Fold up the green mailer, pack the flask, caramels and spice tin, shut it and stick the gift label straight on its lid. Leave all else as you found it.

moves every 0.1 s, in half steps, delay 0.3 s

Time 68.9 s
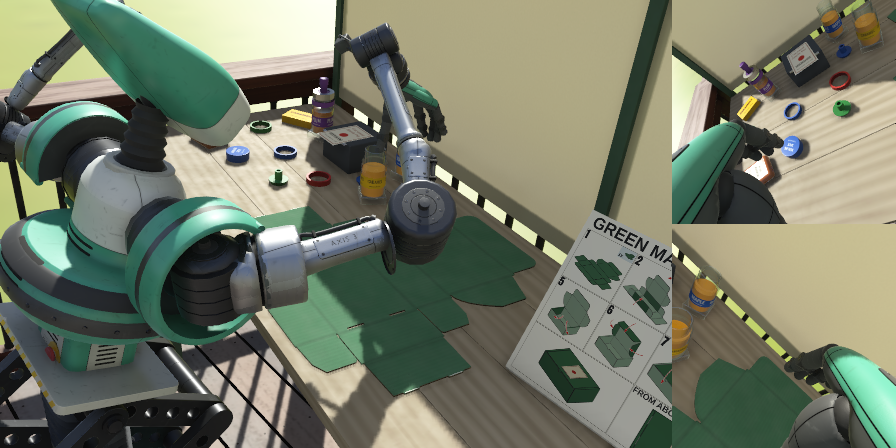C531 R545635554500600500578500562096t515488623i521606624m504606625r487607622l472604602e542627464 L429640607499600500421499439096t515512623i521394624m504394625r487393622l472396602e349647576

hold
R499494498 L499494498
R497480497e495472491 L499482498e505496506
R496464498502500499500e490448485 L497468497502500499500e508486506
R496448498e485434481 L497454497e505470506
R496448495e483434486 L496448495e506460508
R500444497e481432487 L499444498500500500500e505454506
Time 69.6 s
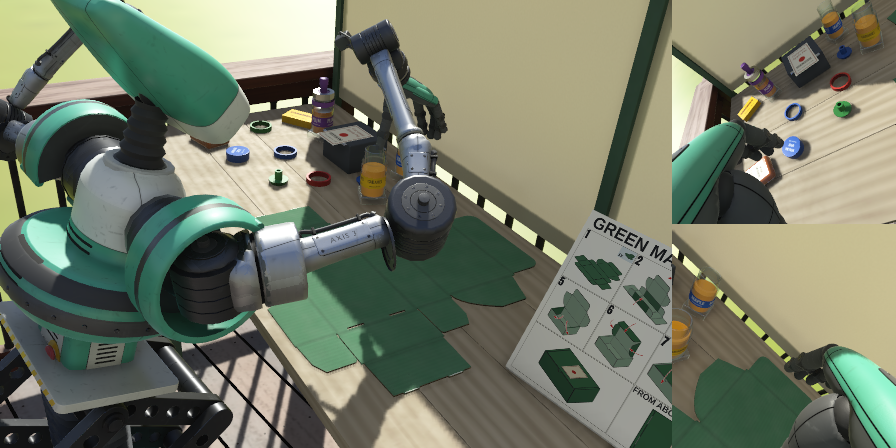C531 R545631554500600501578499562096t515488623i521606624m504606625r487607622l472604602e541621463 L429636607500600500421500439096t515512623i521394624m504394625r487393622l472396602e350646577

R502450499e481436490 L500448500e501452502
R501456502e484442490 L500456500e496454498
R500462500e485450491 L500462500e496458498
R500462500e486454493 L501464502e499462498
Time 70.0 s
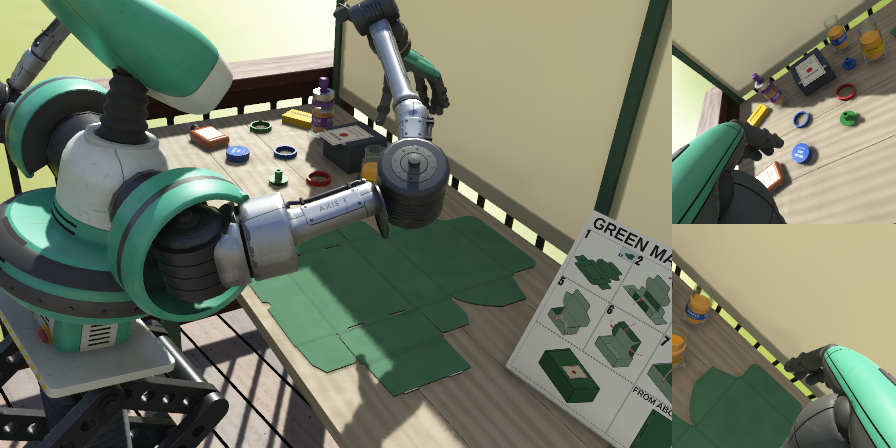C531 R544619553500600501578499562096t515488623i521606624m504606625r487607622l472604602e537607460 L428624607500600500421500439096t515512623i521394624m504394625r487393622l472396602e351636579

R500460500e486450493 L501460502e499458498
R500460500e486450493 L500458500e497456497
R500462500e486450493 L500460500e497456497
R501458502e485446494 L500456500e499454498
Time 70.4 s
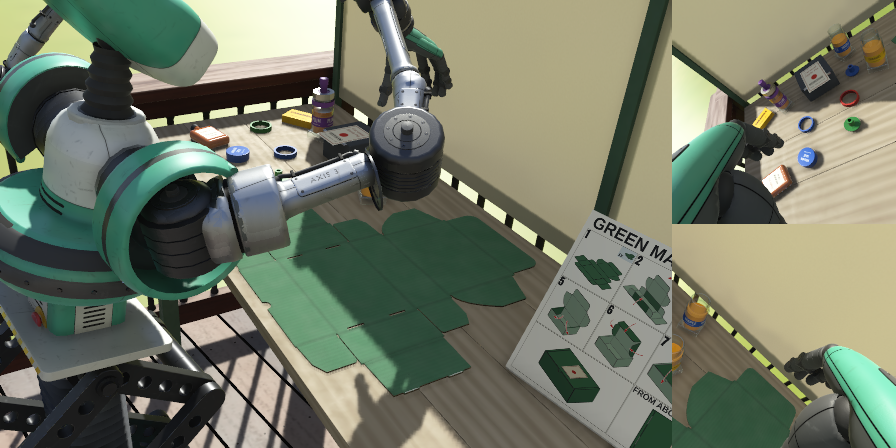C531 R544610553500600501578499562096t515488623i521606624m504606625r487607622l472604602e533596459 L428616607500600500421500439096t515512623i521394624m504394625r487393622l472396602e351627578

R503462500e486450496 L501460502e500458500
R503468500e489458496 L503466500e502464499
R501470502e489458496 L503470500498500501500e502466499
R501474502e491456495 L501474502e502470496
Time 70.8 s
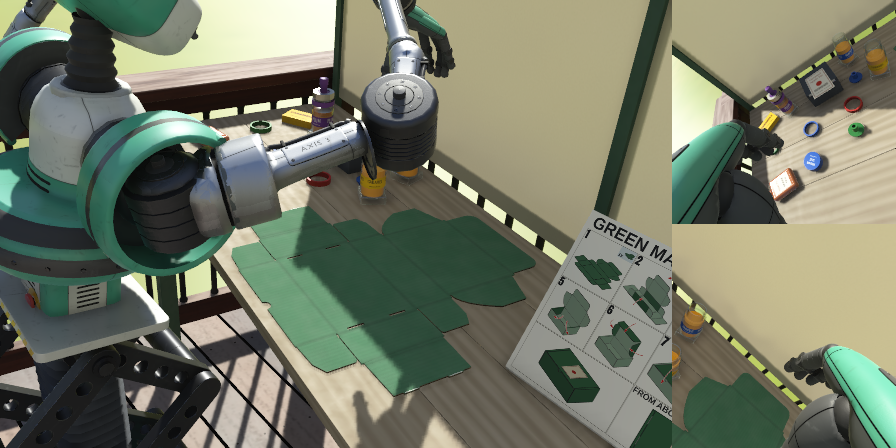C531 R544602553501600501578499562096t515488623i521606624m504606625r487607622l472604602e530585458 L428607607500600500421500439096t515512623i521394624m504394625r487393622l472396602e350618578

R500488500498500501500e493472495 L501486502e504488499
R501498502 Le507502502
hold
hold
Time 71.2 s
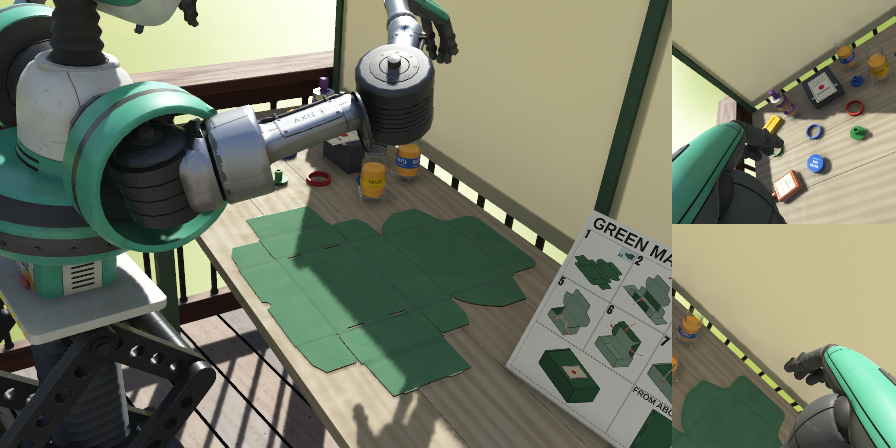C531 R544597554500600500578500562096t515488623i521606624m504606625r487607622l472604602e528576457 L429602607499600500421499439096t515512623i521394624m504394625r487393622l472396602e351612578

hold
hold
B497500498
B488502492
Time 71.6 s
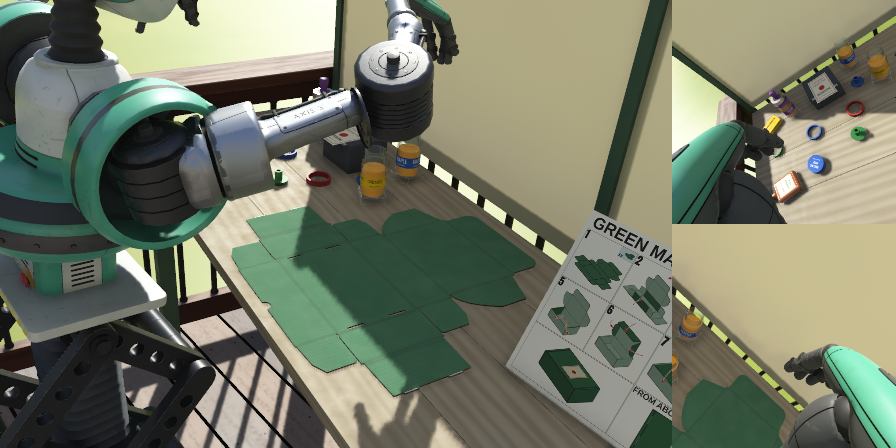C531 R545598554500600500578500562096t515488623i521606624m504606625r487607622l472604602e528577457 L429602608499600500421499439096t515512623i521394624m504394625r487393622l472396602e352613578

B474505483
B461508474
B450510467
B443512462
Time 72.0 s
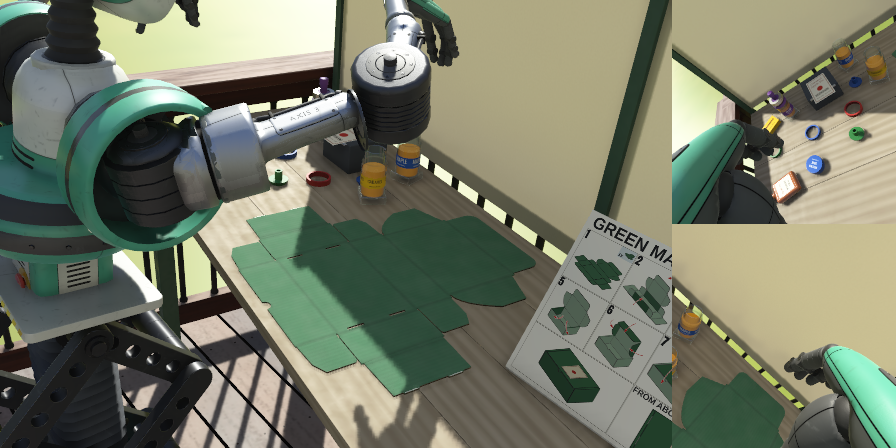C531 R544599550499600499580501560096t515488623i521606624m504606625r487607622l472604602e524577452 L429603606499600499419499441096t515512623i521394624m504394625r487393622l472396602e350613577

B440513460
B441513460
B446512463
B454510469
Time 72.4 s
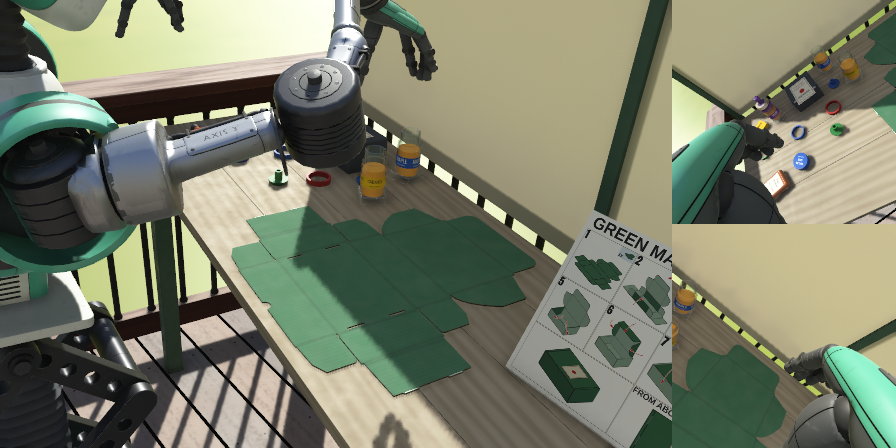C531 R528597525500600500586500551096t515488623i521606624m504606625r487607622l472604602e500577431 L420602593499600500414499450096t515512623i521394624m504394625r487393622l472396602e340613574

B465507477
B478504485
R509504502
hold
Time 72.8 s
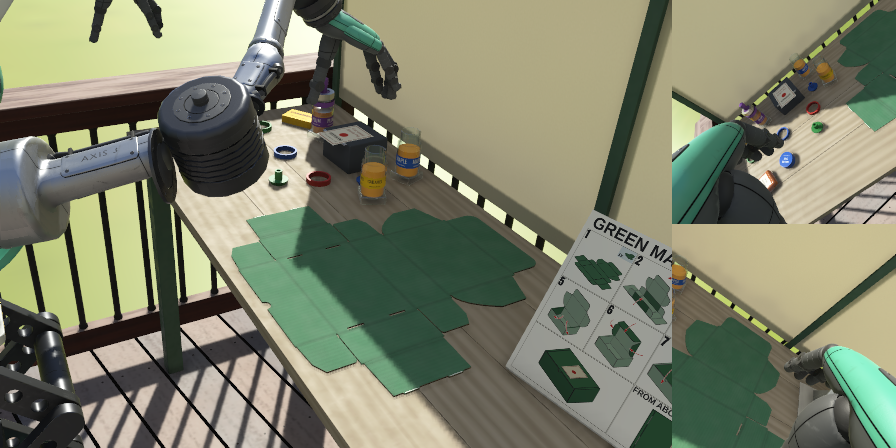C531 R513597506500600500590500543096t515488623i521606624m504606625r487607622l472604602e477577415 L412602584500600500409500458096t515512623i521394624m504394625r487393622l472396602e331613573

hold
hold
hold
hold
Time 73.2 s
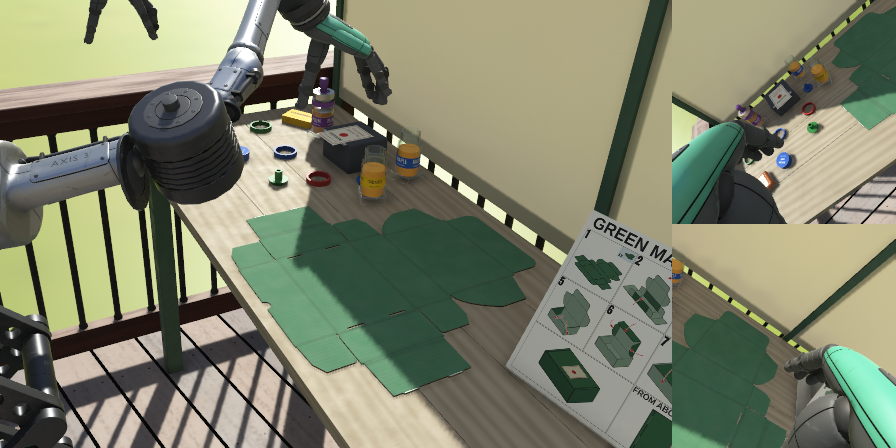C531 R514598504500600500591500542096t515488623i521606624m504606625r487607622l472604602e475577413 L414602583499600500409499459096t515512623i521394624m504394625r487393622l472396602e331613573

hold
hold
hold
hold
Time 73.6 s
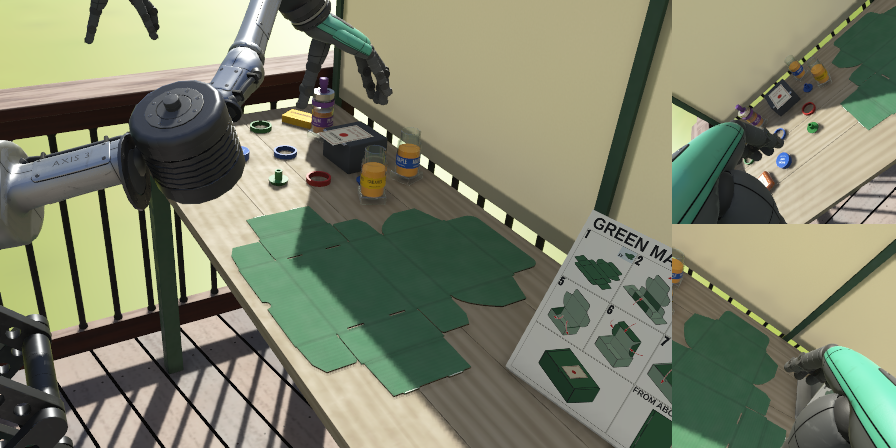C531 R512597504500600500591500542096t515488623i521606624m504606625r487607622l472604602e474577413 L412602583500600500409500459096t515512623i521394624m504394625r487393622l472396602e331613572

hold
L498500499
L503504502498498499500
L509510504496498499500
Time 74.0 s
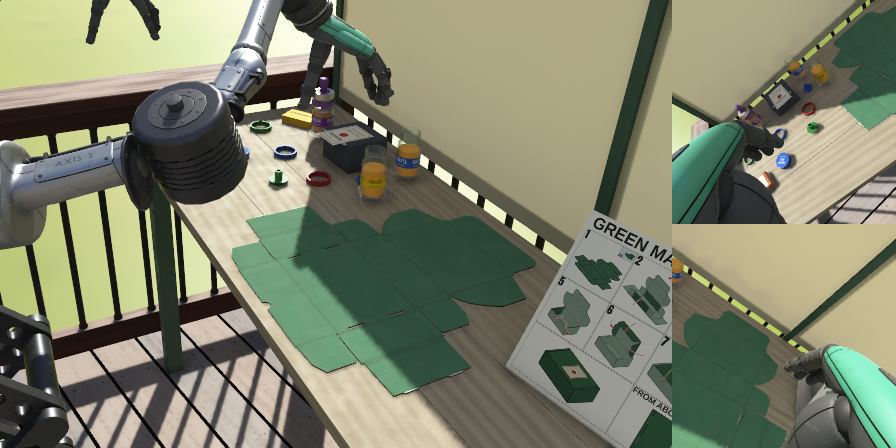C531 R513597504500600500591500542096t515488623i521606624m504606625r487607622l472604602e474577413 L413602583499600500409499459096t515512623i521394624m504394625r487393622l472396602e331613573

L515518506493496500500e507510500
L521524509493494500500e516516502
L527530511491492498500e519520502
L534538511490492497500e517522501
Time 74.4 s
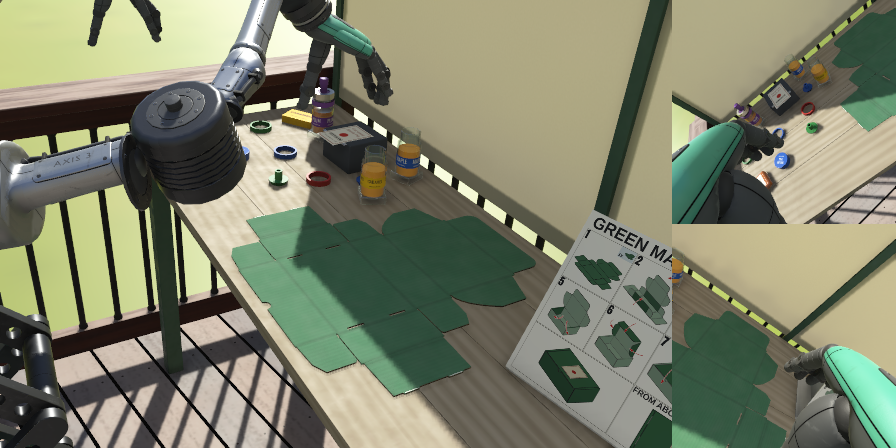C531 R513597504500600500591500542096t515488623i521606624m504606625r487607622l472604602e474577413 L415604584500600497409498457096t515512623i521394624m504394625r487393622l472396602e331613572

L540546510488492499500e523524500
L548552506487492500500e527526501
L554556501487492500500e534528501
L561562496487494500500e536530499
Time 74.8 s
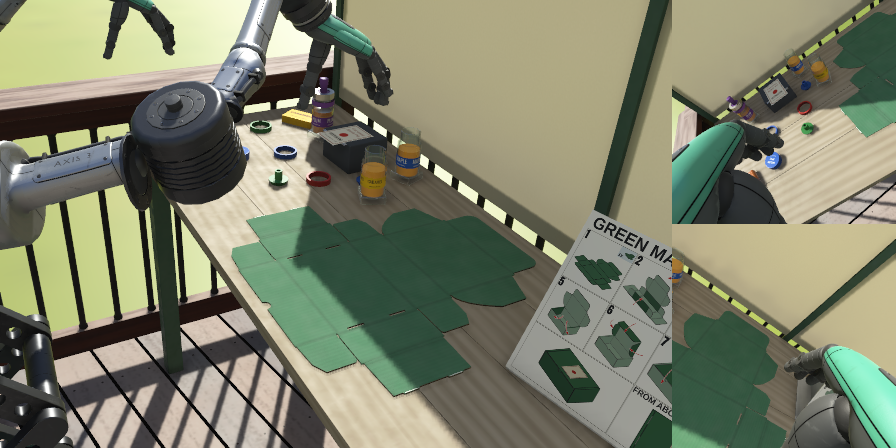C531 R513597504500600500591500542096t515488623i521606624m504606625r487607622l472604602e474577413 L422612585501599489412495453096t515512623i521394624m504394625r487393622l472396602e335618573

L568564489490494500500e540528500
L572564482492494501500e543524500
L575566474493496502500e548524499
L577564468495498504500e551520499
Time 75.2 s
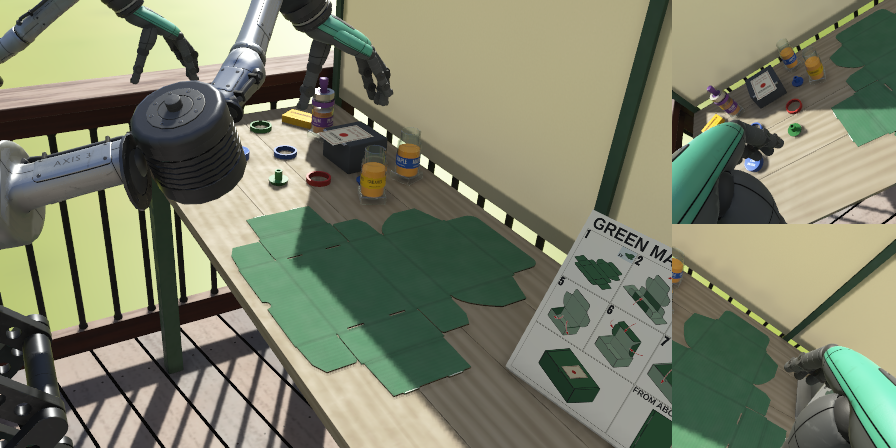C531 R513597504500600500591500542096t515488623i521606624m504606625r487607622l472604602e474577413 L434625584500598480415490449096t515512623i521394624m504394625r487393622l472396602e343623573

L577564461498500503500e554516498
L575560457500500503500e552510497
L572556454505502504500e552506497
L569552452508504503500e552500497
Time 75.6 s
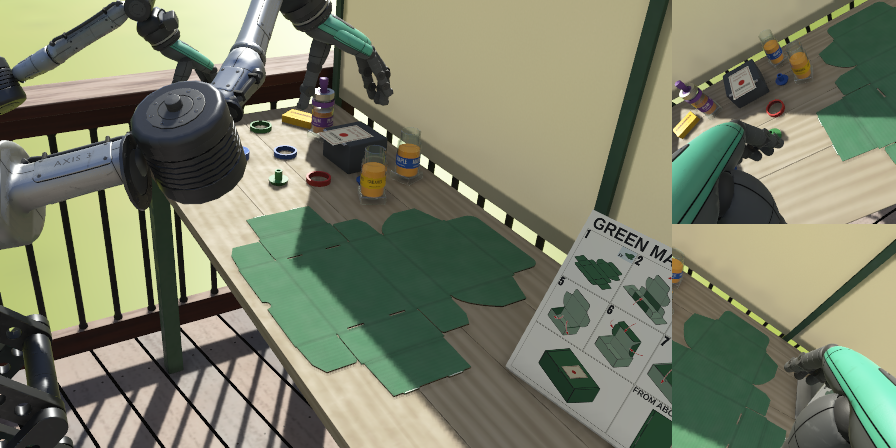C531 R513597504500600500591500542096t515488623i521606624m504606625r487607622l472604602e475577414 L450639578498597476416485448096t515512623i521394624m504394625r487393622l472396602e355627573

L563550453508504503500e550498498
L555544457510504503500e544494498
L549538459512506501500e542494497
L542532464512506501500e538492496
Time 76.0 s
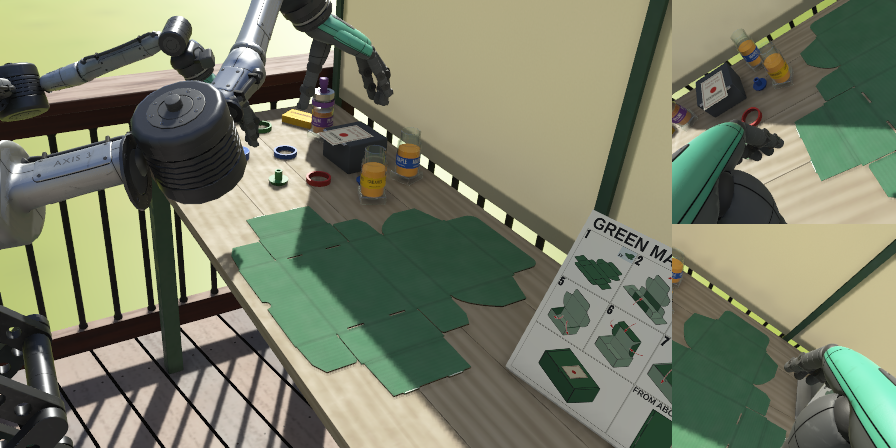C531 R513597504500600500591500542096t515488623i521606624m504606625r487607622l472604602e474577413 L465651568494598480415484449096t515512623i521394624m504394625r487393622l472396602e366627572

L535526471512504501500e532490497
L529522475512504501500e527490498
L523518480510504500500e521492499
L516512485507504500500e516494499
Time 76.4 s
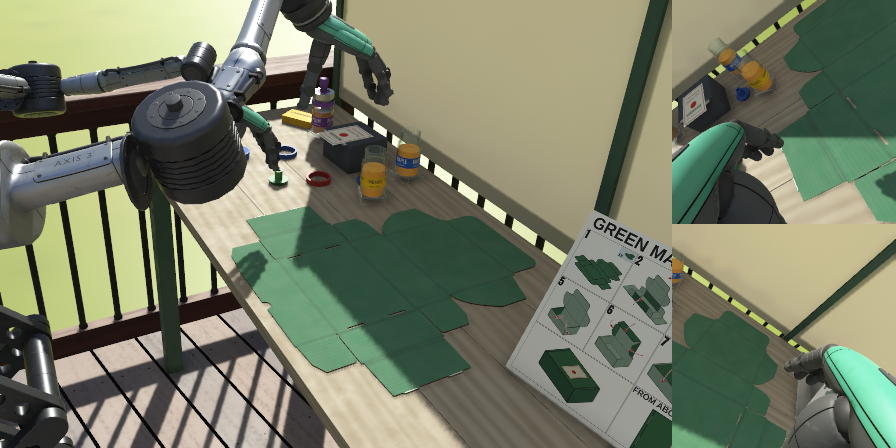C531 R513597504500600500591500542096t515488623i521606624m504606625r487607622l472604602e474577413 L474659561491599489414487452096t515512623i521394624m504394625r487393622l472396602e375626571

L509508492e510496500
L504504495503500500500e503498500
L501500498
hold
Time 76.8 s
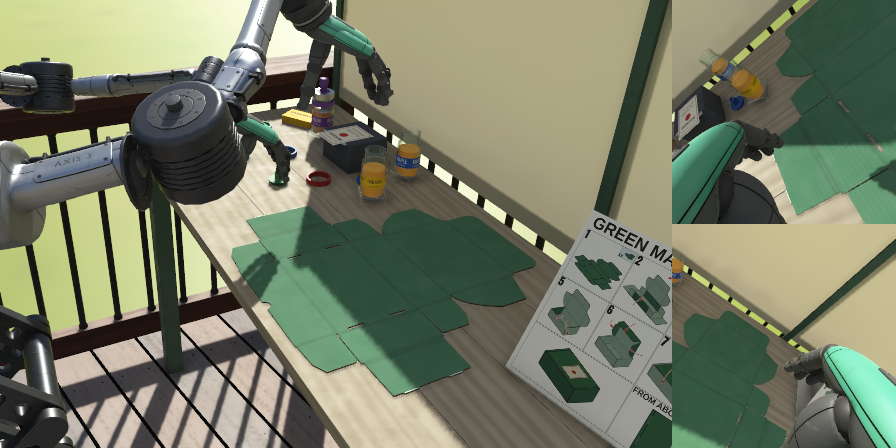C531 R513597504500600500591500542096t515488623i521606624m504606625r487607622l472604602e475577414 L477662558490599494412489453096t515512623i521394624m504394625r487393622l472396602e379624571

hold
hold
R500500500
R498502503503500502500
R493506510506498505500
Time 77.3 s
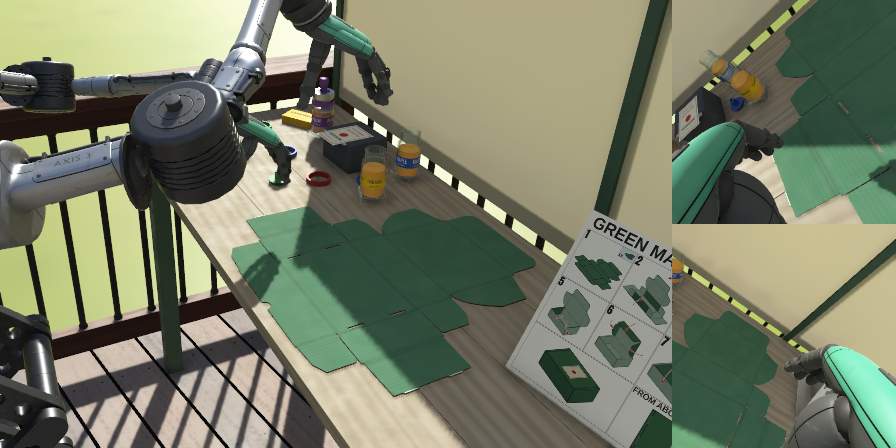C531 R513597504500600500591500542096t515488623i521606624m504606625r487607622l472604602e474577413 L478662557491599495412490453096t515512623i521394624m504394625r487393622l472396602e379624571

R488508519512494511500e502506497
R482512527518492516500e502504494
R476514535524492521500e503508492
R470512543531492526500e505516494
R462510549537494533500e506522492
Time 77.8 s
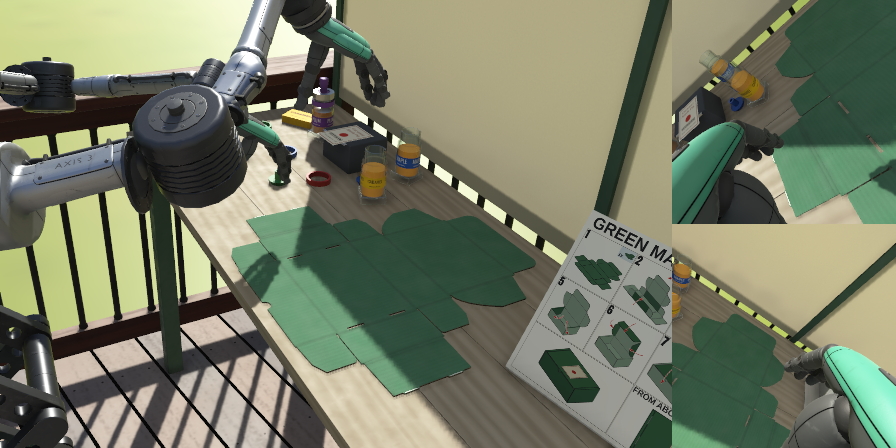C531 R511599507494600506589503545096t515488623i521606624m504606625r487607622l472604602e475578413 L477662557491599495412489453096t515512623i521394624m504394625r487393622l472396602e379624571

R452498557545500544500e504518488
R440484560552504557500e505522486
R434464560558508566500e505524486
R438452556559514578500e507532488
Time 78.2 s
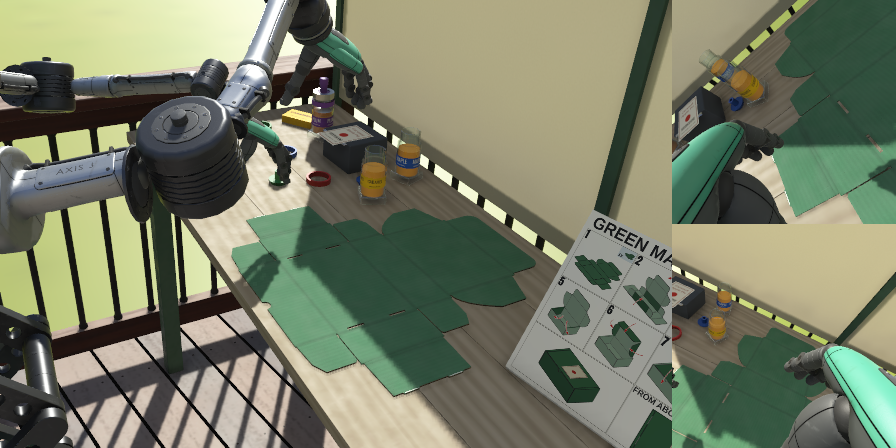C531 R503601518473592528586510550096t515488623i521606624m504606625r487607622l472604602e476582411 L477662557491599495412489453096t515512623i521394624m504394625r487393622l472396602e379624571

R448432548559518588500e505530486
R467420537559520598500e503532482
R492406524559522608500e504530485
R521406509557526616500e503534482
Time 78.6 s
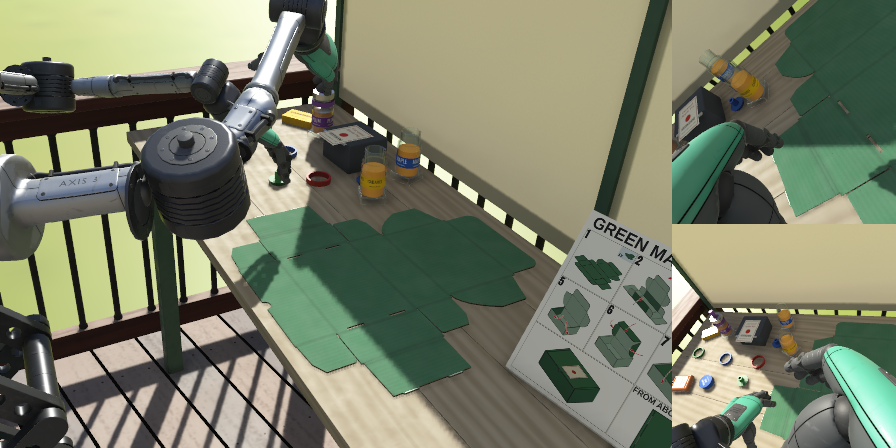C531 R489592531439549562579531552096t515488623i521606624m504606625r487607622l472604602e477587409 L477662557491599495412490453096t515512623i521394624m504394625r487393622l472396602e379624571

R552414492554528624500e501540478
R577426478551528634500e500536480
R597452465548526645500e499538479
R607488458545522649500e499536482
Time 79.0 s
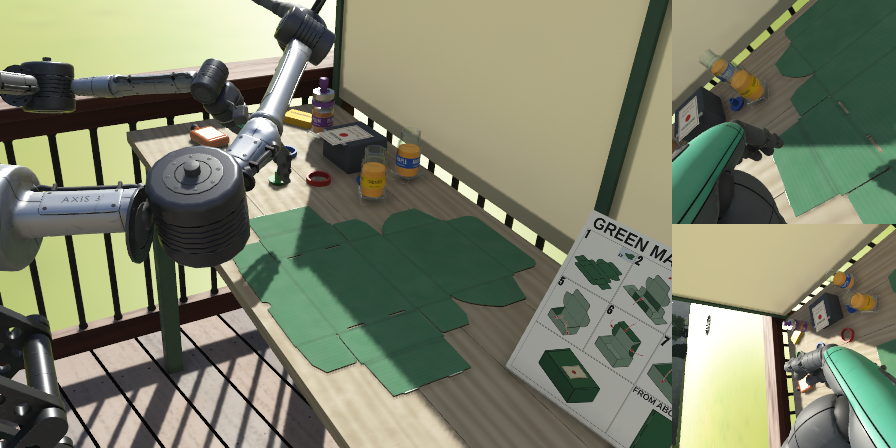C531 R489570536445469578551561561096t515488623i521606624m504606625r487607622l472604602e477594405 L477662557491599495412489453096t515512623i521394624m504394625r487393622l472396602e379624571

R589516462540512649500
R556542472536500645500
R526556482535494639500e497526490
R510568487533492635500e497520490
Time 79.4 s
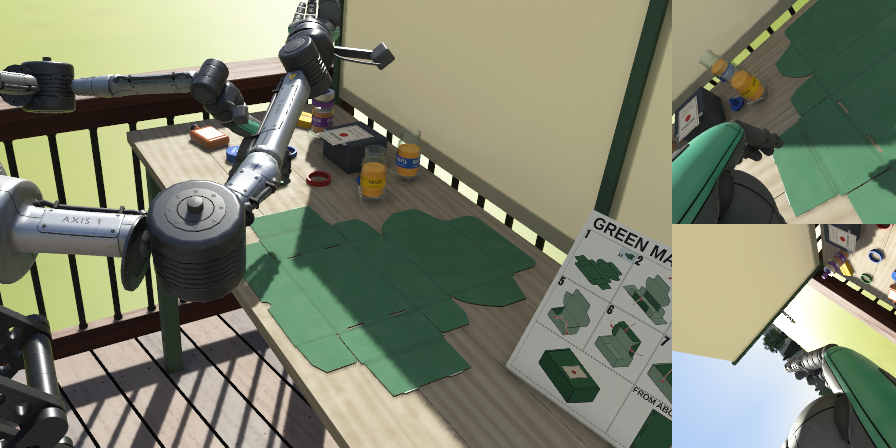C531 R513560528522424561493561579096t515488623i521606624m504606625r487607622l472604602e477601401 L478662557491599495412489453096t515512623i521394624m504394625r487393622l472396602e379624571

R498574489532494633500e496524489
R488584489531496631500e494526491
R513602470527510626500e493528482
R567632428519536620500
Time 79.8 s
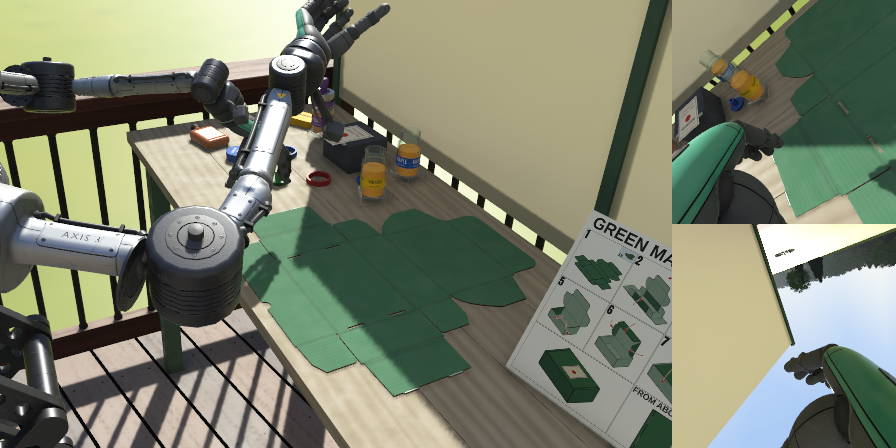C531 R521575524581467548451507587096t515488623i521606624m504606625r487607622l472604602e476606399 L478662557491599495412490453096t515512623i521394624m504394625r487393622l472396602e379624571

R596658390510556616500
R584664373506562608500
R554658373503560598500
R525644378502558590500
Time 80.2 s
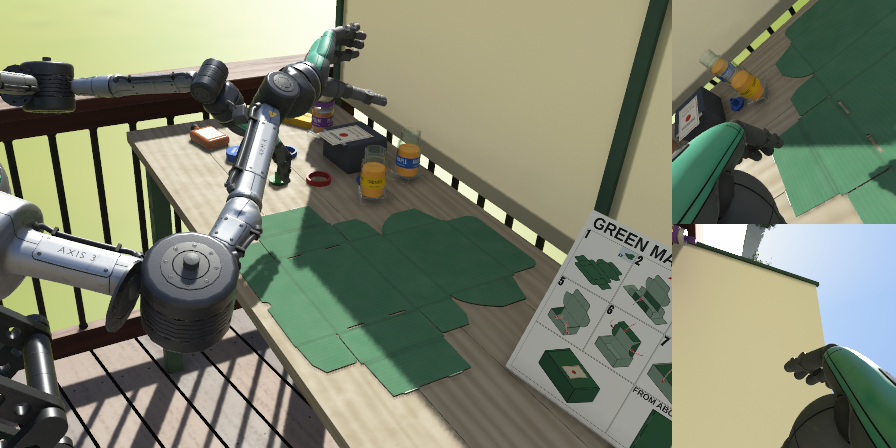C531 R529603513585540534485456589096t515488623i521606624m504606625r487607622l472604602e474614393 L477662557491599495412490453096t515512623i521394624m504394625r487393622l472396602e379624571

R505626388501554578500
R489608399498550569500
R481590410495544559500
R477572425495538549500
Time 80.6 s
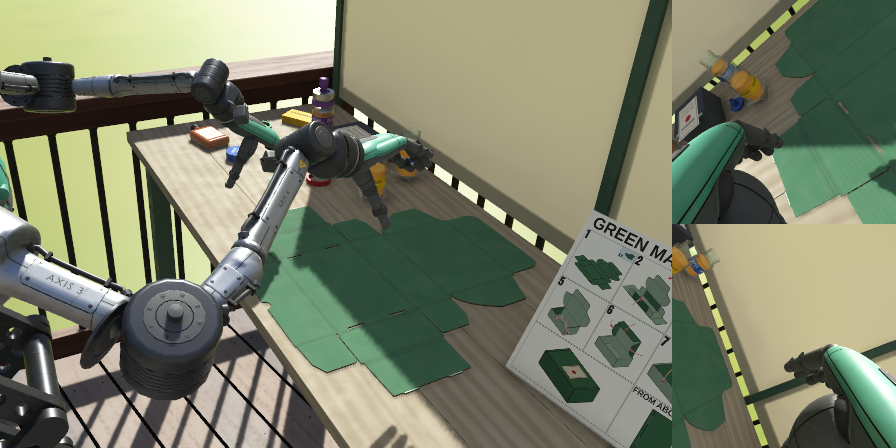C531 R537637485546589507553467578096t515488623i521606624m504606625r487607622l472604602e470620385 L478662557491599495412490453096t515512623i521394624m504394625r487393622l472396602e379624571

R477556437495532539500
R479540451496526532500e490512490
R482528464496518525500
R489518479496510515500
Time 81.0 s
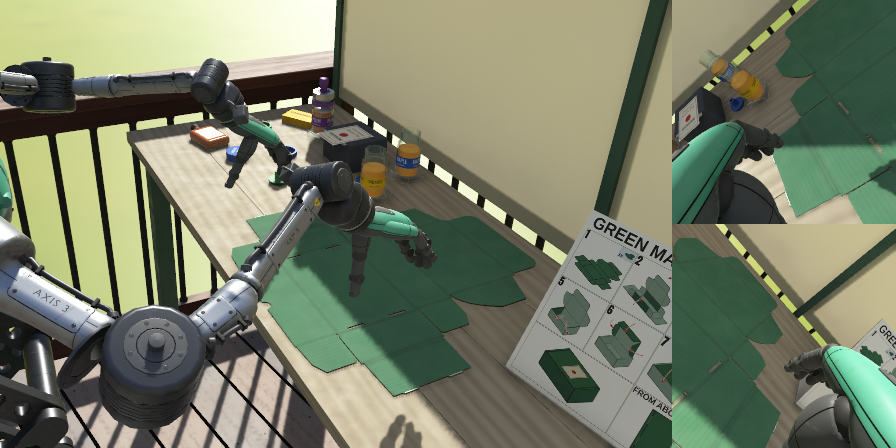C531 R531656467507600497582496557096t515488623i521606624m504606625r487607622l472604602e467622380 L478662557491599495412490453096t515512623i521394624m504394625r487393622l472396602e379624571

R496508489498504506500
hold
hold
hold
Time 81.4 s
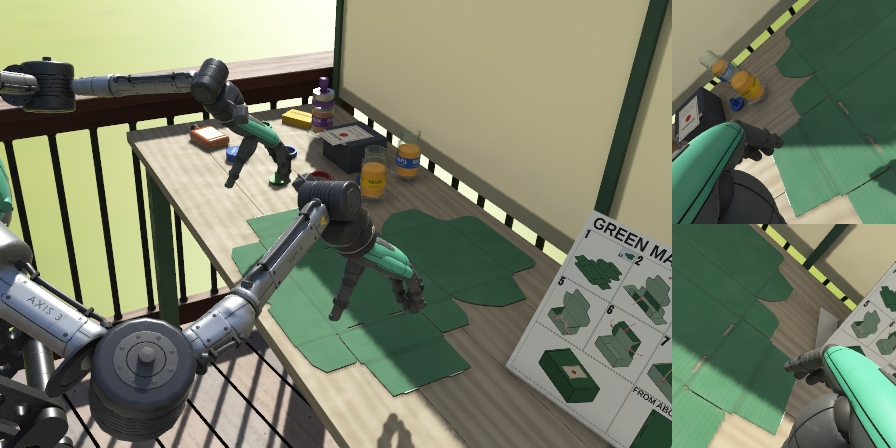C531 R527662460491599495587510547096t515488623i521606624m504606625r487607622l472604602e466624379 L478662557491599495412490453096t515512623i521394624m504394625r487393622l472396602e379624571

hold
R535514519t500503501i500497501m500497500r500497500l500498501 L535516519t500497501i500503501m500503500r500503500l500502501
R573530540t500505501i500495501m500495500r500495500l500497502 L571532539t500492501i500508501m500509500r500509500l500506503
R590540551m500495500r500495500 L591542549t500488501i500511501m500512500r500512500l500508504
R592540550t500503501i500497500m500499500r500496500l500498501 L590542551498500499500t500488500i500512500m500512500r500512500
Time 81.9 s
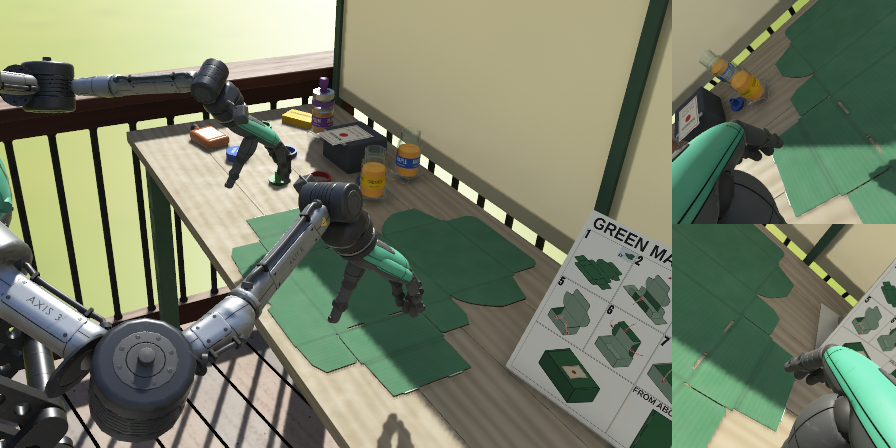C531 R529663461491599495588510547096t515488623i521605624m504606625r487606622l472604603e467624381 L480663559491599495412490453096t515512623i521395624m504394625r487394622l472396603e381624570

R588536547t500507501i500496500m500498500l500498501 L583538546t500495501i500501500m500501500r500505500l500505502
R580536543501502496500t500502500i500499500m500498500l500499500 L579536542t500499500i500500499m500501500r500501500l501505502
R559552532t500504501i500498501l500499500 L559552532t500498500i500501500r500503500
R537570521t500497499i500501500 L537572521t501479500i500511501m500507500r500503500
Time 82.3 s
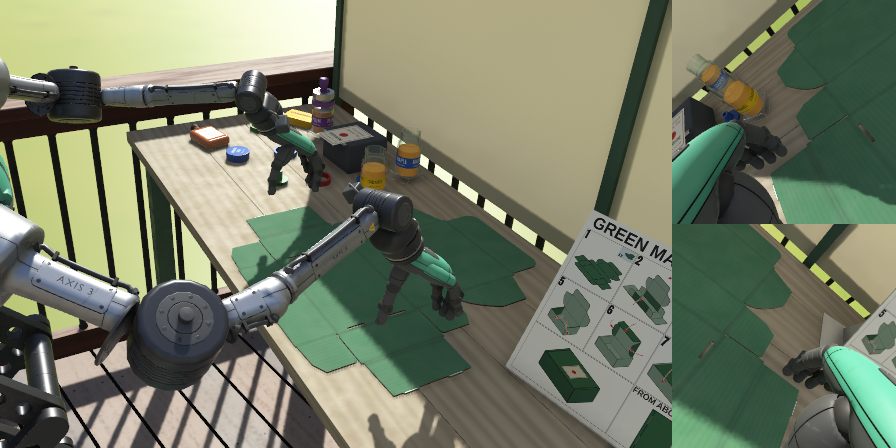C531 R548671472489599495587512547091t515494625i521599625m504602625r488600622l472600604e472624403 L499672569490599494413488453076t515498625i521408626m504407625r488407622l472404607e397625562

R520556510 L517560511t500501500i500502500m500501500r500501500
R508524503 Lt500499500i500502500m500501500r500501500
Ri500501500 L500502500t499508499i500498499m500501500
hold
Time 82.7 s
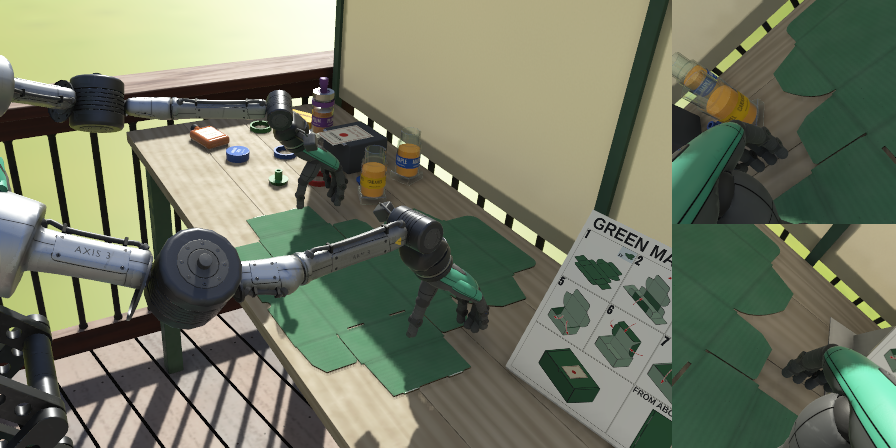C531 R557683477490599495588511547089t515495625i521598626m504600625r488600622l472599604e471621420 L508684574490599494412489453062t516488625i521413626m504410625r488410622l473408608e407625552

hold
hold
R499508502 L498508499
R492526501500498500500 L492522494502500501500
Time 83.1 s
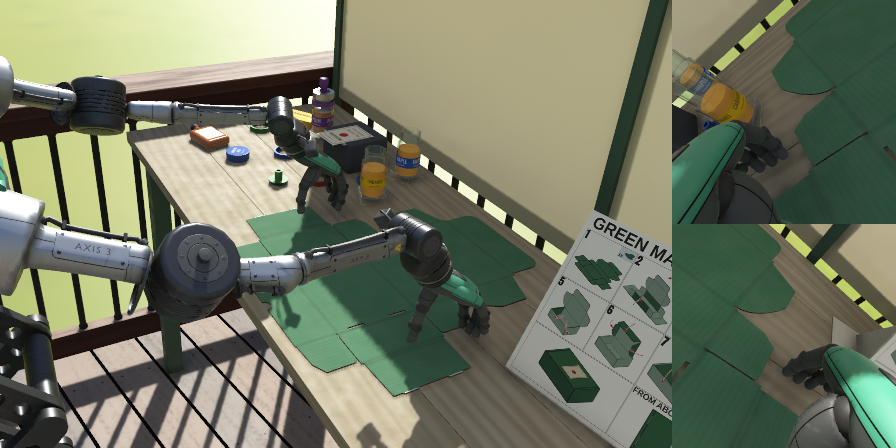C531 R557683477491599495588510547090t515494624i521599626m504600625r488600622l472599604e471621420 L508684574491599495412490453070t515496624i521411625m504410625r488410622l473408608e407625552

R487536500499496502500 L490532490
R493528500 L495526494
R499512502500500500500
L498502499
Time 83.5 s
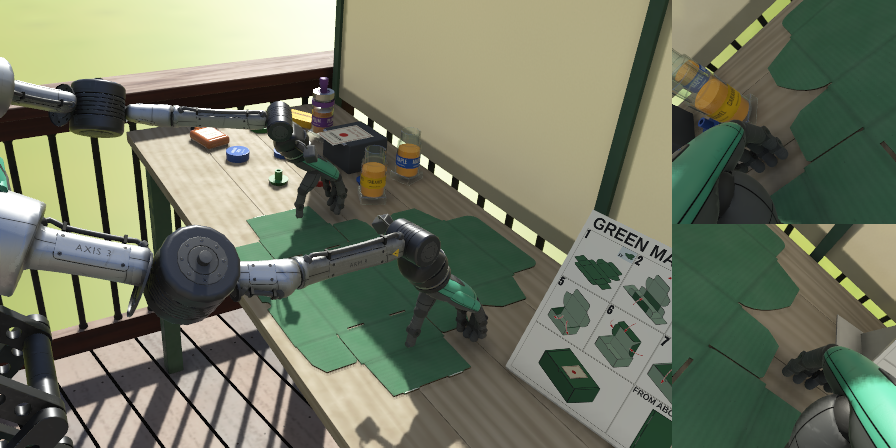C531 R556688477491599495587511548090t515494624i521599626m504600625r488600622l472599604e470623421 L507688573491599495412490453070t515496624i521411625m504411625r488410622l473408608e406627552

R498506499
hold
hold
R493504500 L498502499
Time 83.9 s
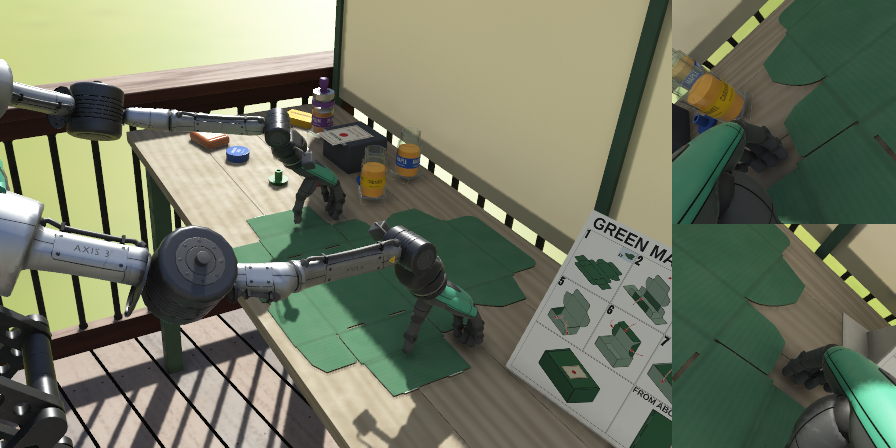C531 R556689477492600495587510548090t515494624i521599626m504598625r488600622l472599604e470623421 L507689572491599495412490453070t515496624i521411625m504410625r488410622l473408608e406627552

R479504501m501502501 L490502493499498502500
R462504501499500504500 L475502486
R443504492 L455502481
R434504485m501497501 L442502481
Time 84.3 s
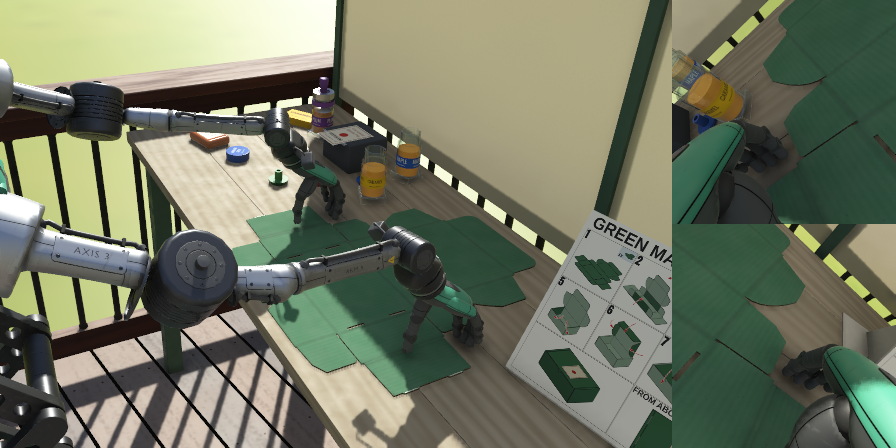C531 R554689477492600495587510548091t515494624i521599626m503601625r488600622l472599604e470625419 L506689572491599495413490452071t515496624i521411625m504410625r488410622l473408608e405628553

R433504482m501496501 L436502484
R435504483m501495501 L438502486
R434504485 L437502487i500500501m500502501
R432504484i500499500m500496500 L437502487
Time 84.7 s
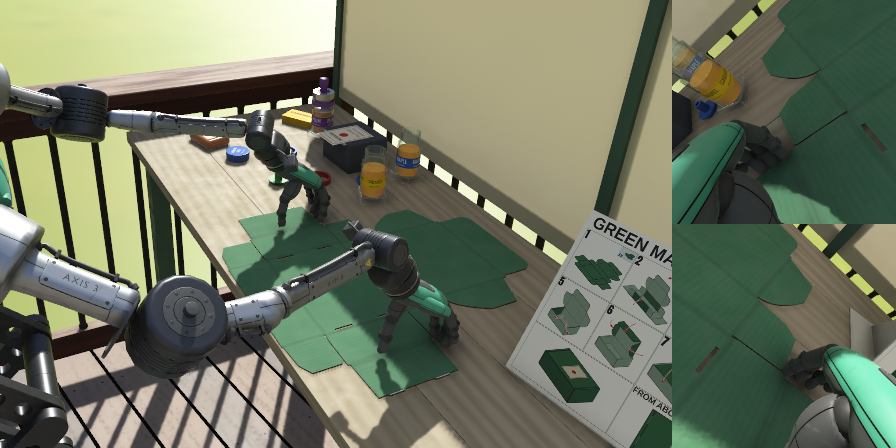C531 R543689475492600495587510548092t515494624i521600625m504602625r488600622l472599604e468632404 L495689568491600495413490452071t515496624i521411625m504410625r488410622l473408608e393632560

R431504485 L434502488
R434504485m499497500 L434502488i500501500m500502500
R435504486i501498500 L437504487
R438504486 L441504488
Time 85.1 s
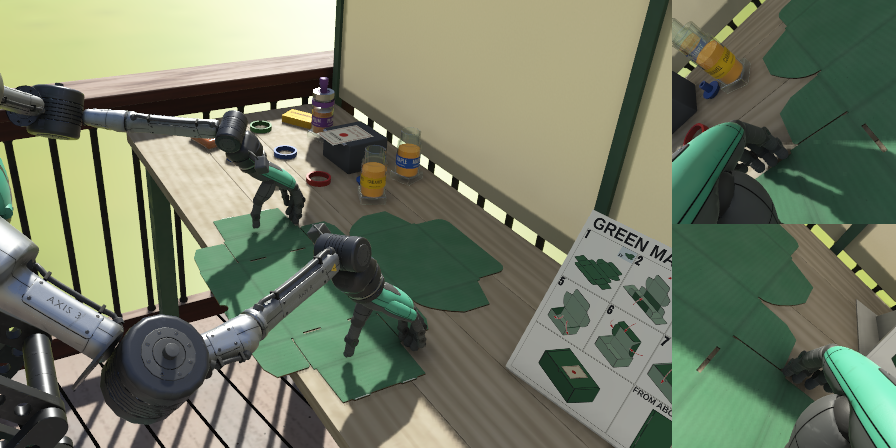C531 R529689472492600495587510548090t515494624i521600625m505599625r488600622l472599604e464636392 L482689565491600495413490452071t515496624i521410626m504410626r488410622l473408608e380634565

R444504488 L446502489
R456504489 L454502491
R475504493
L493502500
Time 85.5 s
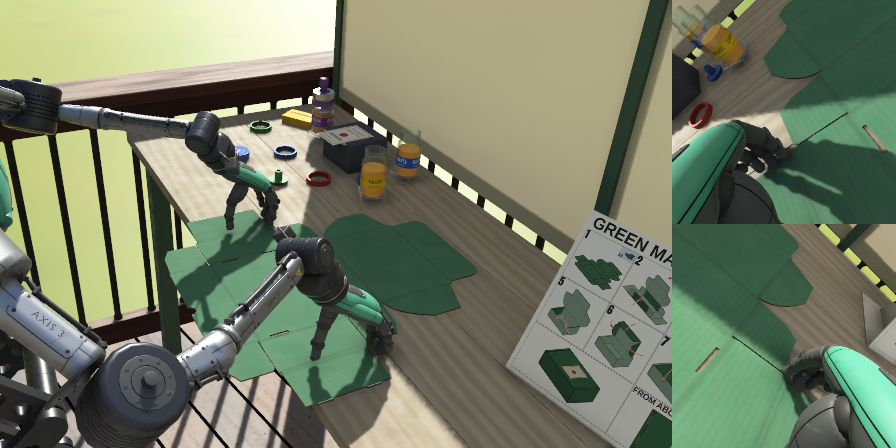C531 R517688470491600495587510548089t515494624i521599625m504599625r488600622l472599604e460637384 L470689562491599495413490452070t515496624i521411626m504411625r488410622l473408608e369633569

L500502500
Ri499500500m500499500 Li500500499
R491496506500498500500t500497500i499504500m500503500r500503500l500503499 L502494501500504500500t500495500i500503500m500505500r500504500l500505501
R475474519501494496500t500493499i499505500m500508501r500507500l500505498 L508474503501516496500i500505500r500505500
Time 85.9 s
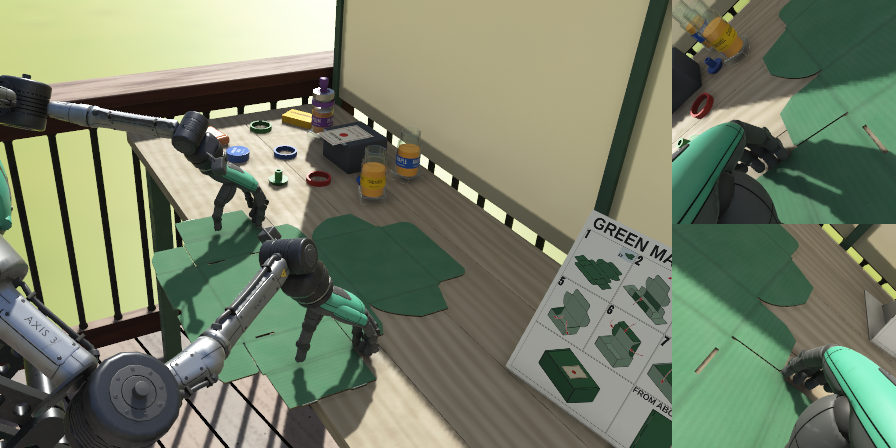C531 R514688469491599495587510548089t515494624i522598625m504598625r488600622l472599604e459637382 L467689562491599495413489452070t515496624i521411626m504411625r488410622l473408608e366632570

R458458536506490489500i500505499m500508500 L516458505501532488500t500492500m500502499
R435470556509486482500t500497499i501504499 L522466507501544483500t500490500i500505500m500502500
R420492569510482477500 L524482508500552480500t500501500i500501500m500501500
R415500576511480476500i501503499 L526490509501554478500t500503500i500499500
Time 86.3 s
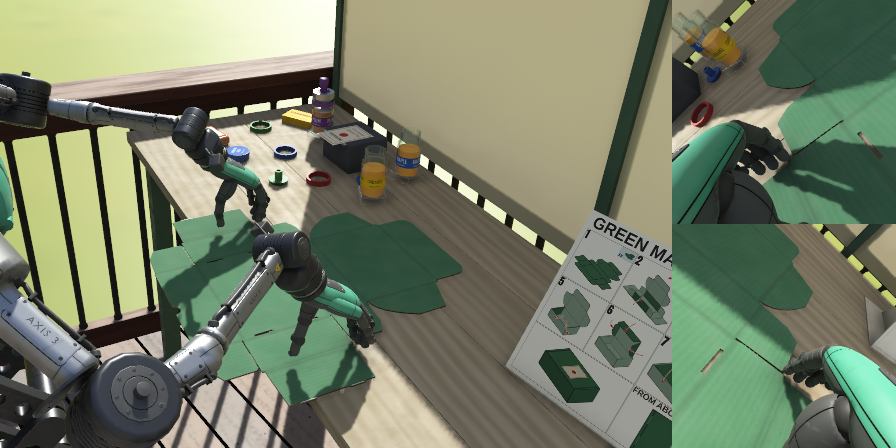C531 R509684473495600497586506551096t515489623i520604625m504605626r488606622l472604603e459638382 L469684562494600496407493463060t515491624i521415625m504415625r488415622l473413609e365630571

R415502576511480476500e485528524 L527490511503556477500
R415502576511480476500e484530528 L528490509501556478500i500499500m500499500
R427500563511484478500e484528528 L529488512501552476500
R460500533 L529492512499544472500
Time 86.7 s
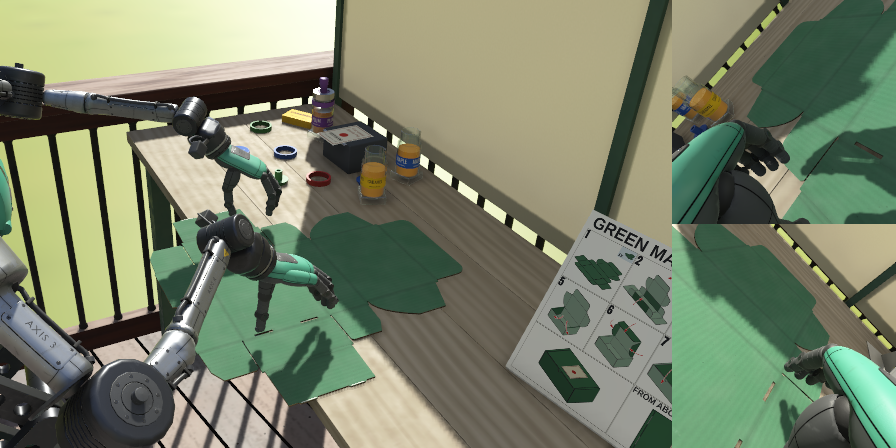C531 R493683489513599505577487562096t515488623i521606624m504607625r488607622l472604602e456643386 L474682564507600497400508501059t515490624i521416625m504416625r488415622l473413609e363628572

R488500509502498497500 L530494510493530462500
L530498510488516453500
R501504498 L529506512484504448500
R501510498 L525522514485500454500
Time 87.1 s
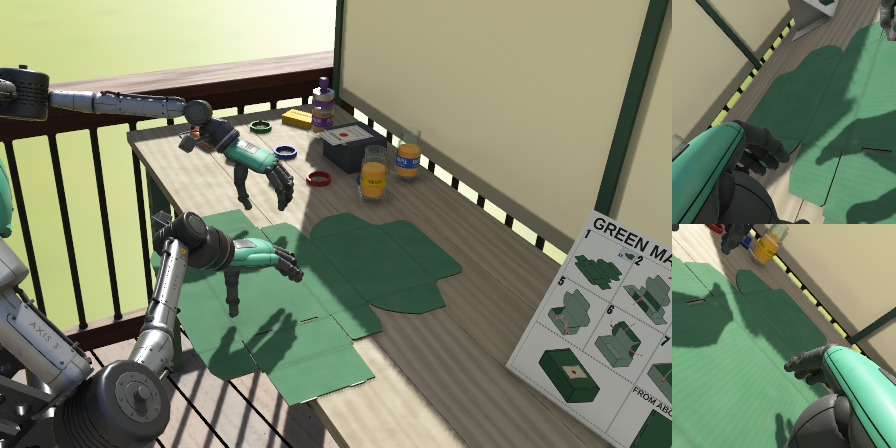C531 R484682498522597511571476566096t515488623i521606624m504607625r488607622l472604602e454647390 L482679566527596490409528531060t515490624i521416625m504415625r488415622l473413609e366630571

R500518500 L517530511488498466500
R500520500 L510520503493500482500
R501518498 L503506500498500493500
R500518500
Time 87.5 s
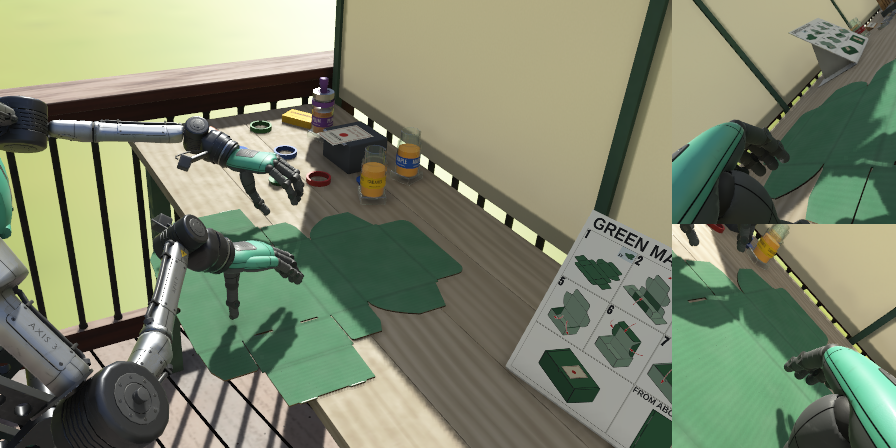C531 R484685497522597511571476566096t515488623i521606624m504607625r488607622l472604602e453648390 L488682568555581480424559528060t515490624i521416625m504415625r488415622l473413609e367644561

R500520500
hold
hold
hold
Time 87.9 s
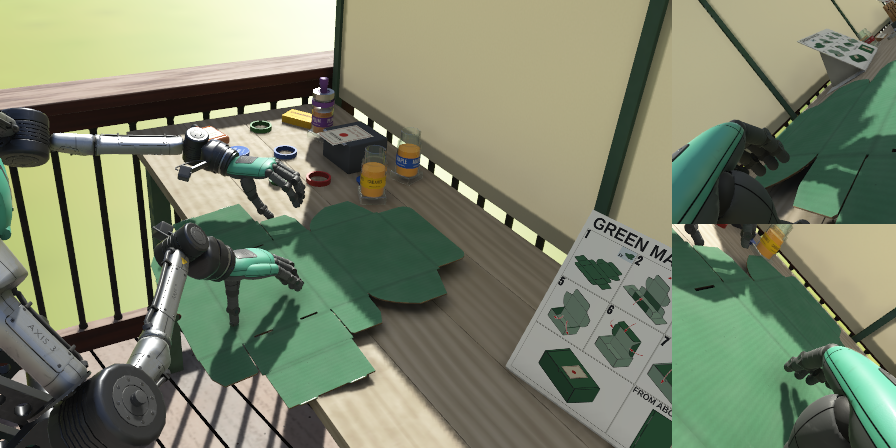C531 R484688498522597511571476566096t515488623i521606624m504607625r488607622l472604602e452649390 L489683568558579479426561527060t515490624i521416625m504415625r488415622l473413609e367645560

Rm500499500
R500506497
R500508497m501499500
R501510498t501501500
R501510498
R501512498
hold
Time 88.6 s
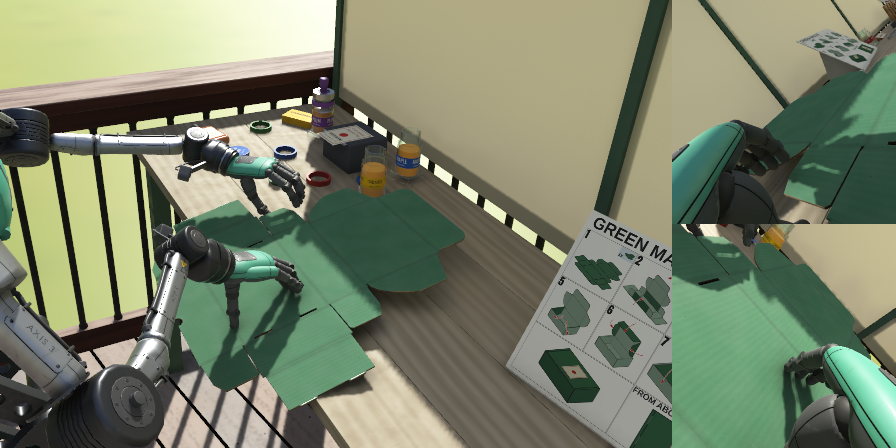C531 R484688498522597511571476566096t515487623i521606624m504607625r488607622l472604602e452649390 L489683568557579479426561527060t515490624i521416625m504415625r488415622l473413609e367645560

Rt501502500
Rt501503500m501498501
hold
Rt502505501
Rt502506502
hold
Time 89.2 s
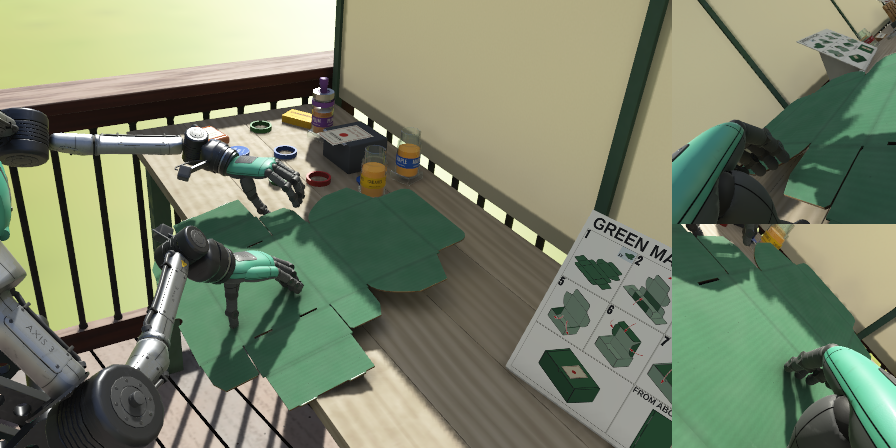C531 R484689498522597511571476566096t515487622i521606624m504607625r488607622l472604602e452649390 L488683568557579479426561527060t515490624i521416625m504415625r488415622l473413609e367645560

Rm501497501 L504502498
Rt502505501m501497501 L512500481
L521498466
Rm501496501 L523486470
L518472483
L509460484502504501500
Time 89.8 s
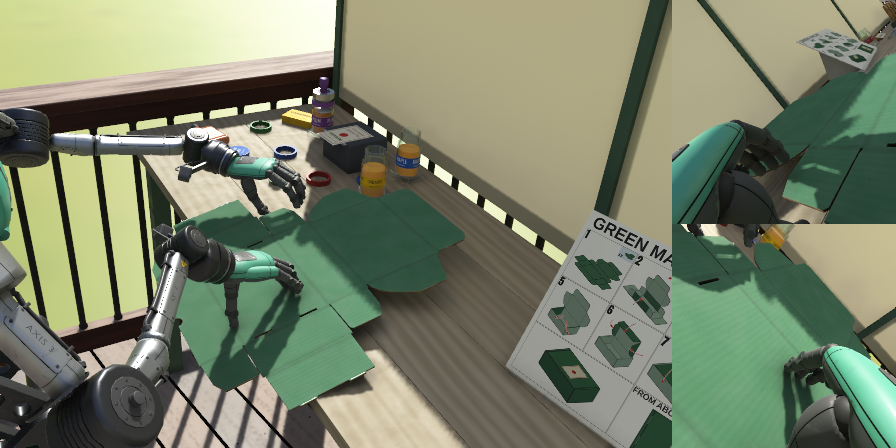C531 R484688498522597511571477566096t515488622i521606624m504607625r488607622l472604602e452649390 L490683565557579479426561527060t515490624i521416625m504415625r488415622l473413609e368646559

Rt502504501 L502452481502506504500t503498500e492470527
R501512498m501496501 L501450476501506506500e493464530
L505454471502508507500t504497500
Rm501495501 L509462464503510510500
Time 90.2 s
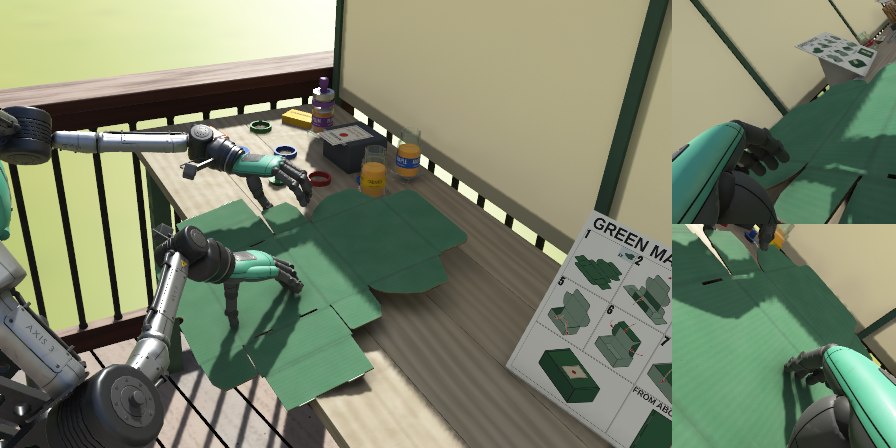C531 R484688498522597511571477566096t515488622i521606624m504607625r488607622l472604602e452649390 L492676561557580479426560529062t512493624i521416625m504415625r488415622l473413609e368642562

L513466460504512511500t503498501
L515472456506512512500
L521476453506512512500
Rt501504501 L523486450506510512500
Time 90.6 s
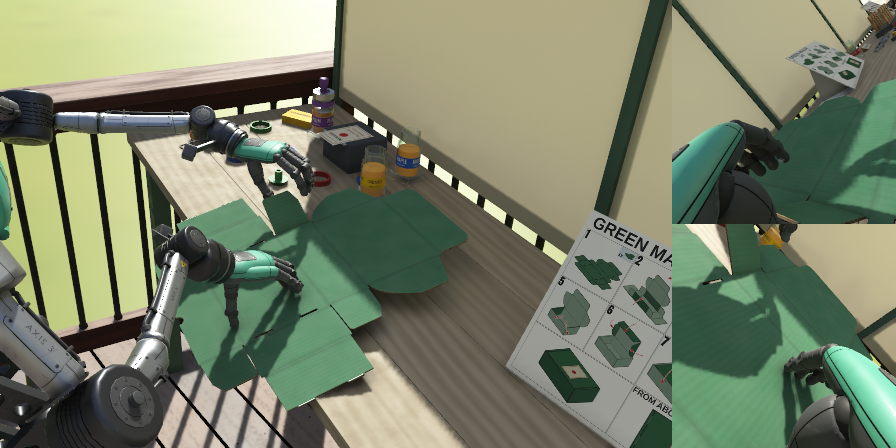C531 R484688498522597511571476566096t515488622i521606624m504607625r488607622l472604602e452649390 L493667554550583477424555535060t515491624i521416625m504415625r488415622l473413609e370636567

L526494449506510512500t501498500
L530506450504508511500
Rm500494501 L533516453504506508500t500499499
L533526457505504506500
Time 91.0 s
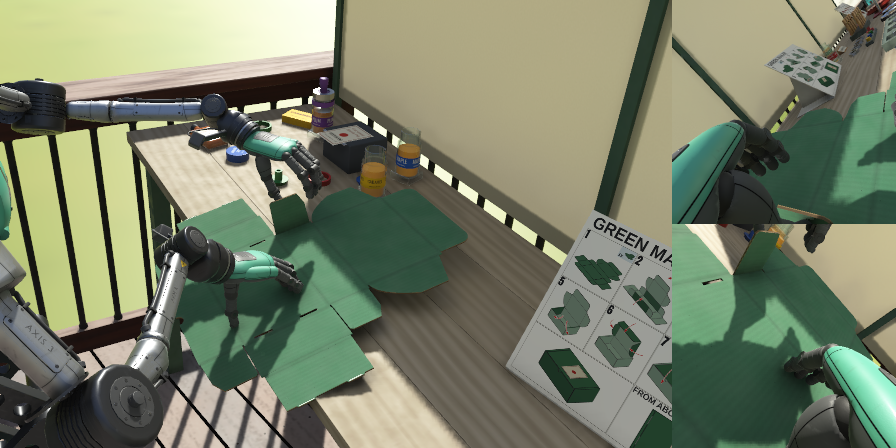C531 R484688498522597511571476566096t515488622i521606624m504607625r488607622l472604602e452649390 L496664544541588477423547544060t516491625i521416625m504415625r488415622l473413609e378632567

Rm500494502 L529532465505504506500t499499499
L528540473502502507500
L525542481502500504500e529504482
Rm500496501 L514530491
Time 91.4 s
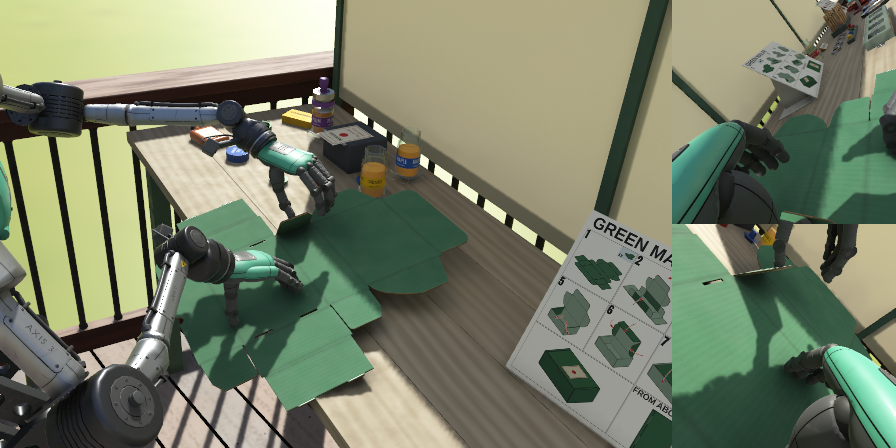C531 R484688498522597511571476566096t515489622i521606624m504606625r488607622l472604602e452649390 L503668534534592479423540549060t516490624i521416625m504415625r488415622l473413609e387633563

Rm500496500 Lt500500501
R501512498 L502502501500500500500
Rm500497500
hold
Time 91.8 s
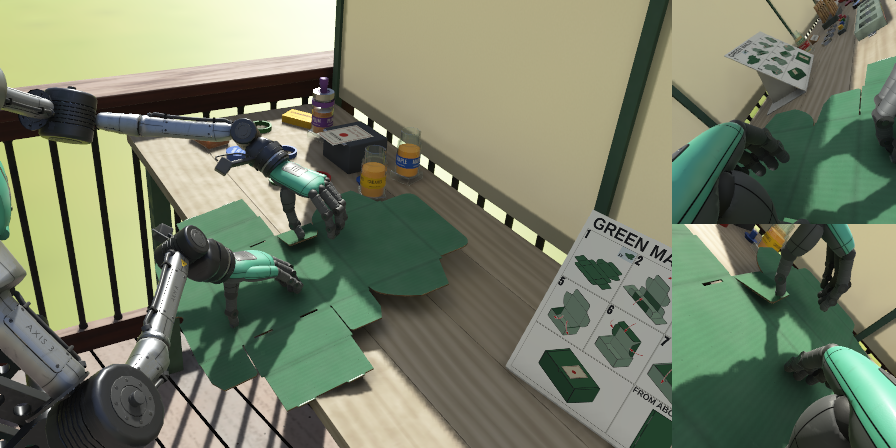C531 R484688498522597511571477567096t515489622i521606624m504605626r488607622l472604602e452649390 L506674531532593480422538550059t515490624i521416625m504415625r488415622l473413609e391634560

Rm500498500 L499496504t499501500
Rm500499500 L485472516498500496500
L473448529498496496500t499504500i500497500m500497500r500497500l500497500
L471446541502484504500t500507500i500495500m500495500r500495500l500498500
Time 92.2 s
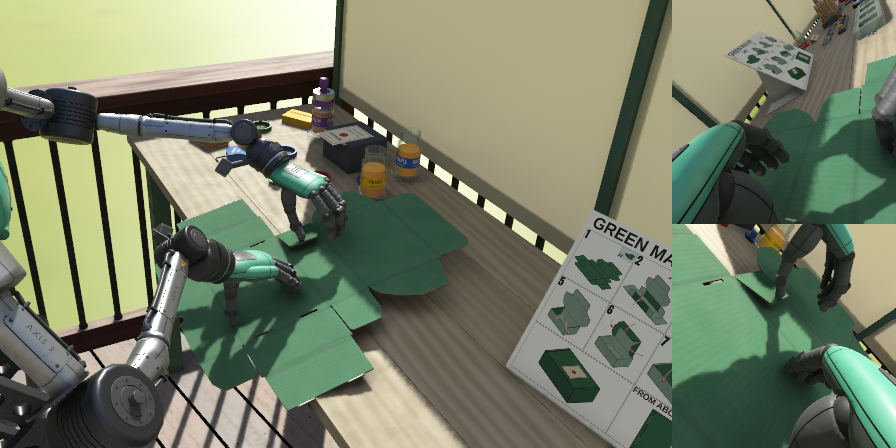C531 R484688498522597511571477567096t515489622i521606624m504605626r488607622l472604602e452649390 L506674531532593480422538550059t515490625i521416625m504415625r488415622l473413609e391634560

Rm500499500 L479460544506474512500
Rm500500501 L490478530504478511500t501503500l500498499
L499494512
Rm501500501 Lt500499500l500499500
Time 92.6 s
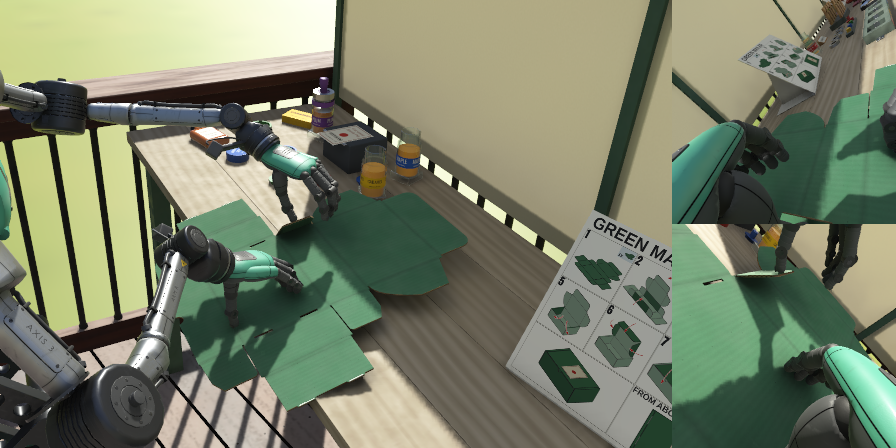C531 R483688498522597511571477567096t515489622i521606624m504605625r488607622l472604602e452649390 L501665538533593483418537544068t514495625i521412626m504412625r488411622l473411609e383629567

Rt502503501
Rm501501500 Ll500500501
Ll500499500
L503502500
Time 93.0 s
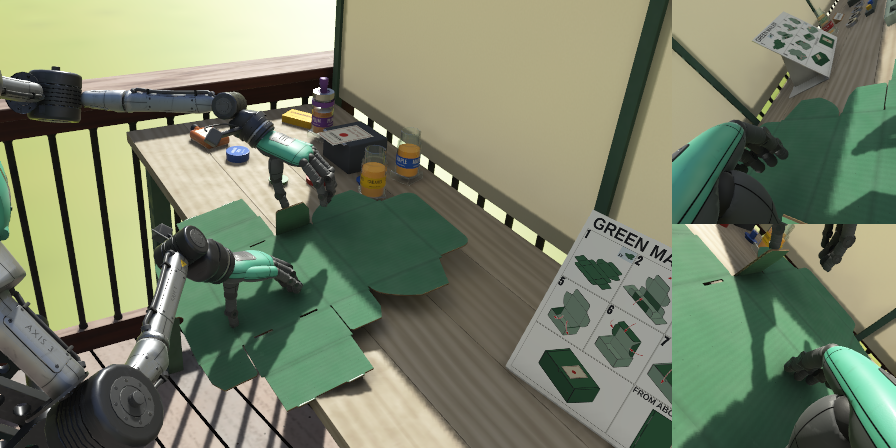C531 R483688497522597511571476566096t515489622i521606624m504605626r488607622l472604602e452649390 L500663541530594487414533539071t515496625i521411625m504411625r488410622l473409608e383627568

L503504500
Rm500502499
hold
hold
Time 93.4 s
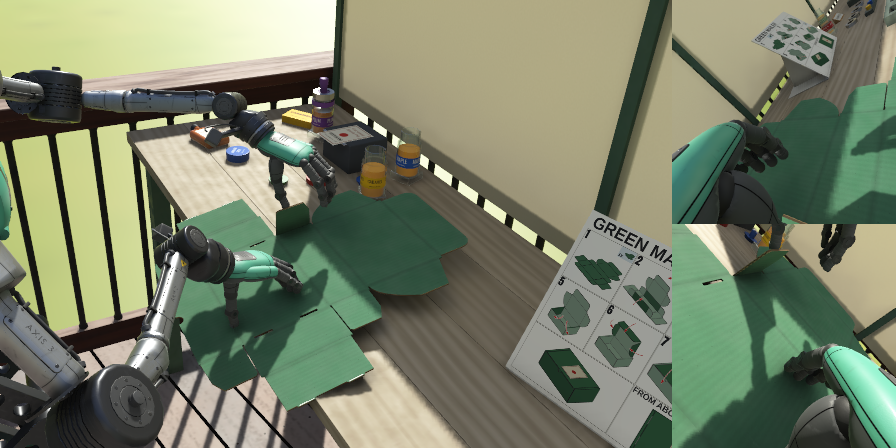C531 R483688497522597511571477566096t515489623i521606624m504605626r488607622l472604602e452649390 L500663540530594487414533539070t515496625i521411625m504411625r488410622l472408608e383627568

Rm500502500
Rm500502500
hold
Rm500502500
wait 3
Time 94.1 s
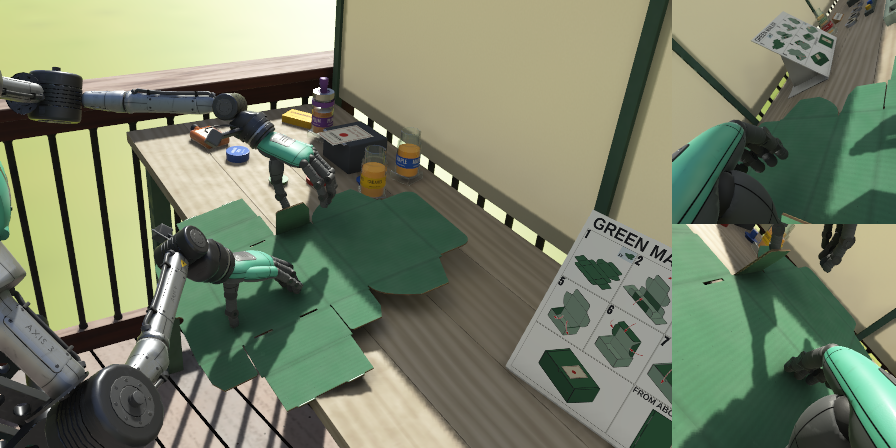C531 R483688497522597511571477567096t515489622i521606624m504606625r488607622l472604602e452649390 L500663540530594487414533539070t515496625i521411625m504411625r488410622l472408608e383628568

Rt502502500
hold
Rm500502501
Rt503503501
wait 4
Rm499501500
hold
hold
Rm500501499
hold
hold
hold
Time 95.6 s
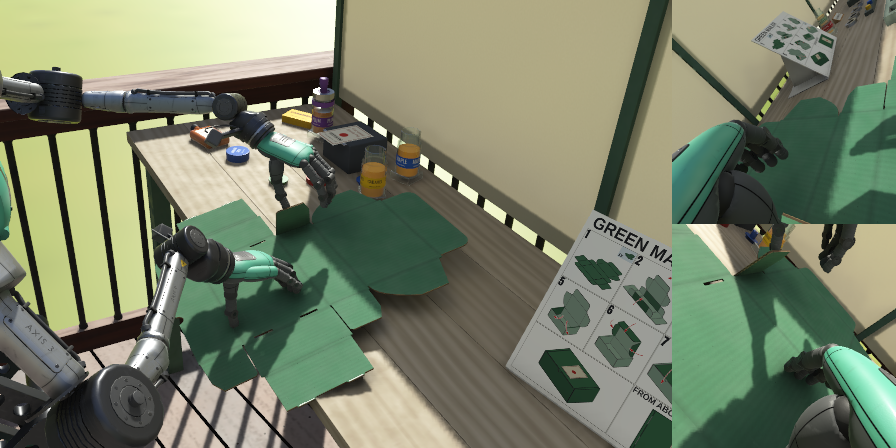C531 R483688498522597511571477567096t515489623i521606624m504607626r488607622l472604602e452649390 L500664540530594487414533539070t515496625i521411625m504411625r488410622l472408608e383628568

Rm499500500
hold
hold
Rm500499501
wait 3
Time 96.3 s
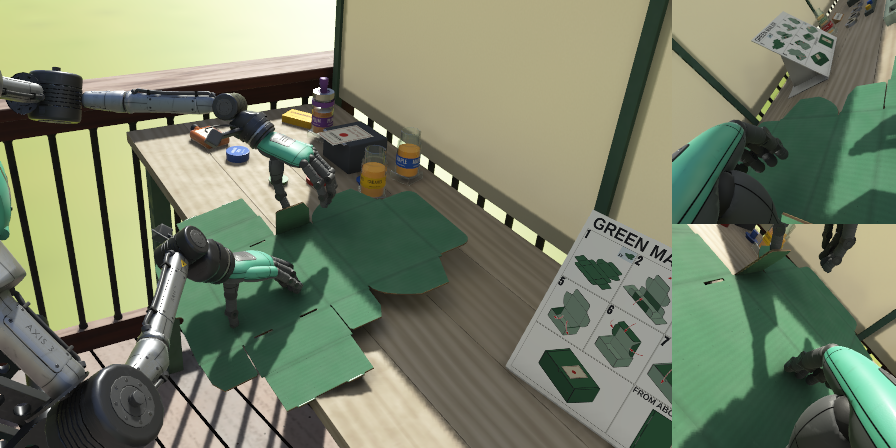C531 R483688498522597511571477567096t515489623i521606624m504607625r488607622l472604602e452649390 L500663540530594487414533539070t515496625i521411625m504411625r488410622l472408608e383628568

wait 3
Rm499499501
Rt503503500
hold
Rt503503501m500498500
hold
Rt503503501
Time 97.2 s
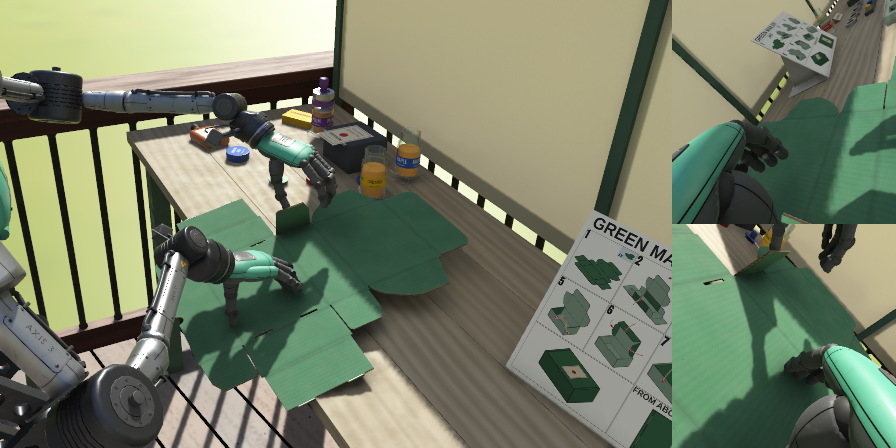C531 R483688497522597511571477567096t515489622i521606624m504607626r488607622l472604602e452649390 L500664540530594487414533539070t515496625i521411625m504411625r488410622l472408608e383628568

hold
hold
hold
hold
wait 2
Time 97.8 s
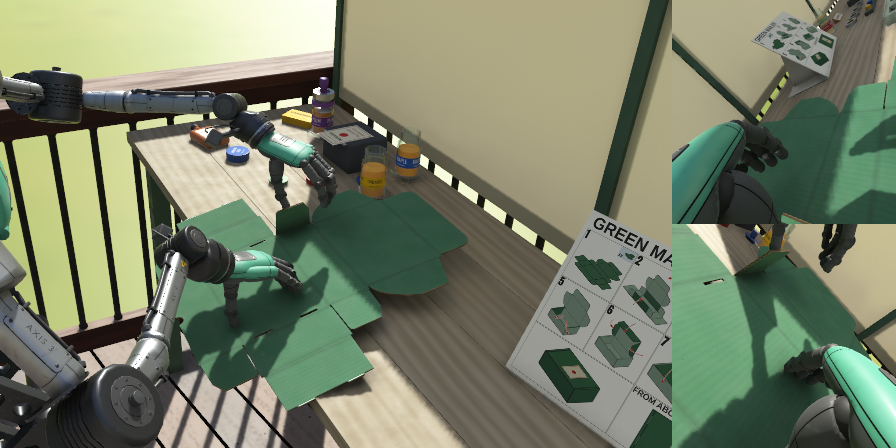C531 R483688498522597511571477567096t515489622i521606624m504607625r488607622l472604602e452649390 L500664540530594487414533539070t515496625i521411625m504411625r488410622l472408608e383628568

hold
hold
Rm499497501
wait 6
Rm500497501
hold
hold
hold
hold
R503506500 L466492492503480510500t500498500i500503500m500503500r500503500l500505501e469500511
R503498500 L431482482502460517500t500493500i500509500m500509500r500509500l500511501e443496522
R501492498 L413478476504450515500t500490500i500512500m500512500r500512500l500506500e436496522
R500486500501498498500t501507502i500497501m500496500r500497500l500498501 L412484473504450511500t500490500i500505500m500505500r500505500l500504500
R503480502497486500500t501505501i500498500m500500499r500498500l500499501 L411502462506452499500t500497500i500504500m500505500r500504500l500503500
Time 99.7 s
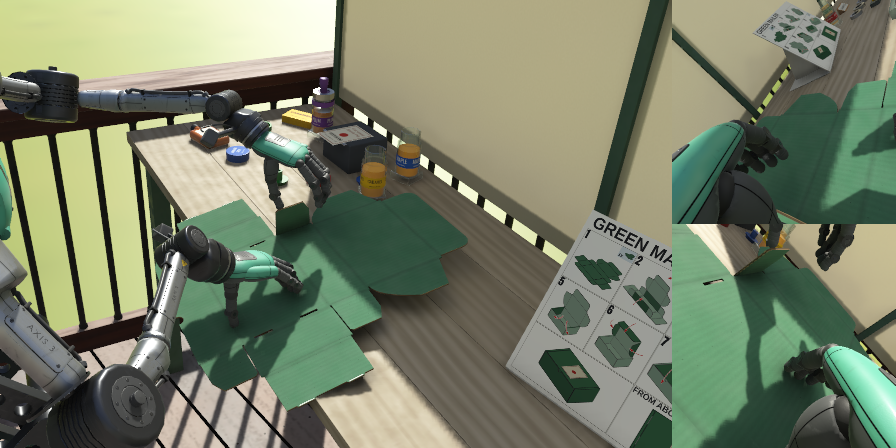C531 R484688497522597511571477567096t516489622i521606624m504605626r488607622l472604602e452649390 L493662539526596492408527527064t515494625i521414626m504414625r488414622l473414609e377627570

R508478506494472501500i500499500 L411520452507458488500t500498500
R511486506492458501500t499499500 L410532447506462482500m500501500
R511498506490450503500t498496500 L410534444506462479500t501489498i500507499m500503499
R511502508489448504500t498496500 L409536441507462478500t500499500i500501500m500501500
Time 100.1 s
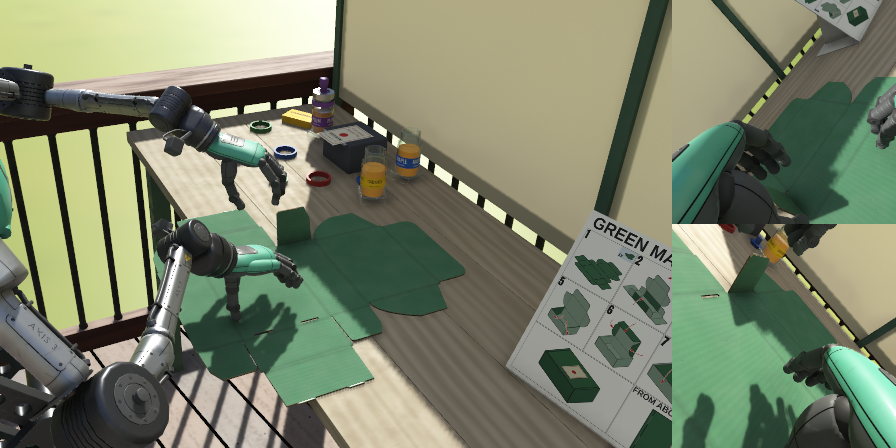C531 R484685498520597511564479574094t518494624i521603625m504603625r488604622l472603603e455646389 L474662532527596504404527495048t515486625i521422626m504423625r488422622l473420609e364630571

R511504508489446504500 L410536439507462478500t500501500i500499500m500500501e461558455
R512504507489446504500t499499500 L409536441507462480500t500504500m500499500
R512502507490448503500 L411536442507464480500t500501500m500499500
R511502508490448503500 L418546446510466477500
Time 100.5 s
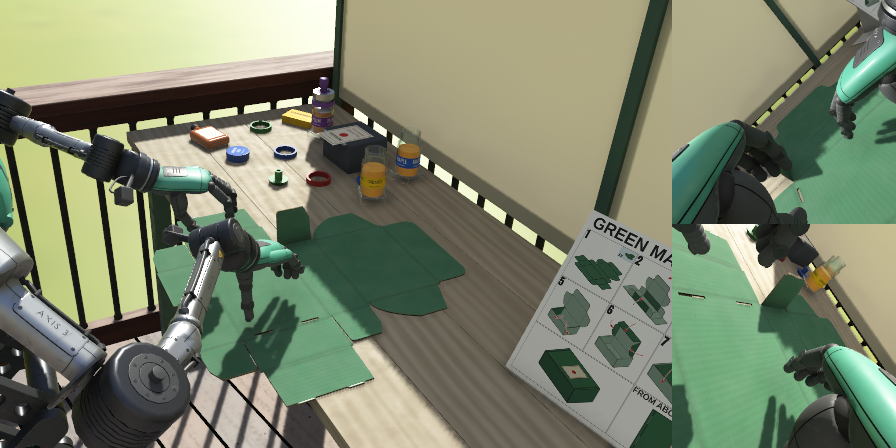C531 R486685500514599509532487594096t516490623i521604624m504604625r488605622l472602604e462637388 L456669521540590517415543471043t515482624i521425625m504424625r488422622l473420609e353640564

R511504508488448503500 L432556451512470474500
R510504510488448503500 L459578464519482469500e486540446
R507504510489448504500 L484596478524494465500e503530460
R505516506493466502500 L496570489518500476500
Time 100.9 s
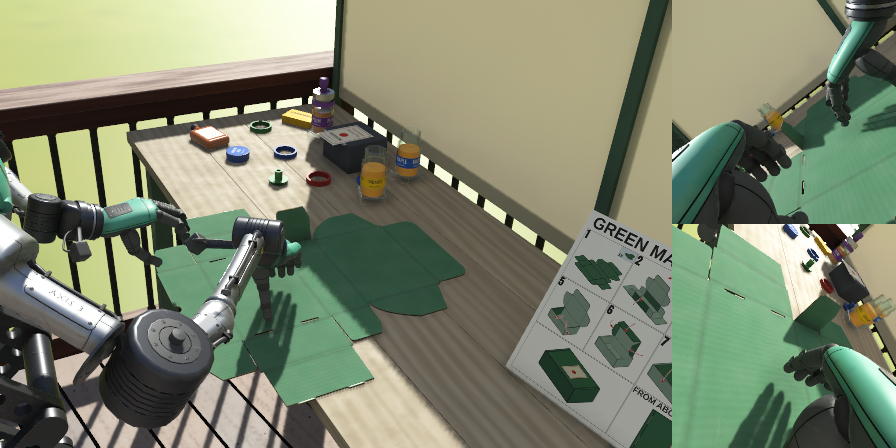C531 R488686501509599505494495600096t515489623i521604624m504604625r488605622l472602604e468630393 L439677510549581533433559455045t515483624i521423625m504423625r488422622l473420609e346653551

R503526502499486502500 L498528496
R498520499
R498508499 L498500499
hold
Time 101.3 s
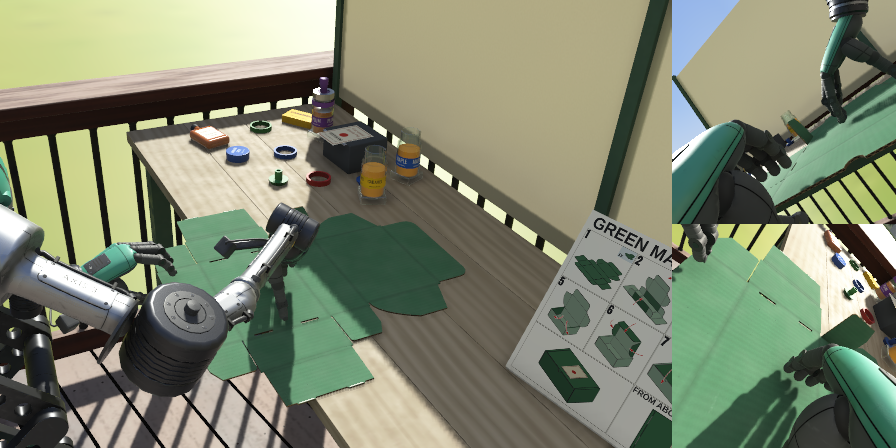C531 R490689502506600502469500595096t515489623i521604624m504604625r488605622l472602604e469630401 L438690508561567543446575461045t515483624i521423625m504423625r488422622l473420609e346657545

hold
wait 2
Rm501501501
L500498500
hold
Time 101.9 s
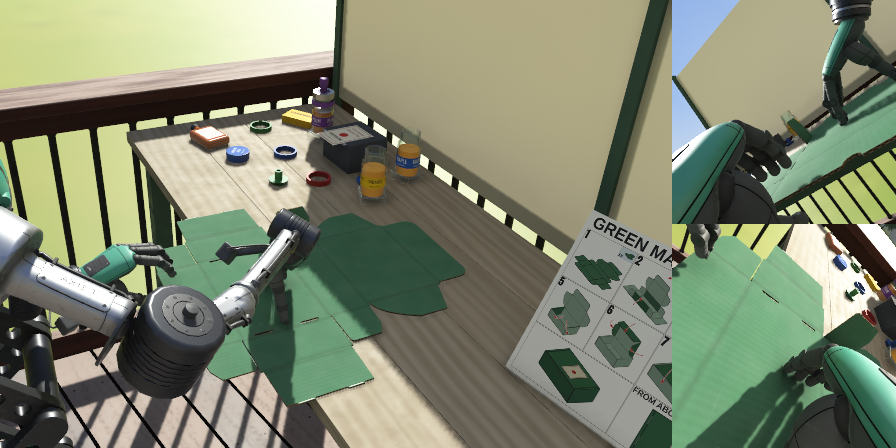C531 R489689503506600504469499595096t515489623i521604624m504604625r488605622l472602604e469630401 L437690508560567543445574461045t515483624i521423625m504423625r488422622l473420609e346657545

hold
Rt501500500
hold
R498510499
R498514499
R498520499t500501500
R498526499
R500530497497500500500m501502501
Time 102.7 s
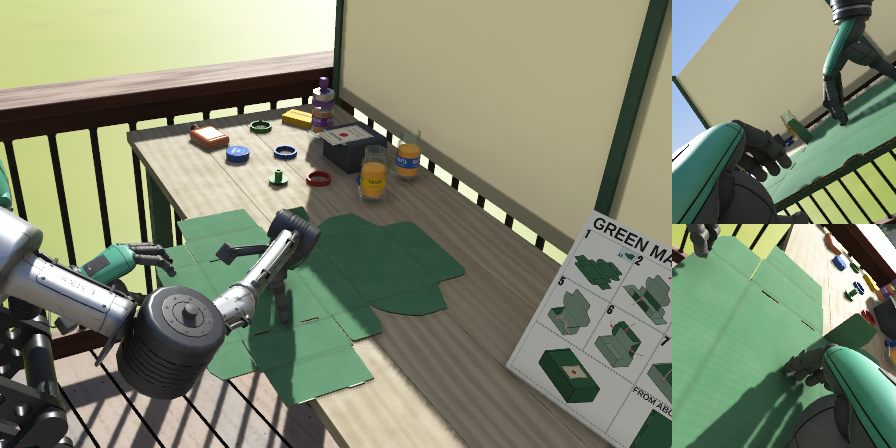C531 R490689503506600504469498595096t515489623i521604624m504604625r488605622l472602604e469630401 L437690508560567543445574461045t515483624i521423625m504423625r488422622l473420609e346657545

R499532494 L503500502
R499534494t500504501m500504501
R499536494497500500500t500505501
Rt501506501m500505501
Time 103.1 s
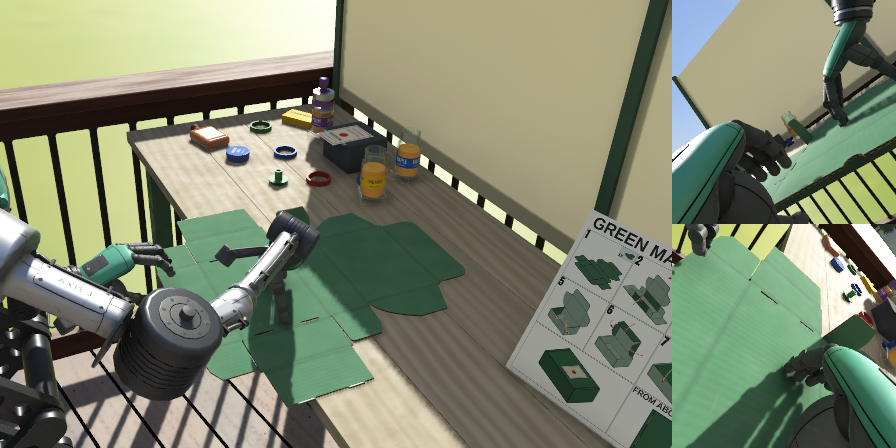C531 R489690503507600506470497595096t515487622i521604624m504602625r488605622l472602604e468631401 L437689508561567543445574461045t515483624i521423625m504423625r488422622l473420609e346657545

R500538493t501507502
Rt501507501m500505501
L503502502500500500500
Rm500505501
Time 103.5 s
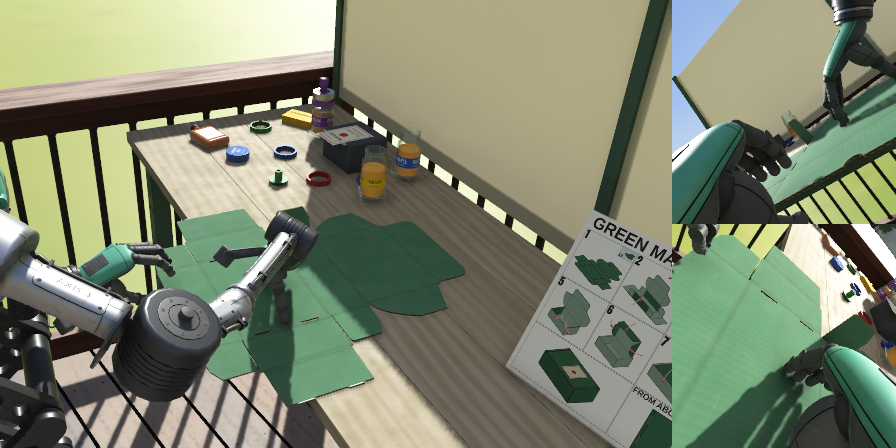C531 R489690503508600506470497595096t515487622i521604624m505603625r488605622l472602604e468631400 L437689507561567543446574461045t515483624i521423625m504423625r488422622l473420609e346657545

hold
Rm499505500
hold
L505500504
R500538497498500503500t501506502m499505501
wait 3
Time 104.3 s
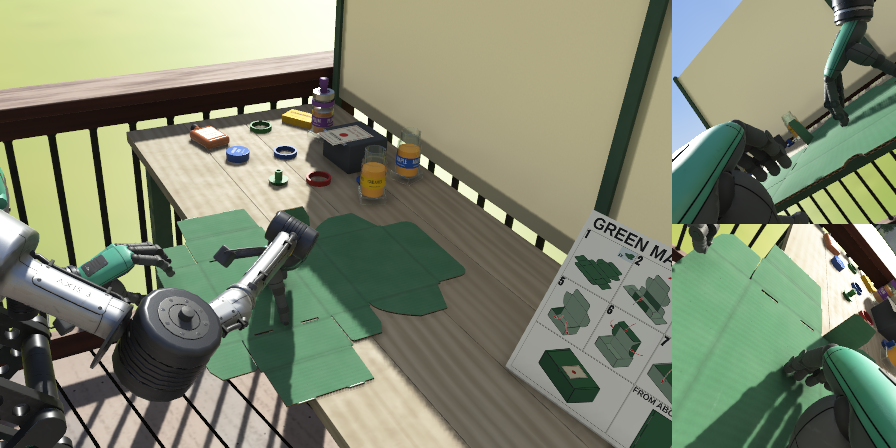C531 R490690503508600505470497595096t515488622i521604624m504604625r488605622l472602604e468631400 L437689507561567543446575461045t515483624i521423625m504423625r488422622l473420609e346657545

hold
Rm499507500
Rt501506501m498507500
hold
Rt501506501m498507500
Rm498507500
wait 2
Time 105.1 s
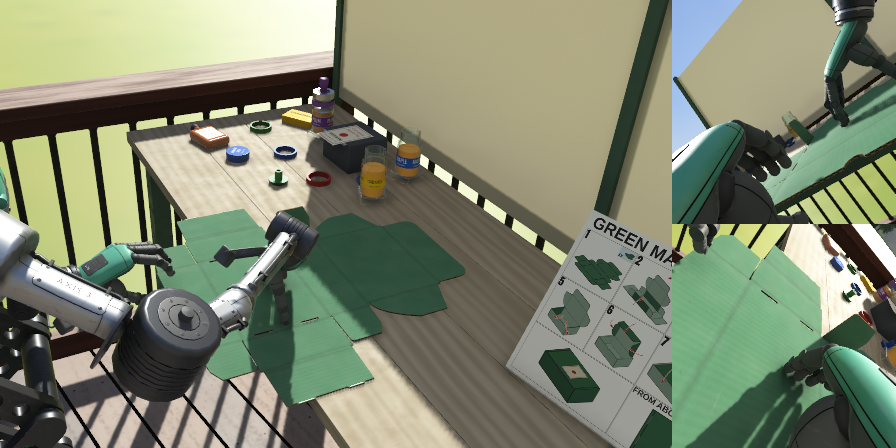C531 R490690502508600505470497595096t515489622i521604624m504604625r488605622l472602604e468631400 L437689507561567543446575461045t515483624i521423625m504423625r488422622l473420609e346657545

hold
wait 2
Rm500502501
hold
Ri499500500m501499501
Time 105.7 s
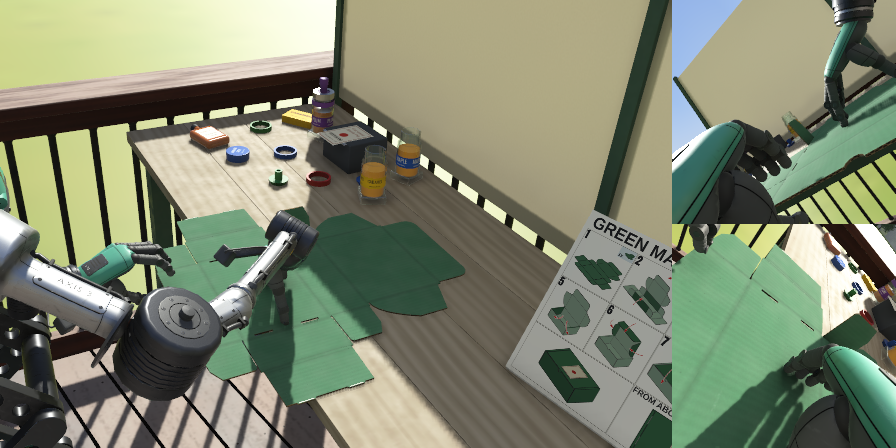C531 R490690503508600505470498595096t515487622i521604624m503609625r488605622l472602604e468631401 L437689508561567543446575461045t515483624i521423625m504423625r488422622l473420609e346657545

hold
Rm501498501
Ri500499500m501497501
Rm501496501
Ri500499500
Ri500498501m501495502
Ri500496502m502494502
Ri500494502
Ri500494501m502493502
Ri500494501m502492502
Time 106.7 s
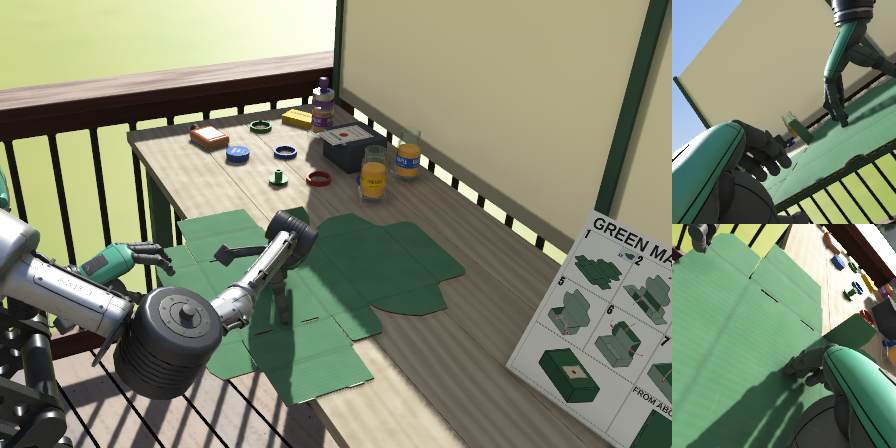C531 R490690503508600505470498595096t515487622i521603625m503608624r488605622l472602604e468631401 L437689508561567543446575461045t515483624i521423625m504423625r488422622l473420609e346657545

hold
R499538492t500508502i500493502m502491503
Ri500492502m502491502
Ri500492502m502491502
Ri500492502m502490502
Ri500491502
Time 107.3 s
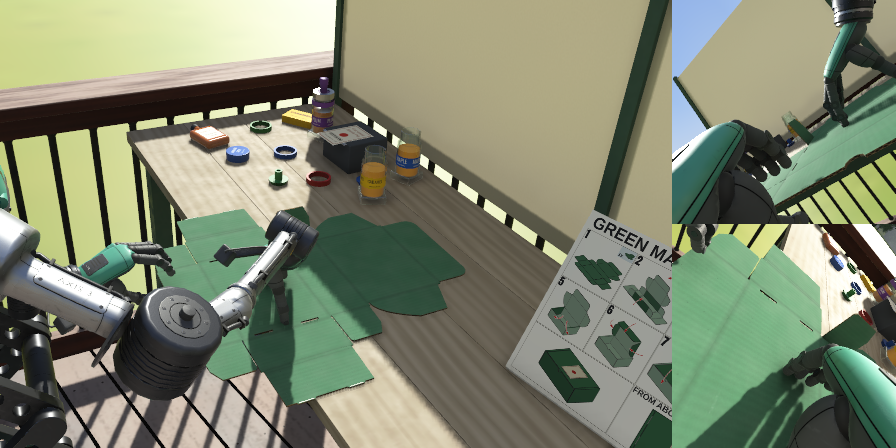C531 R489690503507600506470497595096t515485622i521600626m504607625r488605622l472602604e468631401 L437689508561567543446575461045t515483624i521423625m504423625r488422622l473420609e346657545

Rt500509502m502490502
Ri500491502
Rm502489502
hold
Rt499509502
Rm502488502 L517502508501500498500
L545506524506502492500
Rm502488501 L554496531506504492500
R500540490 L537474521501502498500
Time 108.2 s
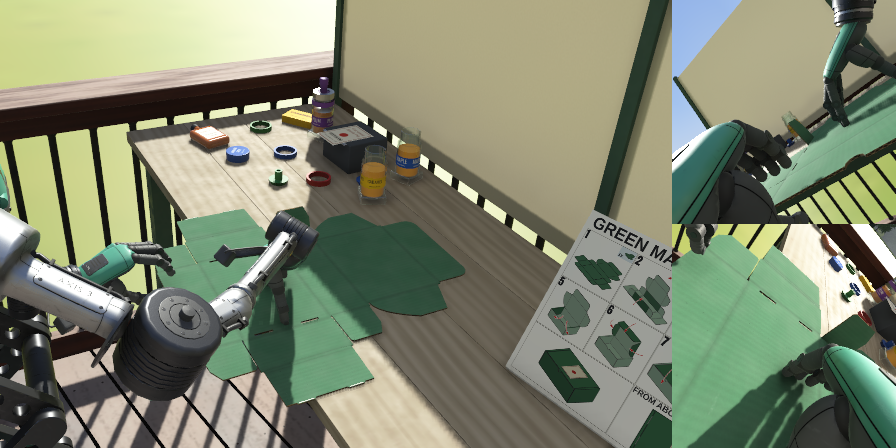C531 R489690503507600506470496595096t515485622i521599626m504606625r488605622l472602604e468631401 L438689508561566543446575462045t515483624i521423625m504423625r488422622l473420609e346657545

L520456510495500506500
L520452510494502511500
L526454515492504514500
Ri500493501m502492502 L534458518488506516500t501494500e515480526
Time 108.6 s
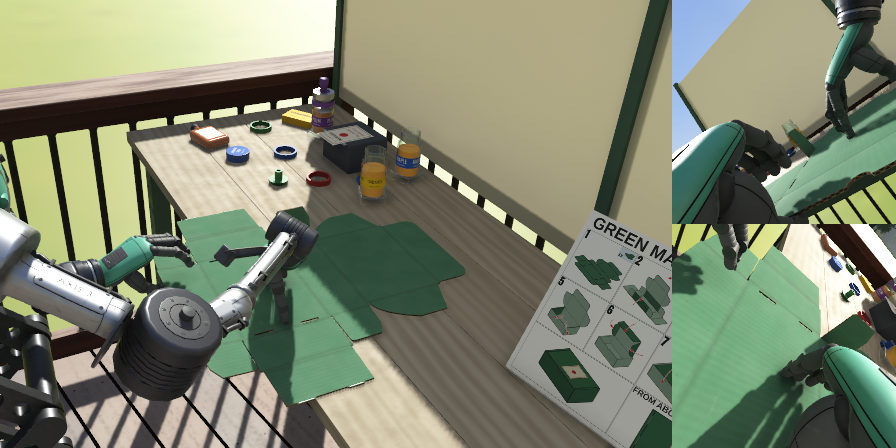C531 R489690503507600506470496595096t515485622i521599626m504603625r488605622l472602604e468631401 L445685512563565543447576463048t515486624i521423625m504423625r488422622l473420609e349656547

L540464520487508520500t501492500
L546470522487512520500t501490500
Rm502493502 L547476523487514520500t501488499
Ri500492502 L549484525488514519500t501487499
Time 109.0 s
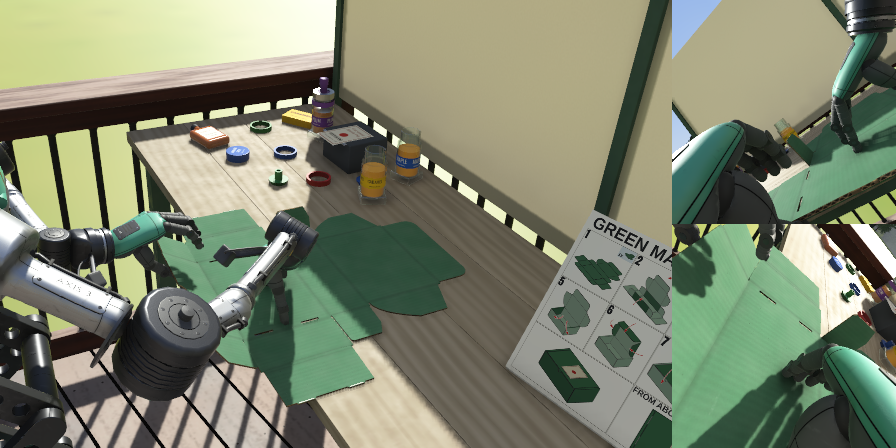C531 R489690503507600506470496595096t515485622i521599626m504603625r488605622l472602604e468631401 L451676515556575536437567461052t514490625i521423625m504423625r488422622l473420609e351652552

L549490525491514516500t501487499
L547496523494514511500t502488499
Rm502494501 L544502521498514506500t502489499
L540506520498510503500t502489499
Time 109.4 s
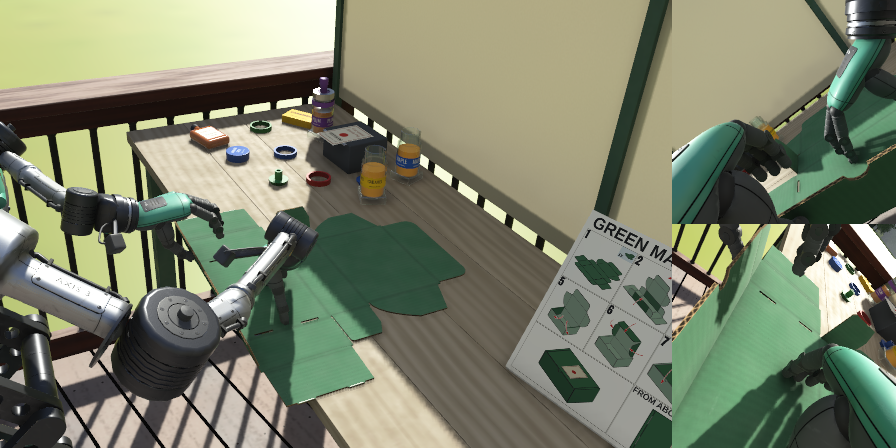C531 R489690503507600506470496595096t514486622i521598626m504603625r488605622l472602604e468631400 L459673518549584524424554463047t514485624i521423625m504423625r488422622l473420609e355648558

Ri500493501 L540512520498506503500e517490511
L538516519498502503500
Ri500494501m502495502 L531518516
L519512512
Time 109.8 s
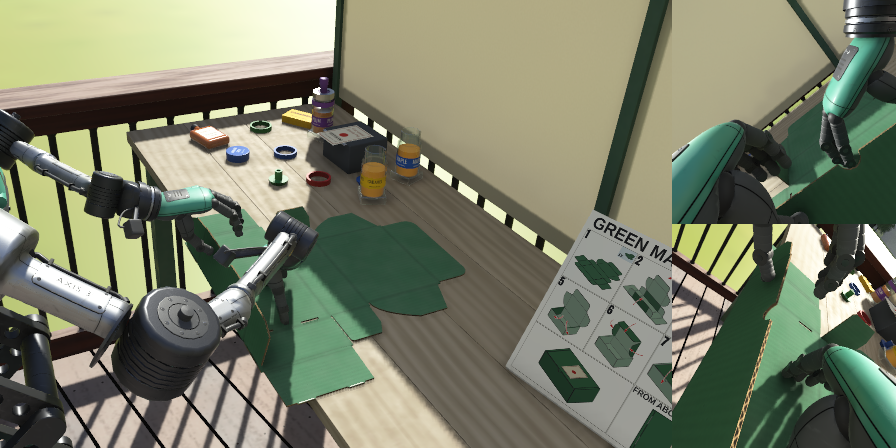C531 R489690503507600506470496595096t514486622i521598626m504603625r488605622l472602604e468631400 L466674521547586519420551468045t515483624i521423625m504423625r488422622l473420609e358645560

L502504501t501494499
Ri500493501m501495501 L480492490501500498500
L462492481t500497500
Rm501496501 L453506477t500499500
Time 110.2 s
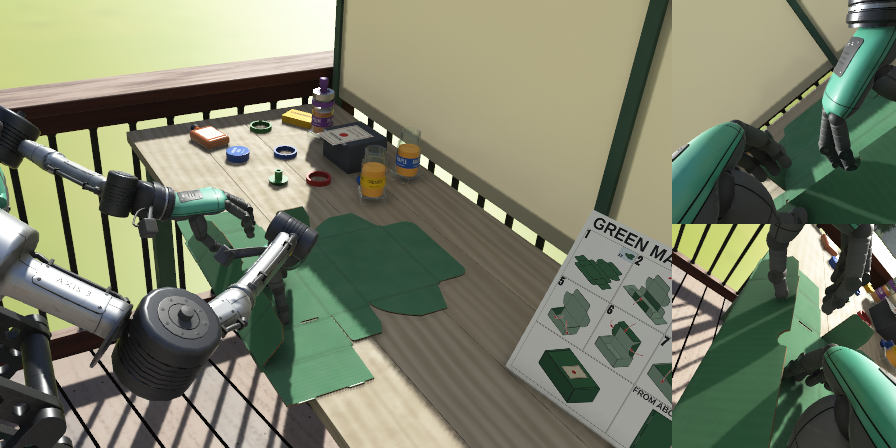C531 R489690503507600506470496595096t515486622i521598626m504603626r488605622l472602604e468631400 L469675523546587518419550468040t516478624i521423625m504423625r488422622l473420609e360645560

Ri500492502 L441522498500498503500t500502500
L428532548t500504500e430440540
Ri500491502 L425532589499500502500t500504500
Rm501496501 L431528604t499503501
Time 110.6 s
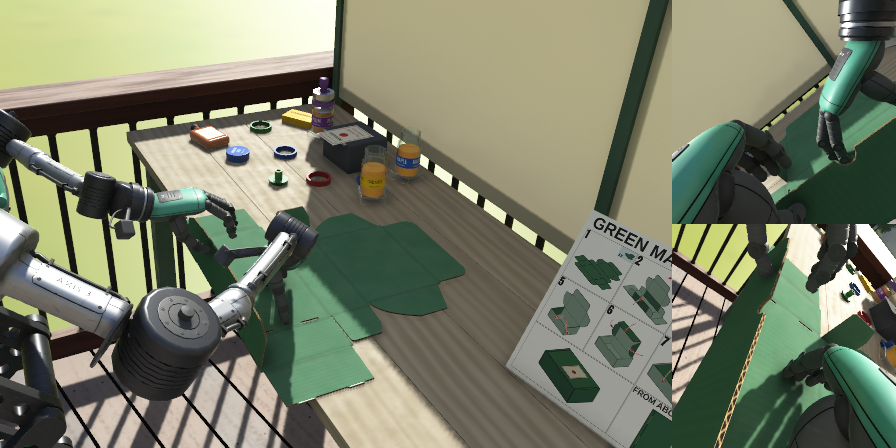C531 R489690503507600506470496595096t514486622i520599626m504603625r488605622l472602604e468631401 L458674519547586519420550468039t516477624i521423625m504423625r488422622l473420609e353644561

Rm501497501 L450518585t499503501
Ri501492501 L478510546
hold
Lt500501500
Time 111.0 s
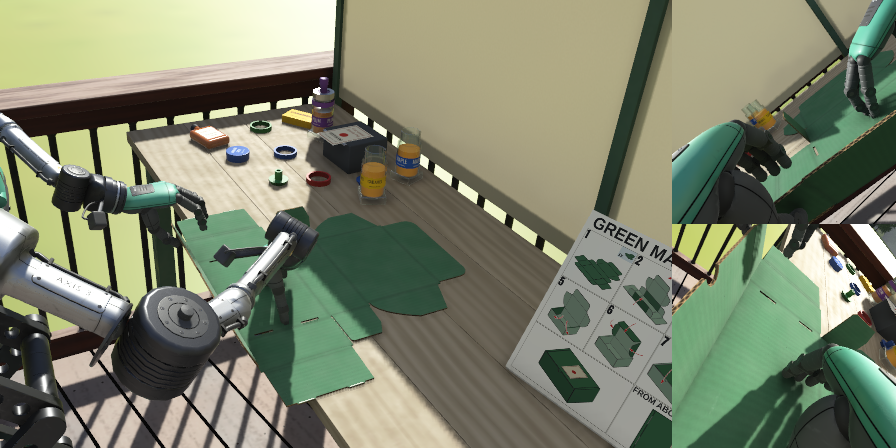C531 R489690503507600506470496595096t514486622i520598626m504603625r488605622l472602604e468631400 L444679538547587518419550468044t515482625i521423625m504423625r488422622l473420609e338623571

Rt500508502
Ri501491502m501498501
hold
L508504503
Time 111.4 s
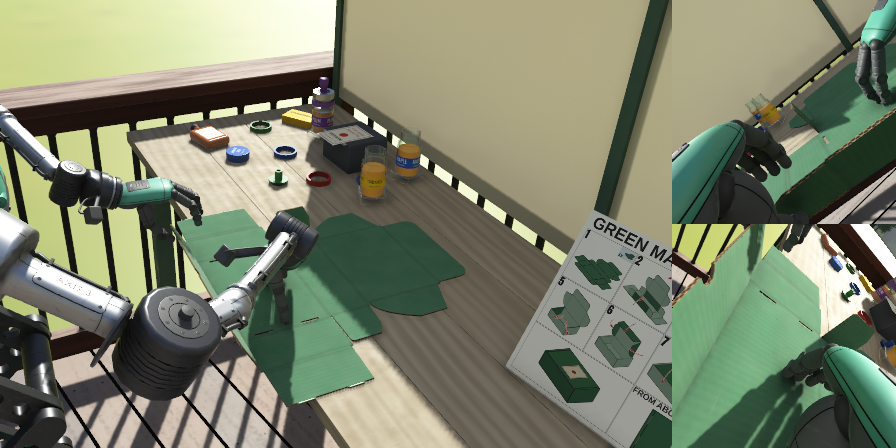C531 R489690503507600506470496595096t515486622i521598626m504603625r488605622l472602604e468631401 L443680539546587518419550468045t515483625i521423625m504423625r488422622l473420609e337622572

hold
Rm501499501
hold
hold
hold
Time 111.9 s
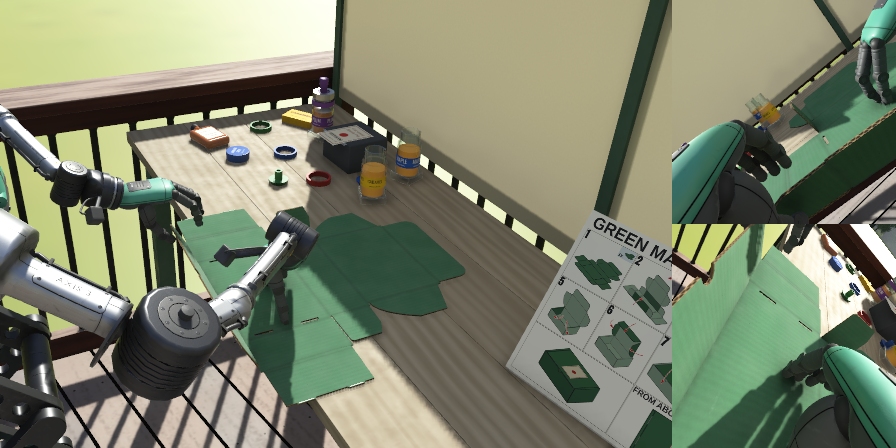C531 R489690503507600506470496595096t515487622i521598626m504604625r488605622l472602604e468631401 L443680539546587518419550468045t515483625i521423625m504423625r488422622l473420609e337622572

Rm501499501 L529496517501500498500
L553488530502500497500
Rm501500501 L566486525501500496500
L568490514
L564492498
L560494488t500498499e546538489
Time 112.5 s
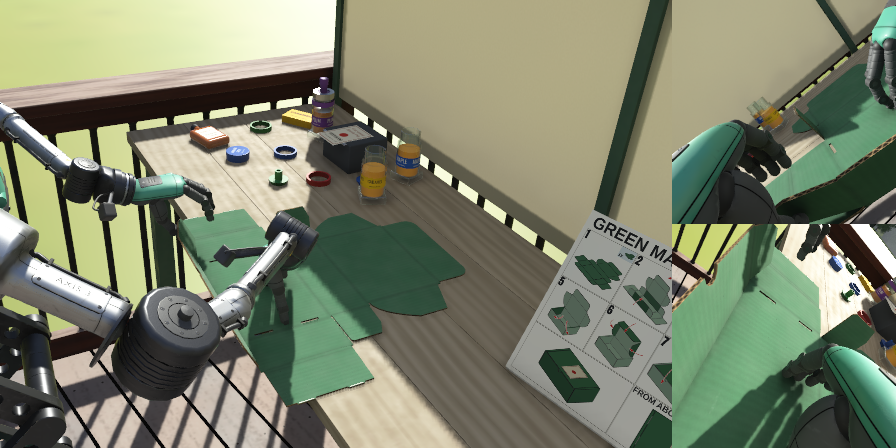C531 R490690503507600506470496595096t515487622i521598626m504604625r488605622l472602604e468631400 L452678543548586519420552468047t515485625i521423625m504423625r488422622l473420609e340625571

Rm500500501 L554498476498500506500t500497499
L548502466495500514500
Rt501507501 L539504462493500520500t501497500
Rm500501500 L531508459490500523500
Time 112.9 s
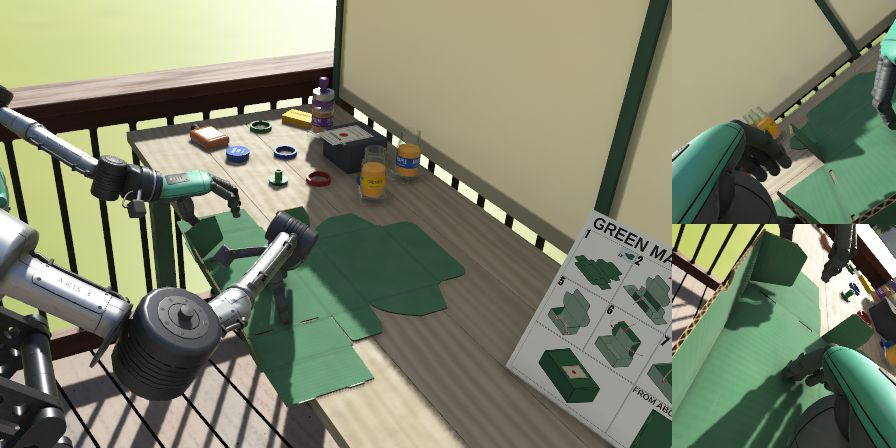C531 R490690503507600506470496595096t515487622i521598626m504604626r488605622l472602604e468631400 L463676540547586519420551468046t514484624i521423625m504423625r488422622l473420609e350633569

L521512456488500526500t502498500
L514514455487500528500
L507518458489500527500t502500500
L502520461489500527500
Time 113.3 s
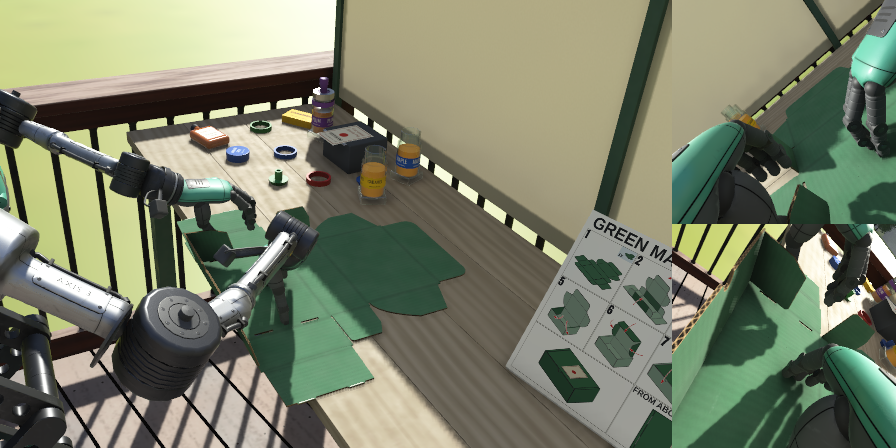C531 R490690503507600506470497595096t515487622i521599626m504604625r488605622l472602604e468631401 L469678531533594513413535466044t514482624i521423625m504423625r488422622l473420609e361639565

L494524465488500526500t501501501
L492522471490500523500e526504492
L495516484494500515500t501502501
hold
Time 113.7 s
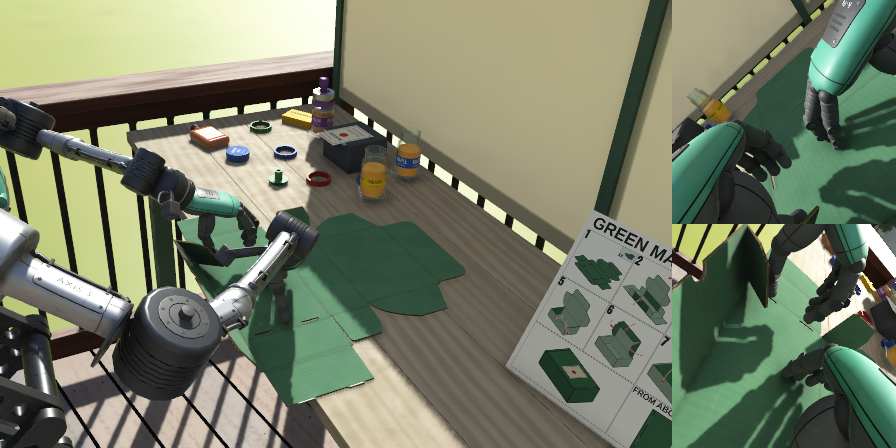C531 R490690503507600506470497595096t515487622i521599626m504604625r488605622l472602604e468631401 L467681522514599505408515464043t515481624i521423625m504423625r488422622l473420609e369643562

L503504502t500503500
hold
Rm499501501
L505500506500502500500
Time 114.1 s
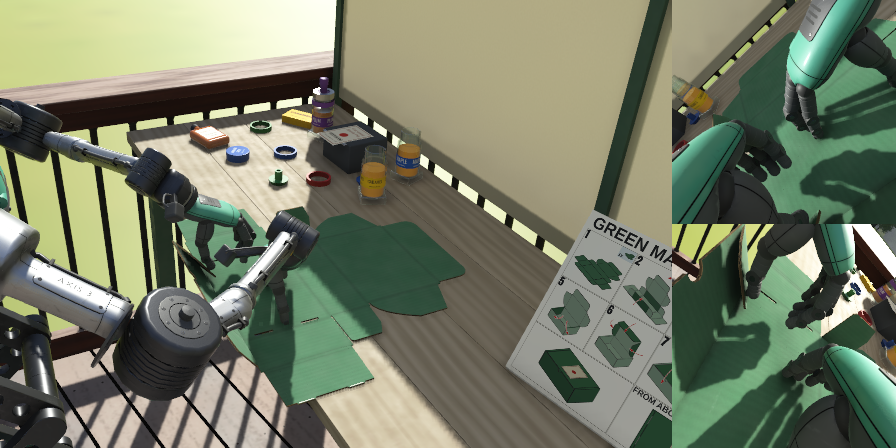C531 R490690503507600506470497595096t515487622i521599626m504604625r488605622l472602604e468631401 L466683520508600503407508464044t516482625i521423625m504423625r488422622l473420609e371643561

L512480524501512498500
L519456545501526498500
L512446557501542498500
L500446563500552500500t499497500i500503500m500503500r500503500l500502500
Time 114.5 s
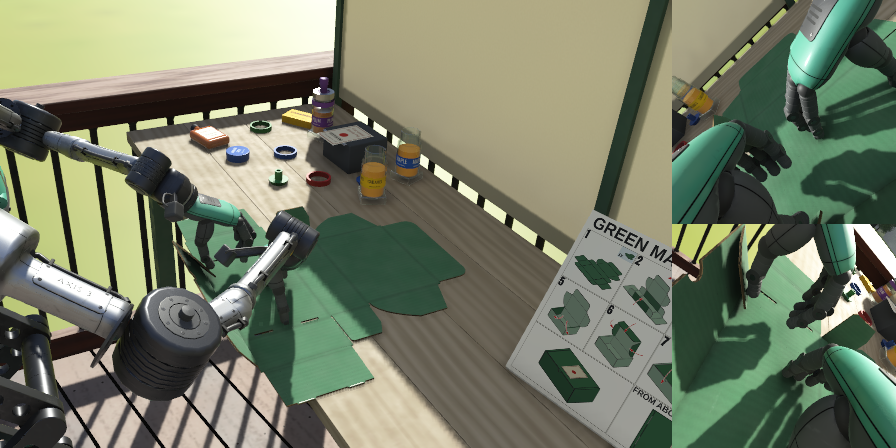C531 R490690503507600506470497595096t515487622i521599626m504604625r488605622l472602604e468631401 L467682522508600503406509467045t516484625i521423625m504423625r488422622l473420609e370641563

L499440557499556504500t500495499i500502500m500501500r500505500l500505500
Rm499501500 L508438549498556509500t501482497i500509499m500504499
L523452543498556509500t500497500i500502500m500503500
Rm500501500 L537470541498556509500t500490498i500506499m500504499
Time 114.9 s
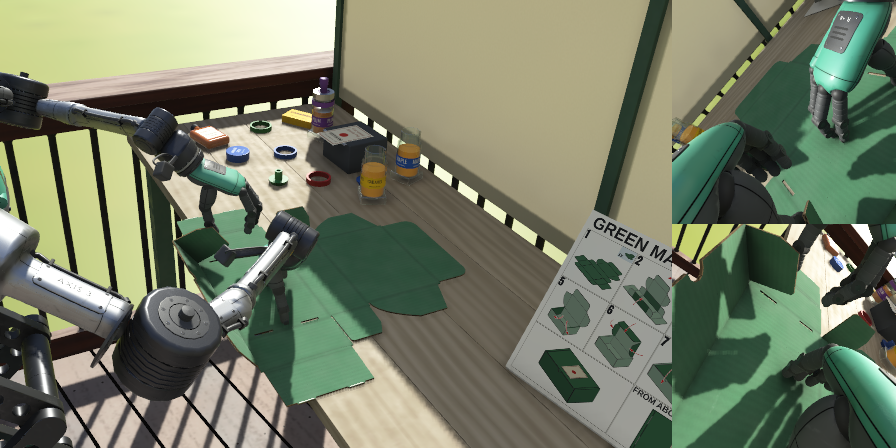C531 R490690503507600506470497595096t515487622i521599626m504604625r488605622l472602604e468631400 L467670533508600501400508501042t515482624i521425625m504425625r488425622l473423609e364628572

L549490538496556509500t499506501i500498500m500501500
L557504534496556509500
L562510534497556508500i500497501
L562510534497556508500m500500501
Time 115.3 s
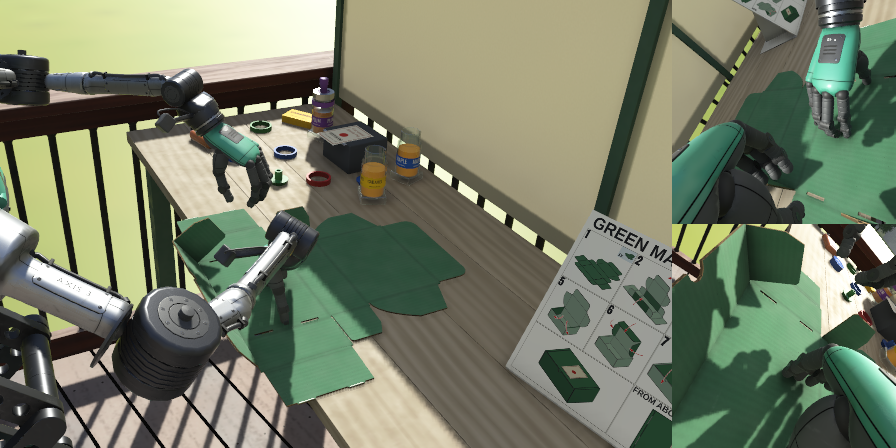C531 R489690503507600506470497595096t515487622i521599626m504604625r488605622l472602604e468631401 L473662541502600497409502540028t515472623i521431625m504428624r488427622l472425609e371623574

L559510532495554506500
L555512530496552505500
L548520526499544504500
L540532523499534504500
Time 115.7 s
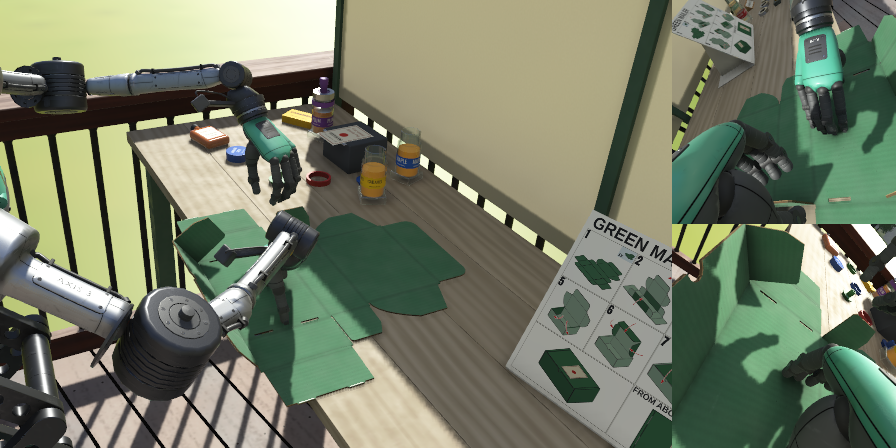C531 R490690503507600506470497595096t515487622i521599626m504604625r488605622l472602604e468631401 L485663548495600495432500573035t515478624i521428626m504428625r488427622l473425609e392622566

L528534519500524503500
L514522511500512503500
hold
hold
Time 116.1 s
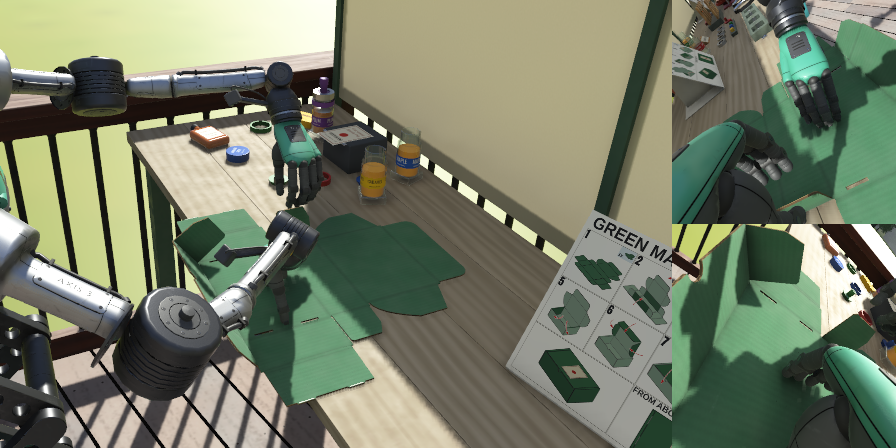C531 R490690503507600506470497595096t515487622i521599626m504604625r488605622l472602604e468631401 L493667552491599495454500589035t515478624i521428626m504428626r488427622l472425609e411616553

hold
hold
L505504504500500500500
L505506504
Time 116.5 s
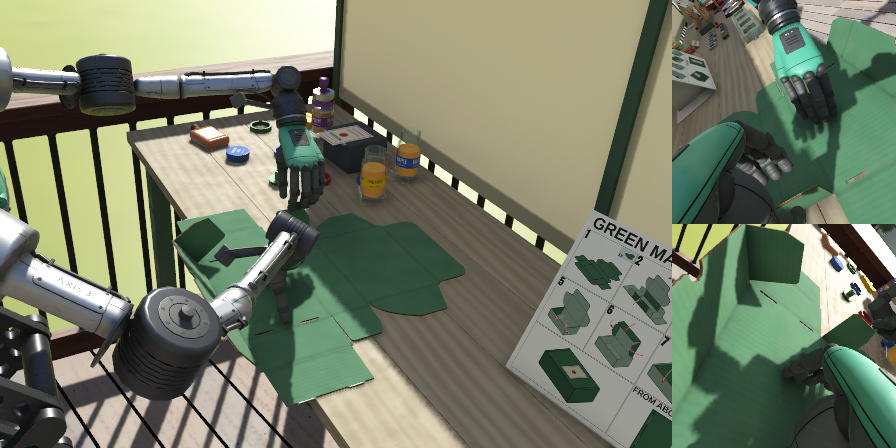C531 R490690503507600506470497595096t515487622i521599626m504604625r488605622l472602604e468631401 L493668552490599496455499589035t515478624i521428626m504428626r488427622l472425609e413615551

L505506504
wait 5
Rm500502501
hold
hold
Rm500502500
hold
hold
hold
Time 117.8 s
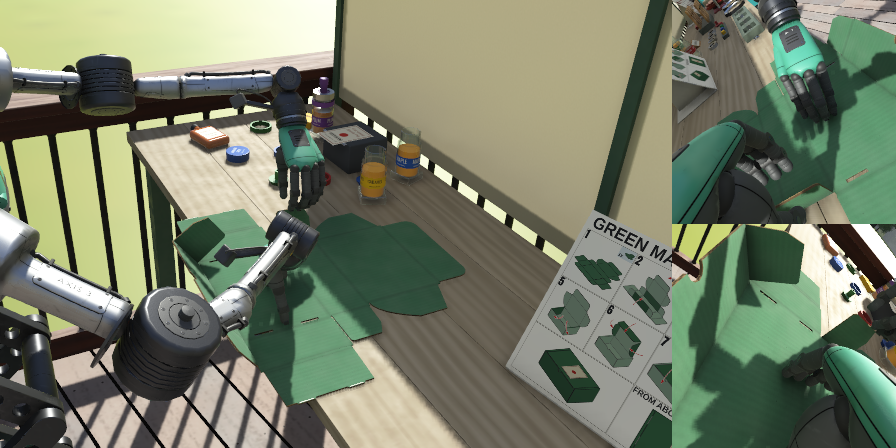C531 R490690503507600506470497595096t515487622i521599626m504605625r488605622l472602604e468631401 L493668552491599496455500589035t515478624i521428626m504428626r488427622l472425609e413615551

hold
Rm499502500
hold
hold
hold
Rm500501500
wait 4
Rt502507502m501500500
hold
hold
hold
Rt501507501m500499500
hold
hold
Rt501507502
Rt501508502
hold
hold
Rt501508502
Rt501507501
hold
hold
Rt502508502m499499500
hold
hold
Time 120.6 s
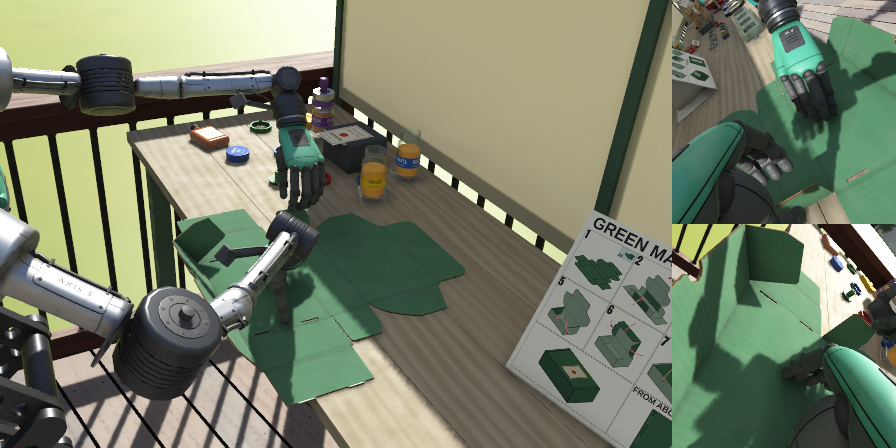C531 R490690503507600506470497595096t515487622i521599626m504605625r488605622l472602604e468631401 L493669552491599496455500589035t515478624i521428626m504428626r488427622l472425609e413615551

hold
hold
hold
Rt501507501m501500500
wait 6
Rm500500501 L508528503501500498500t500499500i500503500m500502500r500502500l500501500
L509550502500498497500t500497500r500507500l500507500
Rt502507502 L508552499t501487498i500507499m500504499
L510538497500500500500t500496500i500505500m500505500r500503500l500503500
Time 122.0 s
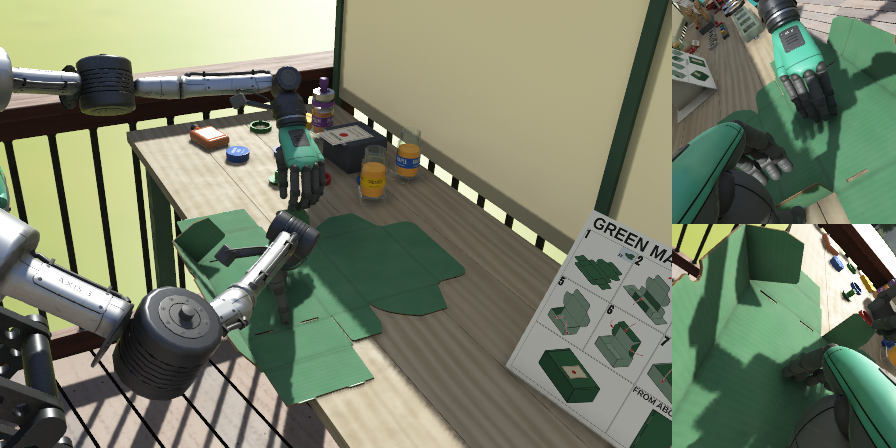C531 R490690503507600505470497595096t515487622i521599626m504605625r488605622l472602604e468631401 L493670553491600496455499589035t515478624i521428626m504428626r488428622l472425609e413615551

L508522499t500497501i500505500m500505500r500503500l500503500
Lt500500501m500505500l500503500
Lt501492498i500505499m500502499
Lt500498500i500502500m500502500r500502500l500502500
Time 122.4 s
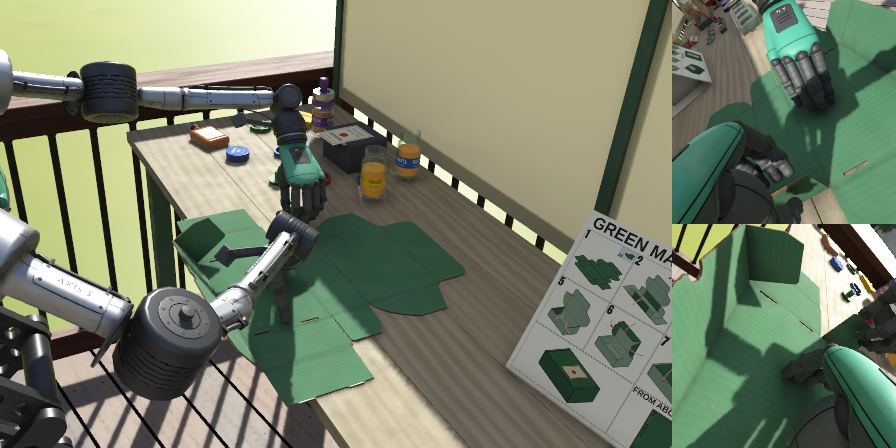C531 R490690503507600506470496595096t515486622i521598626m504604625r488605622l472602604e468631401 L494678552492600496455500589022t515471624i521435625m504434625r488434622l472431609e416617547

Lt500497500i500504500m500504500r500505500l500506500
L503504502500500500500i500504500r500505500
Rt502507501 Lt500497500i500505500m500505500r500505500l500506500
Lt499497500i500505500m500505500r500505500l500506500
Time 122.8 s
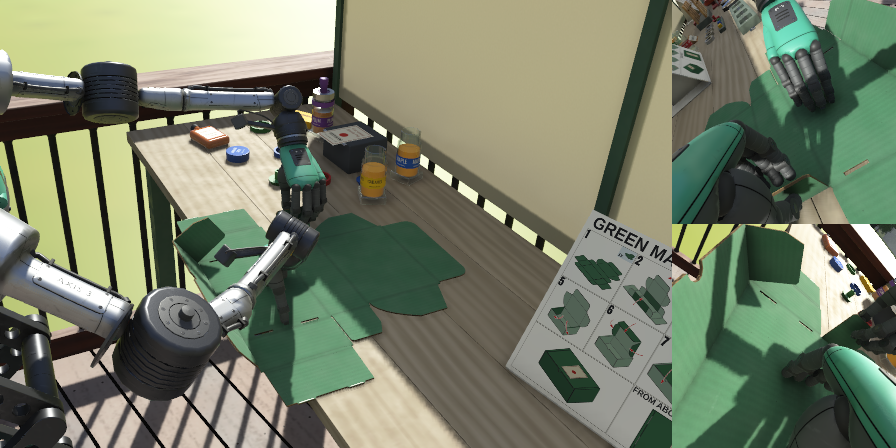C531 R490690503507600506470497595096t515487622i521598626m504604625r488605622l472602604e468631401 L494678552492600496455500589015t515468624i521439625m504437625r488437622l472436609e416616547

Rm500501500 Lt499497500i500504500m500505500r500505500l500506500
Lt500497500i500505500m500505500r500506500l501505500
Lt500496500i500505500m500505500r500505500
Lt500496500m500505500
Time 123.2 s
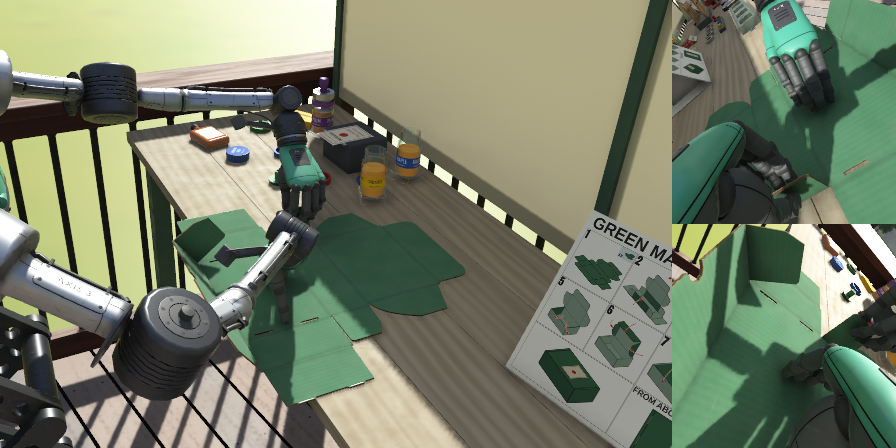C531 R490690503507600506470497595096t515487622i521599626m504604625r488605622l472602604e468631401 L494678552492600496455500589005t515464624i521445625m504444625r488444622l472444610e415617547

Lt501495498i500503498m500501499r500505500l500504500
Rt503506502 Lt502484494i499507497m500502498r500503499
Lt503474488i499512494m500505496r501505498
L504504501500500500500t503473488i499513494m500506497r501506497
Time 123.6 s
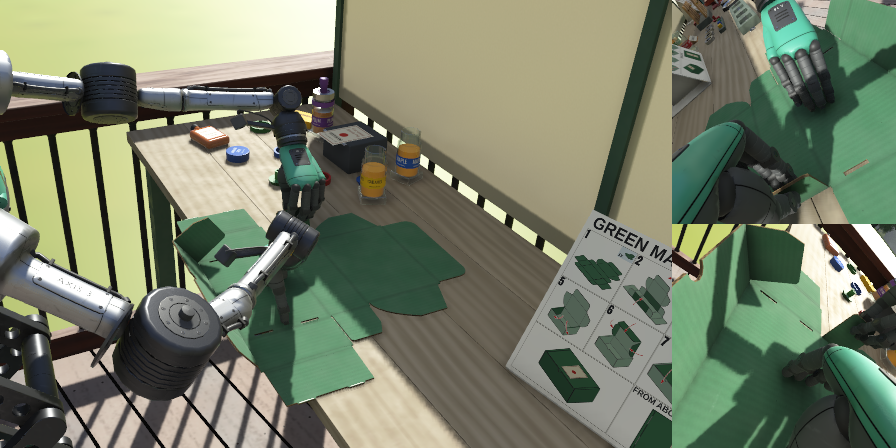C531 R490690503507600506470497595096t515487622i521599626m504605625r488605622l472602604e468631401 L494678552492600496455500589000t515463625i521448626m504448626r487448622l473447610e415617547

L504502501505498494500t503473488i499514494m500506497r501506497
Rt503508502 L498498499508498486500t503474488
Rt503507501 L488496496511500478500e418538565
L483494492515500471500
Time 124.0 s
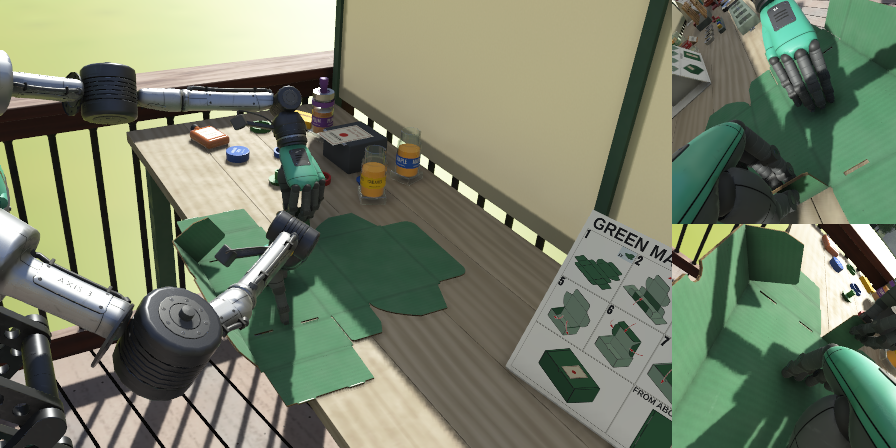C531 R490690503507600506470497595096t515486622i521598626m504605625r488605622l472602604e468631401 L494678552494600498455499589000t515461624i522449625m504448624r487449622l473450610e413619550

L480494487515500466500
L480496487517500465500
R498540493m500499500 L480498487517498465500
L480498487516500469500
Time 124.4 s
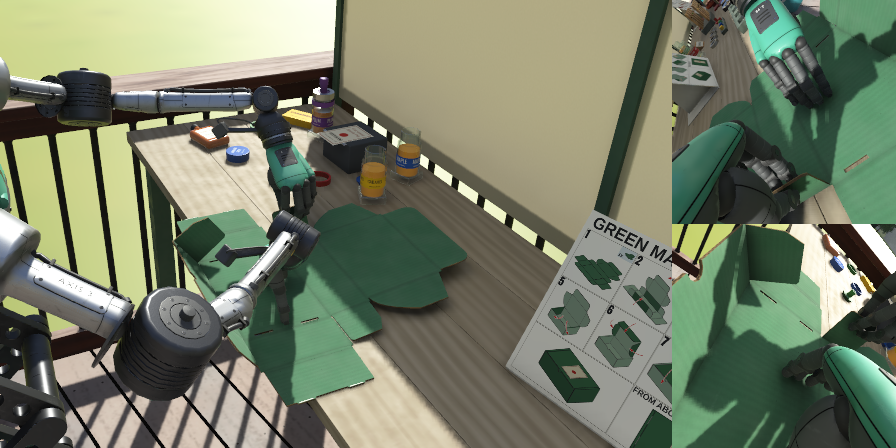C531 R490690503507600506470497595096t515487622i521599626m504605625r488605622l472602604e468631401 L491677550514599508455499589000t515461624i523449625m503448625r487448622l473450610e395626562

L486500492509500482500
L497500498503500492500
L503500500
hold
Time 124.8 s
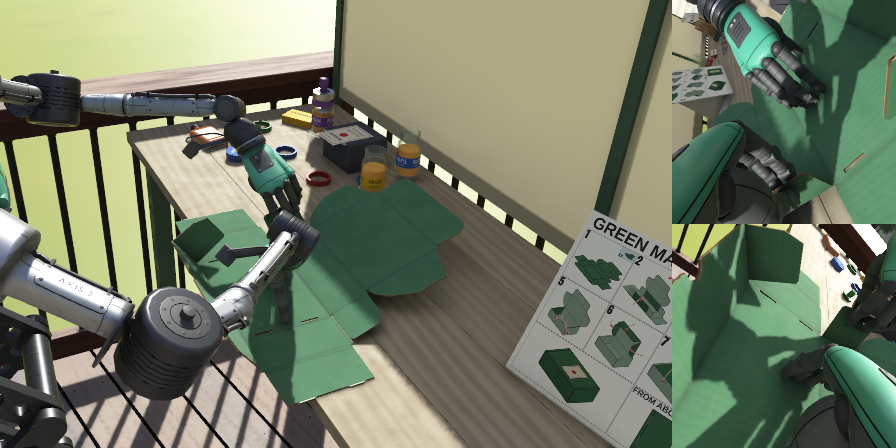C531 R490690503507600506469497595096t515487622i522599626m504605625r488605622l472602604e468631401 L487676548534592518455500589000t516461624i523449625m503448624r487449622l473450610e381629568

Ri499491502
Lt502475489m501505498r501506497
Rm500499501 L495502496t502477490i496513494
L488506493t501479491i496512494m501504498
Ri498492501 L478510489t501480492i498511495
L474514485t503481492i500509496m500503498
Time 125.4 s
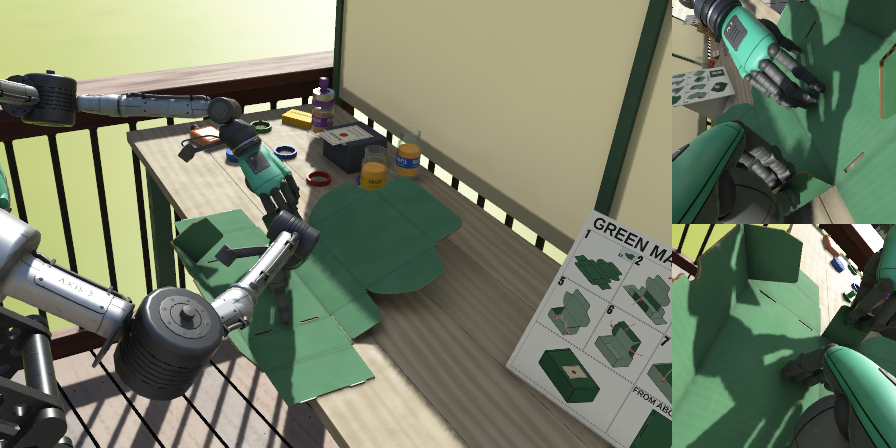C531 R490690503507600505469497595096t515487622i522599626m504605625r488605622l472602604e468631401 L487676548535592518455500589000t516461624i523449625m504448625r487449622l473450610e380629568

Ri498493501m499498501 L469520484m500502499r501505498
Rm500498500 L469528484r501504498
Ri498492501 L471534485t506481493i500508497
L472542487t508481493l500501499
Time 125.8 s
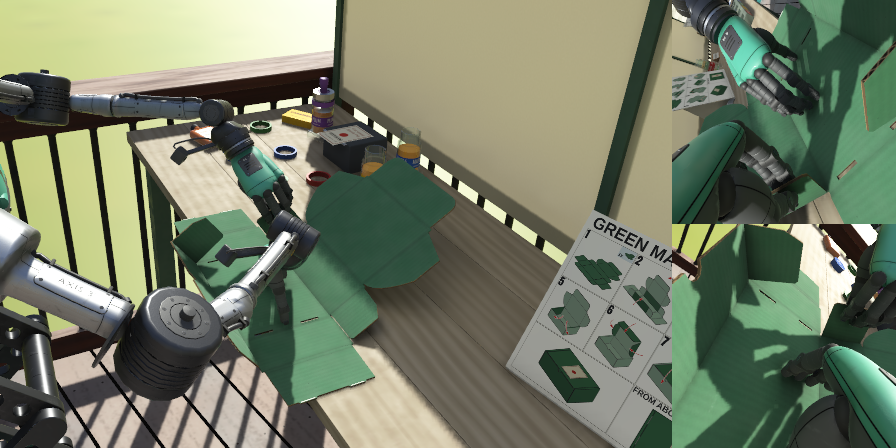C531 R489690503507600506469497595096t515487622i522599626m504605625r488605622l472602604e468631401 L483677545536591518455500589000t512462624i520449625m504449624r487450621l473450610e375630569

Ri498491502 L476544492r501503499l500502499
L482546494t509481493
Ri499490502m501498501 L488544499
L492542501
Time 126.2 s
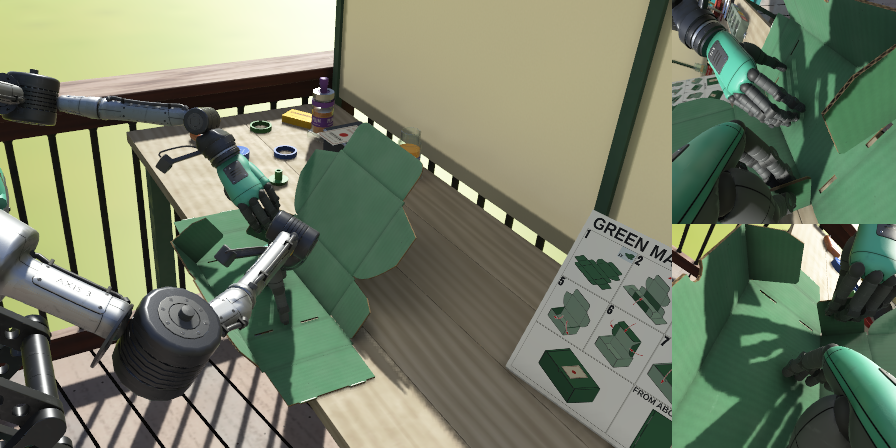C531 R489690503507600506469497595096t514487622i521599626m503605625r488605622l472602604e468631401 L477680542537591518455500589000t511462624i520449625m504449624r487449621l472450609e370630570

hold
hold
hold
hold
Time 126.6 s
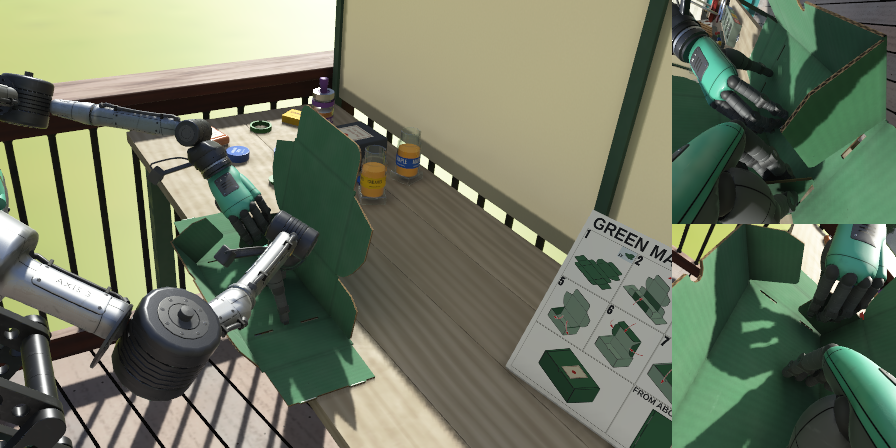C531 R489690503507600506469497595096t514487622i521599626m503605625r488605622l472602604e468631401 L474685540536591518455500589000t514462624i520449625m504448624r487449622l472450609e368631570

Rm501498501 L504522508t506478491i500511495r501504498l499502500
L504534508t507474489i500513494m500504499
L503540510t507474488i499514494
L504534511i498515493
Rm502498501 L503532510t503475488m501506496r500502499l501501499
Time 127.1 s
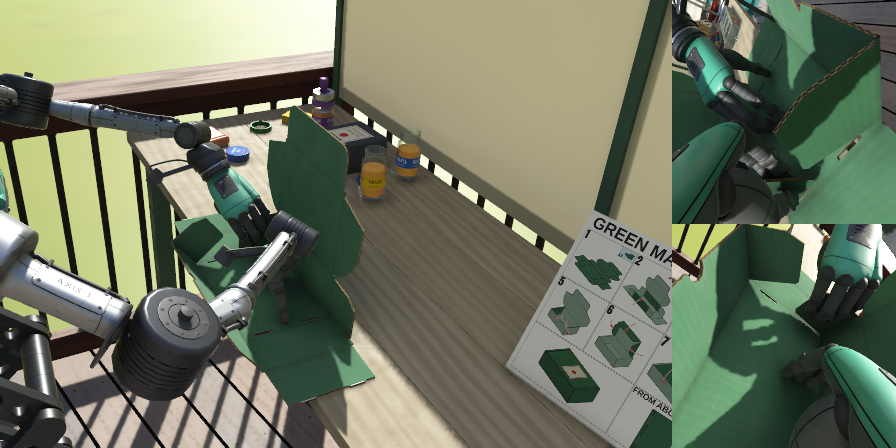C531 R489690503507600506469497595096t514487622i521599626m504605625r488605622l472602604e468631401 L474685540536591518455500590000t514461624i521448625m504448624r488449621l472450610e368632570

L504532511
L504532511
R502542494i500491502 L504532511
L506534512
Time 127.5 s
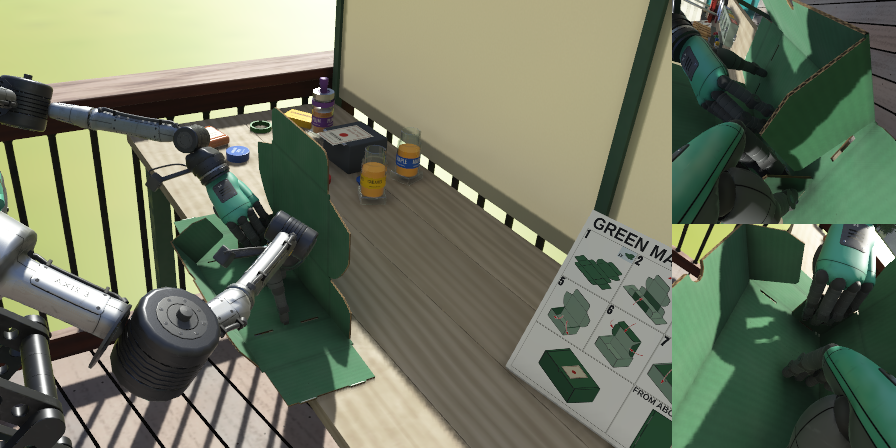C531 R489690503508600506469497595096t514487622i520599626m504605625r488605622l472602604e468631401 L473687539537591518455500590000t513460623i517448625m504448625r488449621l471450610e368632569

hold
hold
hold
Ri500492501m502497500
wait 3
Ri500491502m500498501
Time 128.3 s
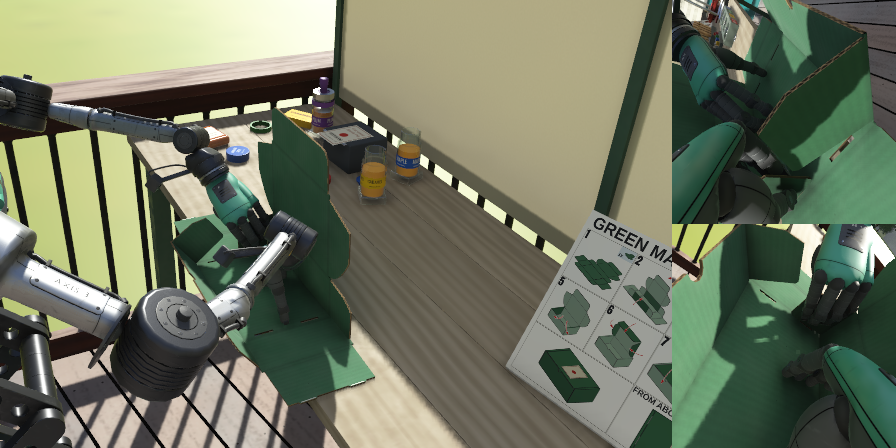C531 R489690503508600506470497595096t514487622i521599626m504605625r488605622l472602604e468631401 L473687539537591518455501589000t513460623i517448625m505448624r487448621l471450610e368632569

Ri500490502
hold
hold
hold
Rm500498501
hold
Rm499498501
hold
hold
hold
Ri501490502
hold
hold
hold
hold
Rm499498501
hold
Ri502490502
Rm498499501
hold
hold
L504536511
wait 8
Rm497499501
hold
Ri502491502
hold
Rm499499501
hold
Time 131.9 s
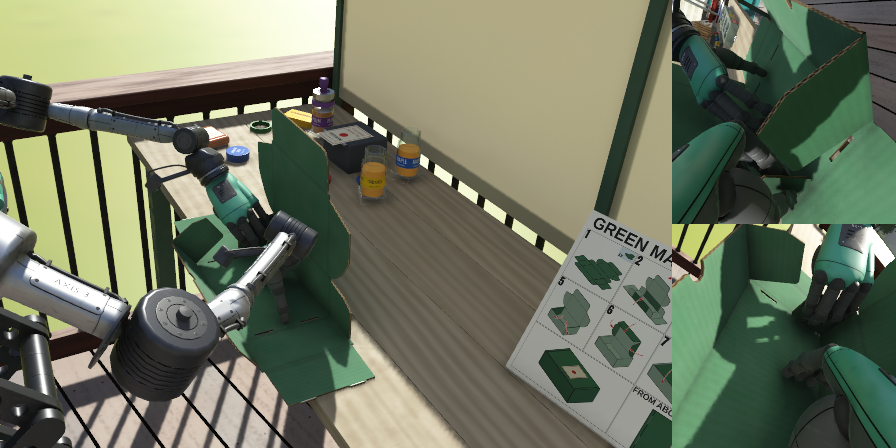C531 R489690503508600506469497595096t514488622i521599626m503604626r488605622l472602604e468631401 L473687539537591518455501589000t513460623i517448625m505448624r487448621l471450610e367632569

hold
Rm500499501
Rm500499500
Rm501499500
R506506505499500502500t505508502i502489502m501497500r500498500l499500500
R504502501498500503500t505504501i502493501m501501500r500502500l500503498
R501496496498502503500t501508503i500494501m501498500r500498500l500498501 L504534511
R496480479498522503500t498513502i499499499m500494500r500493500l500494503
R494462468499544504500t497516501i498495498m500488500r500488500l500490505
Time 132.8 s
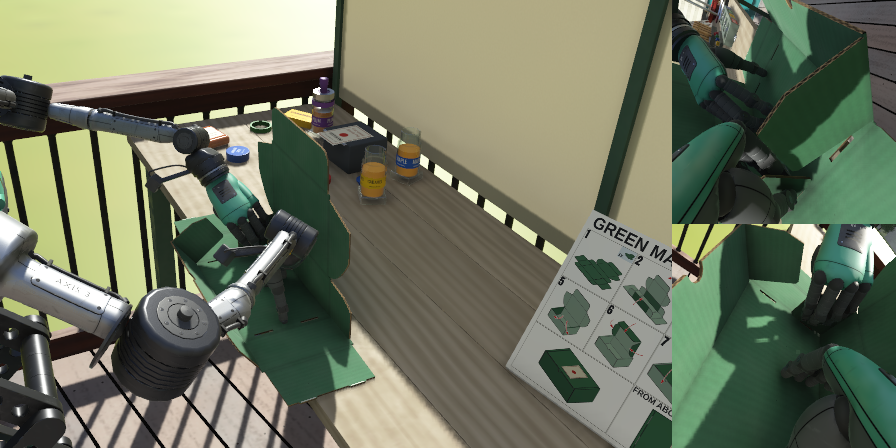C531 R489689503507600505470497595090t518493623i523593627m504603625r488604622l472601604e468631401 L474687539537591518455501589000t513460623i517448625m505448624r487449621l471450609e367632570

R497456460501554506500t498511500i499496498m500488500r500488500l500489504
R505458461504556505500t499508499i500494499m500488500r500488500l500489502 L504534511
R517464458505556504500t499510500i500491500m500488500r500488500l500489501
R530470457505556504500t500510500i500488500m500488500r500488500l500490500
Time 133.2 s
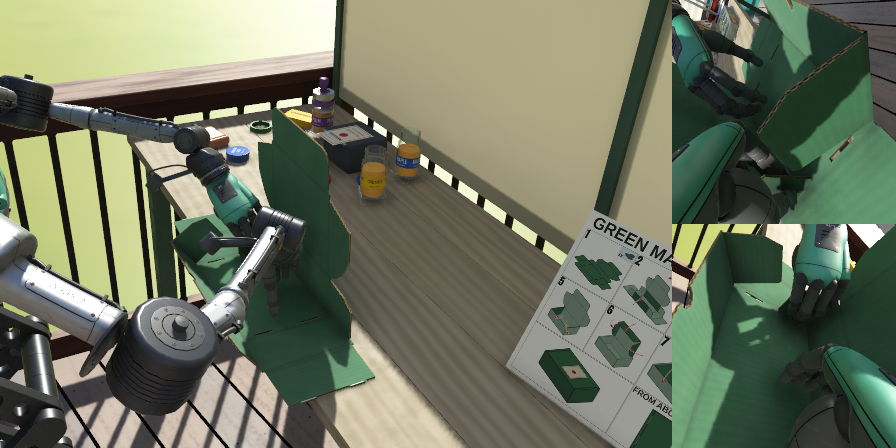C531 R488682496506600503495497600067t516508625i521588626m504593625r488593622l472591609e468628390 L474687539537591518455501589000t513460623i517448625m505448624r487449621l471450609e367632569

R538474456508556503500t500503500i500494500m500489500r500489500l500496500
R541476456509558502500t500502500i500495500m500495500r500495500l500497500
R541476456509558502500t500503499i500496499r500497500
R540476457509556502500t501521496i500488498m500496499
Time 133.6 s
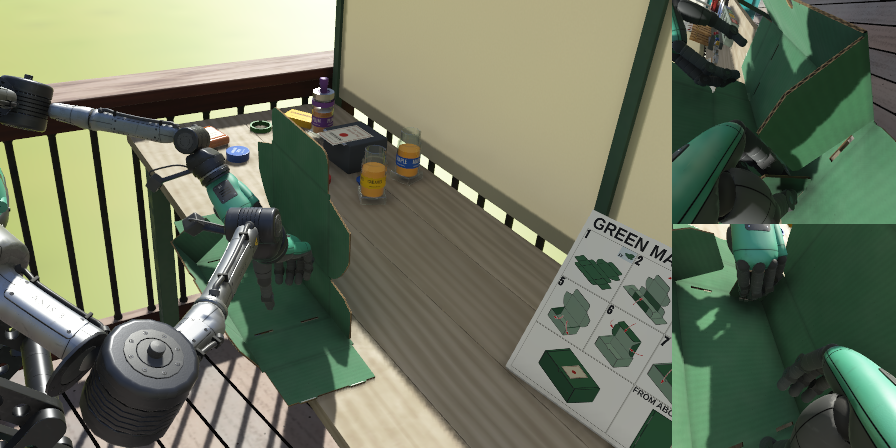C531 R492674486506600506536492593045t515517625i521577626m504578626r488578622l472578609e465626378 L474687539537591518455501589000t513460623i517448625m505448624r487449621l471450609e367632569

R540474467511552496500t500501500i500499500m500498500
R539474482513550490500t500496501i500503501e493502490
R537476498517548481500
R539478512519542475500
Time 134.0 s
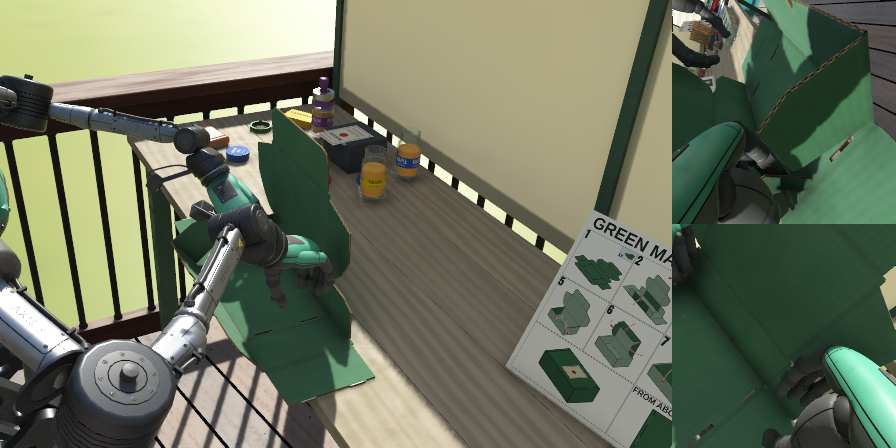C531 R500668477510599511570485570028t515529623i521569624m504574625r488575622l472577610e461625371 L474687539537591518455501589000t513460623i517448625m505448624r487449621l471450609e367632569

R543490520517526478500
R549504525512510481500
R547520521
R540534513501500496500
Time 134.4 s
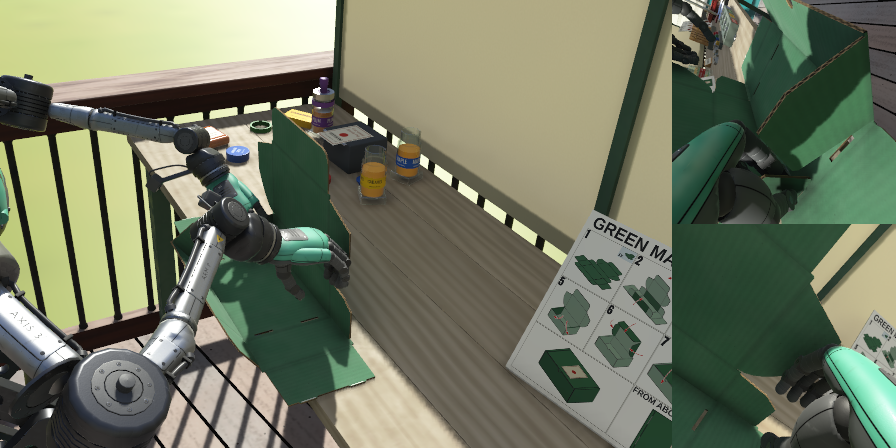C531 R508662478529594518583465544040t515520625i521574626m504574625r488575622l472577610e460629373 L474687539537591518455501589000t513460623i517448625m505448624r487449621l471450609e367632569

R531556499
R524576488e489514494
R515588486e486518495
R504588488e481524498
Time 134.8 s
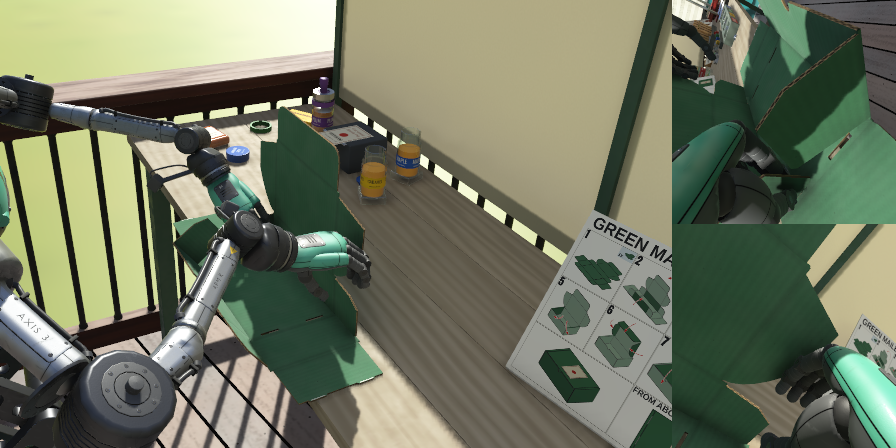C531 R517668479535592520581460543040t515519625i521574626m504574625r488575622l472577610e460632376 L474687540537591518455501589000t513460623i517448625m505448624r487449621l471450609e368632569

R480564487e478518489
R456528485e480506477
R446508489i500498500e484502475
R444506498
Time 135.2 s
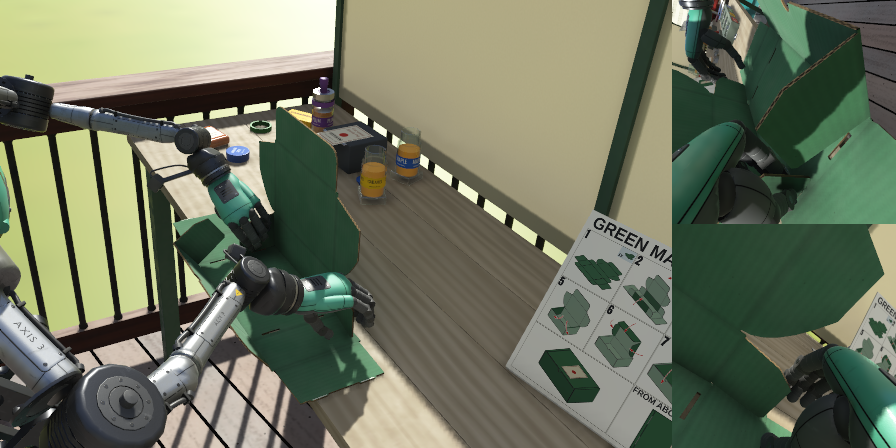C531 R516684476535592520581460543040t515519625i521576626m504574625r488575622l472577610e456636374 L474687540537591518455501589000t513460623i517448625m505448624r487449621l471450609e368632569

R447508510
R451508521i500498499
R455508533
R459508541
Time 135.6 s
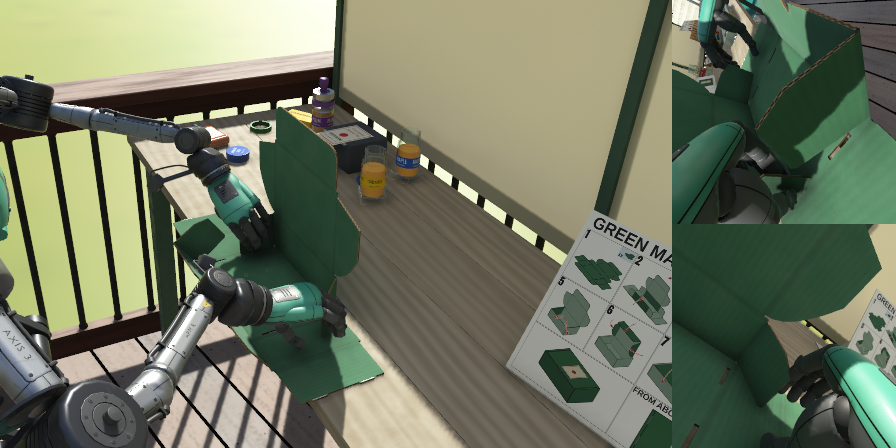C531 R504685475535591520581460542040t515519625i521575626m504574625r488575622l472577610e453638371 L474687540537591518455501589000t513460623i517448625m505448624r487449621l471450609e368632569

R467508547501500498500
R474508553501500496500e500526543
R482510559503498492500
R494510561504498491500
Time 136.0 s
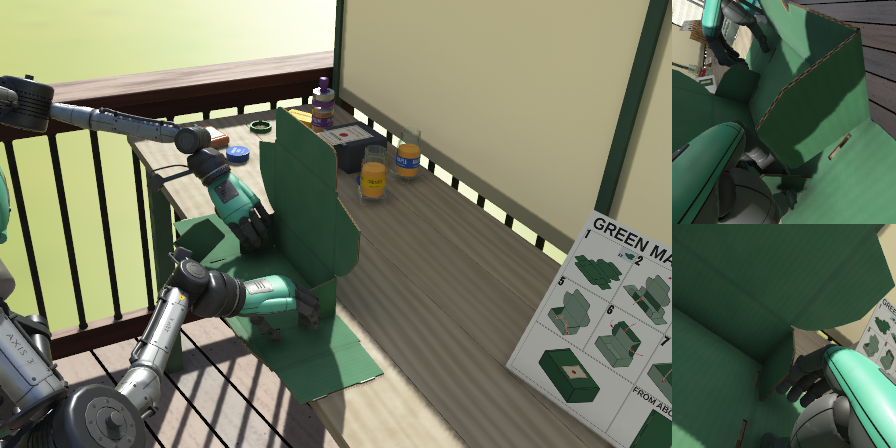C531 R495686482536591521581459542039t515520624i520574625m504574625r488575622l472577610e451643376 L474687540537591518455501589000t513460623i517448625m505448624r488449621l471450609e368632569

R504514558507498490500t515501502i501499501
R509516554509498492500t520504503i501500501
R506516542509498494500t527507504
Rt538509504 L501534498
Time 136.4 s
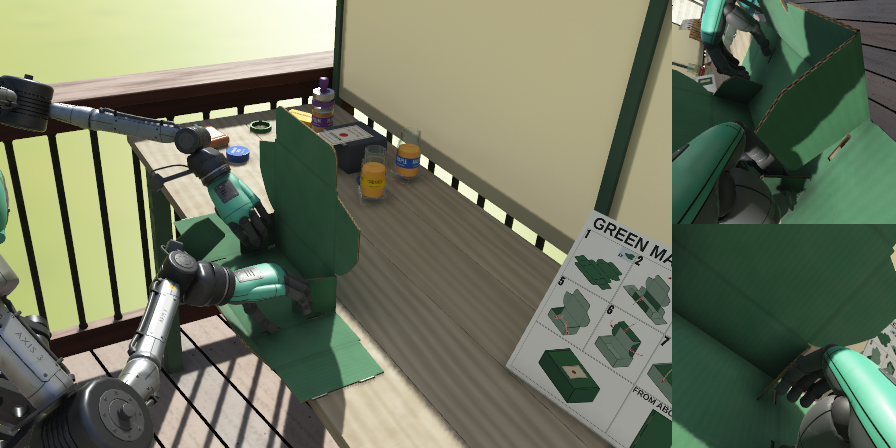C531 R494686491542588522578453541044t492515621i521573625m504574625r488575622l472577610e451647385 L474688541537591519455500589000t512461623i517448625m505449624r488449621l471451609e368632569

R501514521507500500500t544512504i500501500
R500514517t547514503
R494498501505500506500t547516502
R489478479503500512500t546517501i500501500 L501534496
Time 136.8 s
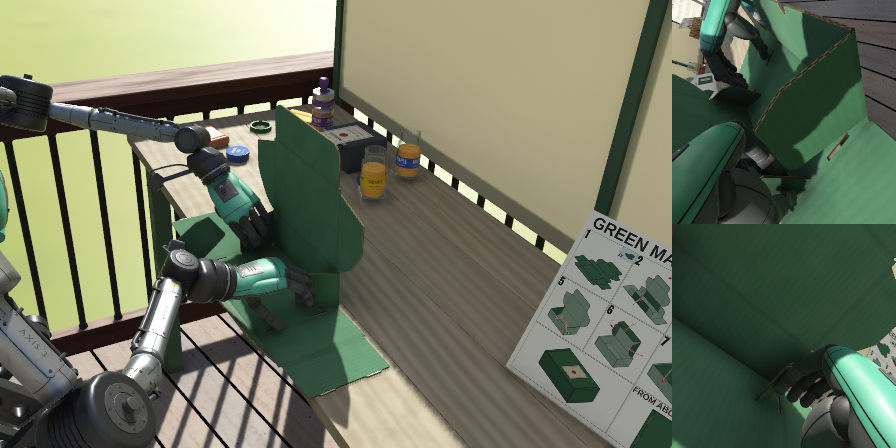C531 R495686493545587522576450542045t487513619i522573626m504574625r488575622l472577610e451648387 L474688541537591519454500589000t512461623i517449625m505449623r488450621l472451609e367632569

R491450466501500518500t539516498e514466458
R506438449494504521500t504503500
R508454460495502516500t486492503
R506482482t483490503
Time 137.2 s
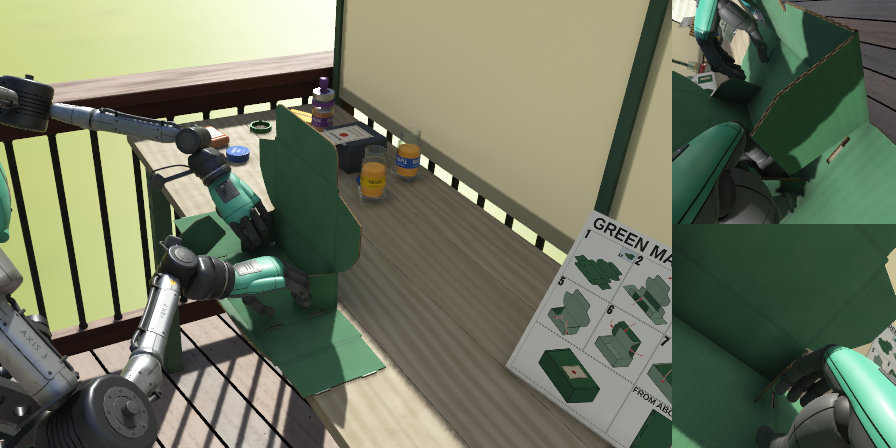C531 R493681489538590521579457543030t533529622i521574626m504574625r488575622l472577610e453645381 L474688542537591518454501589000t512462623i517450624m505450623r488451620l472451609e367632570

Rt489493501 L498532496
hold
hold
Rt499499500
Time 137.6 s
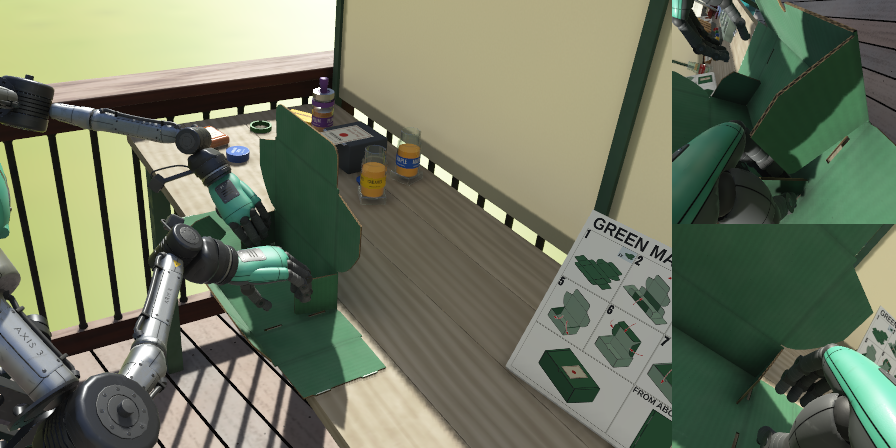C531 R493675483532593519582463543038t517521624i521574626m504574625r488575622l472577610e455640377 L474688541537591518454500589000t512462623i517450624m505450623r488451620l472451609e367632569

R506504502
R509504502
hold
L497532498
hold
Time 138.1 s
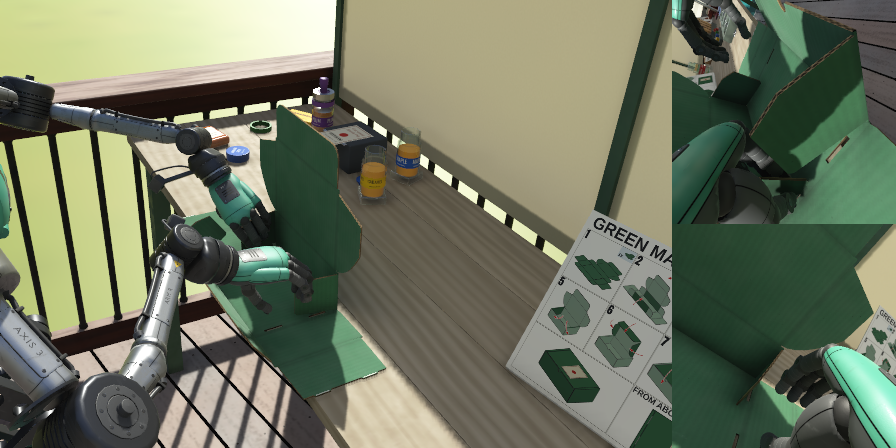C531 R494675483532593519582463543040t515519624i521574626m504574625r488575622l472577610e455640377 L475688541537591518454500589000t511462623i517450624m505450623r488451620l472451609e368633569

hold
R512500461498494503500t500497500i500504500m500504500r500503500l500503500
R519498422496490505500t500495500i500505500m500505500r500505500l500505500
R521500403498488503500r500504500 L497532498
R513504407499490502500
R491520416500494500500
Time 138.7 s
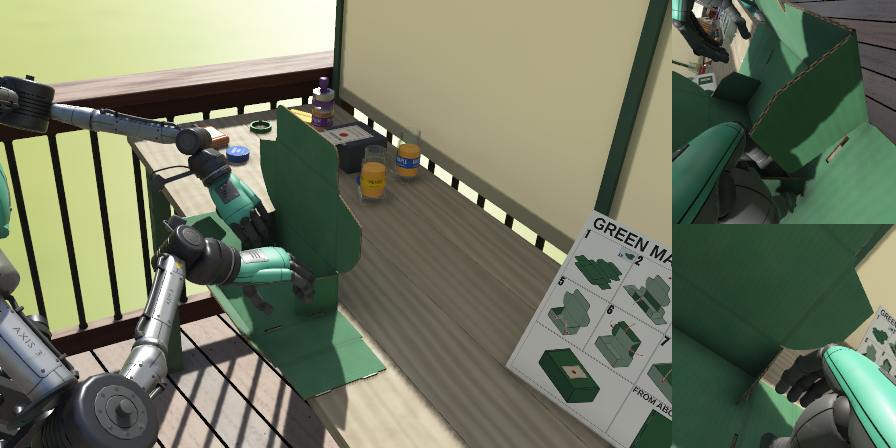C531 R495675478530593519582464546044t515518624i521576626m504576626r488577622l472579610e453635369 L475688541537591518454501589000t511462623i517450624m505450623r488451620l472451609e368633569

R468538426501498498500
R452552441504500495500 L496534499
R445556463505500494500e474488475
R451538508506500492500
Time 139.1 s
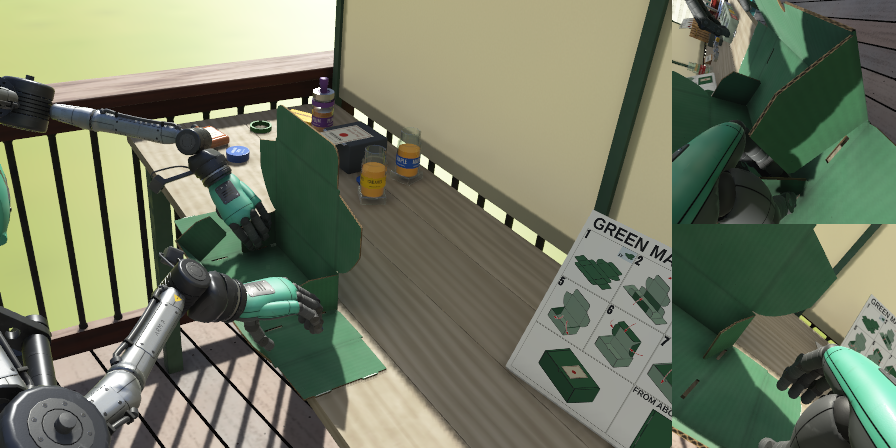C531 R494677458529594520579465550050t515514624i521579626m504579625r488580622l472582610e446622352 L475688541537591518454501589000t511462623i517450624m505450623r488451620l472451609e368633569

R465514546506500492500
R479500554503500492500
R495492544503500492500
R523480533505500494500
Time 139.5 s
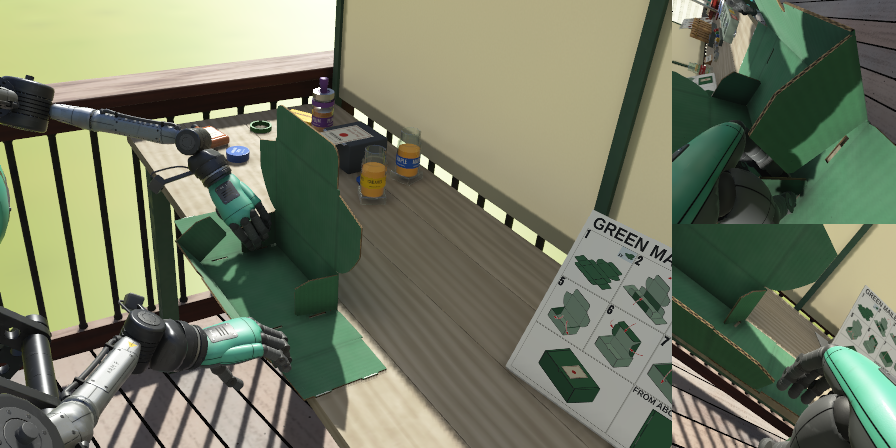C531 R484686455534591525577458549050t515514624i521579626m504579625r488580622l472582610e442626351 L475688541537591518454501589000t511462623i517449624m505450623r488450620l472451609e368633569

R547472528505500494500
R553474536505498494500
R549480545505496494500
R542486554504494495500
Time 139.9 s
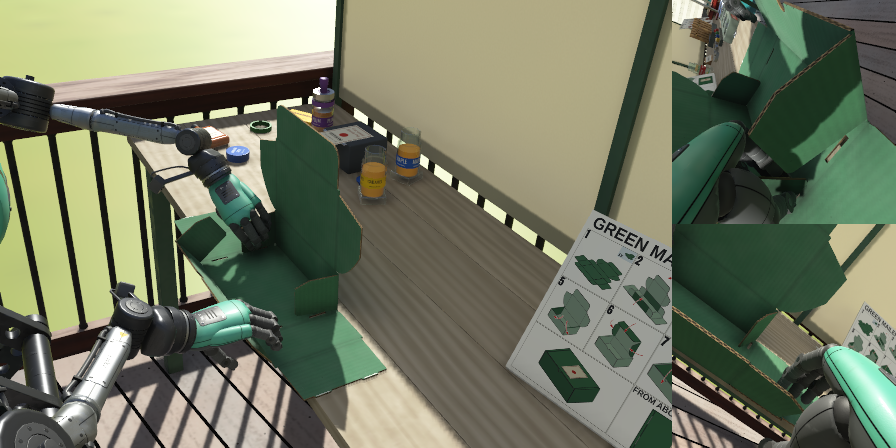C531 R485682463539588527574452547050t515514624i521579626m504579625r488580622l472582610e444631356 L475688541537591518454501589000t511462623i517449624m505450623r488450620l472451609e368633569

R532494560502492497500t500501500e523522543
R517500563499490502500e528520546
R505504566494490508500t501502500e528516549
R492508564489488514500t502502500e527514551
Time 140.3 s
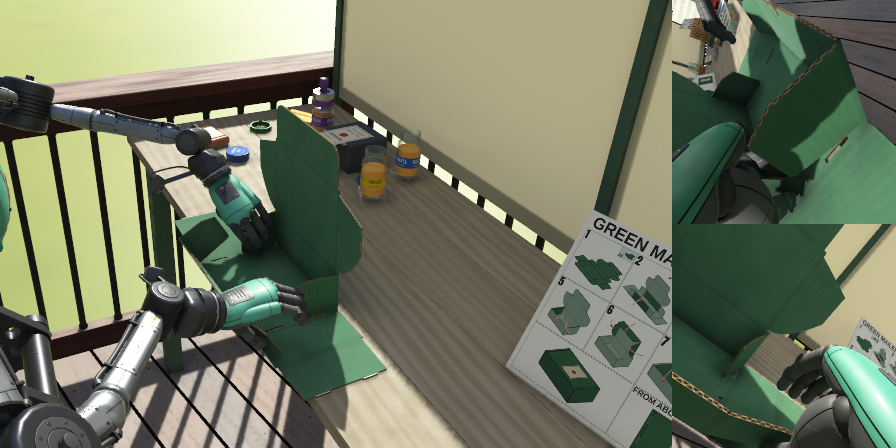C531 R494678473542585531571448548051t514513624i521579626m504579625r488580622l472582610e448636363 L475688541537591518454501589000t511462623i517449624m505450623r488450620l472451609e368633569

R482508557487488518500e527508551
R472514547484490521500t503502501
R467514540481492521500
R464516531480494520500
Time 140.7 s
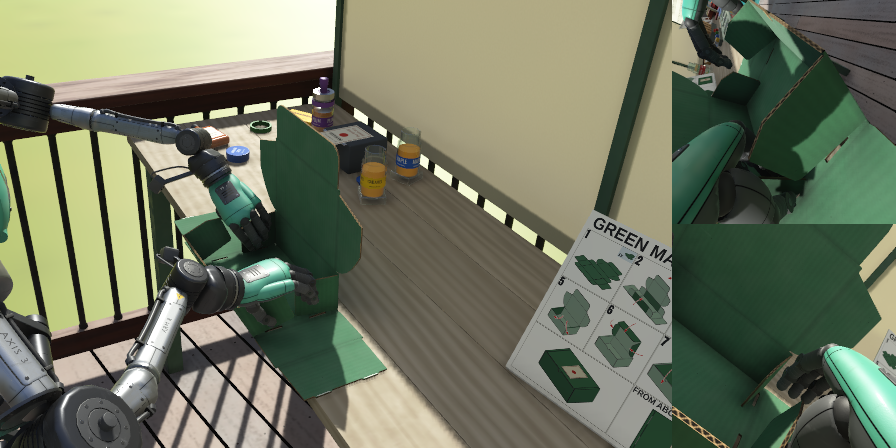C531 R494679486533590529569456557050t514514624i521579626m504579625r488580622l472582610e454638374 L475688541537591518454501589000t511462623i517449624m505450623r488450620l472451609e368633569

R461518521484496518500
R460522513485498516500t502499500
R464522508488500513500
R479516504
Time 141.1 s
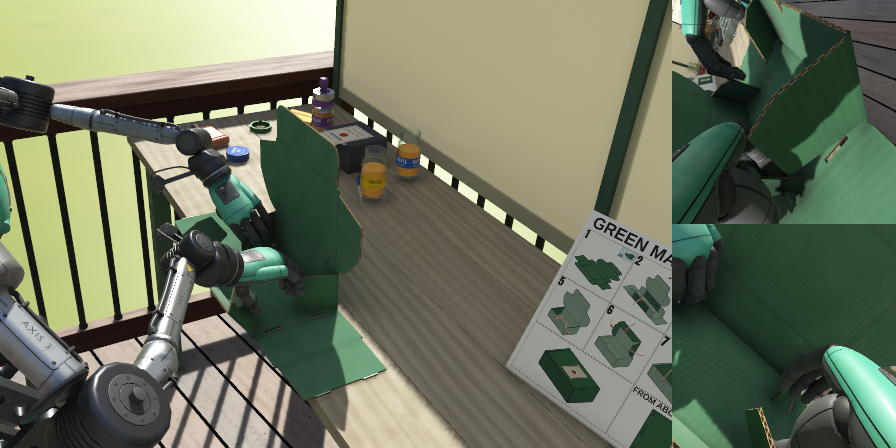C531 R486682493519596519571473565048t515516625i521579626m504579625r488580622l472582610e458640382 L475688541537591518454501589000t511462623i517449624m505449623r488450620l472451609e368633569

Rt504494500
Rt505492500
R499508502500500503500t506490501
Rt506489501
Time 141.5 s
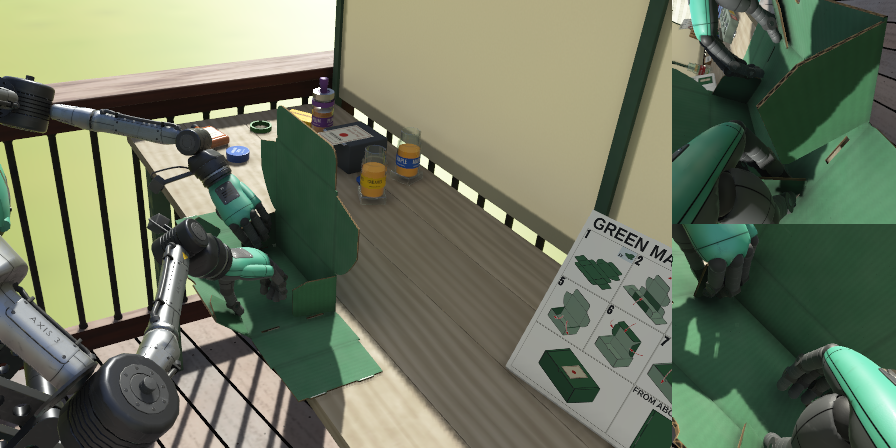C531 R480685494512598513572483567043t512521624i521579626m504579625r488580622l472582610e458641385 L475688541537591518455501589000t511462623i517449624m505449623r488450621l472451609e368633569

Rt507489501
Rt506489501
Rt506489501
R500508500500502500500
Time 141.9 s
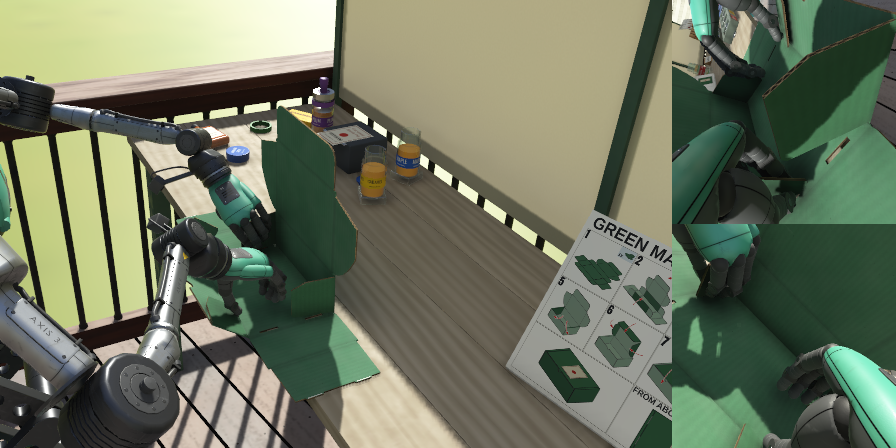C531 R479685494511599513572483567046t514518624i521579626m504579625r488580622l472582610e458641385 L475688540537591518455501589000t511462623i517449624m505449623r488450621l472451609e368633569

Rt505490500
Rt505490500
Rt504490500
R504502501
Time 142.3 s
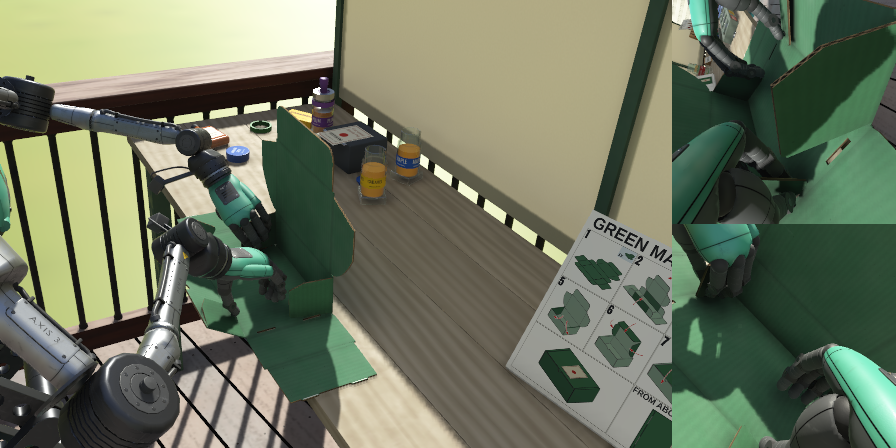C531 R479684493511599512572483567049t516515624i521579626m504579625r488580622l472582610e458641385 L474689540537591518455501589000t511462623i517449624m505449623r488450621l472451609e368633569

R522478494506500495500
R539448485511500488500t502492501e508472466
R540426467511500488500t499497500
R518424466508496493500t497510499i500495499m500497499r500495500l500496500
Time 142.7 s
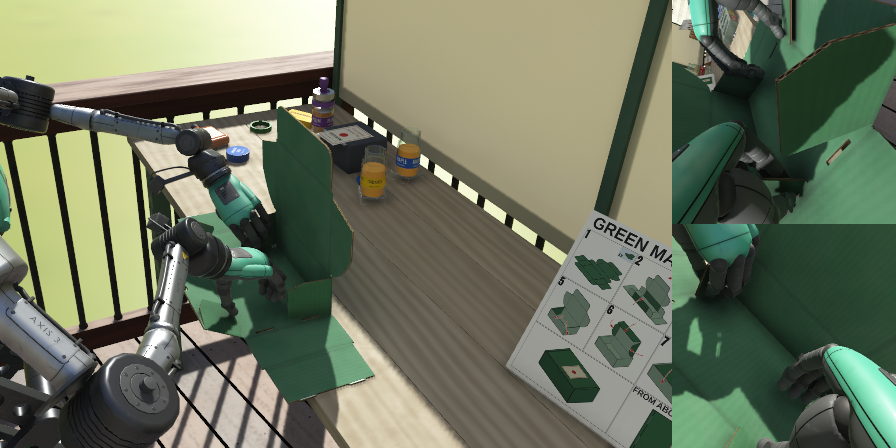C531 R480684493511599513572483567053t518511624i521579626m504579625r488580622l472582610e458640384 L474689540537591518455501589000t511462623i517449624m505449623r488450621l472450609e368633569

R472450491501488498500t498529496i499487498m500493498
R431482518496484502500t501542490i499480496m500489498
R411510525496486502500t498498501i500501501m500499501 L498534503
R407526517498488503500t498491503i500506502m500501502e489526514
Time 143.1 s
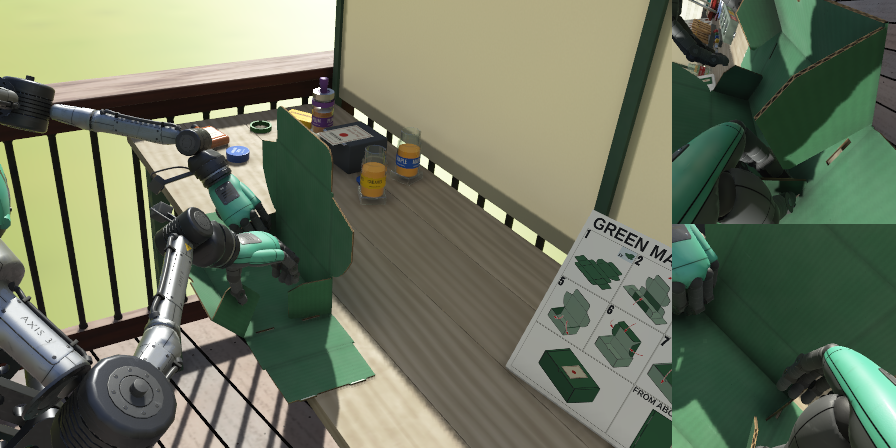C531 R485669487518596520569473567050t517512624i521576625m504577625r488577622l472579610e459633376 L474688540537591518455500589000t511461623i517449624m505449623r488450621l472450609e368633569

R406534509498490503500t498482504i501510502m500504501e485528514
R417536507498492503500e482530514
R457542510i500502500e486524509
R499544512
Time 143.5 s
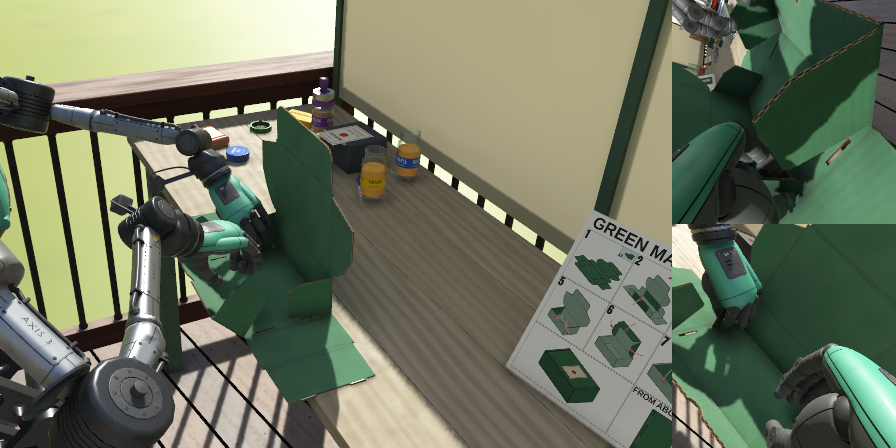C531 R465671491514597519562476574034t515524624i521572625m504573625r488575622l472577610e457638379 L475689540537591518455501589000t511461623i517449624m505449623r488450621l472450609e368633569

R526540515
R538528519
R541506521
R539486522
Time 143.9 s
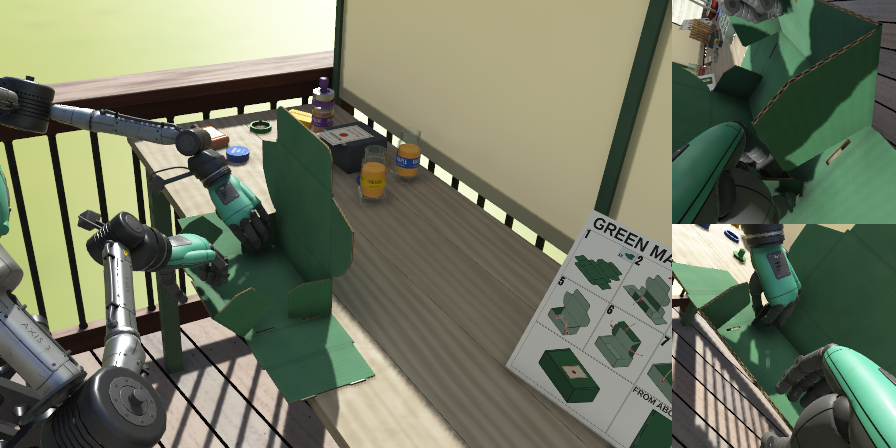C531 R457679493513597519561477576040t515520624i521574625m504574625r488575622l472577610e455642381 L475689540537591518455501589000t511462623i517449624m505449623r488450621l472450609e368633569

R535482519
R534486518
R534492518
R528496516
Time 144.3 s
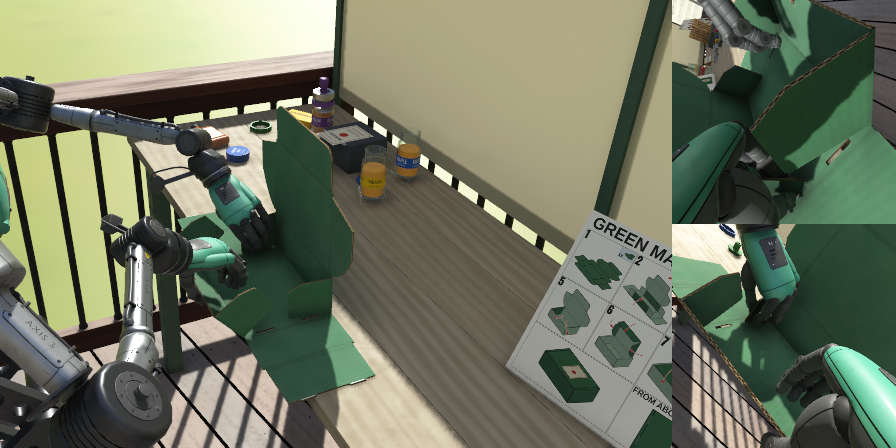C531 R465680497513597519561477576040t515519624i521574625m504575625r488575622l472577610e457641384 L475689540537591518455501589000t511461623i517449624m505449623r488450621l472450609e368633569

R518498509
Rt499502500
Rt499503500
hold
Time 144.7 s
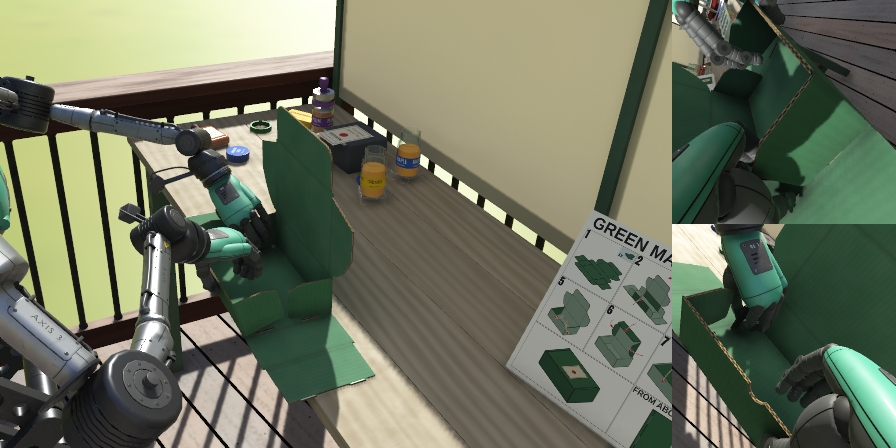C531 R470678500513597519561477576042t516517624i521574625m504575625r488575622l472577610e459640386 L475689540537591518455501589000t511461623i517449624m505449623r488450621l472450609e368633569

Rt498504500 L496534502500500503500
R505504504 L496538502505500494500t507476490i503512495m500504499
L493542502509500484500
L493540502513500480500t507477491
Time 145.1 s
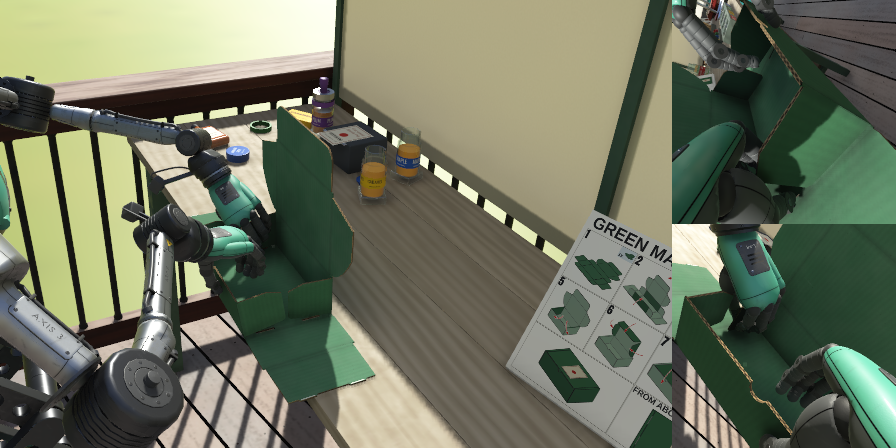C531 R471677499513597519561477576041t516518624i521574625m504575625r488575622l472577610e459640386 L475689540537591518455501589000t511462623i517449624m505449623r488450621l472450609e367633569

R503502502 L492542501516500479500
L492544501516500479500
L492544504513500482500t505477491i499510495
Rt499502500 L494542505509500492500i499510496
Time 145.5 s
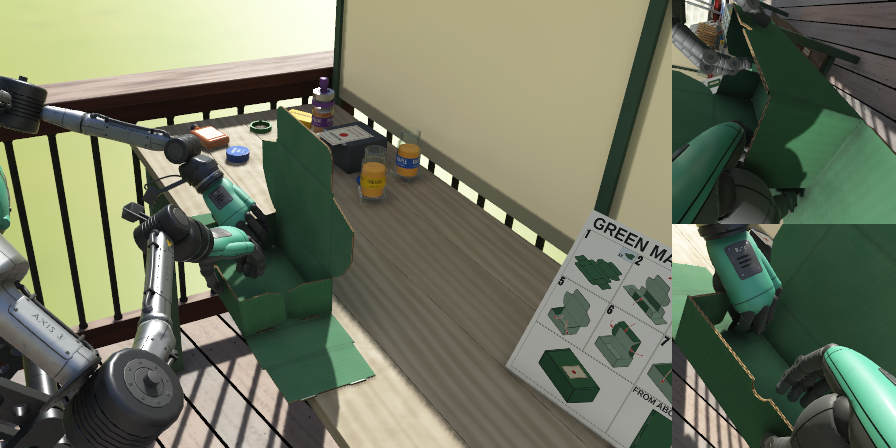C531 R471678500513597519561477576040t515519625i521574625m504575625r488575622l472577610e459640386 L475689540551582525455501589000t512462623i520450625m505449624r488450621l472450609e361633570

hold
L495540504503500500500i500510496
hold
hold
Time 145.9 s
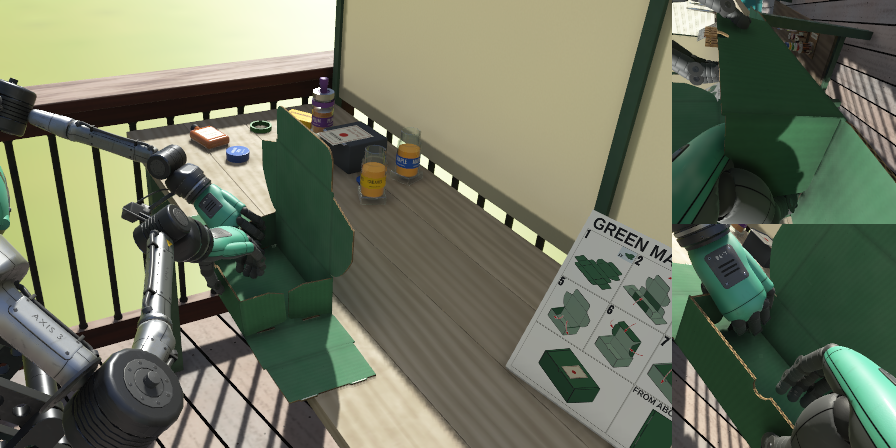C531 R471678500513597519561477576039t515520625i521574625m504575625r488575622l472577610e459640386 L475689540560574530455500589000t512463623i520450624m505450624r488450621l472451609e358634569

R490484500500498497500t500498500i500503500m500503500r500503500l500502500e506492499
R482462494501500496500i500502500m500502500r500502500e507488498
R503446472500510497500t500492500i500507500m500507500r500507500l500507500
R537442448500520497500t501487500i500511500m500511500r500511500l500511499
R553458427502524497500t501486500i500513500m500513500r500513500l501509499
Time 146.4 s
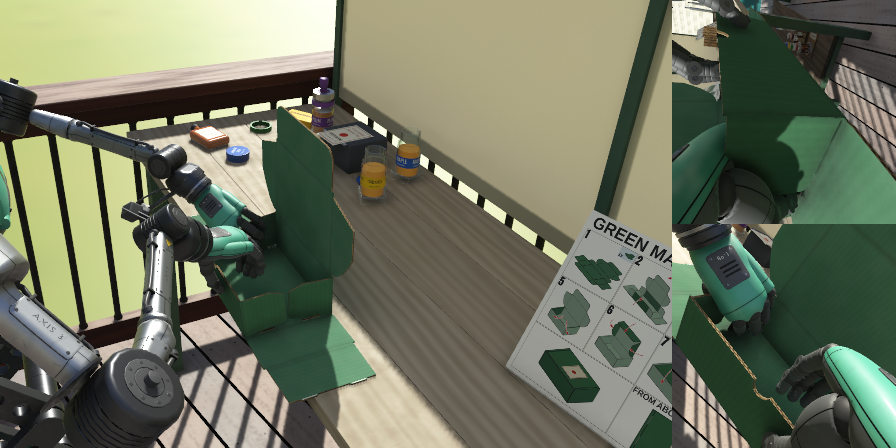C531 R469675499514597519560476576041t514520625i521576625m504576625r488576622l472578610e460639386 L475689540560574530455500589000t512463623i520450624m505450624r488450621l472451609e358634569

R554480413505524494500
R550496405507522490500m500504500
R548504403508522489500l500502500e464448405
R543512407510522487500
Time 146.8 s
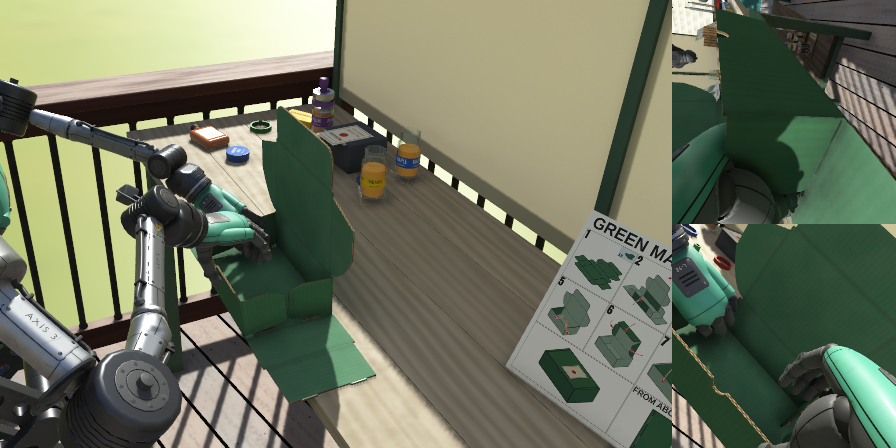C531 R476665486520596519569473567067t515506625i521588626m504588625r488589622l473589609e458633373 L475689540560574530455500589000t512463623i520450624m505450624r488450621l472451609e358634569

R539518416511520486500l499502499
R528532431514516478500
R518542443516512472500
R511550453517510471500
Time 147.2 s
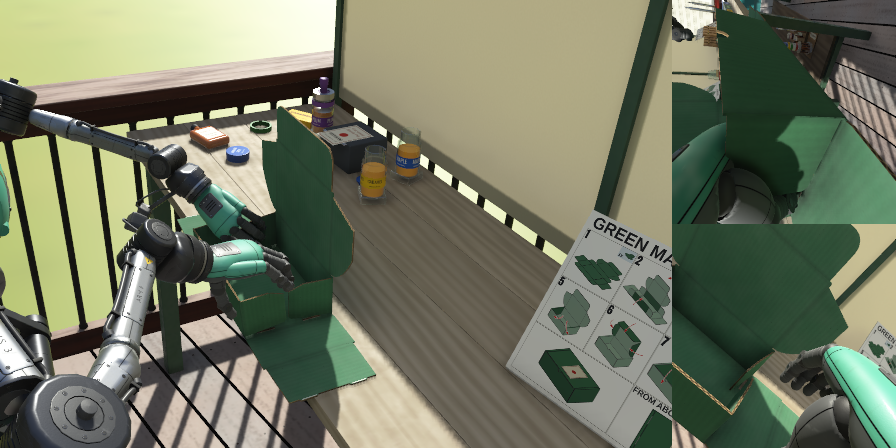C531 R485666466531592521576462553072t515503625i521590626m504590625r488591622l473591609e449622355 L475689540560574530455500589000t512463623i520450624m505450624r488450621l472451609e358634569

R509554459519508469500
R509558469518506466500
R506560479518504466500
R506564489518502466500e487558523
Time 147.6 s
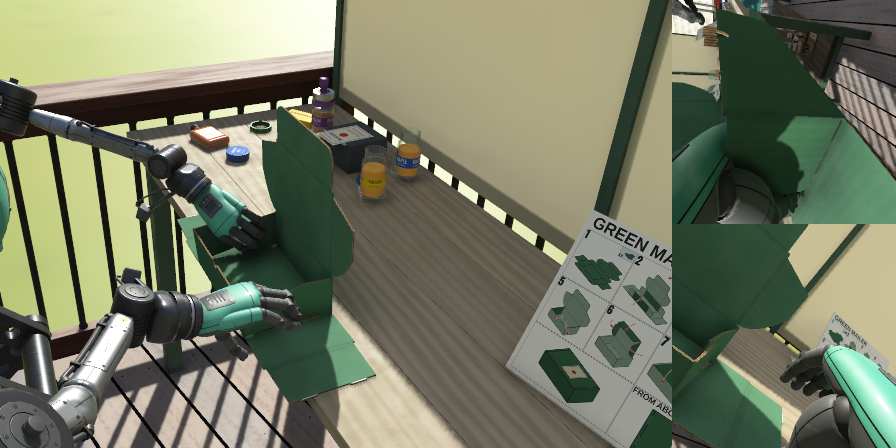C531 R489674454551581529571441540072t515503625i521590626m504590625r488591622l473589609e442621349 L475689540560574530455500589000t512463623i520450624m505450624r488450621l472451609e358634569

R505562496517500468500
R503540502511500478500
R502514504503500492500
hold
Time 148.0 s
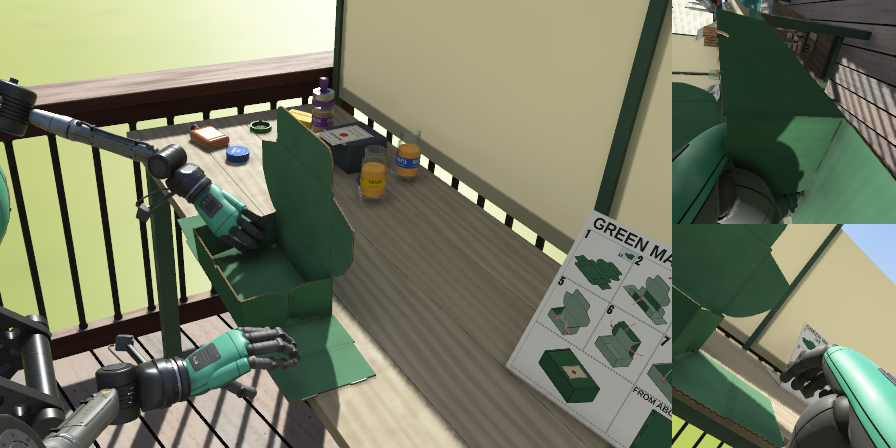C531 R491686449570561537554421529072t515503625i521590626m504590625r488591622l473589609e439633353 L475689540560574530455500589000t512463624i520450624m505450624r488450621l472451609e358634569

R503500502
hold
hold
R502500504
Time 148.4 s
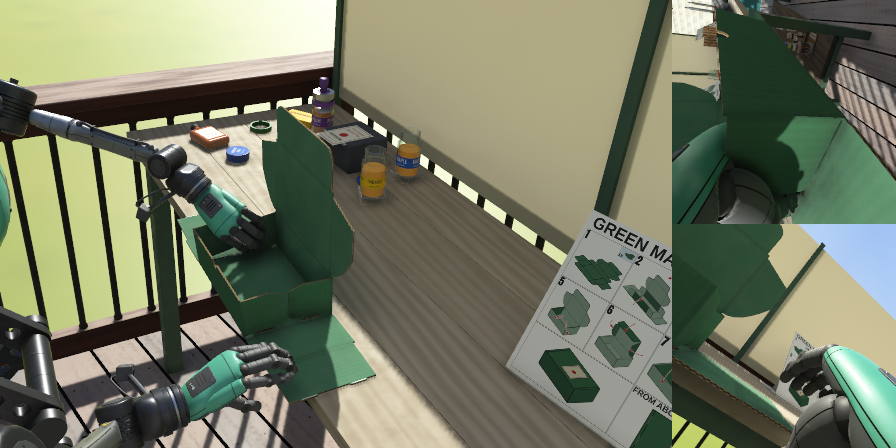C531 R491689449574556539549417526072t515503625i521590626m504590625r488591622l473589609e438635354 L475689540560574530455500589000t512463623i520450624m505450624r488450621l472451609e358634569

hold
R502500504
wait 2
R543498530504502495500
R574488551507502488500
R560456543507502488500
R522422524504500491500
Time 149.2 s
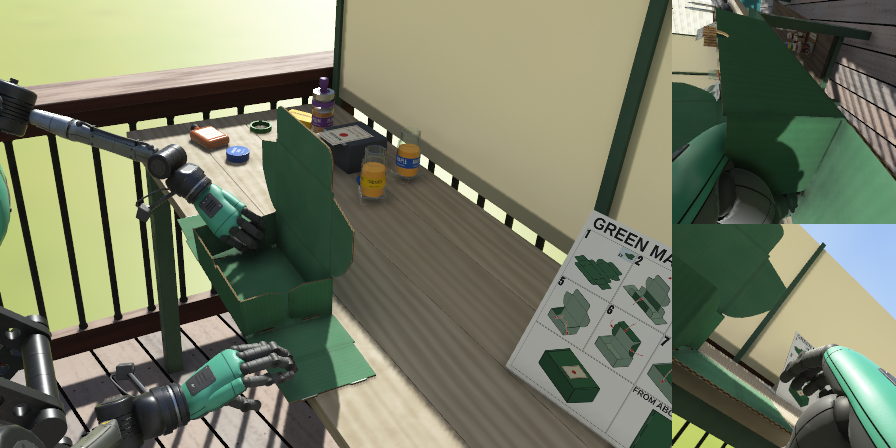C531 R493689451574554539548416525072t515503625i521590626m504590625r488591622l473589609e439636356 L475689540560574530455500589000t512463623i520450624m505450624r488450621l472451609e358634569

R498402526
R489398537501502498500e514480495
R483402552502508497500t500502500e514504515 L495542504
R479410557503514492500e511530536
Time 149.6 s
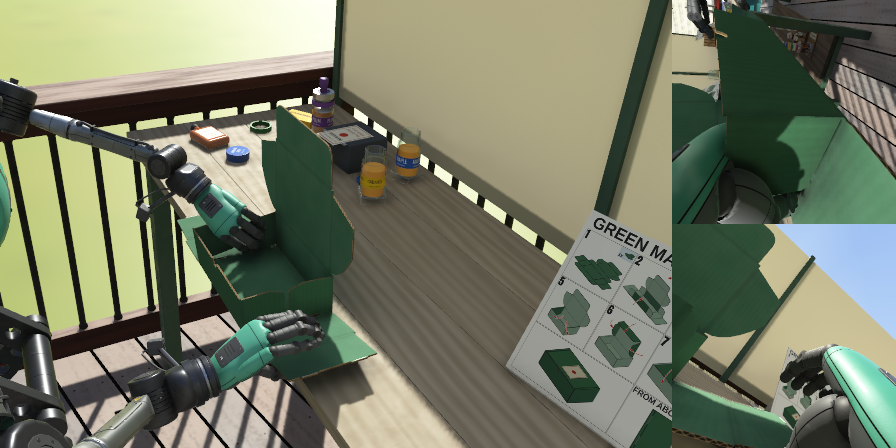C531 R500674458578547540542412522074t515502624i521590626m504590625r488591622l473589609e441636357 L475689540560574530455500589000t512463624i520450624m505450624r488450621l472451609e358634569

R479434554502518494500t501503500
R480460550501518498500t501503500
R482472547500518500500
R486476545499518504500t501504500i500498500m500497500r500498500l499500500
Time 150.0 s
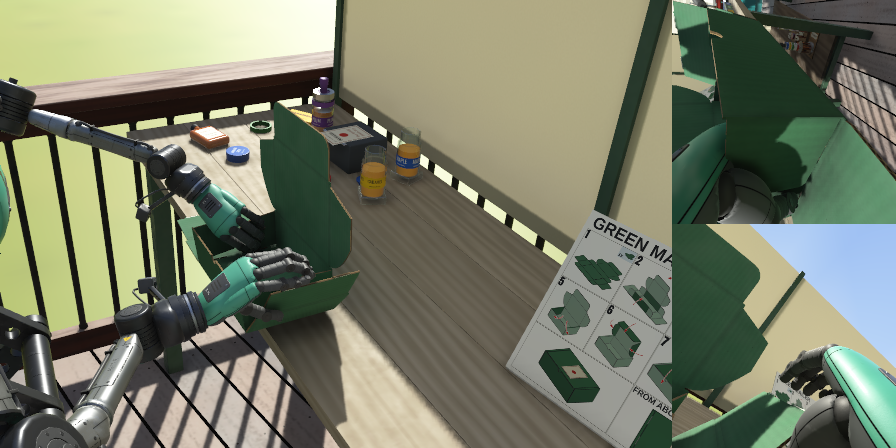C531 R496655468583544534541410517073t514502624i521590626m504590625r488591622l473589609e443641363 L475689540560574530455501589000t512463624i520450624m505450624r488451620l472451609e358634569

R499492532494510521500t501505500m500499500r500496500
R512510517488498539500t501515500i500493500m500496500r500494500l500498500
R520518507484492548500t502529497i500485499m500492499r500494500l500498499e520482497
R518520506484492551500t503533495i500482499m500489499r500495500l499498499e526478499
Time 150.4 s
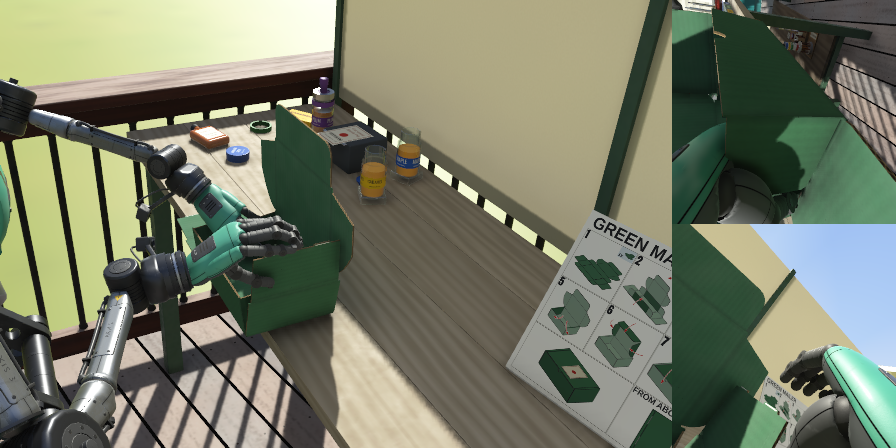C531 R493651475584550523548413513068t514506624i521589625m504589625r488589622l473587610e443650375 L475689540560574530455500589000t512463624i520450624m505450624r488450620l472451609e358634569

R517520508484492551500t504536488i500478496m500484498r500494500l499496499
R514522508482492549500t503521493i500484497m500486499r500491500l499493499
R510522507481492548500t499477505i500506501m500498501l500495500
R510520507479488547500t497463510i500512503m500503502l500497500
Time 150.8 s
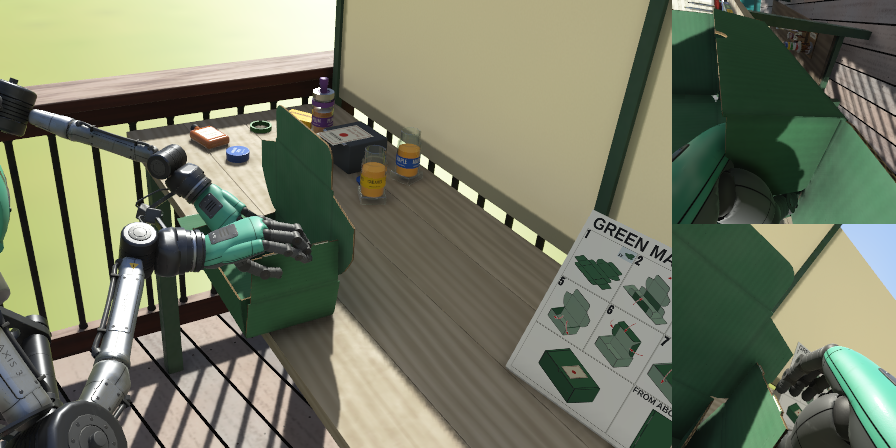C531 R495656476559578521574437525017t516541619i521569624m504577624r488582622l472583609e448646375 L475689540560574530455500589000t512463624i520450624m505450624r488450621l472451609e358634569

R511518508483464535500t497461507
R510514510489436522500t499476501l500499500
R510512507489424514500t500497500
R509508504492422511500t501509499
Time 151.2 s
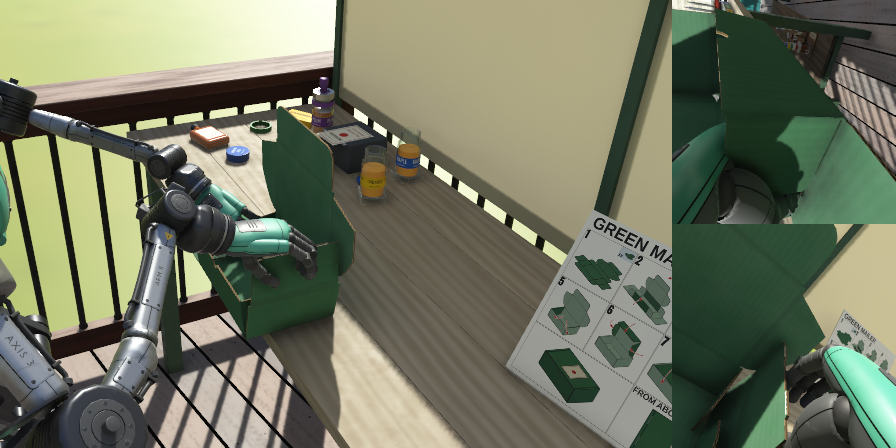C531 R496660477530594515584467544044t515515625i521574625m504574625r488575622l472578609e452642376 L475689540560574530454500589000t512463624i520450624m505450624r488450621l472451609e358634569

R508506506502426504500t501513500
R508502503512432497500
R508502499516440495500t500504500i501500500
R510502497516444495500
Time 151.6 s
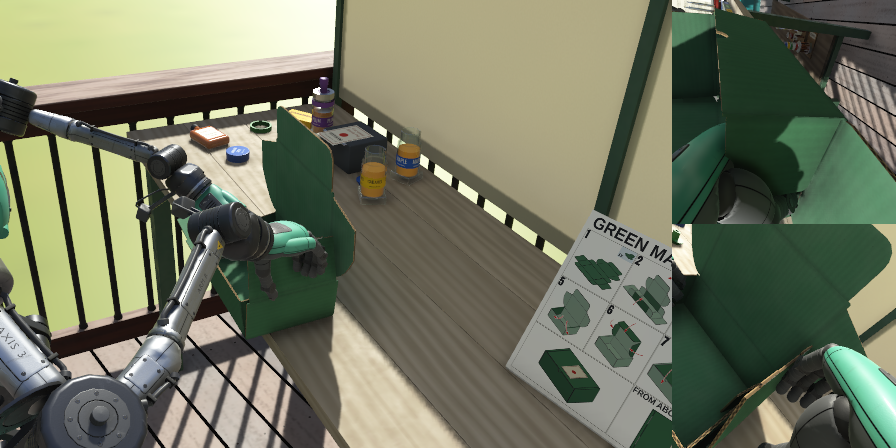C531 R496662478513597522549474583044t515515625i521574625m504574625r488575622l472577609e456629366 L475689540560574531454500589000t512463624i520450624m505450624r488450621l472451609e358634569

R508502503520446497500
R506504512521448499500
R505506516523450503500i501502501
R505506516523450503500
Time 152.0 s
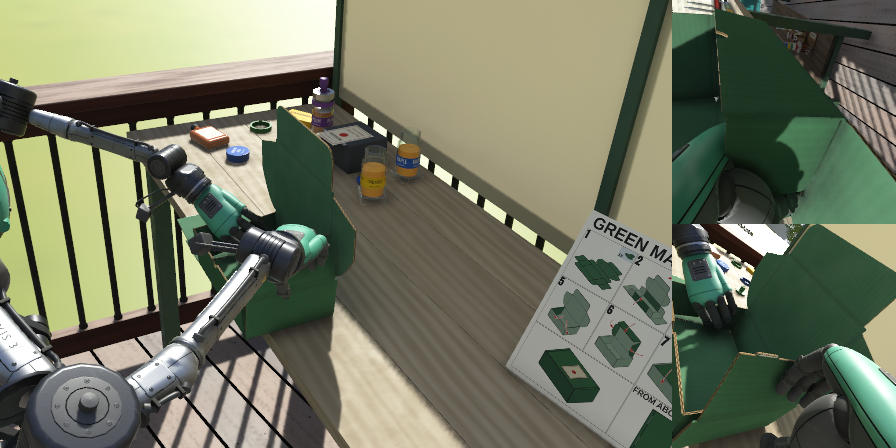C531 R497661478505593538511462592039t515519625i521573625m504574625r488575622l472577609e456625364 L475689540560574531454500589000t512463624i520450624m505450624r488450621l472451609e358634569

R501508518520454503500
R497510523510460503500i500504500
R496512525505464504500i500506500
R495514526503466502500
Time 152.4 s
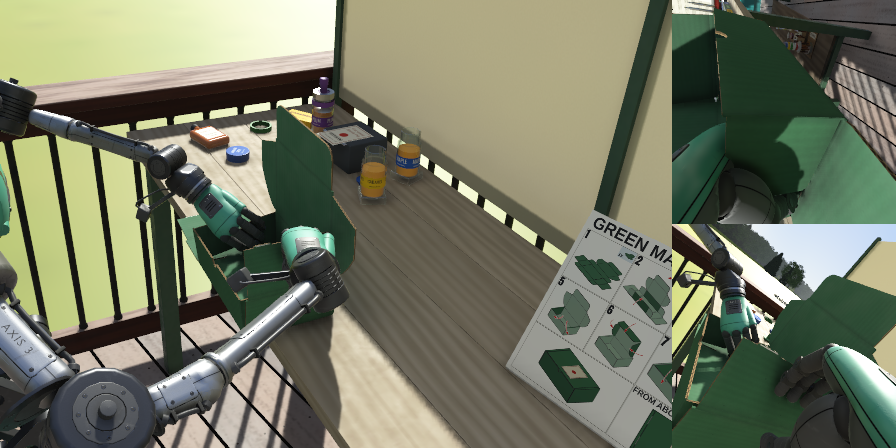C531 R497662481488585551480447583038t515519625i521571625m504574625r488575622l472577609e458634374 L475689540560574531455500589000t512463624i520450624m505450624r488450621l472451609e358634569

R492524527492476497500i500506501
R488536529478488489500t500502500i500504501m500499500r500498500l500499500e518486529
R492544524474496485500t500504499i500499500l500498500e515486514
R499550517476500482500t500509498i500494499m500497499r500497500l500496500e510492510
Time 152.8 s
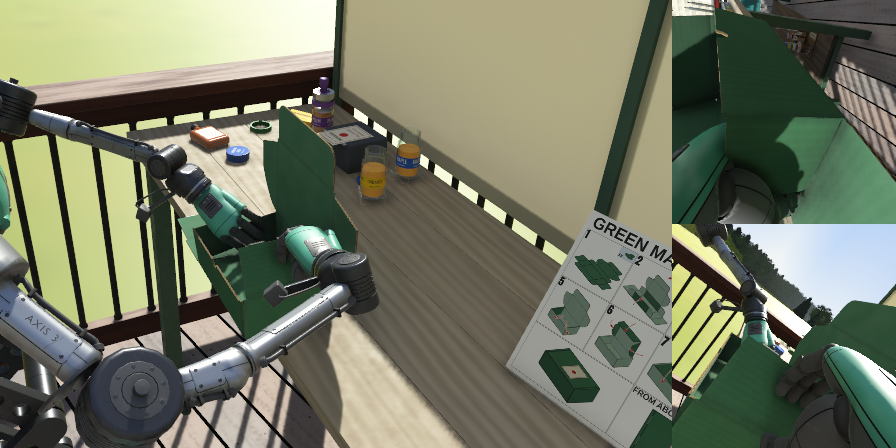C531 R496664485476584549463445575040t515519625i521574625m504574625r488575622l472577609e462636386 L475689540560574531455500589000t512463624i520450624m505450624r488450621l472451609e358634569

R508556516474502478500t501517496i500488498m500495499
R514556518468502473500t502523493i500487497m500492498
R514558518462502471500t501513497i500491499m500495499r500496500l500497500
R508560519458504473500t499506499i500496499r500497500
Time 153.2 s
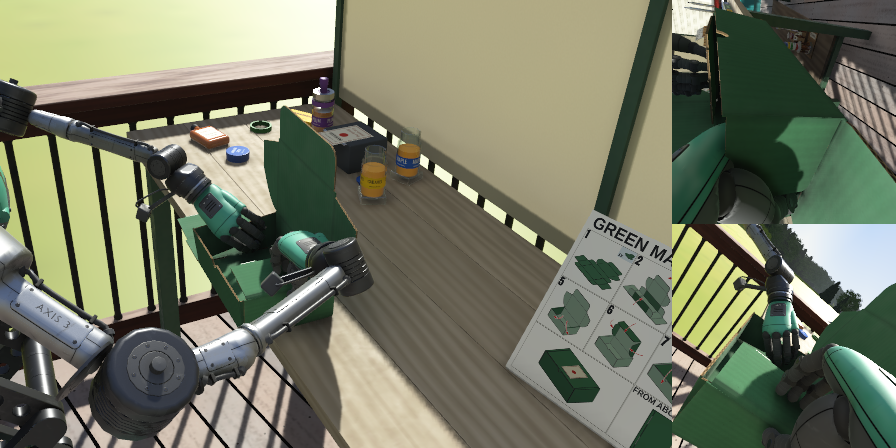C531 R495673489487593534456464582031t516527623i521572625m504573625r488572622l472573609e465634389 L475689540560574531455500589000t512463624i520450624m505450624r488450621l472451609e358634569

R505560519455504473500m500501500
R507556518457504475500t499500501i500501501m500502501 L495544504
R506540512469504481500t499498501i500503501m500503501
R505522506484504491500t499497501i500503501
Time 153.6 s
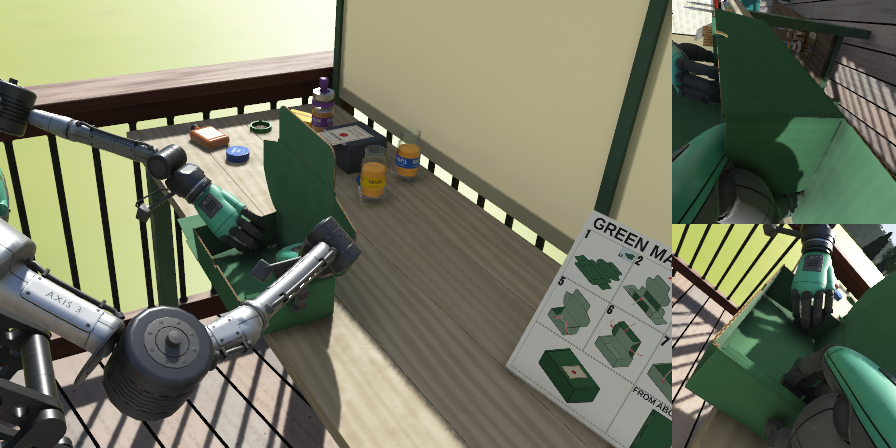C531 R498684490506600506454498589022t516531622i521567624m504568624r488569622l472571609e468630396 L475689540560574531454500589000t512463624i520450624m505450624r488450621l472451609e358634569

R503508502495502496500t499500500i500499500m500499500r500498500l500498500
R504506501r500496500l500496500
Rt500500501i500500501 Lt505480493i500509497m500503499r500501500
Rt500499500r500499500 L495542506499500504500t502491497i500504498m500501499
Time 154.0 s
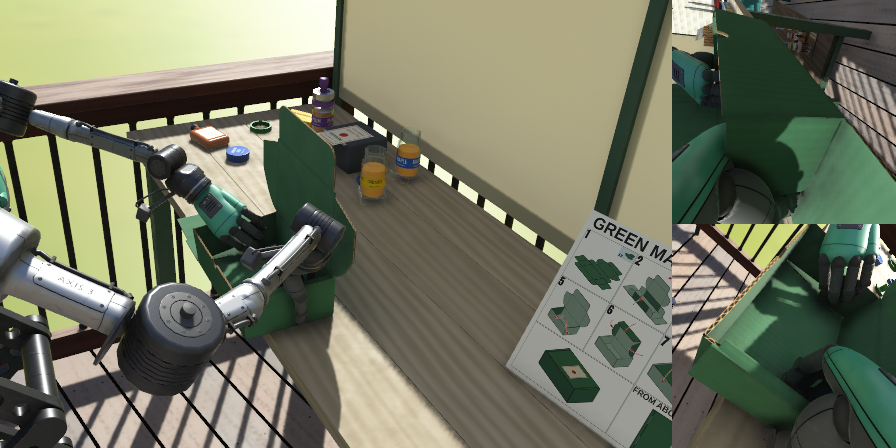C531 R498688491514599492456514589028t515527624i521569625m504571625r488568622l472570609e469629401 L475689540560574531454500589000t512463624i520450624m505450624r488450621l472451609e358634569

Rr500499499 L495542506496500512500t500501500i500499500m500499500r500499500l500499500
Rl500499500 L498540506492500517500
L497538508491500518500t500501499i500497500m500498500r500498500l500498500
Rr499500500 L495538506494500515500t501500500i501496501m500497500r500497500l500497500
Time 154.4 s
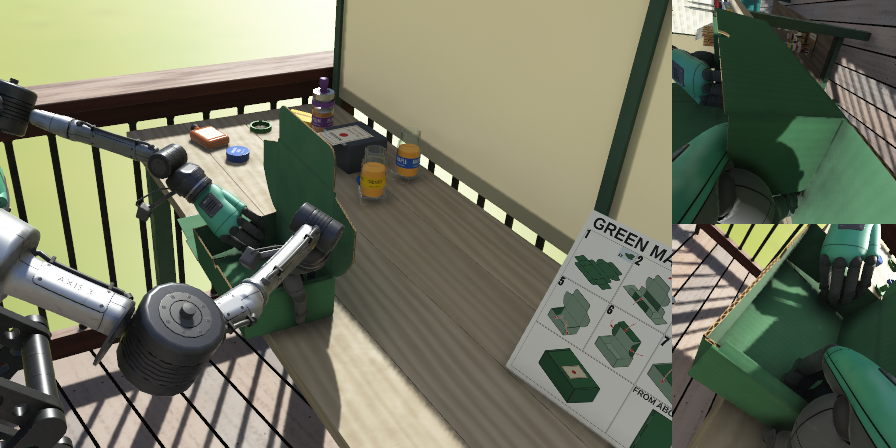C531 R498688491514599492456513589028t515526624i521568625m504569625r488566622l472567609e469629401 L475689540558576529454500589000t512464624i519451624m505450624r488450621l472451609e359634569

Lt501502499i501493501m500496500r500495500l500495500
Lt502504500i501486502m500491501r500491500l499490500
Rr501500500 L494538505501500508500t503505500i501483503r500491501l500491500
Lt503502501i503482504l500493500
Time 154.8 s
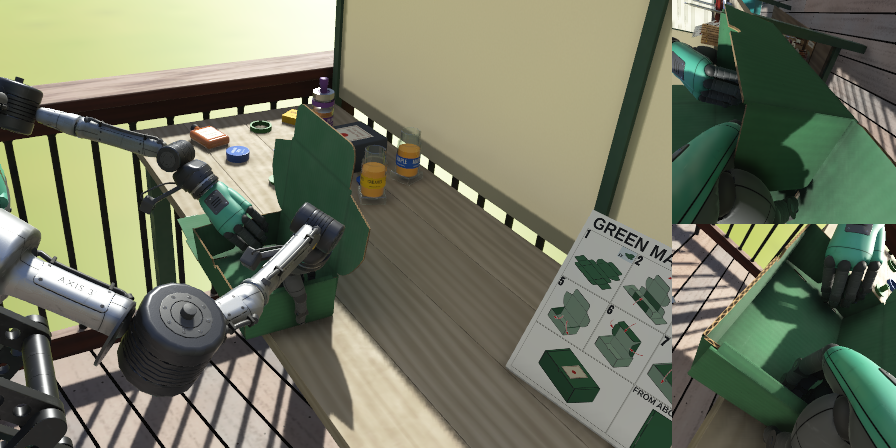C531 R498688491514599492456513589028t515526624i521568625m504569625r487566621l472566609e469629401 L475689540553581526454501589004t512467624i519451623m505446624r488447621l472447609e361633569

Lt502499501i503481505m499497501l501495500
Lt501497500i503485504m499499500
Rt500502500i500500499m500499500 Lt501494499i501492504m500501500
Rt501514497i499494498m500496499r500499500 L494540498t502490497i501496503m500502499
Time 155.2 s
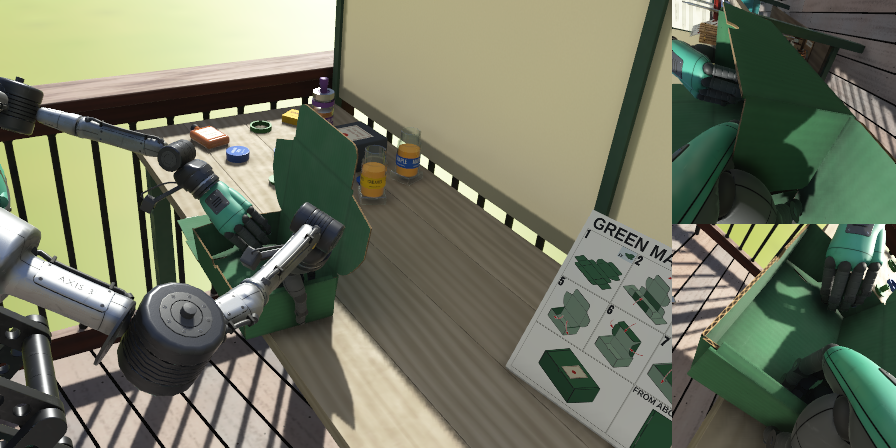C531 R498688491514599492456513589028t515526624i521568625m504569625r488566621l472566609e469629401 L475690541552581526454501589013t514470624i520446621m504439625r488438622l472437609e362633569

R504506498t503529490i499486496m500492498r500497499 Lt502490497m500503499r500505500l500504500
R503504500t503531488i499484496m500492498r500496499 L492542501t502494498l500505500
Rt503528488i500486496m500493498l500499500 Lt501497500m500501500
R498498509t503526489i500488496m500495499r500498500l500497500 Lt501498500i501492504l500502500
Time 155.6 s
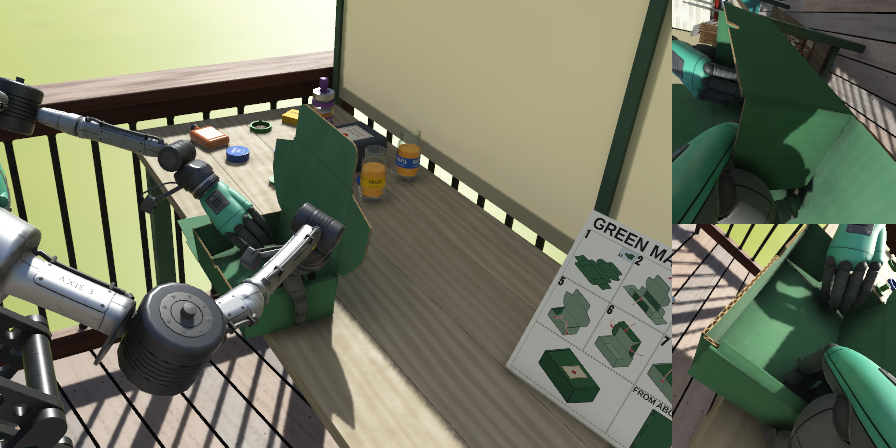C531 R499688490514599492456514589018t515531623i521564624m504565624r488565621l472566609e469629400 L475690540553581526454501589005t515464623i520448620m504440624r488439622l473436609e362634569

R498498509t504527488i500488496m500495499r500498500l500496500 Li501491504r500501500l500501500
R498498506t504528487i499488495m500495499r500498500 Lt501500500
Rt504529486i499486495m500494499r500497499l500497500 Lt501501501i501490505m500499501
R500500507t504530484i499485494l500497500 Lt501502501
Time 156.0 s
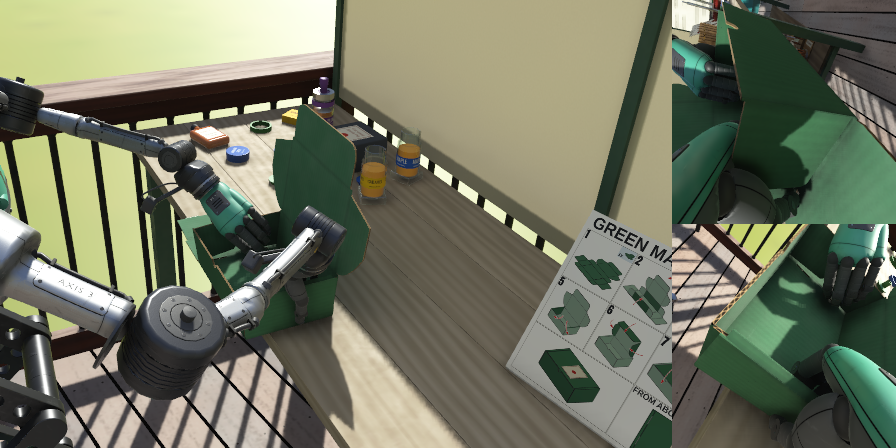C531 R499689489514599491456514589005t516538622i521557623m504559622r488562621l472563609e469629400 L475690540553581527454500589004t514464623i520449620m504441624r488443622l473441609e362634569

R501500506t505532484i499484494m501493498r500498500l500497500 L490542503t501503501i501489505
Rt505533482i499483493m501492497l500497500
R501500506t505534481i499482492r500498500 Lt501503501
R502500504t505534480m500491496r500497499
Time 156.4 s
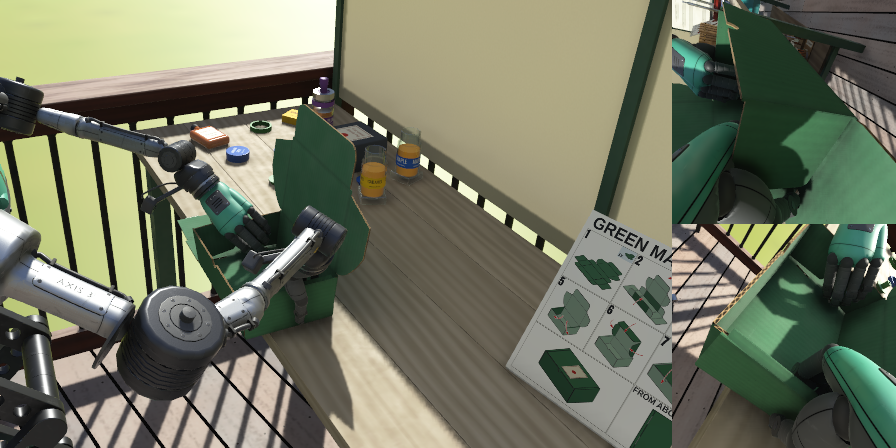C531 R499688489514599491456514589004t515539622i521558624m504558624r488559620l472560609e469629399 L475690540553581526454501589005t514465623i520449621m504440625r488443622l473441609e362634569

Rt505535480i500481492
hold
hold
Lt501503501
hold
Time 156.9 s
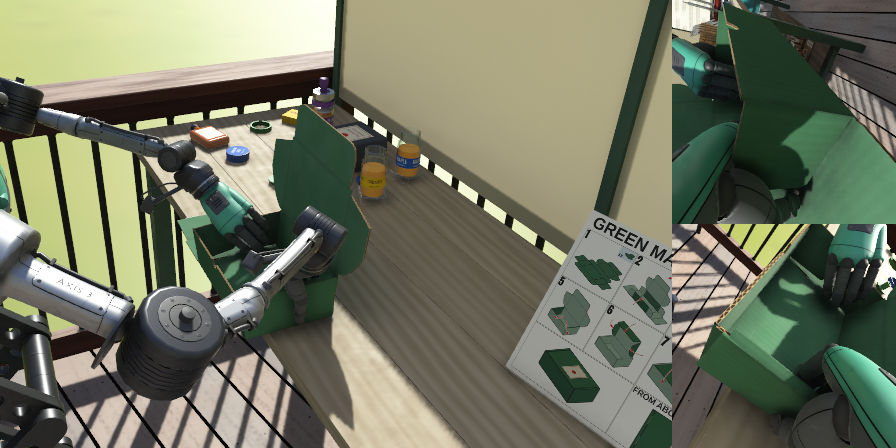C531 R499688489514599492456514589004t515540622i519558624m503559624r488559620l472558609e469629399 L475690540553581526454501589006t514465624i520449621m504440625r488443622l473441609e362634569

R502502504t506533481
R500506503506498492500t504527486i501485494m501493497r500498500
R500512503516496482500t504522490i501488495m501495498r500499500
R500518500523496477500t503519492i501490496
R500524500524496475500t502517493i500491497m500497499 Lm500499500
R500530500524496475500t502515494i500492498
R501532498523496477500t502515494i500494498
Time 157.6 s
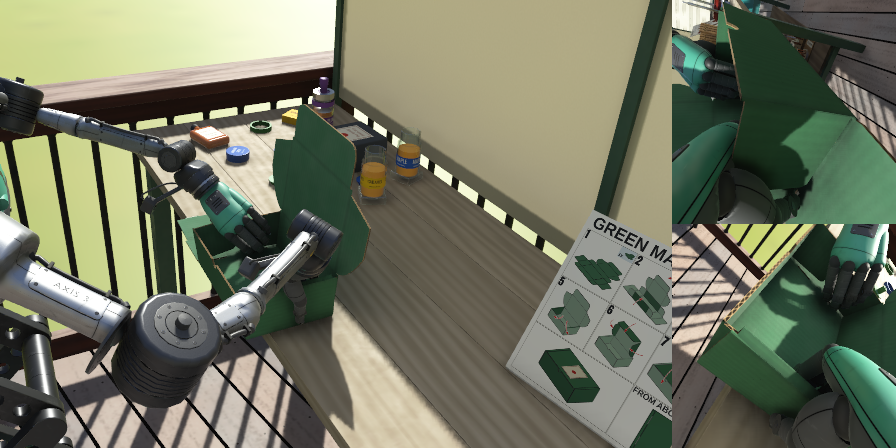C531 R499688489522598500455510589004t515539622i520558624m504559624r487559621l472558609e467631393 L475690540553581526454501589006t514465624i519449621m504440625r488443622l473441609e362634569

R504536498521496476500t502515495i500495499 L492544501t501501500i502490504m500501500r500501500l500502500
R504536498521496476500t502515495i500496499 L493546502t501502500m500499500r500494500l500494500
R505538496520496477500t502515495i500497500m500499500
R507538498520496477500
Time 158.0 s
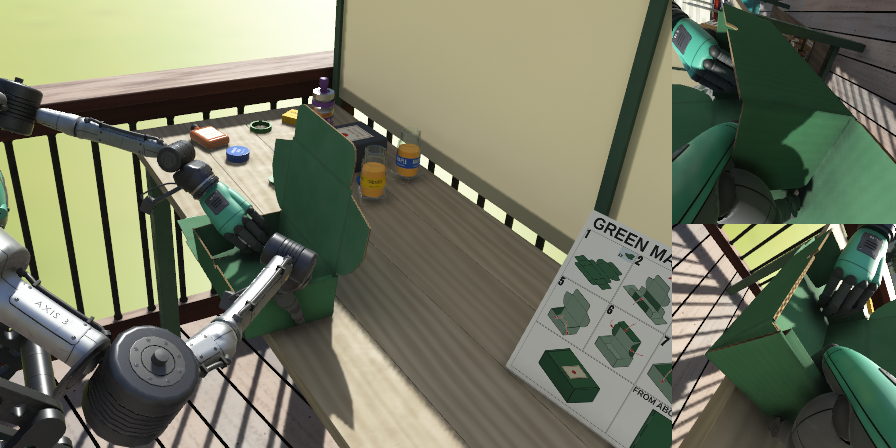C531 R499689489539590518454502589005t515537623i521555623m504557624r488558621l472558609e463633383 L475690540553581527454501589008t514466624i519448621m504439625r488443622l473441609e362634569

R504540495515494481500
Rt498516495
R502542494
R501540496 Lt501500500
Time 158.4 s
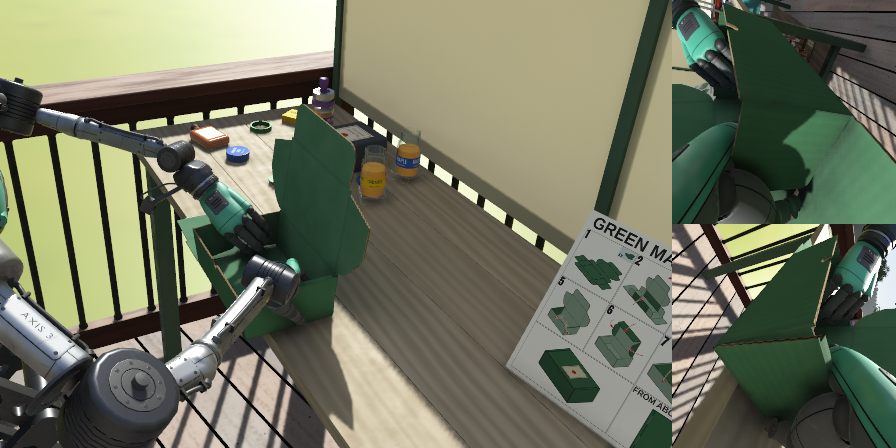C531 R500688490551581529454497589006t519535624i521555623m504556624r488558620l472558609e460635379 L475690540553580526454501589009t514467624i520448621m504438625r488438622l473435609e362634569

R501538496 Lt502498500i501492504
hold
hold
R502540494t497514495i500498499m500501500 Lm500503500r500507500l500508500
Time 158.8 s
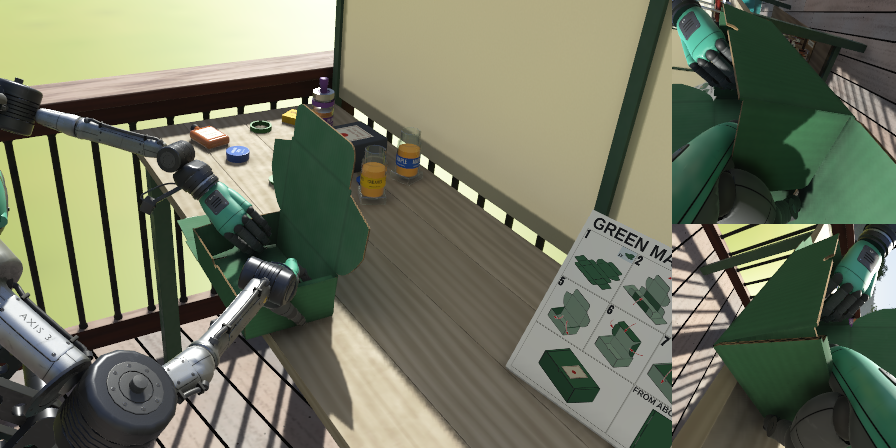C531 R500688490551581528454498589005t519535624i521555624m504556624r488558620l472558609e460635379 L475690540553580526454501589009t514467624i519448621m504438625r488437622l473435609e362634569

R502544494t497513495
R502548494t497512496r500501501 Lt502499500
R500552493i500499500 Li502491504
R500554493 Lt502500500
R500558493t497511496r500499500
R500562493
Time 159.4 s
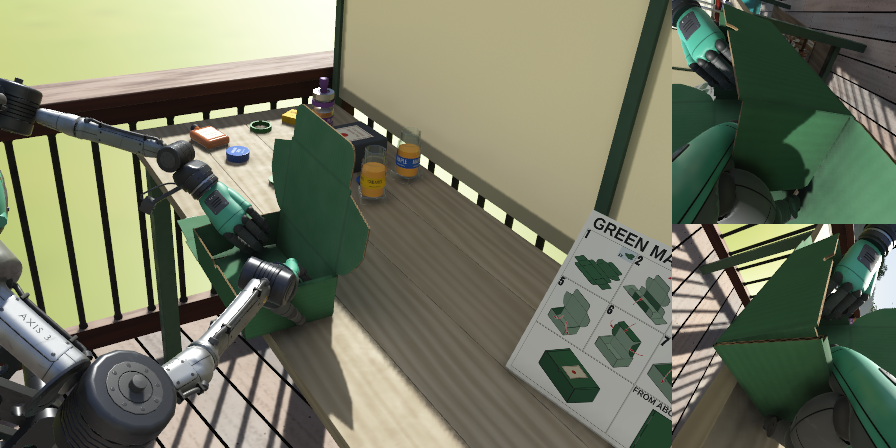C531 R500688490551581528454498589006t519535624i521555623m504557624r488559621l472558609e460635379 L475690541553580526454501589007t514466624i519448621m504441625r488444622l473443609e362634569

R509506502499500502500 L509506502499500502500t501501500m500497500r500493500l500492500
R509506502r500499500
Ri500497499m500499500l500499500
Rt500511497 Lm500502500r500503500l500502500
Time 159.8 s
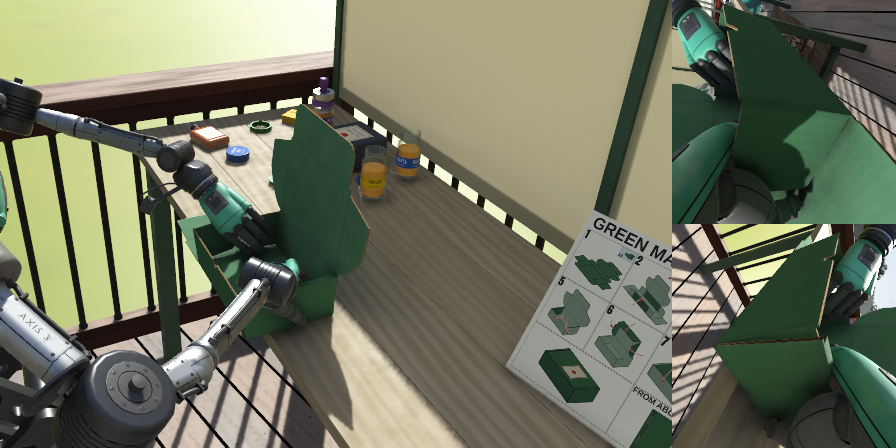C531 R500688489550583527455498589006t518535623i521556624m504557624r488558621l472558609e461634380 L475690541553580526454501589007t514466624i520447621m504441625r488444622l473443609e362634569

Rr500499499 Lm500499500r500502500
Rr500498499 L500510500m500499500r500499500l500499500
Rr500499500
Rt499507498i500499500
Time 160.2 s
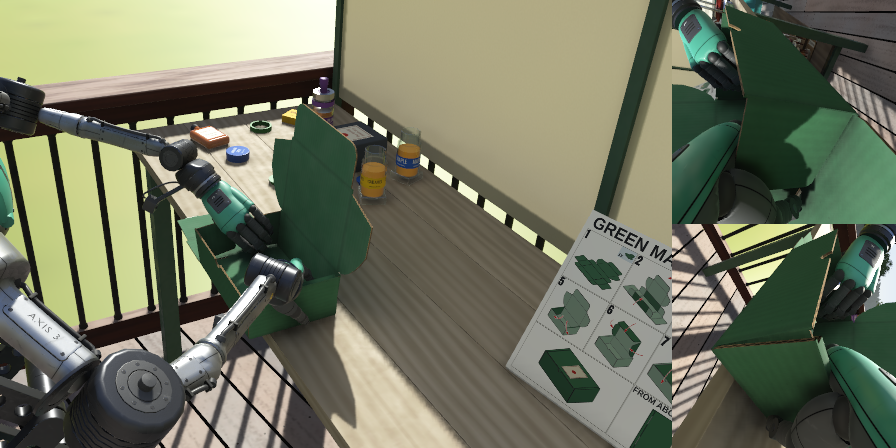C531 R501688490549583526455499589006t517536623i521556624m504558624r488558622l472558609e461635380 L476689541553580526454502589010t515467624i521445623m504439625r488440622l473437609e362634569

Rt500501500i500499500r501500500
Rt500499500i500501500m500501500r500501500l500501500
Rt500499500i500502500m500502500r500502500l500502500
Rt500499499i500503500m500503500r500503500l500503500
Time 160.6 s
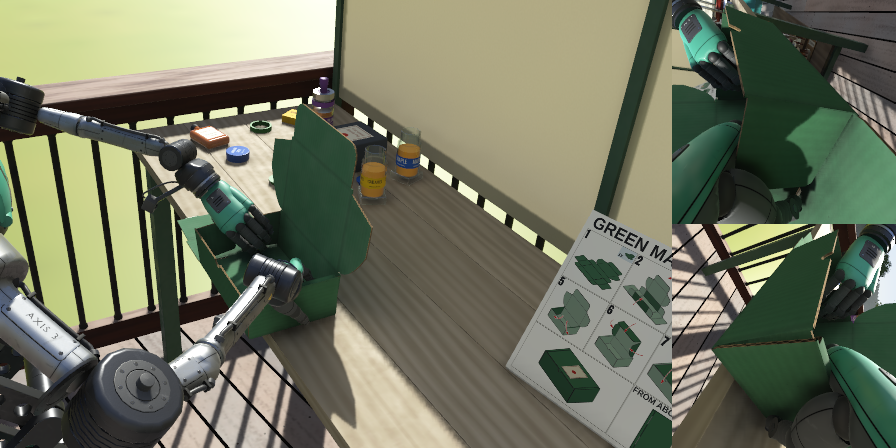C531 R501688490549583526455498589007t517535624i521557624m504558624r488558622l472557609e460635380 L476689541553580526454502589011t515467624i521445623m504438625r488438622l473435609e362633569

Lt500499500
hold
Rm500501500l500501500
hold
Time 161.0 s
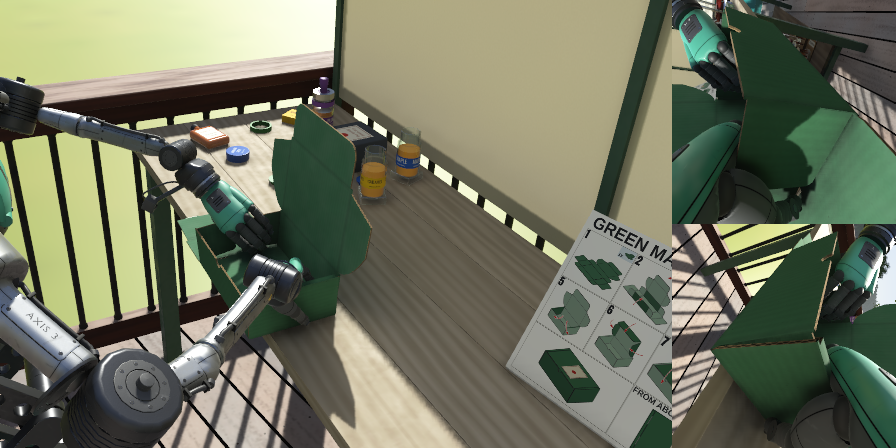C531 R501688490549583527455498589012t518532624i521559624m504560624r488560621l472560609e460635380 L476689541553580526454502589011t515467624i521445623m504438625r488437622l473435609e362633569

Rt499500500
Lt500501500
hold
Rt500501500
hold
Lt500499500
Lt500498500
hold
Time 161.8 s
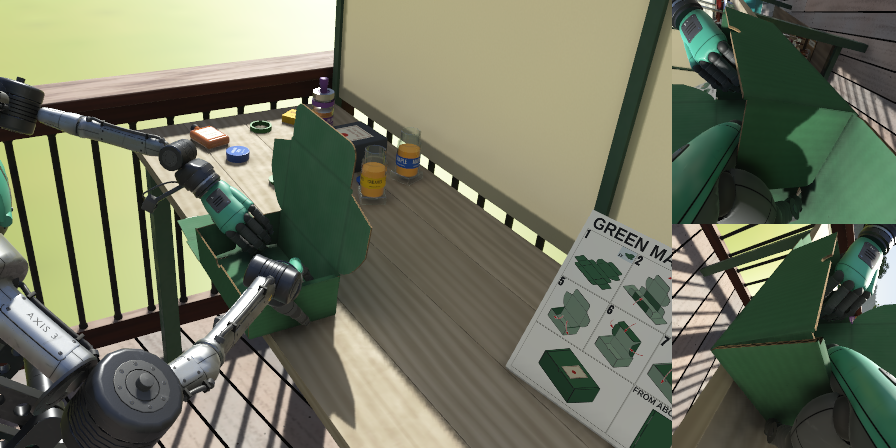C531 R501688490549583527455498589013t517532624i521559624m504561624r488561621l472561609e460635380 L476689541553580526454502589012t515468624i521445623m504438625r488437622l473435609e362633569

R500498500500500500500t500495500i500505500m500505500r500507500l500506500 Lt500499500
R501496498501500498500t499491501i500508501m500507501r500509500l499511500
R503494500500500500500t498494501i500506501m500505501r500506500l500508500 Lt500501500
R506494499492498511500t499492501i500509501m500508501r500508500l500510500
R508492503486496522500t499490500i500512500m500511500r500510500l500511500
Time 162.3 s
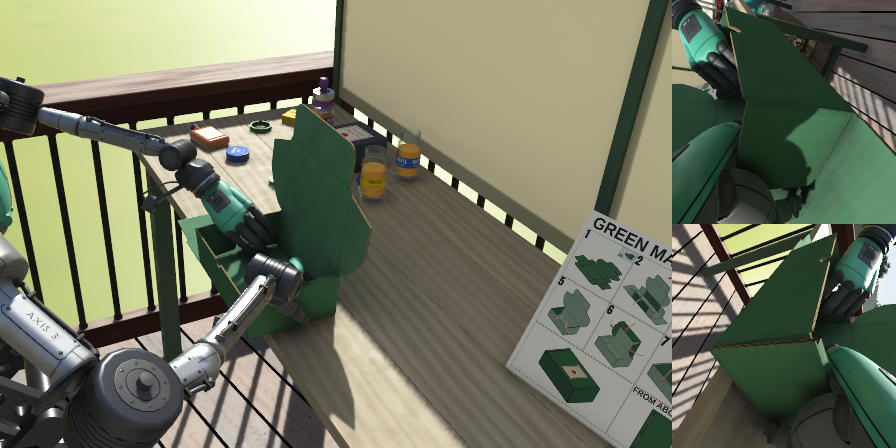C531 R501688490549583527455498589021t517528624i521564625m504565624r488566621l472567610e460634379 L476689541553580526454502589010t515467624i521444623m504438625r488437622l473435609e362633569

R509494504482496527500m500510500
R506496505481498528500
R500500507481500528500
R496504509481500528500r500501500
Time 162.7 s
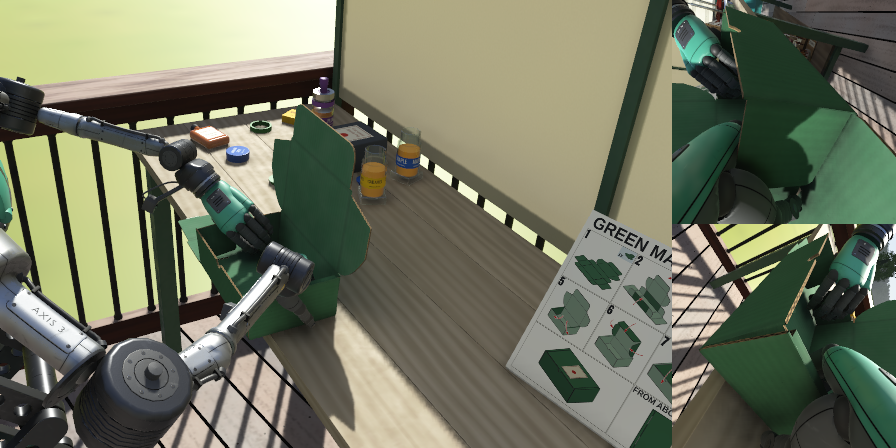C531 R502687490537591520453499588044t515518625i521576625m504576625r488577622l472580610e464633385 L476689541554580526454502589012t515468624i521444623m504438625r488437622l473435609e362633569

R496508509479500527500
R497506508483502522500
R496504505490502513500
hold
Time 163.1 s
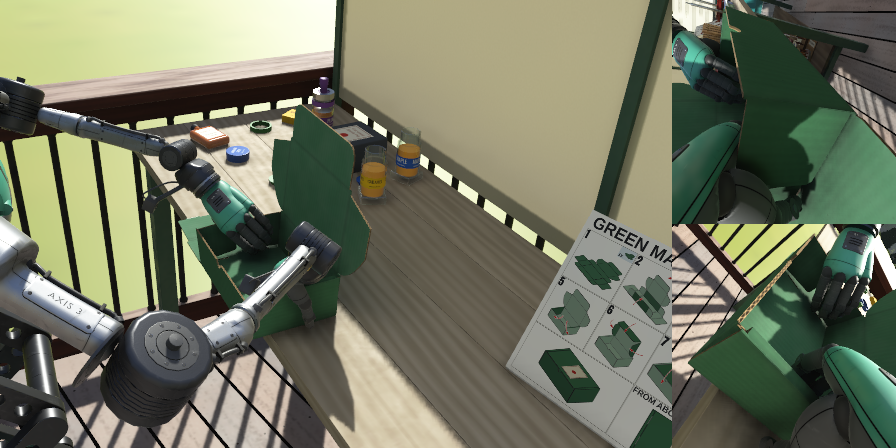C531 R500688491517598507452502588048t515516624i521578625m504578625r488579621l472581610e467632395 L476689541554580526454502589012t515468624i521443623m504438625r488437622l473435609e362633569

hold
hold
hold
hold
R498500499
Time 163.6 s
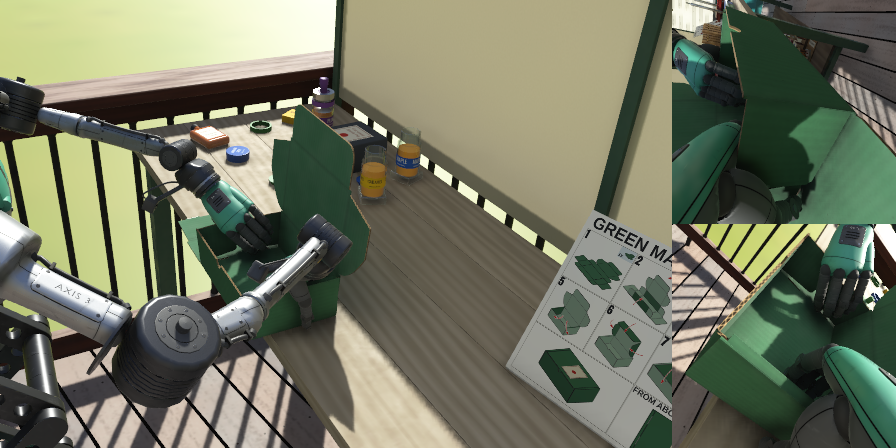C531 R500688491512599503453503588048t515516624i521578625m504578625r488579621l472581610e468631398 L476689541554580526454502589012t515468624i521443623m504438625r488437622l473435609e362633569

hold
hold
hold
R503502500
R503508500
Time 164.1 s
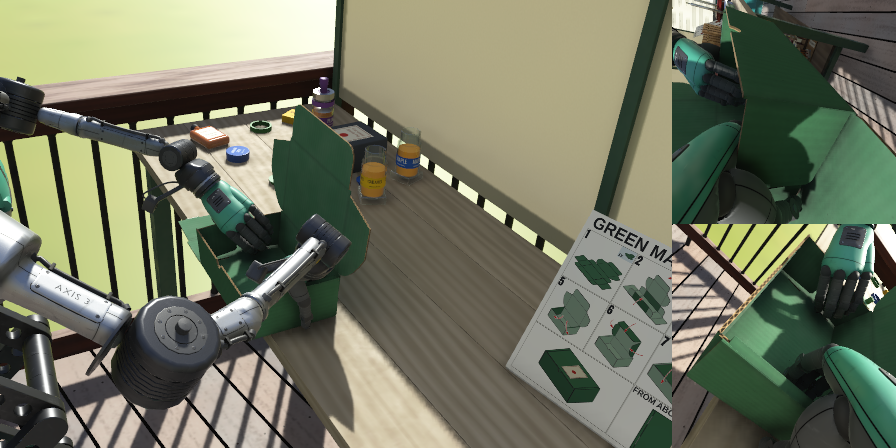C531 R499688491512599503453503588048t515516624i521578625m504578625r488579621l472581610e468631398 L476689541554580526454502589012t515468624i521443623m504438625r488437622l473435609e362633569

R500514500
R500518500
R501522498
R501528498i500502501
R502530497i500503502
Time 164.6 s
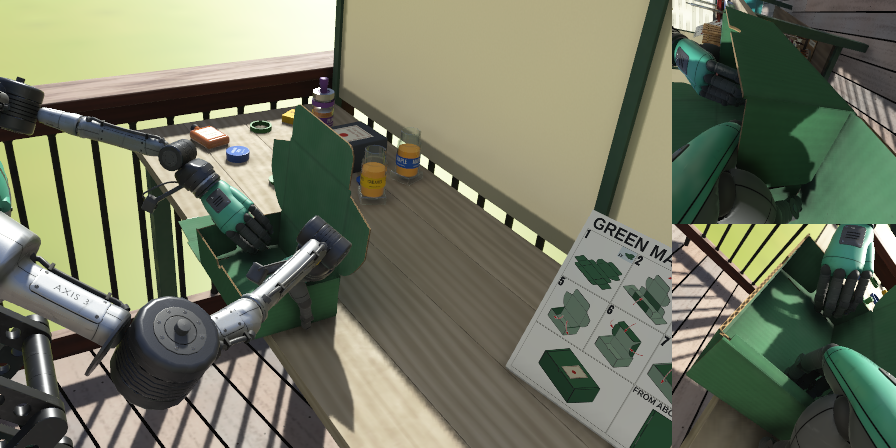C531 R499689491512599504453502588047t515516624i521576624m504578625r488579621l472581610e467632398 L476689541554580526454502589012t515468624i521442624m504438625r488437622l473435609e362633569

R504532495496500499500i500505502
R502534494496500499500i501506502 L502512501500500503500
Ri501507502
Ri501508502
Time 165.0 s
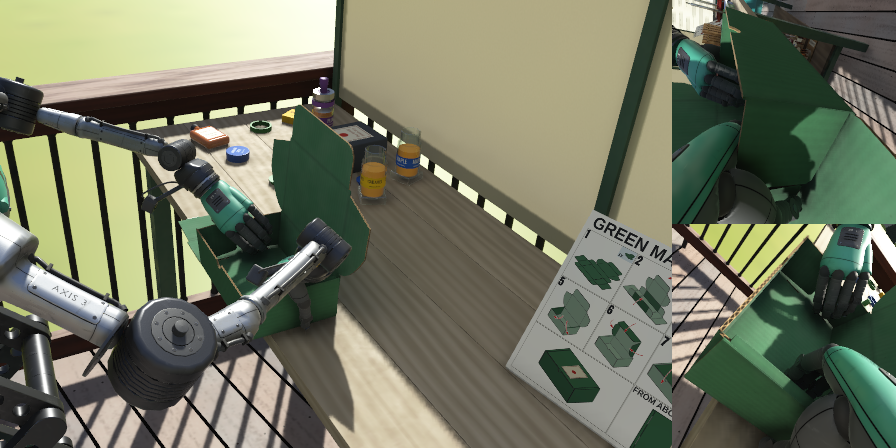C531 R499689492511599506453500588046t515516624i521574624m504578625r488579621l472581610e467632398 L476689541554580526454502589013t515468624i521442624m504438625r488437622l473435609e362634569

Ri501509502
Ri501510502
R502536494i501511502 L502506501t500502500i500495501m500499500r500498500l500499501
Ri501511502 L502490501t500511501i500486503m500490501r500489501l499490502
R501538496i501512502 L504464501497498508500t500523501i500476502m500482501r500478501l499481501
Ri501512502 L504430501491494521500t500526500i500474500m500479500r500476500l500479499
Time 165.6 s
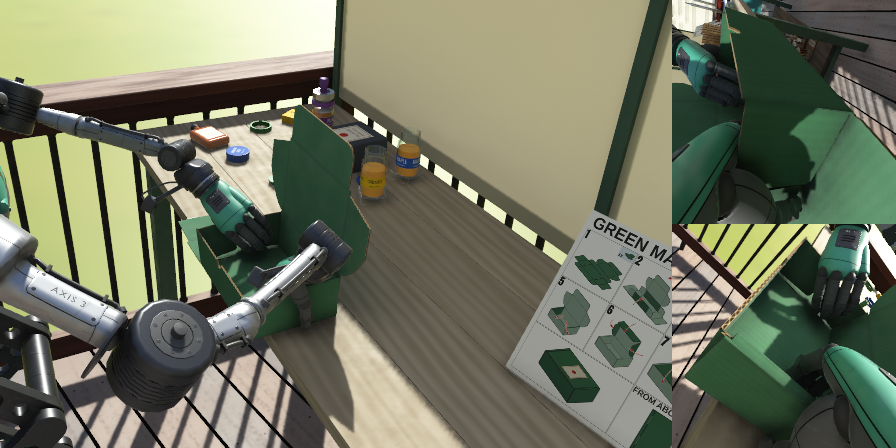C531 R499689492511599507453499588046t515516624i521575625m504578625r488579621l472581610e467633398 L476689541554580526454501589013t515468624i521442624m504438625r488437622l473435609e362633569

R501538496i501513502 L503408500487490533500i500482499m500482499l501486498
Ri501514501 L503398500485488536500m500489499r500492499l501493498
R501538496491500498500 L503414500486488532500l500496499
Ri501515501 L504454501491494518500m500498500l500497499
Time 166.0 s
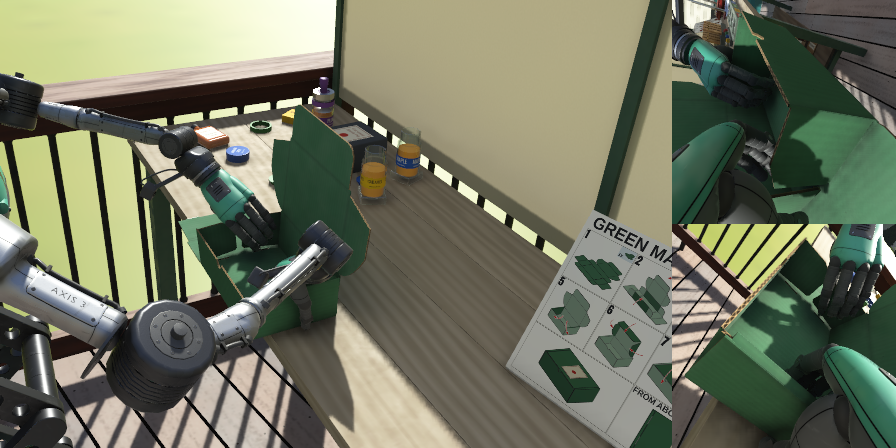C531 R499689492510599507453499588046t515515624i521575625m504578625r488579621l472581610e467633398 L475678540545586525452500588060t515491625i521415626m504418626r488414623l472413610e365629571

L503490502497498508500
Ri501515501
L505502504
Ri501516501 L500502507496492502500
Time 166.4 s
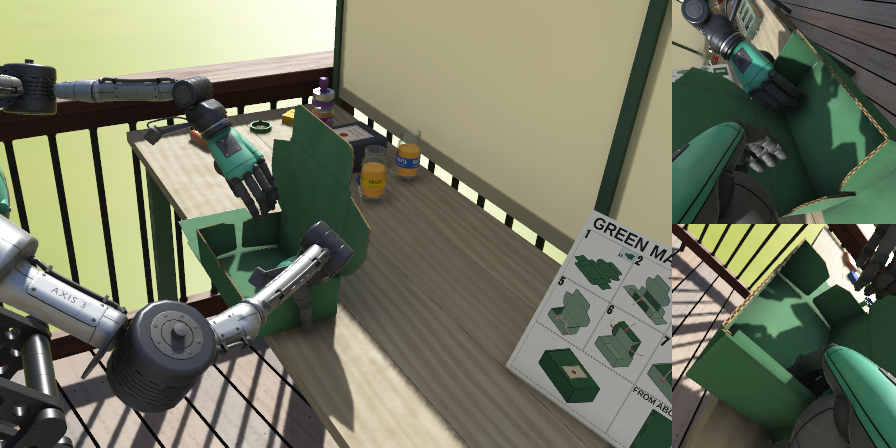C531 R499689491510599507453498588047t515516624i521576625m504578625r488579621l472581610e467633398 L474664539527594520447497585072t515497624i521410625m504410625r487409622l472408608e371626572

L485500516486468505500
Ri501516501 L469500527480448507500
Ri501517501 L464498531477442507500
L464498531476442509500
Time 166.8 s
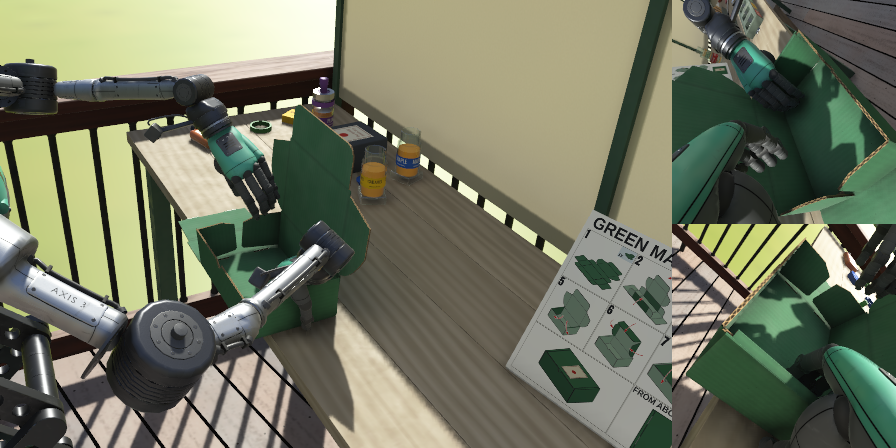C531 R499689491510599507453498588047t515515624i521576625m504578625r488579621l472581610e467633398 L473664540525595520443498582072t515497624i521410625m504410625r487409622l472408608e368625573

L464498531476440509500
Ri501518500 L463502532476440505500
L457510530481442495500
L453516529488444486500
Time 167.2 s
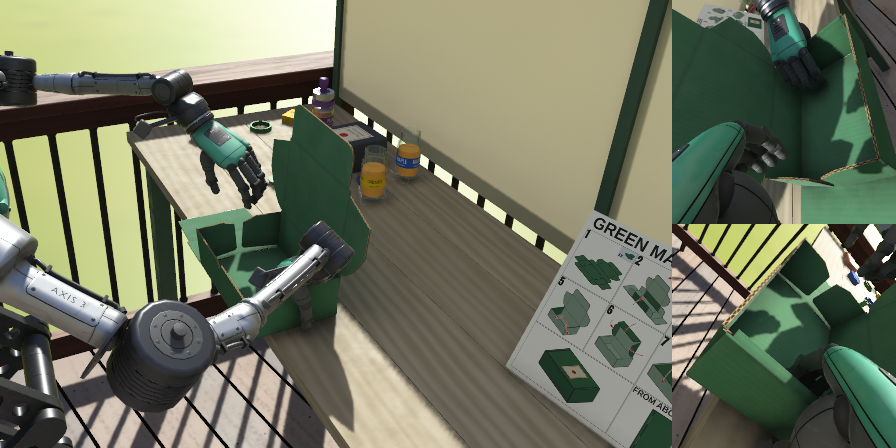C531 R499689491510599507453499588047t515515624i521577625m504578625r488579621l472581610e467633398 L464663545512599511414505550072t515497624i521410625m504410625r487409622l472408608e357621575

L449522527494444478500
L448524526498446473500
Ri501518500 L449526521499448472500
L451528518499450472500
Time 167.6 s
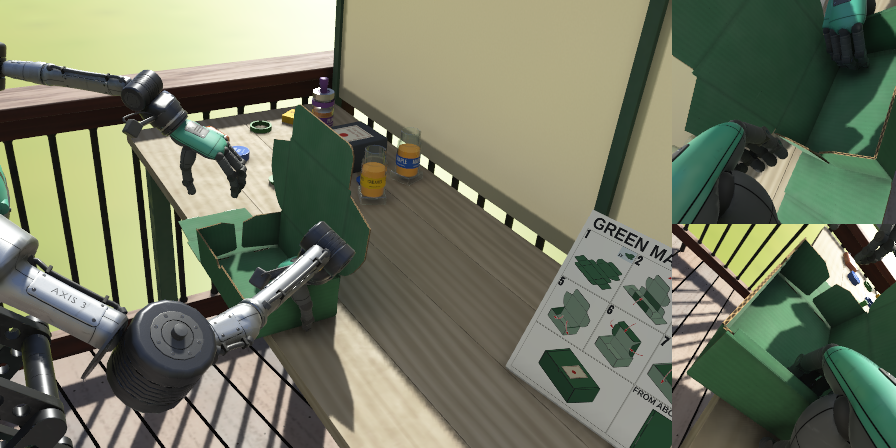C531 R500689491510599507453499588047t515515624i521577625m504578625r488579621l472581610e467633398 L454665551515599505402515509072t515497624i521410625m504410625r487409622l472408608e341611576

L457530517503456467500
Ri501518500 L462532514506462462500
L468540506511474458500
L476550499518486453500e482580481
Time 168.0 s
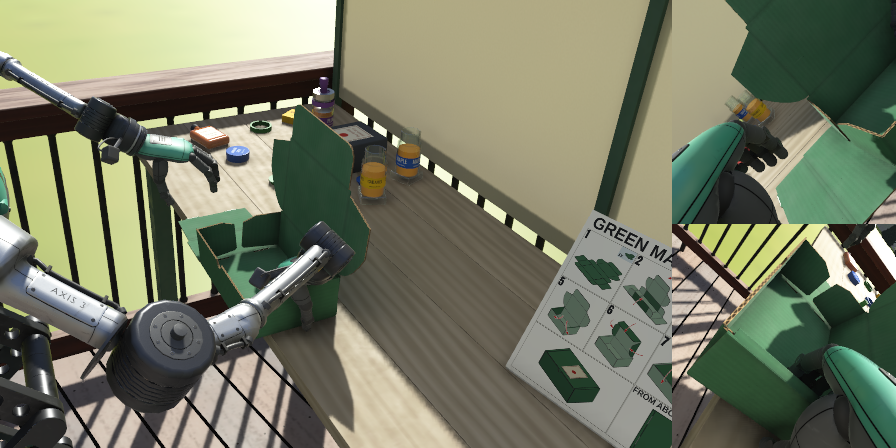C531 R500689491510599507453499588048t515515624i521578625m504578625r488579621l472581610e467633398 L443670555532594513410535473072t515497624i521410625m504410625r487409622l472408608e333601575

L484564498523494450500e476614462
Ri501518500 L489584502528496446500e478640440
L494580498524498455500
L499548494513500477500
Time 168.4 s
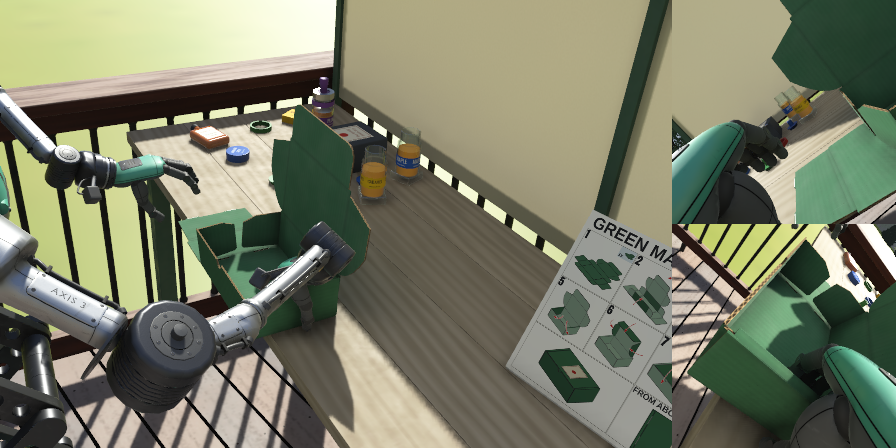C531 R500689491510599507453498588048t515515624i521578625m504578625r488579621l472581610e467632398 L437678555557577528431564465072t515497624i521410625m504410625r487409622l472408608e330616571

hold
hold
hold
hold
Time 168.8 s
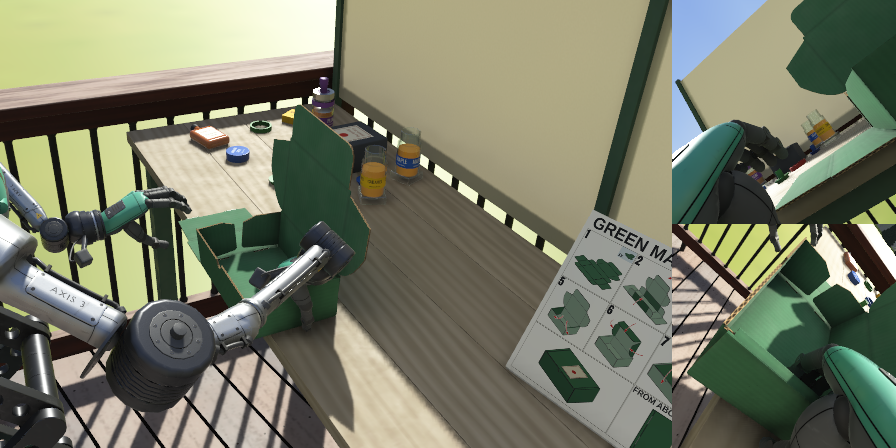C531 R500689491510599507453499588048t515515624i521578625m504578625r488579621l472581610e467632398 L435689555574556538451583474072t515497624i521410625m504410625r487409622l472408608e329632563

hold
Ri500518501 L504502505500500500500
hold
Ri500517501
Ri501518500
hold
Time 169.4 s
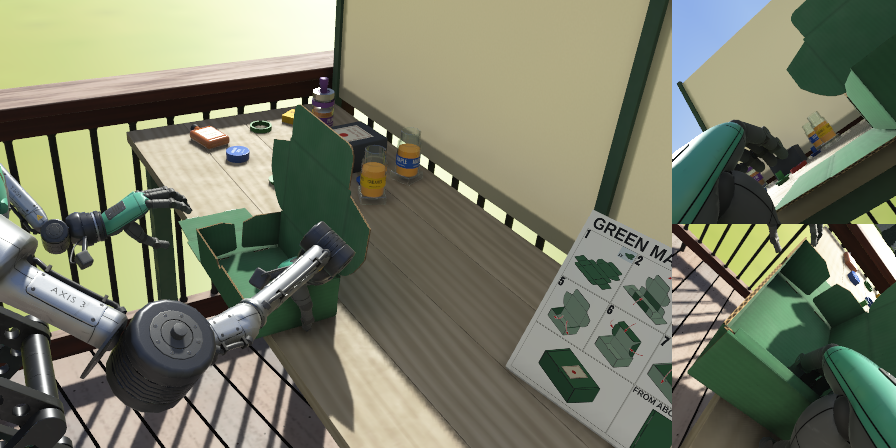C531 R499689491510599507453499588047t515515624i521578626m504578625r488579621l472581610e467632398 L436689555574556538451583475072t515497624i521410625m504410625r487409622l472408608e329632563

L509502504
L543498520502500494500
L581492536506500489500
L570460530507500488500
Ri501519499 L536426509504500491500
L518404489
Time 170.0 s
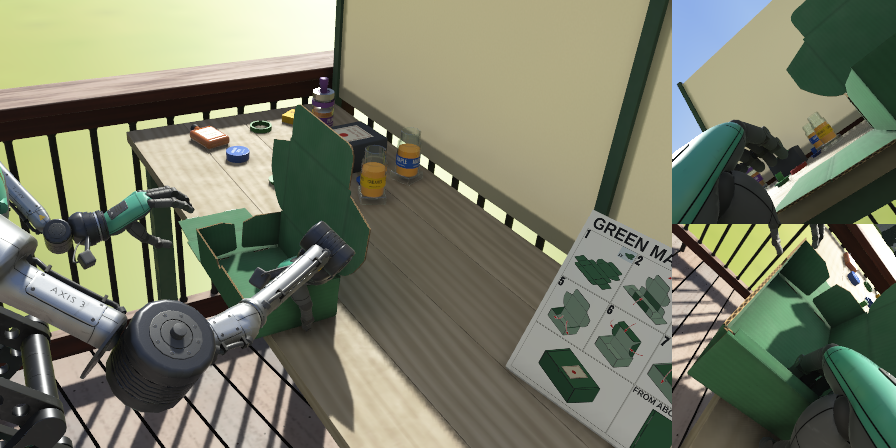C531 R500689491510599507453499588048t515515624i521578626m504578625r488579621l472581610e467632398 L441688558576553539453585476072t515497624i521410625m504410625r487409622l472408608e332636562

L523400473501498498500
L530402460502492497500
L533408453503486492500t501497501
L532432454502482494500e528556473
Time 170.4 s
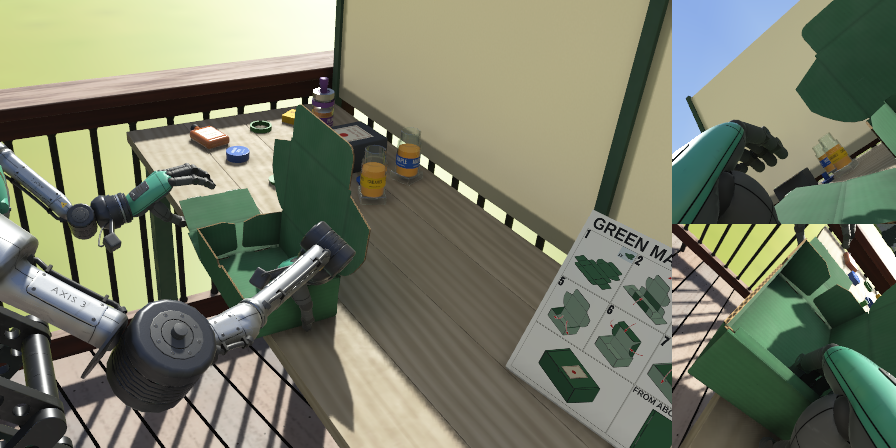C531 R500689491510599507453499588048t515515624i521578625m504578625r488579621l472581610e467632398 L449671558578547540458588478074t515498624i521410625m504410625r487409622l472408608e332632565

L530458460501482498500
L529474462500482500500t501497500
L528478463498482503500t501498500i500502500m500502500r500502500l500502501
Ri502518501 L525494481486490515500t500496500i500504500m500504500r500504500l500503501
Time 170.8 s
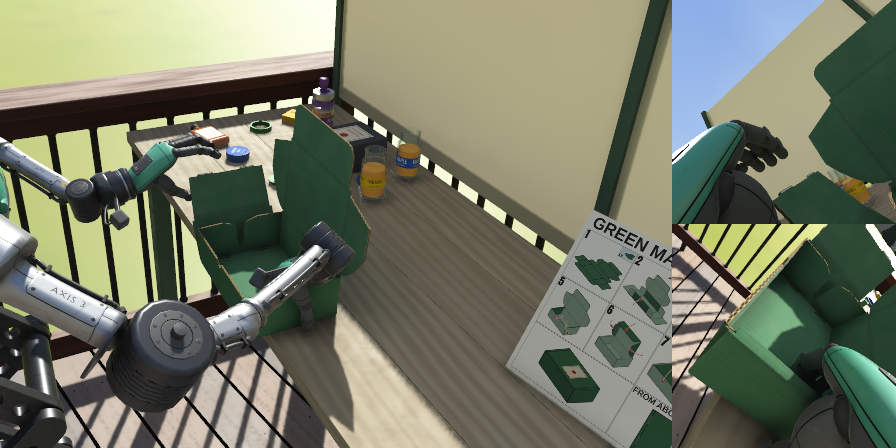C531 R500689491510599507453499588048t515515624i521579625m504578625r488579621l472581610e467633398 L454654548575544549464590476073t515497625i521410625m504410625r487409622l472408608e337642560

L520510503474502531500i500502500m500501500r500506500l500506501
L516520515468508539500t501482499i500509500m500505499r500506500l500505500e510486520
L516522515467508540500t502473497i500514499m500507499l500504500e517482523
L516522512467508543500t503464492i500520497m500512498r500505500l500504500e524484521
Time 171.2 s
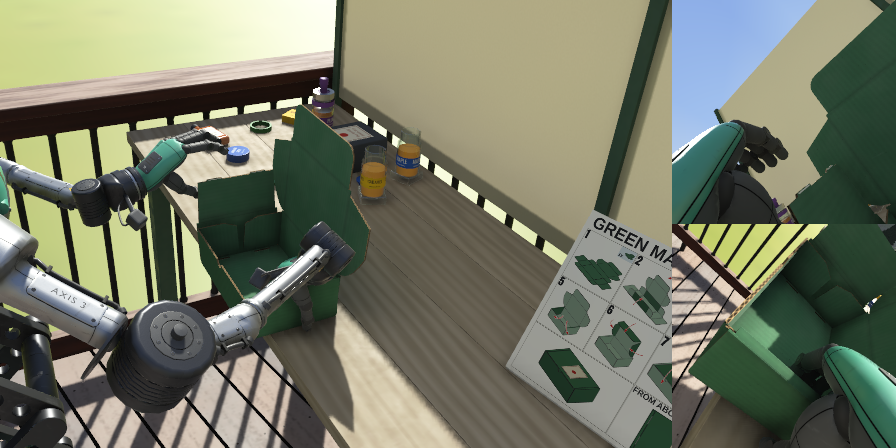C531 R500689491510599507453498588048t515515624i521579625m504578625r488579621l472581610e467632398 L459651542567552553460585467067t514495625i521413625m504412625r488412622l472410609e343650554

L516520509467508543500t504465489i500522496m500516498r500509500l500508500e530486520
L512522507469508544500t502482494i500515498m500514499
L511524506470512543500t498527507i500491503m500501502
L512520507479536534500t497539509i500486503
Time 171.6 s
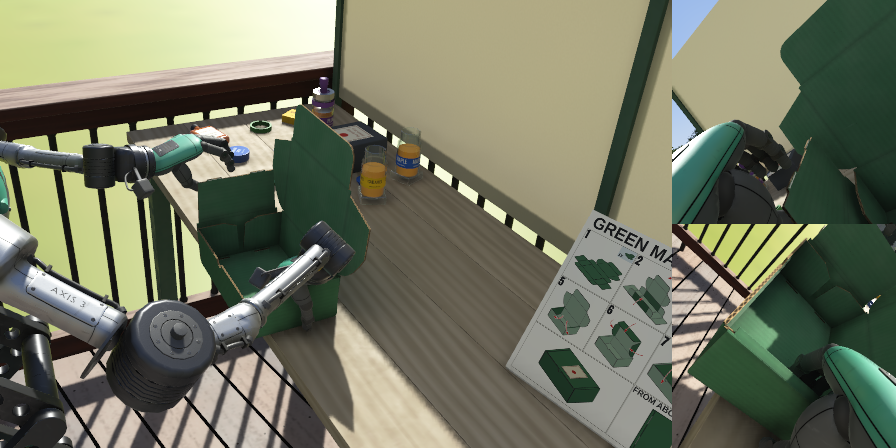C531 R500689491510599507453499588048t515515624i521578626m504578625r488579621l472581610e467632398 L460656544549580535435560454022t516463620i521431624m504422624r488419622l473417609e348646558

Ri501518499 L514514508489562524500t498539506
L512510507494576515500t500513501i500496500
L511508506496578512500t500496500i500498500
L511506506496574502500t500490499
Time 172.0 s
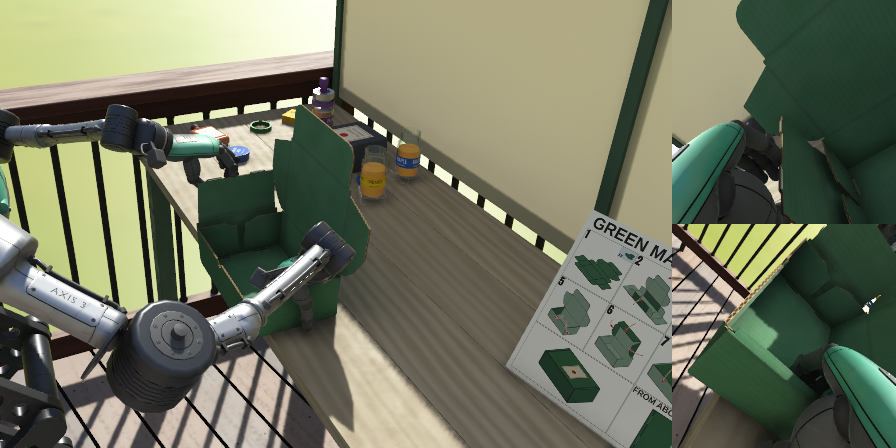C531 R500689491510599507453498588048t515515624i521578626m504578625r488579621l472581610e467632398 L461660544529595514413532462039t515482625i521428625m504427625r488425622l473423609e350639565

L508504506496568489500i501499500
R497536500 L504502508495560484500
L503502512495554484500i501500500
L507504510492552484500t500499500
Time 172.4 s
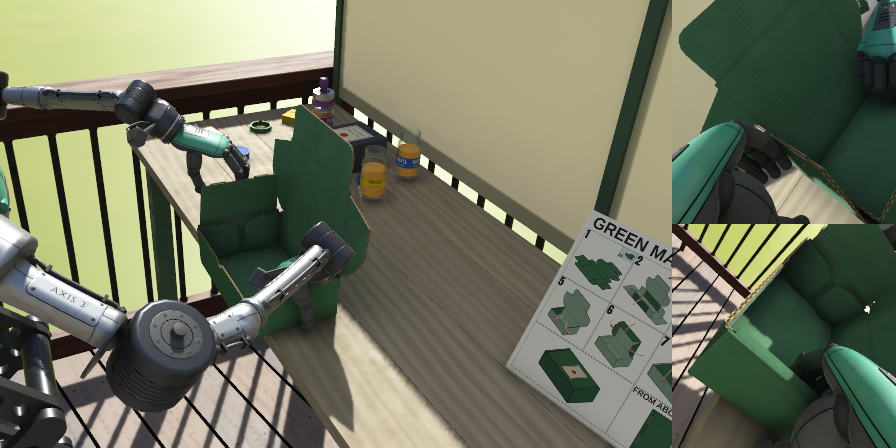C531 R500689491510599507453499588048t515515624i521579625m504578625r488579621l472581610e467632398 L463661543526596497404527513043t515483624i521425625m504426625r488425622l473423609e346624573

Ri501517501 L512506504489552482500
L514508498485552481500
L514508498483552482500
L514508495485548486500
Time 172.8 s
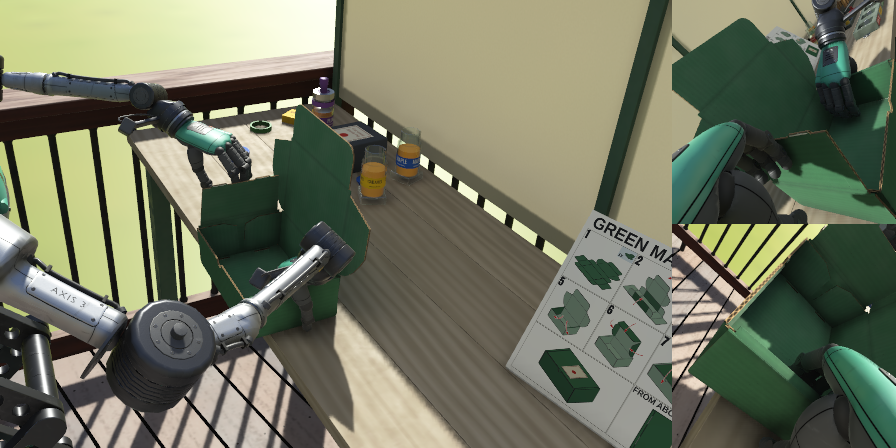C531 R500689491510599507453499588048t515515624i521579625m504578625r488579621l472581610e467632398 L463661544534592481420539546040t515481624i521425625m504426625r488425622l473423609e347625573

L517510491490540490500i500499501
L518516486494534495500
L519516485496534499500
L518522483505526504500
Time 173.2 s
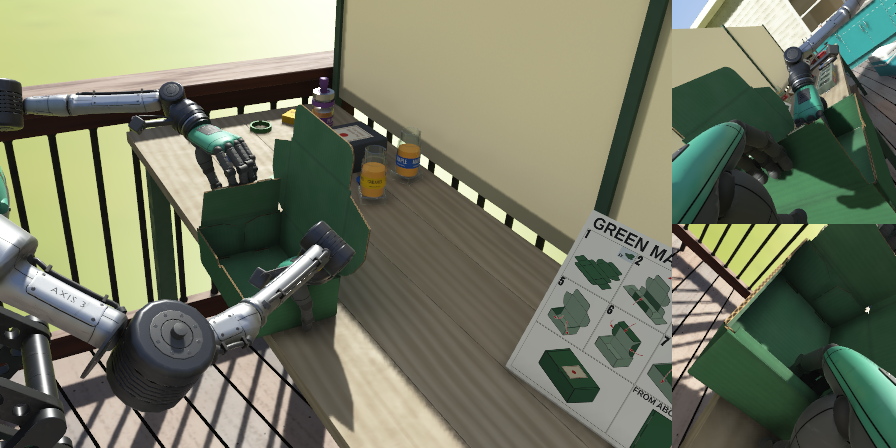C531 R500689491510599507453499588048t515515624i521578625m504578625r488579621l472581610e467632398 L466661543534585459446553565039t515481624i521427625m504426625r488425622l473423609e359636568

L517534481517512511500i500497500
L516546482528504513500t500499500i500501500m500501500r500502500l500502500
L514548491528500509500t500494499i500506499m500502499
L517552501530498507500t501485498i500512498m500504499r500503500l500504500
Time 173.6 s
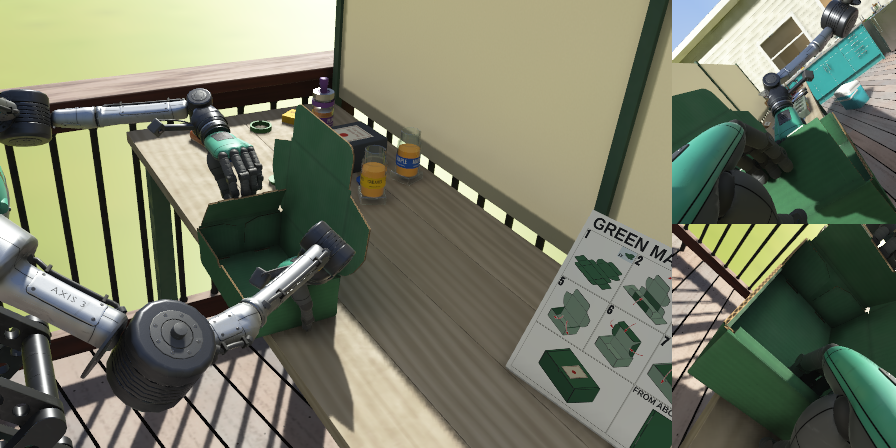C531 R500689491510599507453499588048t515515624i521578625m504578625r488579621l472581610e467632398 L468664539525584453461554575040t515481624i521426626m504426625r488425622l473423609e370638565

L524554505536498509500t502475493i499517496m500507498
L525554504542496514500t501484496i499512497m500505499r500506500l500506500
L523554500544496518500t500491498i499508499r500507500l500507500
L521560496544496521500t499498500i500501500m500499500r500502500l500502500
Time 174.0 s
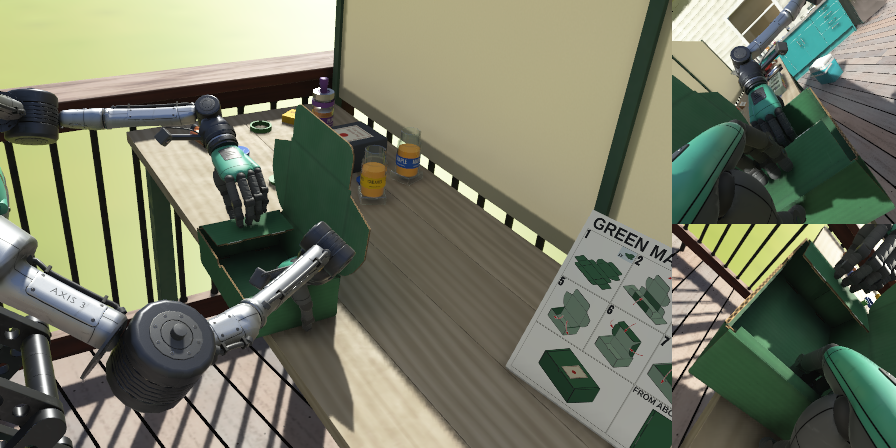C531 R500689491510599507453499588048t515515624i521579626m504578625r488579621l472581610e467632398 L471674537519594472458534584029t516473623i521430625m504429625r488428622l473426609e374637565

L518560496546496522500t500502501i501496501m500498501r500496500l500496500
L514544498535496517500
L509524502518498509500m500499500
hold
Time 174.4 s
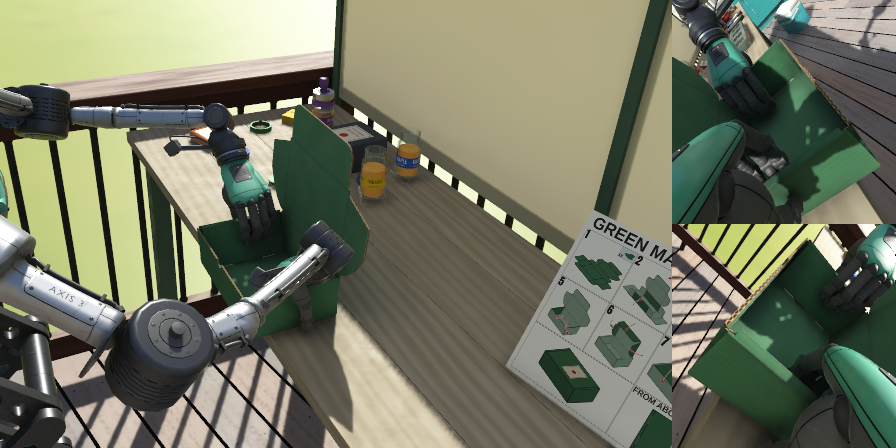C531 R500689491510599507453499588048t515515624i521578626m504578625r488579621l472581610e467632398 L473684538507600504454500589023t516471623i521434624m504432624r488433622l473431609e381634564

Ri501517499
hold
Lt500487497i499506499m500502500r500505500l500505500
L502506504t502471491i499514497m500506499
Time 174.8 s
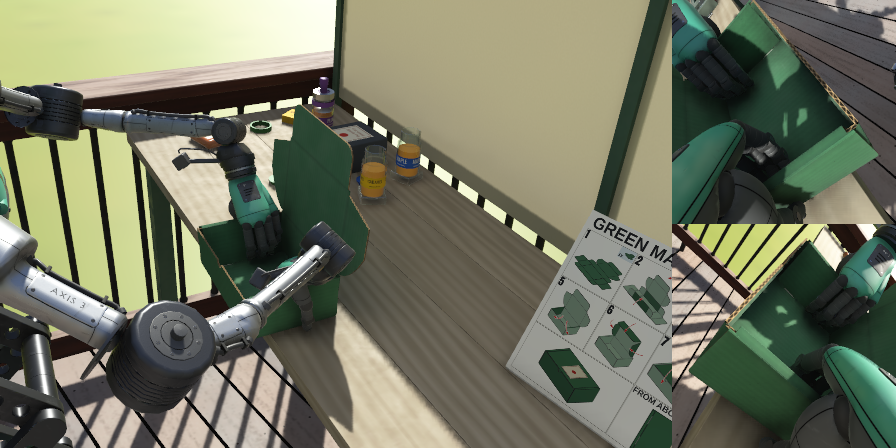C531 R500689491510599507453499588048t515515624i521579626m504578625r488579621l472581610e467632398 L474688538501599516454486587029t517474623i522430625m504430624r488429622l473427609e384634564

Lt504460482i499521493m501510497
Ri502516501 L503504502r500507498
L504504501t504462481i499521493m500510497r500507498l500502500
L505502496t504465482i499519494m500508498r500506498l500503500
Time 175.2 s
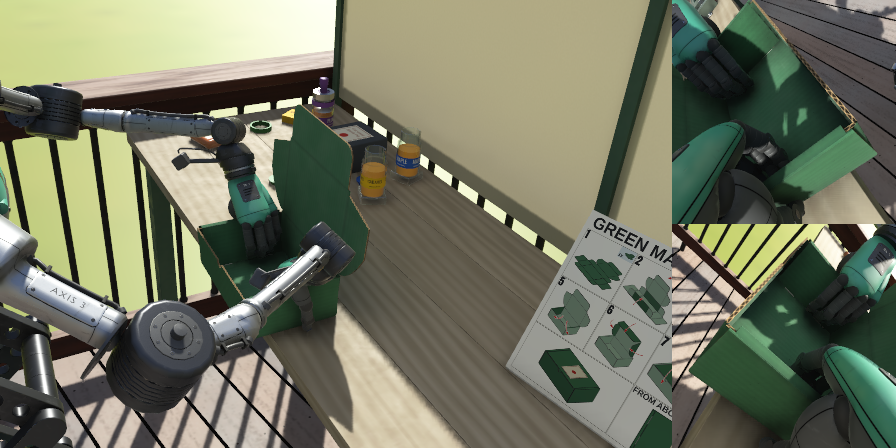C531 R500689491510599507453499588048t515515624i521579624m504578625r488579621l472581610e467632398 L474688539501599517453486587023t516470623i521432625m504432624r487432622l473431609e383634564

L508498493t504467483i499517494m500507498l500504500
Ri501520501 L506498492t504469484m500505499r500503500l500504500
L506498495t504468483i500515494m500505499l500504500
L505498496i500515494
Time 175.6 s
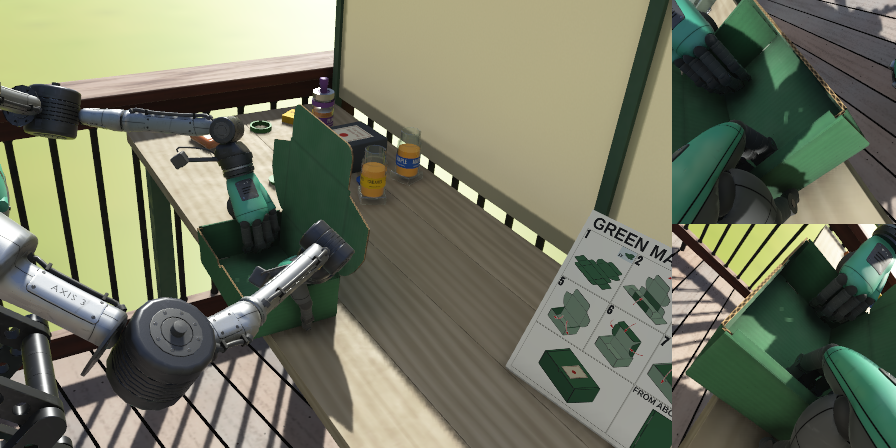C531 R499689492510599507453499588047t515515624i521576625m504578625r488579621l472581610e467632398 L473688541501599517453485587005t516461621i520442623m504441622r488440620l472434609e383634564

L505500496r501503499
L504500498t504468482
hold
Ri501519499 L506500499
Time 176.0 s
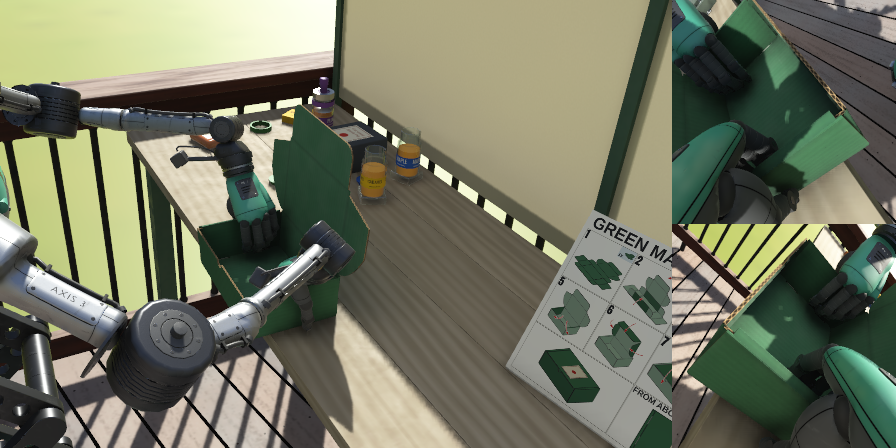C531 R500689491510599507453499588048t515515624i521578626m504578625r488579621l472581610e467632398 L473688541501599517453485587004t516460621i521442623m504441623r488441621l472438609e382634564

L504500501
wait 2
L504502498498500496500t504472484i499515494
L503506500501502486500t502478489i499511496m500503499r500502500
L502512501504504475500t502482492i499509497m500502500r500501500
Ri500518500 L500518500504504468500t501485494i499507498m500501500
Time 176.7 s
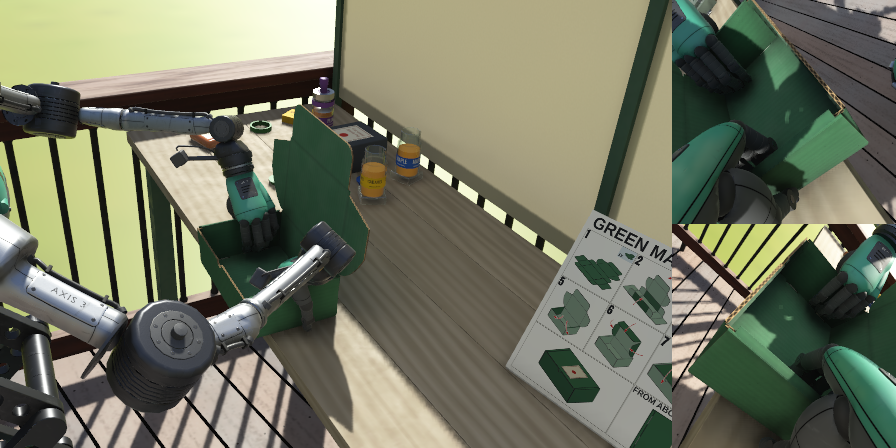C531 R500689491510599507453499588048t515515624i521579625m504578625r488579621l472581610e467632398 L473688541501599517454486587004t516460621i521441624m504440623r488440620l472438609e382634565

L502524501505504466500t501487495i500506498
Ri501517500 L500530503505504466500t501488496i500505499
R498538503 L500532503504504468500t501489496i500504499m500500499
L502536504506504469500t501489496m500499500
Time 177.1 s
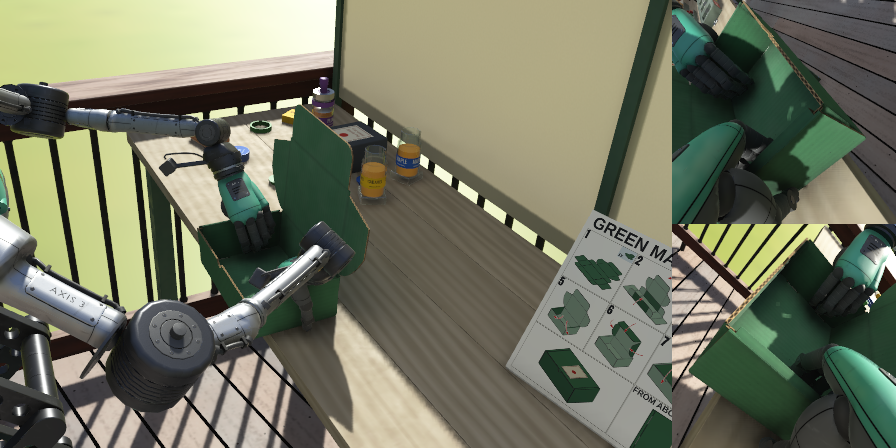C531 R500689491510599507453499588048t515515624i520579625m504578625r488579621l472581610e467632398 L472688541520596519454492588005t516460621i521441624m504440624r488440621l472438609e372635567

Ri502517500 L502540507506504469500t501489496i500502500
L502540507506506469500t501489496
R499540504i503517501 L501544508506506472500t501489496
L498546509506506479500i500501500
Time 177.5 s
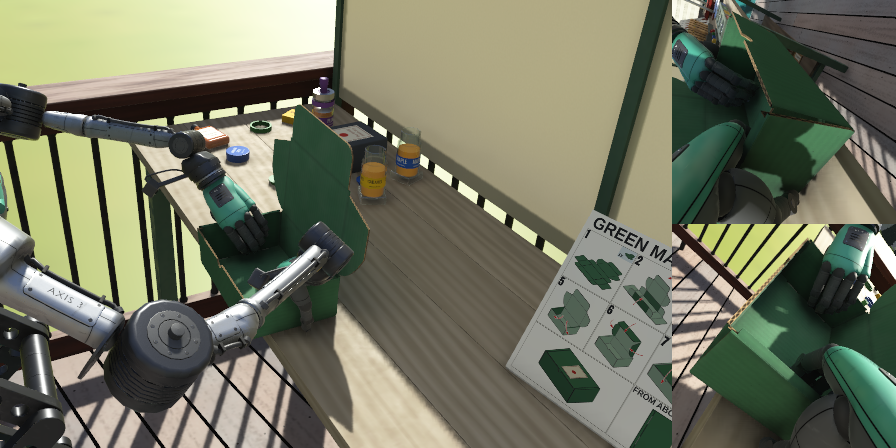C531 R499689491511599507453499588048t515515624i520579625m504578625r488579621l472581610e467632398 L473689540544587521455501590006t515463622i521443622m504440623r488441621l472438609e362636567

R498540503i503516501
Ri503515500 L495546506
hold
Ri503514500 L496544505
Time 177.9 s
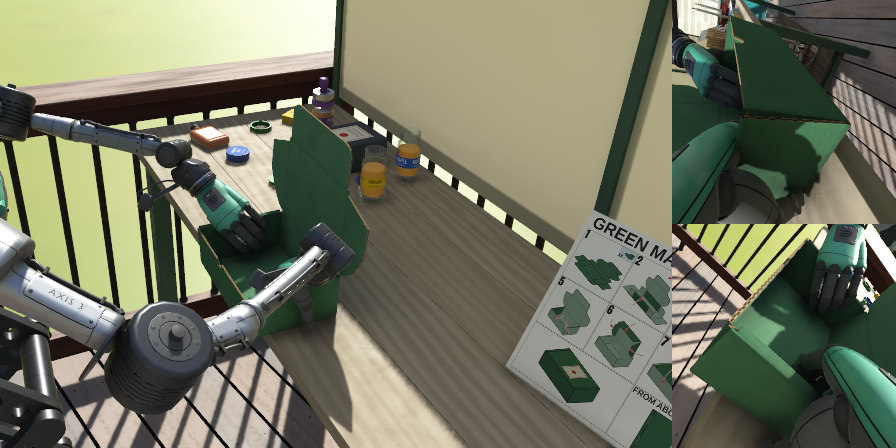C531 R500689491510599508453498588049t515515624i521580626m504578625r488579621l472581610e467632398 L474688540554581524455504589008t519465623i521444623m504439623r488441621l472438609e360636567

Ri503514500
Ri503513500 Lt497487496i500502499m500501500l500501500
R496540505
L494540505t498485495i500504499m500502500l500501500
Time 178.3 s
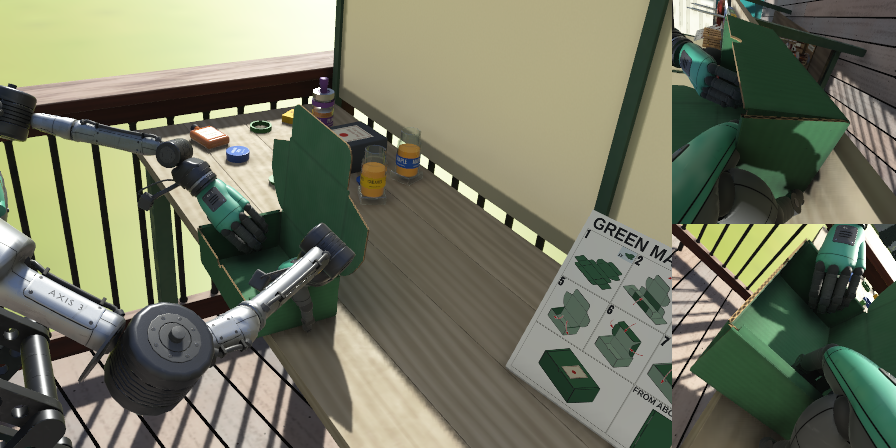C531 R500689491510599508453498588049t515515624i521580626m504578625r488579621l472581610e467633398 L474688541553581524456502590008t520464623i521443623m504439623r488441621l472438609e360636567

L493522502t498483494i499505499m500502500
Ri502513499 L493496500496506489500t498487496i499504499m500501500
L492456497489506504500t499496499i500502499m500499500
Ri501513500 L492412494481506521500t500501500i501500499l500499500
R497536498 L495392494476500535500t501503500i501500499m500498500r500499500l500498500
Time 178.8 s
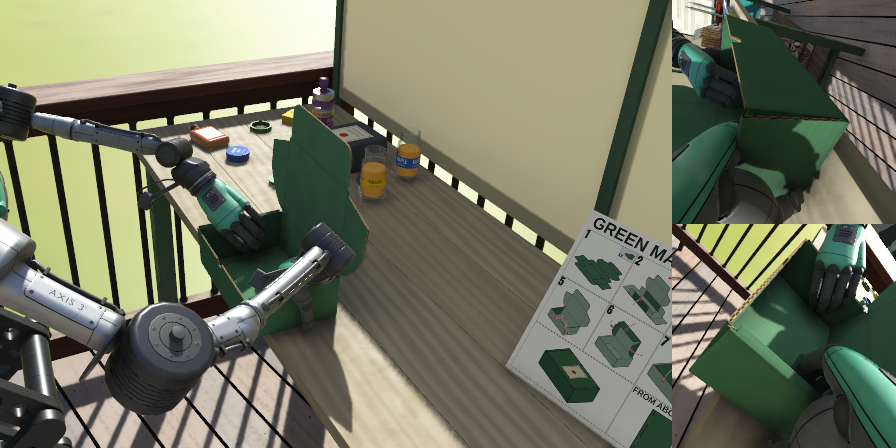C531 R500689491510599508453498588048t515515624i522579626m504578625r488579621l472581610e467633398 L473688541552582525455502589006t519462623i521442624m504441624r488441621l472439609e359636568

L494406498478494539500t501503500i500499500m500497500r500498500l500497500
L496438515483476529500t501503500i500498500m500497500r500497500l500497500
L496468532487458520500t499508500i500493500m500494500r500492500l500491500
L494486541489450514500t497511501i500490501m500492501r500490501l500490500
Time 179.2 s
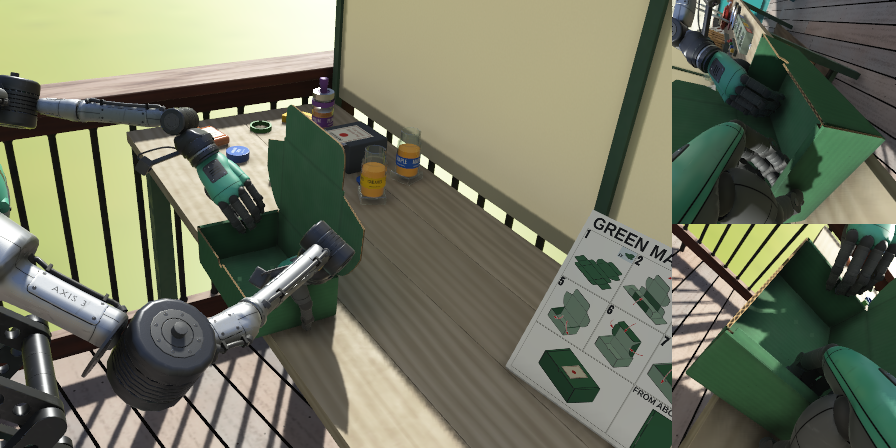C531 R499689492510599507453499588048t515515624i522578624m504578625r488579621l472581610e467633398 L470672539535593514455504589010t519465623i521441624m504439624r488440621l473438609e365630571

R497538498i500514502 L493490542492448511500t496509501i500491501r500491501l500491500
L494492541493448512500t497506501i500494501m500496501
L494490541493446512500m500498501
R498540499 L496490542493446512500t499502500
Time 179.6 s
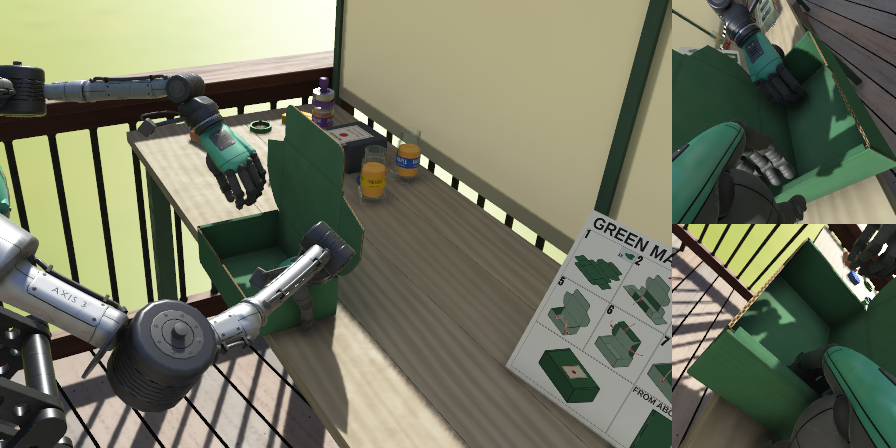C531 R500689492510599507453499588048t515515624i522579624m504578625r488579621l472581610e467632398 L468664545517598512430503571027t518474624i521433624m504431624r488431621l472428609e363626573

L497492543493448512500
L496492545493448512500
L496492545493446512500
Ri501514500 L500492543493446512500
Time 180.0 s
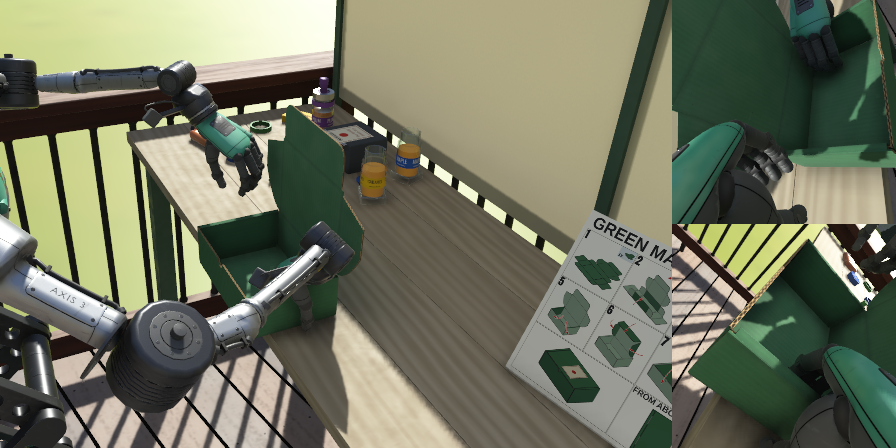C531 R499689491510599507453498588048t515515624i521579626m504578625r488579621l472581610e467632398 L465662553504599512408499539034t516478624i521429625m504429625r488428622l472425609e361624574

L510490540493448512500
L528488539493448512500
L548488539496448512500
L569494535497456510500
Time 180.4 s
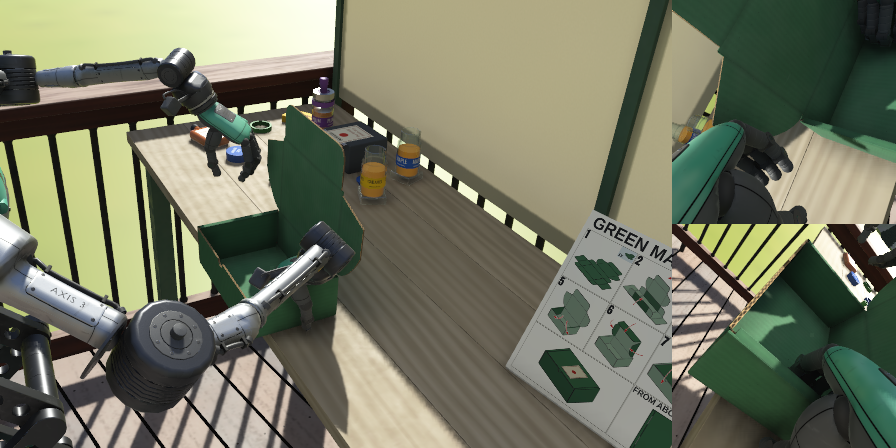C531 R499689491510599507453498588048t515515624i521578626m504578625r488579621l472581610e467633398 L464659562492599506400491501035t515478624i521429625m504429625r488428622l472425609e363623574

L579502525500468507500e587498478
L562506484500484503500
R498538499 L537506448
R498538499 L502504448497500498500
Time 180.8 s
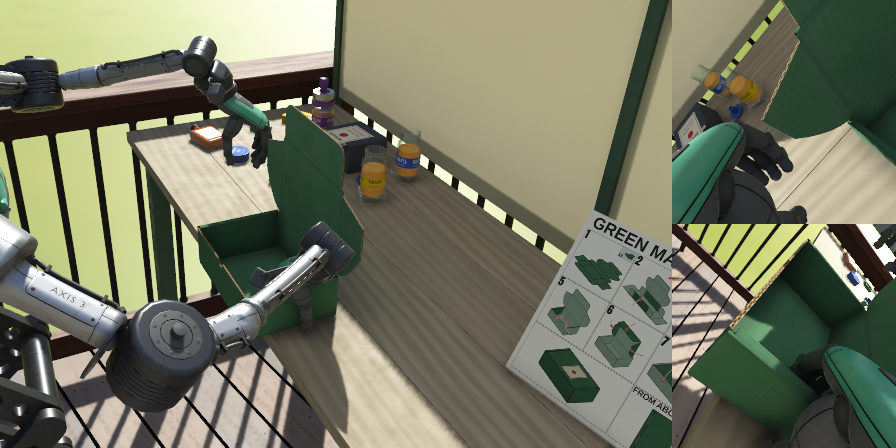C531 R499689491510599507453498588048t515515624i521578625m504578625r488579621l472581610e467633398 L474656569483599499407484468035t515478624i521429625m504429625r488428622l472425609e380624571

L477500470491500496500
L465502483488502493500
L468504483487504490500
L473506479490504487500i499501500
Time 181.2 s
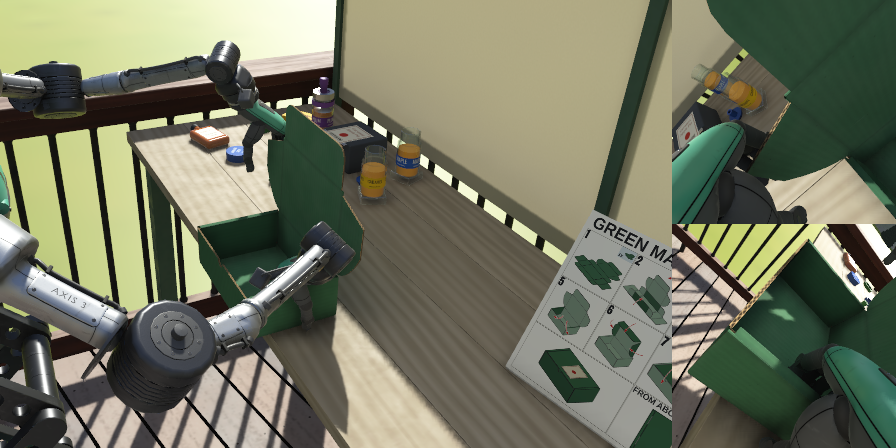C531 R500689491510599507453498588048t515515624i521579625m504578625r488579621l472581610e467633398 L478656560484599497408484464035t515478624i521429625m504429625r488428622l472425609e382626569

L478508473492506484500t500501500i499501500m500499500r499499500
L482508471494508478500i500502500
L484510468498510473500t500502500i501502500m500497500r500498500l500498500
L488514466501512468500m500498500r500498500
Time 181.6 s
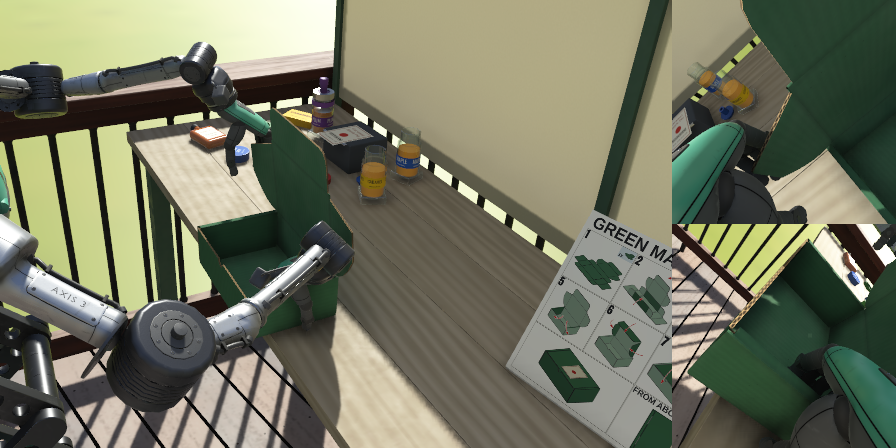C531 R500689491510599507453498588048t515515624i521578625m504578625r488579621l472581610e467633398 L471657556492599489406489467036t515478624i520425625m504429625r488428622l472425609e370627572

Ri500513501 L494516465505514464500t500503500i501500500m500497500r500497500l500497500
L500518467510512460500
L505518466514512458500t500502500i501498500m500498500r500498500l500498500
Ri500514501 L513518470517512458500t500502500i501497500m500498500r500498500l500498500
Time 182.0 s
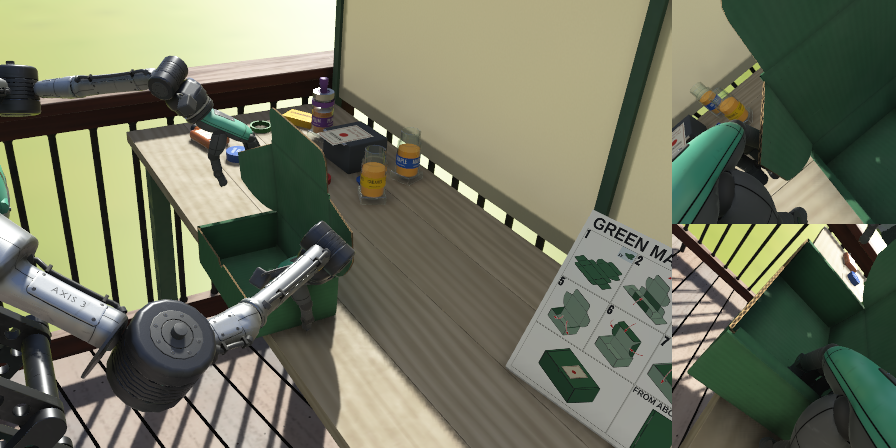C531 R500689491510599507453498588048t515515624i521578625m504578625r488579621l472581610e467633398 L468658548513599489404509474039t515480624i520426626m504426625r487426622l472424609e357627573

L519520472517510461500t500502500i501497500l500498500
L525518474518504466500t500503500i501496500m500498500r500498500l500498500
L528516476518500473500m500498500r500498500l500498500e502558464
L535516481516496479500t500503500i501495500m500497500r500497500l500497500e512558461
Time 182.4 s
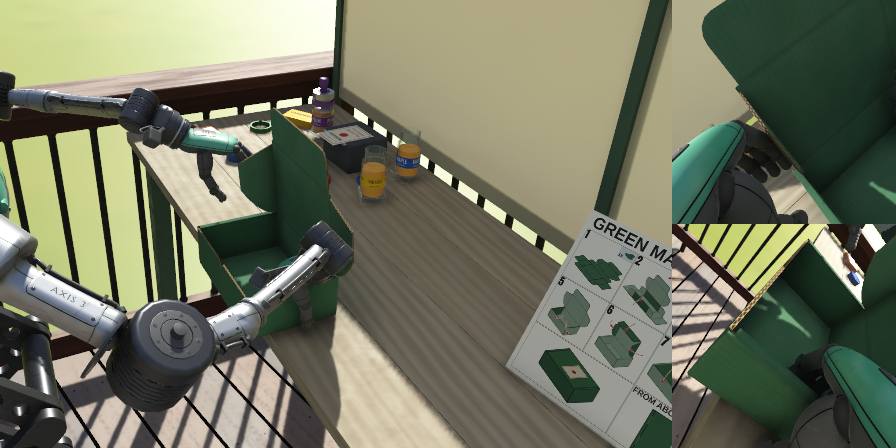C531 R499689491510599507453498588048t515515624i521578625m504578625r488579621l472581610e467633398 L469661541542591497410541485044t515482624i521424625m504423625r487423622l472421609e348632570

L538516486513494482500
Ri501515500 L539514492511492486500t500503500i501494500m500498500r500497500l500497500
L538512496509490492500m500498500
L537510501505488494500i501495500
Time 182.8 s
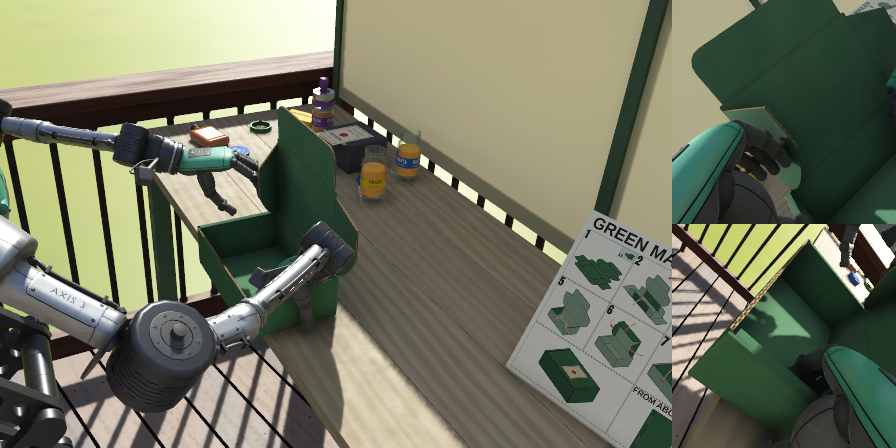C531 R499689491510599507453498588048t515515624i520578626m504578625r488579621l472581610e467633398 L475663536558581507420559490050t515485624i521421625m504420626r487420622l472418609e349644561

L535510504504490495500
Ri501514501 L534510505502490494500
L532510507501492496500
Li500499500
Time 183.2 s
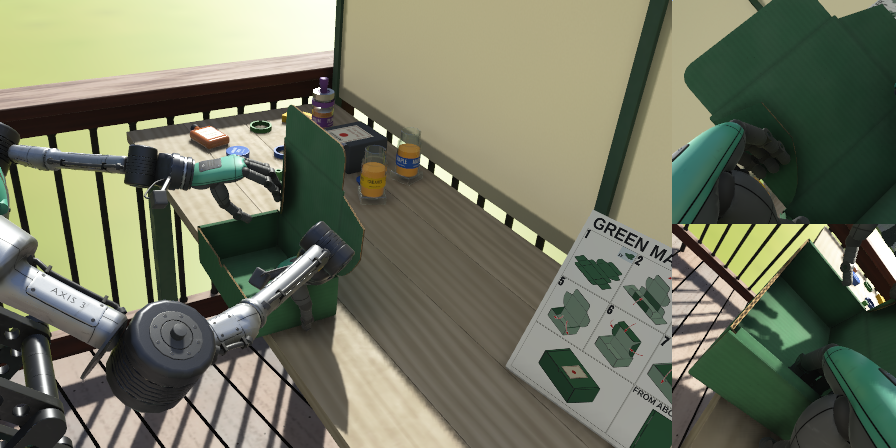C531 R499689491510599507453498588048t515515624i521579625m504578625r488579621l472581610e467633398 L482664535563576515425565488055t515488624i522417625m504419625r487418622l472416609e354652554

L511506506500498500500
hold
Li500499500
Ri502514500
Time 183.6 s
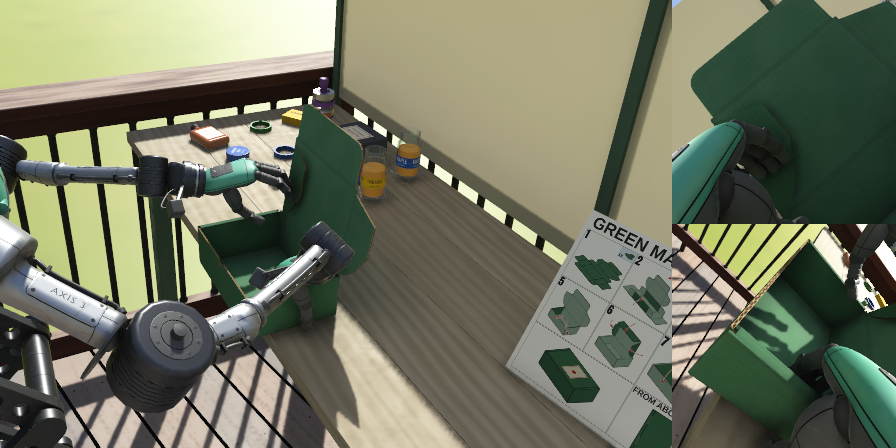C531 R499689491510599507453498588048t515515624i521579625m504578625r488579621l472581610e467633398 L486664535565574519428568486055t515488624i522417625m504418625r487418622l472416609e357655550

hold
Li499500500
Ri501513501
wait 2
L502506501i500501501
Ri501513501 L480506490
L454506478
L431506465i501500500e436496494
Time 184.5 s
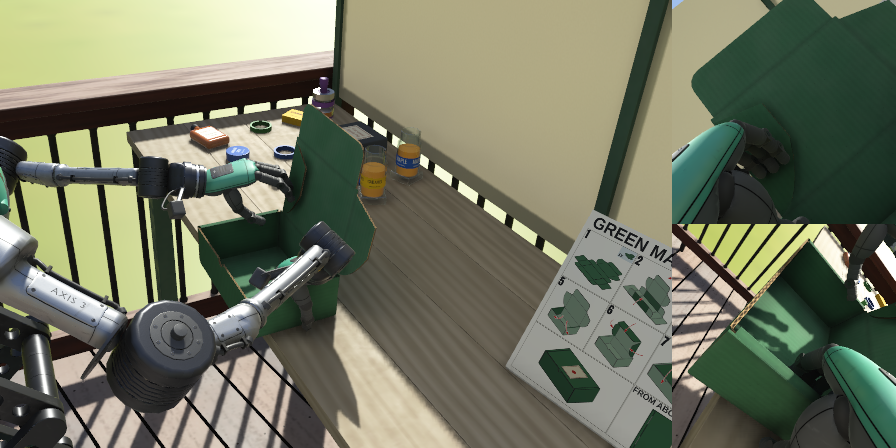C531 R500689491510599507453498588048t515515624i521579625m504578625r488579621l472581610e467633398 L486665536565573519428568485055t515488624i521417625m504419625r487418622l472416609e357655550

L424506458499500504500e436490499
L455500461495504524500e487482520
L493498470491508546500e551478539
Ri501513501 L513496472489510557500e589480538
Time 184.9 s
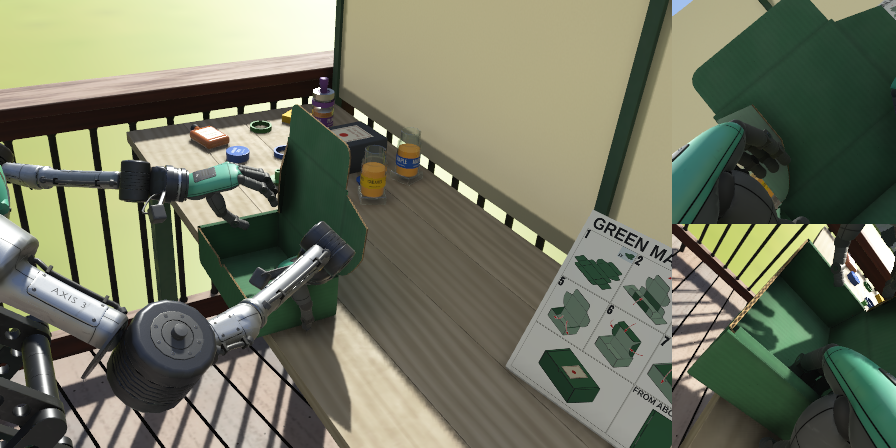C531 R500689491510599507453498588048t515515624i521578625m504578625r488579621l472581610e467633398 L475665530565574519428567485055t515488624i521419626m504418625r487418622l472416609e346655549

L513496472491512558500
L511500476495522549500
L511508483499532537500
L512520494505544524500
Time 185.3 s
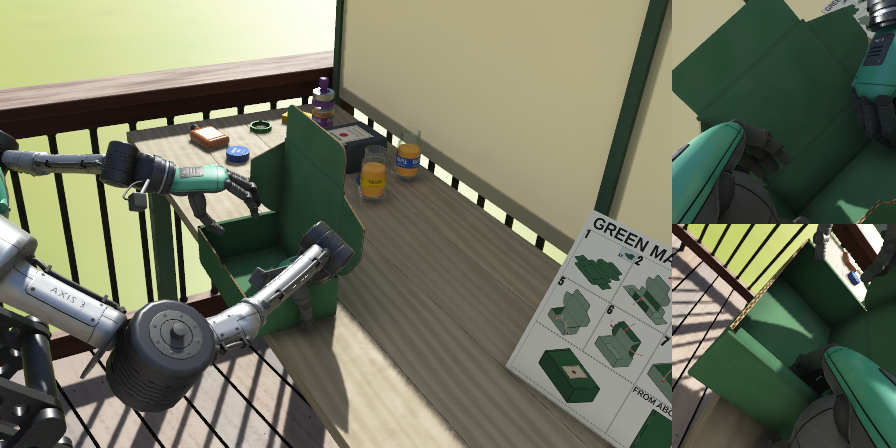C531 R500689491510599507453498588048t515515624i521578625m504578625r488579621l472581610e467633398 L471665522539591512410541486055t515488624i522418626m504418625r487418622l472416609e360651555

L513526500508552513500
L513530502508556509500
L513532502507556508500
L513536502507556508500
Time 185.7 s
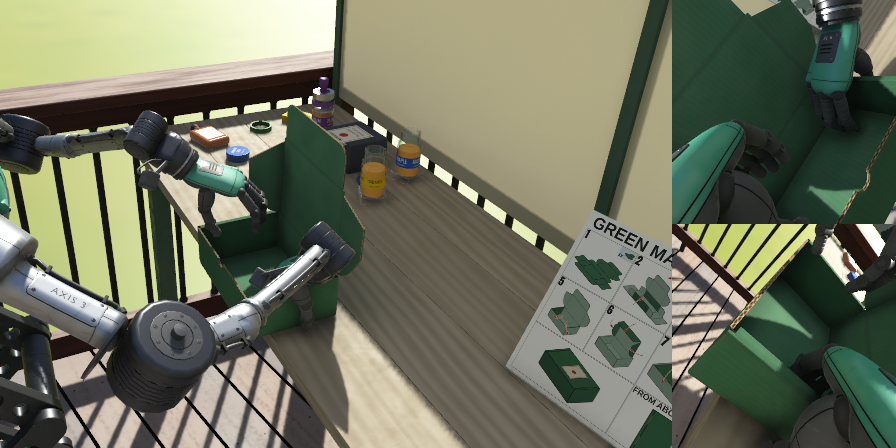C531 R500689491510599507453498588048t515515624i521578625m504578625r488579621l472581610e467633398 L471667519519598508402518512055t515488624i522418626m504418625r487418622l472416609e368645560

L516544502508554506500
L524568505508546503500
L528588506507536500500
L521578506506520499500
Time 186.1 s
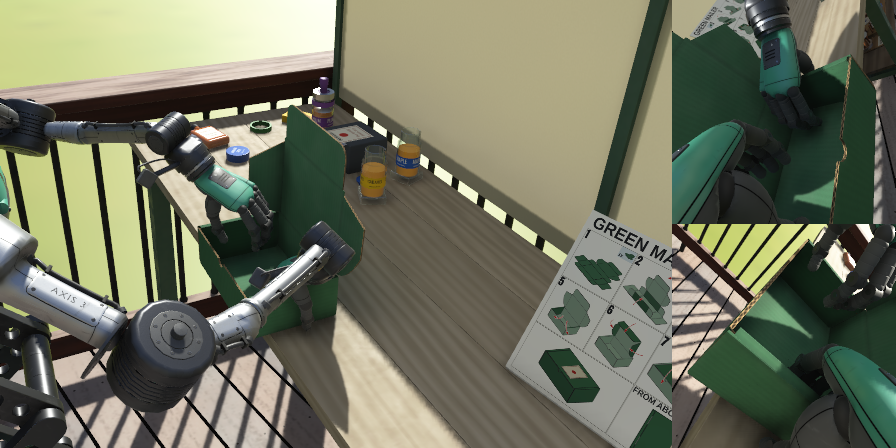C531 R499689491510599507453498588048t515515624i521578625m504578625r488579621l472581610e467633398 L473674518517598507415511551055t515488624i522418626m504418625r487418622l472416609e371640563

L510552503
L503528502
hold
hold
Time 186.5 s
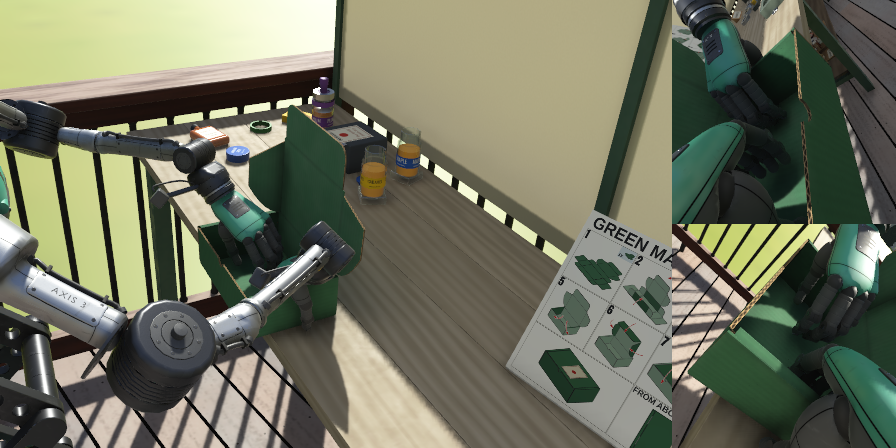C531 R500689491510599507453498588048t515515624i521578625m504578625r488579621l472581610e467633398 L477688519518598508428507569055t515488624i522418626m504418625r487418622l472416609e374642561

hold
L504524505
L502526504t502499501
L501530506499500502500
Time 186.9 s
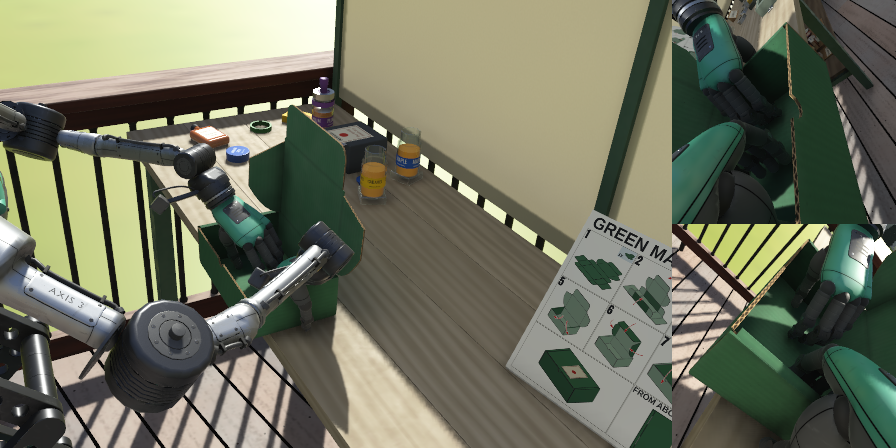C531 R499689491510599507453498588048t515515624i521579626m504578625r488579621l472581610e467633398 L477689519518598510428506569055t514488624i522418626m504418625r487418622l472416609e375642561

hold
L502532504498500503500t503499501
Ri502512500 L502532504499500504500
Lt504499502
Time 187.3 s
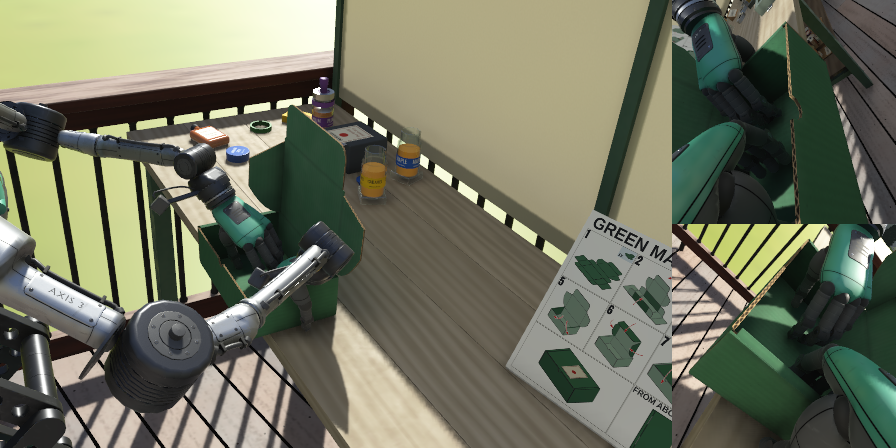C531 R499689491510599507453498588048t515515624i520579626m504578625r488579621l472581610e467633398 L477689519517598511427505569055t513488624i522418626m504418625r487418622l472416609e375642560

L501532506500500503500t505498501i499500500
L500534507
L500534507498500503500t506498501
Ri502511501 Lt504497500i500501500m500501500
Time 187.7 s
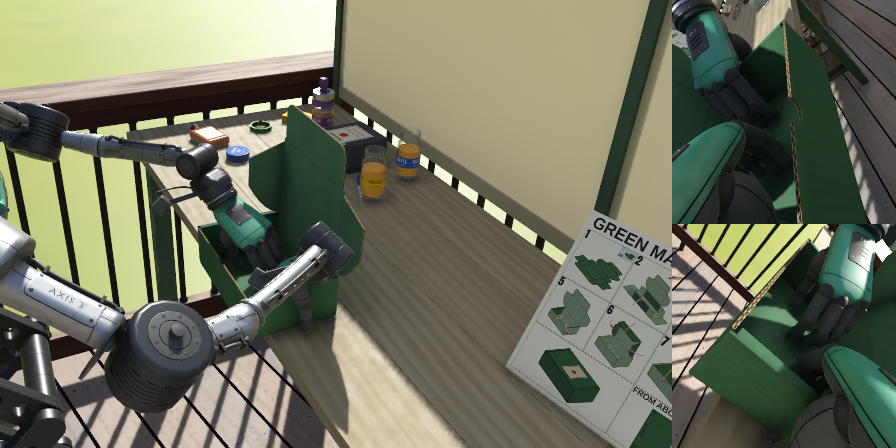C531 R499689491510599507453498588048t515515624i521579625m504578625r488579621l472581610e467633398 L477689518515598512427503569056t513489625i521419626m504418625r487418622l472416609e377643560

R500540500 Lt503492499i500504499m500502499
Lt503488498i500506499m500503499
R500528500t500494500i502518500m500506500r500506500l500506500 Lt503488499i500506500
R498506499i503519500 Lt503491500i500505500m500501500
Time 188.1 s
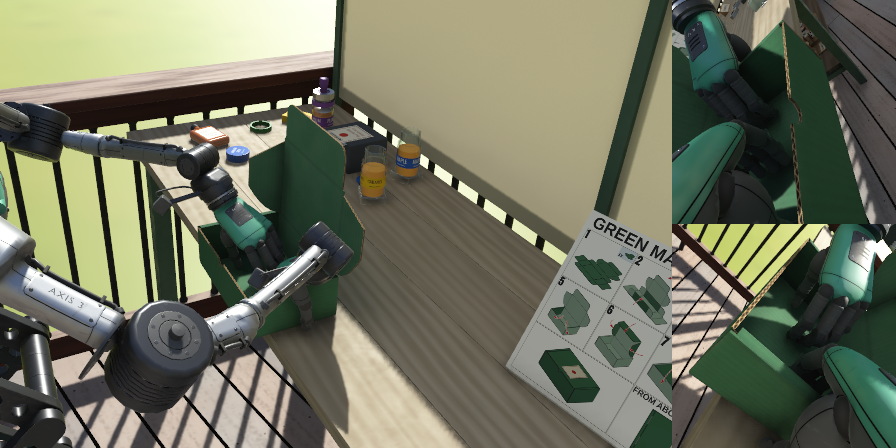C531 R499689491510599507453498588048t515515624i521579625m504578625r488579621l472581610e467633398 L477689518514598512428502569056t513489625i521419625m504419625r487418622l472416609e377642560

R495474496494498495500t500505500i501499501m500495500r500495500l501497500 L501534508t503493500i500504500m500499500
R495434494498500489500t500506500i500490500l501489500 Lt503495500i500502500
R496406489502502484500i498490500m500493500r500493500 Lt502496501
R492404487504504485500t500504500i499493499m500495500r500495500l500498499 L496532505t501497501i500500501m500499501
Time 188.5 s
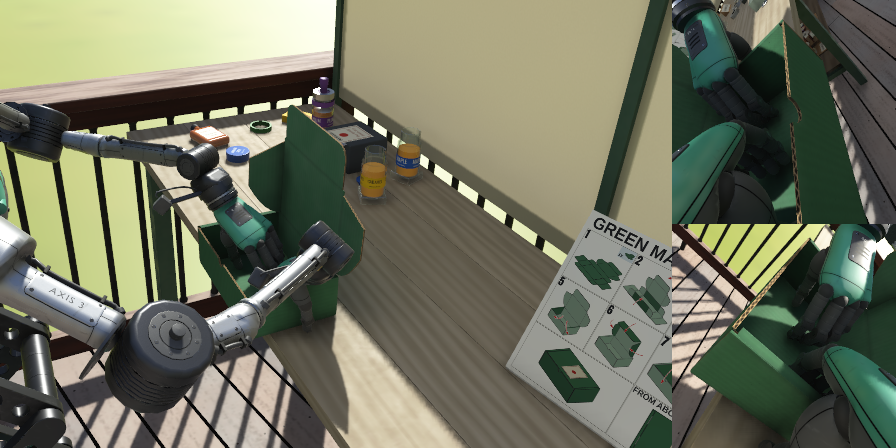C531 R499688491510599505453500588062t515511624i522593626m504583625r488584622l472586610e467632396 L477689518514598512427502569055t513490624i521419625m504421625r487418622l472416609e377643560

R502424484500514493500i500494500l499498500
R516456479498532503500t500503500i500495500e505474471 L498532506t502498500
R528480476494544511500t500503500i500495500l500498500 Lm500499500
R531488473495550514500t500506499m500498500
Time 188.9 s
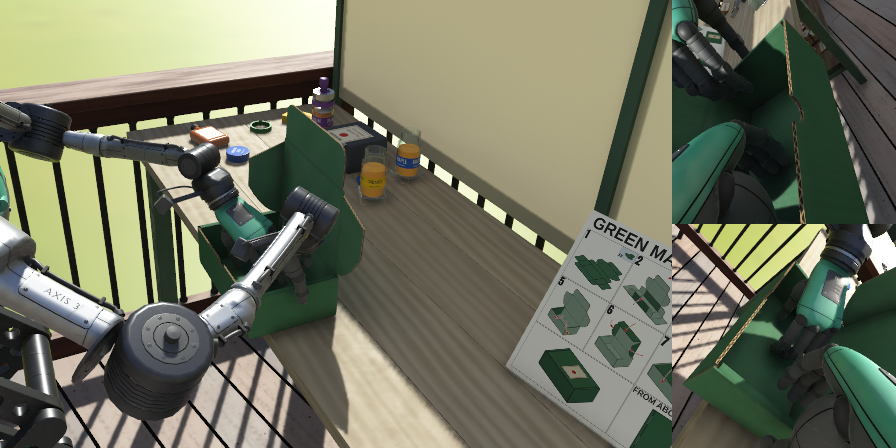C531 R497669488521598507455503589042t515518624i521578625m504573625r488574622l473576609e468626387 L477689518514598512427502569055t513489624i520420625m504419625r487418622l472416609e377642560

R531490473495552514500t500501500m501500500 Lt502498501
R531492473493554512500m500501500
R533492473493554512500m500501500 Li500498500
R532490474495552514500
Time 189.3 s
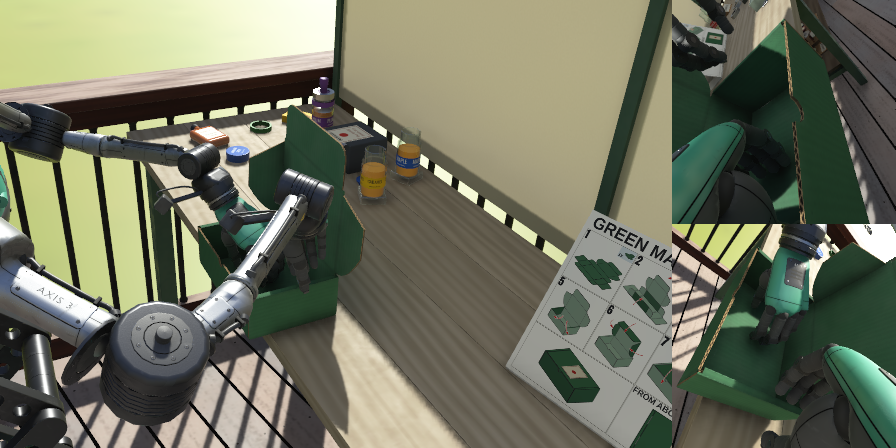C531 R502664482515599498486504599033t515523624i521572625m504571625r488573622l473574609e468622382 L477689518514598512427503569056t514490624i521420625m504418625r487418622l472416609e377643560

R532490474495552514500
R533490473493552512500
R534490475493554512500
R534490478493554512500
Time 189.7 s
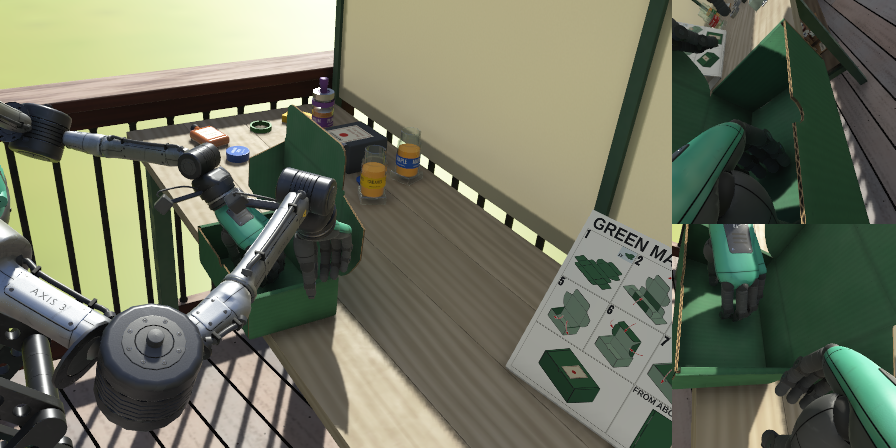C531 R507661475503599490524509597035t515522624i521572625m504572625r488573622l473574609e468620380 L477689518514598512427502569056t514490624i521420625m504418625r487418622l472416609e377643560

R541490489493552512500e513486520
R552488507492552511500e519484542
R562488527491548508500
R567494544494540505500
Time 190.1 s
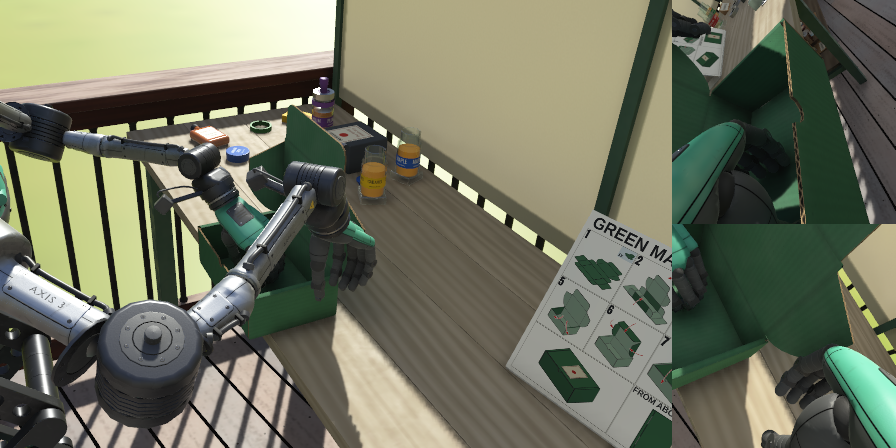C531 R513658469489599487558517579035t515522624i521572625m504572625r488573622l473574609e469618381 L477689518514598512427502569056t514490624i520420625m504418625r487418622l472416609e377643560

R543500555496528502500
R496504565
R464504548502502501500
R458504513508500503500
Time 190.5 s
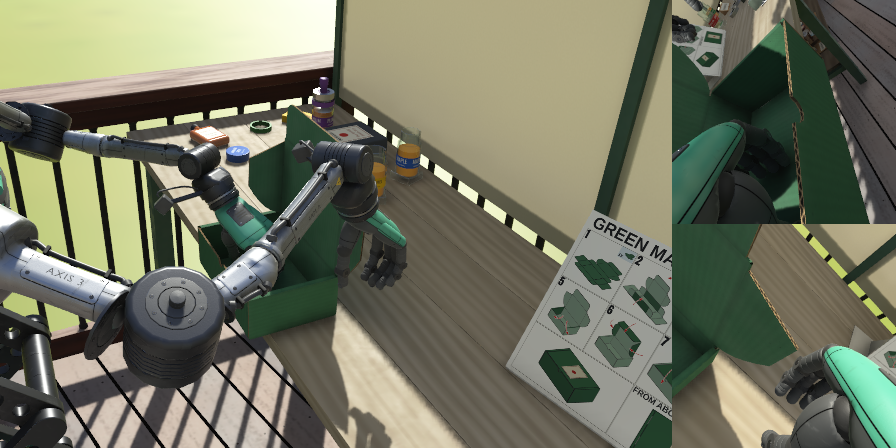C531 R525656474479597488579524556035t515522624i521572625m504572625r488573622l473574609e474616396 L477689518514598512427502569056t514490624i520420625m504418625r487418622l472416609e377642560

R464504488511498506500
R466504482514498505500
R464506488515496504500
R462508494516494502500
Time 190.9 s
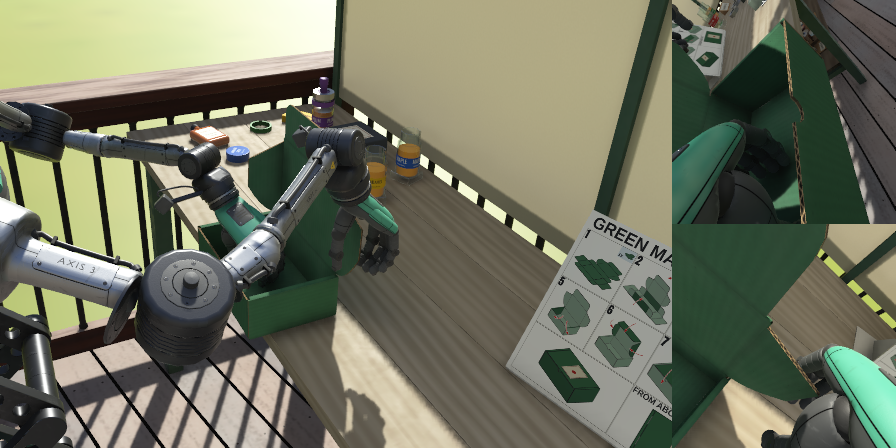C531 R518656481478597491581523554035t515522624i521572626m504572625r488573622l473574609e473618395 L477689518514598512427502569055t514490624i521420625m504418625r487418622l472416609e377642560

R464510501518492496500t500499500m500501500r500501500l500501500 Lt502497500i500499501
R464512505523490490500e478510446 Lm500501500
R464512508526488482500t500498500i501499499m500502500r500502500l500502500
R466514512527488478500
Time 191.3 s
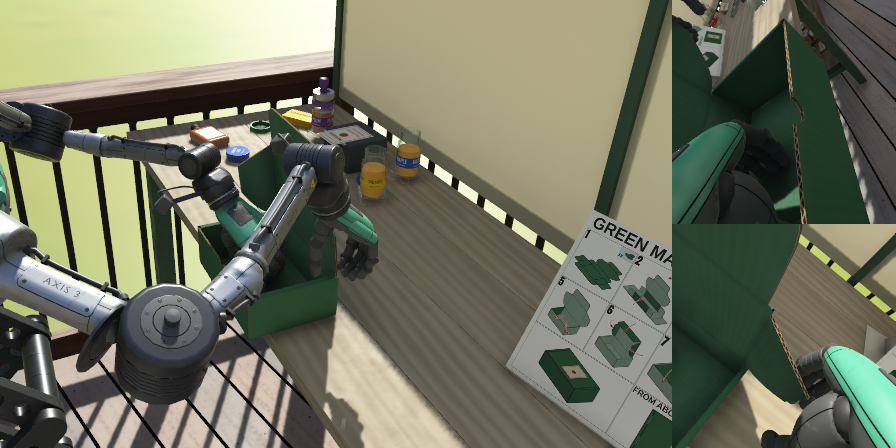C531 R510656478477597502579518559036t515522624i521574626m504572625r488573622l473574609e469621384 L477689518514598512427502569056t514490624i520420625m504418625r487418622l472416609e377642560

R468516519528488473500t500497500i501502500m500502500r500503500l500503500
R470516523527488468500r500502500 Lt502497500m500499500
R475518526525488464500t500497500i500504500m500503500r500503500l500503500
R483518529523488463500 Lt502498501
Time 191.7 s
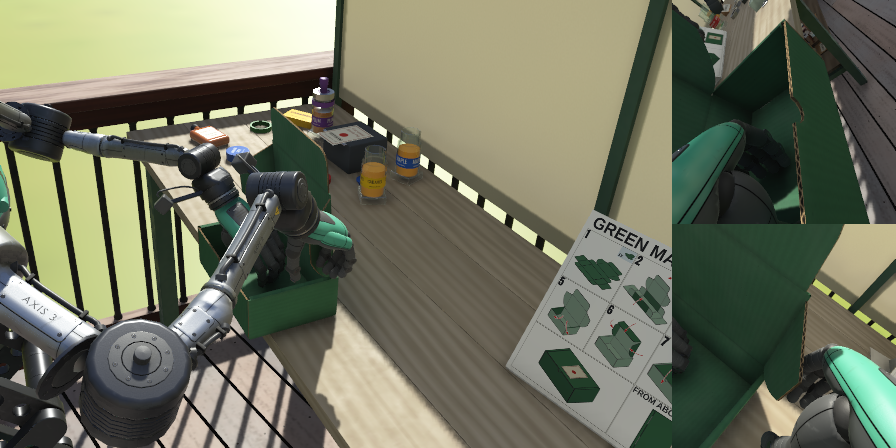C531 R503659480491598519575494566039t515520624i521574625m504574625r488574622l473576609e463624373 L477689518514598512427502569055t513490624i520421625m504419625r487418622l472416609e377642560

R489518534521492466500t500497500i501504500m500503500r500503500l500503500
R494516538516498469500 Li501498500
R498514539511502473500t500497500i501505500m500503500r500503500l500503500
R504512541508504476500m500502500
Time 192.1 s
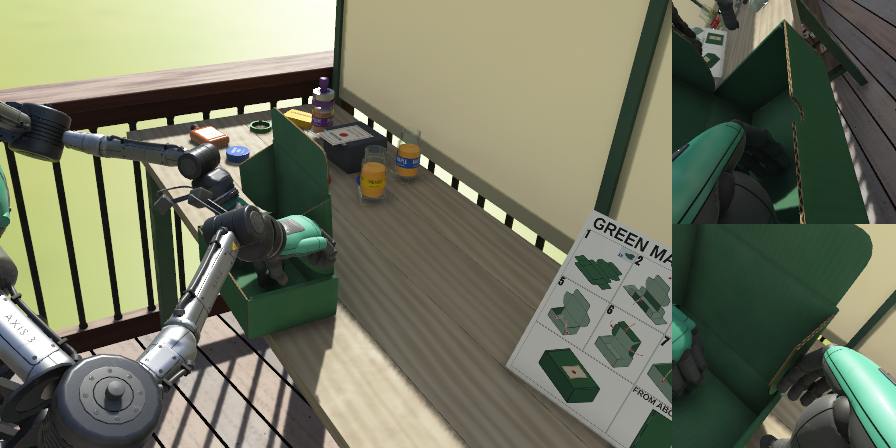C531 R498661486514592536564463568045t515517624i520577625m504577625r488578622l473579609e457630369 L477689518514598511427503569056t513490624i520421625m504418625r487418622l472416609e377642560

R510512540506506479500t500497500i501506500m500503500r500502500l500502500
R515510536504510485500 Lt501498500
R517508533503512490500i501505501r500502500l500501500 Lt501497500
R520508530503510492500r500501500
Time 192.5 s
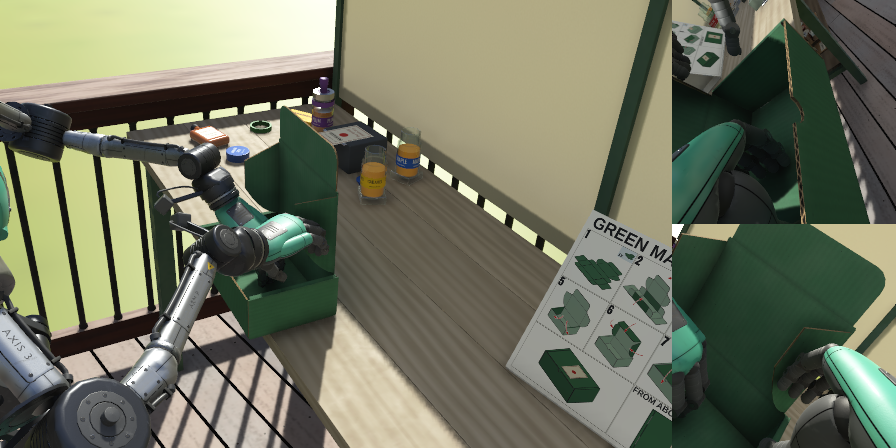C531 R498663494532584544556446563051t515514624i521580625m504580625r488581622l473583609e453640375 L477689518514598512427502569056t514490624i521420625m504418625r487418622l472416609e377642560

R522508527504510495500e499518532
R523508525502508497500i500501500m500501500e500514530 Lt501498501
R520508520501506498500i499500500e499512524
Ri499499500m500502500
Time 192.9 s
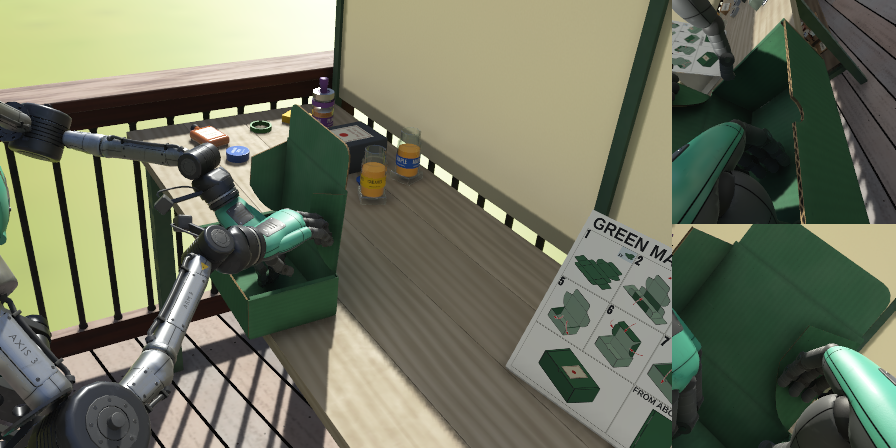C531 R501664500541580543556440557055t515512624i522584626m504581625r488582622l473584609e451646382 L477689518514598512427502569056t514490624i521420625m504418625r487418622l472416609e377642560

R506504505500502500500
Ri500499500
R506504502
Ri500499499
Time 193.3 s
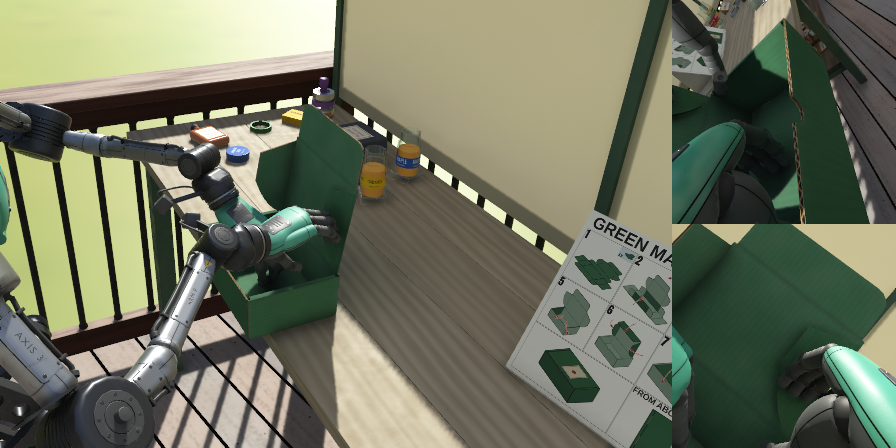C531 R503664503544579543557438554055t515512624i521584626m504581625r488582622l473584609e451648385 L477689518514598512427502568056t514490624i521420625m504418625r487418622l472416609e377643560

Rm500502500
Ri500499500
Rm500503500
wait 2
R492504497m500503501
R468504483
R440504470
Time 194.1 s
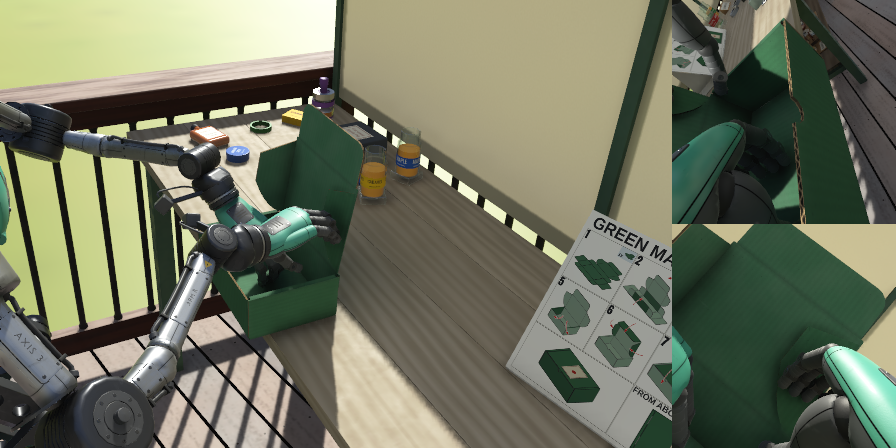C531 R504664502545579543557438554054t515512624i521582625m504581625r488582622l473584609e451648385 L477689518514598512427502568056t514490624i521420625m504418625r487418622l472416609e377642560

R422506461e466504449 Lt501497500i500499501m500501500
R431508468m500499500e473500457
R465506486e486498479
Re496500495
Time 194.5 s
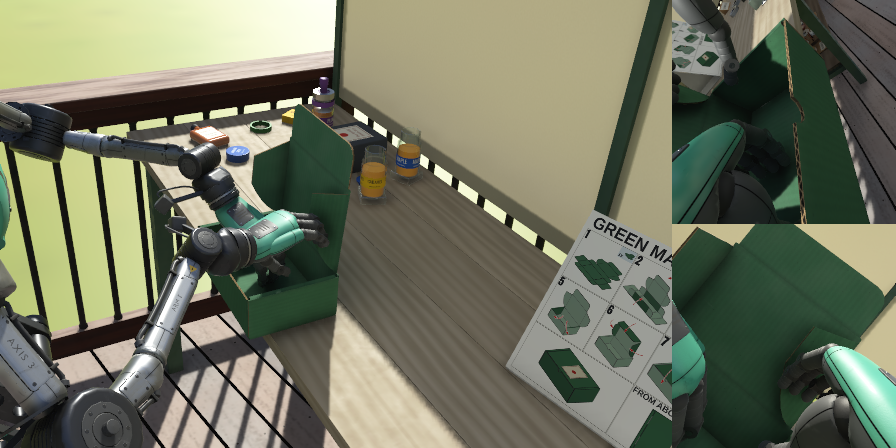C531 R494664497545579543557438554055t515512624i521581626m504584626r488582622l473584609e446649378 L477689518514598512427502569056t514490624i521420625m504418625r487418622l472416609e377643560

Rm500499500 Lt502498500
hold
R504502501 Lm500499500
hold
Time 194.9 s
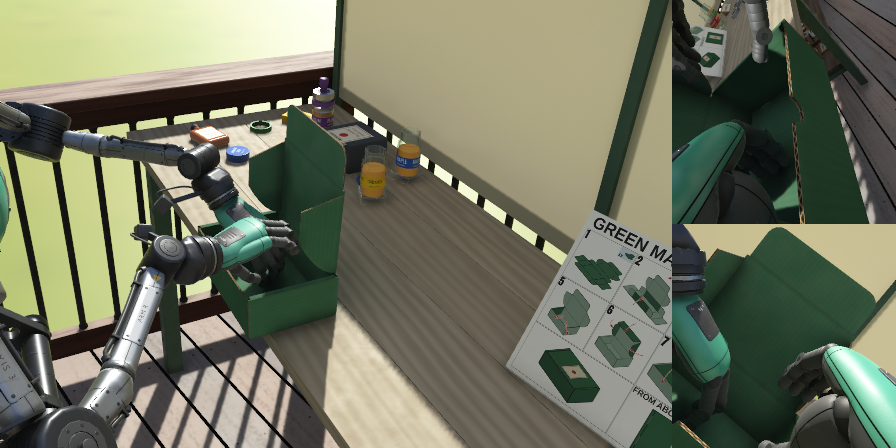C531 R487665494545579543557438554055t515512624i521581626m504583626r488582622l473584609e444649375 L477689518514598512427502569055t513490624i520420625m504419625r487418622l472416609e377643560

hold
R498500503499500502500m500499499 L498528506t502498501
R470482507492506507500t500505500i500495500m500494499r500495500l500495500 L495510506
R437468510488512513500 L492482504500498503500t502499501i501497500m500499500r500499500l500499500
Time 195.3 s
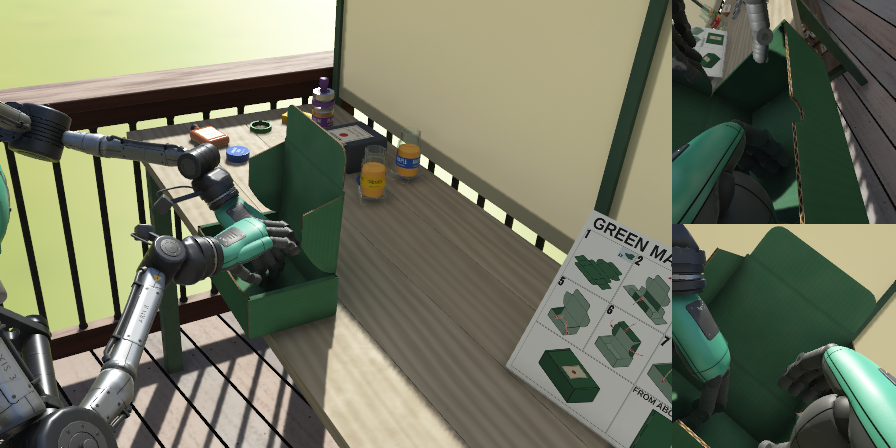C531 R487665494544579543557438554055t515512624i521581626m504582626r488582622l473584609e444649375 L477689518515598511427503569056t513490624i520421625m504418625r487418622l472416609e377643560

R415480506488516513500t500505500i500495500m500495500r500495500 L484444501496492502500r500498500
R405504496491518508500t500504500i500495500m500495500r500495500l499496500 L474408498492484501500t500501500i500498500m500499500l500499500
R403524492494518505500t500504500m500496500r500495500l499496500e453538529 L464398498489480504500m500499500
R408538493498518503500t500501500i500499500m499500500r500497500e449534524 L460406503489478504500
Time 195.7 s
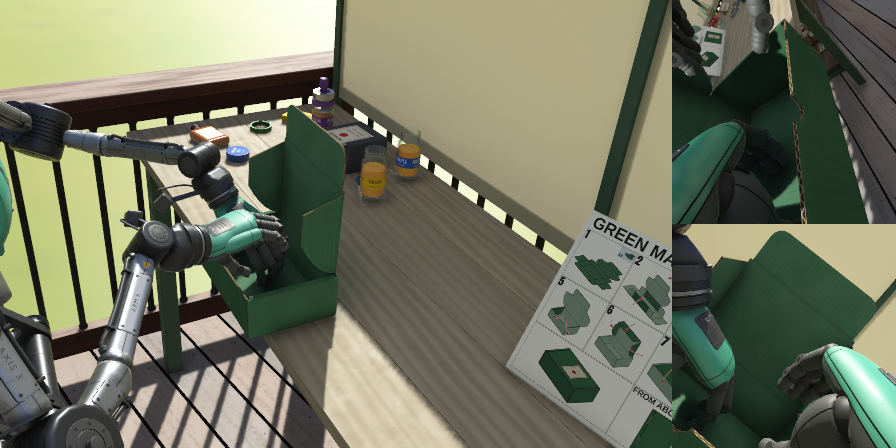C531 R479661495542584536564445554046t515516624i521577626m504577625r488578622l473580609e442653381 L476687519513599511427502568056t515489625i521418626m504418625r487417622l472415609e376641562

R426556504501516498500t501508499i500495499m500498500l500498500 L450430520489472504500
R444572518502514494500t500501500i500499500m500499500 L435456539491466506500
R456582532504512491500t500506499i500496500m500498500 L423474555491462506500
R467582537507510488500t500498500i500501500e466520535 L418484565490462503500
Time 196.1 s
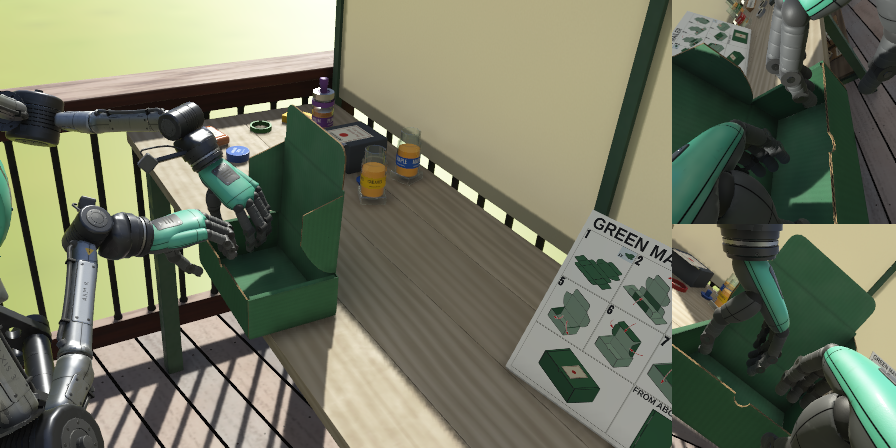C531 R459667493543586528572449546039t515520624i521573626m504574625r488573622l472576609e432661386 L469666519510599506417505556058t515489625i521417626m504417625r487416622l472414609e369636567

R496554532i500501500 L422488574492464501500
R525520524 L429488580496468502500
R546502522 L437488583497472500500
R553500526 L440488585497474500500
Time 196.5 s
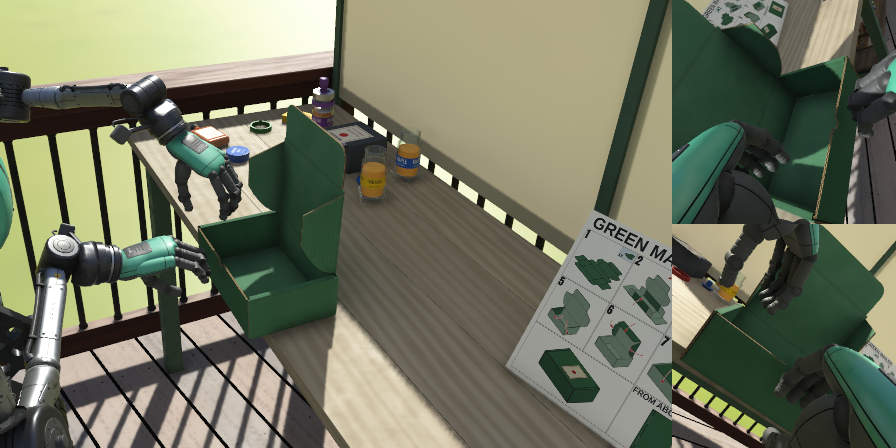C531 R451683500552581527572442538033t515523624i521571625m504572625r488573622l472575609e425665393 L452661531506600501405506531058t515490625i521417626m504417625r487416622l472414609e347623574

R555498527500498500500 L440488585499476502500e452306484
R555498527 L444488583500476500500e465342466
R553500526500498500500 L463492555500484500500
R546500522 L486496522
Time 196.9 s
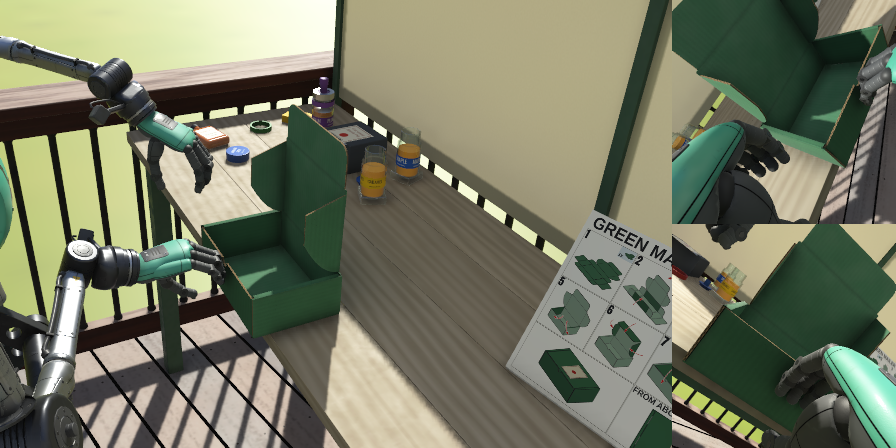C531 R461684505552581527572442538035t515522624i521572625m504572625r488573622l472575609e428664397 L439659549506600499401506510058t515490625i521417626m504417625r487416622l472414609e332587575

R529498515 L499500504
Rm500501500 L502500501500500500500
hold
hold
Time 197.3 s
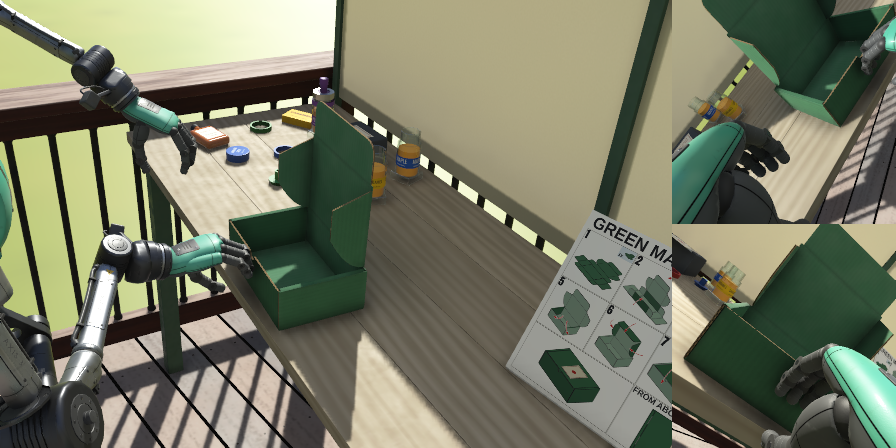C531 R471684510551581527571442539035t515522624i521572625m504571625r488573622l472575609e432664401 L433657558506600500400506501058t515490625i521417626m504417625r487416622l472414609e330576571

hold
hold
L498500499
L497498498
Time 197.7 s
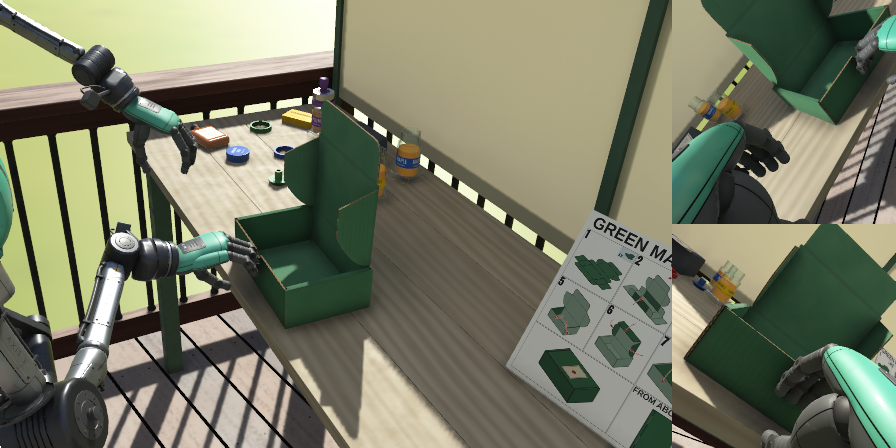C531 R472684510551581527571442539036t515522624i521572625m504572625r488573622l472575609e432664401 L433657558506600499400506501058t515490625i521417626m504417625r487416622l472414609e330576571

L497498498
hold
hold
hold
R485480476499498502500t500494500i500506500m500506500r500506500l500506500e505494476 L502510544500488500500t500506500i500494500m500494500r500494500l500495500
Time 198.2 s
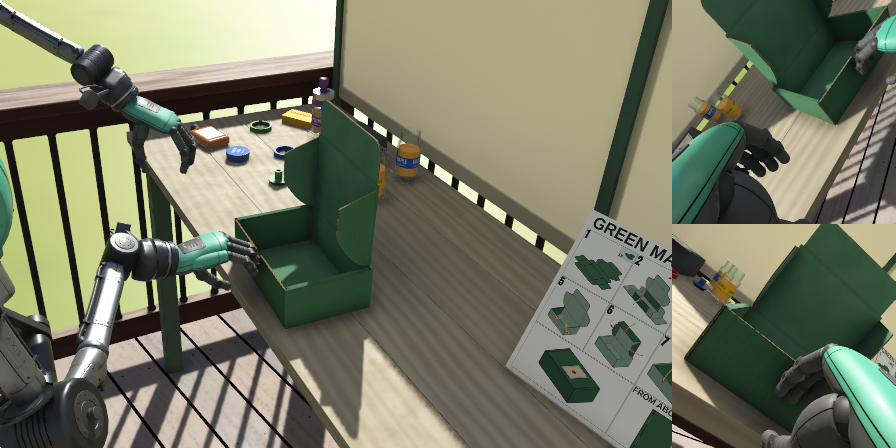C531 R472684510551581527571442539036t515522624i521572625m504572625r488573622l472575609e432664401 L432657558506600499400506501058t515490625i521417626m504417625r487416622l472414609e329575571

R475462451499500504500t500493500i500507500m500507500r500507500l500507500e504492455 L504520591500478500500t500511500i500489500m500489500r500489500l500492498
R500468427496500509500i500506500e510484434 L504524614500472500500t500515500i500485500m500485500r500486500l500490497
R534486413492502514500e520474420 L504524614500472500500r500490500l500492497
R553492404491502516500e527462412 L504522614502472501500l500494497
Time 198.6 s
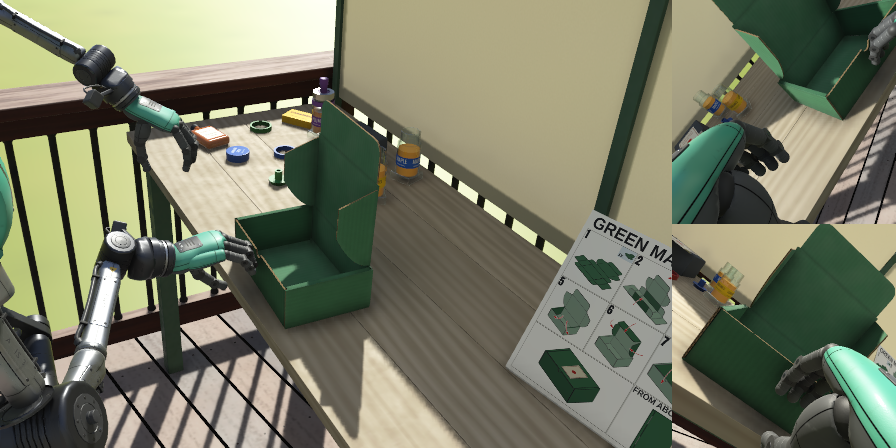C531 R469680505550582528572443540045t515517624i521577625m504577625r488578622l472580609e433663396 L433659567506600500400506493069t515495625i521411626m504411626r487410622l472410609e330576571

R554492403492502517500e525454411 L507522613502472501500
R554490403492502517500e525444414 L504524614500470500500
R554488406491502516500 L504524614500470500500
R557484408491502516500 L503522615502472501500
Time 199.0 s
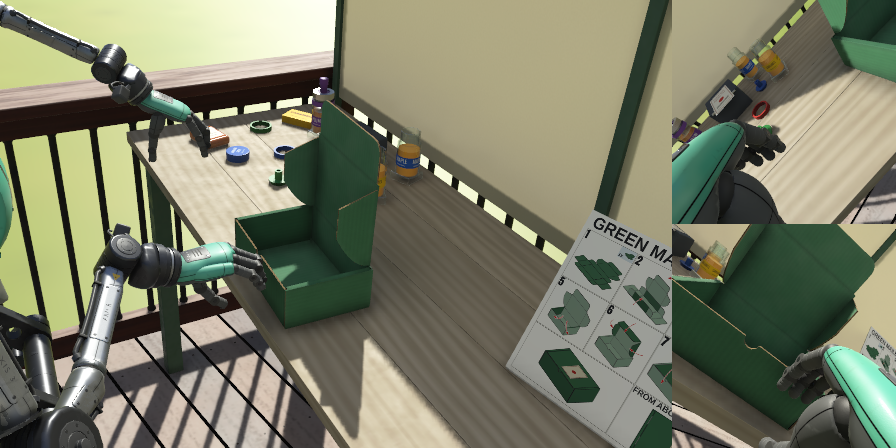C531 R477677486541588523578453542049t515515624i521579625m504579625r488580622l472582609e437655379 L434664591505600501404505473090t515506625i521400626m504401625r487401622l473403606e331584574

R559484409491502516500 L504522614502472501500
R560484408491502516500 L506524615503470500500
R559484409492502517500 L504524614503470500500
R559482409492502517500 L504524614502472501500
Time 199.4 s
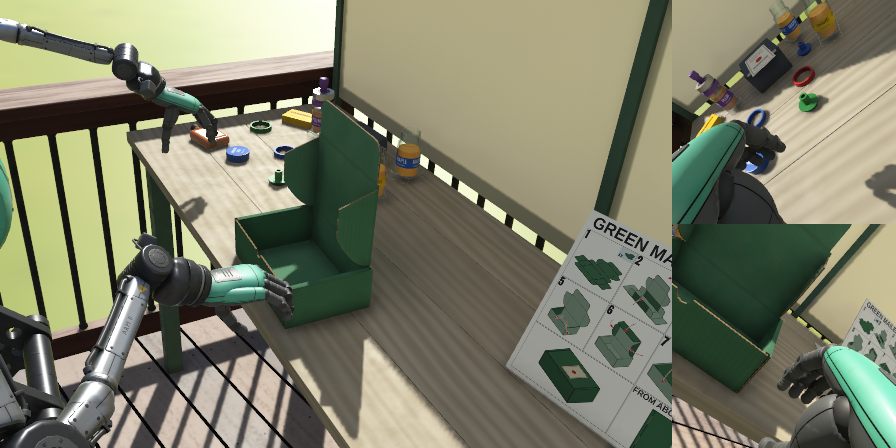C531 R489675466531594517583465544049t515515624i521579625m504579625r488580622l472582609e442640361 L435669615504600502412505454090t515506625i521400626m504401625r487400622l473404606e335600576

R559482409491502516500 L506522605500474500500
R560484408491502516500 L504516564500484500500
R560484408492502517500 L502506524
R559482406492502517500 L500498503504498501500
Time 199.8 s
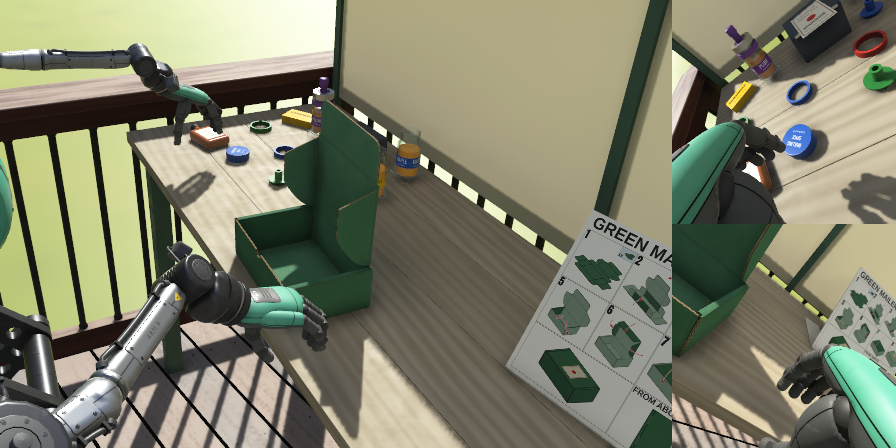C531 R501672446519598510587478545049t515515624i521579625m504579625r488580622l472582609e443620349 L437674639504600502423504437090t515506625i521400626m504401625r487400622l473404606e346618575

R553482414494502515500
R533488447496500509500
R513496482
hold
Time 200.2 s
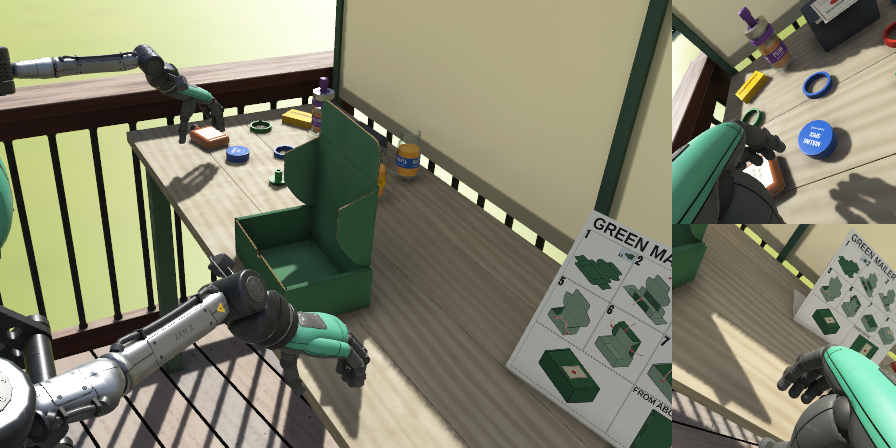C531 R512668427508600505589491545049t515515624i521579625m504579625r488580622l472582609e442602343 L437675642503600503425505434090t515506625i521400626m504401625r487400622l473404606e349620575

R499500502
L500498500 B501501500
B506508501
B515520503
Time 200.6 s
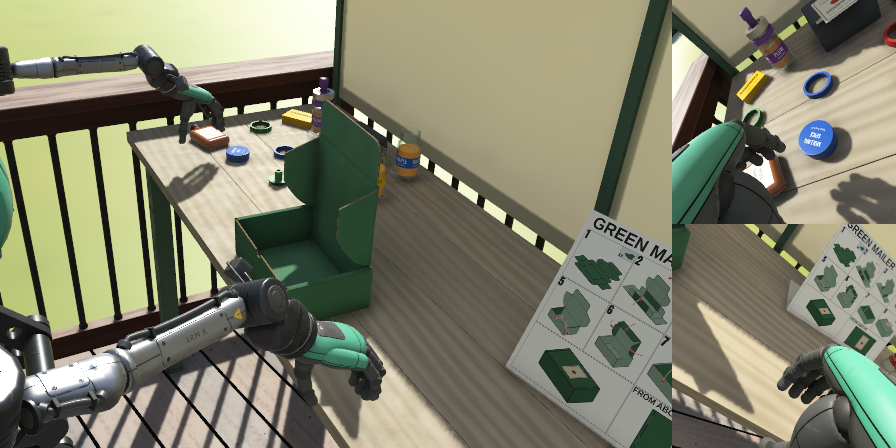C531 R514668424506600504589492545049t515515624i521579625m504579625r488580622l472582609e441601343 L437675642503600504425505434090t515506625i521400626m504401625r487400622l473404606e348620575

B523532505
B528538506
B528537506
B522529505
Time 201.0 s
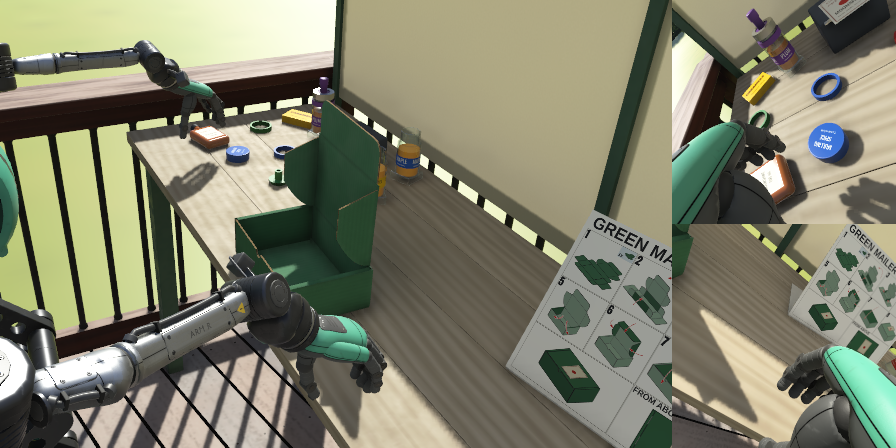C531 R516668433507600505589492546049t515515624i521579625m504579625r488580622l472582609e444601353 L437674650504600505425506434090t515506625i521400626m504401625r487400622l473404606e349620584

B511515502
hold
hold
hold
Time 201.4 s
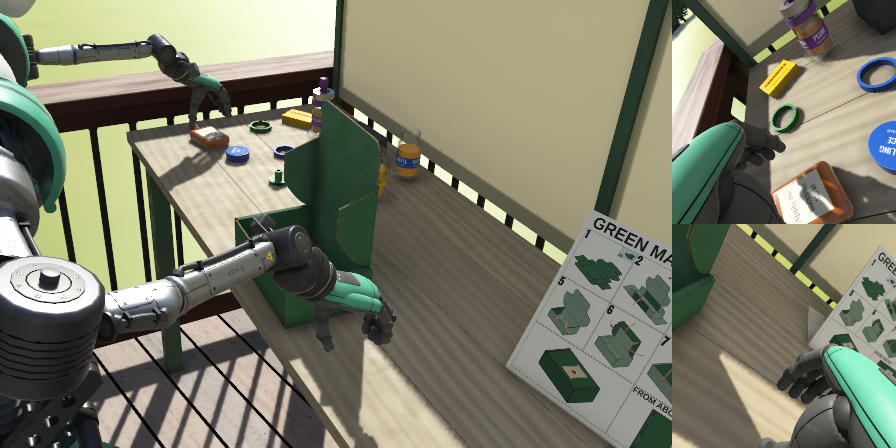C531 R520668453506600503588493547049t515515624i521579625m504579625r488580622l472582609e449601369 L438677669503600503426504433090t515506625i521400626m504401625r487400622l473404606e351620599

hold
hold
hold
hold
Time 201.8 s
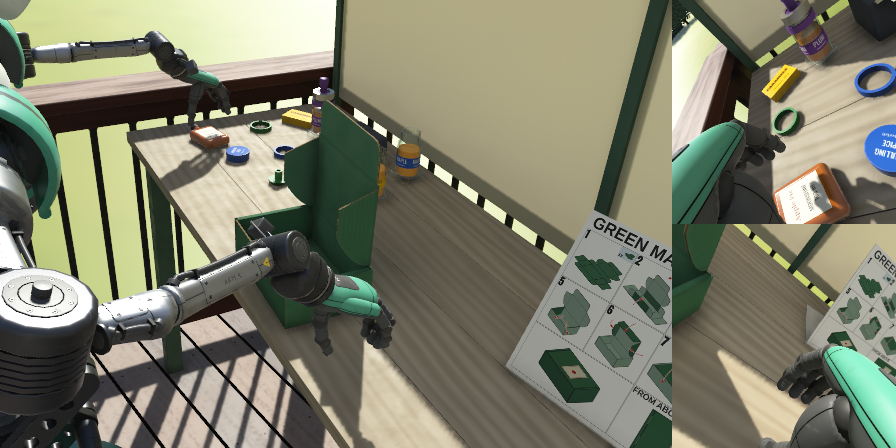C531 R519668450506600504588492547049t515515624i521579625m504579625r488580622l472582609e448601368 L438675666503600504426505433090t515506625i521400626m504401625r487400622l473404606e351620598

hold
hold
hold
L499518504
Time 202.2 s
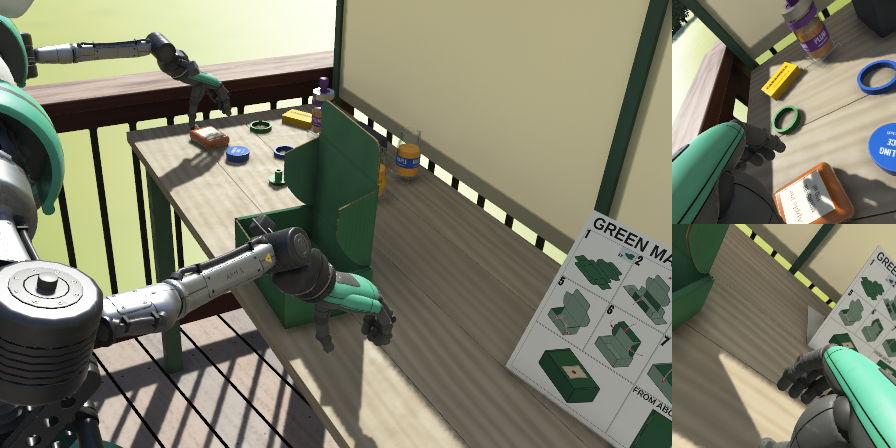C531 R519668451506600504588492547049t515515624i521579625m504579625r488580622l472582609e449601368 L438675667503600504426505433090t515506625i521400626m504401625r487400622l473404606e351620599

L496536505500502500500
L496544502
L498542503500502500500
L499542502
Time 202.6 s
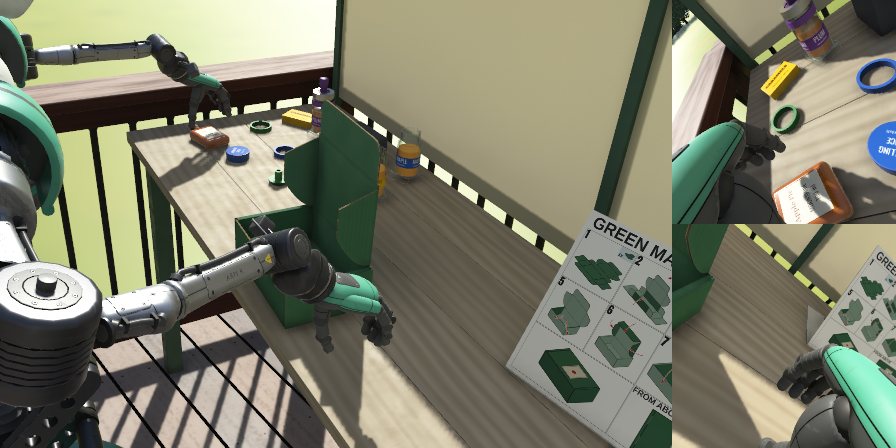C531 R519668451506600504588492547049t515515624i521579625m504579625r488580622l472582609e449601368 L438679667503600504426505433090t515506625i521400626m504401625r487400622l473404606e352621598

L500540500
L498526499
hold
hold
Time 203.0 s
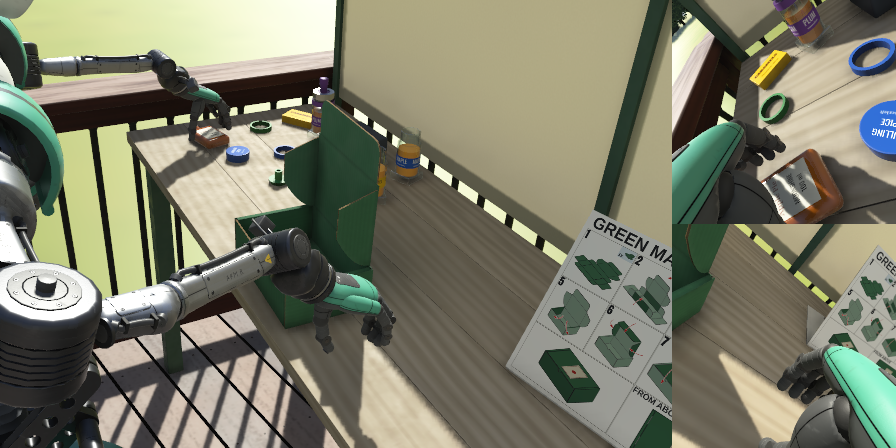C531 R519668451506600504588492547049t515515624i521579625m504579625r488580622l472582609e449601368 L437688667503600503425505434090t515506625i521400626m504401625r487400622l473404606e354625597

Lt500498500i500502500m500502500r500502500l499503502
Lt500492500i500507500m500508500r500507500l499508503
Lt500489500i500511500m500512500r500511500l500511502
Lt500490500i500510500m500512500r500511500l500508501
L500500500t500490500i500510500m500511500r500511500l500504500
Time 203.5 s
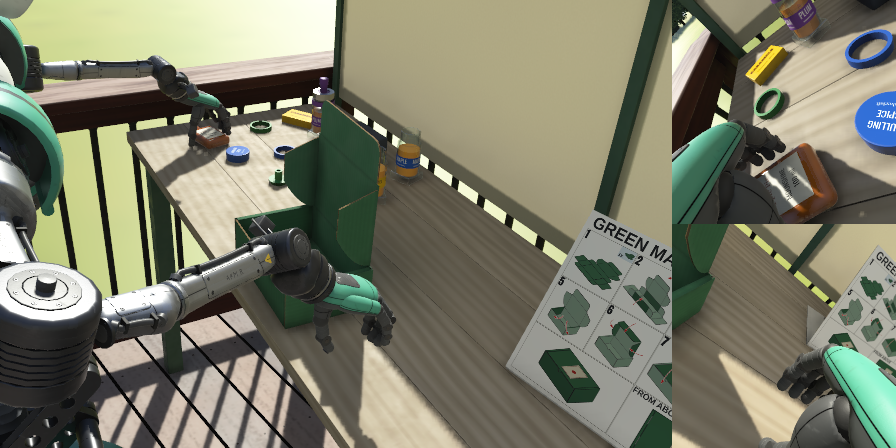C531 R519668451506600504588492547049t515515624i521579625m504579625r488580622l472582609e449601368 L437689667503600504425505434087t515504625i521402626m504402625r487402622l472405607e354625597

Lt500501500i500498500m501500500r500504500l500498500
Lt500492500i500501500m500500499r500501500
Lt501481499i500506500m500502499r500501500
Lt501475498i500511500m500506499r501503500
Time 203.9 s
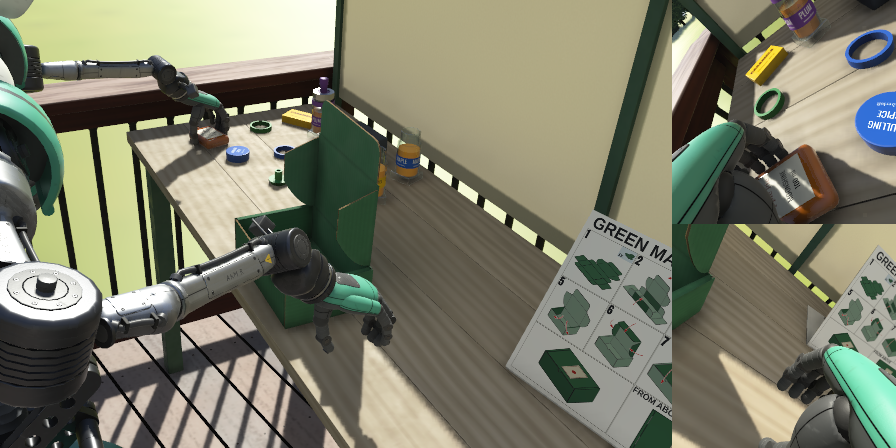C531 R519668451506600504588492547049t515515624i521579625m504579625r488580622l472582609e449601368 L437689667503600504425505434065t515494625i521414626m504414626r487414622l472415609e354625597

hold
L500498500t500475496i500515499m500510499l500504500
L500488500
L500472500
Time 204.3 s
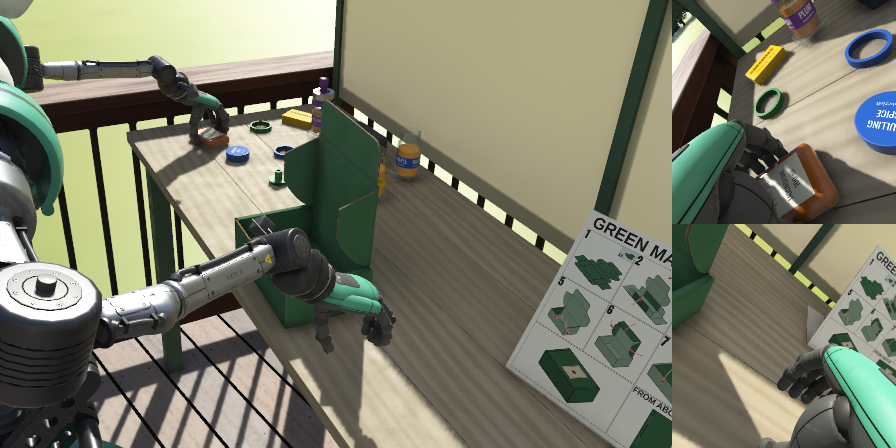C531 R519668451506600504588492547049t515515624i521579625m504579625r488580622l472582609e449601368 L437689667503600504425505434063t516491625i521413626m504413625r487413622l473413609e354625597

L502442501i500514499
L500424500
L500442500
hold
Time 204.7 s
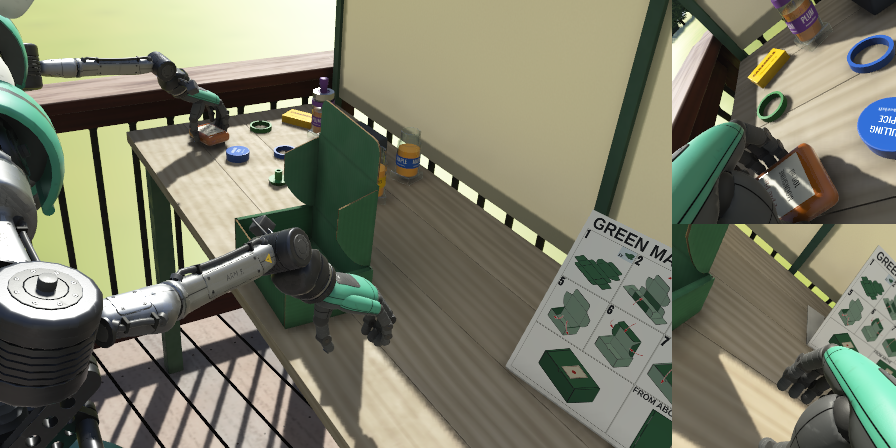C531 R519668451506600504588493547049t515515624i521579625m504579625r488580622l472582609e449601368 L437683667503600503425505434063t516491624i521414626m504414625r488414622l473417609e353623597

hold
L500498500
L501496493
L511492457501502498500
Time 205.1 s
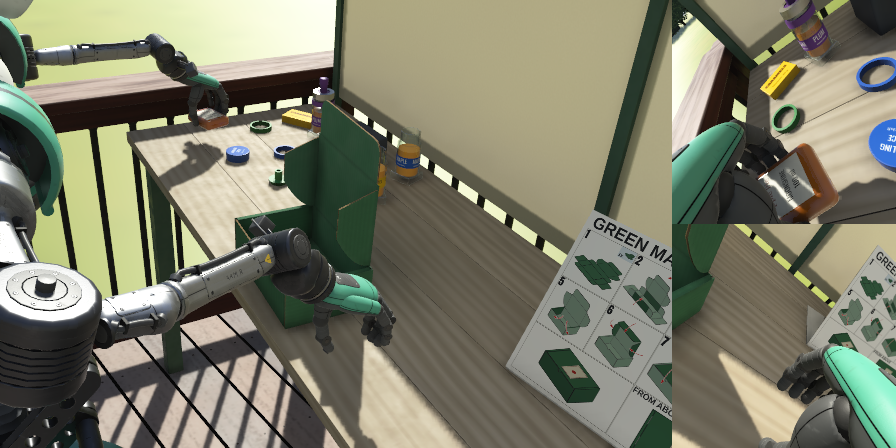C531 R519668451506600504588492547049t515515624i521579625m504579625r488580622l472582609e449601368 L437676668503600504425505434063t516492624i521414626m504414625r488414622l473417609e351620598

L521488419502504497500
L527486399501506498500
L529484396500506497500
L529486396500506497500
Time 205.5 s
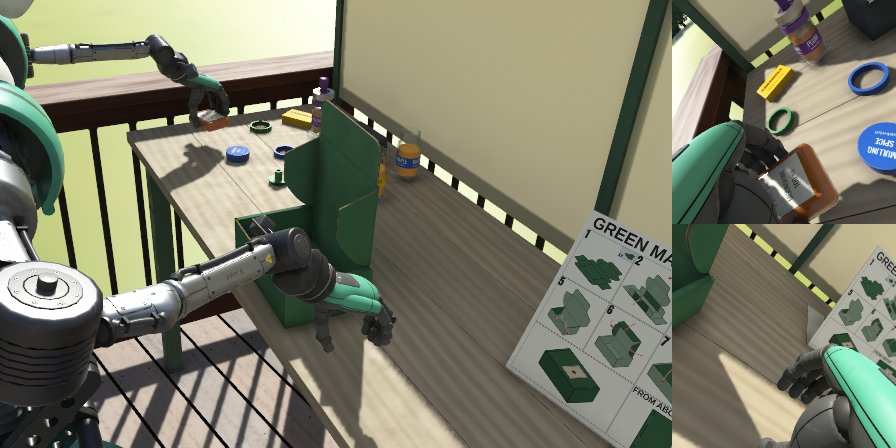C531 R519668451506600504588493547049t515515624i521579625m504579625r488580622l472582609e449601368 L440675659505600504424506435063t516492624i521414626m504414625r488414622l473417609e347618598

L529486396501504498500
L528486397501504498500
L528486397501506498500
L528488397500506497500e506506499
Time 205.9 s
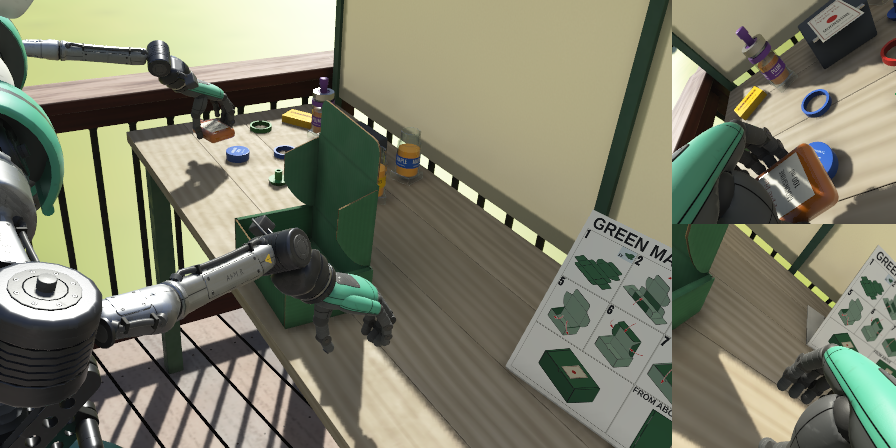C531 R519668451506600504588493547049t515515624i521579625m504579625r488580622l472582609e449601368 L445673637506600505422508438063t516492624i521414626m504414625r488414622l473417609e342614598

L528488397500504497500
L528486397501504498500
L529488396501506498500
L529488396501506498500
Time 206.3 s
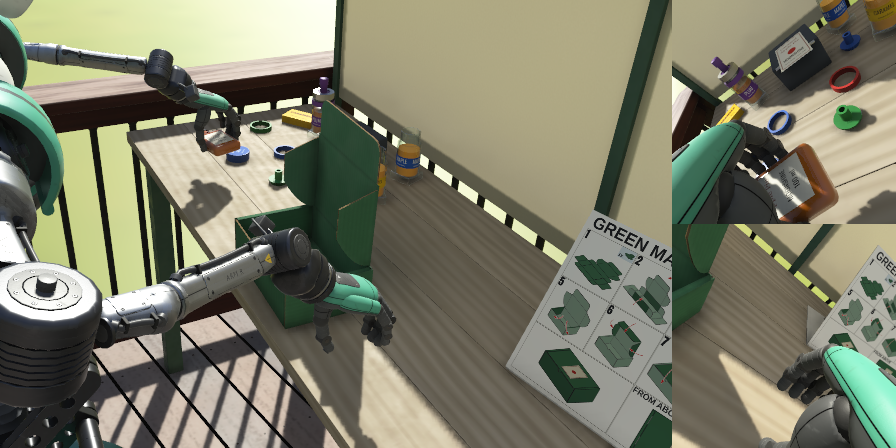C531 R519668451506600504588492547049t515515624i521579625m504579625r488580622l472582609e449601368 L451670615508599506420510441063t516492624i521414626m504414625r488414622l473417609e342615598

L528488397500506497500
L526488396500506497500
L528488397501504498500
L529488396501504498500
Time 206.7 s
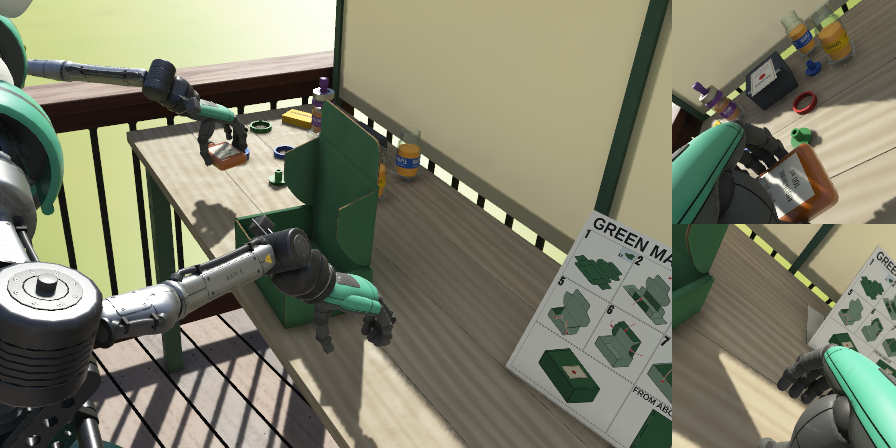C531 R519668451506600504588493547049t515515624i521579625m504579625r488580622l472582609e449601368 L457668593510599506418512444063t516492624i521414626m504414625r488414622l473417609e348625596

L529486396501506498500
L526488396501506498500
L528488397501506498500e570542466
L531490397501506498500e575538463
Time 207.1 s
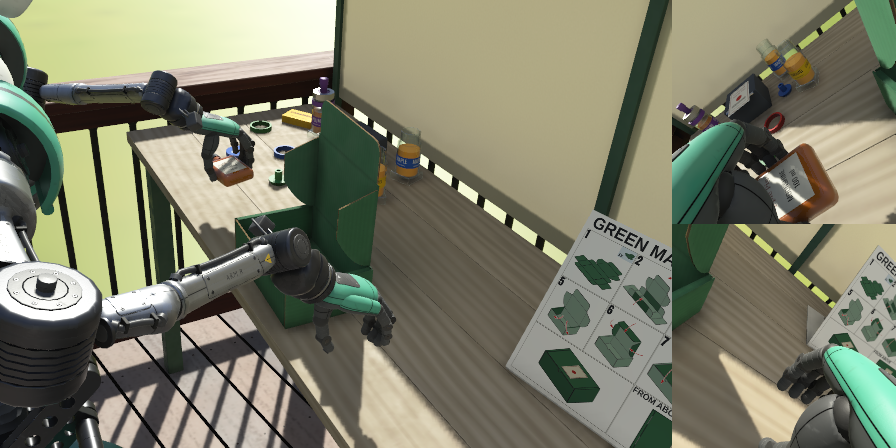C531 R519668451506600504588493547049t515515624i521579625m504579625r488580622l472582609e449601368 L463665571512599507416514447063t516492624i521414626m504414625r488414622l473417609e360638590

L535492398501506498500e578534457
L538498400500504497500e577530448
L544500402500504497500e575526444
L546504404502506497500e574520442
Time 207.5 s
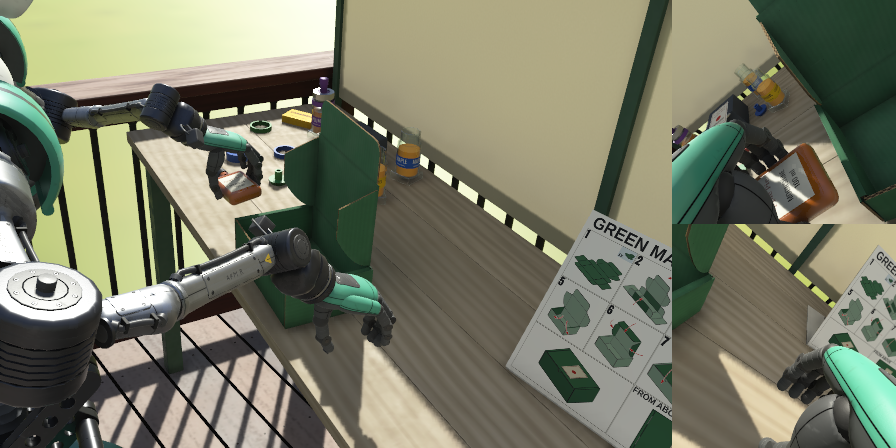C531 R519668451506600504588493547049t515515624i521579625m504579625r488580622l472582609e449601368 L469664549514599508415516450063t516492624i521414626m504414625r488414622l473417609e376646582

L549504406502506497500t499474497i499513499m501509499r500504499e573512440
L557504415501506498500
L568504424500506497500
L579508435500504497500
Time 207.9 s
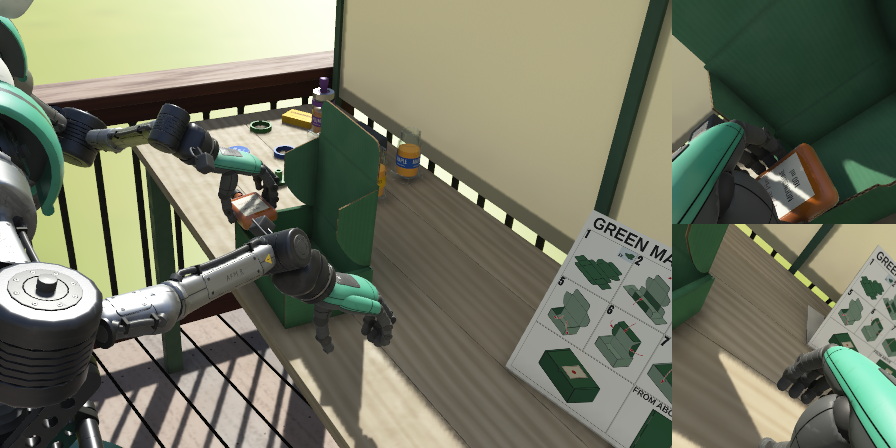C531 R519668451506600504588493547049t515515624i521579625m504579625r488580622l472582609e449601368 L479665528516598509413518454063t516492624i521414626m504414625r488414622l473417609e392650569

L585512445500504497500
L577530461496504505500
L563554478493504512500
L546580493490502515500e521492471
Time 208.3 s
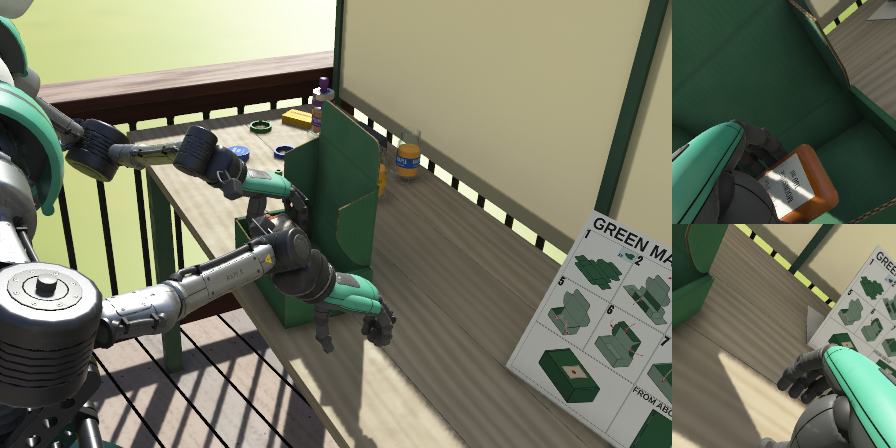C531 R519668451506600504588492547049t515515624i521579625m504579625r488580622l472582609e449601368 L495667514517598508412519457063t515492625i521415625m504414625r487414621l473417609e406649556

L530592501490500515500e512498479
L513572506494500511500
L502542504
L498518503
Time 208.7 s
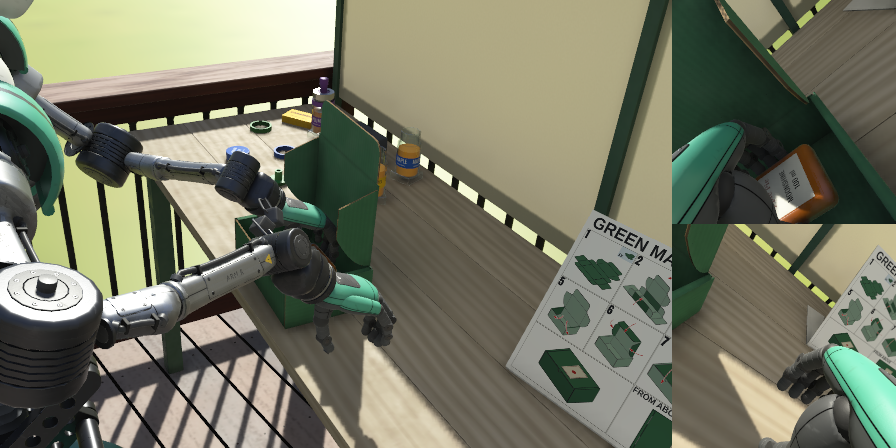C531 R520668451506600504588492547049t515515624i521579625m504579625r488580622l472582609e449601368 L506682510506600503410507457063t515492625i521415625m504414625r487414621l473417609e411647548

L499510502t501480498i500509499m500506499r500503500
L499504502t500493500i500503500m500502500r500501500
Lt500501500i500499500m500499500r500499500
Lt500501500i500499500m500499500r500499500l500498500
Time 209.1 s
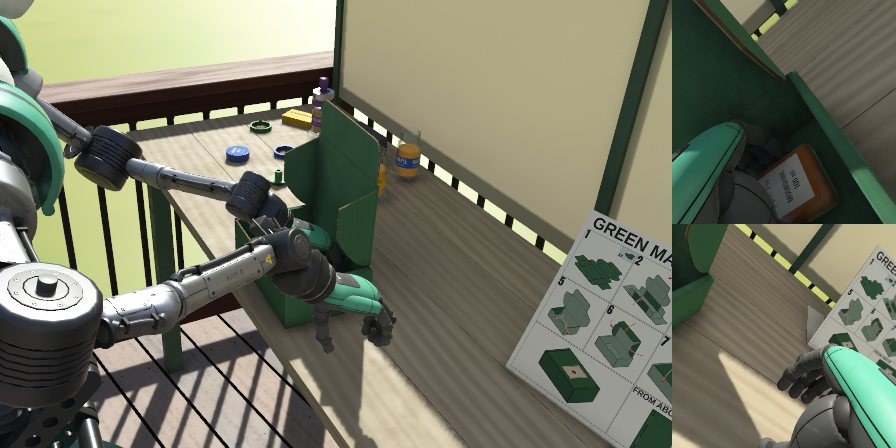C531 R519668451506600504588492547049t515515624i521579625m504579625r488580622l472582609e449601368 L506688511505600502410505457063t515492625i521414625m504414625r487414621l473417609e410648547

Lt500502500i500498500m500498500r500498500l500497500
Lt500502500i500498500m500498500r500497500l500497500
Lt500505500i500495500m500495500r500494500l500494499
Li500496500l500492498
Lt500503500
L500500500
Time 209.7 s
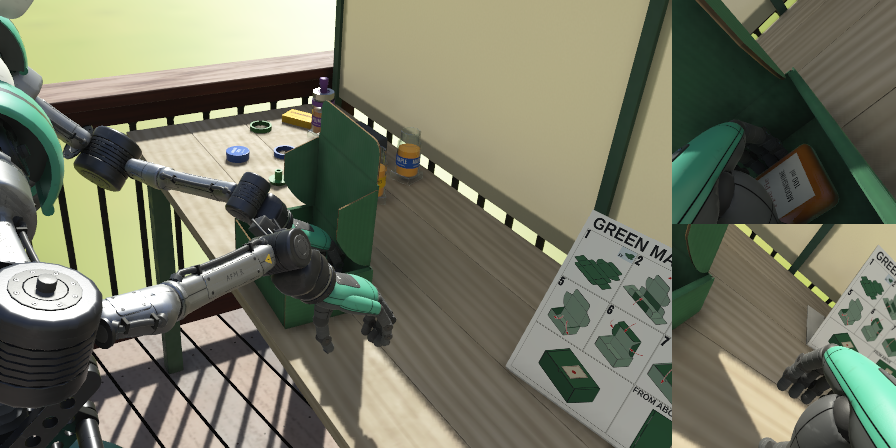C531 R519668451506600504588492547049t515515624i521579625m504579625r488580622l472582609e449601368 L506688511505600502410505457069t515495625i521411625m504411625r487411621l473413609e410648547

Ll500499500
hold
hold
L494450501501498498500
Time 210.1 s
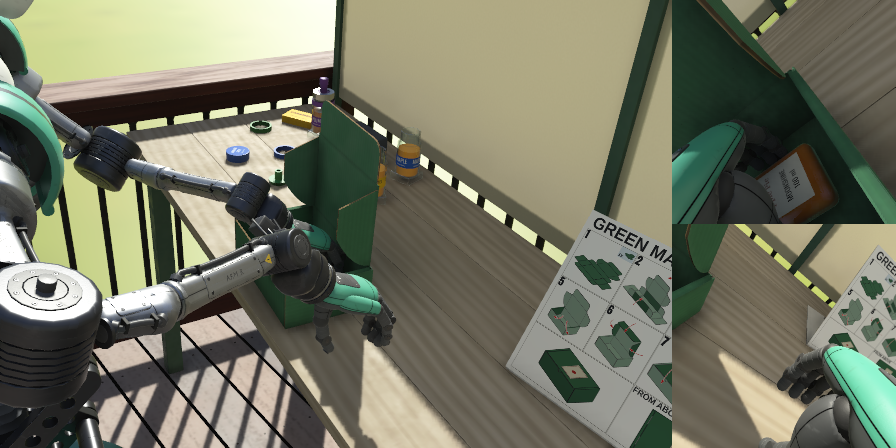C531 R519668451506600504588492547049t515515624i521579625m504579625r488580622l472582609e449601368 L506688511505600502410505457077t515499625i521408625m504408625r487407621l473406607e410648547

L487400500502498494500
L476382499506500487500
L460396502511498480500e492494532
L437432519506494482500e471506543
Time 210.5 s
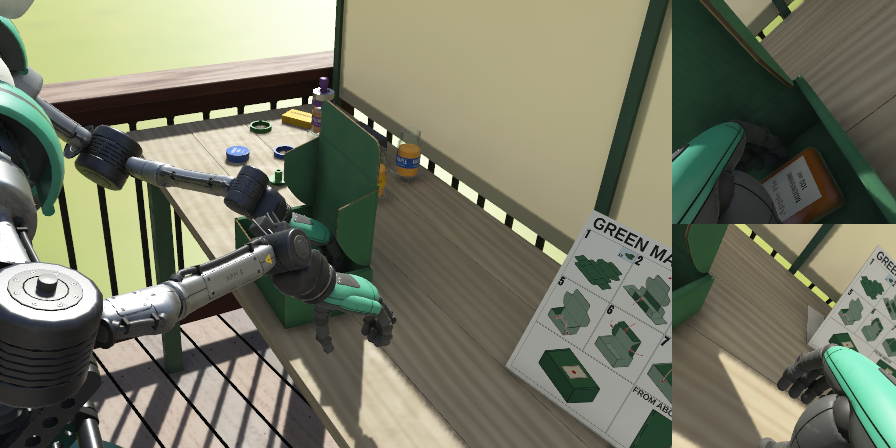C531 R520668451506600504588493547049t515515624i521579625m504579625r488580622l472582609e449601368 L505678511507600503410507457077t515499625i521408625m504408625r487407621l473406607e411647548

L418470539503490490500e448520553
L409496560498488496500e431524558
L412504576497486498500e420520562
L421504590496486499500e418510565
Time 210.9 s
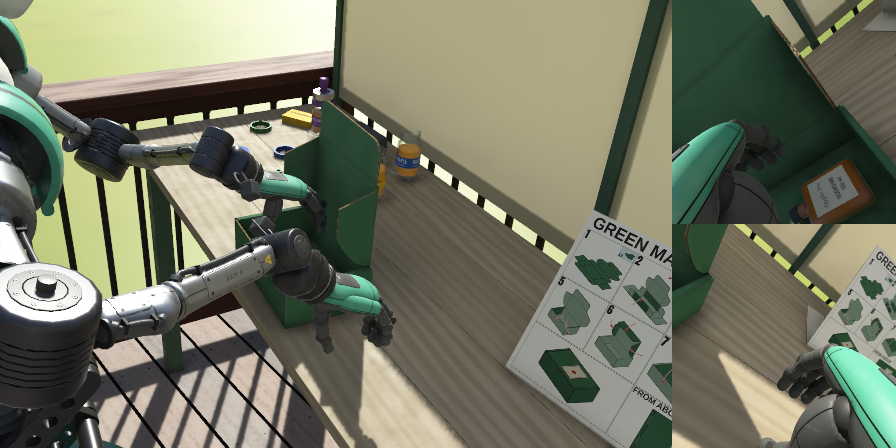C531 R519668451506600504588492547049t515515624i521579625m504579625r488580622l472582609e449601368 L493663515518598508414520454077t515499625i521408625m504408625r487407621l473406607e405649557

L433500600494486501500e418500565
L443496608494486501500e418490562
L447494611496486499500e416480561
L453500614497486500500e417474557
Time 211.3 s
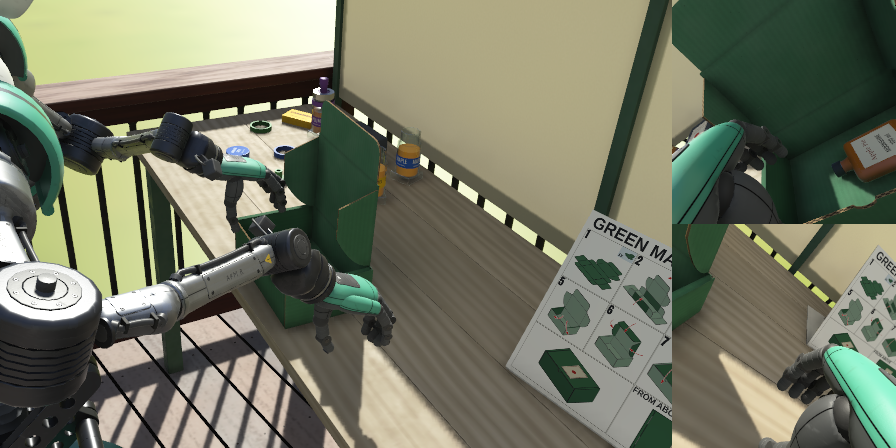C531 R519668451506600504588493547049t515515624i521579625m504579625r488580622l472582609e449601368 L477664533519598506419519445077t515499625i521408625m504408625r487407621l473406607e388651571

L462504615496486502500e420468549
L470506619494486501500e424462544
L474508620496484499500e428460540
L476512621496484499500e435458533
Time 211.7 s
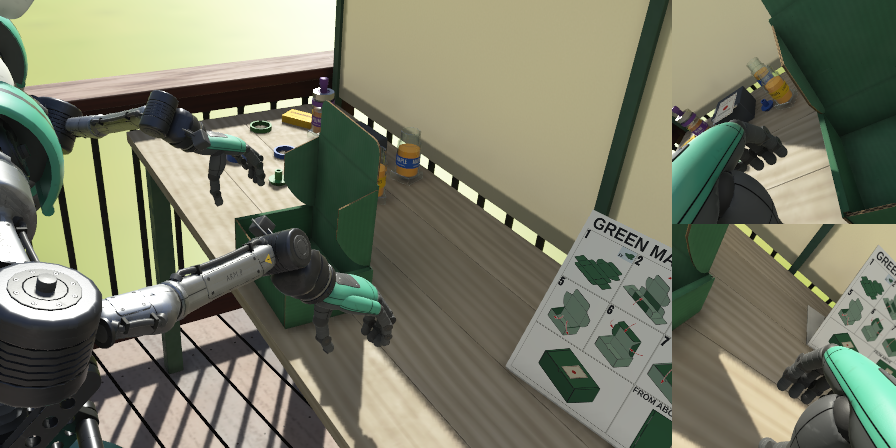C531 R519668451506600504588492547049t515515624i521579625m504579625r488580622l472582609e449601368 L467664557518598504425517436077t515499625i521408625m504408625r487407621l473406607e370646583

L477510619496486499500e439456528
L475510618496486499500e447454525
L475510618496486499500
L475510618496486499500
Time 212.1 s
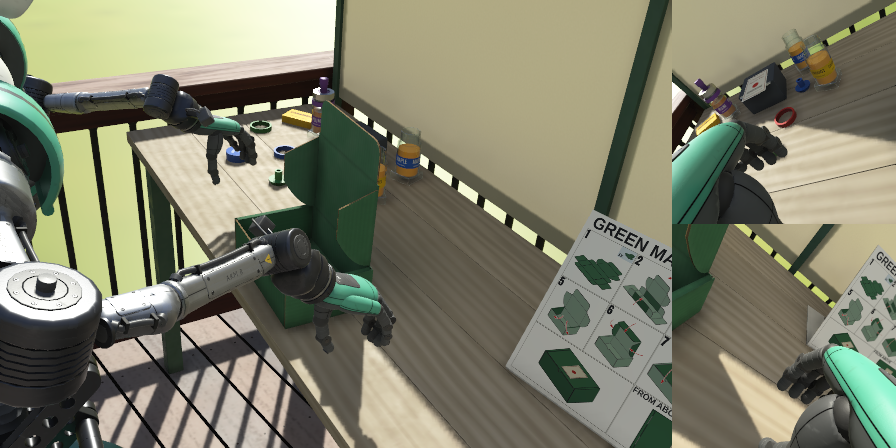C531 R519668451506600504588492547049t515515624i521579625m504579625r488580622l472582609e449601368 L462666582518598502432514428077t515499625i521408625m504408625r487407621l473406607e356637590

L475510618497486498500
L475510618497486498500
L475510618496486499500
L475510618496484499500
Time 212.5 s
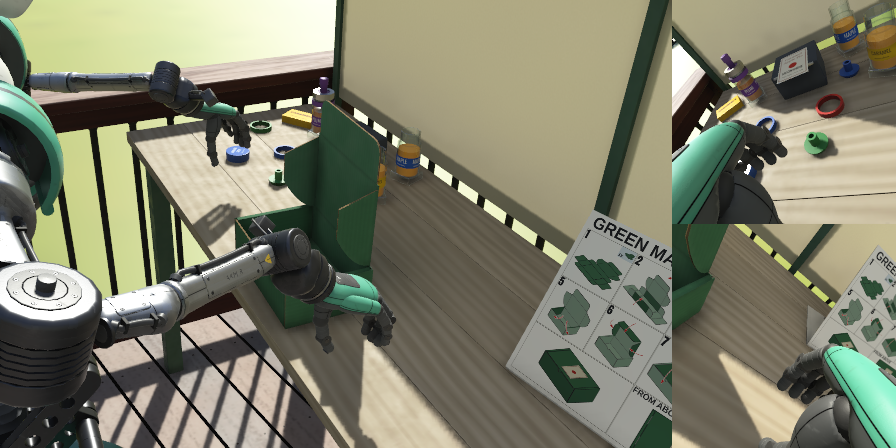C531 R519668451506600504588492547049t515515624i521579625m504579625r488580622l472582609e449601368 L457668607519598501440512421077t515499625i521408625m504408625r487407621l473406607e348628594

L475510618496484499500
L477510619496486499500e511492506
L475510618496486499500
L475510618496486499500
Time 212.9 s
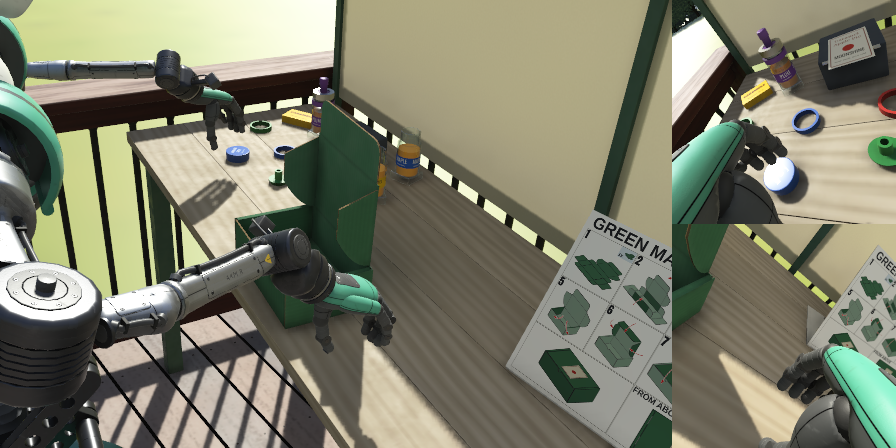C531 R519668451506600504588492547049t515515624i521579625m504579625r488580622l472582609e449601368 L453671633520598499449509415077t515499625i521408625m504408625r487407621l473406607e346625595

L476512617496486499500
L478512615496486499500
L480512606497486498500
L488508567
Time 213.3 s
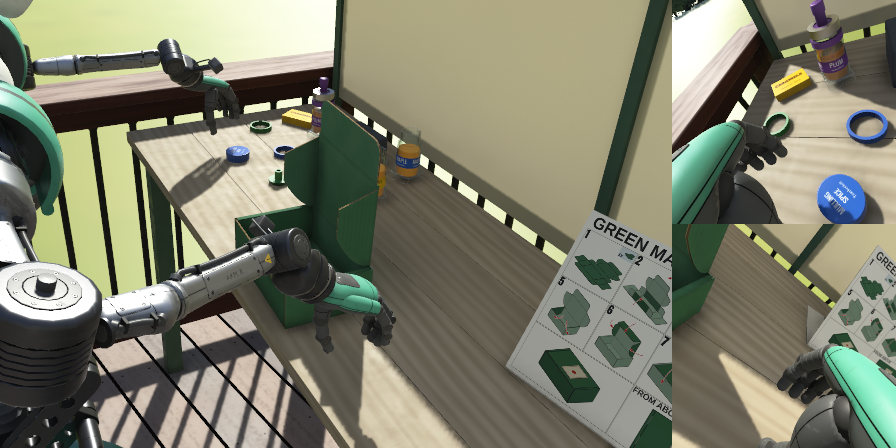C531 R519668451506600504588492547049t515515624i521579625m504579625r488580622l472582609e449601368 L448673658520598497458506410077t515499625i521408625m504408625r487407621l473406607e353626596

hold
L500500500502500501500
hold
hold
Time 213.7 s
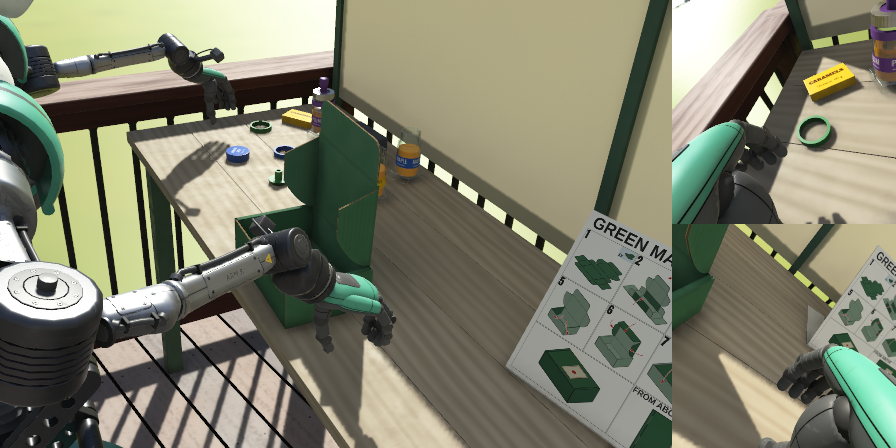C531 R520668451506600504588493547049t515515624i521579625m504579625r488580622l472582609e449601368 L445675674522598496463505407077t515499625i521408625m504408625r487407621l473406607e361627596

hold
B504503498
B512509495
B520516491
B527522488
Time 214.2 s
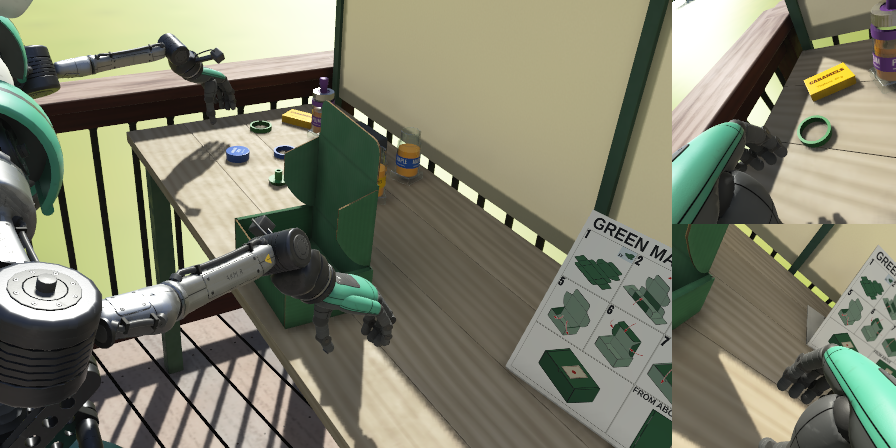C531 R519668451506600504588492547049t515515624i521579625m504579625r488580622l472582609e449601369 L445675673521598497463505407077t515499625i521408625m504408625r487407621l473406607e361627597

L504508508 B533526486
B537529484
B539530483
B539530483
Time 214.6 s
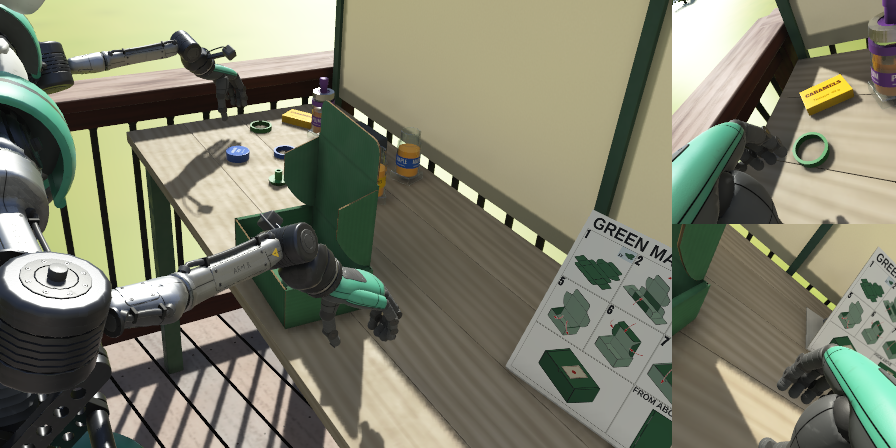C531 R524668457507600504589492544049t515515624i521579625m504579625r488580622l472582609e451601379 L456674682521598496461505408077t515499625i521408625m504408625r487407621l473406607e372627610

B538529483
B534526485
B529523487
B522518490
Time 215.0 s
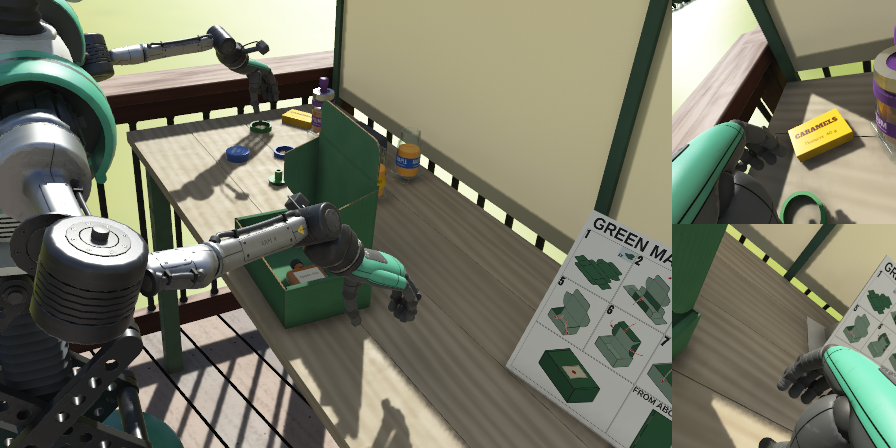C531 R532668469507600504591492540049t515515624i521579625m504579625r488580622l472582609e456601394 L476675696521598495456505410077t515499625i521408625m504408625r487407621l473406607e388627628

B515512493
hold
hold
hold
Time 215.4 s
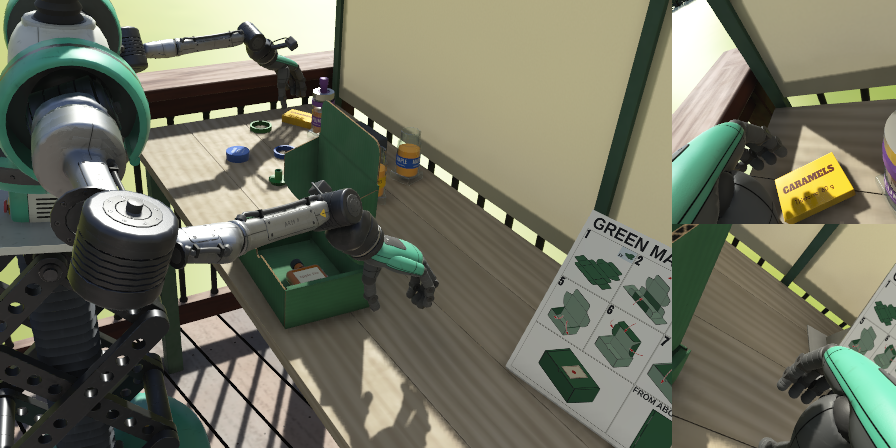C531 R539668477507600503593493536049t515515624i521579625m504579625r488580622l472582609e459601403 L490675706521598494453504412077t515499625i521408625m504408625r487407621l473406607e398627639

hold
hold
hold
hold
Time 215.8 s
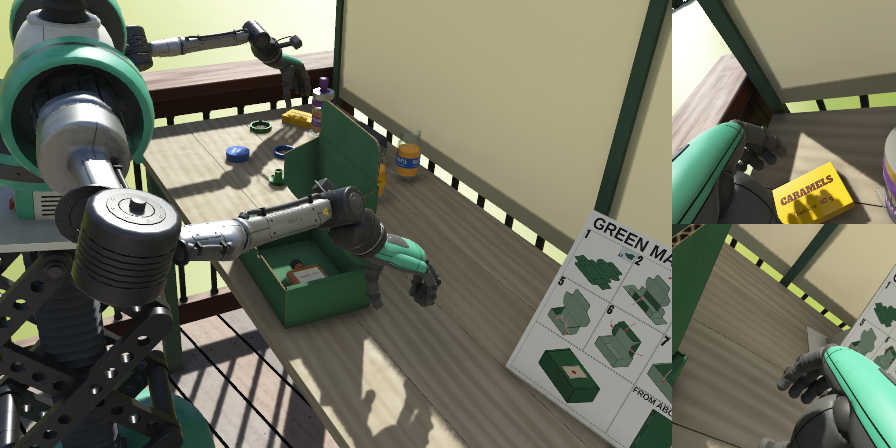C531 R539668476507600504593492536049t515515624i521579625m504579625r488580622l472582609e459601403 L491674706521598494453505412077t515499625i521408625m504408625r487407621l473406607e399627639

hold
hold
hold
hold
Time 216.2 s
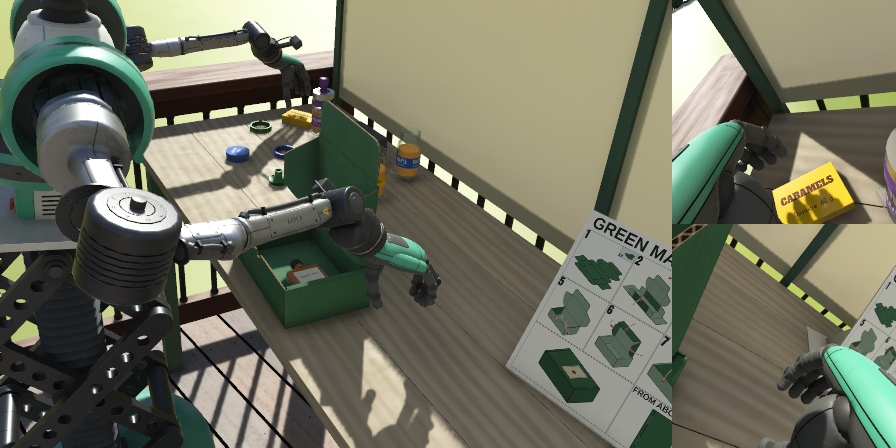C531 R539668477507600503593493536049t515515624i521579625m504579625r488580622l472582609e459601403 L491675706521598494453505412077t515499625i521408625m504408625r487407621l473406607e399627640

L506518501
L511534502
L512542500
L507542500
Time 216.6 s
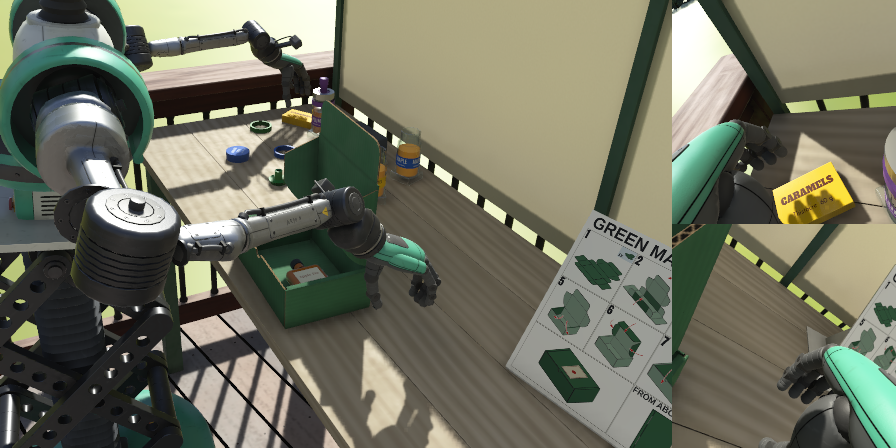C531 R539668477507600503593492536049t515515624i521579625m504579625r488580622l472582609e459601403 L491675706521598494453505412077t515499625i521408625m504408625r487407621l473406607e399627639

L502544501
L500542500
L500526500
hold
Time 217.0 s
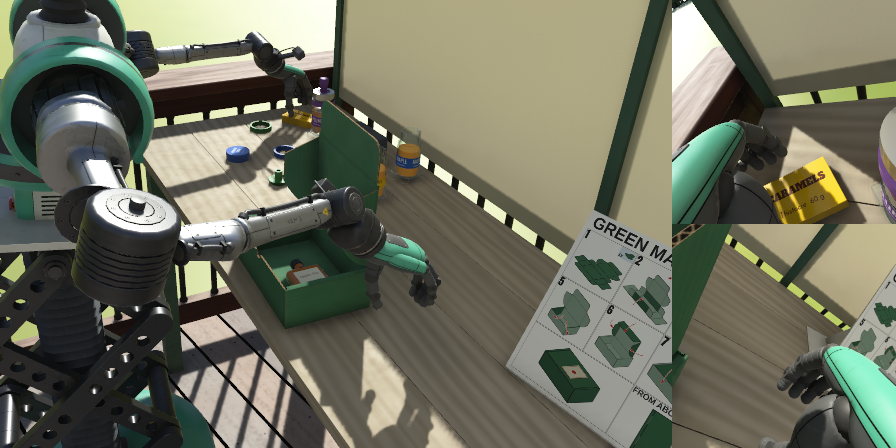C531 R539668477507600503593492536049t515515624i521579625m504579625r488580622l472582609e459601403 L493684706521598494453505412077t515499625i521408625m504408625r487407621l473406607e403630637

hold
Lt500498500i500503500m500503500r500503500l500502501
Lt500492500i500508500m500509500r500509500l500507502
Lt500489500i500512500m500512500r500512500l500511502
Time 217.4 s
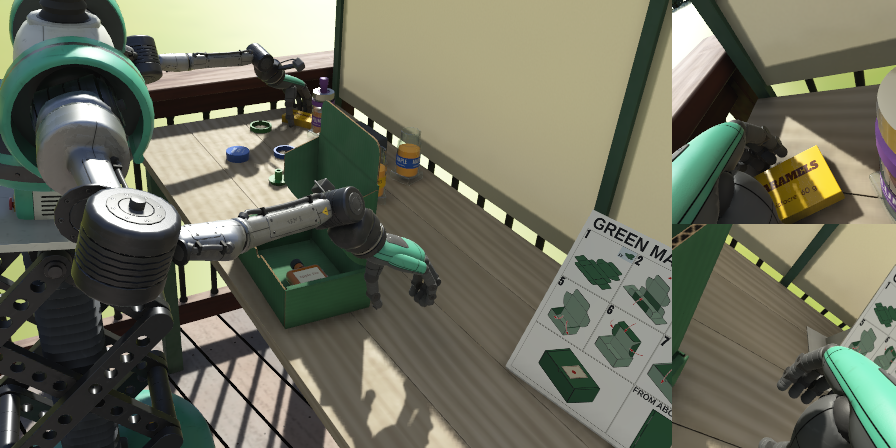C531 R539668477507600503593492536049t515515624i521579625m504579625r488580622l472582609e459601403 L493688707521598494453505412077t515499625i521408625m504408625r487407621l473406607e404631636

Lt500489500i500512500m500512500r500512500l500511501
Lt500490500i500506500m500505500r500505500l500509500
Lt500492500i500505500m500505500r500505500l500503500
Lt500499500i500501500m500501500r500505500l500504500
Lt500495499i500504499m500502499r500503500
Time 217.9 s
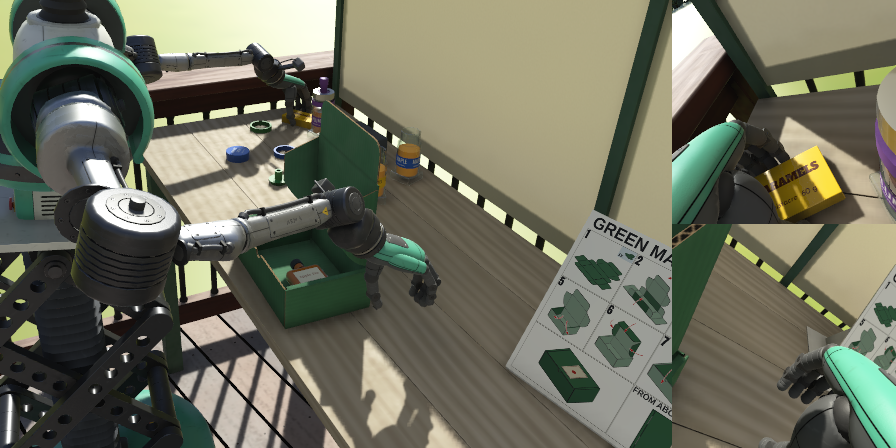C531 R539668477507600503593492536049t515515624i521579625m504579625r488580622l472582609e459601403 L493688707521598494453505412053t515489625i521420625m504420625r487420621l473419610e404631636

L500500500t500489498i500506499m500502499
Lt500487498
Lt499486499i500507500m500504500l500499500
Li500508500
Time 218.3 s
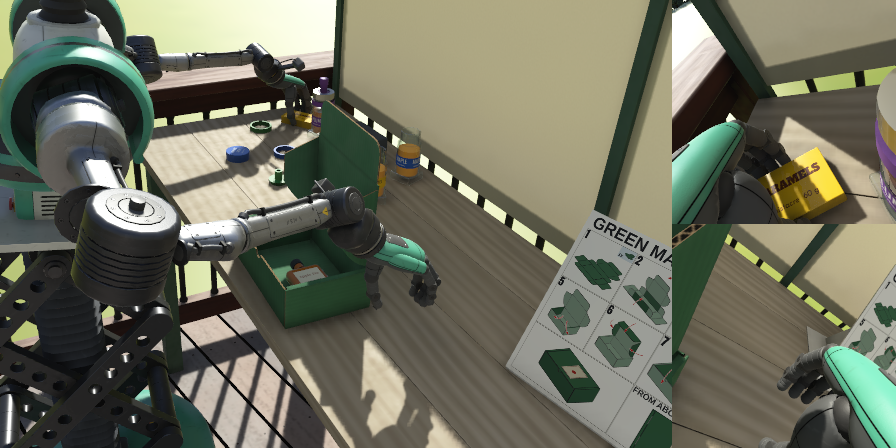C531 R539668477507600503593492536049t515515624i521579625m504579625r488580622l472582609e459601403 L493688707521598494453505412052t516489625i521422625m504422625r487423622l473423609e404631636

L500498500
L500488500i500508499
L500472500t500486498i500507499l500499500
L499444502
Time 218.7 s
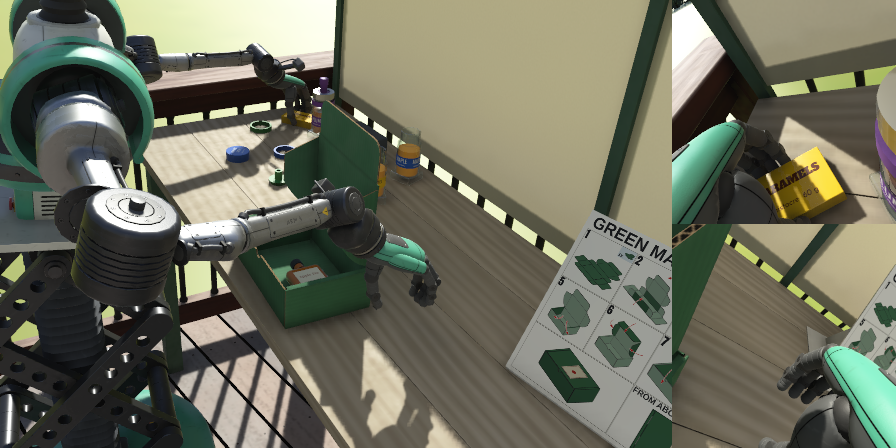C531 R539668477507600503593492536049t515515624i521579625m504579625r488580622l472582609e459601403 L493688707521598494453505412050t515487624i521422626m504422625r487422622l473422609e404631636

L498428499
L498446499
hold
hold
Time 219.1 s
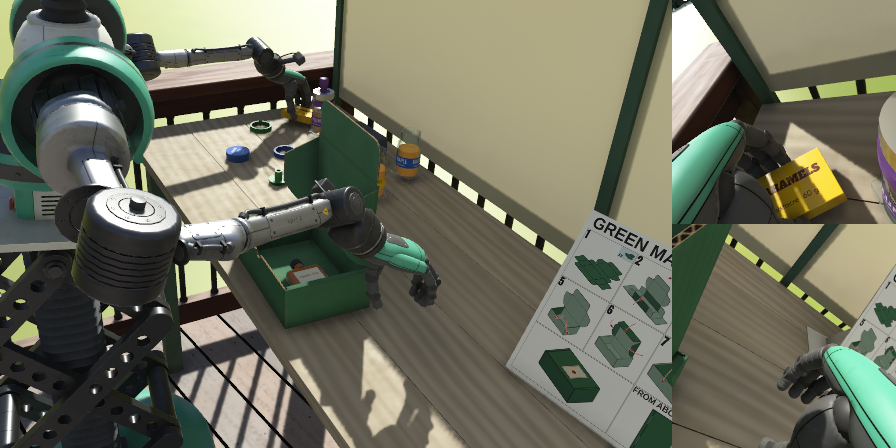C531 R539668477507600503593493536049t515515624i521579625m504579625r488580622l472582609e459601403 L493680707521598494453505412050t515487624i521422626m504422625r487422622l473421609e402628638

L502500501
hold
B496496502
B490489505
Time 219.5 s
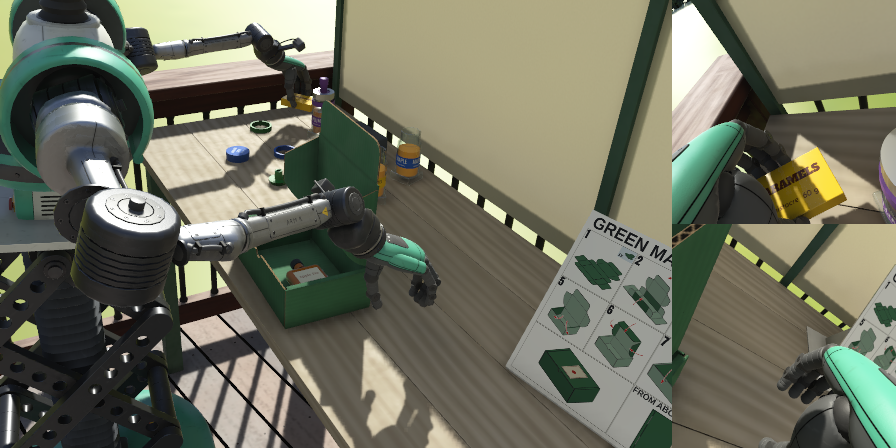C531 R539668477507600503593492536049t515515624i521579625m504579625r488580622l472582609e459601403 L493676707521598494453505412050t515487624i521422626m504422625r487422622l473421609e402628639

B483481508
B477475511
B472469513
B469465515
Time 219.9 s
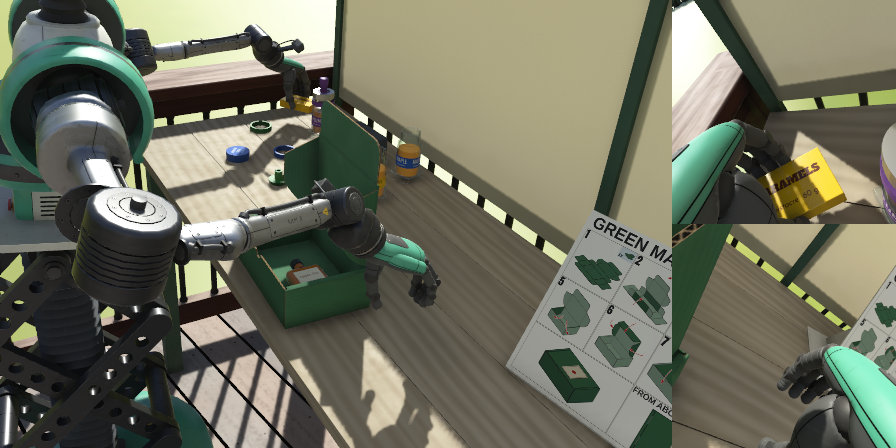C531 R538668475507600503593493537049t515515624i521579625m504579625r488580622l472582609e458601398 L490677705521598494454504412050t515487624i521422626m504422625r487422622l473421609e398628634

B467463516
B466463517
B467464516
B470466515
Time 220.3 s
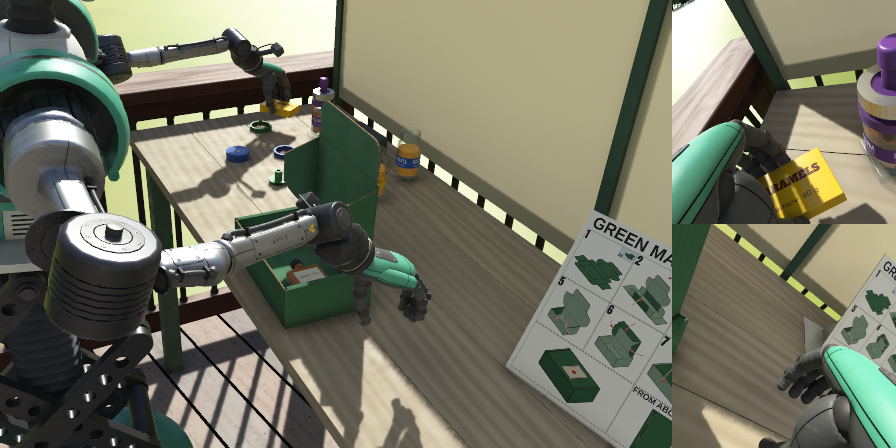C531 R532668463507600504591492541049t515515624i521579625m504579625r488580622l472582609e456601383 L475676691521598495457505410050t515487624i521422626m504422625r487422622l473421609e386628616

B474471513
B479477510
B486484507
B493492504
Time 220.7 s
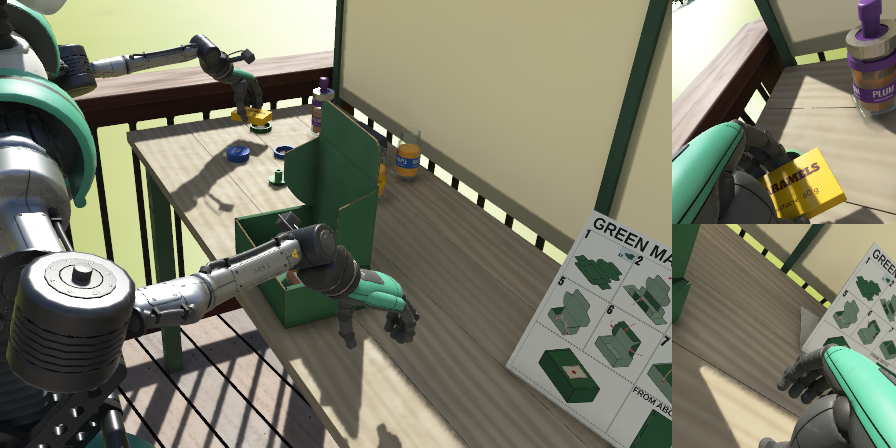C531 R527668450507600504589492545049t515515624i521579625m504579625r488580622l472582609e454601368 L459676675521598496461505408050t515487624i521422626m504422625r487422622l473421609e374628597

hold
L501504506
hold
hold
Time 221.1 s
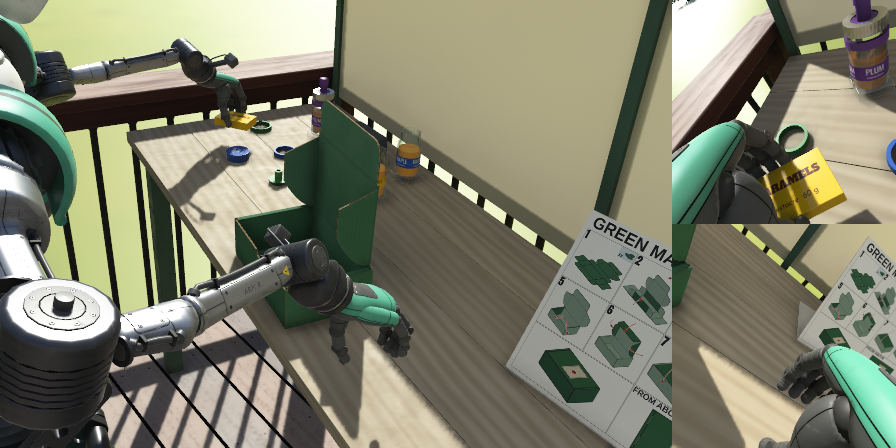C531 R525668445506600504588492547049t515515624i521579625m504579625r488580622l472582609e454601363 L453675668521598497463505407050t515487624i521422626m504422625r487422622l473421609e370628591

hold
hold
hold
hold
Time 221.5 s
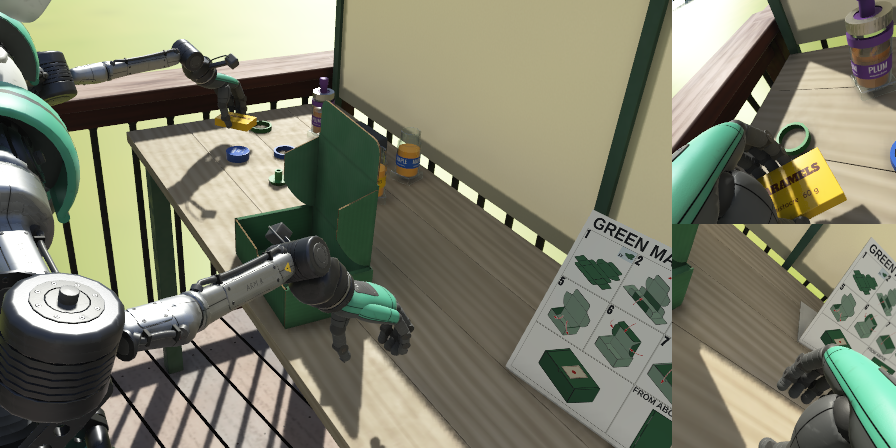C531 R525668446506600504588493547049t515515624i521579625m504579625r488580622l472582609e454601364 L453676669521598497463505407050t515487624i521422626m504422625r487422622l473421609e370628591

hold
hold
L505492455501506498500
L511488412501510498500
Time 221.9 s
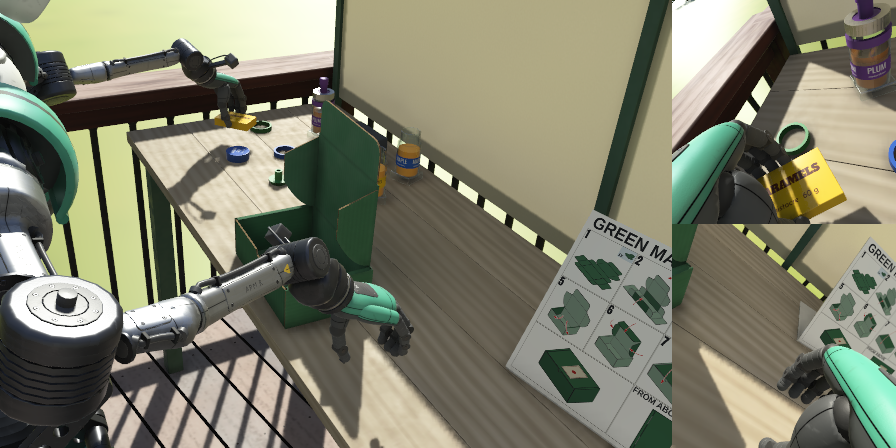C531 R525668446506600504588492547049t515515624i521579625m504579625r488580622l472582609e454601363 L453676669521598497463505407050t515487624i521422626m504422625r487422622l473421609e370628591

L513486390503514500500
L515484390502514497500
L515488390501514498500
L515488390501514498500
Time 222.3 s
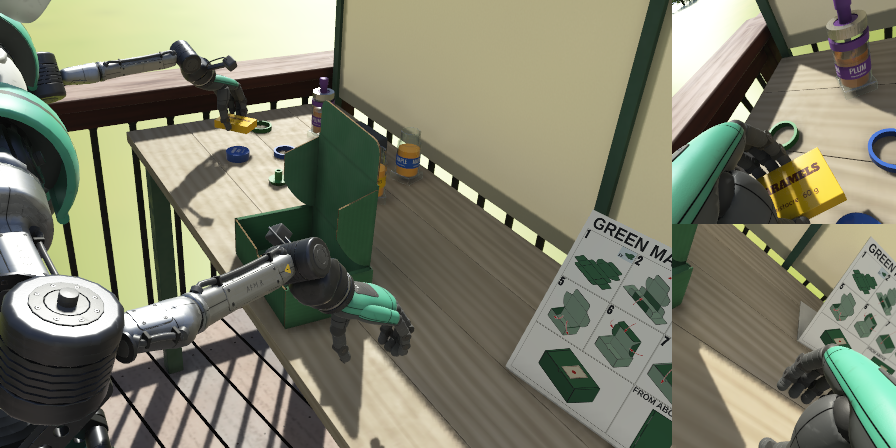C531 R525668446506600504588493547049t515515624i521579625m504579625r488580622l472582609e454601363 L455675658522598497459506409050t515487624i521422626m504422625r487422622l473421609e360628591

L515488390501514498500e467484500
L515486390500514497500e474484500
L514488389500514497500
L515488390501514498500
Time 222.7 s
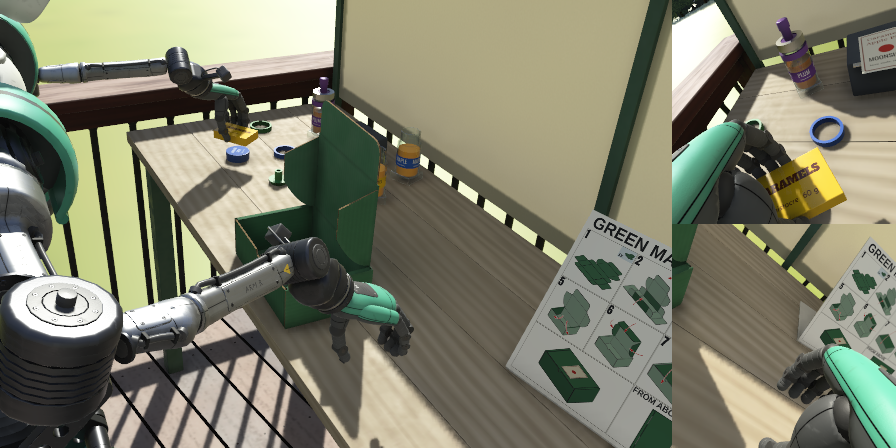C531 R525668446506600504588493547049t515515624i521579625m504579625r488580622l472582609e454601363 L458672634523597497450509414050t515487624i521422626m504422625r487422622l473421609e351625590

L514488392501514498500
L514488392501514498500
L515488390501514498500
L515488390501514498500
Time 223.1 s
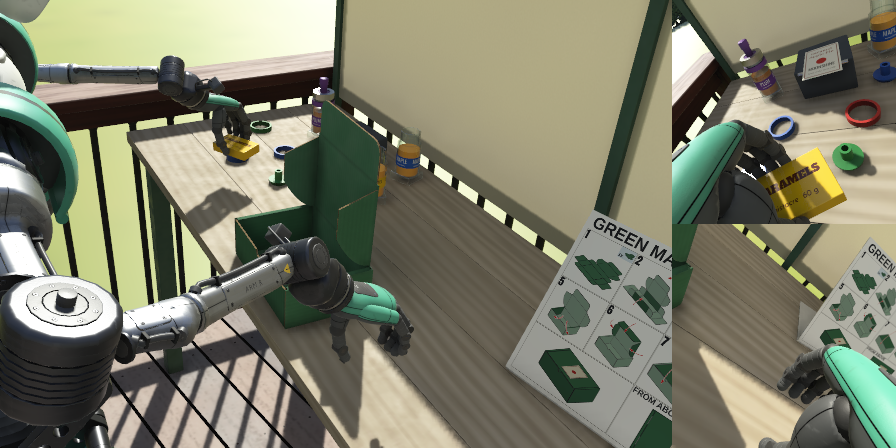C531 R525668446506600504588492547049t515515624i521579625m504579625r488580622l472582609e454601363 L460670611524597496442511419050t515487624i521422626m504422625r487422622l473421609e348625590

L514488392501514498500
L514488392501514498500
L514488392501514498500e534536486
L516486393501514498500
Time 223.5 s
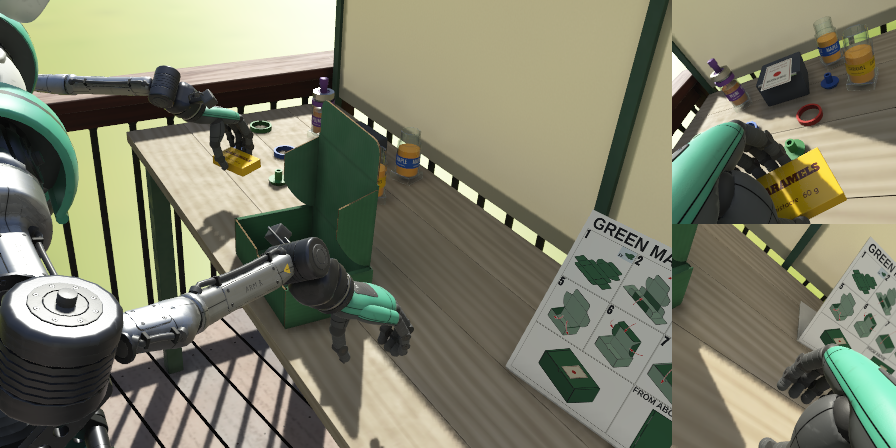C531 R525668446506600504588492547049t515515624i521579625m504579625r488580622l472582609e454601363 L463667588525597495434513426050t515487624i521422626m504422625r487422622l473421609e351631587

L517488391501514498500
L520490391501514498500t499487499m500504499r501502500
L526494393501514498500
L533498396501514498500
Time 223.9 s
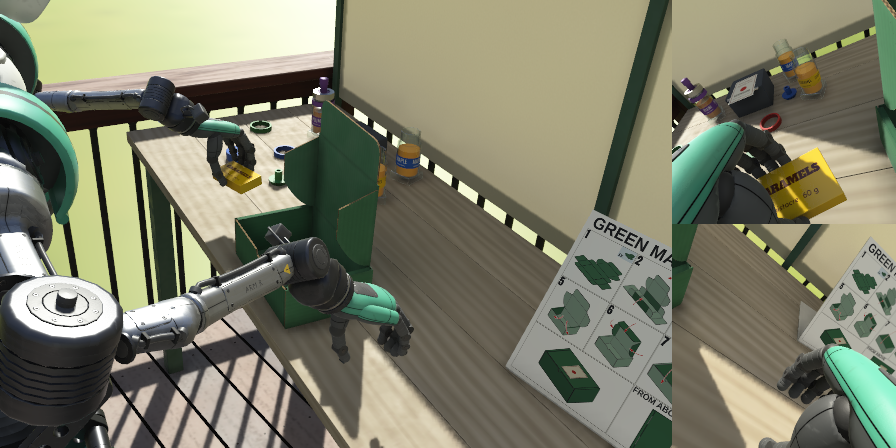C531 R525668446506600504588493547049t515515624i521579625m504579625r488580622l472582609e454601363 L466664565526596494428515433050t515487624i521422626m504422625r487422622l473421609e359640583

L539500399501514498500e573538459
L547504402501514498500e576530455
L553506407501514498500e577526451
L558506411501514498500e574520449
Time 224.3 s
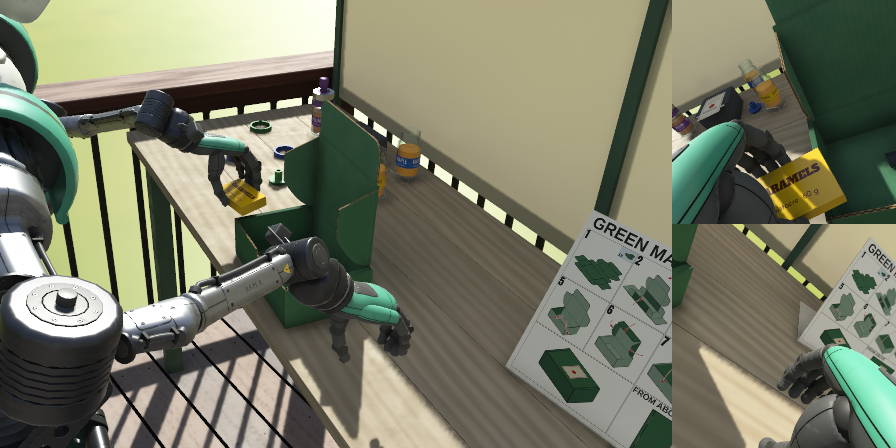C531 R525668446506600504588492547049t515515624i521579625m504579625r488580622l472582609e454601363 L472663542526596492421517440050t515488624i521423626m504422625r488422622l473421609e374650574

L569506422502514497500e574510451
L580508434501514496500e573502453
L586514446498512499500e570496456
L585522457496510505500e565490460
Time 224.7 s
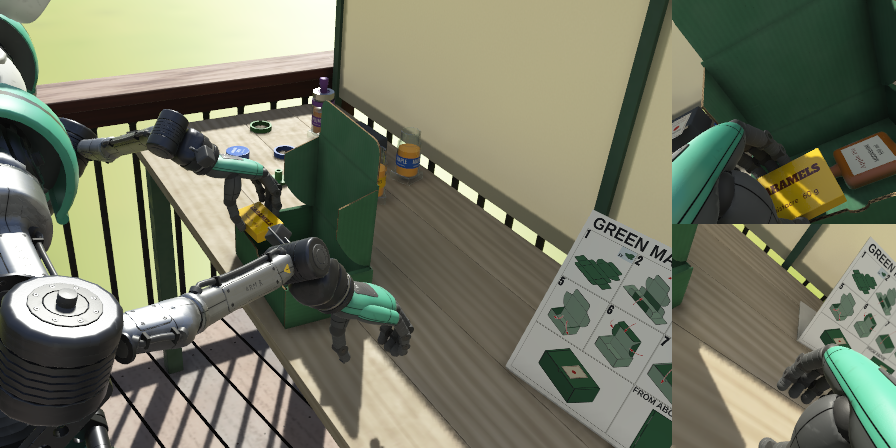C531 R525668446506600504588492547049t515515624i521579625m504579625r488580622l472582609e454601363 L483665522526596491416518449050t515488624i521423626m504422625r488422622l473421609e390654564

L568550482492508514500t501486499
L546574503487504523500
L521566512489500517500
L507540508
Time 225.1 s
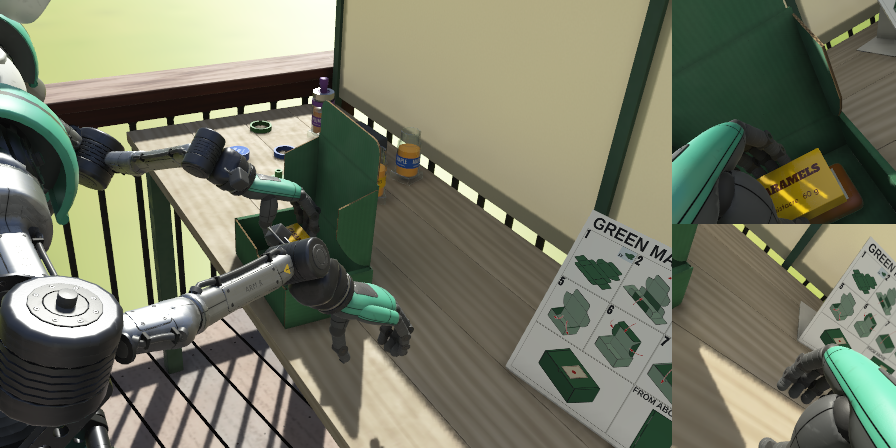C531 R525668446506600504588492547049t515515624i521579625m504579625r488580622l472582609e454601363 L501669511523597488412516456050t515488625i521423626m504422625r488422622l473421609e404653555

L499520504
L499510502t500490499i500506499m500503499
Lt500497500i500502500m500501500r500501500
Lt500501500i500499500m500499500r500499500
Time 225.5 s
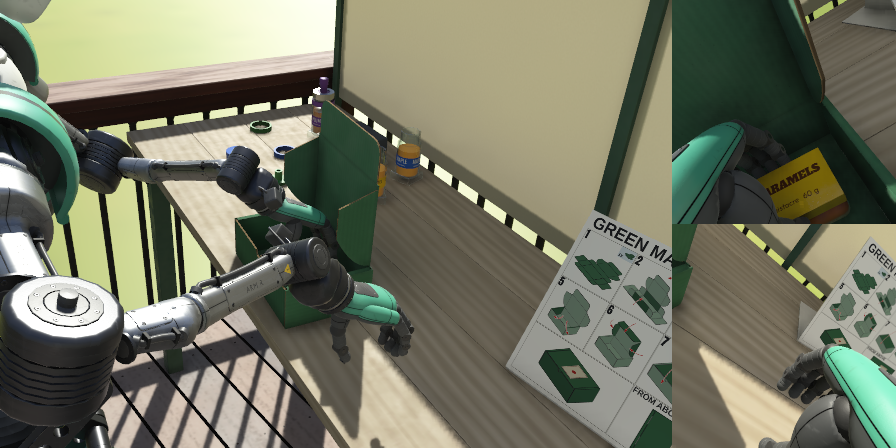C531 R525668446506600504588493547049t515515624i521579625m504579625r488580622l472582609e454601363 L505681512514598483410505456050t515487625i521423626m504422625r488422622l473421609e404653553

Lt500501500i500498500m500498500r500498500l500498500
L499500502t500501500i500498500m500498500r500497500l500497500
Lt500502500i500498500m500497500r500497500l500497500
Lt500505500i500494500m500494500r500493500l500494500
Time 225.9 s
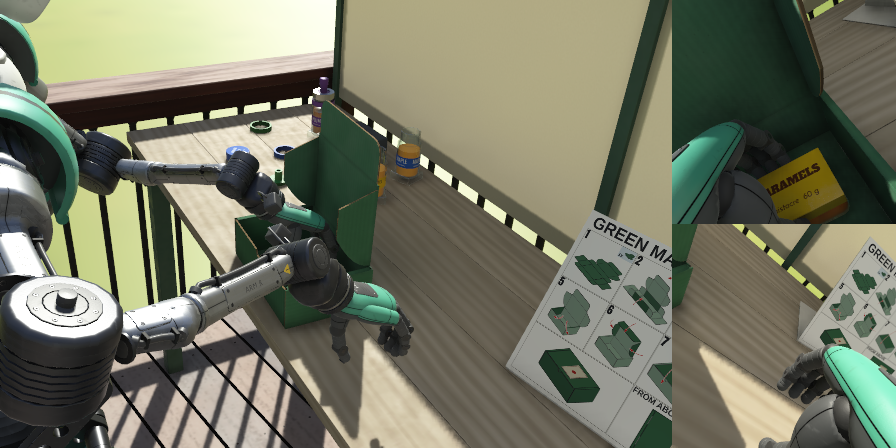C531 R525668446506600504588492547049t515515624i521579625m504579625r488580622l472582609e454601363 L505682512514598483410505456054t515489625i521421626m504421625r488421622l473420610e404653553

Lt500504500
Lt500501500l500496500
Ll500498500
hold
hold
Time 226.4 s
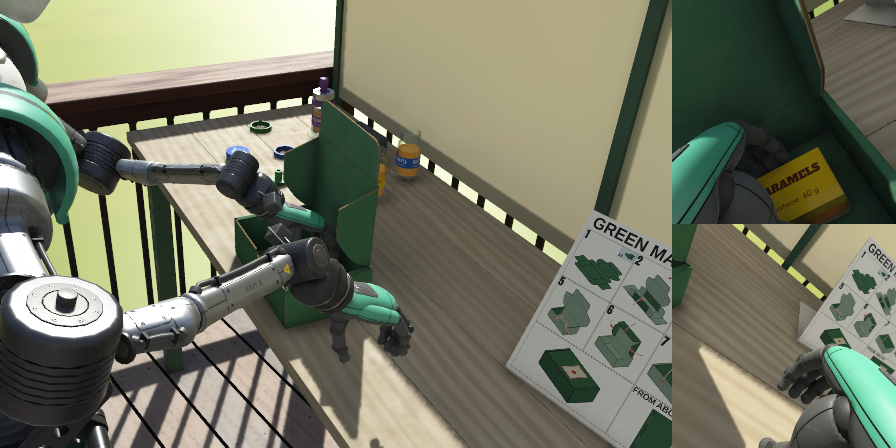C531 R525668446506600504588492547049t515515624i521579625m504579625r488580622l472582609e454601363 L505682512514598483410505456064t515493625i521415626m504415625r488414622l472413610e404653553

L496452499503498500500t500506500i500493500m500493500r500494500l500494498
L490408497504498495500t500508500i500492500m500492500r500492500l500493497e520482510
L472402493510500485500
L450426499513500477500m500497500
L428462520510500485500
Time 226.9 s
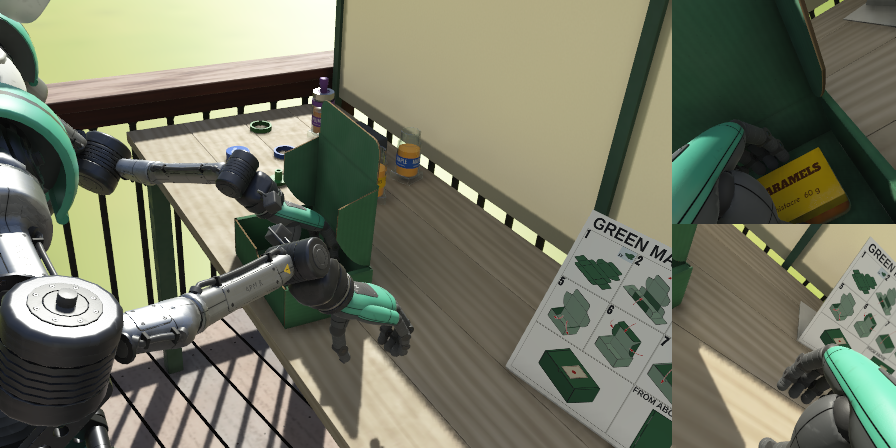C531 R525668446506600504588493547049t515515624i521579625m504579625r488580622l472582609e454601363 L504675512515598484411506455070t515495625i521411626m504411625r488410622l472409608e406652554

L413494546505500497500
L411508565505500504500e416498561
L418508575503500505500e415486566
L431502588502500507500e415474566
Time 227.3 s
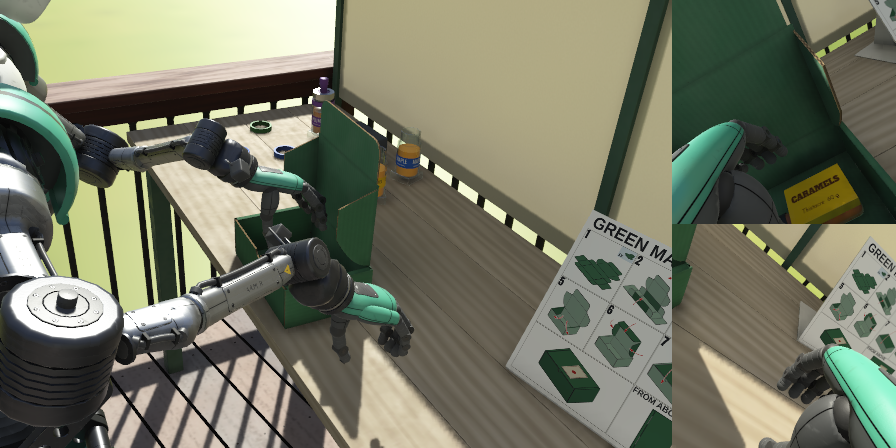C531 R525668446506600504588492547049t515515624i521579625m504579625r488580622l472582609e454601363 L493663515526596491412520456079t515501625i521407626m504406625r488406622l473408608e396653562

L440500598502500507500e415464563
L448496604502500507500e416452561
L453496605502500507500e417444557
L463500608503500505500e422438551
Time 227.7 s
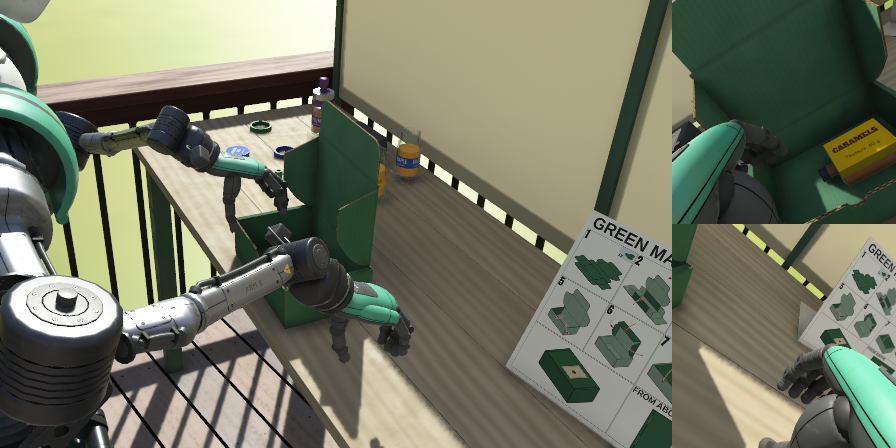C531 R525668446506600504588492547049t515515624i521579625m504579625r488580622l472582609e454601363 L477664532523597493412518456079t515501625i521407626m504406625r488406622l473408608e377648576

L472504610503500505500e431434542
L479510614503498505500e442434535
L484512614503498505500
L485514613503500505500
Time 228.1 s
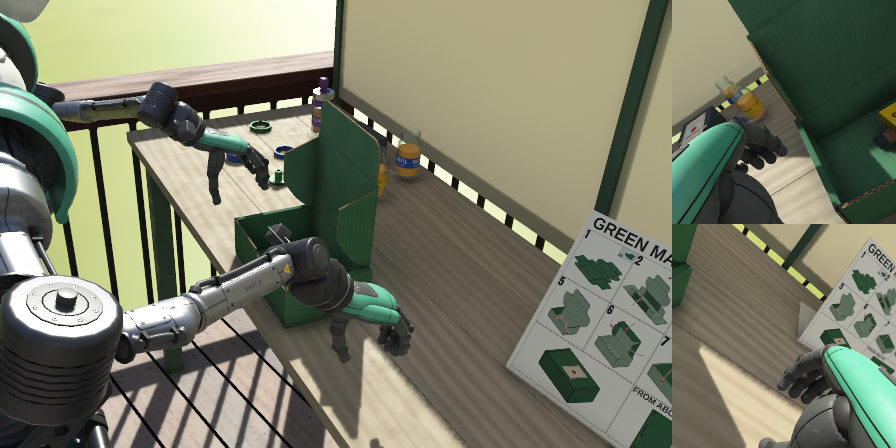C531 R525668446506600504588492547049t515515624i521579625m504579625r488580622l472582609e454601363 L468664555519598495411515457079t515501625i521407626m504406625r488406622l473408608e361635587

L486512614503500505500
L486512614503498505500
L486512614503498505500
L485514613502500504500
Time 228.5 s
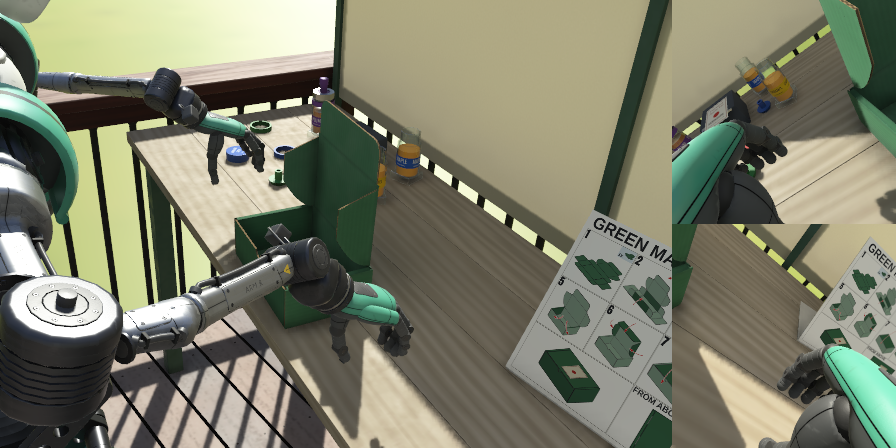C531 R525668446506600504588492547049t515515624i521579625m504579625r488580622l472582609e454601363 L465667579515599497411512457079t515501625i521407626m504406625r488406622l473408608e352623592

L484512614502500504500
L484512614503498505500
L485512613503498505500
L486516611503500505500
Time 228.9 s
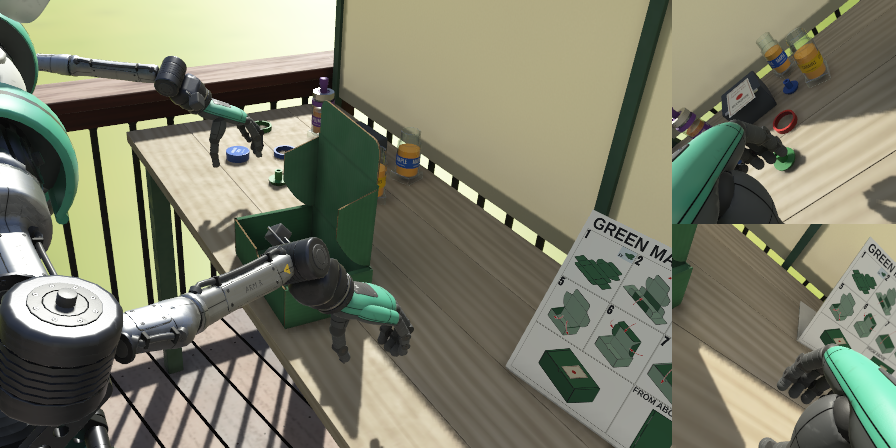C531 R525668446506600504588492547049t515515624i521579625m504579625r488580622l472582609e454601363 L462670603511599499410509457079t515501625i521407626m504406625r488406622l473408608e350617593

L488514613503500505500
L486514611503500505500
L487512604505500504500
L491510567
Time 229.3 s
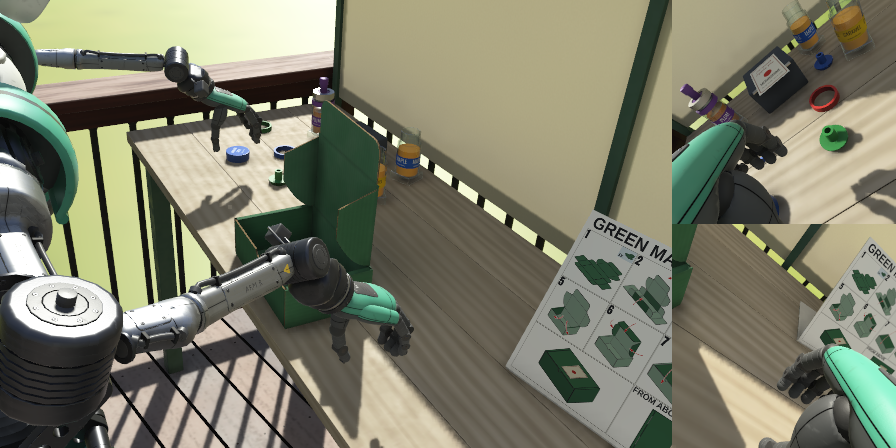C531 R525668446506600504588492547049t515515624i521579625m504579625r488580622l472582609e454601363 L459673628507600501410507457079t515501625i521407626m504406625r488406622l473408608e354619593

hold
hold
hold
hold
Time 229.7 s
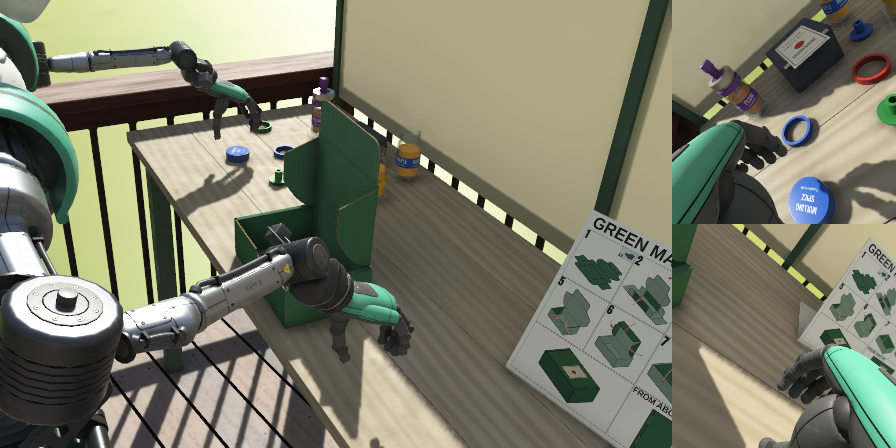C531 R525668446506600504588492547049t515515624i521579625m504579625r488580622l472582609e454601363 L457675645505600502410505457079t515501625i521407626m504406625r488406622l473408608e359622593

L500518500499500502500
L501536498
L502544497
L501542498
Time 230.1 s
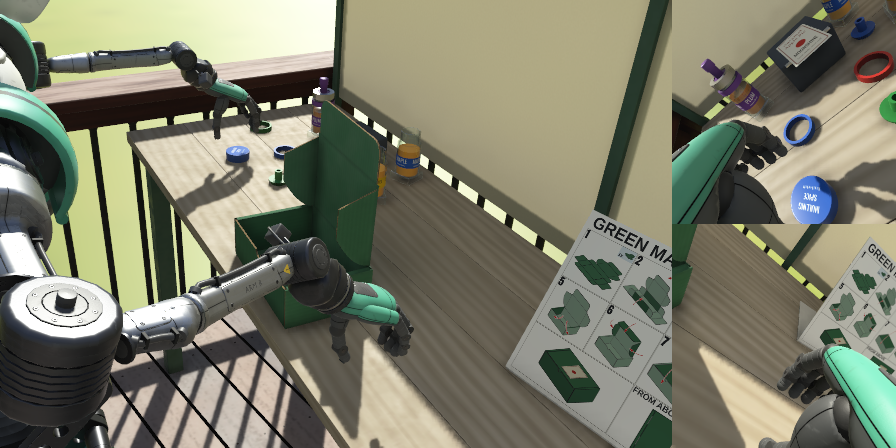C531 R525668446506600504588492547049t515515624i521579625m504579625r488580622l472582609e454601363 L457675645505600503410506457079t515501625i521407626m504406625r488406622l473408608e360623593

L500542500
L500540500
L500526500
hold
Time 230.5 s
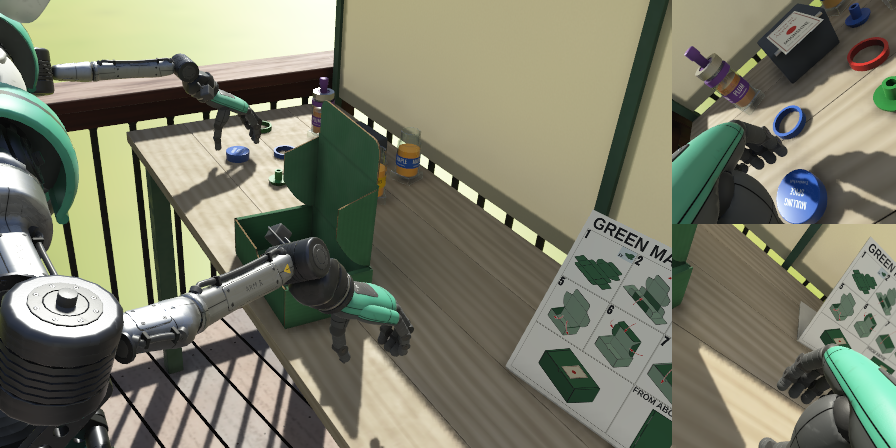C531 R525668446506600504588492547049t515515624i521579625m504579625r488580622l472582609e454601363 L457684645504600502410505457079t515501625i521407626m504406625r488406622l473408608e362626592

hold
Lt500499500i500502500m500503500r500502500l499504501
Lt500493500i500507500m500508500r500508500l499509501
Lt500490500i500511500m500512500r500511500l499511500
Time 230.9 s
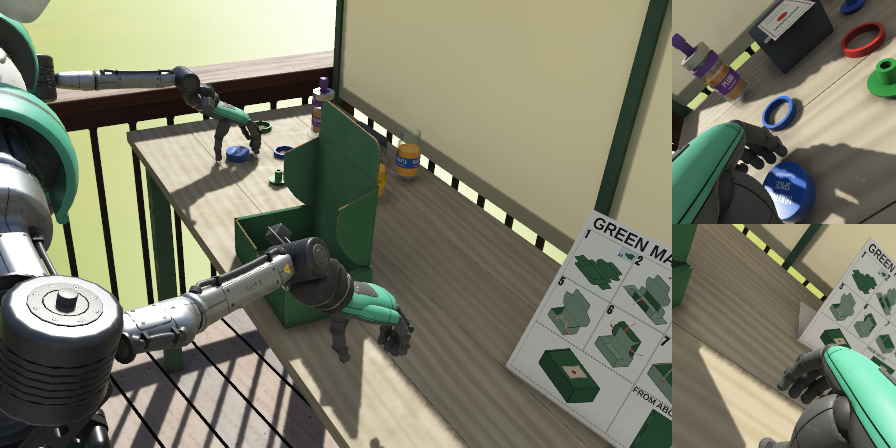C531 R525668446506600504588492547049t515515624i521579625m504579625r488580622l472582609e454601363 L457689645504600502410505457079t515501625i521407626m504406625r488406622l473408608e362628591

Lt500490500i500511500m500512500r500511500l500508499
Lt500490500i500511500m500510500r500511500l500501499
Lt500491500i500505500m500505500r500505500l500501500
Lt500502500i500501500m500501500r500505500l500502500
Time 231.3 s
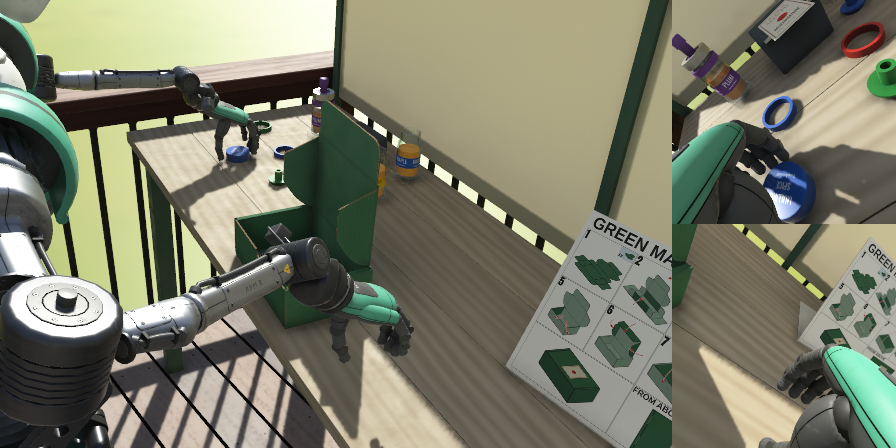C531 R525668446506600504588492547049t515515624i521579625m504579625r488580622l472582609e454601363 L457689645504600502410505457059t515492625i521417626m504418626r488416622l473421609e362628591

Lt500497499i500502499m500501499r500504500l500503500
Lt500492499i500505499m500503499
Lt501487499i500506499
Lt501489499l500501500
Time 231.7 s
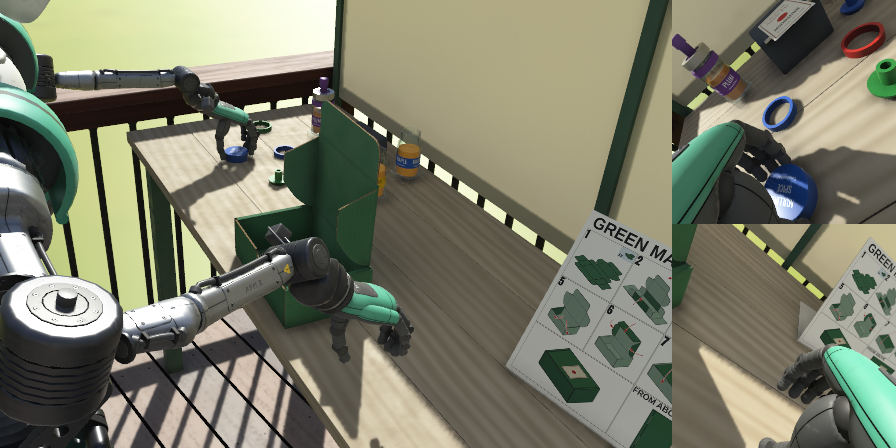C531 R525668446506600504588492547049t515515624i521579625m504579625r488580622l472582609e454601363 L457689645504600502410505457054t515490625i521422626m504421626r488424622l473423609e362628591

Lt501487499i499508499m500506499r500503500l500504500
L500498500t500487499i499509499m500507499
L500488500
L500472500r500501500
L500444500
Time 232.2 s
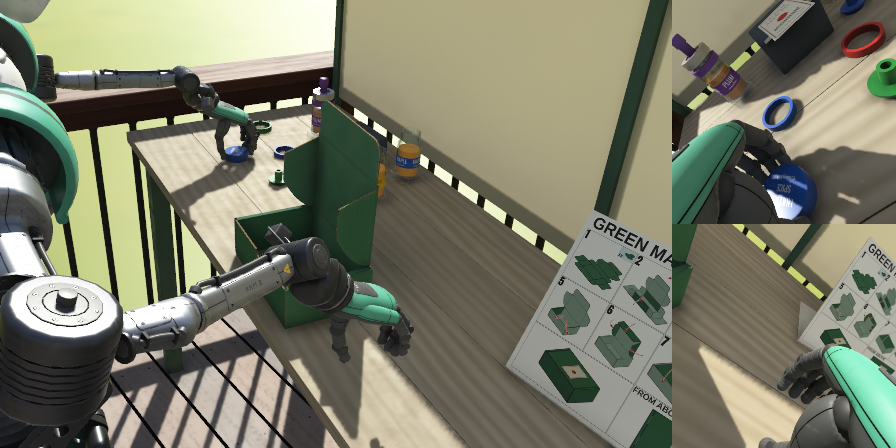C531 R525668446506600504588492547049t515515624i521579625m504579625r488580622l472582609e454601363 L457689645504600502410505457051t515487624i521422625m504421625r488427622l473426609e362628591

L498428499
L498446499
L500480500
hold
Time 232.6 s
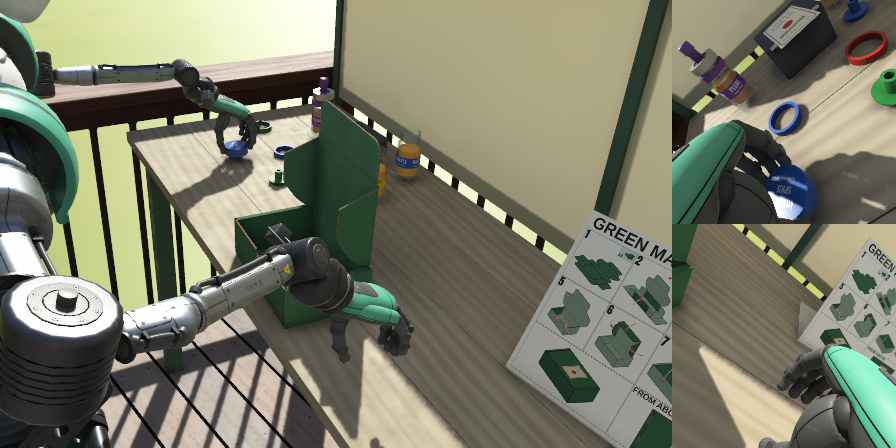C531 R525668446506600504588492547049t515515624i521579625m504579625r488580622l472582609e454601363 L457681645505600502410505457050t515488625i521423625m503422625r488429622l473427609e360624593

hold
L505492455503502500500
L511486412504504498500e459474503
L513484390504506498500
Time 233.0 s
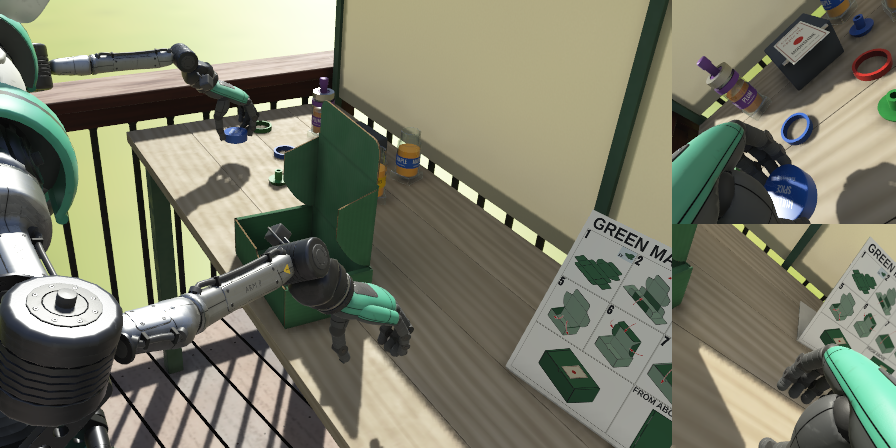C531 R525668446506600504588492547049t515515624i521579625m504579625r488580622l472582609e454601363 L457676645504600502410505457050t515488625i521423625m503422625r488429622l473427609e360623593

L513484390504506498500
L513484390503506500500
L514486392503506500500
L514486392504506498500
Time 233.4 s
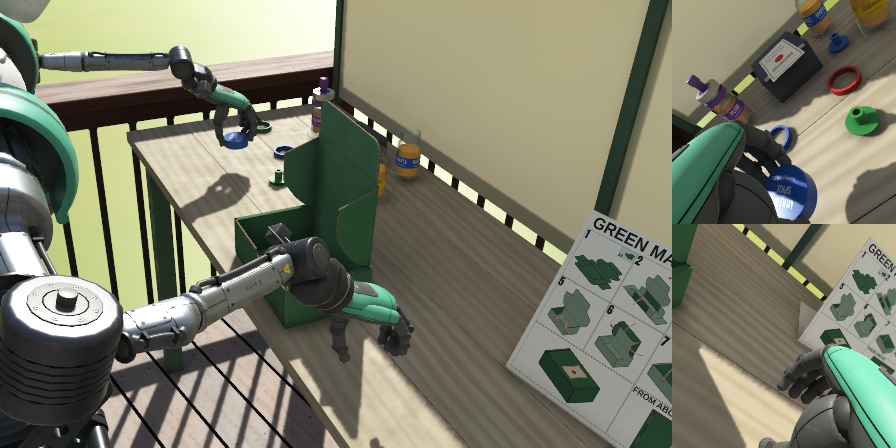C531 R525668446506600504588492547049t515515624i521579625m504579625r488580622l472582609e454601363 L459674627506600505409507460050t515488625i521423625m503422625r488429622l473427609e352618594

L513484393502506497500
L513484393501506498500
L514486392503506500500
L514486392504506498500
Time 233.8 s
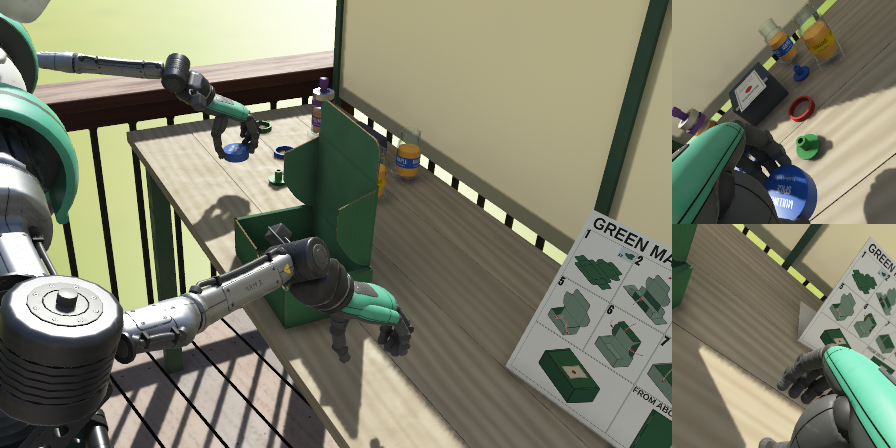C531 R525668446506600504588493547049t515515624i521579625m504579625r488580622l472582609e454601363 L462671604507599508407510464050t515488625i521423625m503422625r488429622l473427609e351618593

L513486393504506498500
L513484393503506500500
L514486392503506500500
L514486392504506498500
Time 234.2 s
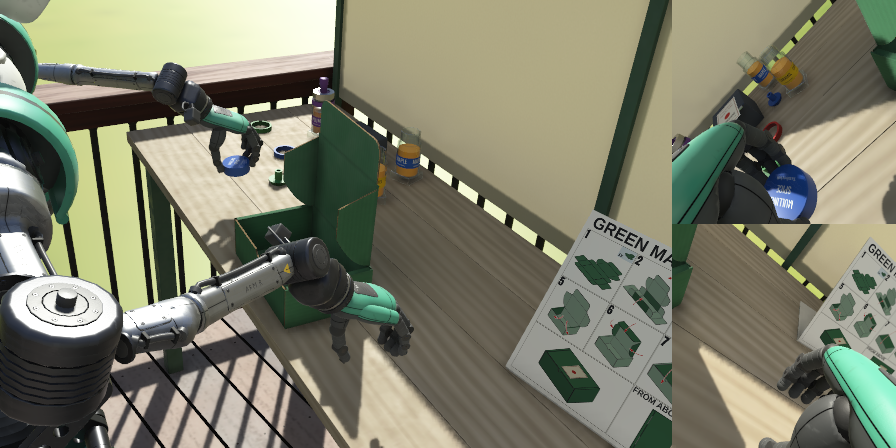C531 R525668446506600504588492547049t515515624i521579625m504579625r488580622l472582609e454601363 L464667581509599510406512468050t515488625i521423625m503422625r488429622l473427609e355626591

L516488393504506498500
L523492393503506500500e573550466
L532498398503506500500e582546458
L543504404504506498500e584542452
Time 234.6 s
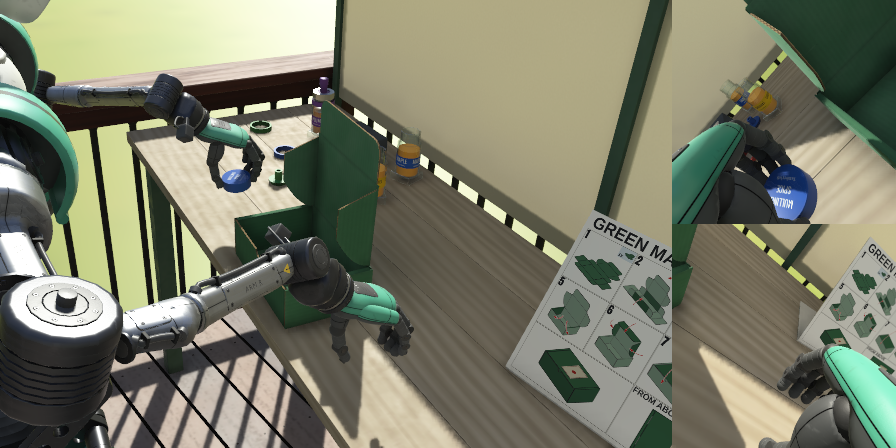C531 R525668446506600504588492547049t515515624i521579625m504579625r488580622l472582609e454601363 L467664559511599513405514472050t515488625i521423625m503422625r488429622l473427609e367638585

L552508411504506498500
L570510430504506498500t499486498i500507499
L582514455503506500500
L576534484498506506500
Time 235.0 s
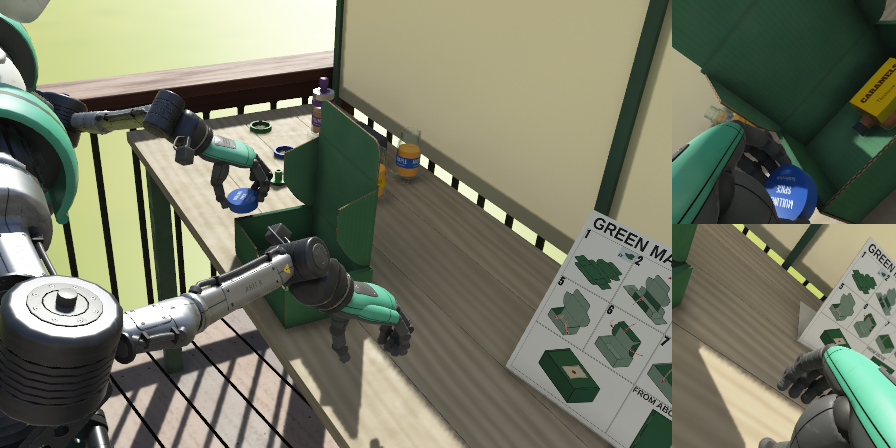C531 R525668446506600504588492547049t515515624i521579625m504579625r488580622l472582609e454601363 L475664537513598515404516476050t515488625i521423625m503422625r488429622l473427609e384647575

L563556507493504512500
L539578525490502515500
L518590532490500515500
L504572524494500511500
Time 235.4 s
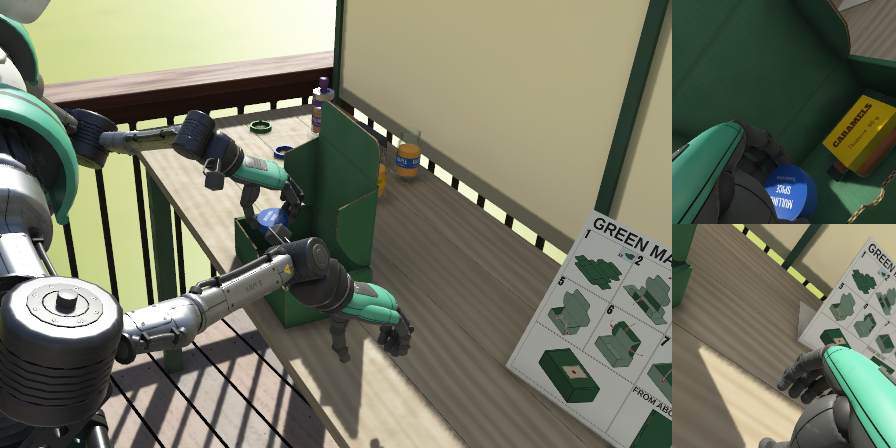C531 R525668446506600504588492547049t515515624i521579625m504579625r488580622l472582609e454601363 L490670529510598515403513481050t514488624i521423625m503422625r488429622l473427609e397649567

L500542510e493500502
L500520503
L500508503t501490499i500505499m501504499
L499504502t500497500i500502500m500501500
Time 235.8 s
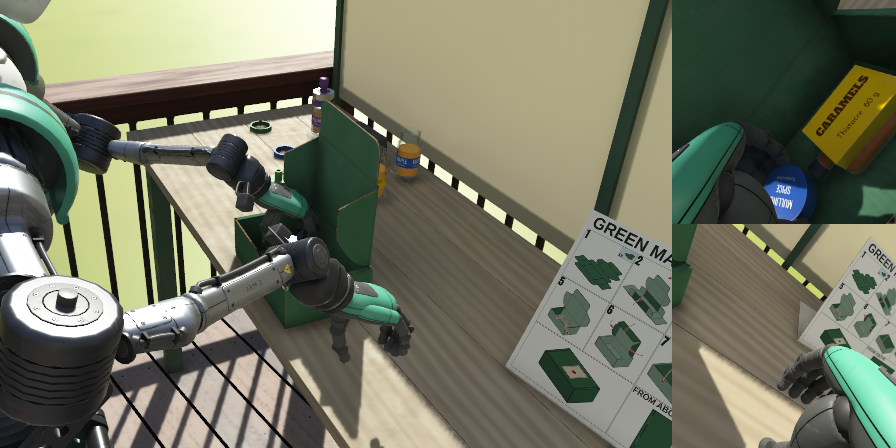C531 R525668446506600504588492547049t515515624i521579625m504579625r488580622l472582609e454601363 L494685534500599511402502481050t514488624i521423625m503422625r488428622l473427609e396650566

Lt500501500i500499500m500499500r500499500l500499500
Lt500501500i500499500m500499500r500498500l500498500
Lt500501500i500498500m500498500r500497500l500497500
Lt500502500i500497500m500497500r500497500l500497500
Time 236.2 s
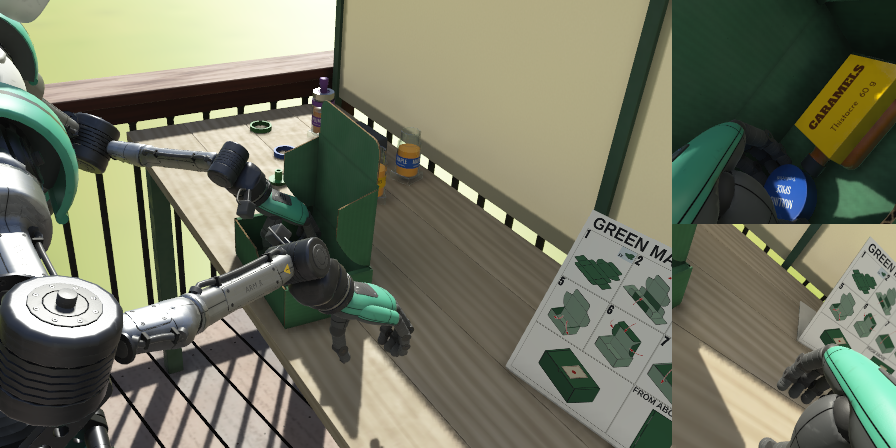C531 R525668446506600504588492547049t515515624i521579625m504579625r488580622l472582609e454601363 L494687534501599511402503481052t514489624i521423625m504422626r488429622l473427609e396650566

Lt500505500i500493500m500494500r500493500l500493500
Lt500503500r500488500l500488500
Ll500492500
Lt501499500
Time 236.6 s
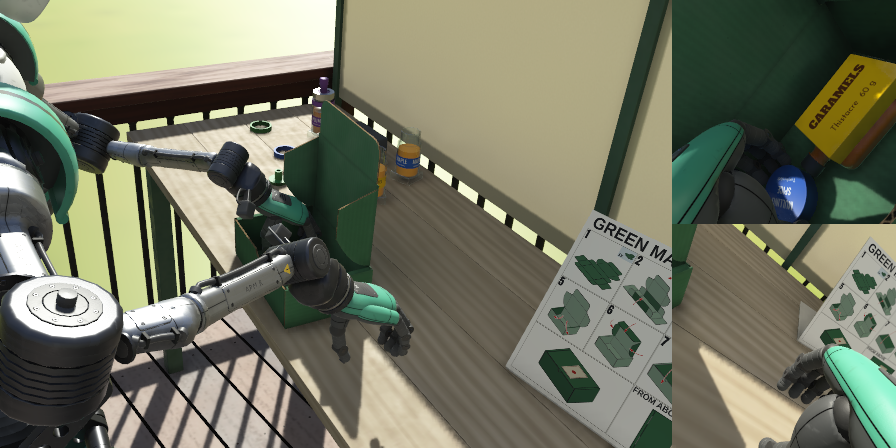C531 R525668446506600504588492547049t515515624i521579625m504579625r488580622l472582609e454601363 L494687534501599511402503481057t514491624i521420625m504419626r488425622l473424609e396650566

Ll500498500
Ll500499500
Ll500498500
hold
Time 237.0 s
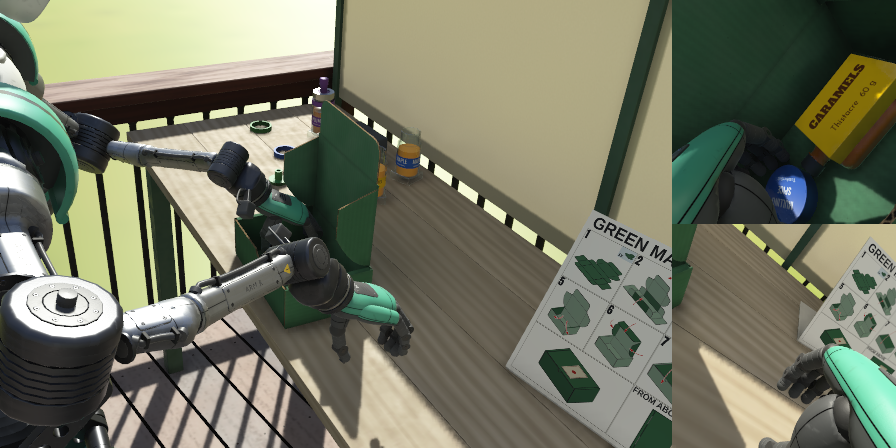C531 R525668446506600504588492547049t515515624i521579625m504579625r488580622l472582609e454601363 L494687534501599511402503481063t515493624i521415625m504414626r488414622l472412609e396650566

hold
R492468537505498491500t500497500i500503500m500503500r500502500l500503500 L498454493
R483436573511498483500 L497408485501498496500
R481422589513498477500r500502500 L489388476506498487500
R479424588513496477500 L473402473512500479500t500497500i500504500m500503500r500502500l500503500
R481424589515496478500 L447436484511498476500t500491500i500509500m500509500r500508500l500509500
R481424589515496478500 L423472501509496476500t500488500i500512500m500512500r500512500l500512500e436504533
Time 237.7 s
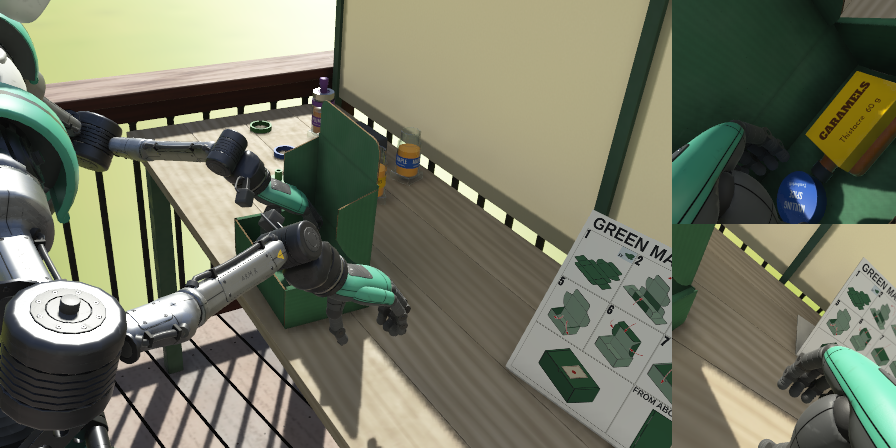C531 R524660456514599509587483547054t515512624i521582625m504582625r488582622l472584609e456607365 L494675532503599511402506480063t515492624i521415625m504414626r488414622l473412609e398648567

R481424589513498477500 L414496529506494479500t500489500i500511500m500512500r500512500l500511500e409498548
R481424589513498477500 L419504558505492481500t500492500i500505500m500506500r500506499l500504500e392484553
R481424589513496477500 L434502580504492482500t500498500i500503500m500503500r500504499l500503500e387464556
R481426589512496479500 L453498595504494482500t500497500r500502500e391446557
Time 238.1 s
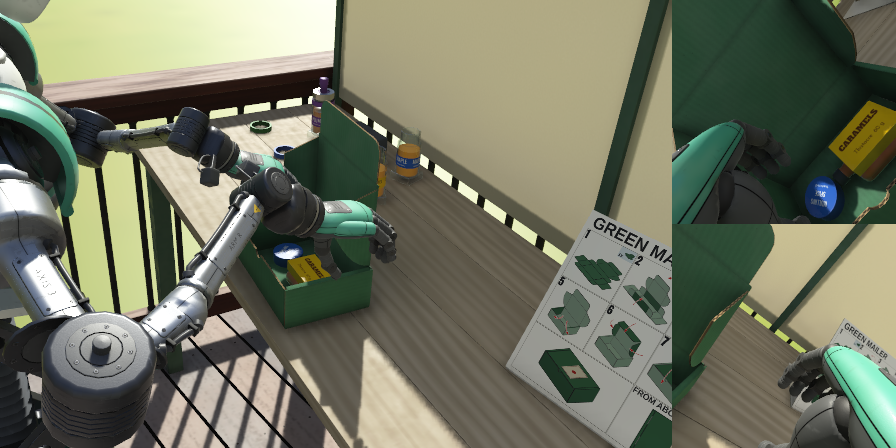C531 R520643475530593519581464546055t515512624i521582625m504582625r488582622l472585609e462622375 L482663530520596519405524479043t515483624i521425625m504424626r488423622l473422609e386648573

R485426587512496479500 L477500604504494482500t500496499i499503499m500503499e409440548
R489426588515496478500 L498502606504492482500t500499500i500501500m500501500e432444535
R496426589515496478500 L518502606505492481500
R502430591513498477500 L530504608505492481500t500501500
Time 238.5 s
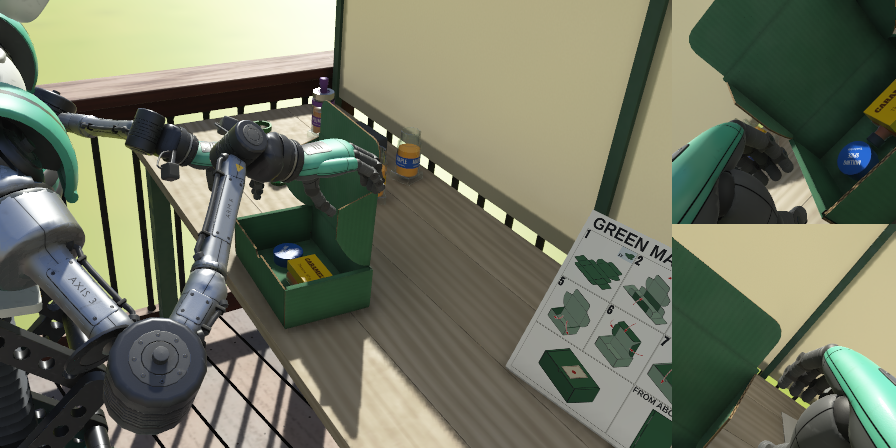C531 R517627494544585528573448544055t515512624i521582625m504582625r488582622l472585609e471632393 L470663548532592522411537475033t515478624i521429625m504429626r488429622l473427609e364638585

R507430592513498477500e529496592 L533506607504492482500
R509430591515496478500e524488585 L534506608505492481500
R516436586516496477500e516488576 L534506608505494481500
R526452579517498475500e505494565 L533504607505494481500
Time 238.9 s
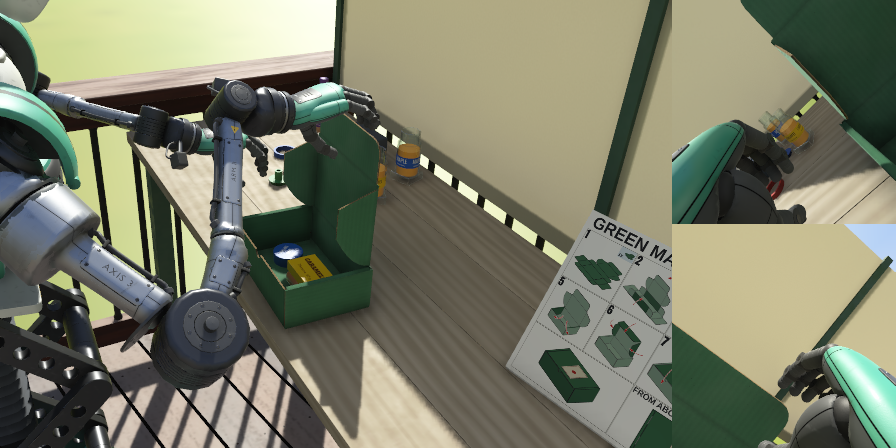C531 R517611514556574536563433540055t515512624i521582625m504582625r488582622l472585609e478633414 L475664571543586527418549471032t515477624i521430625m504430626r488429622l473427609e357631589

R552496564517498475500e494510536 L534504606505492481500
R568538546517498475500e483528512 L534506606505492481500
R551558522 L537508605503492480500
R516550502506500492500 L537506605503492480500
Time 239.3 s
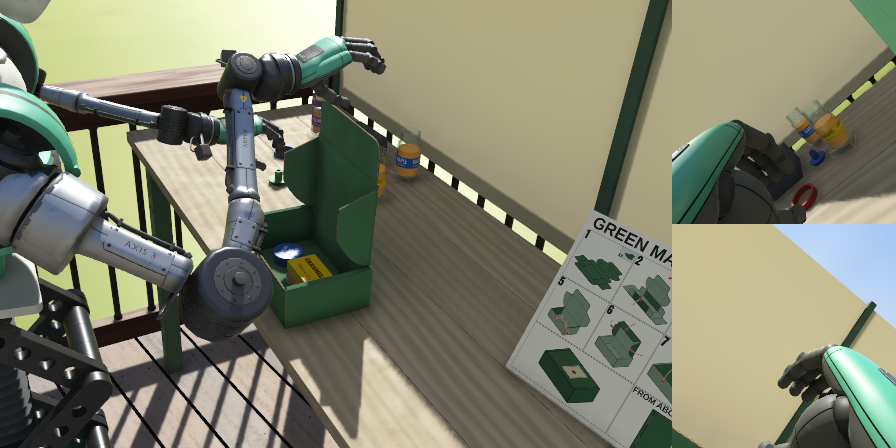C531 R522598532567559545549419533055t515512624i521582625m504582625r488582622l472585609e479632427 L483665594552579531427561469032t515477624i521430625m504430626r488429622l473427609e357632588

R469530481507500491500 L534506606505492481500
R435512466510500485500 L536508603505492481500e559548467
R429500461512500481500 L549524587504494485500
R438502466513500480500e471530462 L559538564501496493500
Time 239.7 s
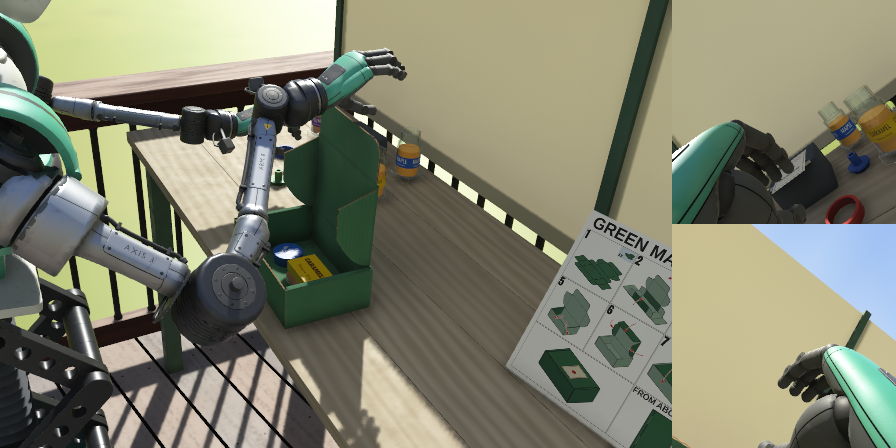C531 R530608536573549548541413527055t515512624i521582625m504582625r488582622l472585609e475639425 L491666617561570536438571467032t515477624i521430625m504430626r488429622l473427609e364639584

R454502474518500474500e472528468 L544534532
R466502478522500469500e470528474 L518514506
R468504482524500466500e472526481
R470504484524500466500t499496500 L500496497
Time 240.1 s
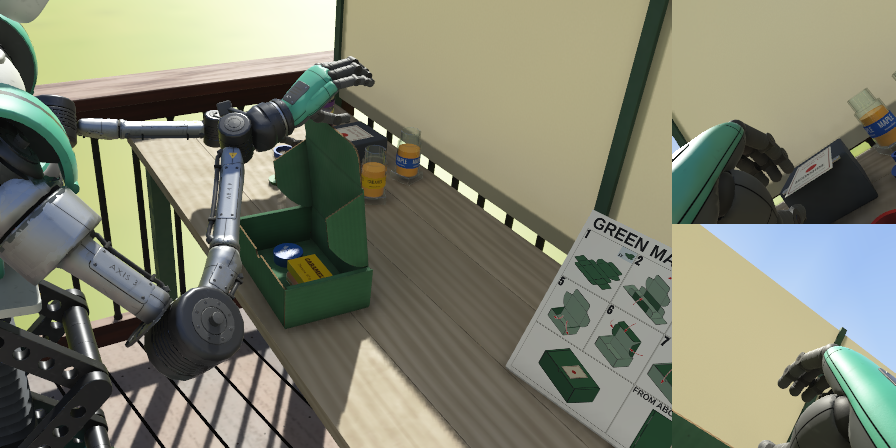C531 R516607529579533552527406519054t515513624i521582625m504582625r488582622l472585609e469646418 L502671634565565539445576466032t515477624i521430625m504430626r488429622l473427609e380648575

R474508485519500472500t500496501
R479512488515500478500t500496501
R480514490512500481500t500496500
R479514488511500483500t500494500
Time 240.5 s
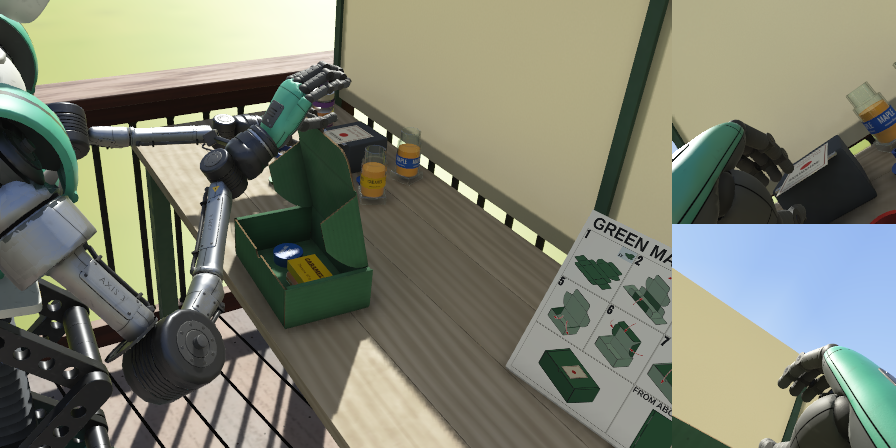C531 R509606525583504555503400502053t515514624i521582625m504582625r488582622l472585609e464650415 L502672634565564540445576466032t515477624i521430625m504430626r488429622l473427609e381649575

R483520489508500486500t501493500
R485524490506500489500t501492500
R486528492505500494500t501490499
R489534494505500494500t501488499
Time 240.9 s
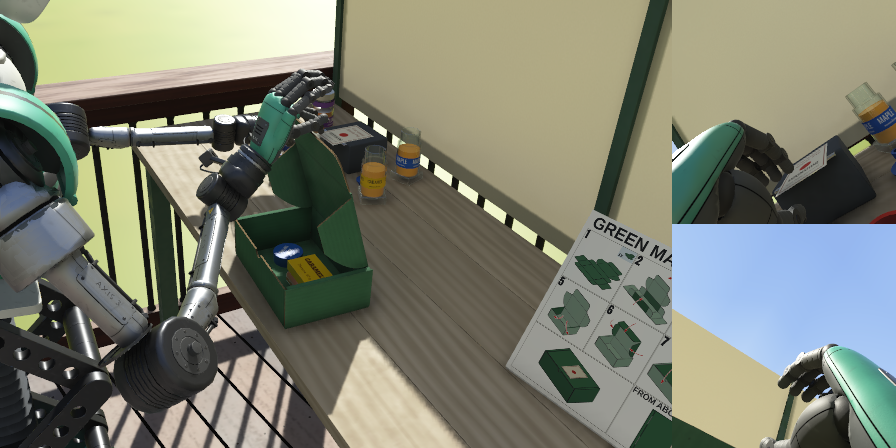C531 R504607523583488555490401493051t514516625i521582625m504582625r488582622l472585609e463650413 L503672634565564540445576466032t515477624i521430625m504430626r488429622l473427609e381649575

R491540495504500495500t501485499
R495548496504500495500t501481499
R498552499502500494500t502478499
R497550498502500494500t502480499
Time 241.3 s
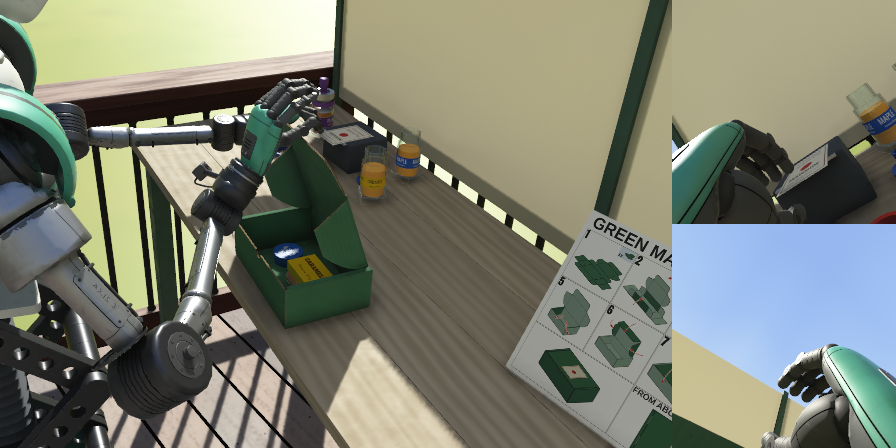C531 R500610520581480555483402488045t515522624i521582625m504582625r488582622l472585609e461651412 L502672634565564540445577466032t515477624i521430625m504430626r488429622l473427609e381649574

R495556496505500494500
R497564495505502494500
R500546497504502495500t501497500
Rt501499500
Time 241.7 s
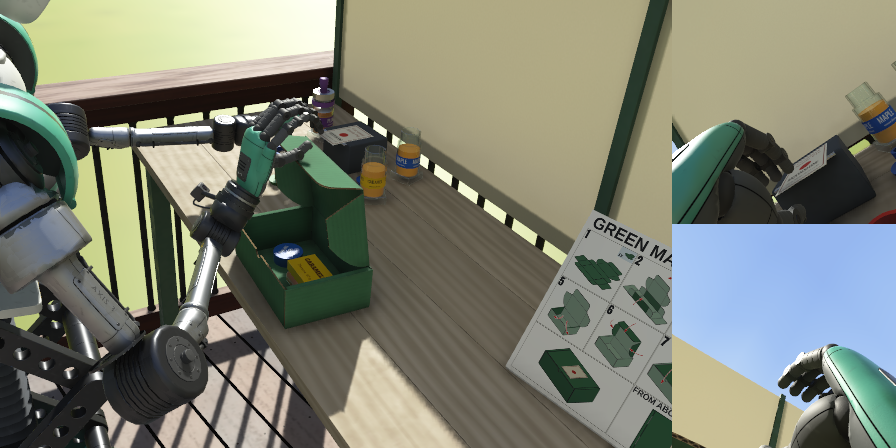C531 R498619520580476555480403487063t515505624i521582625m504582625r488582622l472585609e460653411 L503672634565565540445576466032t515477624i521430625m504430626r488429622l473427609e381649575

Rt500501500
Rt501502500
Rt500502500
Rt500502500
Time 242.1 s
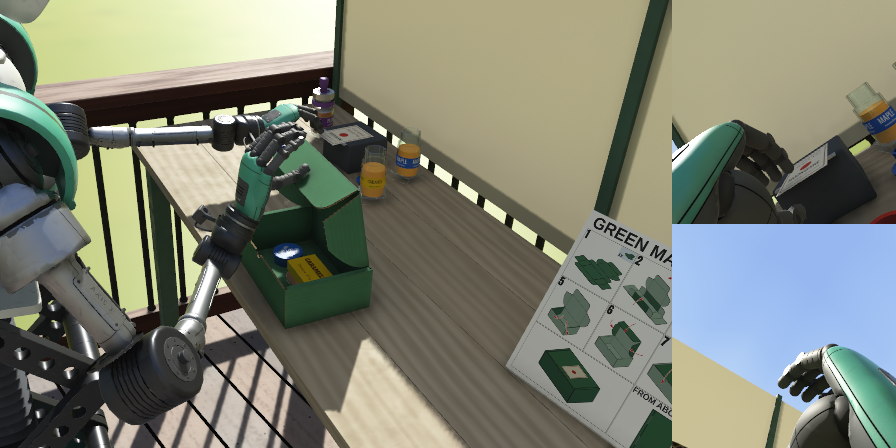C531 R497626519580472553477404485063t516504624i521582625m504582625r488582622l472585609e459653412 L503672634565564540445576466032t515477624i521430625m504430626r488429622l473427609e381649575

Rt500501500
Rt500501500
hold
R500502500498500503500t499500500
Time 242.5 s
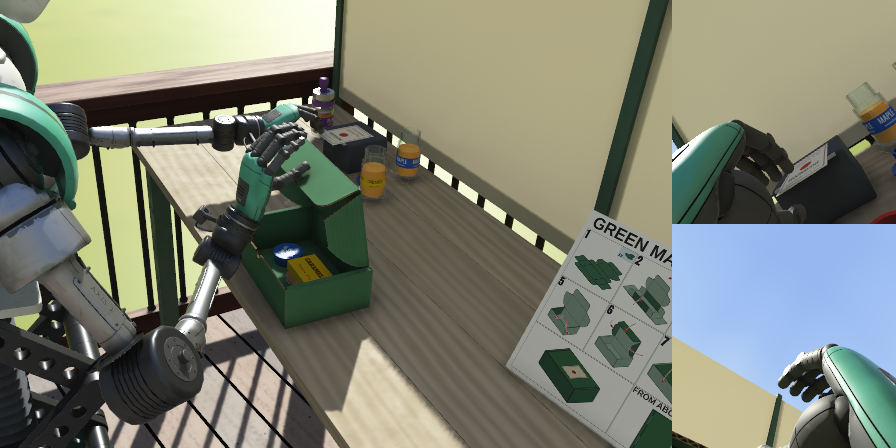C531 R497626519580472553477404485057t516510624i521582625m504582625r488582622l472585609e459653412 L503672634565564540445576466032t515477624i521430625m504430626r488429622l473427609e381649575

R503504502484500523500
R509506505470500545500
R506508505464500556500e480504467
R506510505462500554500t499497500e483504479
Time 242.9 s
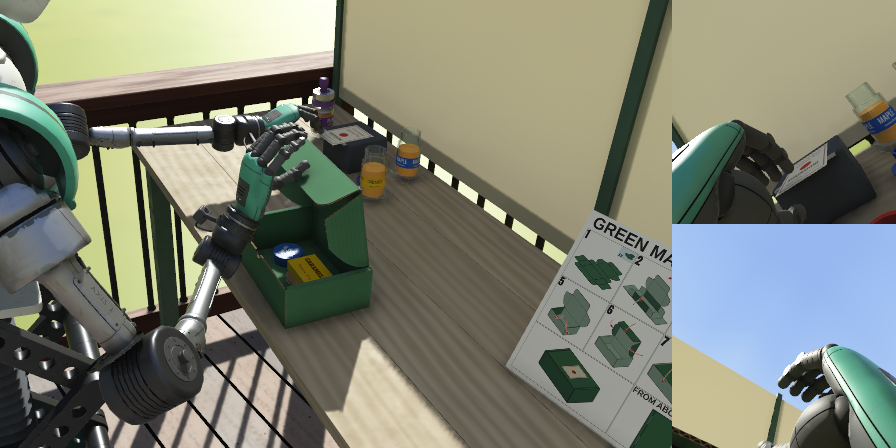C531 R498626519581476554480403487055t516513624i521582625m504582625r488582622l472585609e458654411 L503672634565564540445576466032t515477624i521430625m504430626r488429622l473427609e381649575

R507510508464500553500e491504495
R508512509464500553500i500499500m500499500l500499500e505500509
R508516509465500551500t498492501e520494520
R511518509466500550500t498492501i500498500m500498500r500498500l500498500e529488531
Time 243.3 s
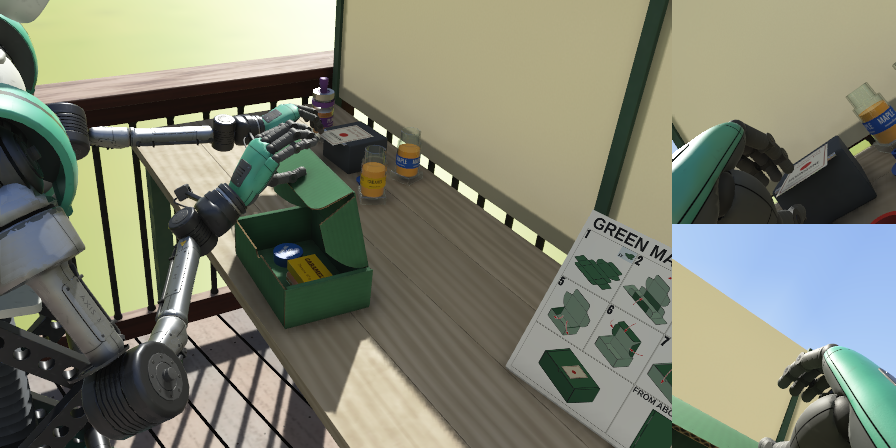C531 R499630521581522554518402512051t516516624i521582625m504582625r488582622l472585609e455655406 L502672634565564540445577466032t515477624i521430625m504430626r488429622l473427609e381649574

R512520507467500548500t499491501 L502500501
R511522509470500545500t499496500i500497500m500498500r500497500l500498500
R509522507471500541500t500502500i500499500m501500500l500498500
R508520506472500539500t501510499i500496500m500499500r500496500l500496500
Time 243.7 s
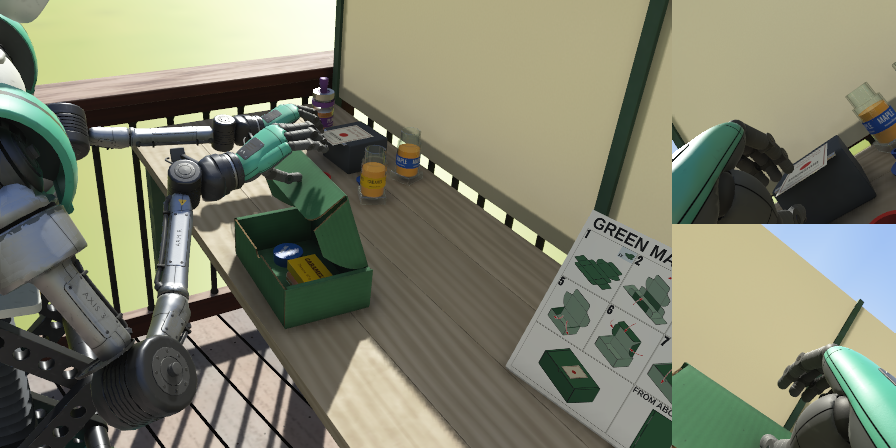C531 R501634522565562544552421534049t515517624i521581625m504581625r488581622l473583609e460652412 L502672634565564540445576466032t515477624i521430625m504430626r488429622l473427609e381649574

R506520505475500539500t502521496i500490498m500495499
R505524504476500537500t502514497i500491499m500495499r500496500l500496500
R506528502477500533500t501508499m500496500r500498500l500496500
R504522501479500530500t500506499i500491499m500496500r500498500l500495500e517484534
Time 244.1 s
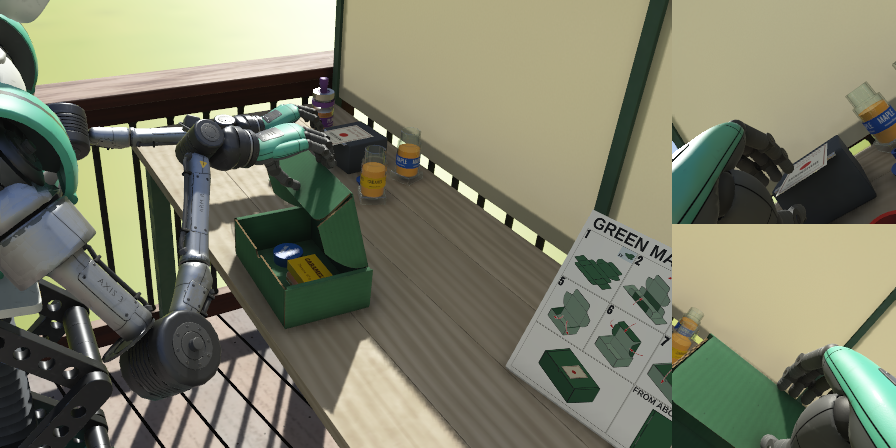C531 R501638523543586529571448548046t515520624i521581625m504581625r488578622l473579609e465650422 L503672634565564540445577466032t515477624i521430625m504430626r488429622l473427609e381649574

R502520501481500528500r500498500e514484531
R498518499484502523500t500500501i500496500m500499500r500499500l500497500e509488525
R489520494495502506500r500499500
R479526488506500487500i500498500r500499500
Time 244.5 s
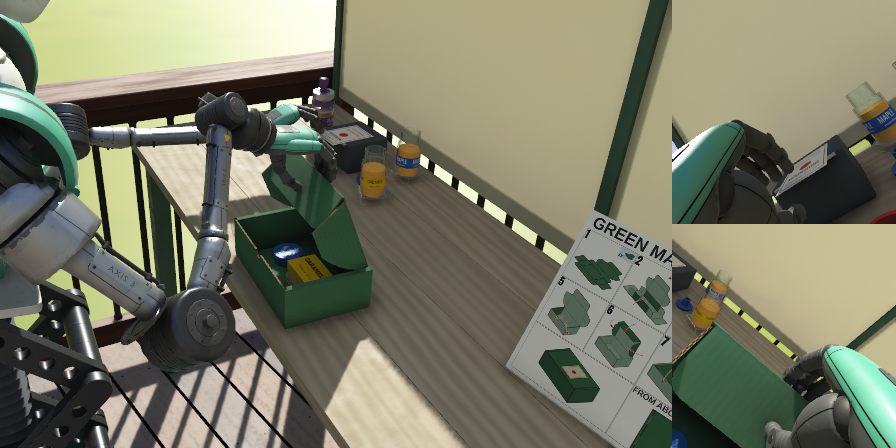C531 R501643522521597514580475554031t516529623i521575625m504574624r488575622l473574609e469647430 L503672634565564540445576466032t515477624i521430625m504430626r488429622l473427609e381649575

R468536482514500470500t500502499
R465542480517500462500i500499500
R462548480521500458500r500499500
R464552482523500457500t499502500i500498500
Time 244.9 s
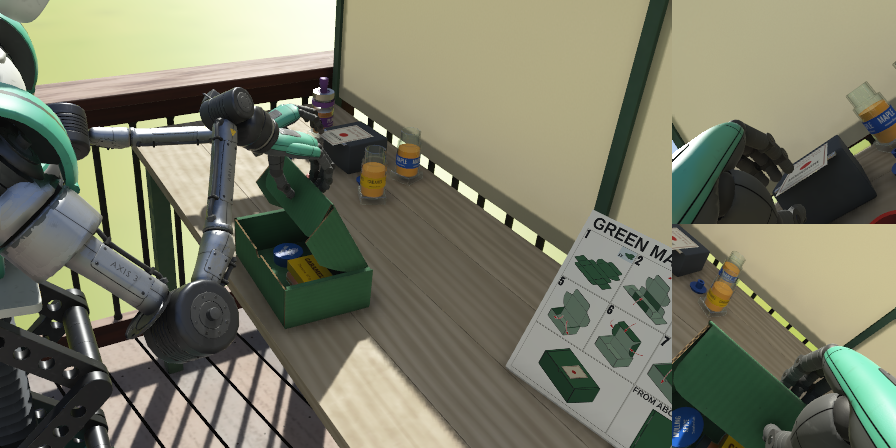C531 R497646521521597512580475555032t516527624i521574625m504574624r488573622l473572609e466649425 L503672634565564540445576466032t515477624i521430625m504430626r488429622l473427609e381649574

R468556482522500459500
R473556486521500460500r500499500e460512441
R477552490518500464500t499503500i500496500m500499500l500499500
R481546492515498471500t499503500i500497500
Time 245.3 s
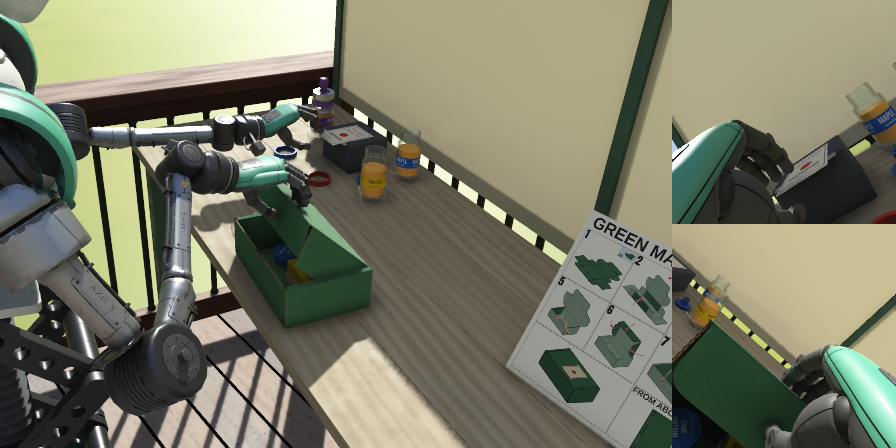C531 R491655517549584526568445548033t517527623i521575625m504574624r488572622l473572609e456655409 L503672634565564540445576466032t515477624i521430625m504430626r488429622l473427609e381649574

R483528492505496507500t500501500i500499500m500499500l500499500
R486512492494494543500t500500499i500500499m500501500r500501500l500501500
R488502493481496556500t500500499i500500499r500502500l500502500
R488502496473498550500t500502500i500499500r500501500l500501500e525494533
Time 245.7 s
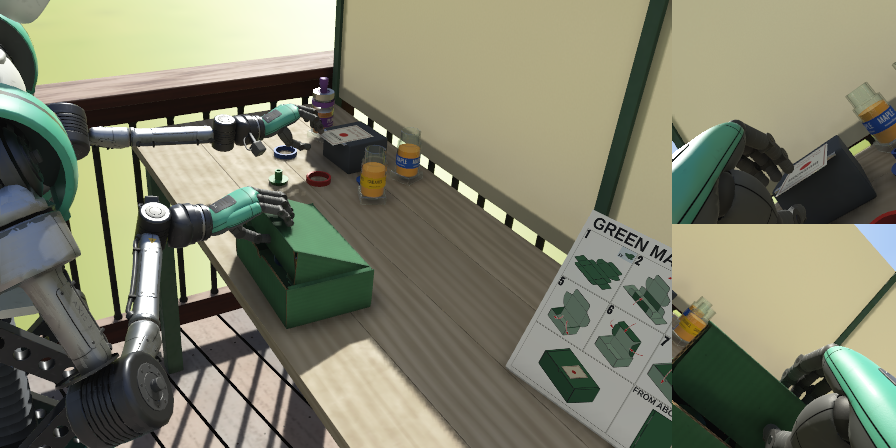C531 R487664515565568534555427541034t516526624i521576625m504574625r488572622l473571609e450656403 L503672634565564540445576466032t515477624i521430625m504430626r488429622l473427609e381649575

R487506497471500543500t501500500i500500501m500499499r500501500l500502500e525496543
R488510499473500537500t500498500i500501500m500500499r500502500l500502500e521498545
R490514500477500533500l500502500
R494514501483500528500
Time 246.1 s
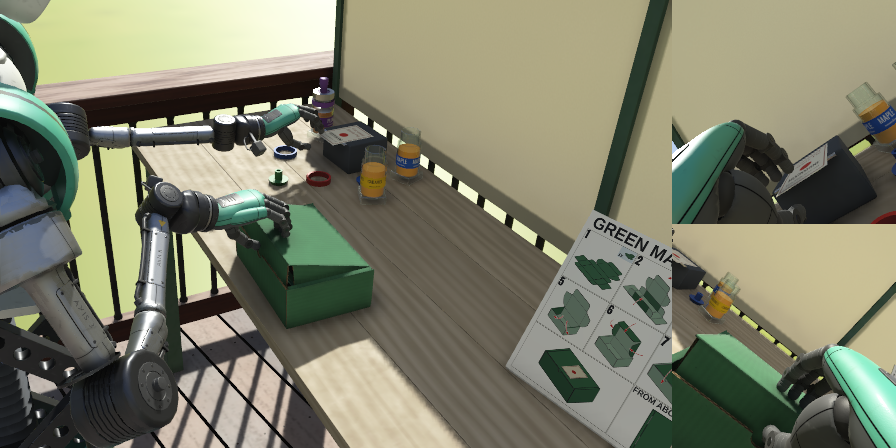C531 R484666514535591523575458550037t516526624i521577625m504577625r488573622l473573609e455655408 L503672634565564540445576466032t515477624i521430625m504430626r488429622l473427609e381649574

R497516500487500520500
R500516500490500515500
hold
Rm500498500
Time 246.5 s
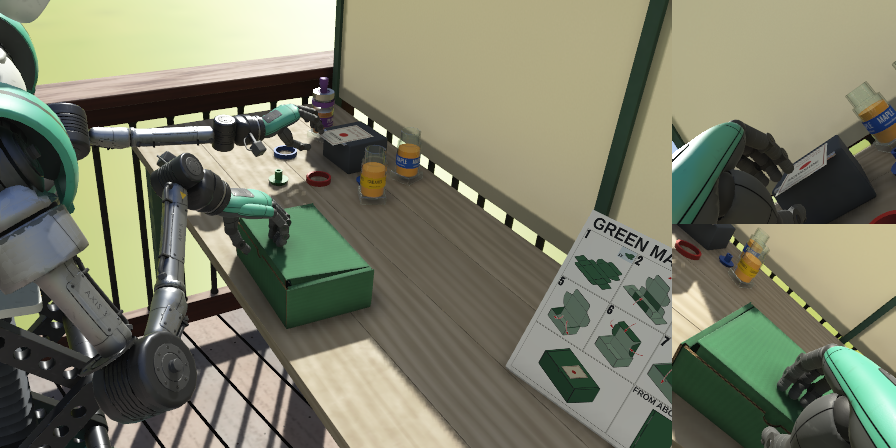C531 R481669513514599509582484555040t516524623i521579625m504578624r488575622l473575609e457655415 L503672634565564540445576466032t515477624i521430625m504430626r488429622l473427609e381649574

R498502499
hold
L502500501t500498500i500502500m500503499r500503500l500502500
L517500508t500499500i500501500m500501500r500504500l500504500
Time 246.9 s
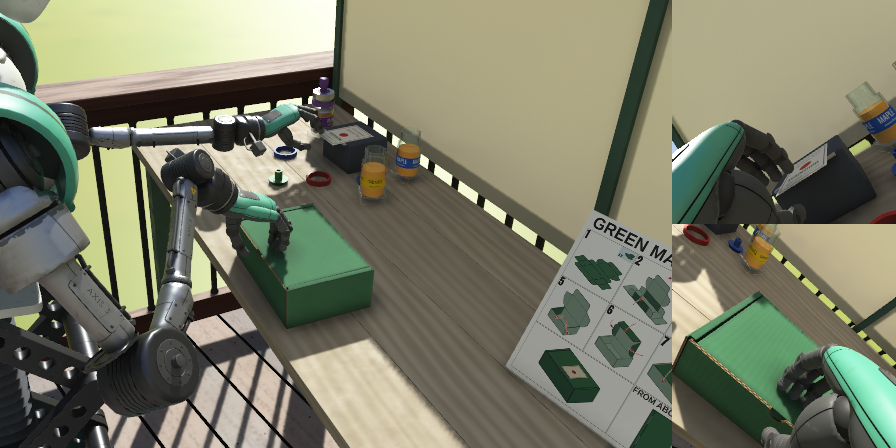C531 R481670513509599506583489555039t516524623i521579625m504576624r488575622l473575609e457655416 L503672634565564540445576466032t515477624i521430625m504430626r488429622l473427609e381649574

Ri500498501m500499501 L533500516t500494499i499503499m500502499l500504500
L541502519500502500500t500497500i500502500m500502500
L538506517i500501500m500501500
Ri500498500 L523508506t500501501m500501501
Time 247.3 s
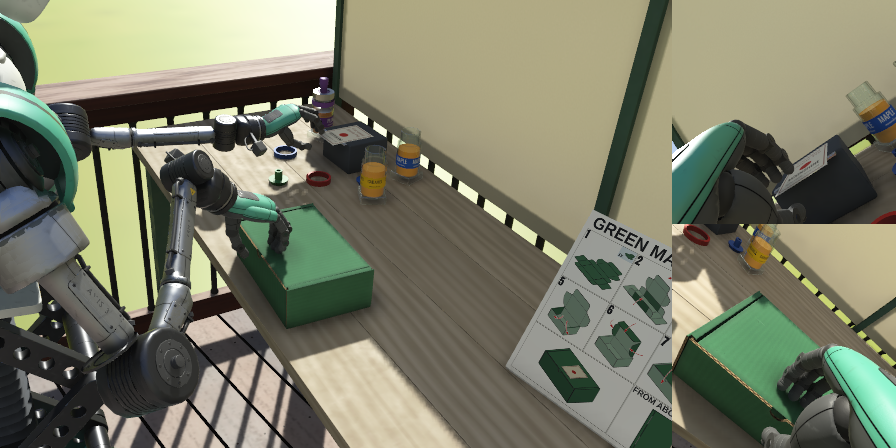C531 R481671513509599506583489555039t516524623i521579625m504576624r488575622l473575609e457655416 L505672635565564540445577466029t515476624i521431625m504432625r488432622l473430609e387649572

L508504499500500500500t500499500
L499500502500500500500t500495499i500503500m500502500
Ri500499499 L497498500t500497500m500503499r500503500l500503500
Lt500497501i500504501m500506500r500505500l500505500
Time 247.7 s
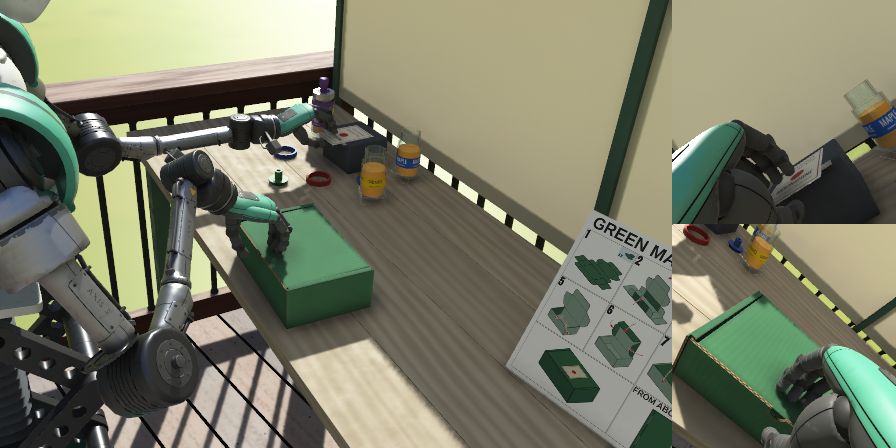C531 R481671513509599506583489555038t516524623i521578626m504575625r488575622l473575609e457655416 L511673638566564539445577467025t515473624i521433625m504433626r488433622l473431609e398650564

Ri500501499 Lt500498501i500504500r500505500l500505500
Ri499500500m500500499 Lt500496500i500505500m500505500r500506500l500505500
Ri500499500 Lt499495500i500506500m500506500r500506500l500505500
Rt500499500r500501500l500502500 Lt499495500i500505500m500506500r500506500l500505500
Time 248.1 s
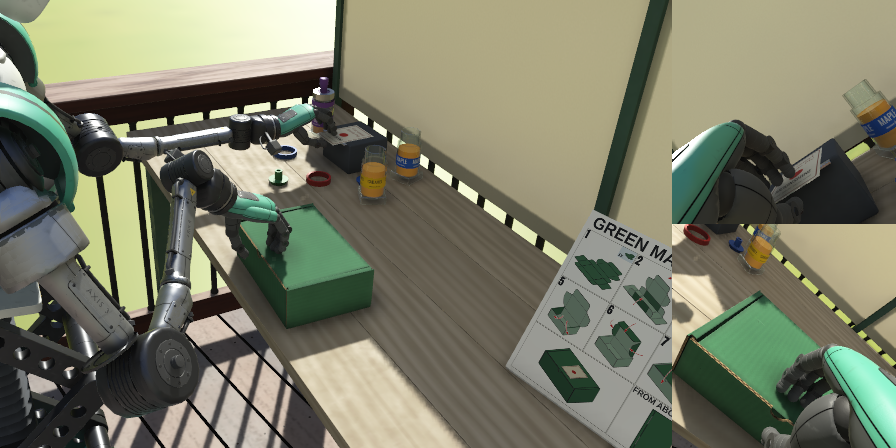C531 R481671513509599506583489555037t516524623i521576625m504575625r488575622l473575609e457655416 L511673638566564539445576467018t515470624i521436626m504438625r488437622l473435609e398650565

Rt499496501m500501501r500502500l500504500 Lt500496500i500506500m500505500r500506500l500505500
Rt499495501i500500501 Lt500495500i500506500m500501500r500506500l500505500
Rt499495501m500501501 Lt500498500i500506500l500506500
Lt501495499i500502499m501503499r500504500l500506500
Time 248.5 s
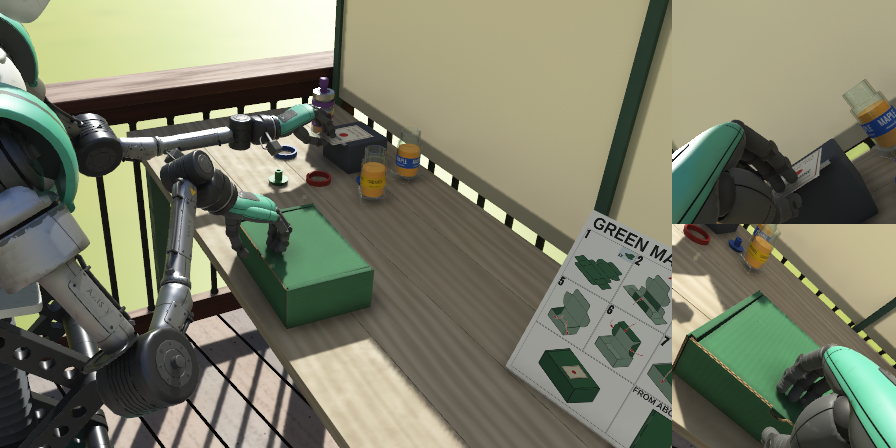C531 R481671513509599506583489555037t516523623i521576625m504575624r488576622l473576609e457655416 L511673638566564539445577467007t515465625i521443626m504444626r488444622l472441609e398650565

Lt501491496i499503497m501504498
Li499502498r500502499
L502500501t501489497i500504499m500505499r500503499l500502500
L503490502
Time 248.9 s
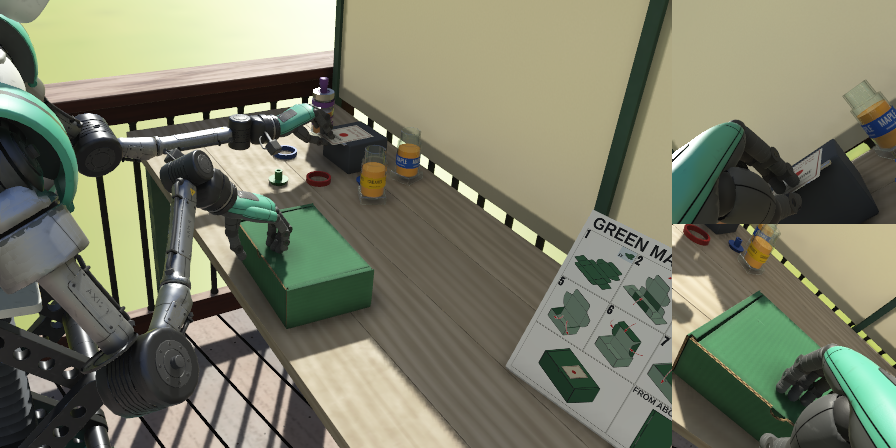C531 R481671513509599506583489555043t515518625i521576626m504576625r488577622l473578609e457655416 L511673638566564539445577467004t515465625i521446626m504445626r487449622l472448610e398650565

L505478504t501490498i500505499
L508462506500500500500t501489497i499505498m500504498r501503499
L508454506t501490497i499506498m500504498r501504498l500501500
L508438506t501490496i499507497m500504498
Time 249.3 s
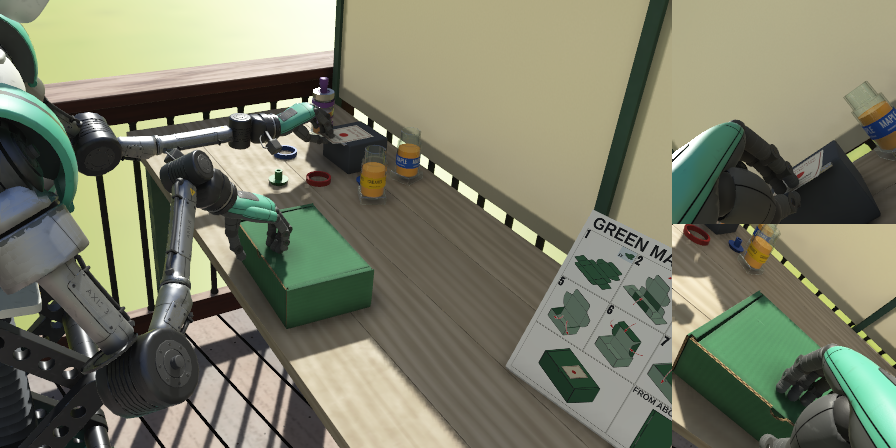C531 R481671513509599506583489555043t515518625i521576626m504576625r488577622l473579609e457655416 L511671638566564539445577467000t515461624i521448625m504447626r487449622l472450610e395648569

L509424507t501490497
L508410506
L506406502r500499500
L502434501
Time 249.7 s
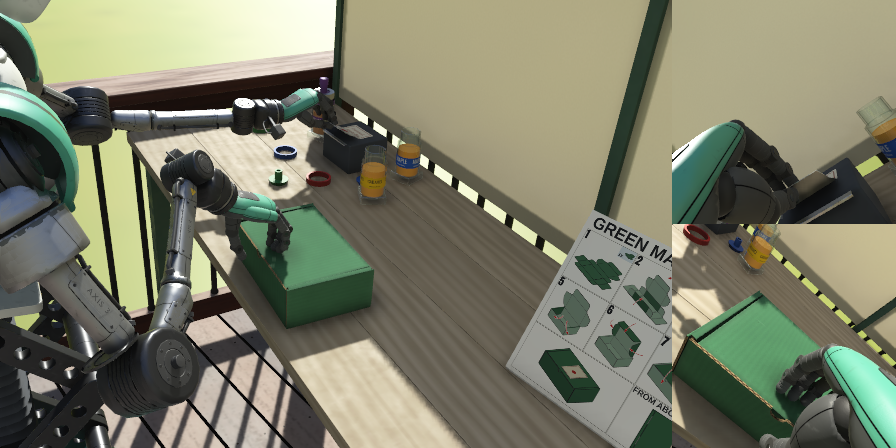C531 R481671513509599506583489555043t515518625i521576626m504576625r488577622l473579609e457655416 L513660639566564539445577467000t515459624i521448625m504448625r488453621l472451610e391636583

L500474500
hold
hold
R512474494497490500500t500502500i500497500m500498500r500498500l500499500 L483500451e464500510
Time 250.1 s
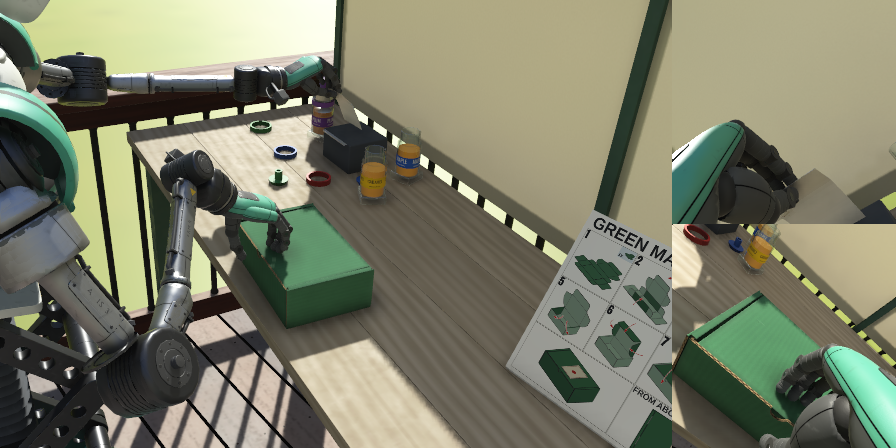C531 R481671513509599506583489555043t515518625i521576626m504576625r488577622l473579609e457655416 L514645640565565539444576467000t515459624i520448625m504448626r488452621l472451610e388626589

R526452487496478502500t500506500i500494500m500495500r500495500l500496500 L464502403501502498500e434500516
R545458482496464502500i500494500m500495500r500495500 L453502379
R560480479495454503500t500505500i500495500m500495500r500495500l500495500 L454502377500502500500
R571490477495450503500t500504499i500497499m500499500r500496500l500496500 L457504377
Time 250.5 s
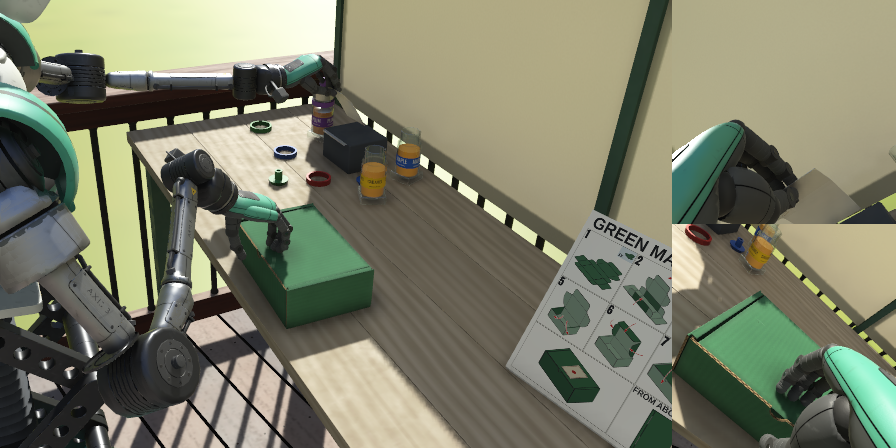C531 R482668512508600505580490559041t515519625i521574626m504575625r488576622l473578609e460653415 L512645634566565539444576467000t515459624i520448625m504448626r488452621l472451610e382626591

R576492478495450503500t500512497i500493498m500497499 L460504379500504500500
R575492480495450503500t500502500i500498500m500499500 L464504380
R572490480496450502500t500506499i500497500m500498500 L470504382e491510495
R571490477496450502500t499495502i500503501m500500501 L486502382500502500500
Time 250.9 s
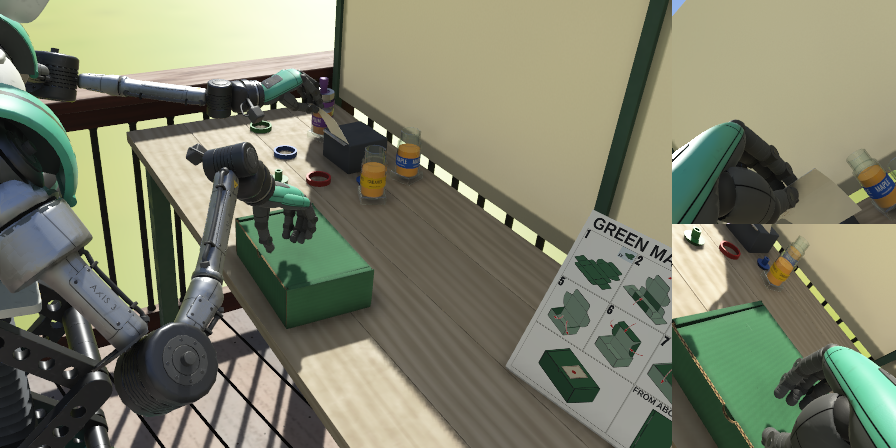C531 R495663508505600503556495583028t516526624i521568625m504570625r488570622l473572609e467645406 L502646608566564538444577468000t515459624i520448625m504448626r488452621l472451610e371627592

R571492477495450503500 L499500382
R573494479495450503500 L506504380499504502500
R566492481496454502500t500498500 L509504382e546542470
R540494488497470500500i500501500 L509502382e551542464
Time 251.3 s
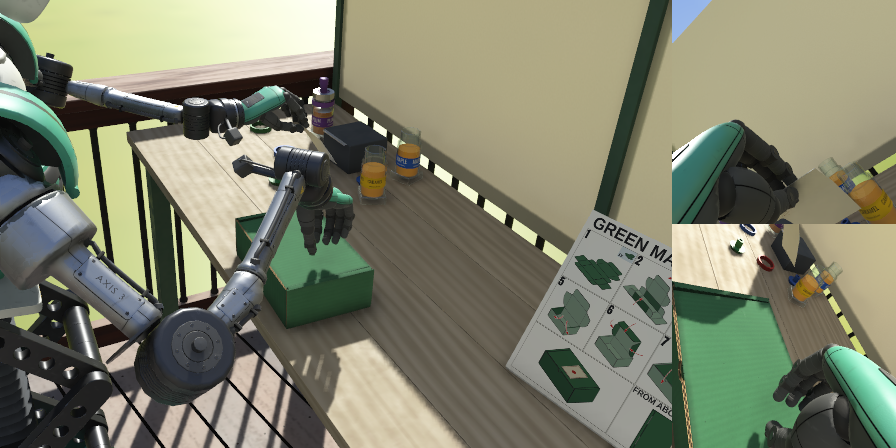C531 R510662503502600501523499597023t515529624i521566625m504568625r488569622l473572609e473637407 L496646583567564537444577469000t515459624i520448625m504448626r488452621l472451610e372632589

L508500384500502500500e555542457
L506502383e554542451
L506504380500502500500e556542445
L506502380500504500500e557538438
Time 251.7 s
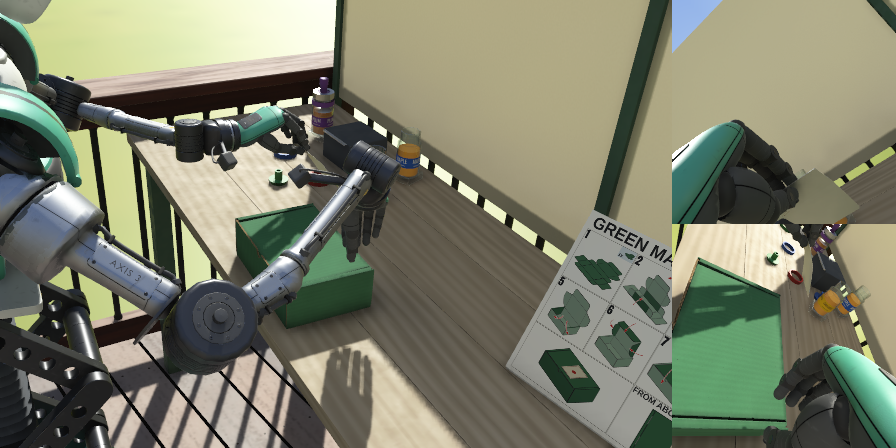C531 R521661500500600498496502600028t515526625i521568625m504569626r488569622l473572609e477633412 L498647558567565536443576470000t515459624i520448625m504448626r488452621l472451610e382641581

L503502380e555534434
L500504380e554532428
R500498500 L500502388500502500500e550526427
R500498500 L500500429
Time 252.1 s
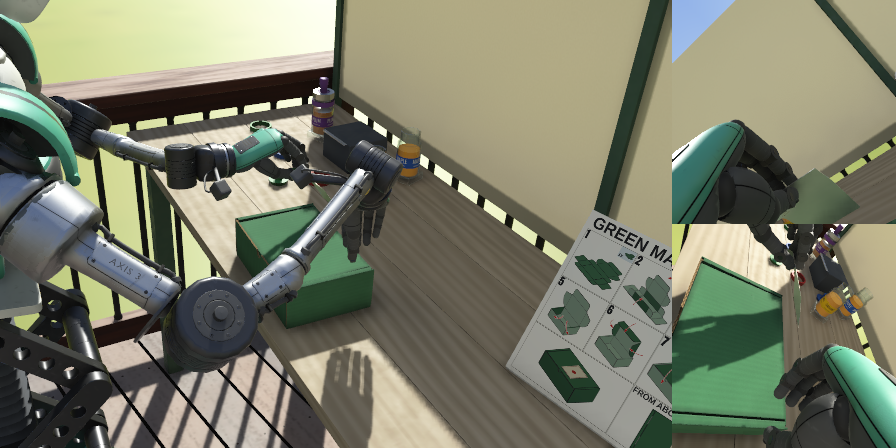C531 R521661500501600498496502600028t515526624i521568625m504569626r488569622l473572609e477633412 L499647533568564535443577471000t515459624i520448625m504448626r488452621l472451610e394649568

L500500474
hold
Lt501492497i500508497
hold
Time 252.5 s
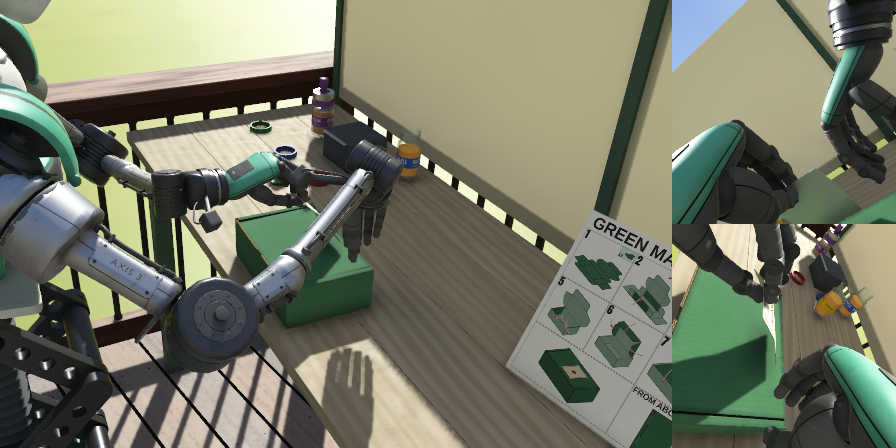C531 R521661499501600498496502600028t515526624i521568625m504569626r488569622l473572609e477633412 L499648514569564535443577471000t515459624i520448625m504448626r488452621l472451610e401653558

hold
R498498499
R498498499
hold
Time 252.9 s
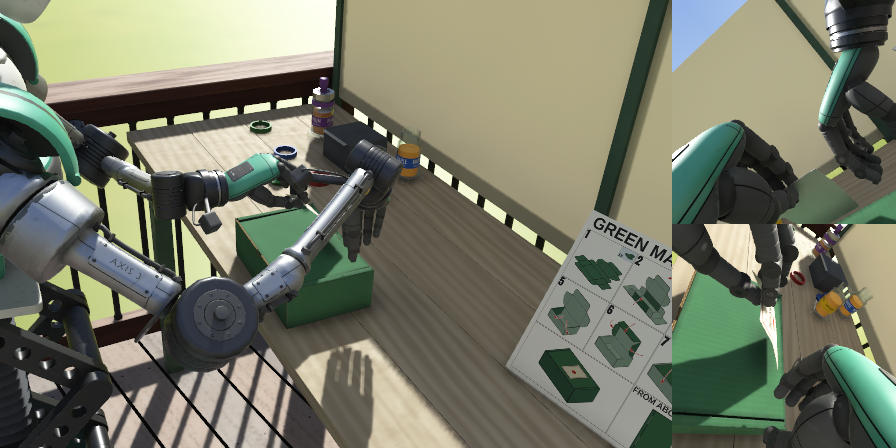C531 R521661500501600498496502600028t515526624i521568625m504569626r488569622l473572609e477633412 L499648514569564534442577471000t515459624i521448625m504448625r488452621l472451610e401653558

hold
L501510498
L502522497500502500500
L492534491
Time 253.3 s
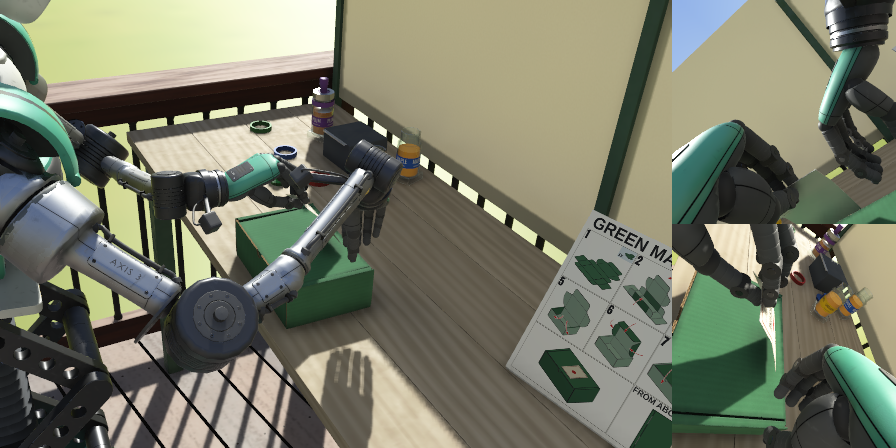C531 R521660500501600498496502600028t515526624i521568625m504569626r488569622l473572609e477633412 L499648514569564534442577471000t515459624i521449625m504448625r488452621l472451610e401653558

R498500503 L477540487
R482500526 L470546486
R465502551 L471548488e480510500
R459504565 L477546490e486506499
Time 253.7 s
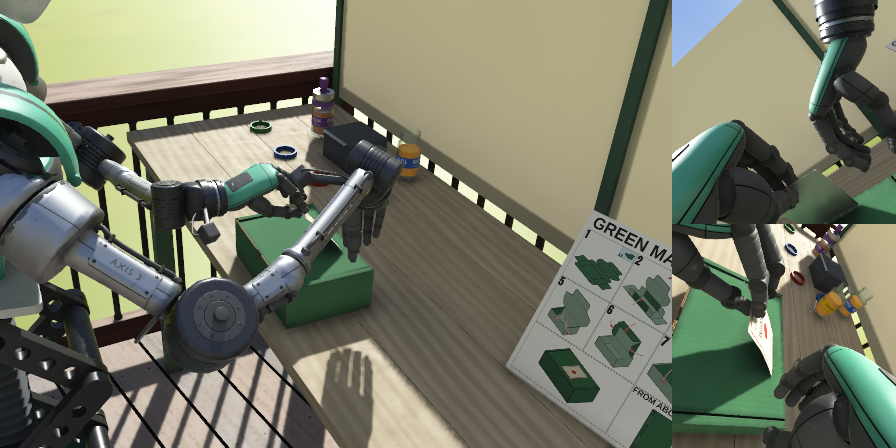C531 R521661500501600498496502600028t515526624i521568625m504569626r488569622l473572609e477633412 L497654513569564533442577472000t515459624i521449625m504448625r488452621l472451610e398654558

R459508565 L485540493
R464522556 L492524497
R469534542502500501500
R483524522
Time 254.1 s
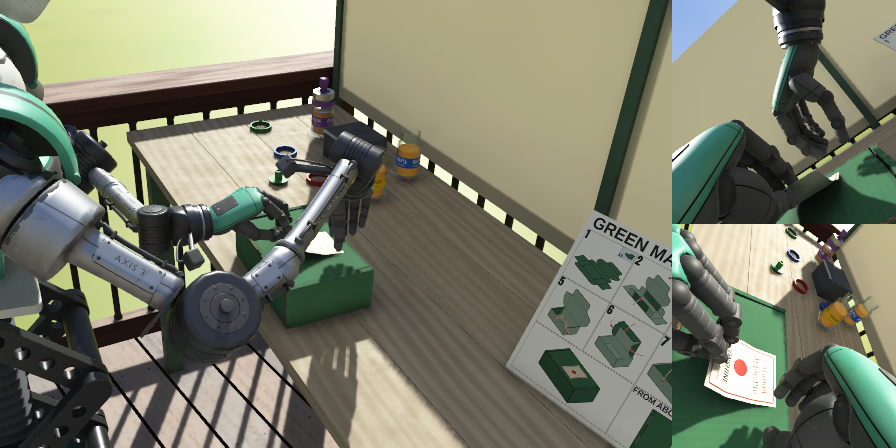C531 R513661512501600498496502600028t515526624i521568625m504569626r488569622l473572609e477635419 L492664510569564534442577472000t515459624i521449625m504448625r488452621l472451610e394656557

hold
R500500500
hold
R498502499
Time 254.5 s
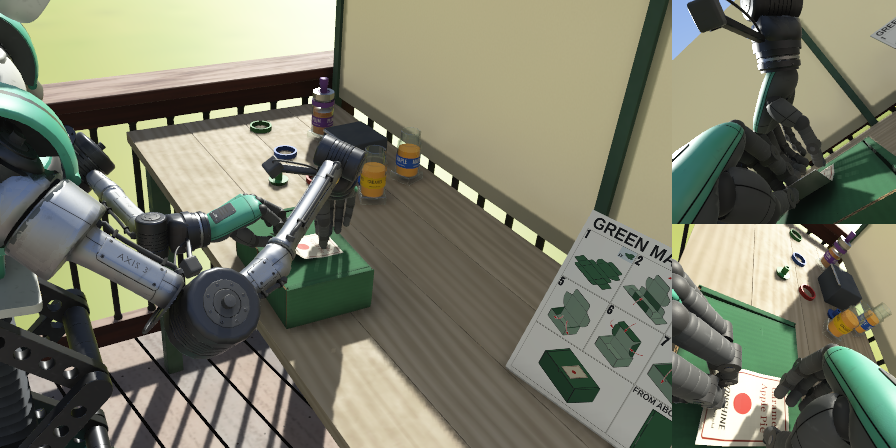C531 R509666518500600498496502600028t515526624i521568625m504569626r488569622l473572609e476637422 L492665510569564533442577472000t515459624i521449625m504448625r488452621l472451610e394657557

R500518500
R500532500500502500500
R500530500
R500522497
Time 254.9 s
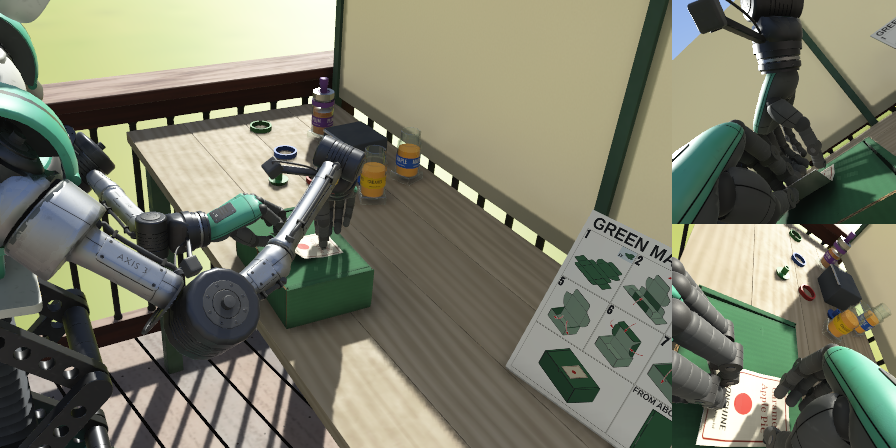C531 R509668518500600498496502600028t515526624i521568625m504569626r488569622l473572609e476638422 L492665510569564533442577472000t515459624i521449625m504448625r488452621l472451610e394656557

Rm500501500 Li499508496m501505497
R500520497497500500500
hold
Rt501499500
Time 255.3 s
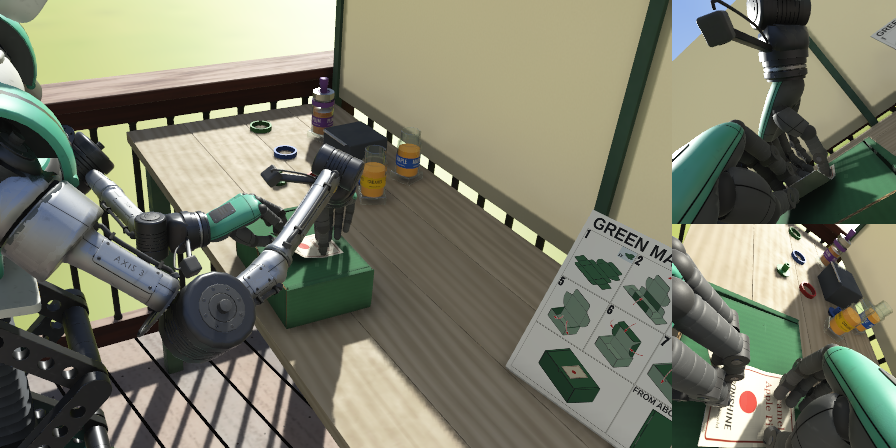C531 R509670518500600499497501600027t515526624i521567625m504568625r488569622l473572609e475639422 L491665510569564534442577472000t515460624i521449625m504448625r488452621l472451610e394656557

Ri500502501m500501501 Li499508497m500504498
Rm500502501
hold
Ri500503501
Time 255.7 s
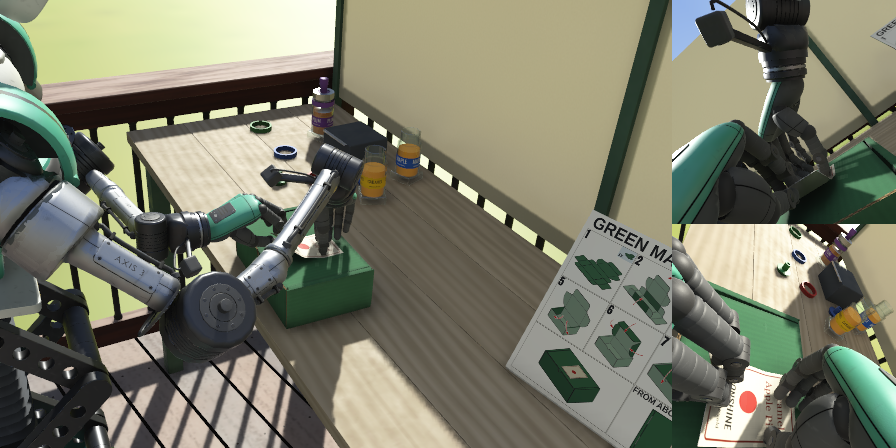C531 R509670518500600499497501600027t514525624i521567625m504567625r488569622l473572609e475639422 L491665510569564534442577472000t515460624i521449625m505448625r488452621l472451610e394656557

Lt500493498i500506498m500503499
L500498500t500498499i500502499m500501499
Rt502500501i500504501m500503501 L500496500t500501500i500499500m500499500
Lt500501500i500498500r500498500l500498500
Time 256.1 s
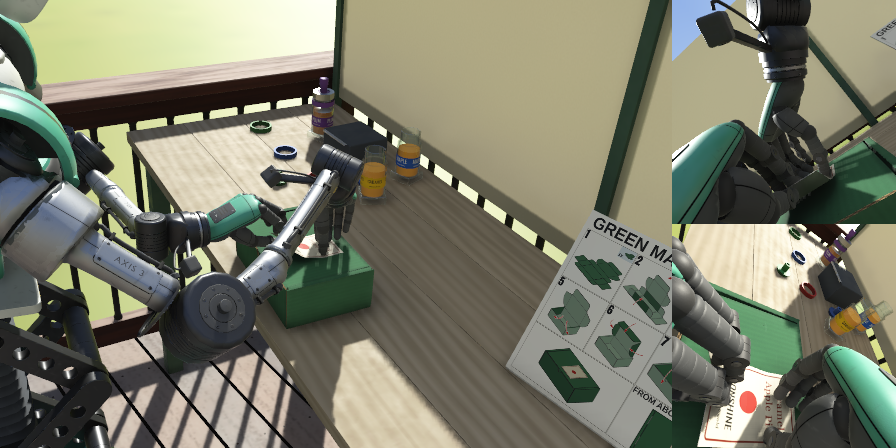C531 R509670518500600500497500600027t514525624i521567625m504567625r488569622l473572609e475639422 L491665510569564533442577472000t515460624i521449625m504448625r488452621l472451610e394656557

Lt500501500i500498500m500498500r500497500l500497500
Rt502499501 Lt500502500i500497500m500497500r500496500l500496500
Ri500504501 Lt500506500i500494500m500493500r500492500l500493500
Rt502498501 L500500500t500507499i500493500m500493500r500491501l500491500
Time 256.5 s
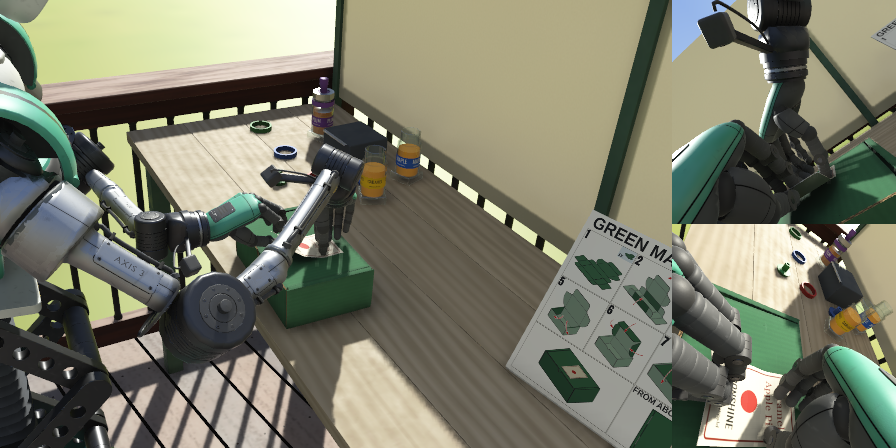C531 R509670518500600499497501600027t515526624i521568625m504568625r488569622l473572609e475639422 L491664510569564534442577472000t515462624i521447625m504447625r488450621l472450609e394656557

L497500498t500506499r500491501
Rm500502501 L495500496t500504499l500493500
L491498495m500499500
Rt502498500 L489496494t500501500i500499501
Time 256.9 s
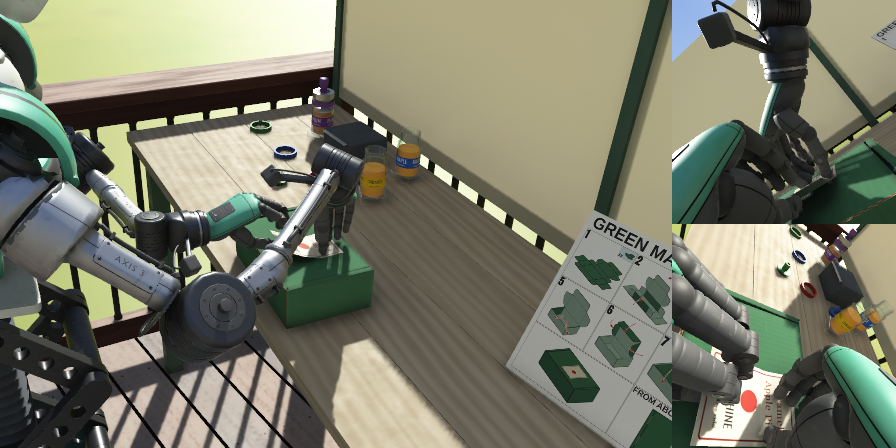C531 R509670518500600499496501600027t515526625i521568625m504569625r488569622l473572609e475638422 L491665510569564534442577472014t515470624i521440625m504440625r488441621l472441609e394657557

L489498494
R500518497t501498500i499505500 L491498493t499499500
L491498493
Lt499498500
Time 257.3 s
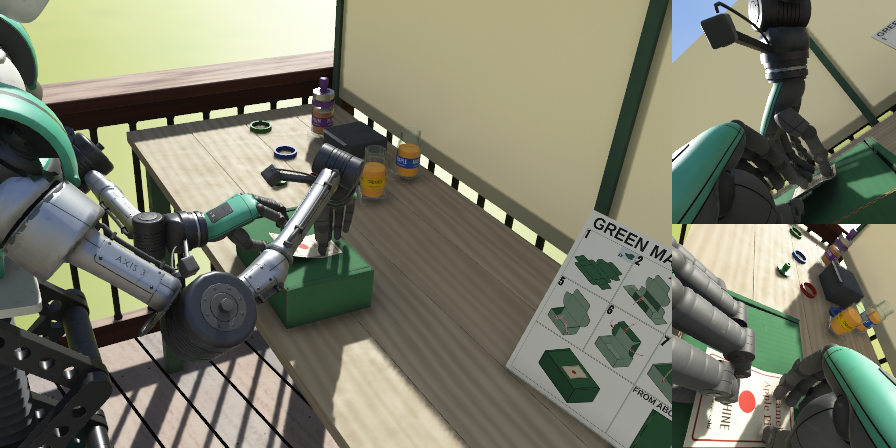C531 R509670518500600499496501600028t516525625i521567625m504568625r488569622l473572609e475638422 L490665510569564534442577472017t516471624i521439626m504439625r488438622l472436609e393657557

Lt500497500
R502518497i500504501
Rt500498500
R502520497
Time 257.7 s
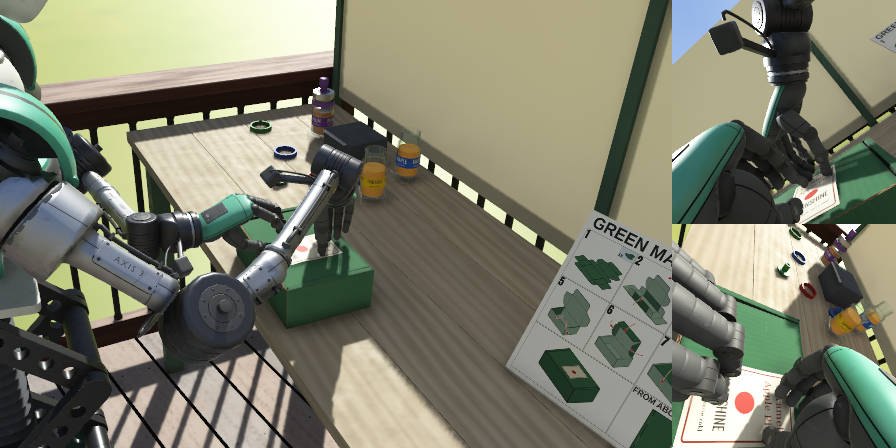C531 R509670518501600500496500600029t516525624i520569625m504569625r488569622l473572609e475639422 L489664509569564533442577472015t515469624i521439626m504439625r488438622l472436609e393657557

Ri500503501
Rt499500500
Rt500505499i500499500m500499500 L504502501
Rt500510498i500497500m500498500
Rt500511497i500496499
Rt500507499m500498500
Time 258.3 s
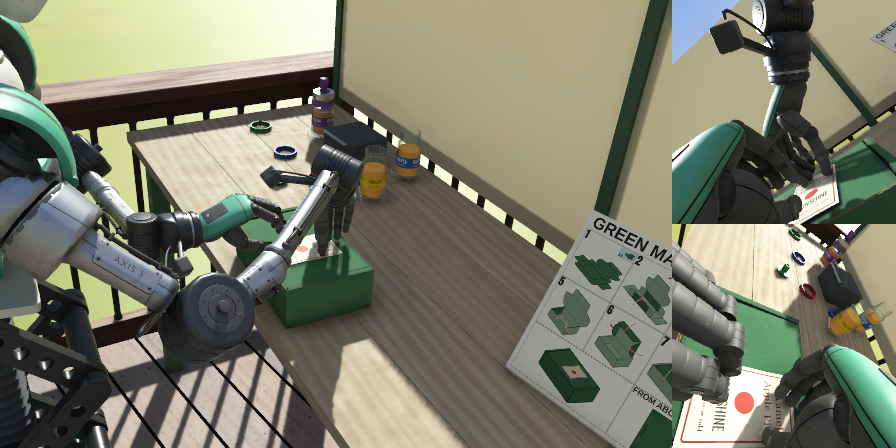C531 R509670518500600500496500600028t516525624i521569625m504568625r488569622l473572609e475639422 L489664509569564534442577472014t515468624i521439626m504439625r488438622l472436609e393657557

Rt499492502i500501501m500502501
L487498510499504502500t500505500i500495499m500495500r500495500l500495500
R501520493i501502502m500503502 L459494526498508506500
Rt500494501i501502501m500503501 L448492553496514512500i500496500e442472577
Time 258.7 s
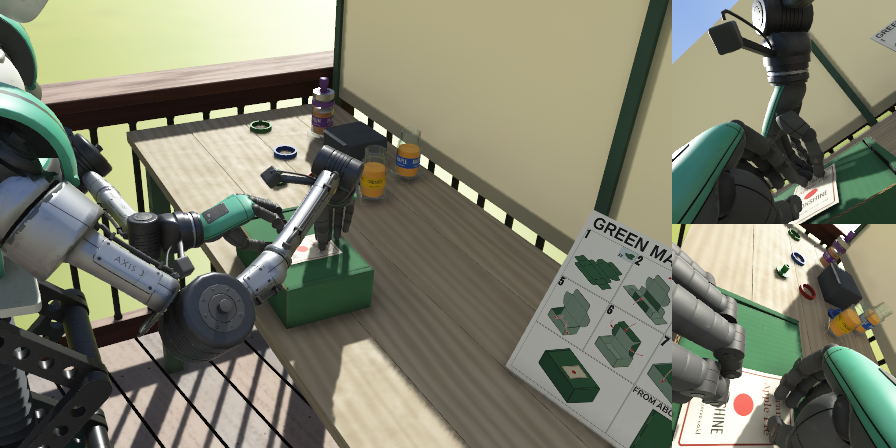C531 R509670519500600500496500600018t516533623i521567624m504566624r488569622l473572609e475639422 L489664509569564533442577472014t515468624i521439626m504439625r488438622l472436609e393657557

R501522496 L457492583495520516500e430444602
L467494604494524518500e418418614
Rt500497500m499502501 L469494608494524521500e411400606
L489502595495520516500e431410578
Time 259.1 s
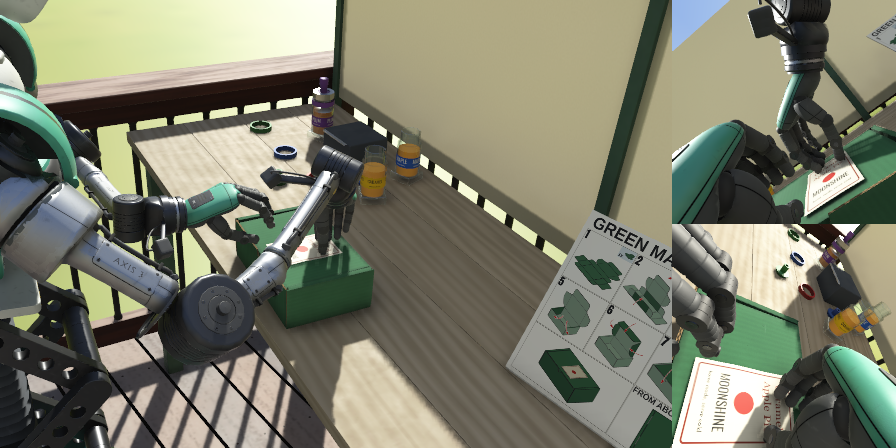C531 R509670518500600501497499600027t515526624i521568625m504568625r488569622l473572609e475639422 L480663519567570525434571476023t515472624i521434625m504434625r488433622l472432609e382651572

Ri500502501m499503501 L522518576497514510500
L536526551498506506500
Rt500498501m500503502 L524516524
hold
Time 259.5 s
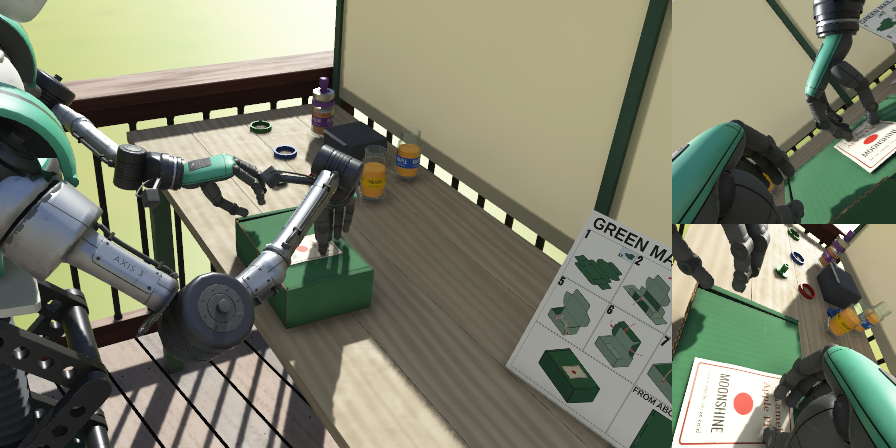C531 R509670518501600500497500600028t515525624i521568625m504568625r488569622l473572609e475639422 L477665538561578513424562484024t515472624i521434626m504434625r488433622l472431609e369634588

Ri500503501 L502500501500500500500
hold
R501522496
R501520496 L503504500
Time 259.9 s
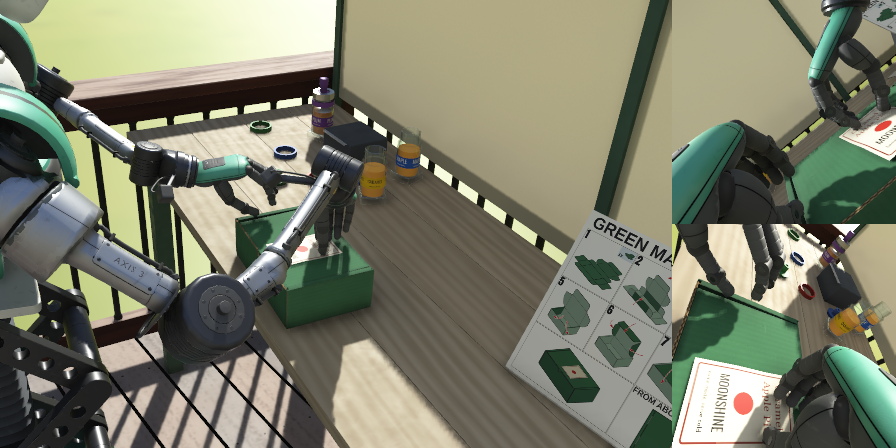C531 R509670518501600500497500600028t515525624i521568625m504568625r488569622l473572609e475639422 L480666541560579512423562484024t515472624i521434626m504434625r488433622l472431609e369633589

R501516496 L503508500
R501514496 L503510500
R501512496 L503512500
R497508495 L502512501
R487504490t500501500m501502501 L502512501
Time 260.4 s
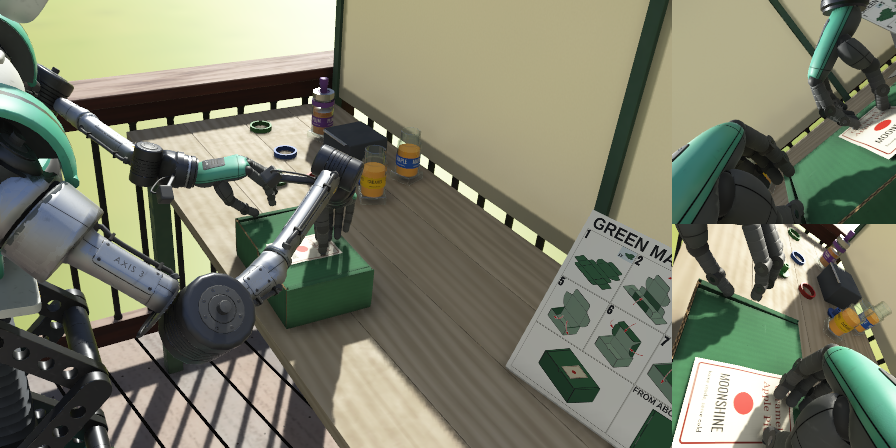C531 R509670518501600500497500600029t515524625i521568626m504569625r488569622l473572609e475639422 L480667541560579512423562484024t515472624i521434626m504434625r488433622l472431609e369634588

R479504488 L500512503t499504501
R473506486 L500512503
R473508486 Lt499507502
R473508486i500499500m500500501 Lt498508502
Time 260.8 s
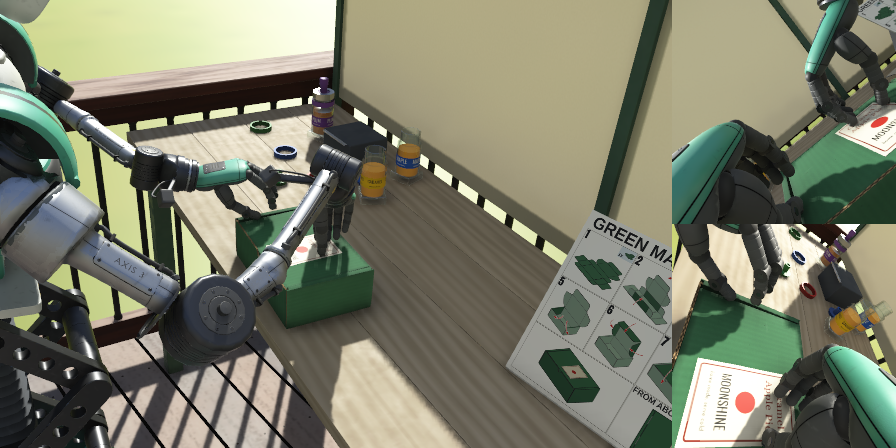C531 R507669517501600499497501600031t515524625i521570626m504570626r488569622l473572609e474639420 L480669541561579512423562484020t516469623i521434626m504434625r488433622l472431609e368634588

R471508485m500499500 L503510502t498510502
R471510485i500498500 Lt498511502
R471510485 L503512502t498512503
R471508485 Lt498513503
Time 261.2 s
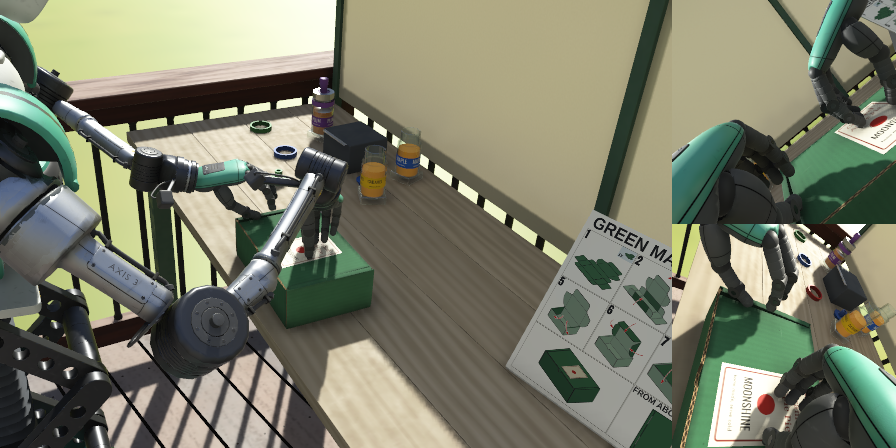C531 R502670514501600499497501600030t515525625i521570626m504570626r488569622l473572609e473641415 L480669541561579512423562484019t516467623i521434626m504434625r488433622l472431609e368634588

R471510485i501499500 Lt498513503
R474510485i501499499 Lt498515502
R479510488m499500500 L502512504t498516502
Lt498517502
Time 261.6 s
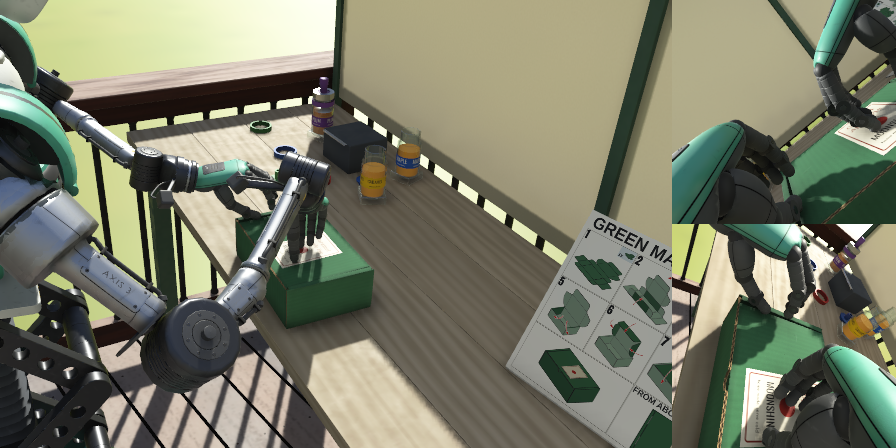C531 R496670511501600499497501600029t515525625i521569626m504569626r488569622l473572609e471642411 L480669541561579512423562484019t515468624i521434626m504434625r488433622l472431609e368634588

R497508498 Lt498517502
R498508499t500501499i500501500 Lt498518502
Lt497518502
Ri499501500m501500500 Lt497519502
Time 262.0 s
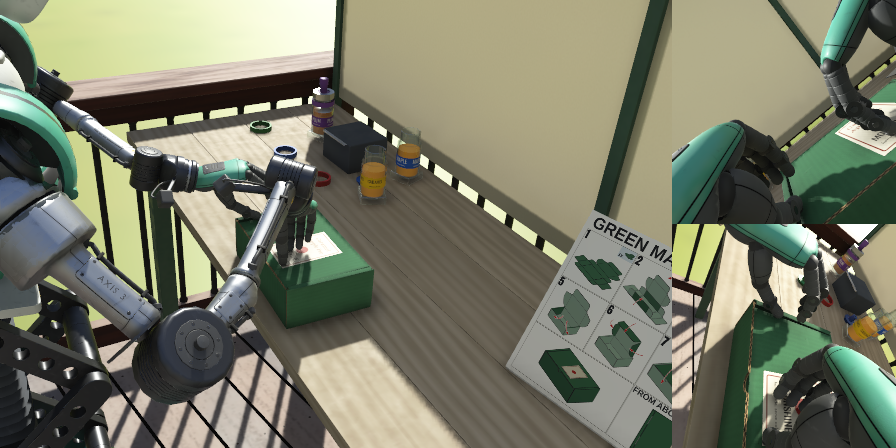C531 R492670509501600499497501600028t515525625i522567625m503569625r488569622l473572609e470642409 L480668541561578512423562484020t516469624i521434626m504434625r488433622l472431609e368634588

Lt497520502
R498498499m501500501 L500502503
R500478500i500501501 L499484502t497521502
R502458494 L493464505
R500444484 L484450513
R499448466503510500500t500493501i500506500m500506500r500506500l500506500 L469446526501506508500t498511499i500494500m500494500r500494500l500494500
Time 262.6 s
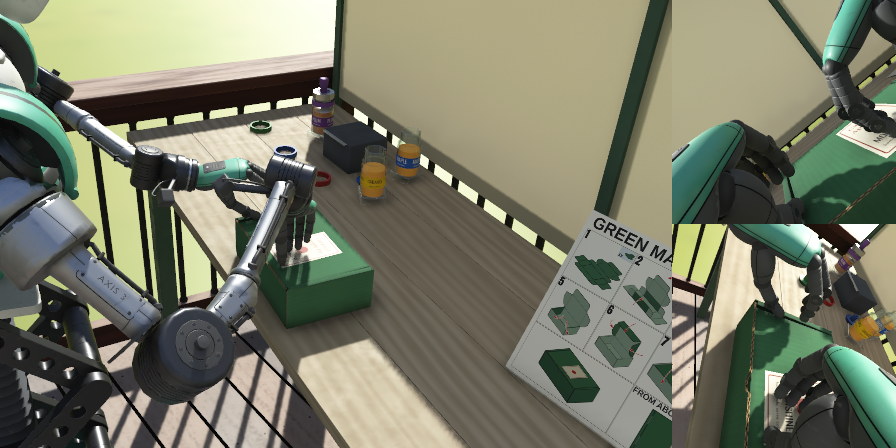C531 R492669509500600499497501600028t515526624i521569625m504569626r488569622l473572609e470642409 L481667541560579512423562484028t516477625i521434626m504434625r488433622l472431609e369634588

R501460447510526497500t500489501i500510500m500511500r500511500l500510500 L452452541500516523500t501500499i500488500m500488500r500488500l500488500
R502472436515536497500t500490500 L442458551500522533500t502496499i500488500m500488500r500488500l500488500
R499476433518540496500 L438460553497524536500t502494499
R500476436517540495500 L439462551497522536500
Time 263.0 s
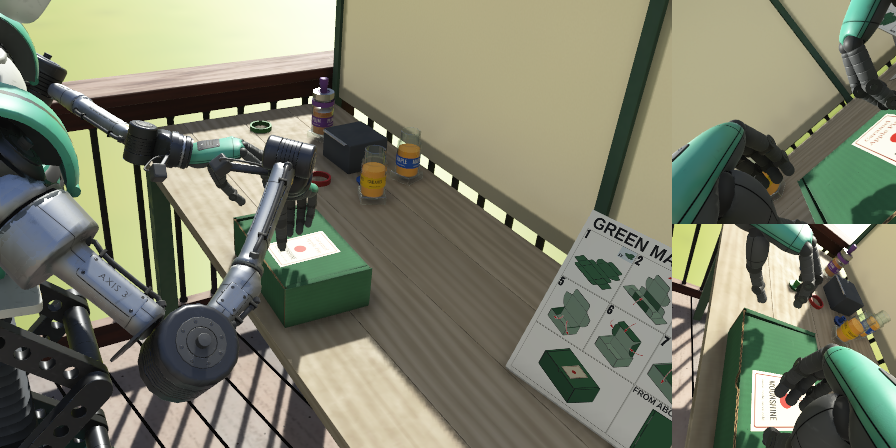C531 R492658503501600502506498600039t515520625i521574626m504574626r488575622l473577609e470639402 L474657547555583509417555488049t513492625i521428626m504428625r488427622l472425610e362622594

R500476439515538497500 L442462551497522536500t500498500
R500478442515538497500 L453470544496518530500t500499500
R500478439517538495500 L474482523498510516500
R501480444514534496500e450450430 L492494507
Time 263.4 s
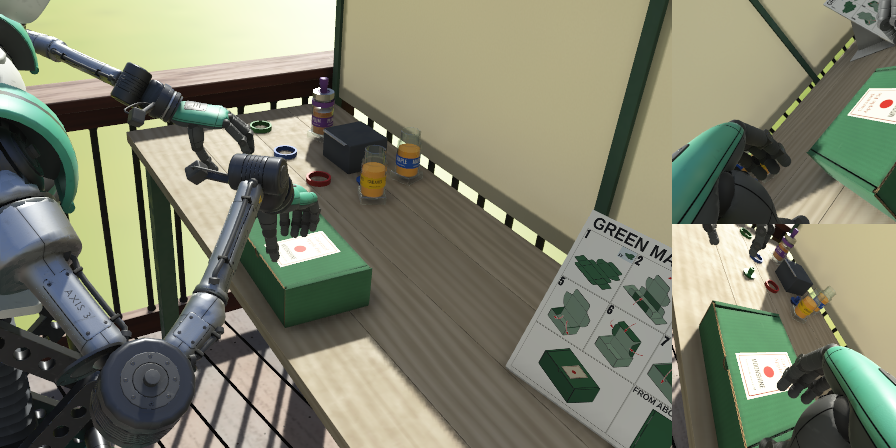C531 R493653489507599514534485593049t515515624i521579626m504580626r488580622l473581609e461634383 L461650557532595501405532502051t515486624i521421626m504421625r488420622l472418610e346601595

R499488469508520499500
hold
hold
hold
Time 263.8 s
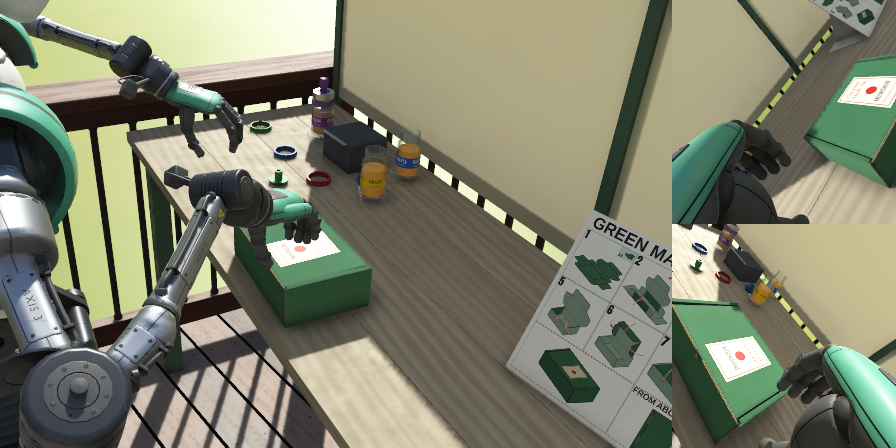C531 R493649479513597521553475581050t515515624i521579626m504580626r488580622l473581609e451625369 L457647560526597499404526507050t515486624i521421626m504421625r488420622l472418610e343597594

hold
hold
L497498498
L497498498
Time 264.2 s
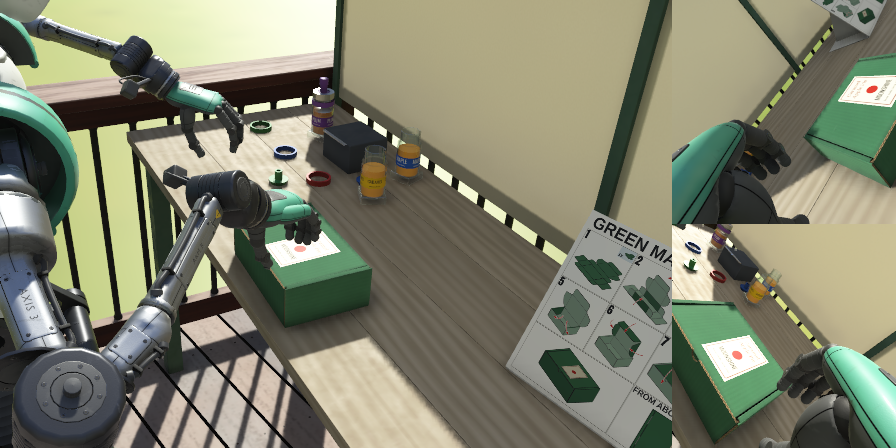C531 R493649479513597521554475581050t515515624i521579626m504580626r488580622l473581609e451625369 L457648561525597499403525506050t515486624i521421626m504421625r488420622l472418610e343597594

hold
hold
hold
hold
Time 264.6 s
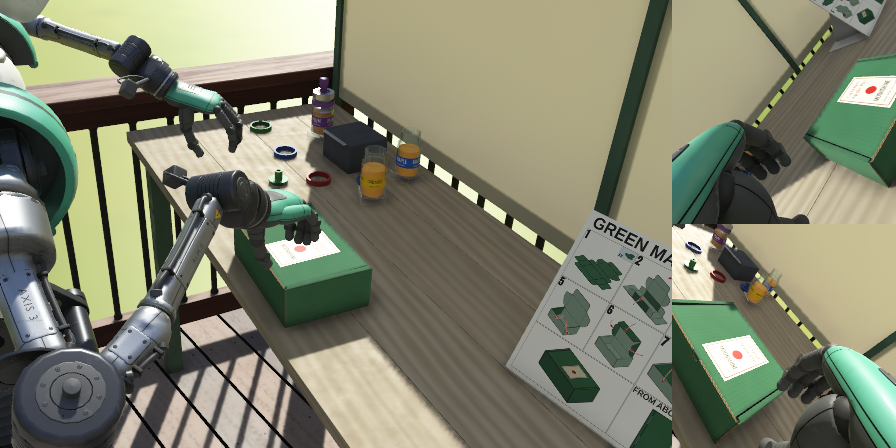C531 R493649479513597521554475581050t515515624i521579626m504580626r488580622l473581609e451626369 L457647560525597499403525506050t515486624i521421626m504421625r488420622l472418610e343597594

hold
hold
hold
hold
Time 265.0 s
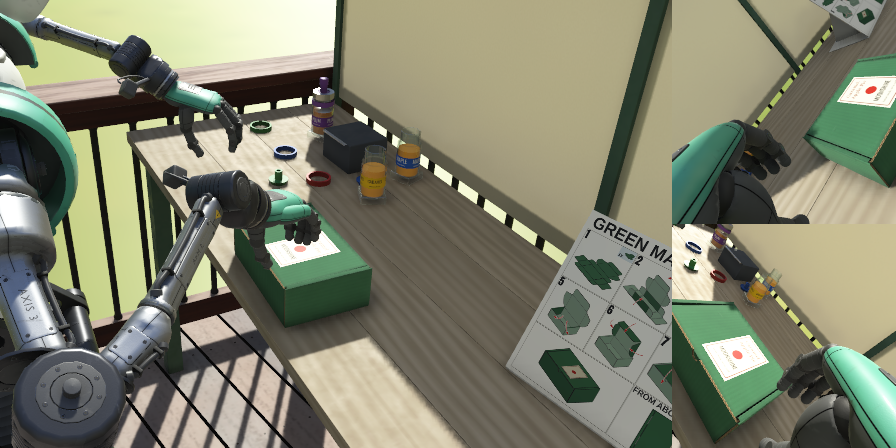C531 R493649479513597521554475581050t515515624i521579626m504580626r488580622l473581609e451626369 L457647560525597499403525506050t515486624i521421626m504421625r488420622l472418610e343597594

hold
hold
hold
hold
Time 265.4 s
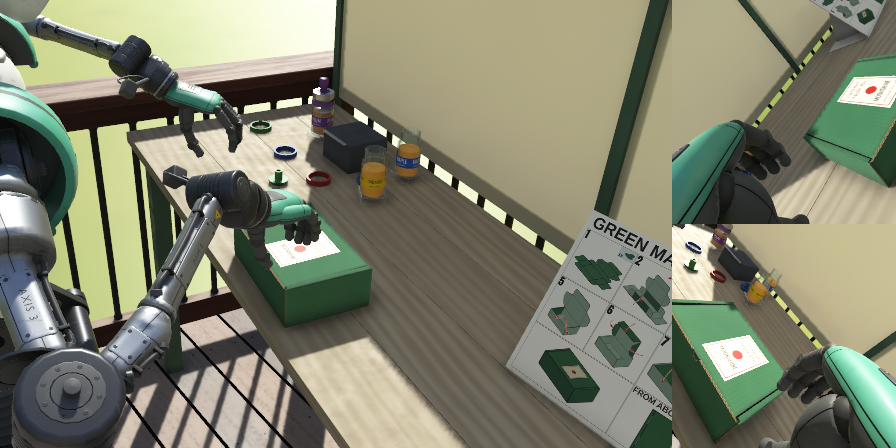C531 R493649479513597521554475581050t515515624i521579626m504580626r488580622l473581609e451626369 L457647560525597499403525506050t515486624i521421626m504421625r488420622l472418610e343597594

done
